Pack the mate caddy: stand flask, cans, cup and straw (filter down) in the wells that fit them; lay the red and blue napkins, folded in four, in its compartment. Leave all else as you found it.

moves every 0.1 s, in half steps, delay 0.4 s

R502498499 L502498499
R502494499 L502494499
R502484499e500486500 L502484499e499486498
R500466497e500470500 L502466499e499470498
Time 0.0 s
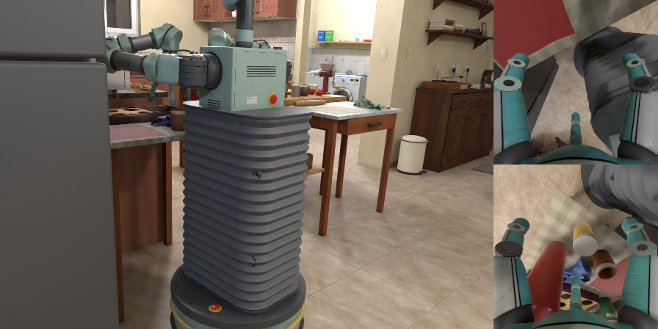C515 R468545708500600500430500429142t500418647i571541647m429541647e520497754 L429546647500600500570500571142t500582647i571459647m429459647e371507615

R500448497e499454498 L502448499e499452498
R502438496e499446498 L503438498e500444497
R503440498e499448498 L502440496e499446496
R502444499e500450500 L500444497e499448496
R500448500e498452501 L500448497e498452497
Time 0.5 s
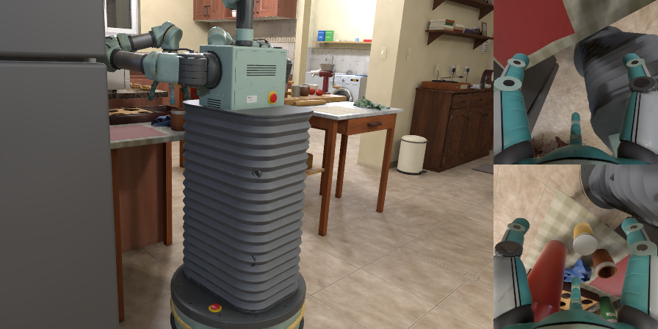C515 R468544709500600500430500429142t500418647i571541647m429541647e520495754 L429545647500600500570500571142t500582647i571459647m429459647e371505615

R499444498e498448501 L502446499e499448498
R500442497e498444501 L502442499e499444498
R502440496e500442500 L503442498e499444498
R503444498e500446500 L503444498e499446496
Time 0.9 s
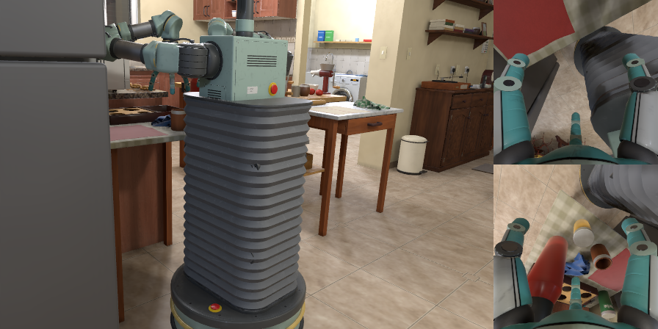C515 R468534708500600500430500429142t500418647i571541647m429541647e520487754 L429534647500600500570500571142t500582647i571459647m429459647e371495615

R502448499e500450500 L503448498e498452497
R502450499e498452501 L502450499e498452497
R500456497e498454501 L500456497e498456497
R500468497e498466501 L500468497e498468497
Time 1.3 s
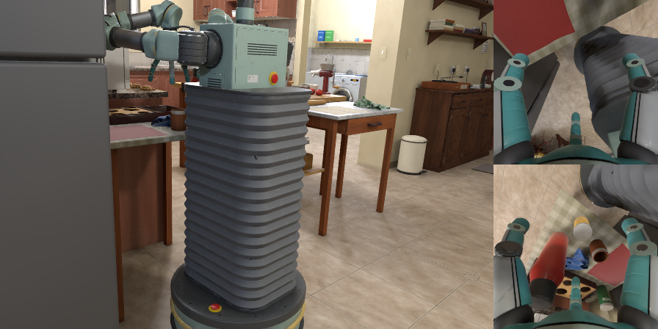C515 R468526708500600500430500429142t500418647i571541647m429541647e520477754 L429526647500600500570500571142t500582647i571459647m429459647e371486615

Re498482501
hold
L502496499
hold
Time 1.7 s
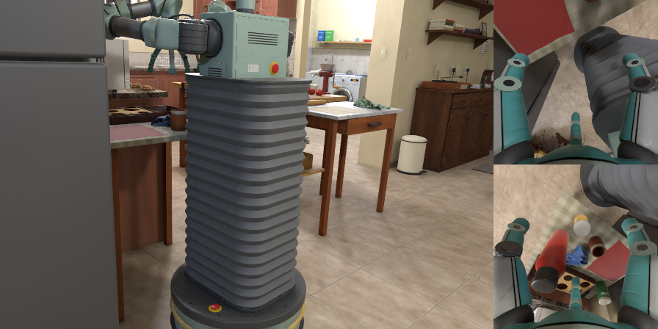C515 R468516708500600500430500429142t500418647i571541647m429541647e520469754 L429517647500600500570500571142t500582647i571459647m429459647e371478615

hold
hold
hold
B500496500
B500488501
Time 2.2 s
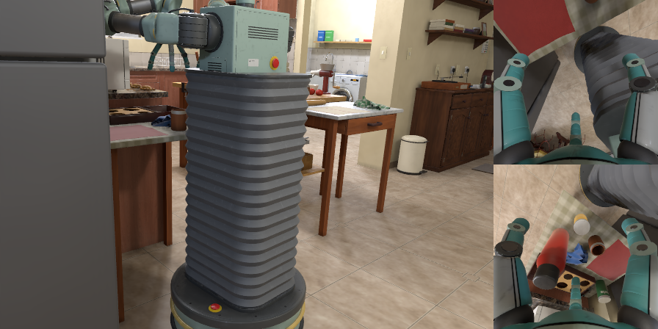C515 R468515708500600500430500429142t500418647i571541647m429541647e520466754 L429515647500600500570500571142t500582647i571459647m429459647e371476615

B500477502
B499467503
B499458504
B499450504
B499444505
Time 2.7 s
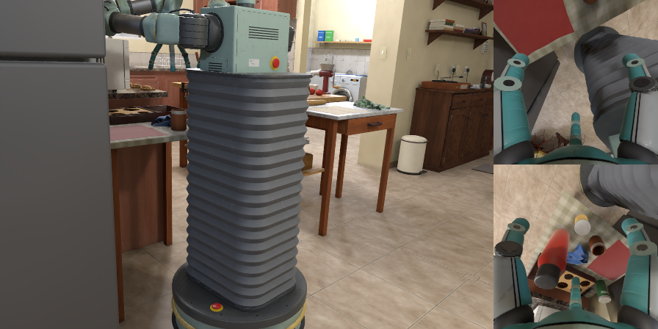C515 R469514709500600500430500428142t500418647i571541647m429541647e521466755 L430515648501600500570499571142t500582647i571459647m429459647e372476616

R502496499 B499438505
B499434506
B499431506
B499430506
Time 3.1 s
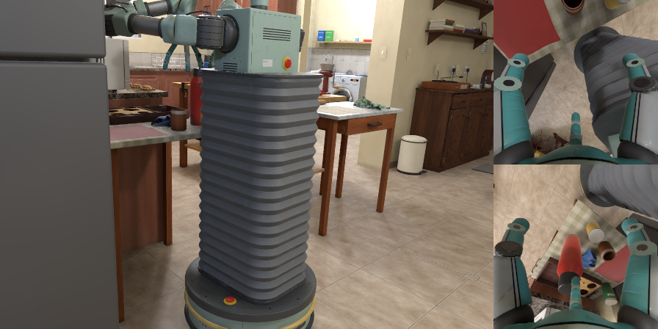C515 R481514722500600500431500428142t500418647i571541647m429541647e532466766 L443515660500600500569500572142t500582647i571459647m429459647e383476627

B499429506
B499431506
B499435506
B499440505
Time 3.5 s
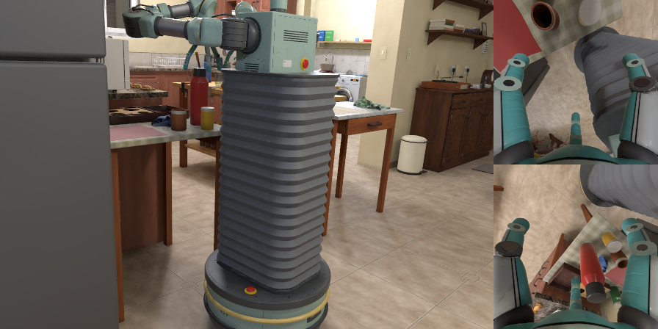C515 R498514740500600500432500427142t500418647i571541647m429541647e547466785 L461515678500600500568500573142t500582647i571459647m429459647e401476642

B499446505
B499454504
B499462503
B499471502
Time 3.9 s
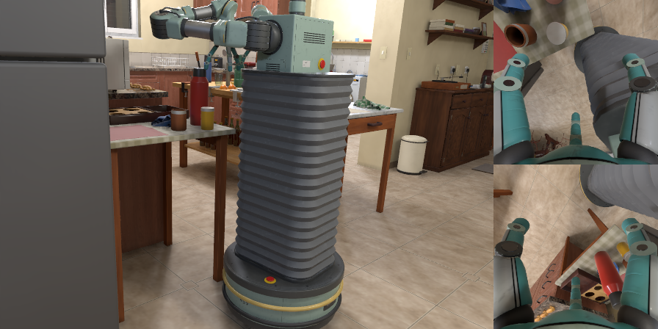C515 R516514760500600500433500426142t500418647i571541647m429541647e564466805 L480515697500600500567500574142t500582647i571459647m429459647e421476660

B499481502
B500491501
B504495501
B511491502
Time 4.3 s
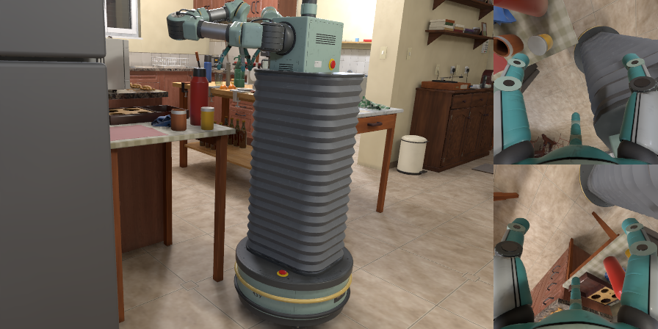C515 R528514773500600500434500425142t500418647i571541647m429541647e575466819 L492515709500600500566500575142t500582647i571459647m429459647e434476672

B521484504
B530476505
B538469506
B544463506
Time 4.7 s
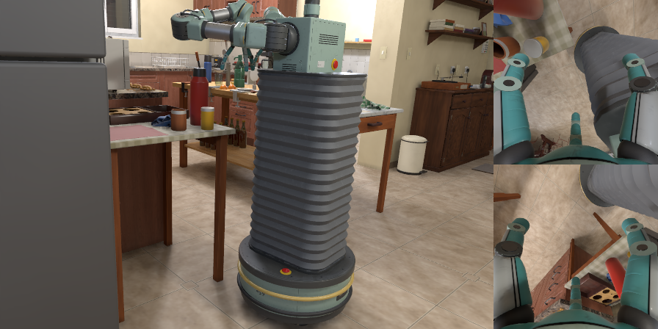C515 R529514775500600500434500425142t500418647i571541647m429541647e578466824 L494515711500600500566500575142t500582647i571459647m429459647e437476676

B550459507
B553456508
B555455510
B556455509
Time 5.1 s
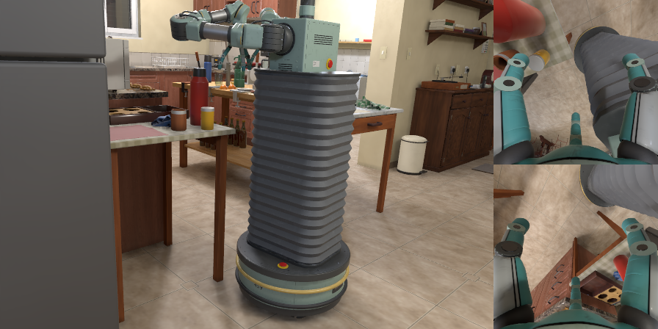C515 R525514788500600500435500424142t500418647i571541647m429541647e575466837 L491515724500600500565500576142t500582647i571459647m429459647e435476689

B555456509
B551458508
B546461508
B540466506
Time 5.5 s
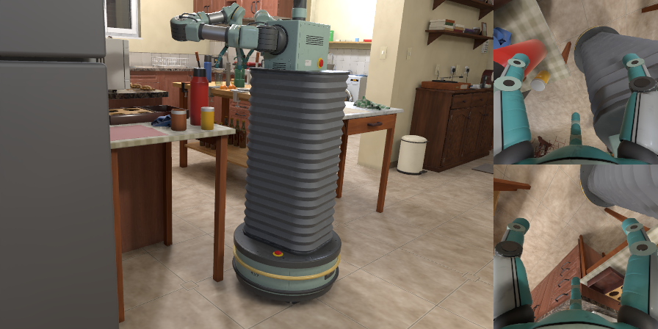C515 R518514817500600500437500422142t500418647i571541647m429541647e567466864 L485515752500600500563500578142t500582647i571459647m429459647e431476712

B533473505
B525480504
R500496490 B516487503
hold
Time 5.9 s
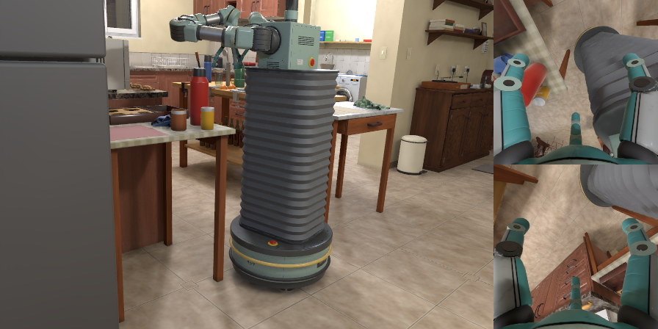C515 R511515840500600499439500421142t500418647i571541647m429541647e558466890 L480515774500600499561500579142t500582647i571459647m429459647e426476735

B505500500
B510502501
B519502503
B526502505
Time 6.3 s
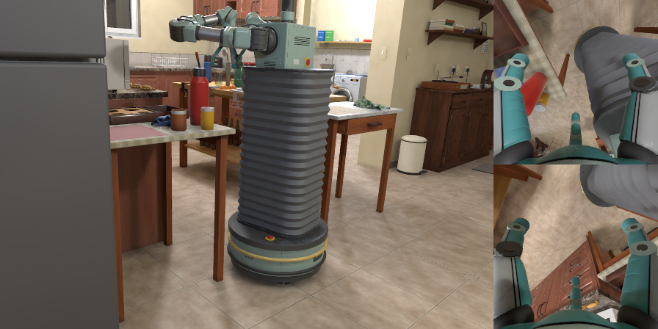C515 R507514853500600500440500420142t500418647i571541647m429541647e553466904 L476515787500600499560500580142t500582647i571459647m429459647e423476747

B534503506
B540504508
B546504509
B550505509
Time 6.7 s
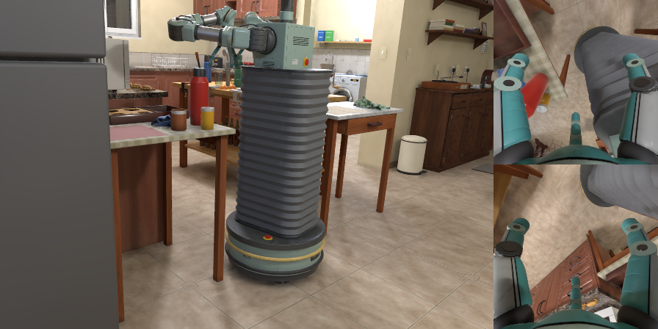C515 R503514854500600500440500420142t500418647i571541647m429541647e549466906 L473514788500600500560500580142t500582647i571459647m429459647e420476749

B553505509
B555506510
B557506511
B558506511
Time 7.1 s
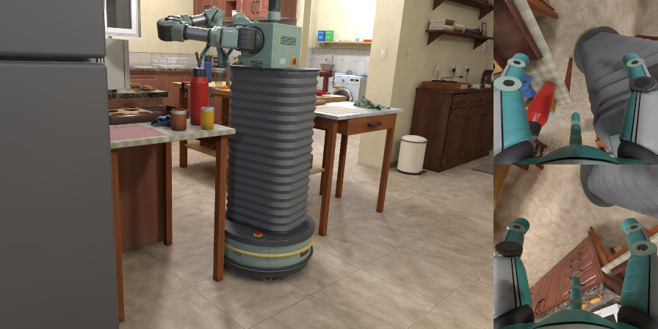C515 R489515862500600500442500419142t500418647i571541647m429541647e533466914 L460515795500600500558500581142t500582647i571459647m429459647e407476754

B557505510
B555505510
B552505509
B548505509
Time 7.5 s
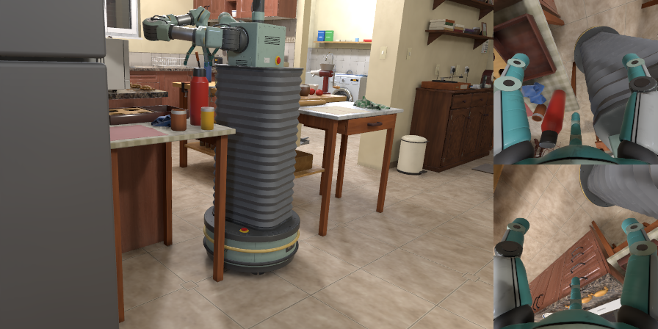C515 R468514871500600500444500417142t500418647i571541647m429541647e510466925 L441515803500600500556500583142t500582647i571459647m429459647e388476762

B543504508
B537504507
B531503505
B524502504
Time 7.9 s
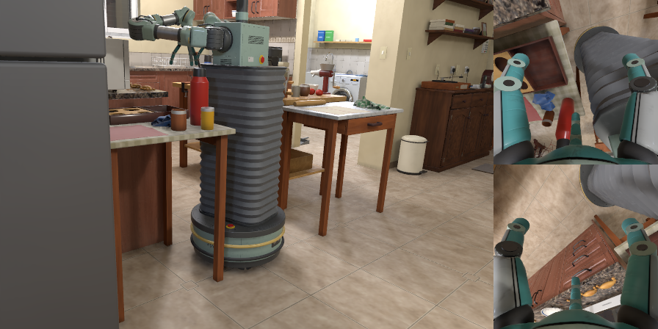C515 R443514882500600500447500415142t500418647i571541647m429541647e487466935 L418515813500600500554500584142t500582647i571459647m429459647e370476769

B516501503
B508501502
hold
hold
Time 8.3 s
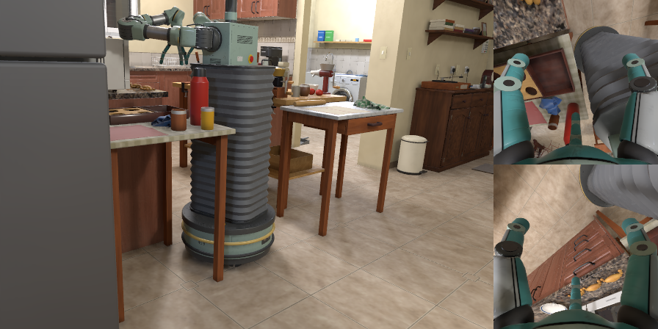C515 R428514887500600500448500415142t500418647i571541647m429541647e470466942 L405515818500600500552500585142t500582647i571459647m429459647e356476774

hold
hold
hold
L485498484t500494500i495503500m505503500
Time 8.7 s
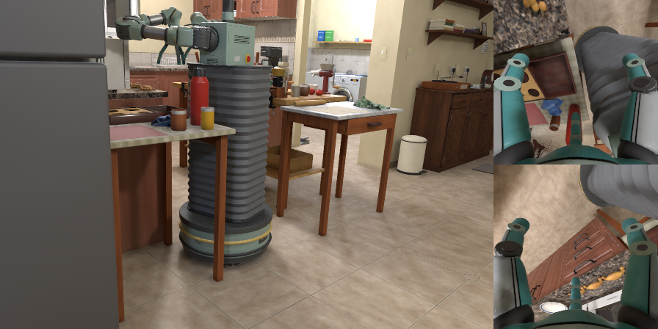C515 R426514888500600500449500414142t500418647i571541647m429541647e466466944 L402515819500600500552500586142t500582647i571459647m429459647e352476775

L470498462500502500500t500488500i489506500m511506500
L447498435500504500500t500488500i490506500m510506500
L428498414500506500500t500491500i491505500m509505500
L414498402500506500500t500494500i491506500m509506500
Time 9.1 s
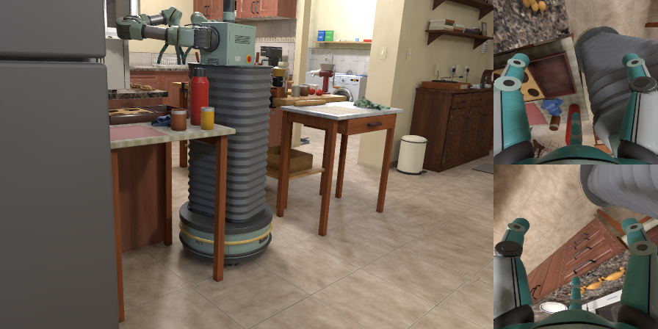C515 R426514888500600500448500414142t500418647i571541647m429541647e466466944 L402515819500600500552500586142t500582647i571459647m429459647e353476774

L406498396500506500500t500495500i490506500m510506500
L406496396501506502500t500495500
L406496396501506502500t500493500i496502500m504502500
L406496396500506503500i500499500m500499500
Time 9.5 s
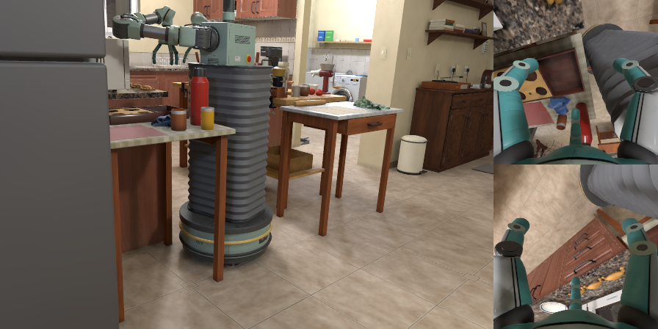C515 R426514888500600500449500414142t500418647i571541647m429541647e466466944 L395515811500600500553500585122t500569647i560465647m440465647e353475759

L406498396498506501500t500495501i488506500m512506500
L406500396498508501500t500501500i499501500m501501500
L409500393498508501500t500498500i496503500m504503500
R503498500 L415506391498508501500i505498499m495498499
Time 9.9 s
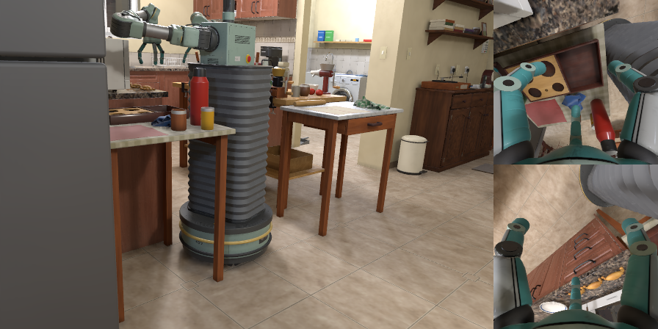C515 R426514888500600500449500414142t500418647i571541647m429541647e466466944 L379515794501600501556499583103t500562647i551471647m449471647e361475728

L423512388498506501500t500498499
L435522381498506501500i503498500m497498500
L445530378500506503500
L457536374500508503500
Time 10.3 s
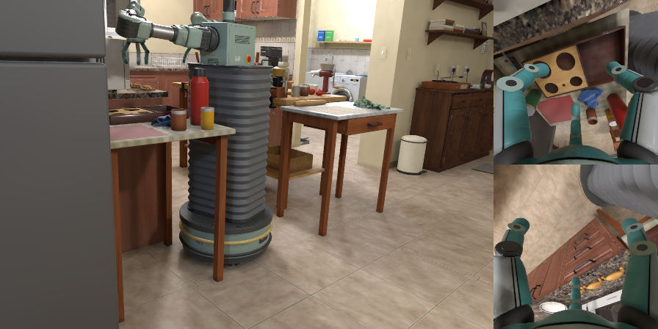C515 R426514888500600500448500414142t500418647i571541647m429541647e466466944 L361515774501600501559499580094t500559647i546473647m454473647e374476709

L461542373498508501500
L466544372498508501500
L467546373498506501500
L469544372498506501500
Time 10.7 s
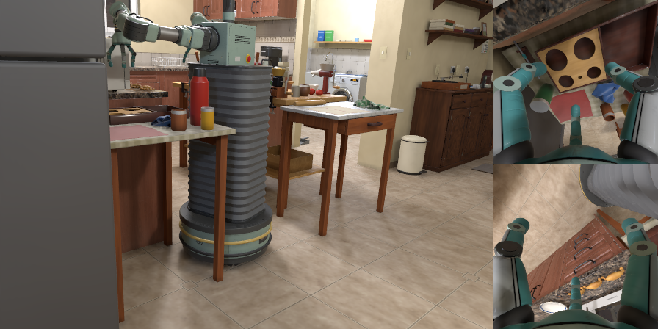C515 R426514888500600500448500414142t500418647i571541647m429541647e466466944 L351518756501600501562499579098t500557646i550472647m450472647e385479698

L469544372498506501500
L469544372498506501500
L469544372498506501500e527508489
L470544377498506501500e516508495
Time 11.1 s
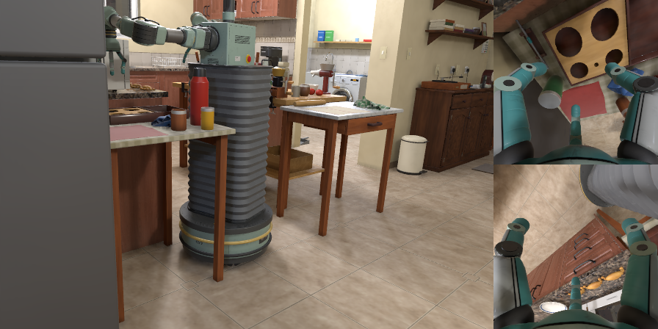C515 R426514888500600500449500414142t500418647i571541647m429541647e466466944 L344527733501600501565499576098t500557646i550471647m450471647e396483690

L470542384498506501500e507508499
L476532404e501502502
L482522428498504501500e497502505
L491510459
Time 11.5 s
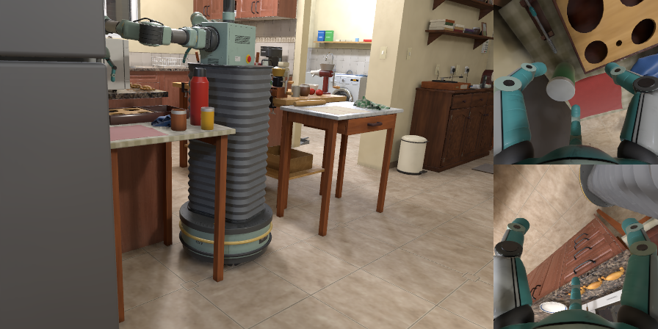C515 R426514888500600500448500414142t500418647i571541647m429541647e466466944 L338535711501600500568499573098t500557646i550471647m450471647e403484686

hold
L502498496
hold
hold
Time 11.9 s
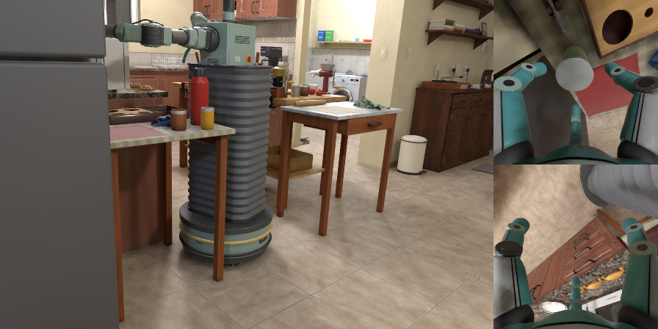C515 R425514887500600500449500414142t500418647i571541647m429541647e466466944 L334541695501600500570499571098t500557646i550471647m450471647e404485685

hold
hold
L504494502
hold
hold
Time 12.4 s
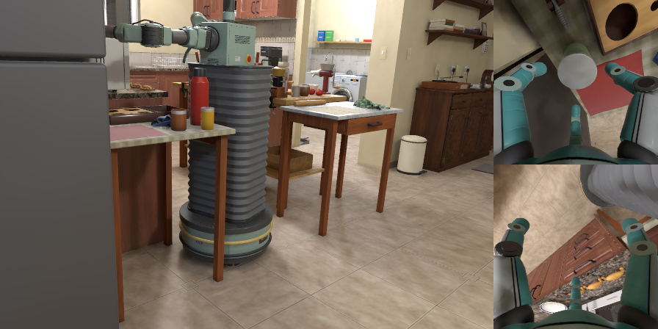C515 R426514888500600500448500414142t500418647i571541647m429541647e466466944 L334541694501600500570500571098t500557646i550471647m450471647e404485685

hold
L504514502
L504534502
L507558502501500502500
L507568502t500495500i497502500m503502500
L507566502t500487500i490506500m510506500
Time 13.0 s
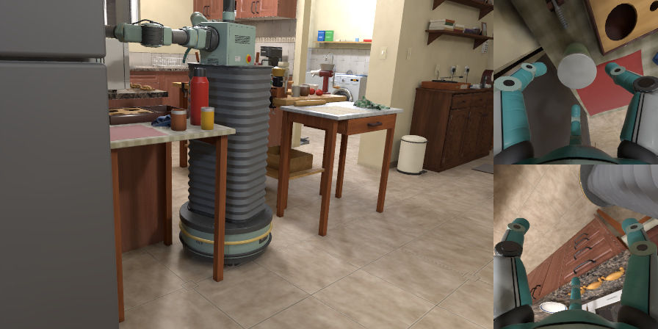C515 R426514888500600500449500414142t500418647i571541647m429541647e466466944 L334541694501600500570500571098t500557646i550471647m450471647e404485685

L505554503
L504532502t500491500i490506500m510506500
Lt500497500i495503499m505503499
Lt500487498i483509496m517509496
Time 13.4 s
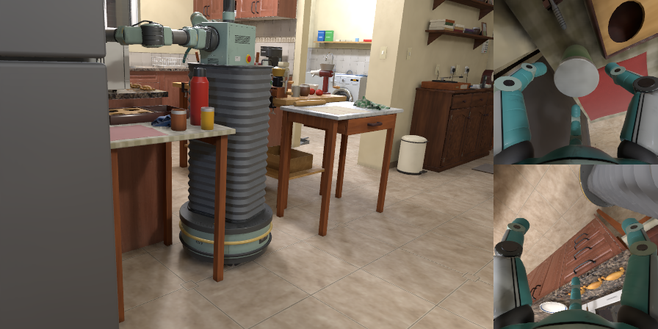C515 R426514888500600500448500414142t500418647i571541647m429541647e466466944 L334549694500600500570500571097t500556646i549472647m451472647e404486685

Lt500475493i469517489m531517489
Lt500467489i460523482m539522482
hold
Lt500470490i462522483m537521484
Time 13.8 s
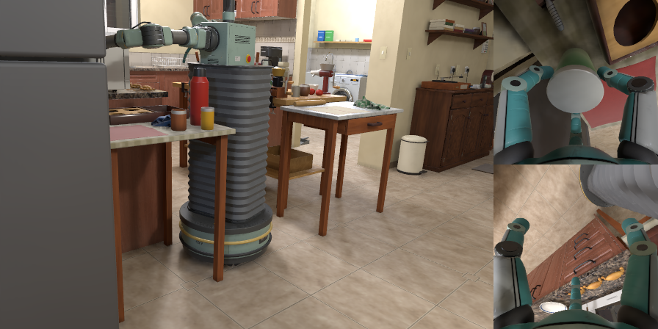C515 R426514888500600500449500414142t500418647i571541647m429541647e466466944 L335557695500600500570500571075t500545646i540477647m460478647e404486685

Lt500472491i464521485m535520485
L503486500t500473492i466520486m533519487
L503466500t500474492i467519487
L505434506m532518487
L507404515
L516400540e504494499
L529424576e500498500
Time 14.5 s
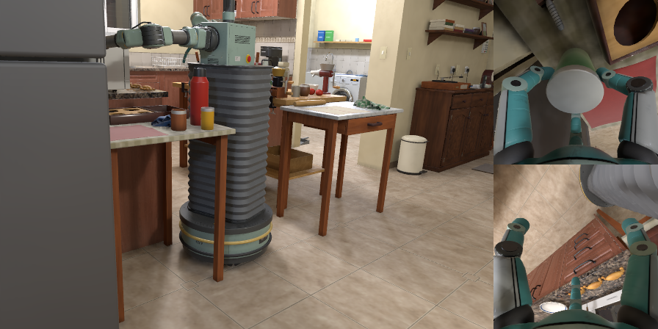C515 R426514888500600500448500414142t500418647i571541647m429541647e466466944 L335556694500600500570500571071t500543646i538478646m462478646e404486685

L541456608e503506500
L547478625500498500500
L550490629
L549494631
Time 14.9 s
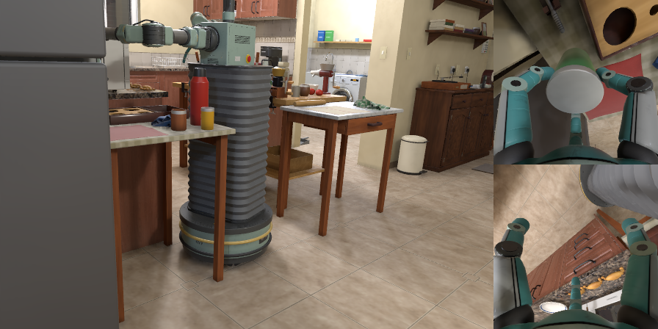C515 R426514888500600500449500414142t500418647i571541647m429541647e466466944 L336543698500600500570500571071t500543646i538478646m462478646e406485685

L551496633
L551496633
L551496630
L549496631
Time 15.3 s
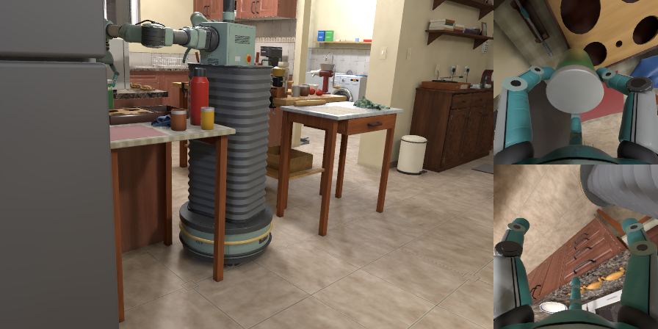C515 R426514888500600500448500414142t500418647i571541647m429541647e466466944 L343540718499600500570501572071t500543646i538478646m462478646e406486685

L550496629
L546496624t500475492i468520487m532518488
L539504602
L529516569
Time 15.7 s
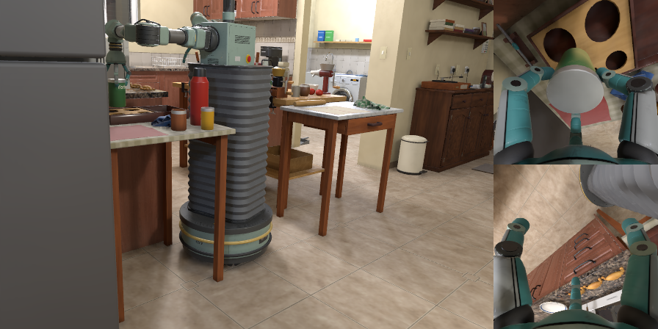C515 R426514888500600500448500414142t500418647i571541647m429541647e466466944 L351540740500600500570501572071t500543646i538478646m462478646e400485687

L517520538
L510514515
hold
hold
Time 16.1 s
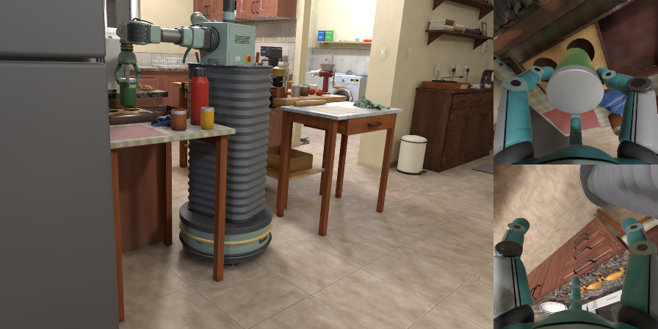C515 R426514888500600500448500414142t500418647i571541647m429541647e466466944 L357540759500600500570500572071t500543646i538478646m462478646e388483695

hold
hold
L503496500
L503500498
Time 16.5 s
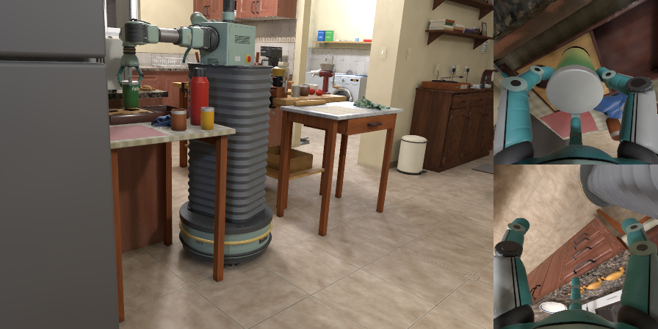C515 R426514887500600500449500414142t500418647i571541647m429541647e466466944 L358543762500600500570500572071t500543646i538478646m462478646e385483697

L505502496501500502500
L505506496
L504506499
L504510499
L504510502
L504510502
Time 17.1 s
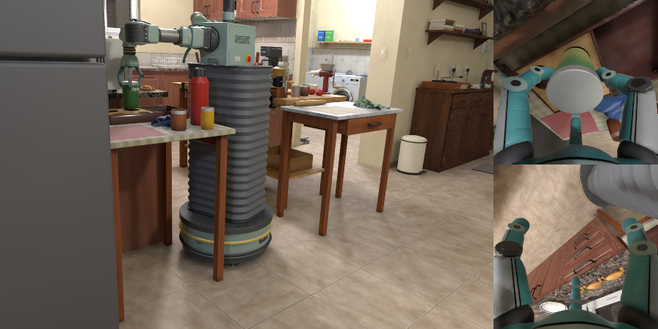C515 R426514888500600500448500414142t500418647i571541647m429541647e466466944 L358544762500600501570500572071t500543646i538478646m462478646e386484697

L503510500
L503510500
L503510500
L503510500
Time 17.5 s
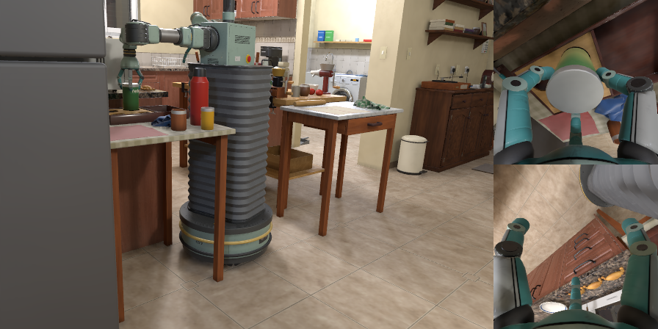C515 R426514888500600500449500414142t500418647i571541647m429541647e466466944 L359546762499600501570500572071t500543646i538478646m462478646e386484696

L503510500
L503510500
L503510500
L503510500
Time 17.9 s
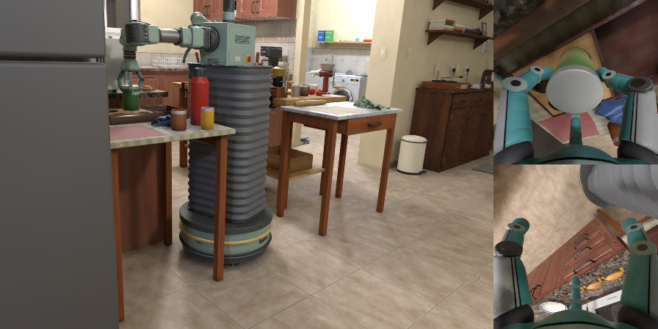C515 R426514888500600500448500414142t500418647i571541647m429541647e466466944 L359549762499600501570500572071t500543646i538478646m462478646e386484697

L503510500
L503510500
L503510500
L503510500
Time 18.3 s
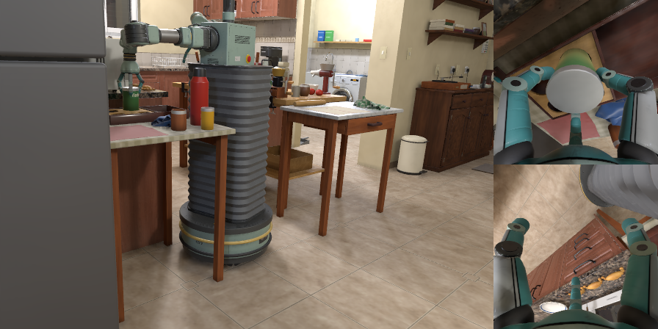C515 R426514888500600500449500414142t500418647i571541647m429541647e466466944 L359551762499600501570500572071t500543646i538478646m462478646e386485697

L503510500
L503508500
L503506500
L503494500
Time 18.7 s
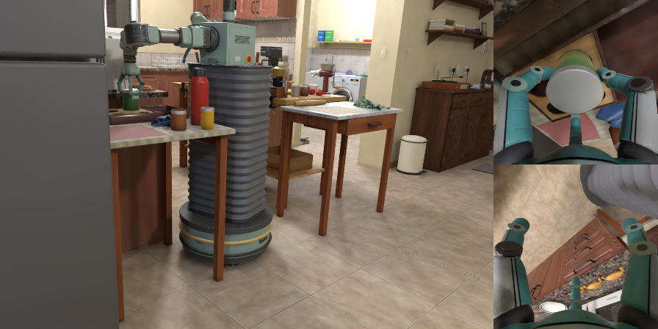C515 R426514888500600500448500414142t500418647i571541647m429541647e466466944 L359554762499600501570500572071t500543646i538478646m463478646e386485697

hold
hold
hold
hold
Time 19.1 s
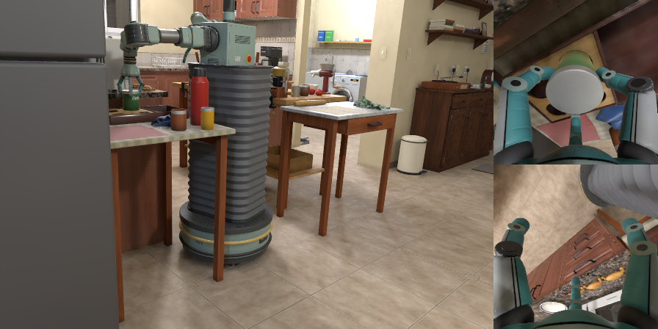C515 R426514888500600500448500414142t500418647i571541647m429541647e466466944 L359555762499600501570500572071t500542646i538478646m463478646e386485697

hold
L503498500t500485497i481512495m519511495
Lt500499500i498501500m502501500
Lt500501500i501499500m499499500
Lt500502500i502499500m498499500
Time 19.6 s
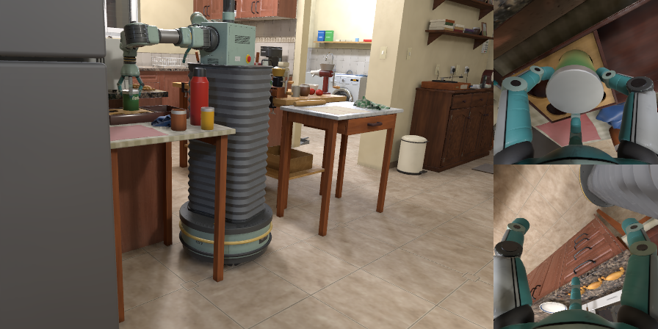C515 R426514888500600500449500414142t500418647i571541647m429541647e466466944 L359555762499600501570500572071t500542646i538478646m463478646e386485697

L503498500t500503500i502498500m497498500
Lt500507500i505497500m494497500
Lt500509500i507496500m493496500
Li505497500
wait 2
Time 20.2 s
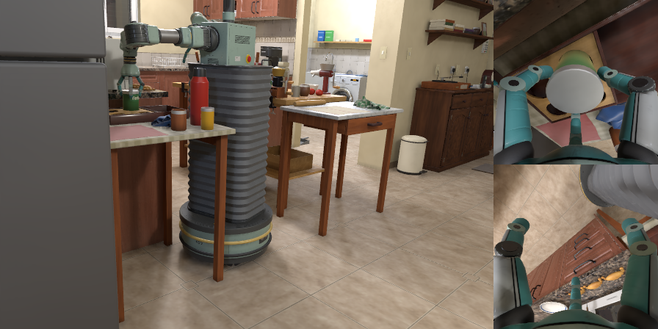C515 R426514888500600500448500414142t500418647i571541647m429541647e466466944 L359555762499600501570500572077t500546646i541477646m460477646e386485697

Rt500507500i494496500m506496500 L503488500
Rt500512500i490494500m510494500 L503470500
Rt500511500i490494500m510494500 L500444497
Rt500509499i491495499m509495499 L494418492
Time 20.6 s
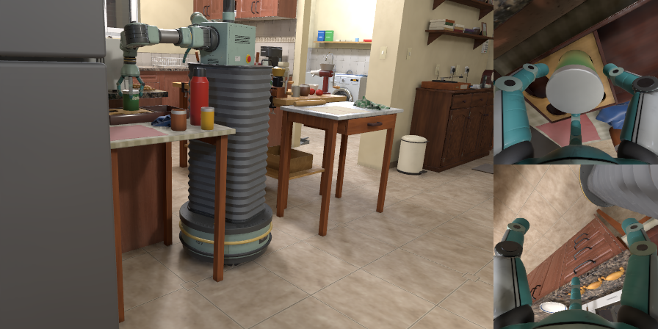C515 R426514888500600500448500414142t500418647i571541647m429541647e466466944 L359555762499600501570500572092t500554646i547473646m454473646e386485697

Rt500506500i491495500m509495500 L479410476500502497500
Rt500505500i490495500m510495500 L457426452501504494500
Rt500506500i490494500m510494500 L439450428499504493500
Rt500507500i491495500m509495500 L428470417499504493500
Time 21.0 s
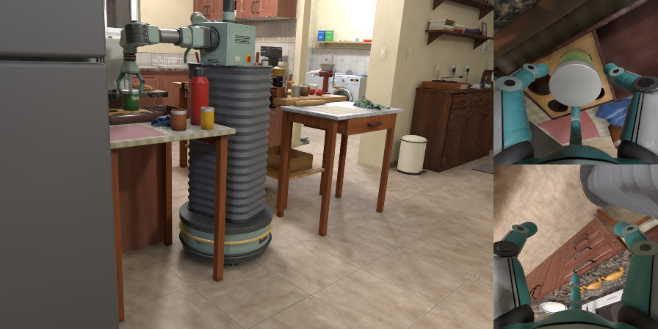C515 R426514888500600500449500414124t500430647i561535647m439535647e466466944 L358550762499600501570500572092t500555646i547473646m453473646e386485697

Rt500508500i496498500m504498500 L432482423499504493500
Rt500508500i497498500m503498500 L446488438
Rt500499500i497498500m503498500 L465492459
Rt500509500i482490498m518490498
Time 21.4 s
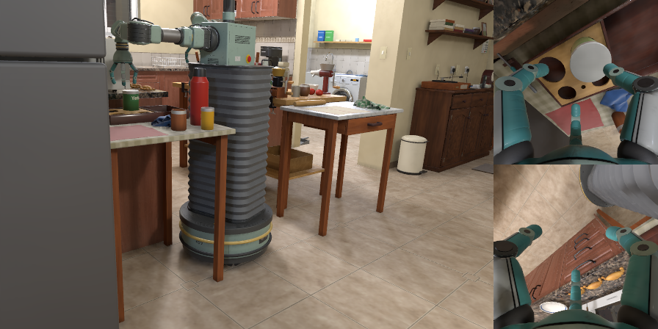C515 R426514888500600500449500414102t500437647i549528647m451528647e466466944 L351538754502600501571498570092t500555646i547473646m453473646e389483695

Rt500503500i499500500m501500500
Rt500503500i499500500m501500500
Rt500499500i509505501m491505501
Ri505503500m495503500
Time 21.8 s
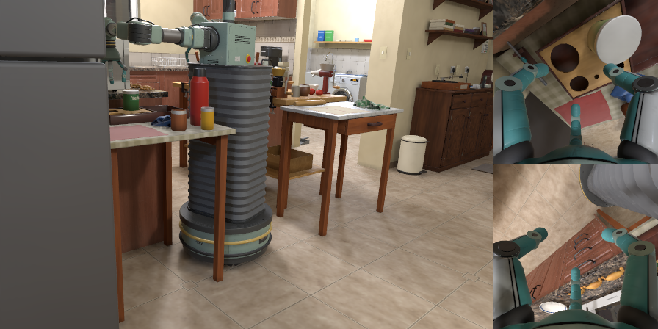C515 R425514888500600500448500414091t500443647i545526647m455526647e466466944 L342537743505600502572495569092t500555646i547473646m453473646e390483694

Rt500501500
hold
hold
R506496501
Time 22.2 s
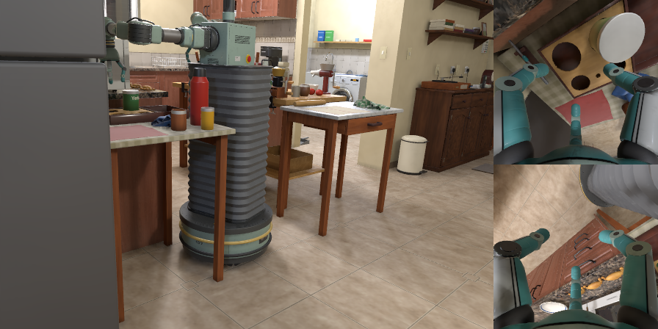C515 R426514888500600500448500414085t500447647i543525647m457525647e466466944 L342537743505600501572496569092t500555646i547473646m453473646e390483694

hold
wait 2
Lt500500501
Lt500503502i503498501m497498501
Lt500512503i511494502m489494502
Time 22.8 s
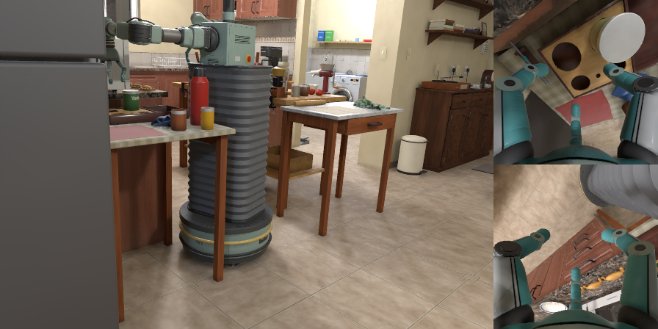C515 R426514888500600500448500414088t500448647i545526647m455526647e466466944 L342537743505600501572496569092t500555646i547473646m453473646e390483694

Lt500520501i519489501m481489501
Lt500524499i520488500m480488500
Lt500515498i515491498m485491498
Lt500508498
Li502499499
Lm499500500
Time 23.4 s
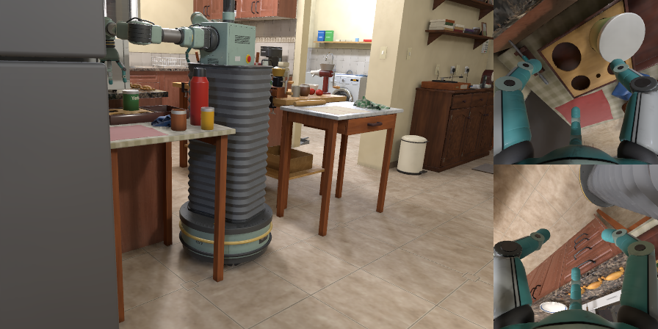C515 R426514888500600500448500414088t500448647i545526647m455526647e466466944 L342537743505600501572496569123t500570649i560465648m440465648e390483694

L500498500499500498500t500496500i497502500m503502500
L487504493t500486500i490506500m511506500
L472512487500502497500t500487500i490506500m511506500
L457520478500502497500t500490500i490505500m510506500
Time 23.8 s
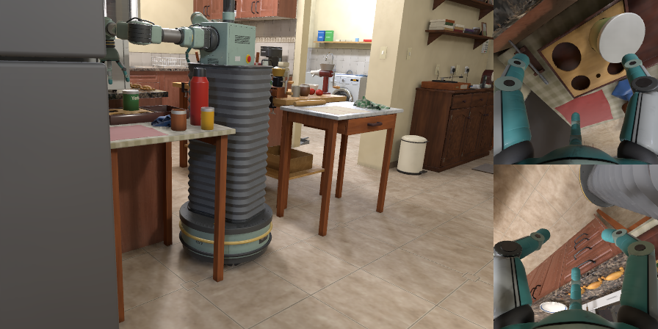C515 R426514888500600500448500414088t500448647i545526647m455526647e466466944 L342537743505600501572496569142t500582646i571459647m429459646e390483694

L448526472499502496500t500494500i491505500m510506500
L444528470499502496500t500496500i490506500m510506500
L441528470499502496500t500495500i491506500m510506500
L442528472499504496500t500495500i491506500m510506500
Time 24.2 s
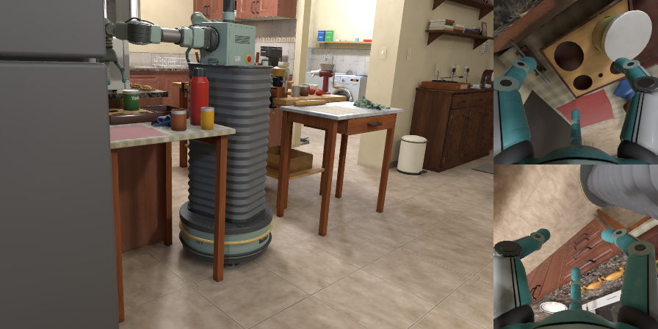C515 R426514888500600500448500414088t500448647i545526647m455526647e466466944 L339538742506600501572495569124t500569647i561465647m439465647e389483694

L442526472t500493500i490506500m510506500
L442528472500504497500t500492500i490505500m510506500
L441528470500502497500t500491500i490505498m510506496
L442532472499502496500t500491500i490506493m510506491e456504547
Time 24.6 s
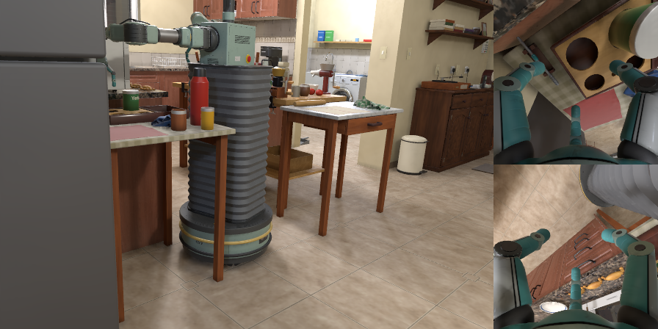C515 R426514888500600500449500414088t500448647i545526647m455526647e466466944 L329543737509600501573493568103t500563647i551471647m450471647e384484698

L445536475t500491500i490506490m511506488
L452538481499502498500t500491499i489506488m510506490
L462540487t500488493i490506492m510506494
L471542492499502498500t500488489i491505495m509505497
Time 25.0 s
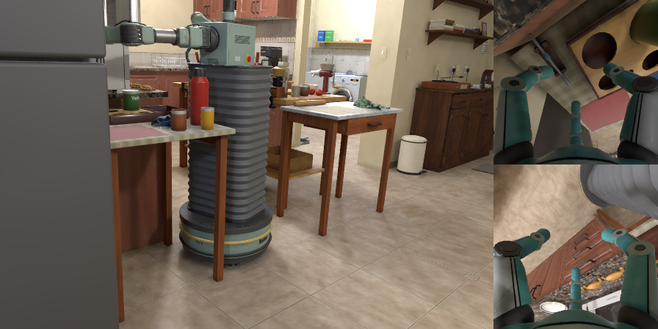C515 R426514888500600500448500414088t500448647i545526647m455526647e466466944 L319548732512599501574490567078t500553647i539477646m463479645e378485703

L478542494t500488487i492505498
L483544498t500489492i495503499m505503499
L486544501t500492496i496502500
L491544505t500494499
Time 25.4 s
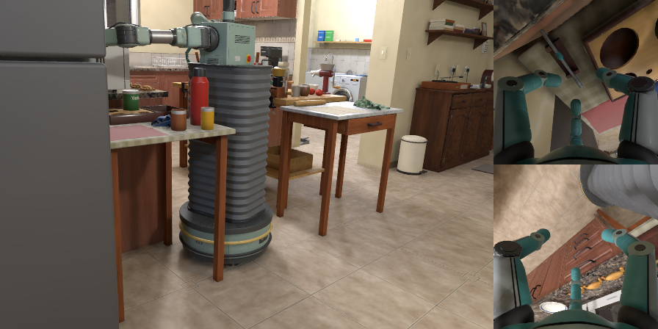C515 R426514888500600500448500414088t500448647i545526647m455526647e466466944 L311556728514599501574489566050t500540643i526485634m475486634e372486711

L494540505t500495500
L498528504t500495500i499501500
Lt500497499i499501499
Lt500495497i494503496m505503497
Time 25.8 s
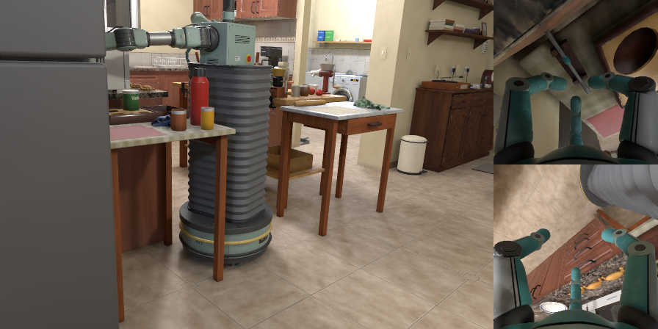C515 R426514888500600500448500414088t500448647i545526647m455526647e466466944 L307563728515599500574489566032t500527633i520489633m481489632e368490717

Lt500499499i498501499m502501499
Lt500496498i494503497m506503497
Lt500501502i503499502m498498502
L503502500
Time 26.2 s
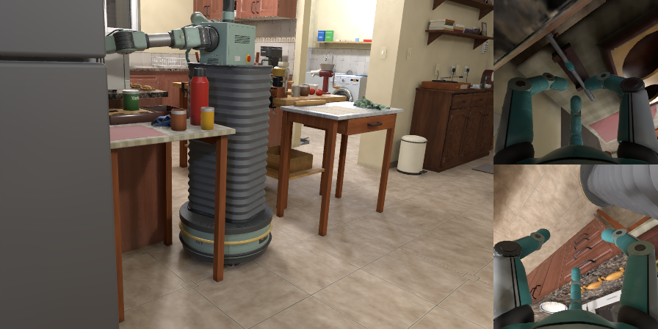C515 R426514888500600500448500414088t500448647i545526647m455526647e466466944 L306569728514599500574489566027t500522632i518490632m482490632e366493719

L503518500m496498502
L501532502501500502500
L501542502
L501542502
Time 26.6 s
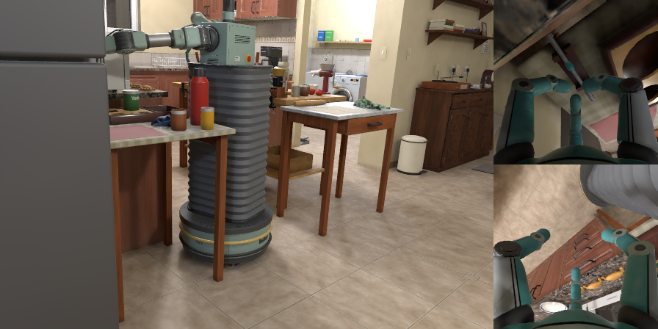C515 R426514888500600500448500414088t500448647i545526647m455526647e466466944 L306568728514599500574489566021t500520631i515491631m485491631e366493719

L503538500
L506530501
hold
L504504502
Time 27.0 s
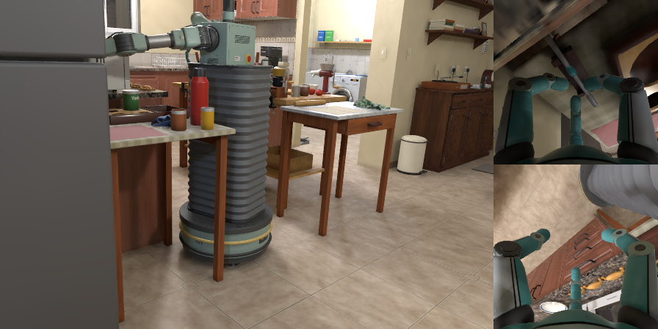C515 R426514888500600500448500414088t500448647i545526647m455526647e466466944 L306574728514599501575489566026t500521633i518490632m482490632e366495721

hold
Lt500494500i496502500m504502500
hold
Li496502500m504502500
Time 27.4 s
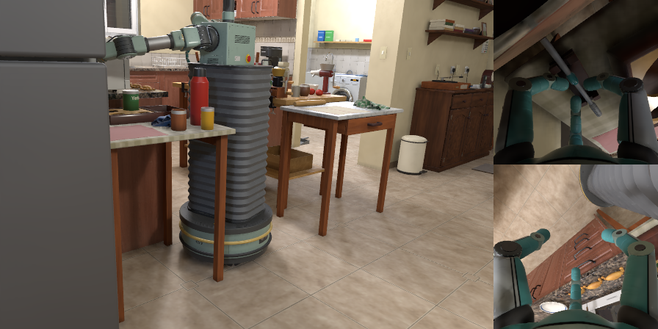C515 R426514888500600500449500414088t500448647i545526647m455526647e466466944 L306579728514599501574489566026t500521633i518490632m482490632e366498722

Lt500496500i496502500m504503500
Lt500496500i496502500m504503500
Lt500496500i496502500m504503500
Lt500501500i501500500m504502500
Li501500500m505502500
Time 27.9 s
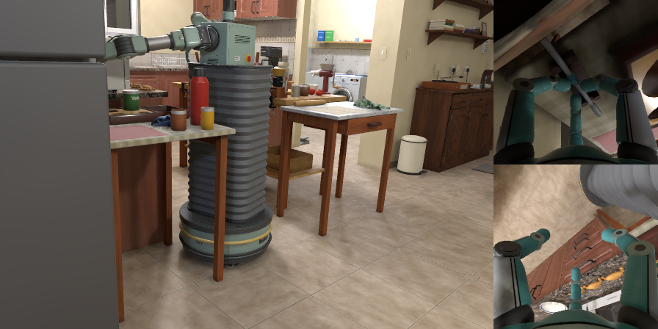C515 R426514888500600500448500414088t500448647i545526647m455526647e466466944 L306579728514599501574489566017t500516633i515492632m485491632e365499723

Lm505503500
Lm505503500
Lm505503500
Lt500497498i497502498m502502497
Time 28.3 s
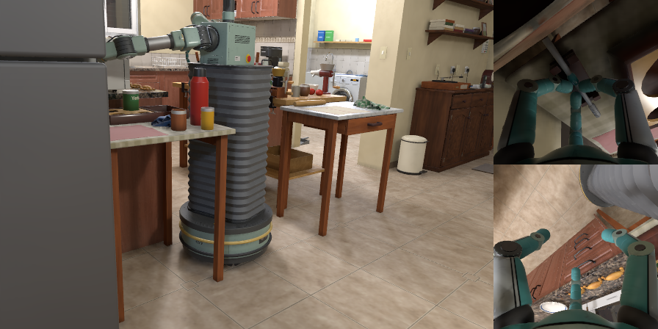C515 R426514888500600500448500414088t500448647i545526647m455526647e466466944 L306579728514599501574489566010t500513634i511493633m489494633e365499723

Lt500494497i494504496m504503495
Lt500492495i492505494m506504493
Lt500493496m505505494
Lt500493496i495503497m506506495
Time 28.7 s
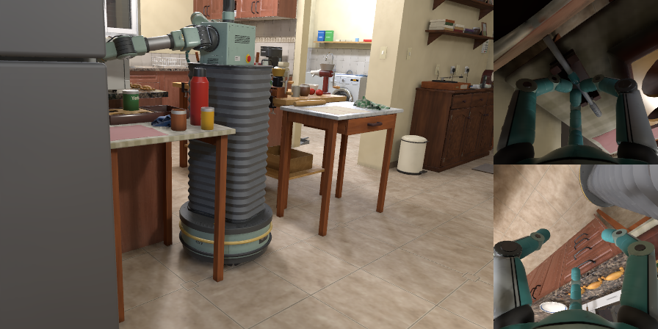C515 R426514888500600500448500414088t500448647i545526647m455526647e466466944 L306579728514599501574489566009t500515633i512493633m494496633e365499723

hold
hold
hold
hold
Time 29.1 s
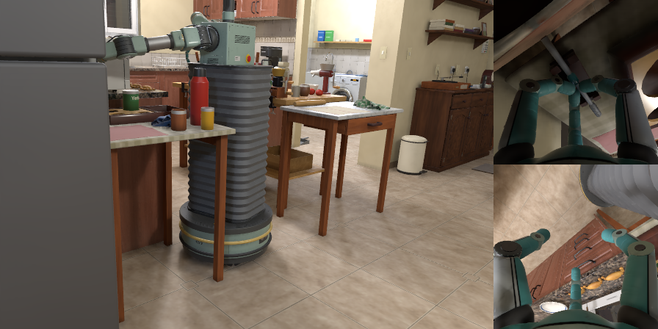C515 R426514888500600500449500414088t500448647i545526647m455526647e466466944 L306579728514599501574489566004t500514633i509495630m496495631e365499723

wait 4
L504478499
L508454497
L511422501
L520398510
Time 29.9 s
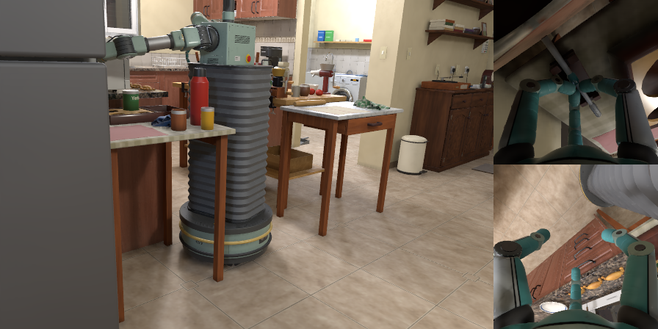C515 R426514888500600500448500414088t500448647i545526647m455526647e466466944 L306579728514599501574489566004t500514633i509496630m496495632e365499723

L539392530
L562396550
L579406568
L586410575
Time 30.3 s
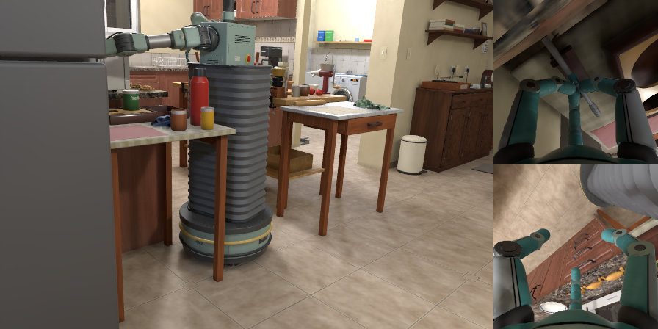C515 R426514888500600500448500414088t500448647i545526647m455526647e466466944 L307572728513599501575489566004t500514633i509496630m496495632e367495720

L588412576
L588412576
L588414576
L589414578
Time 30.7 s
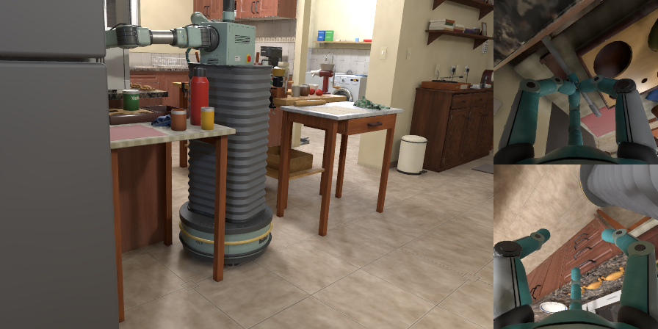C515 R426514888500600500448500414088t500448647i545526647m455526647e466466944 L316556736513599500575490566004t500514633i509496630m496495632e372487710

L589414578
L589414578
L589414578
L589414578
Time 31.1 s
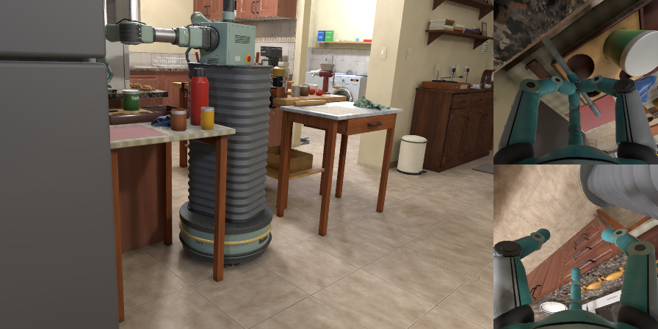C515 R426514888500600500448500414088t500448647i545526647m455526647e466466944 L330541749513599500575490566004t500514633i509496630m496495632e377483705

L589412578
L588414576500498500500
L586416575
L581422568
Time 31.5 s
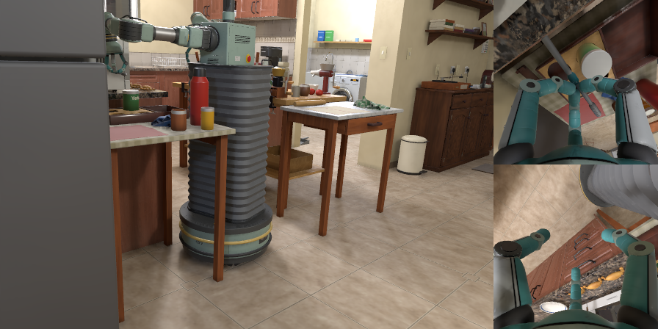C515 R426514888500600500448500414088t500448647i545526647m455526647e466466944 L344528762513599500575490566004t500514633i509496630m496495632e378481705

L567434557
L550450542e477472538
L531470524
hold
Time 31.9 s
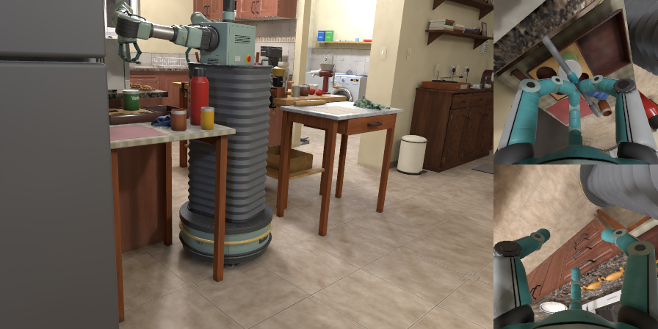C515 R426514888500600500448500414088t500448647i545526647m455526647e466466944 L358514775512599500574491566004t500514633i509496630m496495632e373476710

hold
L503498500
hold
hold
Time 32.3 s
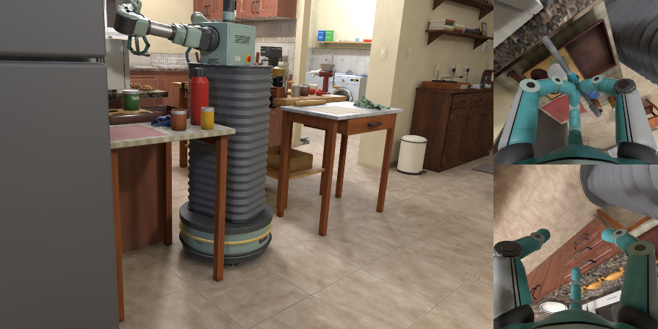C515 R426514888500600500449500414088t500448647i545526647m455526647e466466944 L366506781513599500574490567004t500514633i509496630m496495632e369472716

hold
B500500501
B498497510
B494492527
B489486546
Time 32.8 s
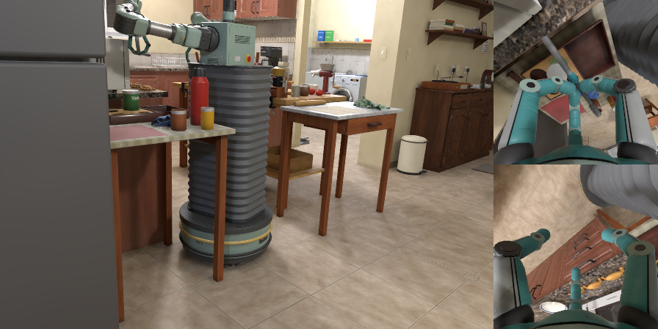C515 R426514888500600500449500414088t500448647i545526647m455526647e466466944 L366506781513599501574490567004t500514633i509496630m496495632e369472716

B487482559
B485480564
B486481563
B488483554
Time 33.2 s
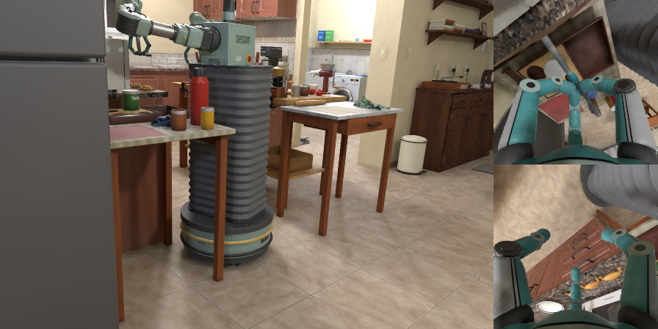C515 R424514886500600500453500412088t500448647i545526647m455526647e463466944 L369507777513599501571490570004t500514633i509496630m496495632e373472713

B492488539
B496494519
B499499509
B500501511
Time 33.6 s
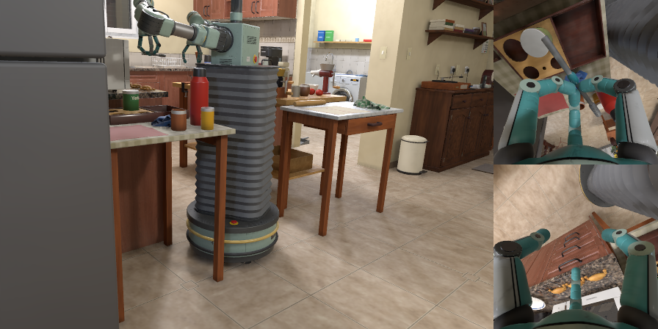C515 R422514879500600500468500405088t500448647i545526647m455526647e450466943 L386506762512599503558490581004t500514633i509496630m496495632e400472700

B499502522
L506496498500500500500 B499503533
B499503542
B498503551
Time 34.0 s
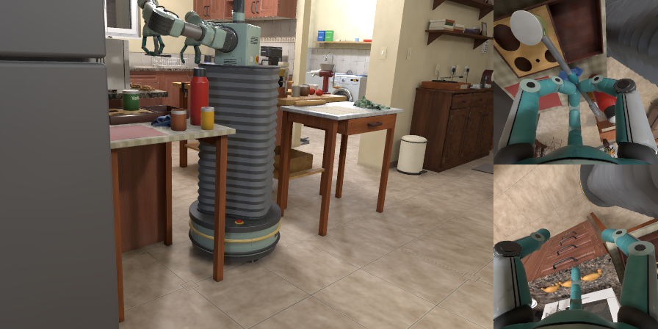C515 R419514877500600500474500403088t500448647i545526647m455526647e443466942 L391506759512599504553490584004t500514633i509496630m496495632e411472697

B498503559
B498504567
B498504573
R503498500 B498505579
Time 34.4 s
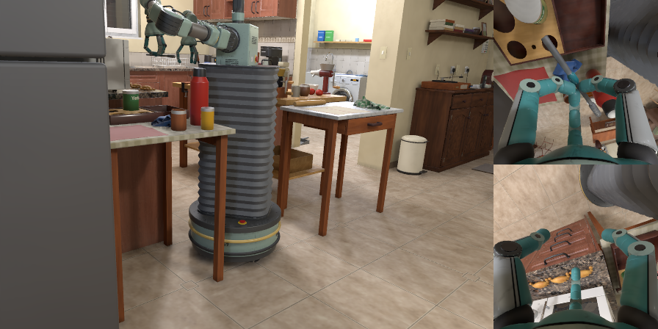C515 R414514868500600500483500401088t500448647i545526647m455526647e433466937 L397506747512599505545490589004t500514633i509496630m496495632e421471689

B498505583
B497506586
B497505587
B497505588
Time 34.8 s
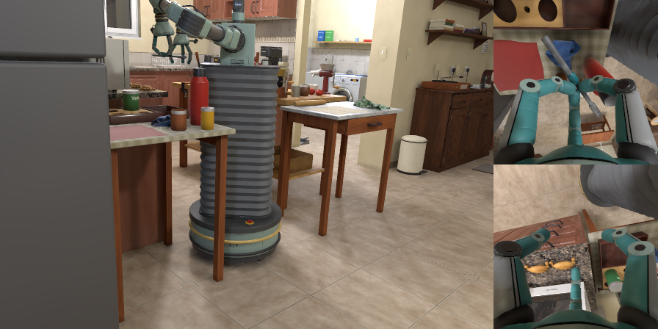C515 R406514851500600500502500400088t500448647i545526647m455526647e412466922 L412506729511599507527490596004t500514633i509496630m496495632e446471677

B497505587
B497506585
B498505582
B498505578
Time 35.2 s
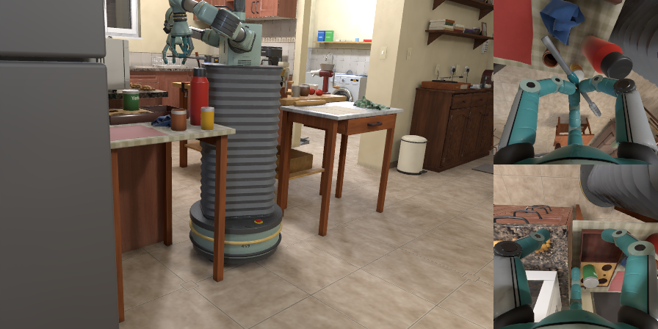C515 R401514826500600500526500403088t500448647i545526647m455526647e390466898 L436506710509599510503490599004t500514633i509496630m496495632e480471667

B498504572
B498504565
B498503557
B498503549
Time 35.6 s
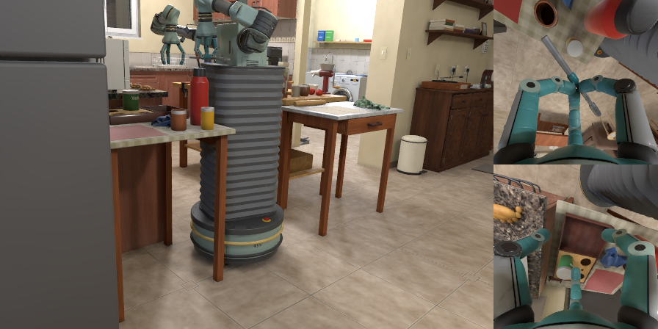C515 R402514802500600500548500412088t500448647i545526647m455526647e374466869 L463506697506599512480490597004t500514633i509496630m496495632e517471666

B499502540
B499502530
B500501520
B500501510
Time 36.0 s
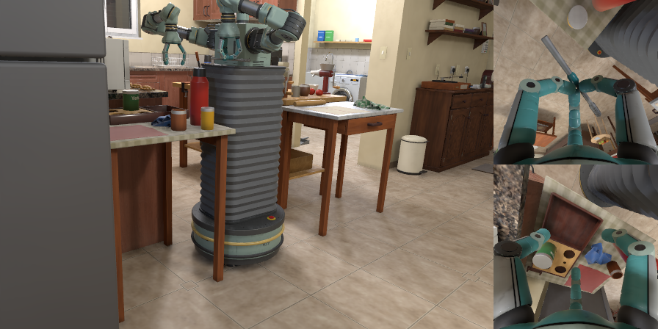C515 R406514785500600500563500422088t500448647i545526647m455526647e367466844 L485506692504599513463490592004t500514633i509496630m496495632e544471671

hold
hold
hold
hold
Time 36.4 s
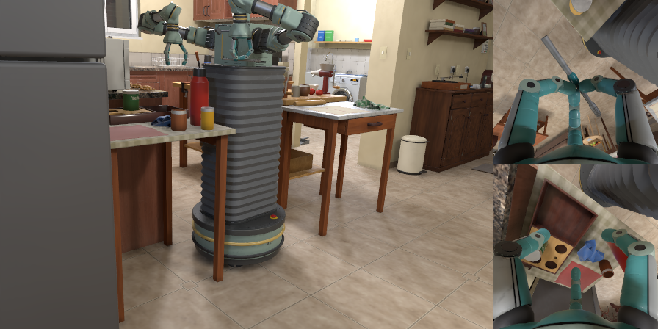C515 R409514777500600500569500427088t500448647i545526647m455526647e365466832 L494506691503599513456490589004t500514633i509496630m496495632e558471676

hold
hold
R498498481500496500500t500502500i497498500m503498500
R493498455500492500500t500509499i489493499m511493499
R487498419500488500500t500505500i494496500m506496500
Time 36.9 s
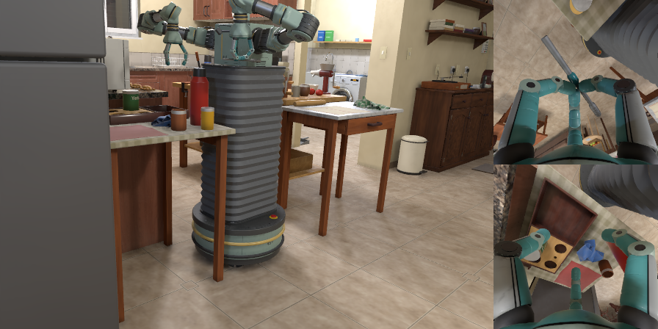C515 R408514777500600500569500427088t500448647i545526647m455526647e365466831 L495506691503599513456490589004t500514633i509496630m496495632e558471676

R483498391500484500500t500499500i502501500m498501500
R483498371498480501500
R481498362498478501500i505503500m495503500
R484502360498478501500
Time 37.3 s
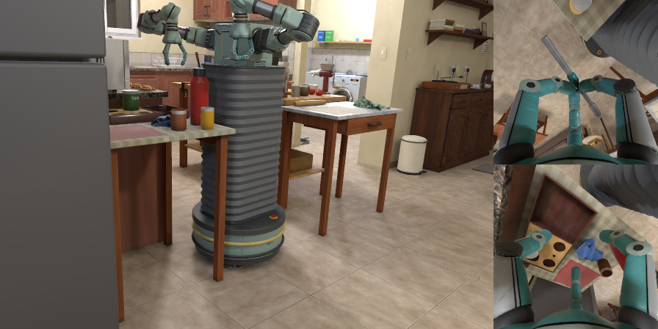C515 R408514773500600500571500429076t500453646i540523646m460523646e365466829 L494506691503599513456490589004t500514633i509496630m496495632e558471676

R488508362498478501500
R502522366498478501500
R517538372498476501500
R536558383497476500500
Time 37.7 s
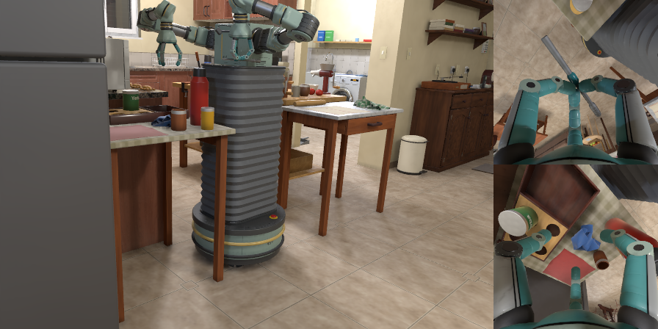C515 R405514752500600501578500437084t500450647i543525647m457525647e369464814 L494506691503599513456490589004t500514633i509496630m496495632e558471676

R550572395497476500500
R560582405497478500500
R565586411497478502500
R566588413498478501500
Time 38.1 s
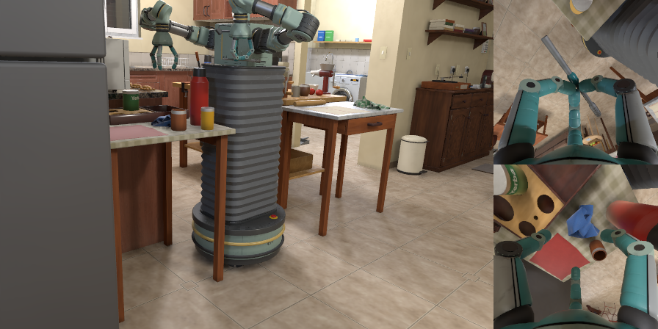C515 R406518729500600501585501448084t500450647i544525647m456525647e377464796 L495506691503599513456490589004t500514633i509496630m496495632e558471676

R566588413498478501500
R565586414497480500500
R561580419497480500500
R549566436497484500500
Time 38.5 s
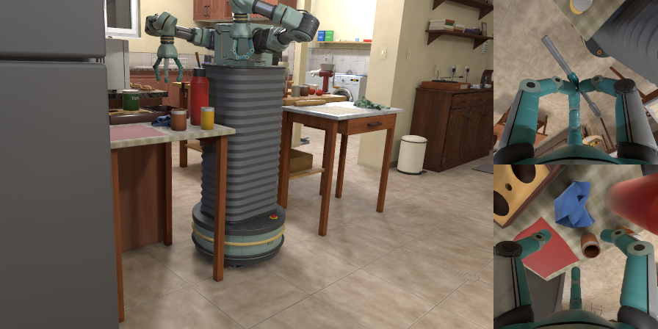C515 R415532712500600501591500460084t500450647i544525647m456525647e387471779 L495506691503599513456490589004t500514633i509496630m496495632e558471676

R537546453497488500500
R522526476
R511510491498496501500
hold
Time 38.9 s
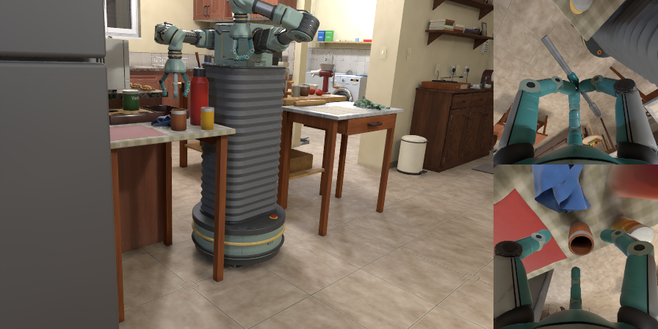C515 R426546698500600501596500471084t500450647i544525647m456525647e401481766 L495506691503599513456490589004t500514633i509496630m496495632e558471676

hold
R500496503
hold
R500506503
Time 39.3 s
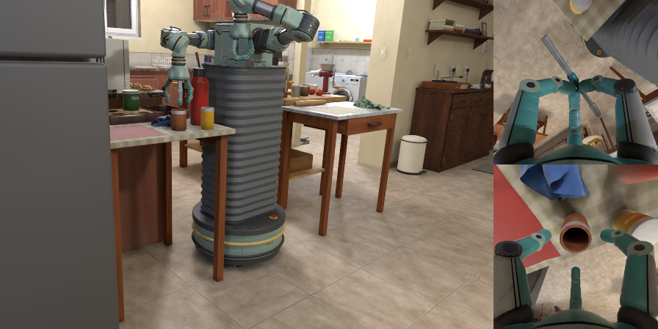C515 R430552693500600500597500475084t500450647i544525647m456525647e409485761 L495506691503599513456490589004t500514633i509496630m496495632e558471676

R500524503
R500546503
R500564503
R500568503t500508500i493496500m507496500
R500562503t500512500i490494500m510494500
R500544503497502500500t500512500i490494500m510494500
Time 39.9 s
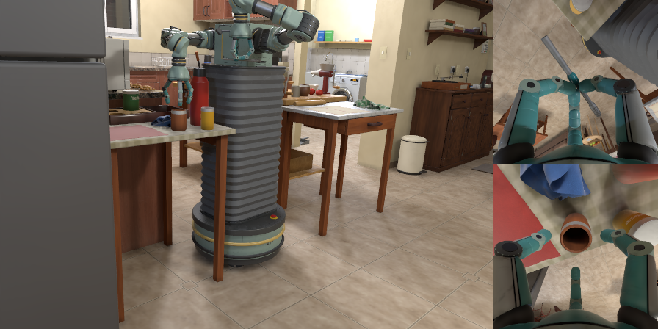C515 R429553693500600500597500475084t500450647i544525647m456525647e410486761 L495506691503599513456490589004t500514633i509496630m496495632e558471676

Rt500503500i497498500m503498500
Rt500509498i488493497m512493497
Rt500521493i474485490m525486490
Rt500532487i462478480m537479480
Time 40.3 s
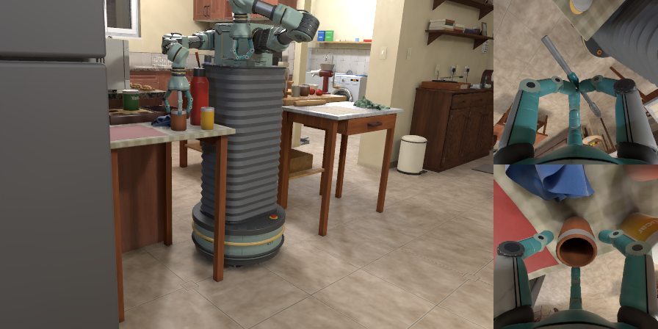C515 R429564693500600501597500475073t500456647i539522647m461522647e412493760 L495506691503599513456490589004t500514633i509496630m496495632e558471676

Rt500532486i462478479m537479479
hold
Rt500530487i463479479m536479480
Rm535479481
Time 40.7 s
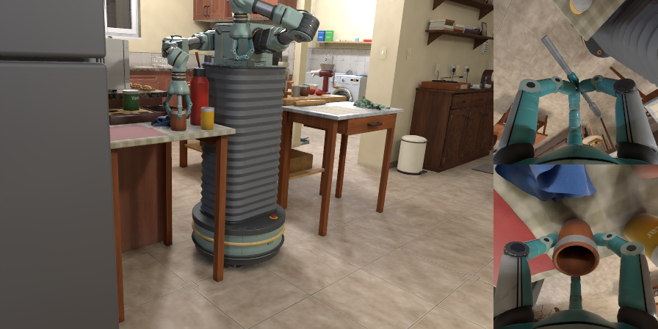C515 R429567692500600499597500474057t500463646i532518646m469518646e411496761 L495506691503599513456490589004t500514633i509496630m496495632e558471676

Rt500529488i464478480
hold
R499494506
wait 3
R501474504
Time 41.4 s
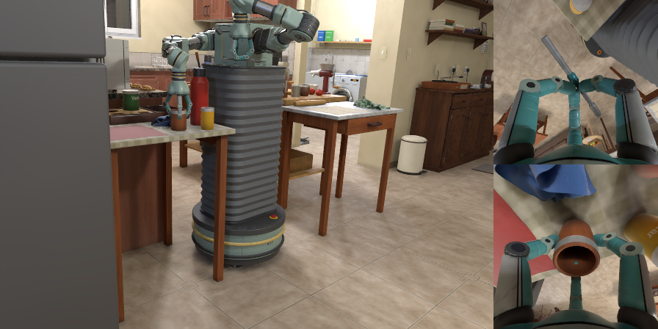C515 R429567692500600499597500474055t500465645i531518646m470518645e411496761 L495506691503599513456490589004t500514633i509496630m496495632e558471676

R499450506
R493414511
R480396523
R455412550
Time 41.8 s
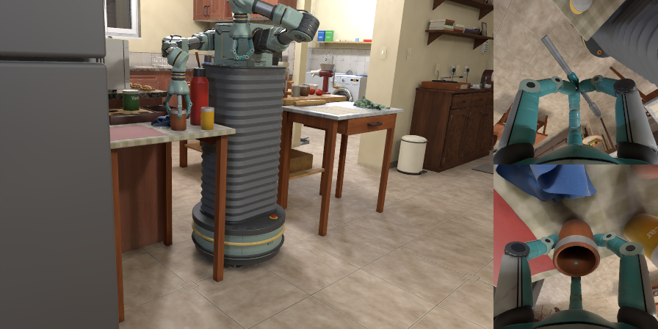C515 R429567693500600499597500474055t500465645i531518646m470518645e411495761 L495506691503599513456490589004t500514633i509496630m496495632e558471676

R428444577
R407476595502500499500
R398490603
R395496603e406502591
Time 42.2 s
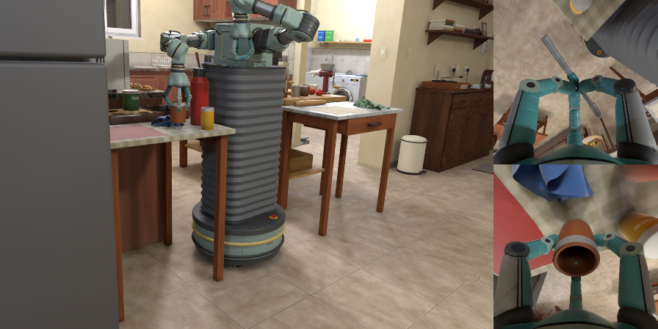C515 R428556693500600499597500474055t500465645i531518646m470518645e408488762 L495506691503599513456490589004t500514633i509496630m496495632e558471676

R393498597
R386498581
R375498564
R367498541
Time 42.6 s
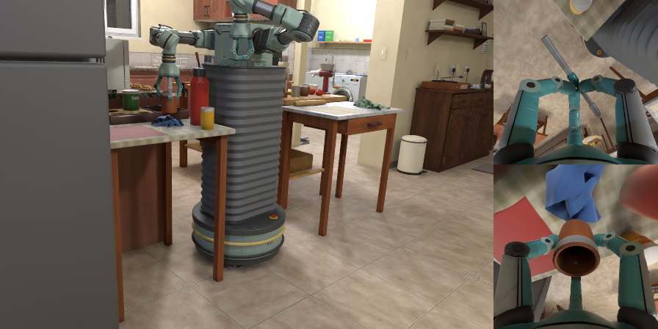C515 R415549707500600499597500474055t500465645i531518646m470518645e392483774 L494506691503599513456490589004t500514633i509496630m496495632e558471676

R359498521
R358496507
R359496501
R363496500i464479480m534478481
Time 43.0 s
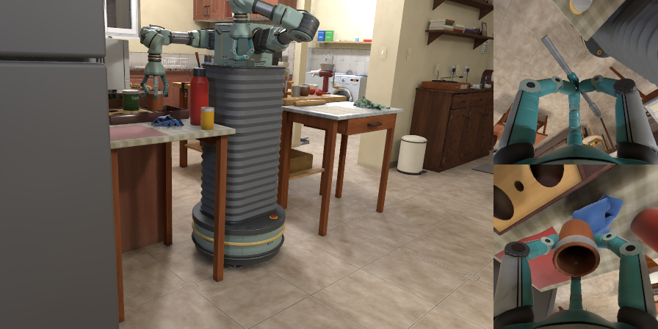C515 R396550720500600499597500475055t500465645i531518646m470518645e379483789 L495506691503599513456490589004t500514633i509496630m496495632e558471676

R373500500
R406512500
R441522503
R474520503
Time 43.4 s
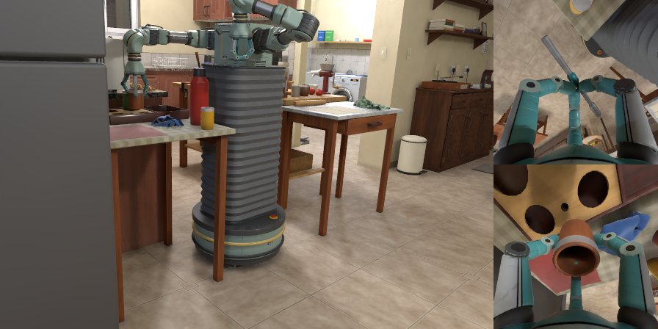C515 R372550722501600500597499475055t500465645i531518646m470518645e376482793 L494506691503599513456490589004t500514633i509496630m496495632e558471676

hold
hold
hold
hold
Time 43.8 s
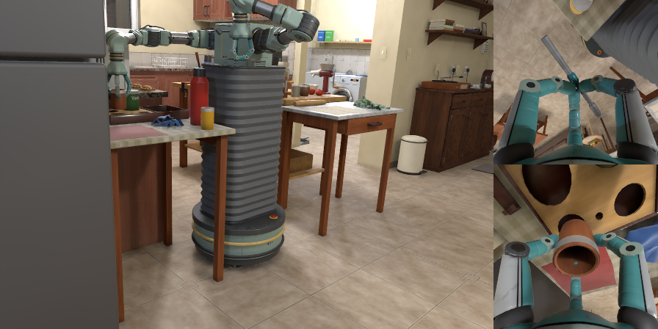C515 R355552721501600500597499474055t500465645i531518646m469518645e379484788 L494506691503599513456490589004t500514633i509496630m496495632e558471676

hold
R502498503
hold
R505498503
R504498505
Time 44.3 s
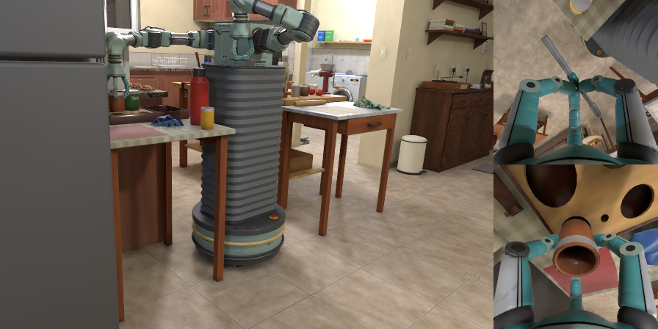C515 R353553721500600500597500475055t500465645i531518646m469518645e380486787 L495506691503599513456490589004t500514633i509496630m496495632e558471676

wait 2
R502498503
R501500502501500502500
R503504500
R501506502
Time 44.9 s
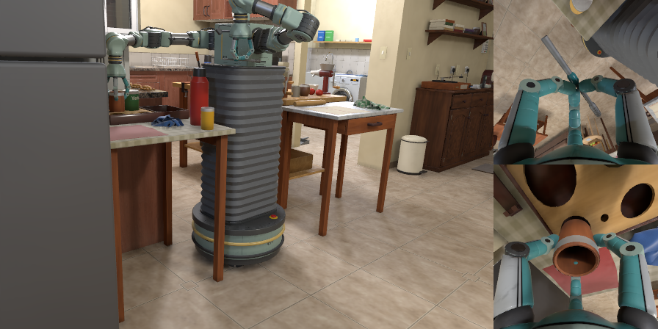C515 R353554721500600500597500475055t500465645i531518646m469518645e380486787 L495506691503599513456490589004t500514633i509496630m496495632e558471676

R501508504
R501510504
R502512506
R504512505
R504512505
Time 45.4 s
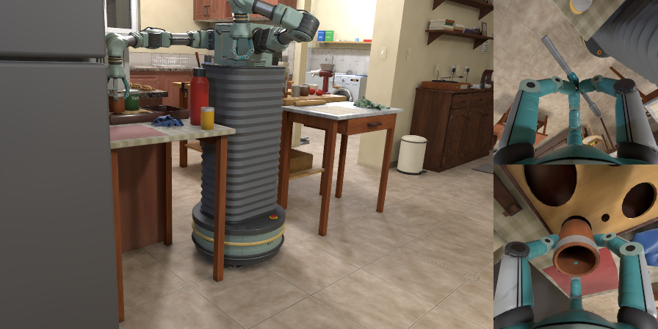C515 R353555721500600500597500475055t500465645i531518646m469518645e381486786 L495506691503599513456490589004t500514633i509496630m496495632e558471676

R502510503
R501510504
R501510504
R502512506
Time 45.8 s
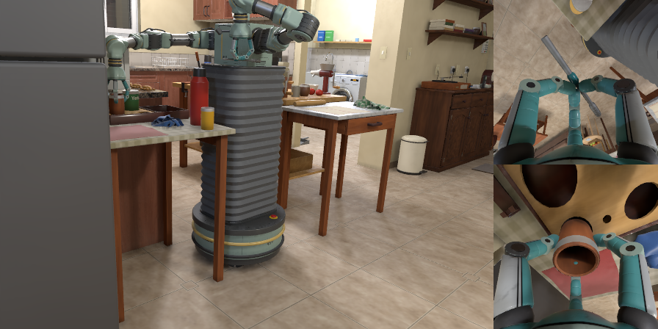C515 R353557721500600500597500474055t500465645i531518646m469518645e381488786 L495506691503599513456490589004t500514633i509496630m496495632e558471676

R504512505
R504512505
R502512503
R501512504
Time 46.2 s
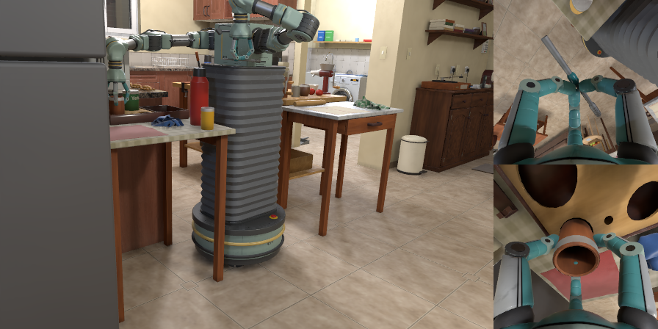C515 R353559721500600500597500475055t500465645i531518646m469518645e381489785 L495506691503599513456490589004t500514633i509496630m496495632e558471676

R501510504
R502510506
R502510506
R502512506
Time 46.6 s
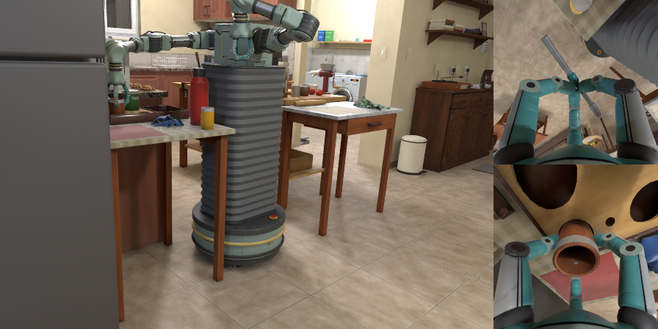C515 R353562721500600500597500475055t500465645i531518646m469518645e382491785 L495506691503599513456490589004t500514633i509496630m496495632e558471676

R502512506
R501510504
R501496504i464478479
R502496503
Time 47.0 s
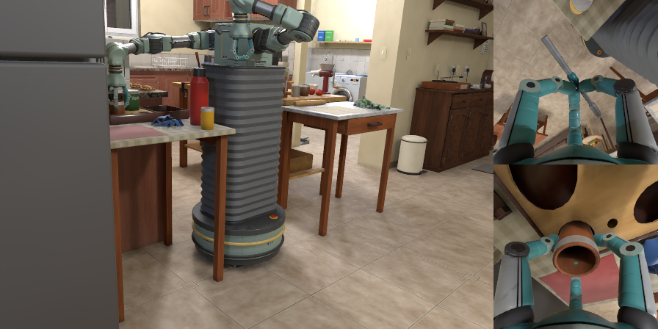C515 R353564721500600500597500475055t500465645i531518646m469518645e382492785 L495506691503599513456490589004t500514633i509496630m496495632e558471676

hold
hold
hold
hold
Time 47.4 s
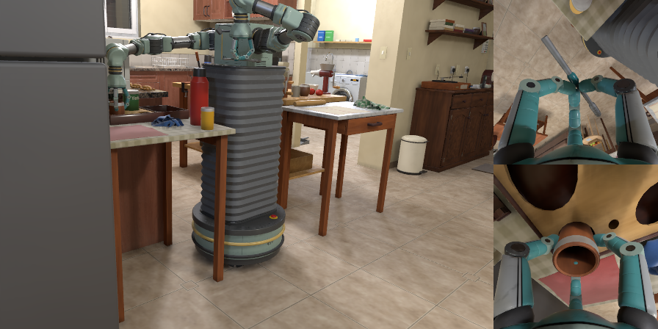C515 R353565721500600500597500474055t500465645i531518646m470518645e383493784 L495506691503599513456490589004t500514633i509496630m496495632e558471676

Rt500528489i466479481m533479482
Rt500514496i482489494m517489494
Rt500499500i500500501m500500501
Rt500498500i501501500m499501500
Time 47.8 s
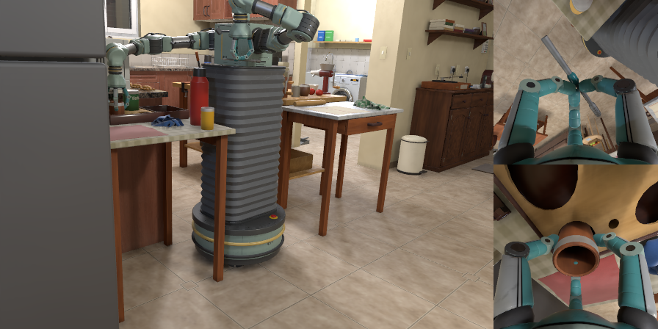C515 R353565721500600500597500475055t500465645i531518646m469518645e383493784 L494506691503599513456490589004t500514633i509496630m496495632e558471676

Rt500498500i502502500m498501500
Rt500497500i502502500m497502500
Rt500492500i507504500m492504500
Rt500492500m492504500
hold
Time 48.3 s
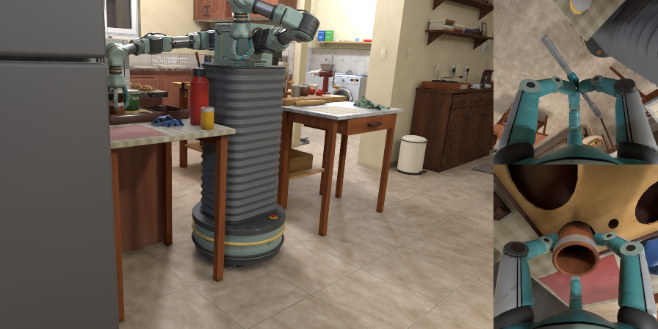C515 R353565721500600500597500475060t500462646i533519646m468519646e383493784 L495506691503599513456490589004t500514633i509496630m496495632e558471676

Rt500498501m497502501
Rt500499501
R502484506
R502464506
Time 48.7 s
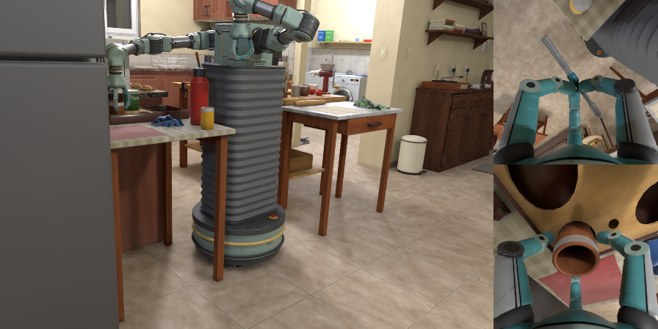C515 R353565721500600500597500475074t500455646i539523646m461522646e383493784 L495506691503599513456490589004t500514633i509496630m496495632e558471676

R505430506
R508400507
R519378505
R532368508
R544368511
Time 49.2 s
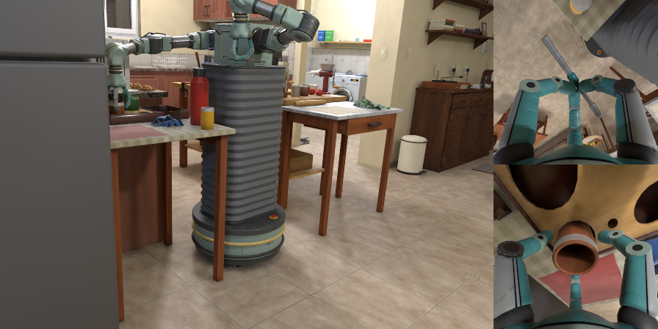C515 R353563721500600500597501475078t500453647i540523646m459524647e382492785 L495506691503599513456490589004t500514633i509496630m496495632e558471676

R553368512
R555370513
R557370511
R565376512
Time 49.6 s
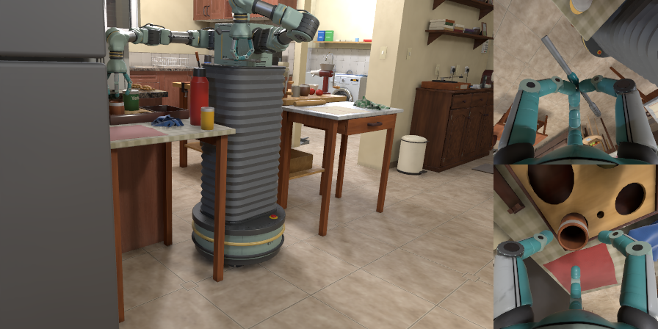C515 R356546721499600500597501475078t500453647i540523646m459524647e379480788 L495506691503599513456490589004t500514633i509496630m496495632e558471676

R577384514
R596406516
R613430518
R627458520
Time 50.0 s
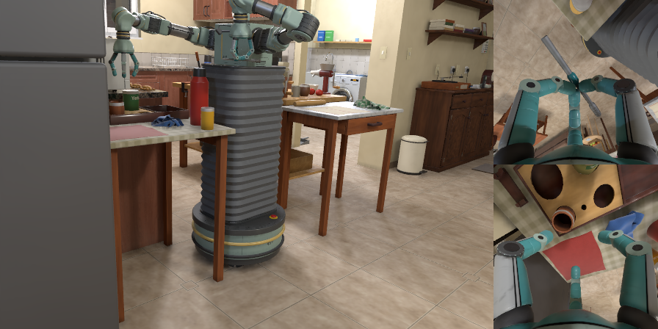C515 R364524722499600500597501474078t500453647i540523646m459524647e378466792 L495506691503599513456490589004t500514633i509496630m496495632e558471676

R633478521
R638492521
R638498521499498498500
R638498521
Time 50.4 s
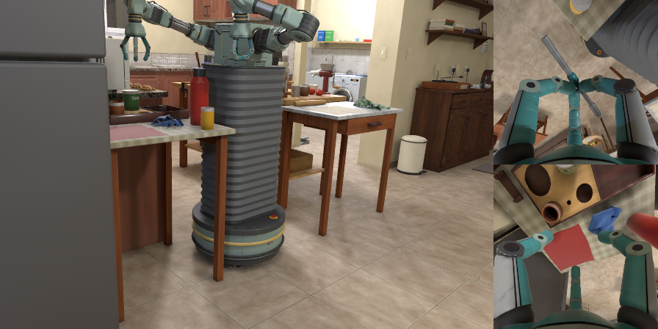C515 R379508724499600500597501474078t500453647i540523646m459524647e380455795 L495506691503599513456490589004t500514633i509496630m496495632e558471676

R638498521
R638498521e527508456
R640498520e534514446
R636498521e538514442
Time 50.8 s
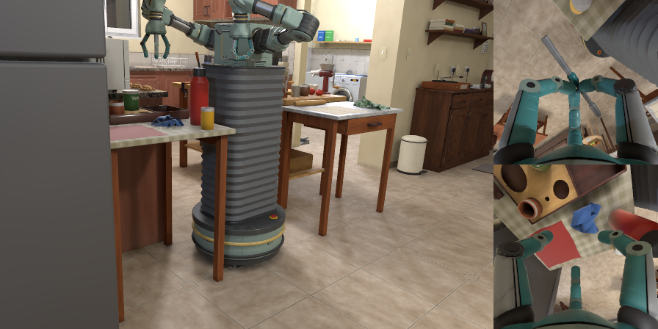C515 R401505727499600500597501475078t500453647i540523646m459524647e381453795 L495506691503599513456490589004t500514633i509496630m496495632e558471676

R632498519e544508443
R613498518
R589498517
R557498511
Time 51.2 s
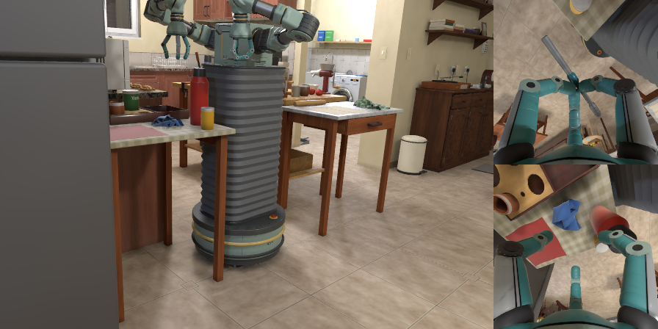C515 R424506730499600500597501475078t500453647i540523646m459524647e385453789 L495506691503599513456490589004t500514633i509496630m496495632e558471676

hold
R509498505
hold
hold
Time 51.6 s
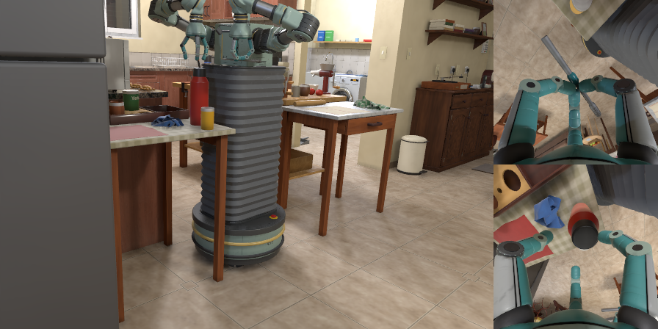C515 R444506733499600500597501475078t500453647i540523646m459524647e392454780 L495506691503599513456490589004t500514633i509496630m496495632e558471676

hold
R500516503
R498536501
R497558500
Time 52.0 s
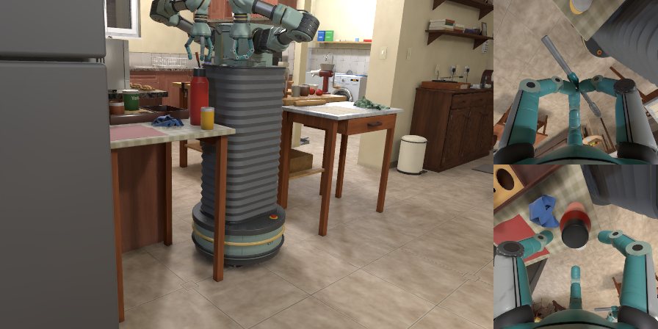C515 R447506734499600500597500475078t500453647i540523646m459524647e394454778 L494506691503599513456490589004t500514633i509496630m496495632e558471676

R497568500t500504500i496498501m504498500
R498566501500500497500t500512500i490494501m511494500
R498554501t500512500
R500532503t500512500i490494500m511494500
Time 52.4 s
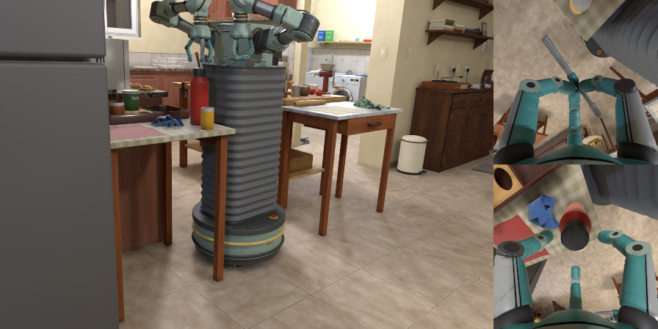C515 R447509733500600500597500475078t500453647i540523646m459524647e394456778 L495506691503599513456490589004t500514633i509496630m496495632e558471676

Rt500509498i489494497m511494497
Rt500519493i476486489m523487490
Rt500529487i463479479m535480480
R500500503t500531486i462478477m537479478
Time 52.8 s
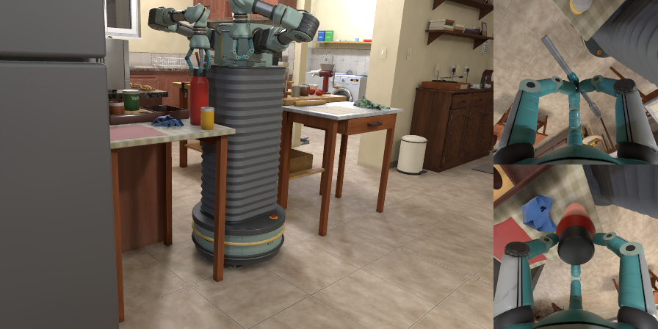C515 R447520733501600500597499475058t500464647i532518647m468519647e392464777 L494506691503599513456490589004t500514633i509496630m496495632e558471676

Rt500531486i462478477m537479478
Rt500530486
hold
R501488504
R501468504
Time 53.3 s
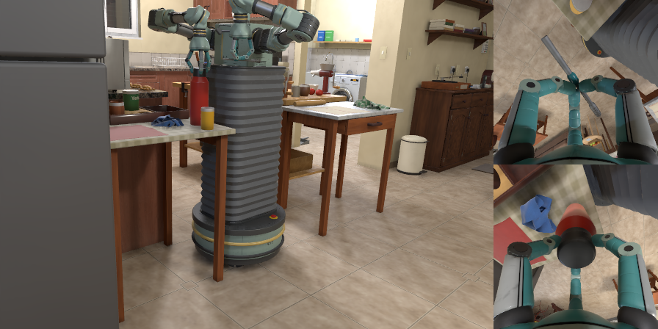C515 R447521733501600500597499475051t500467646i530518646m471517646e392465776 L495506691503599513456490589004t500514633i509496630m496495632e558471676

R495438504
R490404503
R468386505
R441386508
R412402511
R392418511i462477476
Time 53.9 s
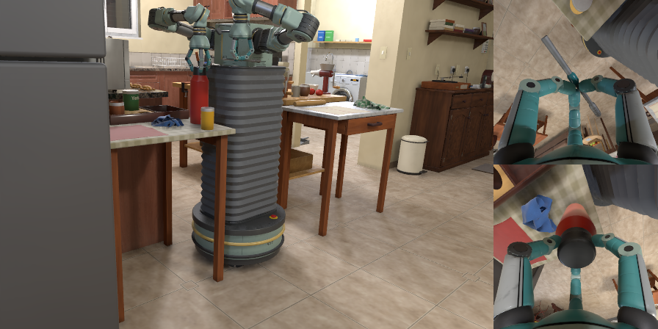C515 R447518733501600501597499475051t500467646i530518646m471517646e392463777 L494506691503599513456490589004t500514633i509496630m496495632e558471676

R382430511
R379434511
R377436512
R377440512
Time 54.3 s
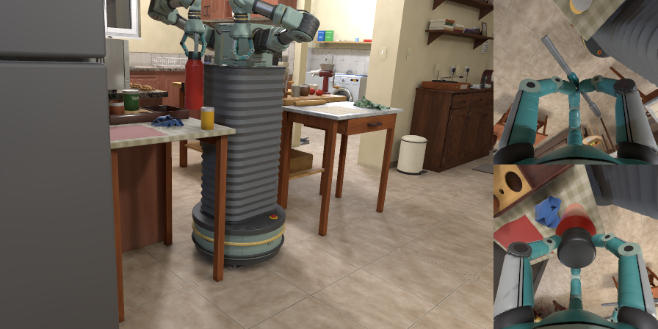C515 R439500733501600500597499475051t500467646i530518646m471517646e390450784 L495506691503599513456490589004t500514633i509496630m496495632e558471676

R376446513500502503500
R374456514
R374464514
R375474516
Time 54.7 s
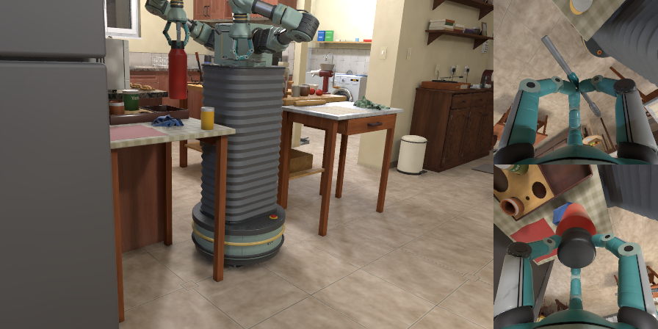C515 R419490734501600500597499475051t500467646i530518646m471517646e385443796 L494506691503599513456490589004t500514633i509496630m496495632e558471676

R375482516
R377490518
R377494518
R378496516i462476476m537480477
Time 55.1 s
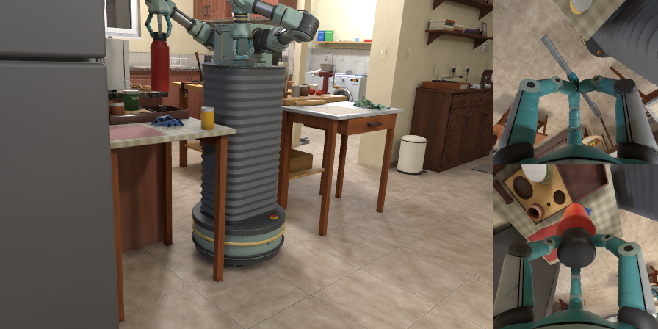C515 R398483736501600500597499475051t500467646i530518646m471517646e384439804 L495506691503599513456490589004t500514633i509496630m496495632e558471676

R377496518
R377496518
R387496517
R401500516
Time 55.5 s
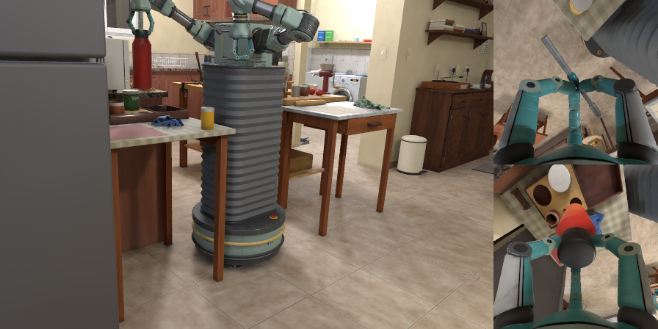C515 R377481738501600500597499475051t500467646i530518646m471517646e382438807 L494506691503599513456490589004t500514633i509496630m496495632e558472676

R416504512
R426514512
R435536510
R446560512
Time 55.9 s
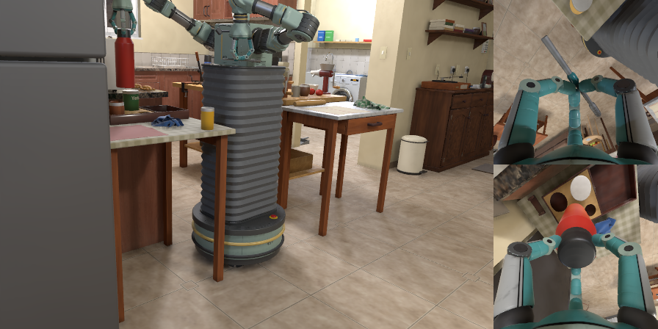C515 R356481740501600500597499475051t500467646i530517646m472517646e383440803 L494506691503599513456490589004t500514633i509496630m496495632e558472676

R463582511
R477588510
R490586510
R497574510
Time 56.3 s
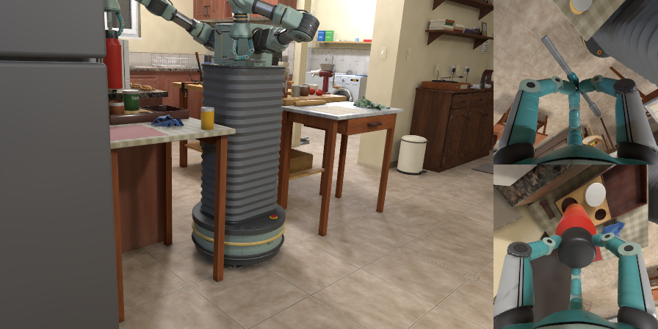C515 R343484741501600500597499475051t500467646i530517646m472517646e386446792 L494506691503599513456490589004t500514633i509496630m496495632e558472676

R501560507
R504544505
R504524505
hold
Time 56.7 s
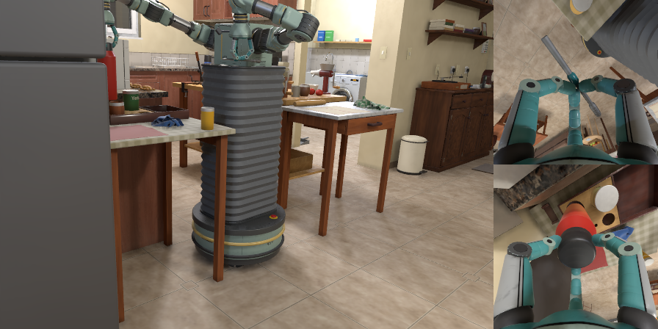C515 R337498741500600500597500475051t500467646i530517646m472517646e381453795 L494506691503599513456490589004t500514633i509496630m496495632e558472676

hold
hold
hold
hold
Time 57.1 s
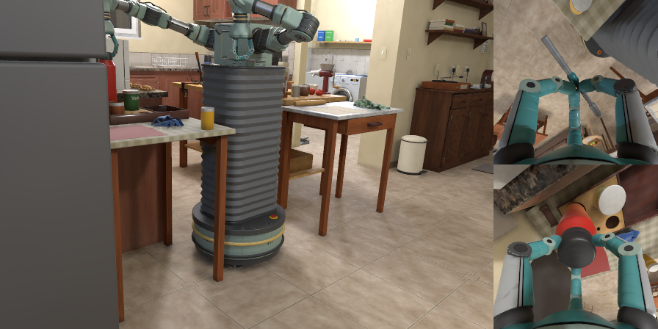C515 R336508741500600500597500475051t500467646i530517646m472517646e377457799 L494506691503599513456490589004t500514633i509496630m496495632e559472676

R505496506
hold
hold
hold
hold
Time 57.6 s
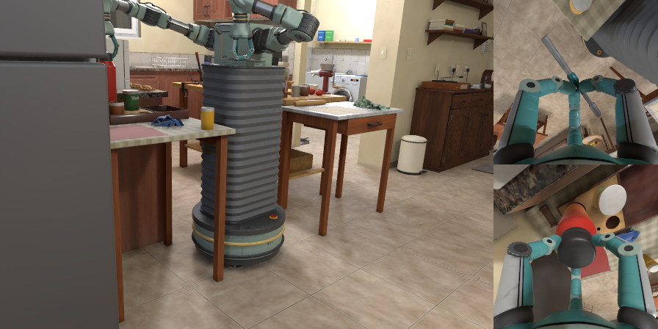C515 R336508742500600500597500475051t500467646i530517646m472517646e377457800 L494506691503599513456490589004t500514633i509496630m496495632e558472676

R504496505499500498500
R505500506
R505504506
R503506508499500498500
R502508506
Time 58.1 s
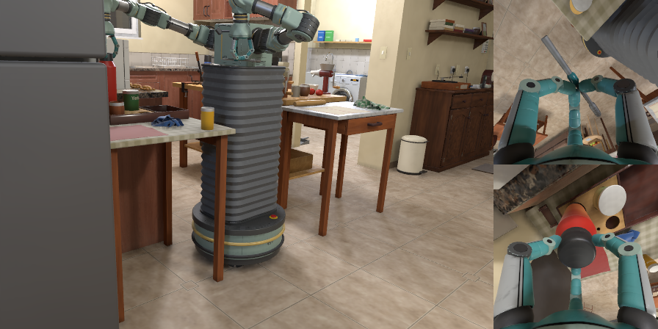C515 R336508742500600500597500475051t500467646i530517646m472517646e376457800 L494506691503599513456490589004t500514633i509496630m496495632e558472676

R502508506
R504510505
R504510505
R504512505
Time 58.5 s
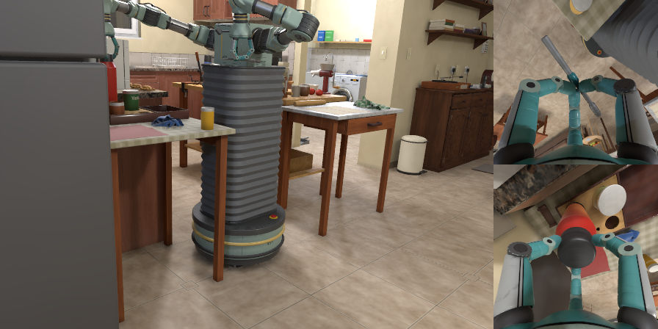C515 R337509742501600500597499475051t500467646i530517646m472517646e376458801 L494506691503599513456490589004t500514633i509496630m496495632e558472676

R504510505
R504510505
R504510505
R504510505
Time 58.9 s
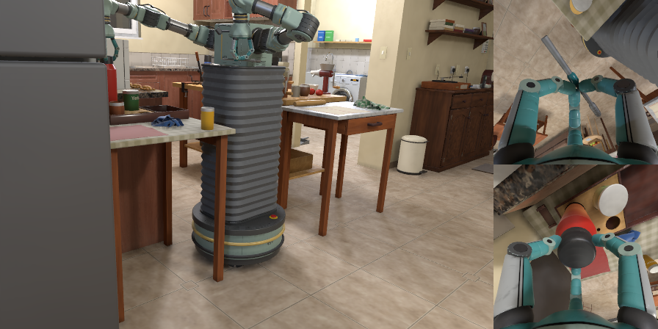C515 R336512742501600499597499475051t500467646i530517646m472517646e375459801 L494506691503599513456490589004t500514633i509496630m496495632e558472676

R504510505
R504510505
R504510505
R504510505
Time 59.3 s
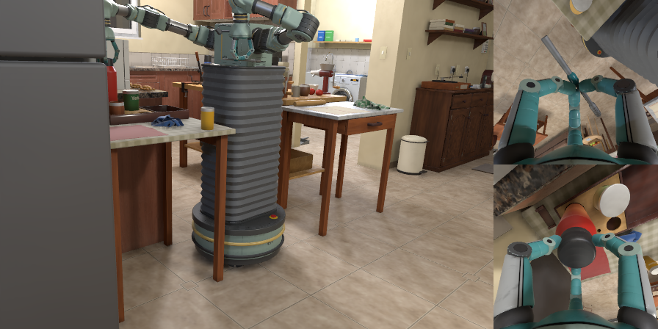C515 R337514742501600499597499475051t500467646i530517646m472517646e375460802 L494506691503599513456490589004t500514633i509496630m496495632e558472676

R501510504
R501510504
R502508506
R504504505
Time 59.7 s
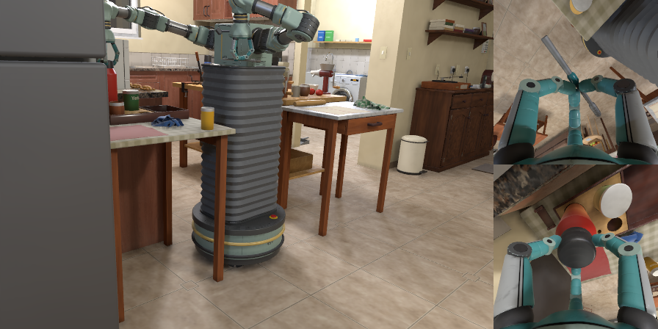C515 R337517742501600499597498475051t500467646i530517646m472517646e374462803 L494506691503599513456490589004t500514633i509496630m496495632e558472676

hold
hold
R501496504
hold
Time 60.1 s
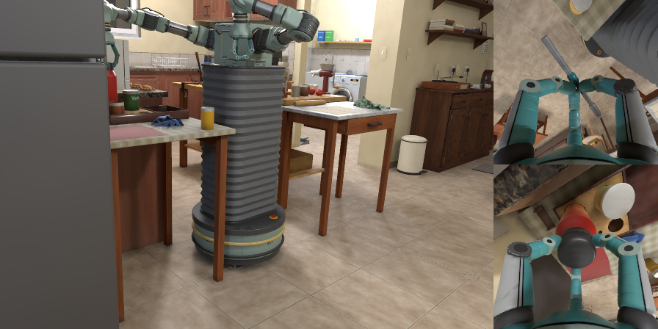C515 R337519742501600499597499475051t500467646i530517646m472517646e373463803 L494506691503599513456490589004t500514633i509496630m496495632e558472676

hold
hold
hold
hold
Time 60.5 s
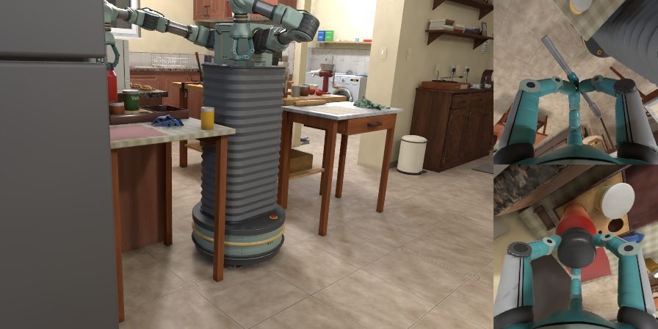C515 R337519742501600500597499475051t500467646i530517646m472517646e373463803 L495506691503599513456490589004t500514633i509496630m496495632e558472676

R504498505t500524490i467481482m530483484
Rt500510497i486492496m512493496
Rt500499500i501500500m499500500
Rt500498500i502501500m499501500
Rt500497500i503501500m498502500
Rt500497500i503501500m498502500
Rt500492500i506503500m493504500
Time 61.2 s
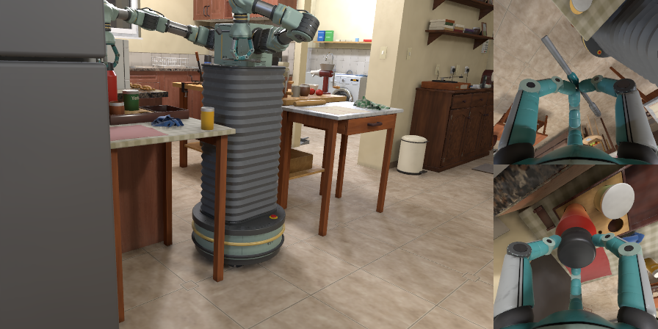C515 R337519742501600499597499475052t500467646i530518646m471517646e373463803 L495506691503599513456490589004t500514633i509496630m496495632e558472676

Ri505503500m492504500
Rm494503500
Rm498501500
R501496504 L498498504
R501482504 L482496504499502506500
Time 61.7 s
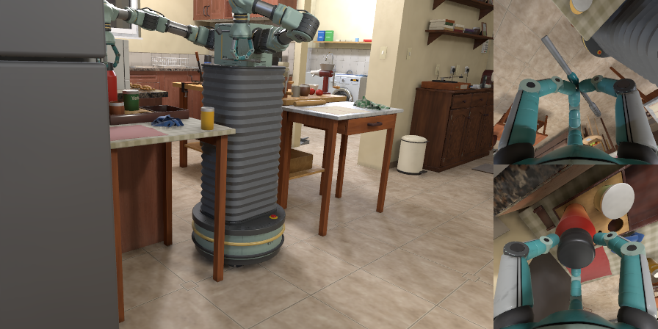C515 R337519742501600499597499475060t500463646i534519647m468519646e373463803 L495506691503599513456490589004t500514633i509496630m496495632e558472676

R504460505 L459496506500504513500
R513432510500496500500 L428496508498508524500
R525416516500492500500t500503500i497499500m503498500 L402498511497512532500
R548438526500486500500t500511500i490494500m510494500 L390498512496512536500t500495498i494502497m506504496
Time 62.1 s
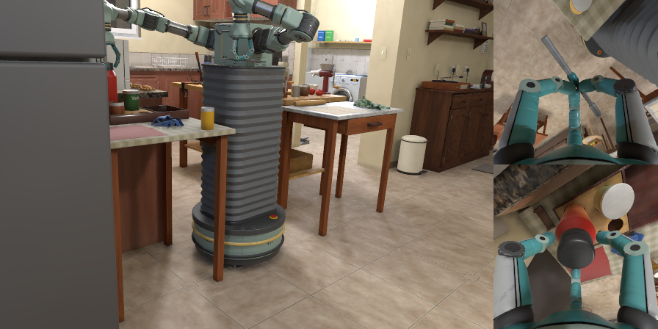C515 R337519742501600499597498475072t500457646i538522646m462522646e373463803 L494506691503599513456490589004t500514633i509496630m496495632e558472676

R568474535500482500500i490494500 L390498512497512535500t500496498
R574506539500480500500t500511500i490494500m510494500 L406498510496510531500t500497502i498499503m500500502
R553510529t500511500i489494500m510494500 L441498508t500497502i497499503
Rt500502501i499499500m501499500 L472498507499504511500t500496501i497500502
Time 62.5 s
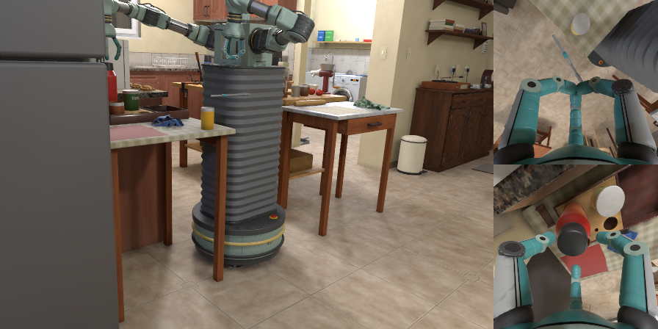C515 R339508743501600499597499477069t500458646i537521647m463522646e375458803 L482506691491599512462486591000t500510631i508497630m496498631e553473674

Rt500508498i488493496m511493496 Lt500497499
Rt500503500i496498500m503498500 Lt500496497i496502497m505503496
L503498500
Rt500499501i500500501m499501501
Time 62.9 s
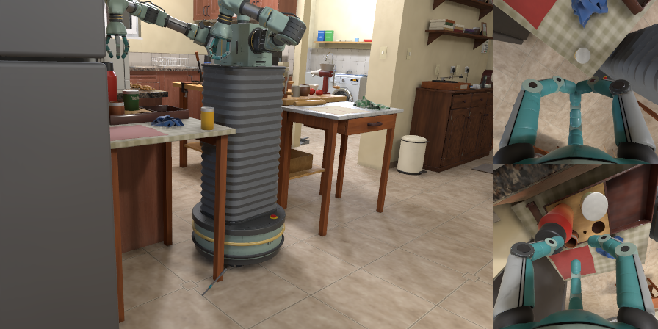C515 R349508748501600500599499487041t500472646i525514647m475515646e371454815 L467506693476597511469482593000t500509634i508496633m495496634e545476672

Rt500513495i484491492m516491493
Rt500501500i498499499m502499500
Rt500509496i488493494m512493495
Rt500494503i509505504m493504504 Lm504504497
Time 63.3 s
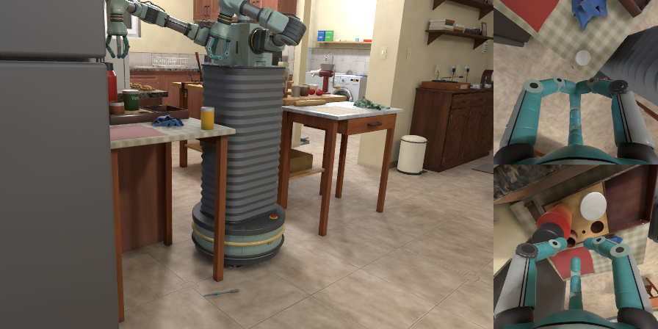C515 R349508748501600500599499487032t500476646i520511646m479512646e371454816 L467506692475596511470481594000t500508634i507497633m495496634e545476672

hold
B500503500
Li497501498m503503497 B499509500
B499516501
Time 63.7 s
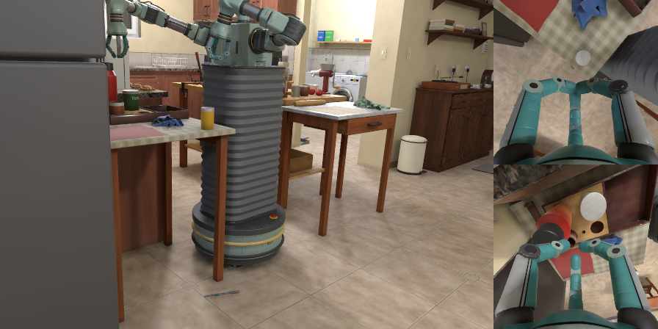C515 R349508748501600500599499487017t500481644i513507643m486508644e371454816 L467506692475596511470481594000t500508634i507497633m495496634e545476672

B499523501
B498530501
Lt500497498 B497537501
B497543502
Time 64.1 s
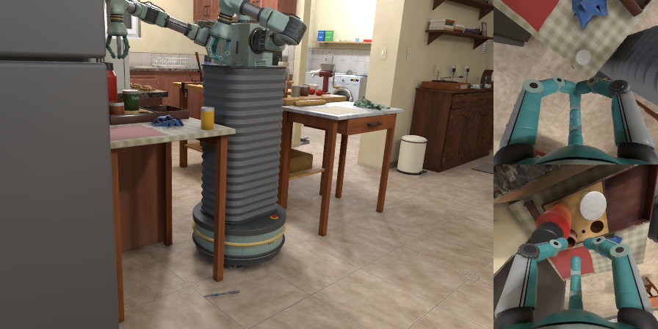C515 R350508747502600499599498487029t500477647i520511646m480511647e372454815 L468506692475596511470482594000t500508634i508497633m495496634e546476671

B497549502
Li498502498 B497554502
B496559502
B496563502
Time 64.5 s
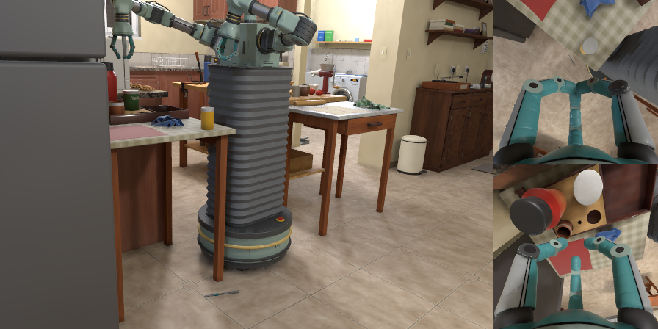C515 R360508738501600500599499487030t500477647i520511646m480511647e381454807 L478506682475596511470481593000t500508634i508496633m495496633e555476664

Lt500498498 B496566502
B496569502
B495571503
Lm502503497 B495573503
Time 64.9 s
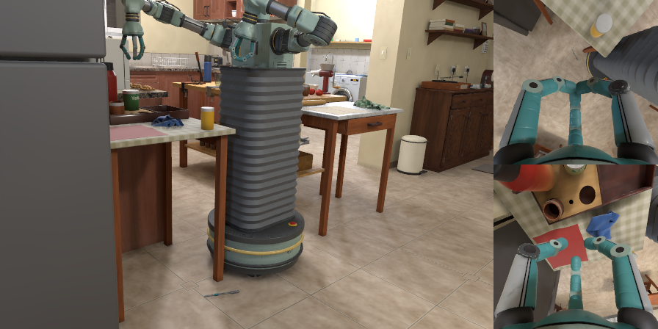C515 R376508722501600500599498488030t500477647i520511646m480511647e396454792 L495506667475596511469482593000t500508634i508497633m495496633e571476650

B495573503
B495574502
B495573502
B496571502
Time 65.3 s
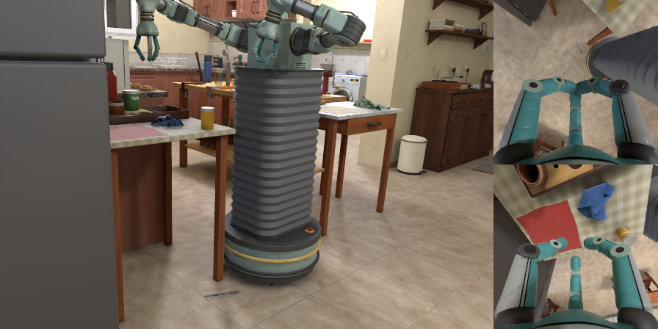C515 R398508702501600500599499488030t500477647i520511646m480511647e416454772 L516506648475596511468481593000t500508633i508497633m495496633e592476631

B496568503
B496566503
B495562502
B496558502
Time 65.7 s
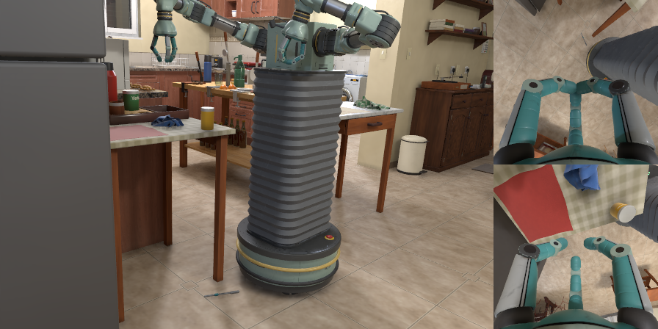C515 R420508681501600500599499489030t500477647i520511646m480511647e438454752 L539506628475596511468481593000t500508633i508497632m495497633e615476612

B496553502
B497548502
Lt500498498 B497541501
B498535501
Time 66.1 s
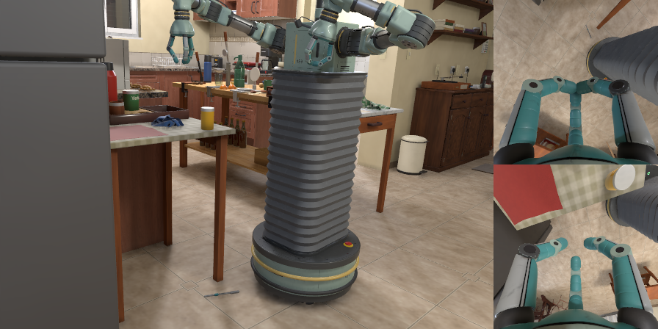C515 R438508665501600500599499489030t500477647i520511646m480511647e458454733 L557507612475596511467481593000t500508633i508497632m495497633e636476595

B498529501
B499522501
B499515501
hold
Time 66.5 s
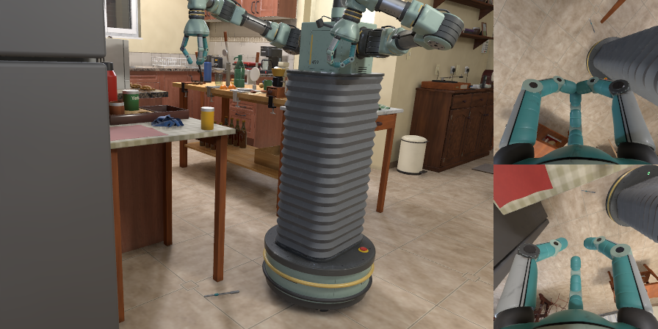C515 R455508650501600500599499490030t500477647i520511646m480511647e473454720 L574507598475596511467481592000t500508633i508497632m495497633e651476582

Lm502502498
hold
hold
hold
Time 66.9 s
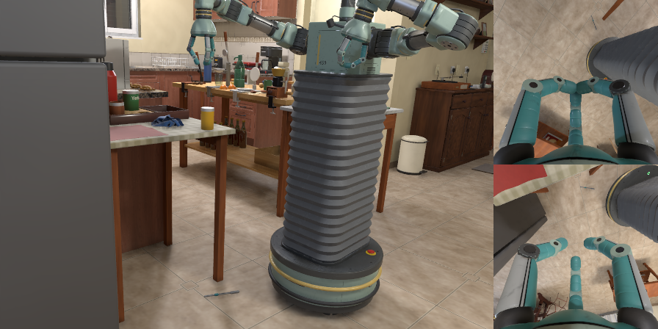C515 R461508644501600500600499490030t500477647i520511646m480511647e480454713 L581507593475596510467481592000t500509633i508497632m495497633e659476576

hold
R504496502 B501500501
B505500504
B513500510
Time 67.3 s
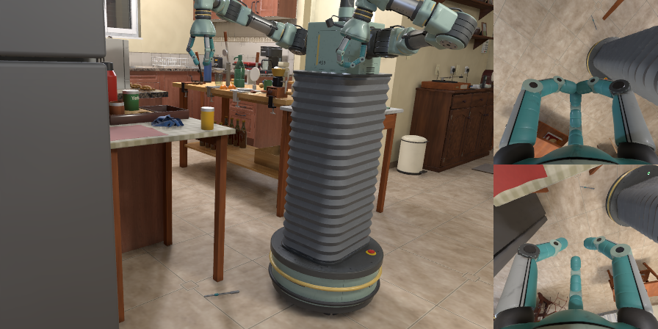C515 R460508645501600500600499490030t500477647i520511646m480511647e480454713 L580506593475596510467482592000t500509633i508497632m495497633e659476575

B522500518
B531500525
B538500530
B544501535
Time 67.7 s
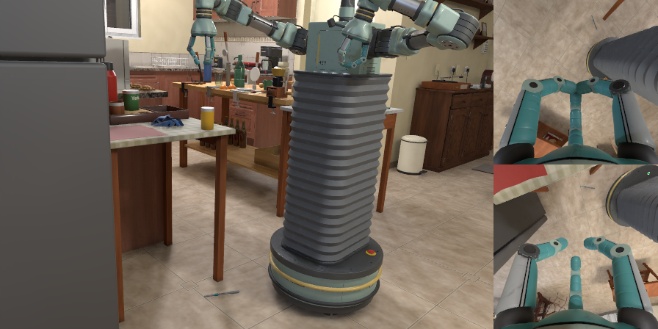C515 R461507643501600500600499491030t500477647i520511646m480511647e480454712 L581506592474596510466481592000t500509633i508497632m495497633e660476575

Li497501498 B548501539
B552502542
L504496505 B554502544
B555502544
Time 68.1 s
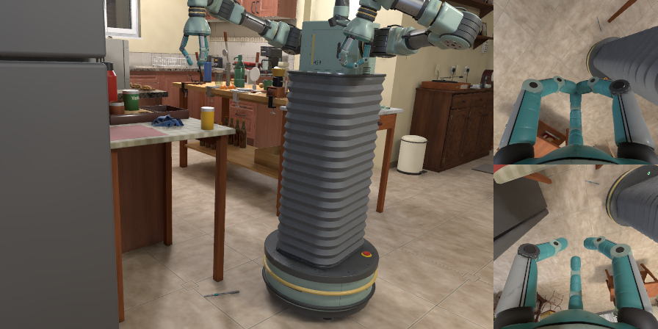C515 R457508627501600500600499497030t500477647i520511646m480511647e473454695 L580506583474596509460481590000t500509633i508497632m495497633e660476571

B553501543
B551501541
B547501538
B541501534
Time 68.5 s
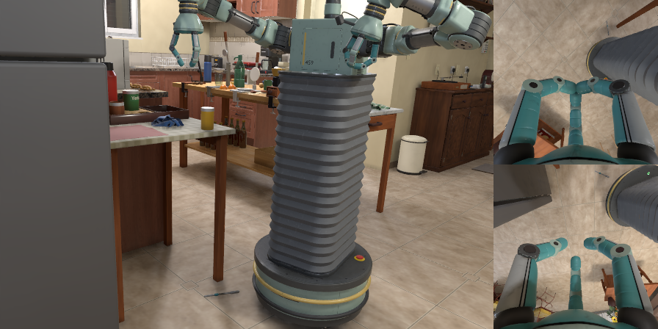C515 R454508590501600500599499510030t500477647i520511646m480511647e461454665 L582506563473596505449481584000t500509633i508497632m495497633e662476562

B534501528
B527500522
B519500515
B510500509
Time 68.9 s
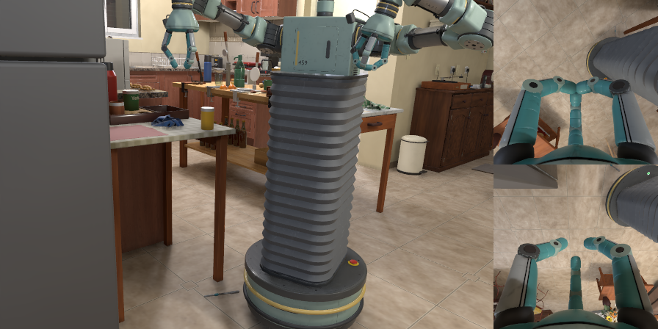C515 R455508558501600500598499521030t500477647i520511646m480511647e454454633 L584507546473596502440481578000t500509633i508497632m495497633e665476554

hold
hold
hold
hold
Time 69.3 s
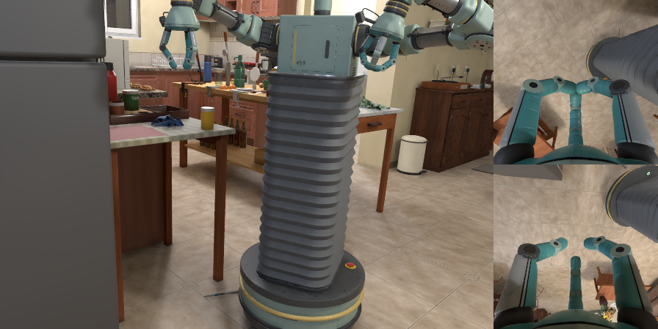C515 R457508543501600500596499527030t500477647i520511646m480511647e451454615 L587507537473596501436481574000t500509633i508497632m495497633e668476550

hold
R499502498
hold
hold
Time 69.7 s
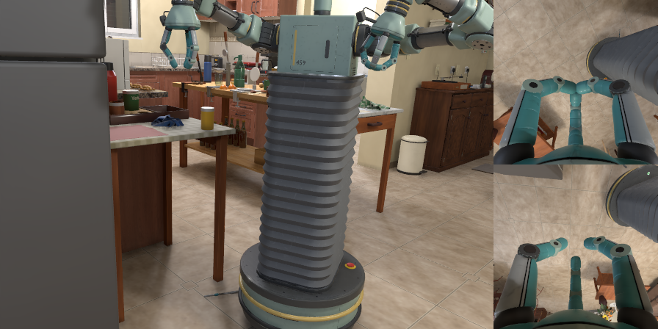C515 R458507543501600500596499527030t500477647i520511646m480511647e451454614 L588506538473596500435481574000t500509633i508497632m495497633e668476550

hold
hold
hold
hold
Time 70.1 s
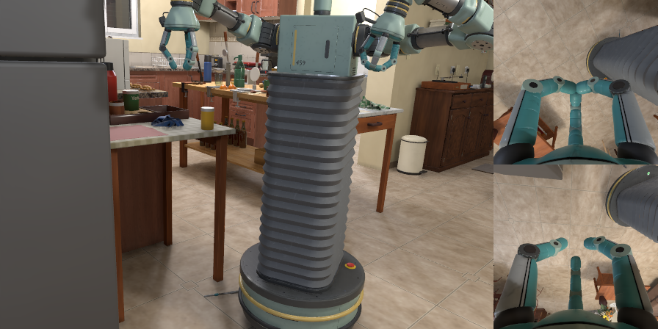C515 R457508542501600500596499527030t500477647i520511646m480511647e451454613 L587507537473596501436481574000t500509633i508497632m495497633e667476550

Rt500499500m499501500
Rt500490503i509505503m491505503
Rt500471505i526515505m474515505
Rt500453503i541524503m459524503
Rt500454497i542525497m458524497
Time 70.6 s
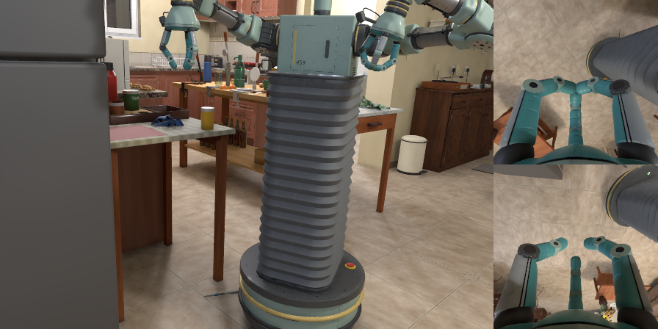C515 R457508543501600500596499527030t500477647i520511646m480511647e451454613 L588506538473596500435481574000t500509633i508497632m495497633e668476550

Rt500470495i529517495m471517494
Rt500483495
Ri506503498
Rt500496499
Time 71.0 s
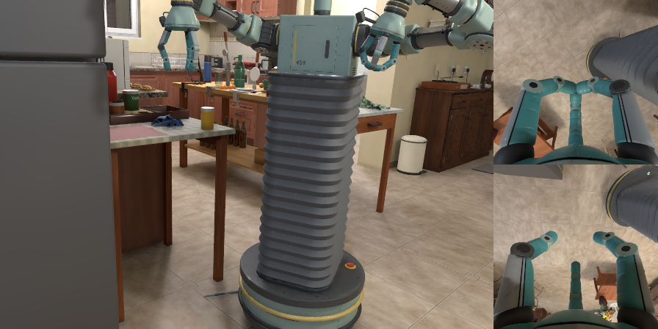C515 R457508543501600500596499527081t500450652i542524652m458524652e451454613 L588506538473596500435481574000t500509633i508497632m495497633e668476550

Rt500499500m499501500
Rt500501500
R500500503
R500508500499496498500
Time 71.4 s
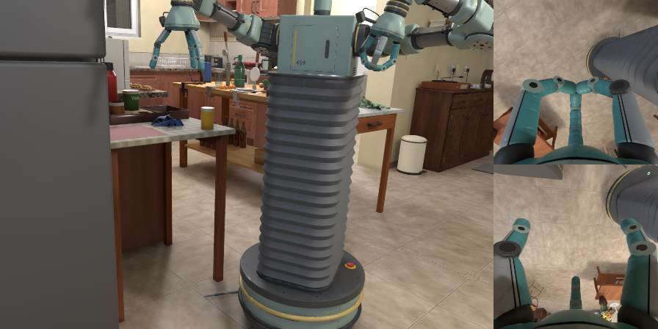C515 R457508543501600500596499527142t500419647i569540647m431540647e451454613 L588506538473596500435481574000t500509633i508497632m495497633e668476550

R500524497498488497500
R501542492496480495500 Li498501499
R503562488497474492500e499536483
R505580484495468491500e500546480
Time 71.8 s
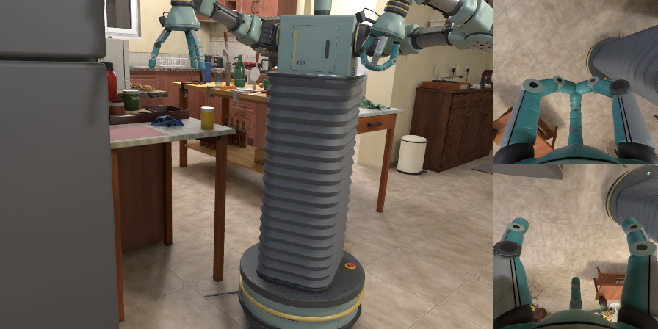C515 R457508543501600500596499527142t500418646i571541647m429541646e451454613 L588506538473596500435481574000t500509633i508497632m495497633e668476550

R507598479491460489500e498554478
R511614479487454487500e495566481
R514630479486450485500e496578482
R519644482482446484500e495588484
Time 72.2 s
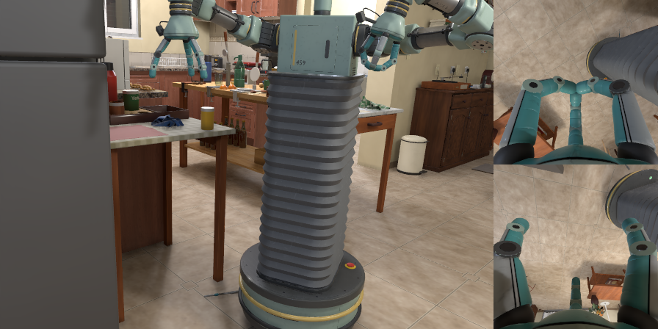C515 R458516541504600499593496537142t500418646i571541647m429541647e450458612 L588506538473596500435481574000t500509633i508497632m495497633e668476550

R523658484479444483500e497598487
R530668489474444483500e495602494
R532678495469444483500e499610498
R535684503466446486500e501616507
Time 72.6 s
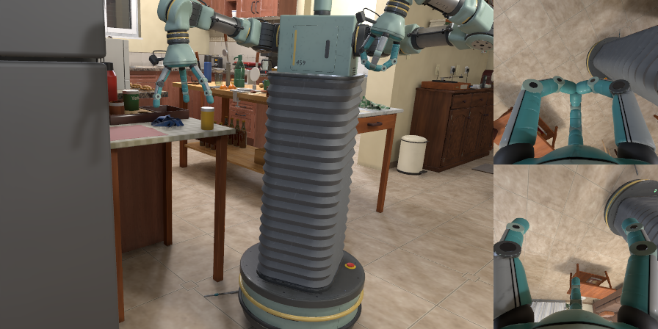C515 R460535536513599496579493560142t500418646i571541647m429541647e449467610 L588506538473596500435481574000t500509633i508497632m495497633e668476550

R537688512463448488500e504620512
R537690522458452492500e507620515
R536690533456456496500e510624525 Lt500498498
R530688545456460502500e513624533
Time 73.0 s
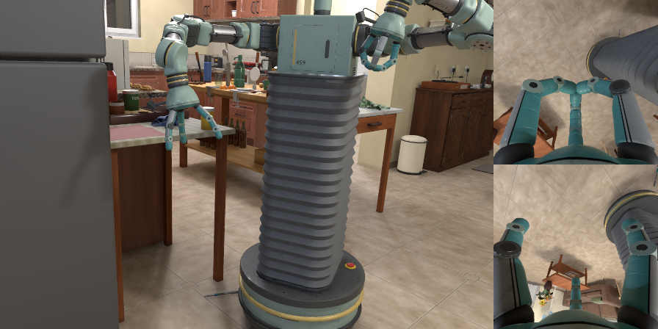C515 R465563534525596488555496584142t500418646i571541647m429541647e448483609 L588506538473596500435481574000t500509633i508497632m495497633e668476550

R527684557458464508500e516624540
R521680570458468515500e520620545
R517672580460472521500e522614551
R510664594464476526500e524608557
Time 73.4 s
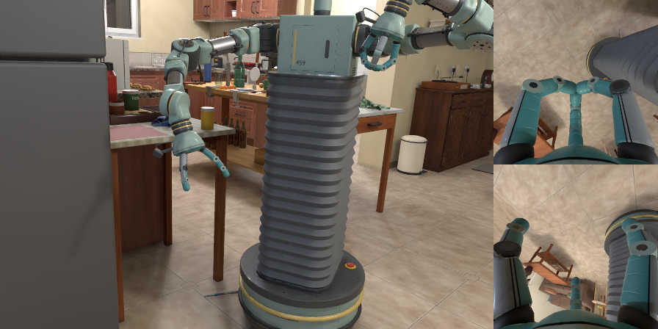C515 R471595537535591476530514594142t500418646i571541647m429541647e449502611 L588506538473596500436481574000t500509633i508497632m495497633e668476550

R504654603469478532500e525600562
R500644614474480535500e526594563
R497630619480480539500
R492616623484482541500
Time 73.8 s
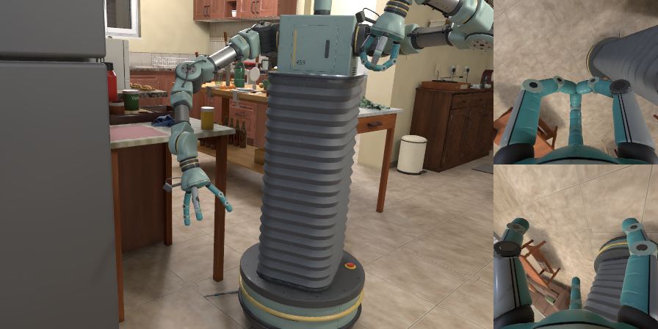C515 R475625547534586462510537592142t500418646i571541647m429541647e451522618 L588506538473596500435481574000t500509633i508497632m495497633e668476550

R489602623488482543500e526566563
R488588621491484540500
R489576615495484539500
R490562607499486534500e523542548
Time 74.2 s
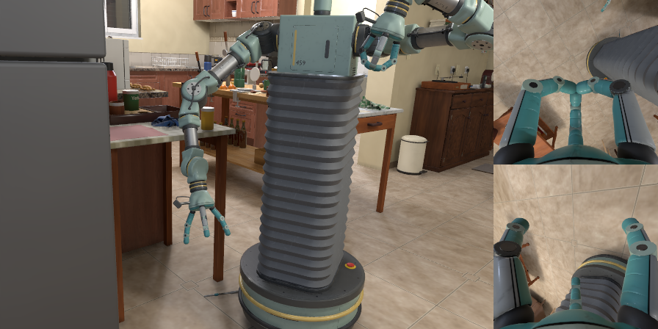C515 R474649565522585453490550586142t500418646i571541647m429541647e455537629 L588506538473596500435481574000t500509633i508497632m495497633e668476550

R491550596502486532500e520534542
R493538582503488526500
R493528566502490522500
R496518546502494516500
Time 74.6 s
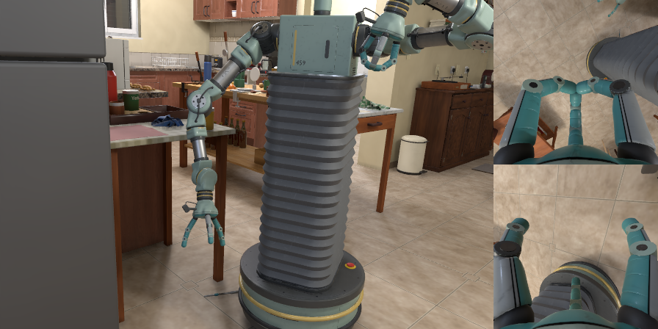C515 R472663582509586450473550582142t500418646i571541647m429541647e459547639 L588506538473596500435481574000t500509633i508497632m495497633e667476550

R497510528500496510500
R498504514
hold
hold
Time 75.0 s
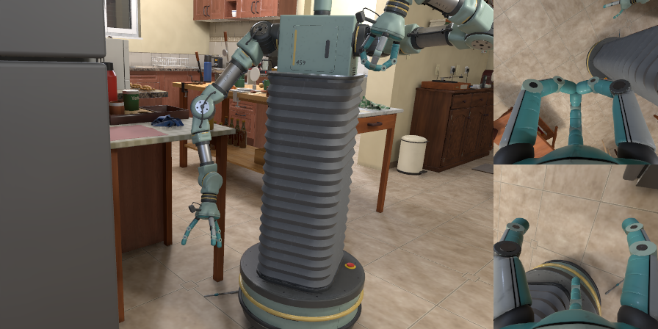C515 R470671598498587451458544579142t500418646i571541647m429541647e461552646 L588506538473596500435481574000t500509633i508497632m495497633e667476550

hold
hold
hold
R502498499
R499498496
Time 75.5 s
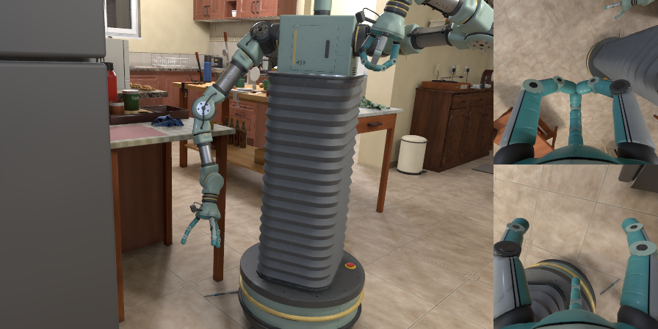C515 R469672600496587451456542579142t500418646i571541647m429541647e462553648 L588506538473596500435481574000t500509633i508497632m495497633e667476550

hold
R500496497
hold
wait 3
R500504500 L500502503t500497499
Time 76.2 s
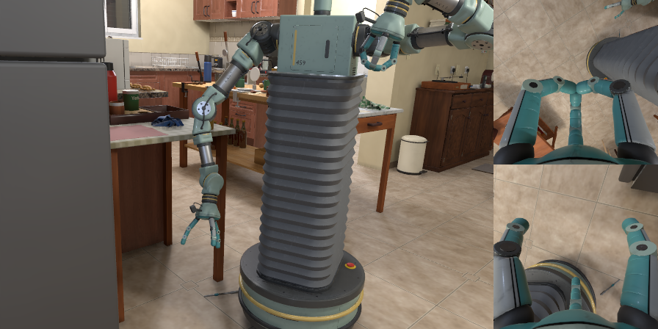C515 R469672600496587451456542579142t500418646i571541647m429541647e462554647 L588506538473596500435481574000t500509633i508497632m495497633e667476550

R500510500e500514497 L500510503e499514498
R501520502e500524497 L500520503e499524498
R500530503e496532498 L501530502e496536498
R500538503e499540498 L501536502e496542498
R498546501e502548499 L500546503e499548498
R500554500e507556499 L500554503e499554498
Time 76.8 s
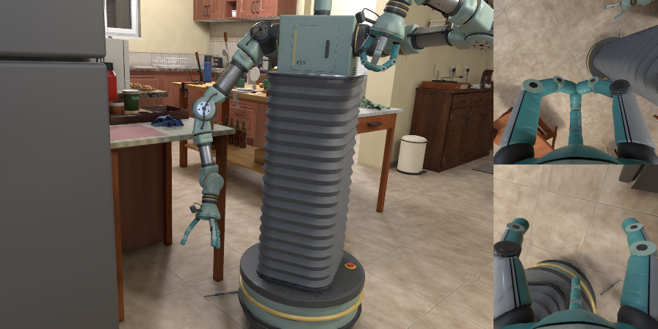C515 R470673599496587451456542579142t500418646i571541647m429541647e463554647 L587507538473596500435481574000t500509633i508497632m495497633e667476550

R500562500e513564500 L500562503e500560500
R501560502e510562500 L500560503e499560498
R501558502e507560499 L500558503e499558498
R501552502e502556499 L500552503e499556498
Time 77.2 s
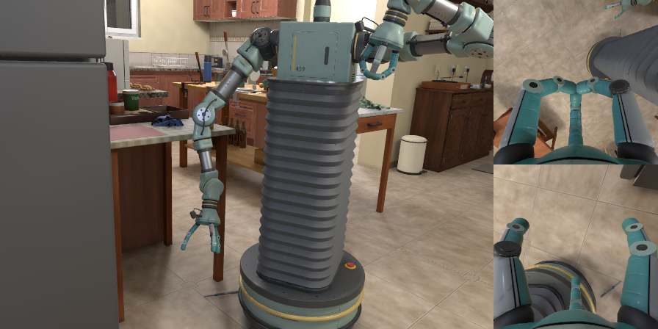C515 R470679600496587451456542579142t500418646i571541647m429541647e463560647 L588513538473596501435481574000t500508633i508497632m495497633e667483550

R500552500e502554499 L500550503e499554498
R500550500e499554498 L500548503t500498498e499554498
R498552501e499554498 L501550502e499556498
R500552500e499556498 L501552502e498558497
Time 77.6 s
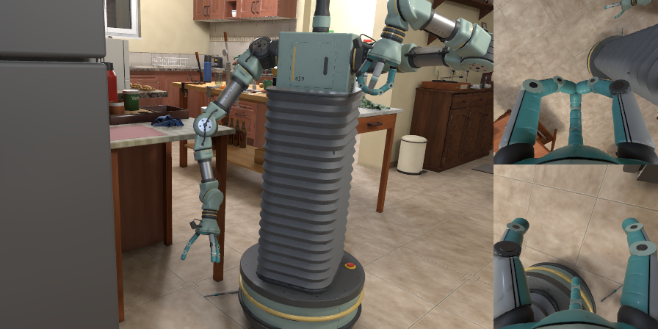C515 R470688600496587451456542579142t500418646i571541647m429541647e464571647 L588523538473596501435481574000t500508633i508497632m495497633e668492550

R500554500e502558499 L500554503e498558497
R500556500e504558499 L500556503e499558498
R500554503e502556499 L500554503e499556498
R501554502e503558498 L500554503e499556498
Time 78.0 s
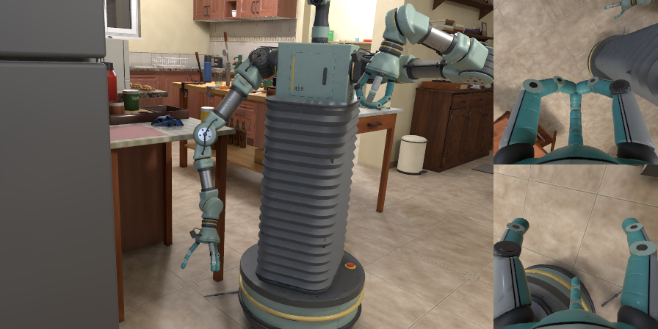C515 R470698600496587451456542579142t500418646i571541647m429541647e464580647 L588533538473596500435481574000t500509633i508497632m495497633e668501550

R501552502e500554497 L500552503i497501499e499556498
R500554500e504558499 L500554503e499558498
R500552500e503556500 L501552502e499556498
R500552500e503554500 L501552502e499554498
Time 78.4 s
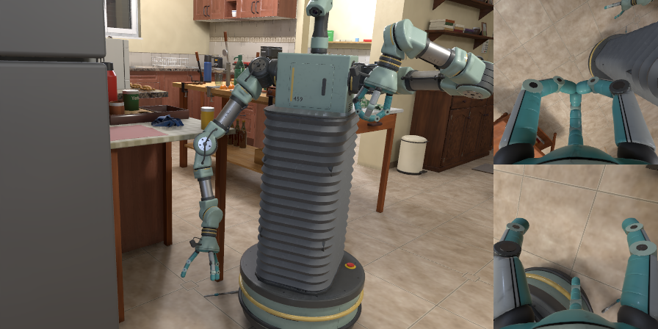C515 R469708600496587451456542579142t500418646i571541647m429541647e464589647 L588542538473596500435481574000t500509633i508497632m495497633e668511550

R501550502e499552498 L501550502e499554498
R501552502e500556497 L500552503e499556498
R500552500e499554498 L500552503e496556498
R500554500e502556499 L500554503e496556498
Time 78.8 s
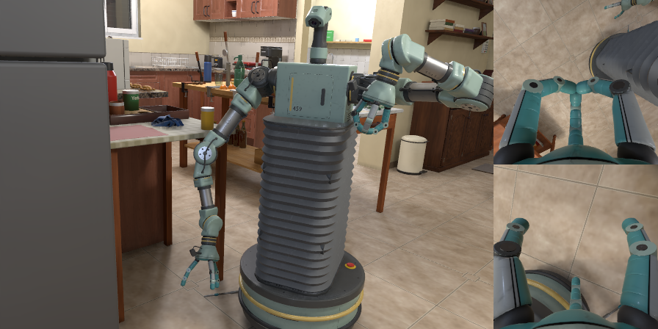C515 R469717600496587451456542579142t500418646i571541647m429541647e465598647 L588552538473596501435481574000t500509633i507497632m495497633e668520550

R500554500e502558499 L500554503e499558498
R500554500e503558500 L500554503e499558498
R501552502e500554500 L501552502e499556498
R500550500e499554498 L501550502e497554500
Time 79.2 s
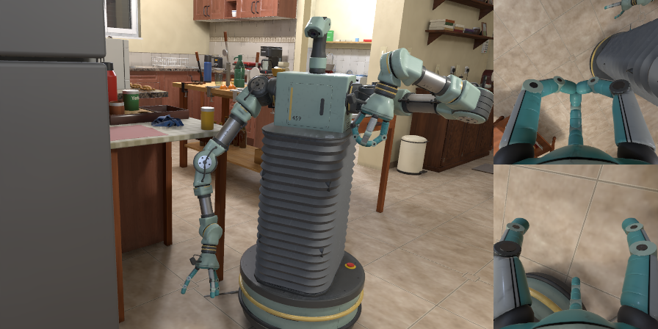C515 R470726600496587451456542579142t500418646i571541647m429541647e464607647 L588561538473596500435481574000t500509633i507497632m495497633e668529550

R500552503e500556497 L500552500e499556498
R498552501e500554497 L498552501e496556498
R500552500e502556499 L498552501e496556498
R500550500e500554500 L500550503t500497498e499554498
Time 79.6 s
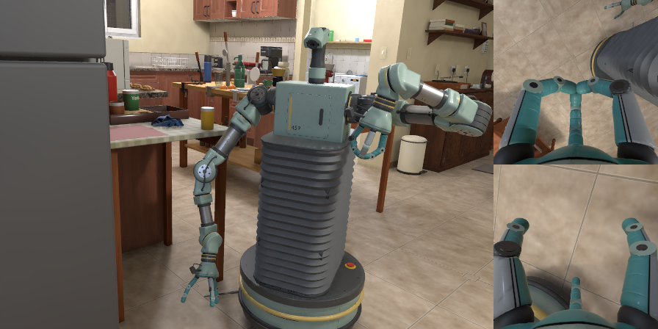C515 R470735599496587451456542579142t500418646i571541647m429541647e464617648 L588570538473596500435481574000t500509633i507497632m495497633e668539550

R500550500e500554500 L500550503e499554498
R501552502e502554499 L501552502e499554498
R500552500e502554499 L501552502e499554498
R500548500e499552498 L501548502e499552498
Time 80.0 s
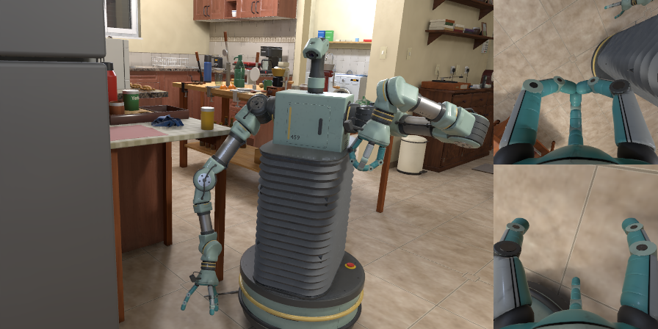C515 R469744600496587451456542579142t500418646i571541647m429541647e464626647 L588579538473596501436481574000t500509633i507497632m495497633e668548550

R500542500e492546496 L500540503e496548498
R500532500e488536497 L500532503e496542498
R500524500e490528497 L500522503e496532498
R500514500e496518498 L501514502
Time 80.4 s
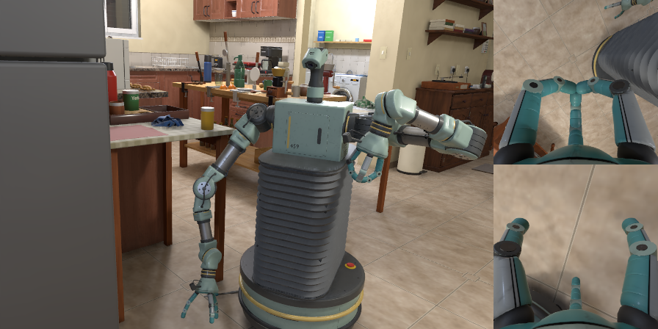C515 R470753600496587451456542579142t500418646i571541647m429541647e464635647 L588588538473596500435481574000t500509633i507497632m495497633e668557550

Re502508499
hold
hold
R498504514503500500500t500508500i494497500m506496500
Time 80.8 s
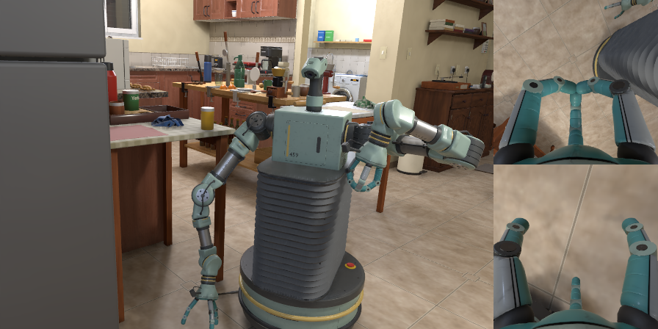C515 R470760600496587451456542579142t500418646i571541647m429541647e462641647 L588594538473596500436481574000t500509633i507497632m494497633e667564550

R497510528506502498500t500513500i490494500m510494500
R494518551510502497500t500512500i490495500m510494500
R493522566512504496500t500509500i491495499m509494499
R493526582516504495500t500506500i491495499m509494499
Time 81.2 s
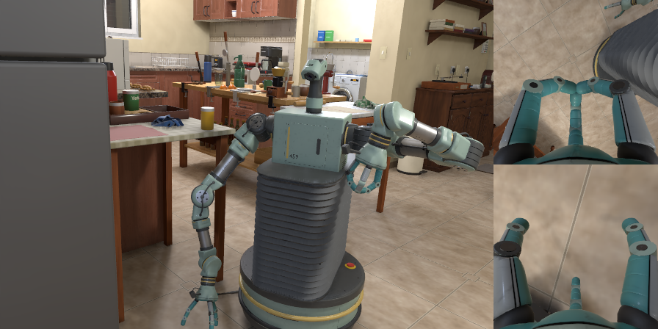C515 R469761599496587451456542579142t500418646i571541647m429541647e462642647 L588595538473596500435481574000t500509633i507497632m495497633e667565550

R493526592518504494500t500505500i491494500m510494500
R492526597518504494500t500505500i490494500m511494500
R496524602518504494500t500506500i489494500m511494500 L498498501
R499520602519504495500t500507500i490494500m511494500
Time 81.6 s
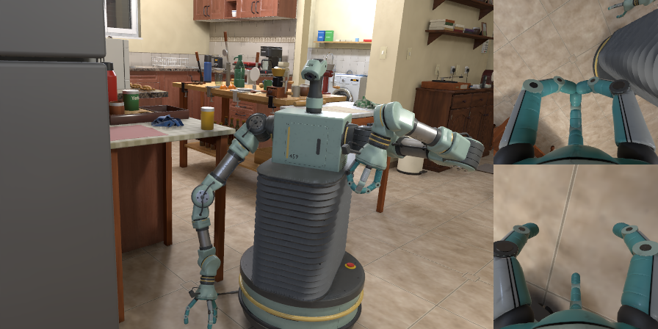C515 R469764608496590456457538582118t500433647i558534647m442533647e462643649 L588595538473596500435481574000t500509633i507497632m494497633e667565550

R502518603519504495500t500508500i490494499m511494498
R504516603519504495500t500509500i490494495m511494494
R507514603518504494500t500509500i489494492m510494490
R510512601518504494500t500509500i488493487m511494488
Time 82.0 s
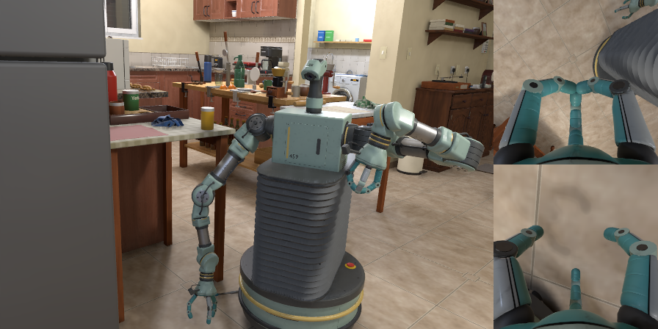C515 R467768624499594466461531587095t500439647i546527647m455526646e462644655 L588595538473596500435481574000t500509633i507497632m494497633e667565550

R516510602518502494500t500511495i490494490m510494491
R519506602518504494500t500512492i491495494m510494496
R522504602518504494500t500512489i491495498m509495499
R525502600516504495500t500513490m505497500
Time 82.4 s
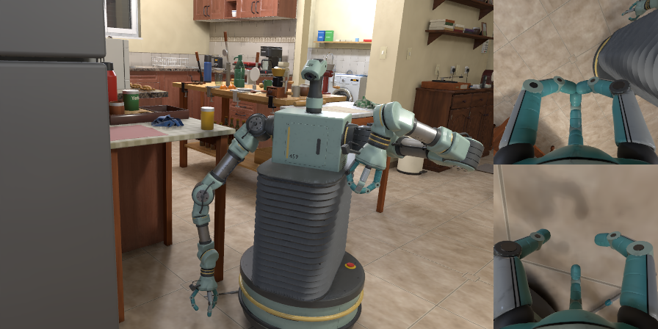C515 R468771641501597476463523590067t500450647i533519641m468518639e461644661 L587595538473596500435481574000t500509633i507497632m495497633e667565550

R529502599516504495500t500510494m505497500 Li498501498
R531500598518504496500t500508497i496498500
R531496598519504495500t500505499
R532494589516504495500t500505499
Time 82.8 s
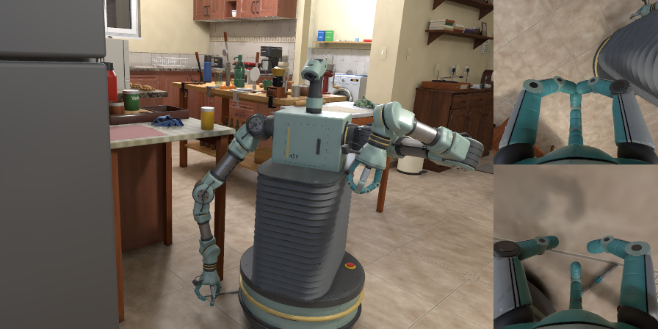C515 R471773659504599486466515593040t500465637i522513633m479512633e461645667 L587595538473596500435481574000t500509633i507497632m495497633e667565550

R527494580515502496500t500504500
R524494563512502496500t500504499i498499499m503498498
R517496545509502498500t500507497i492495495m509495494
R511496524t500501500i498499499m502499499 L501498502
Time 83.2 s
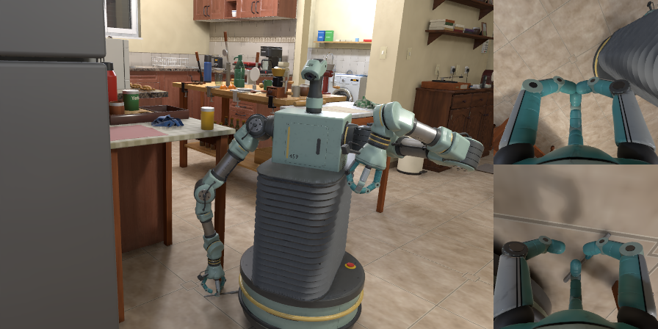C515 R476773675506600496469506595027t500475633i517510633m483510633e462645671 L587595538473596500435481574000t500509633i508497632m495497632e667565550

R504498512503500500500t500505498i493496496m506496496
Rt500499502i504502503m495503503
hold
hold
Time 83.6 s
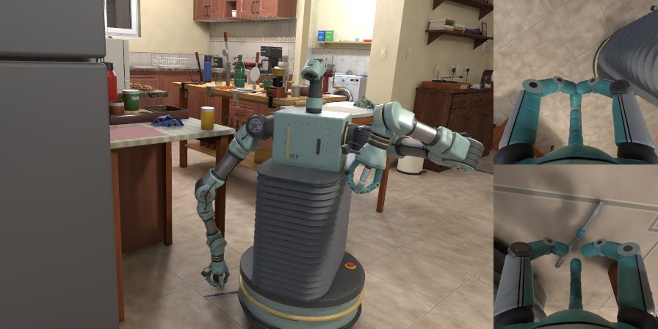C515 R480772686508600502470501595016t500481631i513508630m488507630e462645673 L587595538473596500435481574000t500509633i508497632m495497632e667565550

hold
hold
hold
R499500498
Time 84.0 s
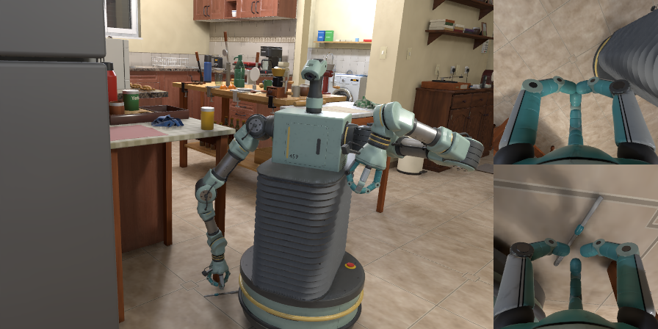C515 R480772686508600503470500595019t500481632i515508632m485509632e462646673 L588595538473596500435481574000t500509633i508497632m495497632e667565550

hold
Li497501499
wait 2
R502512499
R500526497499502498500
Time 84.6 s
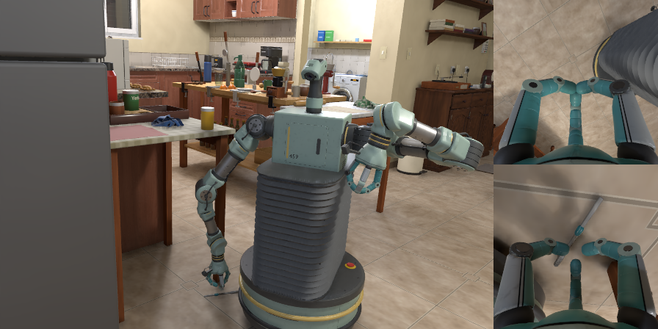C515 R480772686508600503470500595022t500481633i516509633m484509632e463646673 L588595538473596500435481574000t500509633i508497632m495497632e667565550

R502536496
R502538499
R500534497
R500530503
hold
R499508506
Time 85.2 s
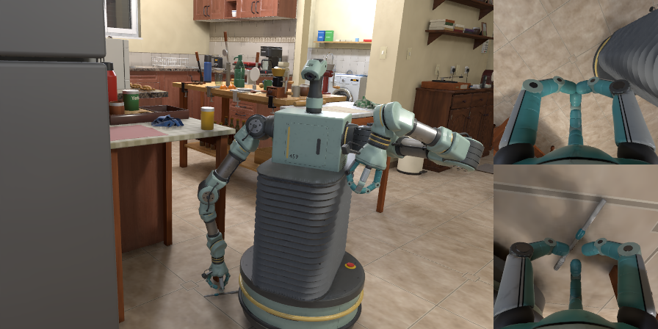C515 R480776686509600502470500596022t500481633i516509633m484509632e466648675 L588595538473596500435481574000t500509633i508497632m495497632e667565550

hold
R498500501
hold
hold
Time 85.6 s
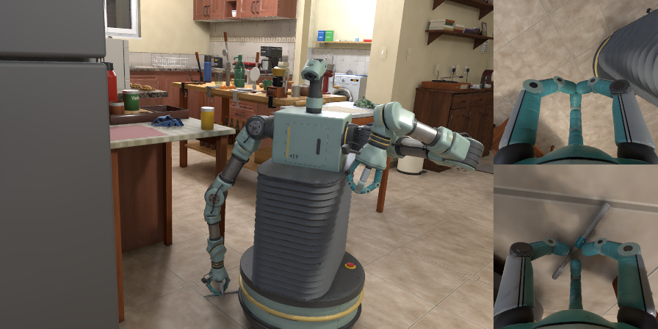C515 R480781686509600503471500596022t500481633i516509633m484509632e474652680 L588595538473596500435481574000t500509633i508497632m495497632e667565550

hold
hold
hold
hold
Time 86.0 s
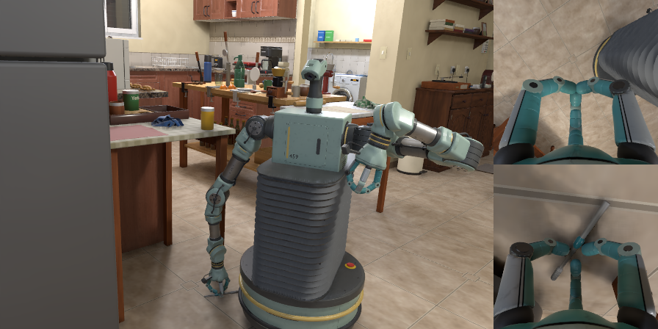C515 R480782686509600502471500596022t500481633i516509633m484509632e475653681 L588595538473596500435481574000t500509633i508497632m495497632e667565550

R500500500
Lm502502498
Rt500506500i495498500m504498500
hold
R502500499i495497500m504498500
Rt500505500i495497500m504497500
Rt500504500i496497500m504497500
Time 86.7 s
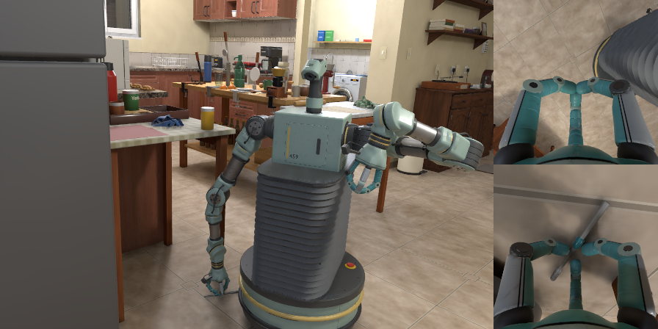C515 R480782686509600502471500596022t500481633i516509633m484509632e476653681 L588595538473596500435481574000t500509633i507497632m495497633e667565550

Rt500499500i495497500m504497500
Ri496496499m504498500
Ri496496500m505497500
Ri500499499
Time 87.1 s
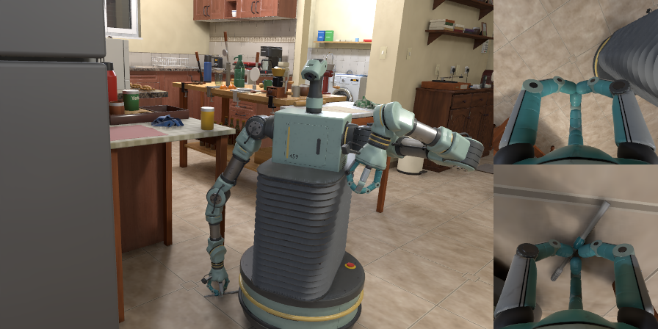C515 R480782686509600502471500596010t500487633i510507633m488507633e476653681 L588595538473596500435481574000t500509633i507497632m494497632e667565550

Rt500502499i499499499
R500500500t500504498i496498497m503498497
Rt500507496i493496495m506497494
Rt500508495i491494493m508495493
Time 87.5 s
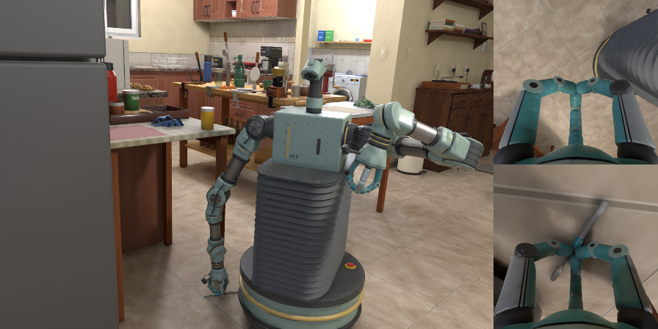C515 R480782686509600502471500596005t500485633i506504634m492504633e476653681 L588595538473596500435481574000t500509633i507497632m494497632e667565550

hold
R500500500
hold
hold
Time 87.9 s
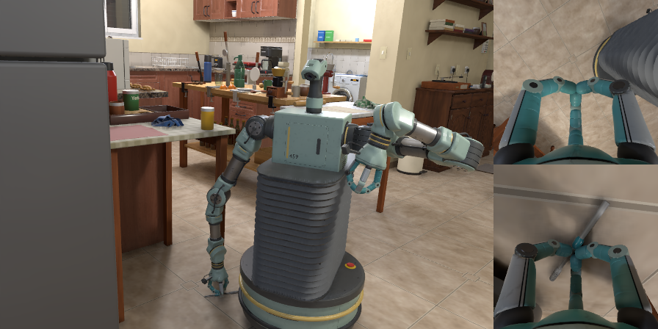C515 R480782686509600502471500596004t500485633i506504633m493504633e476653682 L588595538473596500435481574000t500509633i507497632m494497632e667565550

hold
hold
hold
hold
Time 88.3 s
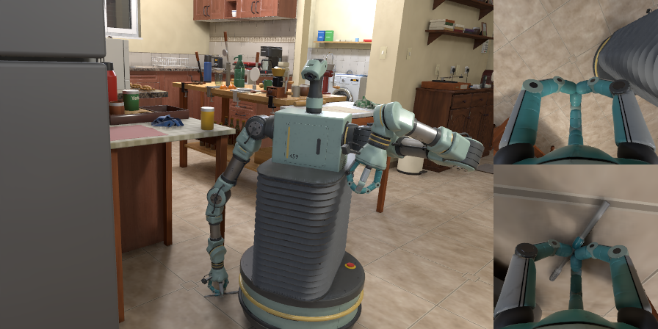C515 R480782686509600502471500596003t500485633i505504632m494505633e477653682 L588595538473596500435481574000t500509633i507497632m494497632e667565550

hold
R500498500
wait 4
R500492497
R500484497
R500476497
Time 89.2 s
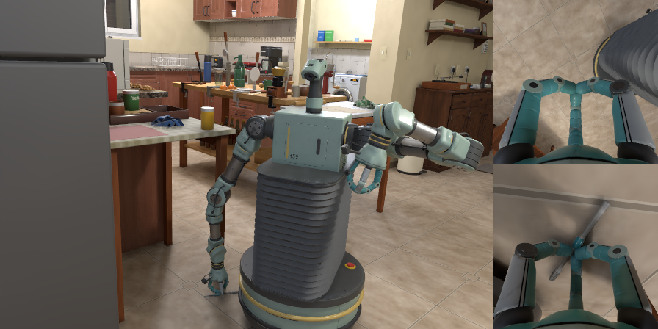C515 R480782686509600502471500596003t500485634i505504632m494504633e476653682 L588595538473596500435481574000t500509633i507497632m494497632e667565550

R500470503
R500464503
R498460501
R492460486498500501500
R485464468494498502500
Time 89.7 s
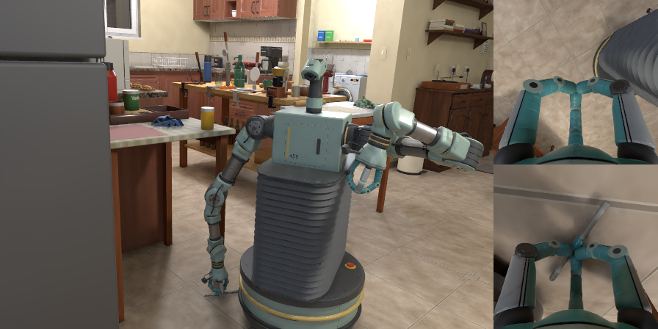C515 R480780685509600502471500596003t500485634i505504632m494504633e473652679 L588595538473596500435481574000t500509633i507497632m494497632e667565550

R475476438490496503500
R469484418485496504500
R464490399481496505500
R465490393479496506500
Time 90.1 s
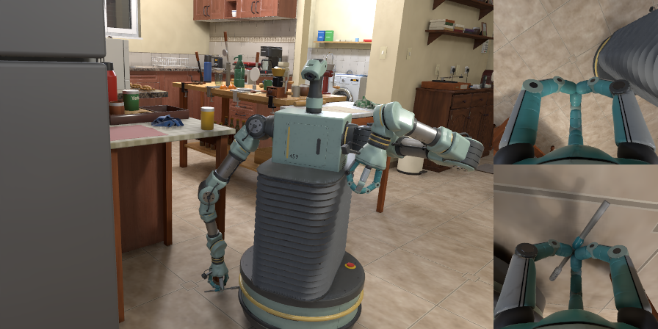C515 R480774685509600502471501596003t500485634i505504632m494504633e465647674 L588595538473596500435481574000t500509633i507497632m494497632e667565550

R467488386478494504500
R473486387479494506500
R477486383479494506500
R484486385479496506500
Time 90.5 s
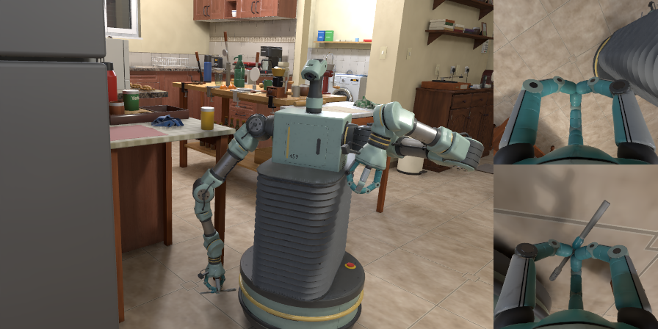C515 R475771673506600495469507595003t500485634i505504632m494504633e460644669 L588595538473596500435481574000t500509633i507497632m494497632e667565550

R490484383479496506500
R493484384479496506500
R502482382478496504500 Lt500497498
R507482383478496504500
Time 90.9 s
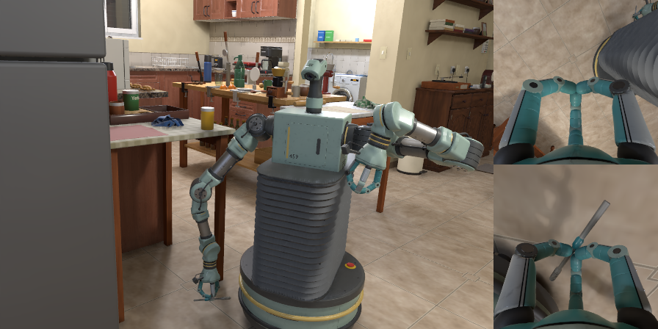C515 R470770654504599483465517592003t500485634i505504632m494504633e458642664 L588595538473596500435481574000t500509633i507497632m494497632e667565550

R511480385477494506500
R515480386478494507500
R517480395478494507500
R518480410481496505500
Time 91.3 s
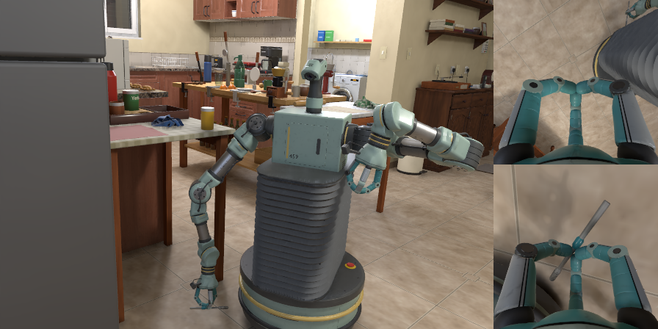C515 R469767634501596472462526589003t500485634i505504632m494504633e458642658 L588595538473596500435481574000t500509633i507497632m494497632e667565550

R514482431482498504500
R511484449487498503500
R508490471
R505494486
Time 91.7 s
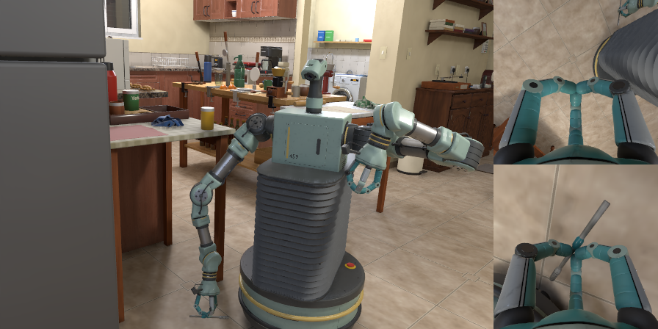C515 R471764615499592460458536584003t500485634i505504632m494504633e461642652 L588595538473596500435481574000t500508633i507497632m494497632e667565550

hold
hold
hold
hold
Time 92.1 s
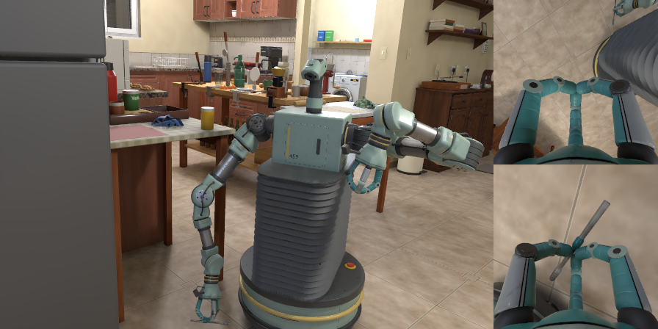C515 R473762605498588453457541580003t500485634i505504632m494504633e462643649 L588595538473596500435481574000t500508633i507497632m494497632e667565550

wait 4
R501494502 L500496503
R500488500e499492498 L500490503e499492498
R500480500e499482498 L500480503e499484498
R500470500e502472499 L501468502e499472498
R501460502e502462499 L501458502e499462498
R500448500e497450500 L500448500e499452498
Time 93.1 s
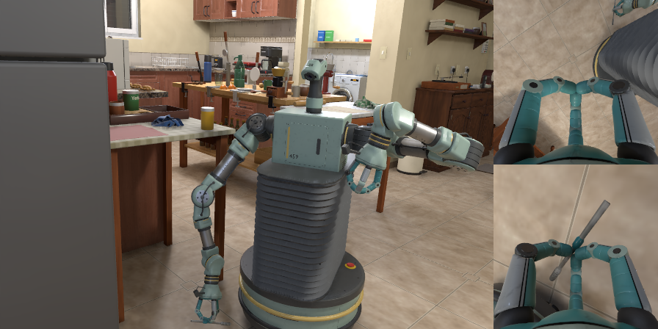C515 R474762604498588453457542580003t500485634i505504632m494504633e462643649 L588595538473596500435481574000t500508633i507497632m494497632e667565550

R500438500e492442499 L498440501e496446498
R500436500e492440499 L498438501e496444498
R501438502e493442498 L500438503e496444498
R500444500e499446498 L501444502e499448498
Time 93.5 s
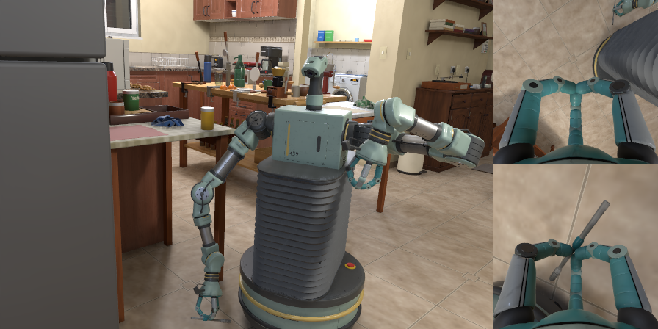C515 R474758605498588453457542580003t500485634i505504632m494504633e462639649 L588591538473596501435481574000t500508633i507497632m494497632e667561550

R500446500e502448499 L501446502e499450498
R500446500e502448499 L501446502e499450498
R500446500e502448499 L500446503e499448498
R500446500e502448499 L500446503e499448498
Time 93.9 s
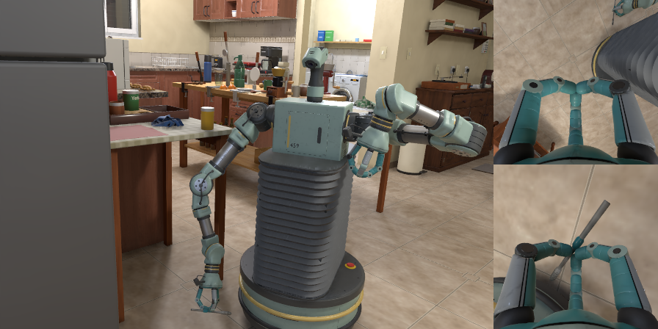C515 R474748605498588453457542580003t500485634i505504632m494504633e460629649 L587581538473596501435481574000t500508633i507497632m494497632e667552550

R500444500e500446500 L500444503t500496498e499448498
R500444500e502448499 L501444502e499448498
R500446500e503448500 L501446502e499448498
R498446501e504448499 L501448502m502502498e499448498
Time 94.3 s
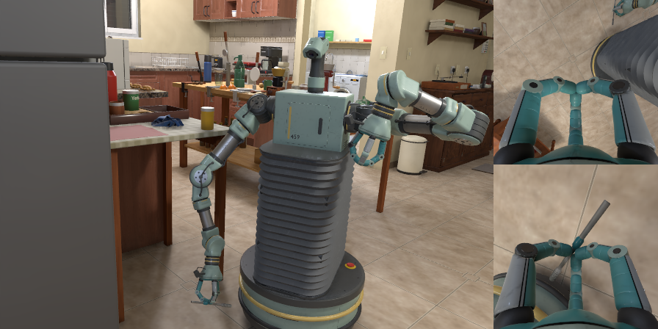C515 R474739605498588453457542580003t500485634i505504632m494504633e460621649 L588573538473596501435481574000t500508633i507497632m494497632e667543550

R501444502e503446500 L500444503t500497498e499446498
R501440502e499444498 L500440503e496444498
R501442502e500446497 L500442503m502502498e496446498
R500442500e500446497 L500442503e496446498
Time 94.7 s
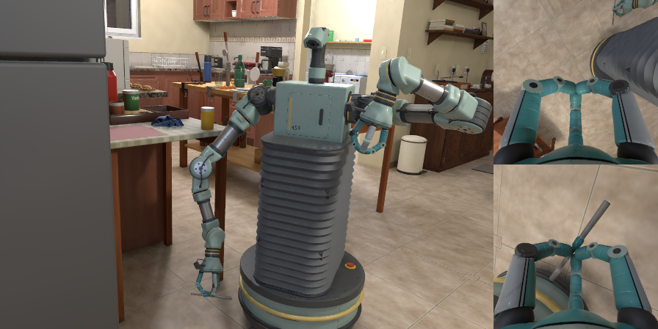C515 R474730604498588453457542580003t500485634i505504632m494504633e460612649 L588564538473596500435481574000t500508633i507497632m494496633e667534550

R500446500e504448499 L500446500e499448498
R500446500e504448499 L501444502e499446498
R500446500e504448499 L501446502e499446498
R500442500e500446497 L500442503e499446498
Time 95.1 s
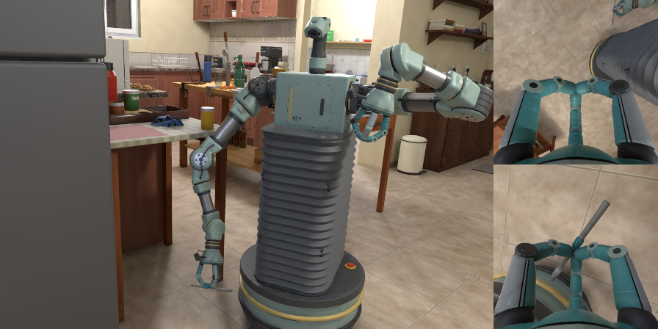C515 R474721605498588453457542580003t500485634i505504632m494504633e460603649 L588555538473596500435481574000t500508633i507497632m494496633e667525550

R500444500e502446499 L500444503e499446498
R501442502e499446498 L500442503e496446498
R500446503e502448499 L500446503e499448498
R501444502e500448500 L501444502e499448498
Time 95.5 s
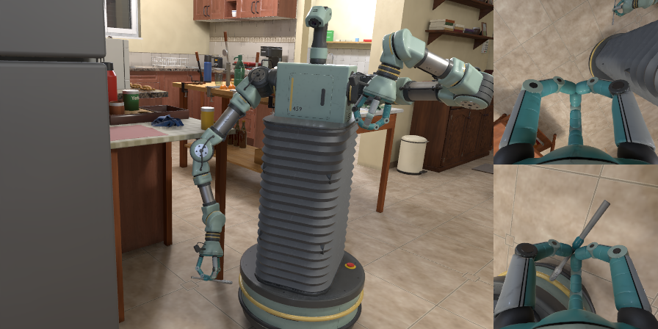C515 R474713604498588453457542580003t500485634i505504632m494504633e461594649 L588546538473596501435481574000t500508633i507497632m494496633e667516550

R498446501e502448499 L501446502e499448498
R500448500e504450499 L501448502e499450498
R500456500e513458500 L500456503e499454498
R500468500e513468500 L500468503e499466498
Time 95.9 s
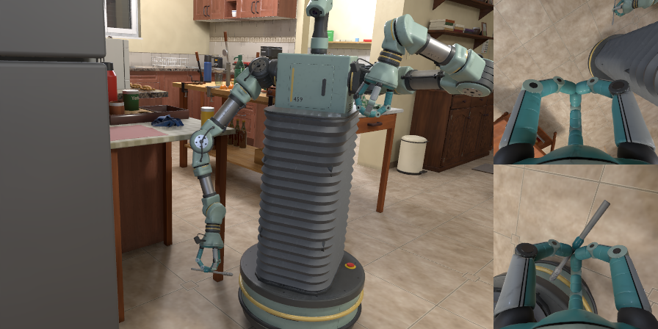C515 R474703605498588453457542580003t500485634i505504632m494504633e460585649 L588537538473596501435481574000t500508633i507497632m494496633e667507550

R501480502e510482500 L500480503e499478498
Re504492499
hold
hold
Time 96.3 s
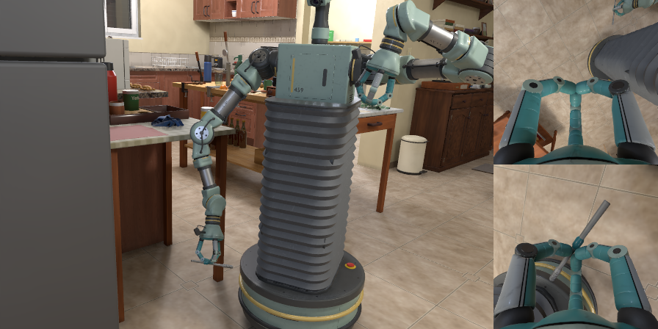C515 R474695604498588453457542580003t500485634i505504632m494504633e461576649 L588529538473596500435481574000t500508633i507497632m494496633e667499550

R490484485497498502500
R480468468494494505500
R464446444491490507500
R459432431487486510500 Lt500498498m502501498
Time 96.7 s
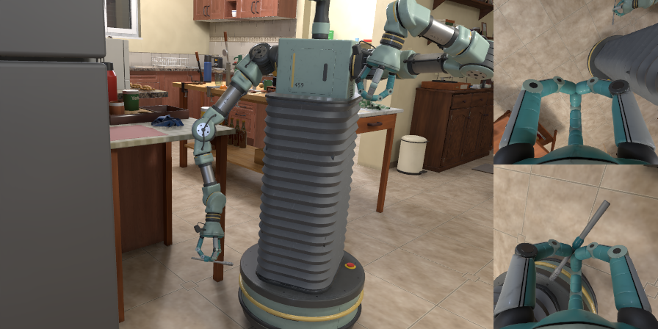C515 R474693605498588453457542580003t500485634i505504632m494504633e462574649 L588527538473596500435481574000t500508633i507497632m494496633e667496550

R450418420486484511500
R452412416483484511500
R452406419483484511500
R456404420481484512500 Lm502502498
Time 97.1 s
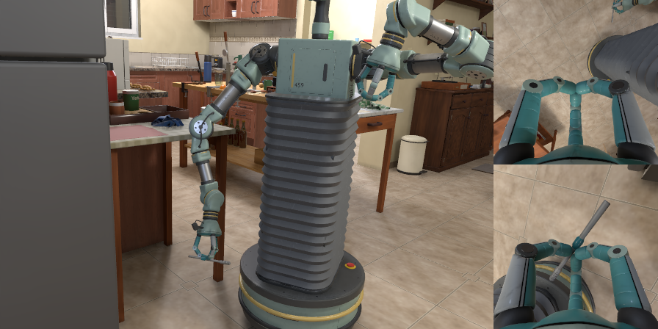C515 R470688599497586450453543577003t500485634i505504632m494504633e460572648 L588527538473596500435481574000t500508633i507497632m494496633e667496550

R455400423483484514500 Lt500497499
R458398424483484514500
R461394427483484514500
R464392431481486515500
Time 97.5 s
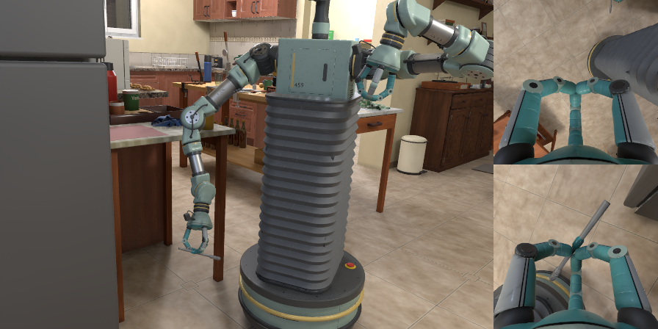C515 R462674585497581442443547568003t500485634i505504632m494504633e452563644 L587527538473596501435481574000t500508633i507497632m494496632e667496550

R467388435481486515500
R468386439481486515500
R469382441481484515500
R471382444481484515500e471432495
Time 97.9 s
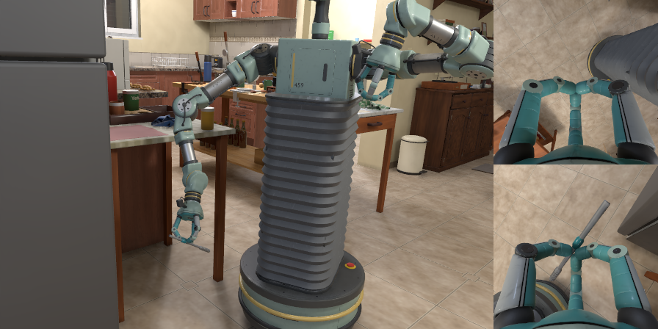C515 R455657572497575434434548558003t500485634i505504632m494504633e445552641 L587527538473596500435481574000t500508633i507497632m494496632e667496550

R475380448480484516500e473434498
R477378452481486518500e474442513
R481376456481486518500
R482372458479486519500
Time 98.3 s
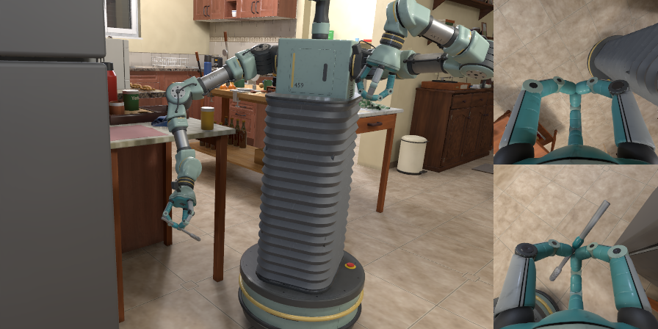C515 R450639561496567426425547546003t500485634i505504632m494504633e439541641 L587527538473596500435481574000t500508633i507497632m494496633e667496550

R485370461479486519500
R486370465479486519500
R489370470479488519500 Li497501498
R492368476478488520500
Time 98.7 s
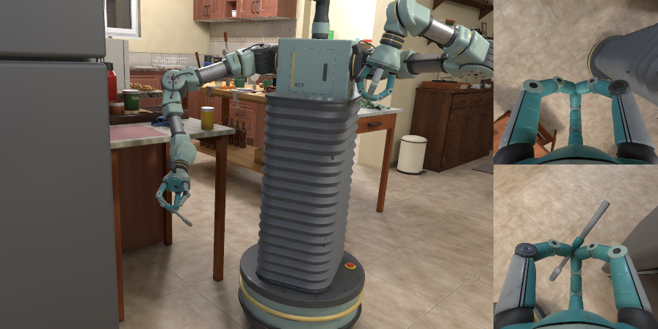C515 R446619553497558419417544535003t500485634i505504632m494504633e434531642 L587527538473596500435481574000t500508633i507497632m494496633e668496550

R497366480479488522500
R498366484479488522500e486452537
R500366487479488522500
R502366493477488523500
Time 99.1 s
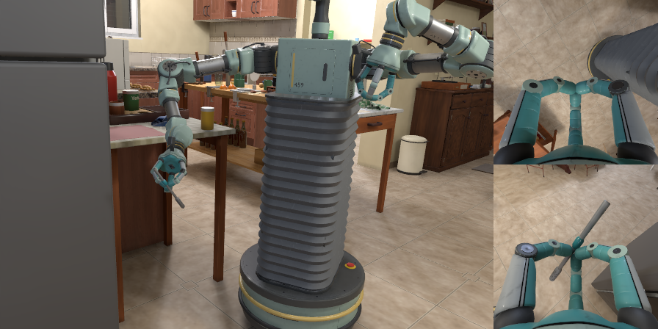C515 R444597546497548412411538523003t500485634i505504632m494504633e431521646 L587527538473596500435481574000t500508633i507496632m494496633e668496550

R505364496477488523500
R507366502476488524500
R512366506476488524500
R513368510477490526500
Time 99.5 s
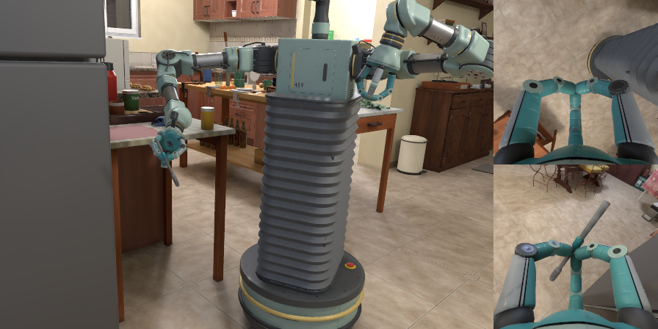C515 R443578544498538408406530514003t500485634i505504632m494504633e428512651 L587527538473596500435481574000t500508633i507496632m494496633e668496550

R517370515477490526500
R516376518478492524500 Lt500497498
R516396518480492520500
R512420516484494515500
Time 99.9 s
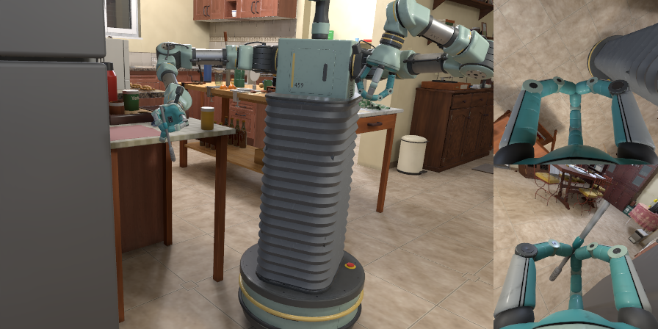C515 R444553543500524403401517504003t500485634i505504632m494504633e427505659 L587527538473596500435481574000t500508633i507496632m494496633e667496550

R509454511 Li497502499
R505476506
hold
hold
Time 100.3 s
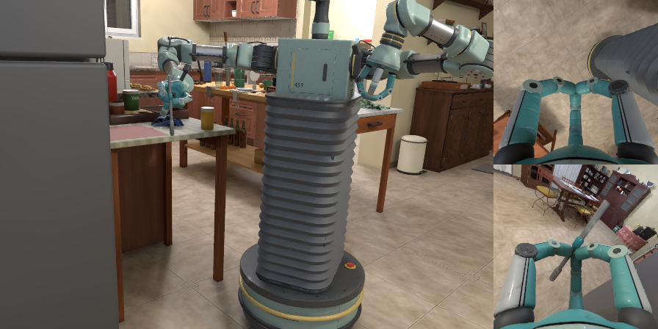C515 R447534546503512401400503498003t500485634i505504632m494504633e426499666 L587527538473596500435481574000t500507633i507496632m494496632e667496550

hold
hold
Lm503502498
hold
hold
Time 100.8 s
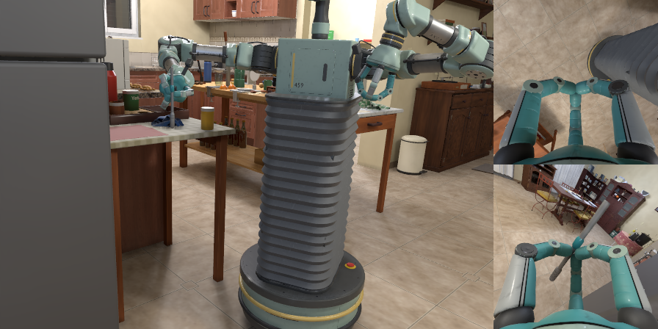C515 R448530547504509400400501496003t500485634i505504632m494504633e426498668 L587527538473596500435481574000t500508633i507496632m494496633e667496550

R504496502 B500499498
B498497490
R502496503 B496493479
B493489467
B491485457
B488482447
B486479438
B484476430
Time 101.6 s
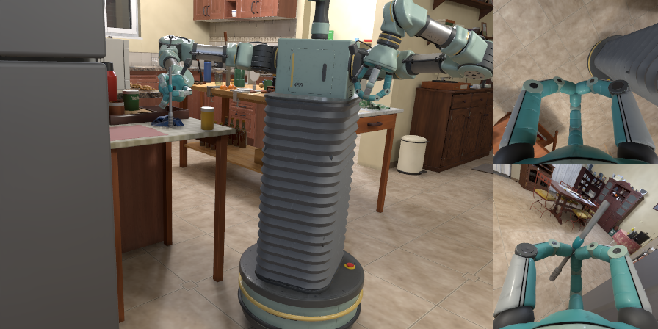C515 R445530551501510400400501499003t500485634i505504632m494504633e426498673 L584527538473596501437481576000t500508633i507496632m494496633e664496548

B483474423
B482473419
B481473416
B481472414
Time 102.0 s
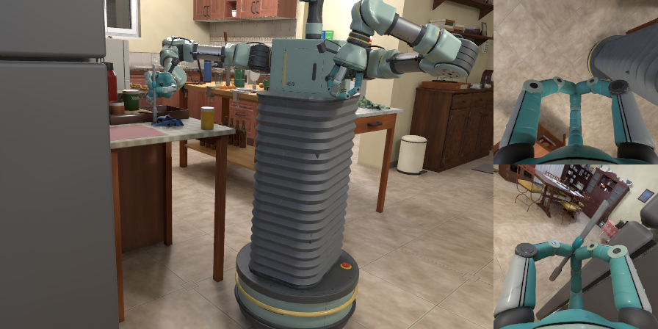C515 R426530577487509401401501513003t500485634i505504632m494504633e425498701 L563527545473596505449481584000t500508633i507496632m494496633e644496543

B481472413
B481472415
B481473419
B483474425
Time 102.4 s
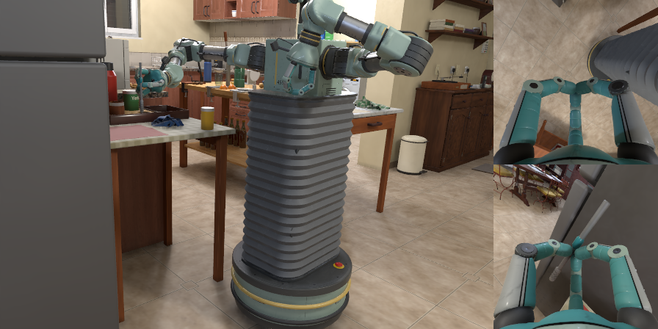C515 R408530616468509406405501532003t500485634i505504632m494504633e432498743 L535527558475596510466481592000t500508633i507496632m494496633e610496541

B485477431
B487480438
B489483447
B491485457
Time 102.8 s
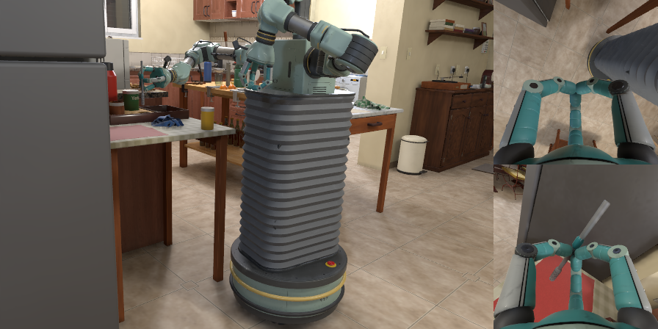C515 R395530674445509417417501556003t500485634i505504632m494504633e449498785 L503527585478596516491481598000t500508633i507496632m494496633e575496547

B493489468
B496493480
B498497491
hold
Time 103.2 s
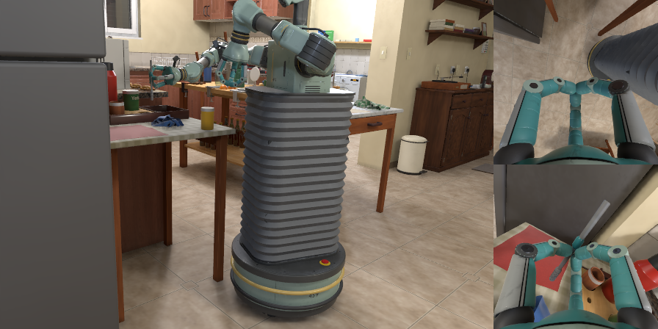C515 R396530710432509427427501568003t500485634i505504632m494504633e468498813 L488526604481596519507482598000t500508633i507496632m494496633e550496557

hold
hold
hold
hold
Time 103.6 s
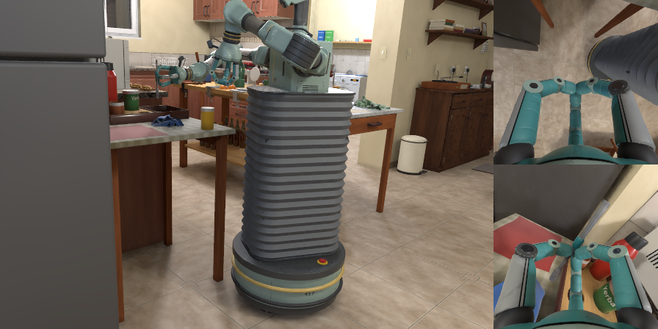C515 R398530728426509433433501574003t500485634i505504632m494504633e477498822 L481526615483596521515482597000t500508633i507496632m494496633e542496561

R501474502
R496458501500502500500
R469462506500514500500
R439488512500528500500
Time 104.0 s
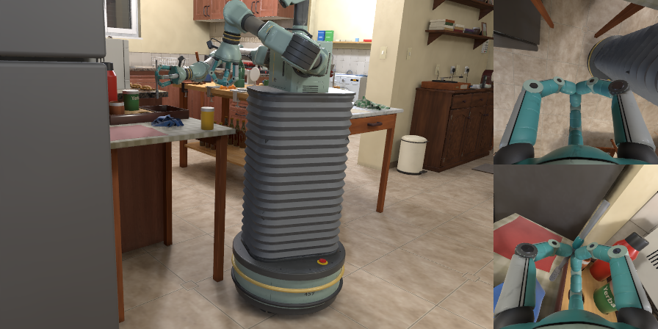C515 R398530727426509433433501574003t500485634i505504632m494504633e477498822 L481527615483596521515481597000t500508633i507496632m494496633e542496561

R408522519500540500500
R393544523501546502500
R389556523501550502500
R394560524501548502500
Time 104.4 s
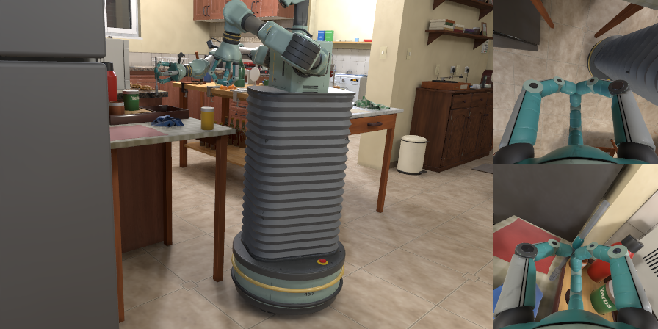C515 R397526728426509433433501574003t500485634i505504632m494504633e477496822 L481526615483596521515481597000t500508633i507496632m494496633e542496561

R412560521500540500500
R437560516500530500500
R465558510500520500500
R484552505
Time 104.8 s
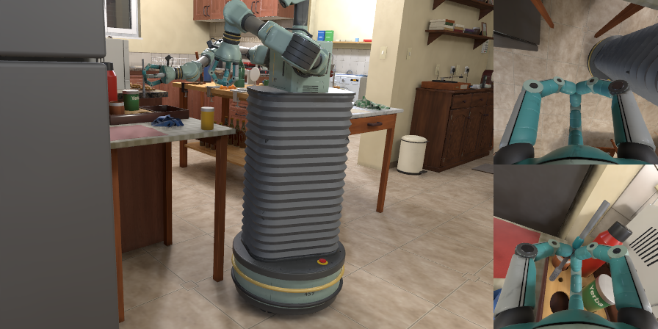C515 R380531731412509454454501589003t500485634i505504632m494504633e467496812 L481527615483596521515481597000t500508633i507496632m494496633e542496561

R496534501
hold
R503502500
hold
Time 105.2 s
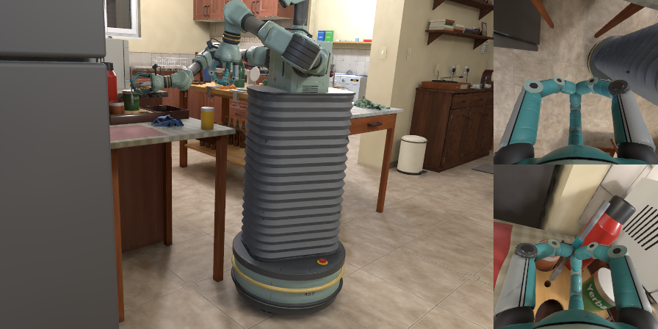C515 R367541735405509472471501596003t500485634i505504632m494504633e459502802 L481527615483596521515481597000t500508633i507496632m494496633e542496561

hold
R502498499
R500502497
R500506497e490500485
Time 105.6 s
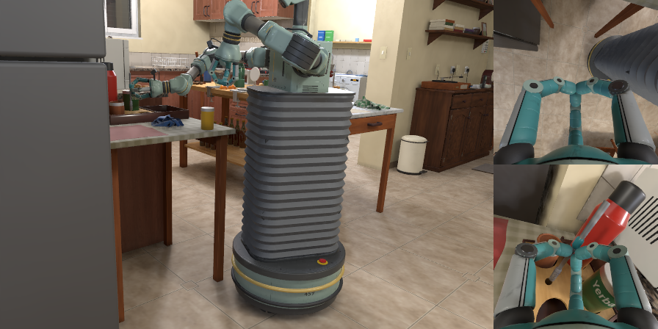C515 R366546735404509474473501596003t500485634i505504632m494504633e458505800 L481527615483596521515481597000t500508633i507496632m494496633e542496561

R502510496e492502486
R502512499
R503512500
R501512502
R503512500
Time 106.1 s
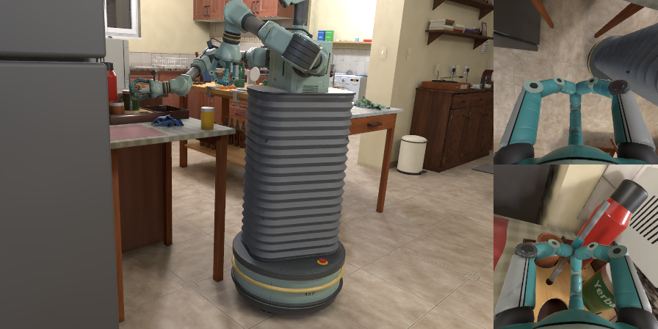C515 R366547734404509473473501596003t500485634i505504632m494504633e458505800 L481527615483596521515481597000t500508633i507496632m494496633e542496561

R503512500
R503512500
R503510500
R503512500
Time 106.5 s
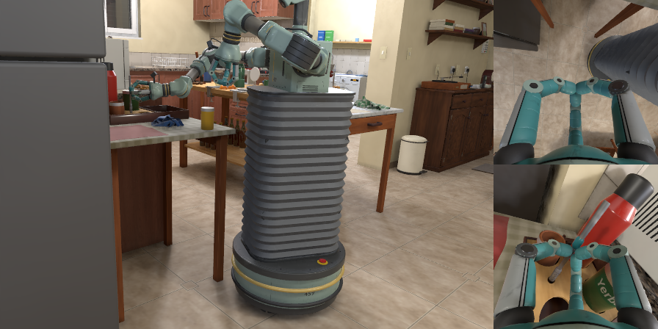C515 R366549734404509473473501596003t500485634i505504632m494504633e457506799 L481527615483596521515481597000t500508633i507496632m494496633e542496561

R503512500
R503512500
R501512502
R501512502
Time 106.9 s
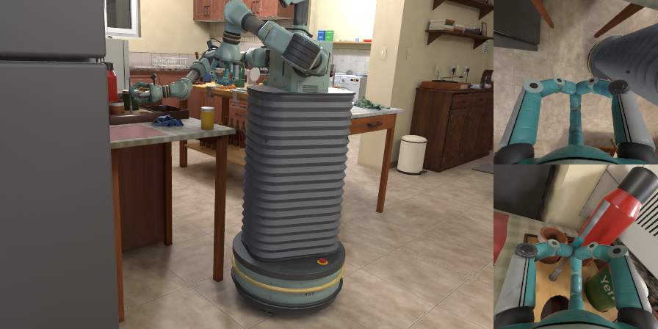C515 R366552734404509473473501596003t500485634i505504632m494504633e457507798 L481527615483596521515481597000t500508633i507496632m494496633e542496561

R501512502
R503512500
R503512500
R503508500
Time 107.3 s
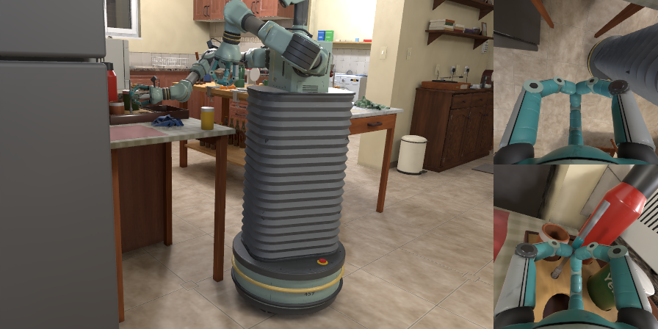C515 R366554734404509473473501596003t500485634i505504632m494504633e457509798 L481527615483596521515481597000t500508633i507496632m494496633e542496561

hold
hold
hold
Rt500508495
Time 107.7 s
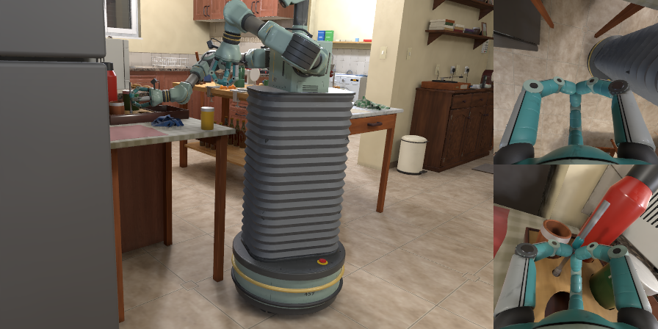C515 R366557734404509473473501596003t500485634i505504632m494504633e456511797 L481527615483596521515481597000t500508633i507496632m494496633e542496561

Rt500507496i495496495m505496495
Rt500502497i501500498m499500497
Rt500499499i508503500m493503500
Rt500497499i509504500m492504500
Ri508504501
Ri504502501
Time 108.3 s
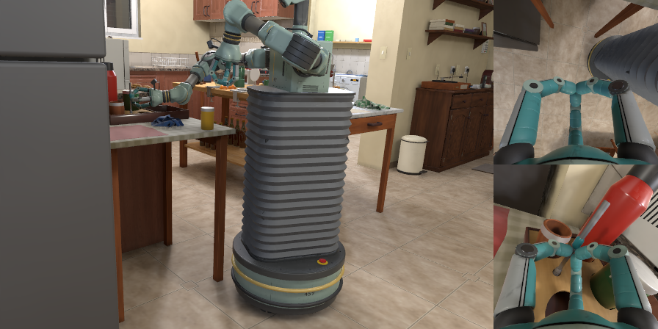C515 R366557734404509473473501596003t500486634i505504632m494505633e456511797 L481527615483596521515481597000t500508633i507496632m494496633e542496561

hold
hold
hold
hold
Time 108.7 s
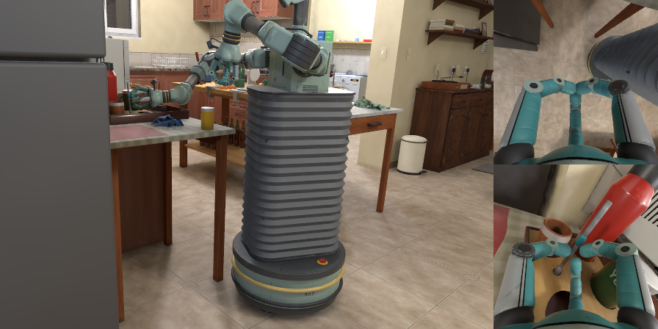C515 R366557734404509473473501596016t500483632i514508632m486508632e456511797 L481527615483596521515481597000t500508633i507496632m494496633e542496561

R515494503
R532490508
R551484513500498500500
R564480516500496500500
R563474512502486499500
R556468504500474497500e541482559
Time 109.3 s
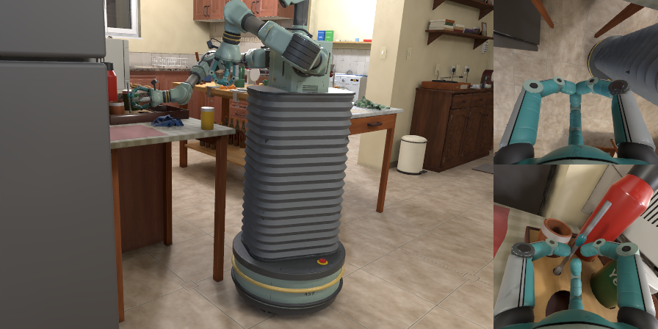C515 R367557734404509473473501596018t500483632i514508632m485509632e456511797 L481527615483596521515481597000t500508633i507496632m494496633e542496561

R545464496502462496500e544478560
R537462492502454496500
R531460488505452496500
R531460488503450495500
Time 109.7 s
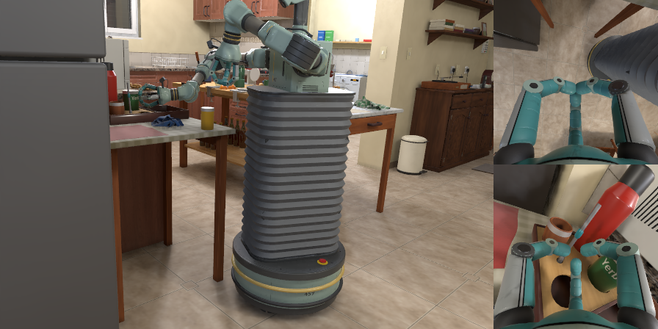C515 R376554737405510470470500595018t500483632i514508632m485509632e461509804 L481526615483596521515481597000t500508633i507496632m494496633e542496561

R529464488503454495500e526484530
R525470490502460496500e523498523 Le496502501
R521474491503466498500e518508516 Le494502502
R518476491502472496500e514512512
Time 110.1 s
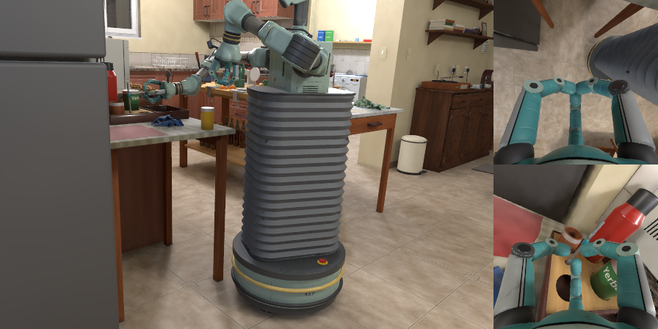C515 R382548734416513448447500585018t500483632i514508632m485509632e468506814 L481527615483596521515481597000t500508633i507496632m494496633e542496561

R515476490501476492500
R514474489501478489500
R512474486500482484500
R510476480499490476500
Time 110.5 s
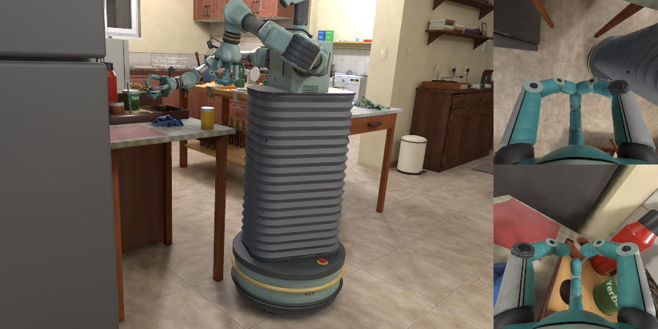C515 R387544732430515430429501571018t500483632i514508632m485509632e473504819 L481527615483596521515481597000t500508633i507496632m494496633e542496561

R503480478494502467500
R497482477494512459500
R496486475492518458500
R500486477494520457500
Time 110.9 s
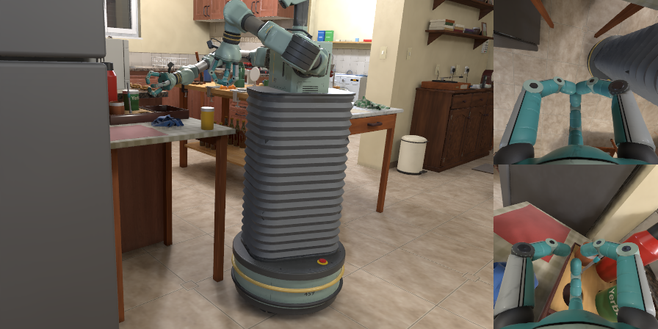C515 R389540730440520422422505562018t500483632i514508632m485509632e473502819 L481526615483596521515481597000t500508633i507496632m494496633e542497561

R507488477494522457500e491528495
R512490480494522457500
R516490482495522458500
R520490484498522458500
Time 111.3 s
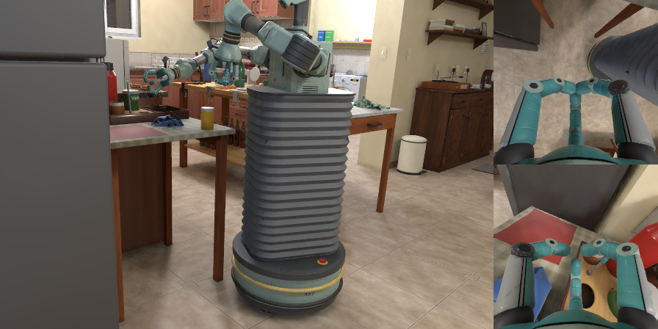C515 R388538727441530425429524566018t500483632i514508632m485509632e471495817 L481527615483596521515481597000t500508633i507496632m494496633e542497561

R526490482498522458500
R530492484500522457500
R536494484500522457500
R539492488501522459500
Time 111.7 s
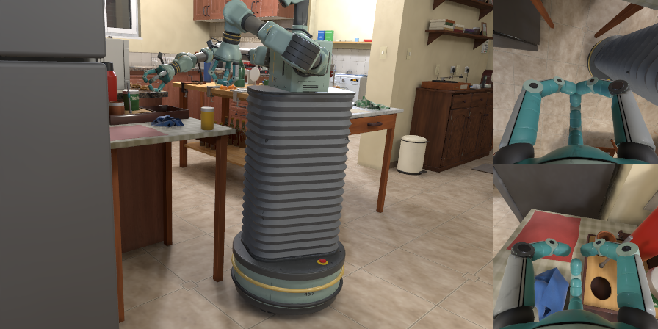C515 R389537724441543431446542573018t500483632i514508632m485509632e470498816 L481527615483596521515481597000t500508633i507496632m494496633e542496561

R544492488501524459500
R548490490504524459500
R553492494505524458500
R558490496506524459500
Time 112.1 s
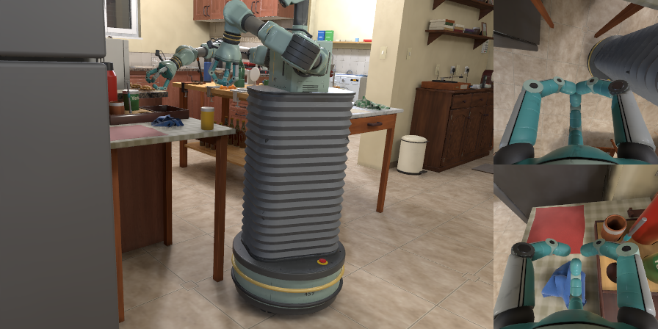C515 R394537721445557438468553578018t500483632i514508632m485509632e469495814 L481527615483596521515481597000t500508633i507496632m494496633e542496561

R562490498506524459500
R564490501509526460500e493458478
R568488503510526461500
R572488507513526462500
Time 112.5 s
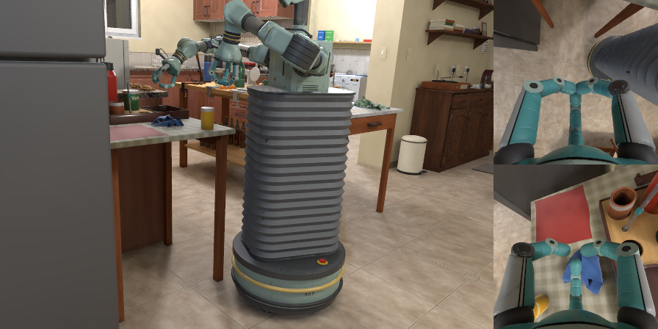C515 R402536720452570447492557582018t500483632i514508632m485509632e467490812 L481527615483596521515481597000t500508633i507496632m494496633e542496561

R576486509513526462500
R577484514516526462500
R581482516517528464500
R582480520519528465500
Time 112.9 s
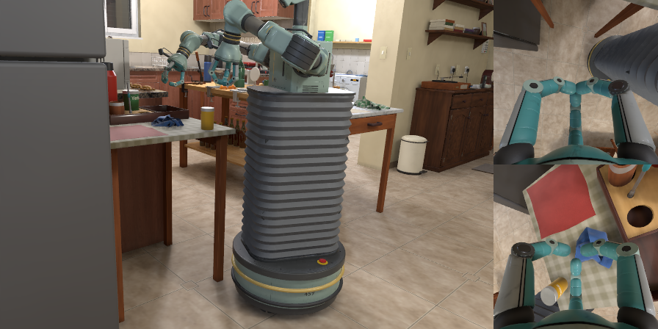C515 R413535721462582457516552584018t500483632i514508632m485509632e467484809 L481527615483596521515481597000t500508633i507496632m494496633e542496561

R584478523520528467500
R587476526521528468500
R586474529525528470500e507452479
R589472532526530472500
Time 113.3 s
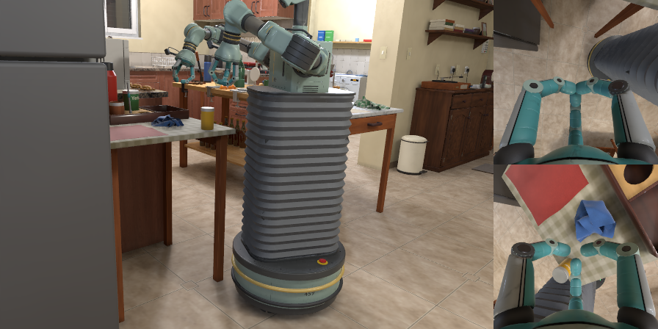C515 R426533723475592469539538584018t500483632i514508632m485509632e467478807 L481527615483596521515481597000t500508633i507496632m494496633e542496561

R586470532527528473500
R575472531524526479500
R558476526519520482500
R536486517513512490500
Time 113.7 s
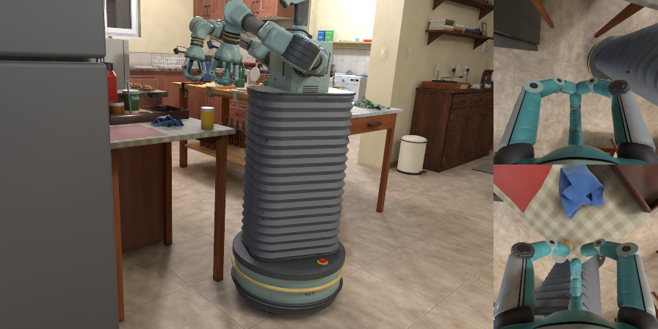C515 R440530728488598484558520579018t500483632i514508632m485509632e468472805 L481527615483596521515481597000t500508633i507496632m494496633e542496561

hold
hold
hold
hold
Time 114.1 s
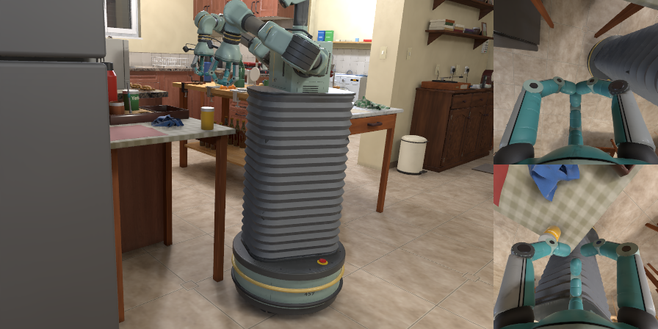C515 R452526733499600498570502571018t500483632i514508632m485509632e470465803 L481527615483596521515481597000t500508633i507496632m494496633e542496561

R503496500 B499497501
B497488503
B493474506
B490460509
B487449511
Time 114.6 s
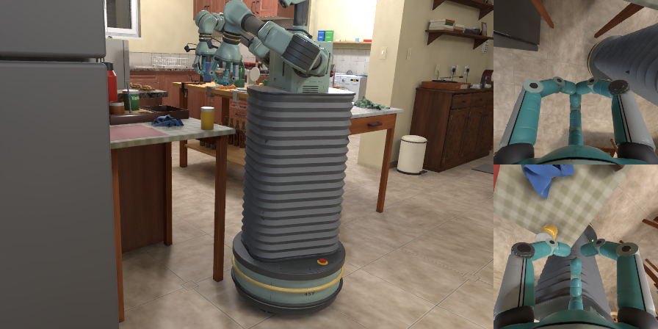C515 R453526734500600500571500571018t500483632i514508632m485509632e470464802 L481527615483596521515481597000t500508633i507496632m494496633e542496561

B485441513
B483436514
B483436514
R502498496 B484439514
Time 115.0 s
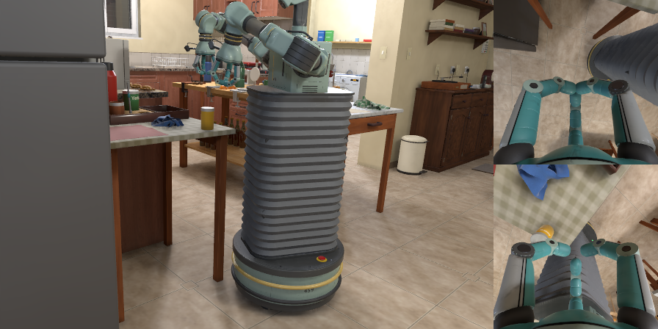C515 R453525740500600501570500572018t500483632i514508632m485509632e469464811 L482527621483596522513481597000t500508633i507496632m494496633e543496570

B486446512
B489455510
B492467507
R502496493502500499500 B495481504
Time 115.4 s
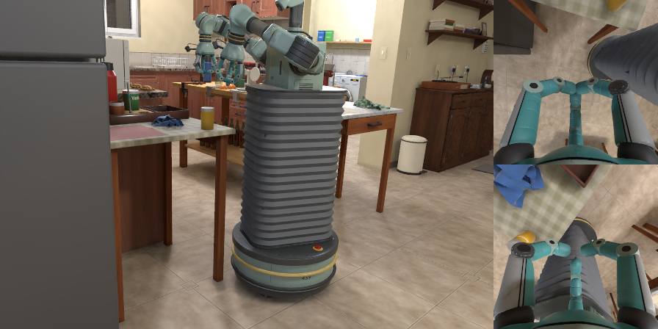C515 R450525763500600500567500574018t500483632i514508632m485509632e464464832 L484526646482596520510482598000t500508633i507496632m494496633e547496595

R504496492 B499491503
B503490507
B508480515
B512468523
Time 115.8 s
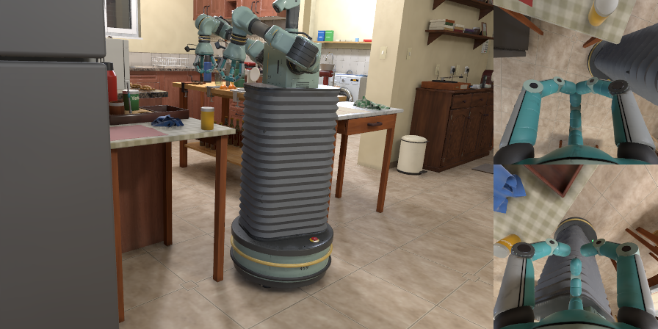C515 R447526780500600500565500576018t500483632i514508632m485509632e459464848 L485526664481596519507482598000t500508633i507496632m494496633e550496614

B516457530
B519447535
B522440540
B524436544
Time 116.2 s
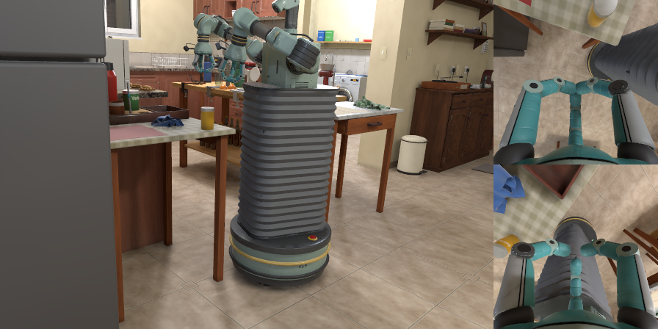C515 R445525779500600501563499578018t500483632i514508632m485509632e454464850 L485527664480596520505481598000t500508633i507496632m494496633e550497619

B526435546
B526434546
B525436545
B523440542
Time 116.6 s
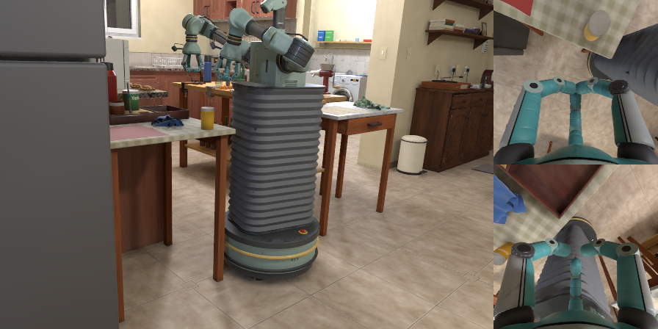C515 R431526786500600500557499582018t500483632i514508632m485509632e432464857 L480526674479596518497482598000t500508633i507496632m494496633e548496634

B520446537
B517453531
B513463525
B509475518
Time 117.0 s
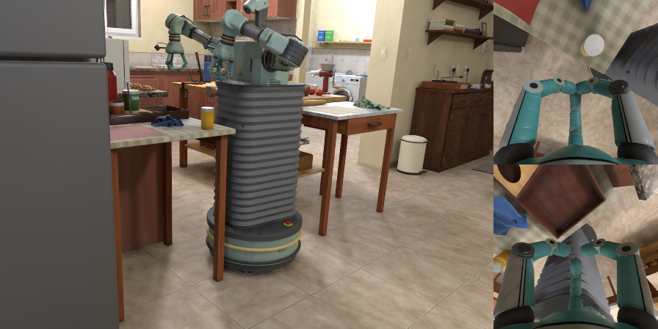C515 R406526789500600501545499590018t500483632i514508632m485509632e401464859 L471527685477596515483481597000t500508633i507496632m494496633e545496654

B505487510
hold
hold
hold
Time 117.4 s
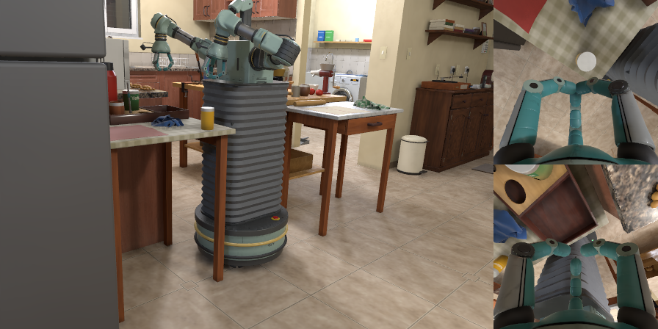C515 R389526791501600500536500593018t500483632i514508632m485509632e378464860 L463526694476596512474482595000t500508633i507496632m494496633e541496669

hold
hold
hold
hold
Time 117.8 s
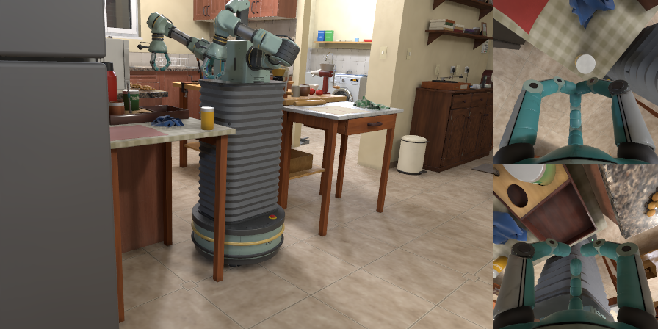C515 R387525790500600501534499594018t500483632i514508632m485509632e374464859 L463527694475596512473481594000t500508633i507496632m494496633e541496671

hold
hold
Lt500501502i500500502m500500502
Lt500514510i513492511m484491512
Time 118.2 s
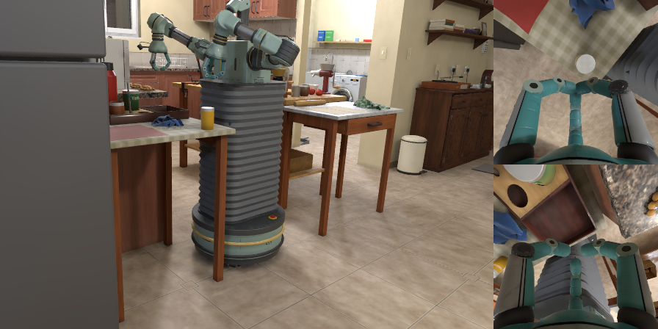C515 R387526790500600500535499594018t500483632i514508632m485509632e374464859 L463527694476596512473481594000t500508633i507496632m494496633e540496671

Lt500541517i540476518m467481518
Lt500557515i555468514m441466513
Lt500557504i550471504m454474506
Lt500537497i531482496m468482496
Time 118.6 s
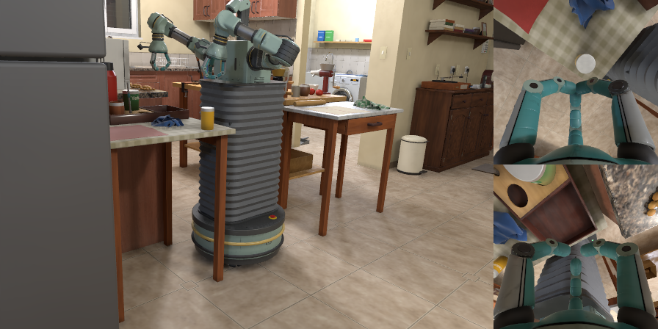C515 R387525790500600501535499594018t500483632i514508632m485509632e374464859 L463527694475596512473481594000t500508633i507496632m494496633e540496671

Lt500520495i515491495m484491494
hold
hold
Lm499499500
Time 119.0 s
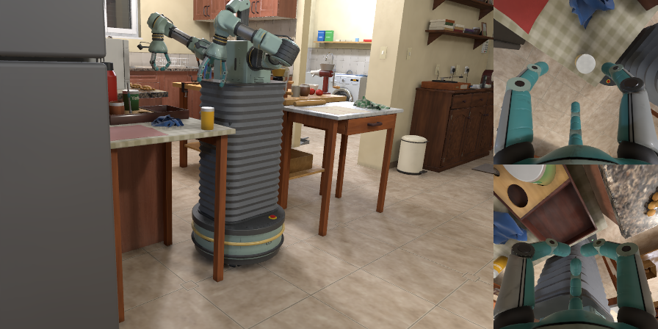C515 R387526790500600501535499594018t500483632i514508632m485509632e374464859 L463527694476596512473481594112t500562651i556468651m444467652e540496671

Rt500498502i502501502m498501502
Rt500486510i513507510m488507510 Lm500501500
Rt500466517i533519517m467519517
Rt500445513i546527513m454526513
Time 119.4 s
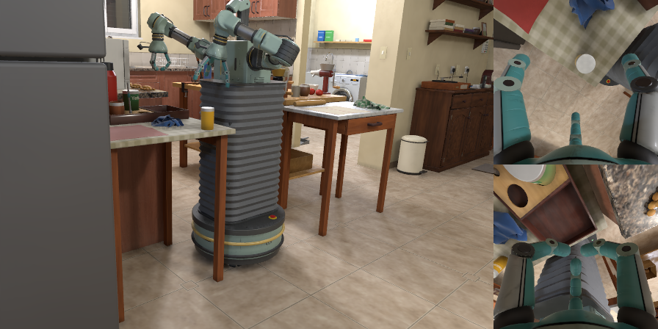C515 R387526790500600501535499594018t500483632i514508632m485509632e374464859 L463527694476596512473481594142t500582647i570459647m429459647e540496671

Rt500454505i543525504m456525504
Rt500467498i529517498m471517498
Rt500486497i514508497
hold
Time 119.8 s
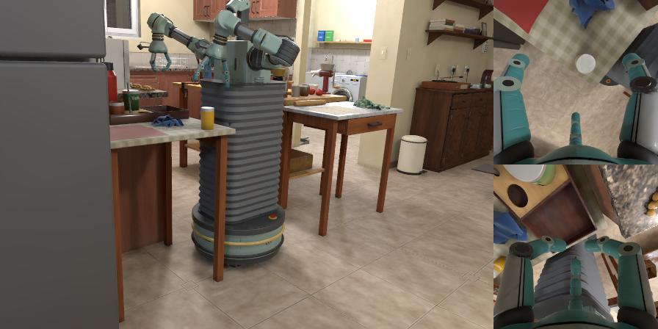C515 R387526790500600501535499594032t500475639i521512638m480512638e374464859 L463527694476596512473481594142t500582646i571459646m429459647e540496671

hold
Rt500510500i494497500m506496500 L499516511496510495500t500492500i493504500m507503500
Rt500513500i490494500m510494500 L494536522491518489500t500487500i489506500m511506500
Ri491494500 L490558533486530483500t500488500i490506500
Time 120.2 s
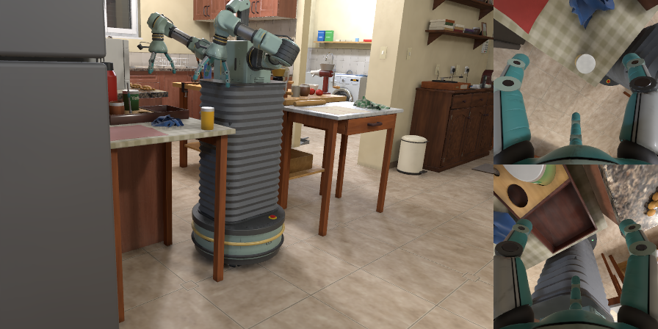C515 R387526790500600501535499594142t500420648i570540647m430540647e374464859 L463527694476596512473481594142t500582646i571459646m429459647e540496671

Rt500507499i491495499m508495499 L488568537484534480500t500491500i490506500m509505500
Rt500505499i491495499m509495499 L486574541483538478500t500494500i490506500m510505500
Rt500505500i491495500m509494500 L489574541483538478500t500495500i490506500m510506500
Rt500506500i490494500m510494500 L491566537484534480500t500495500i490506500m509506500
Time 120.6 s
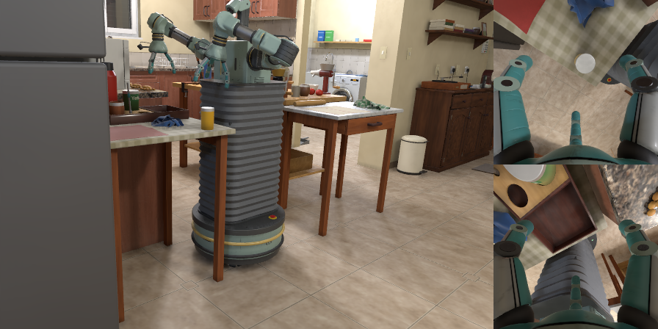C515 R387525790500600501535499594133t500427647i565538647m435538647e374464859 L463529695478597511476483596134t500575647i565462647m435463647e539497671

Rt500507500i489494500m511494500 L493554531488528484500t500494500i490506500m509506500
Rt500507500i490494500m510494500 L496534521491518489500t500492500i491505500m510506500
Rt500508500i490494500m510494500 Lt500492500i496502500m504502500
Rt500508500i490494500m510494500 Lt500491500i497502500m504502500
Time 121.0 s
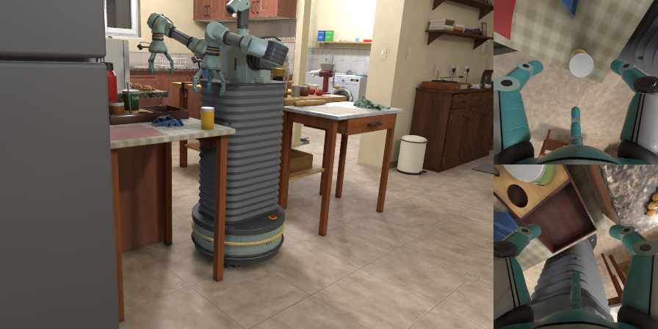C515 R387526790500600501535499594113t500434646i555532647m444532647e374464859 L461539700490599506492493599112t500566647i554469647m445468647e528498670

Rt500508500i490494500m510494500 Lt500491500m503501500
Rt500508500i489494500m510494500 Lt500502500i497502500
Rt500511500i489494500m511494500 Lt500498500i491505499m509505499
Rt500512500i489494500m511494500 Li499501500m501501500
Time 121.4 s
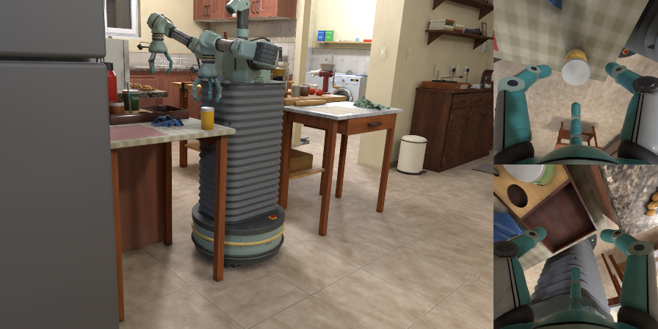C515 R387526790500600501535499594090t500442647i543525647m456525647e374464859 L460548705500600500507500600090t500558647i543475647m456475647e520498670

Rt500512500i491495500m510494500 Lt500492499i495503499m505503499
Rt500512500i495497500m505497500 Lt500496500i504498500m496498500
Rt500512500i496498500m504498500 L503500500t500498500m497498500
Rt500503500
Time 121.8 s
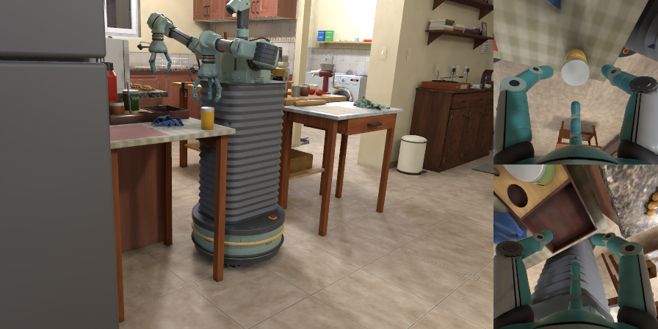C515 R387525790500600501535499594065t500452647i532518647m467519647e374464859 L460549705500600500508500600082t500552647i541476647m459476647e520498670

Rt500503499i493496498m507496498
Rt500503500i500499500m501499500
Rt500504499i497498499m503498499
Rt500506498i495497497m506497497
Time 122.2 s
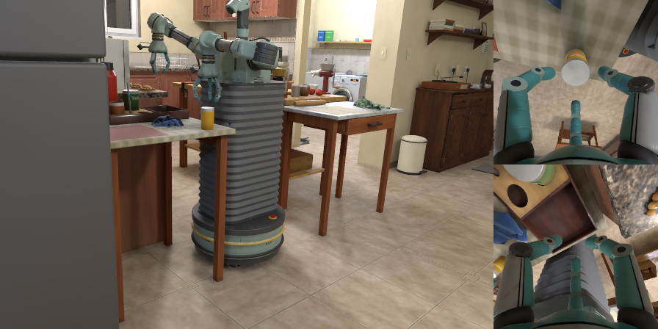C515 R387526790500600501535499594039t500469647i522513647m477513647e374464859 L460549705500600500508500600075t500547647i539478646m461477646e520498670

Rt500501500i500501500m500501500 L501506502
Rt500503500i497499499m503498499 L501524502
Rt500500501i505503502m495503502 L501546502
L500564500
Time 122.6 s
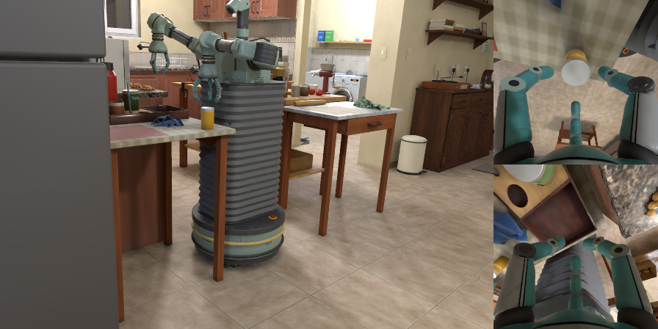C515 R387526790500600501535499594031t500473646i519511646m481511646e374464859 L460549705500600500508500600077t500547647i540477646m459477647e520499670

L503568500501500502500t500492500i493504500m507504500
Rt500500501 L501560502t500488500i490506500m510506500
L503542500t500488500i490506500m510506500
L501522502t500496500i497502500m503502500
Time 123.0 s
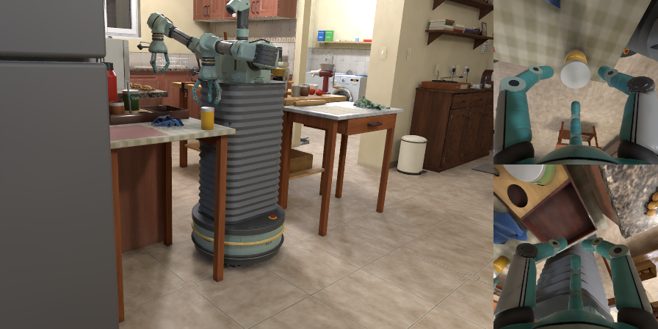C515 R387526790500600500535499594025t500476646i516510645m483510645e374464859 L460552705500600500508500600077t500547647i540477646m459476647e520501670

Lt500491498i489506497m511507497
Lt500480493i476514490m524514490
Lt500469487i464521480m536521480
Lt500469485i463521478m537521477
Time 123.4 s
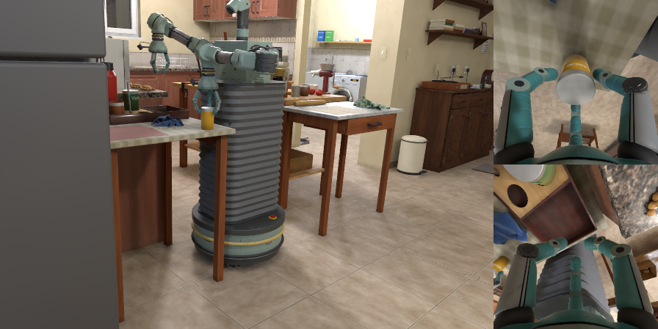C515 R387526790500600501535499594031t500476647i520512646m480512646e374464859 L460563705500600500508500600059t500537647i533481646m467481647e521507670

Lm537521478
Lt500470486
L503494500
L503476500
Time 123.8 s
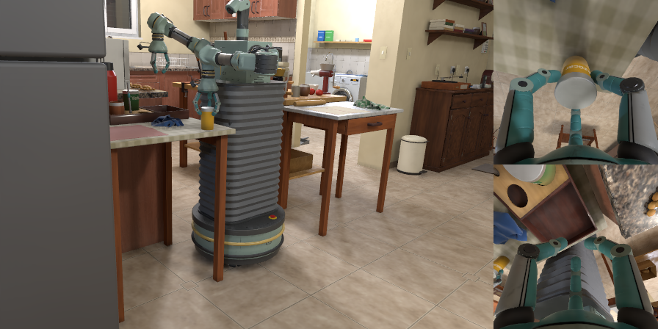C515 R387526790500600501535499594031t500476647i520512646m480512646e374464859 L460564705500600500508500600051t500533646i529483646m471483646e521508670

L501452502
L495418509500502500500
L483400521500504500500
L459412548500510500500
L434442575500516500500
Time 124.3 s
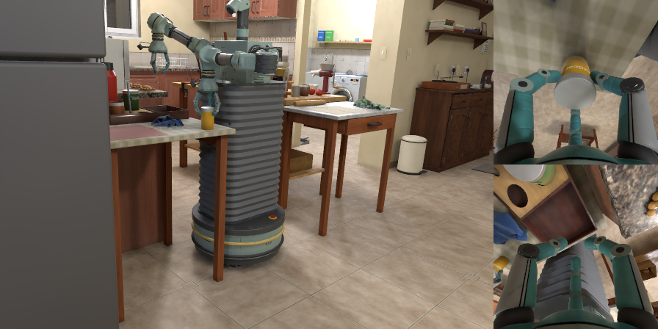C515 R387526790500600501535499594031t500476647i520512646m480512646e374464859 L460564705500600500508500600051t500532645i529483646m471483646e521507670

L417474595499520498500e365488529
L408488603500522500500e354502540
L406494604500522500500e357500551
L405494602501522502500e364494560
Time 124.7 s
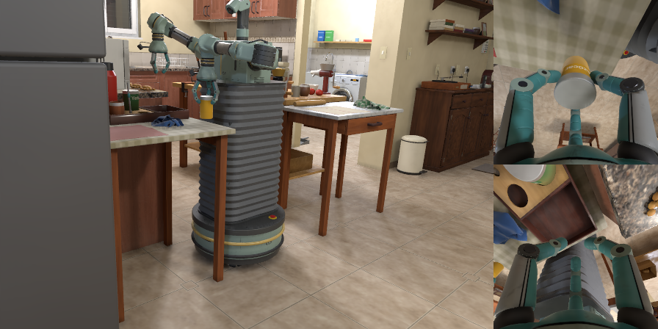C515 R387525790500600501535499594031t500476647i520512646m480512646e374464859 L457550707499600500510500600051t500532645i529483646m471482646e517499670

L403500596500524500500e371494568
L395498587500524500500e380492574
L383494568500524503500e393492574
L375496552500524503500
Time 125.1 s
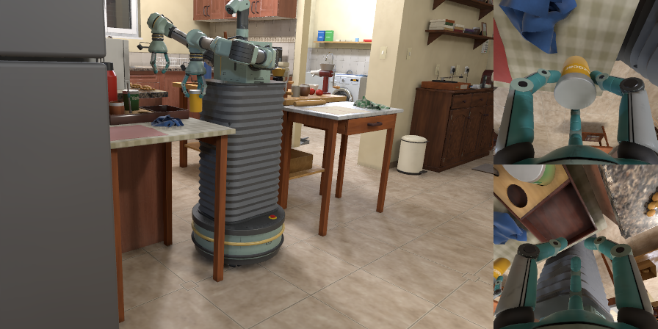C515 R387525790500600501535499594031t500476647i520512646m480512646e374463859 L442547723500600500522500598051t500532645i529483646m471482646e494497676

L369496534500522503500
L365496522501522502500
L364496515501522502500
L365498512500524503500
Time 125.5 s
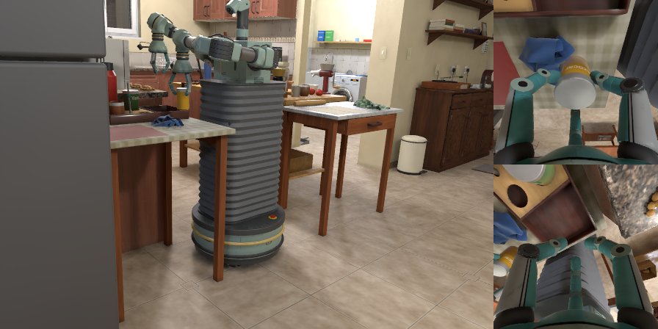C515 R387525790500600500535499594031t500476647i520512646m480512646e374464859 L425547738501600500535500594051t500532645i529483646m471482646e473496688

L371496510500522503500
L381498510500520503500
L414510507500514503500
L447520503500510503500
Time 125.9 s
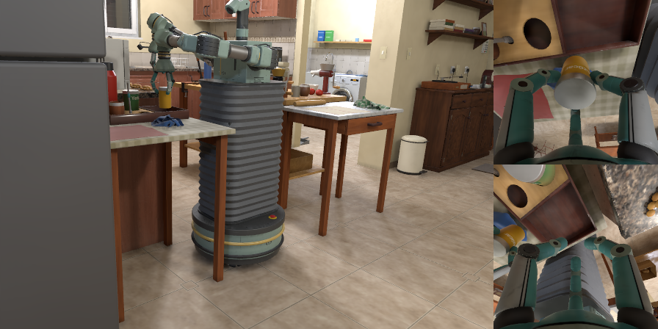C515 R387526790500600501535499594031t500476647i520512646m480512646e374464859 L402547742501600501546499589051t500532645i529483646m471482646e459493701

L477520500
hold
hold
hold
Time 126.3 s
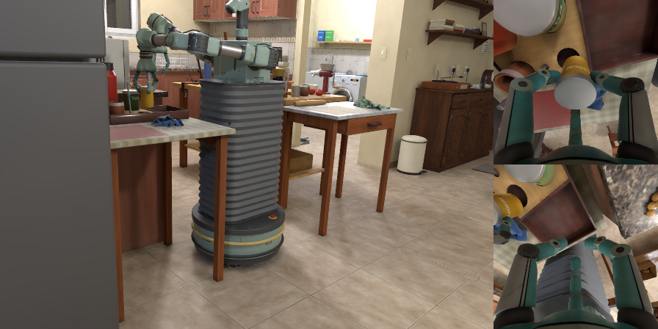C515 R387526791500600500535499594031t500476647i520512646m480512646e374464859 L383547744501600501556499583051t500532645i529483646m471482646e447491718

L503496500498500501500
hold
L504498499
L507500499501500502500
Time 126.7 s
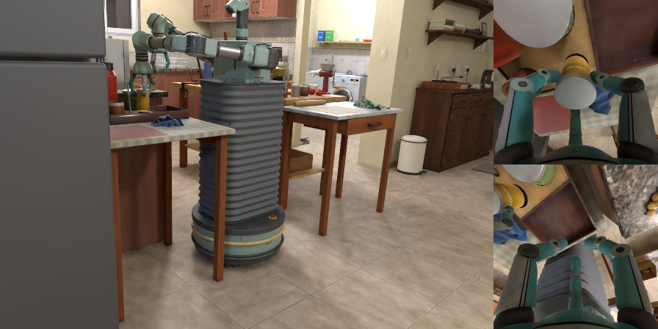C515 R387526790500600501535499594031t500476647i520512646m480512646e374464859 L378551744500600501558499581051t500532645i529483646m471482646e445493721

L509504498t500471487m536523477
L507506499
L507508499
L506508501
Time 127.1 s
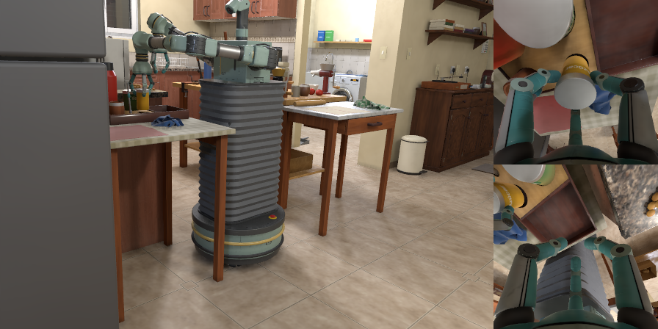C515 R387526791500600500535499594031t500476647i520512646m480512646e374464859 L378551744500600500558500581051t500532645i529483646m471482646e445493721

L504510499
L504510499
L504512499
L504512499
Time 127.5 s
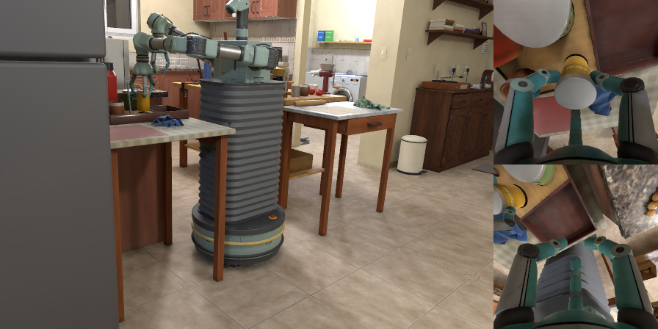C515 R387526790500600500535499594031t500476647i520512646m480512646e374464859 L378552744499600501558500581051t500532646i529483646m471483646e446494720

L503512500
L503510500
L504510502
L504510502
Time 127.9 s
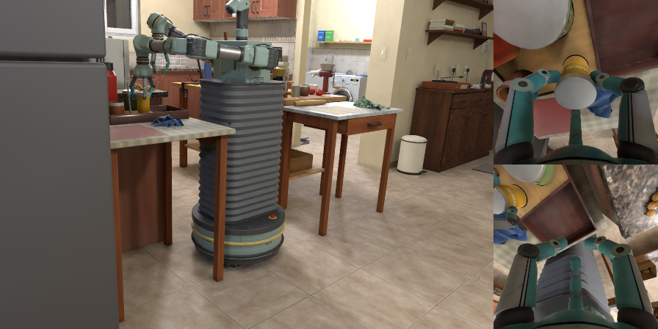C515 R387526791500600500535499594031t500476647i520512646m480512646e374464859 L379554744499600500558500581051t500532646i529483646m471483646e446496719

L504510499
L504510499
L504512499e494520505
L503512500
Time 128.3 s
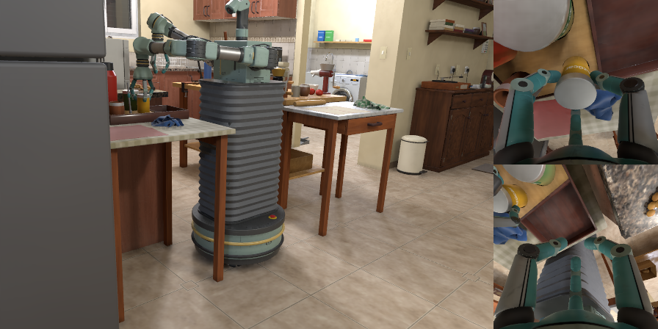C515 R387526790500600500535499594031t500476647i520512646m480512646e374464859 L378557744499600501558500581051t500532646i529483646m471483646e446497719

L503512500
L503512500
L504512502
L506508501
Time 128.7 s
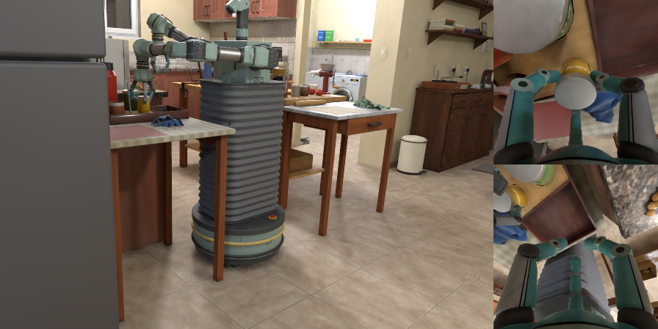C515 R387526790500600500535499594031t500476647i520512646m480512646e374464859 L379559744499600500558500581051t500532646i529483646m471483646e446499719

L504504499
hold
L503496500
hold
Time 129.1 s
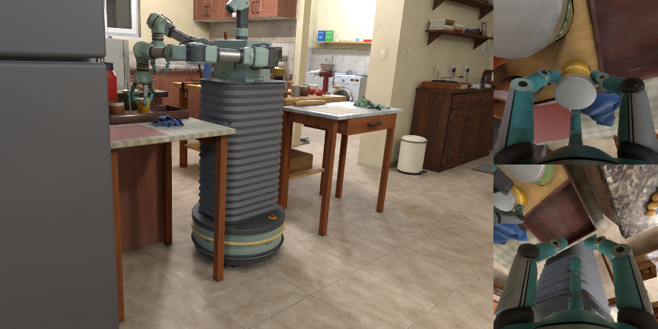C515 R387526790500600500535499594031t500476647i520512646m480512646e374463859 L378562744499600501558500581051t500532646i529483646m471483646e445501719

hold
hold
hold
hold
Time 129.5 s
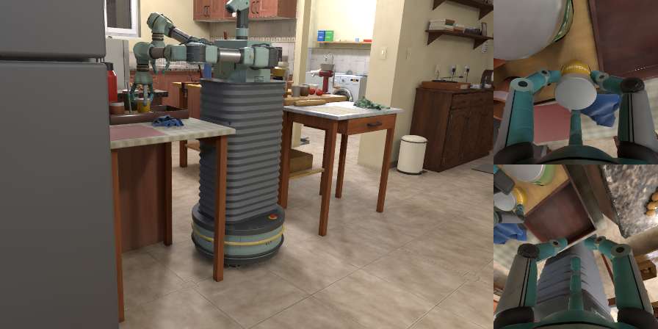C515 R387526791500600500535500594031t500476647i520512646m480512646e374463859 L379562744499600500558500581051t500532646i529483646m471483646e445502719

L504498499t500475490i468519482m532519482
Lt500489497i486509495m515509495
Lt500501500i500500501m500500501
Lt500502500i501499500m499499500
Lt500503500i502498500m498499500
Lt500503500i503498500m497498500
Lt500508500i507496500m493496500
hold
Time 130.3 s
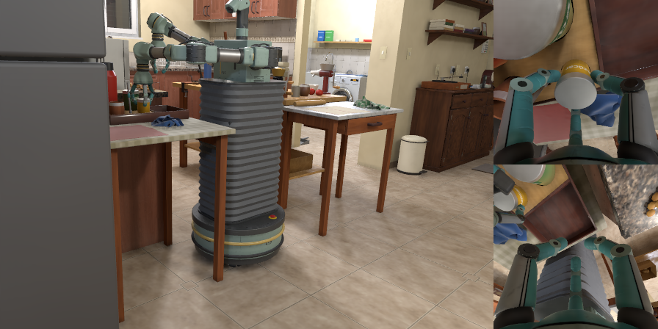C515 R387526791500600500535499594031t500476647i520512646m480512646e374463859 L379562744499600500558500581054t500534646i530482646m470482646e445501719

hold
hold
L503496500
L503480500t500501501
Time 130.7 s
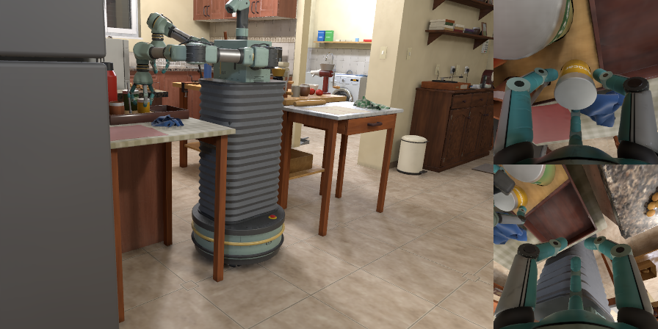C515 R387526790500600500535499594031t500476647i520512646m480512646e374463859 L379562744499600500558500581064t500540646i535479646m465480646e445502719

L504456499
L509422495500496500500
L518396491500492500500t500497500i498501500m502501500
L537388479500480500500t500489500i491506501m509506501
L561396468500468500500t500488500i490506501m510506501
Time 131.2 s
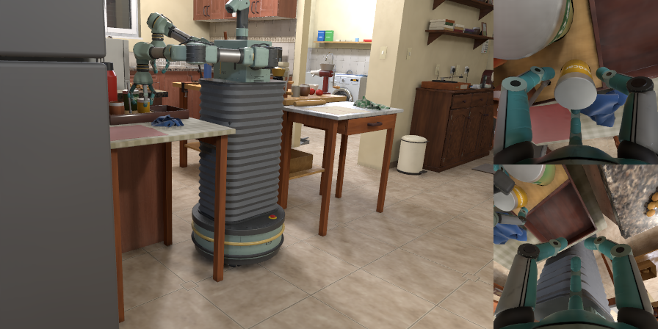C515 R387526790500600500535499594031t500476647i520512646m480512646e374463859 L379562744499600501558500581071t500543646i538478646m462478646e445501719

L580422453500456500500t500488500i490506500m510506500
L594446445502452499500t500487500i489506500m511506500e566480413
L600470440502450499500t500497499i496503499m505503499e569500410
L604486439502450499500t500488496i484509494m516509494e575510411
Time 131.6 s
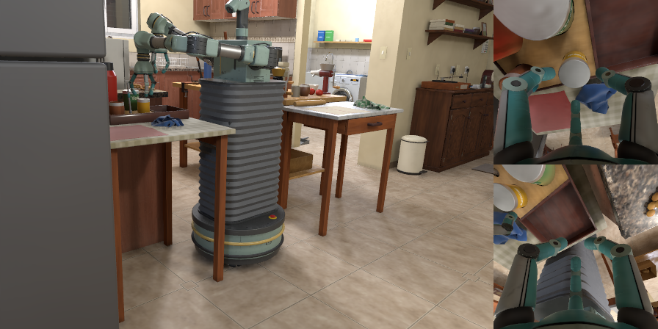C515 R387526791500600500535499594031t500476647i520512646m480512646e374463859 L380548743499600500555500584067t500541647i536479646m464479646e447491717

L604500439500450497500t500497500i496503500m504502500e579516416
L603508440499452498500t500489497i488507495m512507495e576526422
L597522445500452497500t500503502i504498503m496498503e577534430
L586538451500452500500t500502501i503498502m497498502e567548440
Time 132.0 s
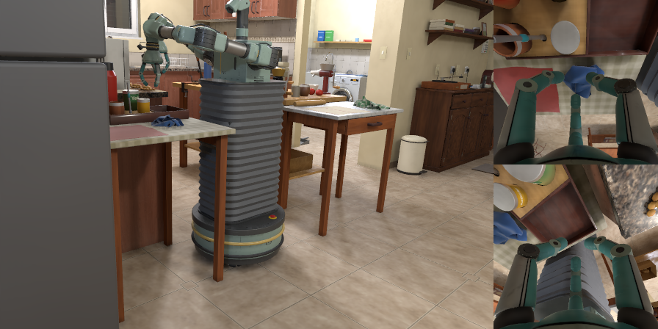C515 R387526790500600500535499594031t500476647i520512646m480512646e374463859 L394537734499600500532500595038t500526647i524486647m476486647e458486703

L574558458502452499500
L563576464502452499500
L554590468500452497500m499500500
L547600473499452498500
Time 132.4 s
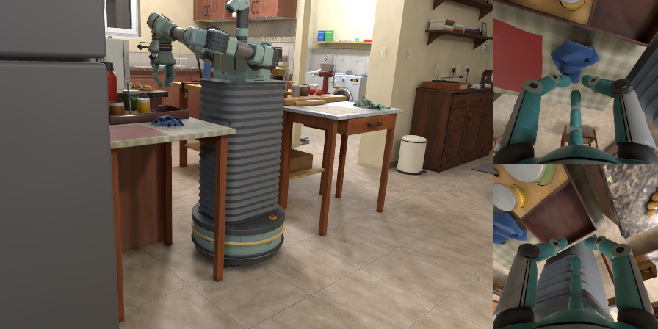C515 R387525790500600500535500594031t500476647i520512646m480512646e374463859 L411538725499600500504500600019t500519645i515492644m485491644e471490690

L538590478499458498500
L529572485500468500500
L518544491500480500500
hold
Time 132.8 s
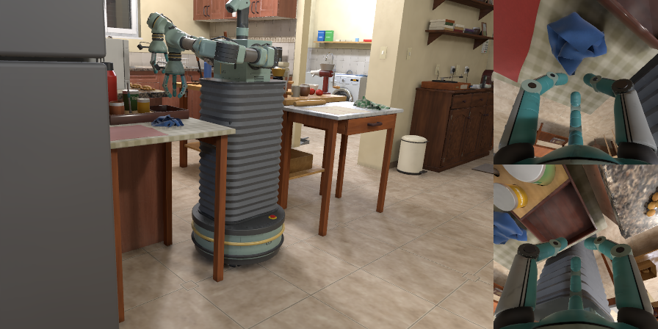C515 R387526790500600500535499594031t500476647i520512646m480512646e374463859 L421548719499600501480499598029t500522646i520489647m480488647e482500682

hold
hold
L506510508500508500500
L512522516500518500500
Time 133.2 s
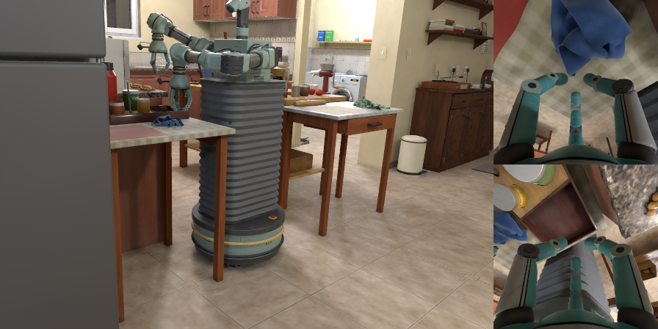C515 R387526790500600500535499594031t500476647i520512646m480512646e374463859 L427563715500600500457500590030t500523646i520489647m480489646e487510679

L515532519498522501500
L512536516498522501500
L503536508
L496536498500508500500
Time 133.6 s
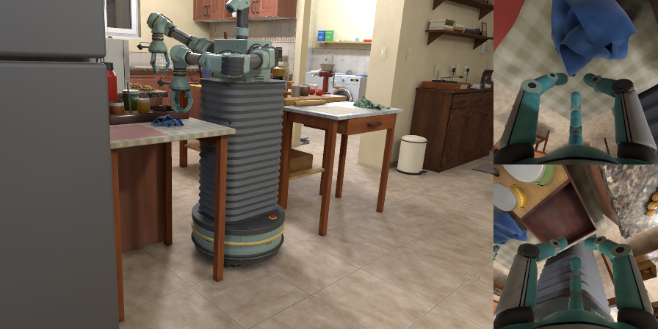C515 R387526790500600500535499594031t500476647i520512646m480512646e374463859 L427564715500600500456500590030t500523646i520489647m480489646e487511679

L491534492e495528507
L490534490
L491532492
L492528493
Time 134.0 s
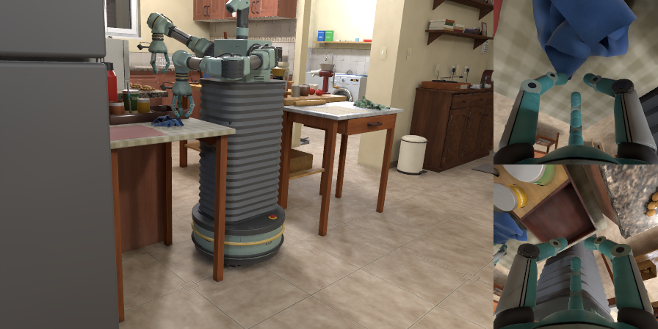C515 R387526790500600500535499594031t500476647i520512646m480512646e374463859 L429570717500600499467500594030t500523646i520489647m480489646e488514679

L496518495
hold
hold
hold
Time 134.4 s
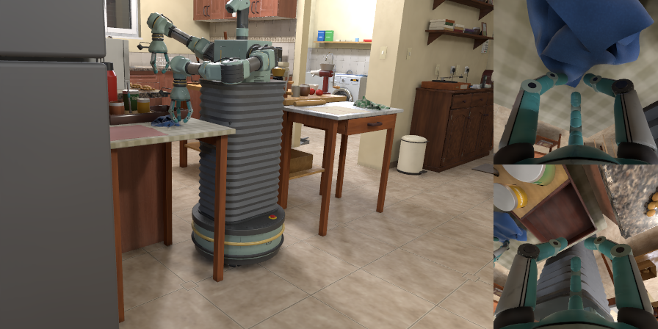C515 R387526790500600501535499594031t500476647i520512646m480512646e374463859 L427576716500600500468500595030t500523646i520489647m480489646e487518680

hold
hold
hold
L504498499
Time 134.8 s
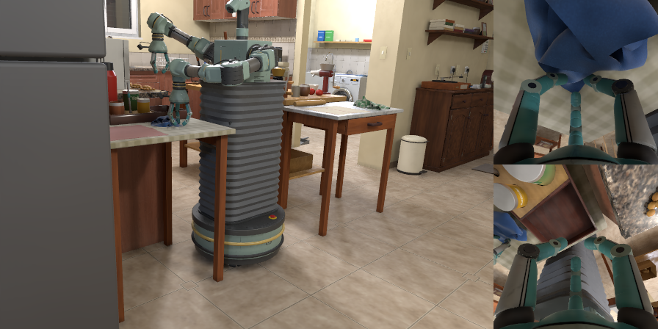C515 R387526790500600500535499594031t500476647i520512646m480512646e374463859 L426579716500600500468500595030t500523646i520488647m480489646e487520680

hold
hold
Li501500500
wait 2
L500500500
L500502500
hold
L503502500
L503502500
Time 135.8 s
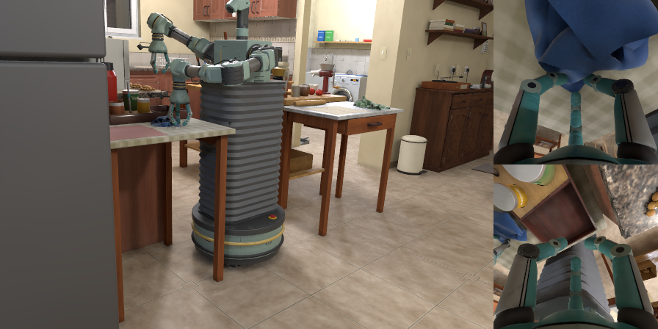C515 R387526790500600500535499594031t500476647i520512646m480512646e374463859 L426579715500600500468500595030t500523646i520489646m480489646e487520680

hold
L503502500t500496500i496502500m504502500
L503504500
Lt500496500m504502500
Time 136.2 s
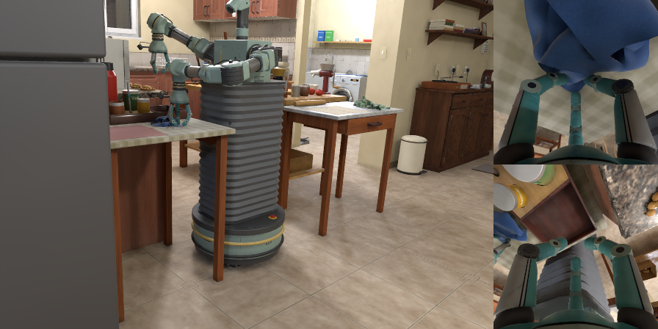C515 R387526790500600500535499594031t500476647i520512646m480512646e374463859 L426579715500600499468500595030t500523646i520489646m480489646e487520680

Lt500496500i497502501m504502500
Lt500496500i497502501m504502500
L504504502t500496500i497502501m504502500
Lt500496500i497502500m504502500
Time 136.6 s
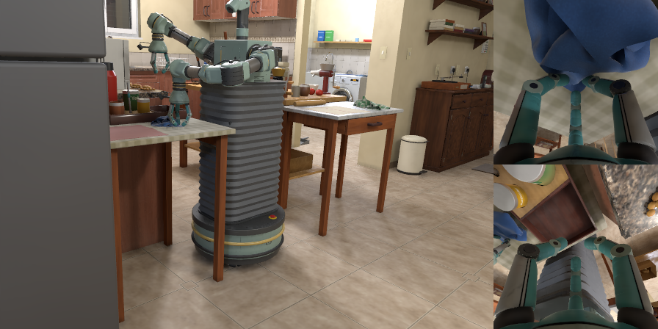C515 R387526790500600500535499594031t500476647i520512646m480512646e374463859 L426580715500600499468501595023t500519646i517490646m483490647e487520680

Lt500496500i496502500m504502500
Lt500496500m504502500
Lt500495500i497502501m504503500
Lt500495500i497502501m505503500
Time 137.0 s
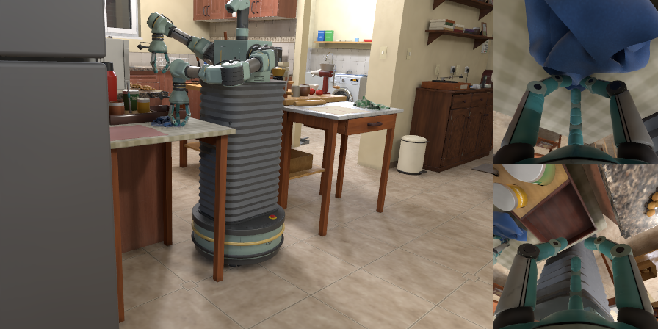C515 R387526790500600500535499594031t500476647i520512646m480512646e374463859 L426580715499600499468501595014t500515646i513493646m487492647e487520680

Lt500495500i499501501
Lt500494500i501500500m502501499
L504506499t500496498i495503498m506504497
L504504499t500492496i490506495m511507494
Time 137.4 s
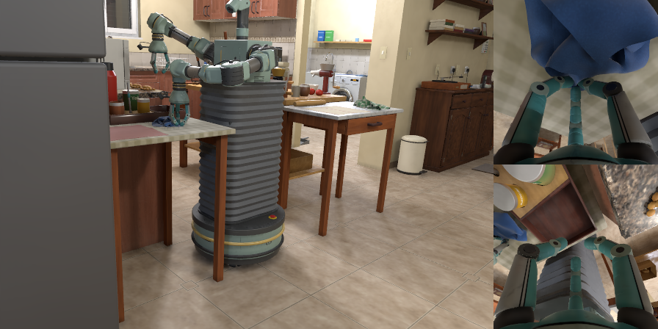C515 R387526791500600500535499594031t500476647i520512646m480512646e374463859 L426580715499600499468501595008t500511647i511494647m489494647e487520680

Lt500490494i485509492m515510491
Lt500489494m515510491
L503504500
hold
hold
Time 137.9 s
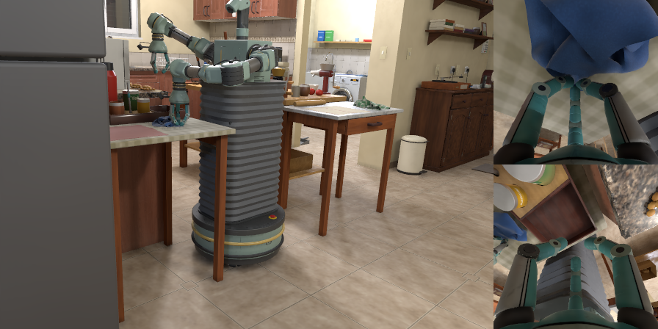C515 R387526791500600500535499594031t500476647i520512646m480512646e374463859 L426580715500600499468500595004t500509647i509495647m492494648e487520680

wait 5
L503506500
hold
hold
hold
R516504495t500501500i500499500 L504484502500496500500
R533510490 L502460503500490500500
R558518480 L501424504501482502500
R576524474 L499398506501476502500
R587528468498500501500 L500384510500470500500
R585530469 L500380510502468499500
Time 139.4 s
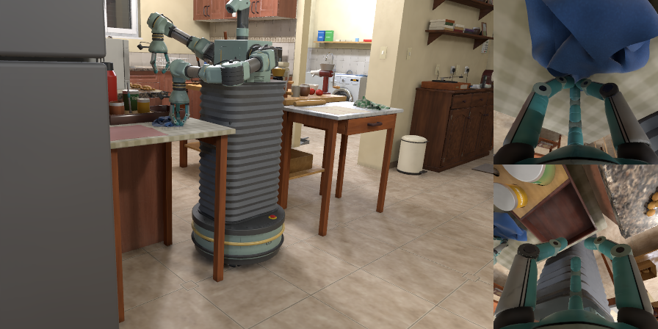C515 R387526790500600500535500594031t500476647i520512646m480512646e374463859 L426579715500600499467501595002t500508647i509495646m493494647e487520680

R572524475 L498376514502466499500e481432505
R552516482 L497374515502464499500e482430509
R533508490e501498472 L494368522500460500500e473426514
L493364526500458500500e472416522
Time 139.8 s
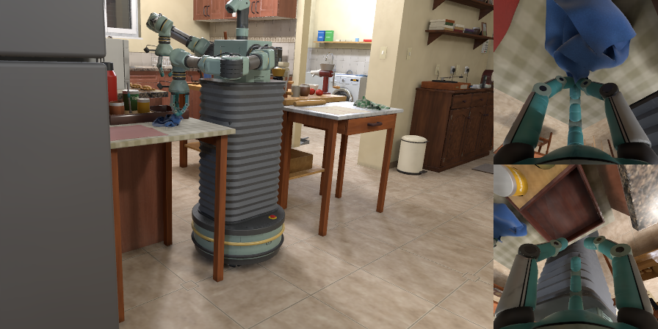C515 R398530787500600501535499594030t500477647i520511646m480512646e373463851 L426566716499600500456500590000t500508647i509495647m497497645e486512680

L492358529500454500500e474410525
L492360529500454500500e473408531
L492360529500452500500e474410535
L491360530500452500500
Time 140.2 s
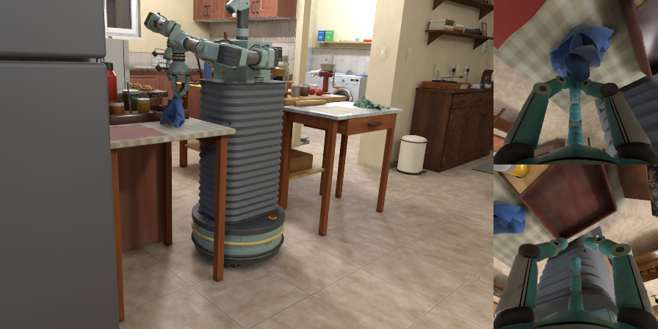C515 R407533783499600500535500594030t500477647i520511646m480512646e373463842 L425548718500600500441500581000t500508647i509495647m497497645e483500681

L492360532502452499500
L492360532502454499500
L493362531500454500500e497386558
L494370528500456500500e506384563
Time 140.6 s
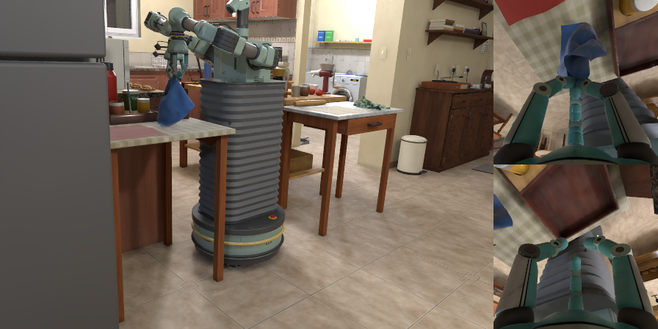C515 R408533783500600500535500594030t500477647i520511646m480512646e373462842 L423522723500600500420500560000t500508647i509495647m497497645e479485685

L497394522500464500500
R503498500 L498420517500474500500
L499454508
hold
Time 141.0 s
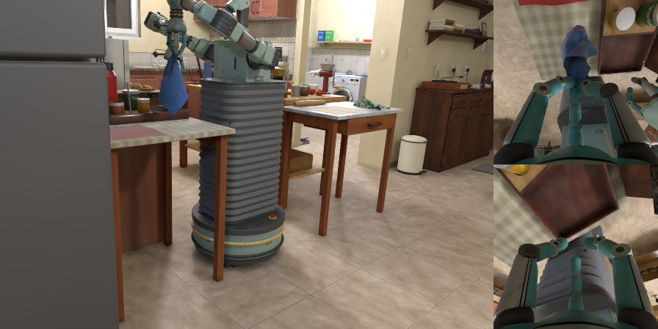C515 R408534783500600500535500594030t500477647i520511646m480512646e373462842 L421499728500600501407500537000t500508647i509495647m497497645e476467694

L503494500500498500500
L504498499
hold
hold
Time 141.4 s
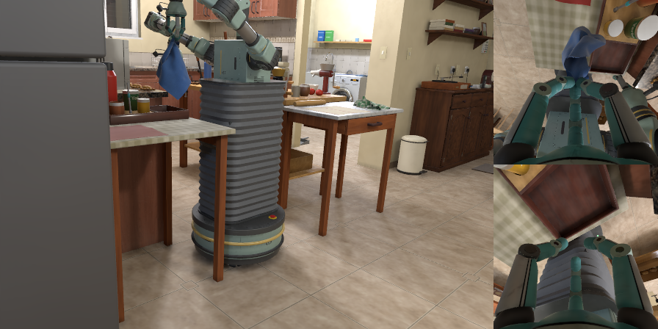C515 R408534783500600500535500594030t500477647i520511646m480512646e373463842 L421485731500600501402500520000t500508647i509495647m497497645e478454702

hold
hold
hold
hold
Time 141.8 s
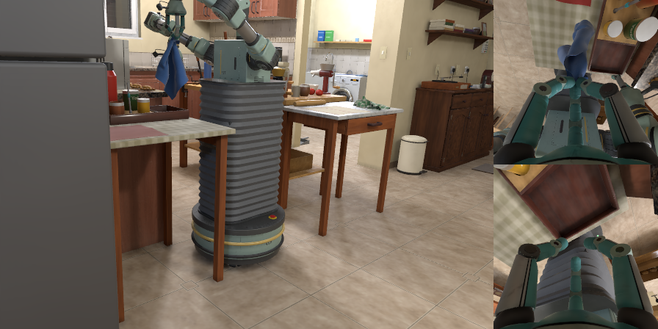C515 R408534783500600500535500594030t500477647i520511646m480512646e373463842 L420484731500600501402500519000t500508647i509495647m497497645e478453702

hold
hold
hold
hold
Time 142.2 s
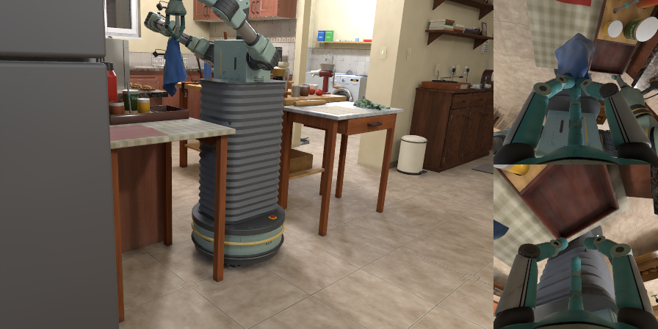C515 R408534783500600500535500594030t500477647i520511646m480512646e373463842 L420484731500600501402500519000t500508647i509495647m497497645e478453702

hold
hold
hold
hold
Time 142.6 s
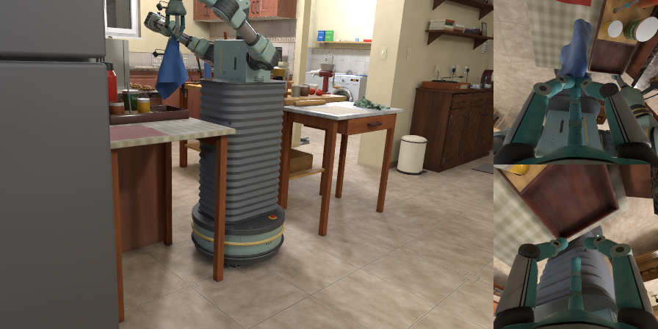C515 R408534783500600500535500594030t500477647i520511646m480512646e373463842 L420484731500600501402500519000t500508647i509495647m497497645e478453702

hold
hold
hold
hold
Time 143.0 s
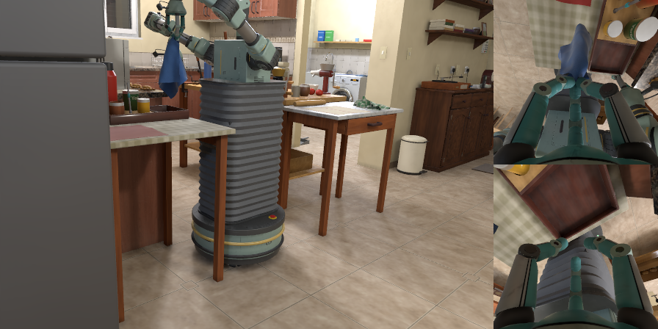C515 R408534783500600500535500594030t500477647i520511646m480512646e373463842 L420484731500600501402500519000t500508647i509495647m497497645e478453702

hold
hold
hold
hold
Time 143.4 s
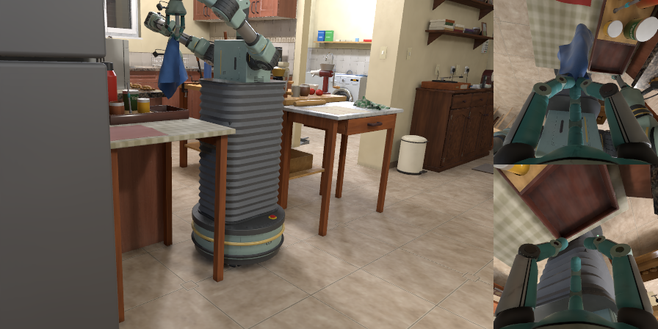C515 R408534783500600500535500594030t500477647i520511646m480512646e373463842 L420484731500600501402500519000t500508647i509495647m497497645e478453702

hold
hold
hold
hold
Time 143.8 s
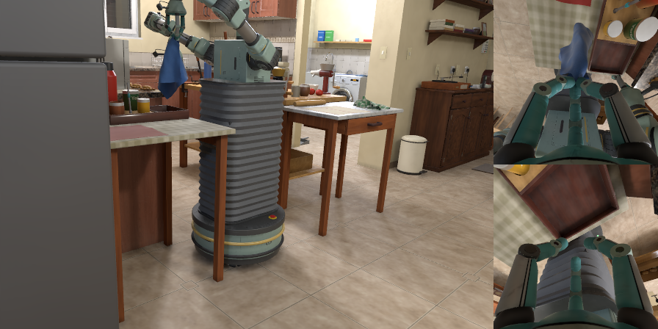C515 R408534783500600500535500594030t500477647i520511646m480512646e373463842 L420484731500600501402500519000t500508647i509495647m497497645e478453702

hold
hold
hold
hold
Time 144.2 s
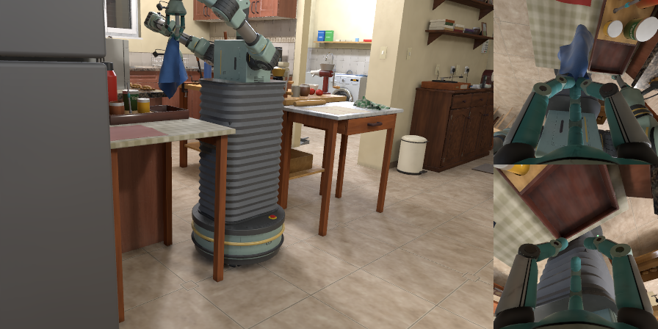C515 R408534783500600500535500594030t500477647i520511646m480512646e373463842 L420484731500600501402500519000t500508647i509495647m497497645e478453702

hold
hold
hold
hold
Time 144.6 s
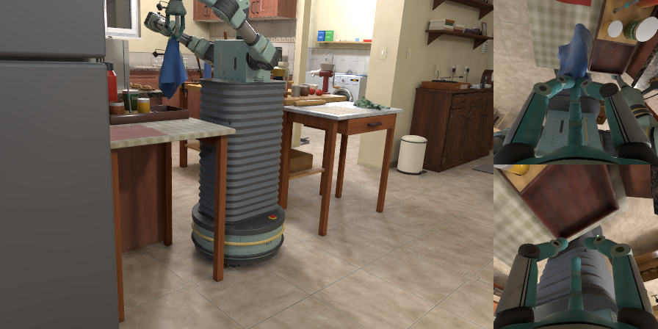C515 R408534783500600500535500594030t500477647i520511646m480512646e373463842 L420484731500600501402500519000t500508647i509495647m497497645e478453702

hold
hold
hold
hold
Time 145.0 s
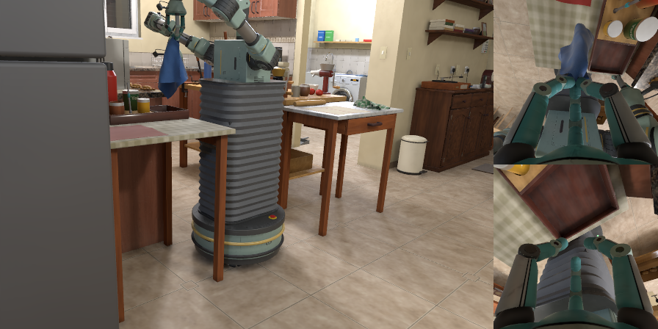C515 R408534783500600500535500594030t500477647i520511646m480512646e373463842 L420484731500600501402500519000t500508647i509495647m497497645e478453702

hold
hold
hold
hold
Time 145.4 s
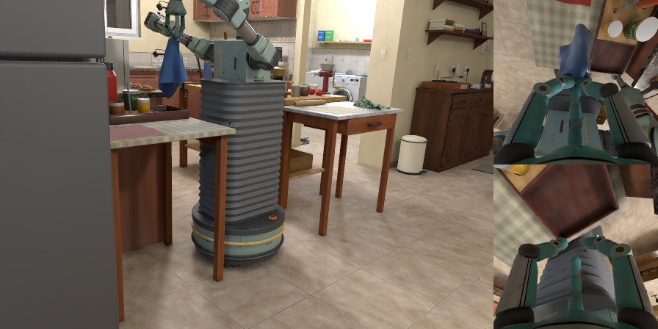C515 R408534783500600500535500594030t500477647i520511646m480512646e373463842 L420484731500600501402500519000t500508647i509495647m497497645e478453702

L503504500500512503500
L504508502499526506500
L504514502499540508500
L506516501500546510500
L506518501500548510500
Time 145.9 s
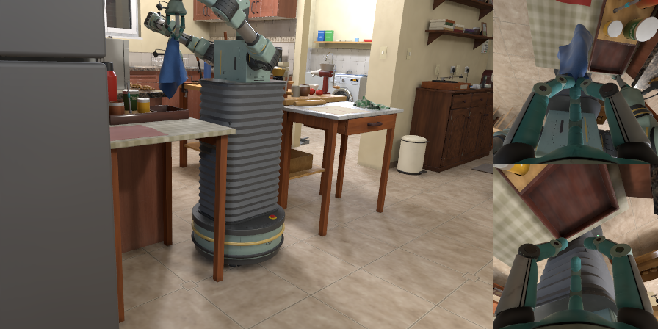C515 R408534783500600500535500594030t500477647i520511646m480512646e373463842 L420484731500600501402500519000t500508647i509495647m497497645e478453702

L506518501502548509500
L506518501502546509500
L504518502502546509500
L504518502500548510500
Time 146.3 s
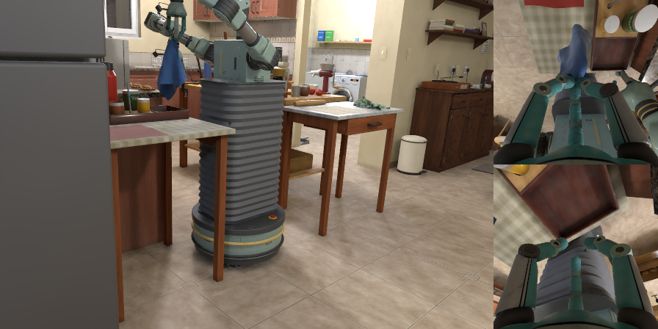C515 R408534783500600500535500594030t500477647i520511646m480512646e373463842 L420486731497600500407497536000t500508647i509495647m497497645e479455700

L504518502500548510500
L506518501500548510500
L506518501502548509500e502530480
L506518501500548510500
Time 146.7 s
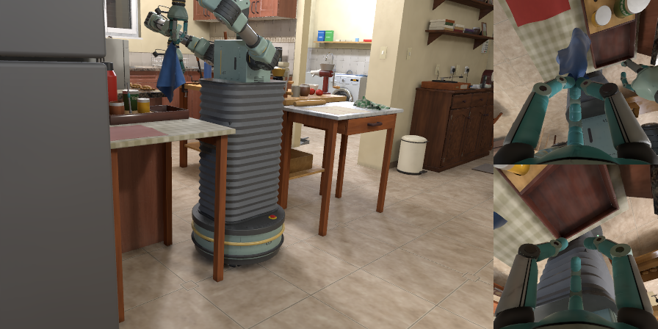C515 R408534783500600500535500594030t500477647i520511646m480512646e373463842 L420489731492600503420492560000t500508647i509495647m497497645e480459696

L504518502500548510500
L504520502499546508500
L504518502499546508500
L503518500499546508500
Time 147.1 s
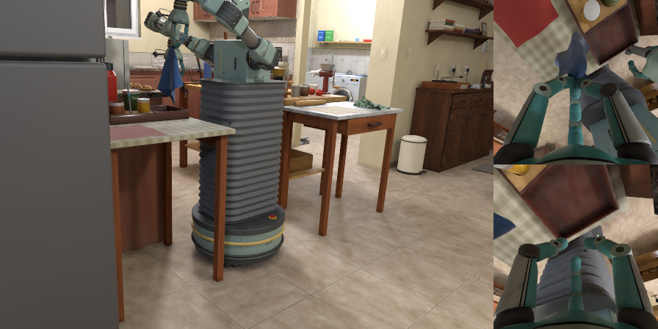C515 R408534783500600500535500594030t500477647i520511646m480512646e373463842 L421493732488599506440488579000t500508647i509495647m497497645e482462693

L503518500502548509500
L504518502502548509500
L506520501502548509500
L507524499500548510500
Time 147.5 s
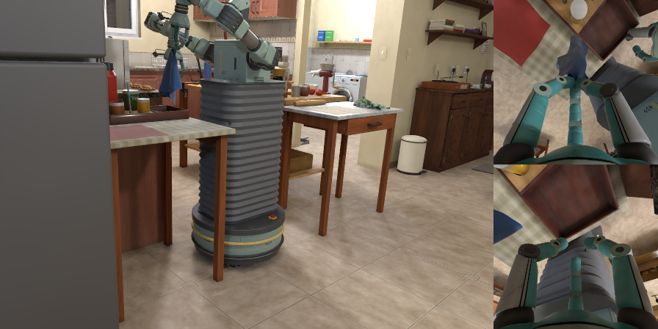C515 R408534783500600500535500594030t500477647i520511646m480512646e373463842 L421496732485598509464486592000t500508647i509495647m497497645e483466690

L509530495499546508500
L514548489498544507500
L520566480498536504500
L528584471498524501500e526566465
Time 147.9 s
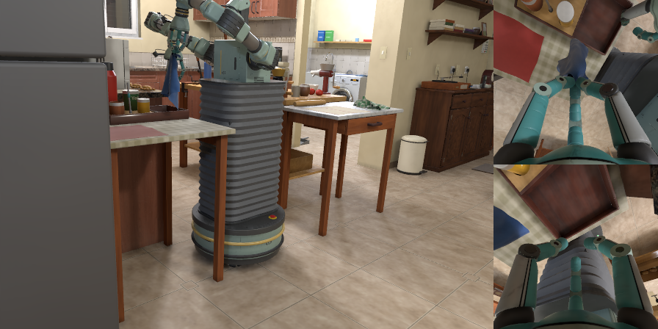C515 R408534783500600500535500594030t500477647i520511646m480512646e373463842 L421500732483598514492484598000t500508647i509495647m497497645e484470688

L534592463497512500500e532574463
L541596458495504497500e540568464
L544594453495502497500e547564466
L547590450493500495500
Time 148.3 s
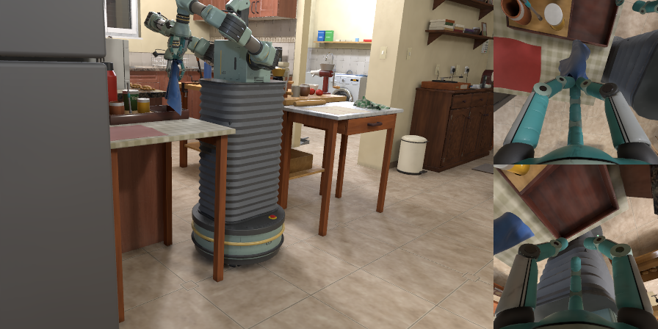C515 R408534783500600500535500594030t500477647i520511646m480512646e373463842 L422507731483597517518486597000t500508647i509495647m497497645e487475684

L551588445493500495500
L552586444493500495500
R502498499 L554586443493500495500
R502498480500504500500 L553584441492500493500
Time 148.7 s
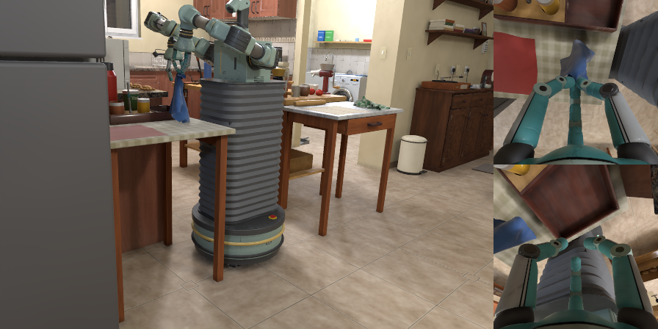C515 R408534783500600500535500594030t500477647i520511646m480512646e373463842 L427521725485597517523487597000t500508647i509495647m497497645e493487678

R502498458500506500500 L553582441492500493500
R503500426500510500500 L554580440492500493500
R501500400500512500500 L556578438493500495500
R502500382500516500500m500499500 L559576436492500493500
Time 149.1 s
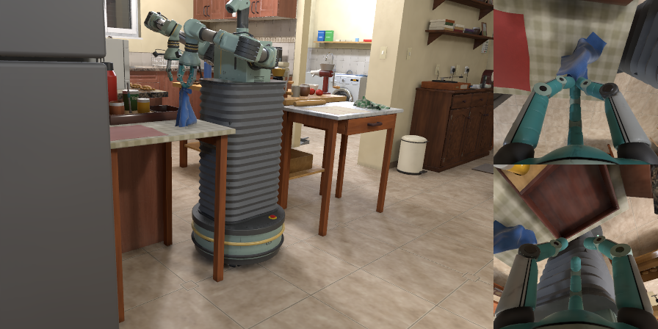C515 R408534783500600500535500594030t500477647i520511646m480512646e373463842 L437538715488598513523490597000t500508647i509495647m497497645e503495673

R501500372498516501500 L561574435492500493500
R502500369498516501500 L561572435492500493500
R502502369498516501500 L561568432492500493500
R503500374498516501500 L563562431492500493500
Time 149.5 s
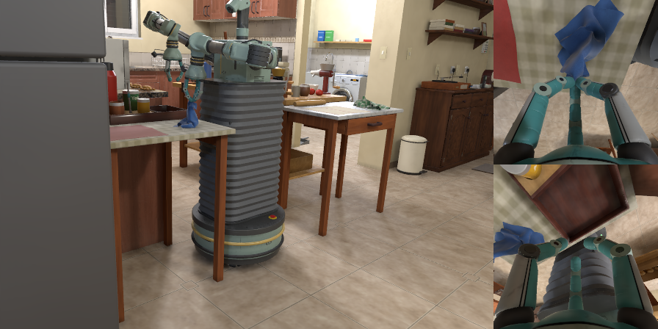C515 R408534773500600500539500592030t500477647i520511646m480512646e373462832 L445552704491599509522493597000t500508647i508495647m497497645e514501671

R503502384498516501500 L563554431492500493500
R501500408498514501500 L556542441492500493500
R500500432497510500500 L543528454493500495500
R499498463 L526514475
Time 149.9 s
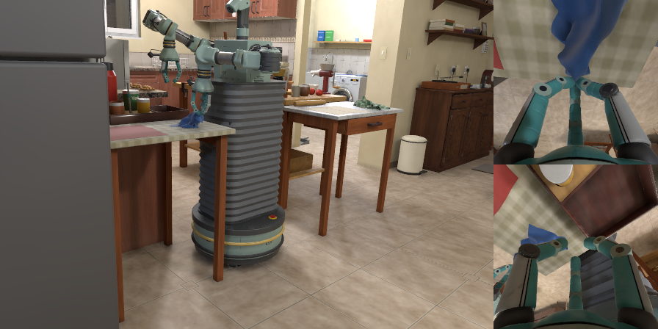C515 R408534754500600501546499589030t500477647i520511646m479511646e378463813 L454563695495600506522496597000t500508647i508495647m497497645e526506670

hold
hold
hold
hold
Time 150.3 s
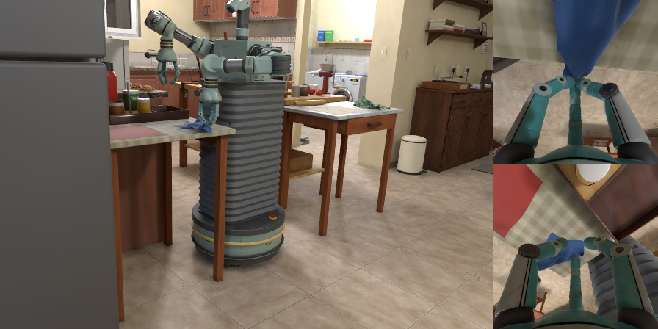C515 R409535733500600501554499584030t500477647i520511646m479511646e384465798 L465573682499600501522499597000t500508647i508495647m497497645e535508670

hold
hold
L498496504
hold
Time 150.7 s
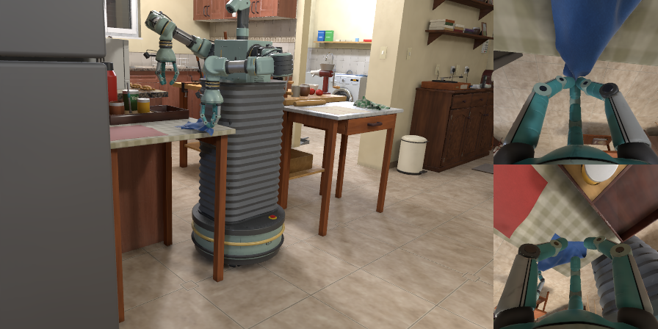C515 R409535731500600500555500583030t500477647i520511646m479511646e385465797 L467574681499600501522500597000t500508647i508495647m497497645e536508670

hold
hold
hold
hold
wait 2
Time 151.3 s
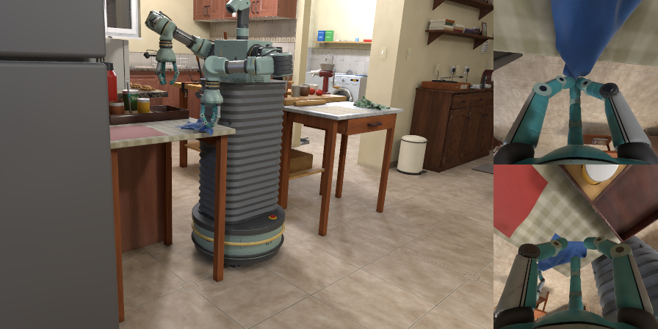C515 R409535731500600500555500583030t500477647i520511646m479511646e385465797 L466574681499600501522500597000t500508647i508495647m497497645e536508670

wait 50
R508510494500512500500
R518524484500526500500
R527538473500538500500
R533544467500544500500
R534544466500546500500
R534544466500548500500
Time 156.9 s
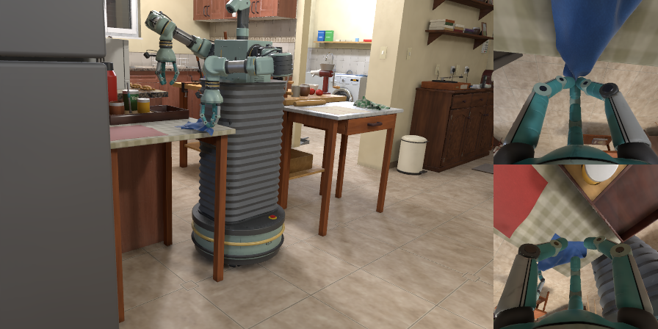C515 R409535731500600500556500583030t500477647i520511646m479511646e385465797 L466574681499600501522500597000t500508647i508495647m497497645e536508670

R534544466500548500500
R534546466500548500500
R534546466498548501500
R534546466498548501500
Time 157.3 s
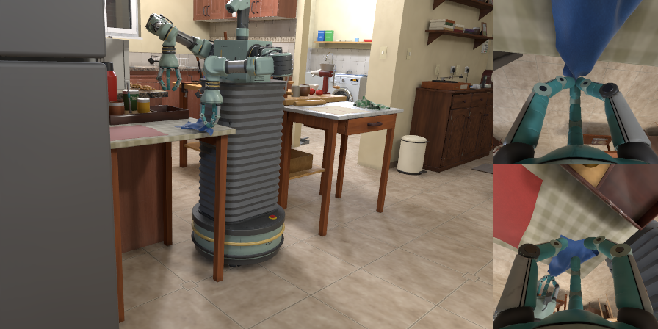C515 R414542725500600500574500568030t500477647i520511646m479511646e387470790 L466574681499600501522500597000t500508647i508495647m497497645e536508670

R536548464498548501500
R534550466500546500500
R529556469500540500500
R526560475500534500500
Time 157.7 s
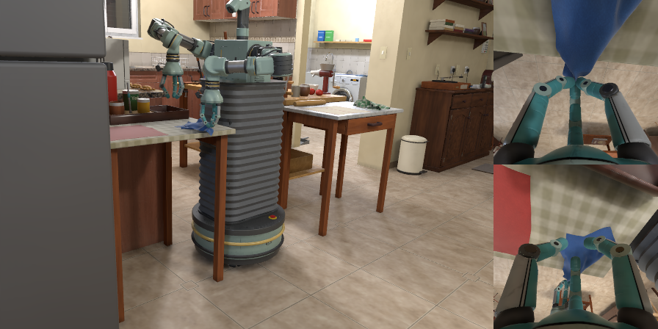C515 R419550719500600501589500545030t500477647i520511646m479511646e391476782 L466574681499600501522500597000t500508647i508495647m497497645e536508670

R518566484498524501500
R511566491498516501500
R506566498
R503564500
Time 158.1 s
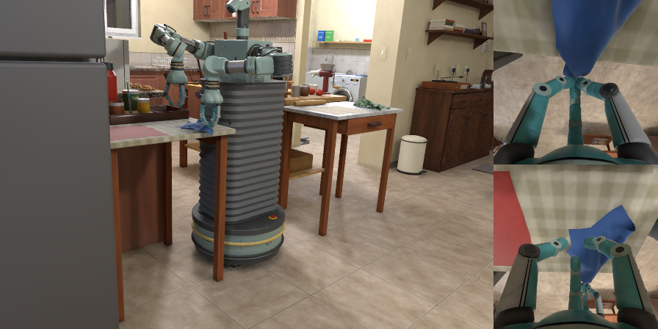C515 R424557714500600501597500523030t500477647i520511646m479511646e396483775 L466574681499600501522500597000t500508647i508495647m497497645e536508670

R501558502
R501552504
R501534504
hold
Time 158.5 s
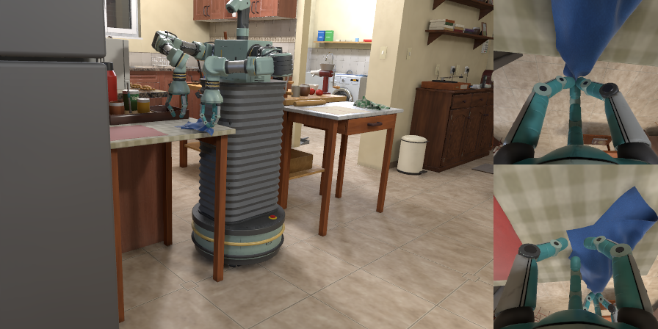C515 R427570711499600501600500508030t500477647i520511646m479511646e398491771 L466574681499600501522500597000t500508647i508495647m497497645e536508670

hold
hold
Rm500501501
hold
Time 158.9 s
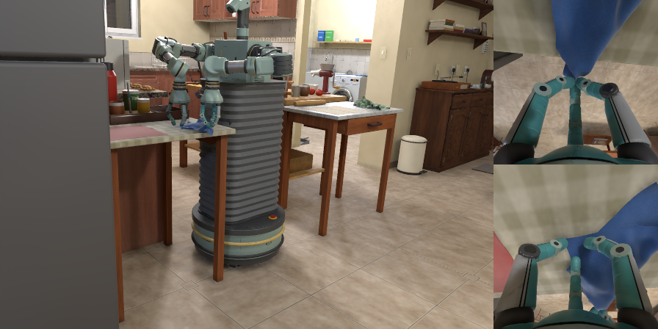C515 R427578710499600501600500508030t500477647i520511646m479511646e398497770 L466574681499600501522500597000t500508647i508495647m497497645e536508670

Ri499501501
hold
hold
Ri500500499
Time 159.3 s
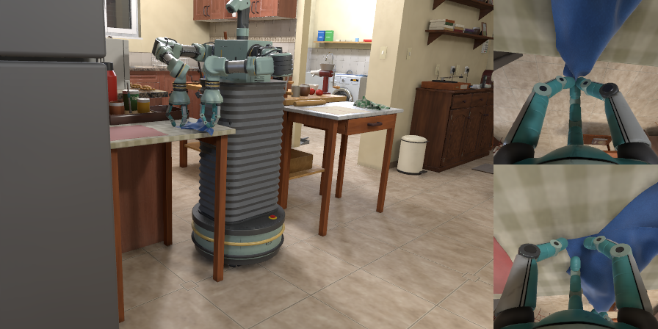C515 R427580710499600500600501508030t500477647i520511646m480511646e398497770 L466574681499600501522500597000t500508647i508495647m497497645e536508670

hold
Rm500502501
R500500503i501500500m500502500
R500502503
hold
R501504504t500501500m500501501
Rt500506500i497498501m503498501
hold
Rt500505500i496498501m503498501
Rt500506500i496498500m504497500
Rt500505500i495498500m504497500
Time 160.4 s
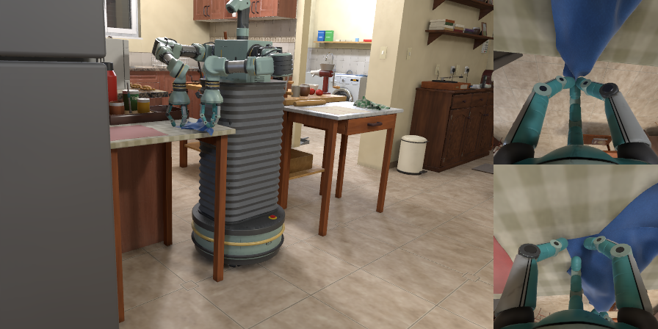C515 R427580710499600500600500508029t500477647i520511646m481512646e398498770 L466574681499600501522500597000t500508647i508495647m497497645e536508670

Rt500505500i496498500m504497500
Rt500505500i496498500m504498500
Rt500505500i496498500m503498500
Rt500505500i496498500m504498500
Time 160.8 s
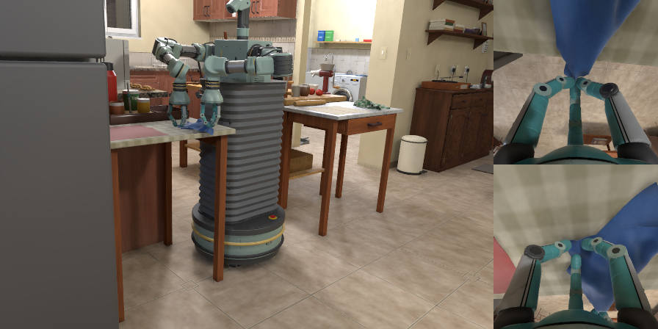C515 R427580710500600500600500508019t500484647i516509647m485509646e398498770 L466574681499600501522500597000t500508647i508495647m497497645e536508670

Rt500505500
R500504503t500506499i496498500m504497500
Rt500503499i495497500m500499500
Rt500503498i498498499m502498499
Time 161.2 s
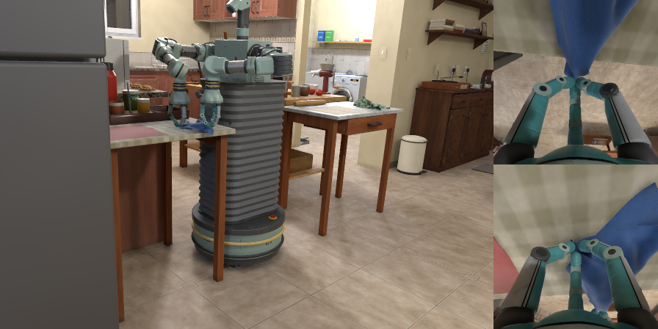C515 R427580710500600500600500508008t500490647i512507646m489507646e398498770 L466574681499600501522500597000t500508647i508495647m497497645e536508670

Rt500507496i493496496m507495496
R500504503t500511494i489493493m512493493
Rt500513494i487492492m513492492
hold
hold
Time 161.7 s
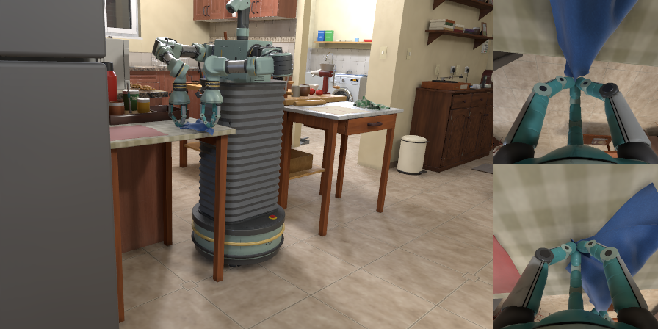C515 R427579710499600500600500508004t500493647i510506647m490506647e398497770 L466574681499600501522500597000t500508647i508495647m497497645e536508670

R502504503
hold
hold
hold
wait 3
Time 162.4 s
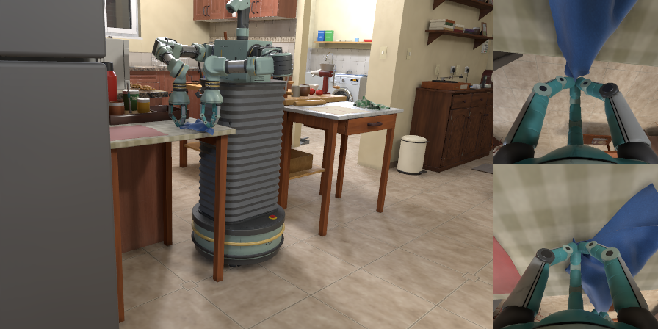C515 R427580710499600501600501508000t500495647i508507646m494503645e398498770 L466574681499600501522500597000t500508647i508495647m497497645e536508670

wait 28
R501486517499502498500 L494484515497504500500
R499468534499506498500 L485468527497508500500
R496442554499510498500 L474448545499516498500
R493422569499512498500 L469432557499520498500
R494410576500512500500 L468422566500522497500
R496406579502512499500 L472416568500522497500
R502404577503512498500 L482412568503520495500
R509404574505510493500 L493408566507518492500
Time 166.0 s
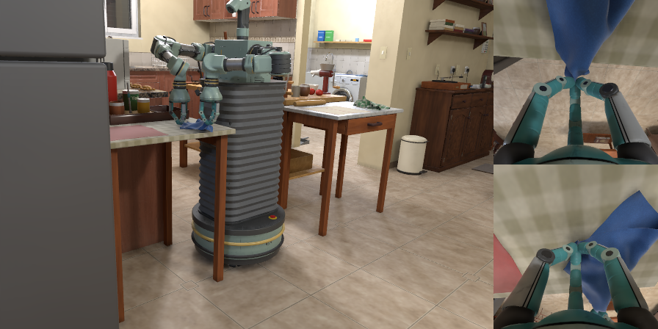C515 R427576714500600500600500505000t500495647i508507646m494503645e395494773 L464570684499600500526500597000t500508647i508495647m497497645e533506670

R520398571508508491500 L510402565511514489500
R533394571512506486500 L528396565515510486500
R545388567516504482500 L544394562516506482500
R555388564520502480500t500508495i494495496m507495496 L553394558517502479500e496450508
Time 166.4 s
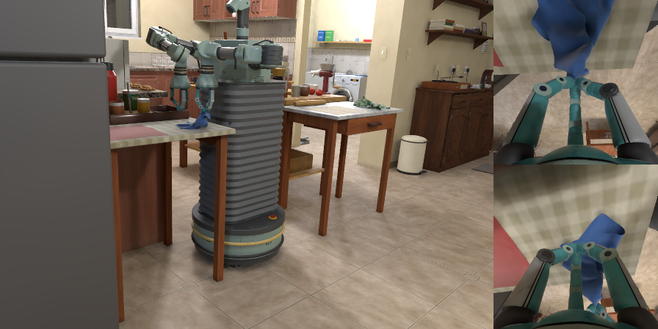C515 R426561726500600500600500498000t500495647i506505645m494504645e388483783 L460557694501600500538500593000t500508647i508495647m497497645e525499670

R562386560521500478500t500503498i499498499m502499499 L557396557518500478500e499454508
R564388559520500477500 L557398554520500477500e497458510
R563390558520500477500m502499499 L556400552520500477500
R557398554520500477500i498498499 L552408551517500479500
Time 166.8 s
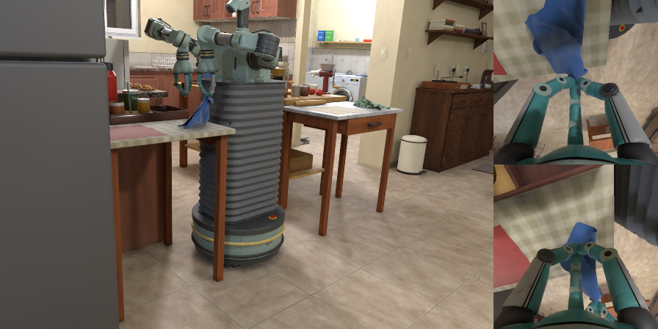C515 R430544738507600505600493494000t500495647i506505645m493504645e385473791 L463541705508599507544490589000t500508647i508495647m497497645e521489671

R546414546518500481500 L543424542515500483500
R536436536513500485500 L533444533510500487500
R522462521 L518468519
L507484509
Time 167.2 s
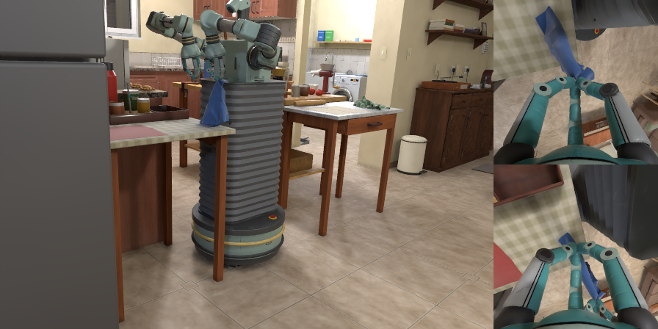C515 R441526748519597516598482492000t500494647i507505646m493505646e387466794 L473524714520596517542476587000t500508647i508495647m497497645e521482672

hold
hold
hold
L501498504
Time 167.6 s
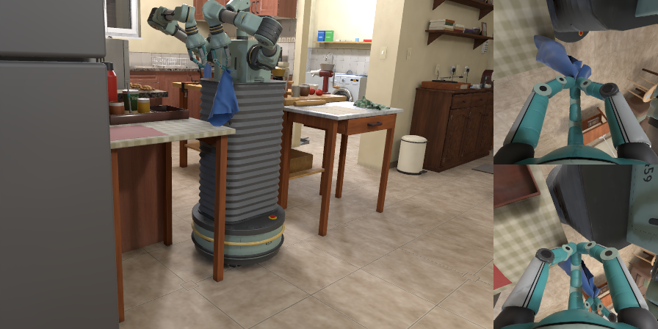C515 R448514754528593524596474490000t500494647i507505646m493505646e388462795 L479513720528593524540467586000t500508647i508495647m497497645e522477674

hold
L501498507
hold
hold
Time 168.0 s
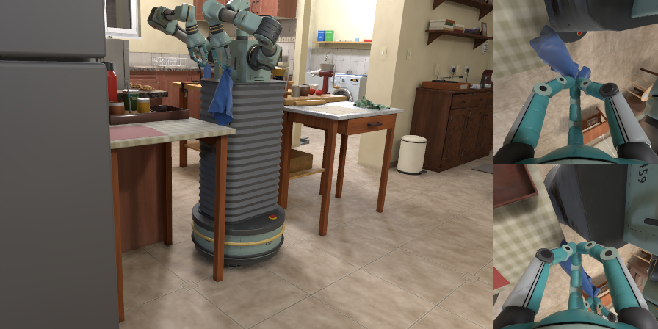C515 R448513754529593525596473490000t500494647i507505646m493505646e388462795 L479513720528593524539466585000t500508647i508495647m497497645e522477674

hold
hold
hold
hold
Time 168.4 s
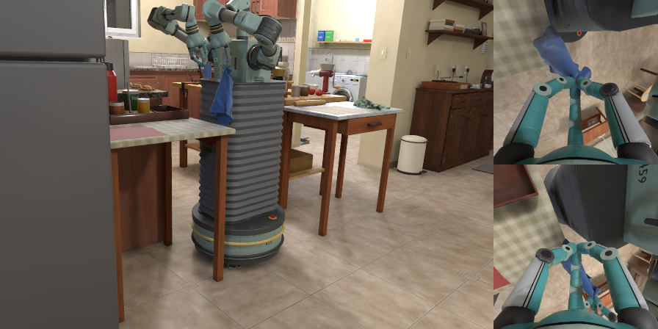C515 R448513754529593525596473490000t500494647i507505646m493505646e388462795 L479513720528593524539466585000t500508647i508495647m497497645e521477674

Rm502499499
hold
hold
hold
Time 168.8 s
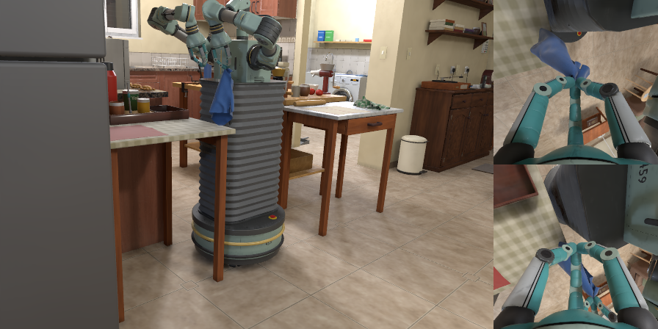C515 R448513754529593525596473490000t500494647i507505646m493505646e388462795 L479513720528593524539466585000t500508647i508495647m497497645e521477674

hold
hold
hold
hold
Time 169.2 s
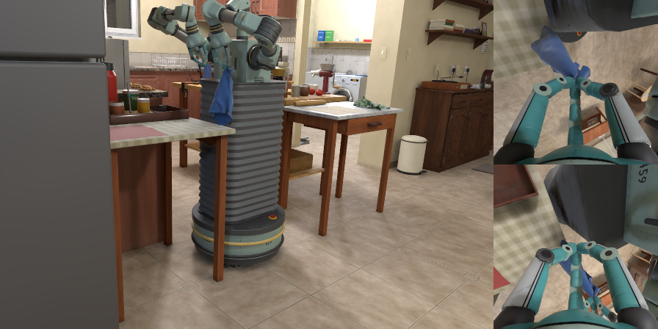C515 R448513754529593525596473490000t500494647i507505646m493505646e388462795 L479513720528593524539466585000t500508647i508495647m497497645e521477674

hold
hold
hold
hold
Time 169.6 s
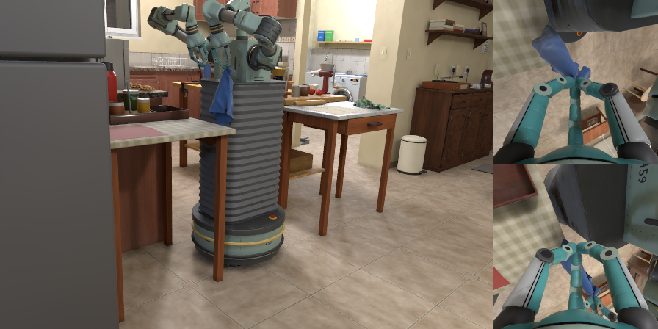C515 R448513754529593525596473490000t500494647i507505646m493505646e388462795 L479513720528593524539466585000t500508647i508495647m497497645e521477674

hold
hold
hold
hold
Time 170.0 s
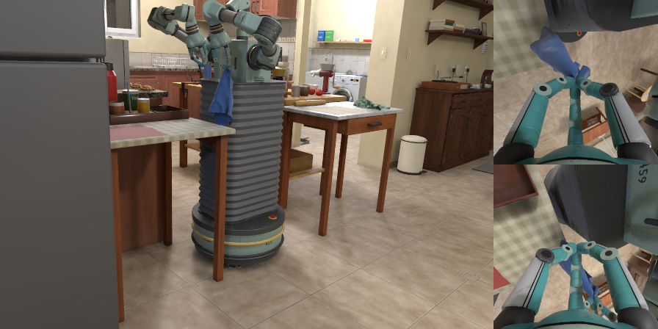C515 R448513754529593525596473490000t500494647i507505646m493505646e388462795 L479513720528593524539466585000t500508647i508495647m497497645e521477674

R490502510496488501500t500503498i498498499 L497494502498498501500
R479504519490474500500t500495499i503501500m497502500 L491488502498498504500
R470508526487462500500t500486500i510504501m490506501 L486480501497498505500
R464508528484458500500t500483500i513506501m487507501 L480472503495498507500
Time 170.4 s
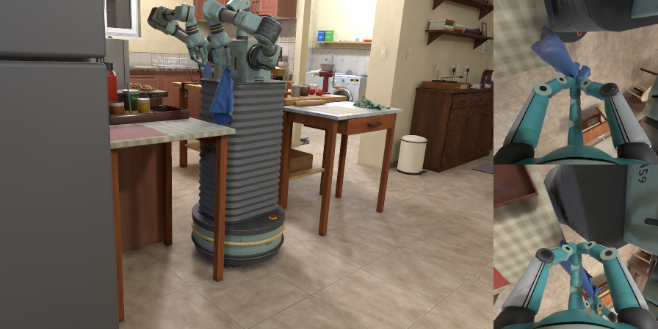C515 R448513754529593525596473490000t500494647i507505646m493505646e388462795 L479513720528593524539466585000t500508647i508495647m497497645e521477674

R462508530484456500500 L476466501492496506500
R464508528483456501500 L473462501490496510500
R464508528484456502500m498501500 L470462501490494510500
R464508528484456502500 L467460500490496510500
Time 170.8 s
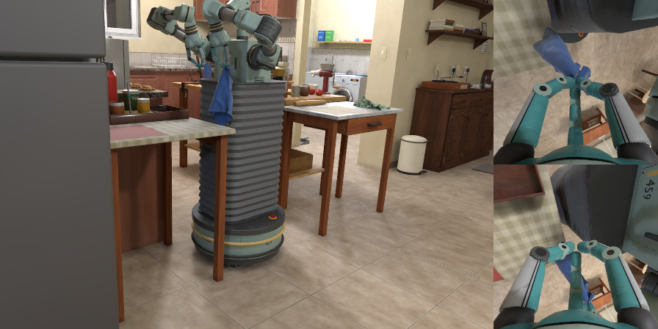C515 R445515757525594524596473505012t500486647i512507646m488508646e387462797 L478511720526594523539468586000t500508647i508495647m497497645e521476674

R464508528484456502500 L463462501490494510500
R464508528484454500500 L461464502490496510500
R464508528484454500500 L458468505490494510500
R463508527484454500500 L457470506490494510500
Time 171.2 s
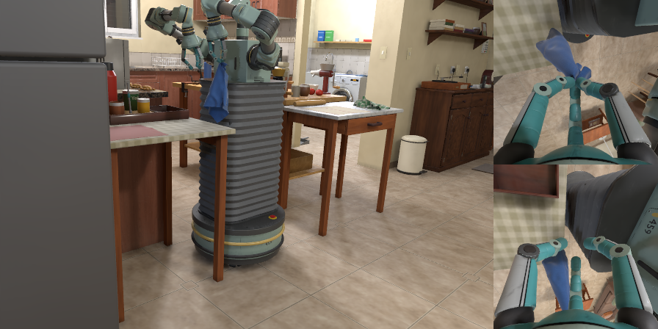C515 R438516761519596520592475531031t500477647i520511647m480512647e383462803 L473506719521596519538474589000t500508647i508495647m497497645e519471676

R464510526486456501500 L456474509491494507500
R466510524487456503500 L455476510492494506500
R466512524488456501500 L453480511492496506500
R467512523488454501500 L451484513493496508500
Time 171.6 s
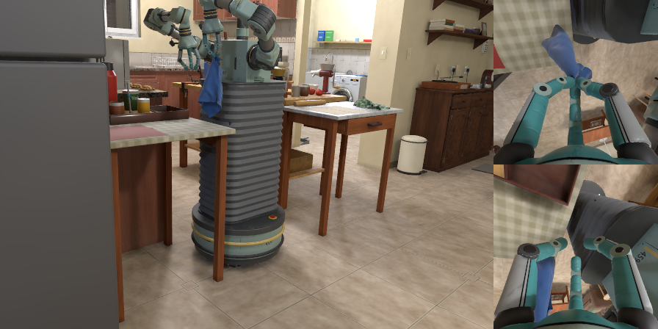C515 R432518765515598516580479556031t500476647i520511647m480512647e380462809 L466500719515598514537481591000t500508647i508495647m497497645e515466678

R467512523490454500500 L451488513495494507500
R469512522490454500500 L451490513495494507500
R469514519491454502500 L450492514495494507500
R471514518491454502500 L450492514495496507500
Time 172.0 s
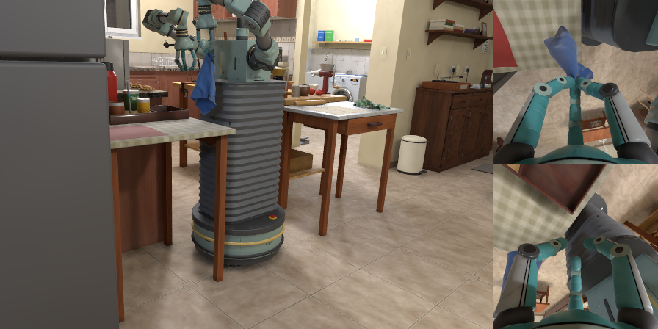C515 R426520768510599512563484576031t500476647i520511647m480512647e377463816 L458497720511599510535487593000t500508647i508495647m497497645e510462681

R471516518494454502500 L451492515494496505500
R470516516494454502500 L453492514495494504500
R471516515494452502500 L453492514495494504500
R471514515494452502500 L451492513497494505500
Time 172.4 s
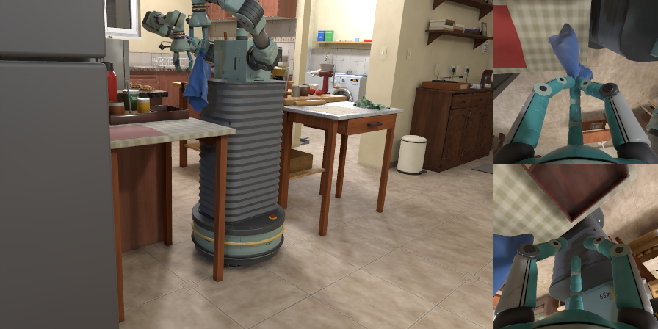C515 R420523771508599509540489591031t500476647i520511647m480512647e374464822 L449496722507599507532491594000t500508647i508495647m497497645e503460684

R471514515494452502500 L451492513495496507500
R472516517494454502500 L451492513495496507500
R471516515494454502500 L454492513495496507500
R472516517494454502500 L457492513497494505500
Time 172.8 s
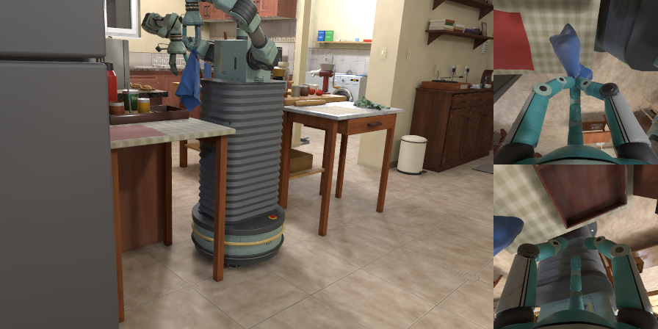C515 R415525774505600507518492598031t500476647i520511647m480512647e373466827 L442495723505600505530493595000t500508647i508495647m497497645e497458688

R471516515494454502500 L463494511497496505500
R474516515494454502500 L469494509495496504500
R474514513494456502500 L477494506
R479512512494462502500 L484496505
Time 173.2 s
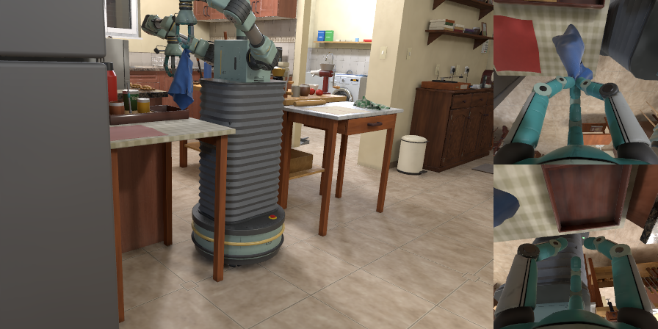C515 R410529776502600504488496599031t500476647i520511647m480512647e371467832 L432494725502600502527497596000t500508647i508495647m497497645e490457691

R486506508496474501500 L491496505
hold
hold
R503498500
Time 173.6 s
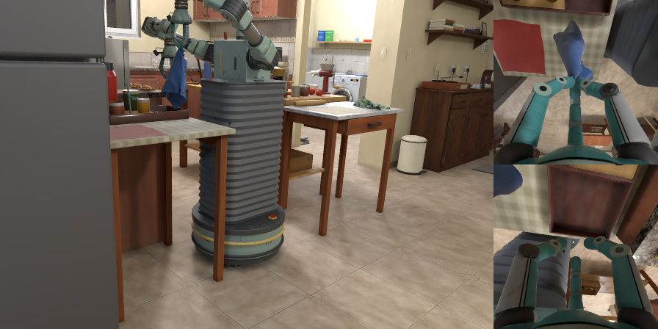C515 R405532778501600501462499593031t500476647i520511647m480512647e370469838 L427493726500600500525500597000t500508647i508495647m497497645e486455695

hold
hold
hold
hold
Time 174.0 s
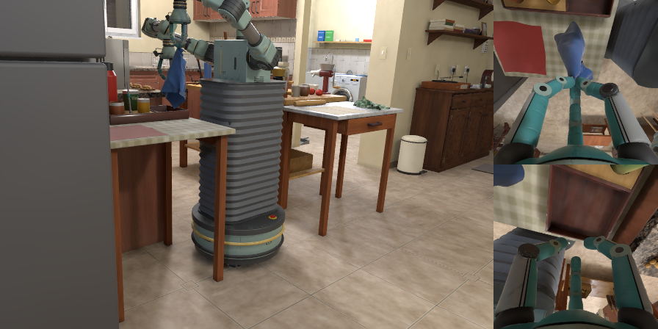C515 R403533779500600500455501589031t500476647i520511647m480512647e369471840 L425493727500600500525500597000t500508647i508495647m497497645e485455696

R503496498 L506498498
hold
hold
L504498499
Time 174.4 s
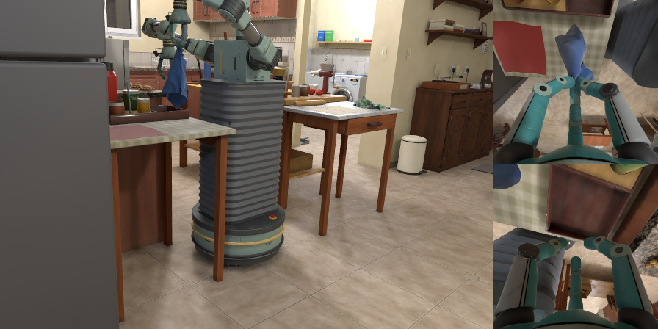C515 R403533779500600500455501589031t500476647i520511647m480512647e369471840 L426493727500600500525500597000t500508647i508495647m497497645e485455696

hold
L503498500500498500500
hold
hold
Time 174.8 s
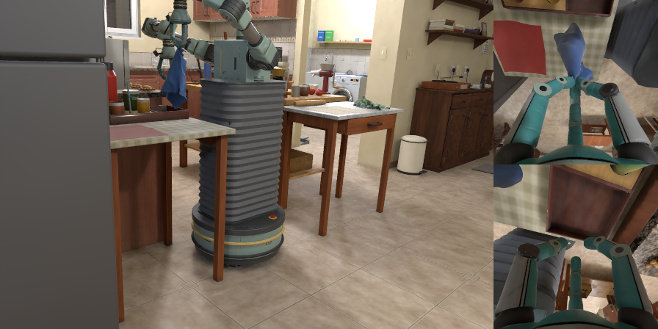C515 R403532779500600500455501589031t500476647i520511647m480512647e369470840 L426493726500600500525500597000t500508647i508495647m497497645e485455695

hold
hold
hold
hold
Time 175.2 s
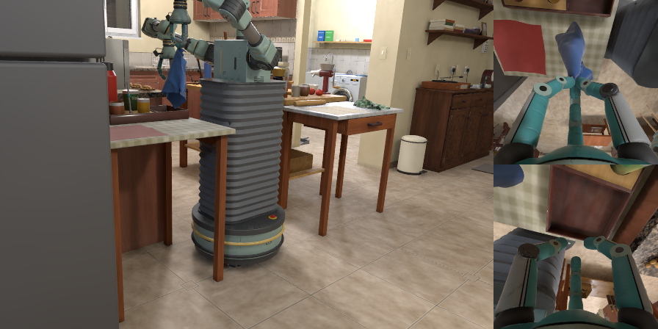C515 R403532779500600500455501589031t500476647i520511647m480512647e369470840 L426493726500600500524500597000t500508647i508495647m497497645e485455695

hold
hold
hold
hold
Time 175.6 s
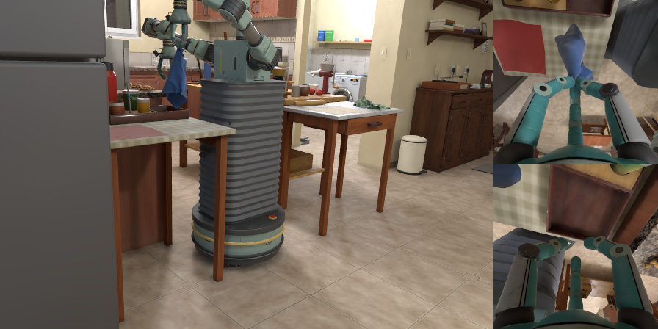C515 R403532779500600500455501589031t500476647i520511647m480512647e369470840 L426493726500600500524500597000t500508647i508495647m497497645e485455695

hold
hold
hold
hold
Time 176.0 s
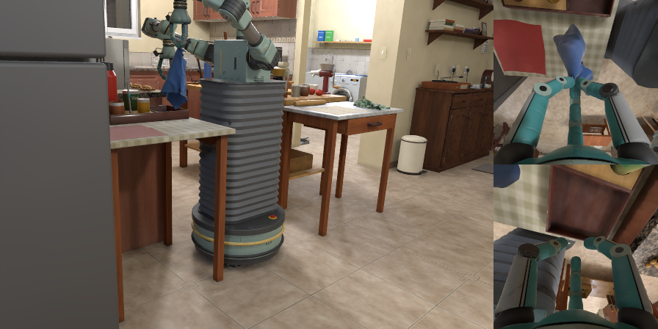C515 R403532779500600500455501589031t500476647i520511647m480512647e369470840 L426493726500600500524500597000t500508647i508495647m497497645e485455695

hold
hold
hold
hold
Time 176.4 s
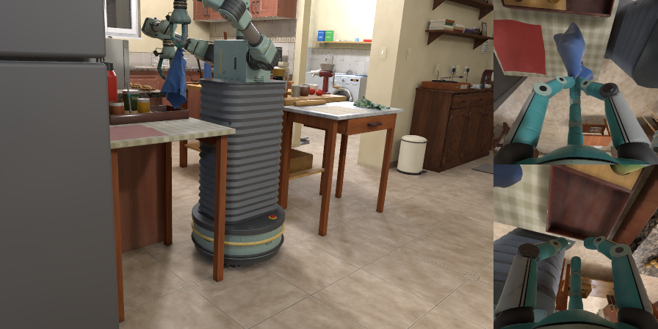C515 R403532779500600500455501589031t500476647i520511647m480512647e369470840 L426493726500600500524500597000t500508647i508495647m497497645e485455695

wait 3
L503510495502488503500
L505522491505474503500e499538476
L505534486508460504500
R504498499 L505538484509454505500
L506542482509452505500
R504498499501498502500 L510548480511452507500
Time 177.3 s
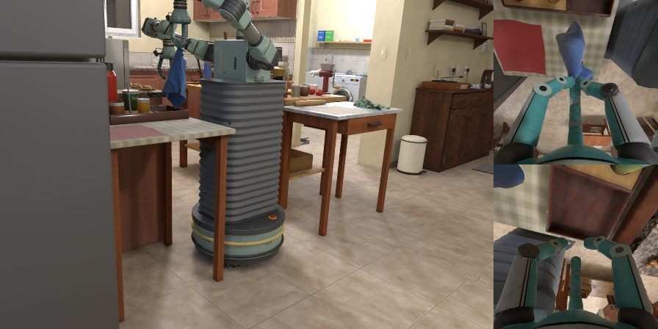C515 R403532779500600500455501589031t500476647i520511647m480512647e369470840 L426493726500600500523500597000t500508647i508495647m497497645e485455695

R504500492501488502500 L516562472511458507500
R504502482501476502500 L523576462512468509500
R503504472500464500500 L533586451511480507500
R503506468500458500500 L538590445509490505500
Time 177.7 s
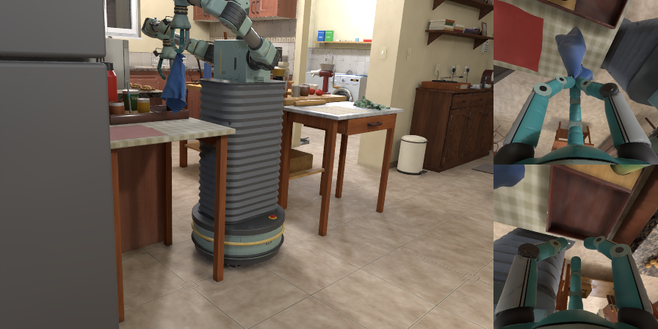C515 R403532778500600500455501589031t500476647i520511647m480512647e369470840 L426499724497600504503496600000t500508647i508495647m497497645e486464689

R503506468500456500500 L544588443505498503500
R503506468500456500500 L546588441
R503506468500456500500 L550584441e568568467
R503508465500454500500 L553584438498500497500
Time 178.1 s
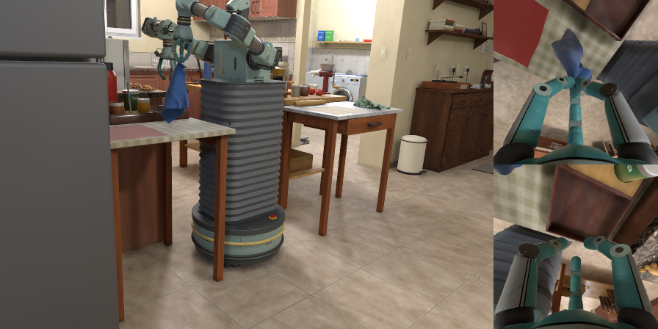C515 R403533776500600500446500584031t500476647i520511647m480512647e370470837 L429511718491599510479489597000t500508647i508495647m497497645e492477681

R503508462500454500500 L553584438495500497500
R506510459500454500500 L553586438493500495500
R508512455500456500500 L551588442493500495500
R513514452498456501500 L551592445492500493500
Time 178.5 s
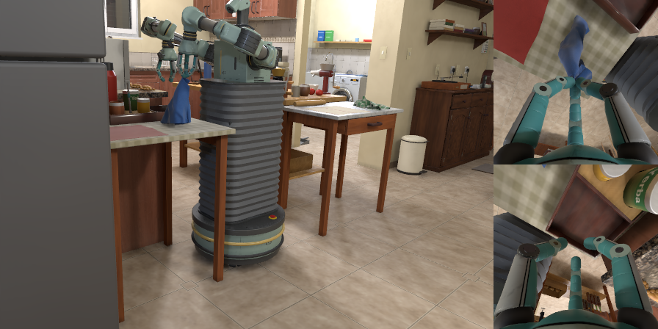C515 R404534770500600500426500568031t500476647i520511647m480512647e370470832 L436526709489599512479486597000t500508647i508495647m497497645e503488674

R515518445498456501500 L549592449492500493500
R517520441498456501500 L547592450491500492500
R519524434500456500500 L546590454491500492500
R521526430500456500500 L542588457491500492500
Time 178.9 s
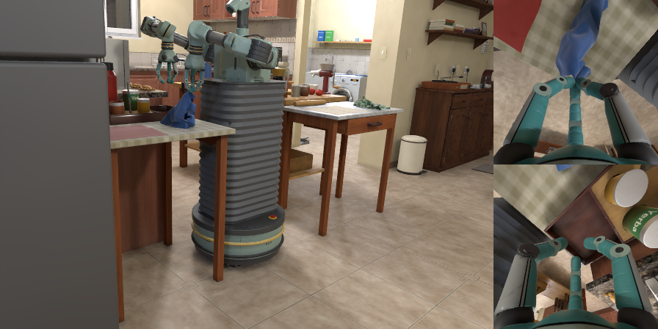C515 R404536764500600501411500546031t500476647i520511647m480512647e371470825 L445541698492599509478489597000t500508647i508495647m497497645e515497671

R523526426500456500500 L539586459491500495500
R522526427500456500500 L538584460492500493500
R521524436499462498500 L533572467
R516518449497470500500 L526556475
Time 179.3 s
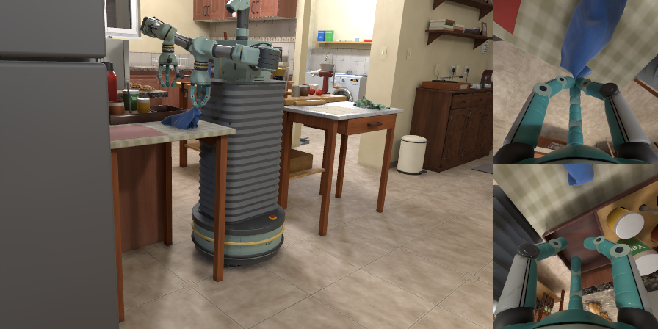C515 R407540754499600501402499522031t500476647i520511647m480512647e374471814 L453557689496600505478494597000t500508647i508495647m497497645e523504670

R511510471497482500500 L516532485497500500500
R504504489498490501500
hold
R500498503
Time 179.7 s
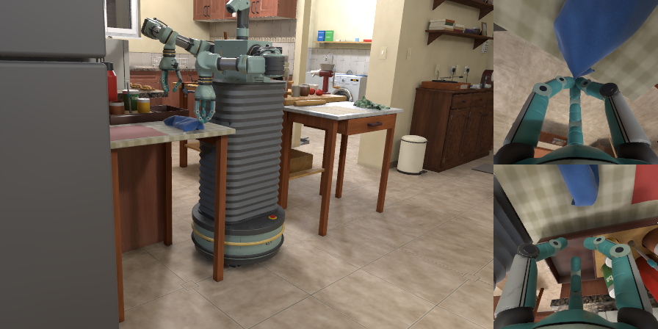C515 R411545741500600501400500497031t500476647i520511647m480512647e378474802 L459571682500600501478499597000t500508647i508495647m497497645e529509670

hold
hold
hold
hold
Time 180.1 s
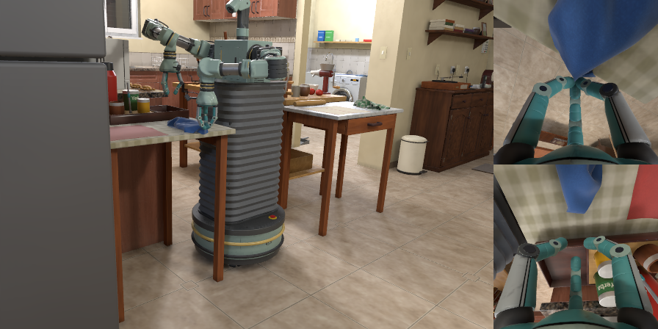C515 R412546737499600501401500489031t500476647i520511647m480512647e380475798 L461576680500600500478500597000t500508647i508495647m497497645e531511670

R499496506 L498496504
L497496505
hold
hold
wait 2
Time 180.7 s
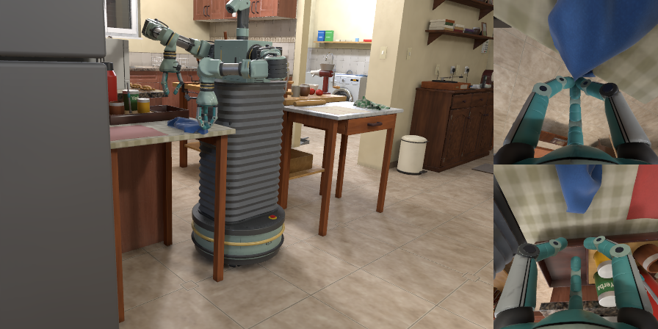C515 R412546737499600500401499489031t500476647i520511647m480512647e380475798 L461576680500600500478500597000t500508647i508495647m497497645e531511670

R505508486500504500500t500498500i502502500m498501500
R509518465499508498500
R515536438499516498500t500498500i502501500m498501500
R520546416499520498500
R524556400500524500500
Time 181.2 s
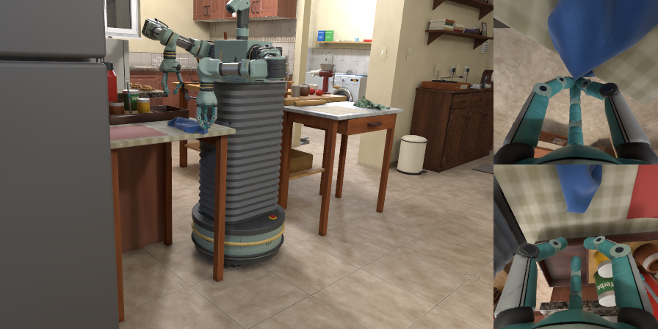C515 R412546737499600500401499489031t500476647i520511647m480512647e380475799 L461576680500600500478500597000t500508647i508495647m497497645e530511670

R524560398500526500500
R521562413498522501500
R516562436497516500500
R510560461497510500500
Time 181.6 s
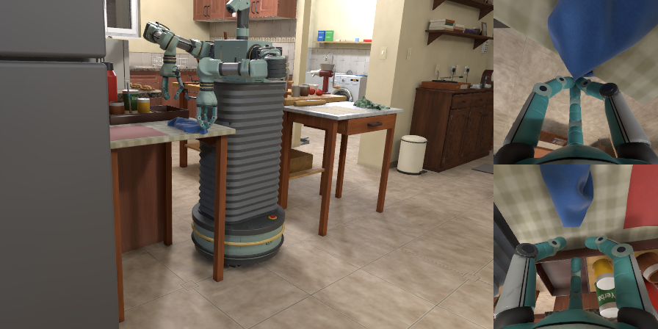C515 R414552727500600500400500497035t500474647i522513647m478513647e383479791 L461576680500600500478500597000t500508647i508495647m497497645e530511670

R505560481497506500500
R502562493 L500496503
R502564499
R501558502
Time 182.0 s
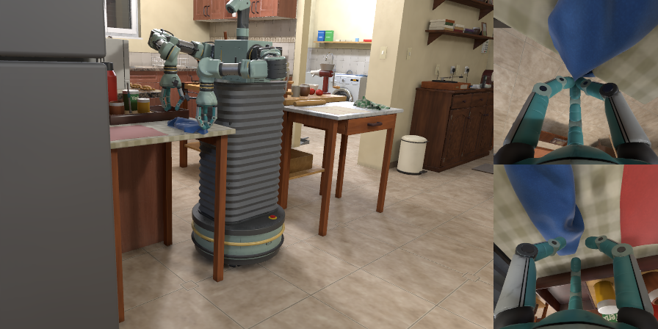C515 R418563712500600501400500509035t500474647i522513647m478513647e392488777 L461576680500600500478500597000t500508647i508495647m497497645e530511670

R501550502
R500532503
hold
hold
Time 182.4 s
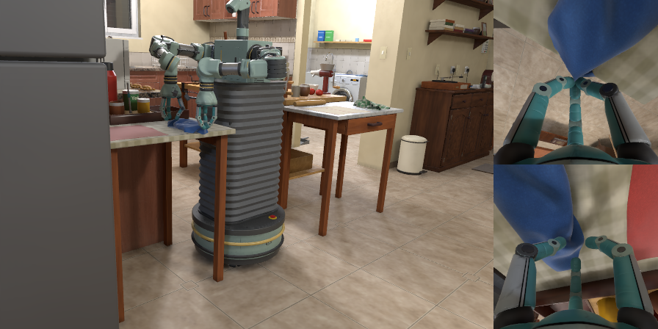C515 R418574710501600500401501511035t500474647i522513647m478513647e394495774 L461576680500600500478500598000t500508647i508495647m497497645e530511670

hold
hold
R501498504
R501500504
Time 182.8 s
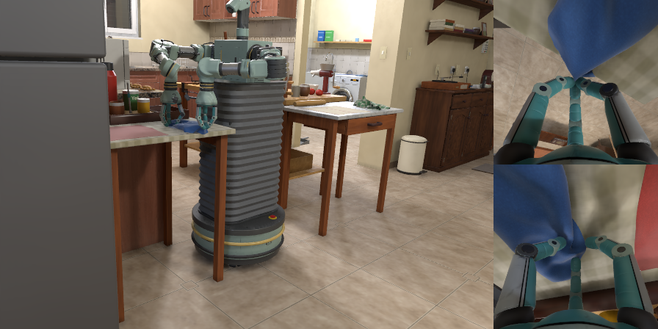C515 R418579710501600500401501511035t500474647i522513647m478513647e394500774 L461576680500600500478500597000t500508647i508495647m497497645e530511670

R501504504
R500506503
R500506503t500505500i495497500m504497500
hold
Rt500505500
Rt500505500i495497500m504498500
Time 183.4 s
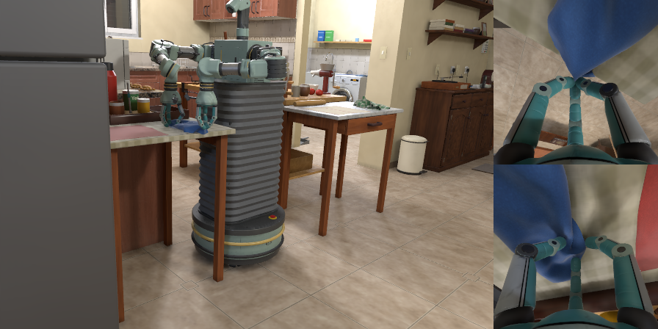C515 R418580710501600500401501511035t500474647i522513647m478513646e394500774 L461576680500600500478500597000t500508647i508495647m497497645e530511670

Rt500505500i495497500m504498500
Rt500505500
Rt500504500i495497500m503498501
R501502504t500504500i495497500m503498501
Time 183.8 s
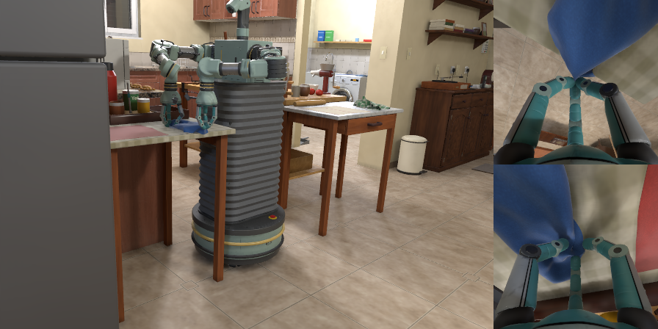C515 R418580710501600500401501511026t500479647i518510647m482510646e394500774 L461576680500600500478500597000t500508647i508495647m497497645e530511670

Rt500504500m503498500
Rt500504500i495497500m504498500
Rt500505500i495497500m504498500
R501504504t500505500i495497499m504498500
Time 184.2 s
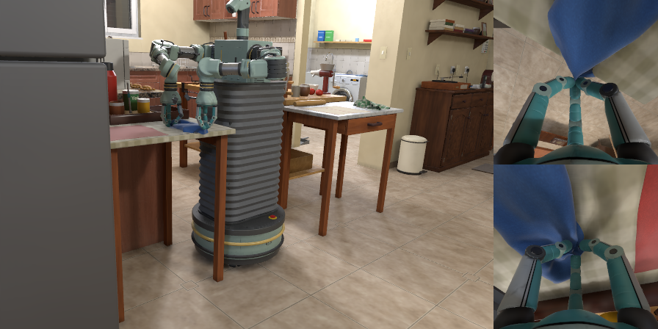C515 R418580710501600500401501511016t500485646i514508647m485508646e394500774 L461576680500600500478500597000t500508647i508495647m497497645e530511670

Rt500505500i494497499m505498500
R501504504t500501500i494496499m505497500
Rt500501499i493496499m501499499
Rt500507497i493495496m506496497
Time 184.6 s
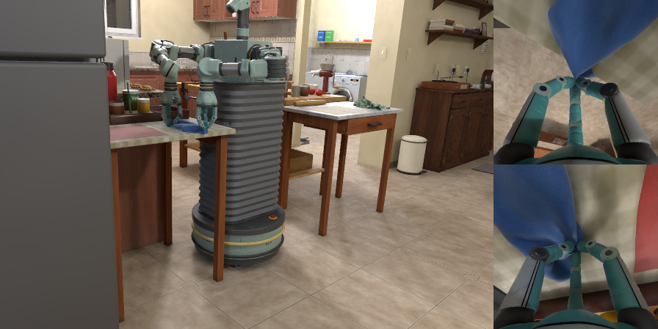C515 R418580710500600500401500511007t500489647i509505647m489506647e394500774 L461576680500600500478500597000t500508647i508495647m497497645e530511670

R501504504t500512495i489493492m511494493
Rt500515493i485492489m515492491
Ri486491490
hold
Rt500512494
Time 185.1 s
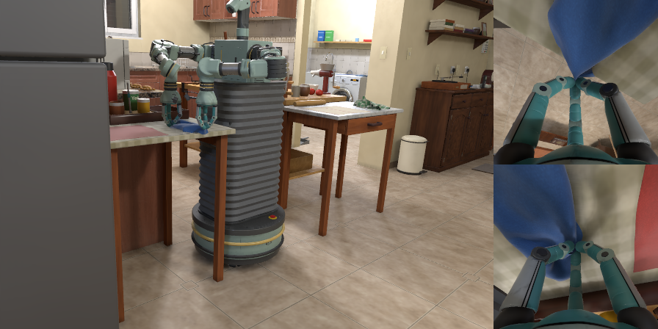C515 R418579710500600499401500511004t500489648i507504648m490506647e394500774 L461576680500600500478500597000t500508647i508495647m497497645e530511670

R500504503
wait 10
R502492509501504502500 L501484507500496500500
R504478515501506502500 L500468513500494500500
R509460521501510502500 L499444521500488500500
R511444524500512500500 L498428527500486500500
R514436525500512500500 L497420532500482500500
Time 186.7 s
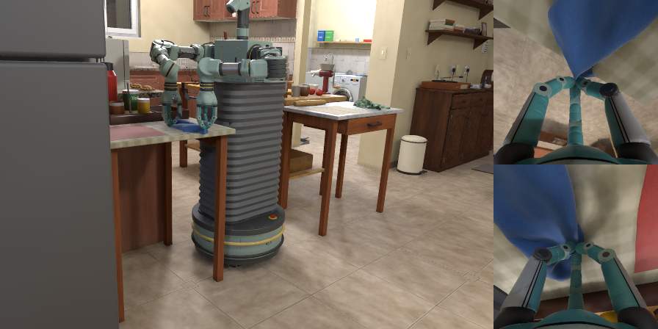C515 R418579710501600500401501511002t500491647i506505647m491506647e394500774 L461576680500600500478500597000t500508647i508495647m497497645e530511670

R513436526500512500500 L496420531500484500500
R512444521500512500500 L498432527500486500500
R509458518500510500500 L499450521500490500500
R506474511 L500470513
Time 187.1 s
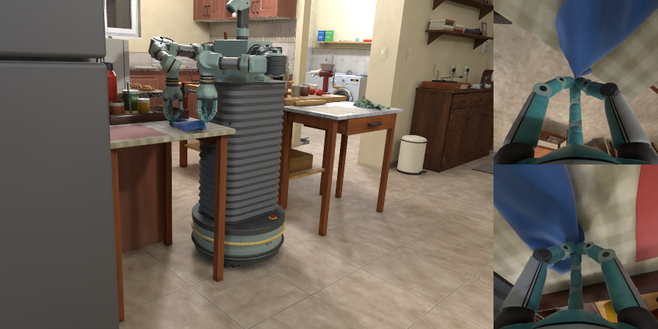C515 R419574713500600500401500517001t500491647i505505647m492505646e393496775 L461567683500600500471500596000t500508647i508495647m497497645e530508670

L499484506500496500500
hold
L500496503
hold
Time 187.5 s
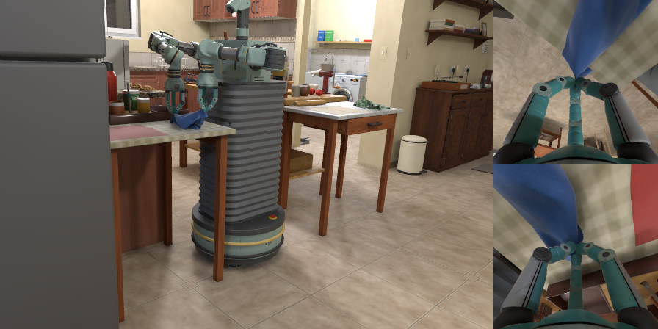C515 R421565716500600500403500523001t500491647i505505647m492505646e391490778 L460557687500600500464500593000t500508647i509495647m497497645e528503670

hold
R508488517502502499500 L505482513500496497500
R517476532505504496500 L511466527503492495500e490492500
R529460551508508494500 L519442544505488491500
R538450564508512491500 L524428557507484489500
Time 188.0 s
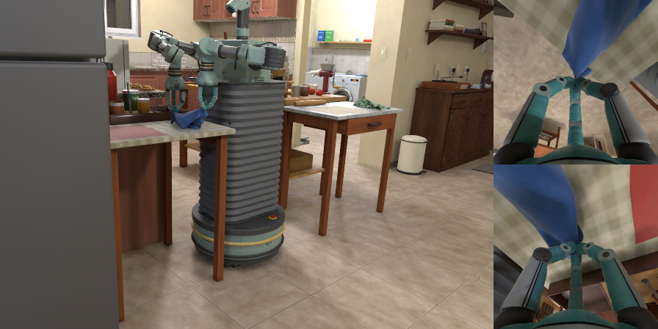C515 R421564716500600500403500523001t500491647i505505647m492505646e391489778 L460556687500600500463500593000t500508647i509495647m497497645e528502670

R544444572510512490500 L526416563507482487500
R546440575511514489500 L529414566509480485500
R548440577514512489500 L529412566509480485500
R548440577514514489500 L529414566509480485500
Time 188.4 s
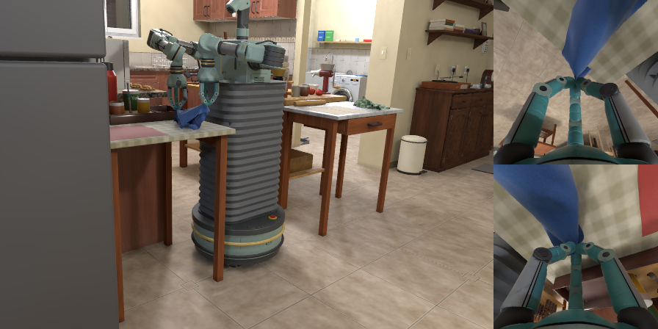C515 R423562720502600502403501525001t500491647i505505647m492506646e390487779 L461552690502600502460499592000t500508647i509495647m497497645e527500670

R548440577514512489500 L530414568509480485500
R548440577513514487500 L530414568508480484500
R546440575511512489500 L529414566509480485500
R545444574511512489500 L526418563509482485500
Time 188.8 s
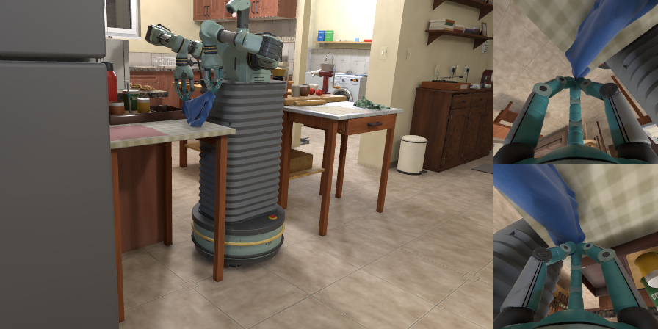C515 R432551733508599509406505534001t500491647i505505647m492506647e387482784 L467536702510599508449498586000t500508647i509495647m497497645e524493670

R536454563510510490500 L523430553509484488500
R528464549509508493500 L519446541505488491500e477484506
R517478528 L513468526
L505484513502496496500
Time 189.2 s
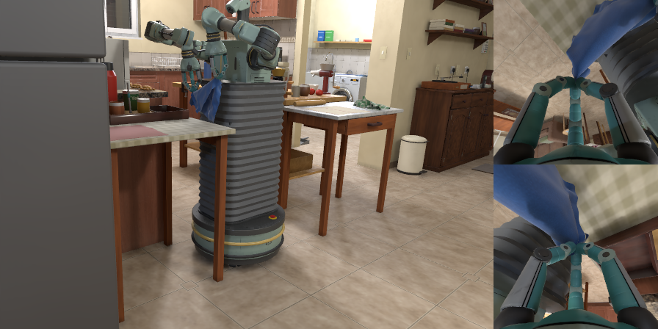C515 R439543744515598514409508540001t500491647i505505647m492506647e385478789 L471524711516598513440499580000t500508647i509495647m497497645e520486672

hold
R501498504
hold
hold
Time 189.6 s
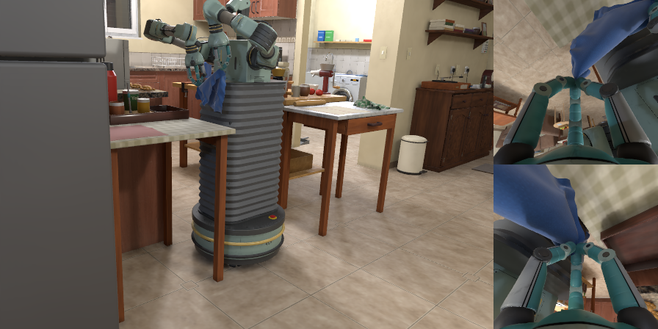C515 R444536753520596518411510545001t500491647i505505647m492506647e383476792 L475514719520596518434500575000t500508647i509495647m497497645e517483673

hold
hold
L501498504
hold
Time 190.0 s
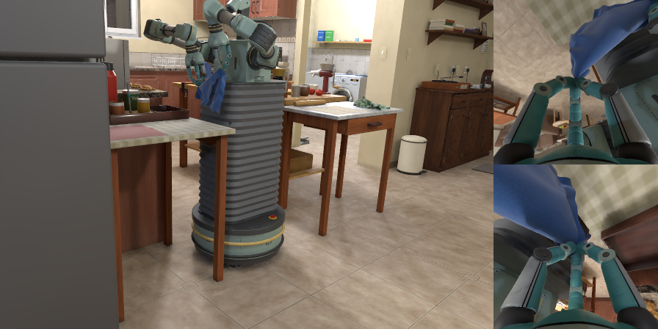C515 R444536753520596519411510545001t500491647i505505647m492506647e383476792 L475514719521596519434500575000t500508647i509495647m497497645e516483673

hold
hold
hold
hold
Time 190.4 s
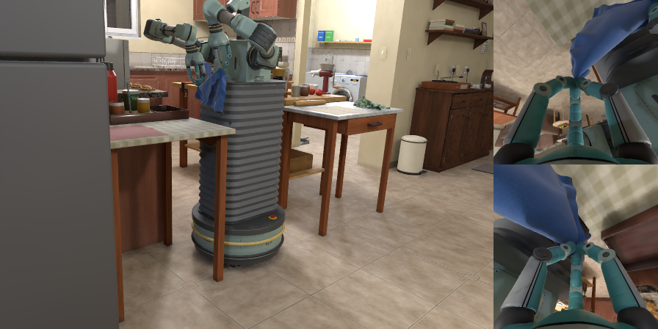C515 R444536753520596519411510545001t500491647i505505647m492506647e383476792 L475514719521596518434500575000t500508647i509495647m497497645e516483673

hold
hold
hold
hold
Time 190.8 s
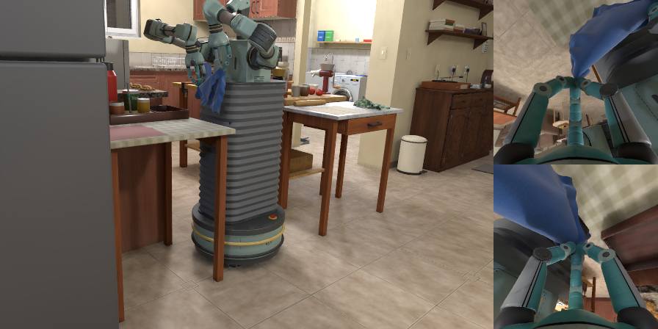C515 R444536753520596519411510545001t500491647i505505647m492506647e383476792 L475514719521596518434500575000t500508647i509495647m497497645e516483673

hold
hold
hold
hold
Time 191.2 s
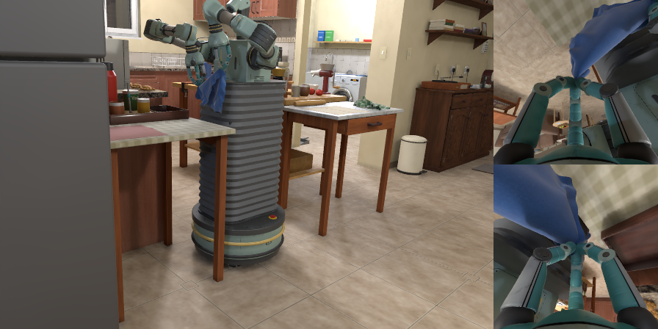C515 R444536753520596519411510545001t500491647i505505647m492506647e383476792 L475514719521596518434500575000t500508647i509495647m497497645e516483673

hold
hold
hold
R509508508504510499500 L511512514503500495500
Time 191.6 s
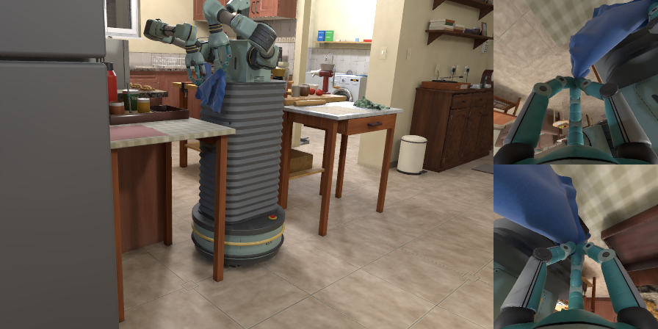C515 R444536753520596519411510545001t500491647i505505647m492506647e383476792 L475514719521596518434500575000t500508647i509495647m497497645e516483673

R517518515509520498500 L524528527508500491500
R524528522516530498500 L539546540513500485500
R527530525519532498500 L549558546518500481500
R528532526520534497500 L546570543516500482500
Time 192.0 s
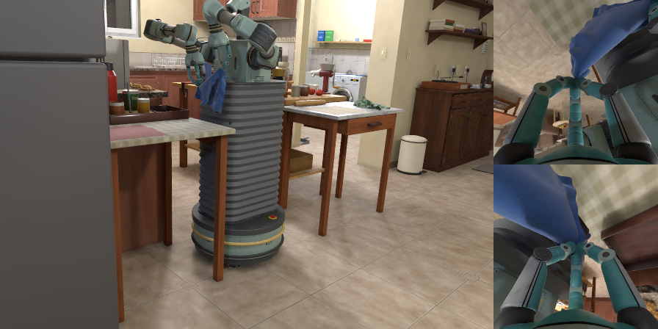C515 R444536753520596519411510545001t500491647i505505647m492506647e383476792 L475514719521596518434500575000t500508647i509495647m497497645e516483673

R528532526519534498500 L538578536513500485500
R528536526519536498500 L524584524
R527538527519536498500 L512588516503500495500
R524548524519534498500 L501588504
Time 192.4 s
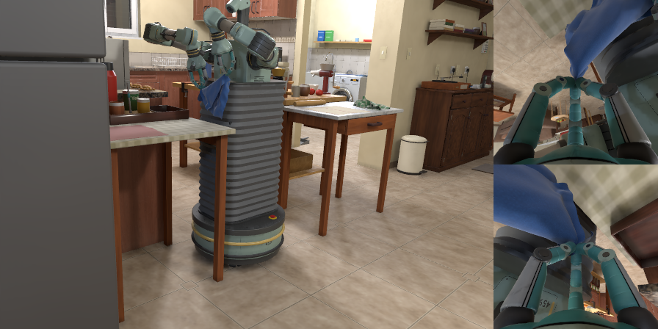C515 R448540756524594523420506559001t500492647i505505647m492506647e383480791 L481522725529592526434500575000t500508647i509495647m497497645e516491671

R520556522516532500500 L492584496498500501500
R514566515512528503500 L475568481495500507500
R510572510508524504500 L459552466492500509500
R505574506507520505500 L446538456490500513500
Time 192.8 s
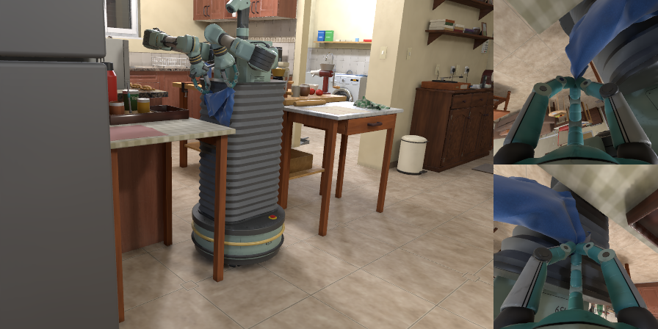C515 R453547760531591528433499575001t500492647i505505647m492506647e382487789 L485536729534589530434500575000t500508647i509495647m497497645e517503670

R501574502505518506500 L442532452488500514500
R489564493499514511500 L441530450488500514500
R476554483492510516500 L441530450487500513500
R464540470483506521500 L441530450487500513500
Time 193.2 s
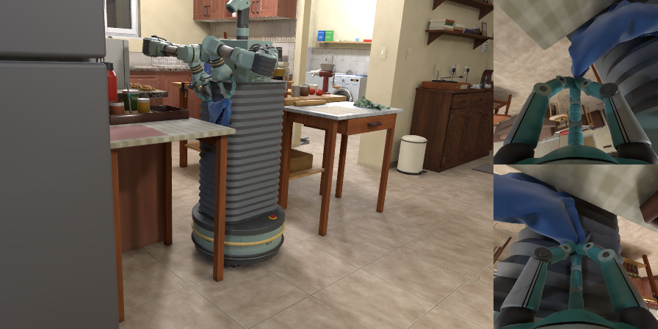C515 R455558762534589530446493584001t500492647i505505647m492506647e381496789 L481548725531591528434500575000t500508647i509495647m497497645e519509670

R454530464480502523500 L439532451487500513500
R450522458478500524500 L438538450487500515500
R444518455480500523500 L435544446485500517500
R441516450480500523500 L434548445485500517500e482522504
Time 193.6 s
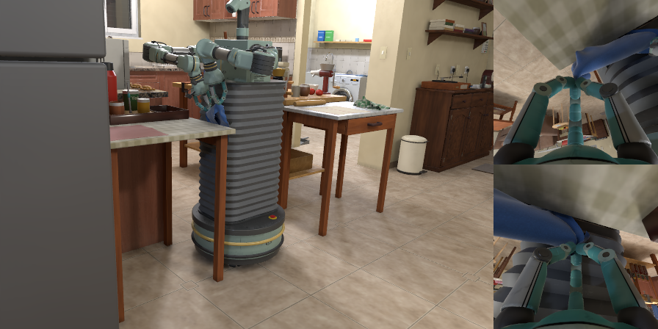C515 R453569761530592526453490588001t500492647i505505647m492506646e381502788 L471554716525594522434500575000t500508647i509495647m497497645e517508670

R438514450482500522500 L434548445485500517500e481528505
R439512451483500521500 L434546445485500517500
R441508450485500517500 L434544445485500517500
R442506452488500514500 L434540445487500515500
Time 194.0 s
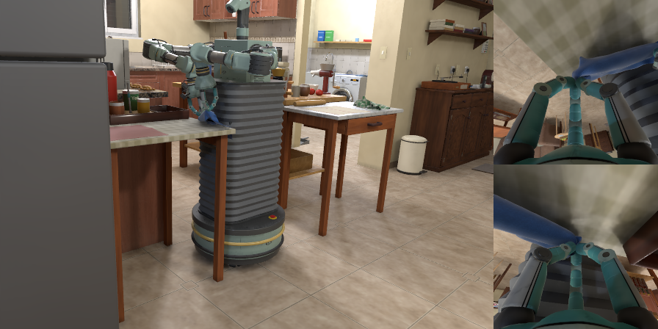C515 R444573753518597515455494589001t500492647i505505647m492506646e382499787 L460561707517597515434500575000t500508647i509495647m497497645e515508671

R442506452489500511500 L434536445490500513500
R443506453490500510500 L434532445490500510500
R444504455492500509500 L437528448492500509500
R452504461493500508500 L444522455492500509500
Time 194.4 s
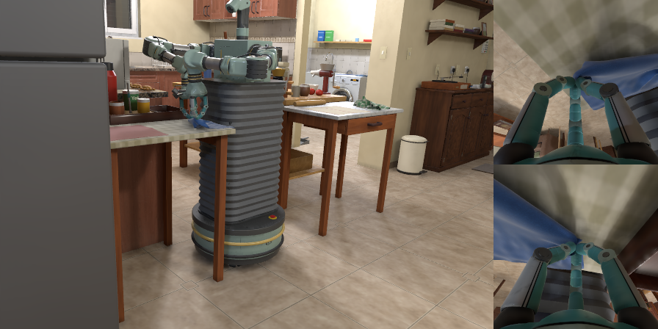C515 R434576744507600506456498590001t500492647i505505647m492506646e382496787 L449569697508599507434500575000t500508647i509495647m497497645e511512672

R462502471 L456516463493500508500
R478500482 L472510477
hold
R497498500498500501500
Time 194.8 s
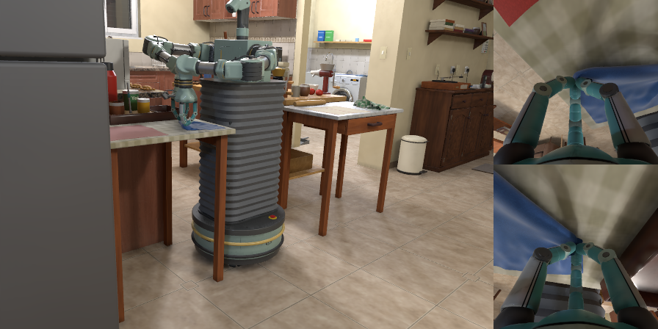C515 R424577735502600501456500590001t500492647i505505647m492506646e382495787 L438575687503600502434500575000t500508647i509495647m497497645e506515673

R500498503
hold
hold
Rt500509495i491492493m510493493 Lt500492495i489506493m506505495
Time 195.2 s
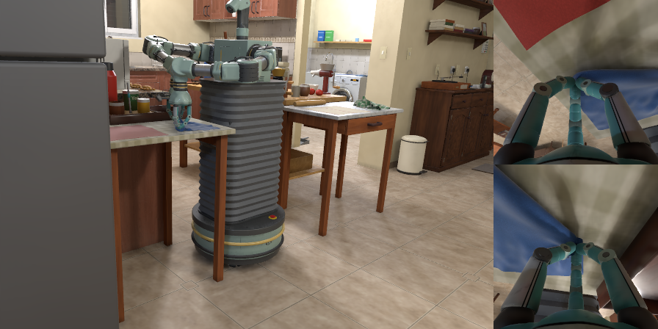C515 R421577732501600500456500590001t500492647i505505647m492506646e383495786 L433577683500600500434500575000t500508647i509495647m497497645e503516674

Rt500500497i500498497m501498497 Lt500501498i498501497m497499499
Rt500489499i512504500m491504500 Lt500511499i508495499m486493501
Rt500486500i515506501m488506501 Lt500515500i512493500m483491502
Rt500486501i516507502m487507502
Rt500493501i509505501m493504501
Rt500498500i503502500 Li503498501
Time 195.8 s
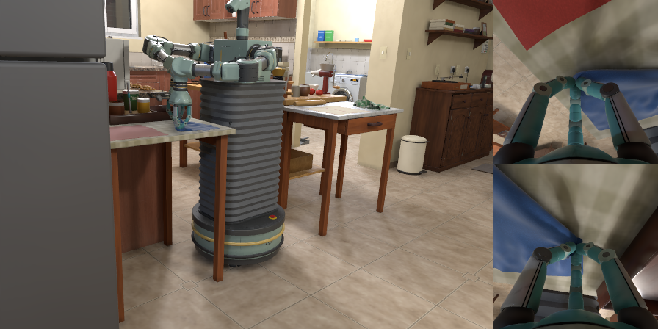C515 R420578732500600500456500590001t500491647i505505646m492506646e383495786 L433577683500600500434500575000t500509646i508496646m496497644e503516674

hold
R497490500 L498490501
R493474495 L493478498
R491454495 L491462495
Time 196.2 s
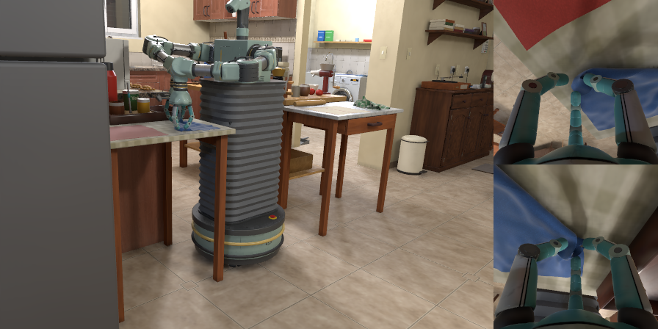C515 R420578732500600500456500590030t500476647i520511647m480512647e383495786 L433577683500600500434500575029t500523646i519489646m481489646e503516674

R496434498 L492446496
R505430509500492500500 L508438507500502500500
R516438520500480500500 L526434523500504500500
R521460530500468500500 L552446541500508500500
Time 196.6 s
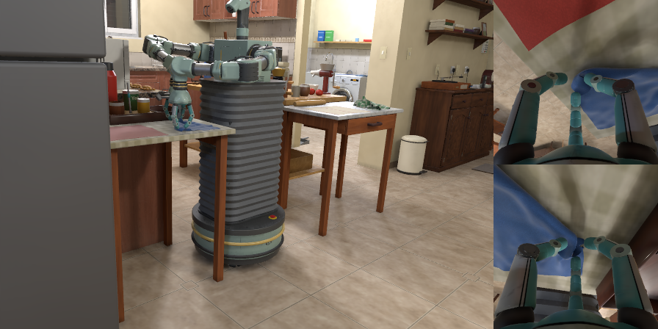C515 R420576731500600500456500590031t500476647i520512647m480512647e383494787 L432575682500600500434500575031t500524646i520488647m480488647e503515674

R524480534500460500500 L570468557500514500500
R523496533500456500500 L585492566499518498500e559508487
R523504533500454500500 L588506571499520498500e560516489
R522508531500454500500 L591510571500520500500e553518494
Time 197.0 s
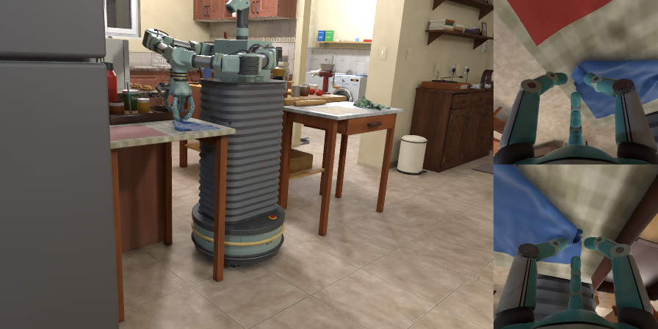C515 R421565732500600500450500587031t500477647i520512647m480512647e383487788 L434566684500600500435500576031t500524646i520488647m480488647e503510673

R520508532500454500500 L592512573502518499500e556518494
R521506534500454500500 L588510571502518499500
R521506534500454500500 L585510566502516499500
R523506533500456500500 L569508555500516500500
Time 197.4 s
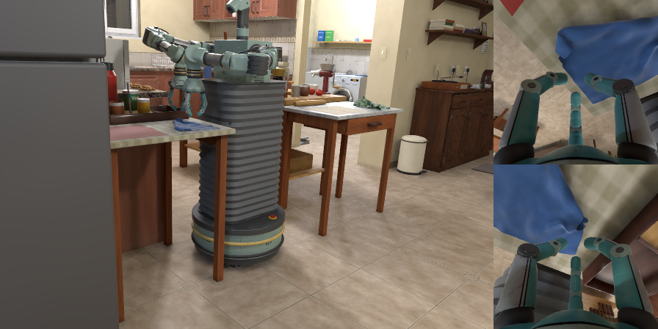C515 R424565737500600500430500572031t500477647i520512647m480512647e382485790 L447564694500600499443500582031t500524646i520488647m480488647e512509671

R521506530500458500500 L553506542500512500500
R516504523500468500500 L535502529
R508502514500480500500 L518500516500504497500
hold
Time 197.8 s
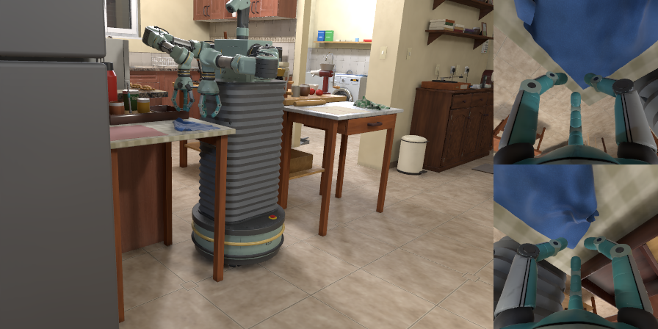C515 R428566742500600499414500551031t500477647i520512647m480512647e382484790 L462566705499600500451500587031t500524646i520488647m480488647e521511670

hold
L500496503500500500500
hold
R501500504 L501500502
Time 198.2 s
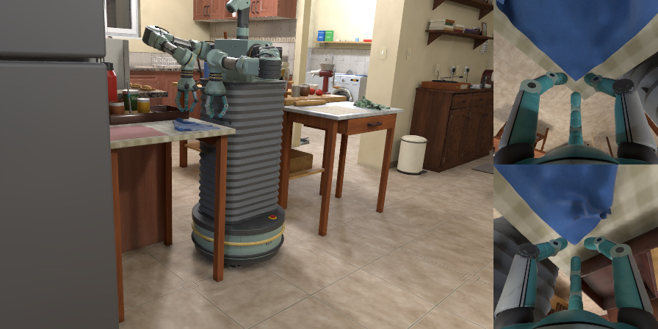C515 R430567745500600500407500536031t500477647i520512647m480512647e382483790 L467567709499600499455500589031t500524646i520488647m480488647e525512670

R502512503 L501514502
R502528503 L501530502
R502544503 L502544503500502500500
R502552503 L502550503
R502550503500502500500 L501548502
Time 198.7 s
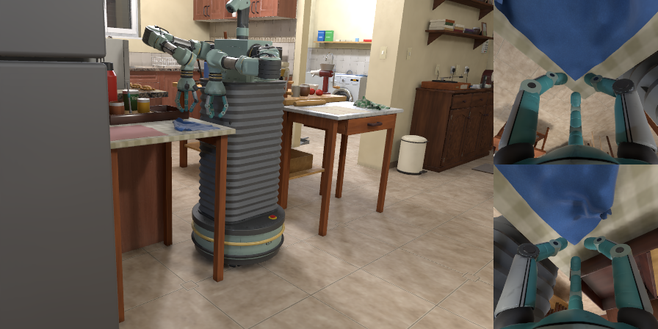C515 R430567746500600500406500535031t500477647i520512647m480512647e382483790 L467567710500600500455500590031t500524646i520488647m480488647e525512670

R504544502 L501542502
R502528503 L501528502
hold
hold
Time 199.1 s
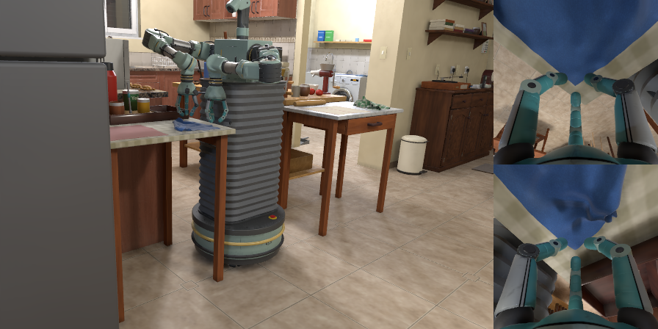C515 R431573746500600500406500535031t500477647i520512647m480512647e382488789 L468574710500600500456500590031t500524646i520488647m480488647e526516671

hold
L501496504500502500500
hold
hold
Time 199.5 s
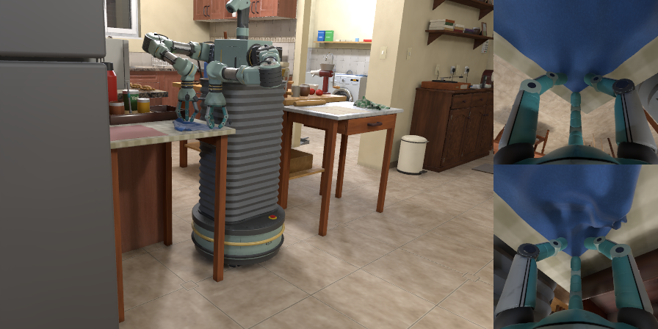C515 R431580746500600500407500536031t500477647i520512647m480512647e382492788 L468580709500600500456500590031t500524646i520488647m480488647e526519671

L500498503
R500500503
R500502503 L500500503
R500504503 L500502503
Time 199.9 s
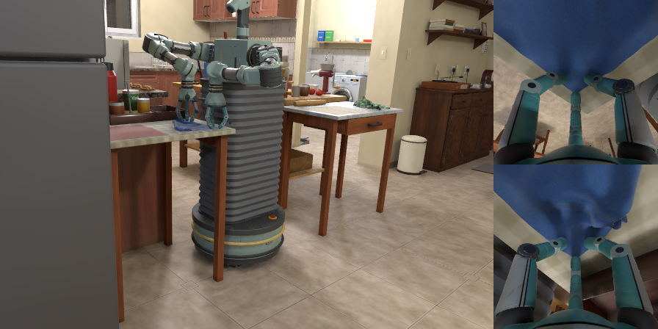C515 R431580746500600500406500535031t500477647i520512647m480512647e382492788 L468580710500600500457500590031t500524646i520488647m480488647e526519671

R501504502 L500504503
Rt500505500i496498500m504498500 L500504503t500495500i496503500m504502500
hold
R500504503t500505500m504498500 Li496502500
Rt500505500i496498500m504498500 Lt500496500i496502500m504502500
Rt500504500i496498500m504498500 L501502502t500496500i496502500m503502500
Rt500504500i497498500 Lt500496500m503502500
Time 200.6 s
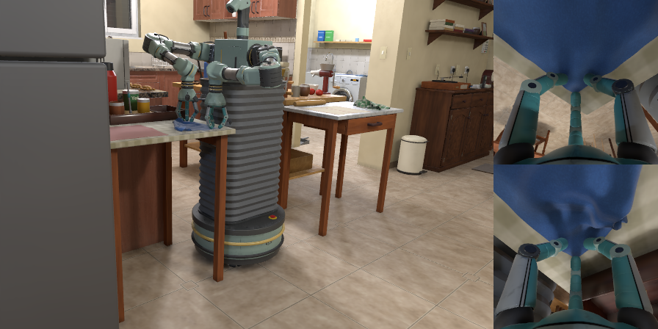C515 R431580746500600500406500535027t500479647i518511646m481511646e382492787 L468580710500600500457500590027t500521646i519489646m481489646e526519671

Rt500505500i497497500m503498500 Lt500496500i496502500m503502500
Rt500501500i497497500m503498500 Lt500498500i496502500m503502500
Rt500499500i497498500m503498500 Lt500501500i496502500m503502500
Ri496498500m504498500 L503504500t500501500i496502500m503502500
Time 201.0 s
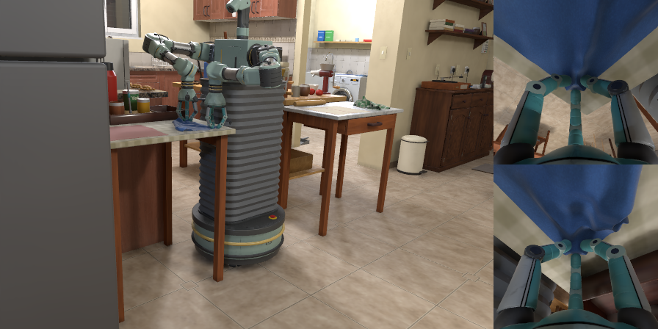C515 R431580745500600499406500535017t500484646i514509646m486508646e382492787 L467580710500600500457500590018t500517646i514492646m485491646e526519671

Ri496498500m504498500 Li496502500m504502500
Li496502500
Ri496498500m504498500 L501502502i496502500m504502500
Ri496498500 Li496502500m504502500
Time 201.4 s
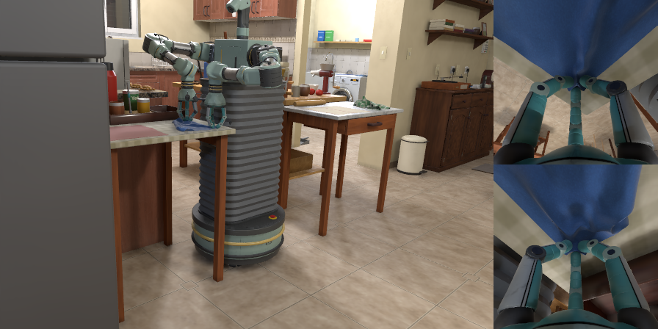C515 R431580745500600499406501535011t500485647i511506646m489506646e382493788 L467580710499600500457499590012t500516647i510494646m488493646e526519671

R501504504i499500500m505498500 Li497501500m505502500
Rt500504499i496498498m505498498 L502502503t500497499i496502498m504501498
R501504504t500508497i491495495m509496495 Lt500493497i491504495m509504495
Rt500512495i486493492m513493491 Lt500489496i486507492m513506492
Ri486494492 Lt500490496i486506492m514506492
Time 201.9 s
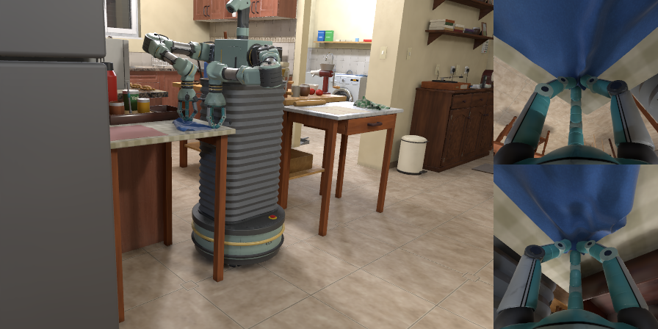C515 R431580745500600499407500535008t500483647i509505647m491504647e382492788 L467580710499600500457500590008t500517647i507496647m491495647e526519671

Rm514494492 Li486506492
L502502503
hold
hold
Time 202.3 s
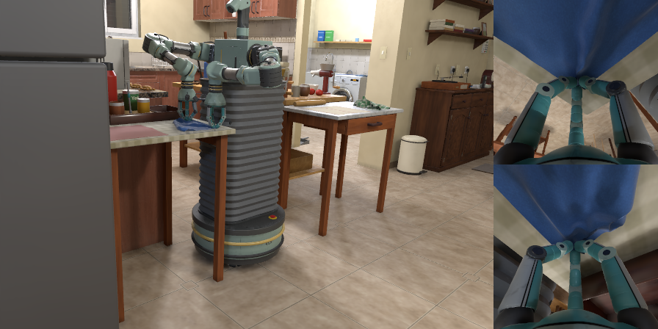C515 R431580746500600500407500535003t500488646i508500646m492503646e382492787 L468580709500600500457500590004t500514646i507498647m491497647e526519671

R501504504
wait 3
L501504502
hold
hold
R499484498 L499484498
R498462494 L496460495
R493430485 L491428489
R492406483 L489404486
R491392479 L488390484
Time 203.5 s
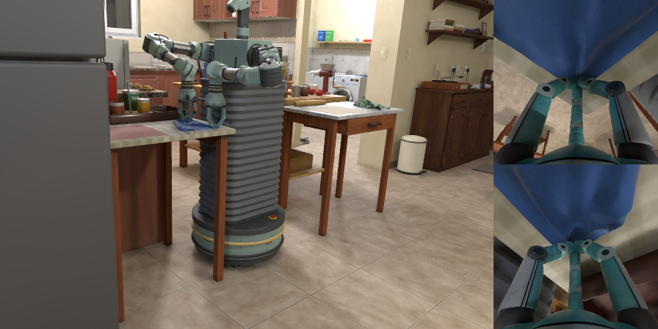C515 R431580745500600499407500536002t500489645i508499646m492503646e382492787 L467580710500600500457500590004t500513646i506498647m491497647e526519671

R493388478 L488386481500498500500
R495384474500504503500 L489384476498498501500
R498382471498506504500 L492382471495498504500
R504376466495512507500 L497376464492500506500
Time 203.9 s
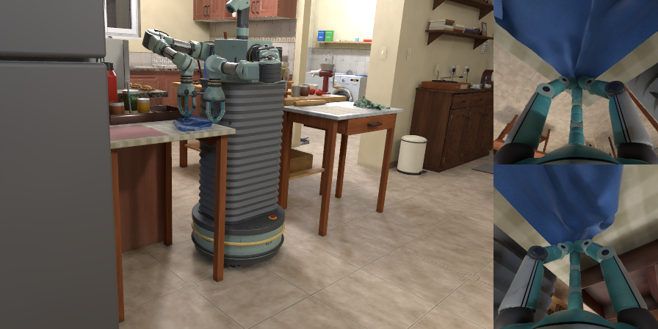C515 R430571743500600500407500536002t500489645i507499646m492503646e383486788 L466571708500600500457500590003t500513646i506498647m491497647e525514670

R509372463491514507500 L502372460492498509500
R514370459489518511500 L504370456490498510500
R514370459489520511500m514493492 L506370455490498510500
R515374460489520511500 L504374456490498510500
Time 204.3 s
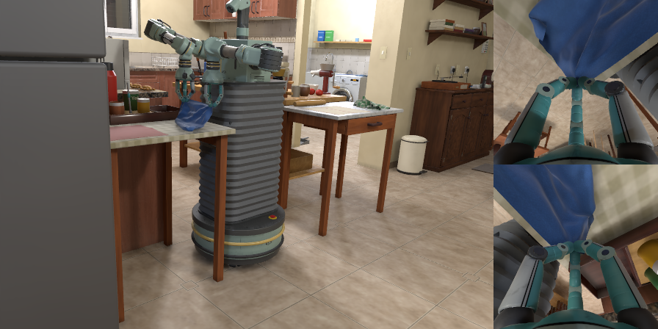C515 R429553739499600499407499537002t500489645i507499646m492503646e385474790 L464552703499600499456500590003t500513646i506498647m491497647e525502670

R514382463489520509500 L504382459490500510500
R512404470491516507500 L501404466492500509500
R508428478492512506500 L503428475492500506500
R504458489 L502458486
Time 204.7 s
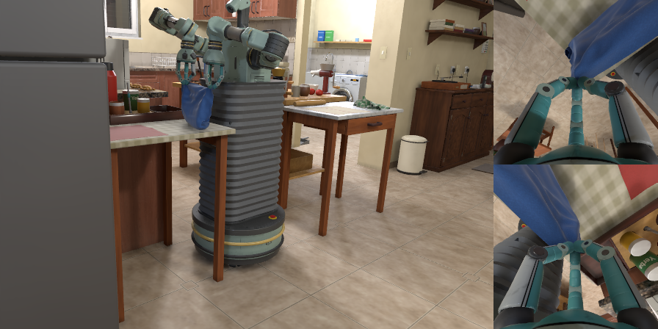C515 R430532732493600494411497545002t500489645i507499646m492503646e393460790 L465532696493600494455502589003t500513646i506498647m491497647e530489671

hold
hold
hold
hold
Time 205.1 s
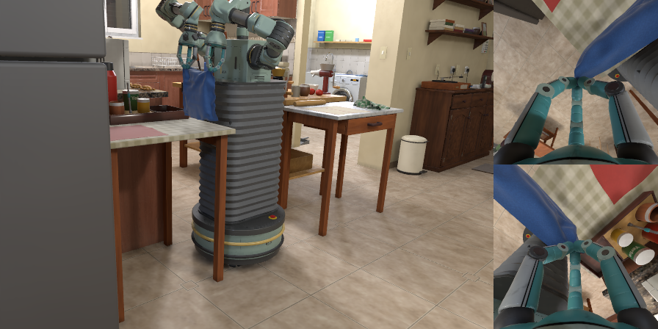C515 R432515726488599490416495554002t500489645i507499646m492503646e401450790 L465515689488599490455504589003t500512646i506498647m491497647e534480673

L501496504
hold
hold
hold
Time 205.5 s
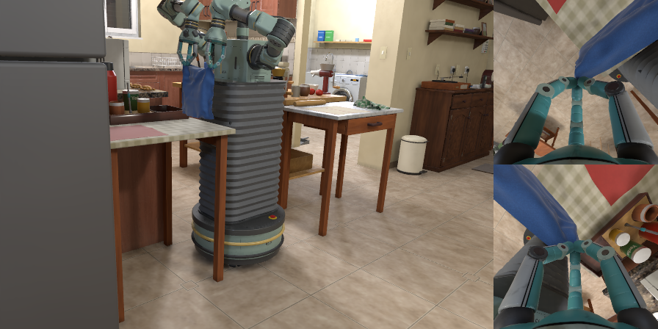C515 R432512725487599489417495555002t500489645i507499646m492503646e402449790 L465512688488599488455505589003t500512646i506498647m491497647e534478673

hold
hold
hold
hold
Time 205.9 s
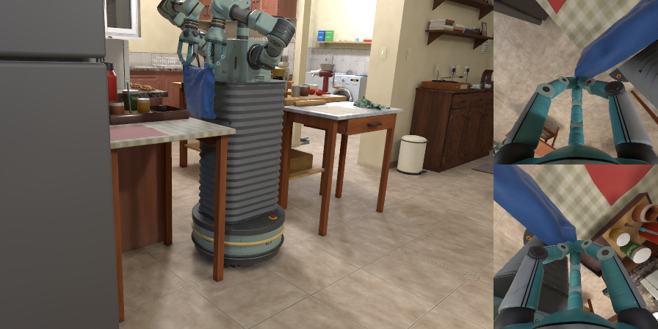C515 R433512725487599489417495555002t500489645i507499645m492503646e402449790 L465512688488599488455505589003t500512646i506498647m491497647e534478673

hold
hold
hold
hold
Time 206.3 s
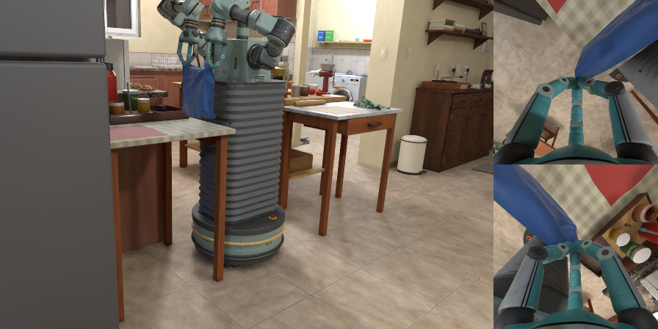C515 R433513725487599489417495555002t500489645i507499645m492503646e402449790 L465512688488599488455505589003t500512646i506498647m491497647e534478673

hold
hold
hold
hold
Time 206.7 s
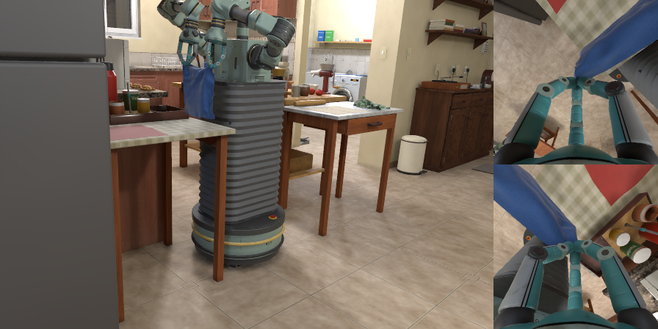C515 R433513725487599489417495555002t500489645i507499645m492503646e402449790 L465512688488599488455505589003t500512646i506498647m491497647e534478673

hold
hold
hold
hold
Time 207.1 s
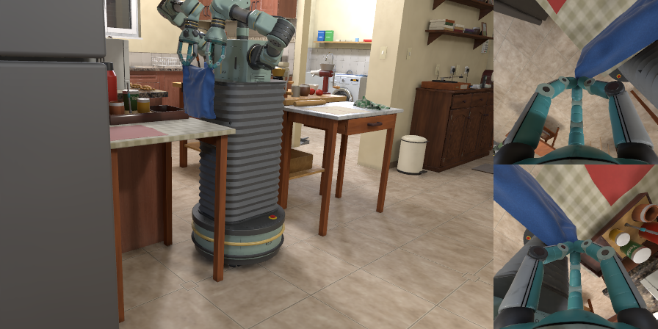C515 R433513725487599489417495555002t500489645i507499645m492503646e402449790 L465512688488599488455505589003t500512646i506498647m491497647e534478673

hold
hold
hold
hold
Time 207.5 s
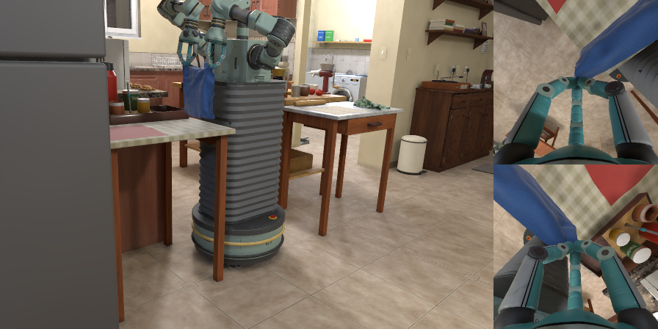C515 R433513725487599489417495555002t500489645i507499645m492503646e402449790 L465512688488599488455505589003t500512646i506498647m491497647e534478673

hold
hold
hold
hold
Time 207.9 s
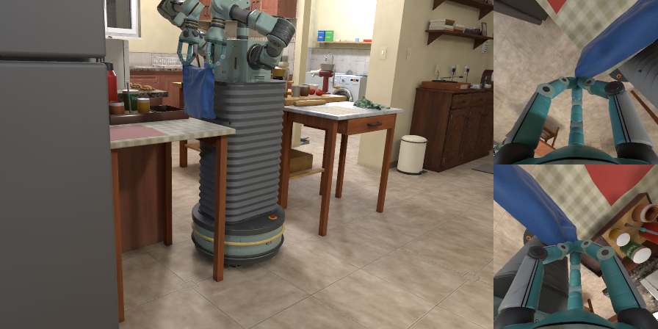C515 R433513725487599489417495555002t500489645i507499645m492503646e402449790 L465512688488599488455505589003t500512646i506498647m491497647e534478673

hold
hold
hold
hold
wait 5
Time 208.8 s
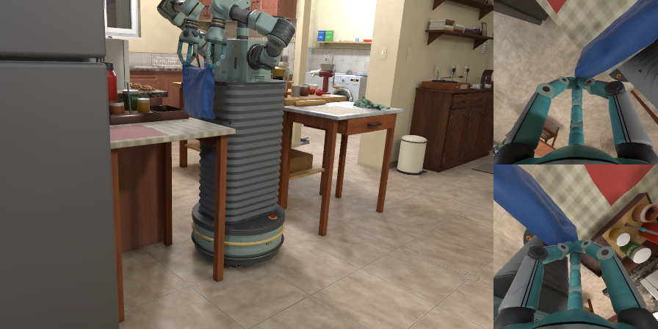C515 R433513725487599489417495555002t500489645i507499645m492503646e402449790 L465512688488599488455505589003t500512646i506498647m491497647e534478673

hold
hold
hold
hold
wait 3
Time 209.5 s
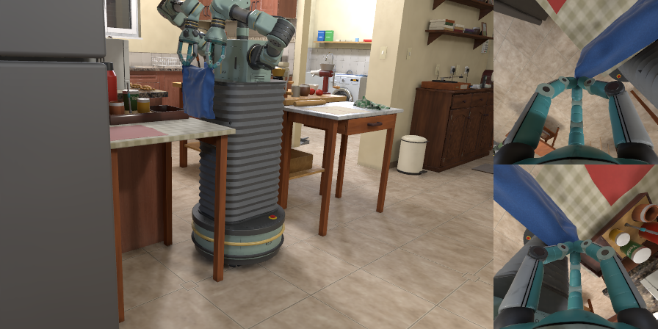C515 R433513725487599489417495555002t500489645i507498645m492504646e402449790 L465512688488599488455505589003t500512646i506498647m491497647e534478673

hold
hold
hold
hold
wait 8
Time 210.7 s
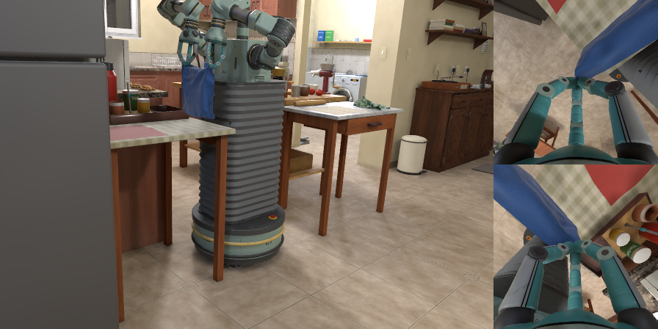C515 R433513725487599489417495555001t500489645i507498645m492504646e402449790 L465512688488599488455505589003t500512646i506498647m491497647e534478673

hold
hold
hold
hold
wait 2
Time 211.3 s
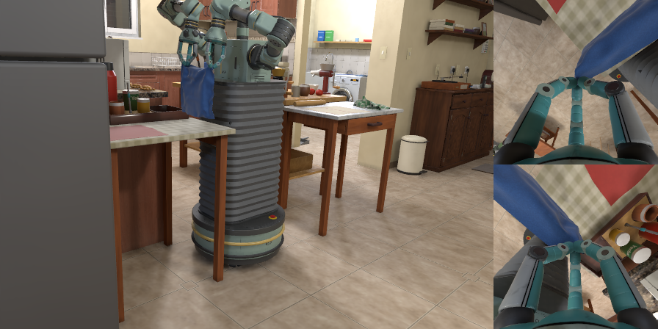C515 R433513725487599489417495555001t500490645i507498645m492504646e402449790 L465512688488599488455505589003t500512646i506498647m491497647e534478673

hold
hold
hold
hold
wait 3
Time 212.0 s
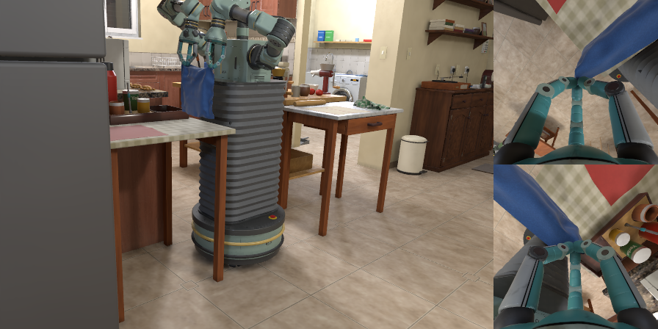C515 R433513725487599489417495555001t500490645i507498645m492504646e402449790 L465512688488599488455505589003t500512646i506498647m491497647e534478673

hold
hold
hold
hold
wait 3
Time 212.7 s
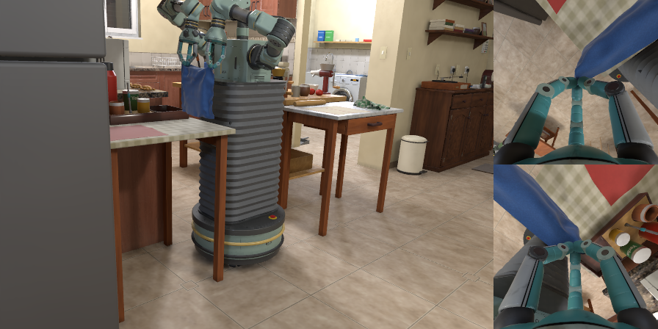C515 R433513725487599489417495555001t500490645i507498645m492504647e402449790 L465512688488599488455505589003t500512646i506498647m491497647e534478673

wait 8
R515504516503500495500 L515504516505500496500
R532510531510500490500 L532512531510500490500
R558522551517500479500 L558524551518500481500e510520497
R577530566525500473500 L576530568523500474500
R590538577528500468500 L590536579528500468500
R595540583530500467500 L594540584530500467500
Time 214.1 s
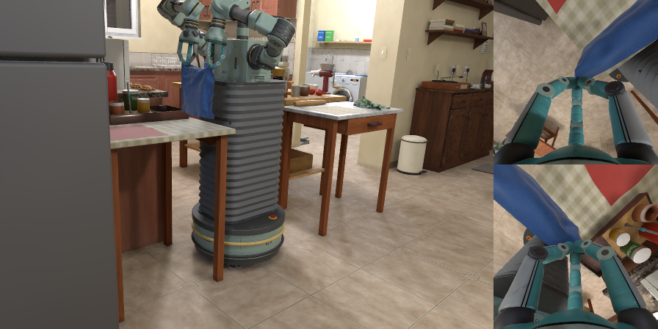C515 R433513725487599489417495555001t500490645i507498645m492504647e402449790 L465512689488599489455505589003t500512646i506498647m491497647e534478673

R598542583530500464500 L595542586531500465500
R595548583529500465500 L594548584530500467500
R582568573527500469500 L581568574527500469500
R564590556520500477500 L563590558522500476500
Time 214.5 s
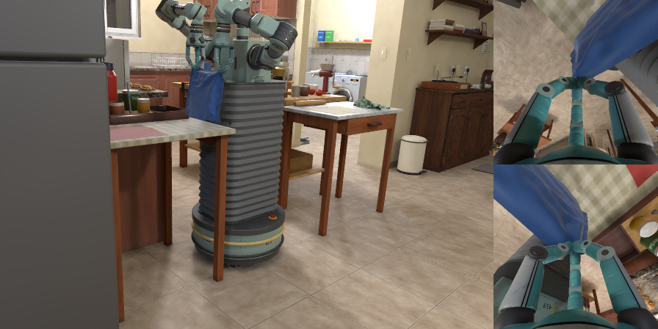C515 R444517735500600501416500555001t500490645i507498645m492504647e400453789 L477517698500600500455500589003t500512646i506498647m491497647e537481673

R533610530 L532610531
R502616503502500496500 L501616504505500496500
R471606479495500504500 L471606479495500507500
R452590461490500510500 L452590461489500511500
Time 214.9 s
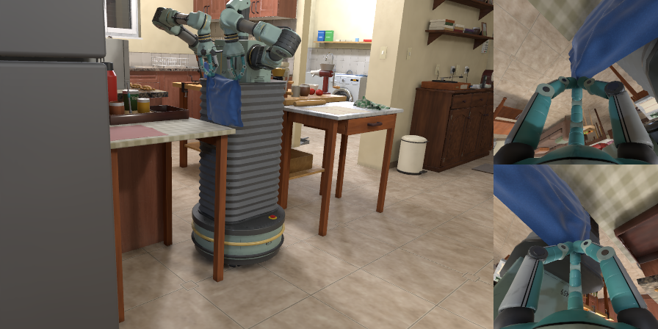C515 R460526748519597517417507555001t500490645i507498645m492504647e396464784 L492526712519597517455493589003t500512645i506498647m491497647e541488672

R438574450487500515500 L438572450487500515500
R430566443485500517500 L432564442485500517500
R428562440485500517500 L429560439485500517500
R426558438485500517500 L426558438485500517500
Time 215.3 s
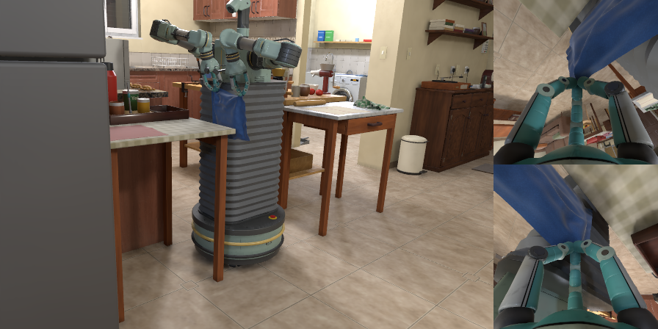C515 R463544751524595522417508556001t500490645i507498645m492504647e393478779 L495544715524595522454491588003t500512645i506498647m491497647e543499671

R424550438485500517500 L425550437485500517500
R421540435485500517500 L421538435485500517500
R419524432485500514500 L419522432487500515500
R416510428487500513500 L416508428488500514500
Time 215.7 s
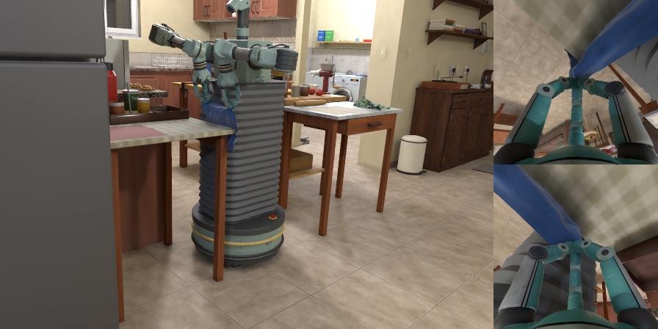C515 R452557741516598515417505555001t500490645i507498645m492504647e393482778 L484557705516598515455494589003t500512645i506498647m491498647e540504671

R415498430489500511500 L415498427489500511500
R416492431490500510500 L417492430490500510500
R430492443492500509500 L432490442492500509500
R446492456 L448492457493500508500
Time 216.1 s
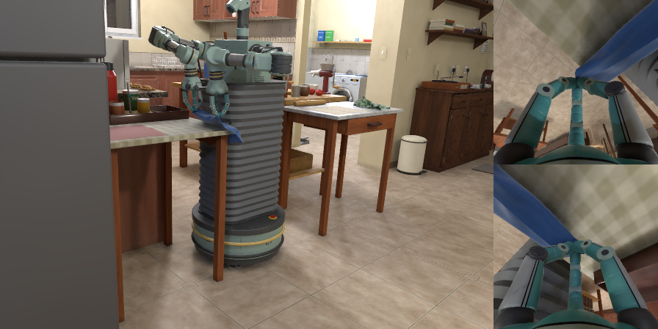C515 R439564729508599507417502555001t500490645i507498645m492504647e393484778 L471564693507599507455497589003t500512645i506498647m491498647e534507670

R469494476497500505500 L470494475
hold
hold
L500496503
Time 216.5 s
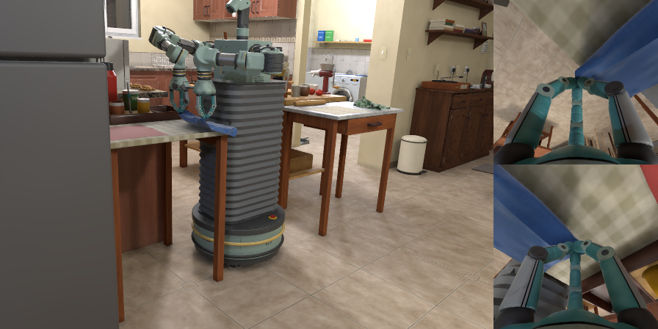C515 R425564717502600502416501555001t500490645i507498645m492504647e394484777 L457564681502600502455499589003t500512645i506498647m491498647e526506670

hold
hold
hold
hold
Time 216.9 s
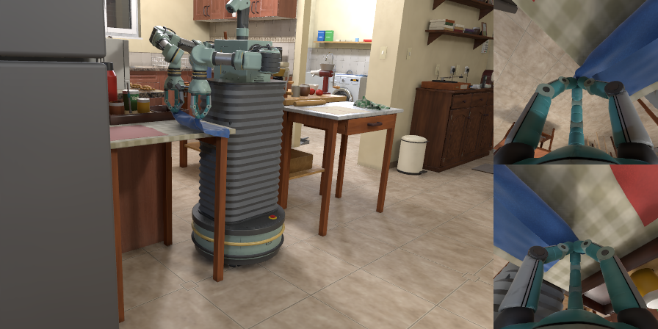C515 R421564714500600500416500555001t500490645i507498645m492504647e395484776 L454564677500600500455499589003t500512645i506498647m491498647e524506670

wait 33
R513494513 L513492513
R528488526 L528488526
R548482541 L548482541
R561480552 L561480552
R568488558499502498500 L567486559499500498500
R571498561 L569498563
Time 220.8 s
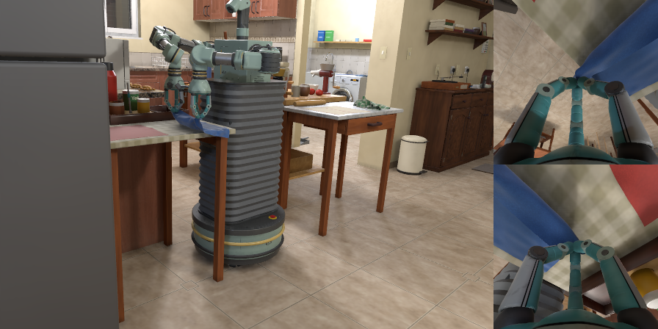C515 R422564714500600500416500555001t500490645i507498645m492504647e395484776 L454564678500600500455500589003t500512645i506498647m491498647e524506670

R568514561 L566516562
R564530559 L564530559
R557544554 L558544551
R551554546 L550552545
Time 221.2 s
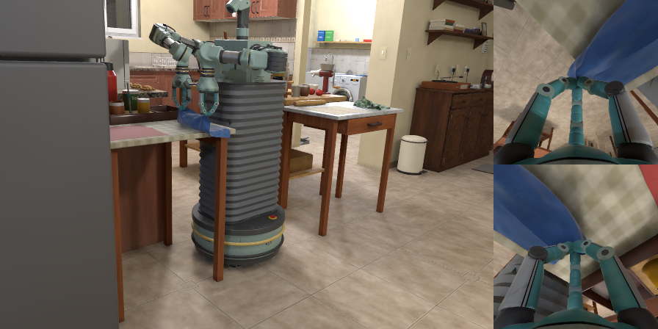C515 R430562721500600500416500555001t500490645i507498645m492504647e394481778 L462561685499600500455500589003t500512645i506498647m491498647e531505670

R540554538 L541554536
R529552528 L529552528
R520546520 L520546520
R514540515 L514540515
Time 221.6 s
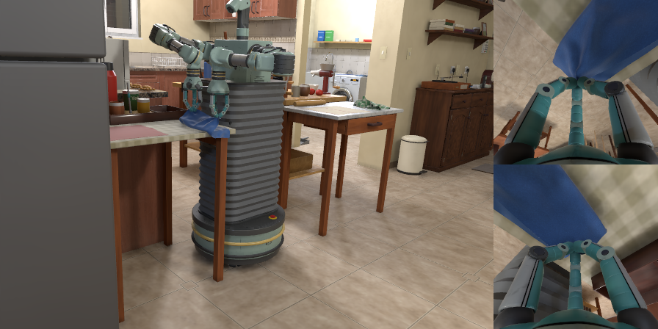C515 R441566730500600499417501556001t500490645i507498645m492504647e394482777 L473566695500600499455501589003t500512645i506498647m491498647e539507671

R509526511 L509524511
R505512506 L503512508
hold
L500498503
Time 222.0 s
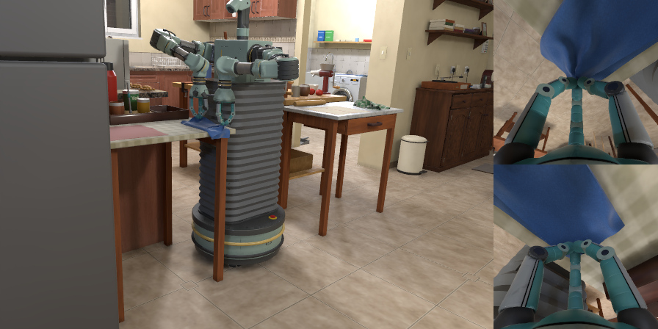C515 R447575735500600500417501556001t500490645i507498645m492504647e395488775 L479575699500600500455500589003t500512645i506498647m491498647e542512672

hold
hold
hold
hold
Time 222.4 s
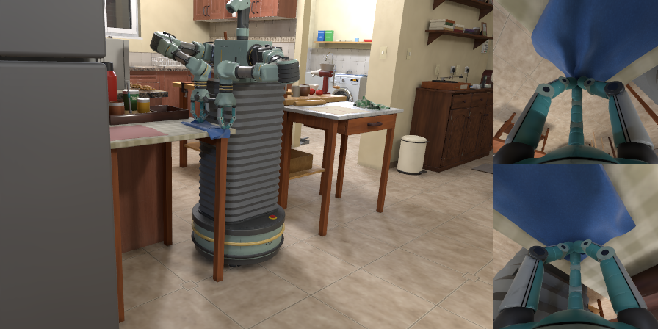C515 R448578736500600500417501556001t500490645i507498645m492504647e395491774 L480578700500600500455500589003t500512645i506498647m491498647e543514672

L501496502
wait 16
Rt500505497i489498494m513493492
Rt500501499i496501497m506497495 Lt500498498i495502495m507501495
Rt500493501i506507501m496503499 Lt500505500i506496499m497495499
Rt500490502i512510502m490507500 Lt500509501i512492500m491492500
Rt500490502i512511502m489507501 Lt500509502i513492501m490492501
Ri508508501 Li509494501
Rt500498500i503504500 Lt500502501i504498501m496498501
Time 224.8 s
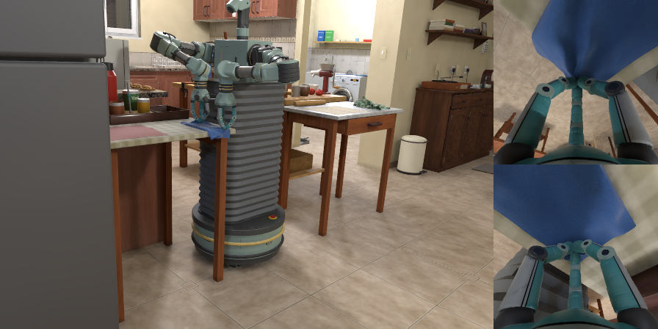C515 R448578736500600500417501556002t500489645i507499645m492504646e395491774 L480578700500600500455500589003t500512645i506497646m491497646e543514672

Rm499500500 Lm499500500
R505496506 L504496505502500499500
R515490516 L513490513508500491500
R525484526 L524484524515500483500i499500500
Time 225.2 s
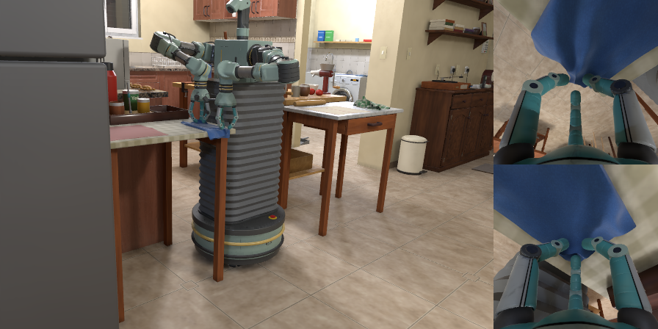C515 R448578736501600500417501556026t500479647i518510646m482511647e395491774 L480578700500600500455500589026t500521647i518490646m482489647e543514672

R536480533 L533478533522500476500
R538472536 L537472534522500473500
R536456533 L533456530523500472500
R521436530500504500500t500493500i505503500m495503500 L529444521526496472500t500505500i505497500m495497500
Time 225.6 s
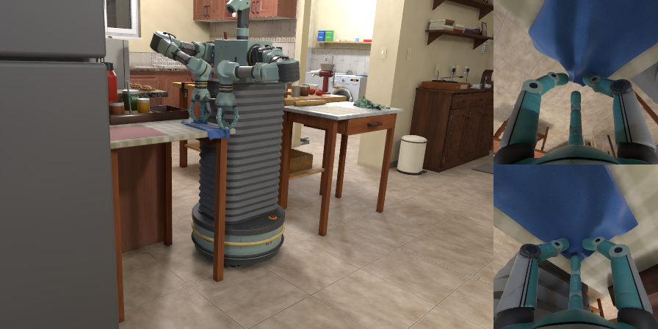C515 R449578738501600500417501556026t500479646i518511646m481511647e395491774 L481578701503600502455499589027t500522647i519490647m482490647e543514672

R489420529500516500500i506503500 L528440506527486476500t500513500i512493500m488493500
R455414530500528500500m495503500 L528452491527476479500t500521500i519489500m481489500
R428420531500540500500 L531470478525466483500t500520499i519489500m482489500
R414428529500546500500 L532486473523460487500
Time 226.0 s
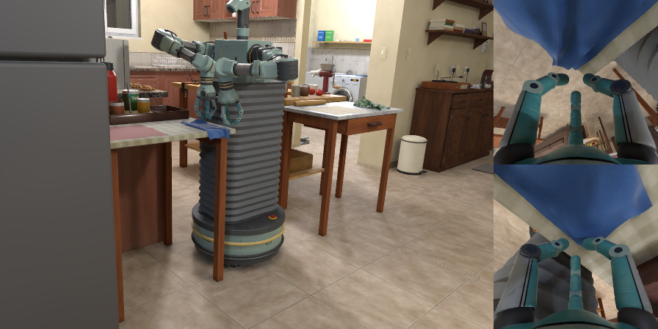C515 R455573743500600499417501556026t500479646i518511646m481510647e397488773 L487573706517597515455495589026t500522647i518489647m482490647e542512671

R407434530500548500500 L534494469523456490500
R405436528502550499500 L534498466521456491500t500502500
R404438530503550500500 L534500466521456491500
R405438528501550502500 L531502468520458490500m499500500
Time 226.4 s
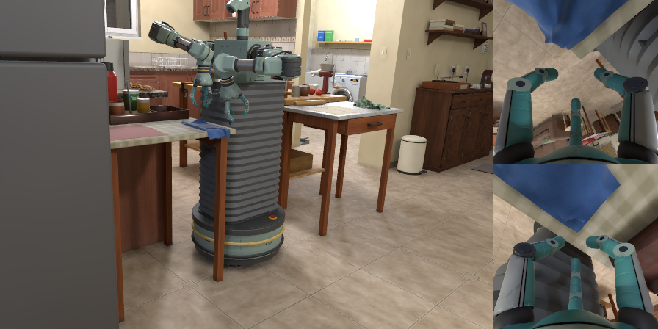C515 R448560747500600499427501568039t500472646i524513646m476513647e392479780 L492565705525591533442487580068t500543647i536479647m464479647e545509672

R404438530501548502500 L526504472521458488500
R405436528500548500500 L522506473523458487500
R404436530500548500500 L517510474525458486500
R405438531500550500500 L512512476526460487500
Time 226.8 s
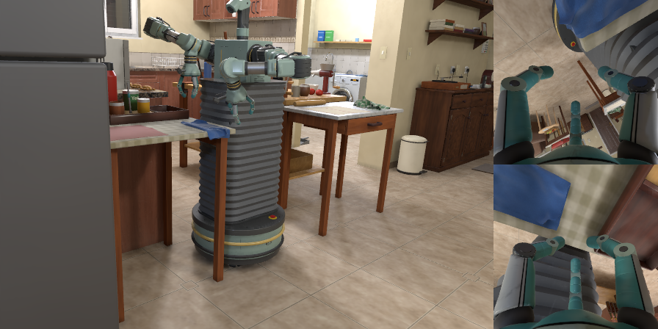C515 R432549751500600500449501586039t500472646i524514646m476514647e382473795 L497565700519585550423482561077t500547646i540477647m460477647e555509674

R404438530500550500500 L507516479527460486500
R408440531500550500500 L502518480527462486500
R411444536501548502500 L496520482529462485500
R418452544501548502500 L492522486529464485500
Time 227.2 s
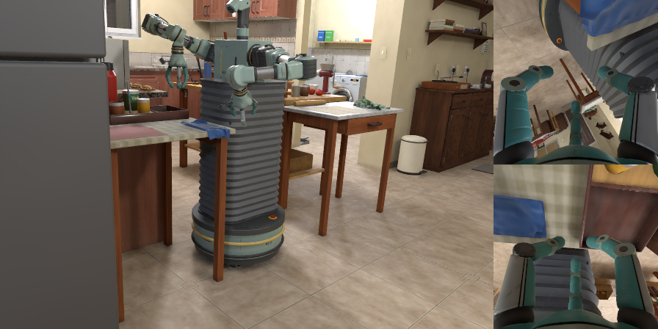C515 R416539755500600499475501597039t500472646i524514646m476514647e376468811 L501567695511576564409481538077t500547647i541477647m460477647e561510677

R425462556501548502500 L489526489530466484500
R435474569500550500500 L484528490530466484500
R444486582500550500500 L483530491530466484500
R453498593500550500500 L481528492530466484500
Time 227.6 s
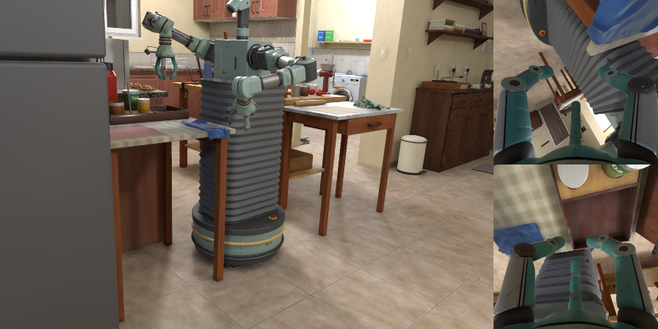C515 R401530760500600500503500600039t500472646i524514646m476514647e374464824 L501570692501563577402484514077t500547647i541477647m460477647e561513677

R459506603501548502500 L481528492533466484500
R464512610501548502500 L481528492533466484500
R466514613500548500500 L481530492533466484500
R468516611500550500500 L482530494530466484500
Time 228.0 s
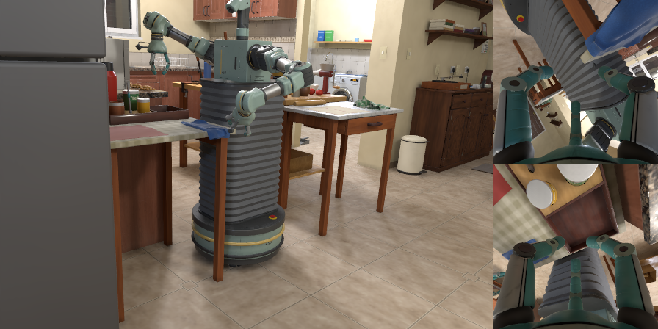C515 R390526771500600499531500595039t500472646i524514646m476514647e372463838 L498574690490549587401493492077t500547647i541477647m460477647e558518677

R468514611500550500500e515534610 L482530494530466484500
R468516611503550500500e521534608 L482528494532466485500
R466514613501548502500 L484530492533466484500
R468516611502548499500 L484530492533466484500
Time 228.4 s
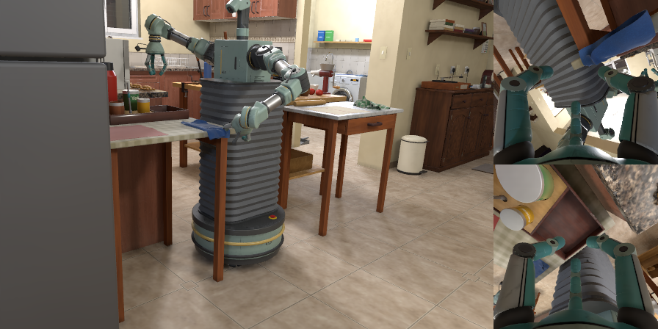C515 R383528789500600499556501583039t500472646i524514646m476514647e371468856 L494579688476533591404505473077t500547647i541477647m460477647e554524677

R468514611500548500500 L482530494533466484500
R470514605502546499500 L482528494532466483500
R475512588501540502500 L482528494532466483500
R481508566503528500500 L484528492530466484500
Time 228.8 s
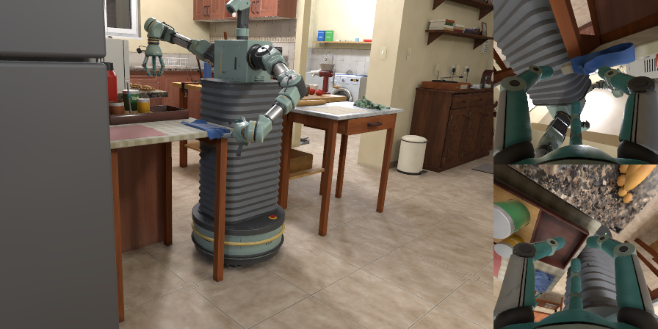C515 R377531807499600499577501563039t500472646i524514646m476514647e374474875 L491584687461519590412520457077t500547647i541476647m460477647e552531678

R490504539501516502500 L484526492530468487500
L488522494524474489500
L492514496517482492500
hold
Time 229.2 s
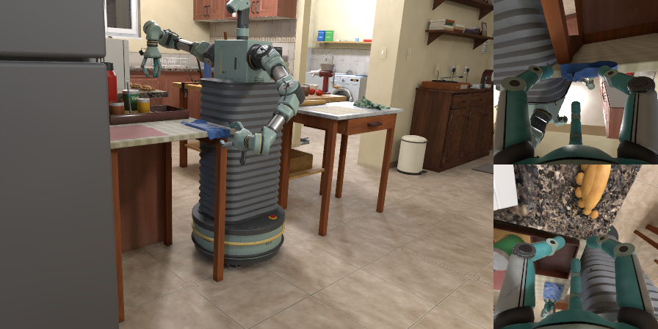C515 R372533823500600499591500542039t500472646i524514646m476514647e380484892 L487589685445507583424538447077t500547647i541476647m460477647e550538680

hold
hold
L490496516
L475496530
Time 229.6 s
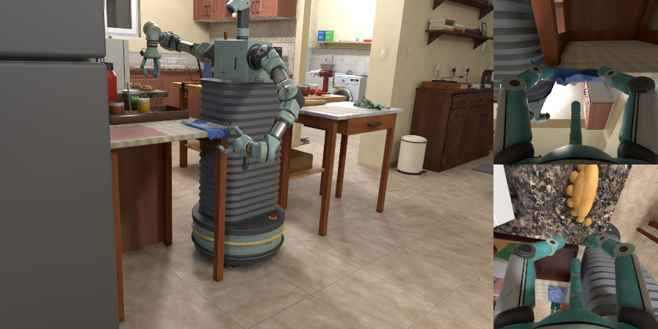C515 R371534827500600500593501537039t500472646i524514646m476514647e382487895 L485592684434500575435549443077t500547647i541476647m460477647e550543682

L460494546
L454494551
L454494551
L460494544t500496500i496502500m504502500
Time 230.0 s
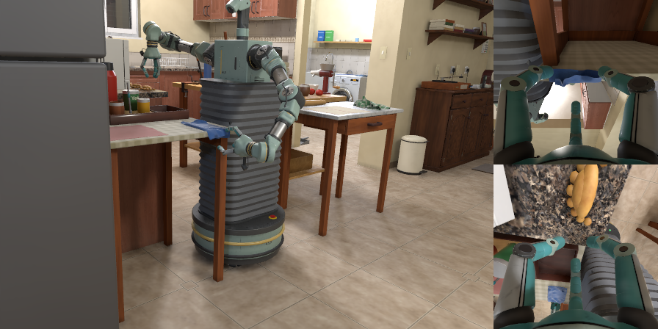C515 R371534827500600500593501537039t500472646i524514646m476514647e382487895 L484592685434500575435550443077t500547647i541476647m460477647e551543682

L474490528t500495500i496503500
L490486513t500495500i496503500m504502500
L500480503t500495500i496503500m504502500
L504480499t500495500i495502500m504502500
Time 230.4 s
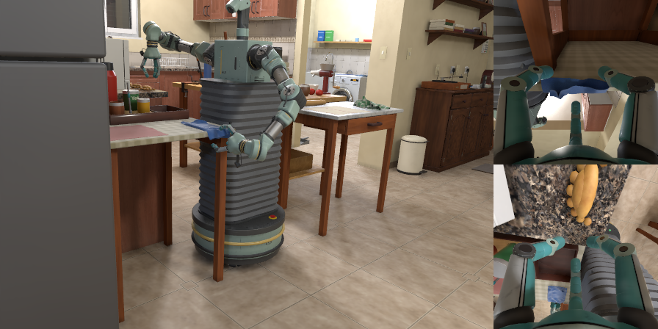C515 R371534827500600500593500537039t500472646i524514646m476514647e382487895 L476592693434500575435550443077t500547647i541477647m460477647e552542683

L503478498t500495500i495502500m504502500
L505480496t500495500i495503500m504503500
L506480495t500495500i495503500m504503500
L506480495t500495500i495503500m504503500
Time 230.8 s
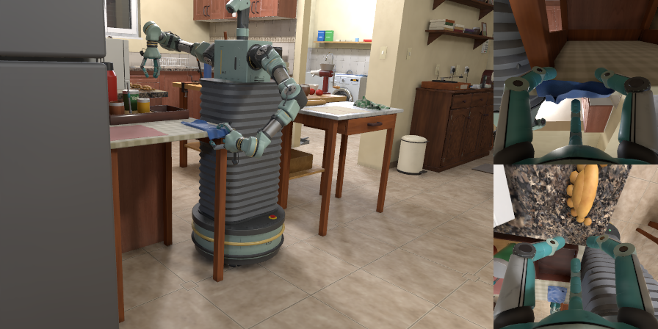C515 R371534827500600500593500537039t500472646i524514646m476514647e382487895 L474590695434500575435550442066t500540647i536480647m464479647e553542683

L508480497t500495500i495503500m504502500
L506480498t500495500i495503500m504502500
L505480496t500495500i498499499m504502500
L505478496t500495500m504502500
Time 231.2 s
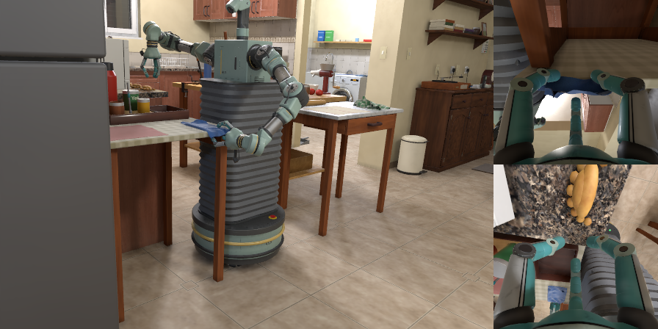C515 R371534827500600500593500537039t500472646i524514646m476514647e382487895 L475587694433500575435550442054t500534647i530483647m469482647e555540682

L505478496t500495500m504502500
L504484499t500495500m504502500e498486494
L503484498t500495500m504502500e498488494
L503486498t500495500m504502500
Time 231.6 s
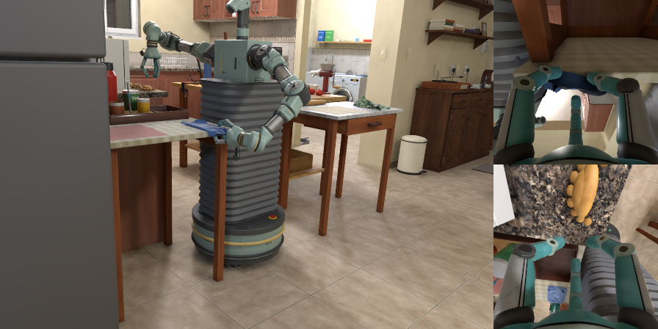C515 R371534827500600500593500537039t500472646i524514646m476514647e382487895 L475584694433500575435550442047t500528647i532486648m473485647e556538682

L506488498t500495500m504502500
L506490498t500495500m504503500
L505492496t500495500m504503500
L505494496t500495500m504503500
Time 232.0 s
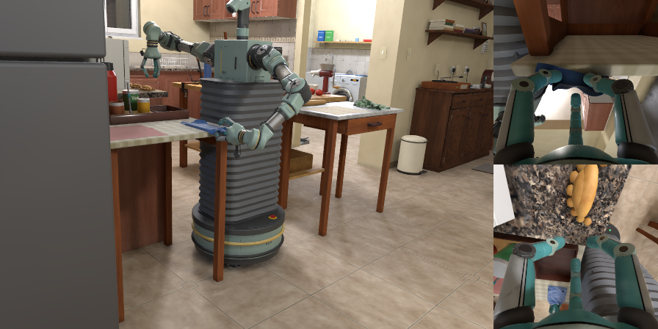C515 R371534827499600500593501537039t500472646i524514646m476514647e382487895 L476582693434500575435550442039t500523647i528483646m477487647e557535681

Lt500495500m505502500
L503500500t500495500m505502500
Lt500495500m505502500
L501502502t500495500m505503500
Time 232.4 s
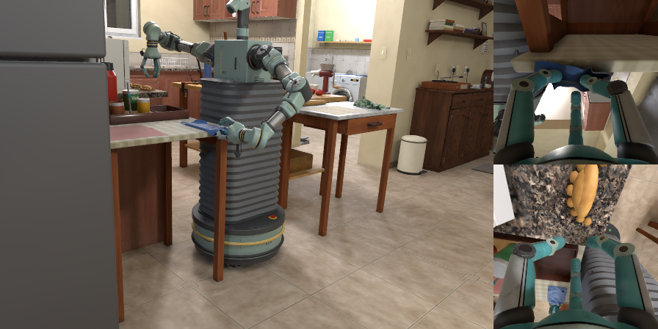C515 R371534827500600500593500537039t500472646i524514646m476514647e382487895 L476580692434500575435550442030t500516647i528483646m482490647e558534681

L501502502t500495500m505503500
Lt500495500m505503500
Lt500495500m505503500
Lt500494499m505504499
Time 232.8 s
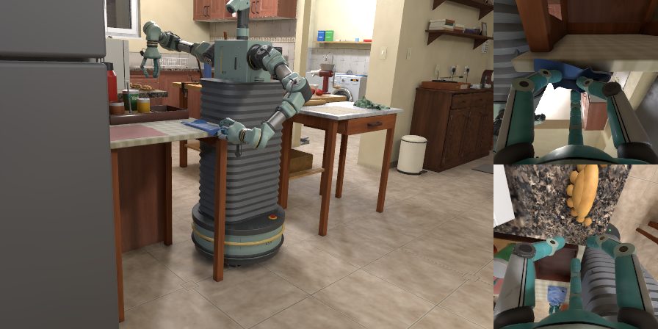C515 R371534827500600500593500537039t500472646i524514646m476514647e382487895 L477581692434500575435550442022t500510647i528483646m487492647e558534681

Lt500494499m506504499
hold
Lt500494497i495503499m508506496
Lt500489494i489506497m513509492
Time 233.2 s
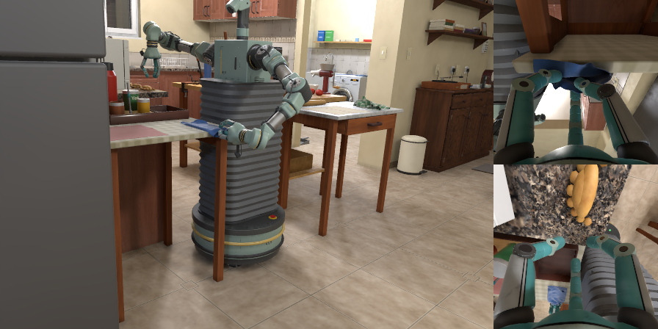C515 R371534827500600500593500537039t500472646i524514646m476514647e382487895 L477581692434500575435550442017t500506647i528483646m491494648e557535681

Lt500486492i486508495m517512488
hold
Li494504498
hold
Lm517513489
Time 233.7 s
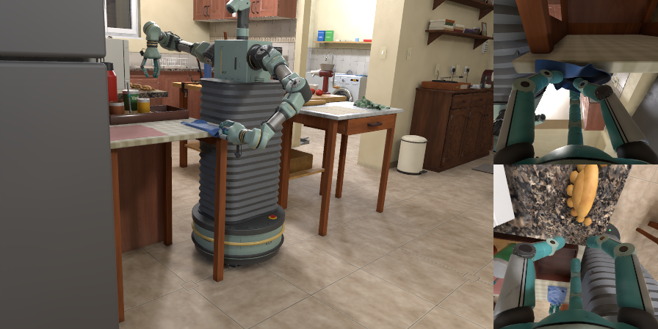C515 R371534827500600500593500537039t500472646i524514646m476514647e382487895 L477581692434500575435550442013t500504648i525486646m492493649e557535681

hold
Lt500487493
hold
hold
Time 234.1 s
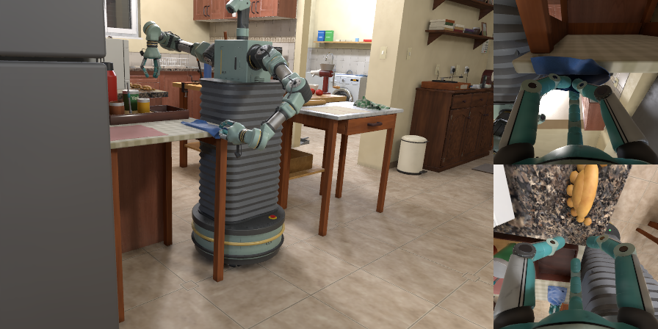C515 R371534827500600500593500537039t500472646i524514646m476514647e382487895 L477581692434500575435550442004t500502647i515492642m493492648e557535681

hold
Li499500500
hold
Lt500491495i501499501m515513491
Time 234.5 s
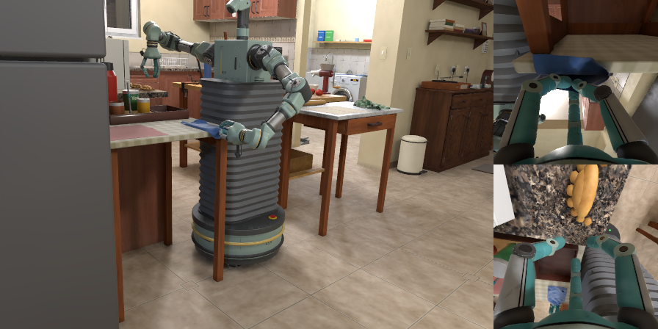C515 R371534827500600500593500537039t500472646i524514646m476514647e382487895 L477581692434500575435550442003t500502647i514492642m493492649e557535681

Lt500510500i510494503m499503497
Lt500529501i522487504m477491499
Lt500545500i526485504m466484498
Lt500538499m468483499
Lt500522498
Lt500507499
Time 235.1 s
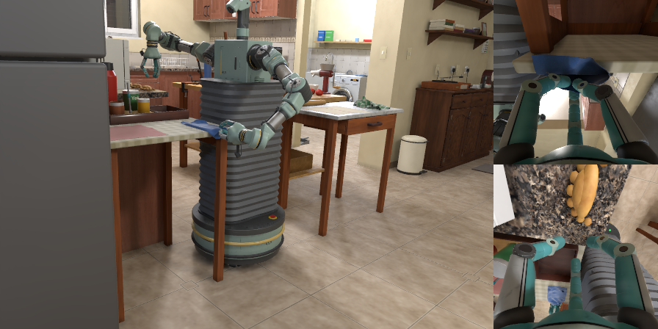C515 R371534827500600500593500537039t500472646i524514646m476514647e382487895 L477581692434500575435550442009t500506647i518489644m492493648e557535681

Lm497499500
hold
L503498500
L503498498
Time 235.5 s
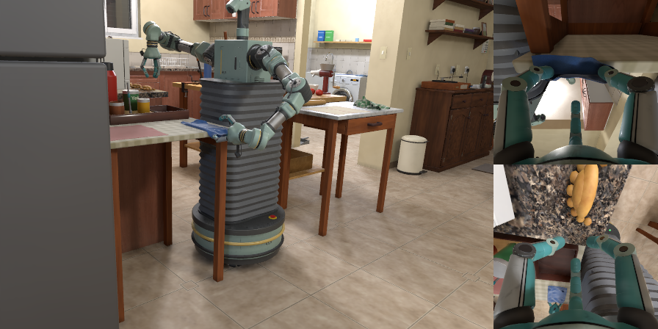C515 R371534827500600500593500537039t500472646i524514646m476514647e382487895 L477581692434500575435550442078t500548647i540477647m460477647e557535681

L505498496
L508498494
L515500486
L521506478
L526512472
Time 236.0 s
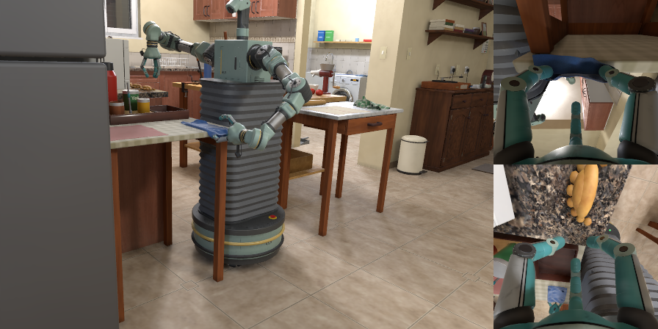C515 R371534827500600500593500537039t500472646i524514646m476514647e382487895 L477581692434500575435550442080t500548647i541476647m458476647e557535681

L526520472
L520530480
L511538491
L503538500
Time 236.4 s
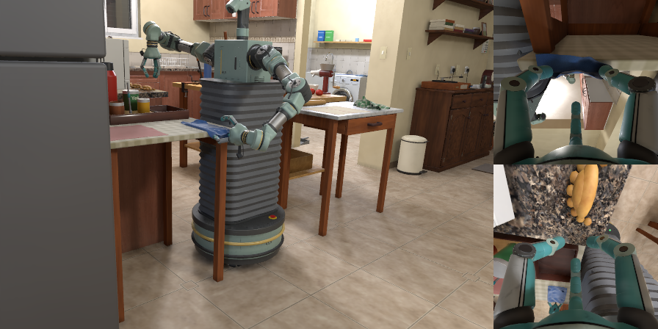C515 R371534827500600500593501537039t500472646i524514646m476514647e382487895 L479582689434500575435550442080t500548647i541476647m458476647e557535681

L499530506
L499518506
L498506504
hold
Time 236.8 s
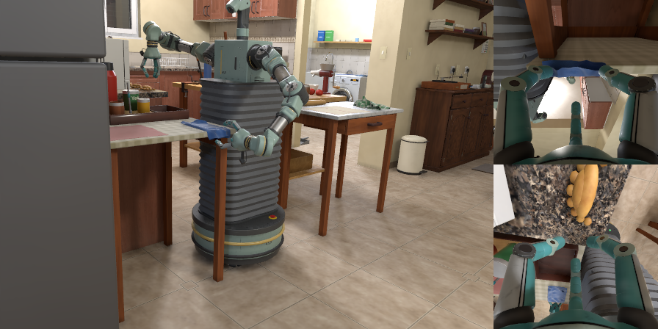C515 R371534827500600500593501537039t500472646i524514646m476514647e382487895 L482587686434500575435550442080t500548647i541476647m458476647e554538681

hold
hold
hold
L490496516
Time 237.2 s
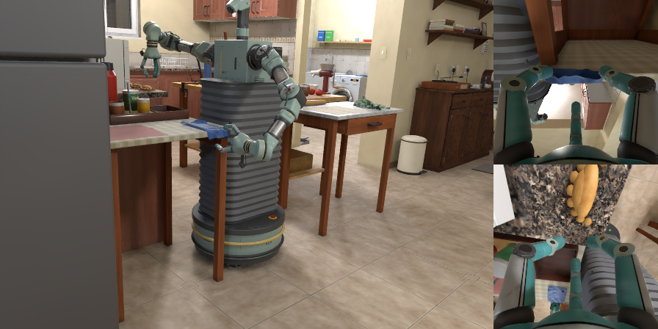C515 R371534827500600500593500537039t500472646i524514646m476514647e382487895 L482591686434500575435550443080t500548647i541476647m458476647e552542682

L475496533
L460496549
L452496555
L453496554
L460496546t500496500i496502500m504502500
L475492530t500495500i496503500
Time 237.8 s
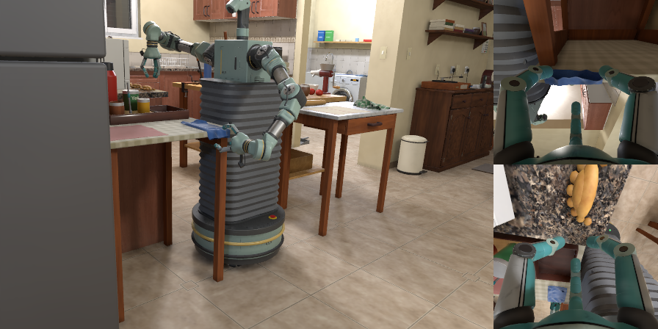C515 R371534827500600500593500537039t500472646i524514646m476514647e382487895 L480590688434500575435550442080t500548647i541476647m458476647e552541682

L490486513t500495500i496503500m505502500
L501482502t500495500i496503500m505502500
L506482495t500495500i495503500m505502500
L509488493t500495500i495503500m505503500
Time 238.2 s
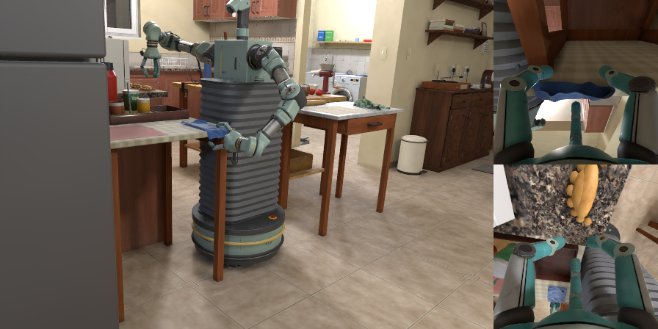C515 R371534827500600500593500537039t500472646i524514646m476514647e382487895 L472590696434500575435550443079t500548647i541476647m458476647e553542682

L511494489t500495500i495503500m505503500
L515496486t500495500i495503500m505503500
L515494486t500494500i495503500m505503500
L513492487t500495500i495503500m505503500
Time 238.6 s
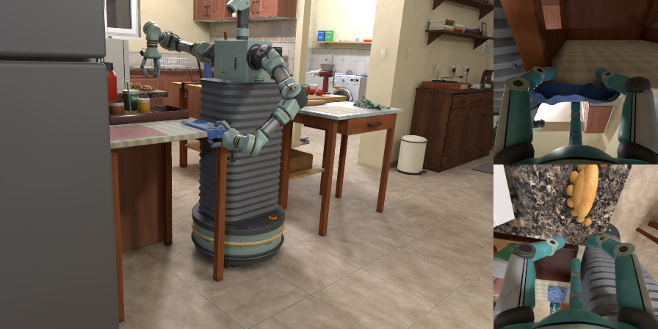C515 R371534827500600500593500537039t500472646i524514646m476514647e382487895 L471588698434500575435550442067t500541647i536480647m464479647e554541682

L511488489t500495500i495503500m505503500
L511486491t500495500i495503500m505503500
L509480493t500494500i494503500m505503500
L508478497t500494500i498500499m505503500
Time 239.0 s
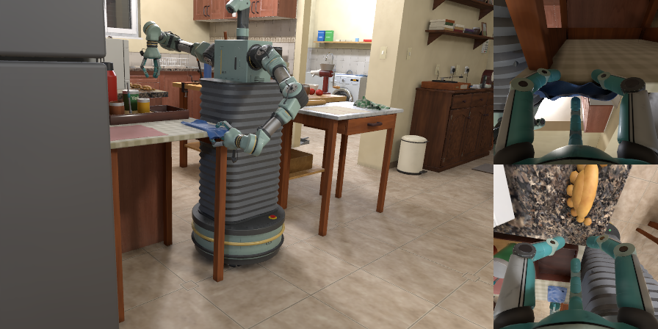C515 R371534827500600500593500537039t500472646i524514646m476514647e382487895 L473588696434500575435550442054t500535647i530483647m470482647e554540682

L505474496t500493499m505503500
L503470495t500496499m505503500
L502466493t500495498m505503500
L499464493m505503500
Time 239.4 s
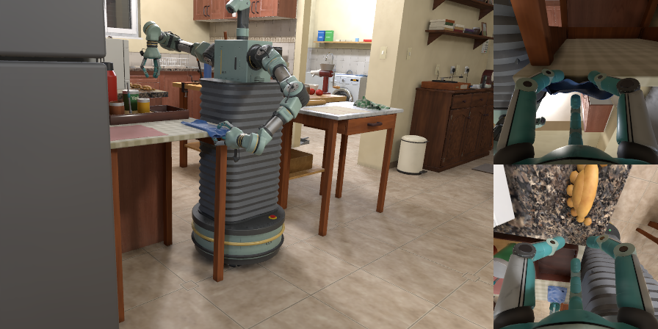C515 R371534827500600500593500537039t500472646i524514646m476514647e382487895 L475586694434500575435550442044t500531648i527487648m475485647e555539682

L503484500m505503500
L502488499m505503499
L503492498m505503500
Lm505503500
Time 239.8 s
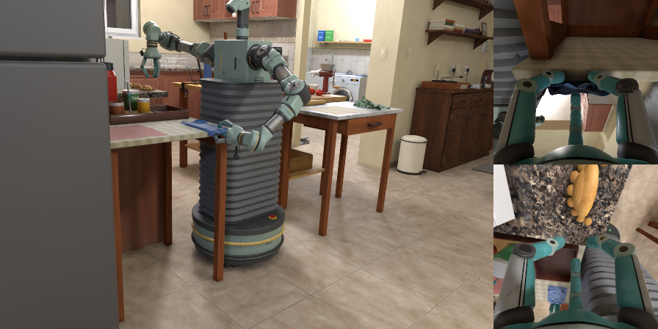C515 R371534827500600500593500537039t500472646i524514646m476514647e382487895 L475583693434500575435551443037t500529648i525486646m481489647e557537682

L503496500m504503500
Lm505503500
L501498502m505503500
L501500502m505503500
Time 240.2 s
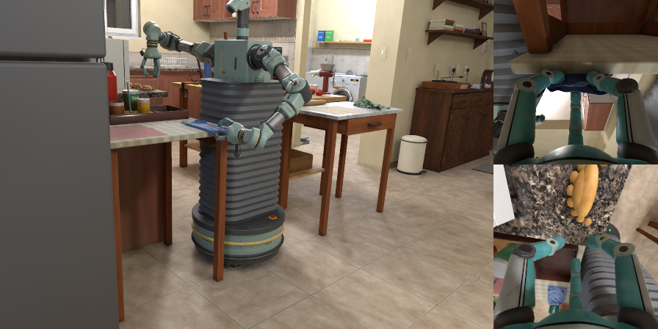C515 R371534827500600500593500537039t500472646i524514646m476514647e382487895 L476581693434500575435550442032t500528647i525486646m486492647e558535681

L501502502m505503499
Lm505503499
Lm505503500
Lm504502500
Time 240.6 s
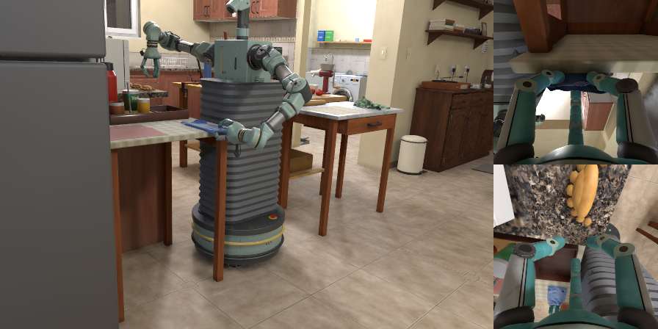C515 R371534827500600500593500537039t500472646i524514646m476514647e382487895 L476581692434500575435550442028t500528647i525486646m491495647e558535681

Lt500495498i495502498m504502497
Lt500491497i490505496m508504493
Lt500489496i487507495m510506492
hold
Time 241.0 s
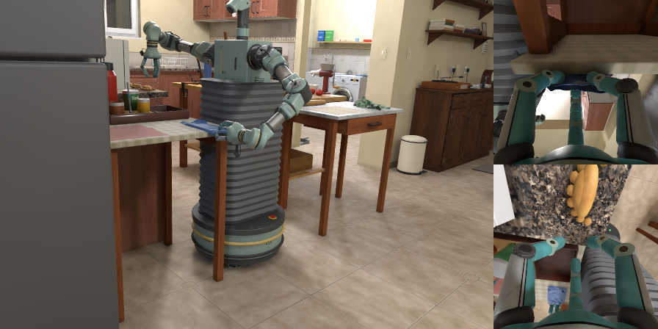C515 R371534827500600500593500537039t500472646i524514646m476514647e382487895 L476581692434500575435550442024t500528647i525486646m497498647e558536681

Lt500495499
hold
Lt500496499i494502498
Lt500496499i494503498m505503497
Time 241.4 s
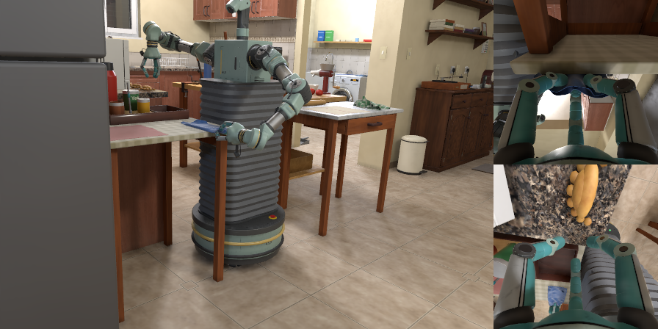C515 R371534827500600500593500537039t500472646i524514646m476514647e382487895 L476581692434500575435550442014t500520644i517490643m504502642e558536681

L501486502495500497500m506503497e502480493
L500466503486500488500t500496499i494503498
L498442504476500478500t500495498m506504496
L495426509468500472500i493503497m507504496
L490418513464500470500i492503497
L485414520463500468500t500494498
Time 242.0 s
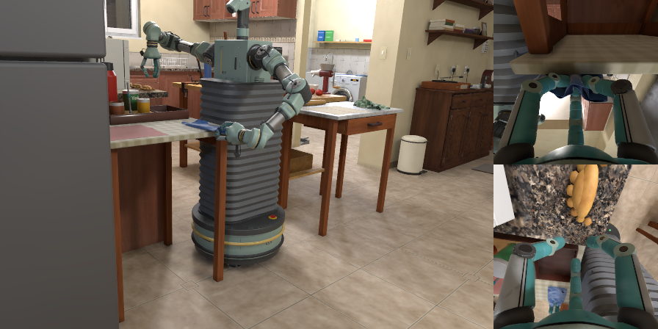C515 R371534827500600500593500537039t500472646i524514646m476514647e382487895 L476581692434500575435550442012t500518644i516491643m505503642e558535681

L479410522463500468500
L476408524463500468500i492504497
L473408527464500470500i491504497
L472406529465500469500
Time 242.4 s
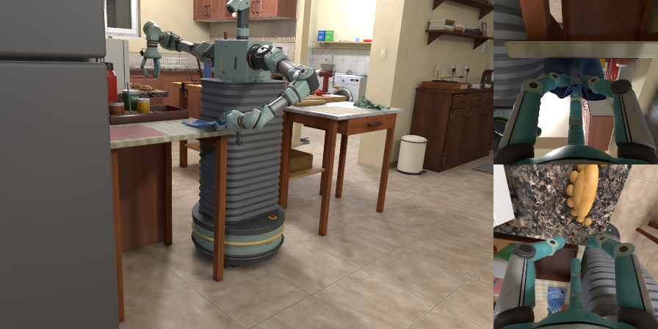C515 R371534827499600500593501537039t500472646i524514646m476514647e382487895 L475571693435521573442549435013t500518645i516492644m506503643e565522680

L469404532465500469500t500494497i491504496
L467402536464500467500
L464400538463498468500
L461398541463498468500
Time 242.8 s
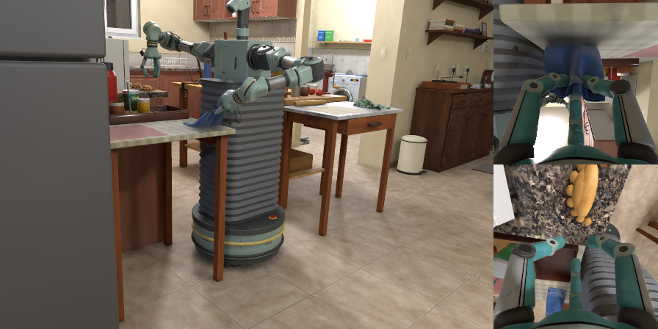C515 R371534827500600500593500537039t500472646i524514646m476514647e382487895 L471558697442547566450543425012t500518645i516492645m506503643e570512681

L459396542463498468500
L458396543463500468500e373420467
L456398547464500467500
L451402554465500469500
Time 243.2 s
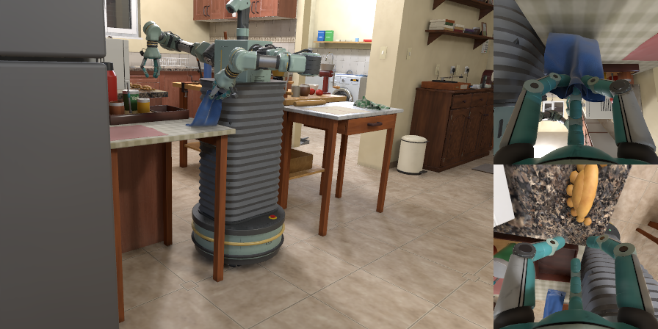C515 R371534827499600500593500537039t500472646i524514646m476514647e382487895 L467545701451567556456537418012t500518645i516492645m506503643e564506678

L446414560469500473500
L439430568473500478500
L434450572480500485500
L431466574486498488500
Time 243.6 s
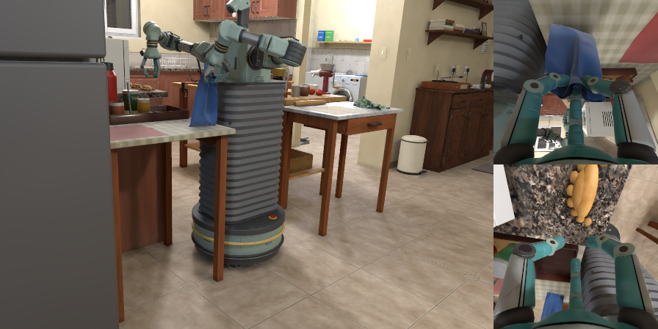C515 R371534827500600500593500537039t500472646i524514646m476514647e382487895 L459527708467587537463524410012t500518645i516492645m506503643e545495672

L431478574491498492500
L429484575492500493500
L431492574493500495500
L432504576495500497500
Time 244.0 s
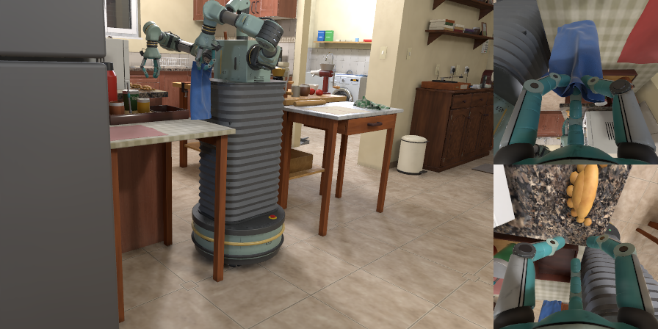C515 R371534827500600500593500537039t500472646i524514646m476514647e382487895 L449514718480595522466514407012t500518645i516492645m506503643e520478673

L437520572
L442534568
L445540566
L445540566
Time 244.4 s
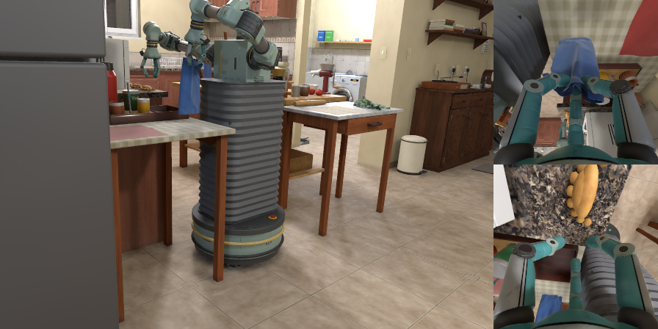C515 R371534827500600500593500537039t500472646i524514646m476514647e382487895 L437512730485597517467511406012t500518645i516492645m506503643e501471680

L443532570502500503500
L441524571505500503500
L440518572507500505500
L440516572508500507500
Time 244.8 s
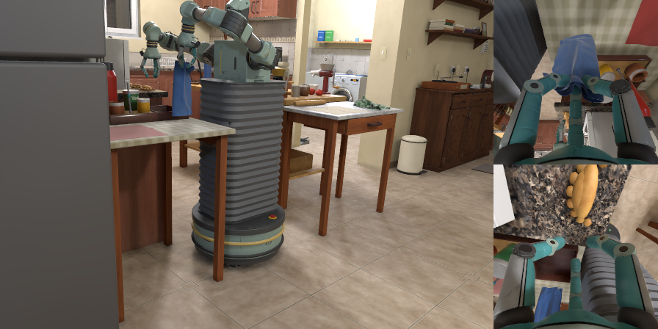C515 R371534827500600500593500537039t500472646i524514646m476514647e382487895 L426516742486598515468510406012t500517645i516492645m506503643e485472686

L440518572509500508500
L440522572509500508500
L441526571510500510500
L441528571507500509500
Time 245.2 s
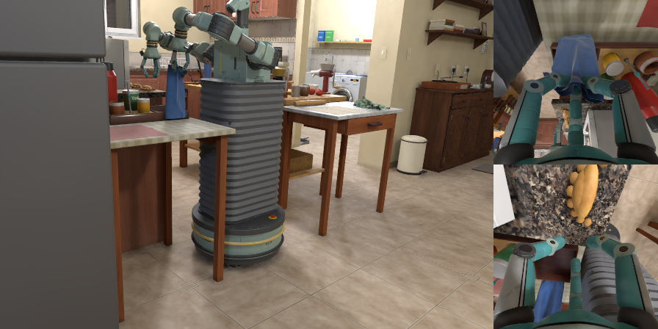C515 R371534827500600500593500537039t500472646i524514646m476514647e382487895 L417521752485597517468511406012t500517645i516492645m506503643e473475693

L443530570507500509500
L443530570509500508500
L445536569509500508500
L448544563509500508500
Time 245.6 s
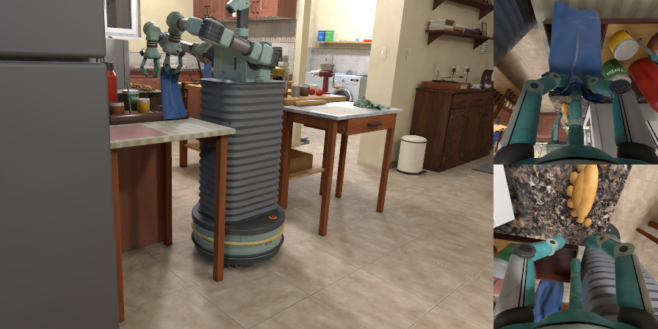C515 R371534827500600500593500537039t500472646i524514646m476514647e382487895 L405525766481596522467515407012t500517645i516492645m506503643e462479701

L452554558506500508500
L457564552505500506500
L461572548504500505500
L468580543
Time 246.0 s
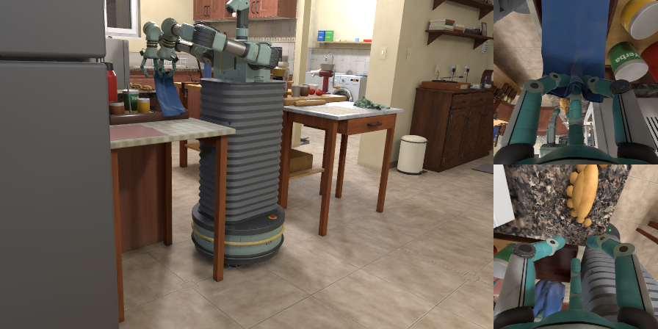C515 R371534827500600500593500537039t500472646i524514646m476514647e382487895 L395531777477594526466518408012t500517645i516492645m506503643e454485709

L473576534502500503500
L481566525
L490546516
L496526508
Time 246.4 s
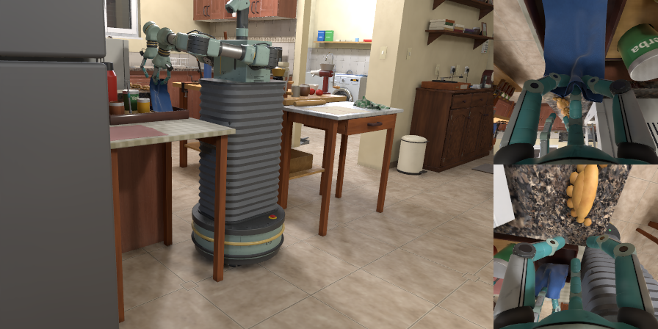C515 R371534827500600500593500537039t500472646i524514646m476514647e382487895 L386541786474592529466519408012t500517645i516492645m506503643e448493716

hold
hold
hold
hold
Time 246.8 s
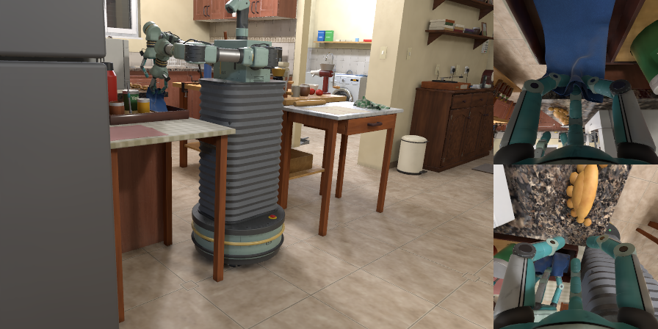C515 R371534827500600500593500537039t500472646i524514646m476514647e382487895 L382553791473592530465520408012t500517645i516492645m506503643e445502721

hold
L506496498
hold
hold
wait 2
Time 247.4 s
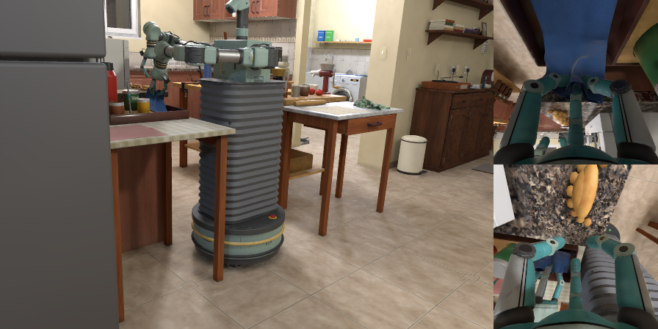C515 R371534827500600500593500537039t500472646i524514646m476514647e382487895 L382554792473591530465520408012t500517645i516492645m506503643e444503721

L513500487
L526502475
L536506459
L545508450
L548512447502498499500
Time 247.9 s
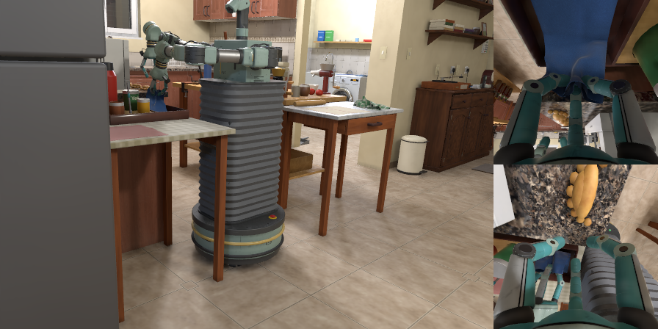C515 R371534827500600500593500537039t500472646i524514646m476514647e382487895 L382554792473591530465520408012t500517645i516492645m506503643e445502721

L548518447
L547524450
L544528453
L539528459
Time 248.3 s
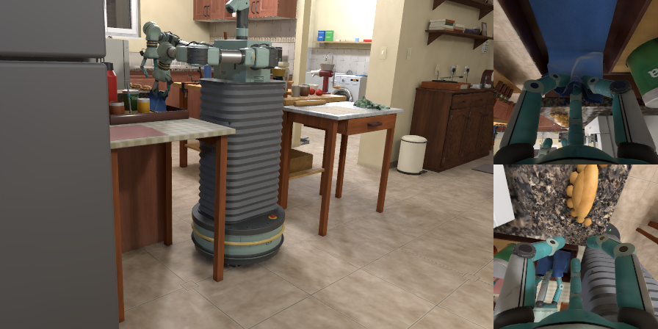C515 R371534827500600500593500537039t500472646i524514646m476514647e382487895 L388556785473591530465520408012t500518645i516492645m506503643e448503715

L531522468
L520514480
hold
L506500498
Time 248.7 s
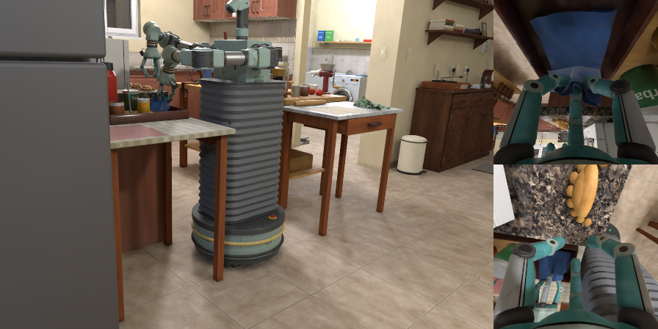C515 R371534827500600500593500537039t500472646i524514646m476514647e382487895 L395560777473591531466521408012t500518645i516492645m506503643e454506705

hold
hold
hold
hold
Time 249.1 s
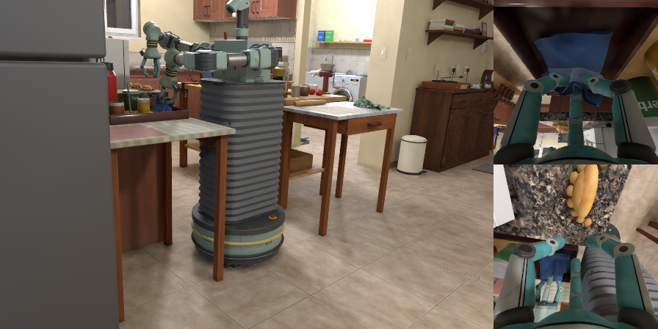C515 R371534827500600500593500537039t500472646i524514646m476514647e382487895 L398563774473591531466521408012t500517645i516492645m506503643e458509701

L508512494497498500500
L513526487495498497500
L521544481491496495500
L523552477489498493500
L521552481489498493500
L516544485491500492500
L509528493
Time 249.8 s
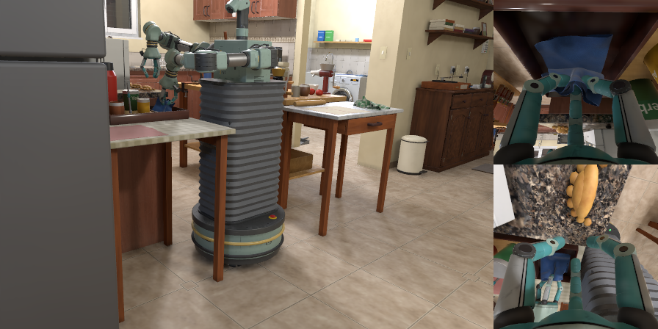C515 R371534827500600500593500537039t500472646i524514646m476514647e382487895 L399564773473592529467520408012t500517645i516492645m506503643e458509701

L506512498496500495500
hold
hold
hold
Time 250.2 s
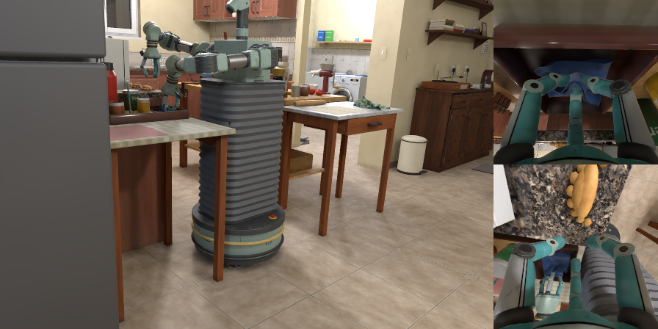C515 R371534827500600500593500537039t500472646i524514646m476514647e382487895 L402573770477594524469516406012t500517645i516492645m506503643e459512701

hold
Lt500494498
Lt500497499i495502498m498499499
Lt500503501i501498500m483490503
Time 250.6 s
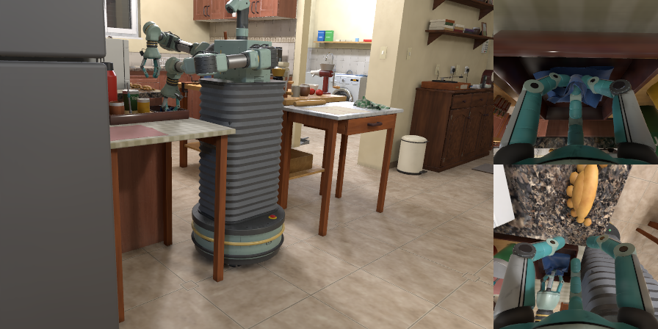C515 R371534827500600500593500537039t500472646i524514646m476514647e382487895 L402575769479595522469515406012t500517645i516492645m506503643e458512701

Lt500508502i506496502m473485504
Lt500509502i508496502m474485504
Lt500506501
hold
Li501500500m498498500
L503496498
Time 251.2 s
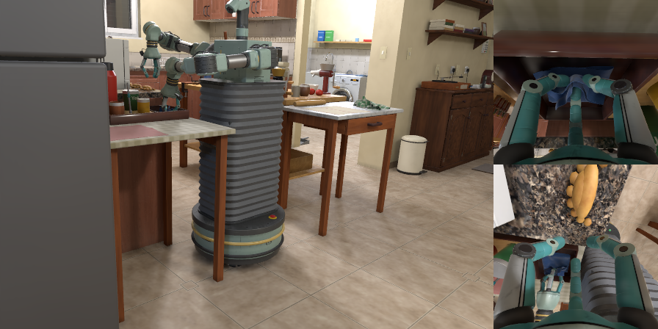C515 R371534827500600500593500537039t500472646i524514646m476514647e382487895 L402575769479595522469515406021t500522646i518489645m489494646e458512701

L511490489501502502500
L521482478
L531472468497504500500
L534460466
L531444468495502497500
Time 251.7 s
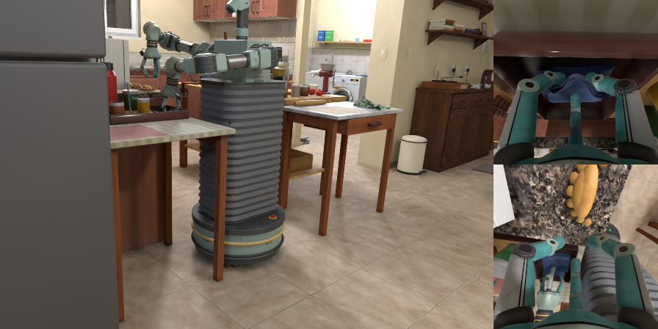C515 R371534827500600500593500537039t500472646i524514646m476514647e382487895 L402575769479595522469515406036t500526647i522487646m478487647e458512701

L526426472498502497500t500497500i498501500m502502500
L522402473498506497500t500496499i495502499m504503499
L519382470497514500500t500492497i491505496m509506496
L513376462496526501500t500498499i498501499m502501499
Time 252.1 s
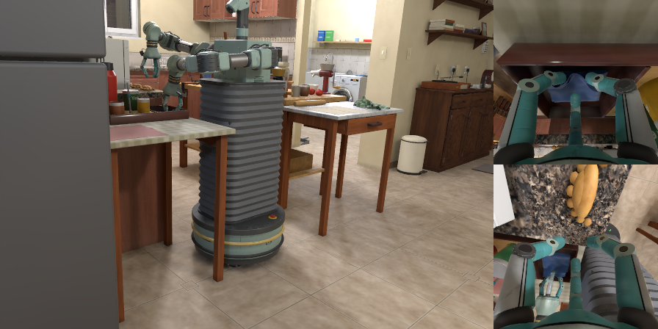C515 R371534827500600500593500537039t500472646i524514646m476514647e382487895 L406571765479595522468514407036t500526647i522487646m478487647e462509697

L511380456495536504500t500502501i502499501m498499501
L509388450495544504500
L507392447495548504500
L507396447495550504500
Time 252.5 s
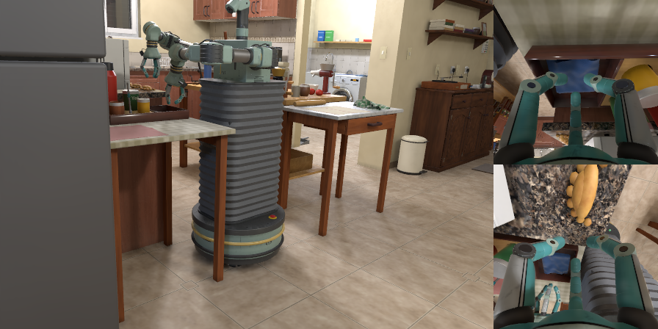C515 R371534827500600500593500537039t500472646i524514646m476514647e382487895 L409557760481596521465513407027t500522646i518489645m482489646e465499693

L505400445494550505500
L507408441494550505500
L507420434494548505500
L508436425494548505500
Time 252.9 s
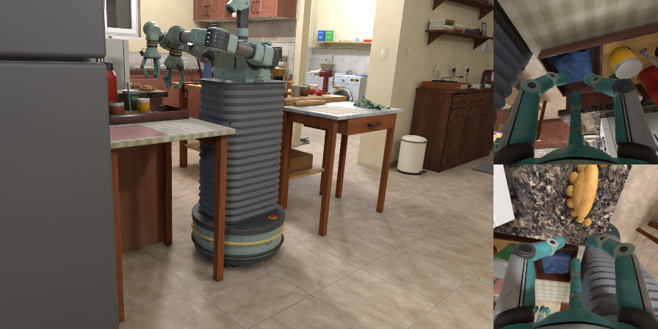C515 R371534827500600500593500537039t500472646i524514646m476514647e382487895 L411538752484596522445510417030t500523646i520488646m480489646e471485691

L509450417494548505500
L510466409494550505500
L509478401492550503500
L510488396492550503500
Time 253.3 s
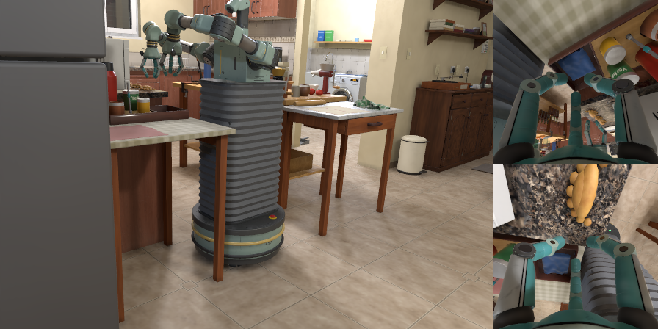C515 R371534827500600500593500537039t500472646i524514646m476514647e382487895 L412523743488597523424506436030t500524647i520488646m480489646e477475690

L509494391492550503500
L511496390491548505500
L511498390491548505500
L511498390491550505500
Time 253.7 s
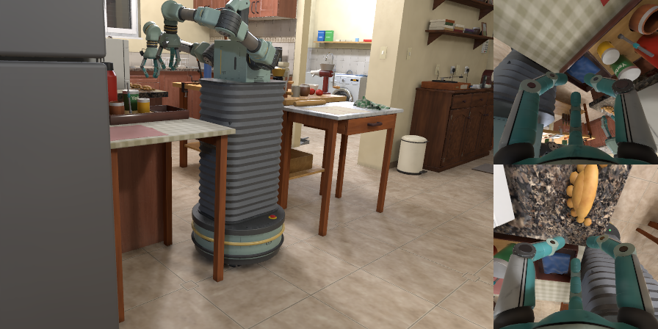C515 R371534827500600500593500537039t500472646i524514646m476514647e382487895 L413517728492597522409502459030t500524647i520488646m480489646e482470689

L511500390491550505500
L510504396491550505500
L510514403491548505500
L508528413492550503500
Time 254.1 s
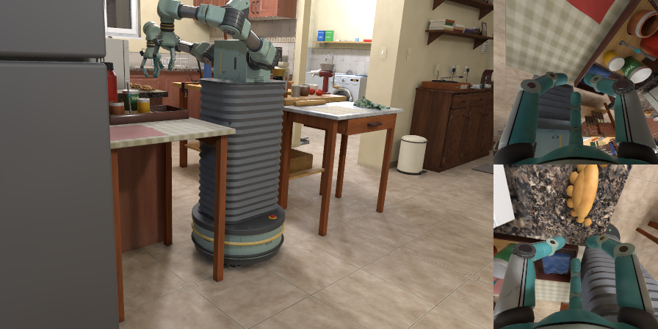C515 R371534827500600500593500537039t500472646i524514646m476514647e382487895 L414516710496598520401499486030t500524647i520488646m480489646e486468687

L508542420492550503500
L507558431492550503500
L507572441491548505500
L506586452491548505500
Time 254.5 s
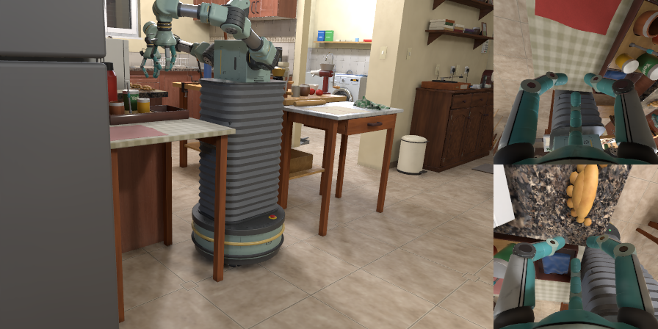C515 R371534827500600500593500537039t500472646i524514646m476514647e382487895 L415517692499599516401496514030t500524647i520488646m480489646e487467687

L506594459491548505500
L506600462491548505500
L506600465492548503500
L506602462492548503500
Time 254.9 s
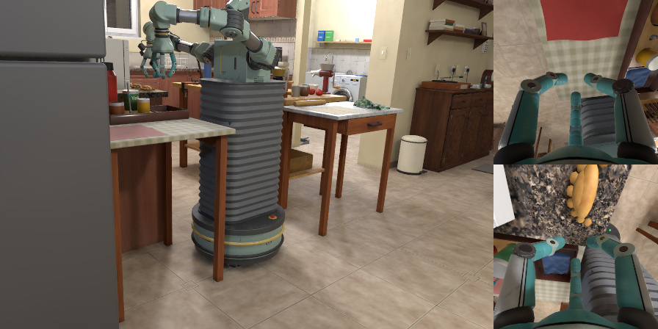C515 R371534827500600500593500537039t500472646i524514646m476514647e382487895 L416526680501599512409496541030t500524647i520488646m480489646e485472686

L506602462492550503500
L506602462491548505500
L504598464492548506500
L505584468494540505500
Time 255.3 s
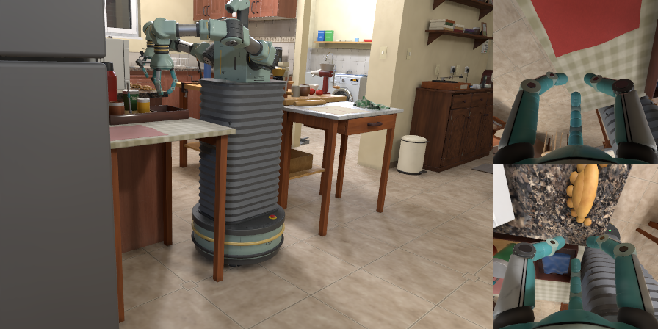C515 R371534827500600500593500537039t500472646i524514646m476514647e382487895 L417542673501600507424496565030t500524647i520488646m480489646e486480683

L504564476495532504500
L505538486497520502500
hold
hold
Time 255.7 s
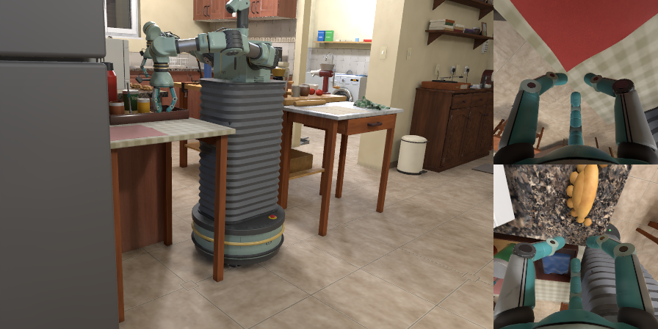C515 R371534827500600500593500537039t500472646i524514646m476514647e382487895 L417559666501600502445499583030t500524647i520488646m480489646e485490681

hold
L503498500
hold
R510496490500496500500t500501500i499500500m501500500
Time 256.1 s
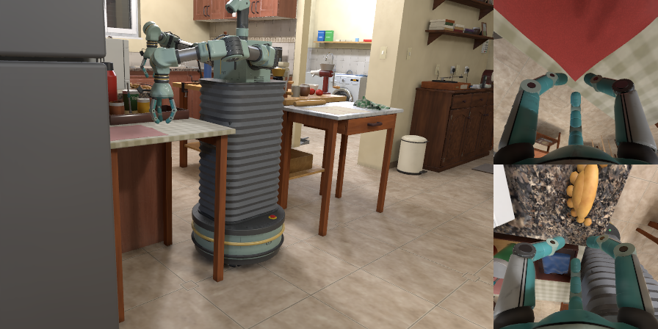C515 R371534827500600500593500537039t500472646i524514646m476514647e382487896 L417568663500600500458500591030t500524647i520488646m480489646e485495680

R522492473500488500500t500504499i495497498m506497498
R538488448500474500500t500503500i498499500m503499500
R551482425500462500500i498499499m503498499
R561480409500456500500t500505498i494497498m506497498e467434412
R566480400500452500500t500500501i500500501m500499500
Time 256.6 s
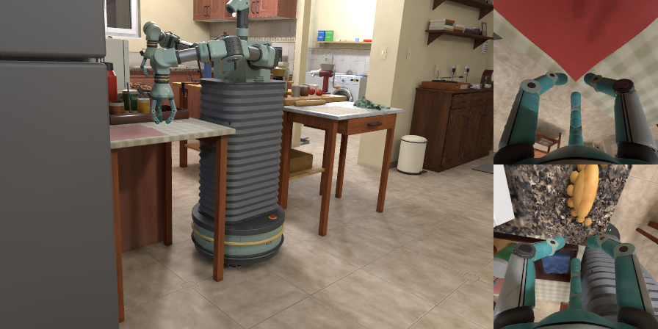C515 R371534826500600500592500538039t500473646i524514646m476514647e382487895 L417568663499600500458500591030t500524647i520488646m480489646e485495680

R568480399500450500500t500503499i496498499m504498499
R568480399499450498500t500499501i502501502m498501502
R568480399499450498500t500502499i497499499m503499499
R568480399499450498500t500498501i502501501m498501501
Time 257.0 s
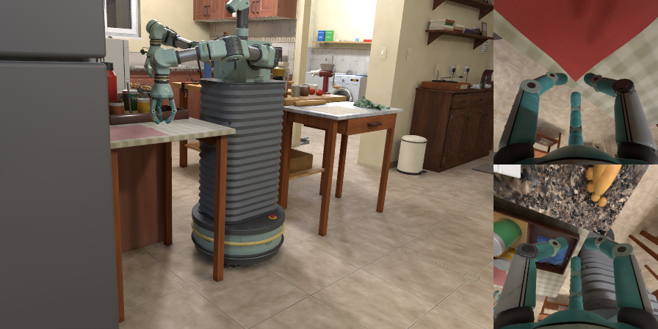C515 R379532814500600500583500556028t500477645i519511645m482511645e378480886 L417568663499600500458500591030t500524647i520488646m480489646e485495680

R568480399499450498500t500499501m498501501
R569480400499450498500i502501501e500458376
R565484401499450498500
R558490402497450500500
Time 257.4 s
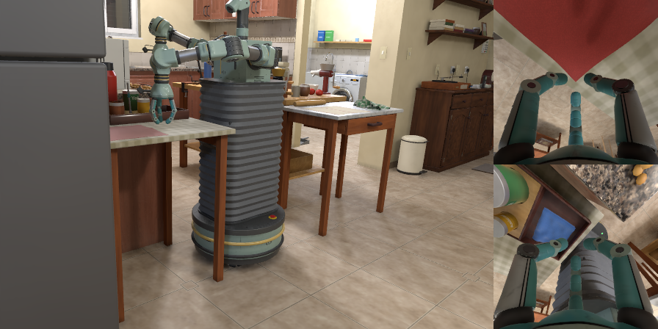C515 R390529797500600500563500578027t500478646i519511645m482510645e373470868 L417568663499600500458500591030t500524647i520488646m480489646e485495680

R542500401497450500500
R526512403497452500500
R509524404500452500500
R493538407500452500500
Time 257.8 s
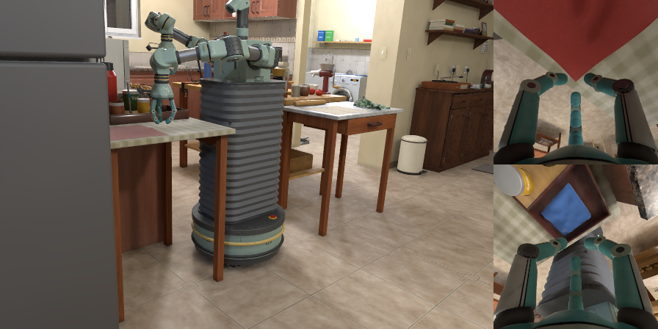C515 R401526781500600501538499592031t500476647i520512646m480512647e373462847 L417568663499600500458500591030t500524647i520488646m480489646e485495680

R479550408500450500500
R467558409497450500500
R463562410497450500500
R461564411497450500500
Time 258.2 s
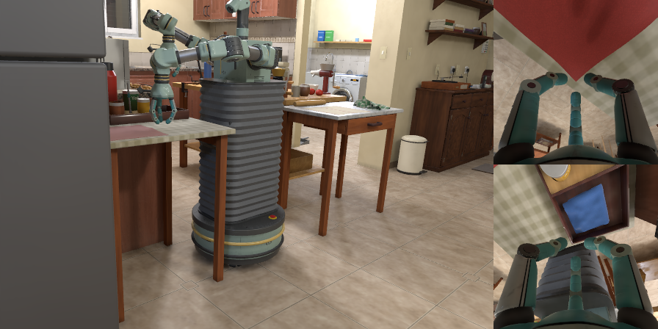C515 R405528764500600501511499599031t500476647i520512646m480512647e374461829 L417568663499600500458500591030t500524647i520488646m480489646e485495680

R461564411498450501500
R460564410498450501500
R461564408498450501500
R461564408498450501500
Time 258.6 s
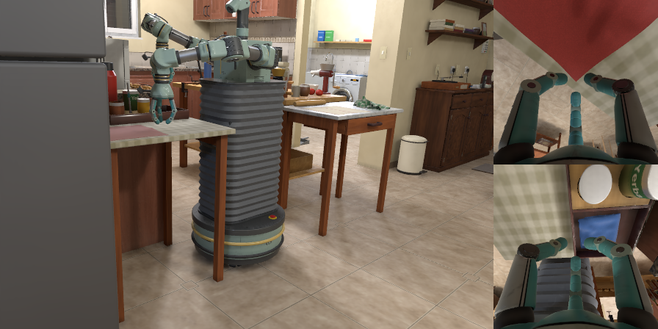C515 R400538748501600501482500598031t500476647i520512646m480512647e375467815 L417569663499600500458500591030t500524647i520488646m480489646e485495680

R460564410498450501500
R460564410498450501500
R461564411498450501500
R461562411498450501500
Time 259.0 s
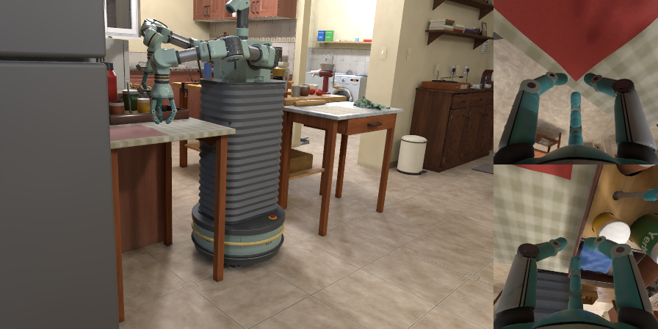C515 R394549733501600501455500589031t500476647i520512646m480512647e378474802 L418568663499600500458499591030t500524647i520488646m480489646e486495680

R466556420498456501500
R471546434498464501500
R481530456498476501500
R491514479497486500500
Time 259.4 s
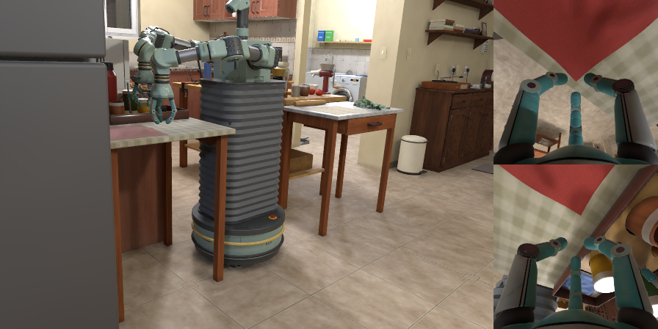C515 R387561717501600501432500573031t500476647i520512646m480512647e383484788 L418569663499600500458499591030t500524647i520488646m480489646e486495680

hold
hold
hold
hold
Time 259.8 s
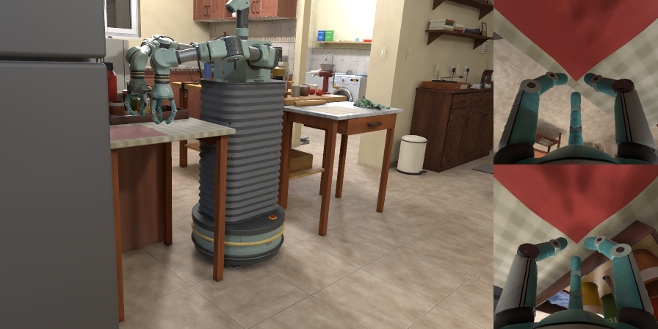C515 R382568707500600501419500559031t500476647i520512646m480512647e393495775 L418569663499600500458499591030t500524647i520488646m480489646e486495680

hold
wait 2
R502496506
hold
hold
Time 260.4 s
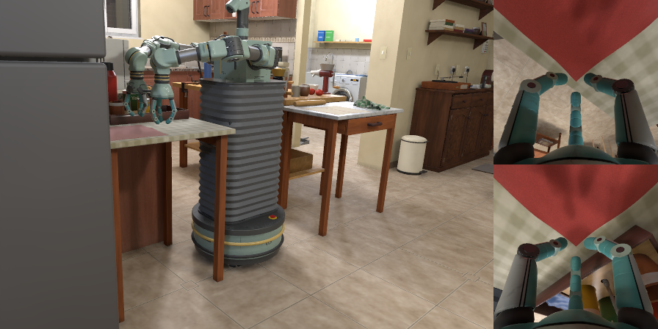C515 R382569706501600500418500557031t500476647i520512646m480512647e394496775 L418569663499600500458499591030t500524647i520488646m480489646e486495680

R502498506
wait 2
R501512504 L502510503
R501526504 L502526503
R501542504501498502500 L502542503499500498500
R501546502500498503500 L501546502
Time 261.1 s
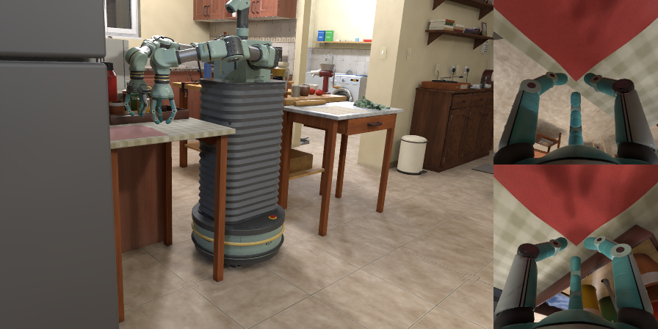C515 R382569706501600500418500557031t500476647i520512646m480512647e393495775 L418569663499600500458499591030t500524647i520488646m480489646e486495680

R502544503 L501544502
R501538504 L502538503
R499524506 L502524503
hold
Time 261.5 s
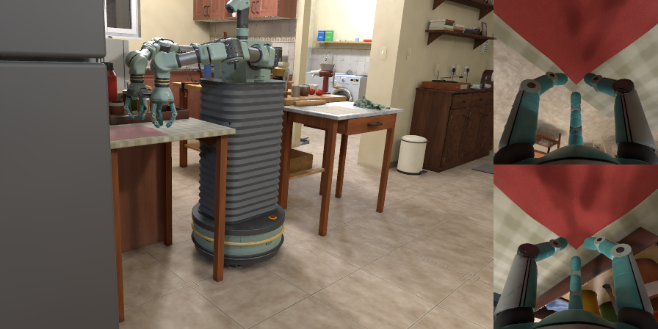C515 R382572706501600500418500557031t500476647i520512646m480512647e393498774 L418572663499600500458499591030t500524647i520488646m480489646e485497680

R501500504
hold
hold
hold
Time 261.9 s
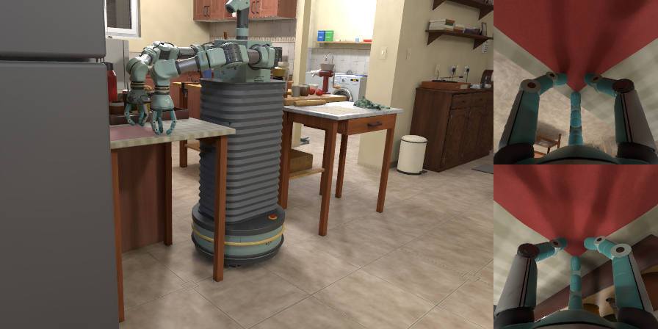C515 R382579706500600500417500556031t500476647i520512646m480512647e394502774 L418579663500600500458500591030t500524647i520488646m480489646e484501680

L501498504
L501498507
L499496508
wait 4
R501500504 L501498502
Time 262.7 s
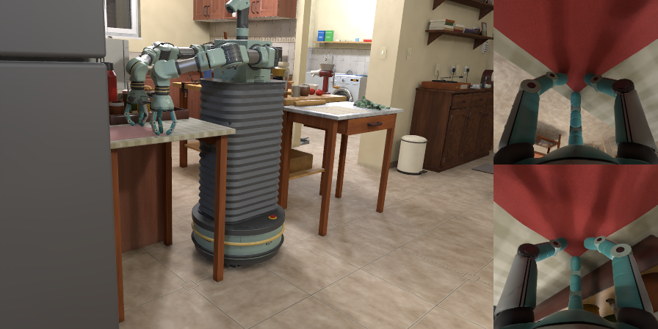C515 R382580706500600500417500556031t500476647i520512646m480512647e394503774 L418580663500600500458500591030t500523646i520488646m480489646e484502680

L501502502
R501502504 L501504502
R502504506 L501506504
Rt500505500i496498500m504498500 Lt500495500i496502500m504502500
hold
R501504504t500505500m504497500
Rt500505500i496498500m504497500 Lt500495500i496502500m504502500
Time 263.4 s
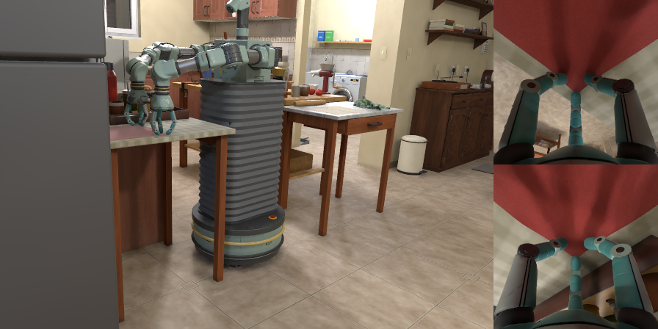C515 R382580706500600500417500556031t500477647i520512646m480512647e394503774 L418580663500600500458500591030t500523646i520488646m480489646e484502680

R498506504t500501500i496498500m504497500 Lt500501500i496502500m504502500
Ri496498500m504498500 Lt500501500i496502500m504502500
Ri496497500m504498500 L504504499t500501500i496503500m504503500
R499504506i496497500m504498500 Li496502500m504502500
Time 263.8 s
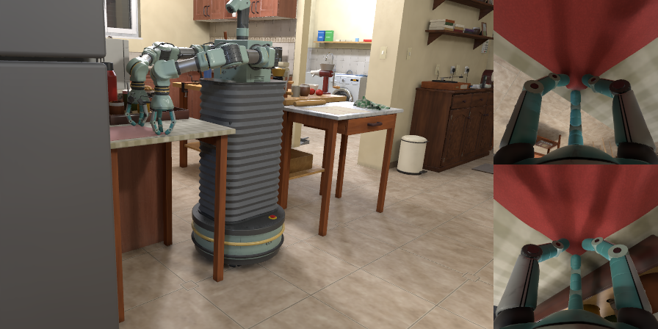C515 R382580706500600500417500556023t500480647i517510646m484509647e394503774 L417580664499600500458500591023t500520647i517490646m484490646e484502680

Ri496498500m504498500 L503504500i496502500m504502500
Ri496498500m504498500 L503506500i496502500m504502500
R499506506i496498500m504498500 Li496503500m504502500
Ri496498500m504498500 L503504500i496503500m504503500
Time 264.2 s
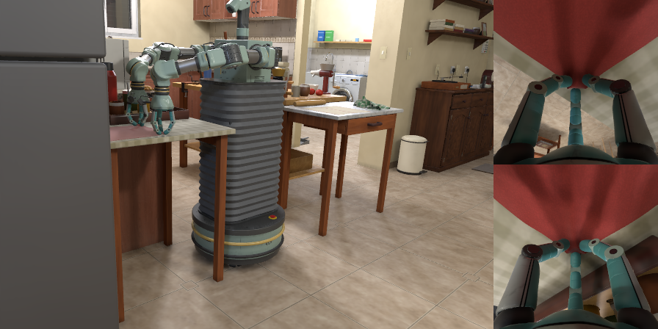C515 R382580706500600500417500556016t500481647i513507646m488507647e394503773 L417580663499600500458500591016t500520647i512493646m488493646e484502680

R499504506i496497500m505498500 Li496503500m504503500
Ri495497500m505498500 Li495502500m505502500
R501506504t500504499i496499498m504499498 Li494502500m506502500
Rt500508497i491496494m510496494 Lt500496498i495502497m505502497
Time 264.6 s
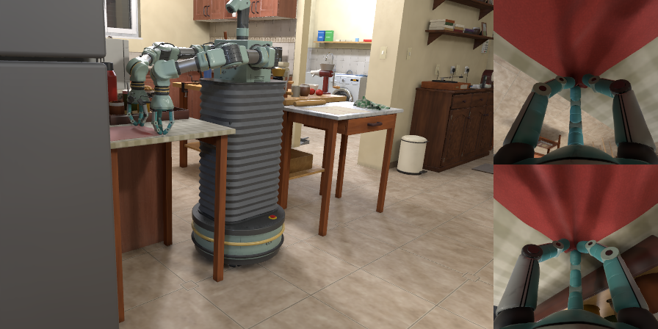C515 R382580706500600500417500556010t500480647i509505647m492504647e394503773 L417580663499600500458500591010t500521647i508495647m492495647e484502680

R502506503t500512495i486494491m514494491 Lt500491497i490505494m511505494
Ri485493492m515494492 L502506503t500488496i485507490m516507490
Rm515495492
hold
Lt500494497i484505491
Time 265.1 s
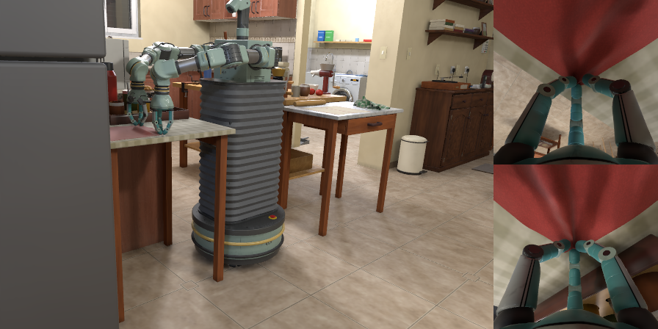C515 R382579706499600500417500556007t500482647i509503647m492502647e394503773 L417579663500600500458500591008t500520647i507497648m493497648e484502680

hold
R502506506
L504504502
R501504507
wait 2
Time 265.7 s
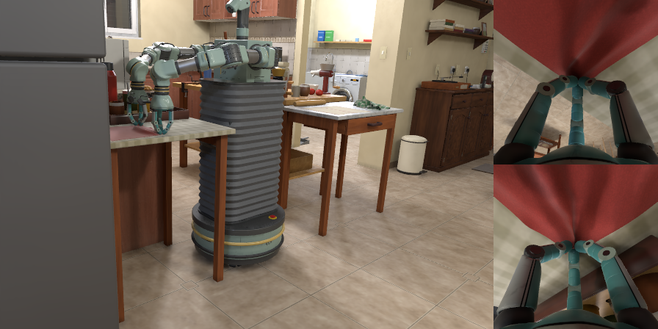C515 R382580705499600500417500556004t500485645i508502647m493500647e394503773 L417580663500600500458500591002t500513645i508500647m494500647e484502680

R501504504 L504506502
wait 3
R503484508 L505484503
R505458509 L507458505
R506418511 L509418505
R509384511 L512384509
R517364512 L520364510
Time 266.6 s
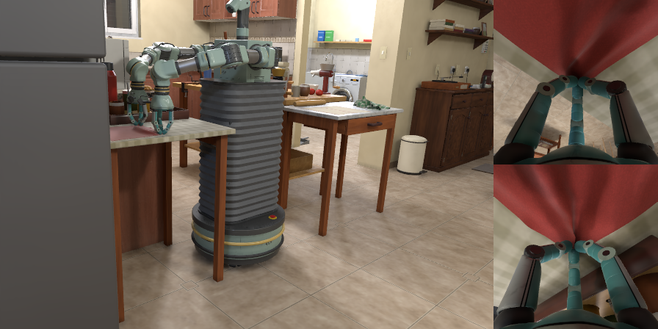C515 R382580705499600500417500556004t500485645i508502647m493500647e394503773 L417580663499600500458500591002t500513645i508500647m494500647e484502680

R526358510498500501500 L527358509498500501500
R539360505495500504500 L538360506495500504500
R550364499493500508500 L548364503492500506500
R560368496492500509500 L558366503492500509500
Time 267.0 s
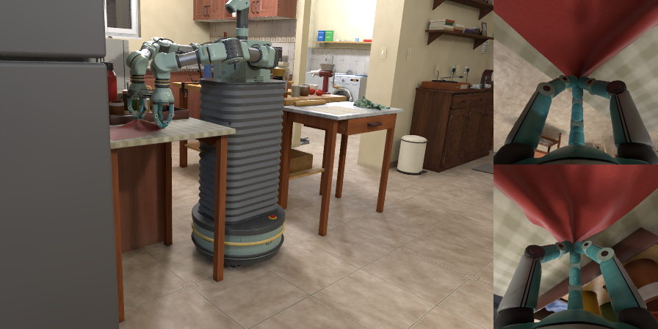C515 R383570706499600500417499556000t500486645i506501646m496501646e393495775 L418570664500600500458500591002t500513644i508500647m494500647e486495679

R566370494490500510500 L565368502490500510500
R571372493490500510500 L570370501490500510500
R573376496490500513500t500508497 L572374505489500511500
R584390513490500510500 L580388521492500509500
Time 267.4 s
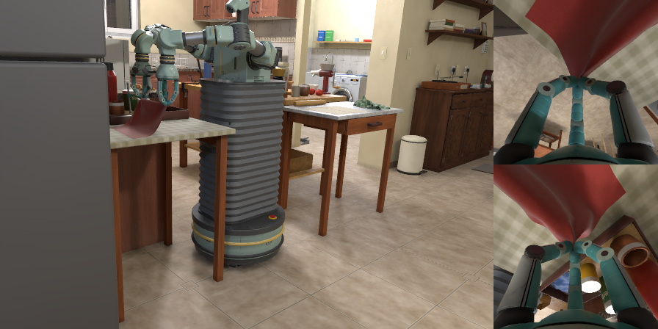C515 R388547707497600498417499556001t500486645i506501646m495501646e393480779 L423547664498600498458501591002t500513644i508500647m494500647e494481679

R593408534493500508500 L590408541493500508500
R604438561495500504500i487495492m513494492 L600438566
R604462581 L605464583
R604482591 L604480591
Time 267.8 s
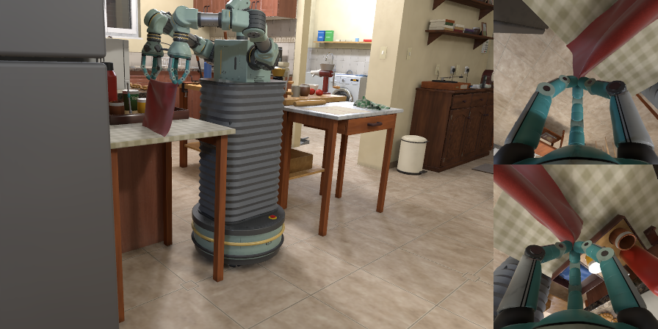C515 R399526705491599492417497556001t500486645i506501646m495501646e399465780 L434526664491599492458504591002t500512644i508500647m494500647e510469678

R599488590 L597488589500500500500
R581492574 L581492574
R560494557 L560494557
R534496534 L534496534
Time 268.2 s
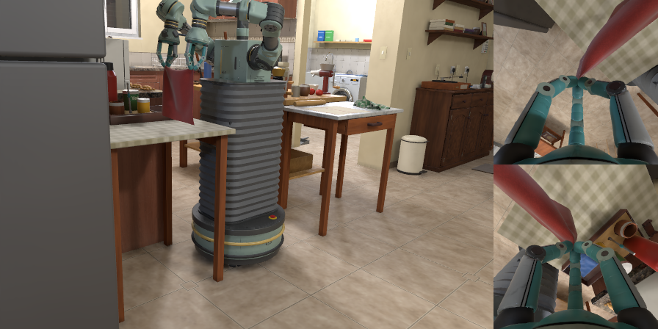C515 R413514710487599489417496556001t500486646i506501646m495501646e402453787 L448514671488599489458505591002t500512644i508500647m494500647e527463679

hold
hold
L501498504
hold
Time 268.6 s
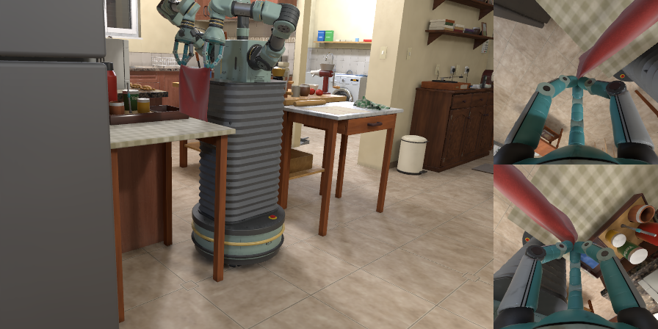C515 R429512725487598488417496556000t500486646i506501646m495501646e401448792 L464512685487598488458505591002t500512644i508500647m494500647e540464680

hold
hold
hold
hold
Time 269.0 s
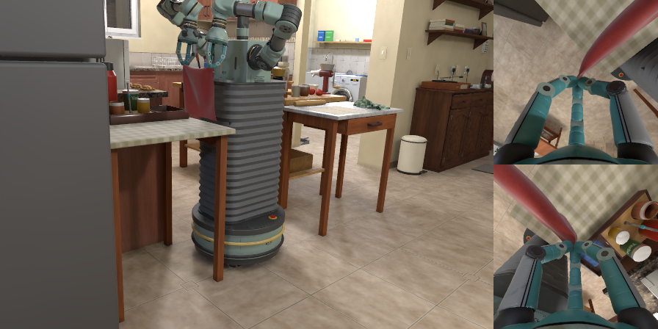C515 R431512727487599489417496556000t500486646i506501646m495501646e401448793 L466512687487599488458505591002t500512644i508500647m494500647e541464680

hold
hold
hold
hold
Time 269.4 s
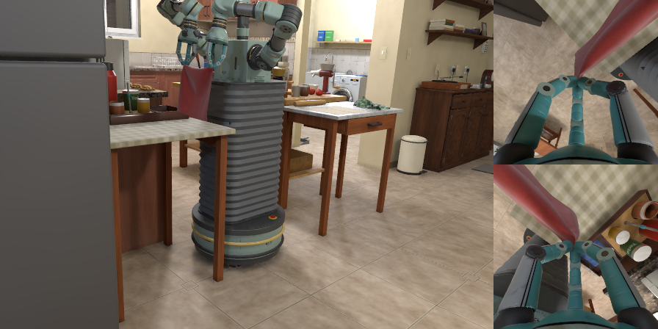C515 R431512727487599489417496556000t500486646i506501646m495501646e401448793 L466512687487599489458505591002t500512644i508500647m494500647e542464680

hold
hold
hold
hold
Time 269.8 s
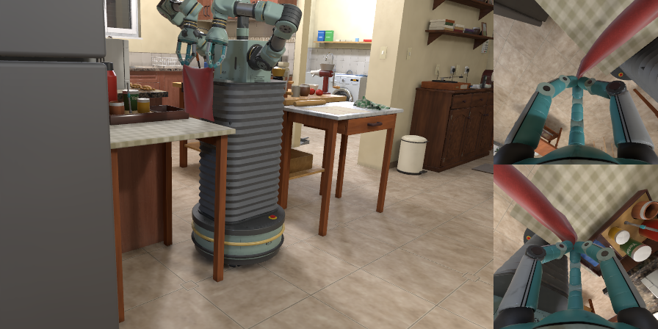C515 R431512727487599489417496556000t500486646i506501646m495501646e401448793 L466512687487599489458505591002t500512644i508500647m494500647e542464680

hold
hold
hold
hold
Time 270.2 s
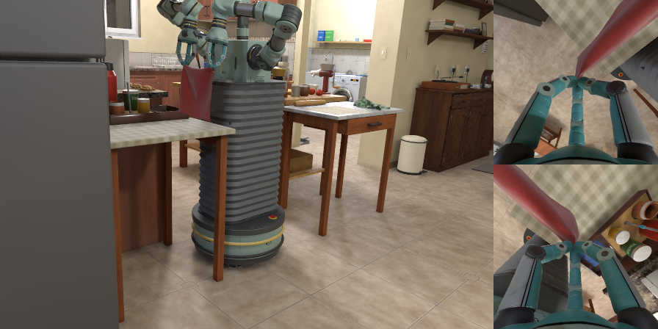C515 R431512727487599489417496556000t500486646i506501646m495501646e401448793 L466512687487599489458505591002t500512644i508500647m494500647e541464680

hold
hold
hold
hold
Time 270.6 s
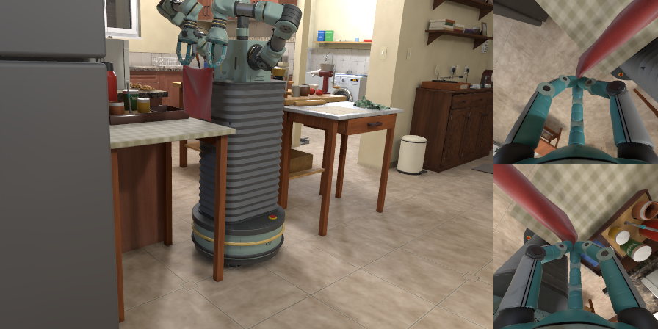C515 R431512727487599489417496556000t500486646i506501646m495501646e401448793 L466512687487599489458505591002t500512644i508500647m494500647e541464680

hold
hold
hold
hold
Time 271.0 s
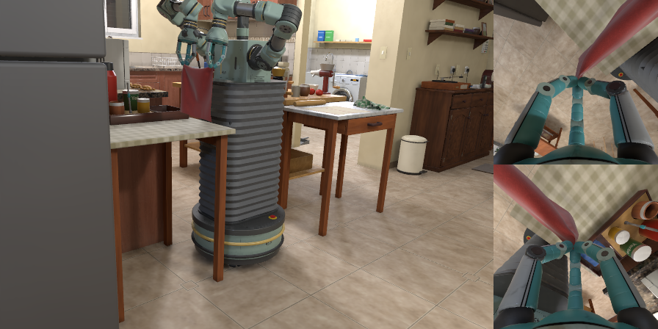C515 R431512727487599489417496556000t500486646i506501646m495501646e401448793 L466512687487599489458505591002t500512644i508500647m494500647e541464680

hold
hold
R517504515505500496500 L515502516503500495500
R535512529510500490500 L533508530510500487500
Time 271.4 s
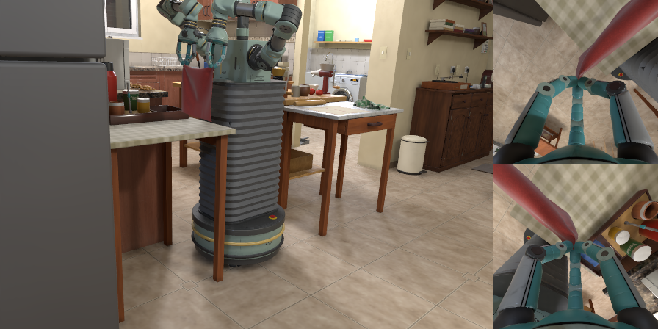C515 R431512727487599489417496556000t500486646i506501646m495501646e401448793 L466512687487599489458505591002t500512644i508500647m494500647e541464680

R561522549518498481500 L561518552518500478500
R580528564523498472500 L582524566525500473500
R593534574528500468500 L594530579528500468500
R600538579531500465500 L601532584530500467500
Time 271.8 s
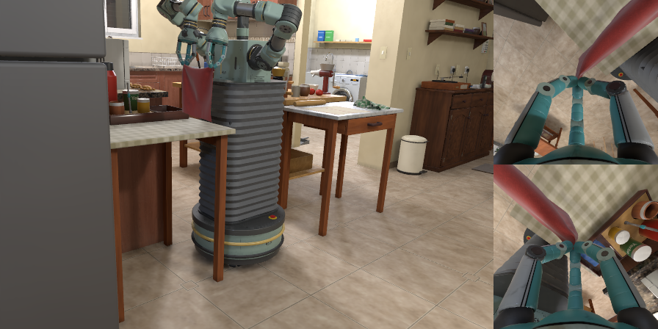C515 R431512727487599489417496556000t500486646i506501646m495501646e401448793 L466512687487599489458505591002t500512644i508500647m494500647e542464680

R603542580531500465500 L602536585530500464500
R600548579530500467500 L600542582531500465500
R586568568525500470500 L581566568527500469500e519542488
R563590552520500477500 L561590552520500477500e510550484
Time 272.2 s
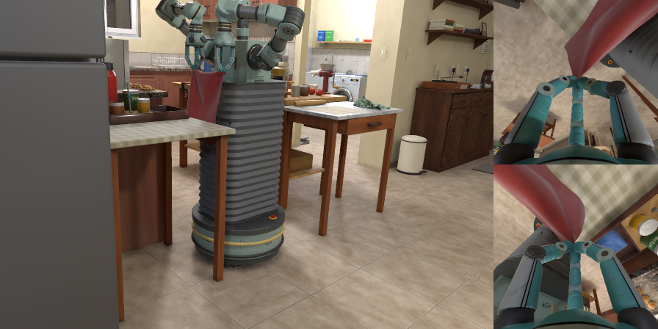C515 R441516735498600499417499555000t500486646i506501646m495501646e399452791 L476516695499600499458501591002t500512644i508500647m494500647e545466680

R530610525510500487500 L526610523e495552481
R498616501502500496500 L496616498502498499500e485554481
R469606476494500505500 L467604475495498507500
R451590460490500510500 L450588458490500513500
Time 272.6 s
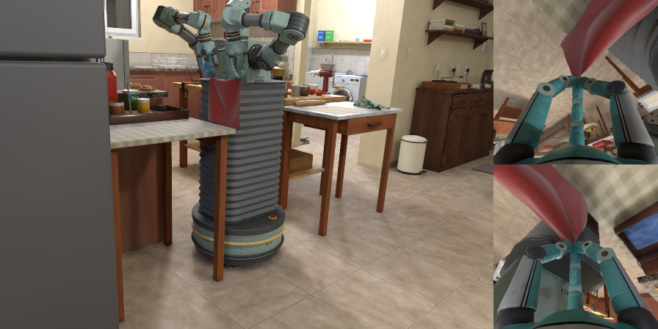C515 R460525749519597518417506556000t500486646i506501646m495501646e396462785 L495524710520596518458492590002t500512644i508500647m494500647e550472678

R438574450487500515500 L437572448487500515500
R430564443485500517500 L432566442485500517500
R429560441485500517500 L428562440485500517500
R426558438485500517500 L426560438485500517500
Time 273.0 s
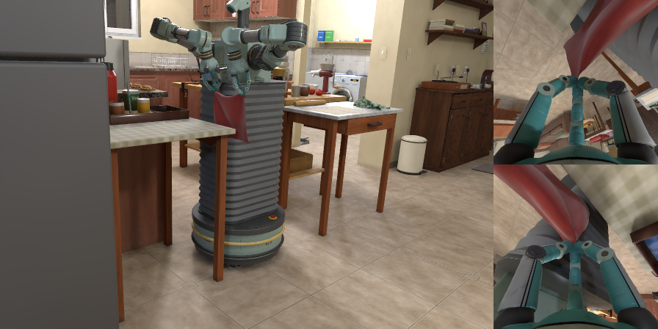C515 R463544751524595522418508556000t500486646i506501646m495501646e394476780 L497543712524595521457491590002t500512644i508500647m494500647e548480675

R425552437485500517500 L424552435485500517500
R420540433485500517500 L421540432485500517500
R417522430485500514500 L417522430487500515500
R416508428489500511500 L416506428488500514500e445496497
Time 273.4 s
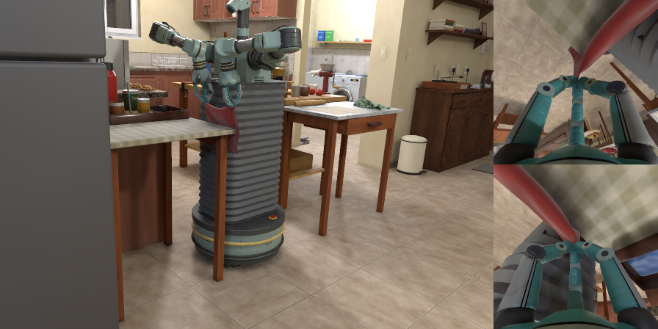C515 R453555743517597516417505556000t500486646i506501646m495501646e393480779 L488553703518597515457493590002t500512644i508500647m494500647e542485673

R415498430490500510500 L415496430489500511500
R419494432490500510500 L417490430490500510500
R430492443492500509500 L429490441492500509500
R446492456493500508500 L447492455
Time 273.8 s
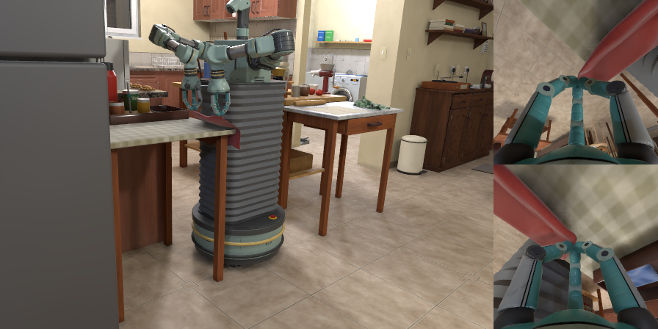C515 R439564729507599507417502555000t500486646i506501646m495501646e393482778 L473563690508599507458497591002t500512644i508500647m494500647e535488671

R467494475 L467494475497500505500
hold
R497496500
hold
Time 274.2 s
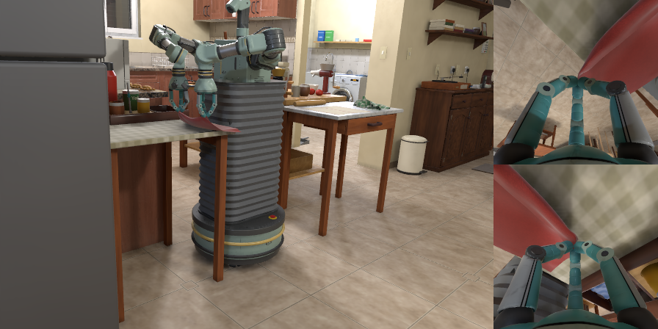C515 R425564717502600502417500555000t500486646i506501646m495501646e394483777 L459562678502600502458499591002t500512644i508500647m494500647e526486671

hold
hold
R500498497500502500500 L498496494500502500500
R501498492500504500500 L496496485500504500500
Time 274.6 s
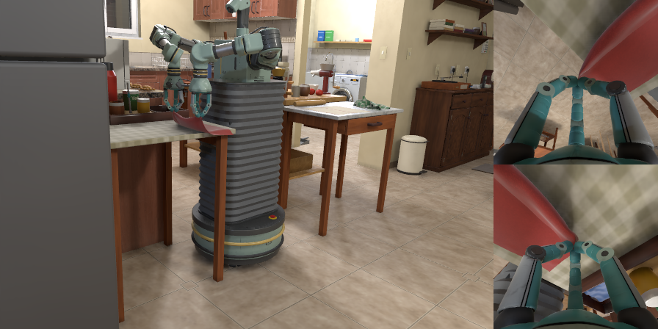C515 R421563714500600501417499555000t500486646i506501646m495501646e395483776 L455562674500600501458500591002t500512644i508500647m494500647e523486671

R503498488500506500500 L493496478499506498500
R503498485499506498500 L492498476499506498500
R503496485497506500500 L490498477500506500500
R503496488498506501500 L490496480498506501500
R502496493 L493496488
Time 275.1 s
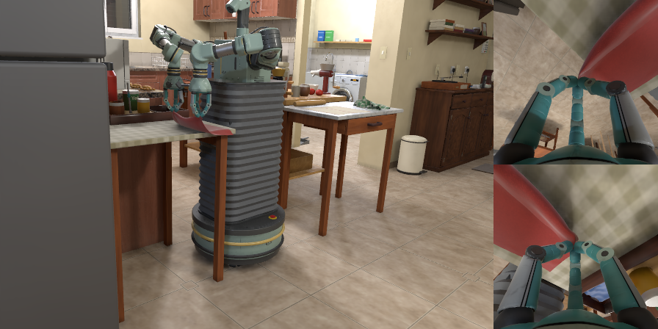C515 R421563713500600501417499556000t500486646i506501646m495501646e396483775 L454562673500600500459500591002t500512644i508500647m494500647e523486671

R502498499500502500500
L500496500
R500498503
hold
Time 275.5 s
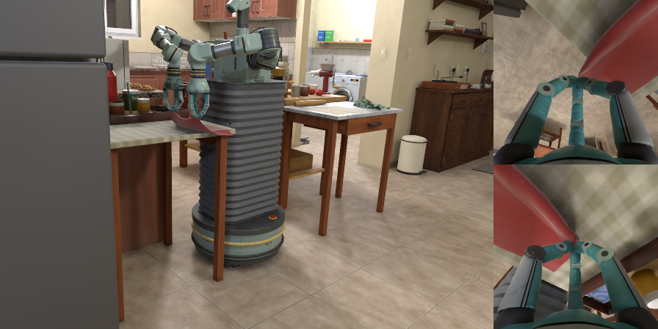C515 R421563710500600500419500559000t500486646i506501646m495501646e397484774 L453562669500600501462500592002t500512644i508500647m494500647e521486671

hold
R511490514500496500500 L515492516500496500500
R521482527500490500500 L533486533500492500500
R537476544500486500500 L552478553500488500500
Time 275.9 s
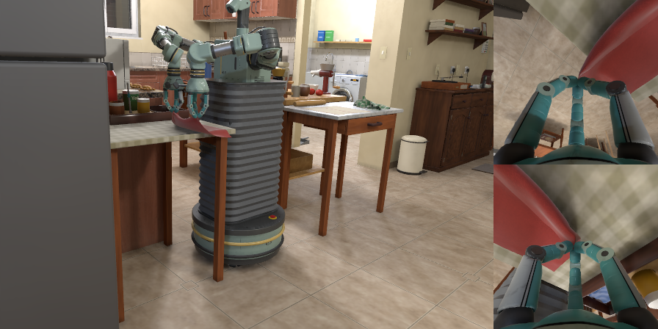C515 R421563709500600500420500560000t500486646i506501646m495501646e398484773 L453562668500600500463500593002t500512644i508500647m494500647e521486672

R549478556498484501500 L565474566500486500500
R558490561500488500500 L572484573500488500500
R559506563 L575498573
R558526558 L572520573502496499500
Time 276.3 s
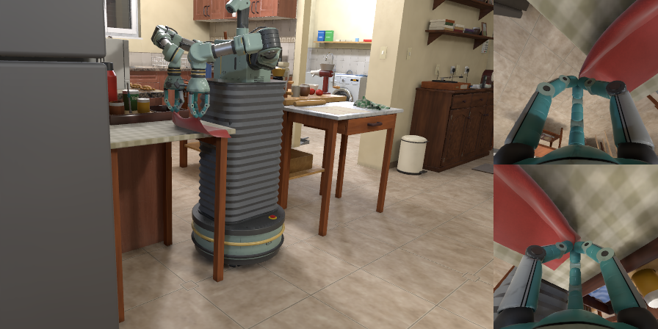C515 R422563710500600500419500559000t500486646i506501646m495501646e397483774 L453562669500600500462500592002t500512644i508500647m494500647e523486671

R556540555 L567534567
R548550549 L561550562502498499500
R542554544 L553558555
R531552534 L542562544
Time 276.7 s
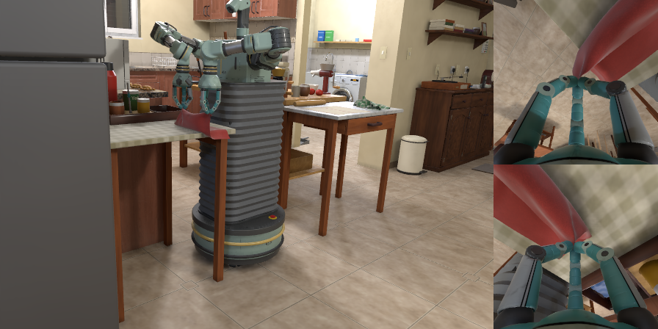C515 R431561720500600500415500552000t500486646i506501646m495501646e396479777 L465559681500600499455500589002t500512644i508500647m494500647e534485672

R525550526 L530558532
R516544518 L522552521
R511538514 L515546516
R506524511 L509530511
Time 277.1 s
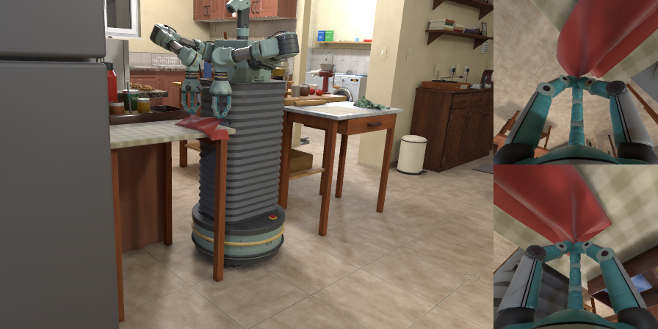C515 R439568728500600500415500552000t500486646i506501646m495501646e395483776 L476566691500600500454500589002t500512644i508500647m494500647e541490672

L506514508
hold
hold
L500498503
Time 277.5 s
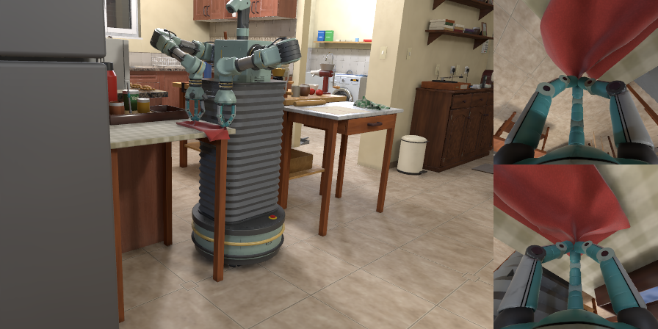C515 R443577731500600501415500552000t500486646i506501646m495501646e396488774 L480576695500600500454500589002t500512644i508500647m494500647e542495671

hold
hold
hold
R498498501 L498498501
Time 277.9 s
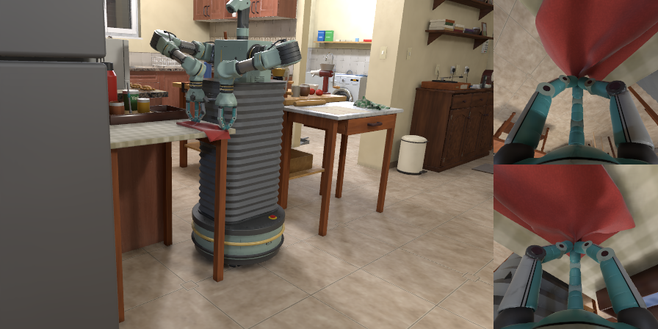C515 R443578732500600500415500552000t500486646i506501646m495501646e396489774 L481578696500600500454500589002t500512644i508500647m494500647e543497671

hold
hold
hold
hold
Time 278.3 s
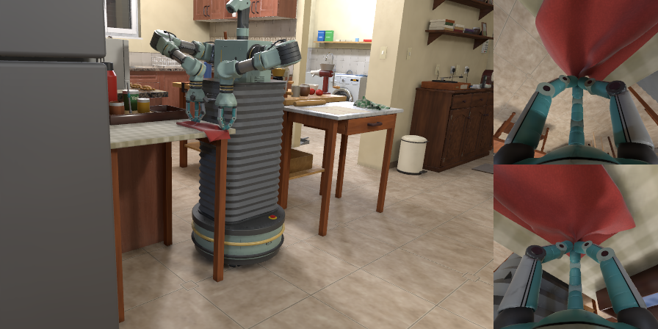C515 R443578732500600500415500552000t500486646i506501646m495501646e396489774 L481578696500600500454500589002t500512644i508500647m494500647e542497671

Rt500507497i489496493m511495493 Lt500496499i486503493m513503493
Rt500501499i498501497m501501497 Lt500501500i496498496m503498496
Rt500495501i508507500m490507500 Lt500507501i506492499m492492499
Rt500492501i512509500m487509500 Lt500509502i510490500m488490500
Ri512508501m487508501 Li512490501m487490501
Ri507505501m492505501 Li508495501m492494501
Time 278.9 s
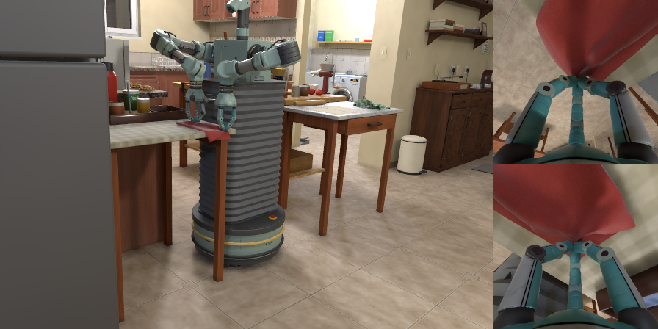C515 R443578732500600500415500552000t500486646i506501646m495502646e395489774 L480578695500600500454500589002t500512645i508500647m494500647e542497671

Rt500499500i503502501m497502501 Li503498501m497498501
hold
R506494508 L506492508502500496500
R518488516 L516484518510500490500e491488502
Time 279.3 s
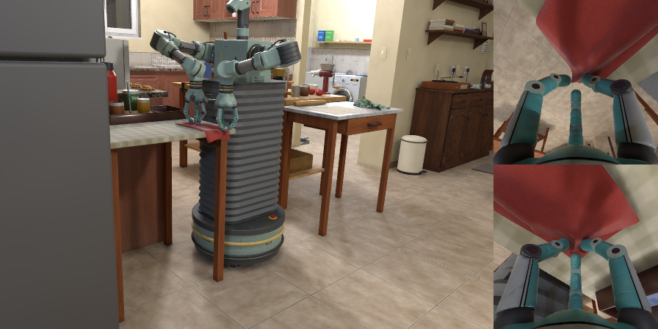C515 R443578732500600500415500552023t500479646i517509646m483510646e395489774 L480578695500600500454500589024t500521646i517490646m483490646e542497671

R529480528 L525474526516500482500
R537474534 L529464528520500477500
R536456536t500493500i506503500m494503500 L528444526523498474500t500508500i507496499m493496499
R529430531500502500500 L522416521526494472500t500517500i514492499m486492499
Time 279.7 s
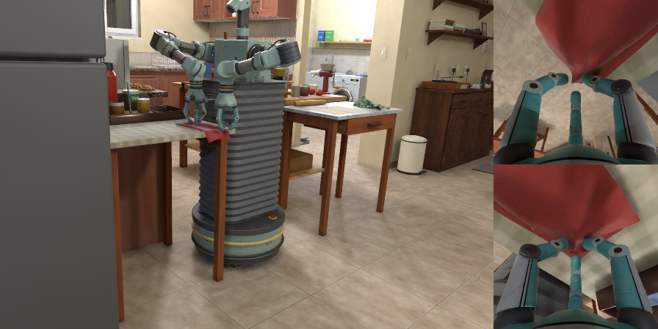C515 R443578732500600500415500552026t500479646i518511647m482511647e395489774 L481578696501600501454500589027t500521646i519489647m481489647e542497671

R513406530500512500500 L513392510529484475500t500524500i521488500m479488500
R495388532500526500500 L504378502528474481500i517490500
R478382537500538500500i501501500 L502376496526464485500
R471380541500546500500 L499376493524460489500t500504500
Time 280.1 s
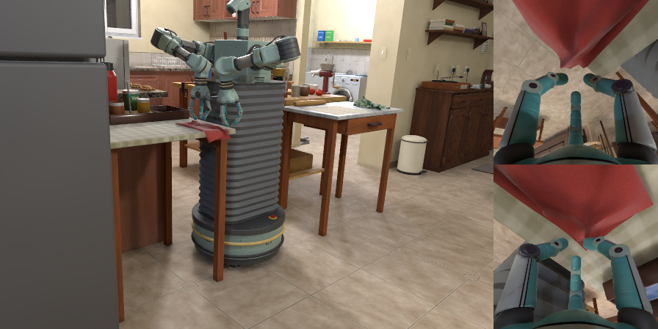C515 R448575736500600500415500552028t500478646i519511647m481511647e396486774 L485573700512599511454496589029t500522647i519489647m481489647e541493671

R468380543500548500500 L499376493524458489500
R466382541500550500500 L498376491524458489500m499499500e516464510
R466382541500550500500 L498378491524458489500e511462511
R466382541500550500500 L498378491524458489500
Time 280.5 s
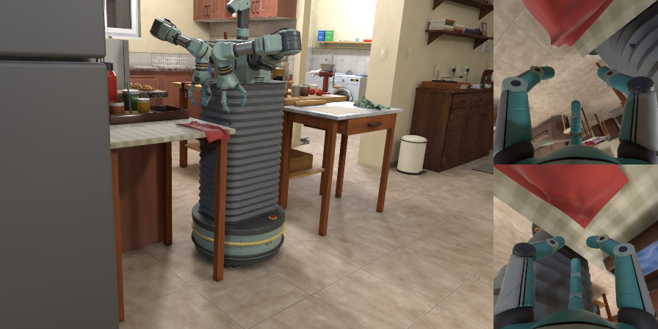C515 R448556742500600500423500564040t500472646i524514647m476514647e395475779 L487552701521593530440488579075t500546647i539477647m461478647e543487673

R465386543500550500500 L499382493524458489500
R464392546502550499500 L500384490524458489500
R458404550502550499500 L496402478526460487500
R453418557500548500500 L490428457527462486500
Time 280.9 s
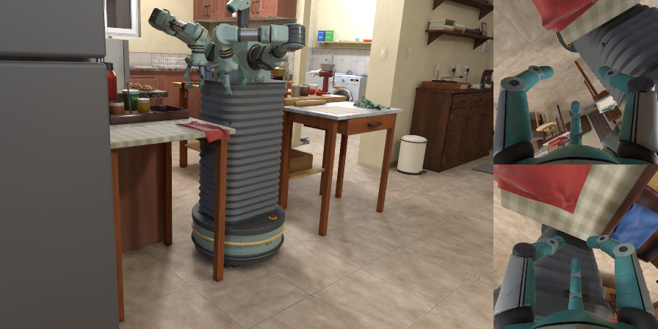C515 R442536748500600499444500583040t500472646i524514647m476514647e390463791 L487532699516586548422482560077t500547647i540477647m460477647e547481675

R443438567500548500500 L486464443529464485500
R435456576500548500500 L484500437530466484500
R427474585500550500500 L488534449530468484500
R422486592501550502500 L493564465530468484500
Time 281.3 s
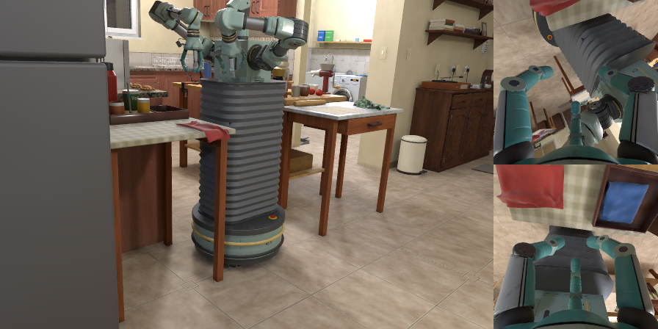C515 R436519756500600500470500595040t500472646i524514647m476514647e388453805 L486514697508578562409480536077t500547647i540477647m460477647e549477677

R418494597503550500500 L496582482530468484500
R418498597502550499500 L501594492532466485500
R418500600500550500500 L502598496533466484500e508564491
R417500598500550500500 L503600498533466484500e508560494
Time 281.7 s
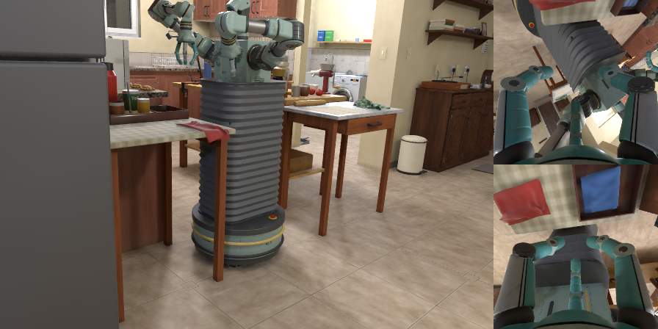C515 R425512767500600499498501600040t500472646i524514647m476514647e383450822 L483514687501565576402484515077t500547647i540477647m460477647e546478675

R417498598501548502500 L503600498530466484500e502558493
R418498597501548502500 L503600498530466484500e501560494
R420502596501548502500 L500600497530466484500e498558497
R420508593500550500500 L502600496532466485500
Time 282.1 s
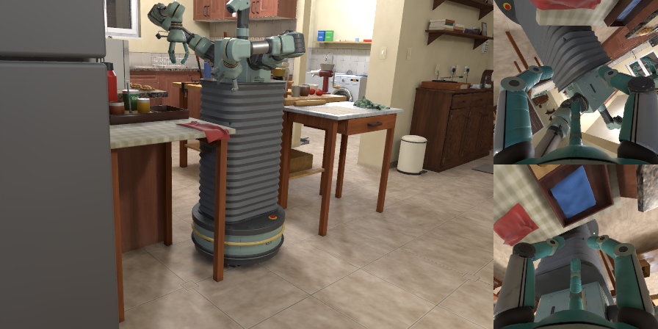C515 R411512783500600499527501596040t500472646i524514647m476514647e378454843 L483529685491550586400492494077t500547647i540477647m460477647e547489673

R421520590500550500500 L502600496532464485500
R424532588500550500500 L503600498533466484500
R430546583501550502500e511560583 L502600499532466483500
R434560577501550502500 L502600499532466483500
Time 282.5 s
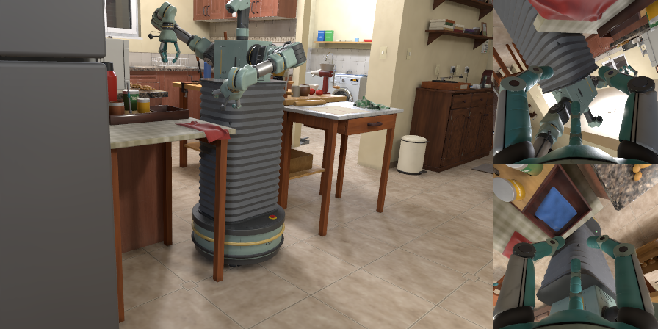C515 R399512797500600499549501587040t500472646i524514647m476514647e377460864 L483544684479536591403503477077t500547647i540477647m460477647e548499672

R437572572501548502500 L502600499530466484500
R440578570501548502500 L503600498530466484500
R448574563503544500500 L504600499530466484500
R458560550501536502500 L504600499533464484500
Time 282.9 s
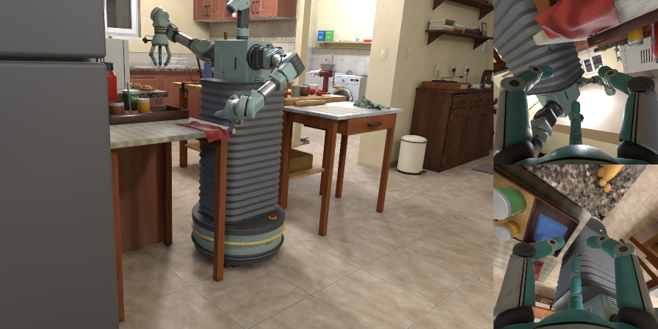C515 R384518813501600499575500566040t500472646i524514647m476514647e378471881 L483562683462520591411520459077t500547647i540477647m460477647e546509672

R471540535501524502500 L503592500529468485500
R486520518 L502578499526472487500
R496506508 L502554499517480492500
L503530500
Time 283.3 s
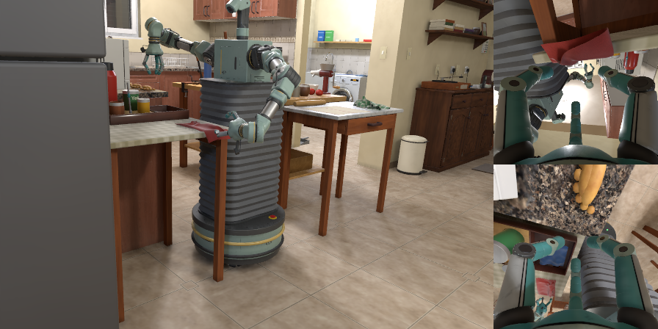C515 R374530824500600499590500544040t500472646i524514647m476514647e381483892 L482579683447508584423536448077t500547647i540477647m460477647e543522673

R501498502500500500500
hold
hold
hold
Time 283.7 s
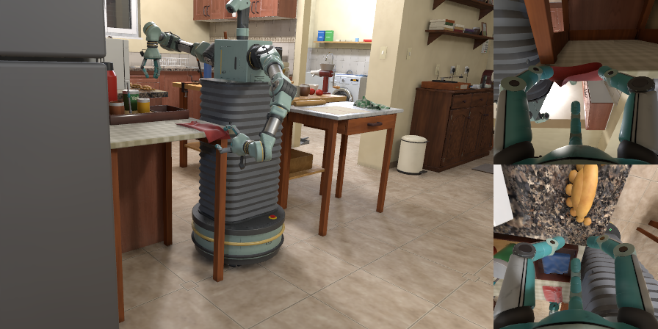C515 R371535827500600500593500537040t500472646i524514647m476514647e382488896 L482591682435500576434549443077t500547647i540477647m460477647e540535677

hold
hold
R503498500
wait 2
L500496500502500499500
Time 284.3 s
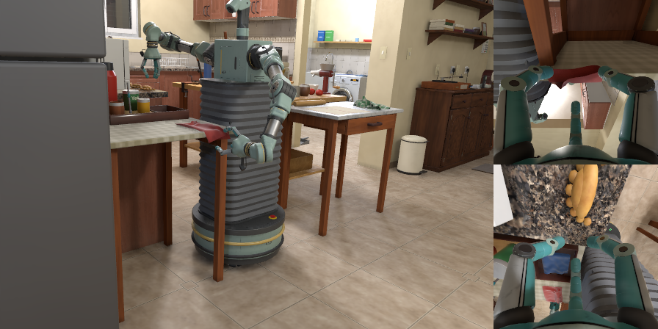C515 R371535827500600500593500537040t500472646i524514647m476514647e382488896 L482592682434500575435550442077t500547647i540477647m460477647e540537677

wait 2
L491496515t500504500i504498500m496498500
L480496526t500505500i505497500m495497500
L468496540
L460496546
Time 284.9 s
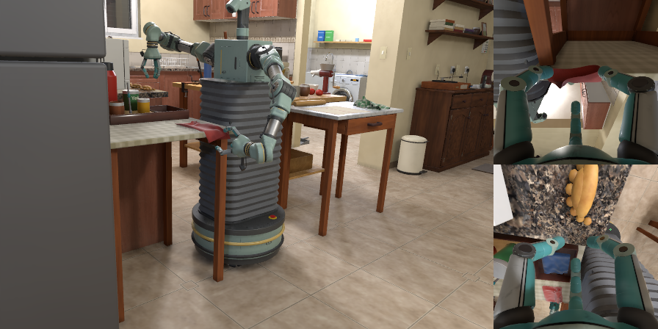C515 R372535827500600500593500537040t500472646i524514647m476514647e382488896 L482592682434500575435550443077t500547647i540477647m460477647e540537677

L458496550
L457496552
L462496545
L468496537t500496500i496502500m503502500
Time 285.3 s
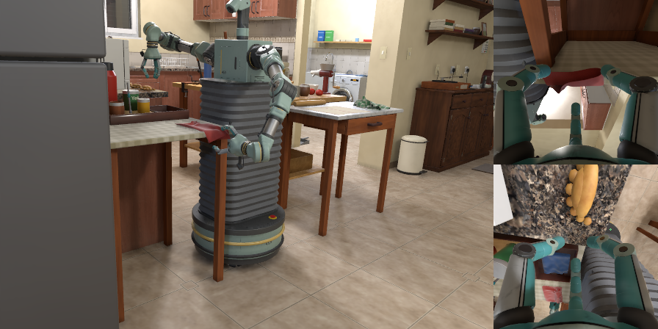C515 R372535827500600500593500537040t500472646i524514647m476514647e382488896 L479592686434500575435550443087t500551647i545474647m455474647e541536677

L481490525t500495500i496503500m504502500
L493482513t500495500i496503500
L501478504t500495500i496503500m504502500
L503476500t500495500i496502500m504503500
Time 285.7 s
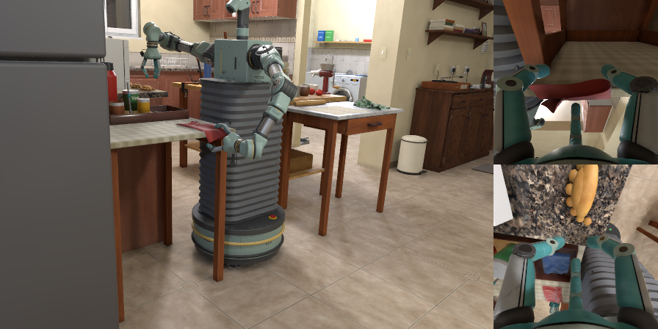C515 R371535827500600500593500537040t500472646i524514647m476514647e382488896 L472592694434500575435550443088t500552647i545474647m455474647e541534676

L505480496t500495500i496502500m504503500
L507486492t500495500i496502500m504503500
L510492490t500495500i496502500m505502500
L511494489t500495500i496502500m505502500
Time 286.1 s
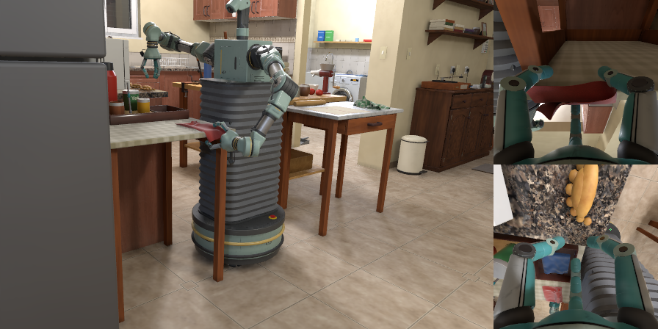C515 R371535827500600500593500537040t500472646i524514647m476514647e382488896 L470590696434500575435550443077t500545647i540477647m459476647e542532676

L513492490t500495500i496502500m505502500
L513490490t500495500i496503500m505503500
L511486491t500495500i496503500m505503500
L508484491t500495500i496503500m505503500e499488496
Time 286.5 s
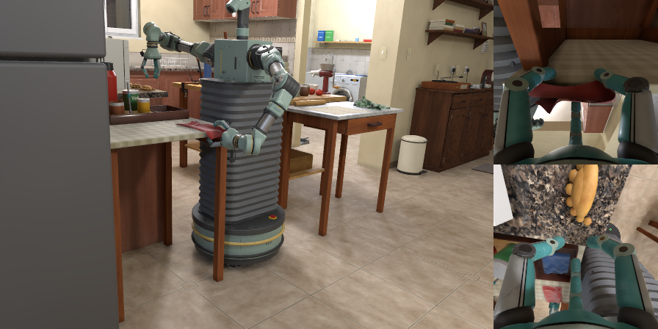C515 R371535827500600500593500537040t500472646i524514647m476514647e382488896 L471588695434500575435550443066t500539647i536479647m464479647e543531676

L507480492t500495500i495502500m505503500
L508478494t500499500i495502500m505503500
L505474493i494502500m505503500
L505470493m505503500
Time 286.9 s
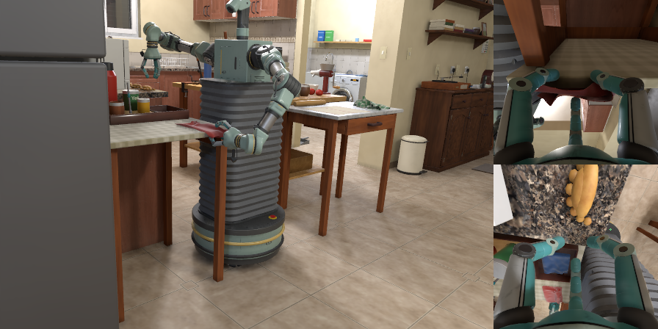C515 R371535827500600500593500537040t500472646i524514647m476514647e382488896 L473586693434500575435550443054t500534647i532482647m470482647e544530676

L508478497i494502500m505503500
L506482498498500501500i495503500m505503500
R501498502 L505486496i495503500m505503500
L505488496i495503500m505503500
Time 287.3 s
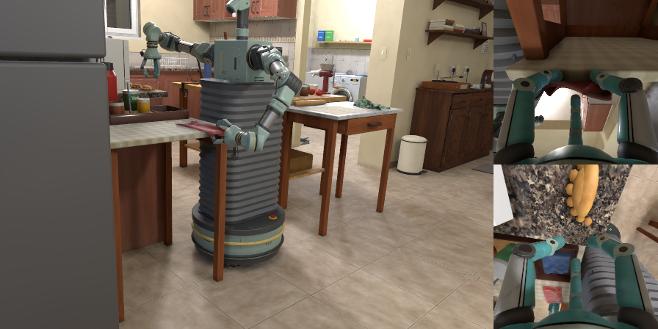C515 R371535826500600500593500537040t500472646i524514647m476514647e382488896 L473583692434500575435551443046t500533647i527485647m475485647e545528675

L505490496i495503500m505503500
L505492496i495503500m505503500
Li495503500m505503500
L503498500i495503500m505503500
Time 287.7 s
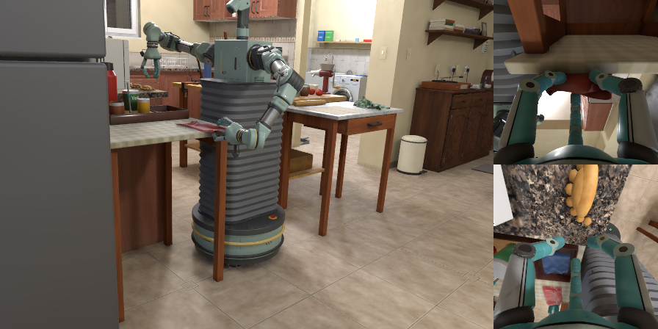C515 R372535827500600500593500537040t500472646i524514647m476514647e382488896 L474581691434500575435550442037t500533647i522488647m481489647e547526675

L501500502i495503500m505503500
L501502502i494503500m505503500
L501502502i494503500m505503500
L501502502i494503499m505503499
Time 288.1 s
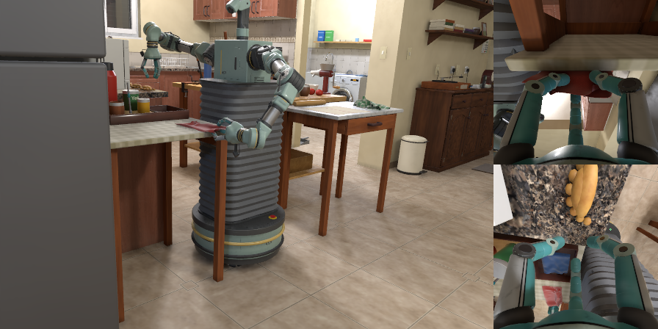C515 R372535827500600500593500537040t500472646i524514647m476514647e382488896 L475580690434500575435550443029t500533647i516491647m486492647e548525675

Li494503499m505504499
Li494503499m505503499
L501498502i494503499m506503499
Li493503499m507503499
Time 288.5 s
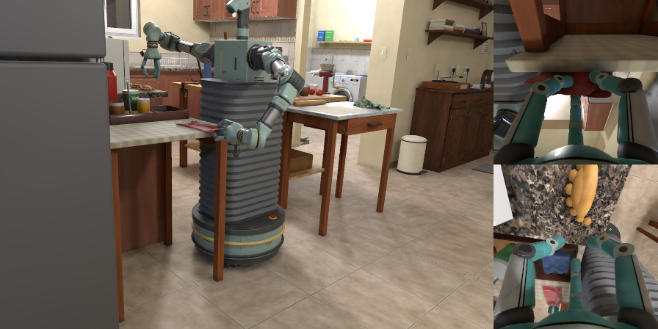C515 R372535827500600500593500537040t500472646i524514647m476514647e382488896 L475581690434500575435550442021t500532647i511494647m491494647e547525675

Li494502499
Lt500495499i491504495m509503495
Lt500490497i485506491m514506491
Lt500487496i482508488m518507488
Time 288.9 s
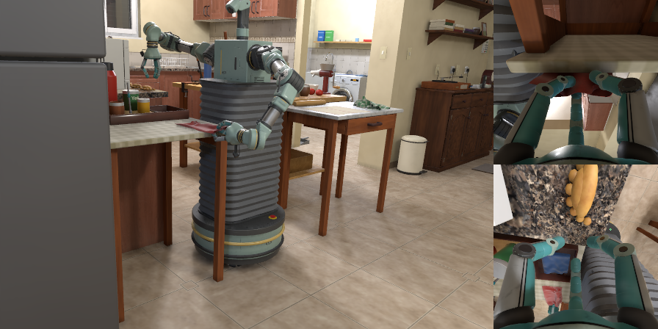C515 R372535827500600500593500537040t500472646i524514647m476514647e382488896 L475581690434500575435550443017t500532647i509496648m493498648e547526675

hold
Li482505490
Lt500498500m518504491
hold
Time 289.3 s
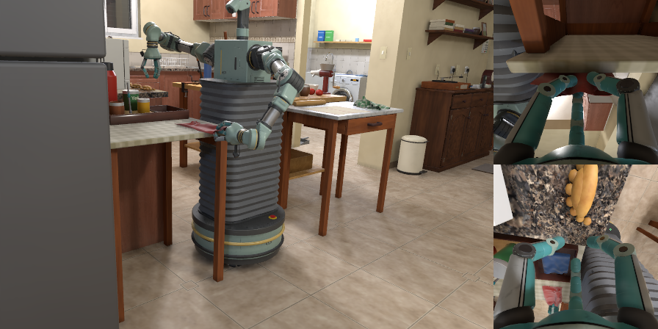C515 R372535827500600500593500537040t500472646i524514647m476514647e382488896 L475581690434500575435550443013t500528646i508499648m494500648e547526675

L501492502498500497500i481504491
L498474504490500490500t500498499
L496452508479500483500i480504490m518504490
L491430512470500475500t500497499m519504490
L488420514465500471500i480504490
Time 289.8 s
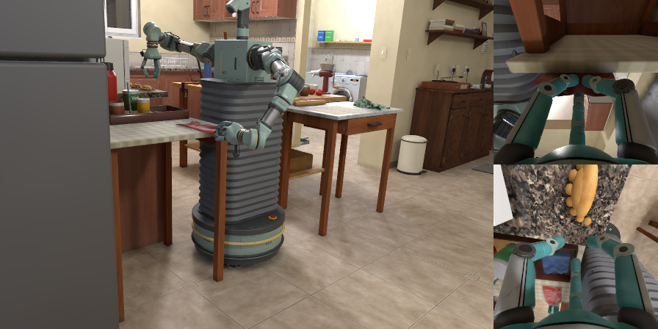C515 R372535827500600500593500537040t500472646i524514647m476514647e382488896 L475581690434500575435550443008t500520644i509502647m494503647e547526675

L484414518463500468500
L479412522463500468500
L476410524465500469500
L474410525465500469500
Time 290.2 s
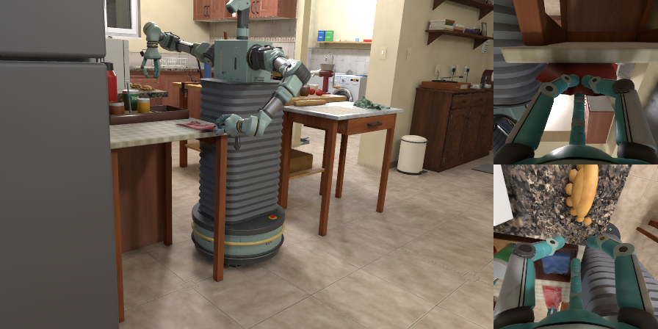C515 R372535827500600500593500537040t500472646i524514647m476514647e382488896 L474574691435515574440549437007t500519643i508503648m494504647e553517675

L474408528465500469500i480504489
L471406531463500468500
L469402535463500468500
L467400539463500468500
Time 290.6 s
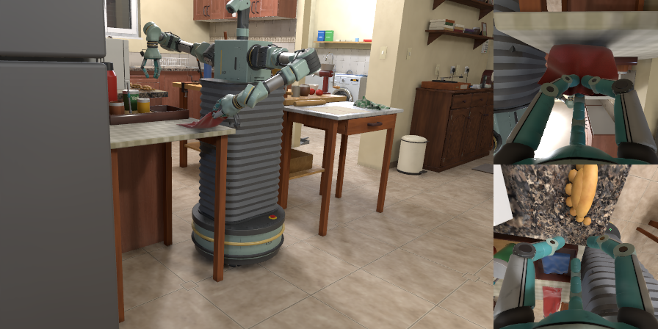C515 R372535827500600500593500537040t500472646i524514647m476514647e382488896 L470561695440542568449545427007t500519643i508503648m493504648e563505677

L465400543465498469500
L464398546465498469500
L463398547464498467500
L461398548464500467500
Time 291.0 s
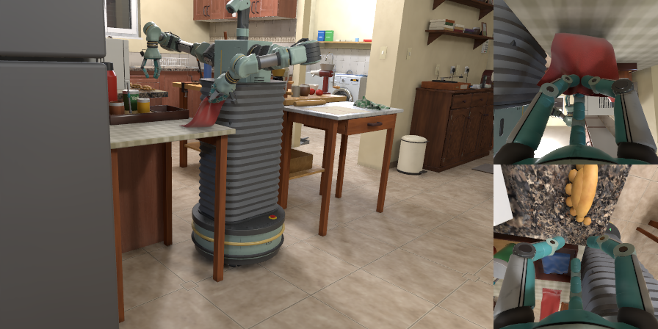C515 R372535827500600500593500537040t500472646i524514647m476514647e382488896 L466546699450565557456538418007t500519643i507503648m493504648e564496678

L457400552465500469500
L452408558467500470500
L445424566472500477500
L440442572478500482500
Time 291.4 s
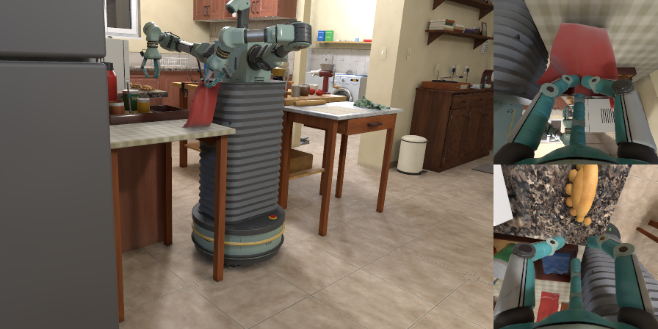C515 R372535827500600500593500537040t500472646i524514647m476514647e382488895 L460532705461581544462529412007t500519643i507503648m493504648e554480677

L437460575485500487500e389422549
L435474576490500490500e391436549
L434482577492500493500e394448550
L434488577493500495500
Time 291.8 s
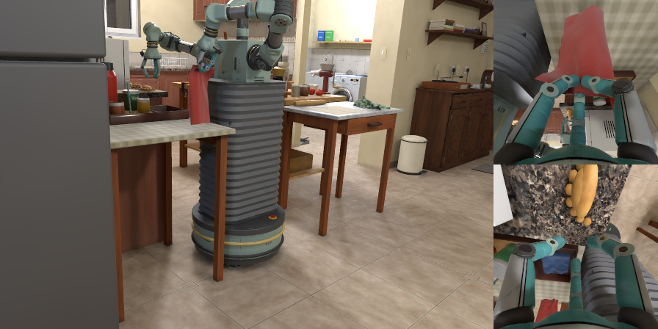C515 R371535827500600500593500537040t500472646i524514647m476514647e382488896 L451516715478594525466516407007t500518643i507503648m493505648e535458682

L434496577495500497500
L437508575495500497500
L440524572
L443534567
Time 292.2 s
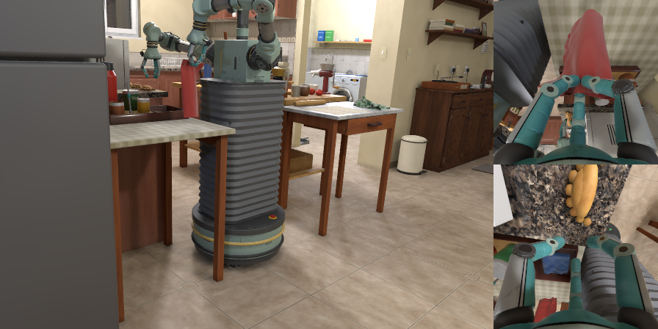C515 R371535827500600500593500537040t500472646i524514647m476514647e382488896 L440512727484597518467512406007t500518643i507503648m493505648e517446690

L445538566501500502500
L443534567502500503500
L443526570504500505500
L440520572505500506500
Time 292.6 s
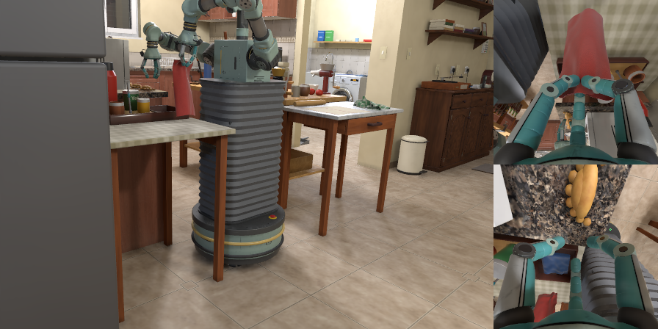C515 R371535827500600499593500537040t500472646i524514647m476514647e382488896 L429514739487598515468510406007t500518643i507503648m493505648e501442698

L440516572508500507500
L440516572508500507500
L441520571509500508500
L443524570509500508500
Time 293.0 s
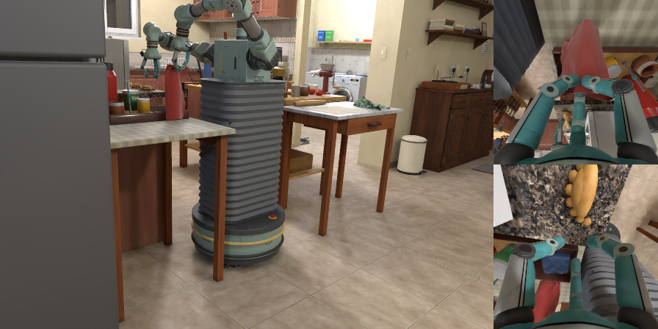C515 R371535827500600500593500537040t500472646i524514647m476514647e382488896 L420519749486598516467511406007t500518643i507503648m493505648e487444704

L443526570510500510500
L443526570510500510500
L443528570509500508500
L443530570509500508500
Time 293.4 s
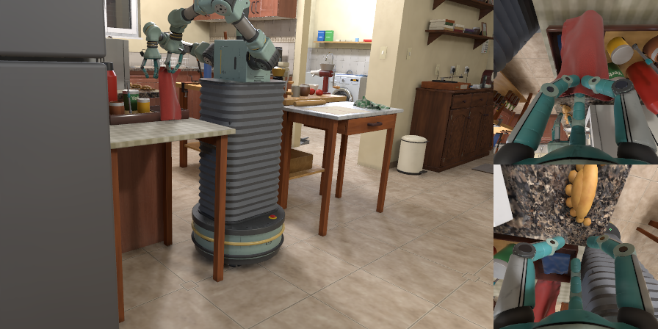C515 R371535827500600499593500537040t500472646i524514647m476514647e382488896 L409523761483597520467513407007t500518643i507503648m493505648e475447710

L445536566508500507500
L448546563506500508500
L453556557506500508500
L457566552
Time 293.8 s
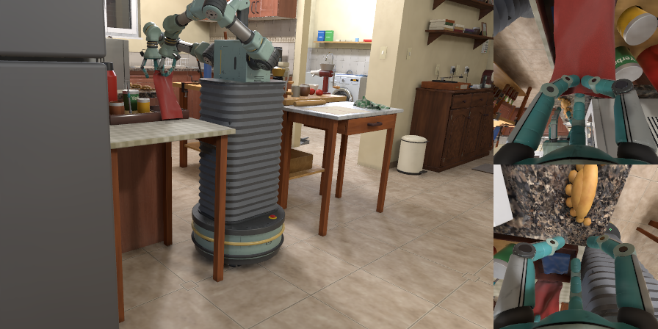C515 R371535827500600499593500537040t500472646i524514647m476514647e382488895 L399527773479594525466517407007t500518643i507503648m493505648e465452716

L464572546504500505500
L470574539
L478568530502498503500
L484552522
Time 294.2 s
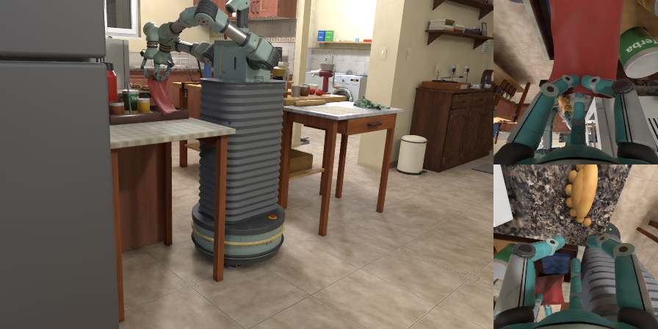C515 R371535827500600499593500537040t500472646i524514647m476514647e382488895 L389536785475592529465519408007t500518643i507503648m493505648e456459724

L493530511
hold
hold
hold
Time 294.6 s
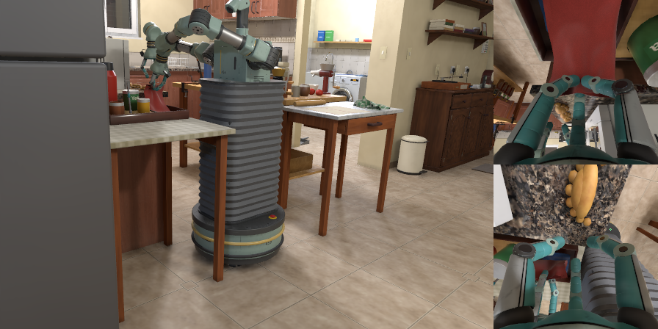C515 R371535827500600499593500537040t500472646i524514647m476514647e382487895 L383548791474592530465520408007t500518643i507503648m493505648e449467729

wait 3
L504498499
hold
hold
L513498485
L522502470
L533504451
L540508444
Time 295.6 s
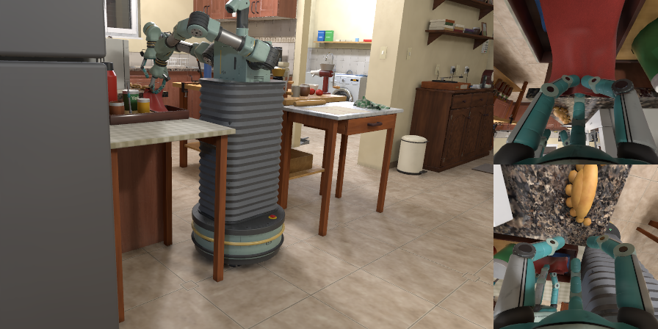C515 R371535827500600499593500537040t500472646i524514647m476514647e382487895 L382551792473591530466520408007t500518643i507503648m493505648e447470730

L544512440
L547518443
L548524447499500498500e525496457
L547528450e523498462
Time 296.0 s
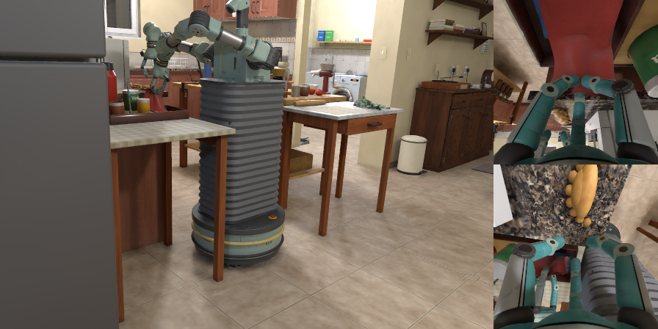C515 R371535827500600499593500537040t500472646i524514647m476514647e382487895 L384552789473591530466520408007t500518643i507503648m493505648e449469727

L542526457
L534522466
L523512477
L513506490
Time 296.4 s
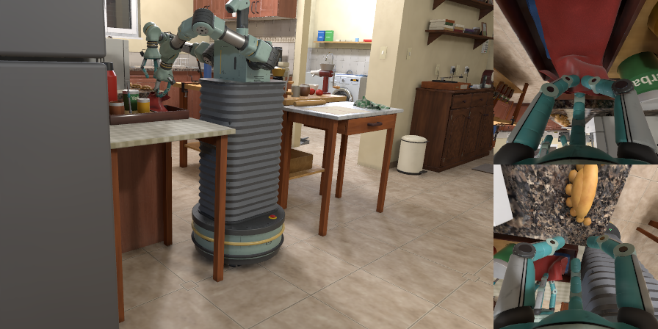C515 R371535827500600499593500537040t500472646i524514647m476514647e382488895 L392555779473591530466520408007t500518643i507503648m493505648e454468718

hold
hold
hold
hold
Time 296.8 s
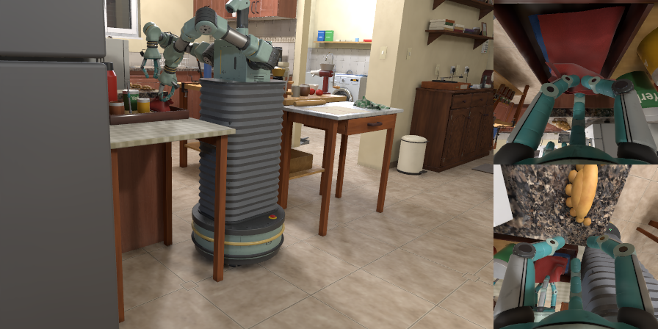C515 R371535827500600499593500537040t500472646i524514647m476514647e382488896 L397559772473592530466520408007t500518643i507503648m493505648e457468714

hold
hold
hold
hold
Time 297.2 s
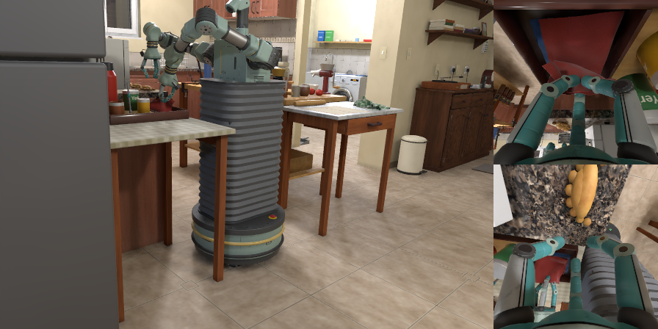C515 R371535827500600499593500537040t500472646i524514647m476514647e382488896 L398560772473592530466520408007t500518643i507503648m493505648e457468713

hold
hold
hold
hold
hold
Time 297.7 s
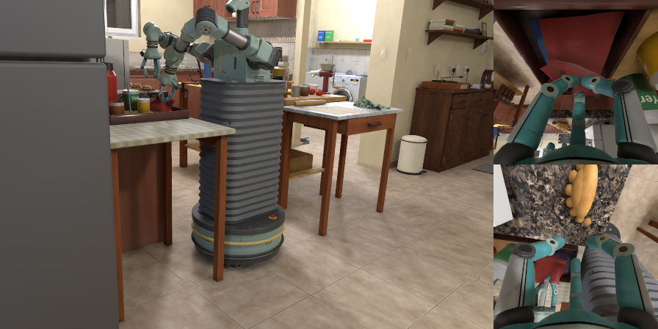C515 R371535827500600499593500537040t500472646i524514647m476514647e382488896 L398560772473592530466520408007t500518643i507503648m493505648e457468713

hold
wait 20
L505498496
L510510487500498500500
L517524474498494497500
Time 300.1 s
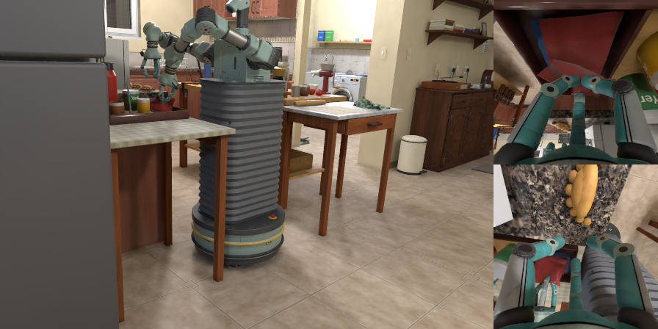C515 R371535827500600499593500537040t500472646i524514647m476514647e382488896 L398560772473592530466520408007t500518643i507503648m493505648e457468713

L526542465493492495500
L529552462492494493500
L528556471489496493500
L520550480491498492500
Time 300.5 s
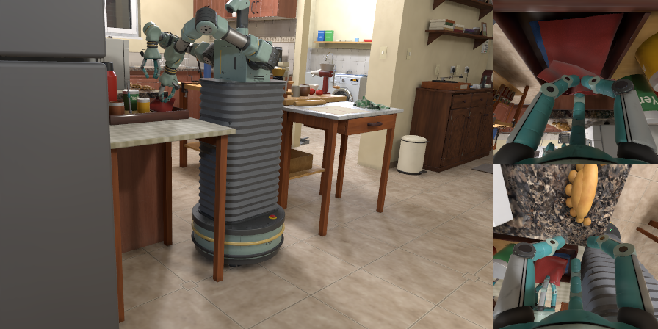C515 R371535827500600499593500537040t500472646i524514647m476514647e382488896 L398560771473592530466520408007t500518643i507503648m493505648e457468713

L513532490492500493500
L506516495
hold
hold
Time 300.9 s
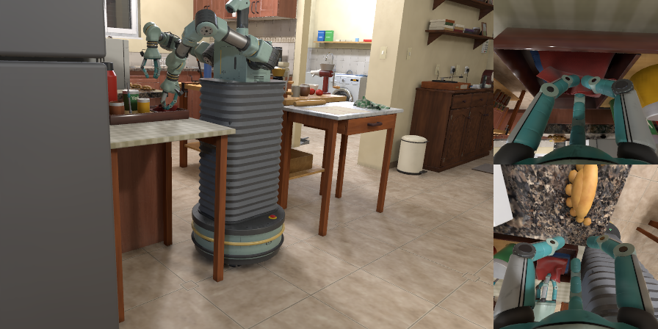C515 R371535827500600500593500537040t500472646i524514647m476514647e382488896 L402569765476594525470517406007t500518643i507503648m493505648e457469712

hold
hold
hold
hold
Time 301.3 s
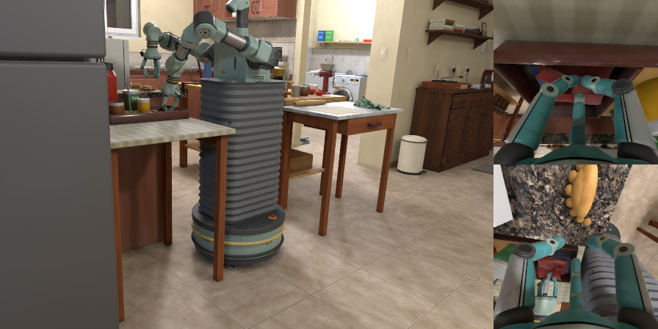C515 R371535827500600499593500537040t500472646i524514647m476514647e382488896 L403573764478595523470516406007t500518643i507503648m493505648e455471713

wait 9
L499500506
L496500508i481504490
L496500508t500499500i488500493m512498493
Lt500502502i502492497m498490497
L501498502t500504503i512486499m488485499
Lt500505503i514487499m487485499
Li513490500m487489500
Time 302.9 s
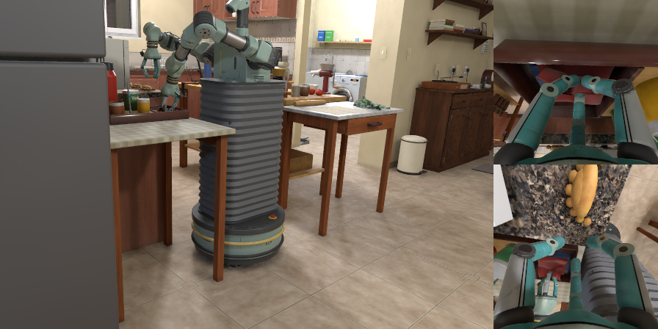C515 R371535827500600499593500537040t500472646i524514647m476514647e382488896 L403573765478595523470516406007t500518643i507503648m493505648e455472714

Li506496500m494495500
Lm498499501
L504496499
L511490491499502498500
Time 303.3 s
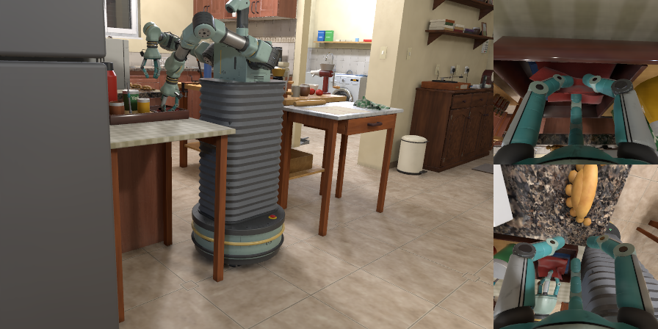C515 R371535827500600499593500537040t500472646i524514647m476514647e382488896 L402573765478595523470516406020t500522646i515492646m486492646e454472714

L519484482496504498500
L526472475493506495500
L529464472492506493500
L526454475491504492500
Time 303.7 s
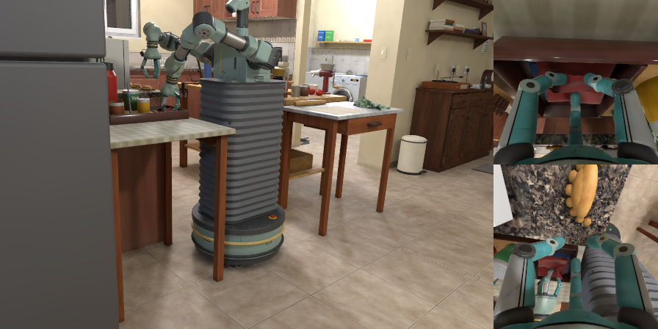C515 R371535827500600499593500537040t500472646i524514647m476514647e382488896 L402573765478595523470516406031t500523647i521488646m479488646e454472714

L524442476492502493500
L522424480493500495500
L524406479495500497500t500504500i503498501m496498500
L528390478491500492500t500513500i510494501m489494500
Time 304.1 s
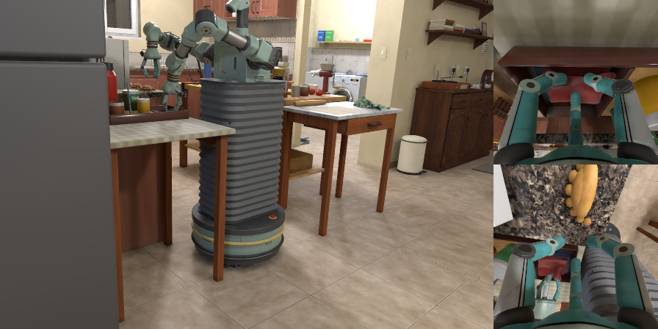C515 R371535827500600499593500537040t500472646i524514647m476514647e382488896 L405570762481596520468514406031t500523647i521488646m480488647e457469713

L537384476487500487500t500514500i512493501m488493500
L543388477481500482500
L546396477478500479500
L538418480480500480500
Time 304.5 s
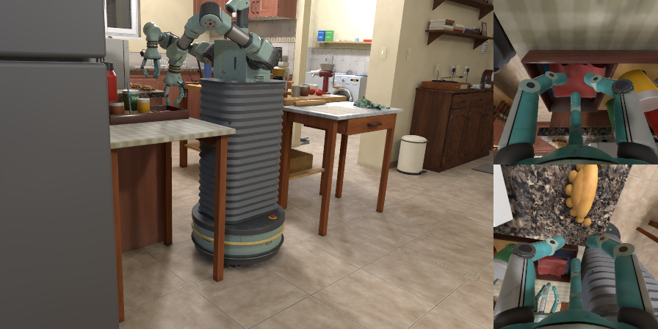C515 R371535827500600499593500537040t500472646i524514647m476514647e382488896 L409559758484597517468511406032t500524647i521488646m479488647e463461711

L530438487483500485500
L518466491490500490500
hold
hold
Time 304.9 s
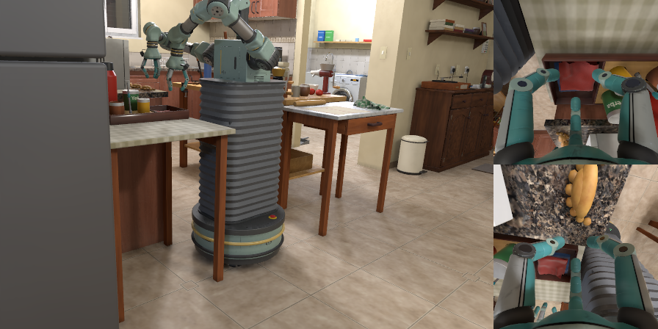C515 R371535827500600499593500537040t500472646i524514647m476514647e382488896 L415540754493599508469505405058t500538647i532481647m468481647e471448714

L504498499
hold
hold
hold
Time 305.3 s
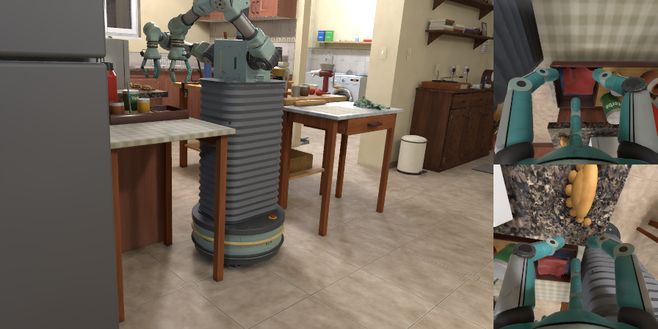C515 R371535827500600499593500537040t500472646i524514647m476514647e382487895 L419533752500600500469500405060t500538647i533481647m467481647e473443718

hold
hold
hold
hold
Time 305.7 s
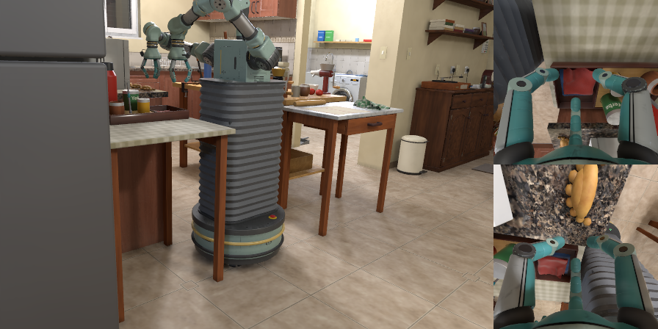C515 R371535827500600499593500537040t500472646i524514647m476514647e382488896 L419533752500600500469500405060t500538647i533481647m467481647e473443718

hold
hold
hold
hold
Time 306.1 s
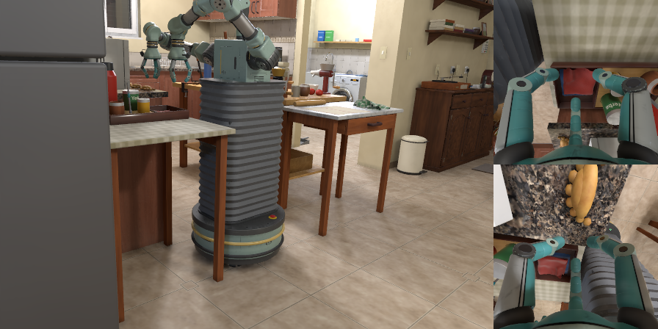C515 R371535827500600499593500537040t500472646i524514647m476514647e382488896 L419533752500600500469500405060t500538647i533481647m467481647e473443718

done
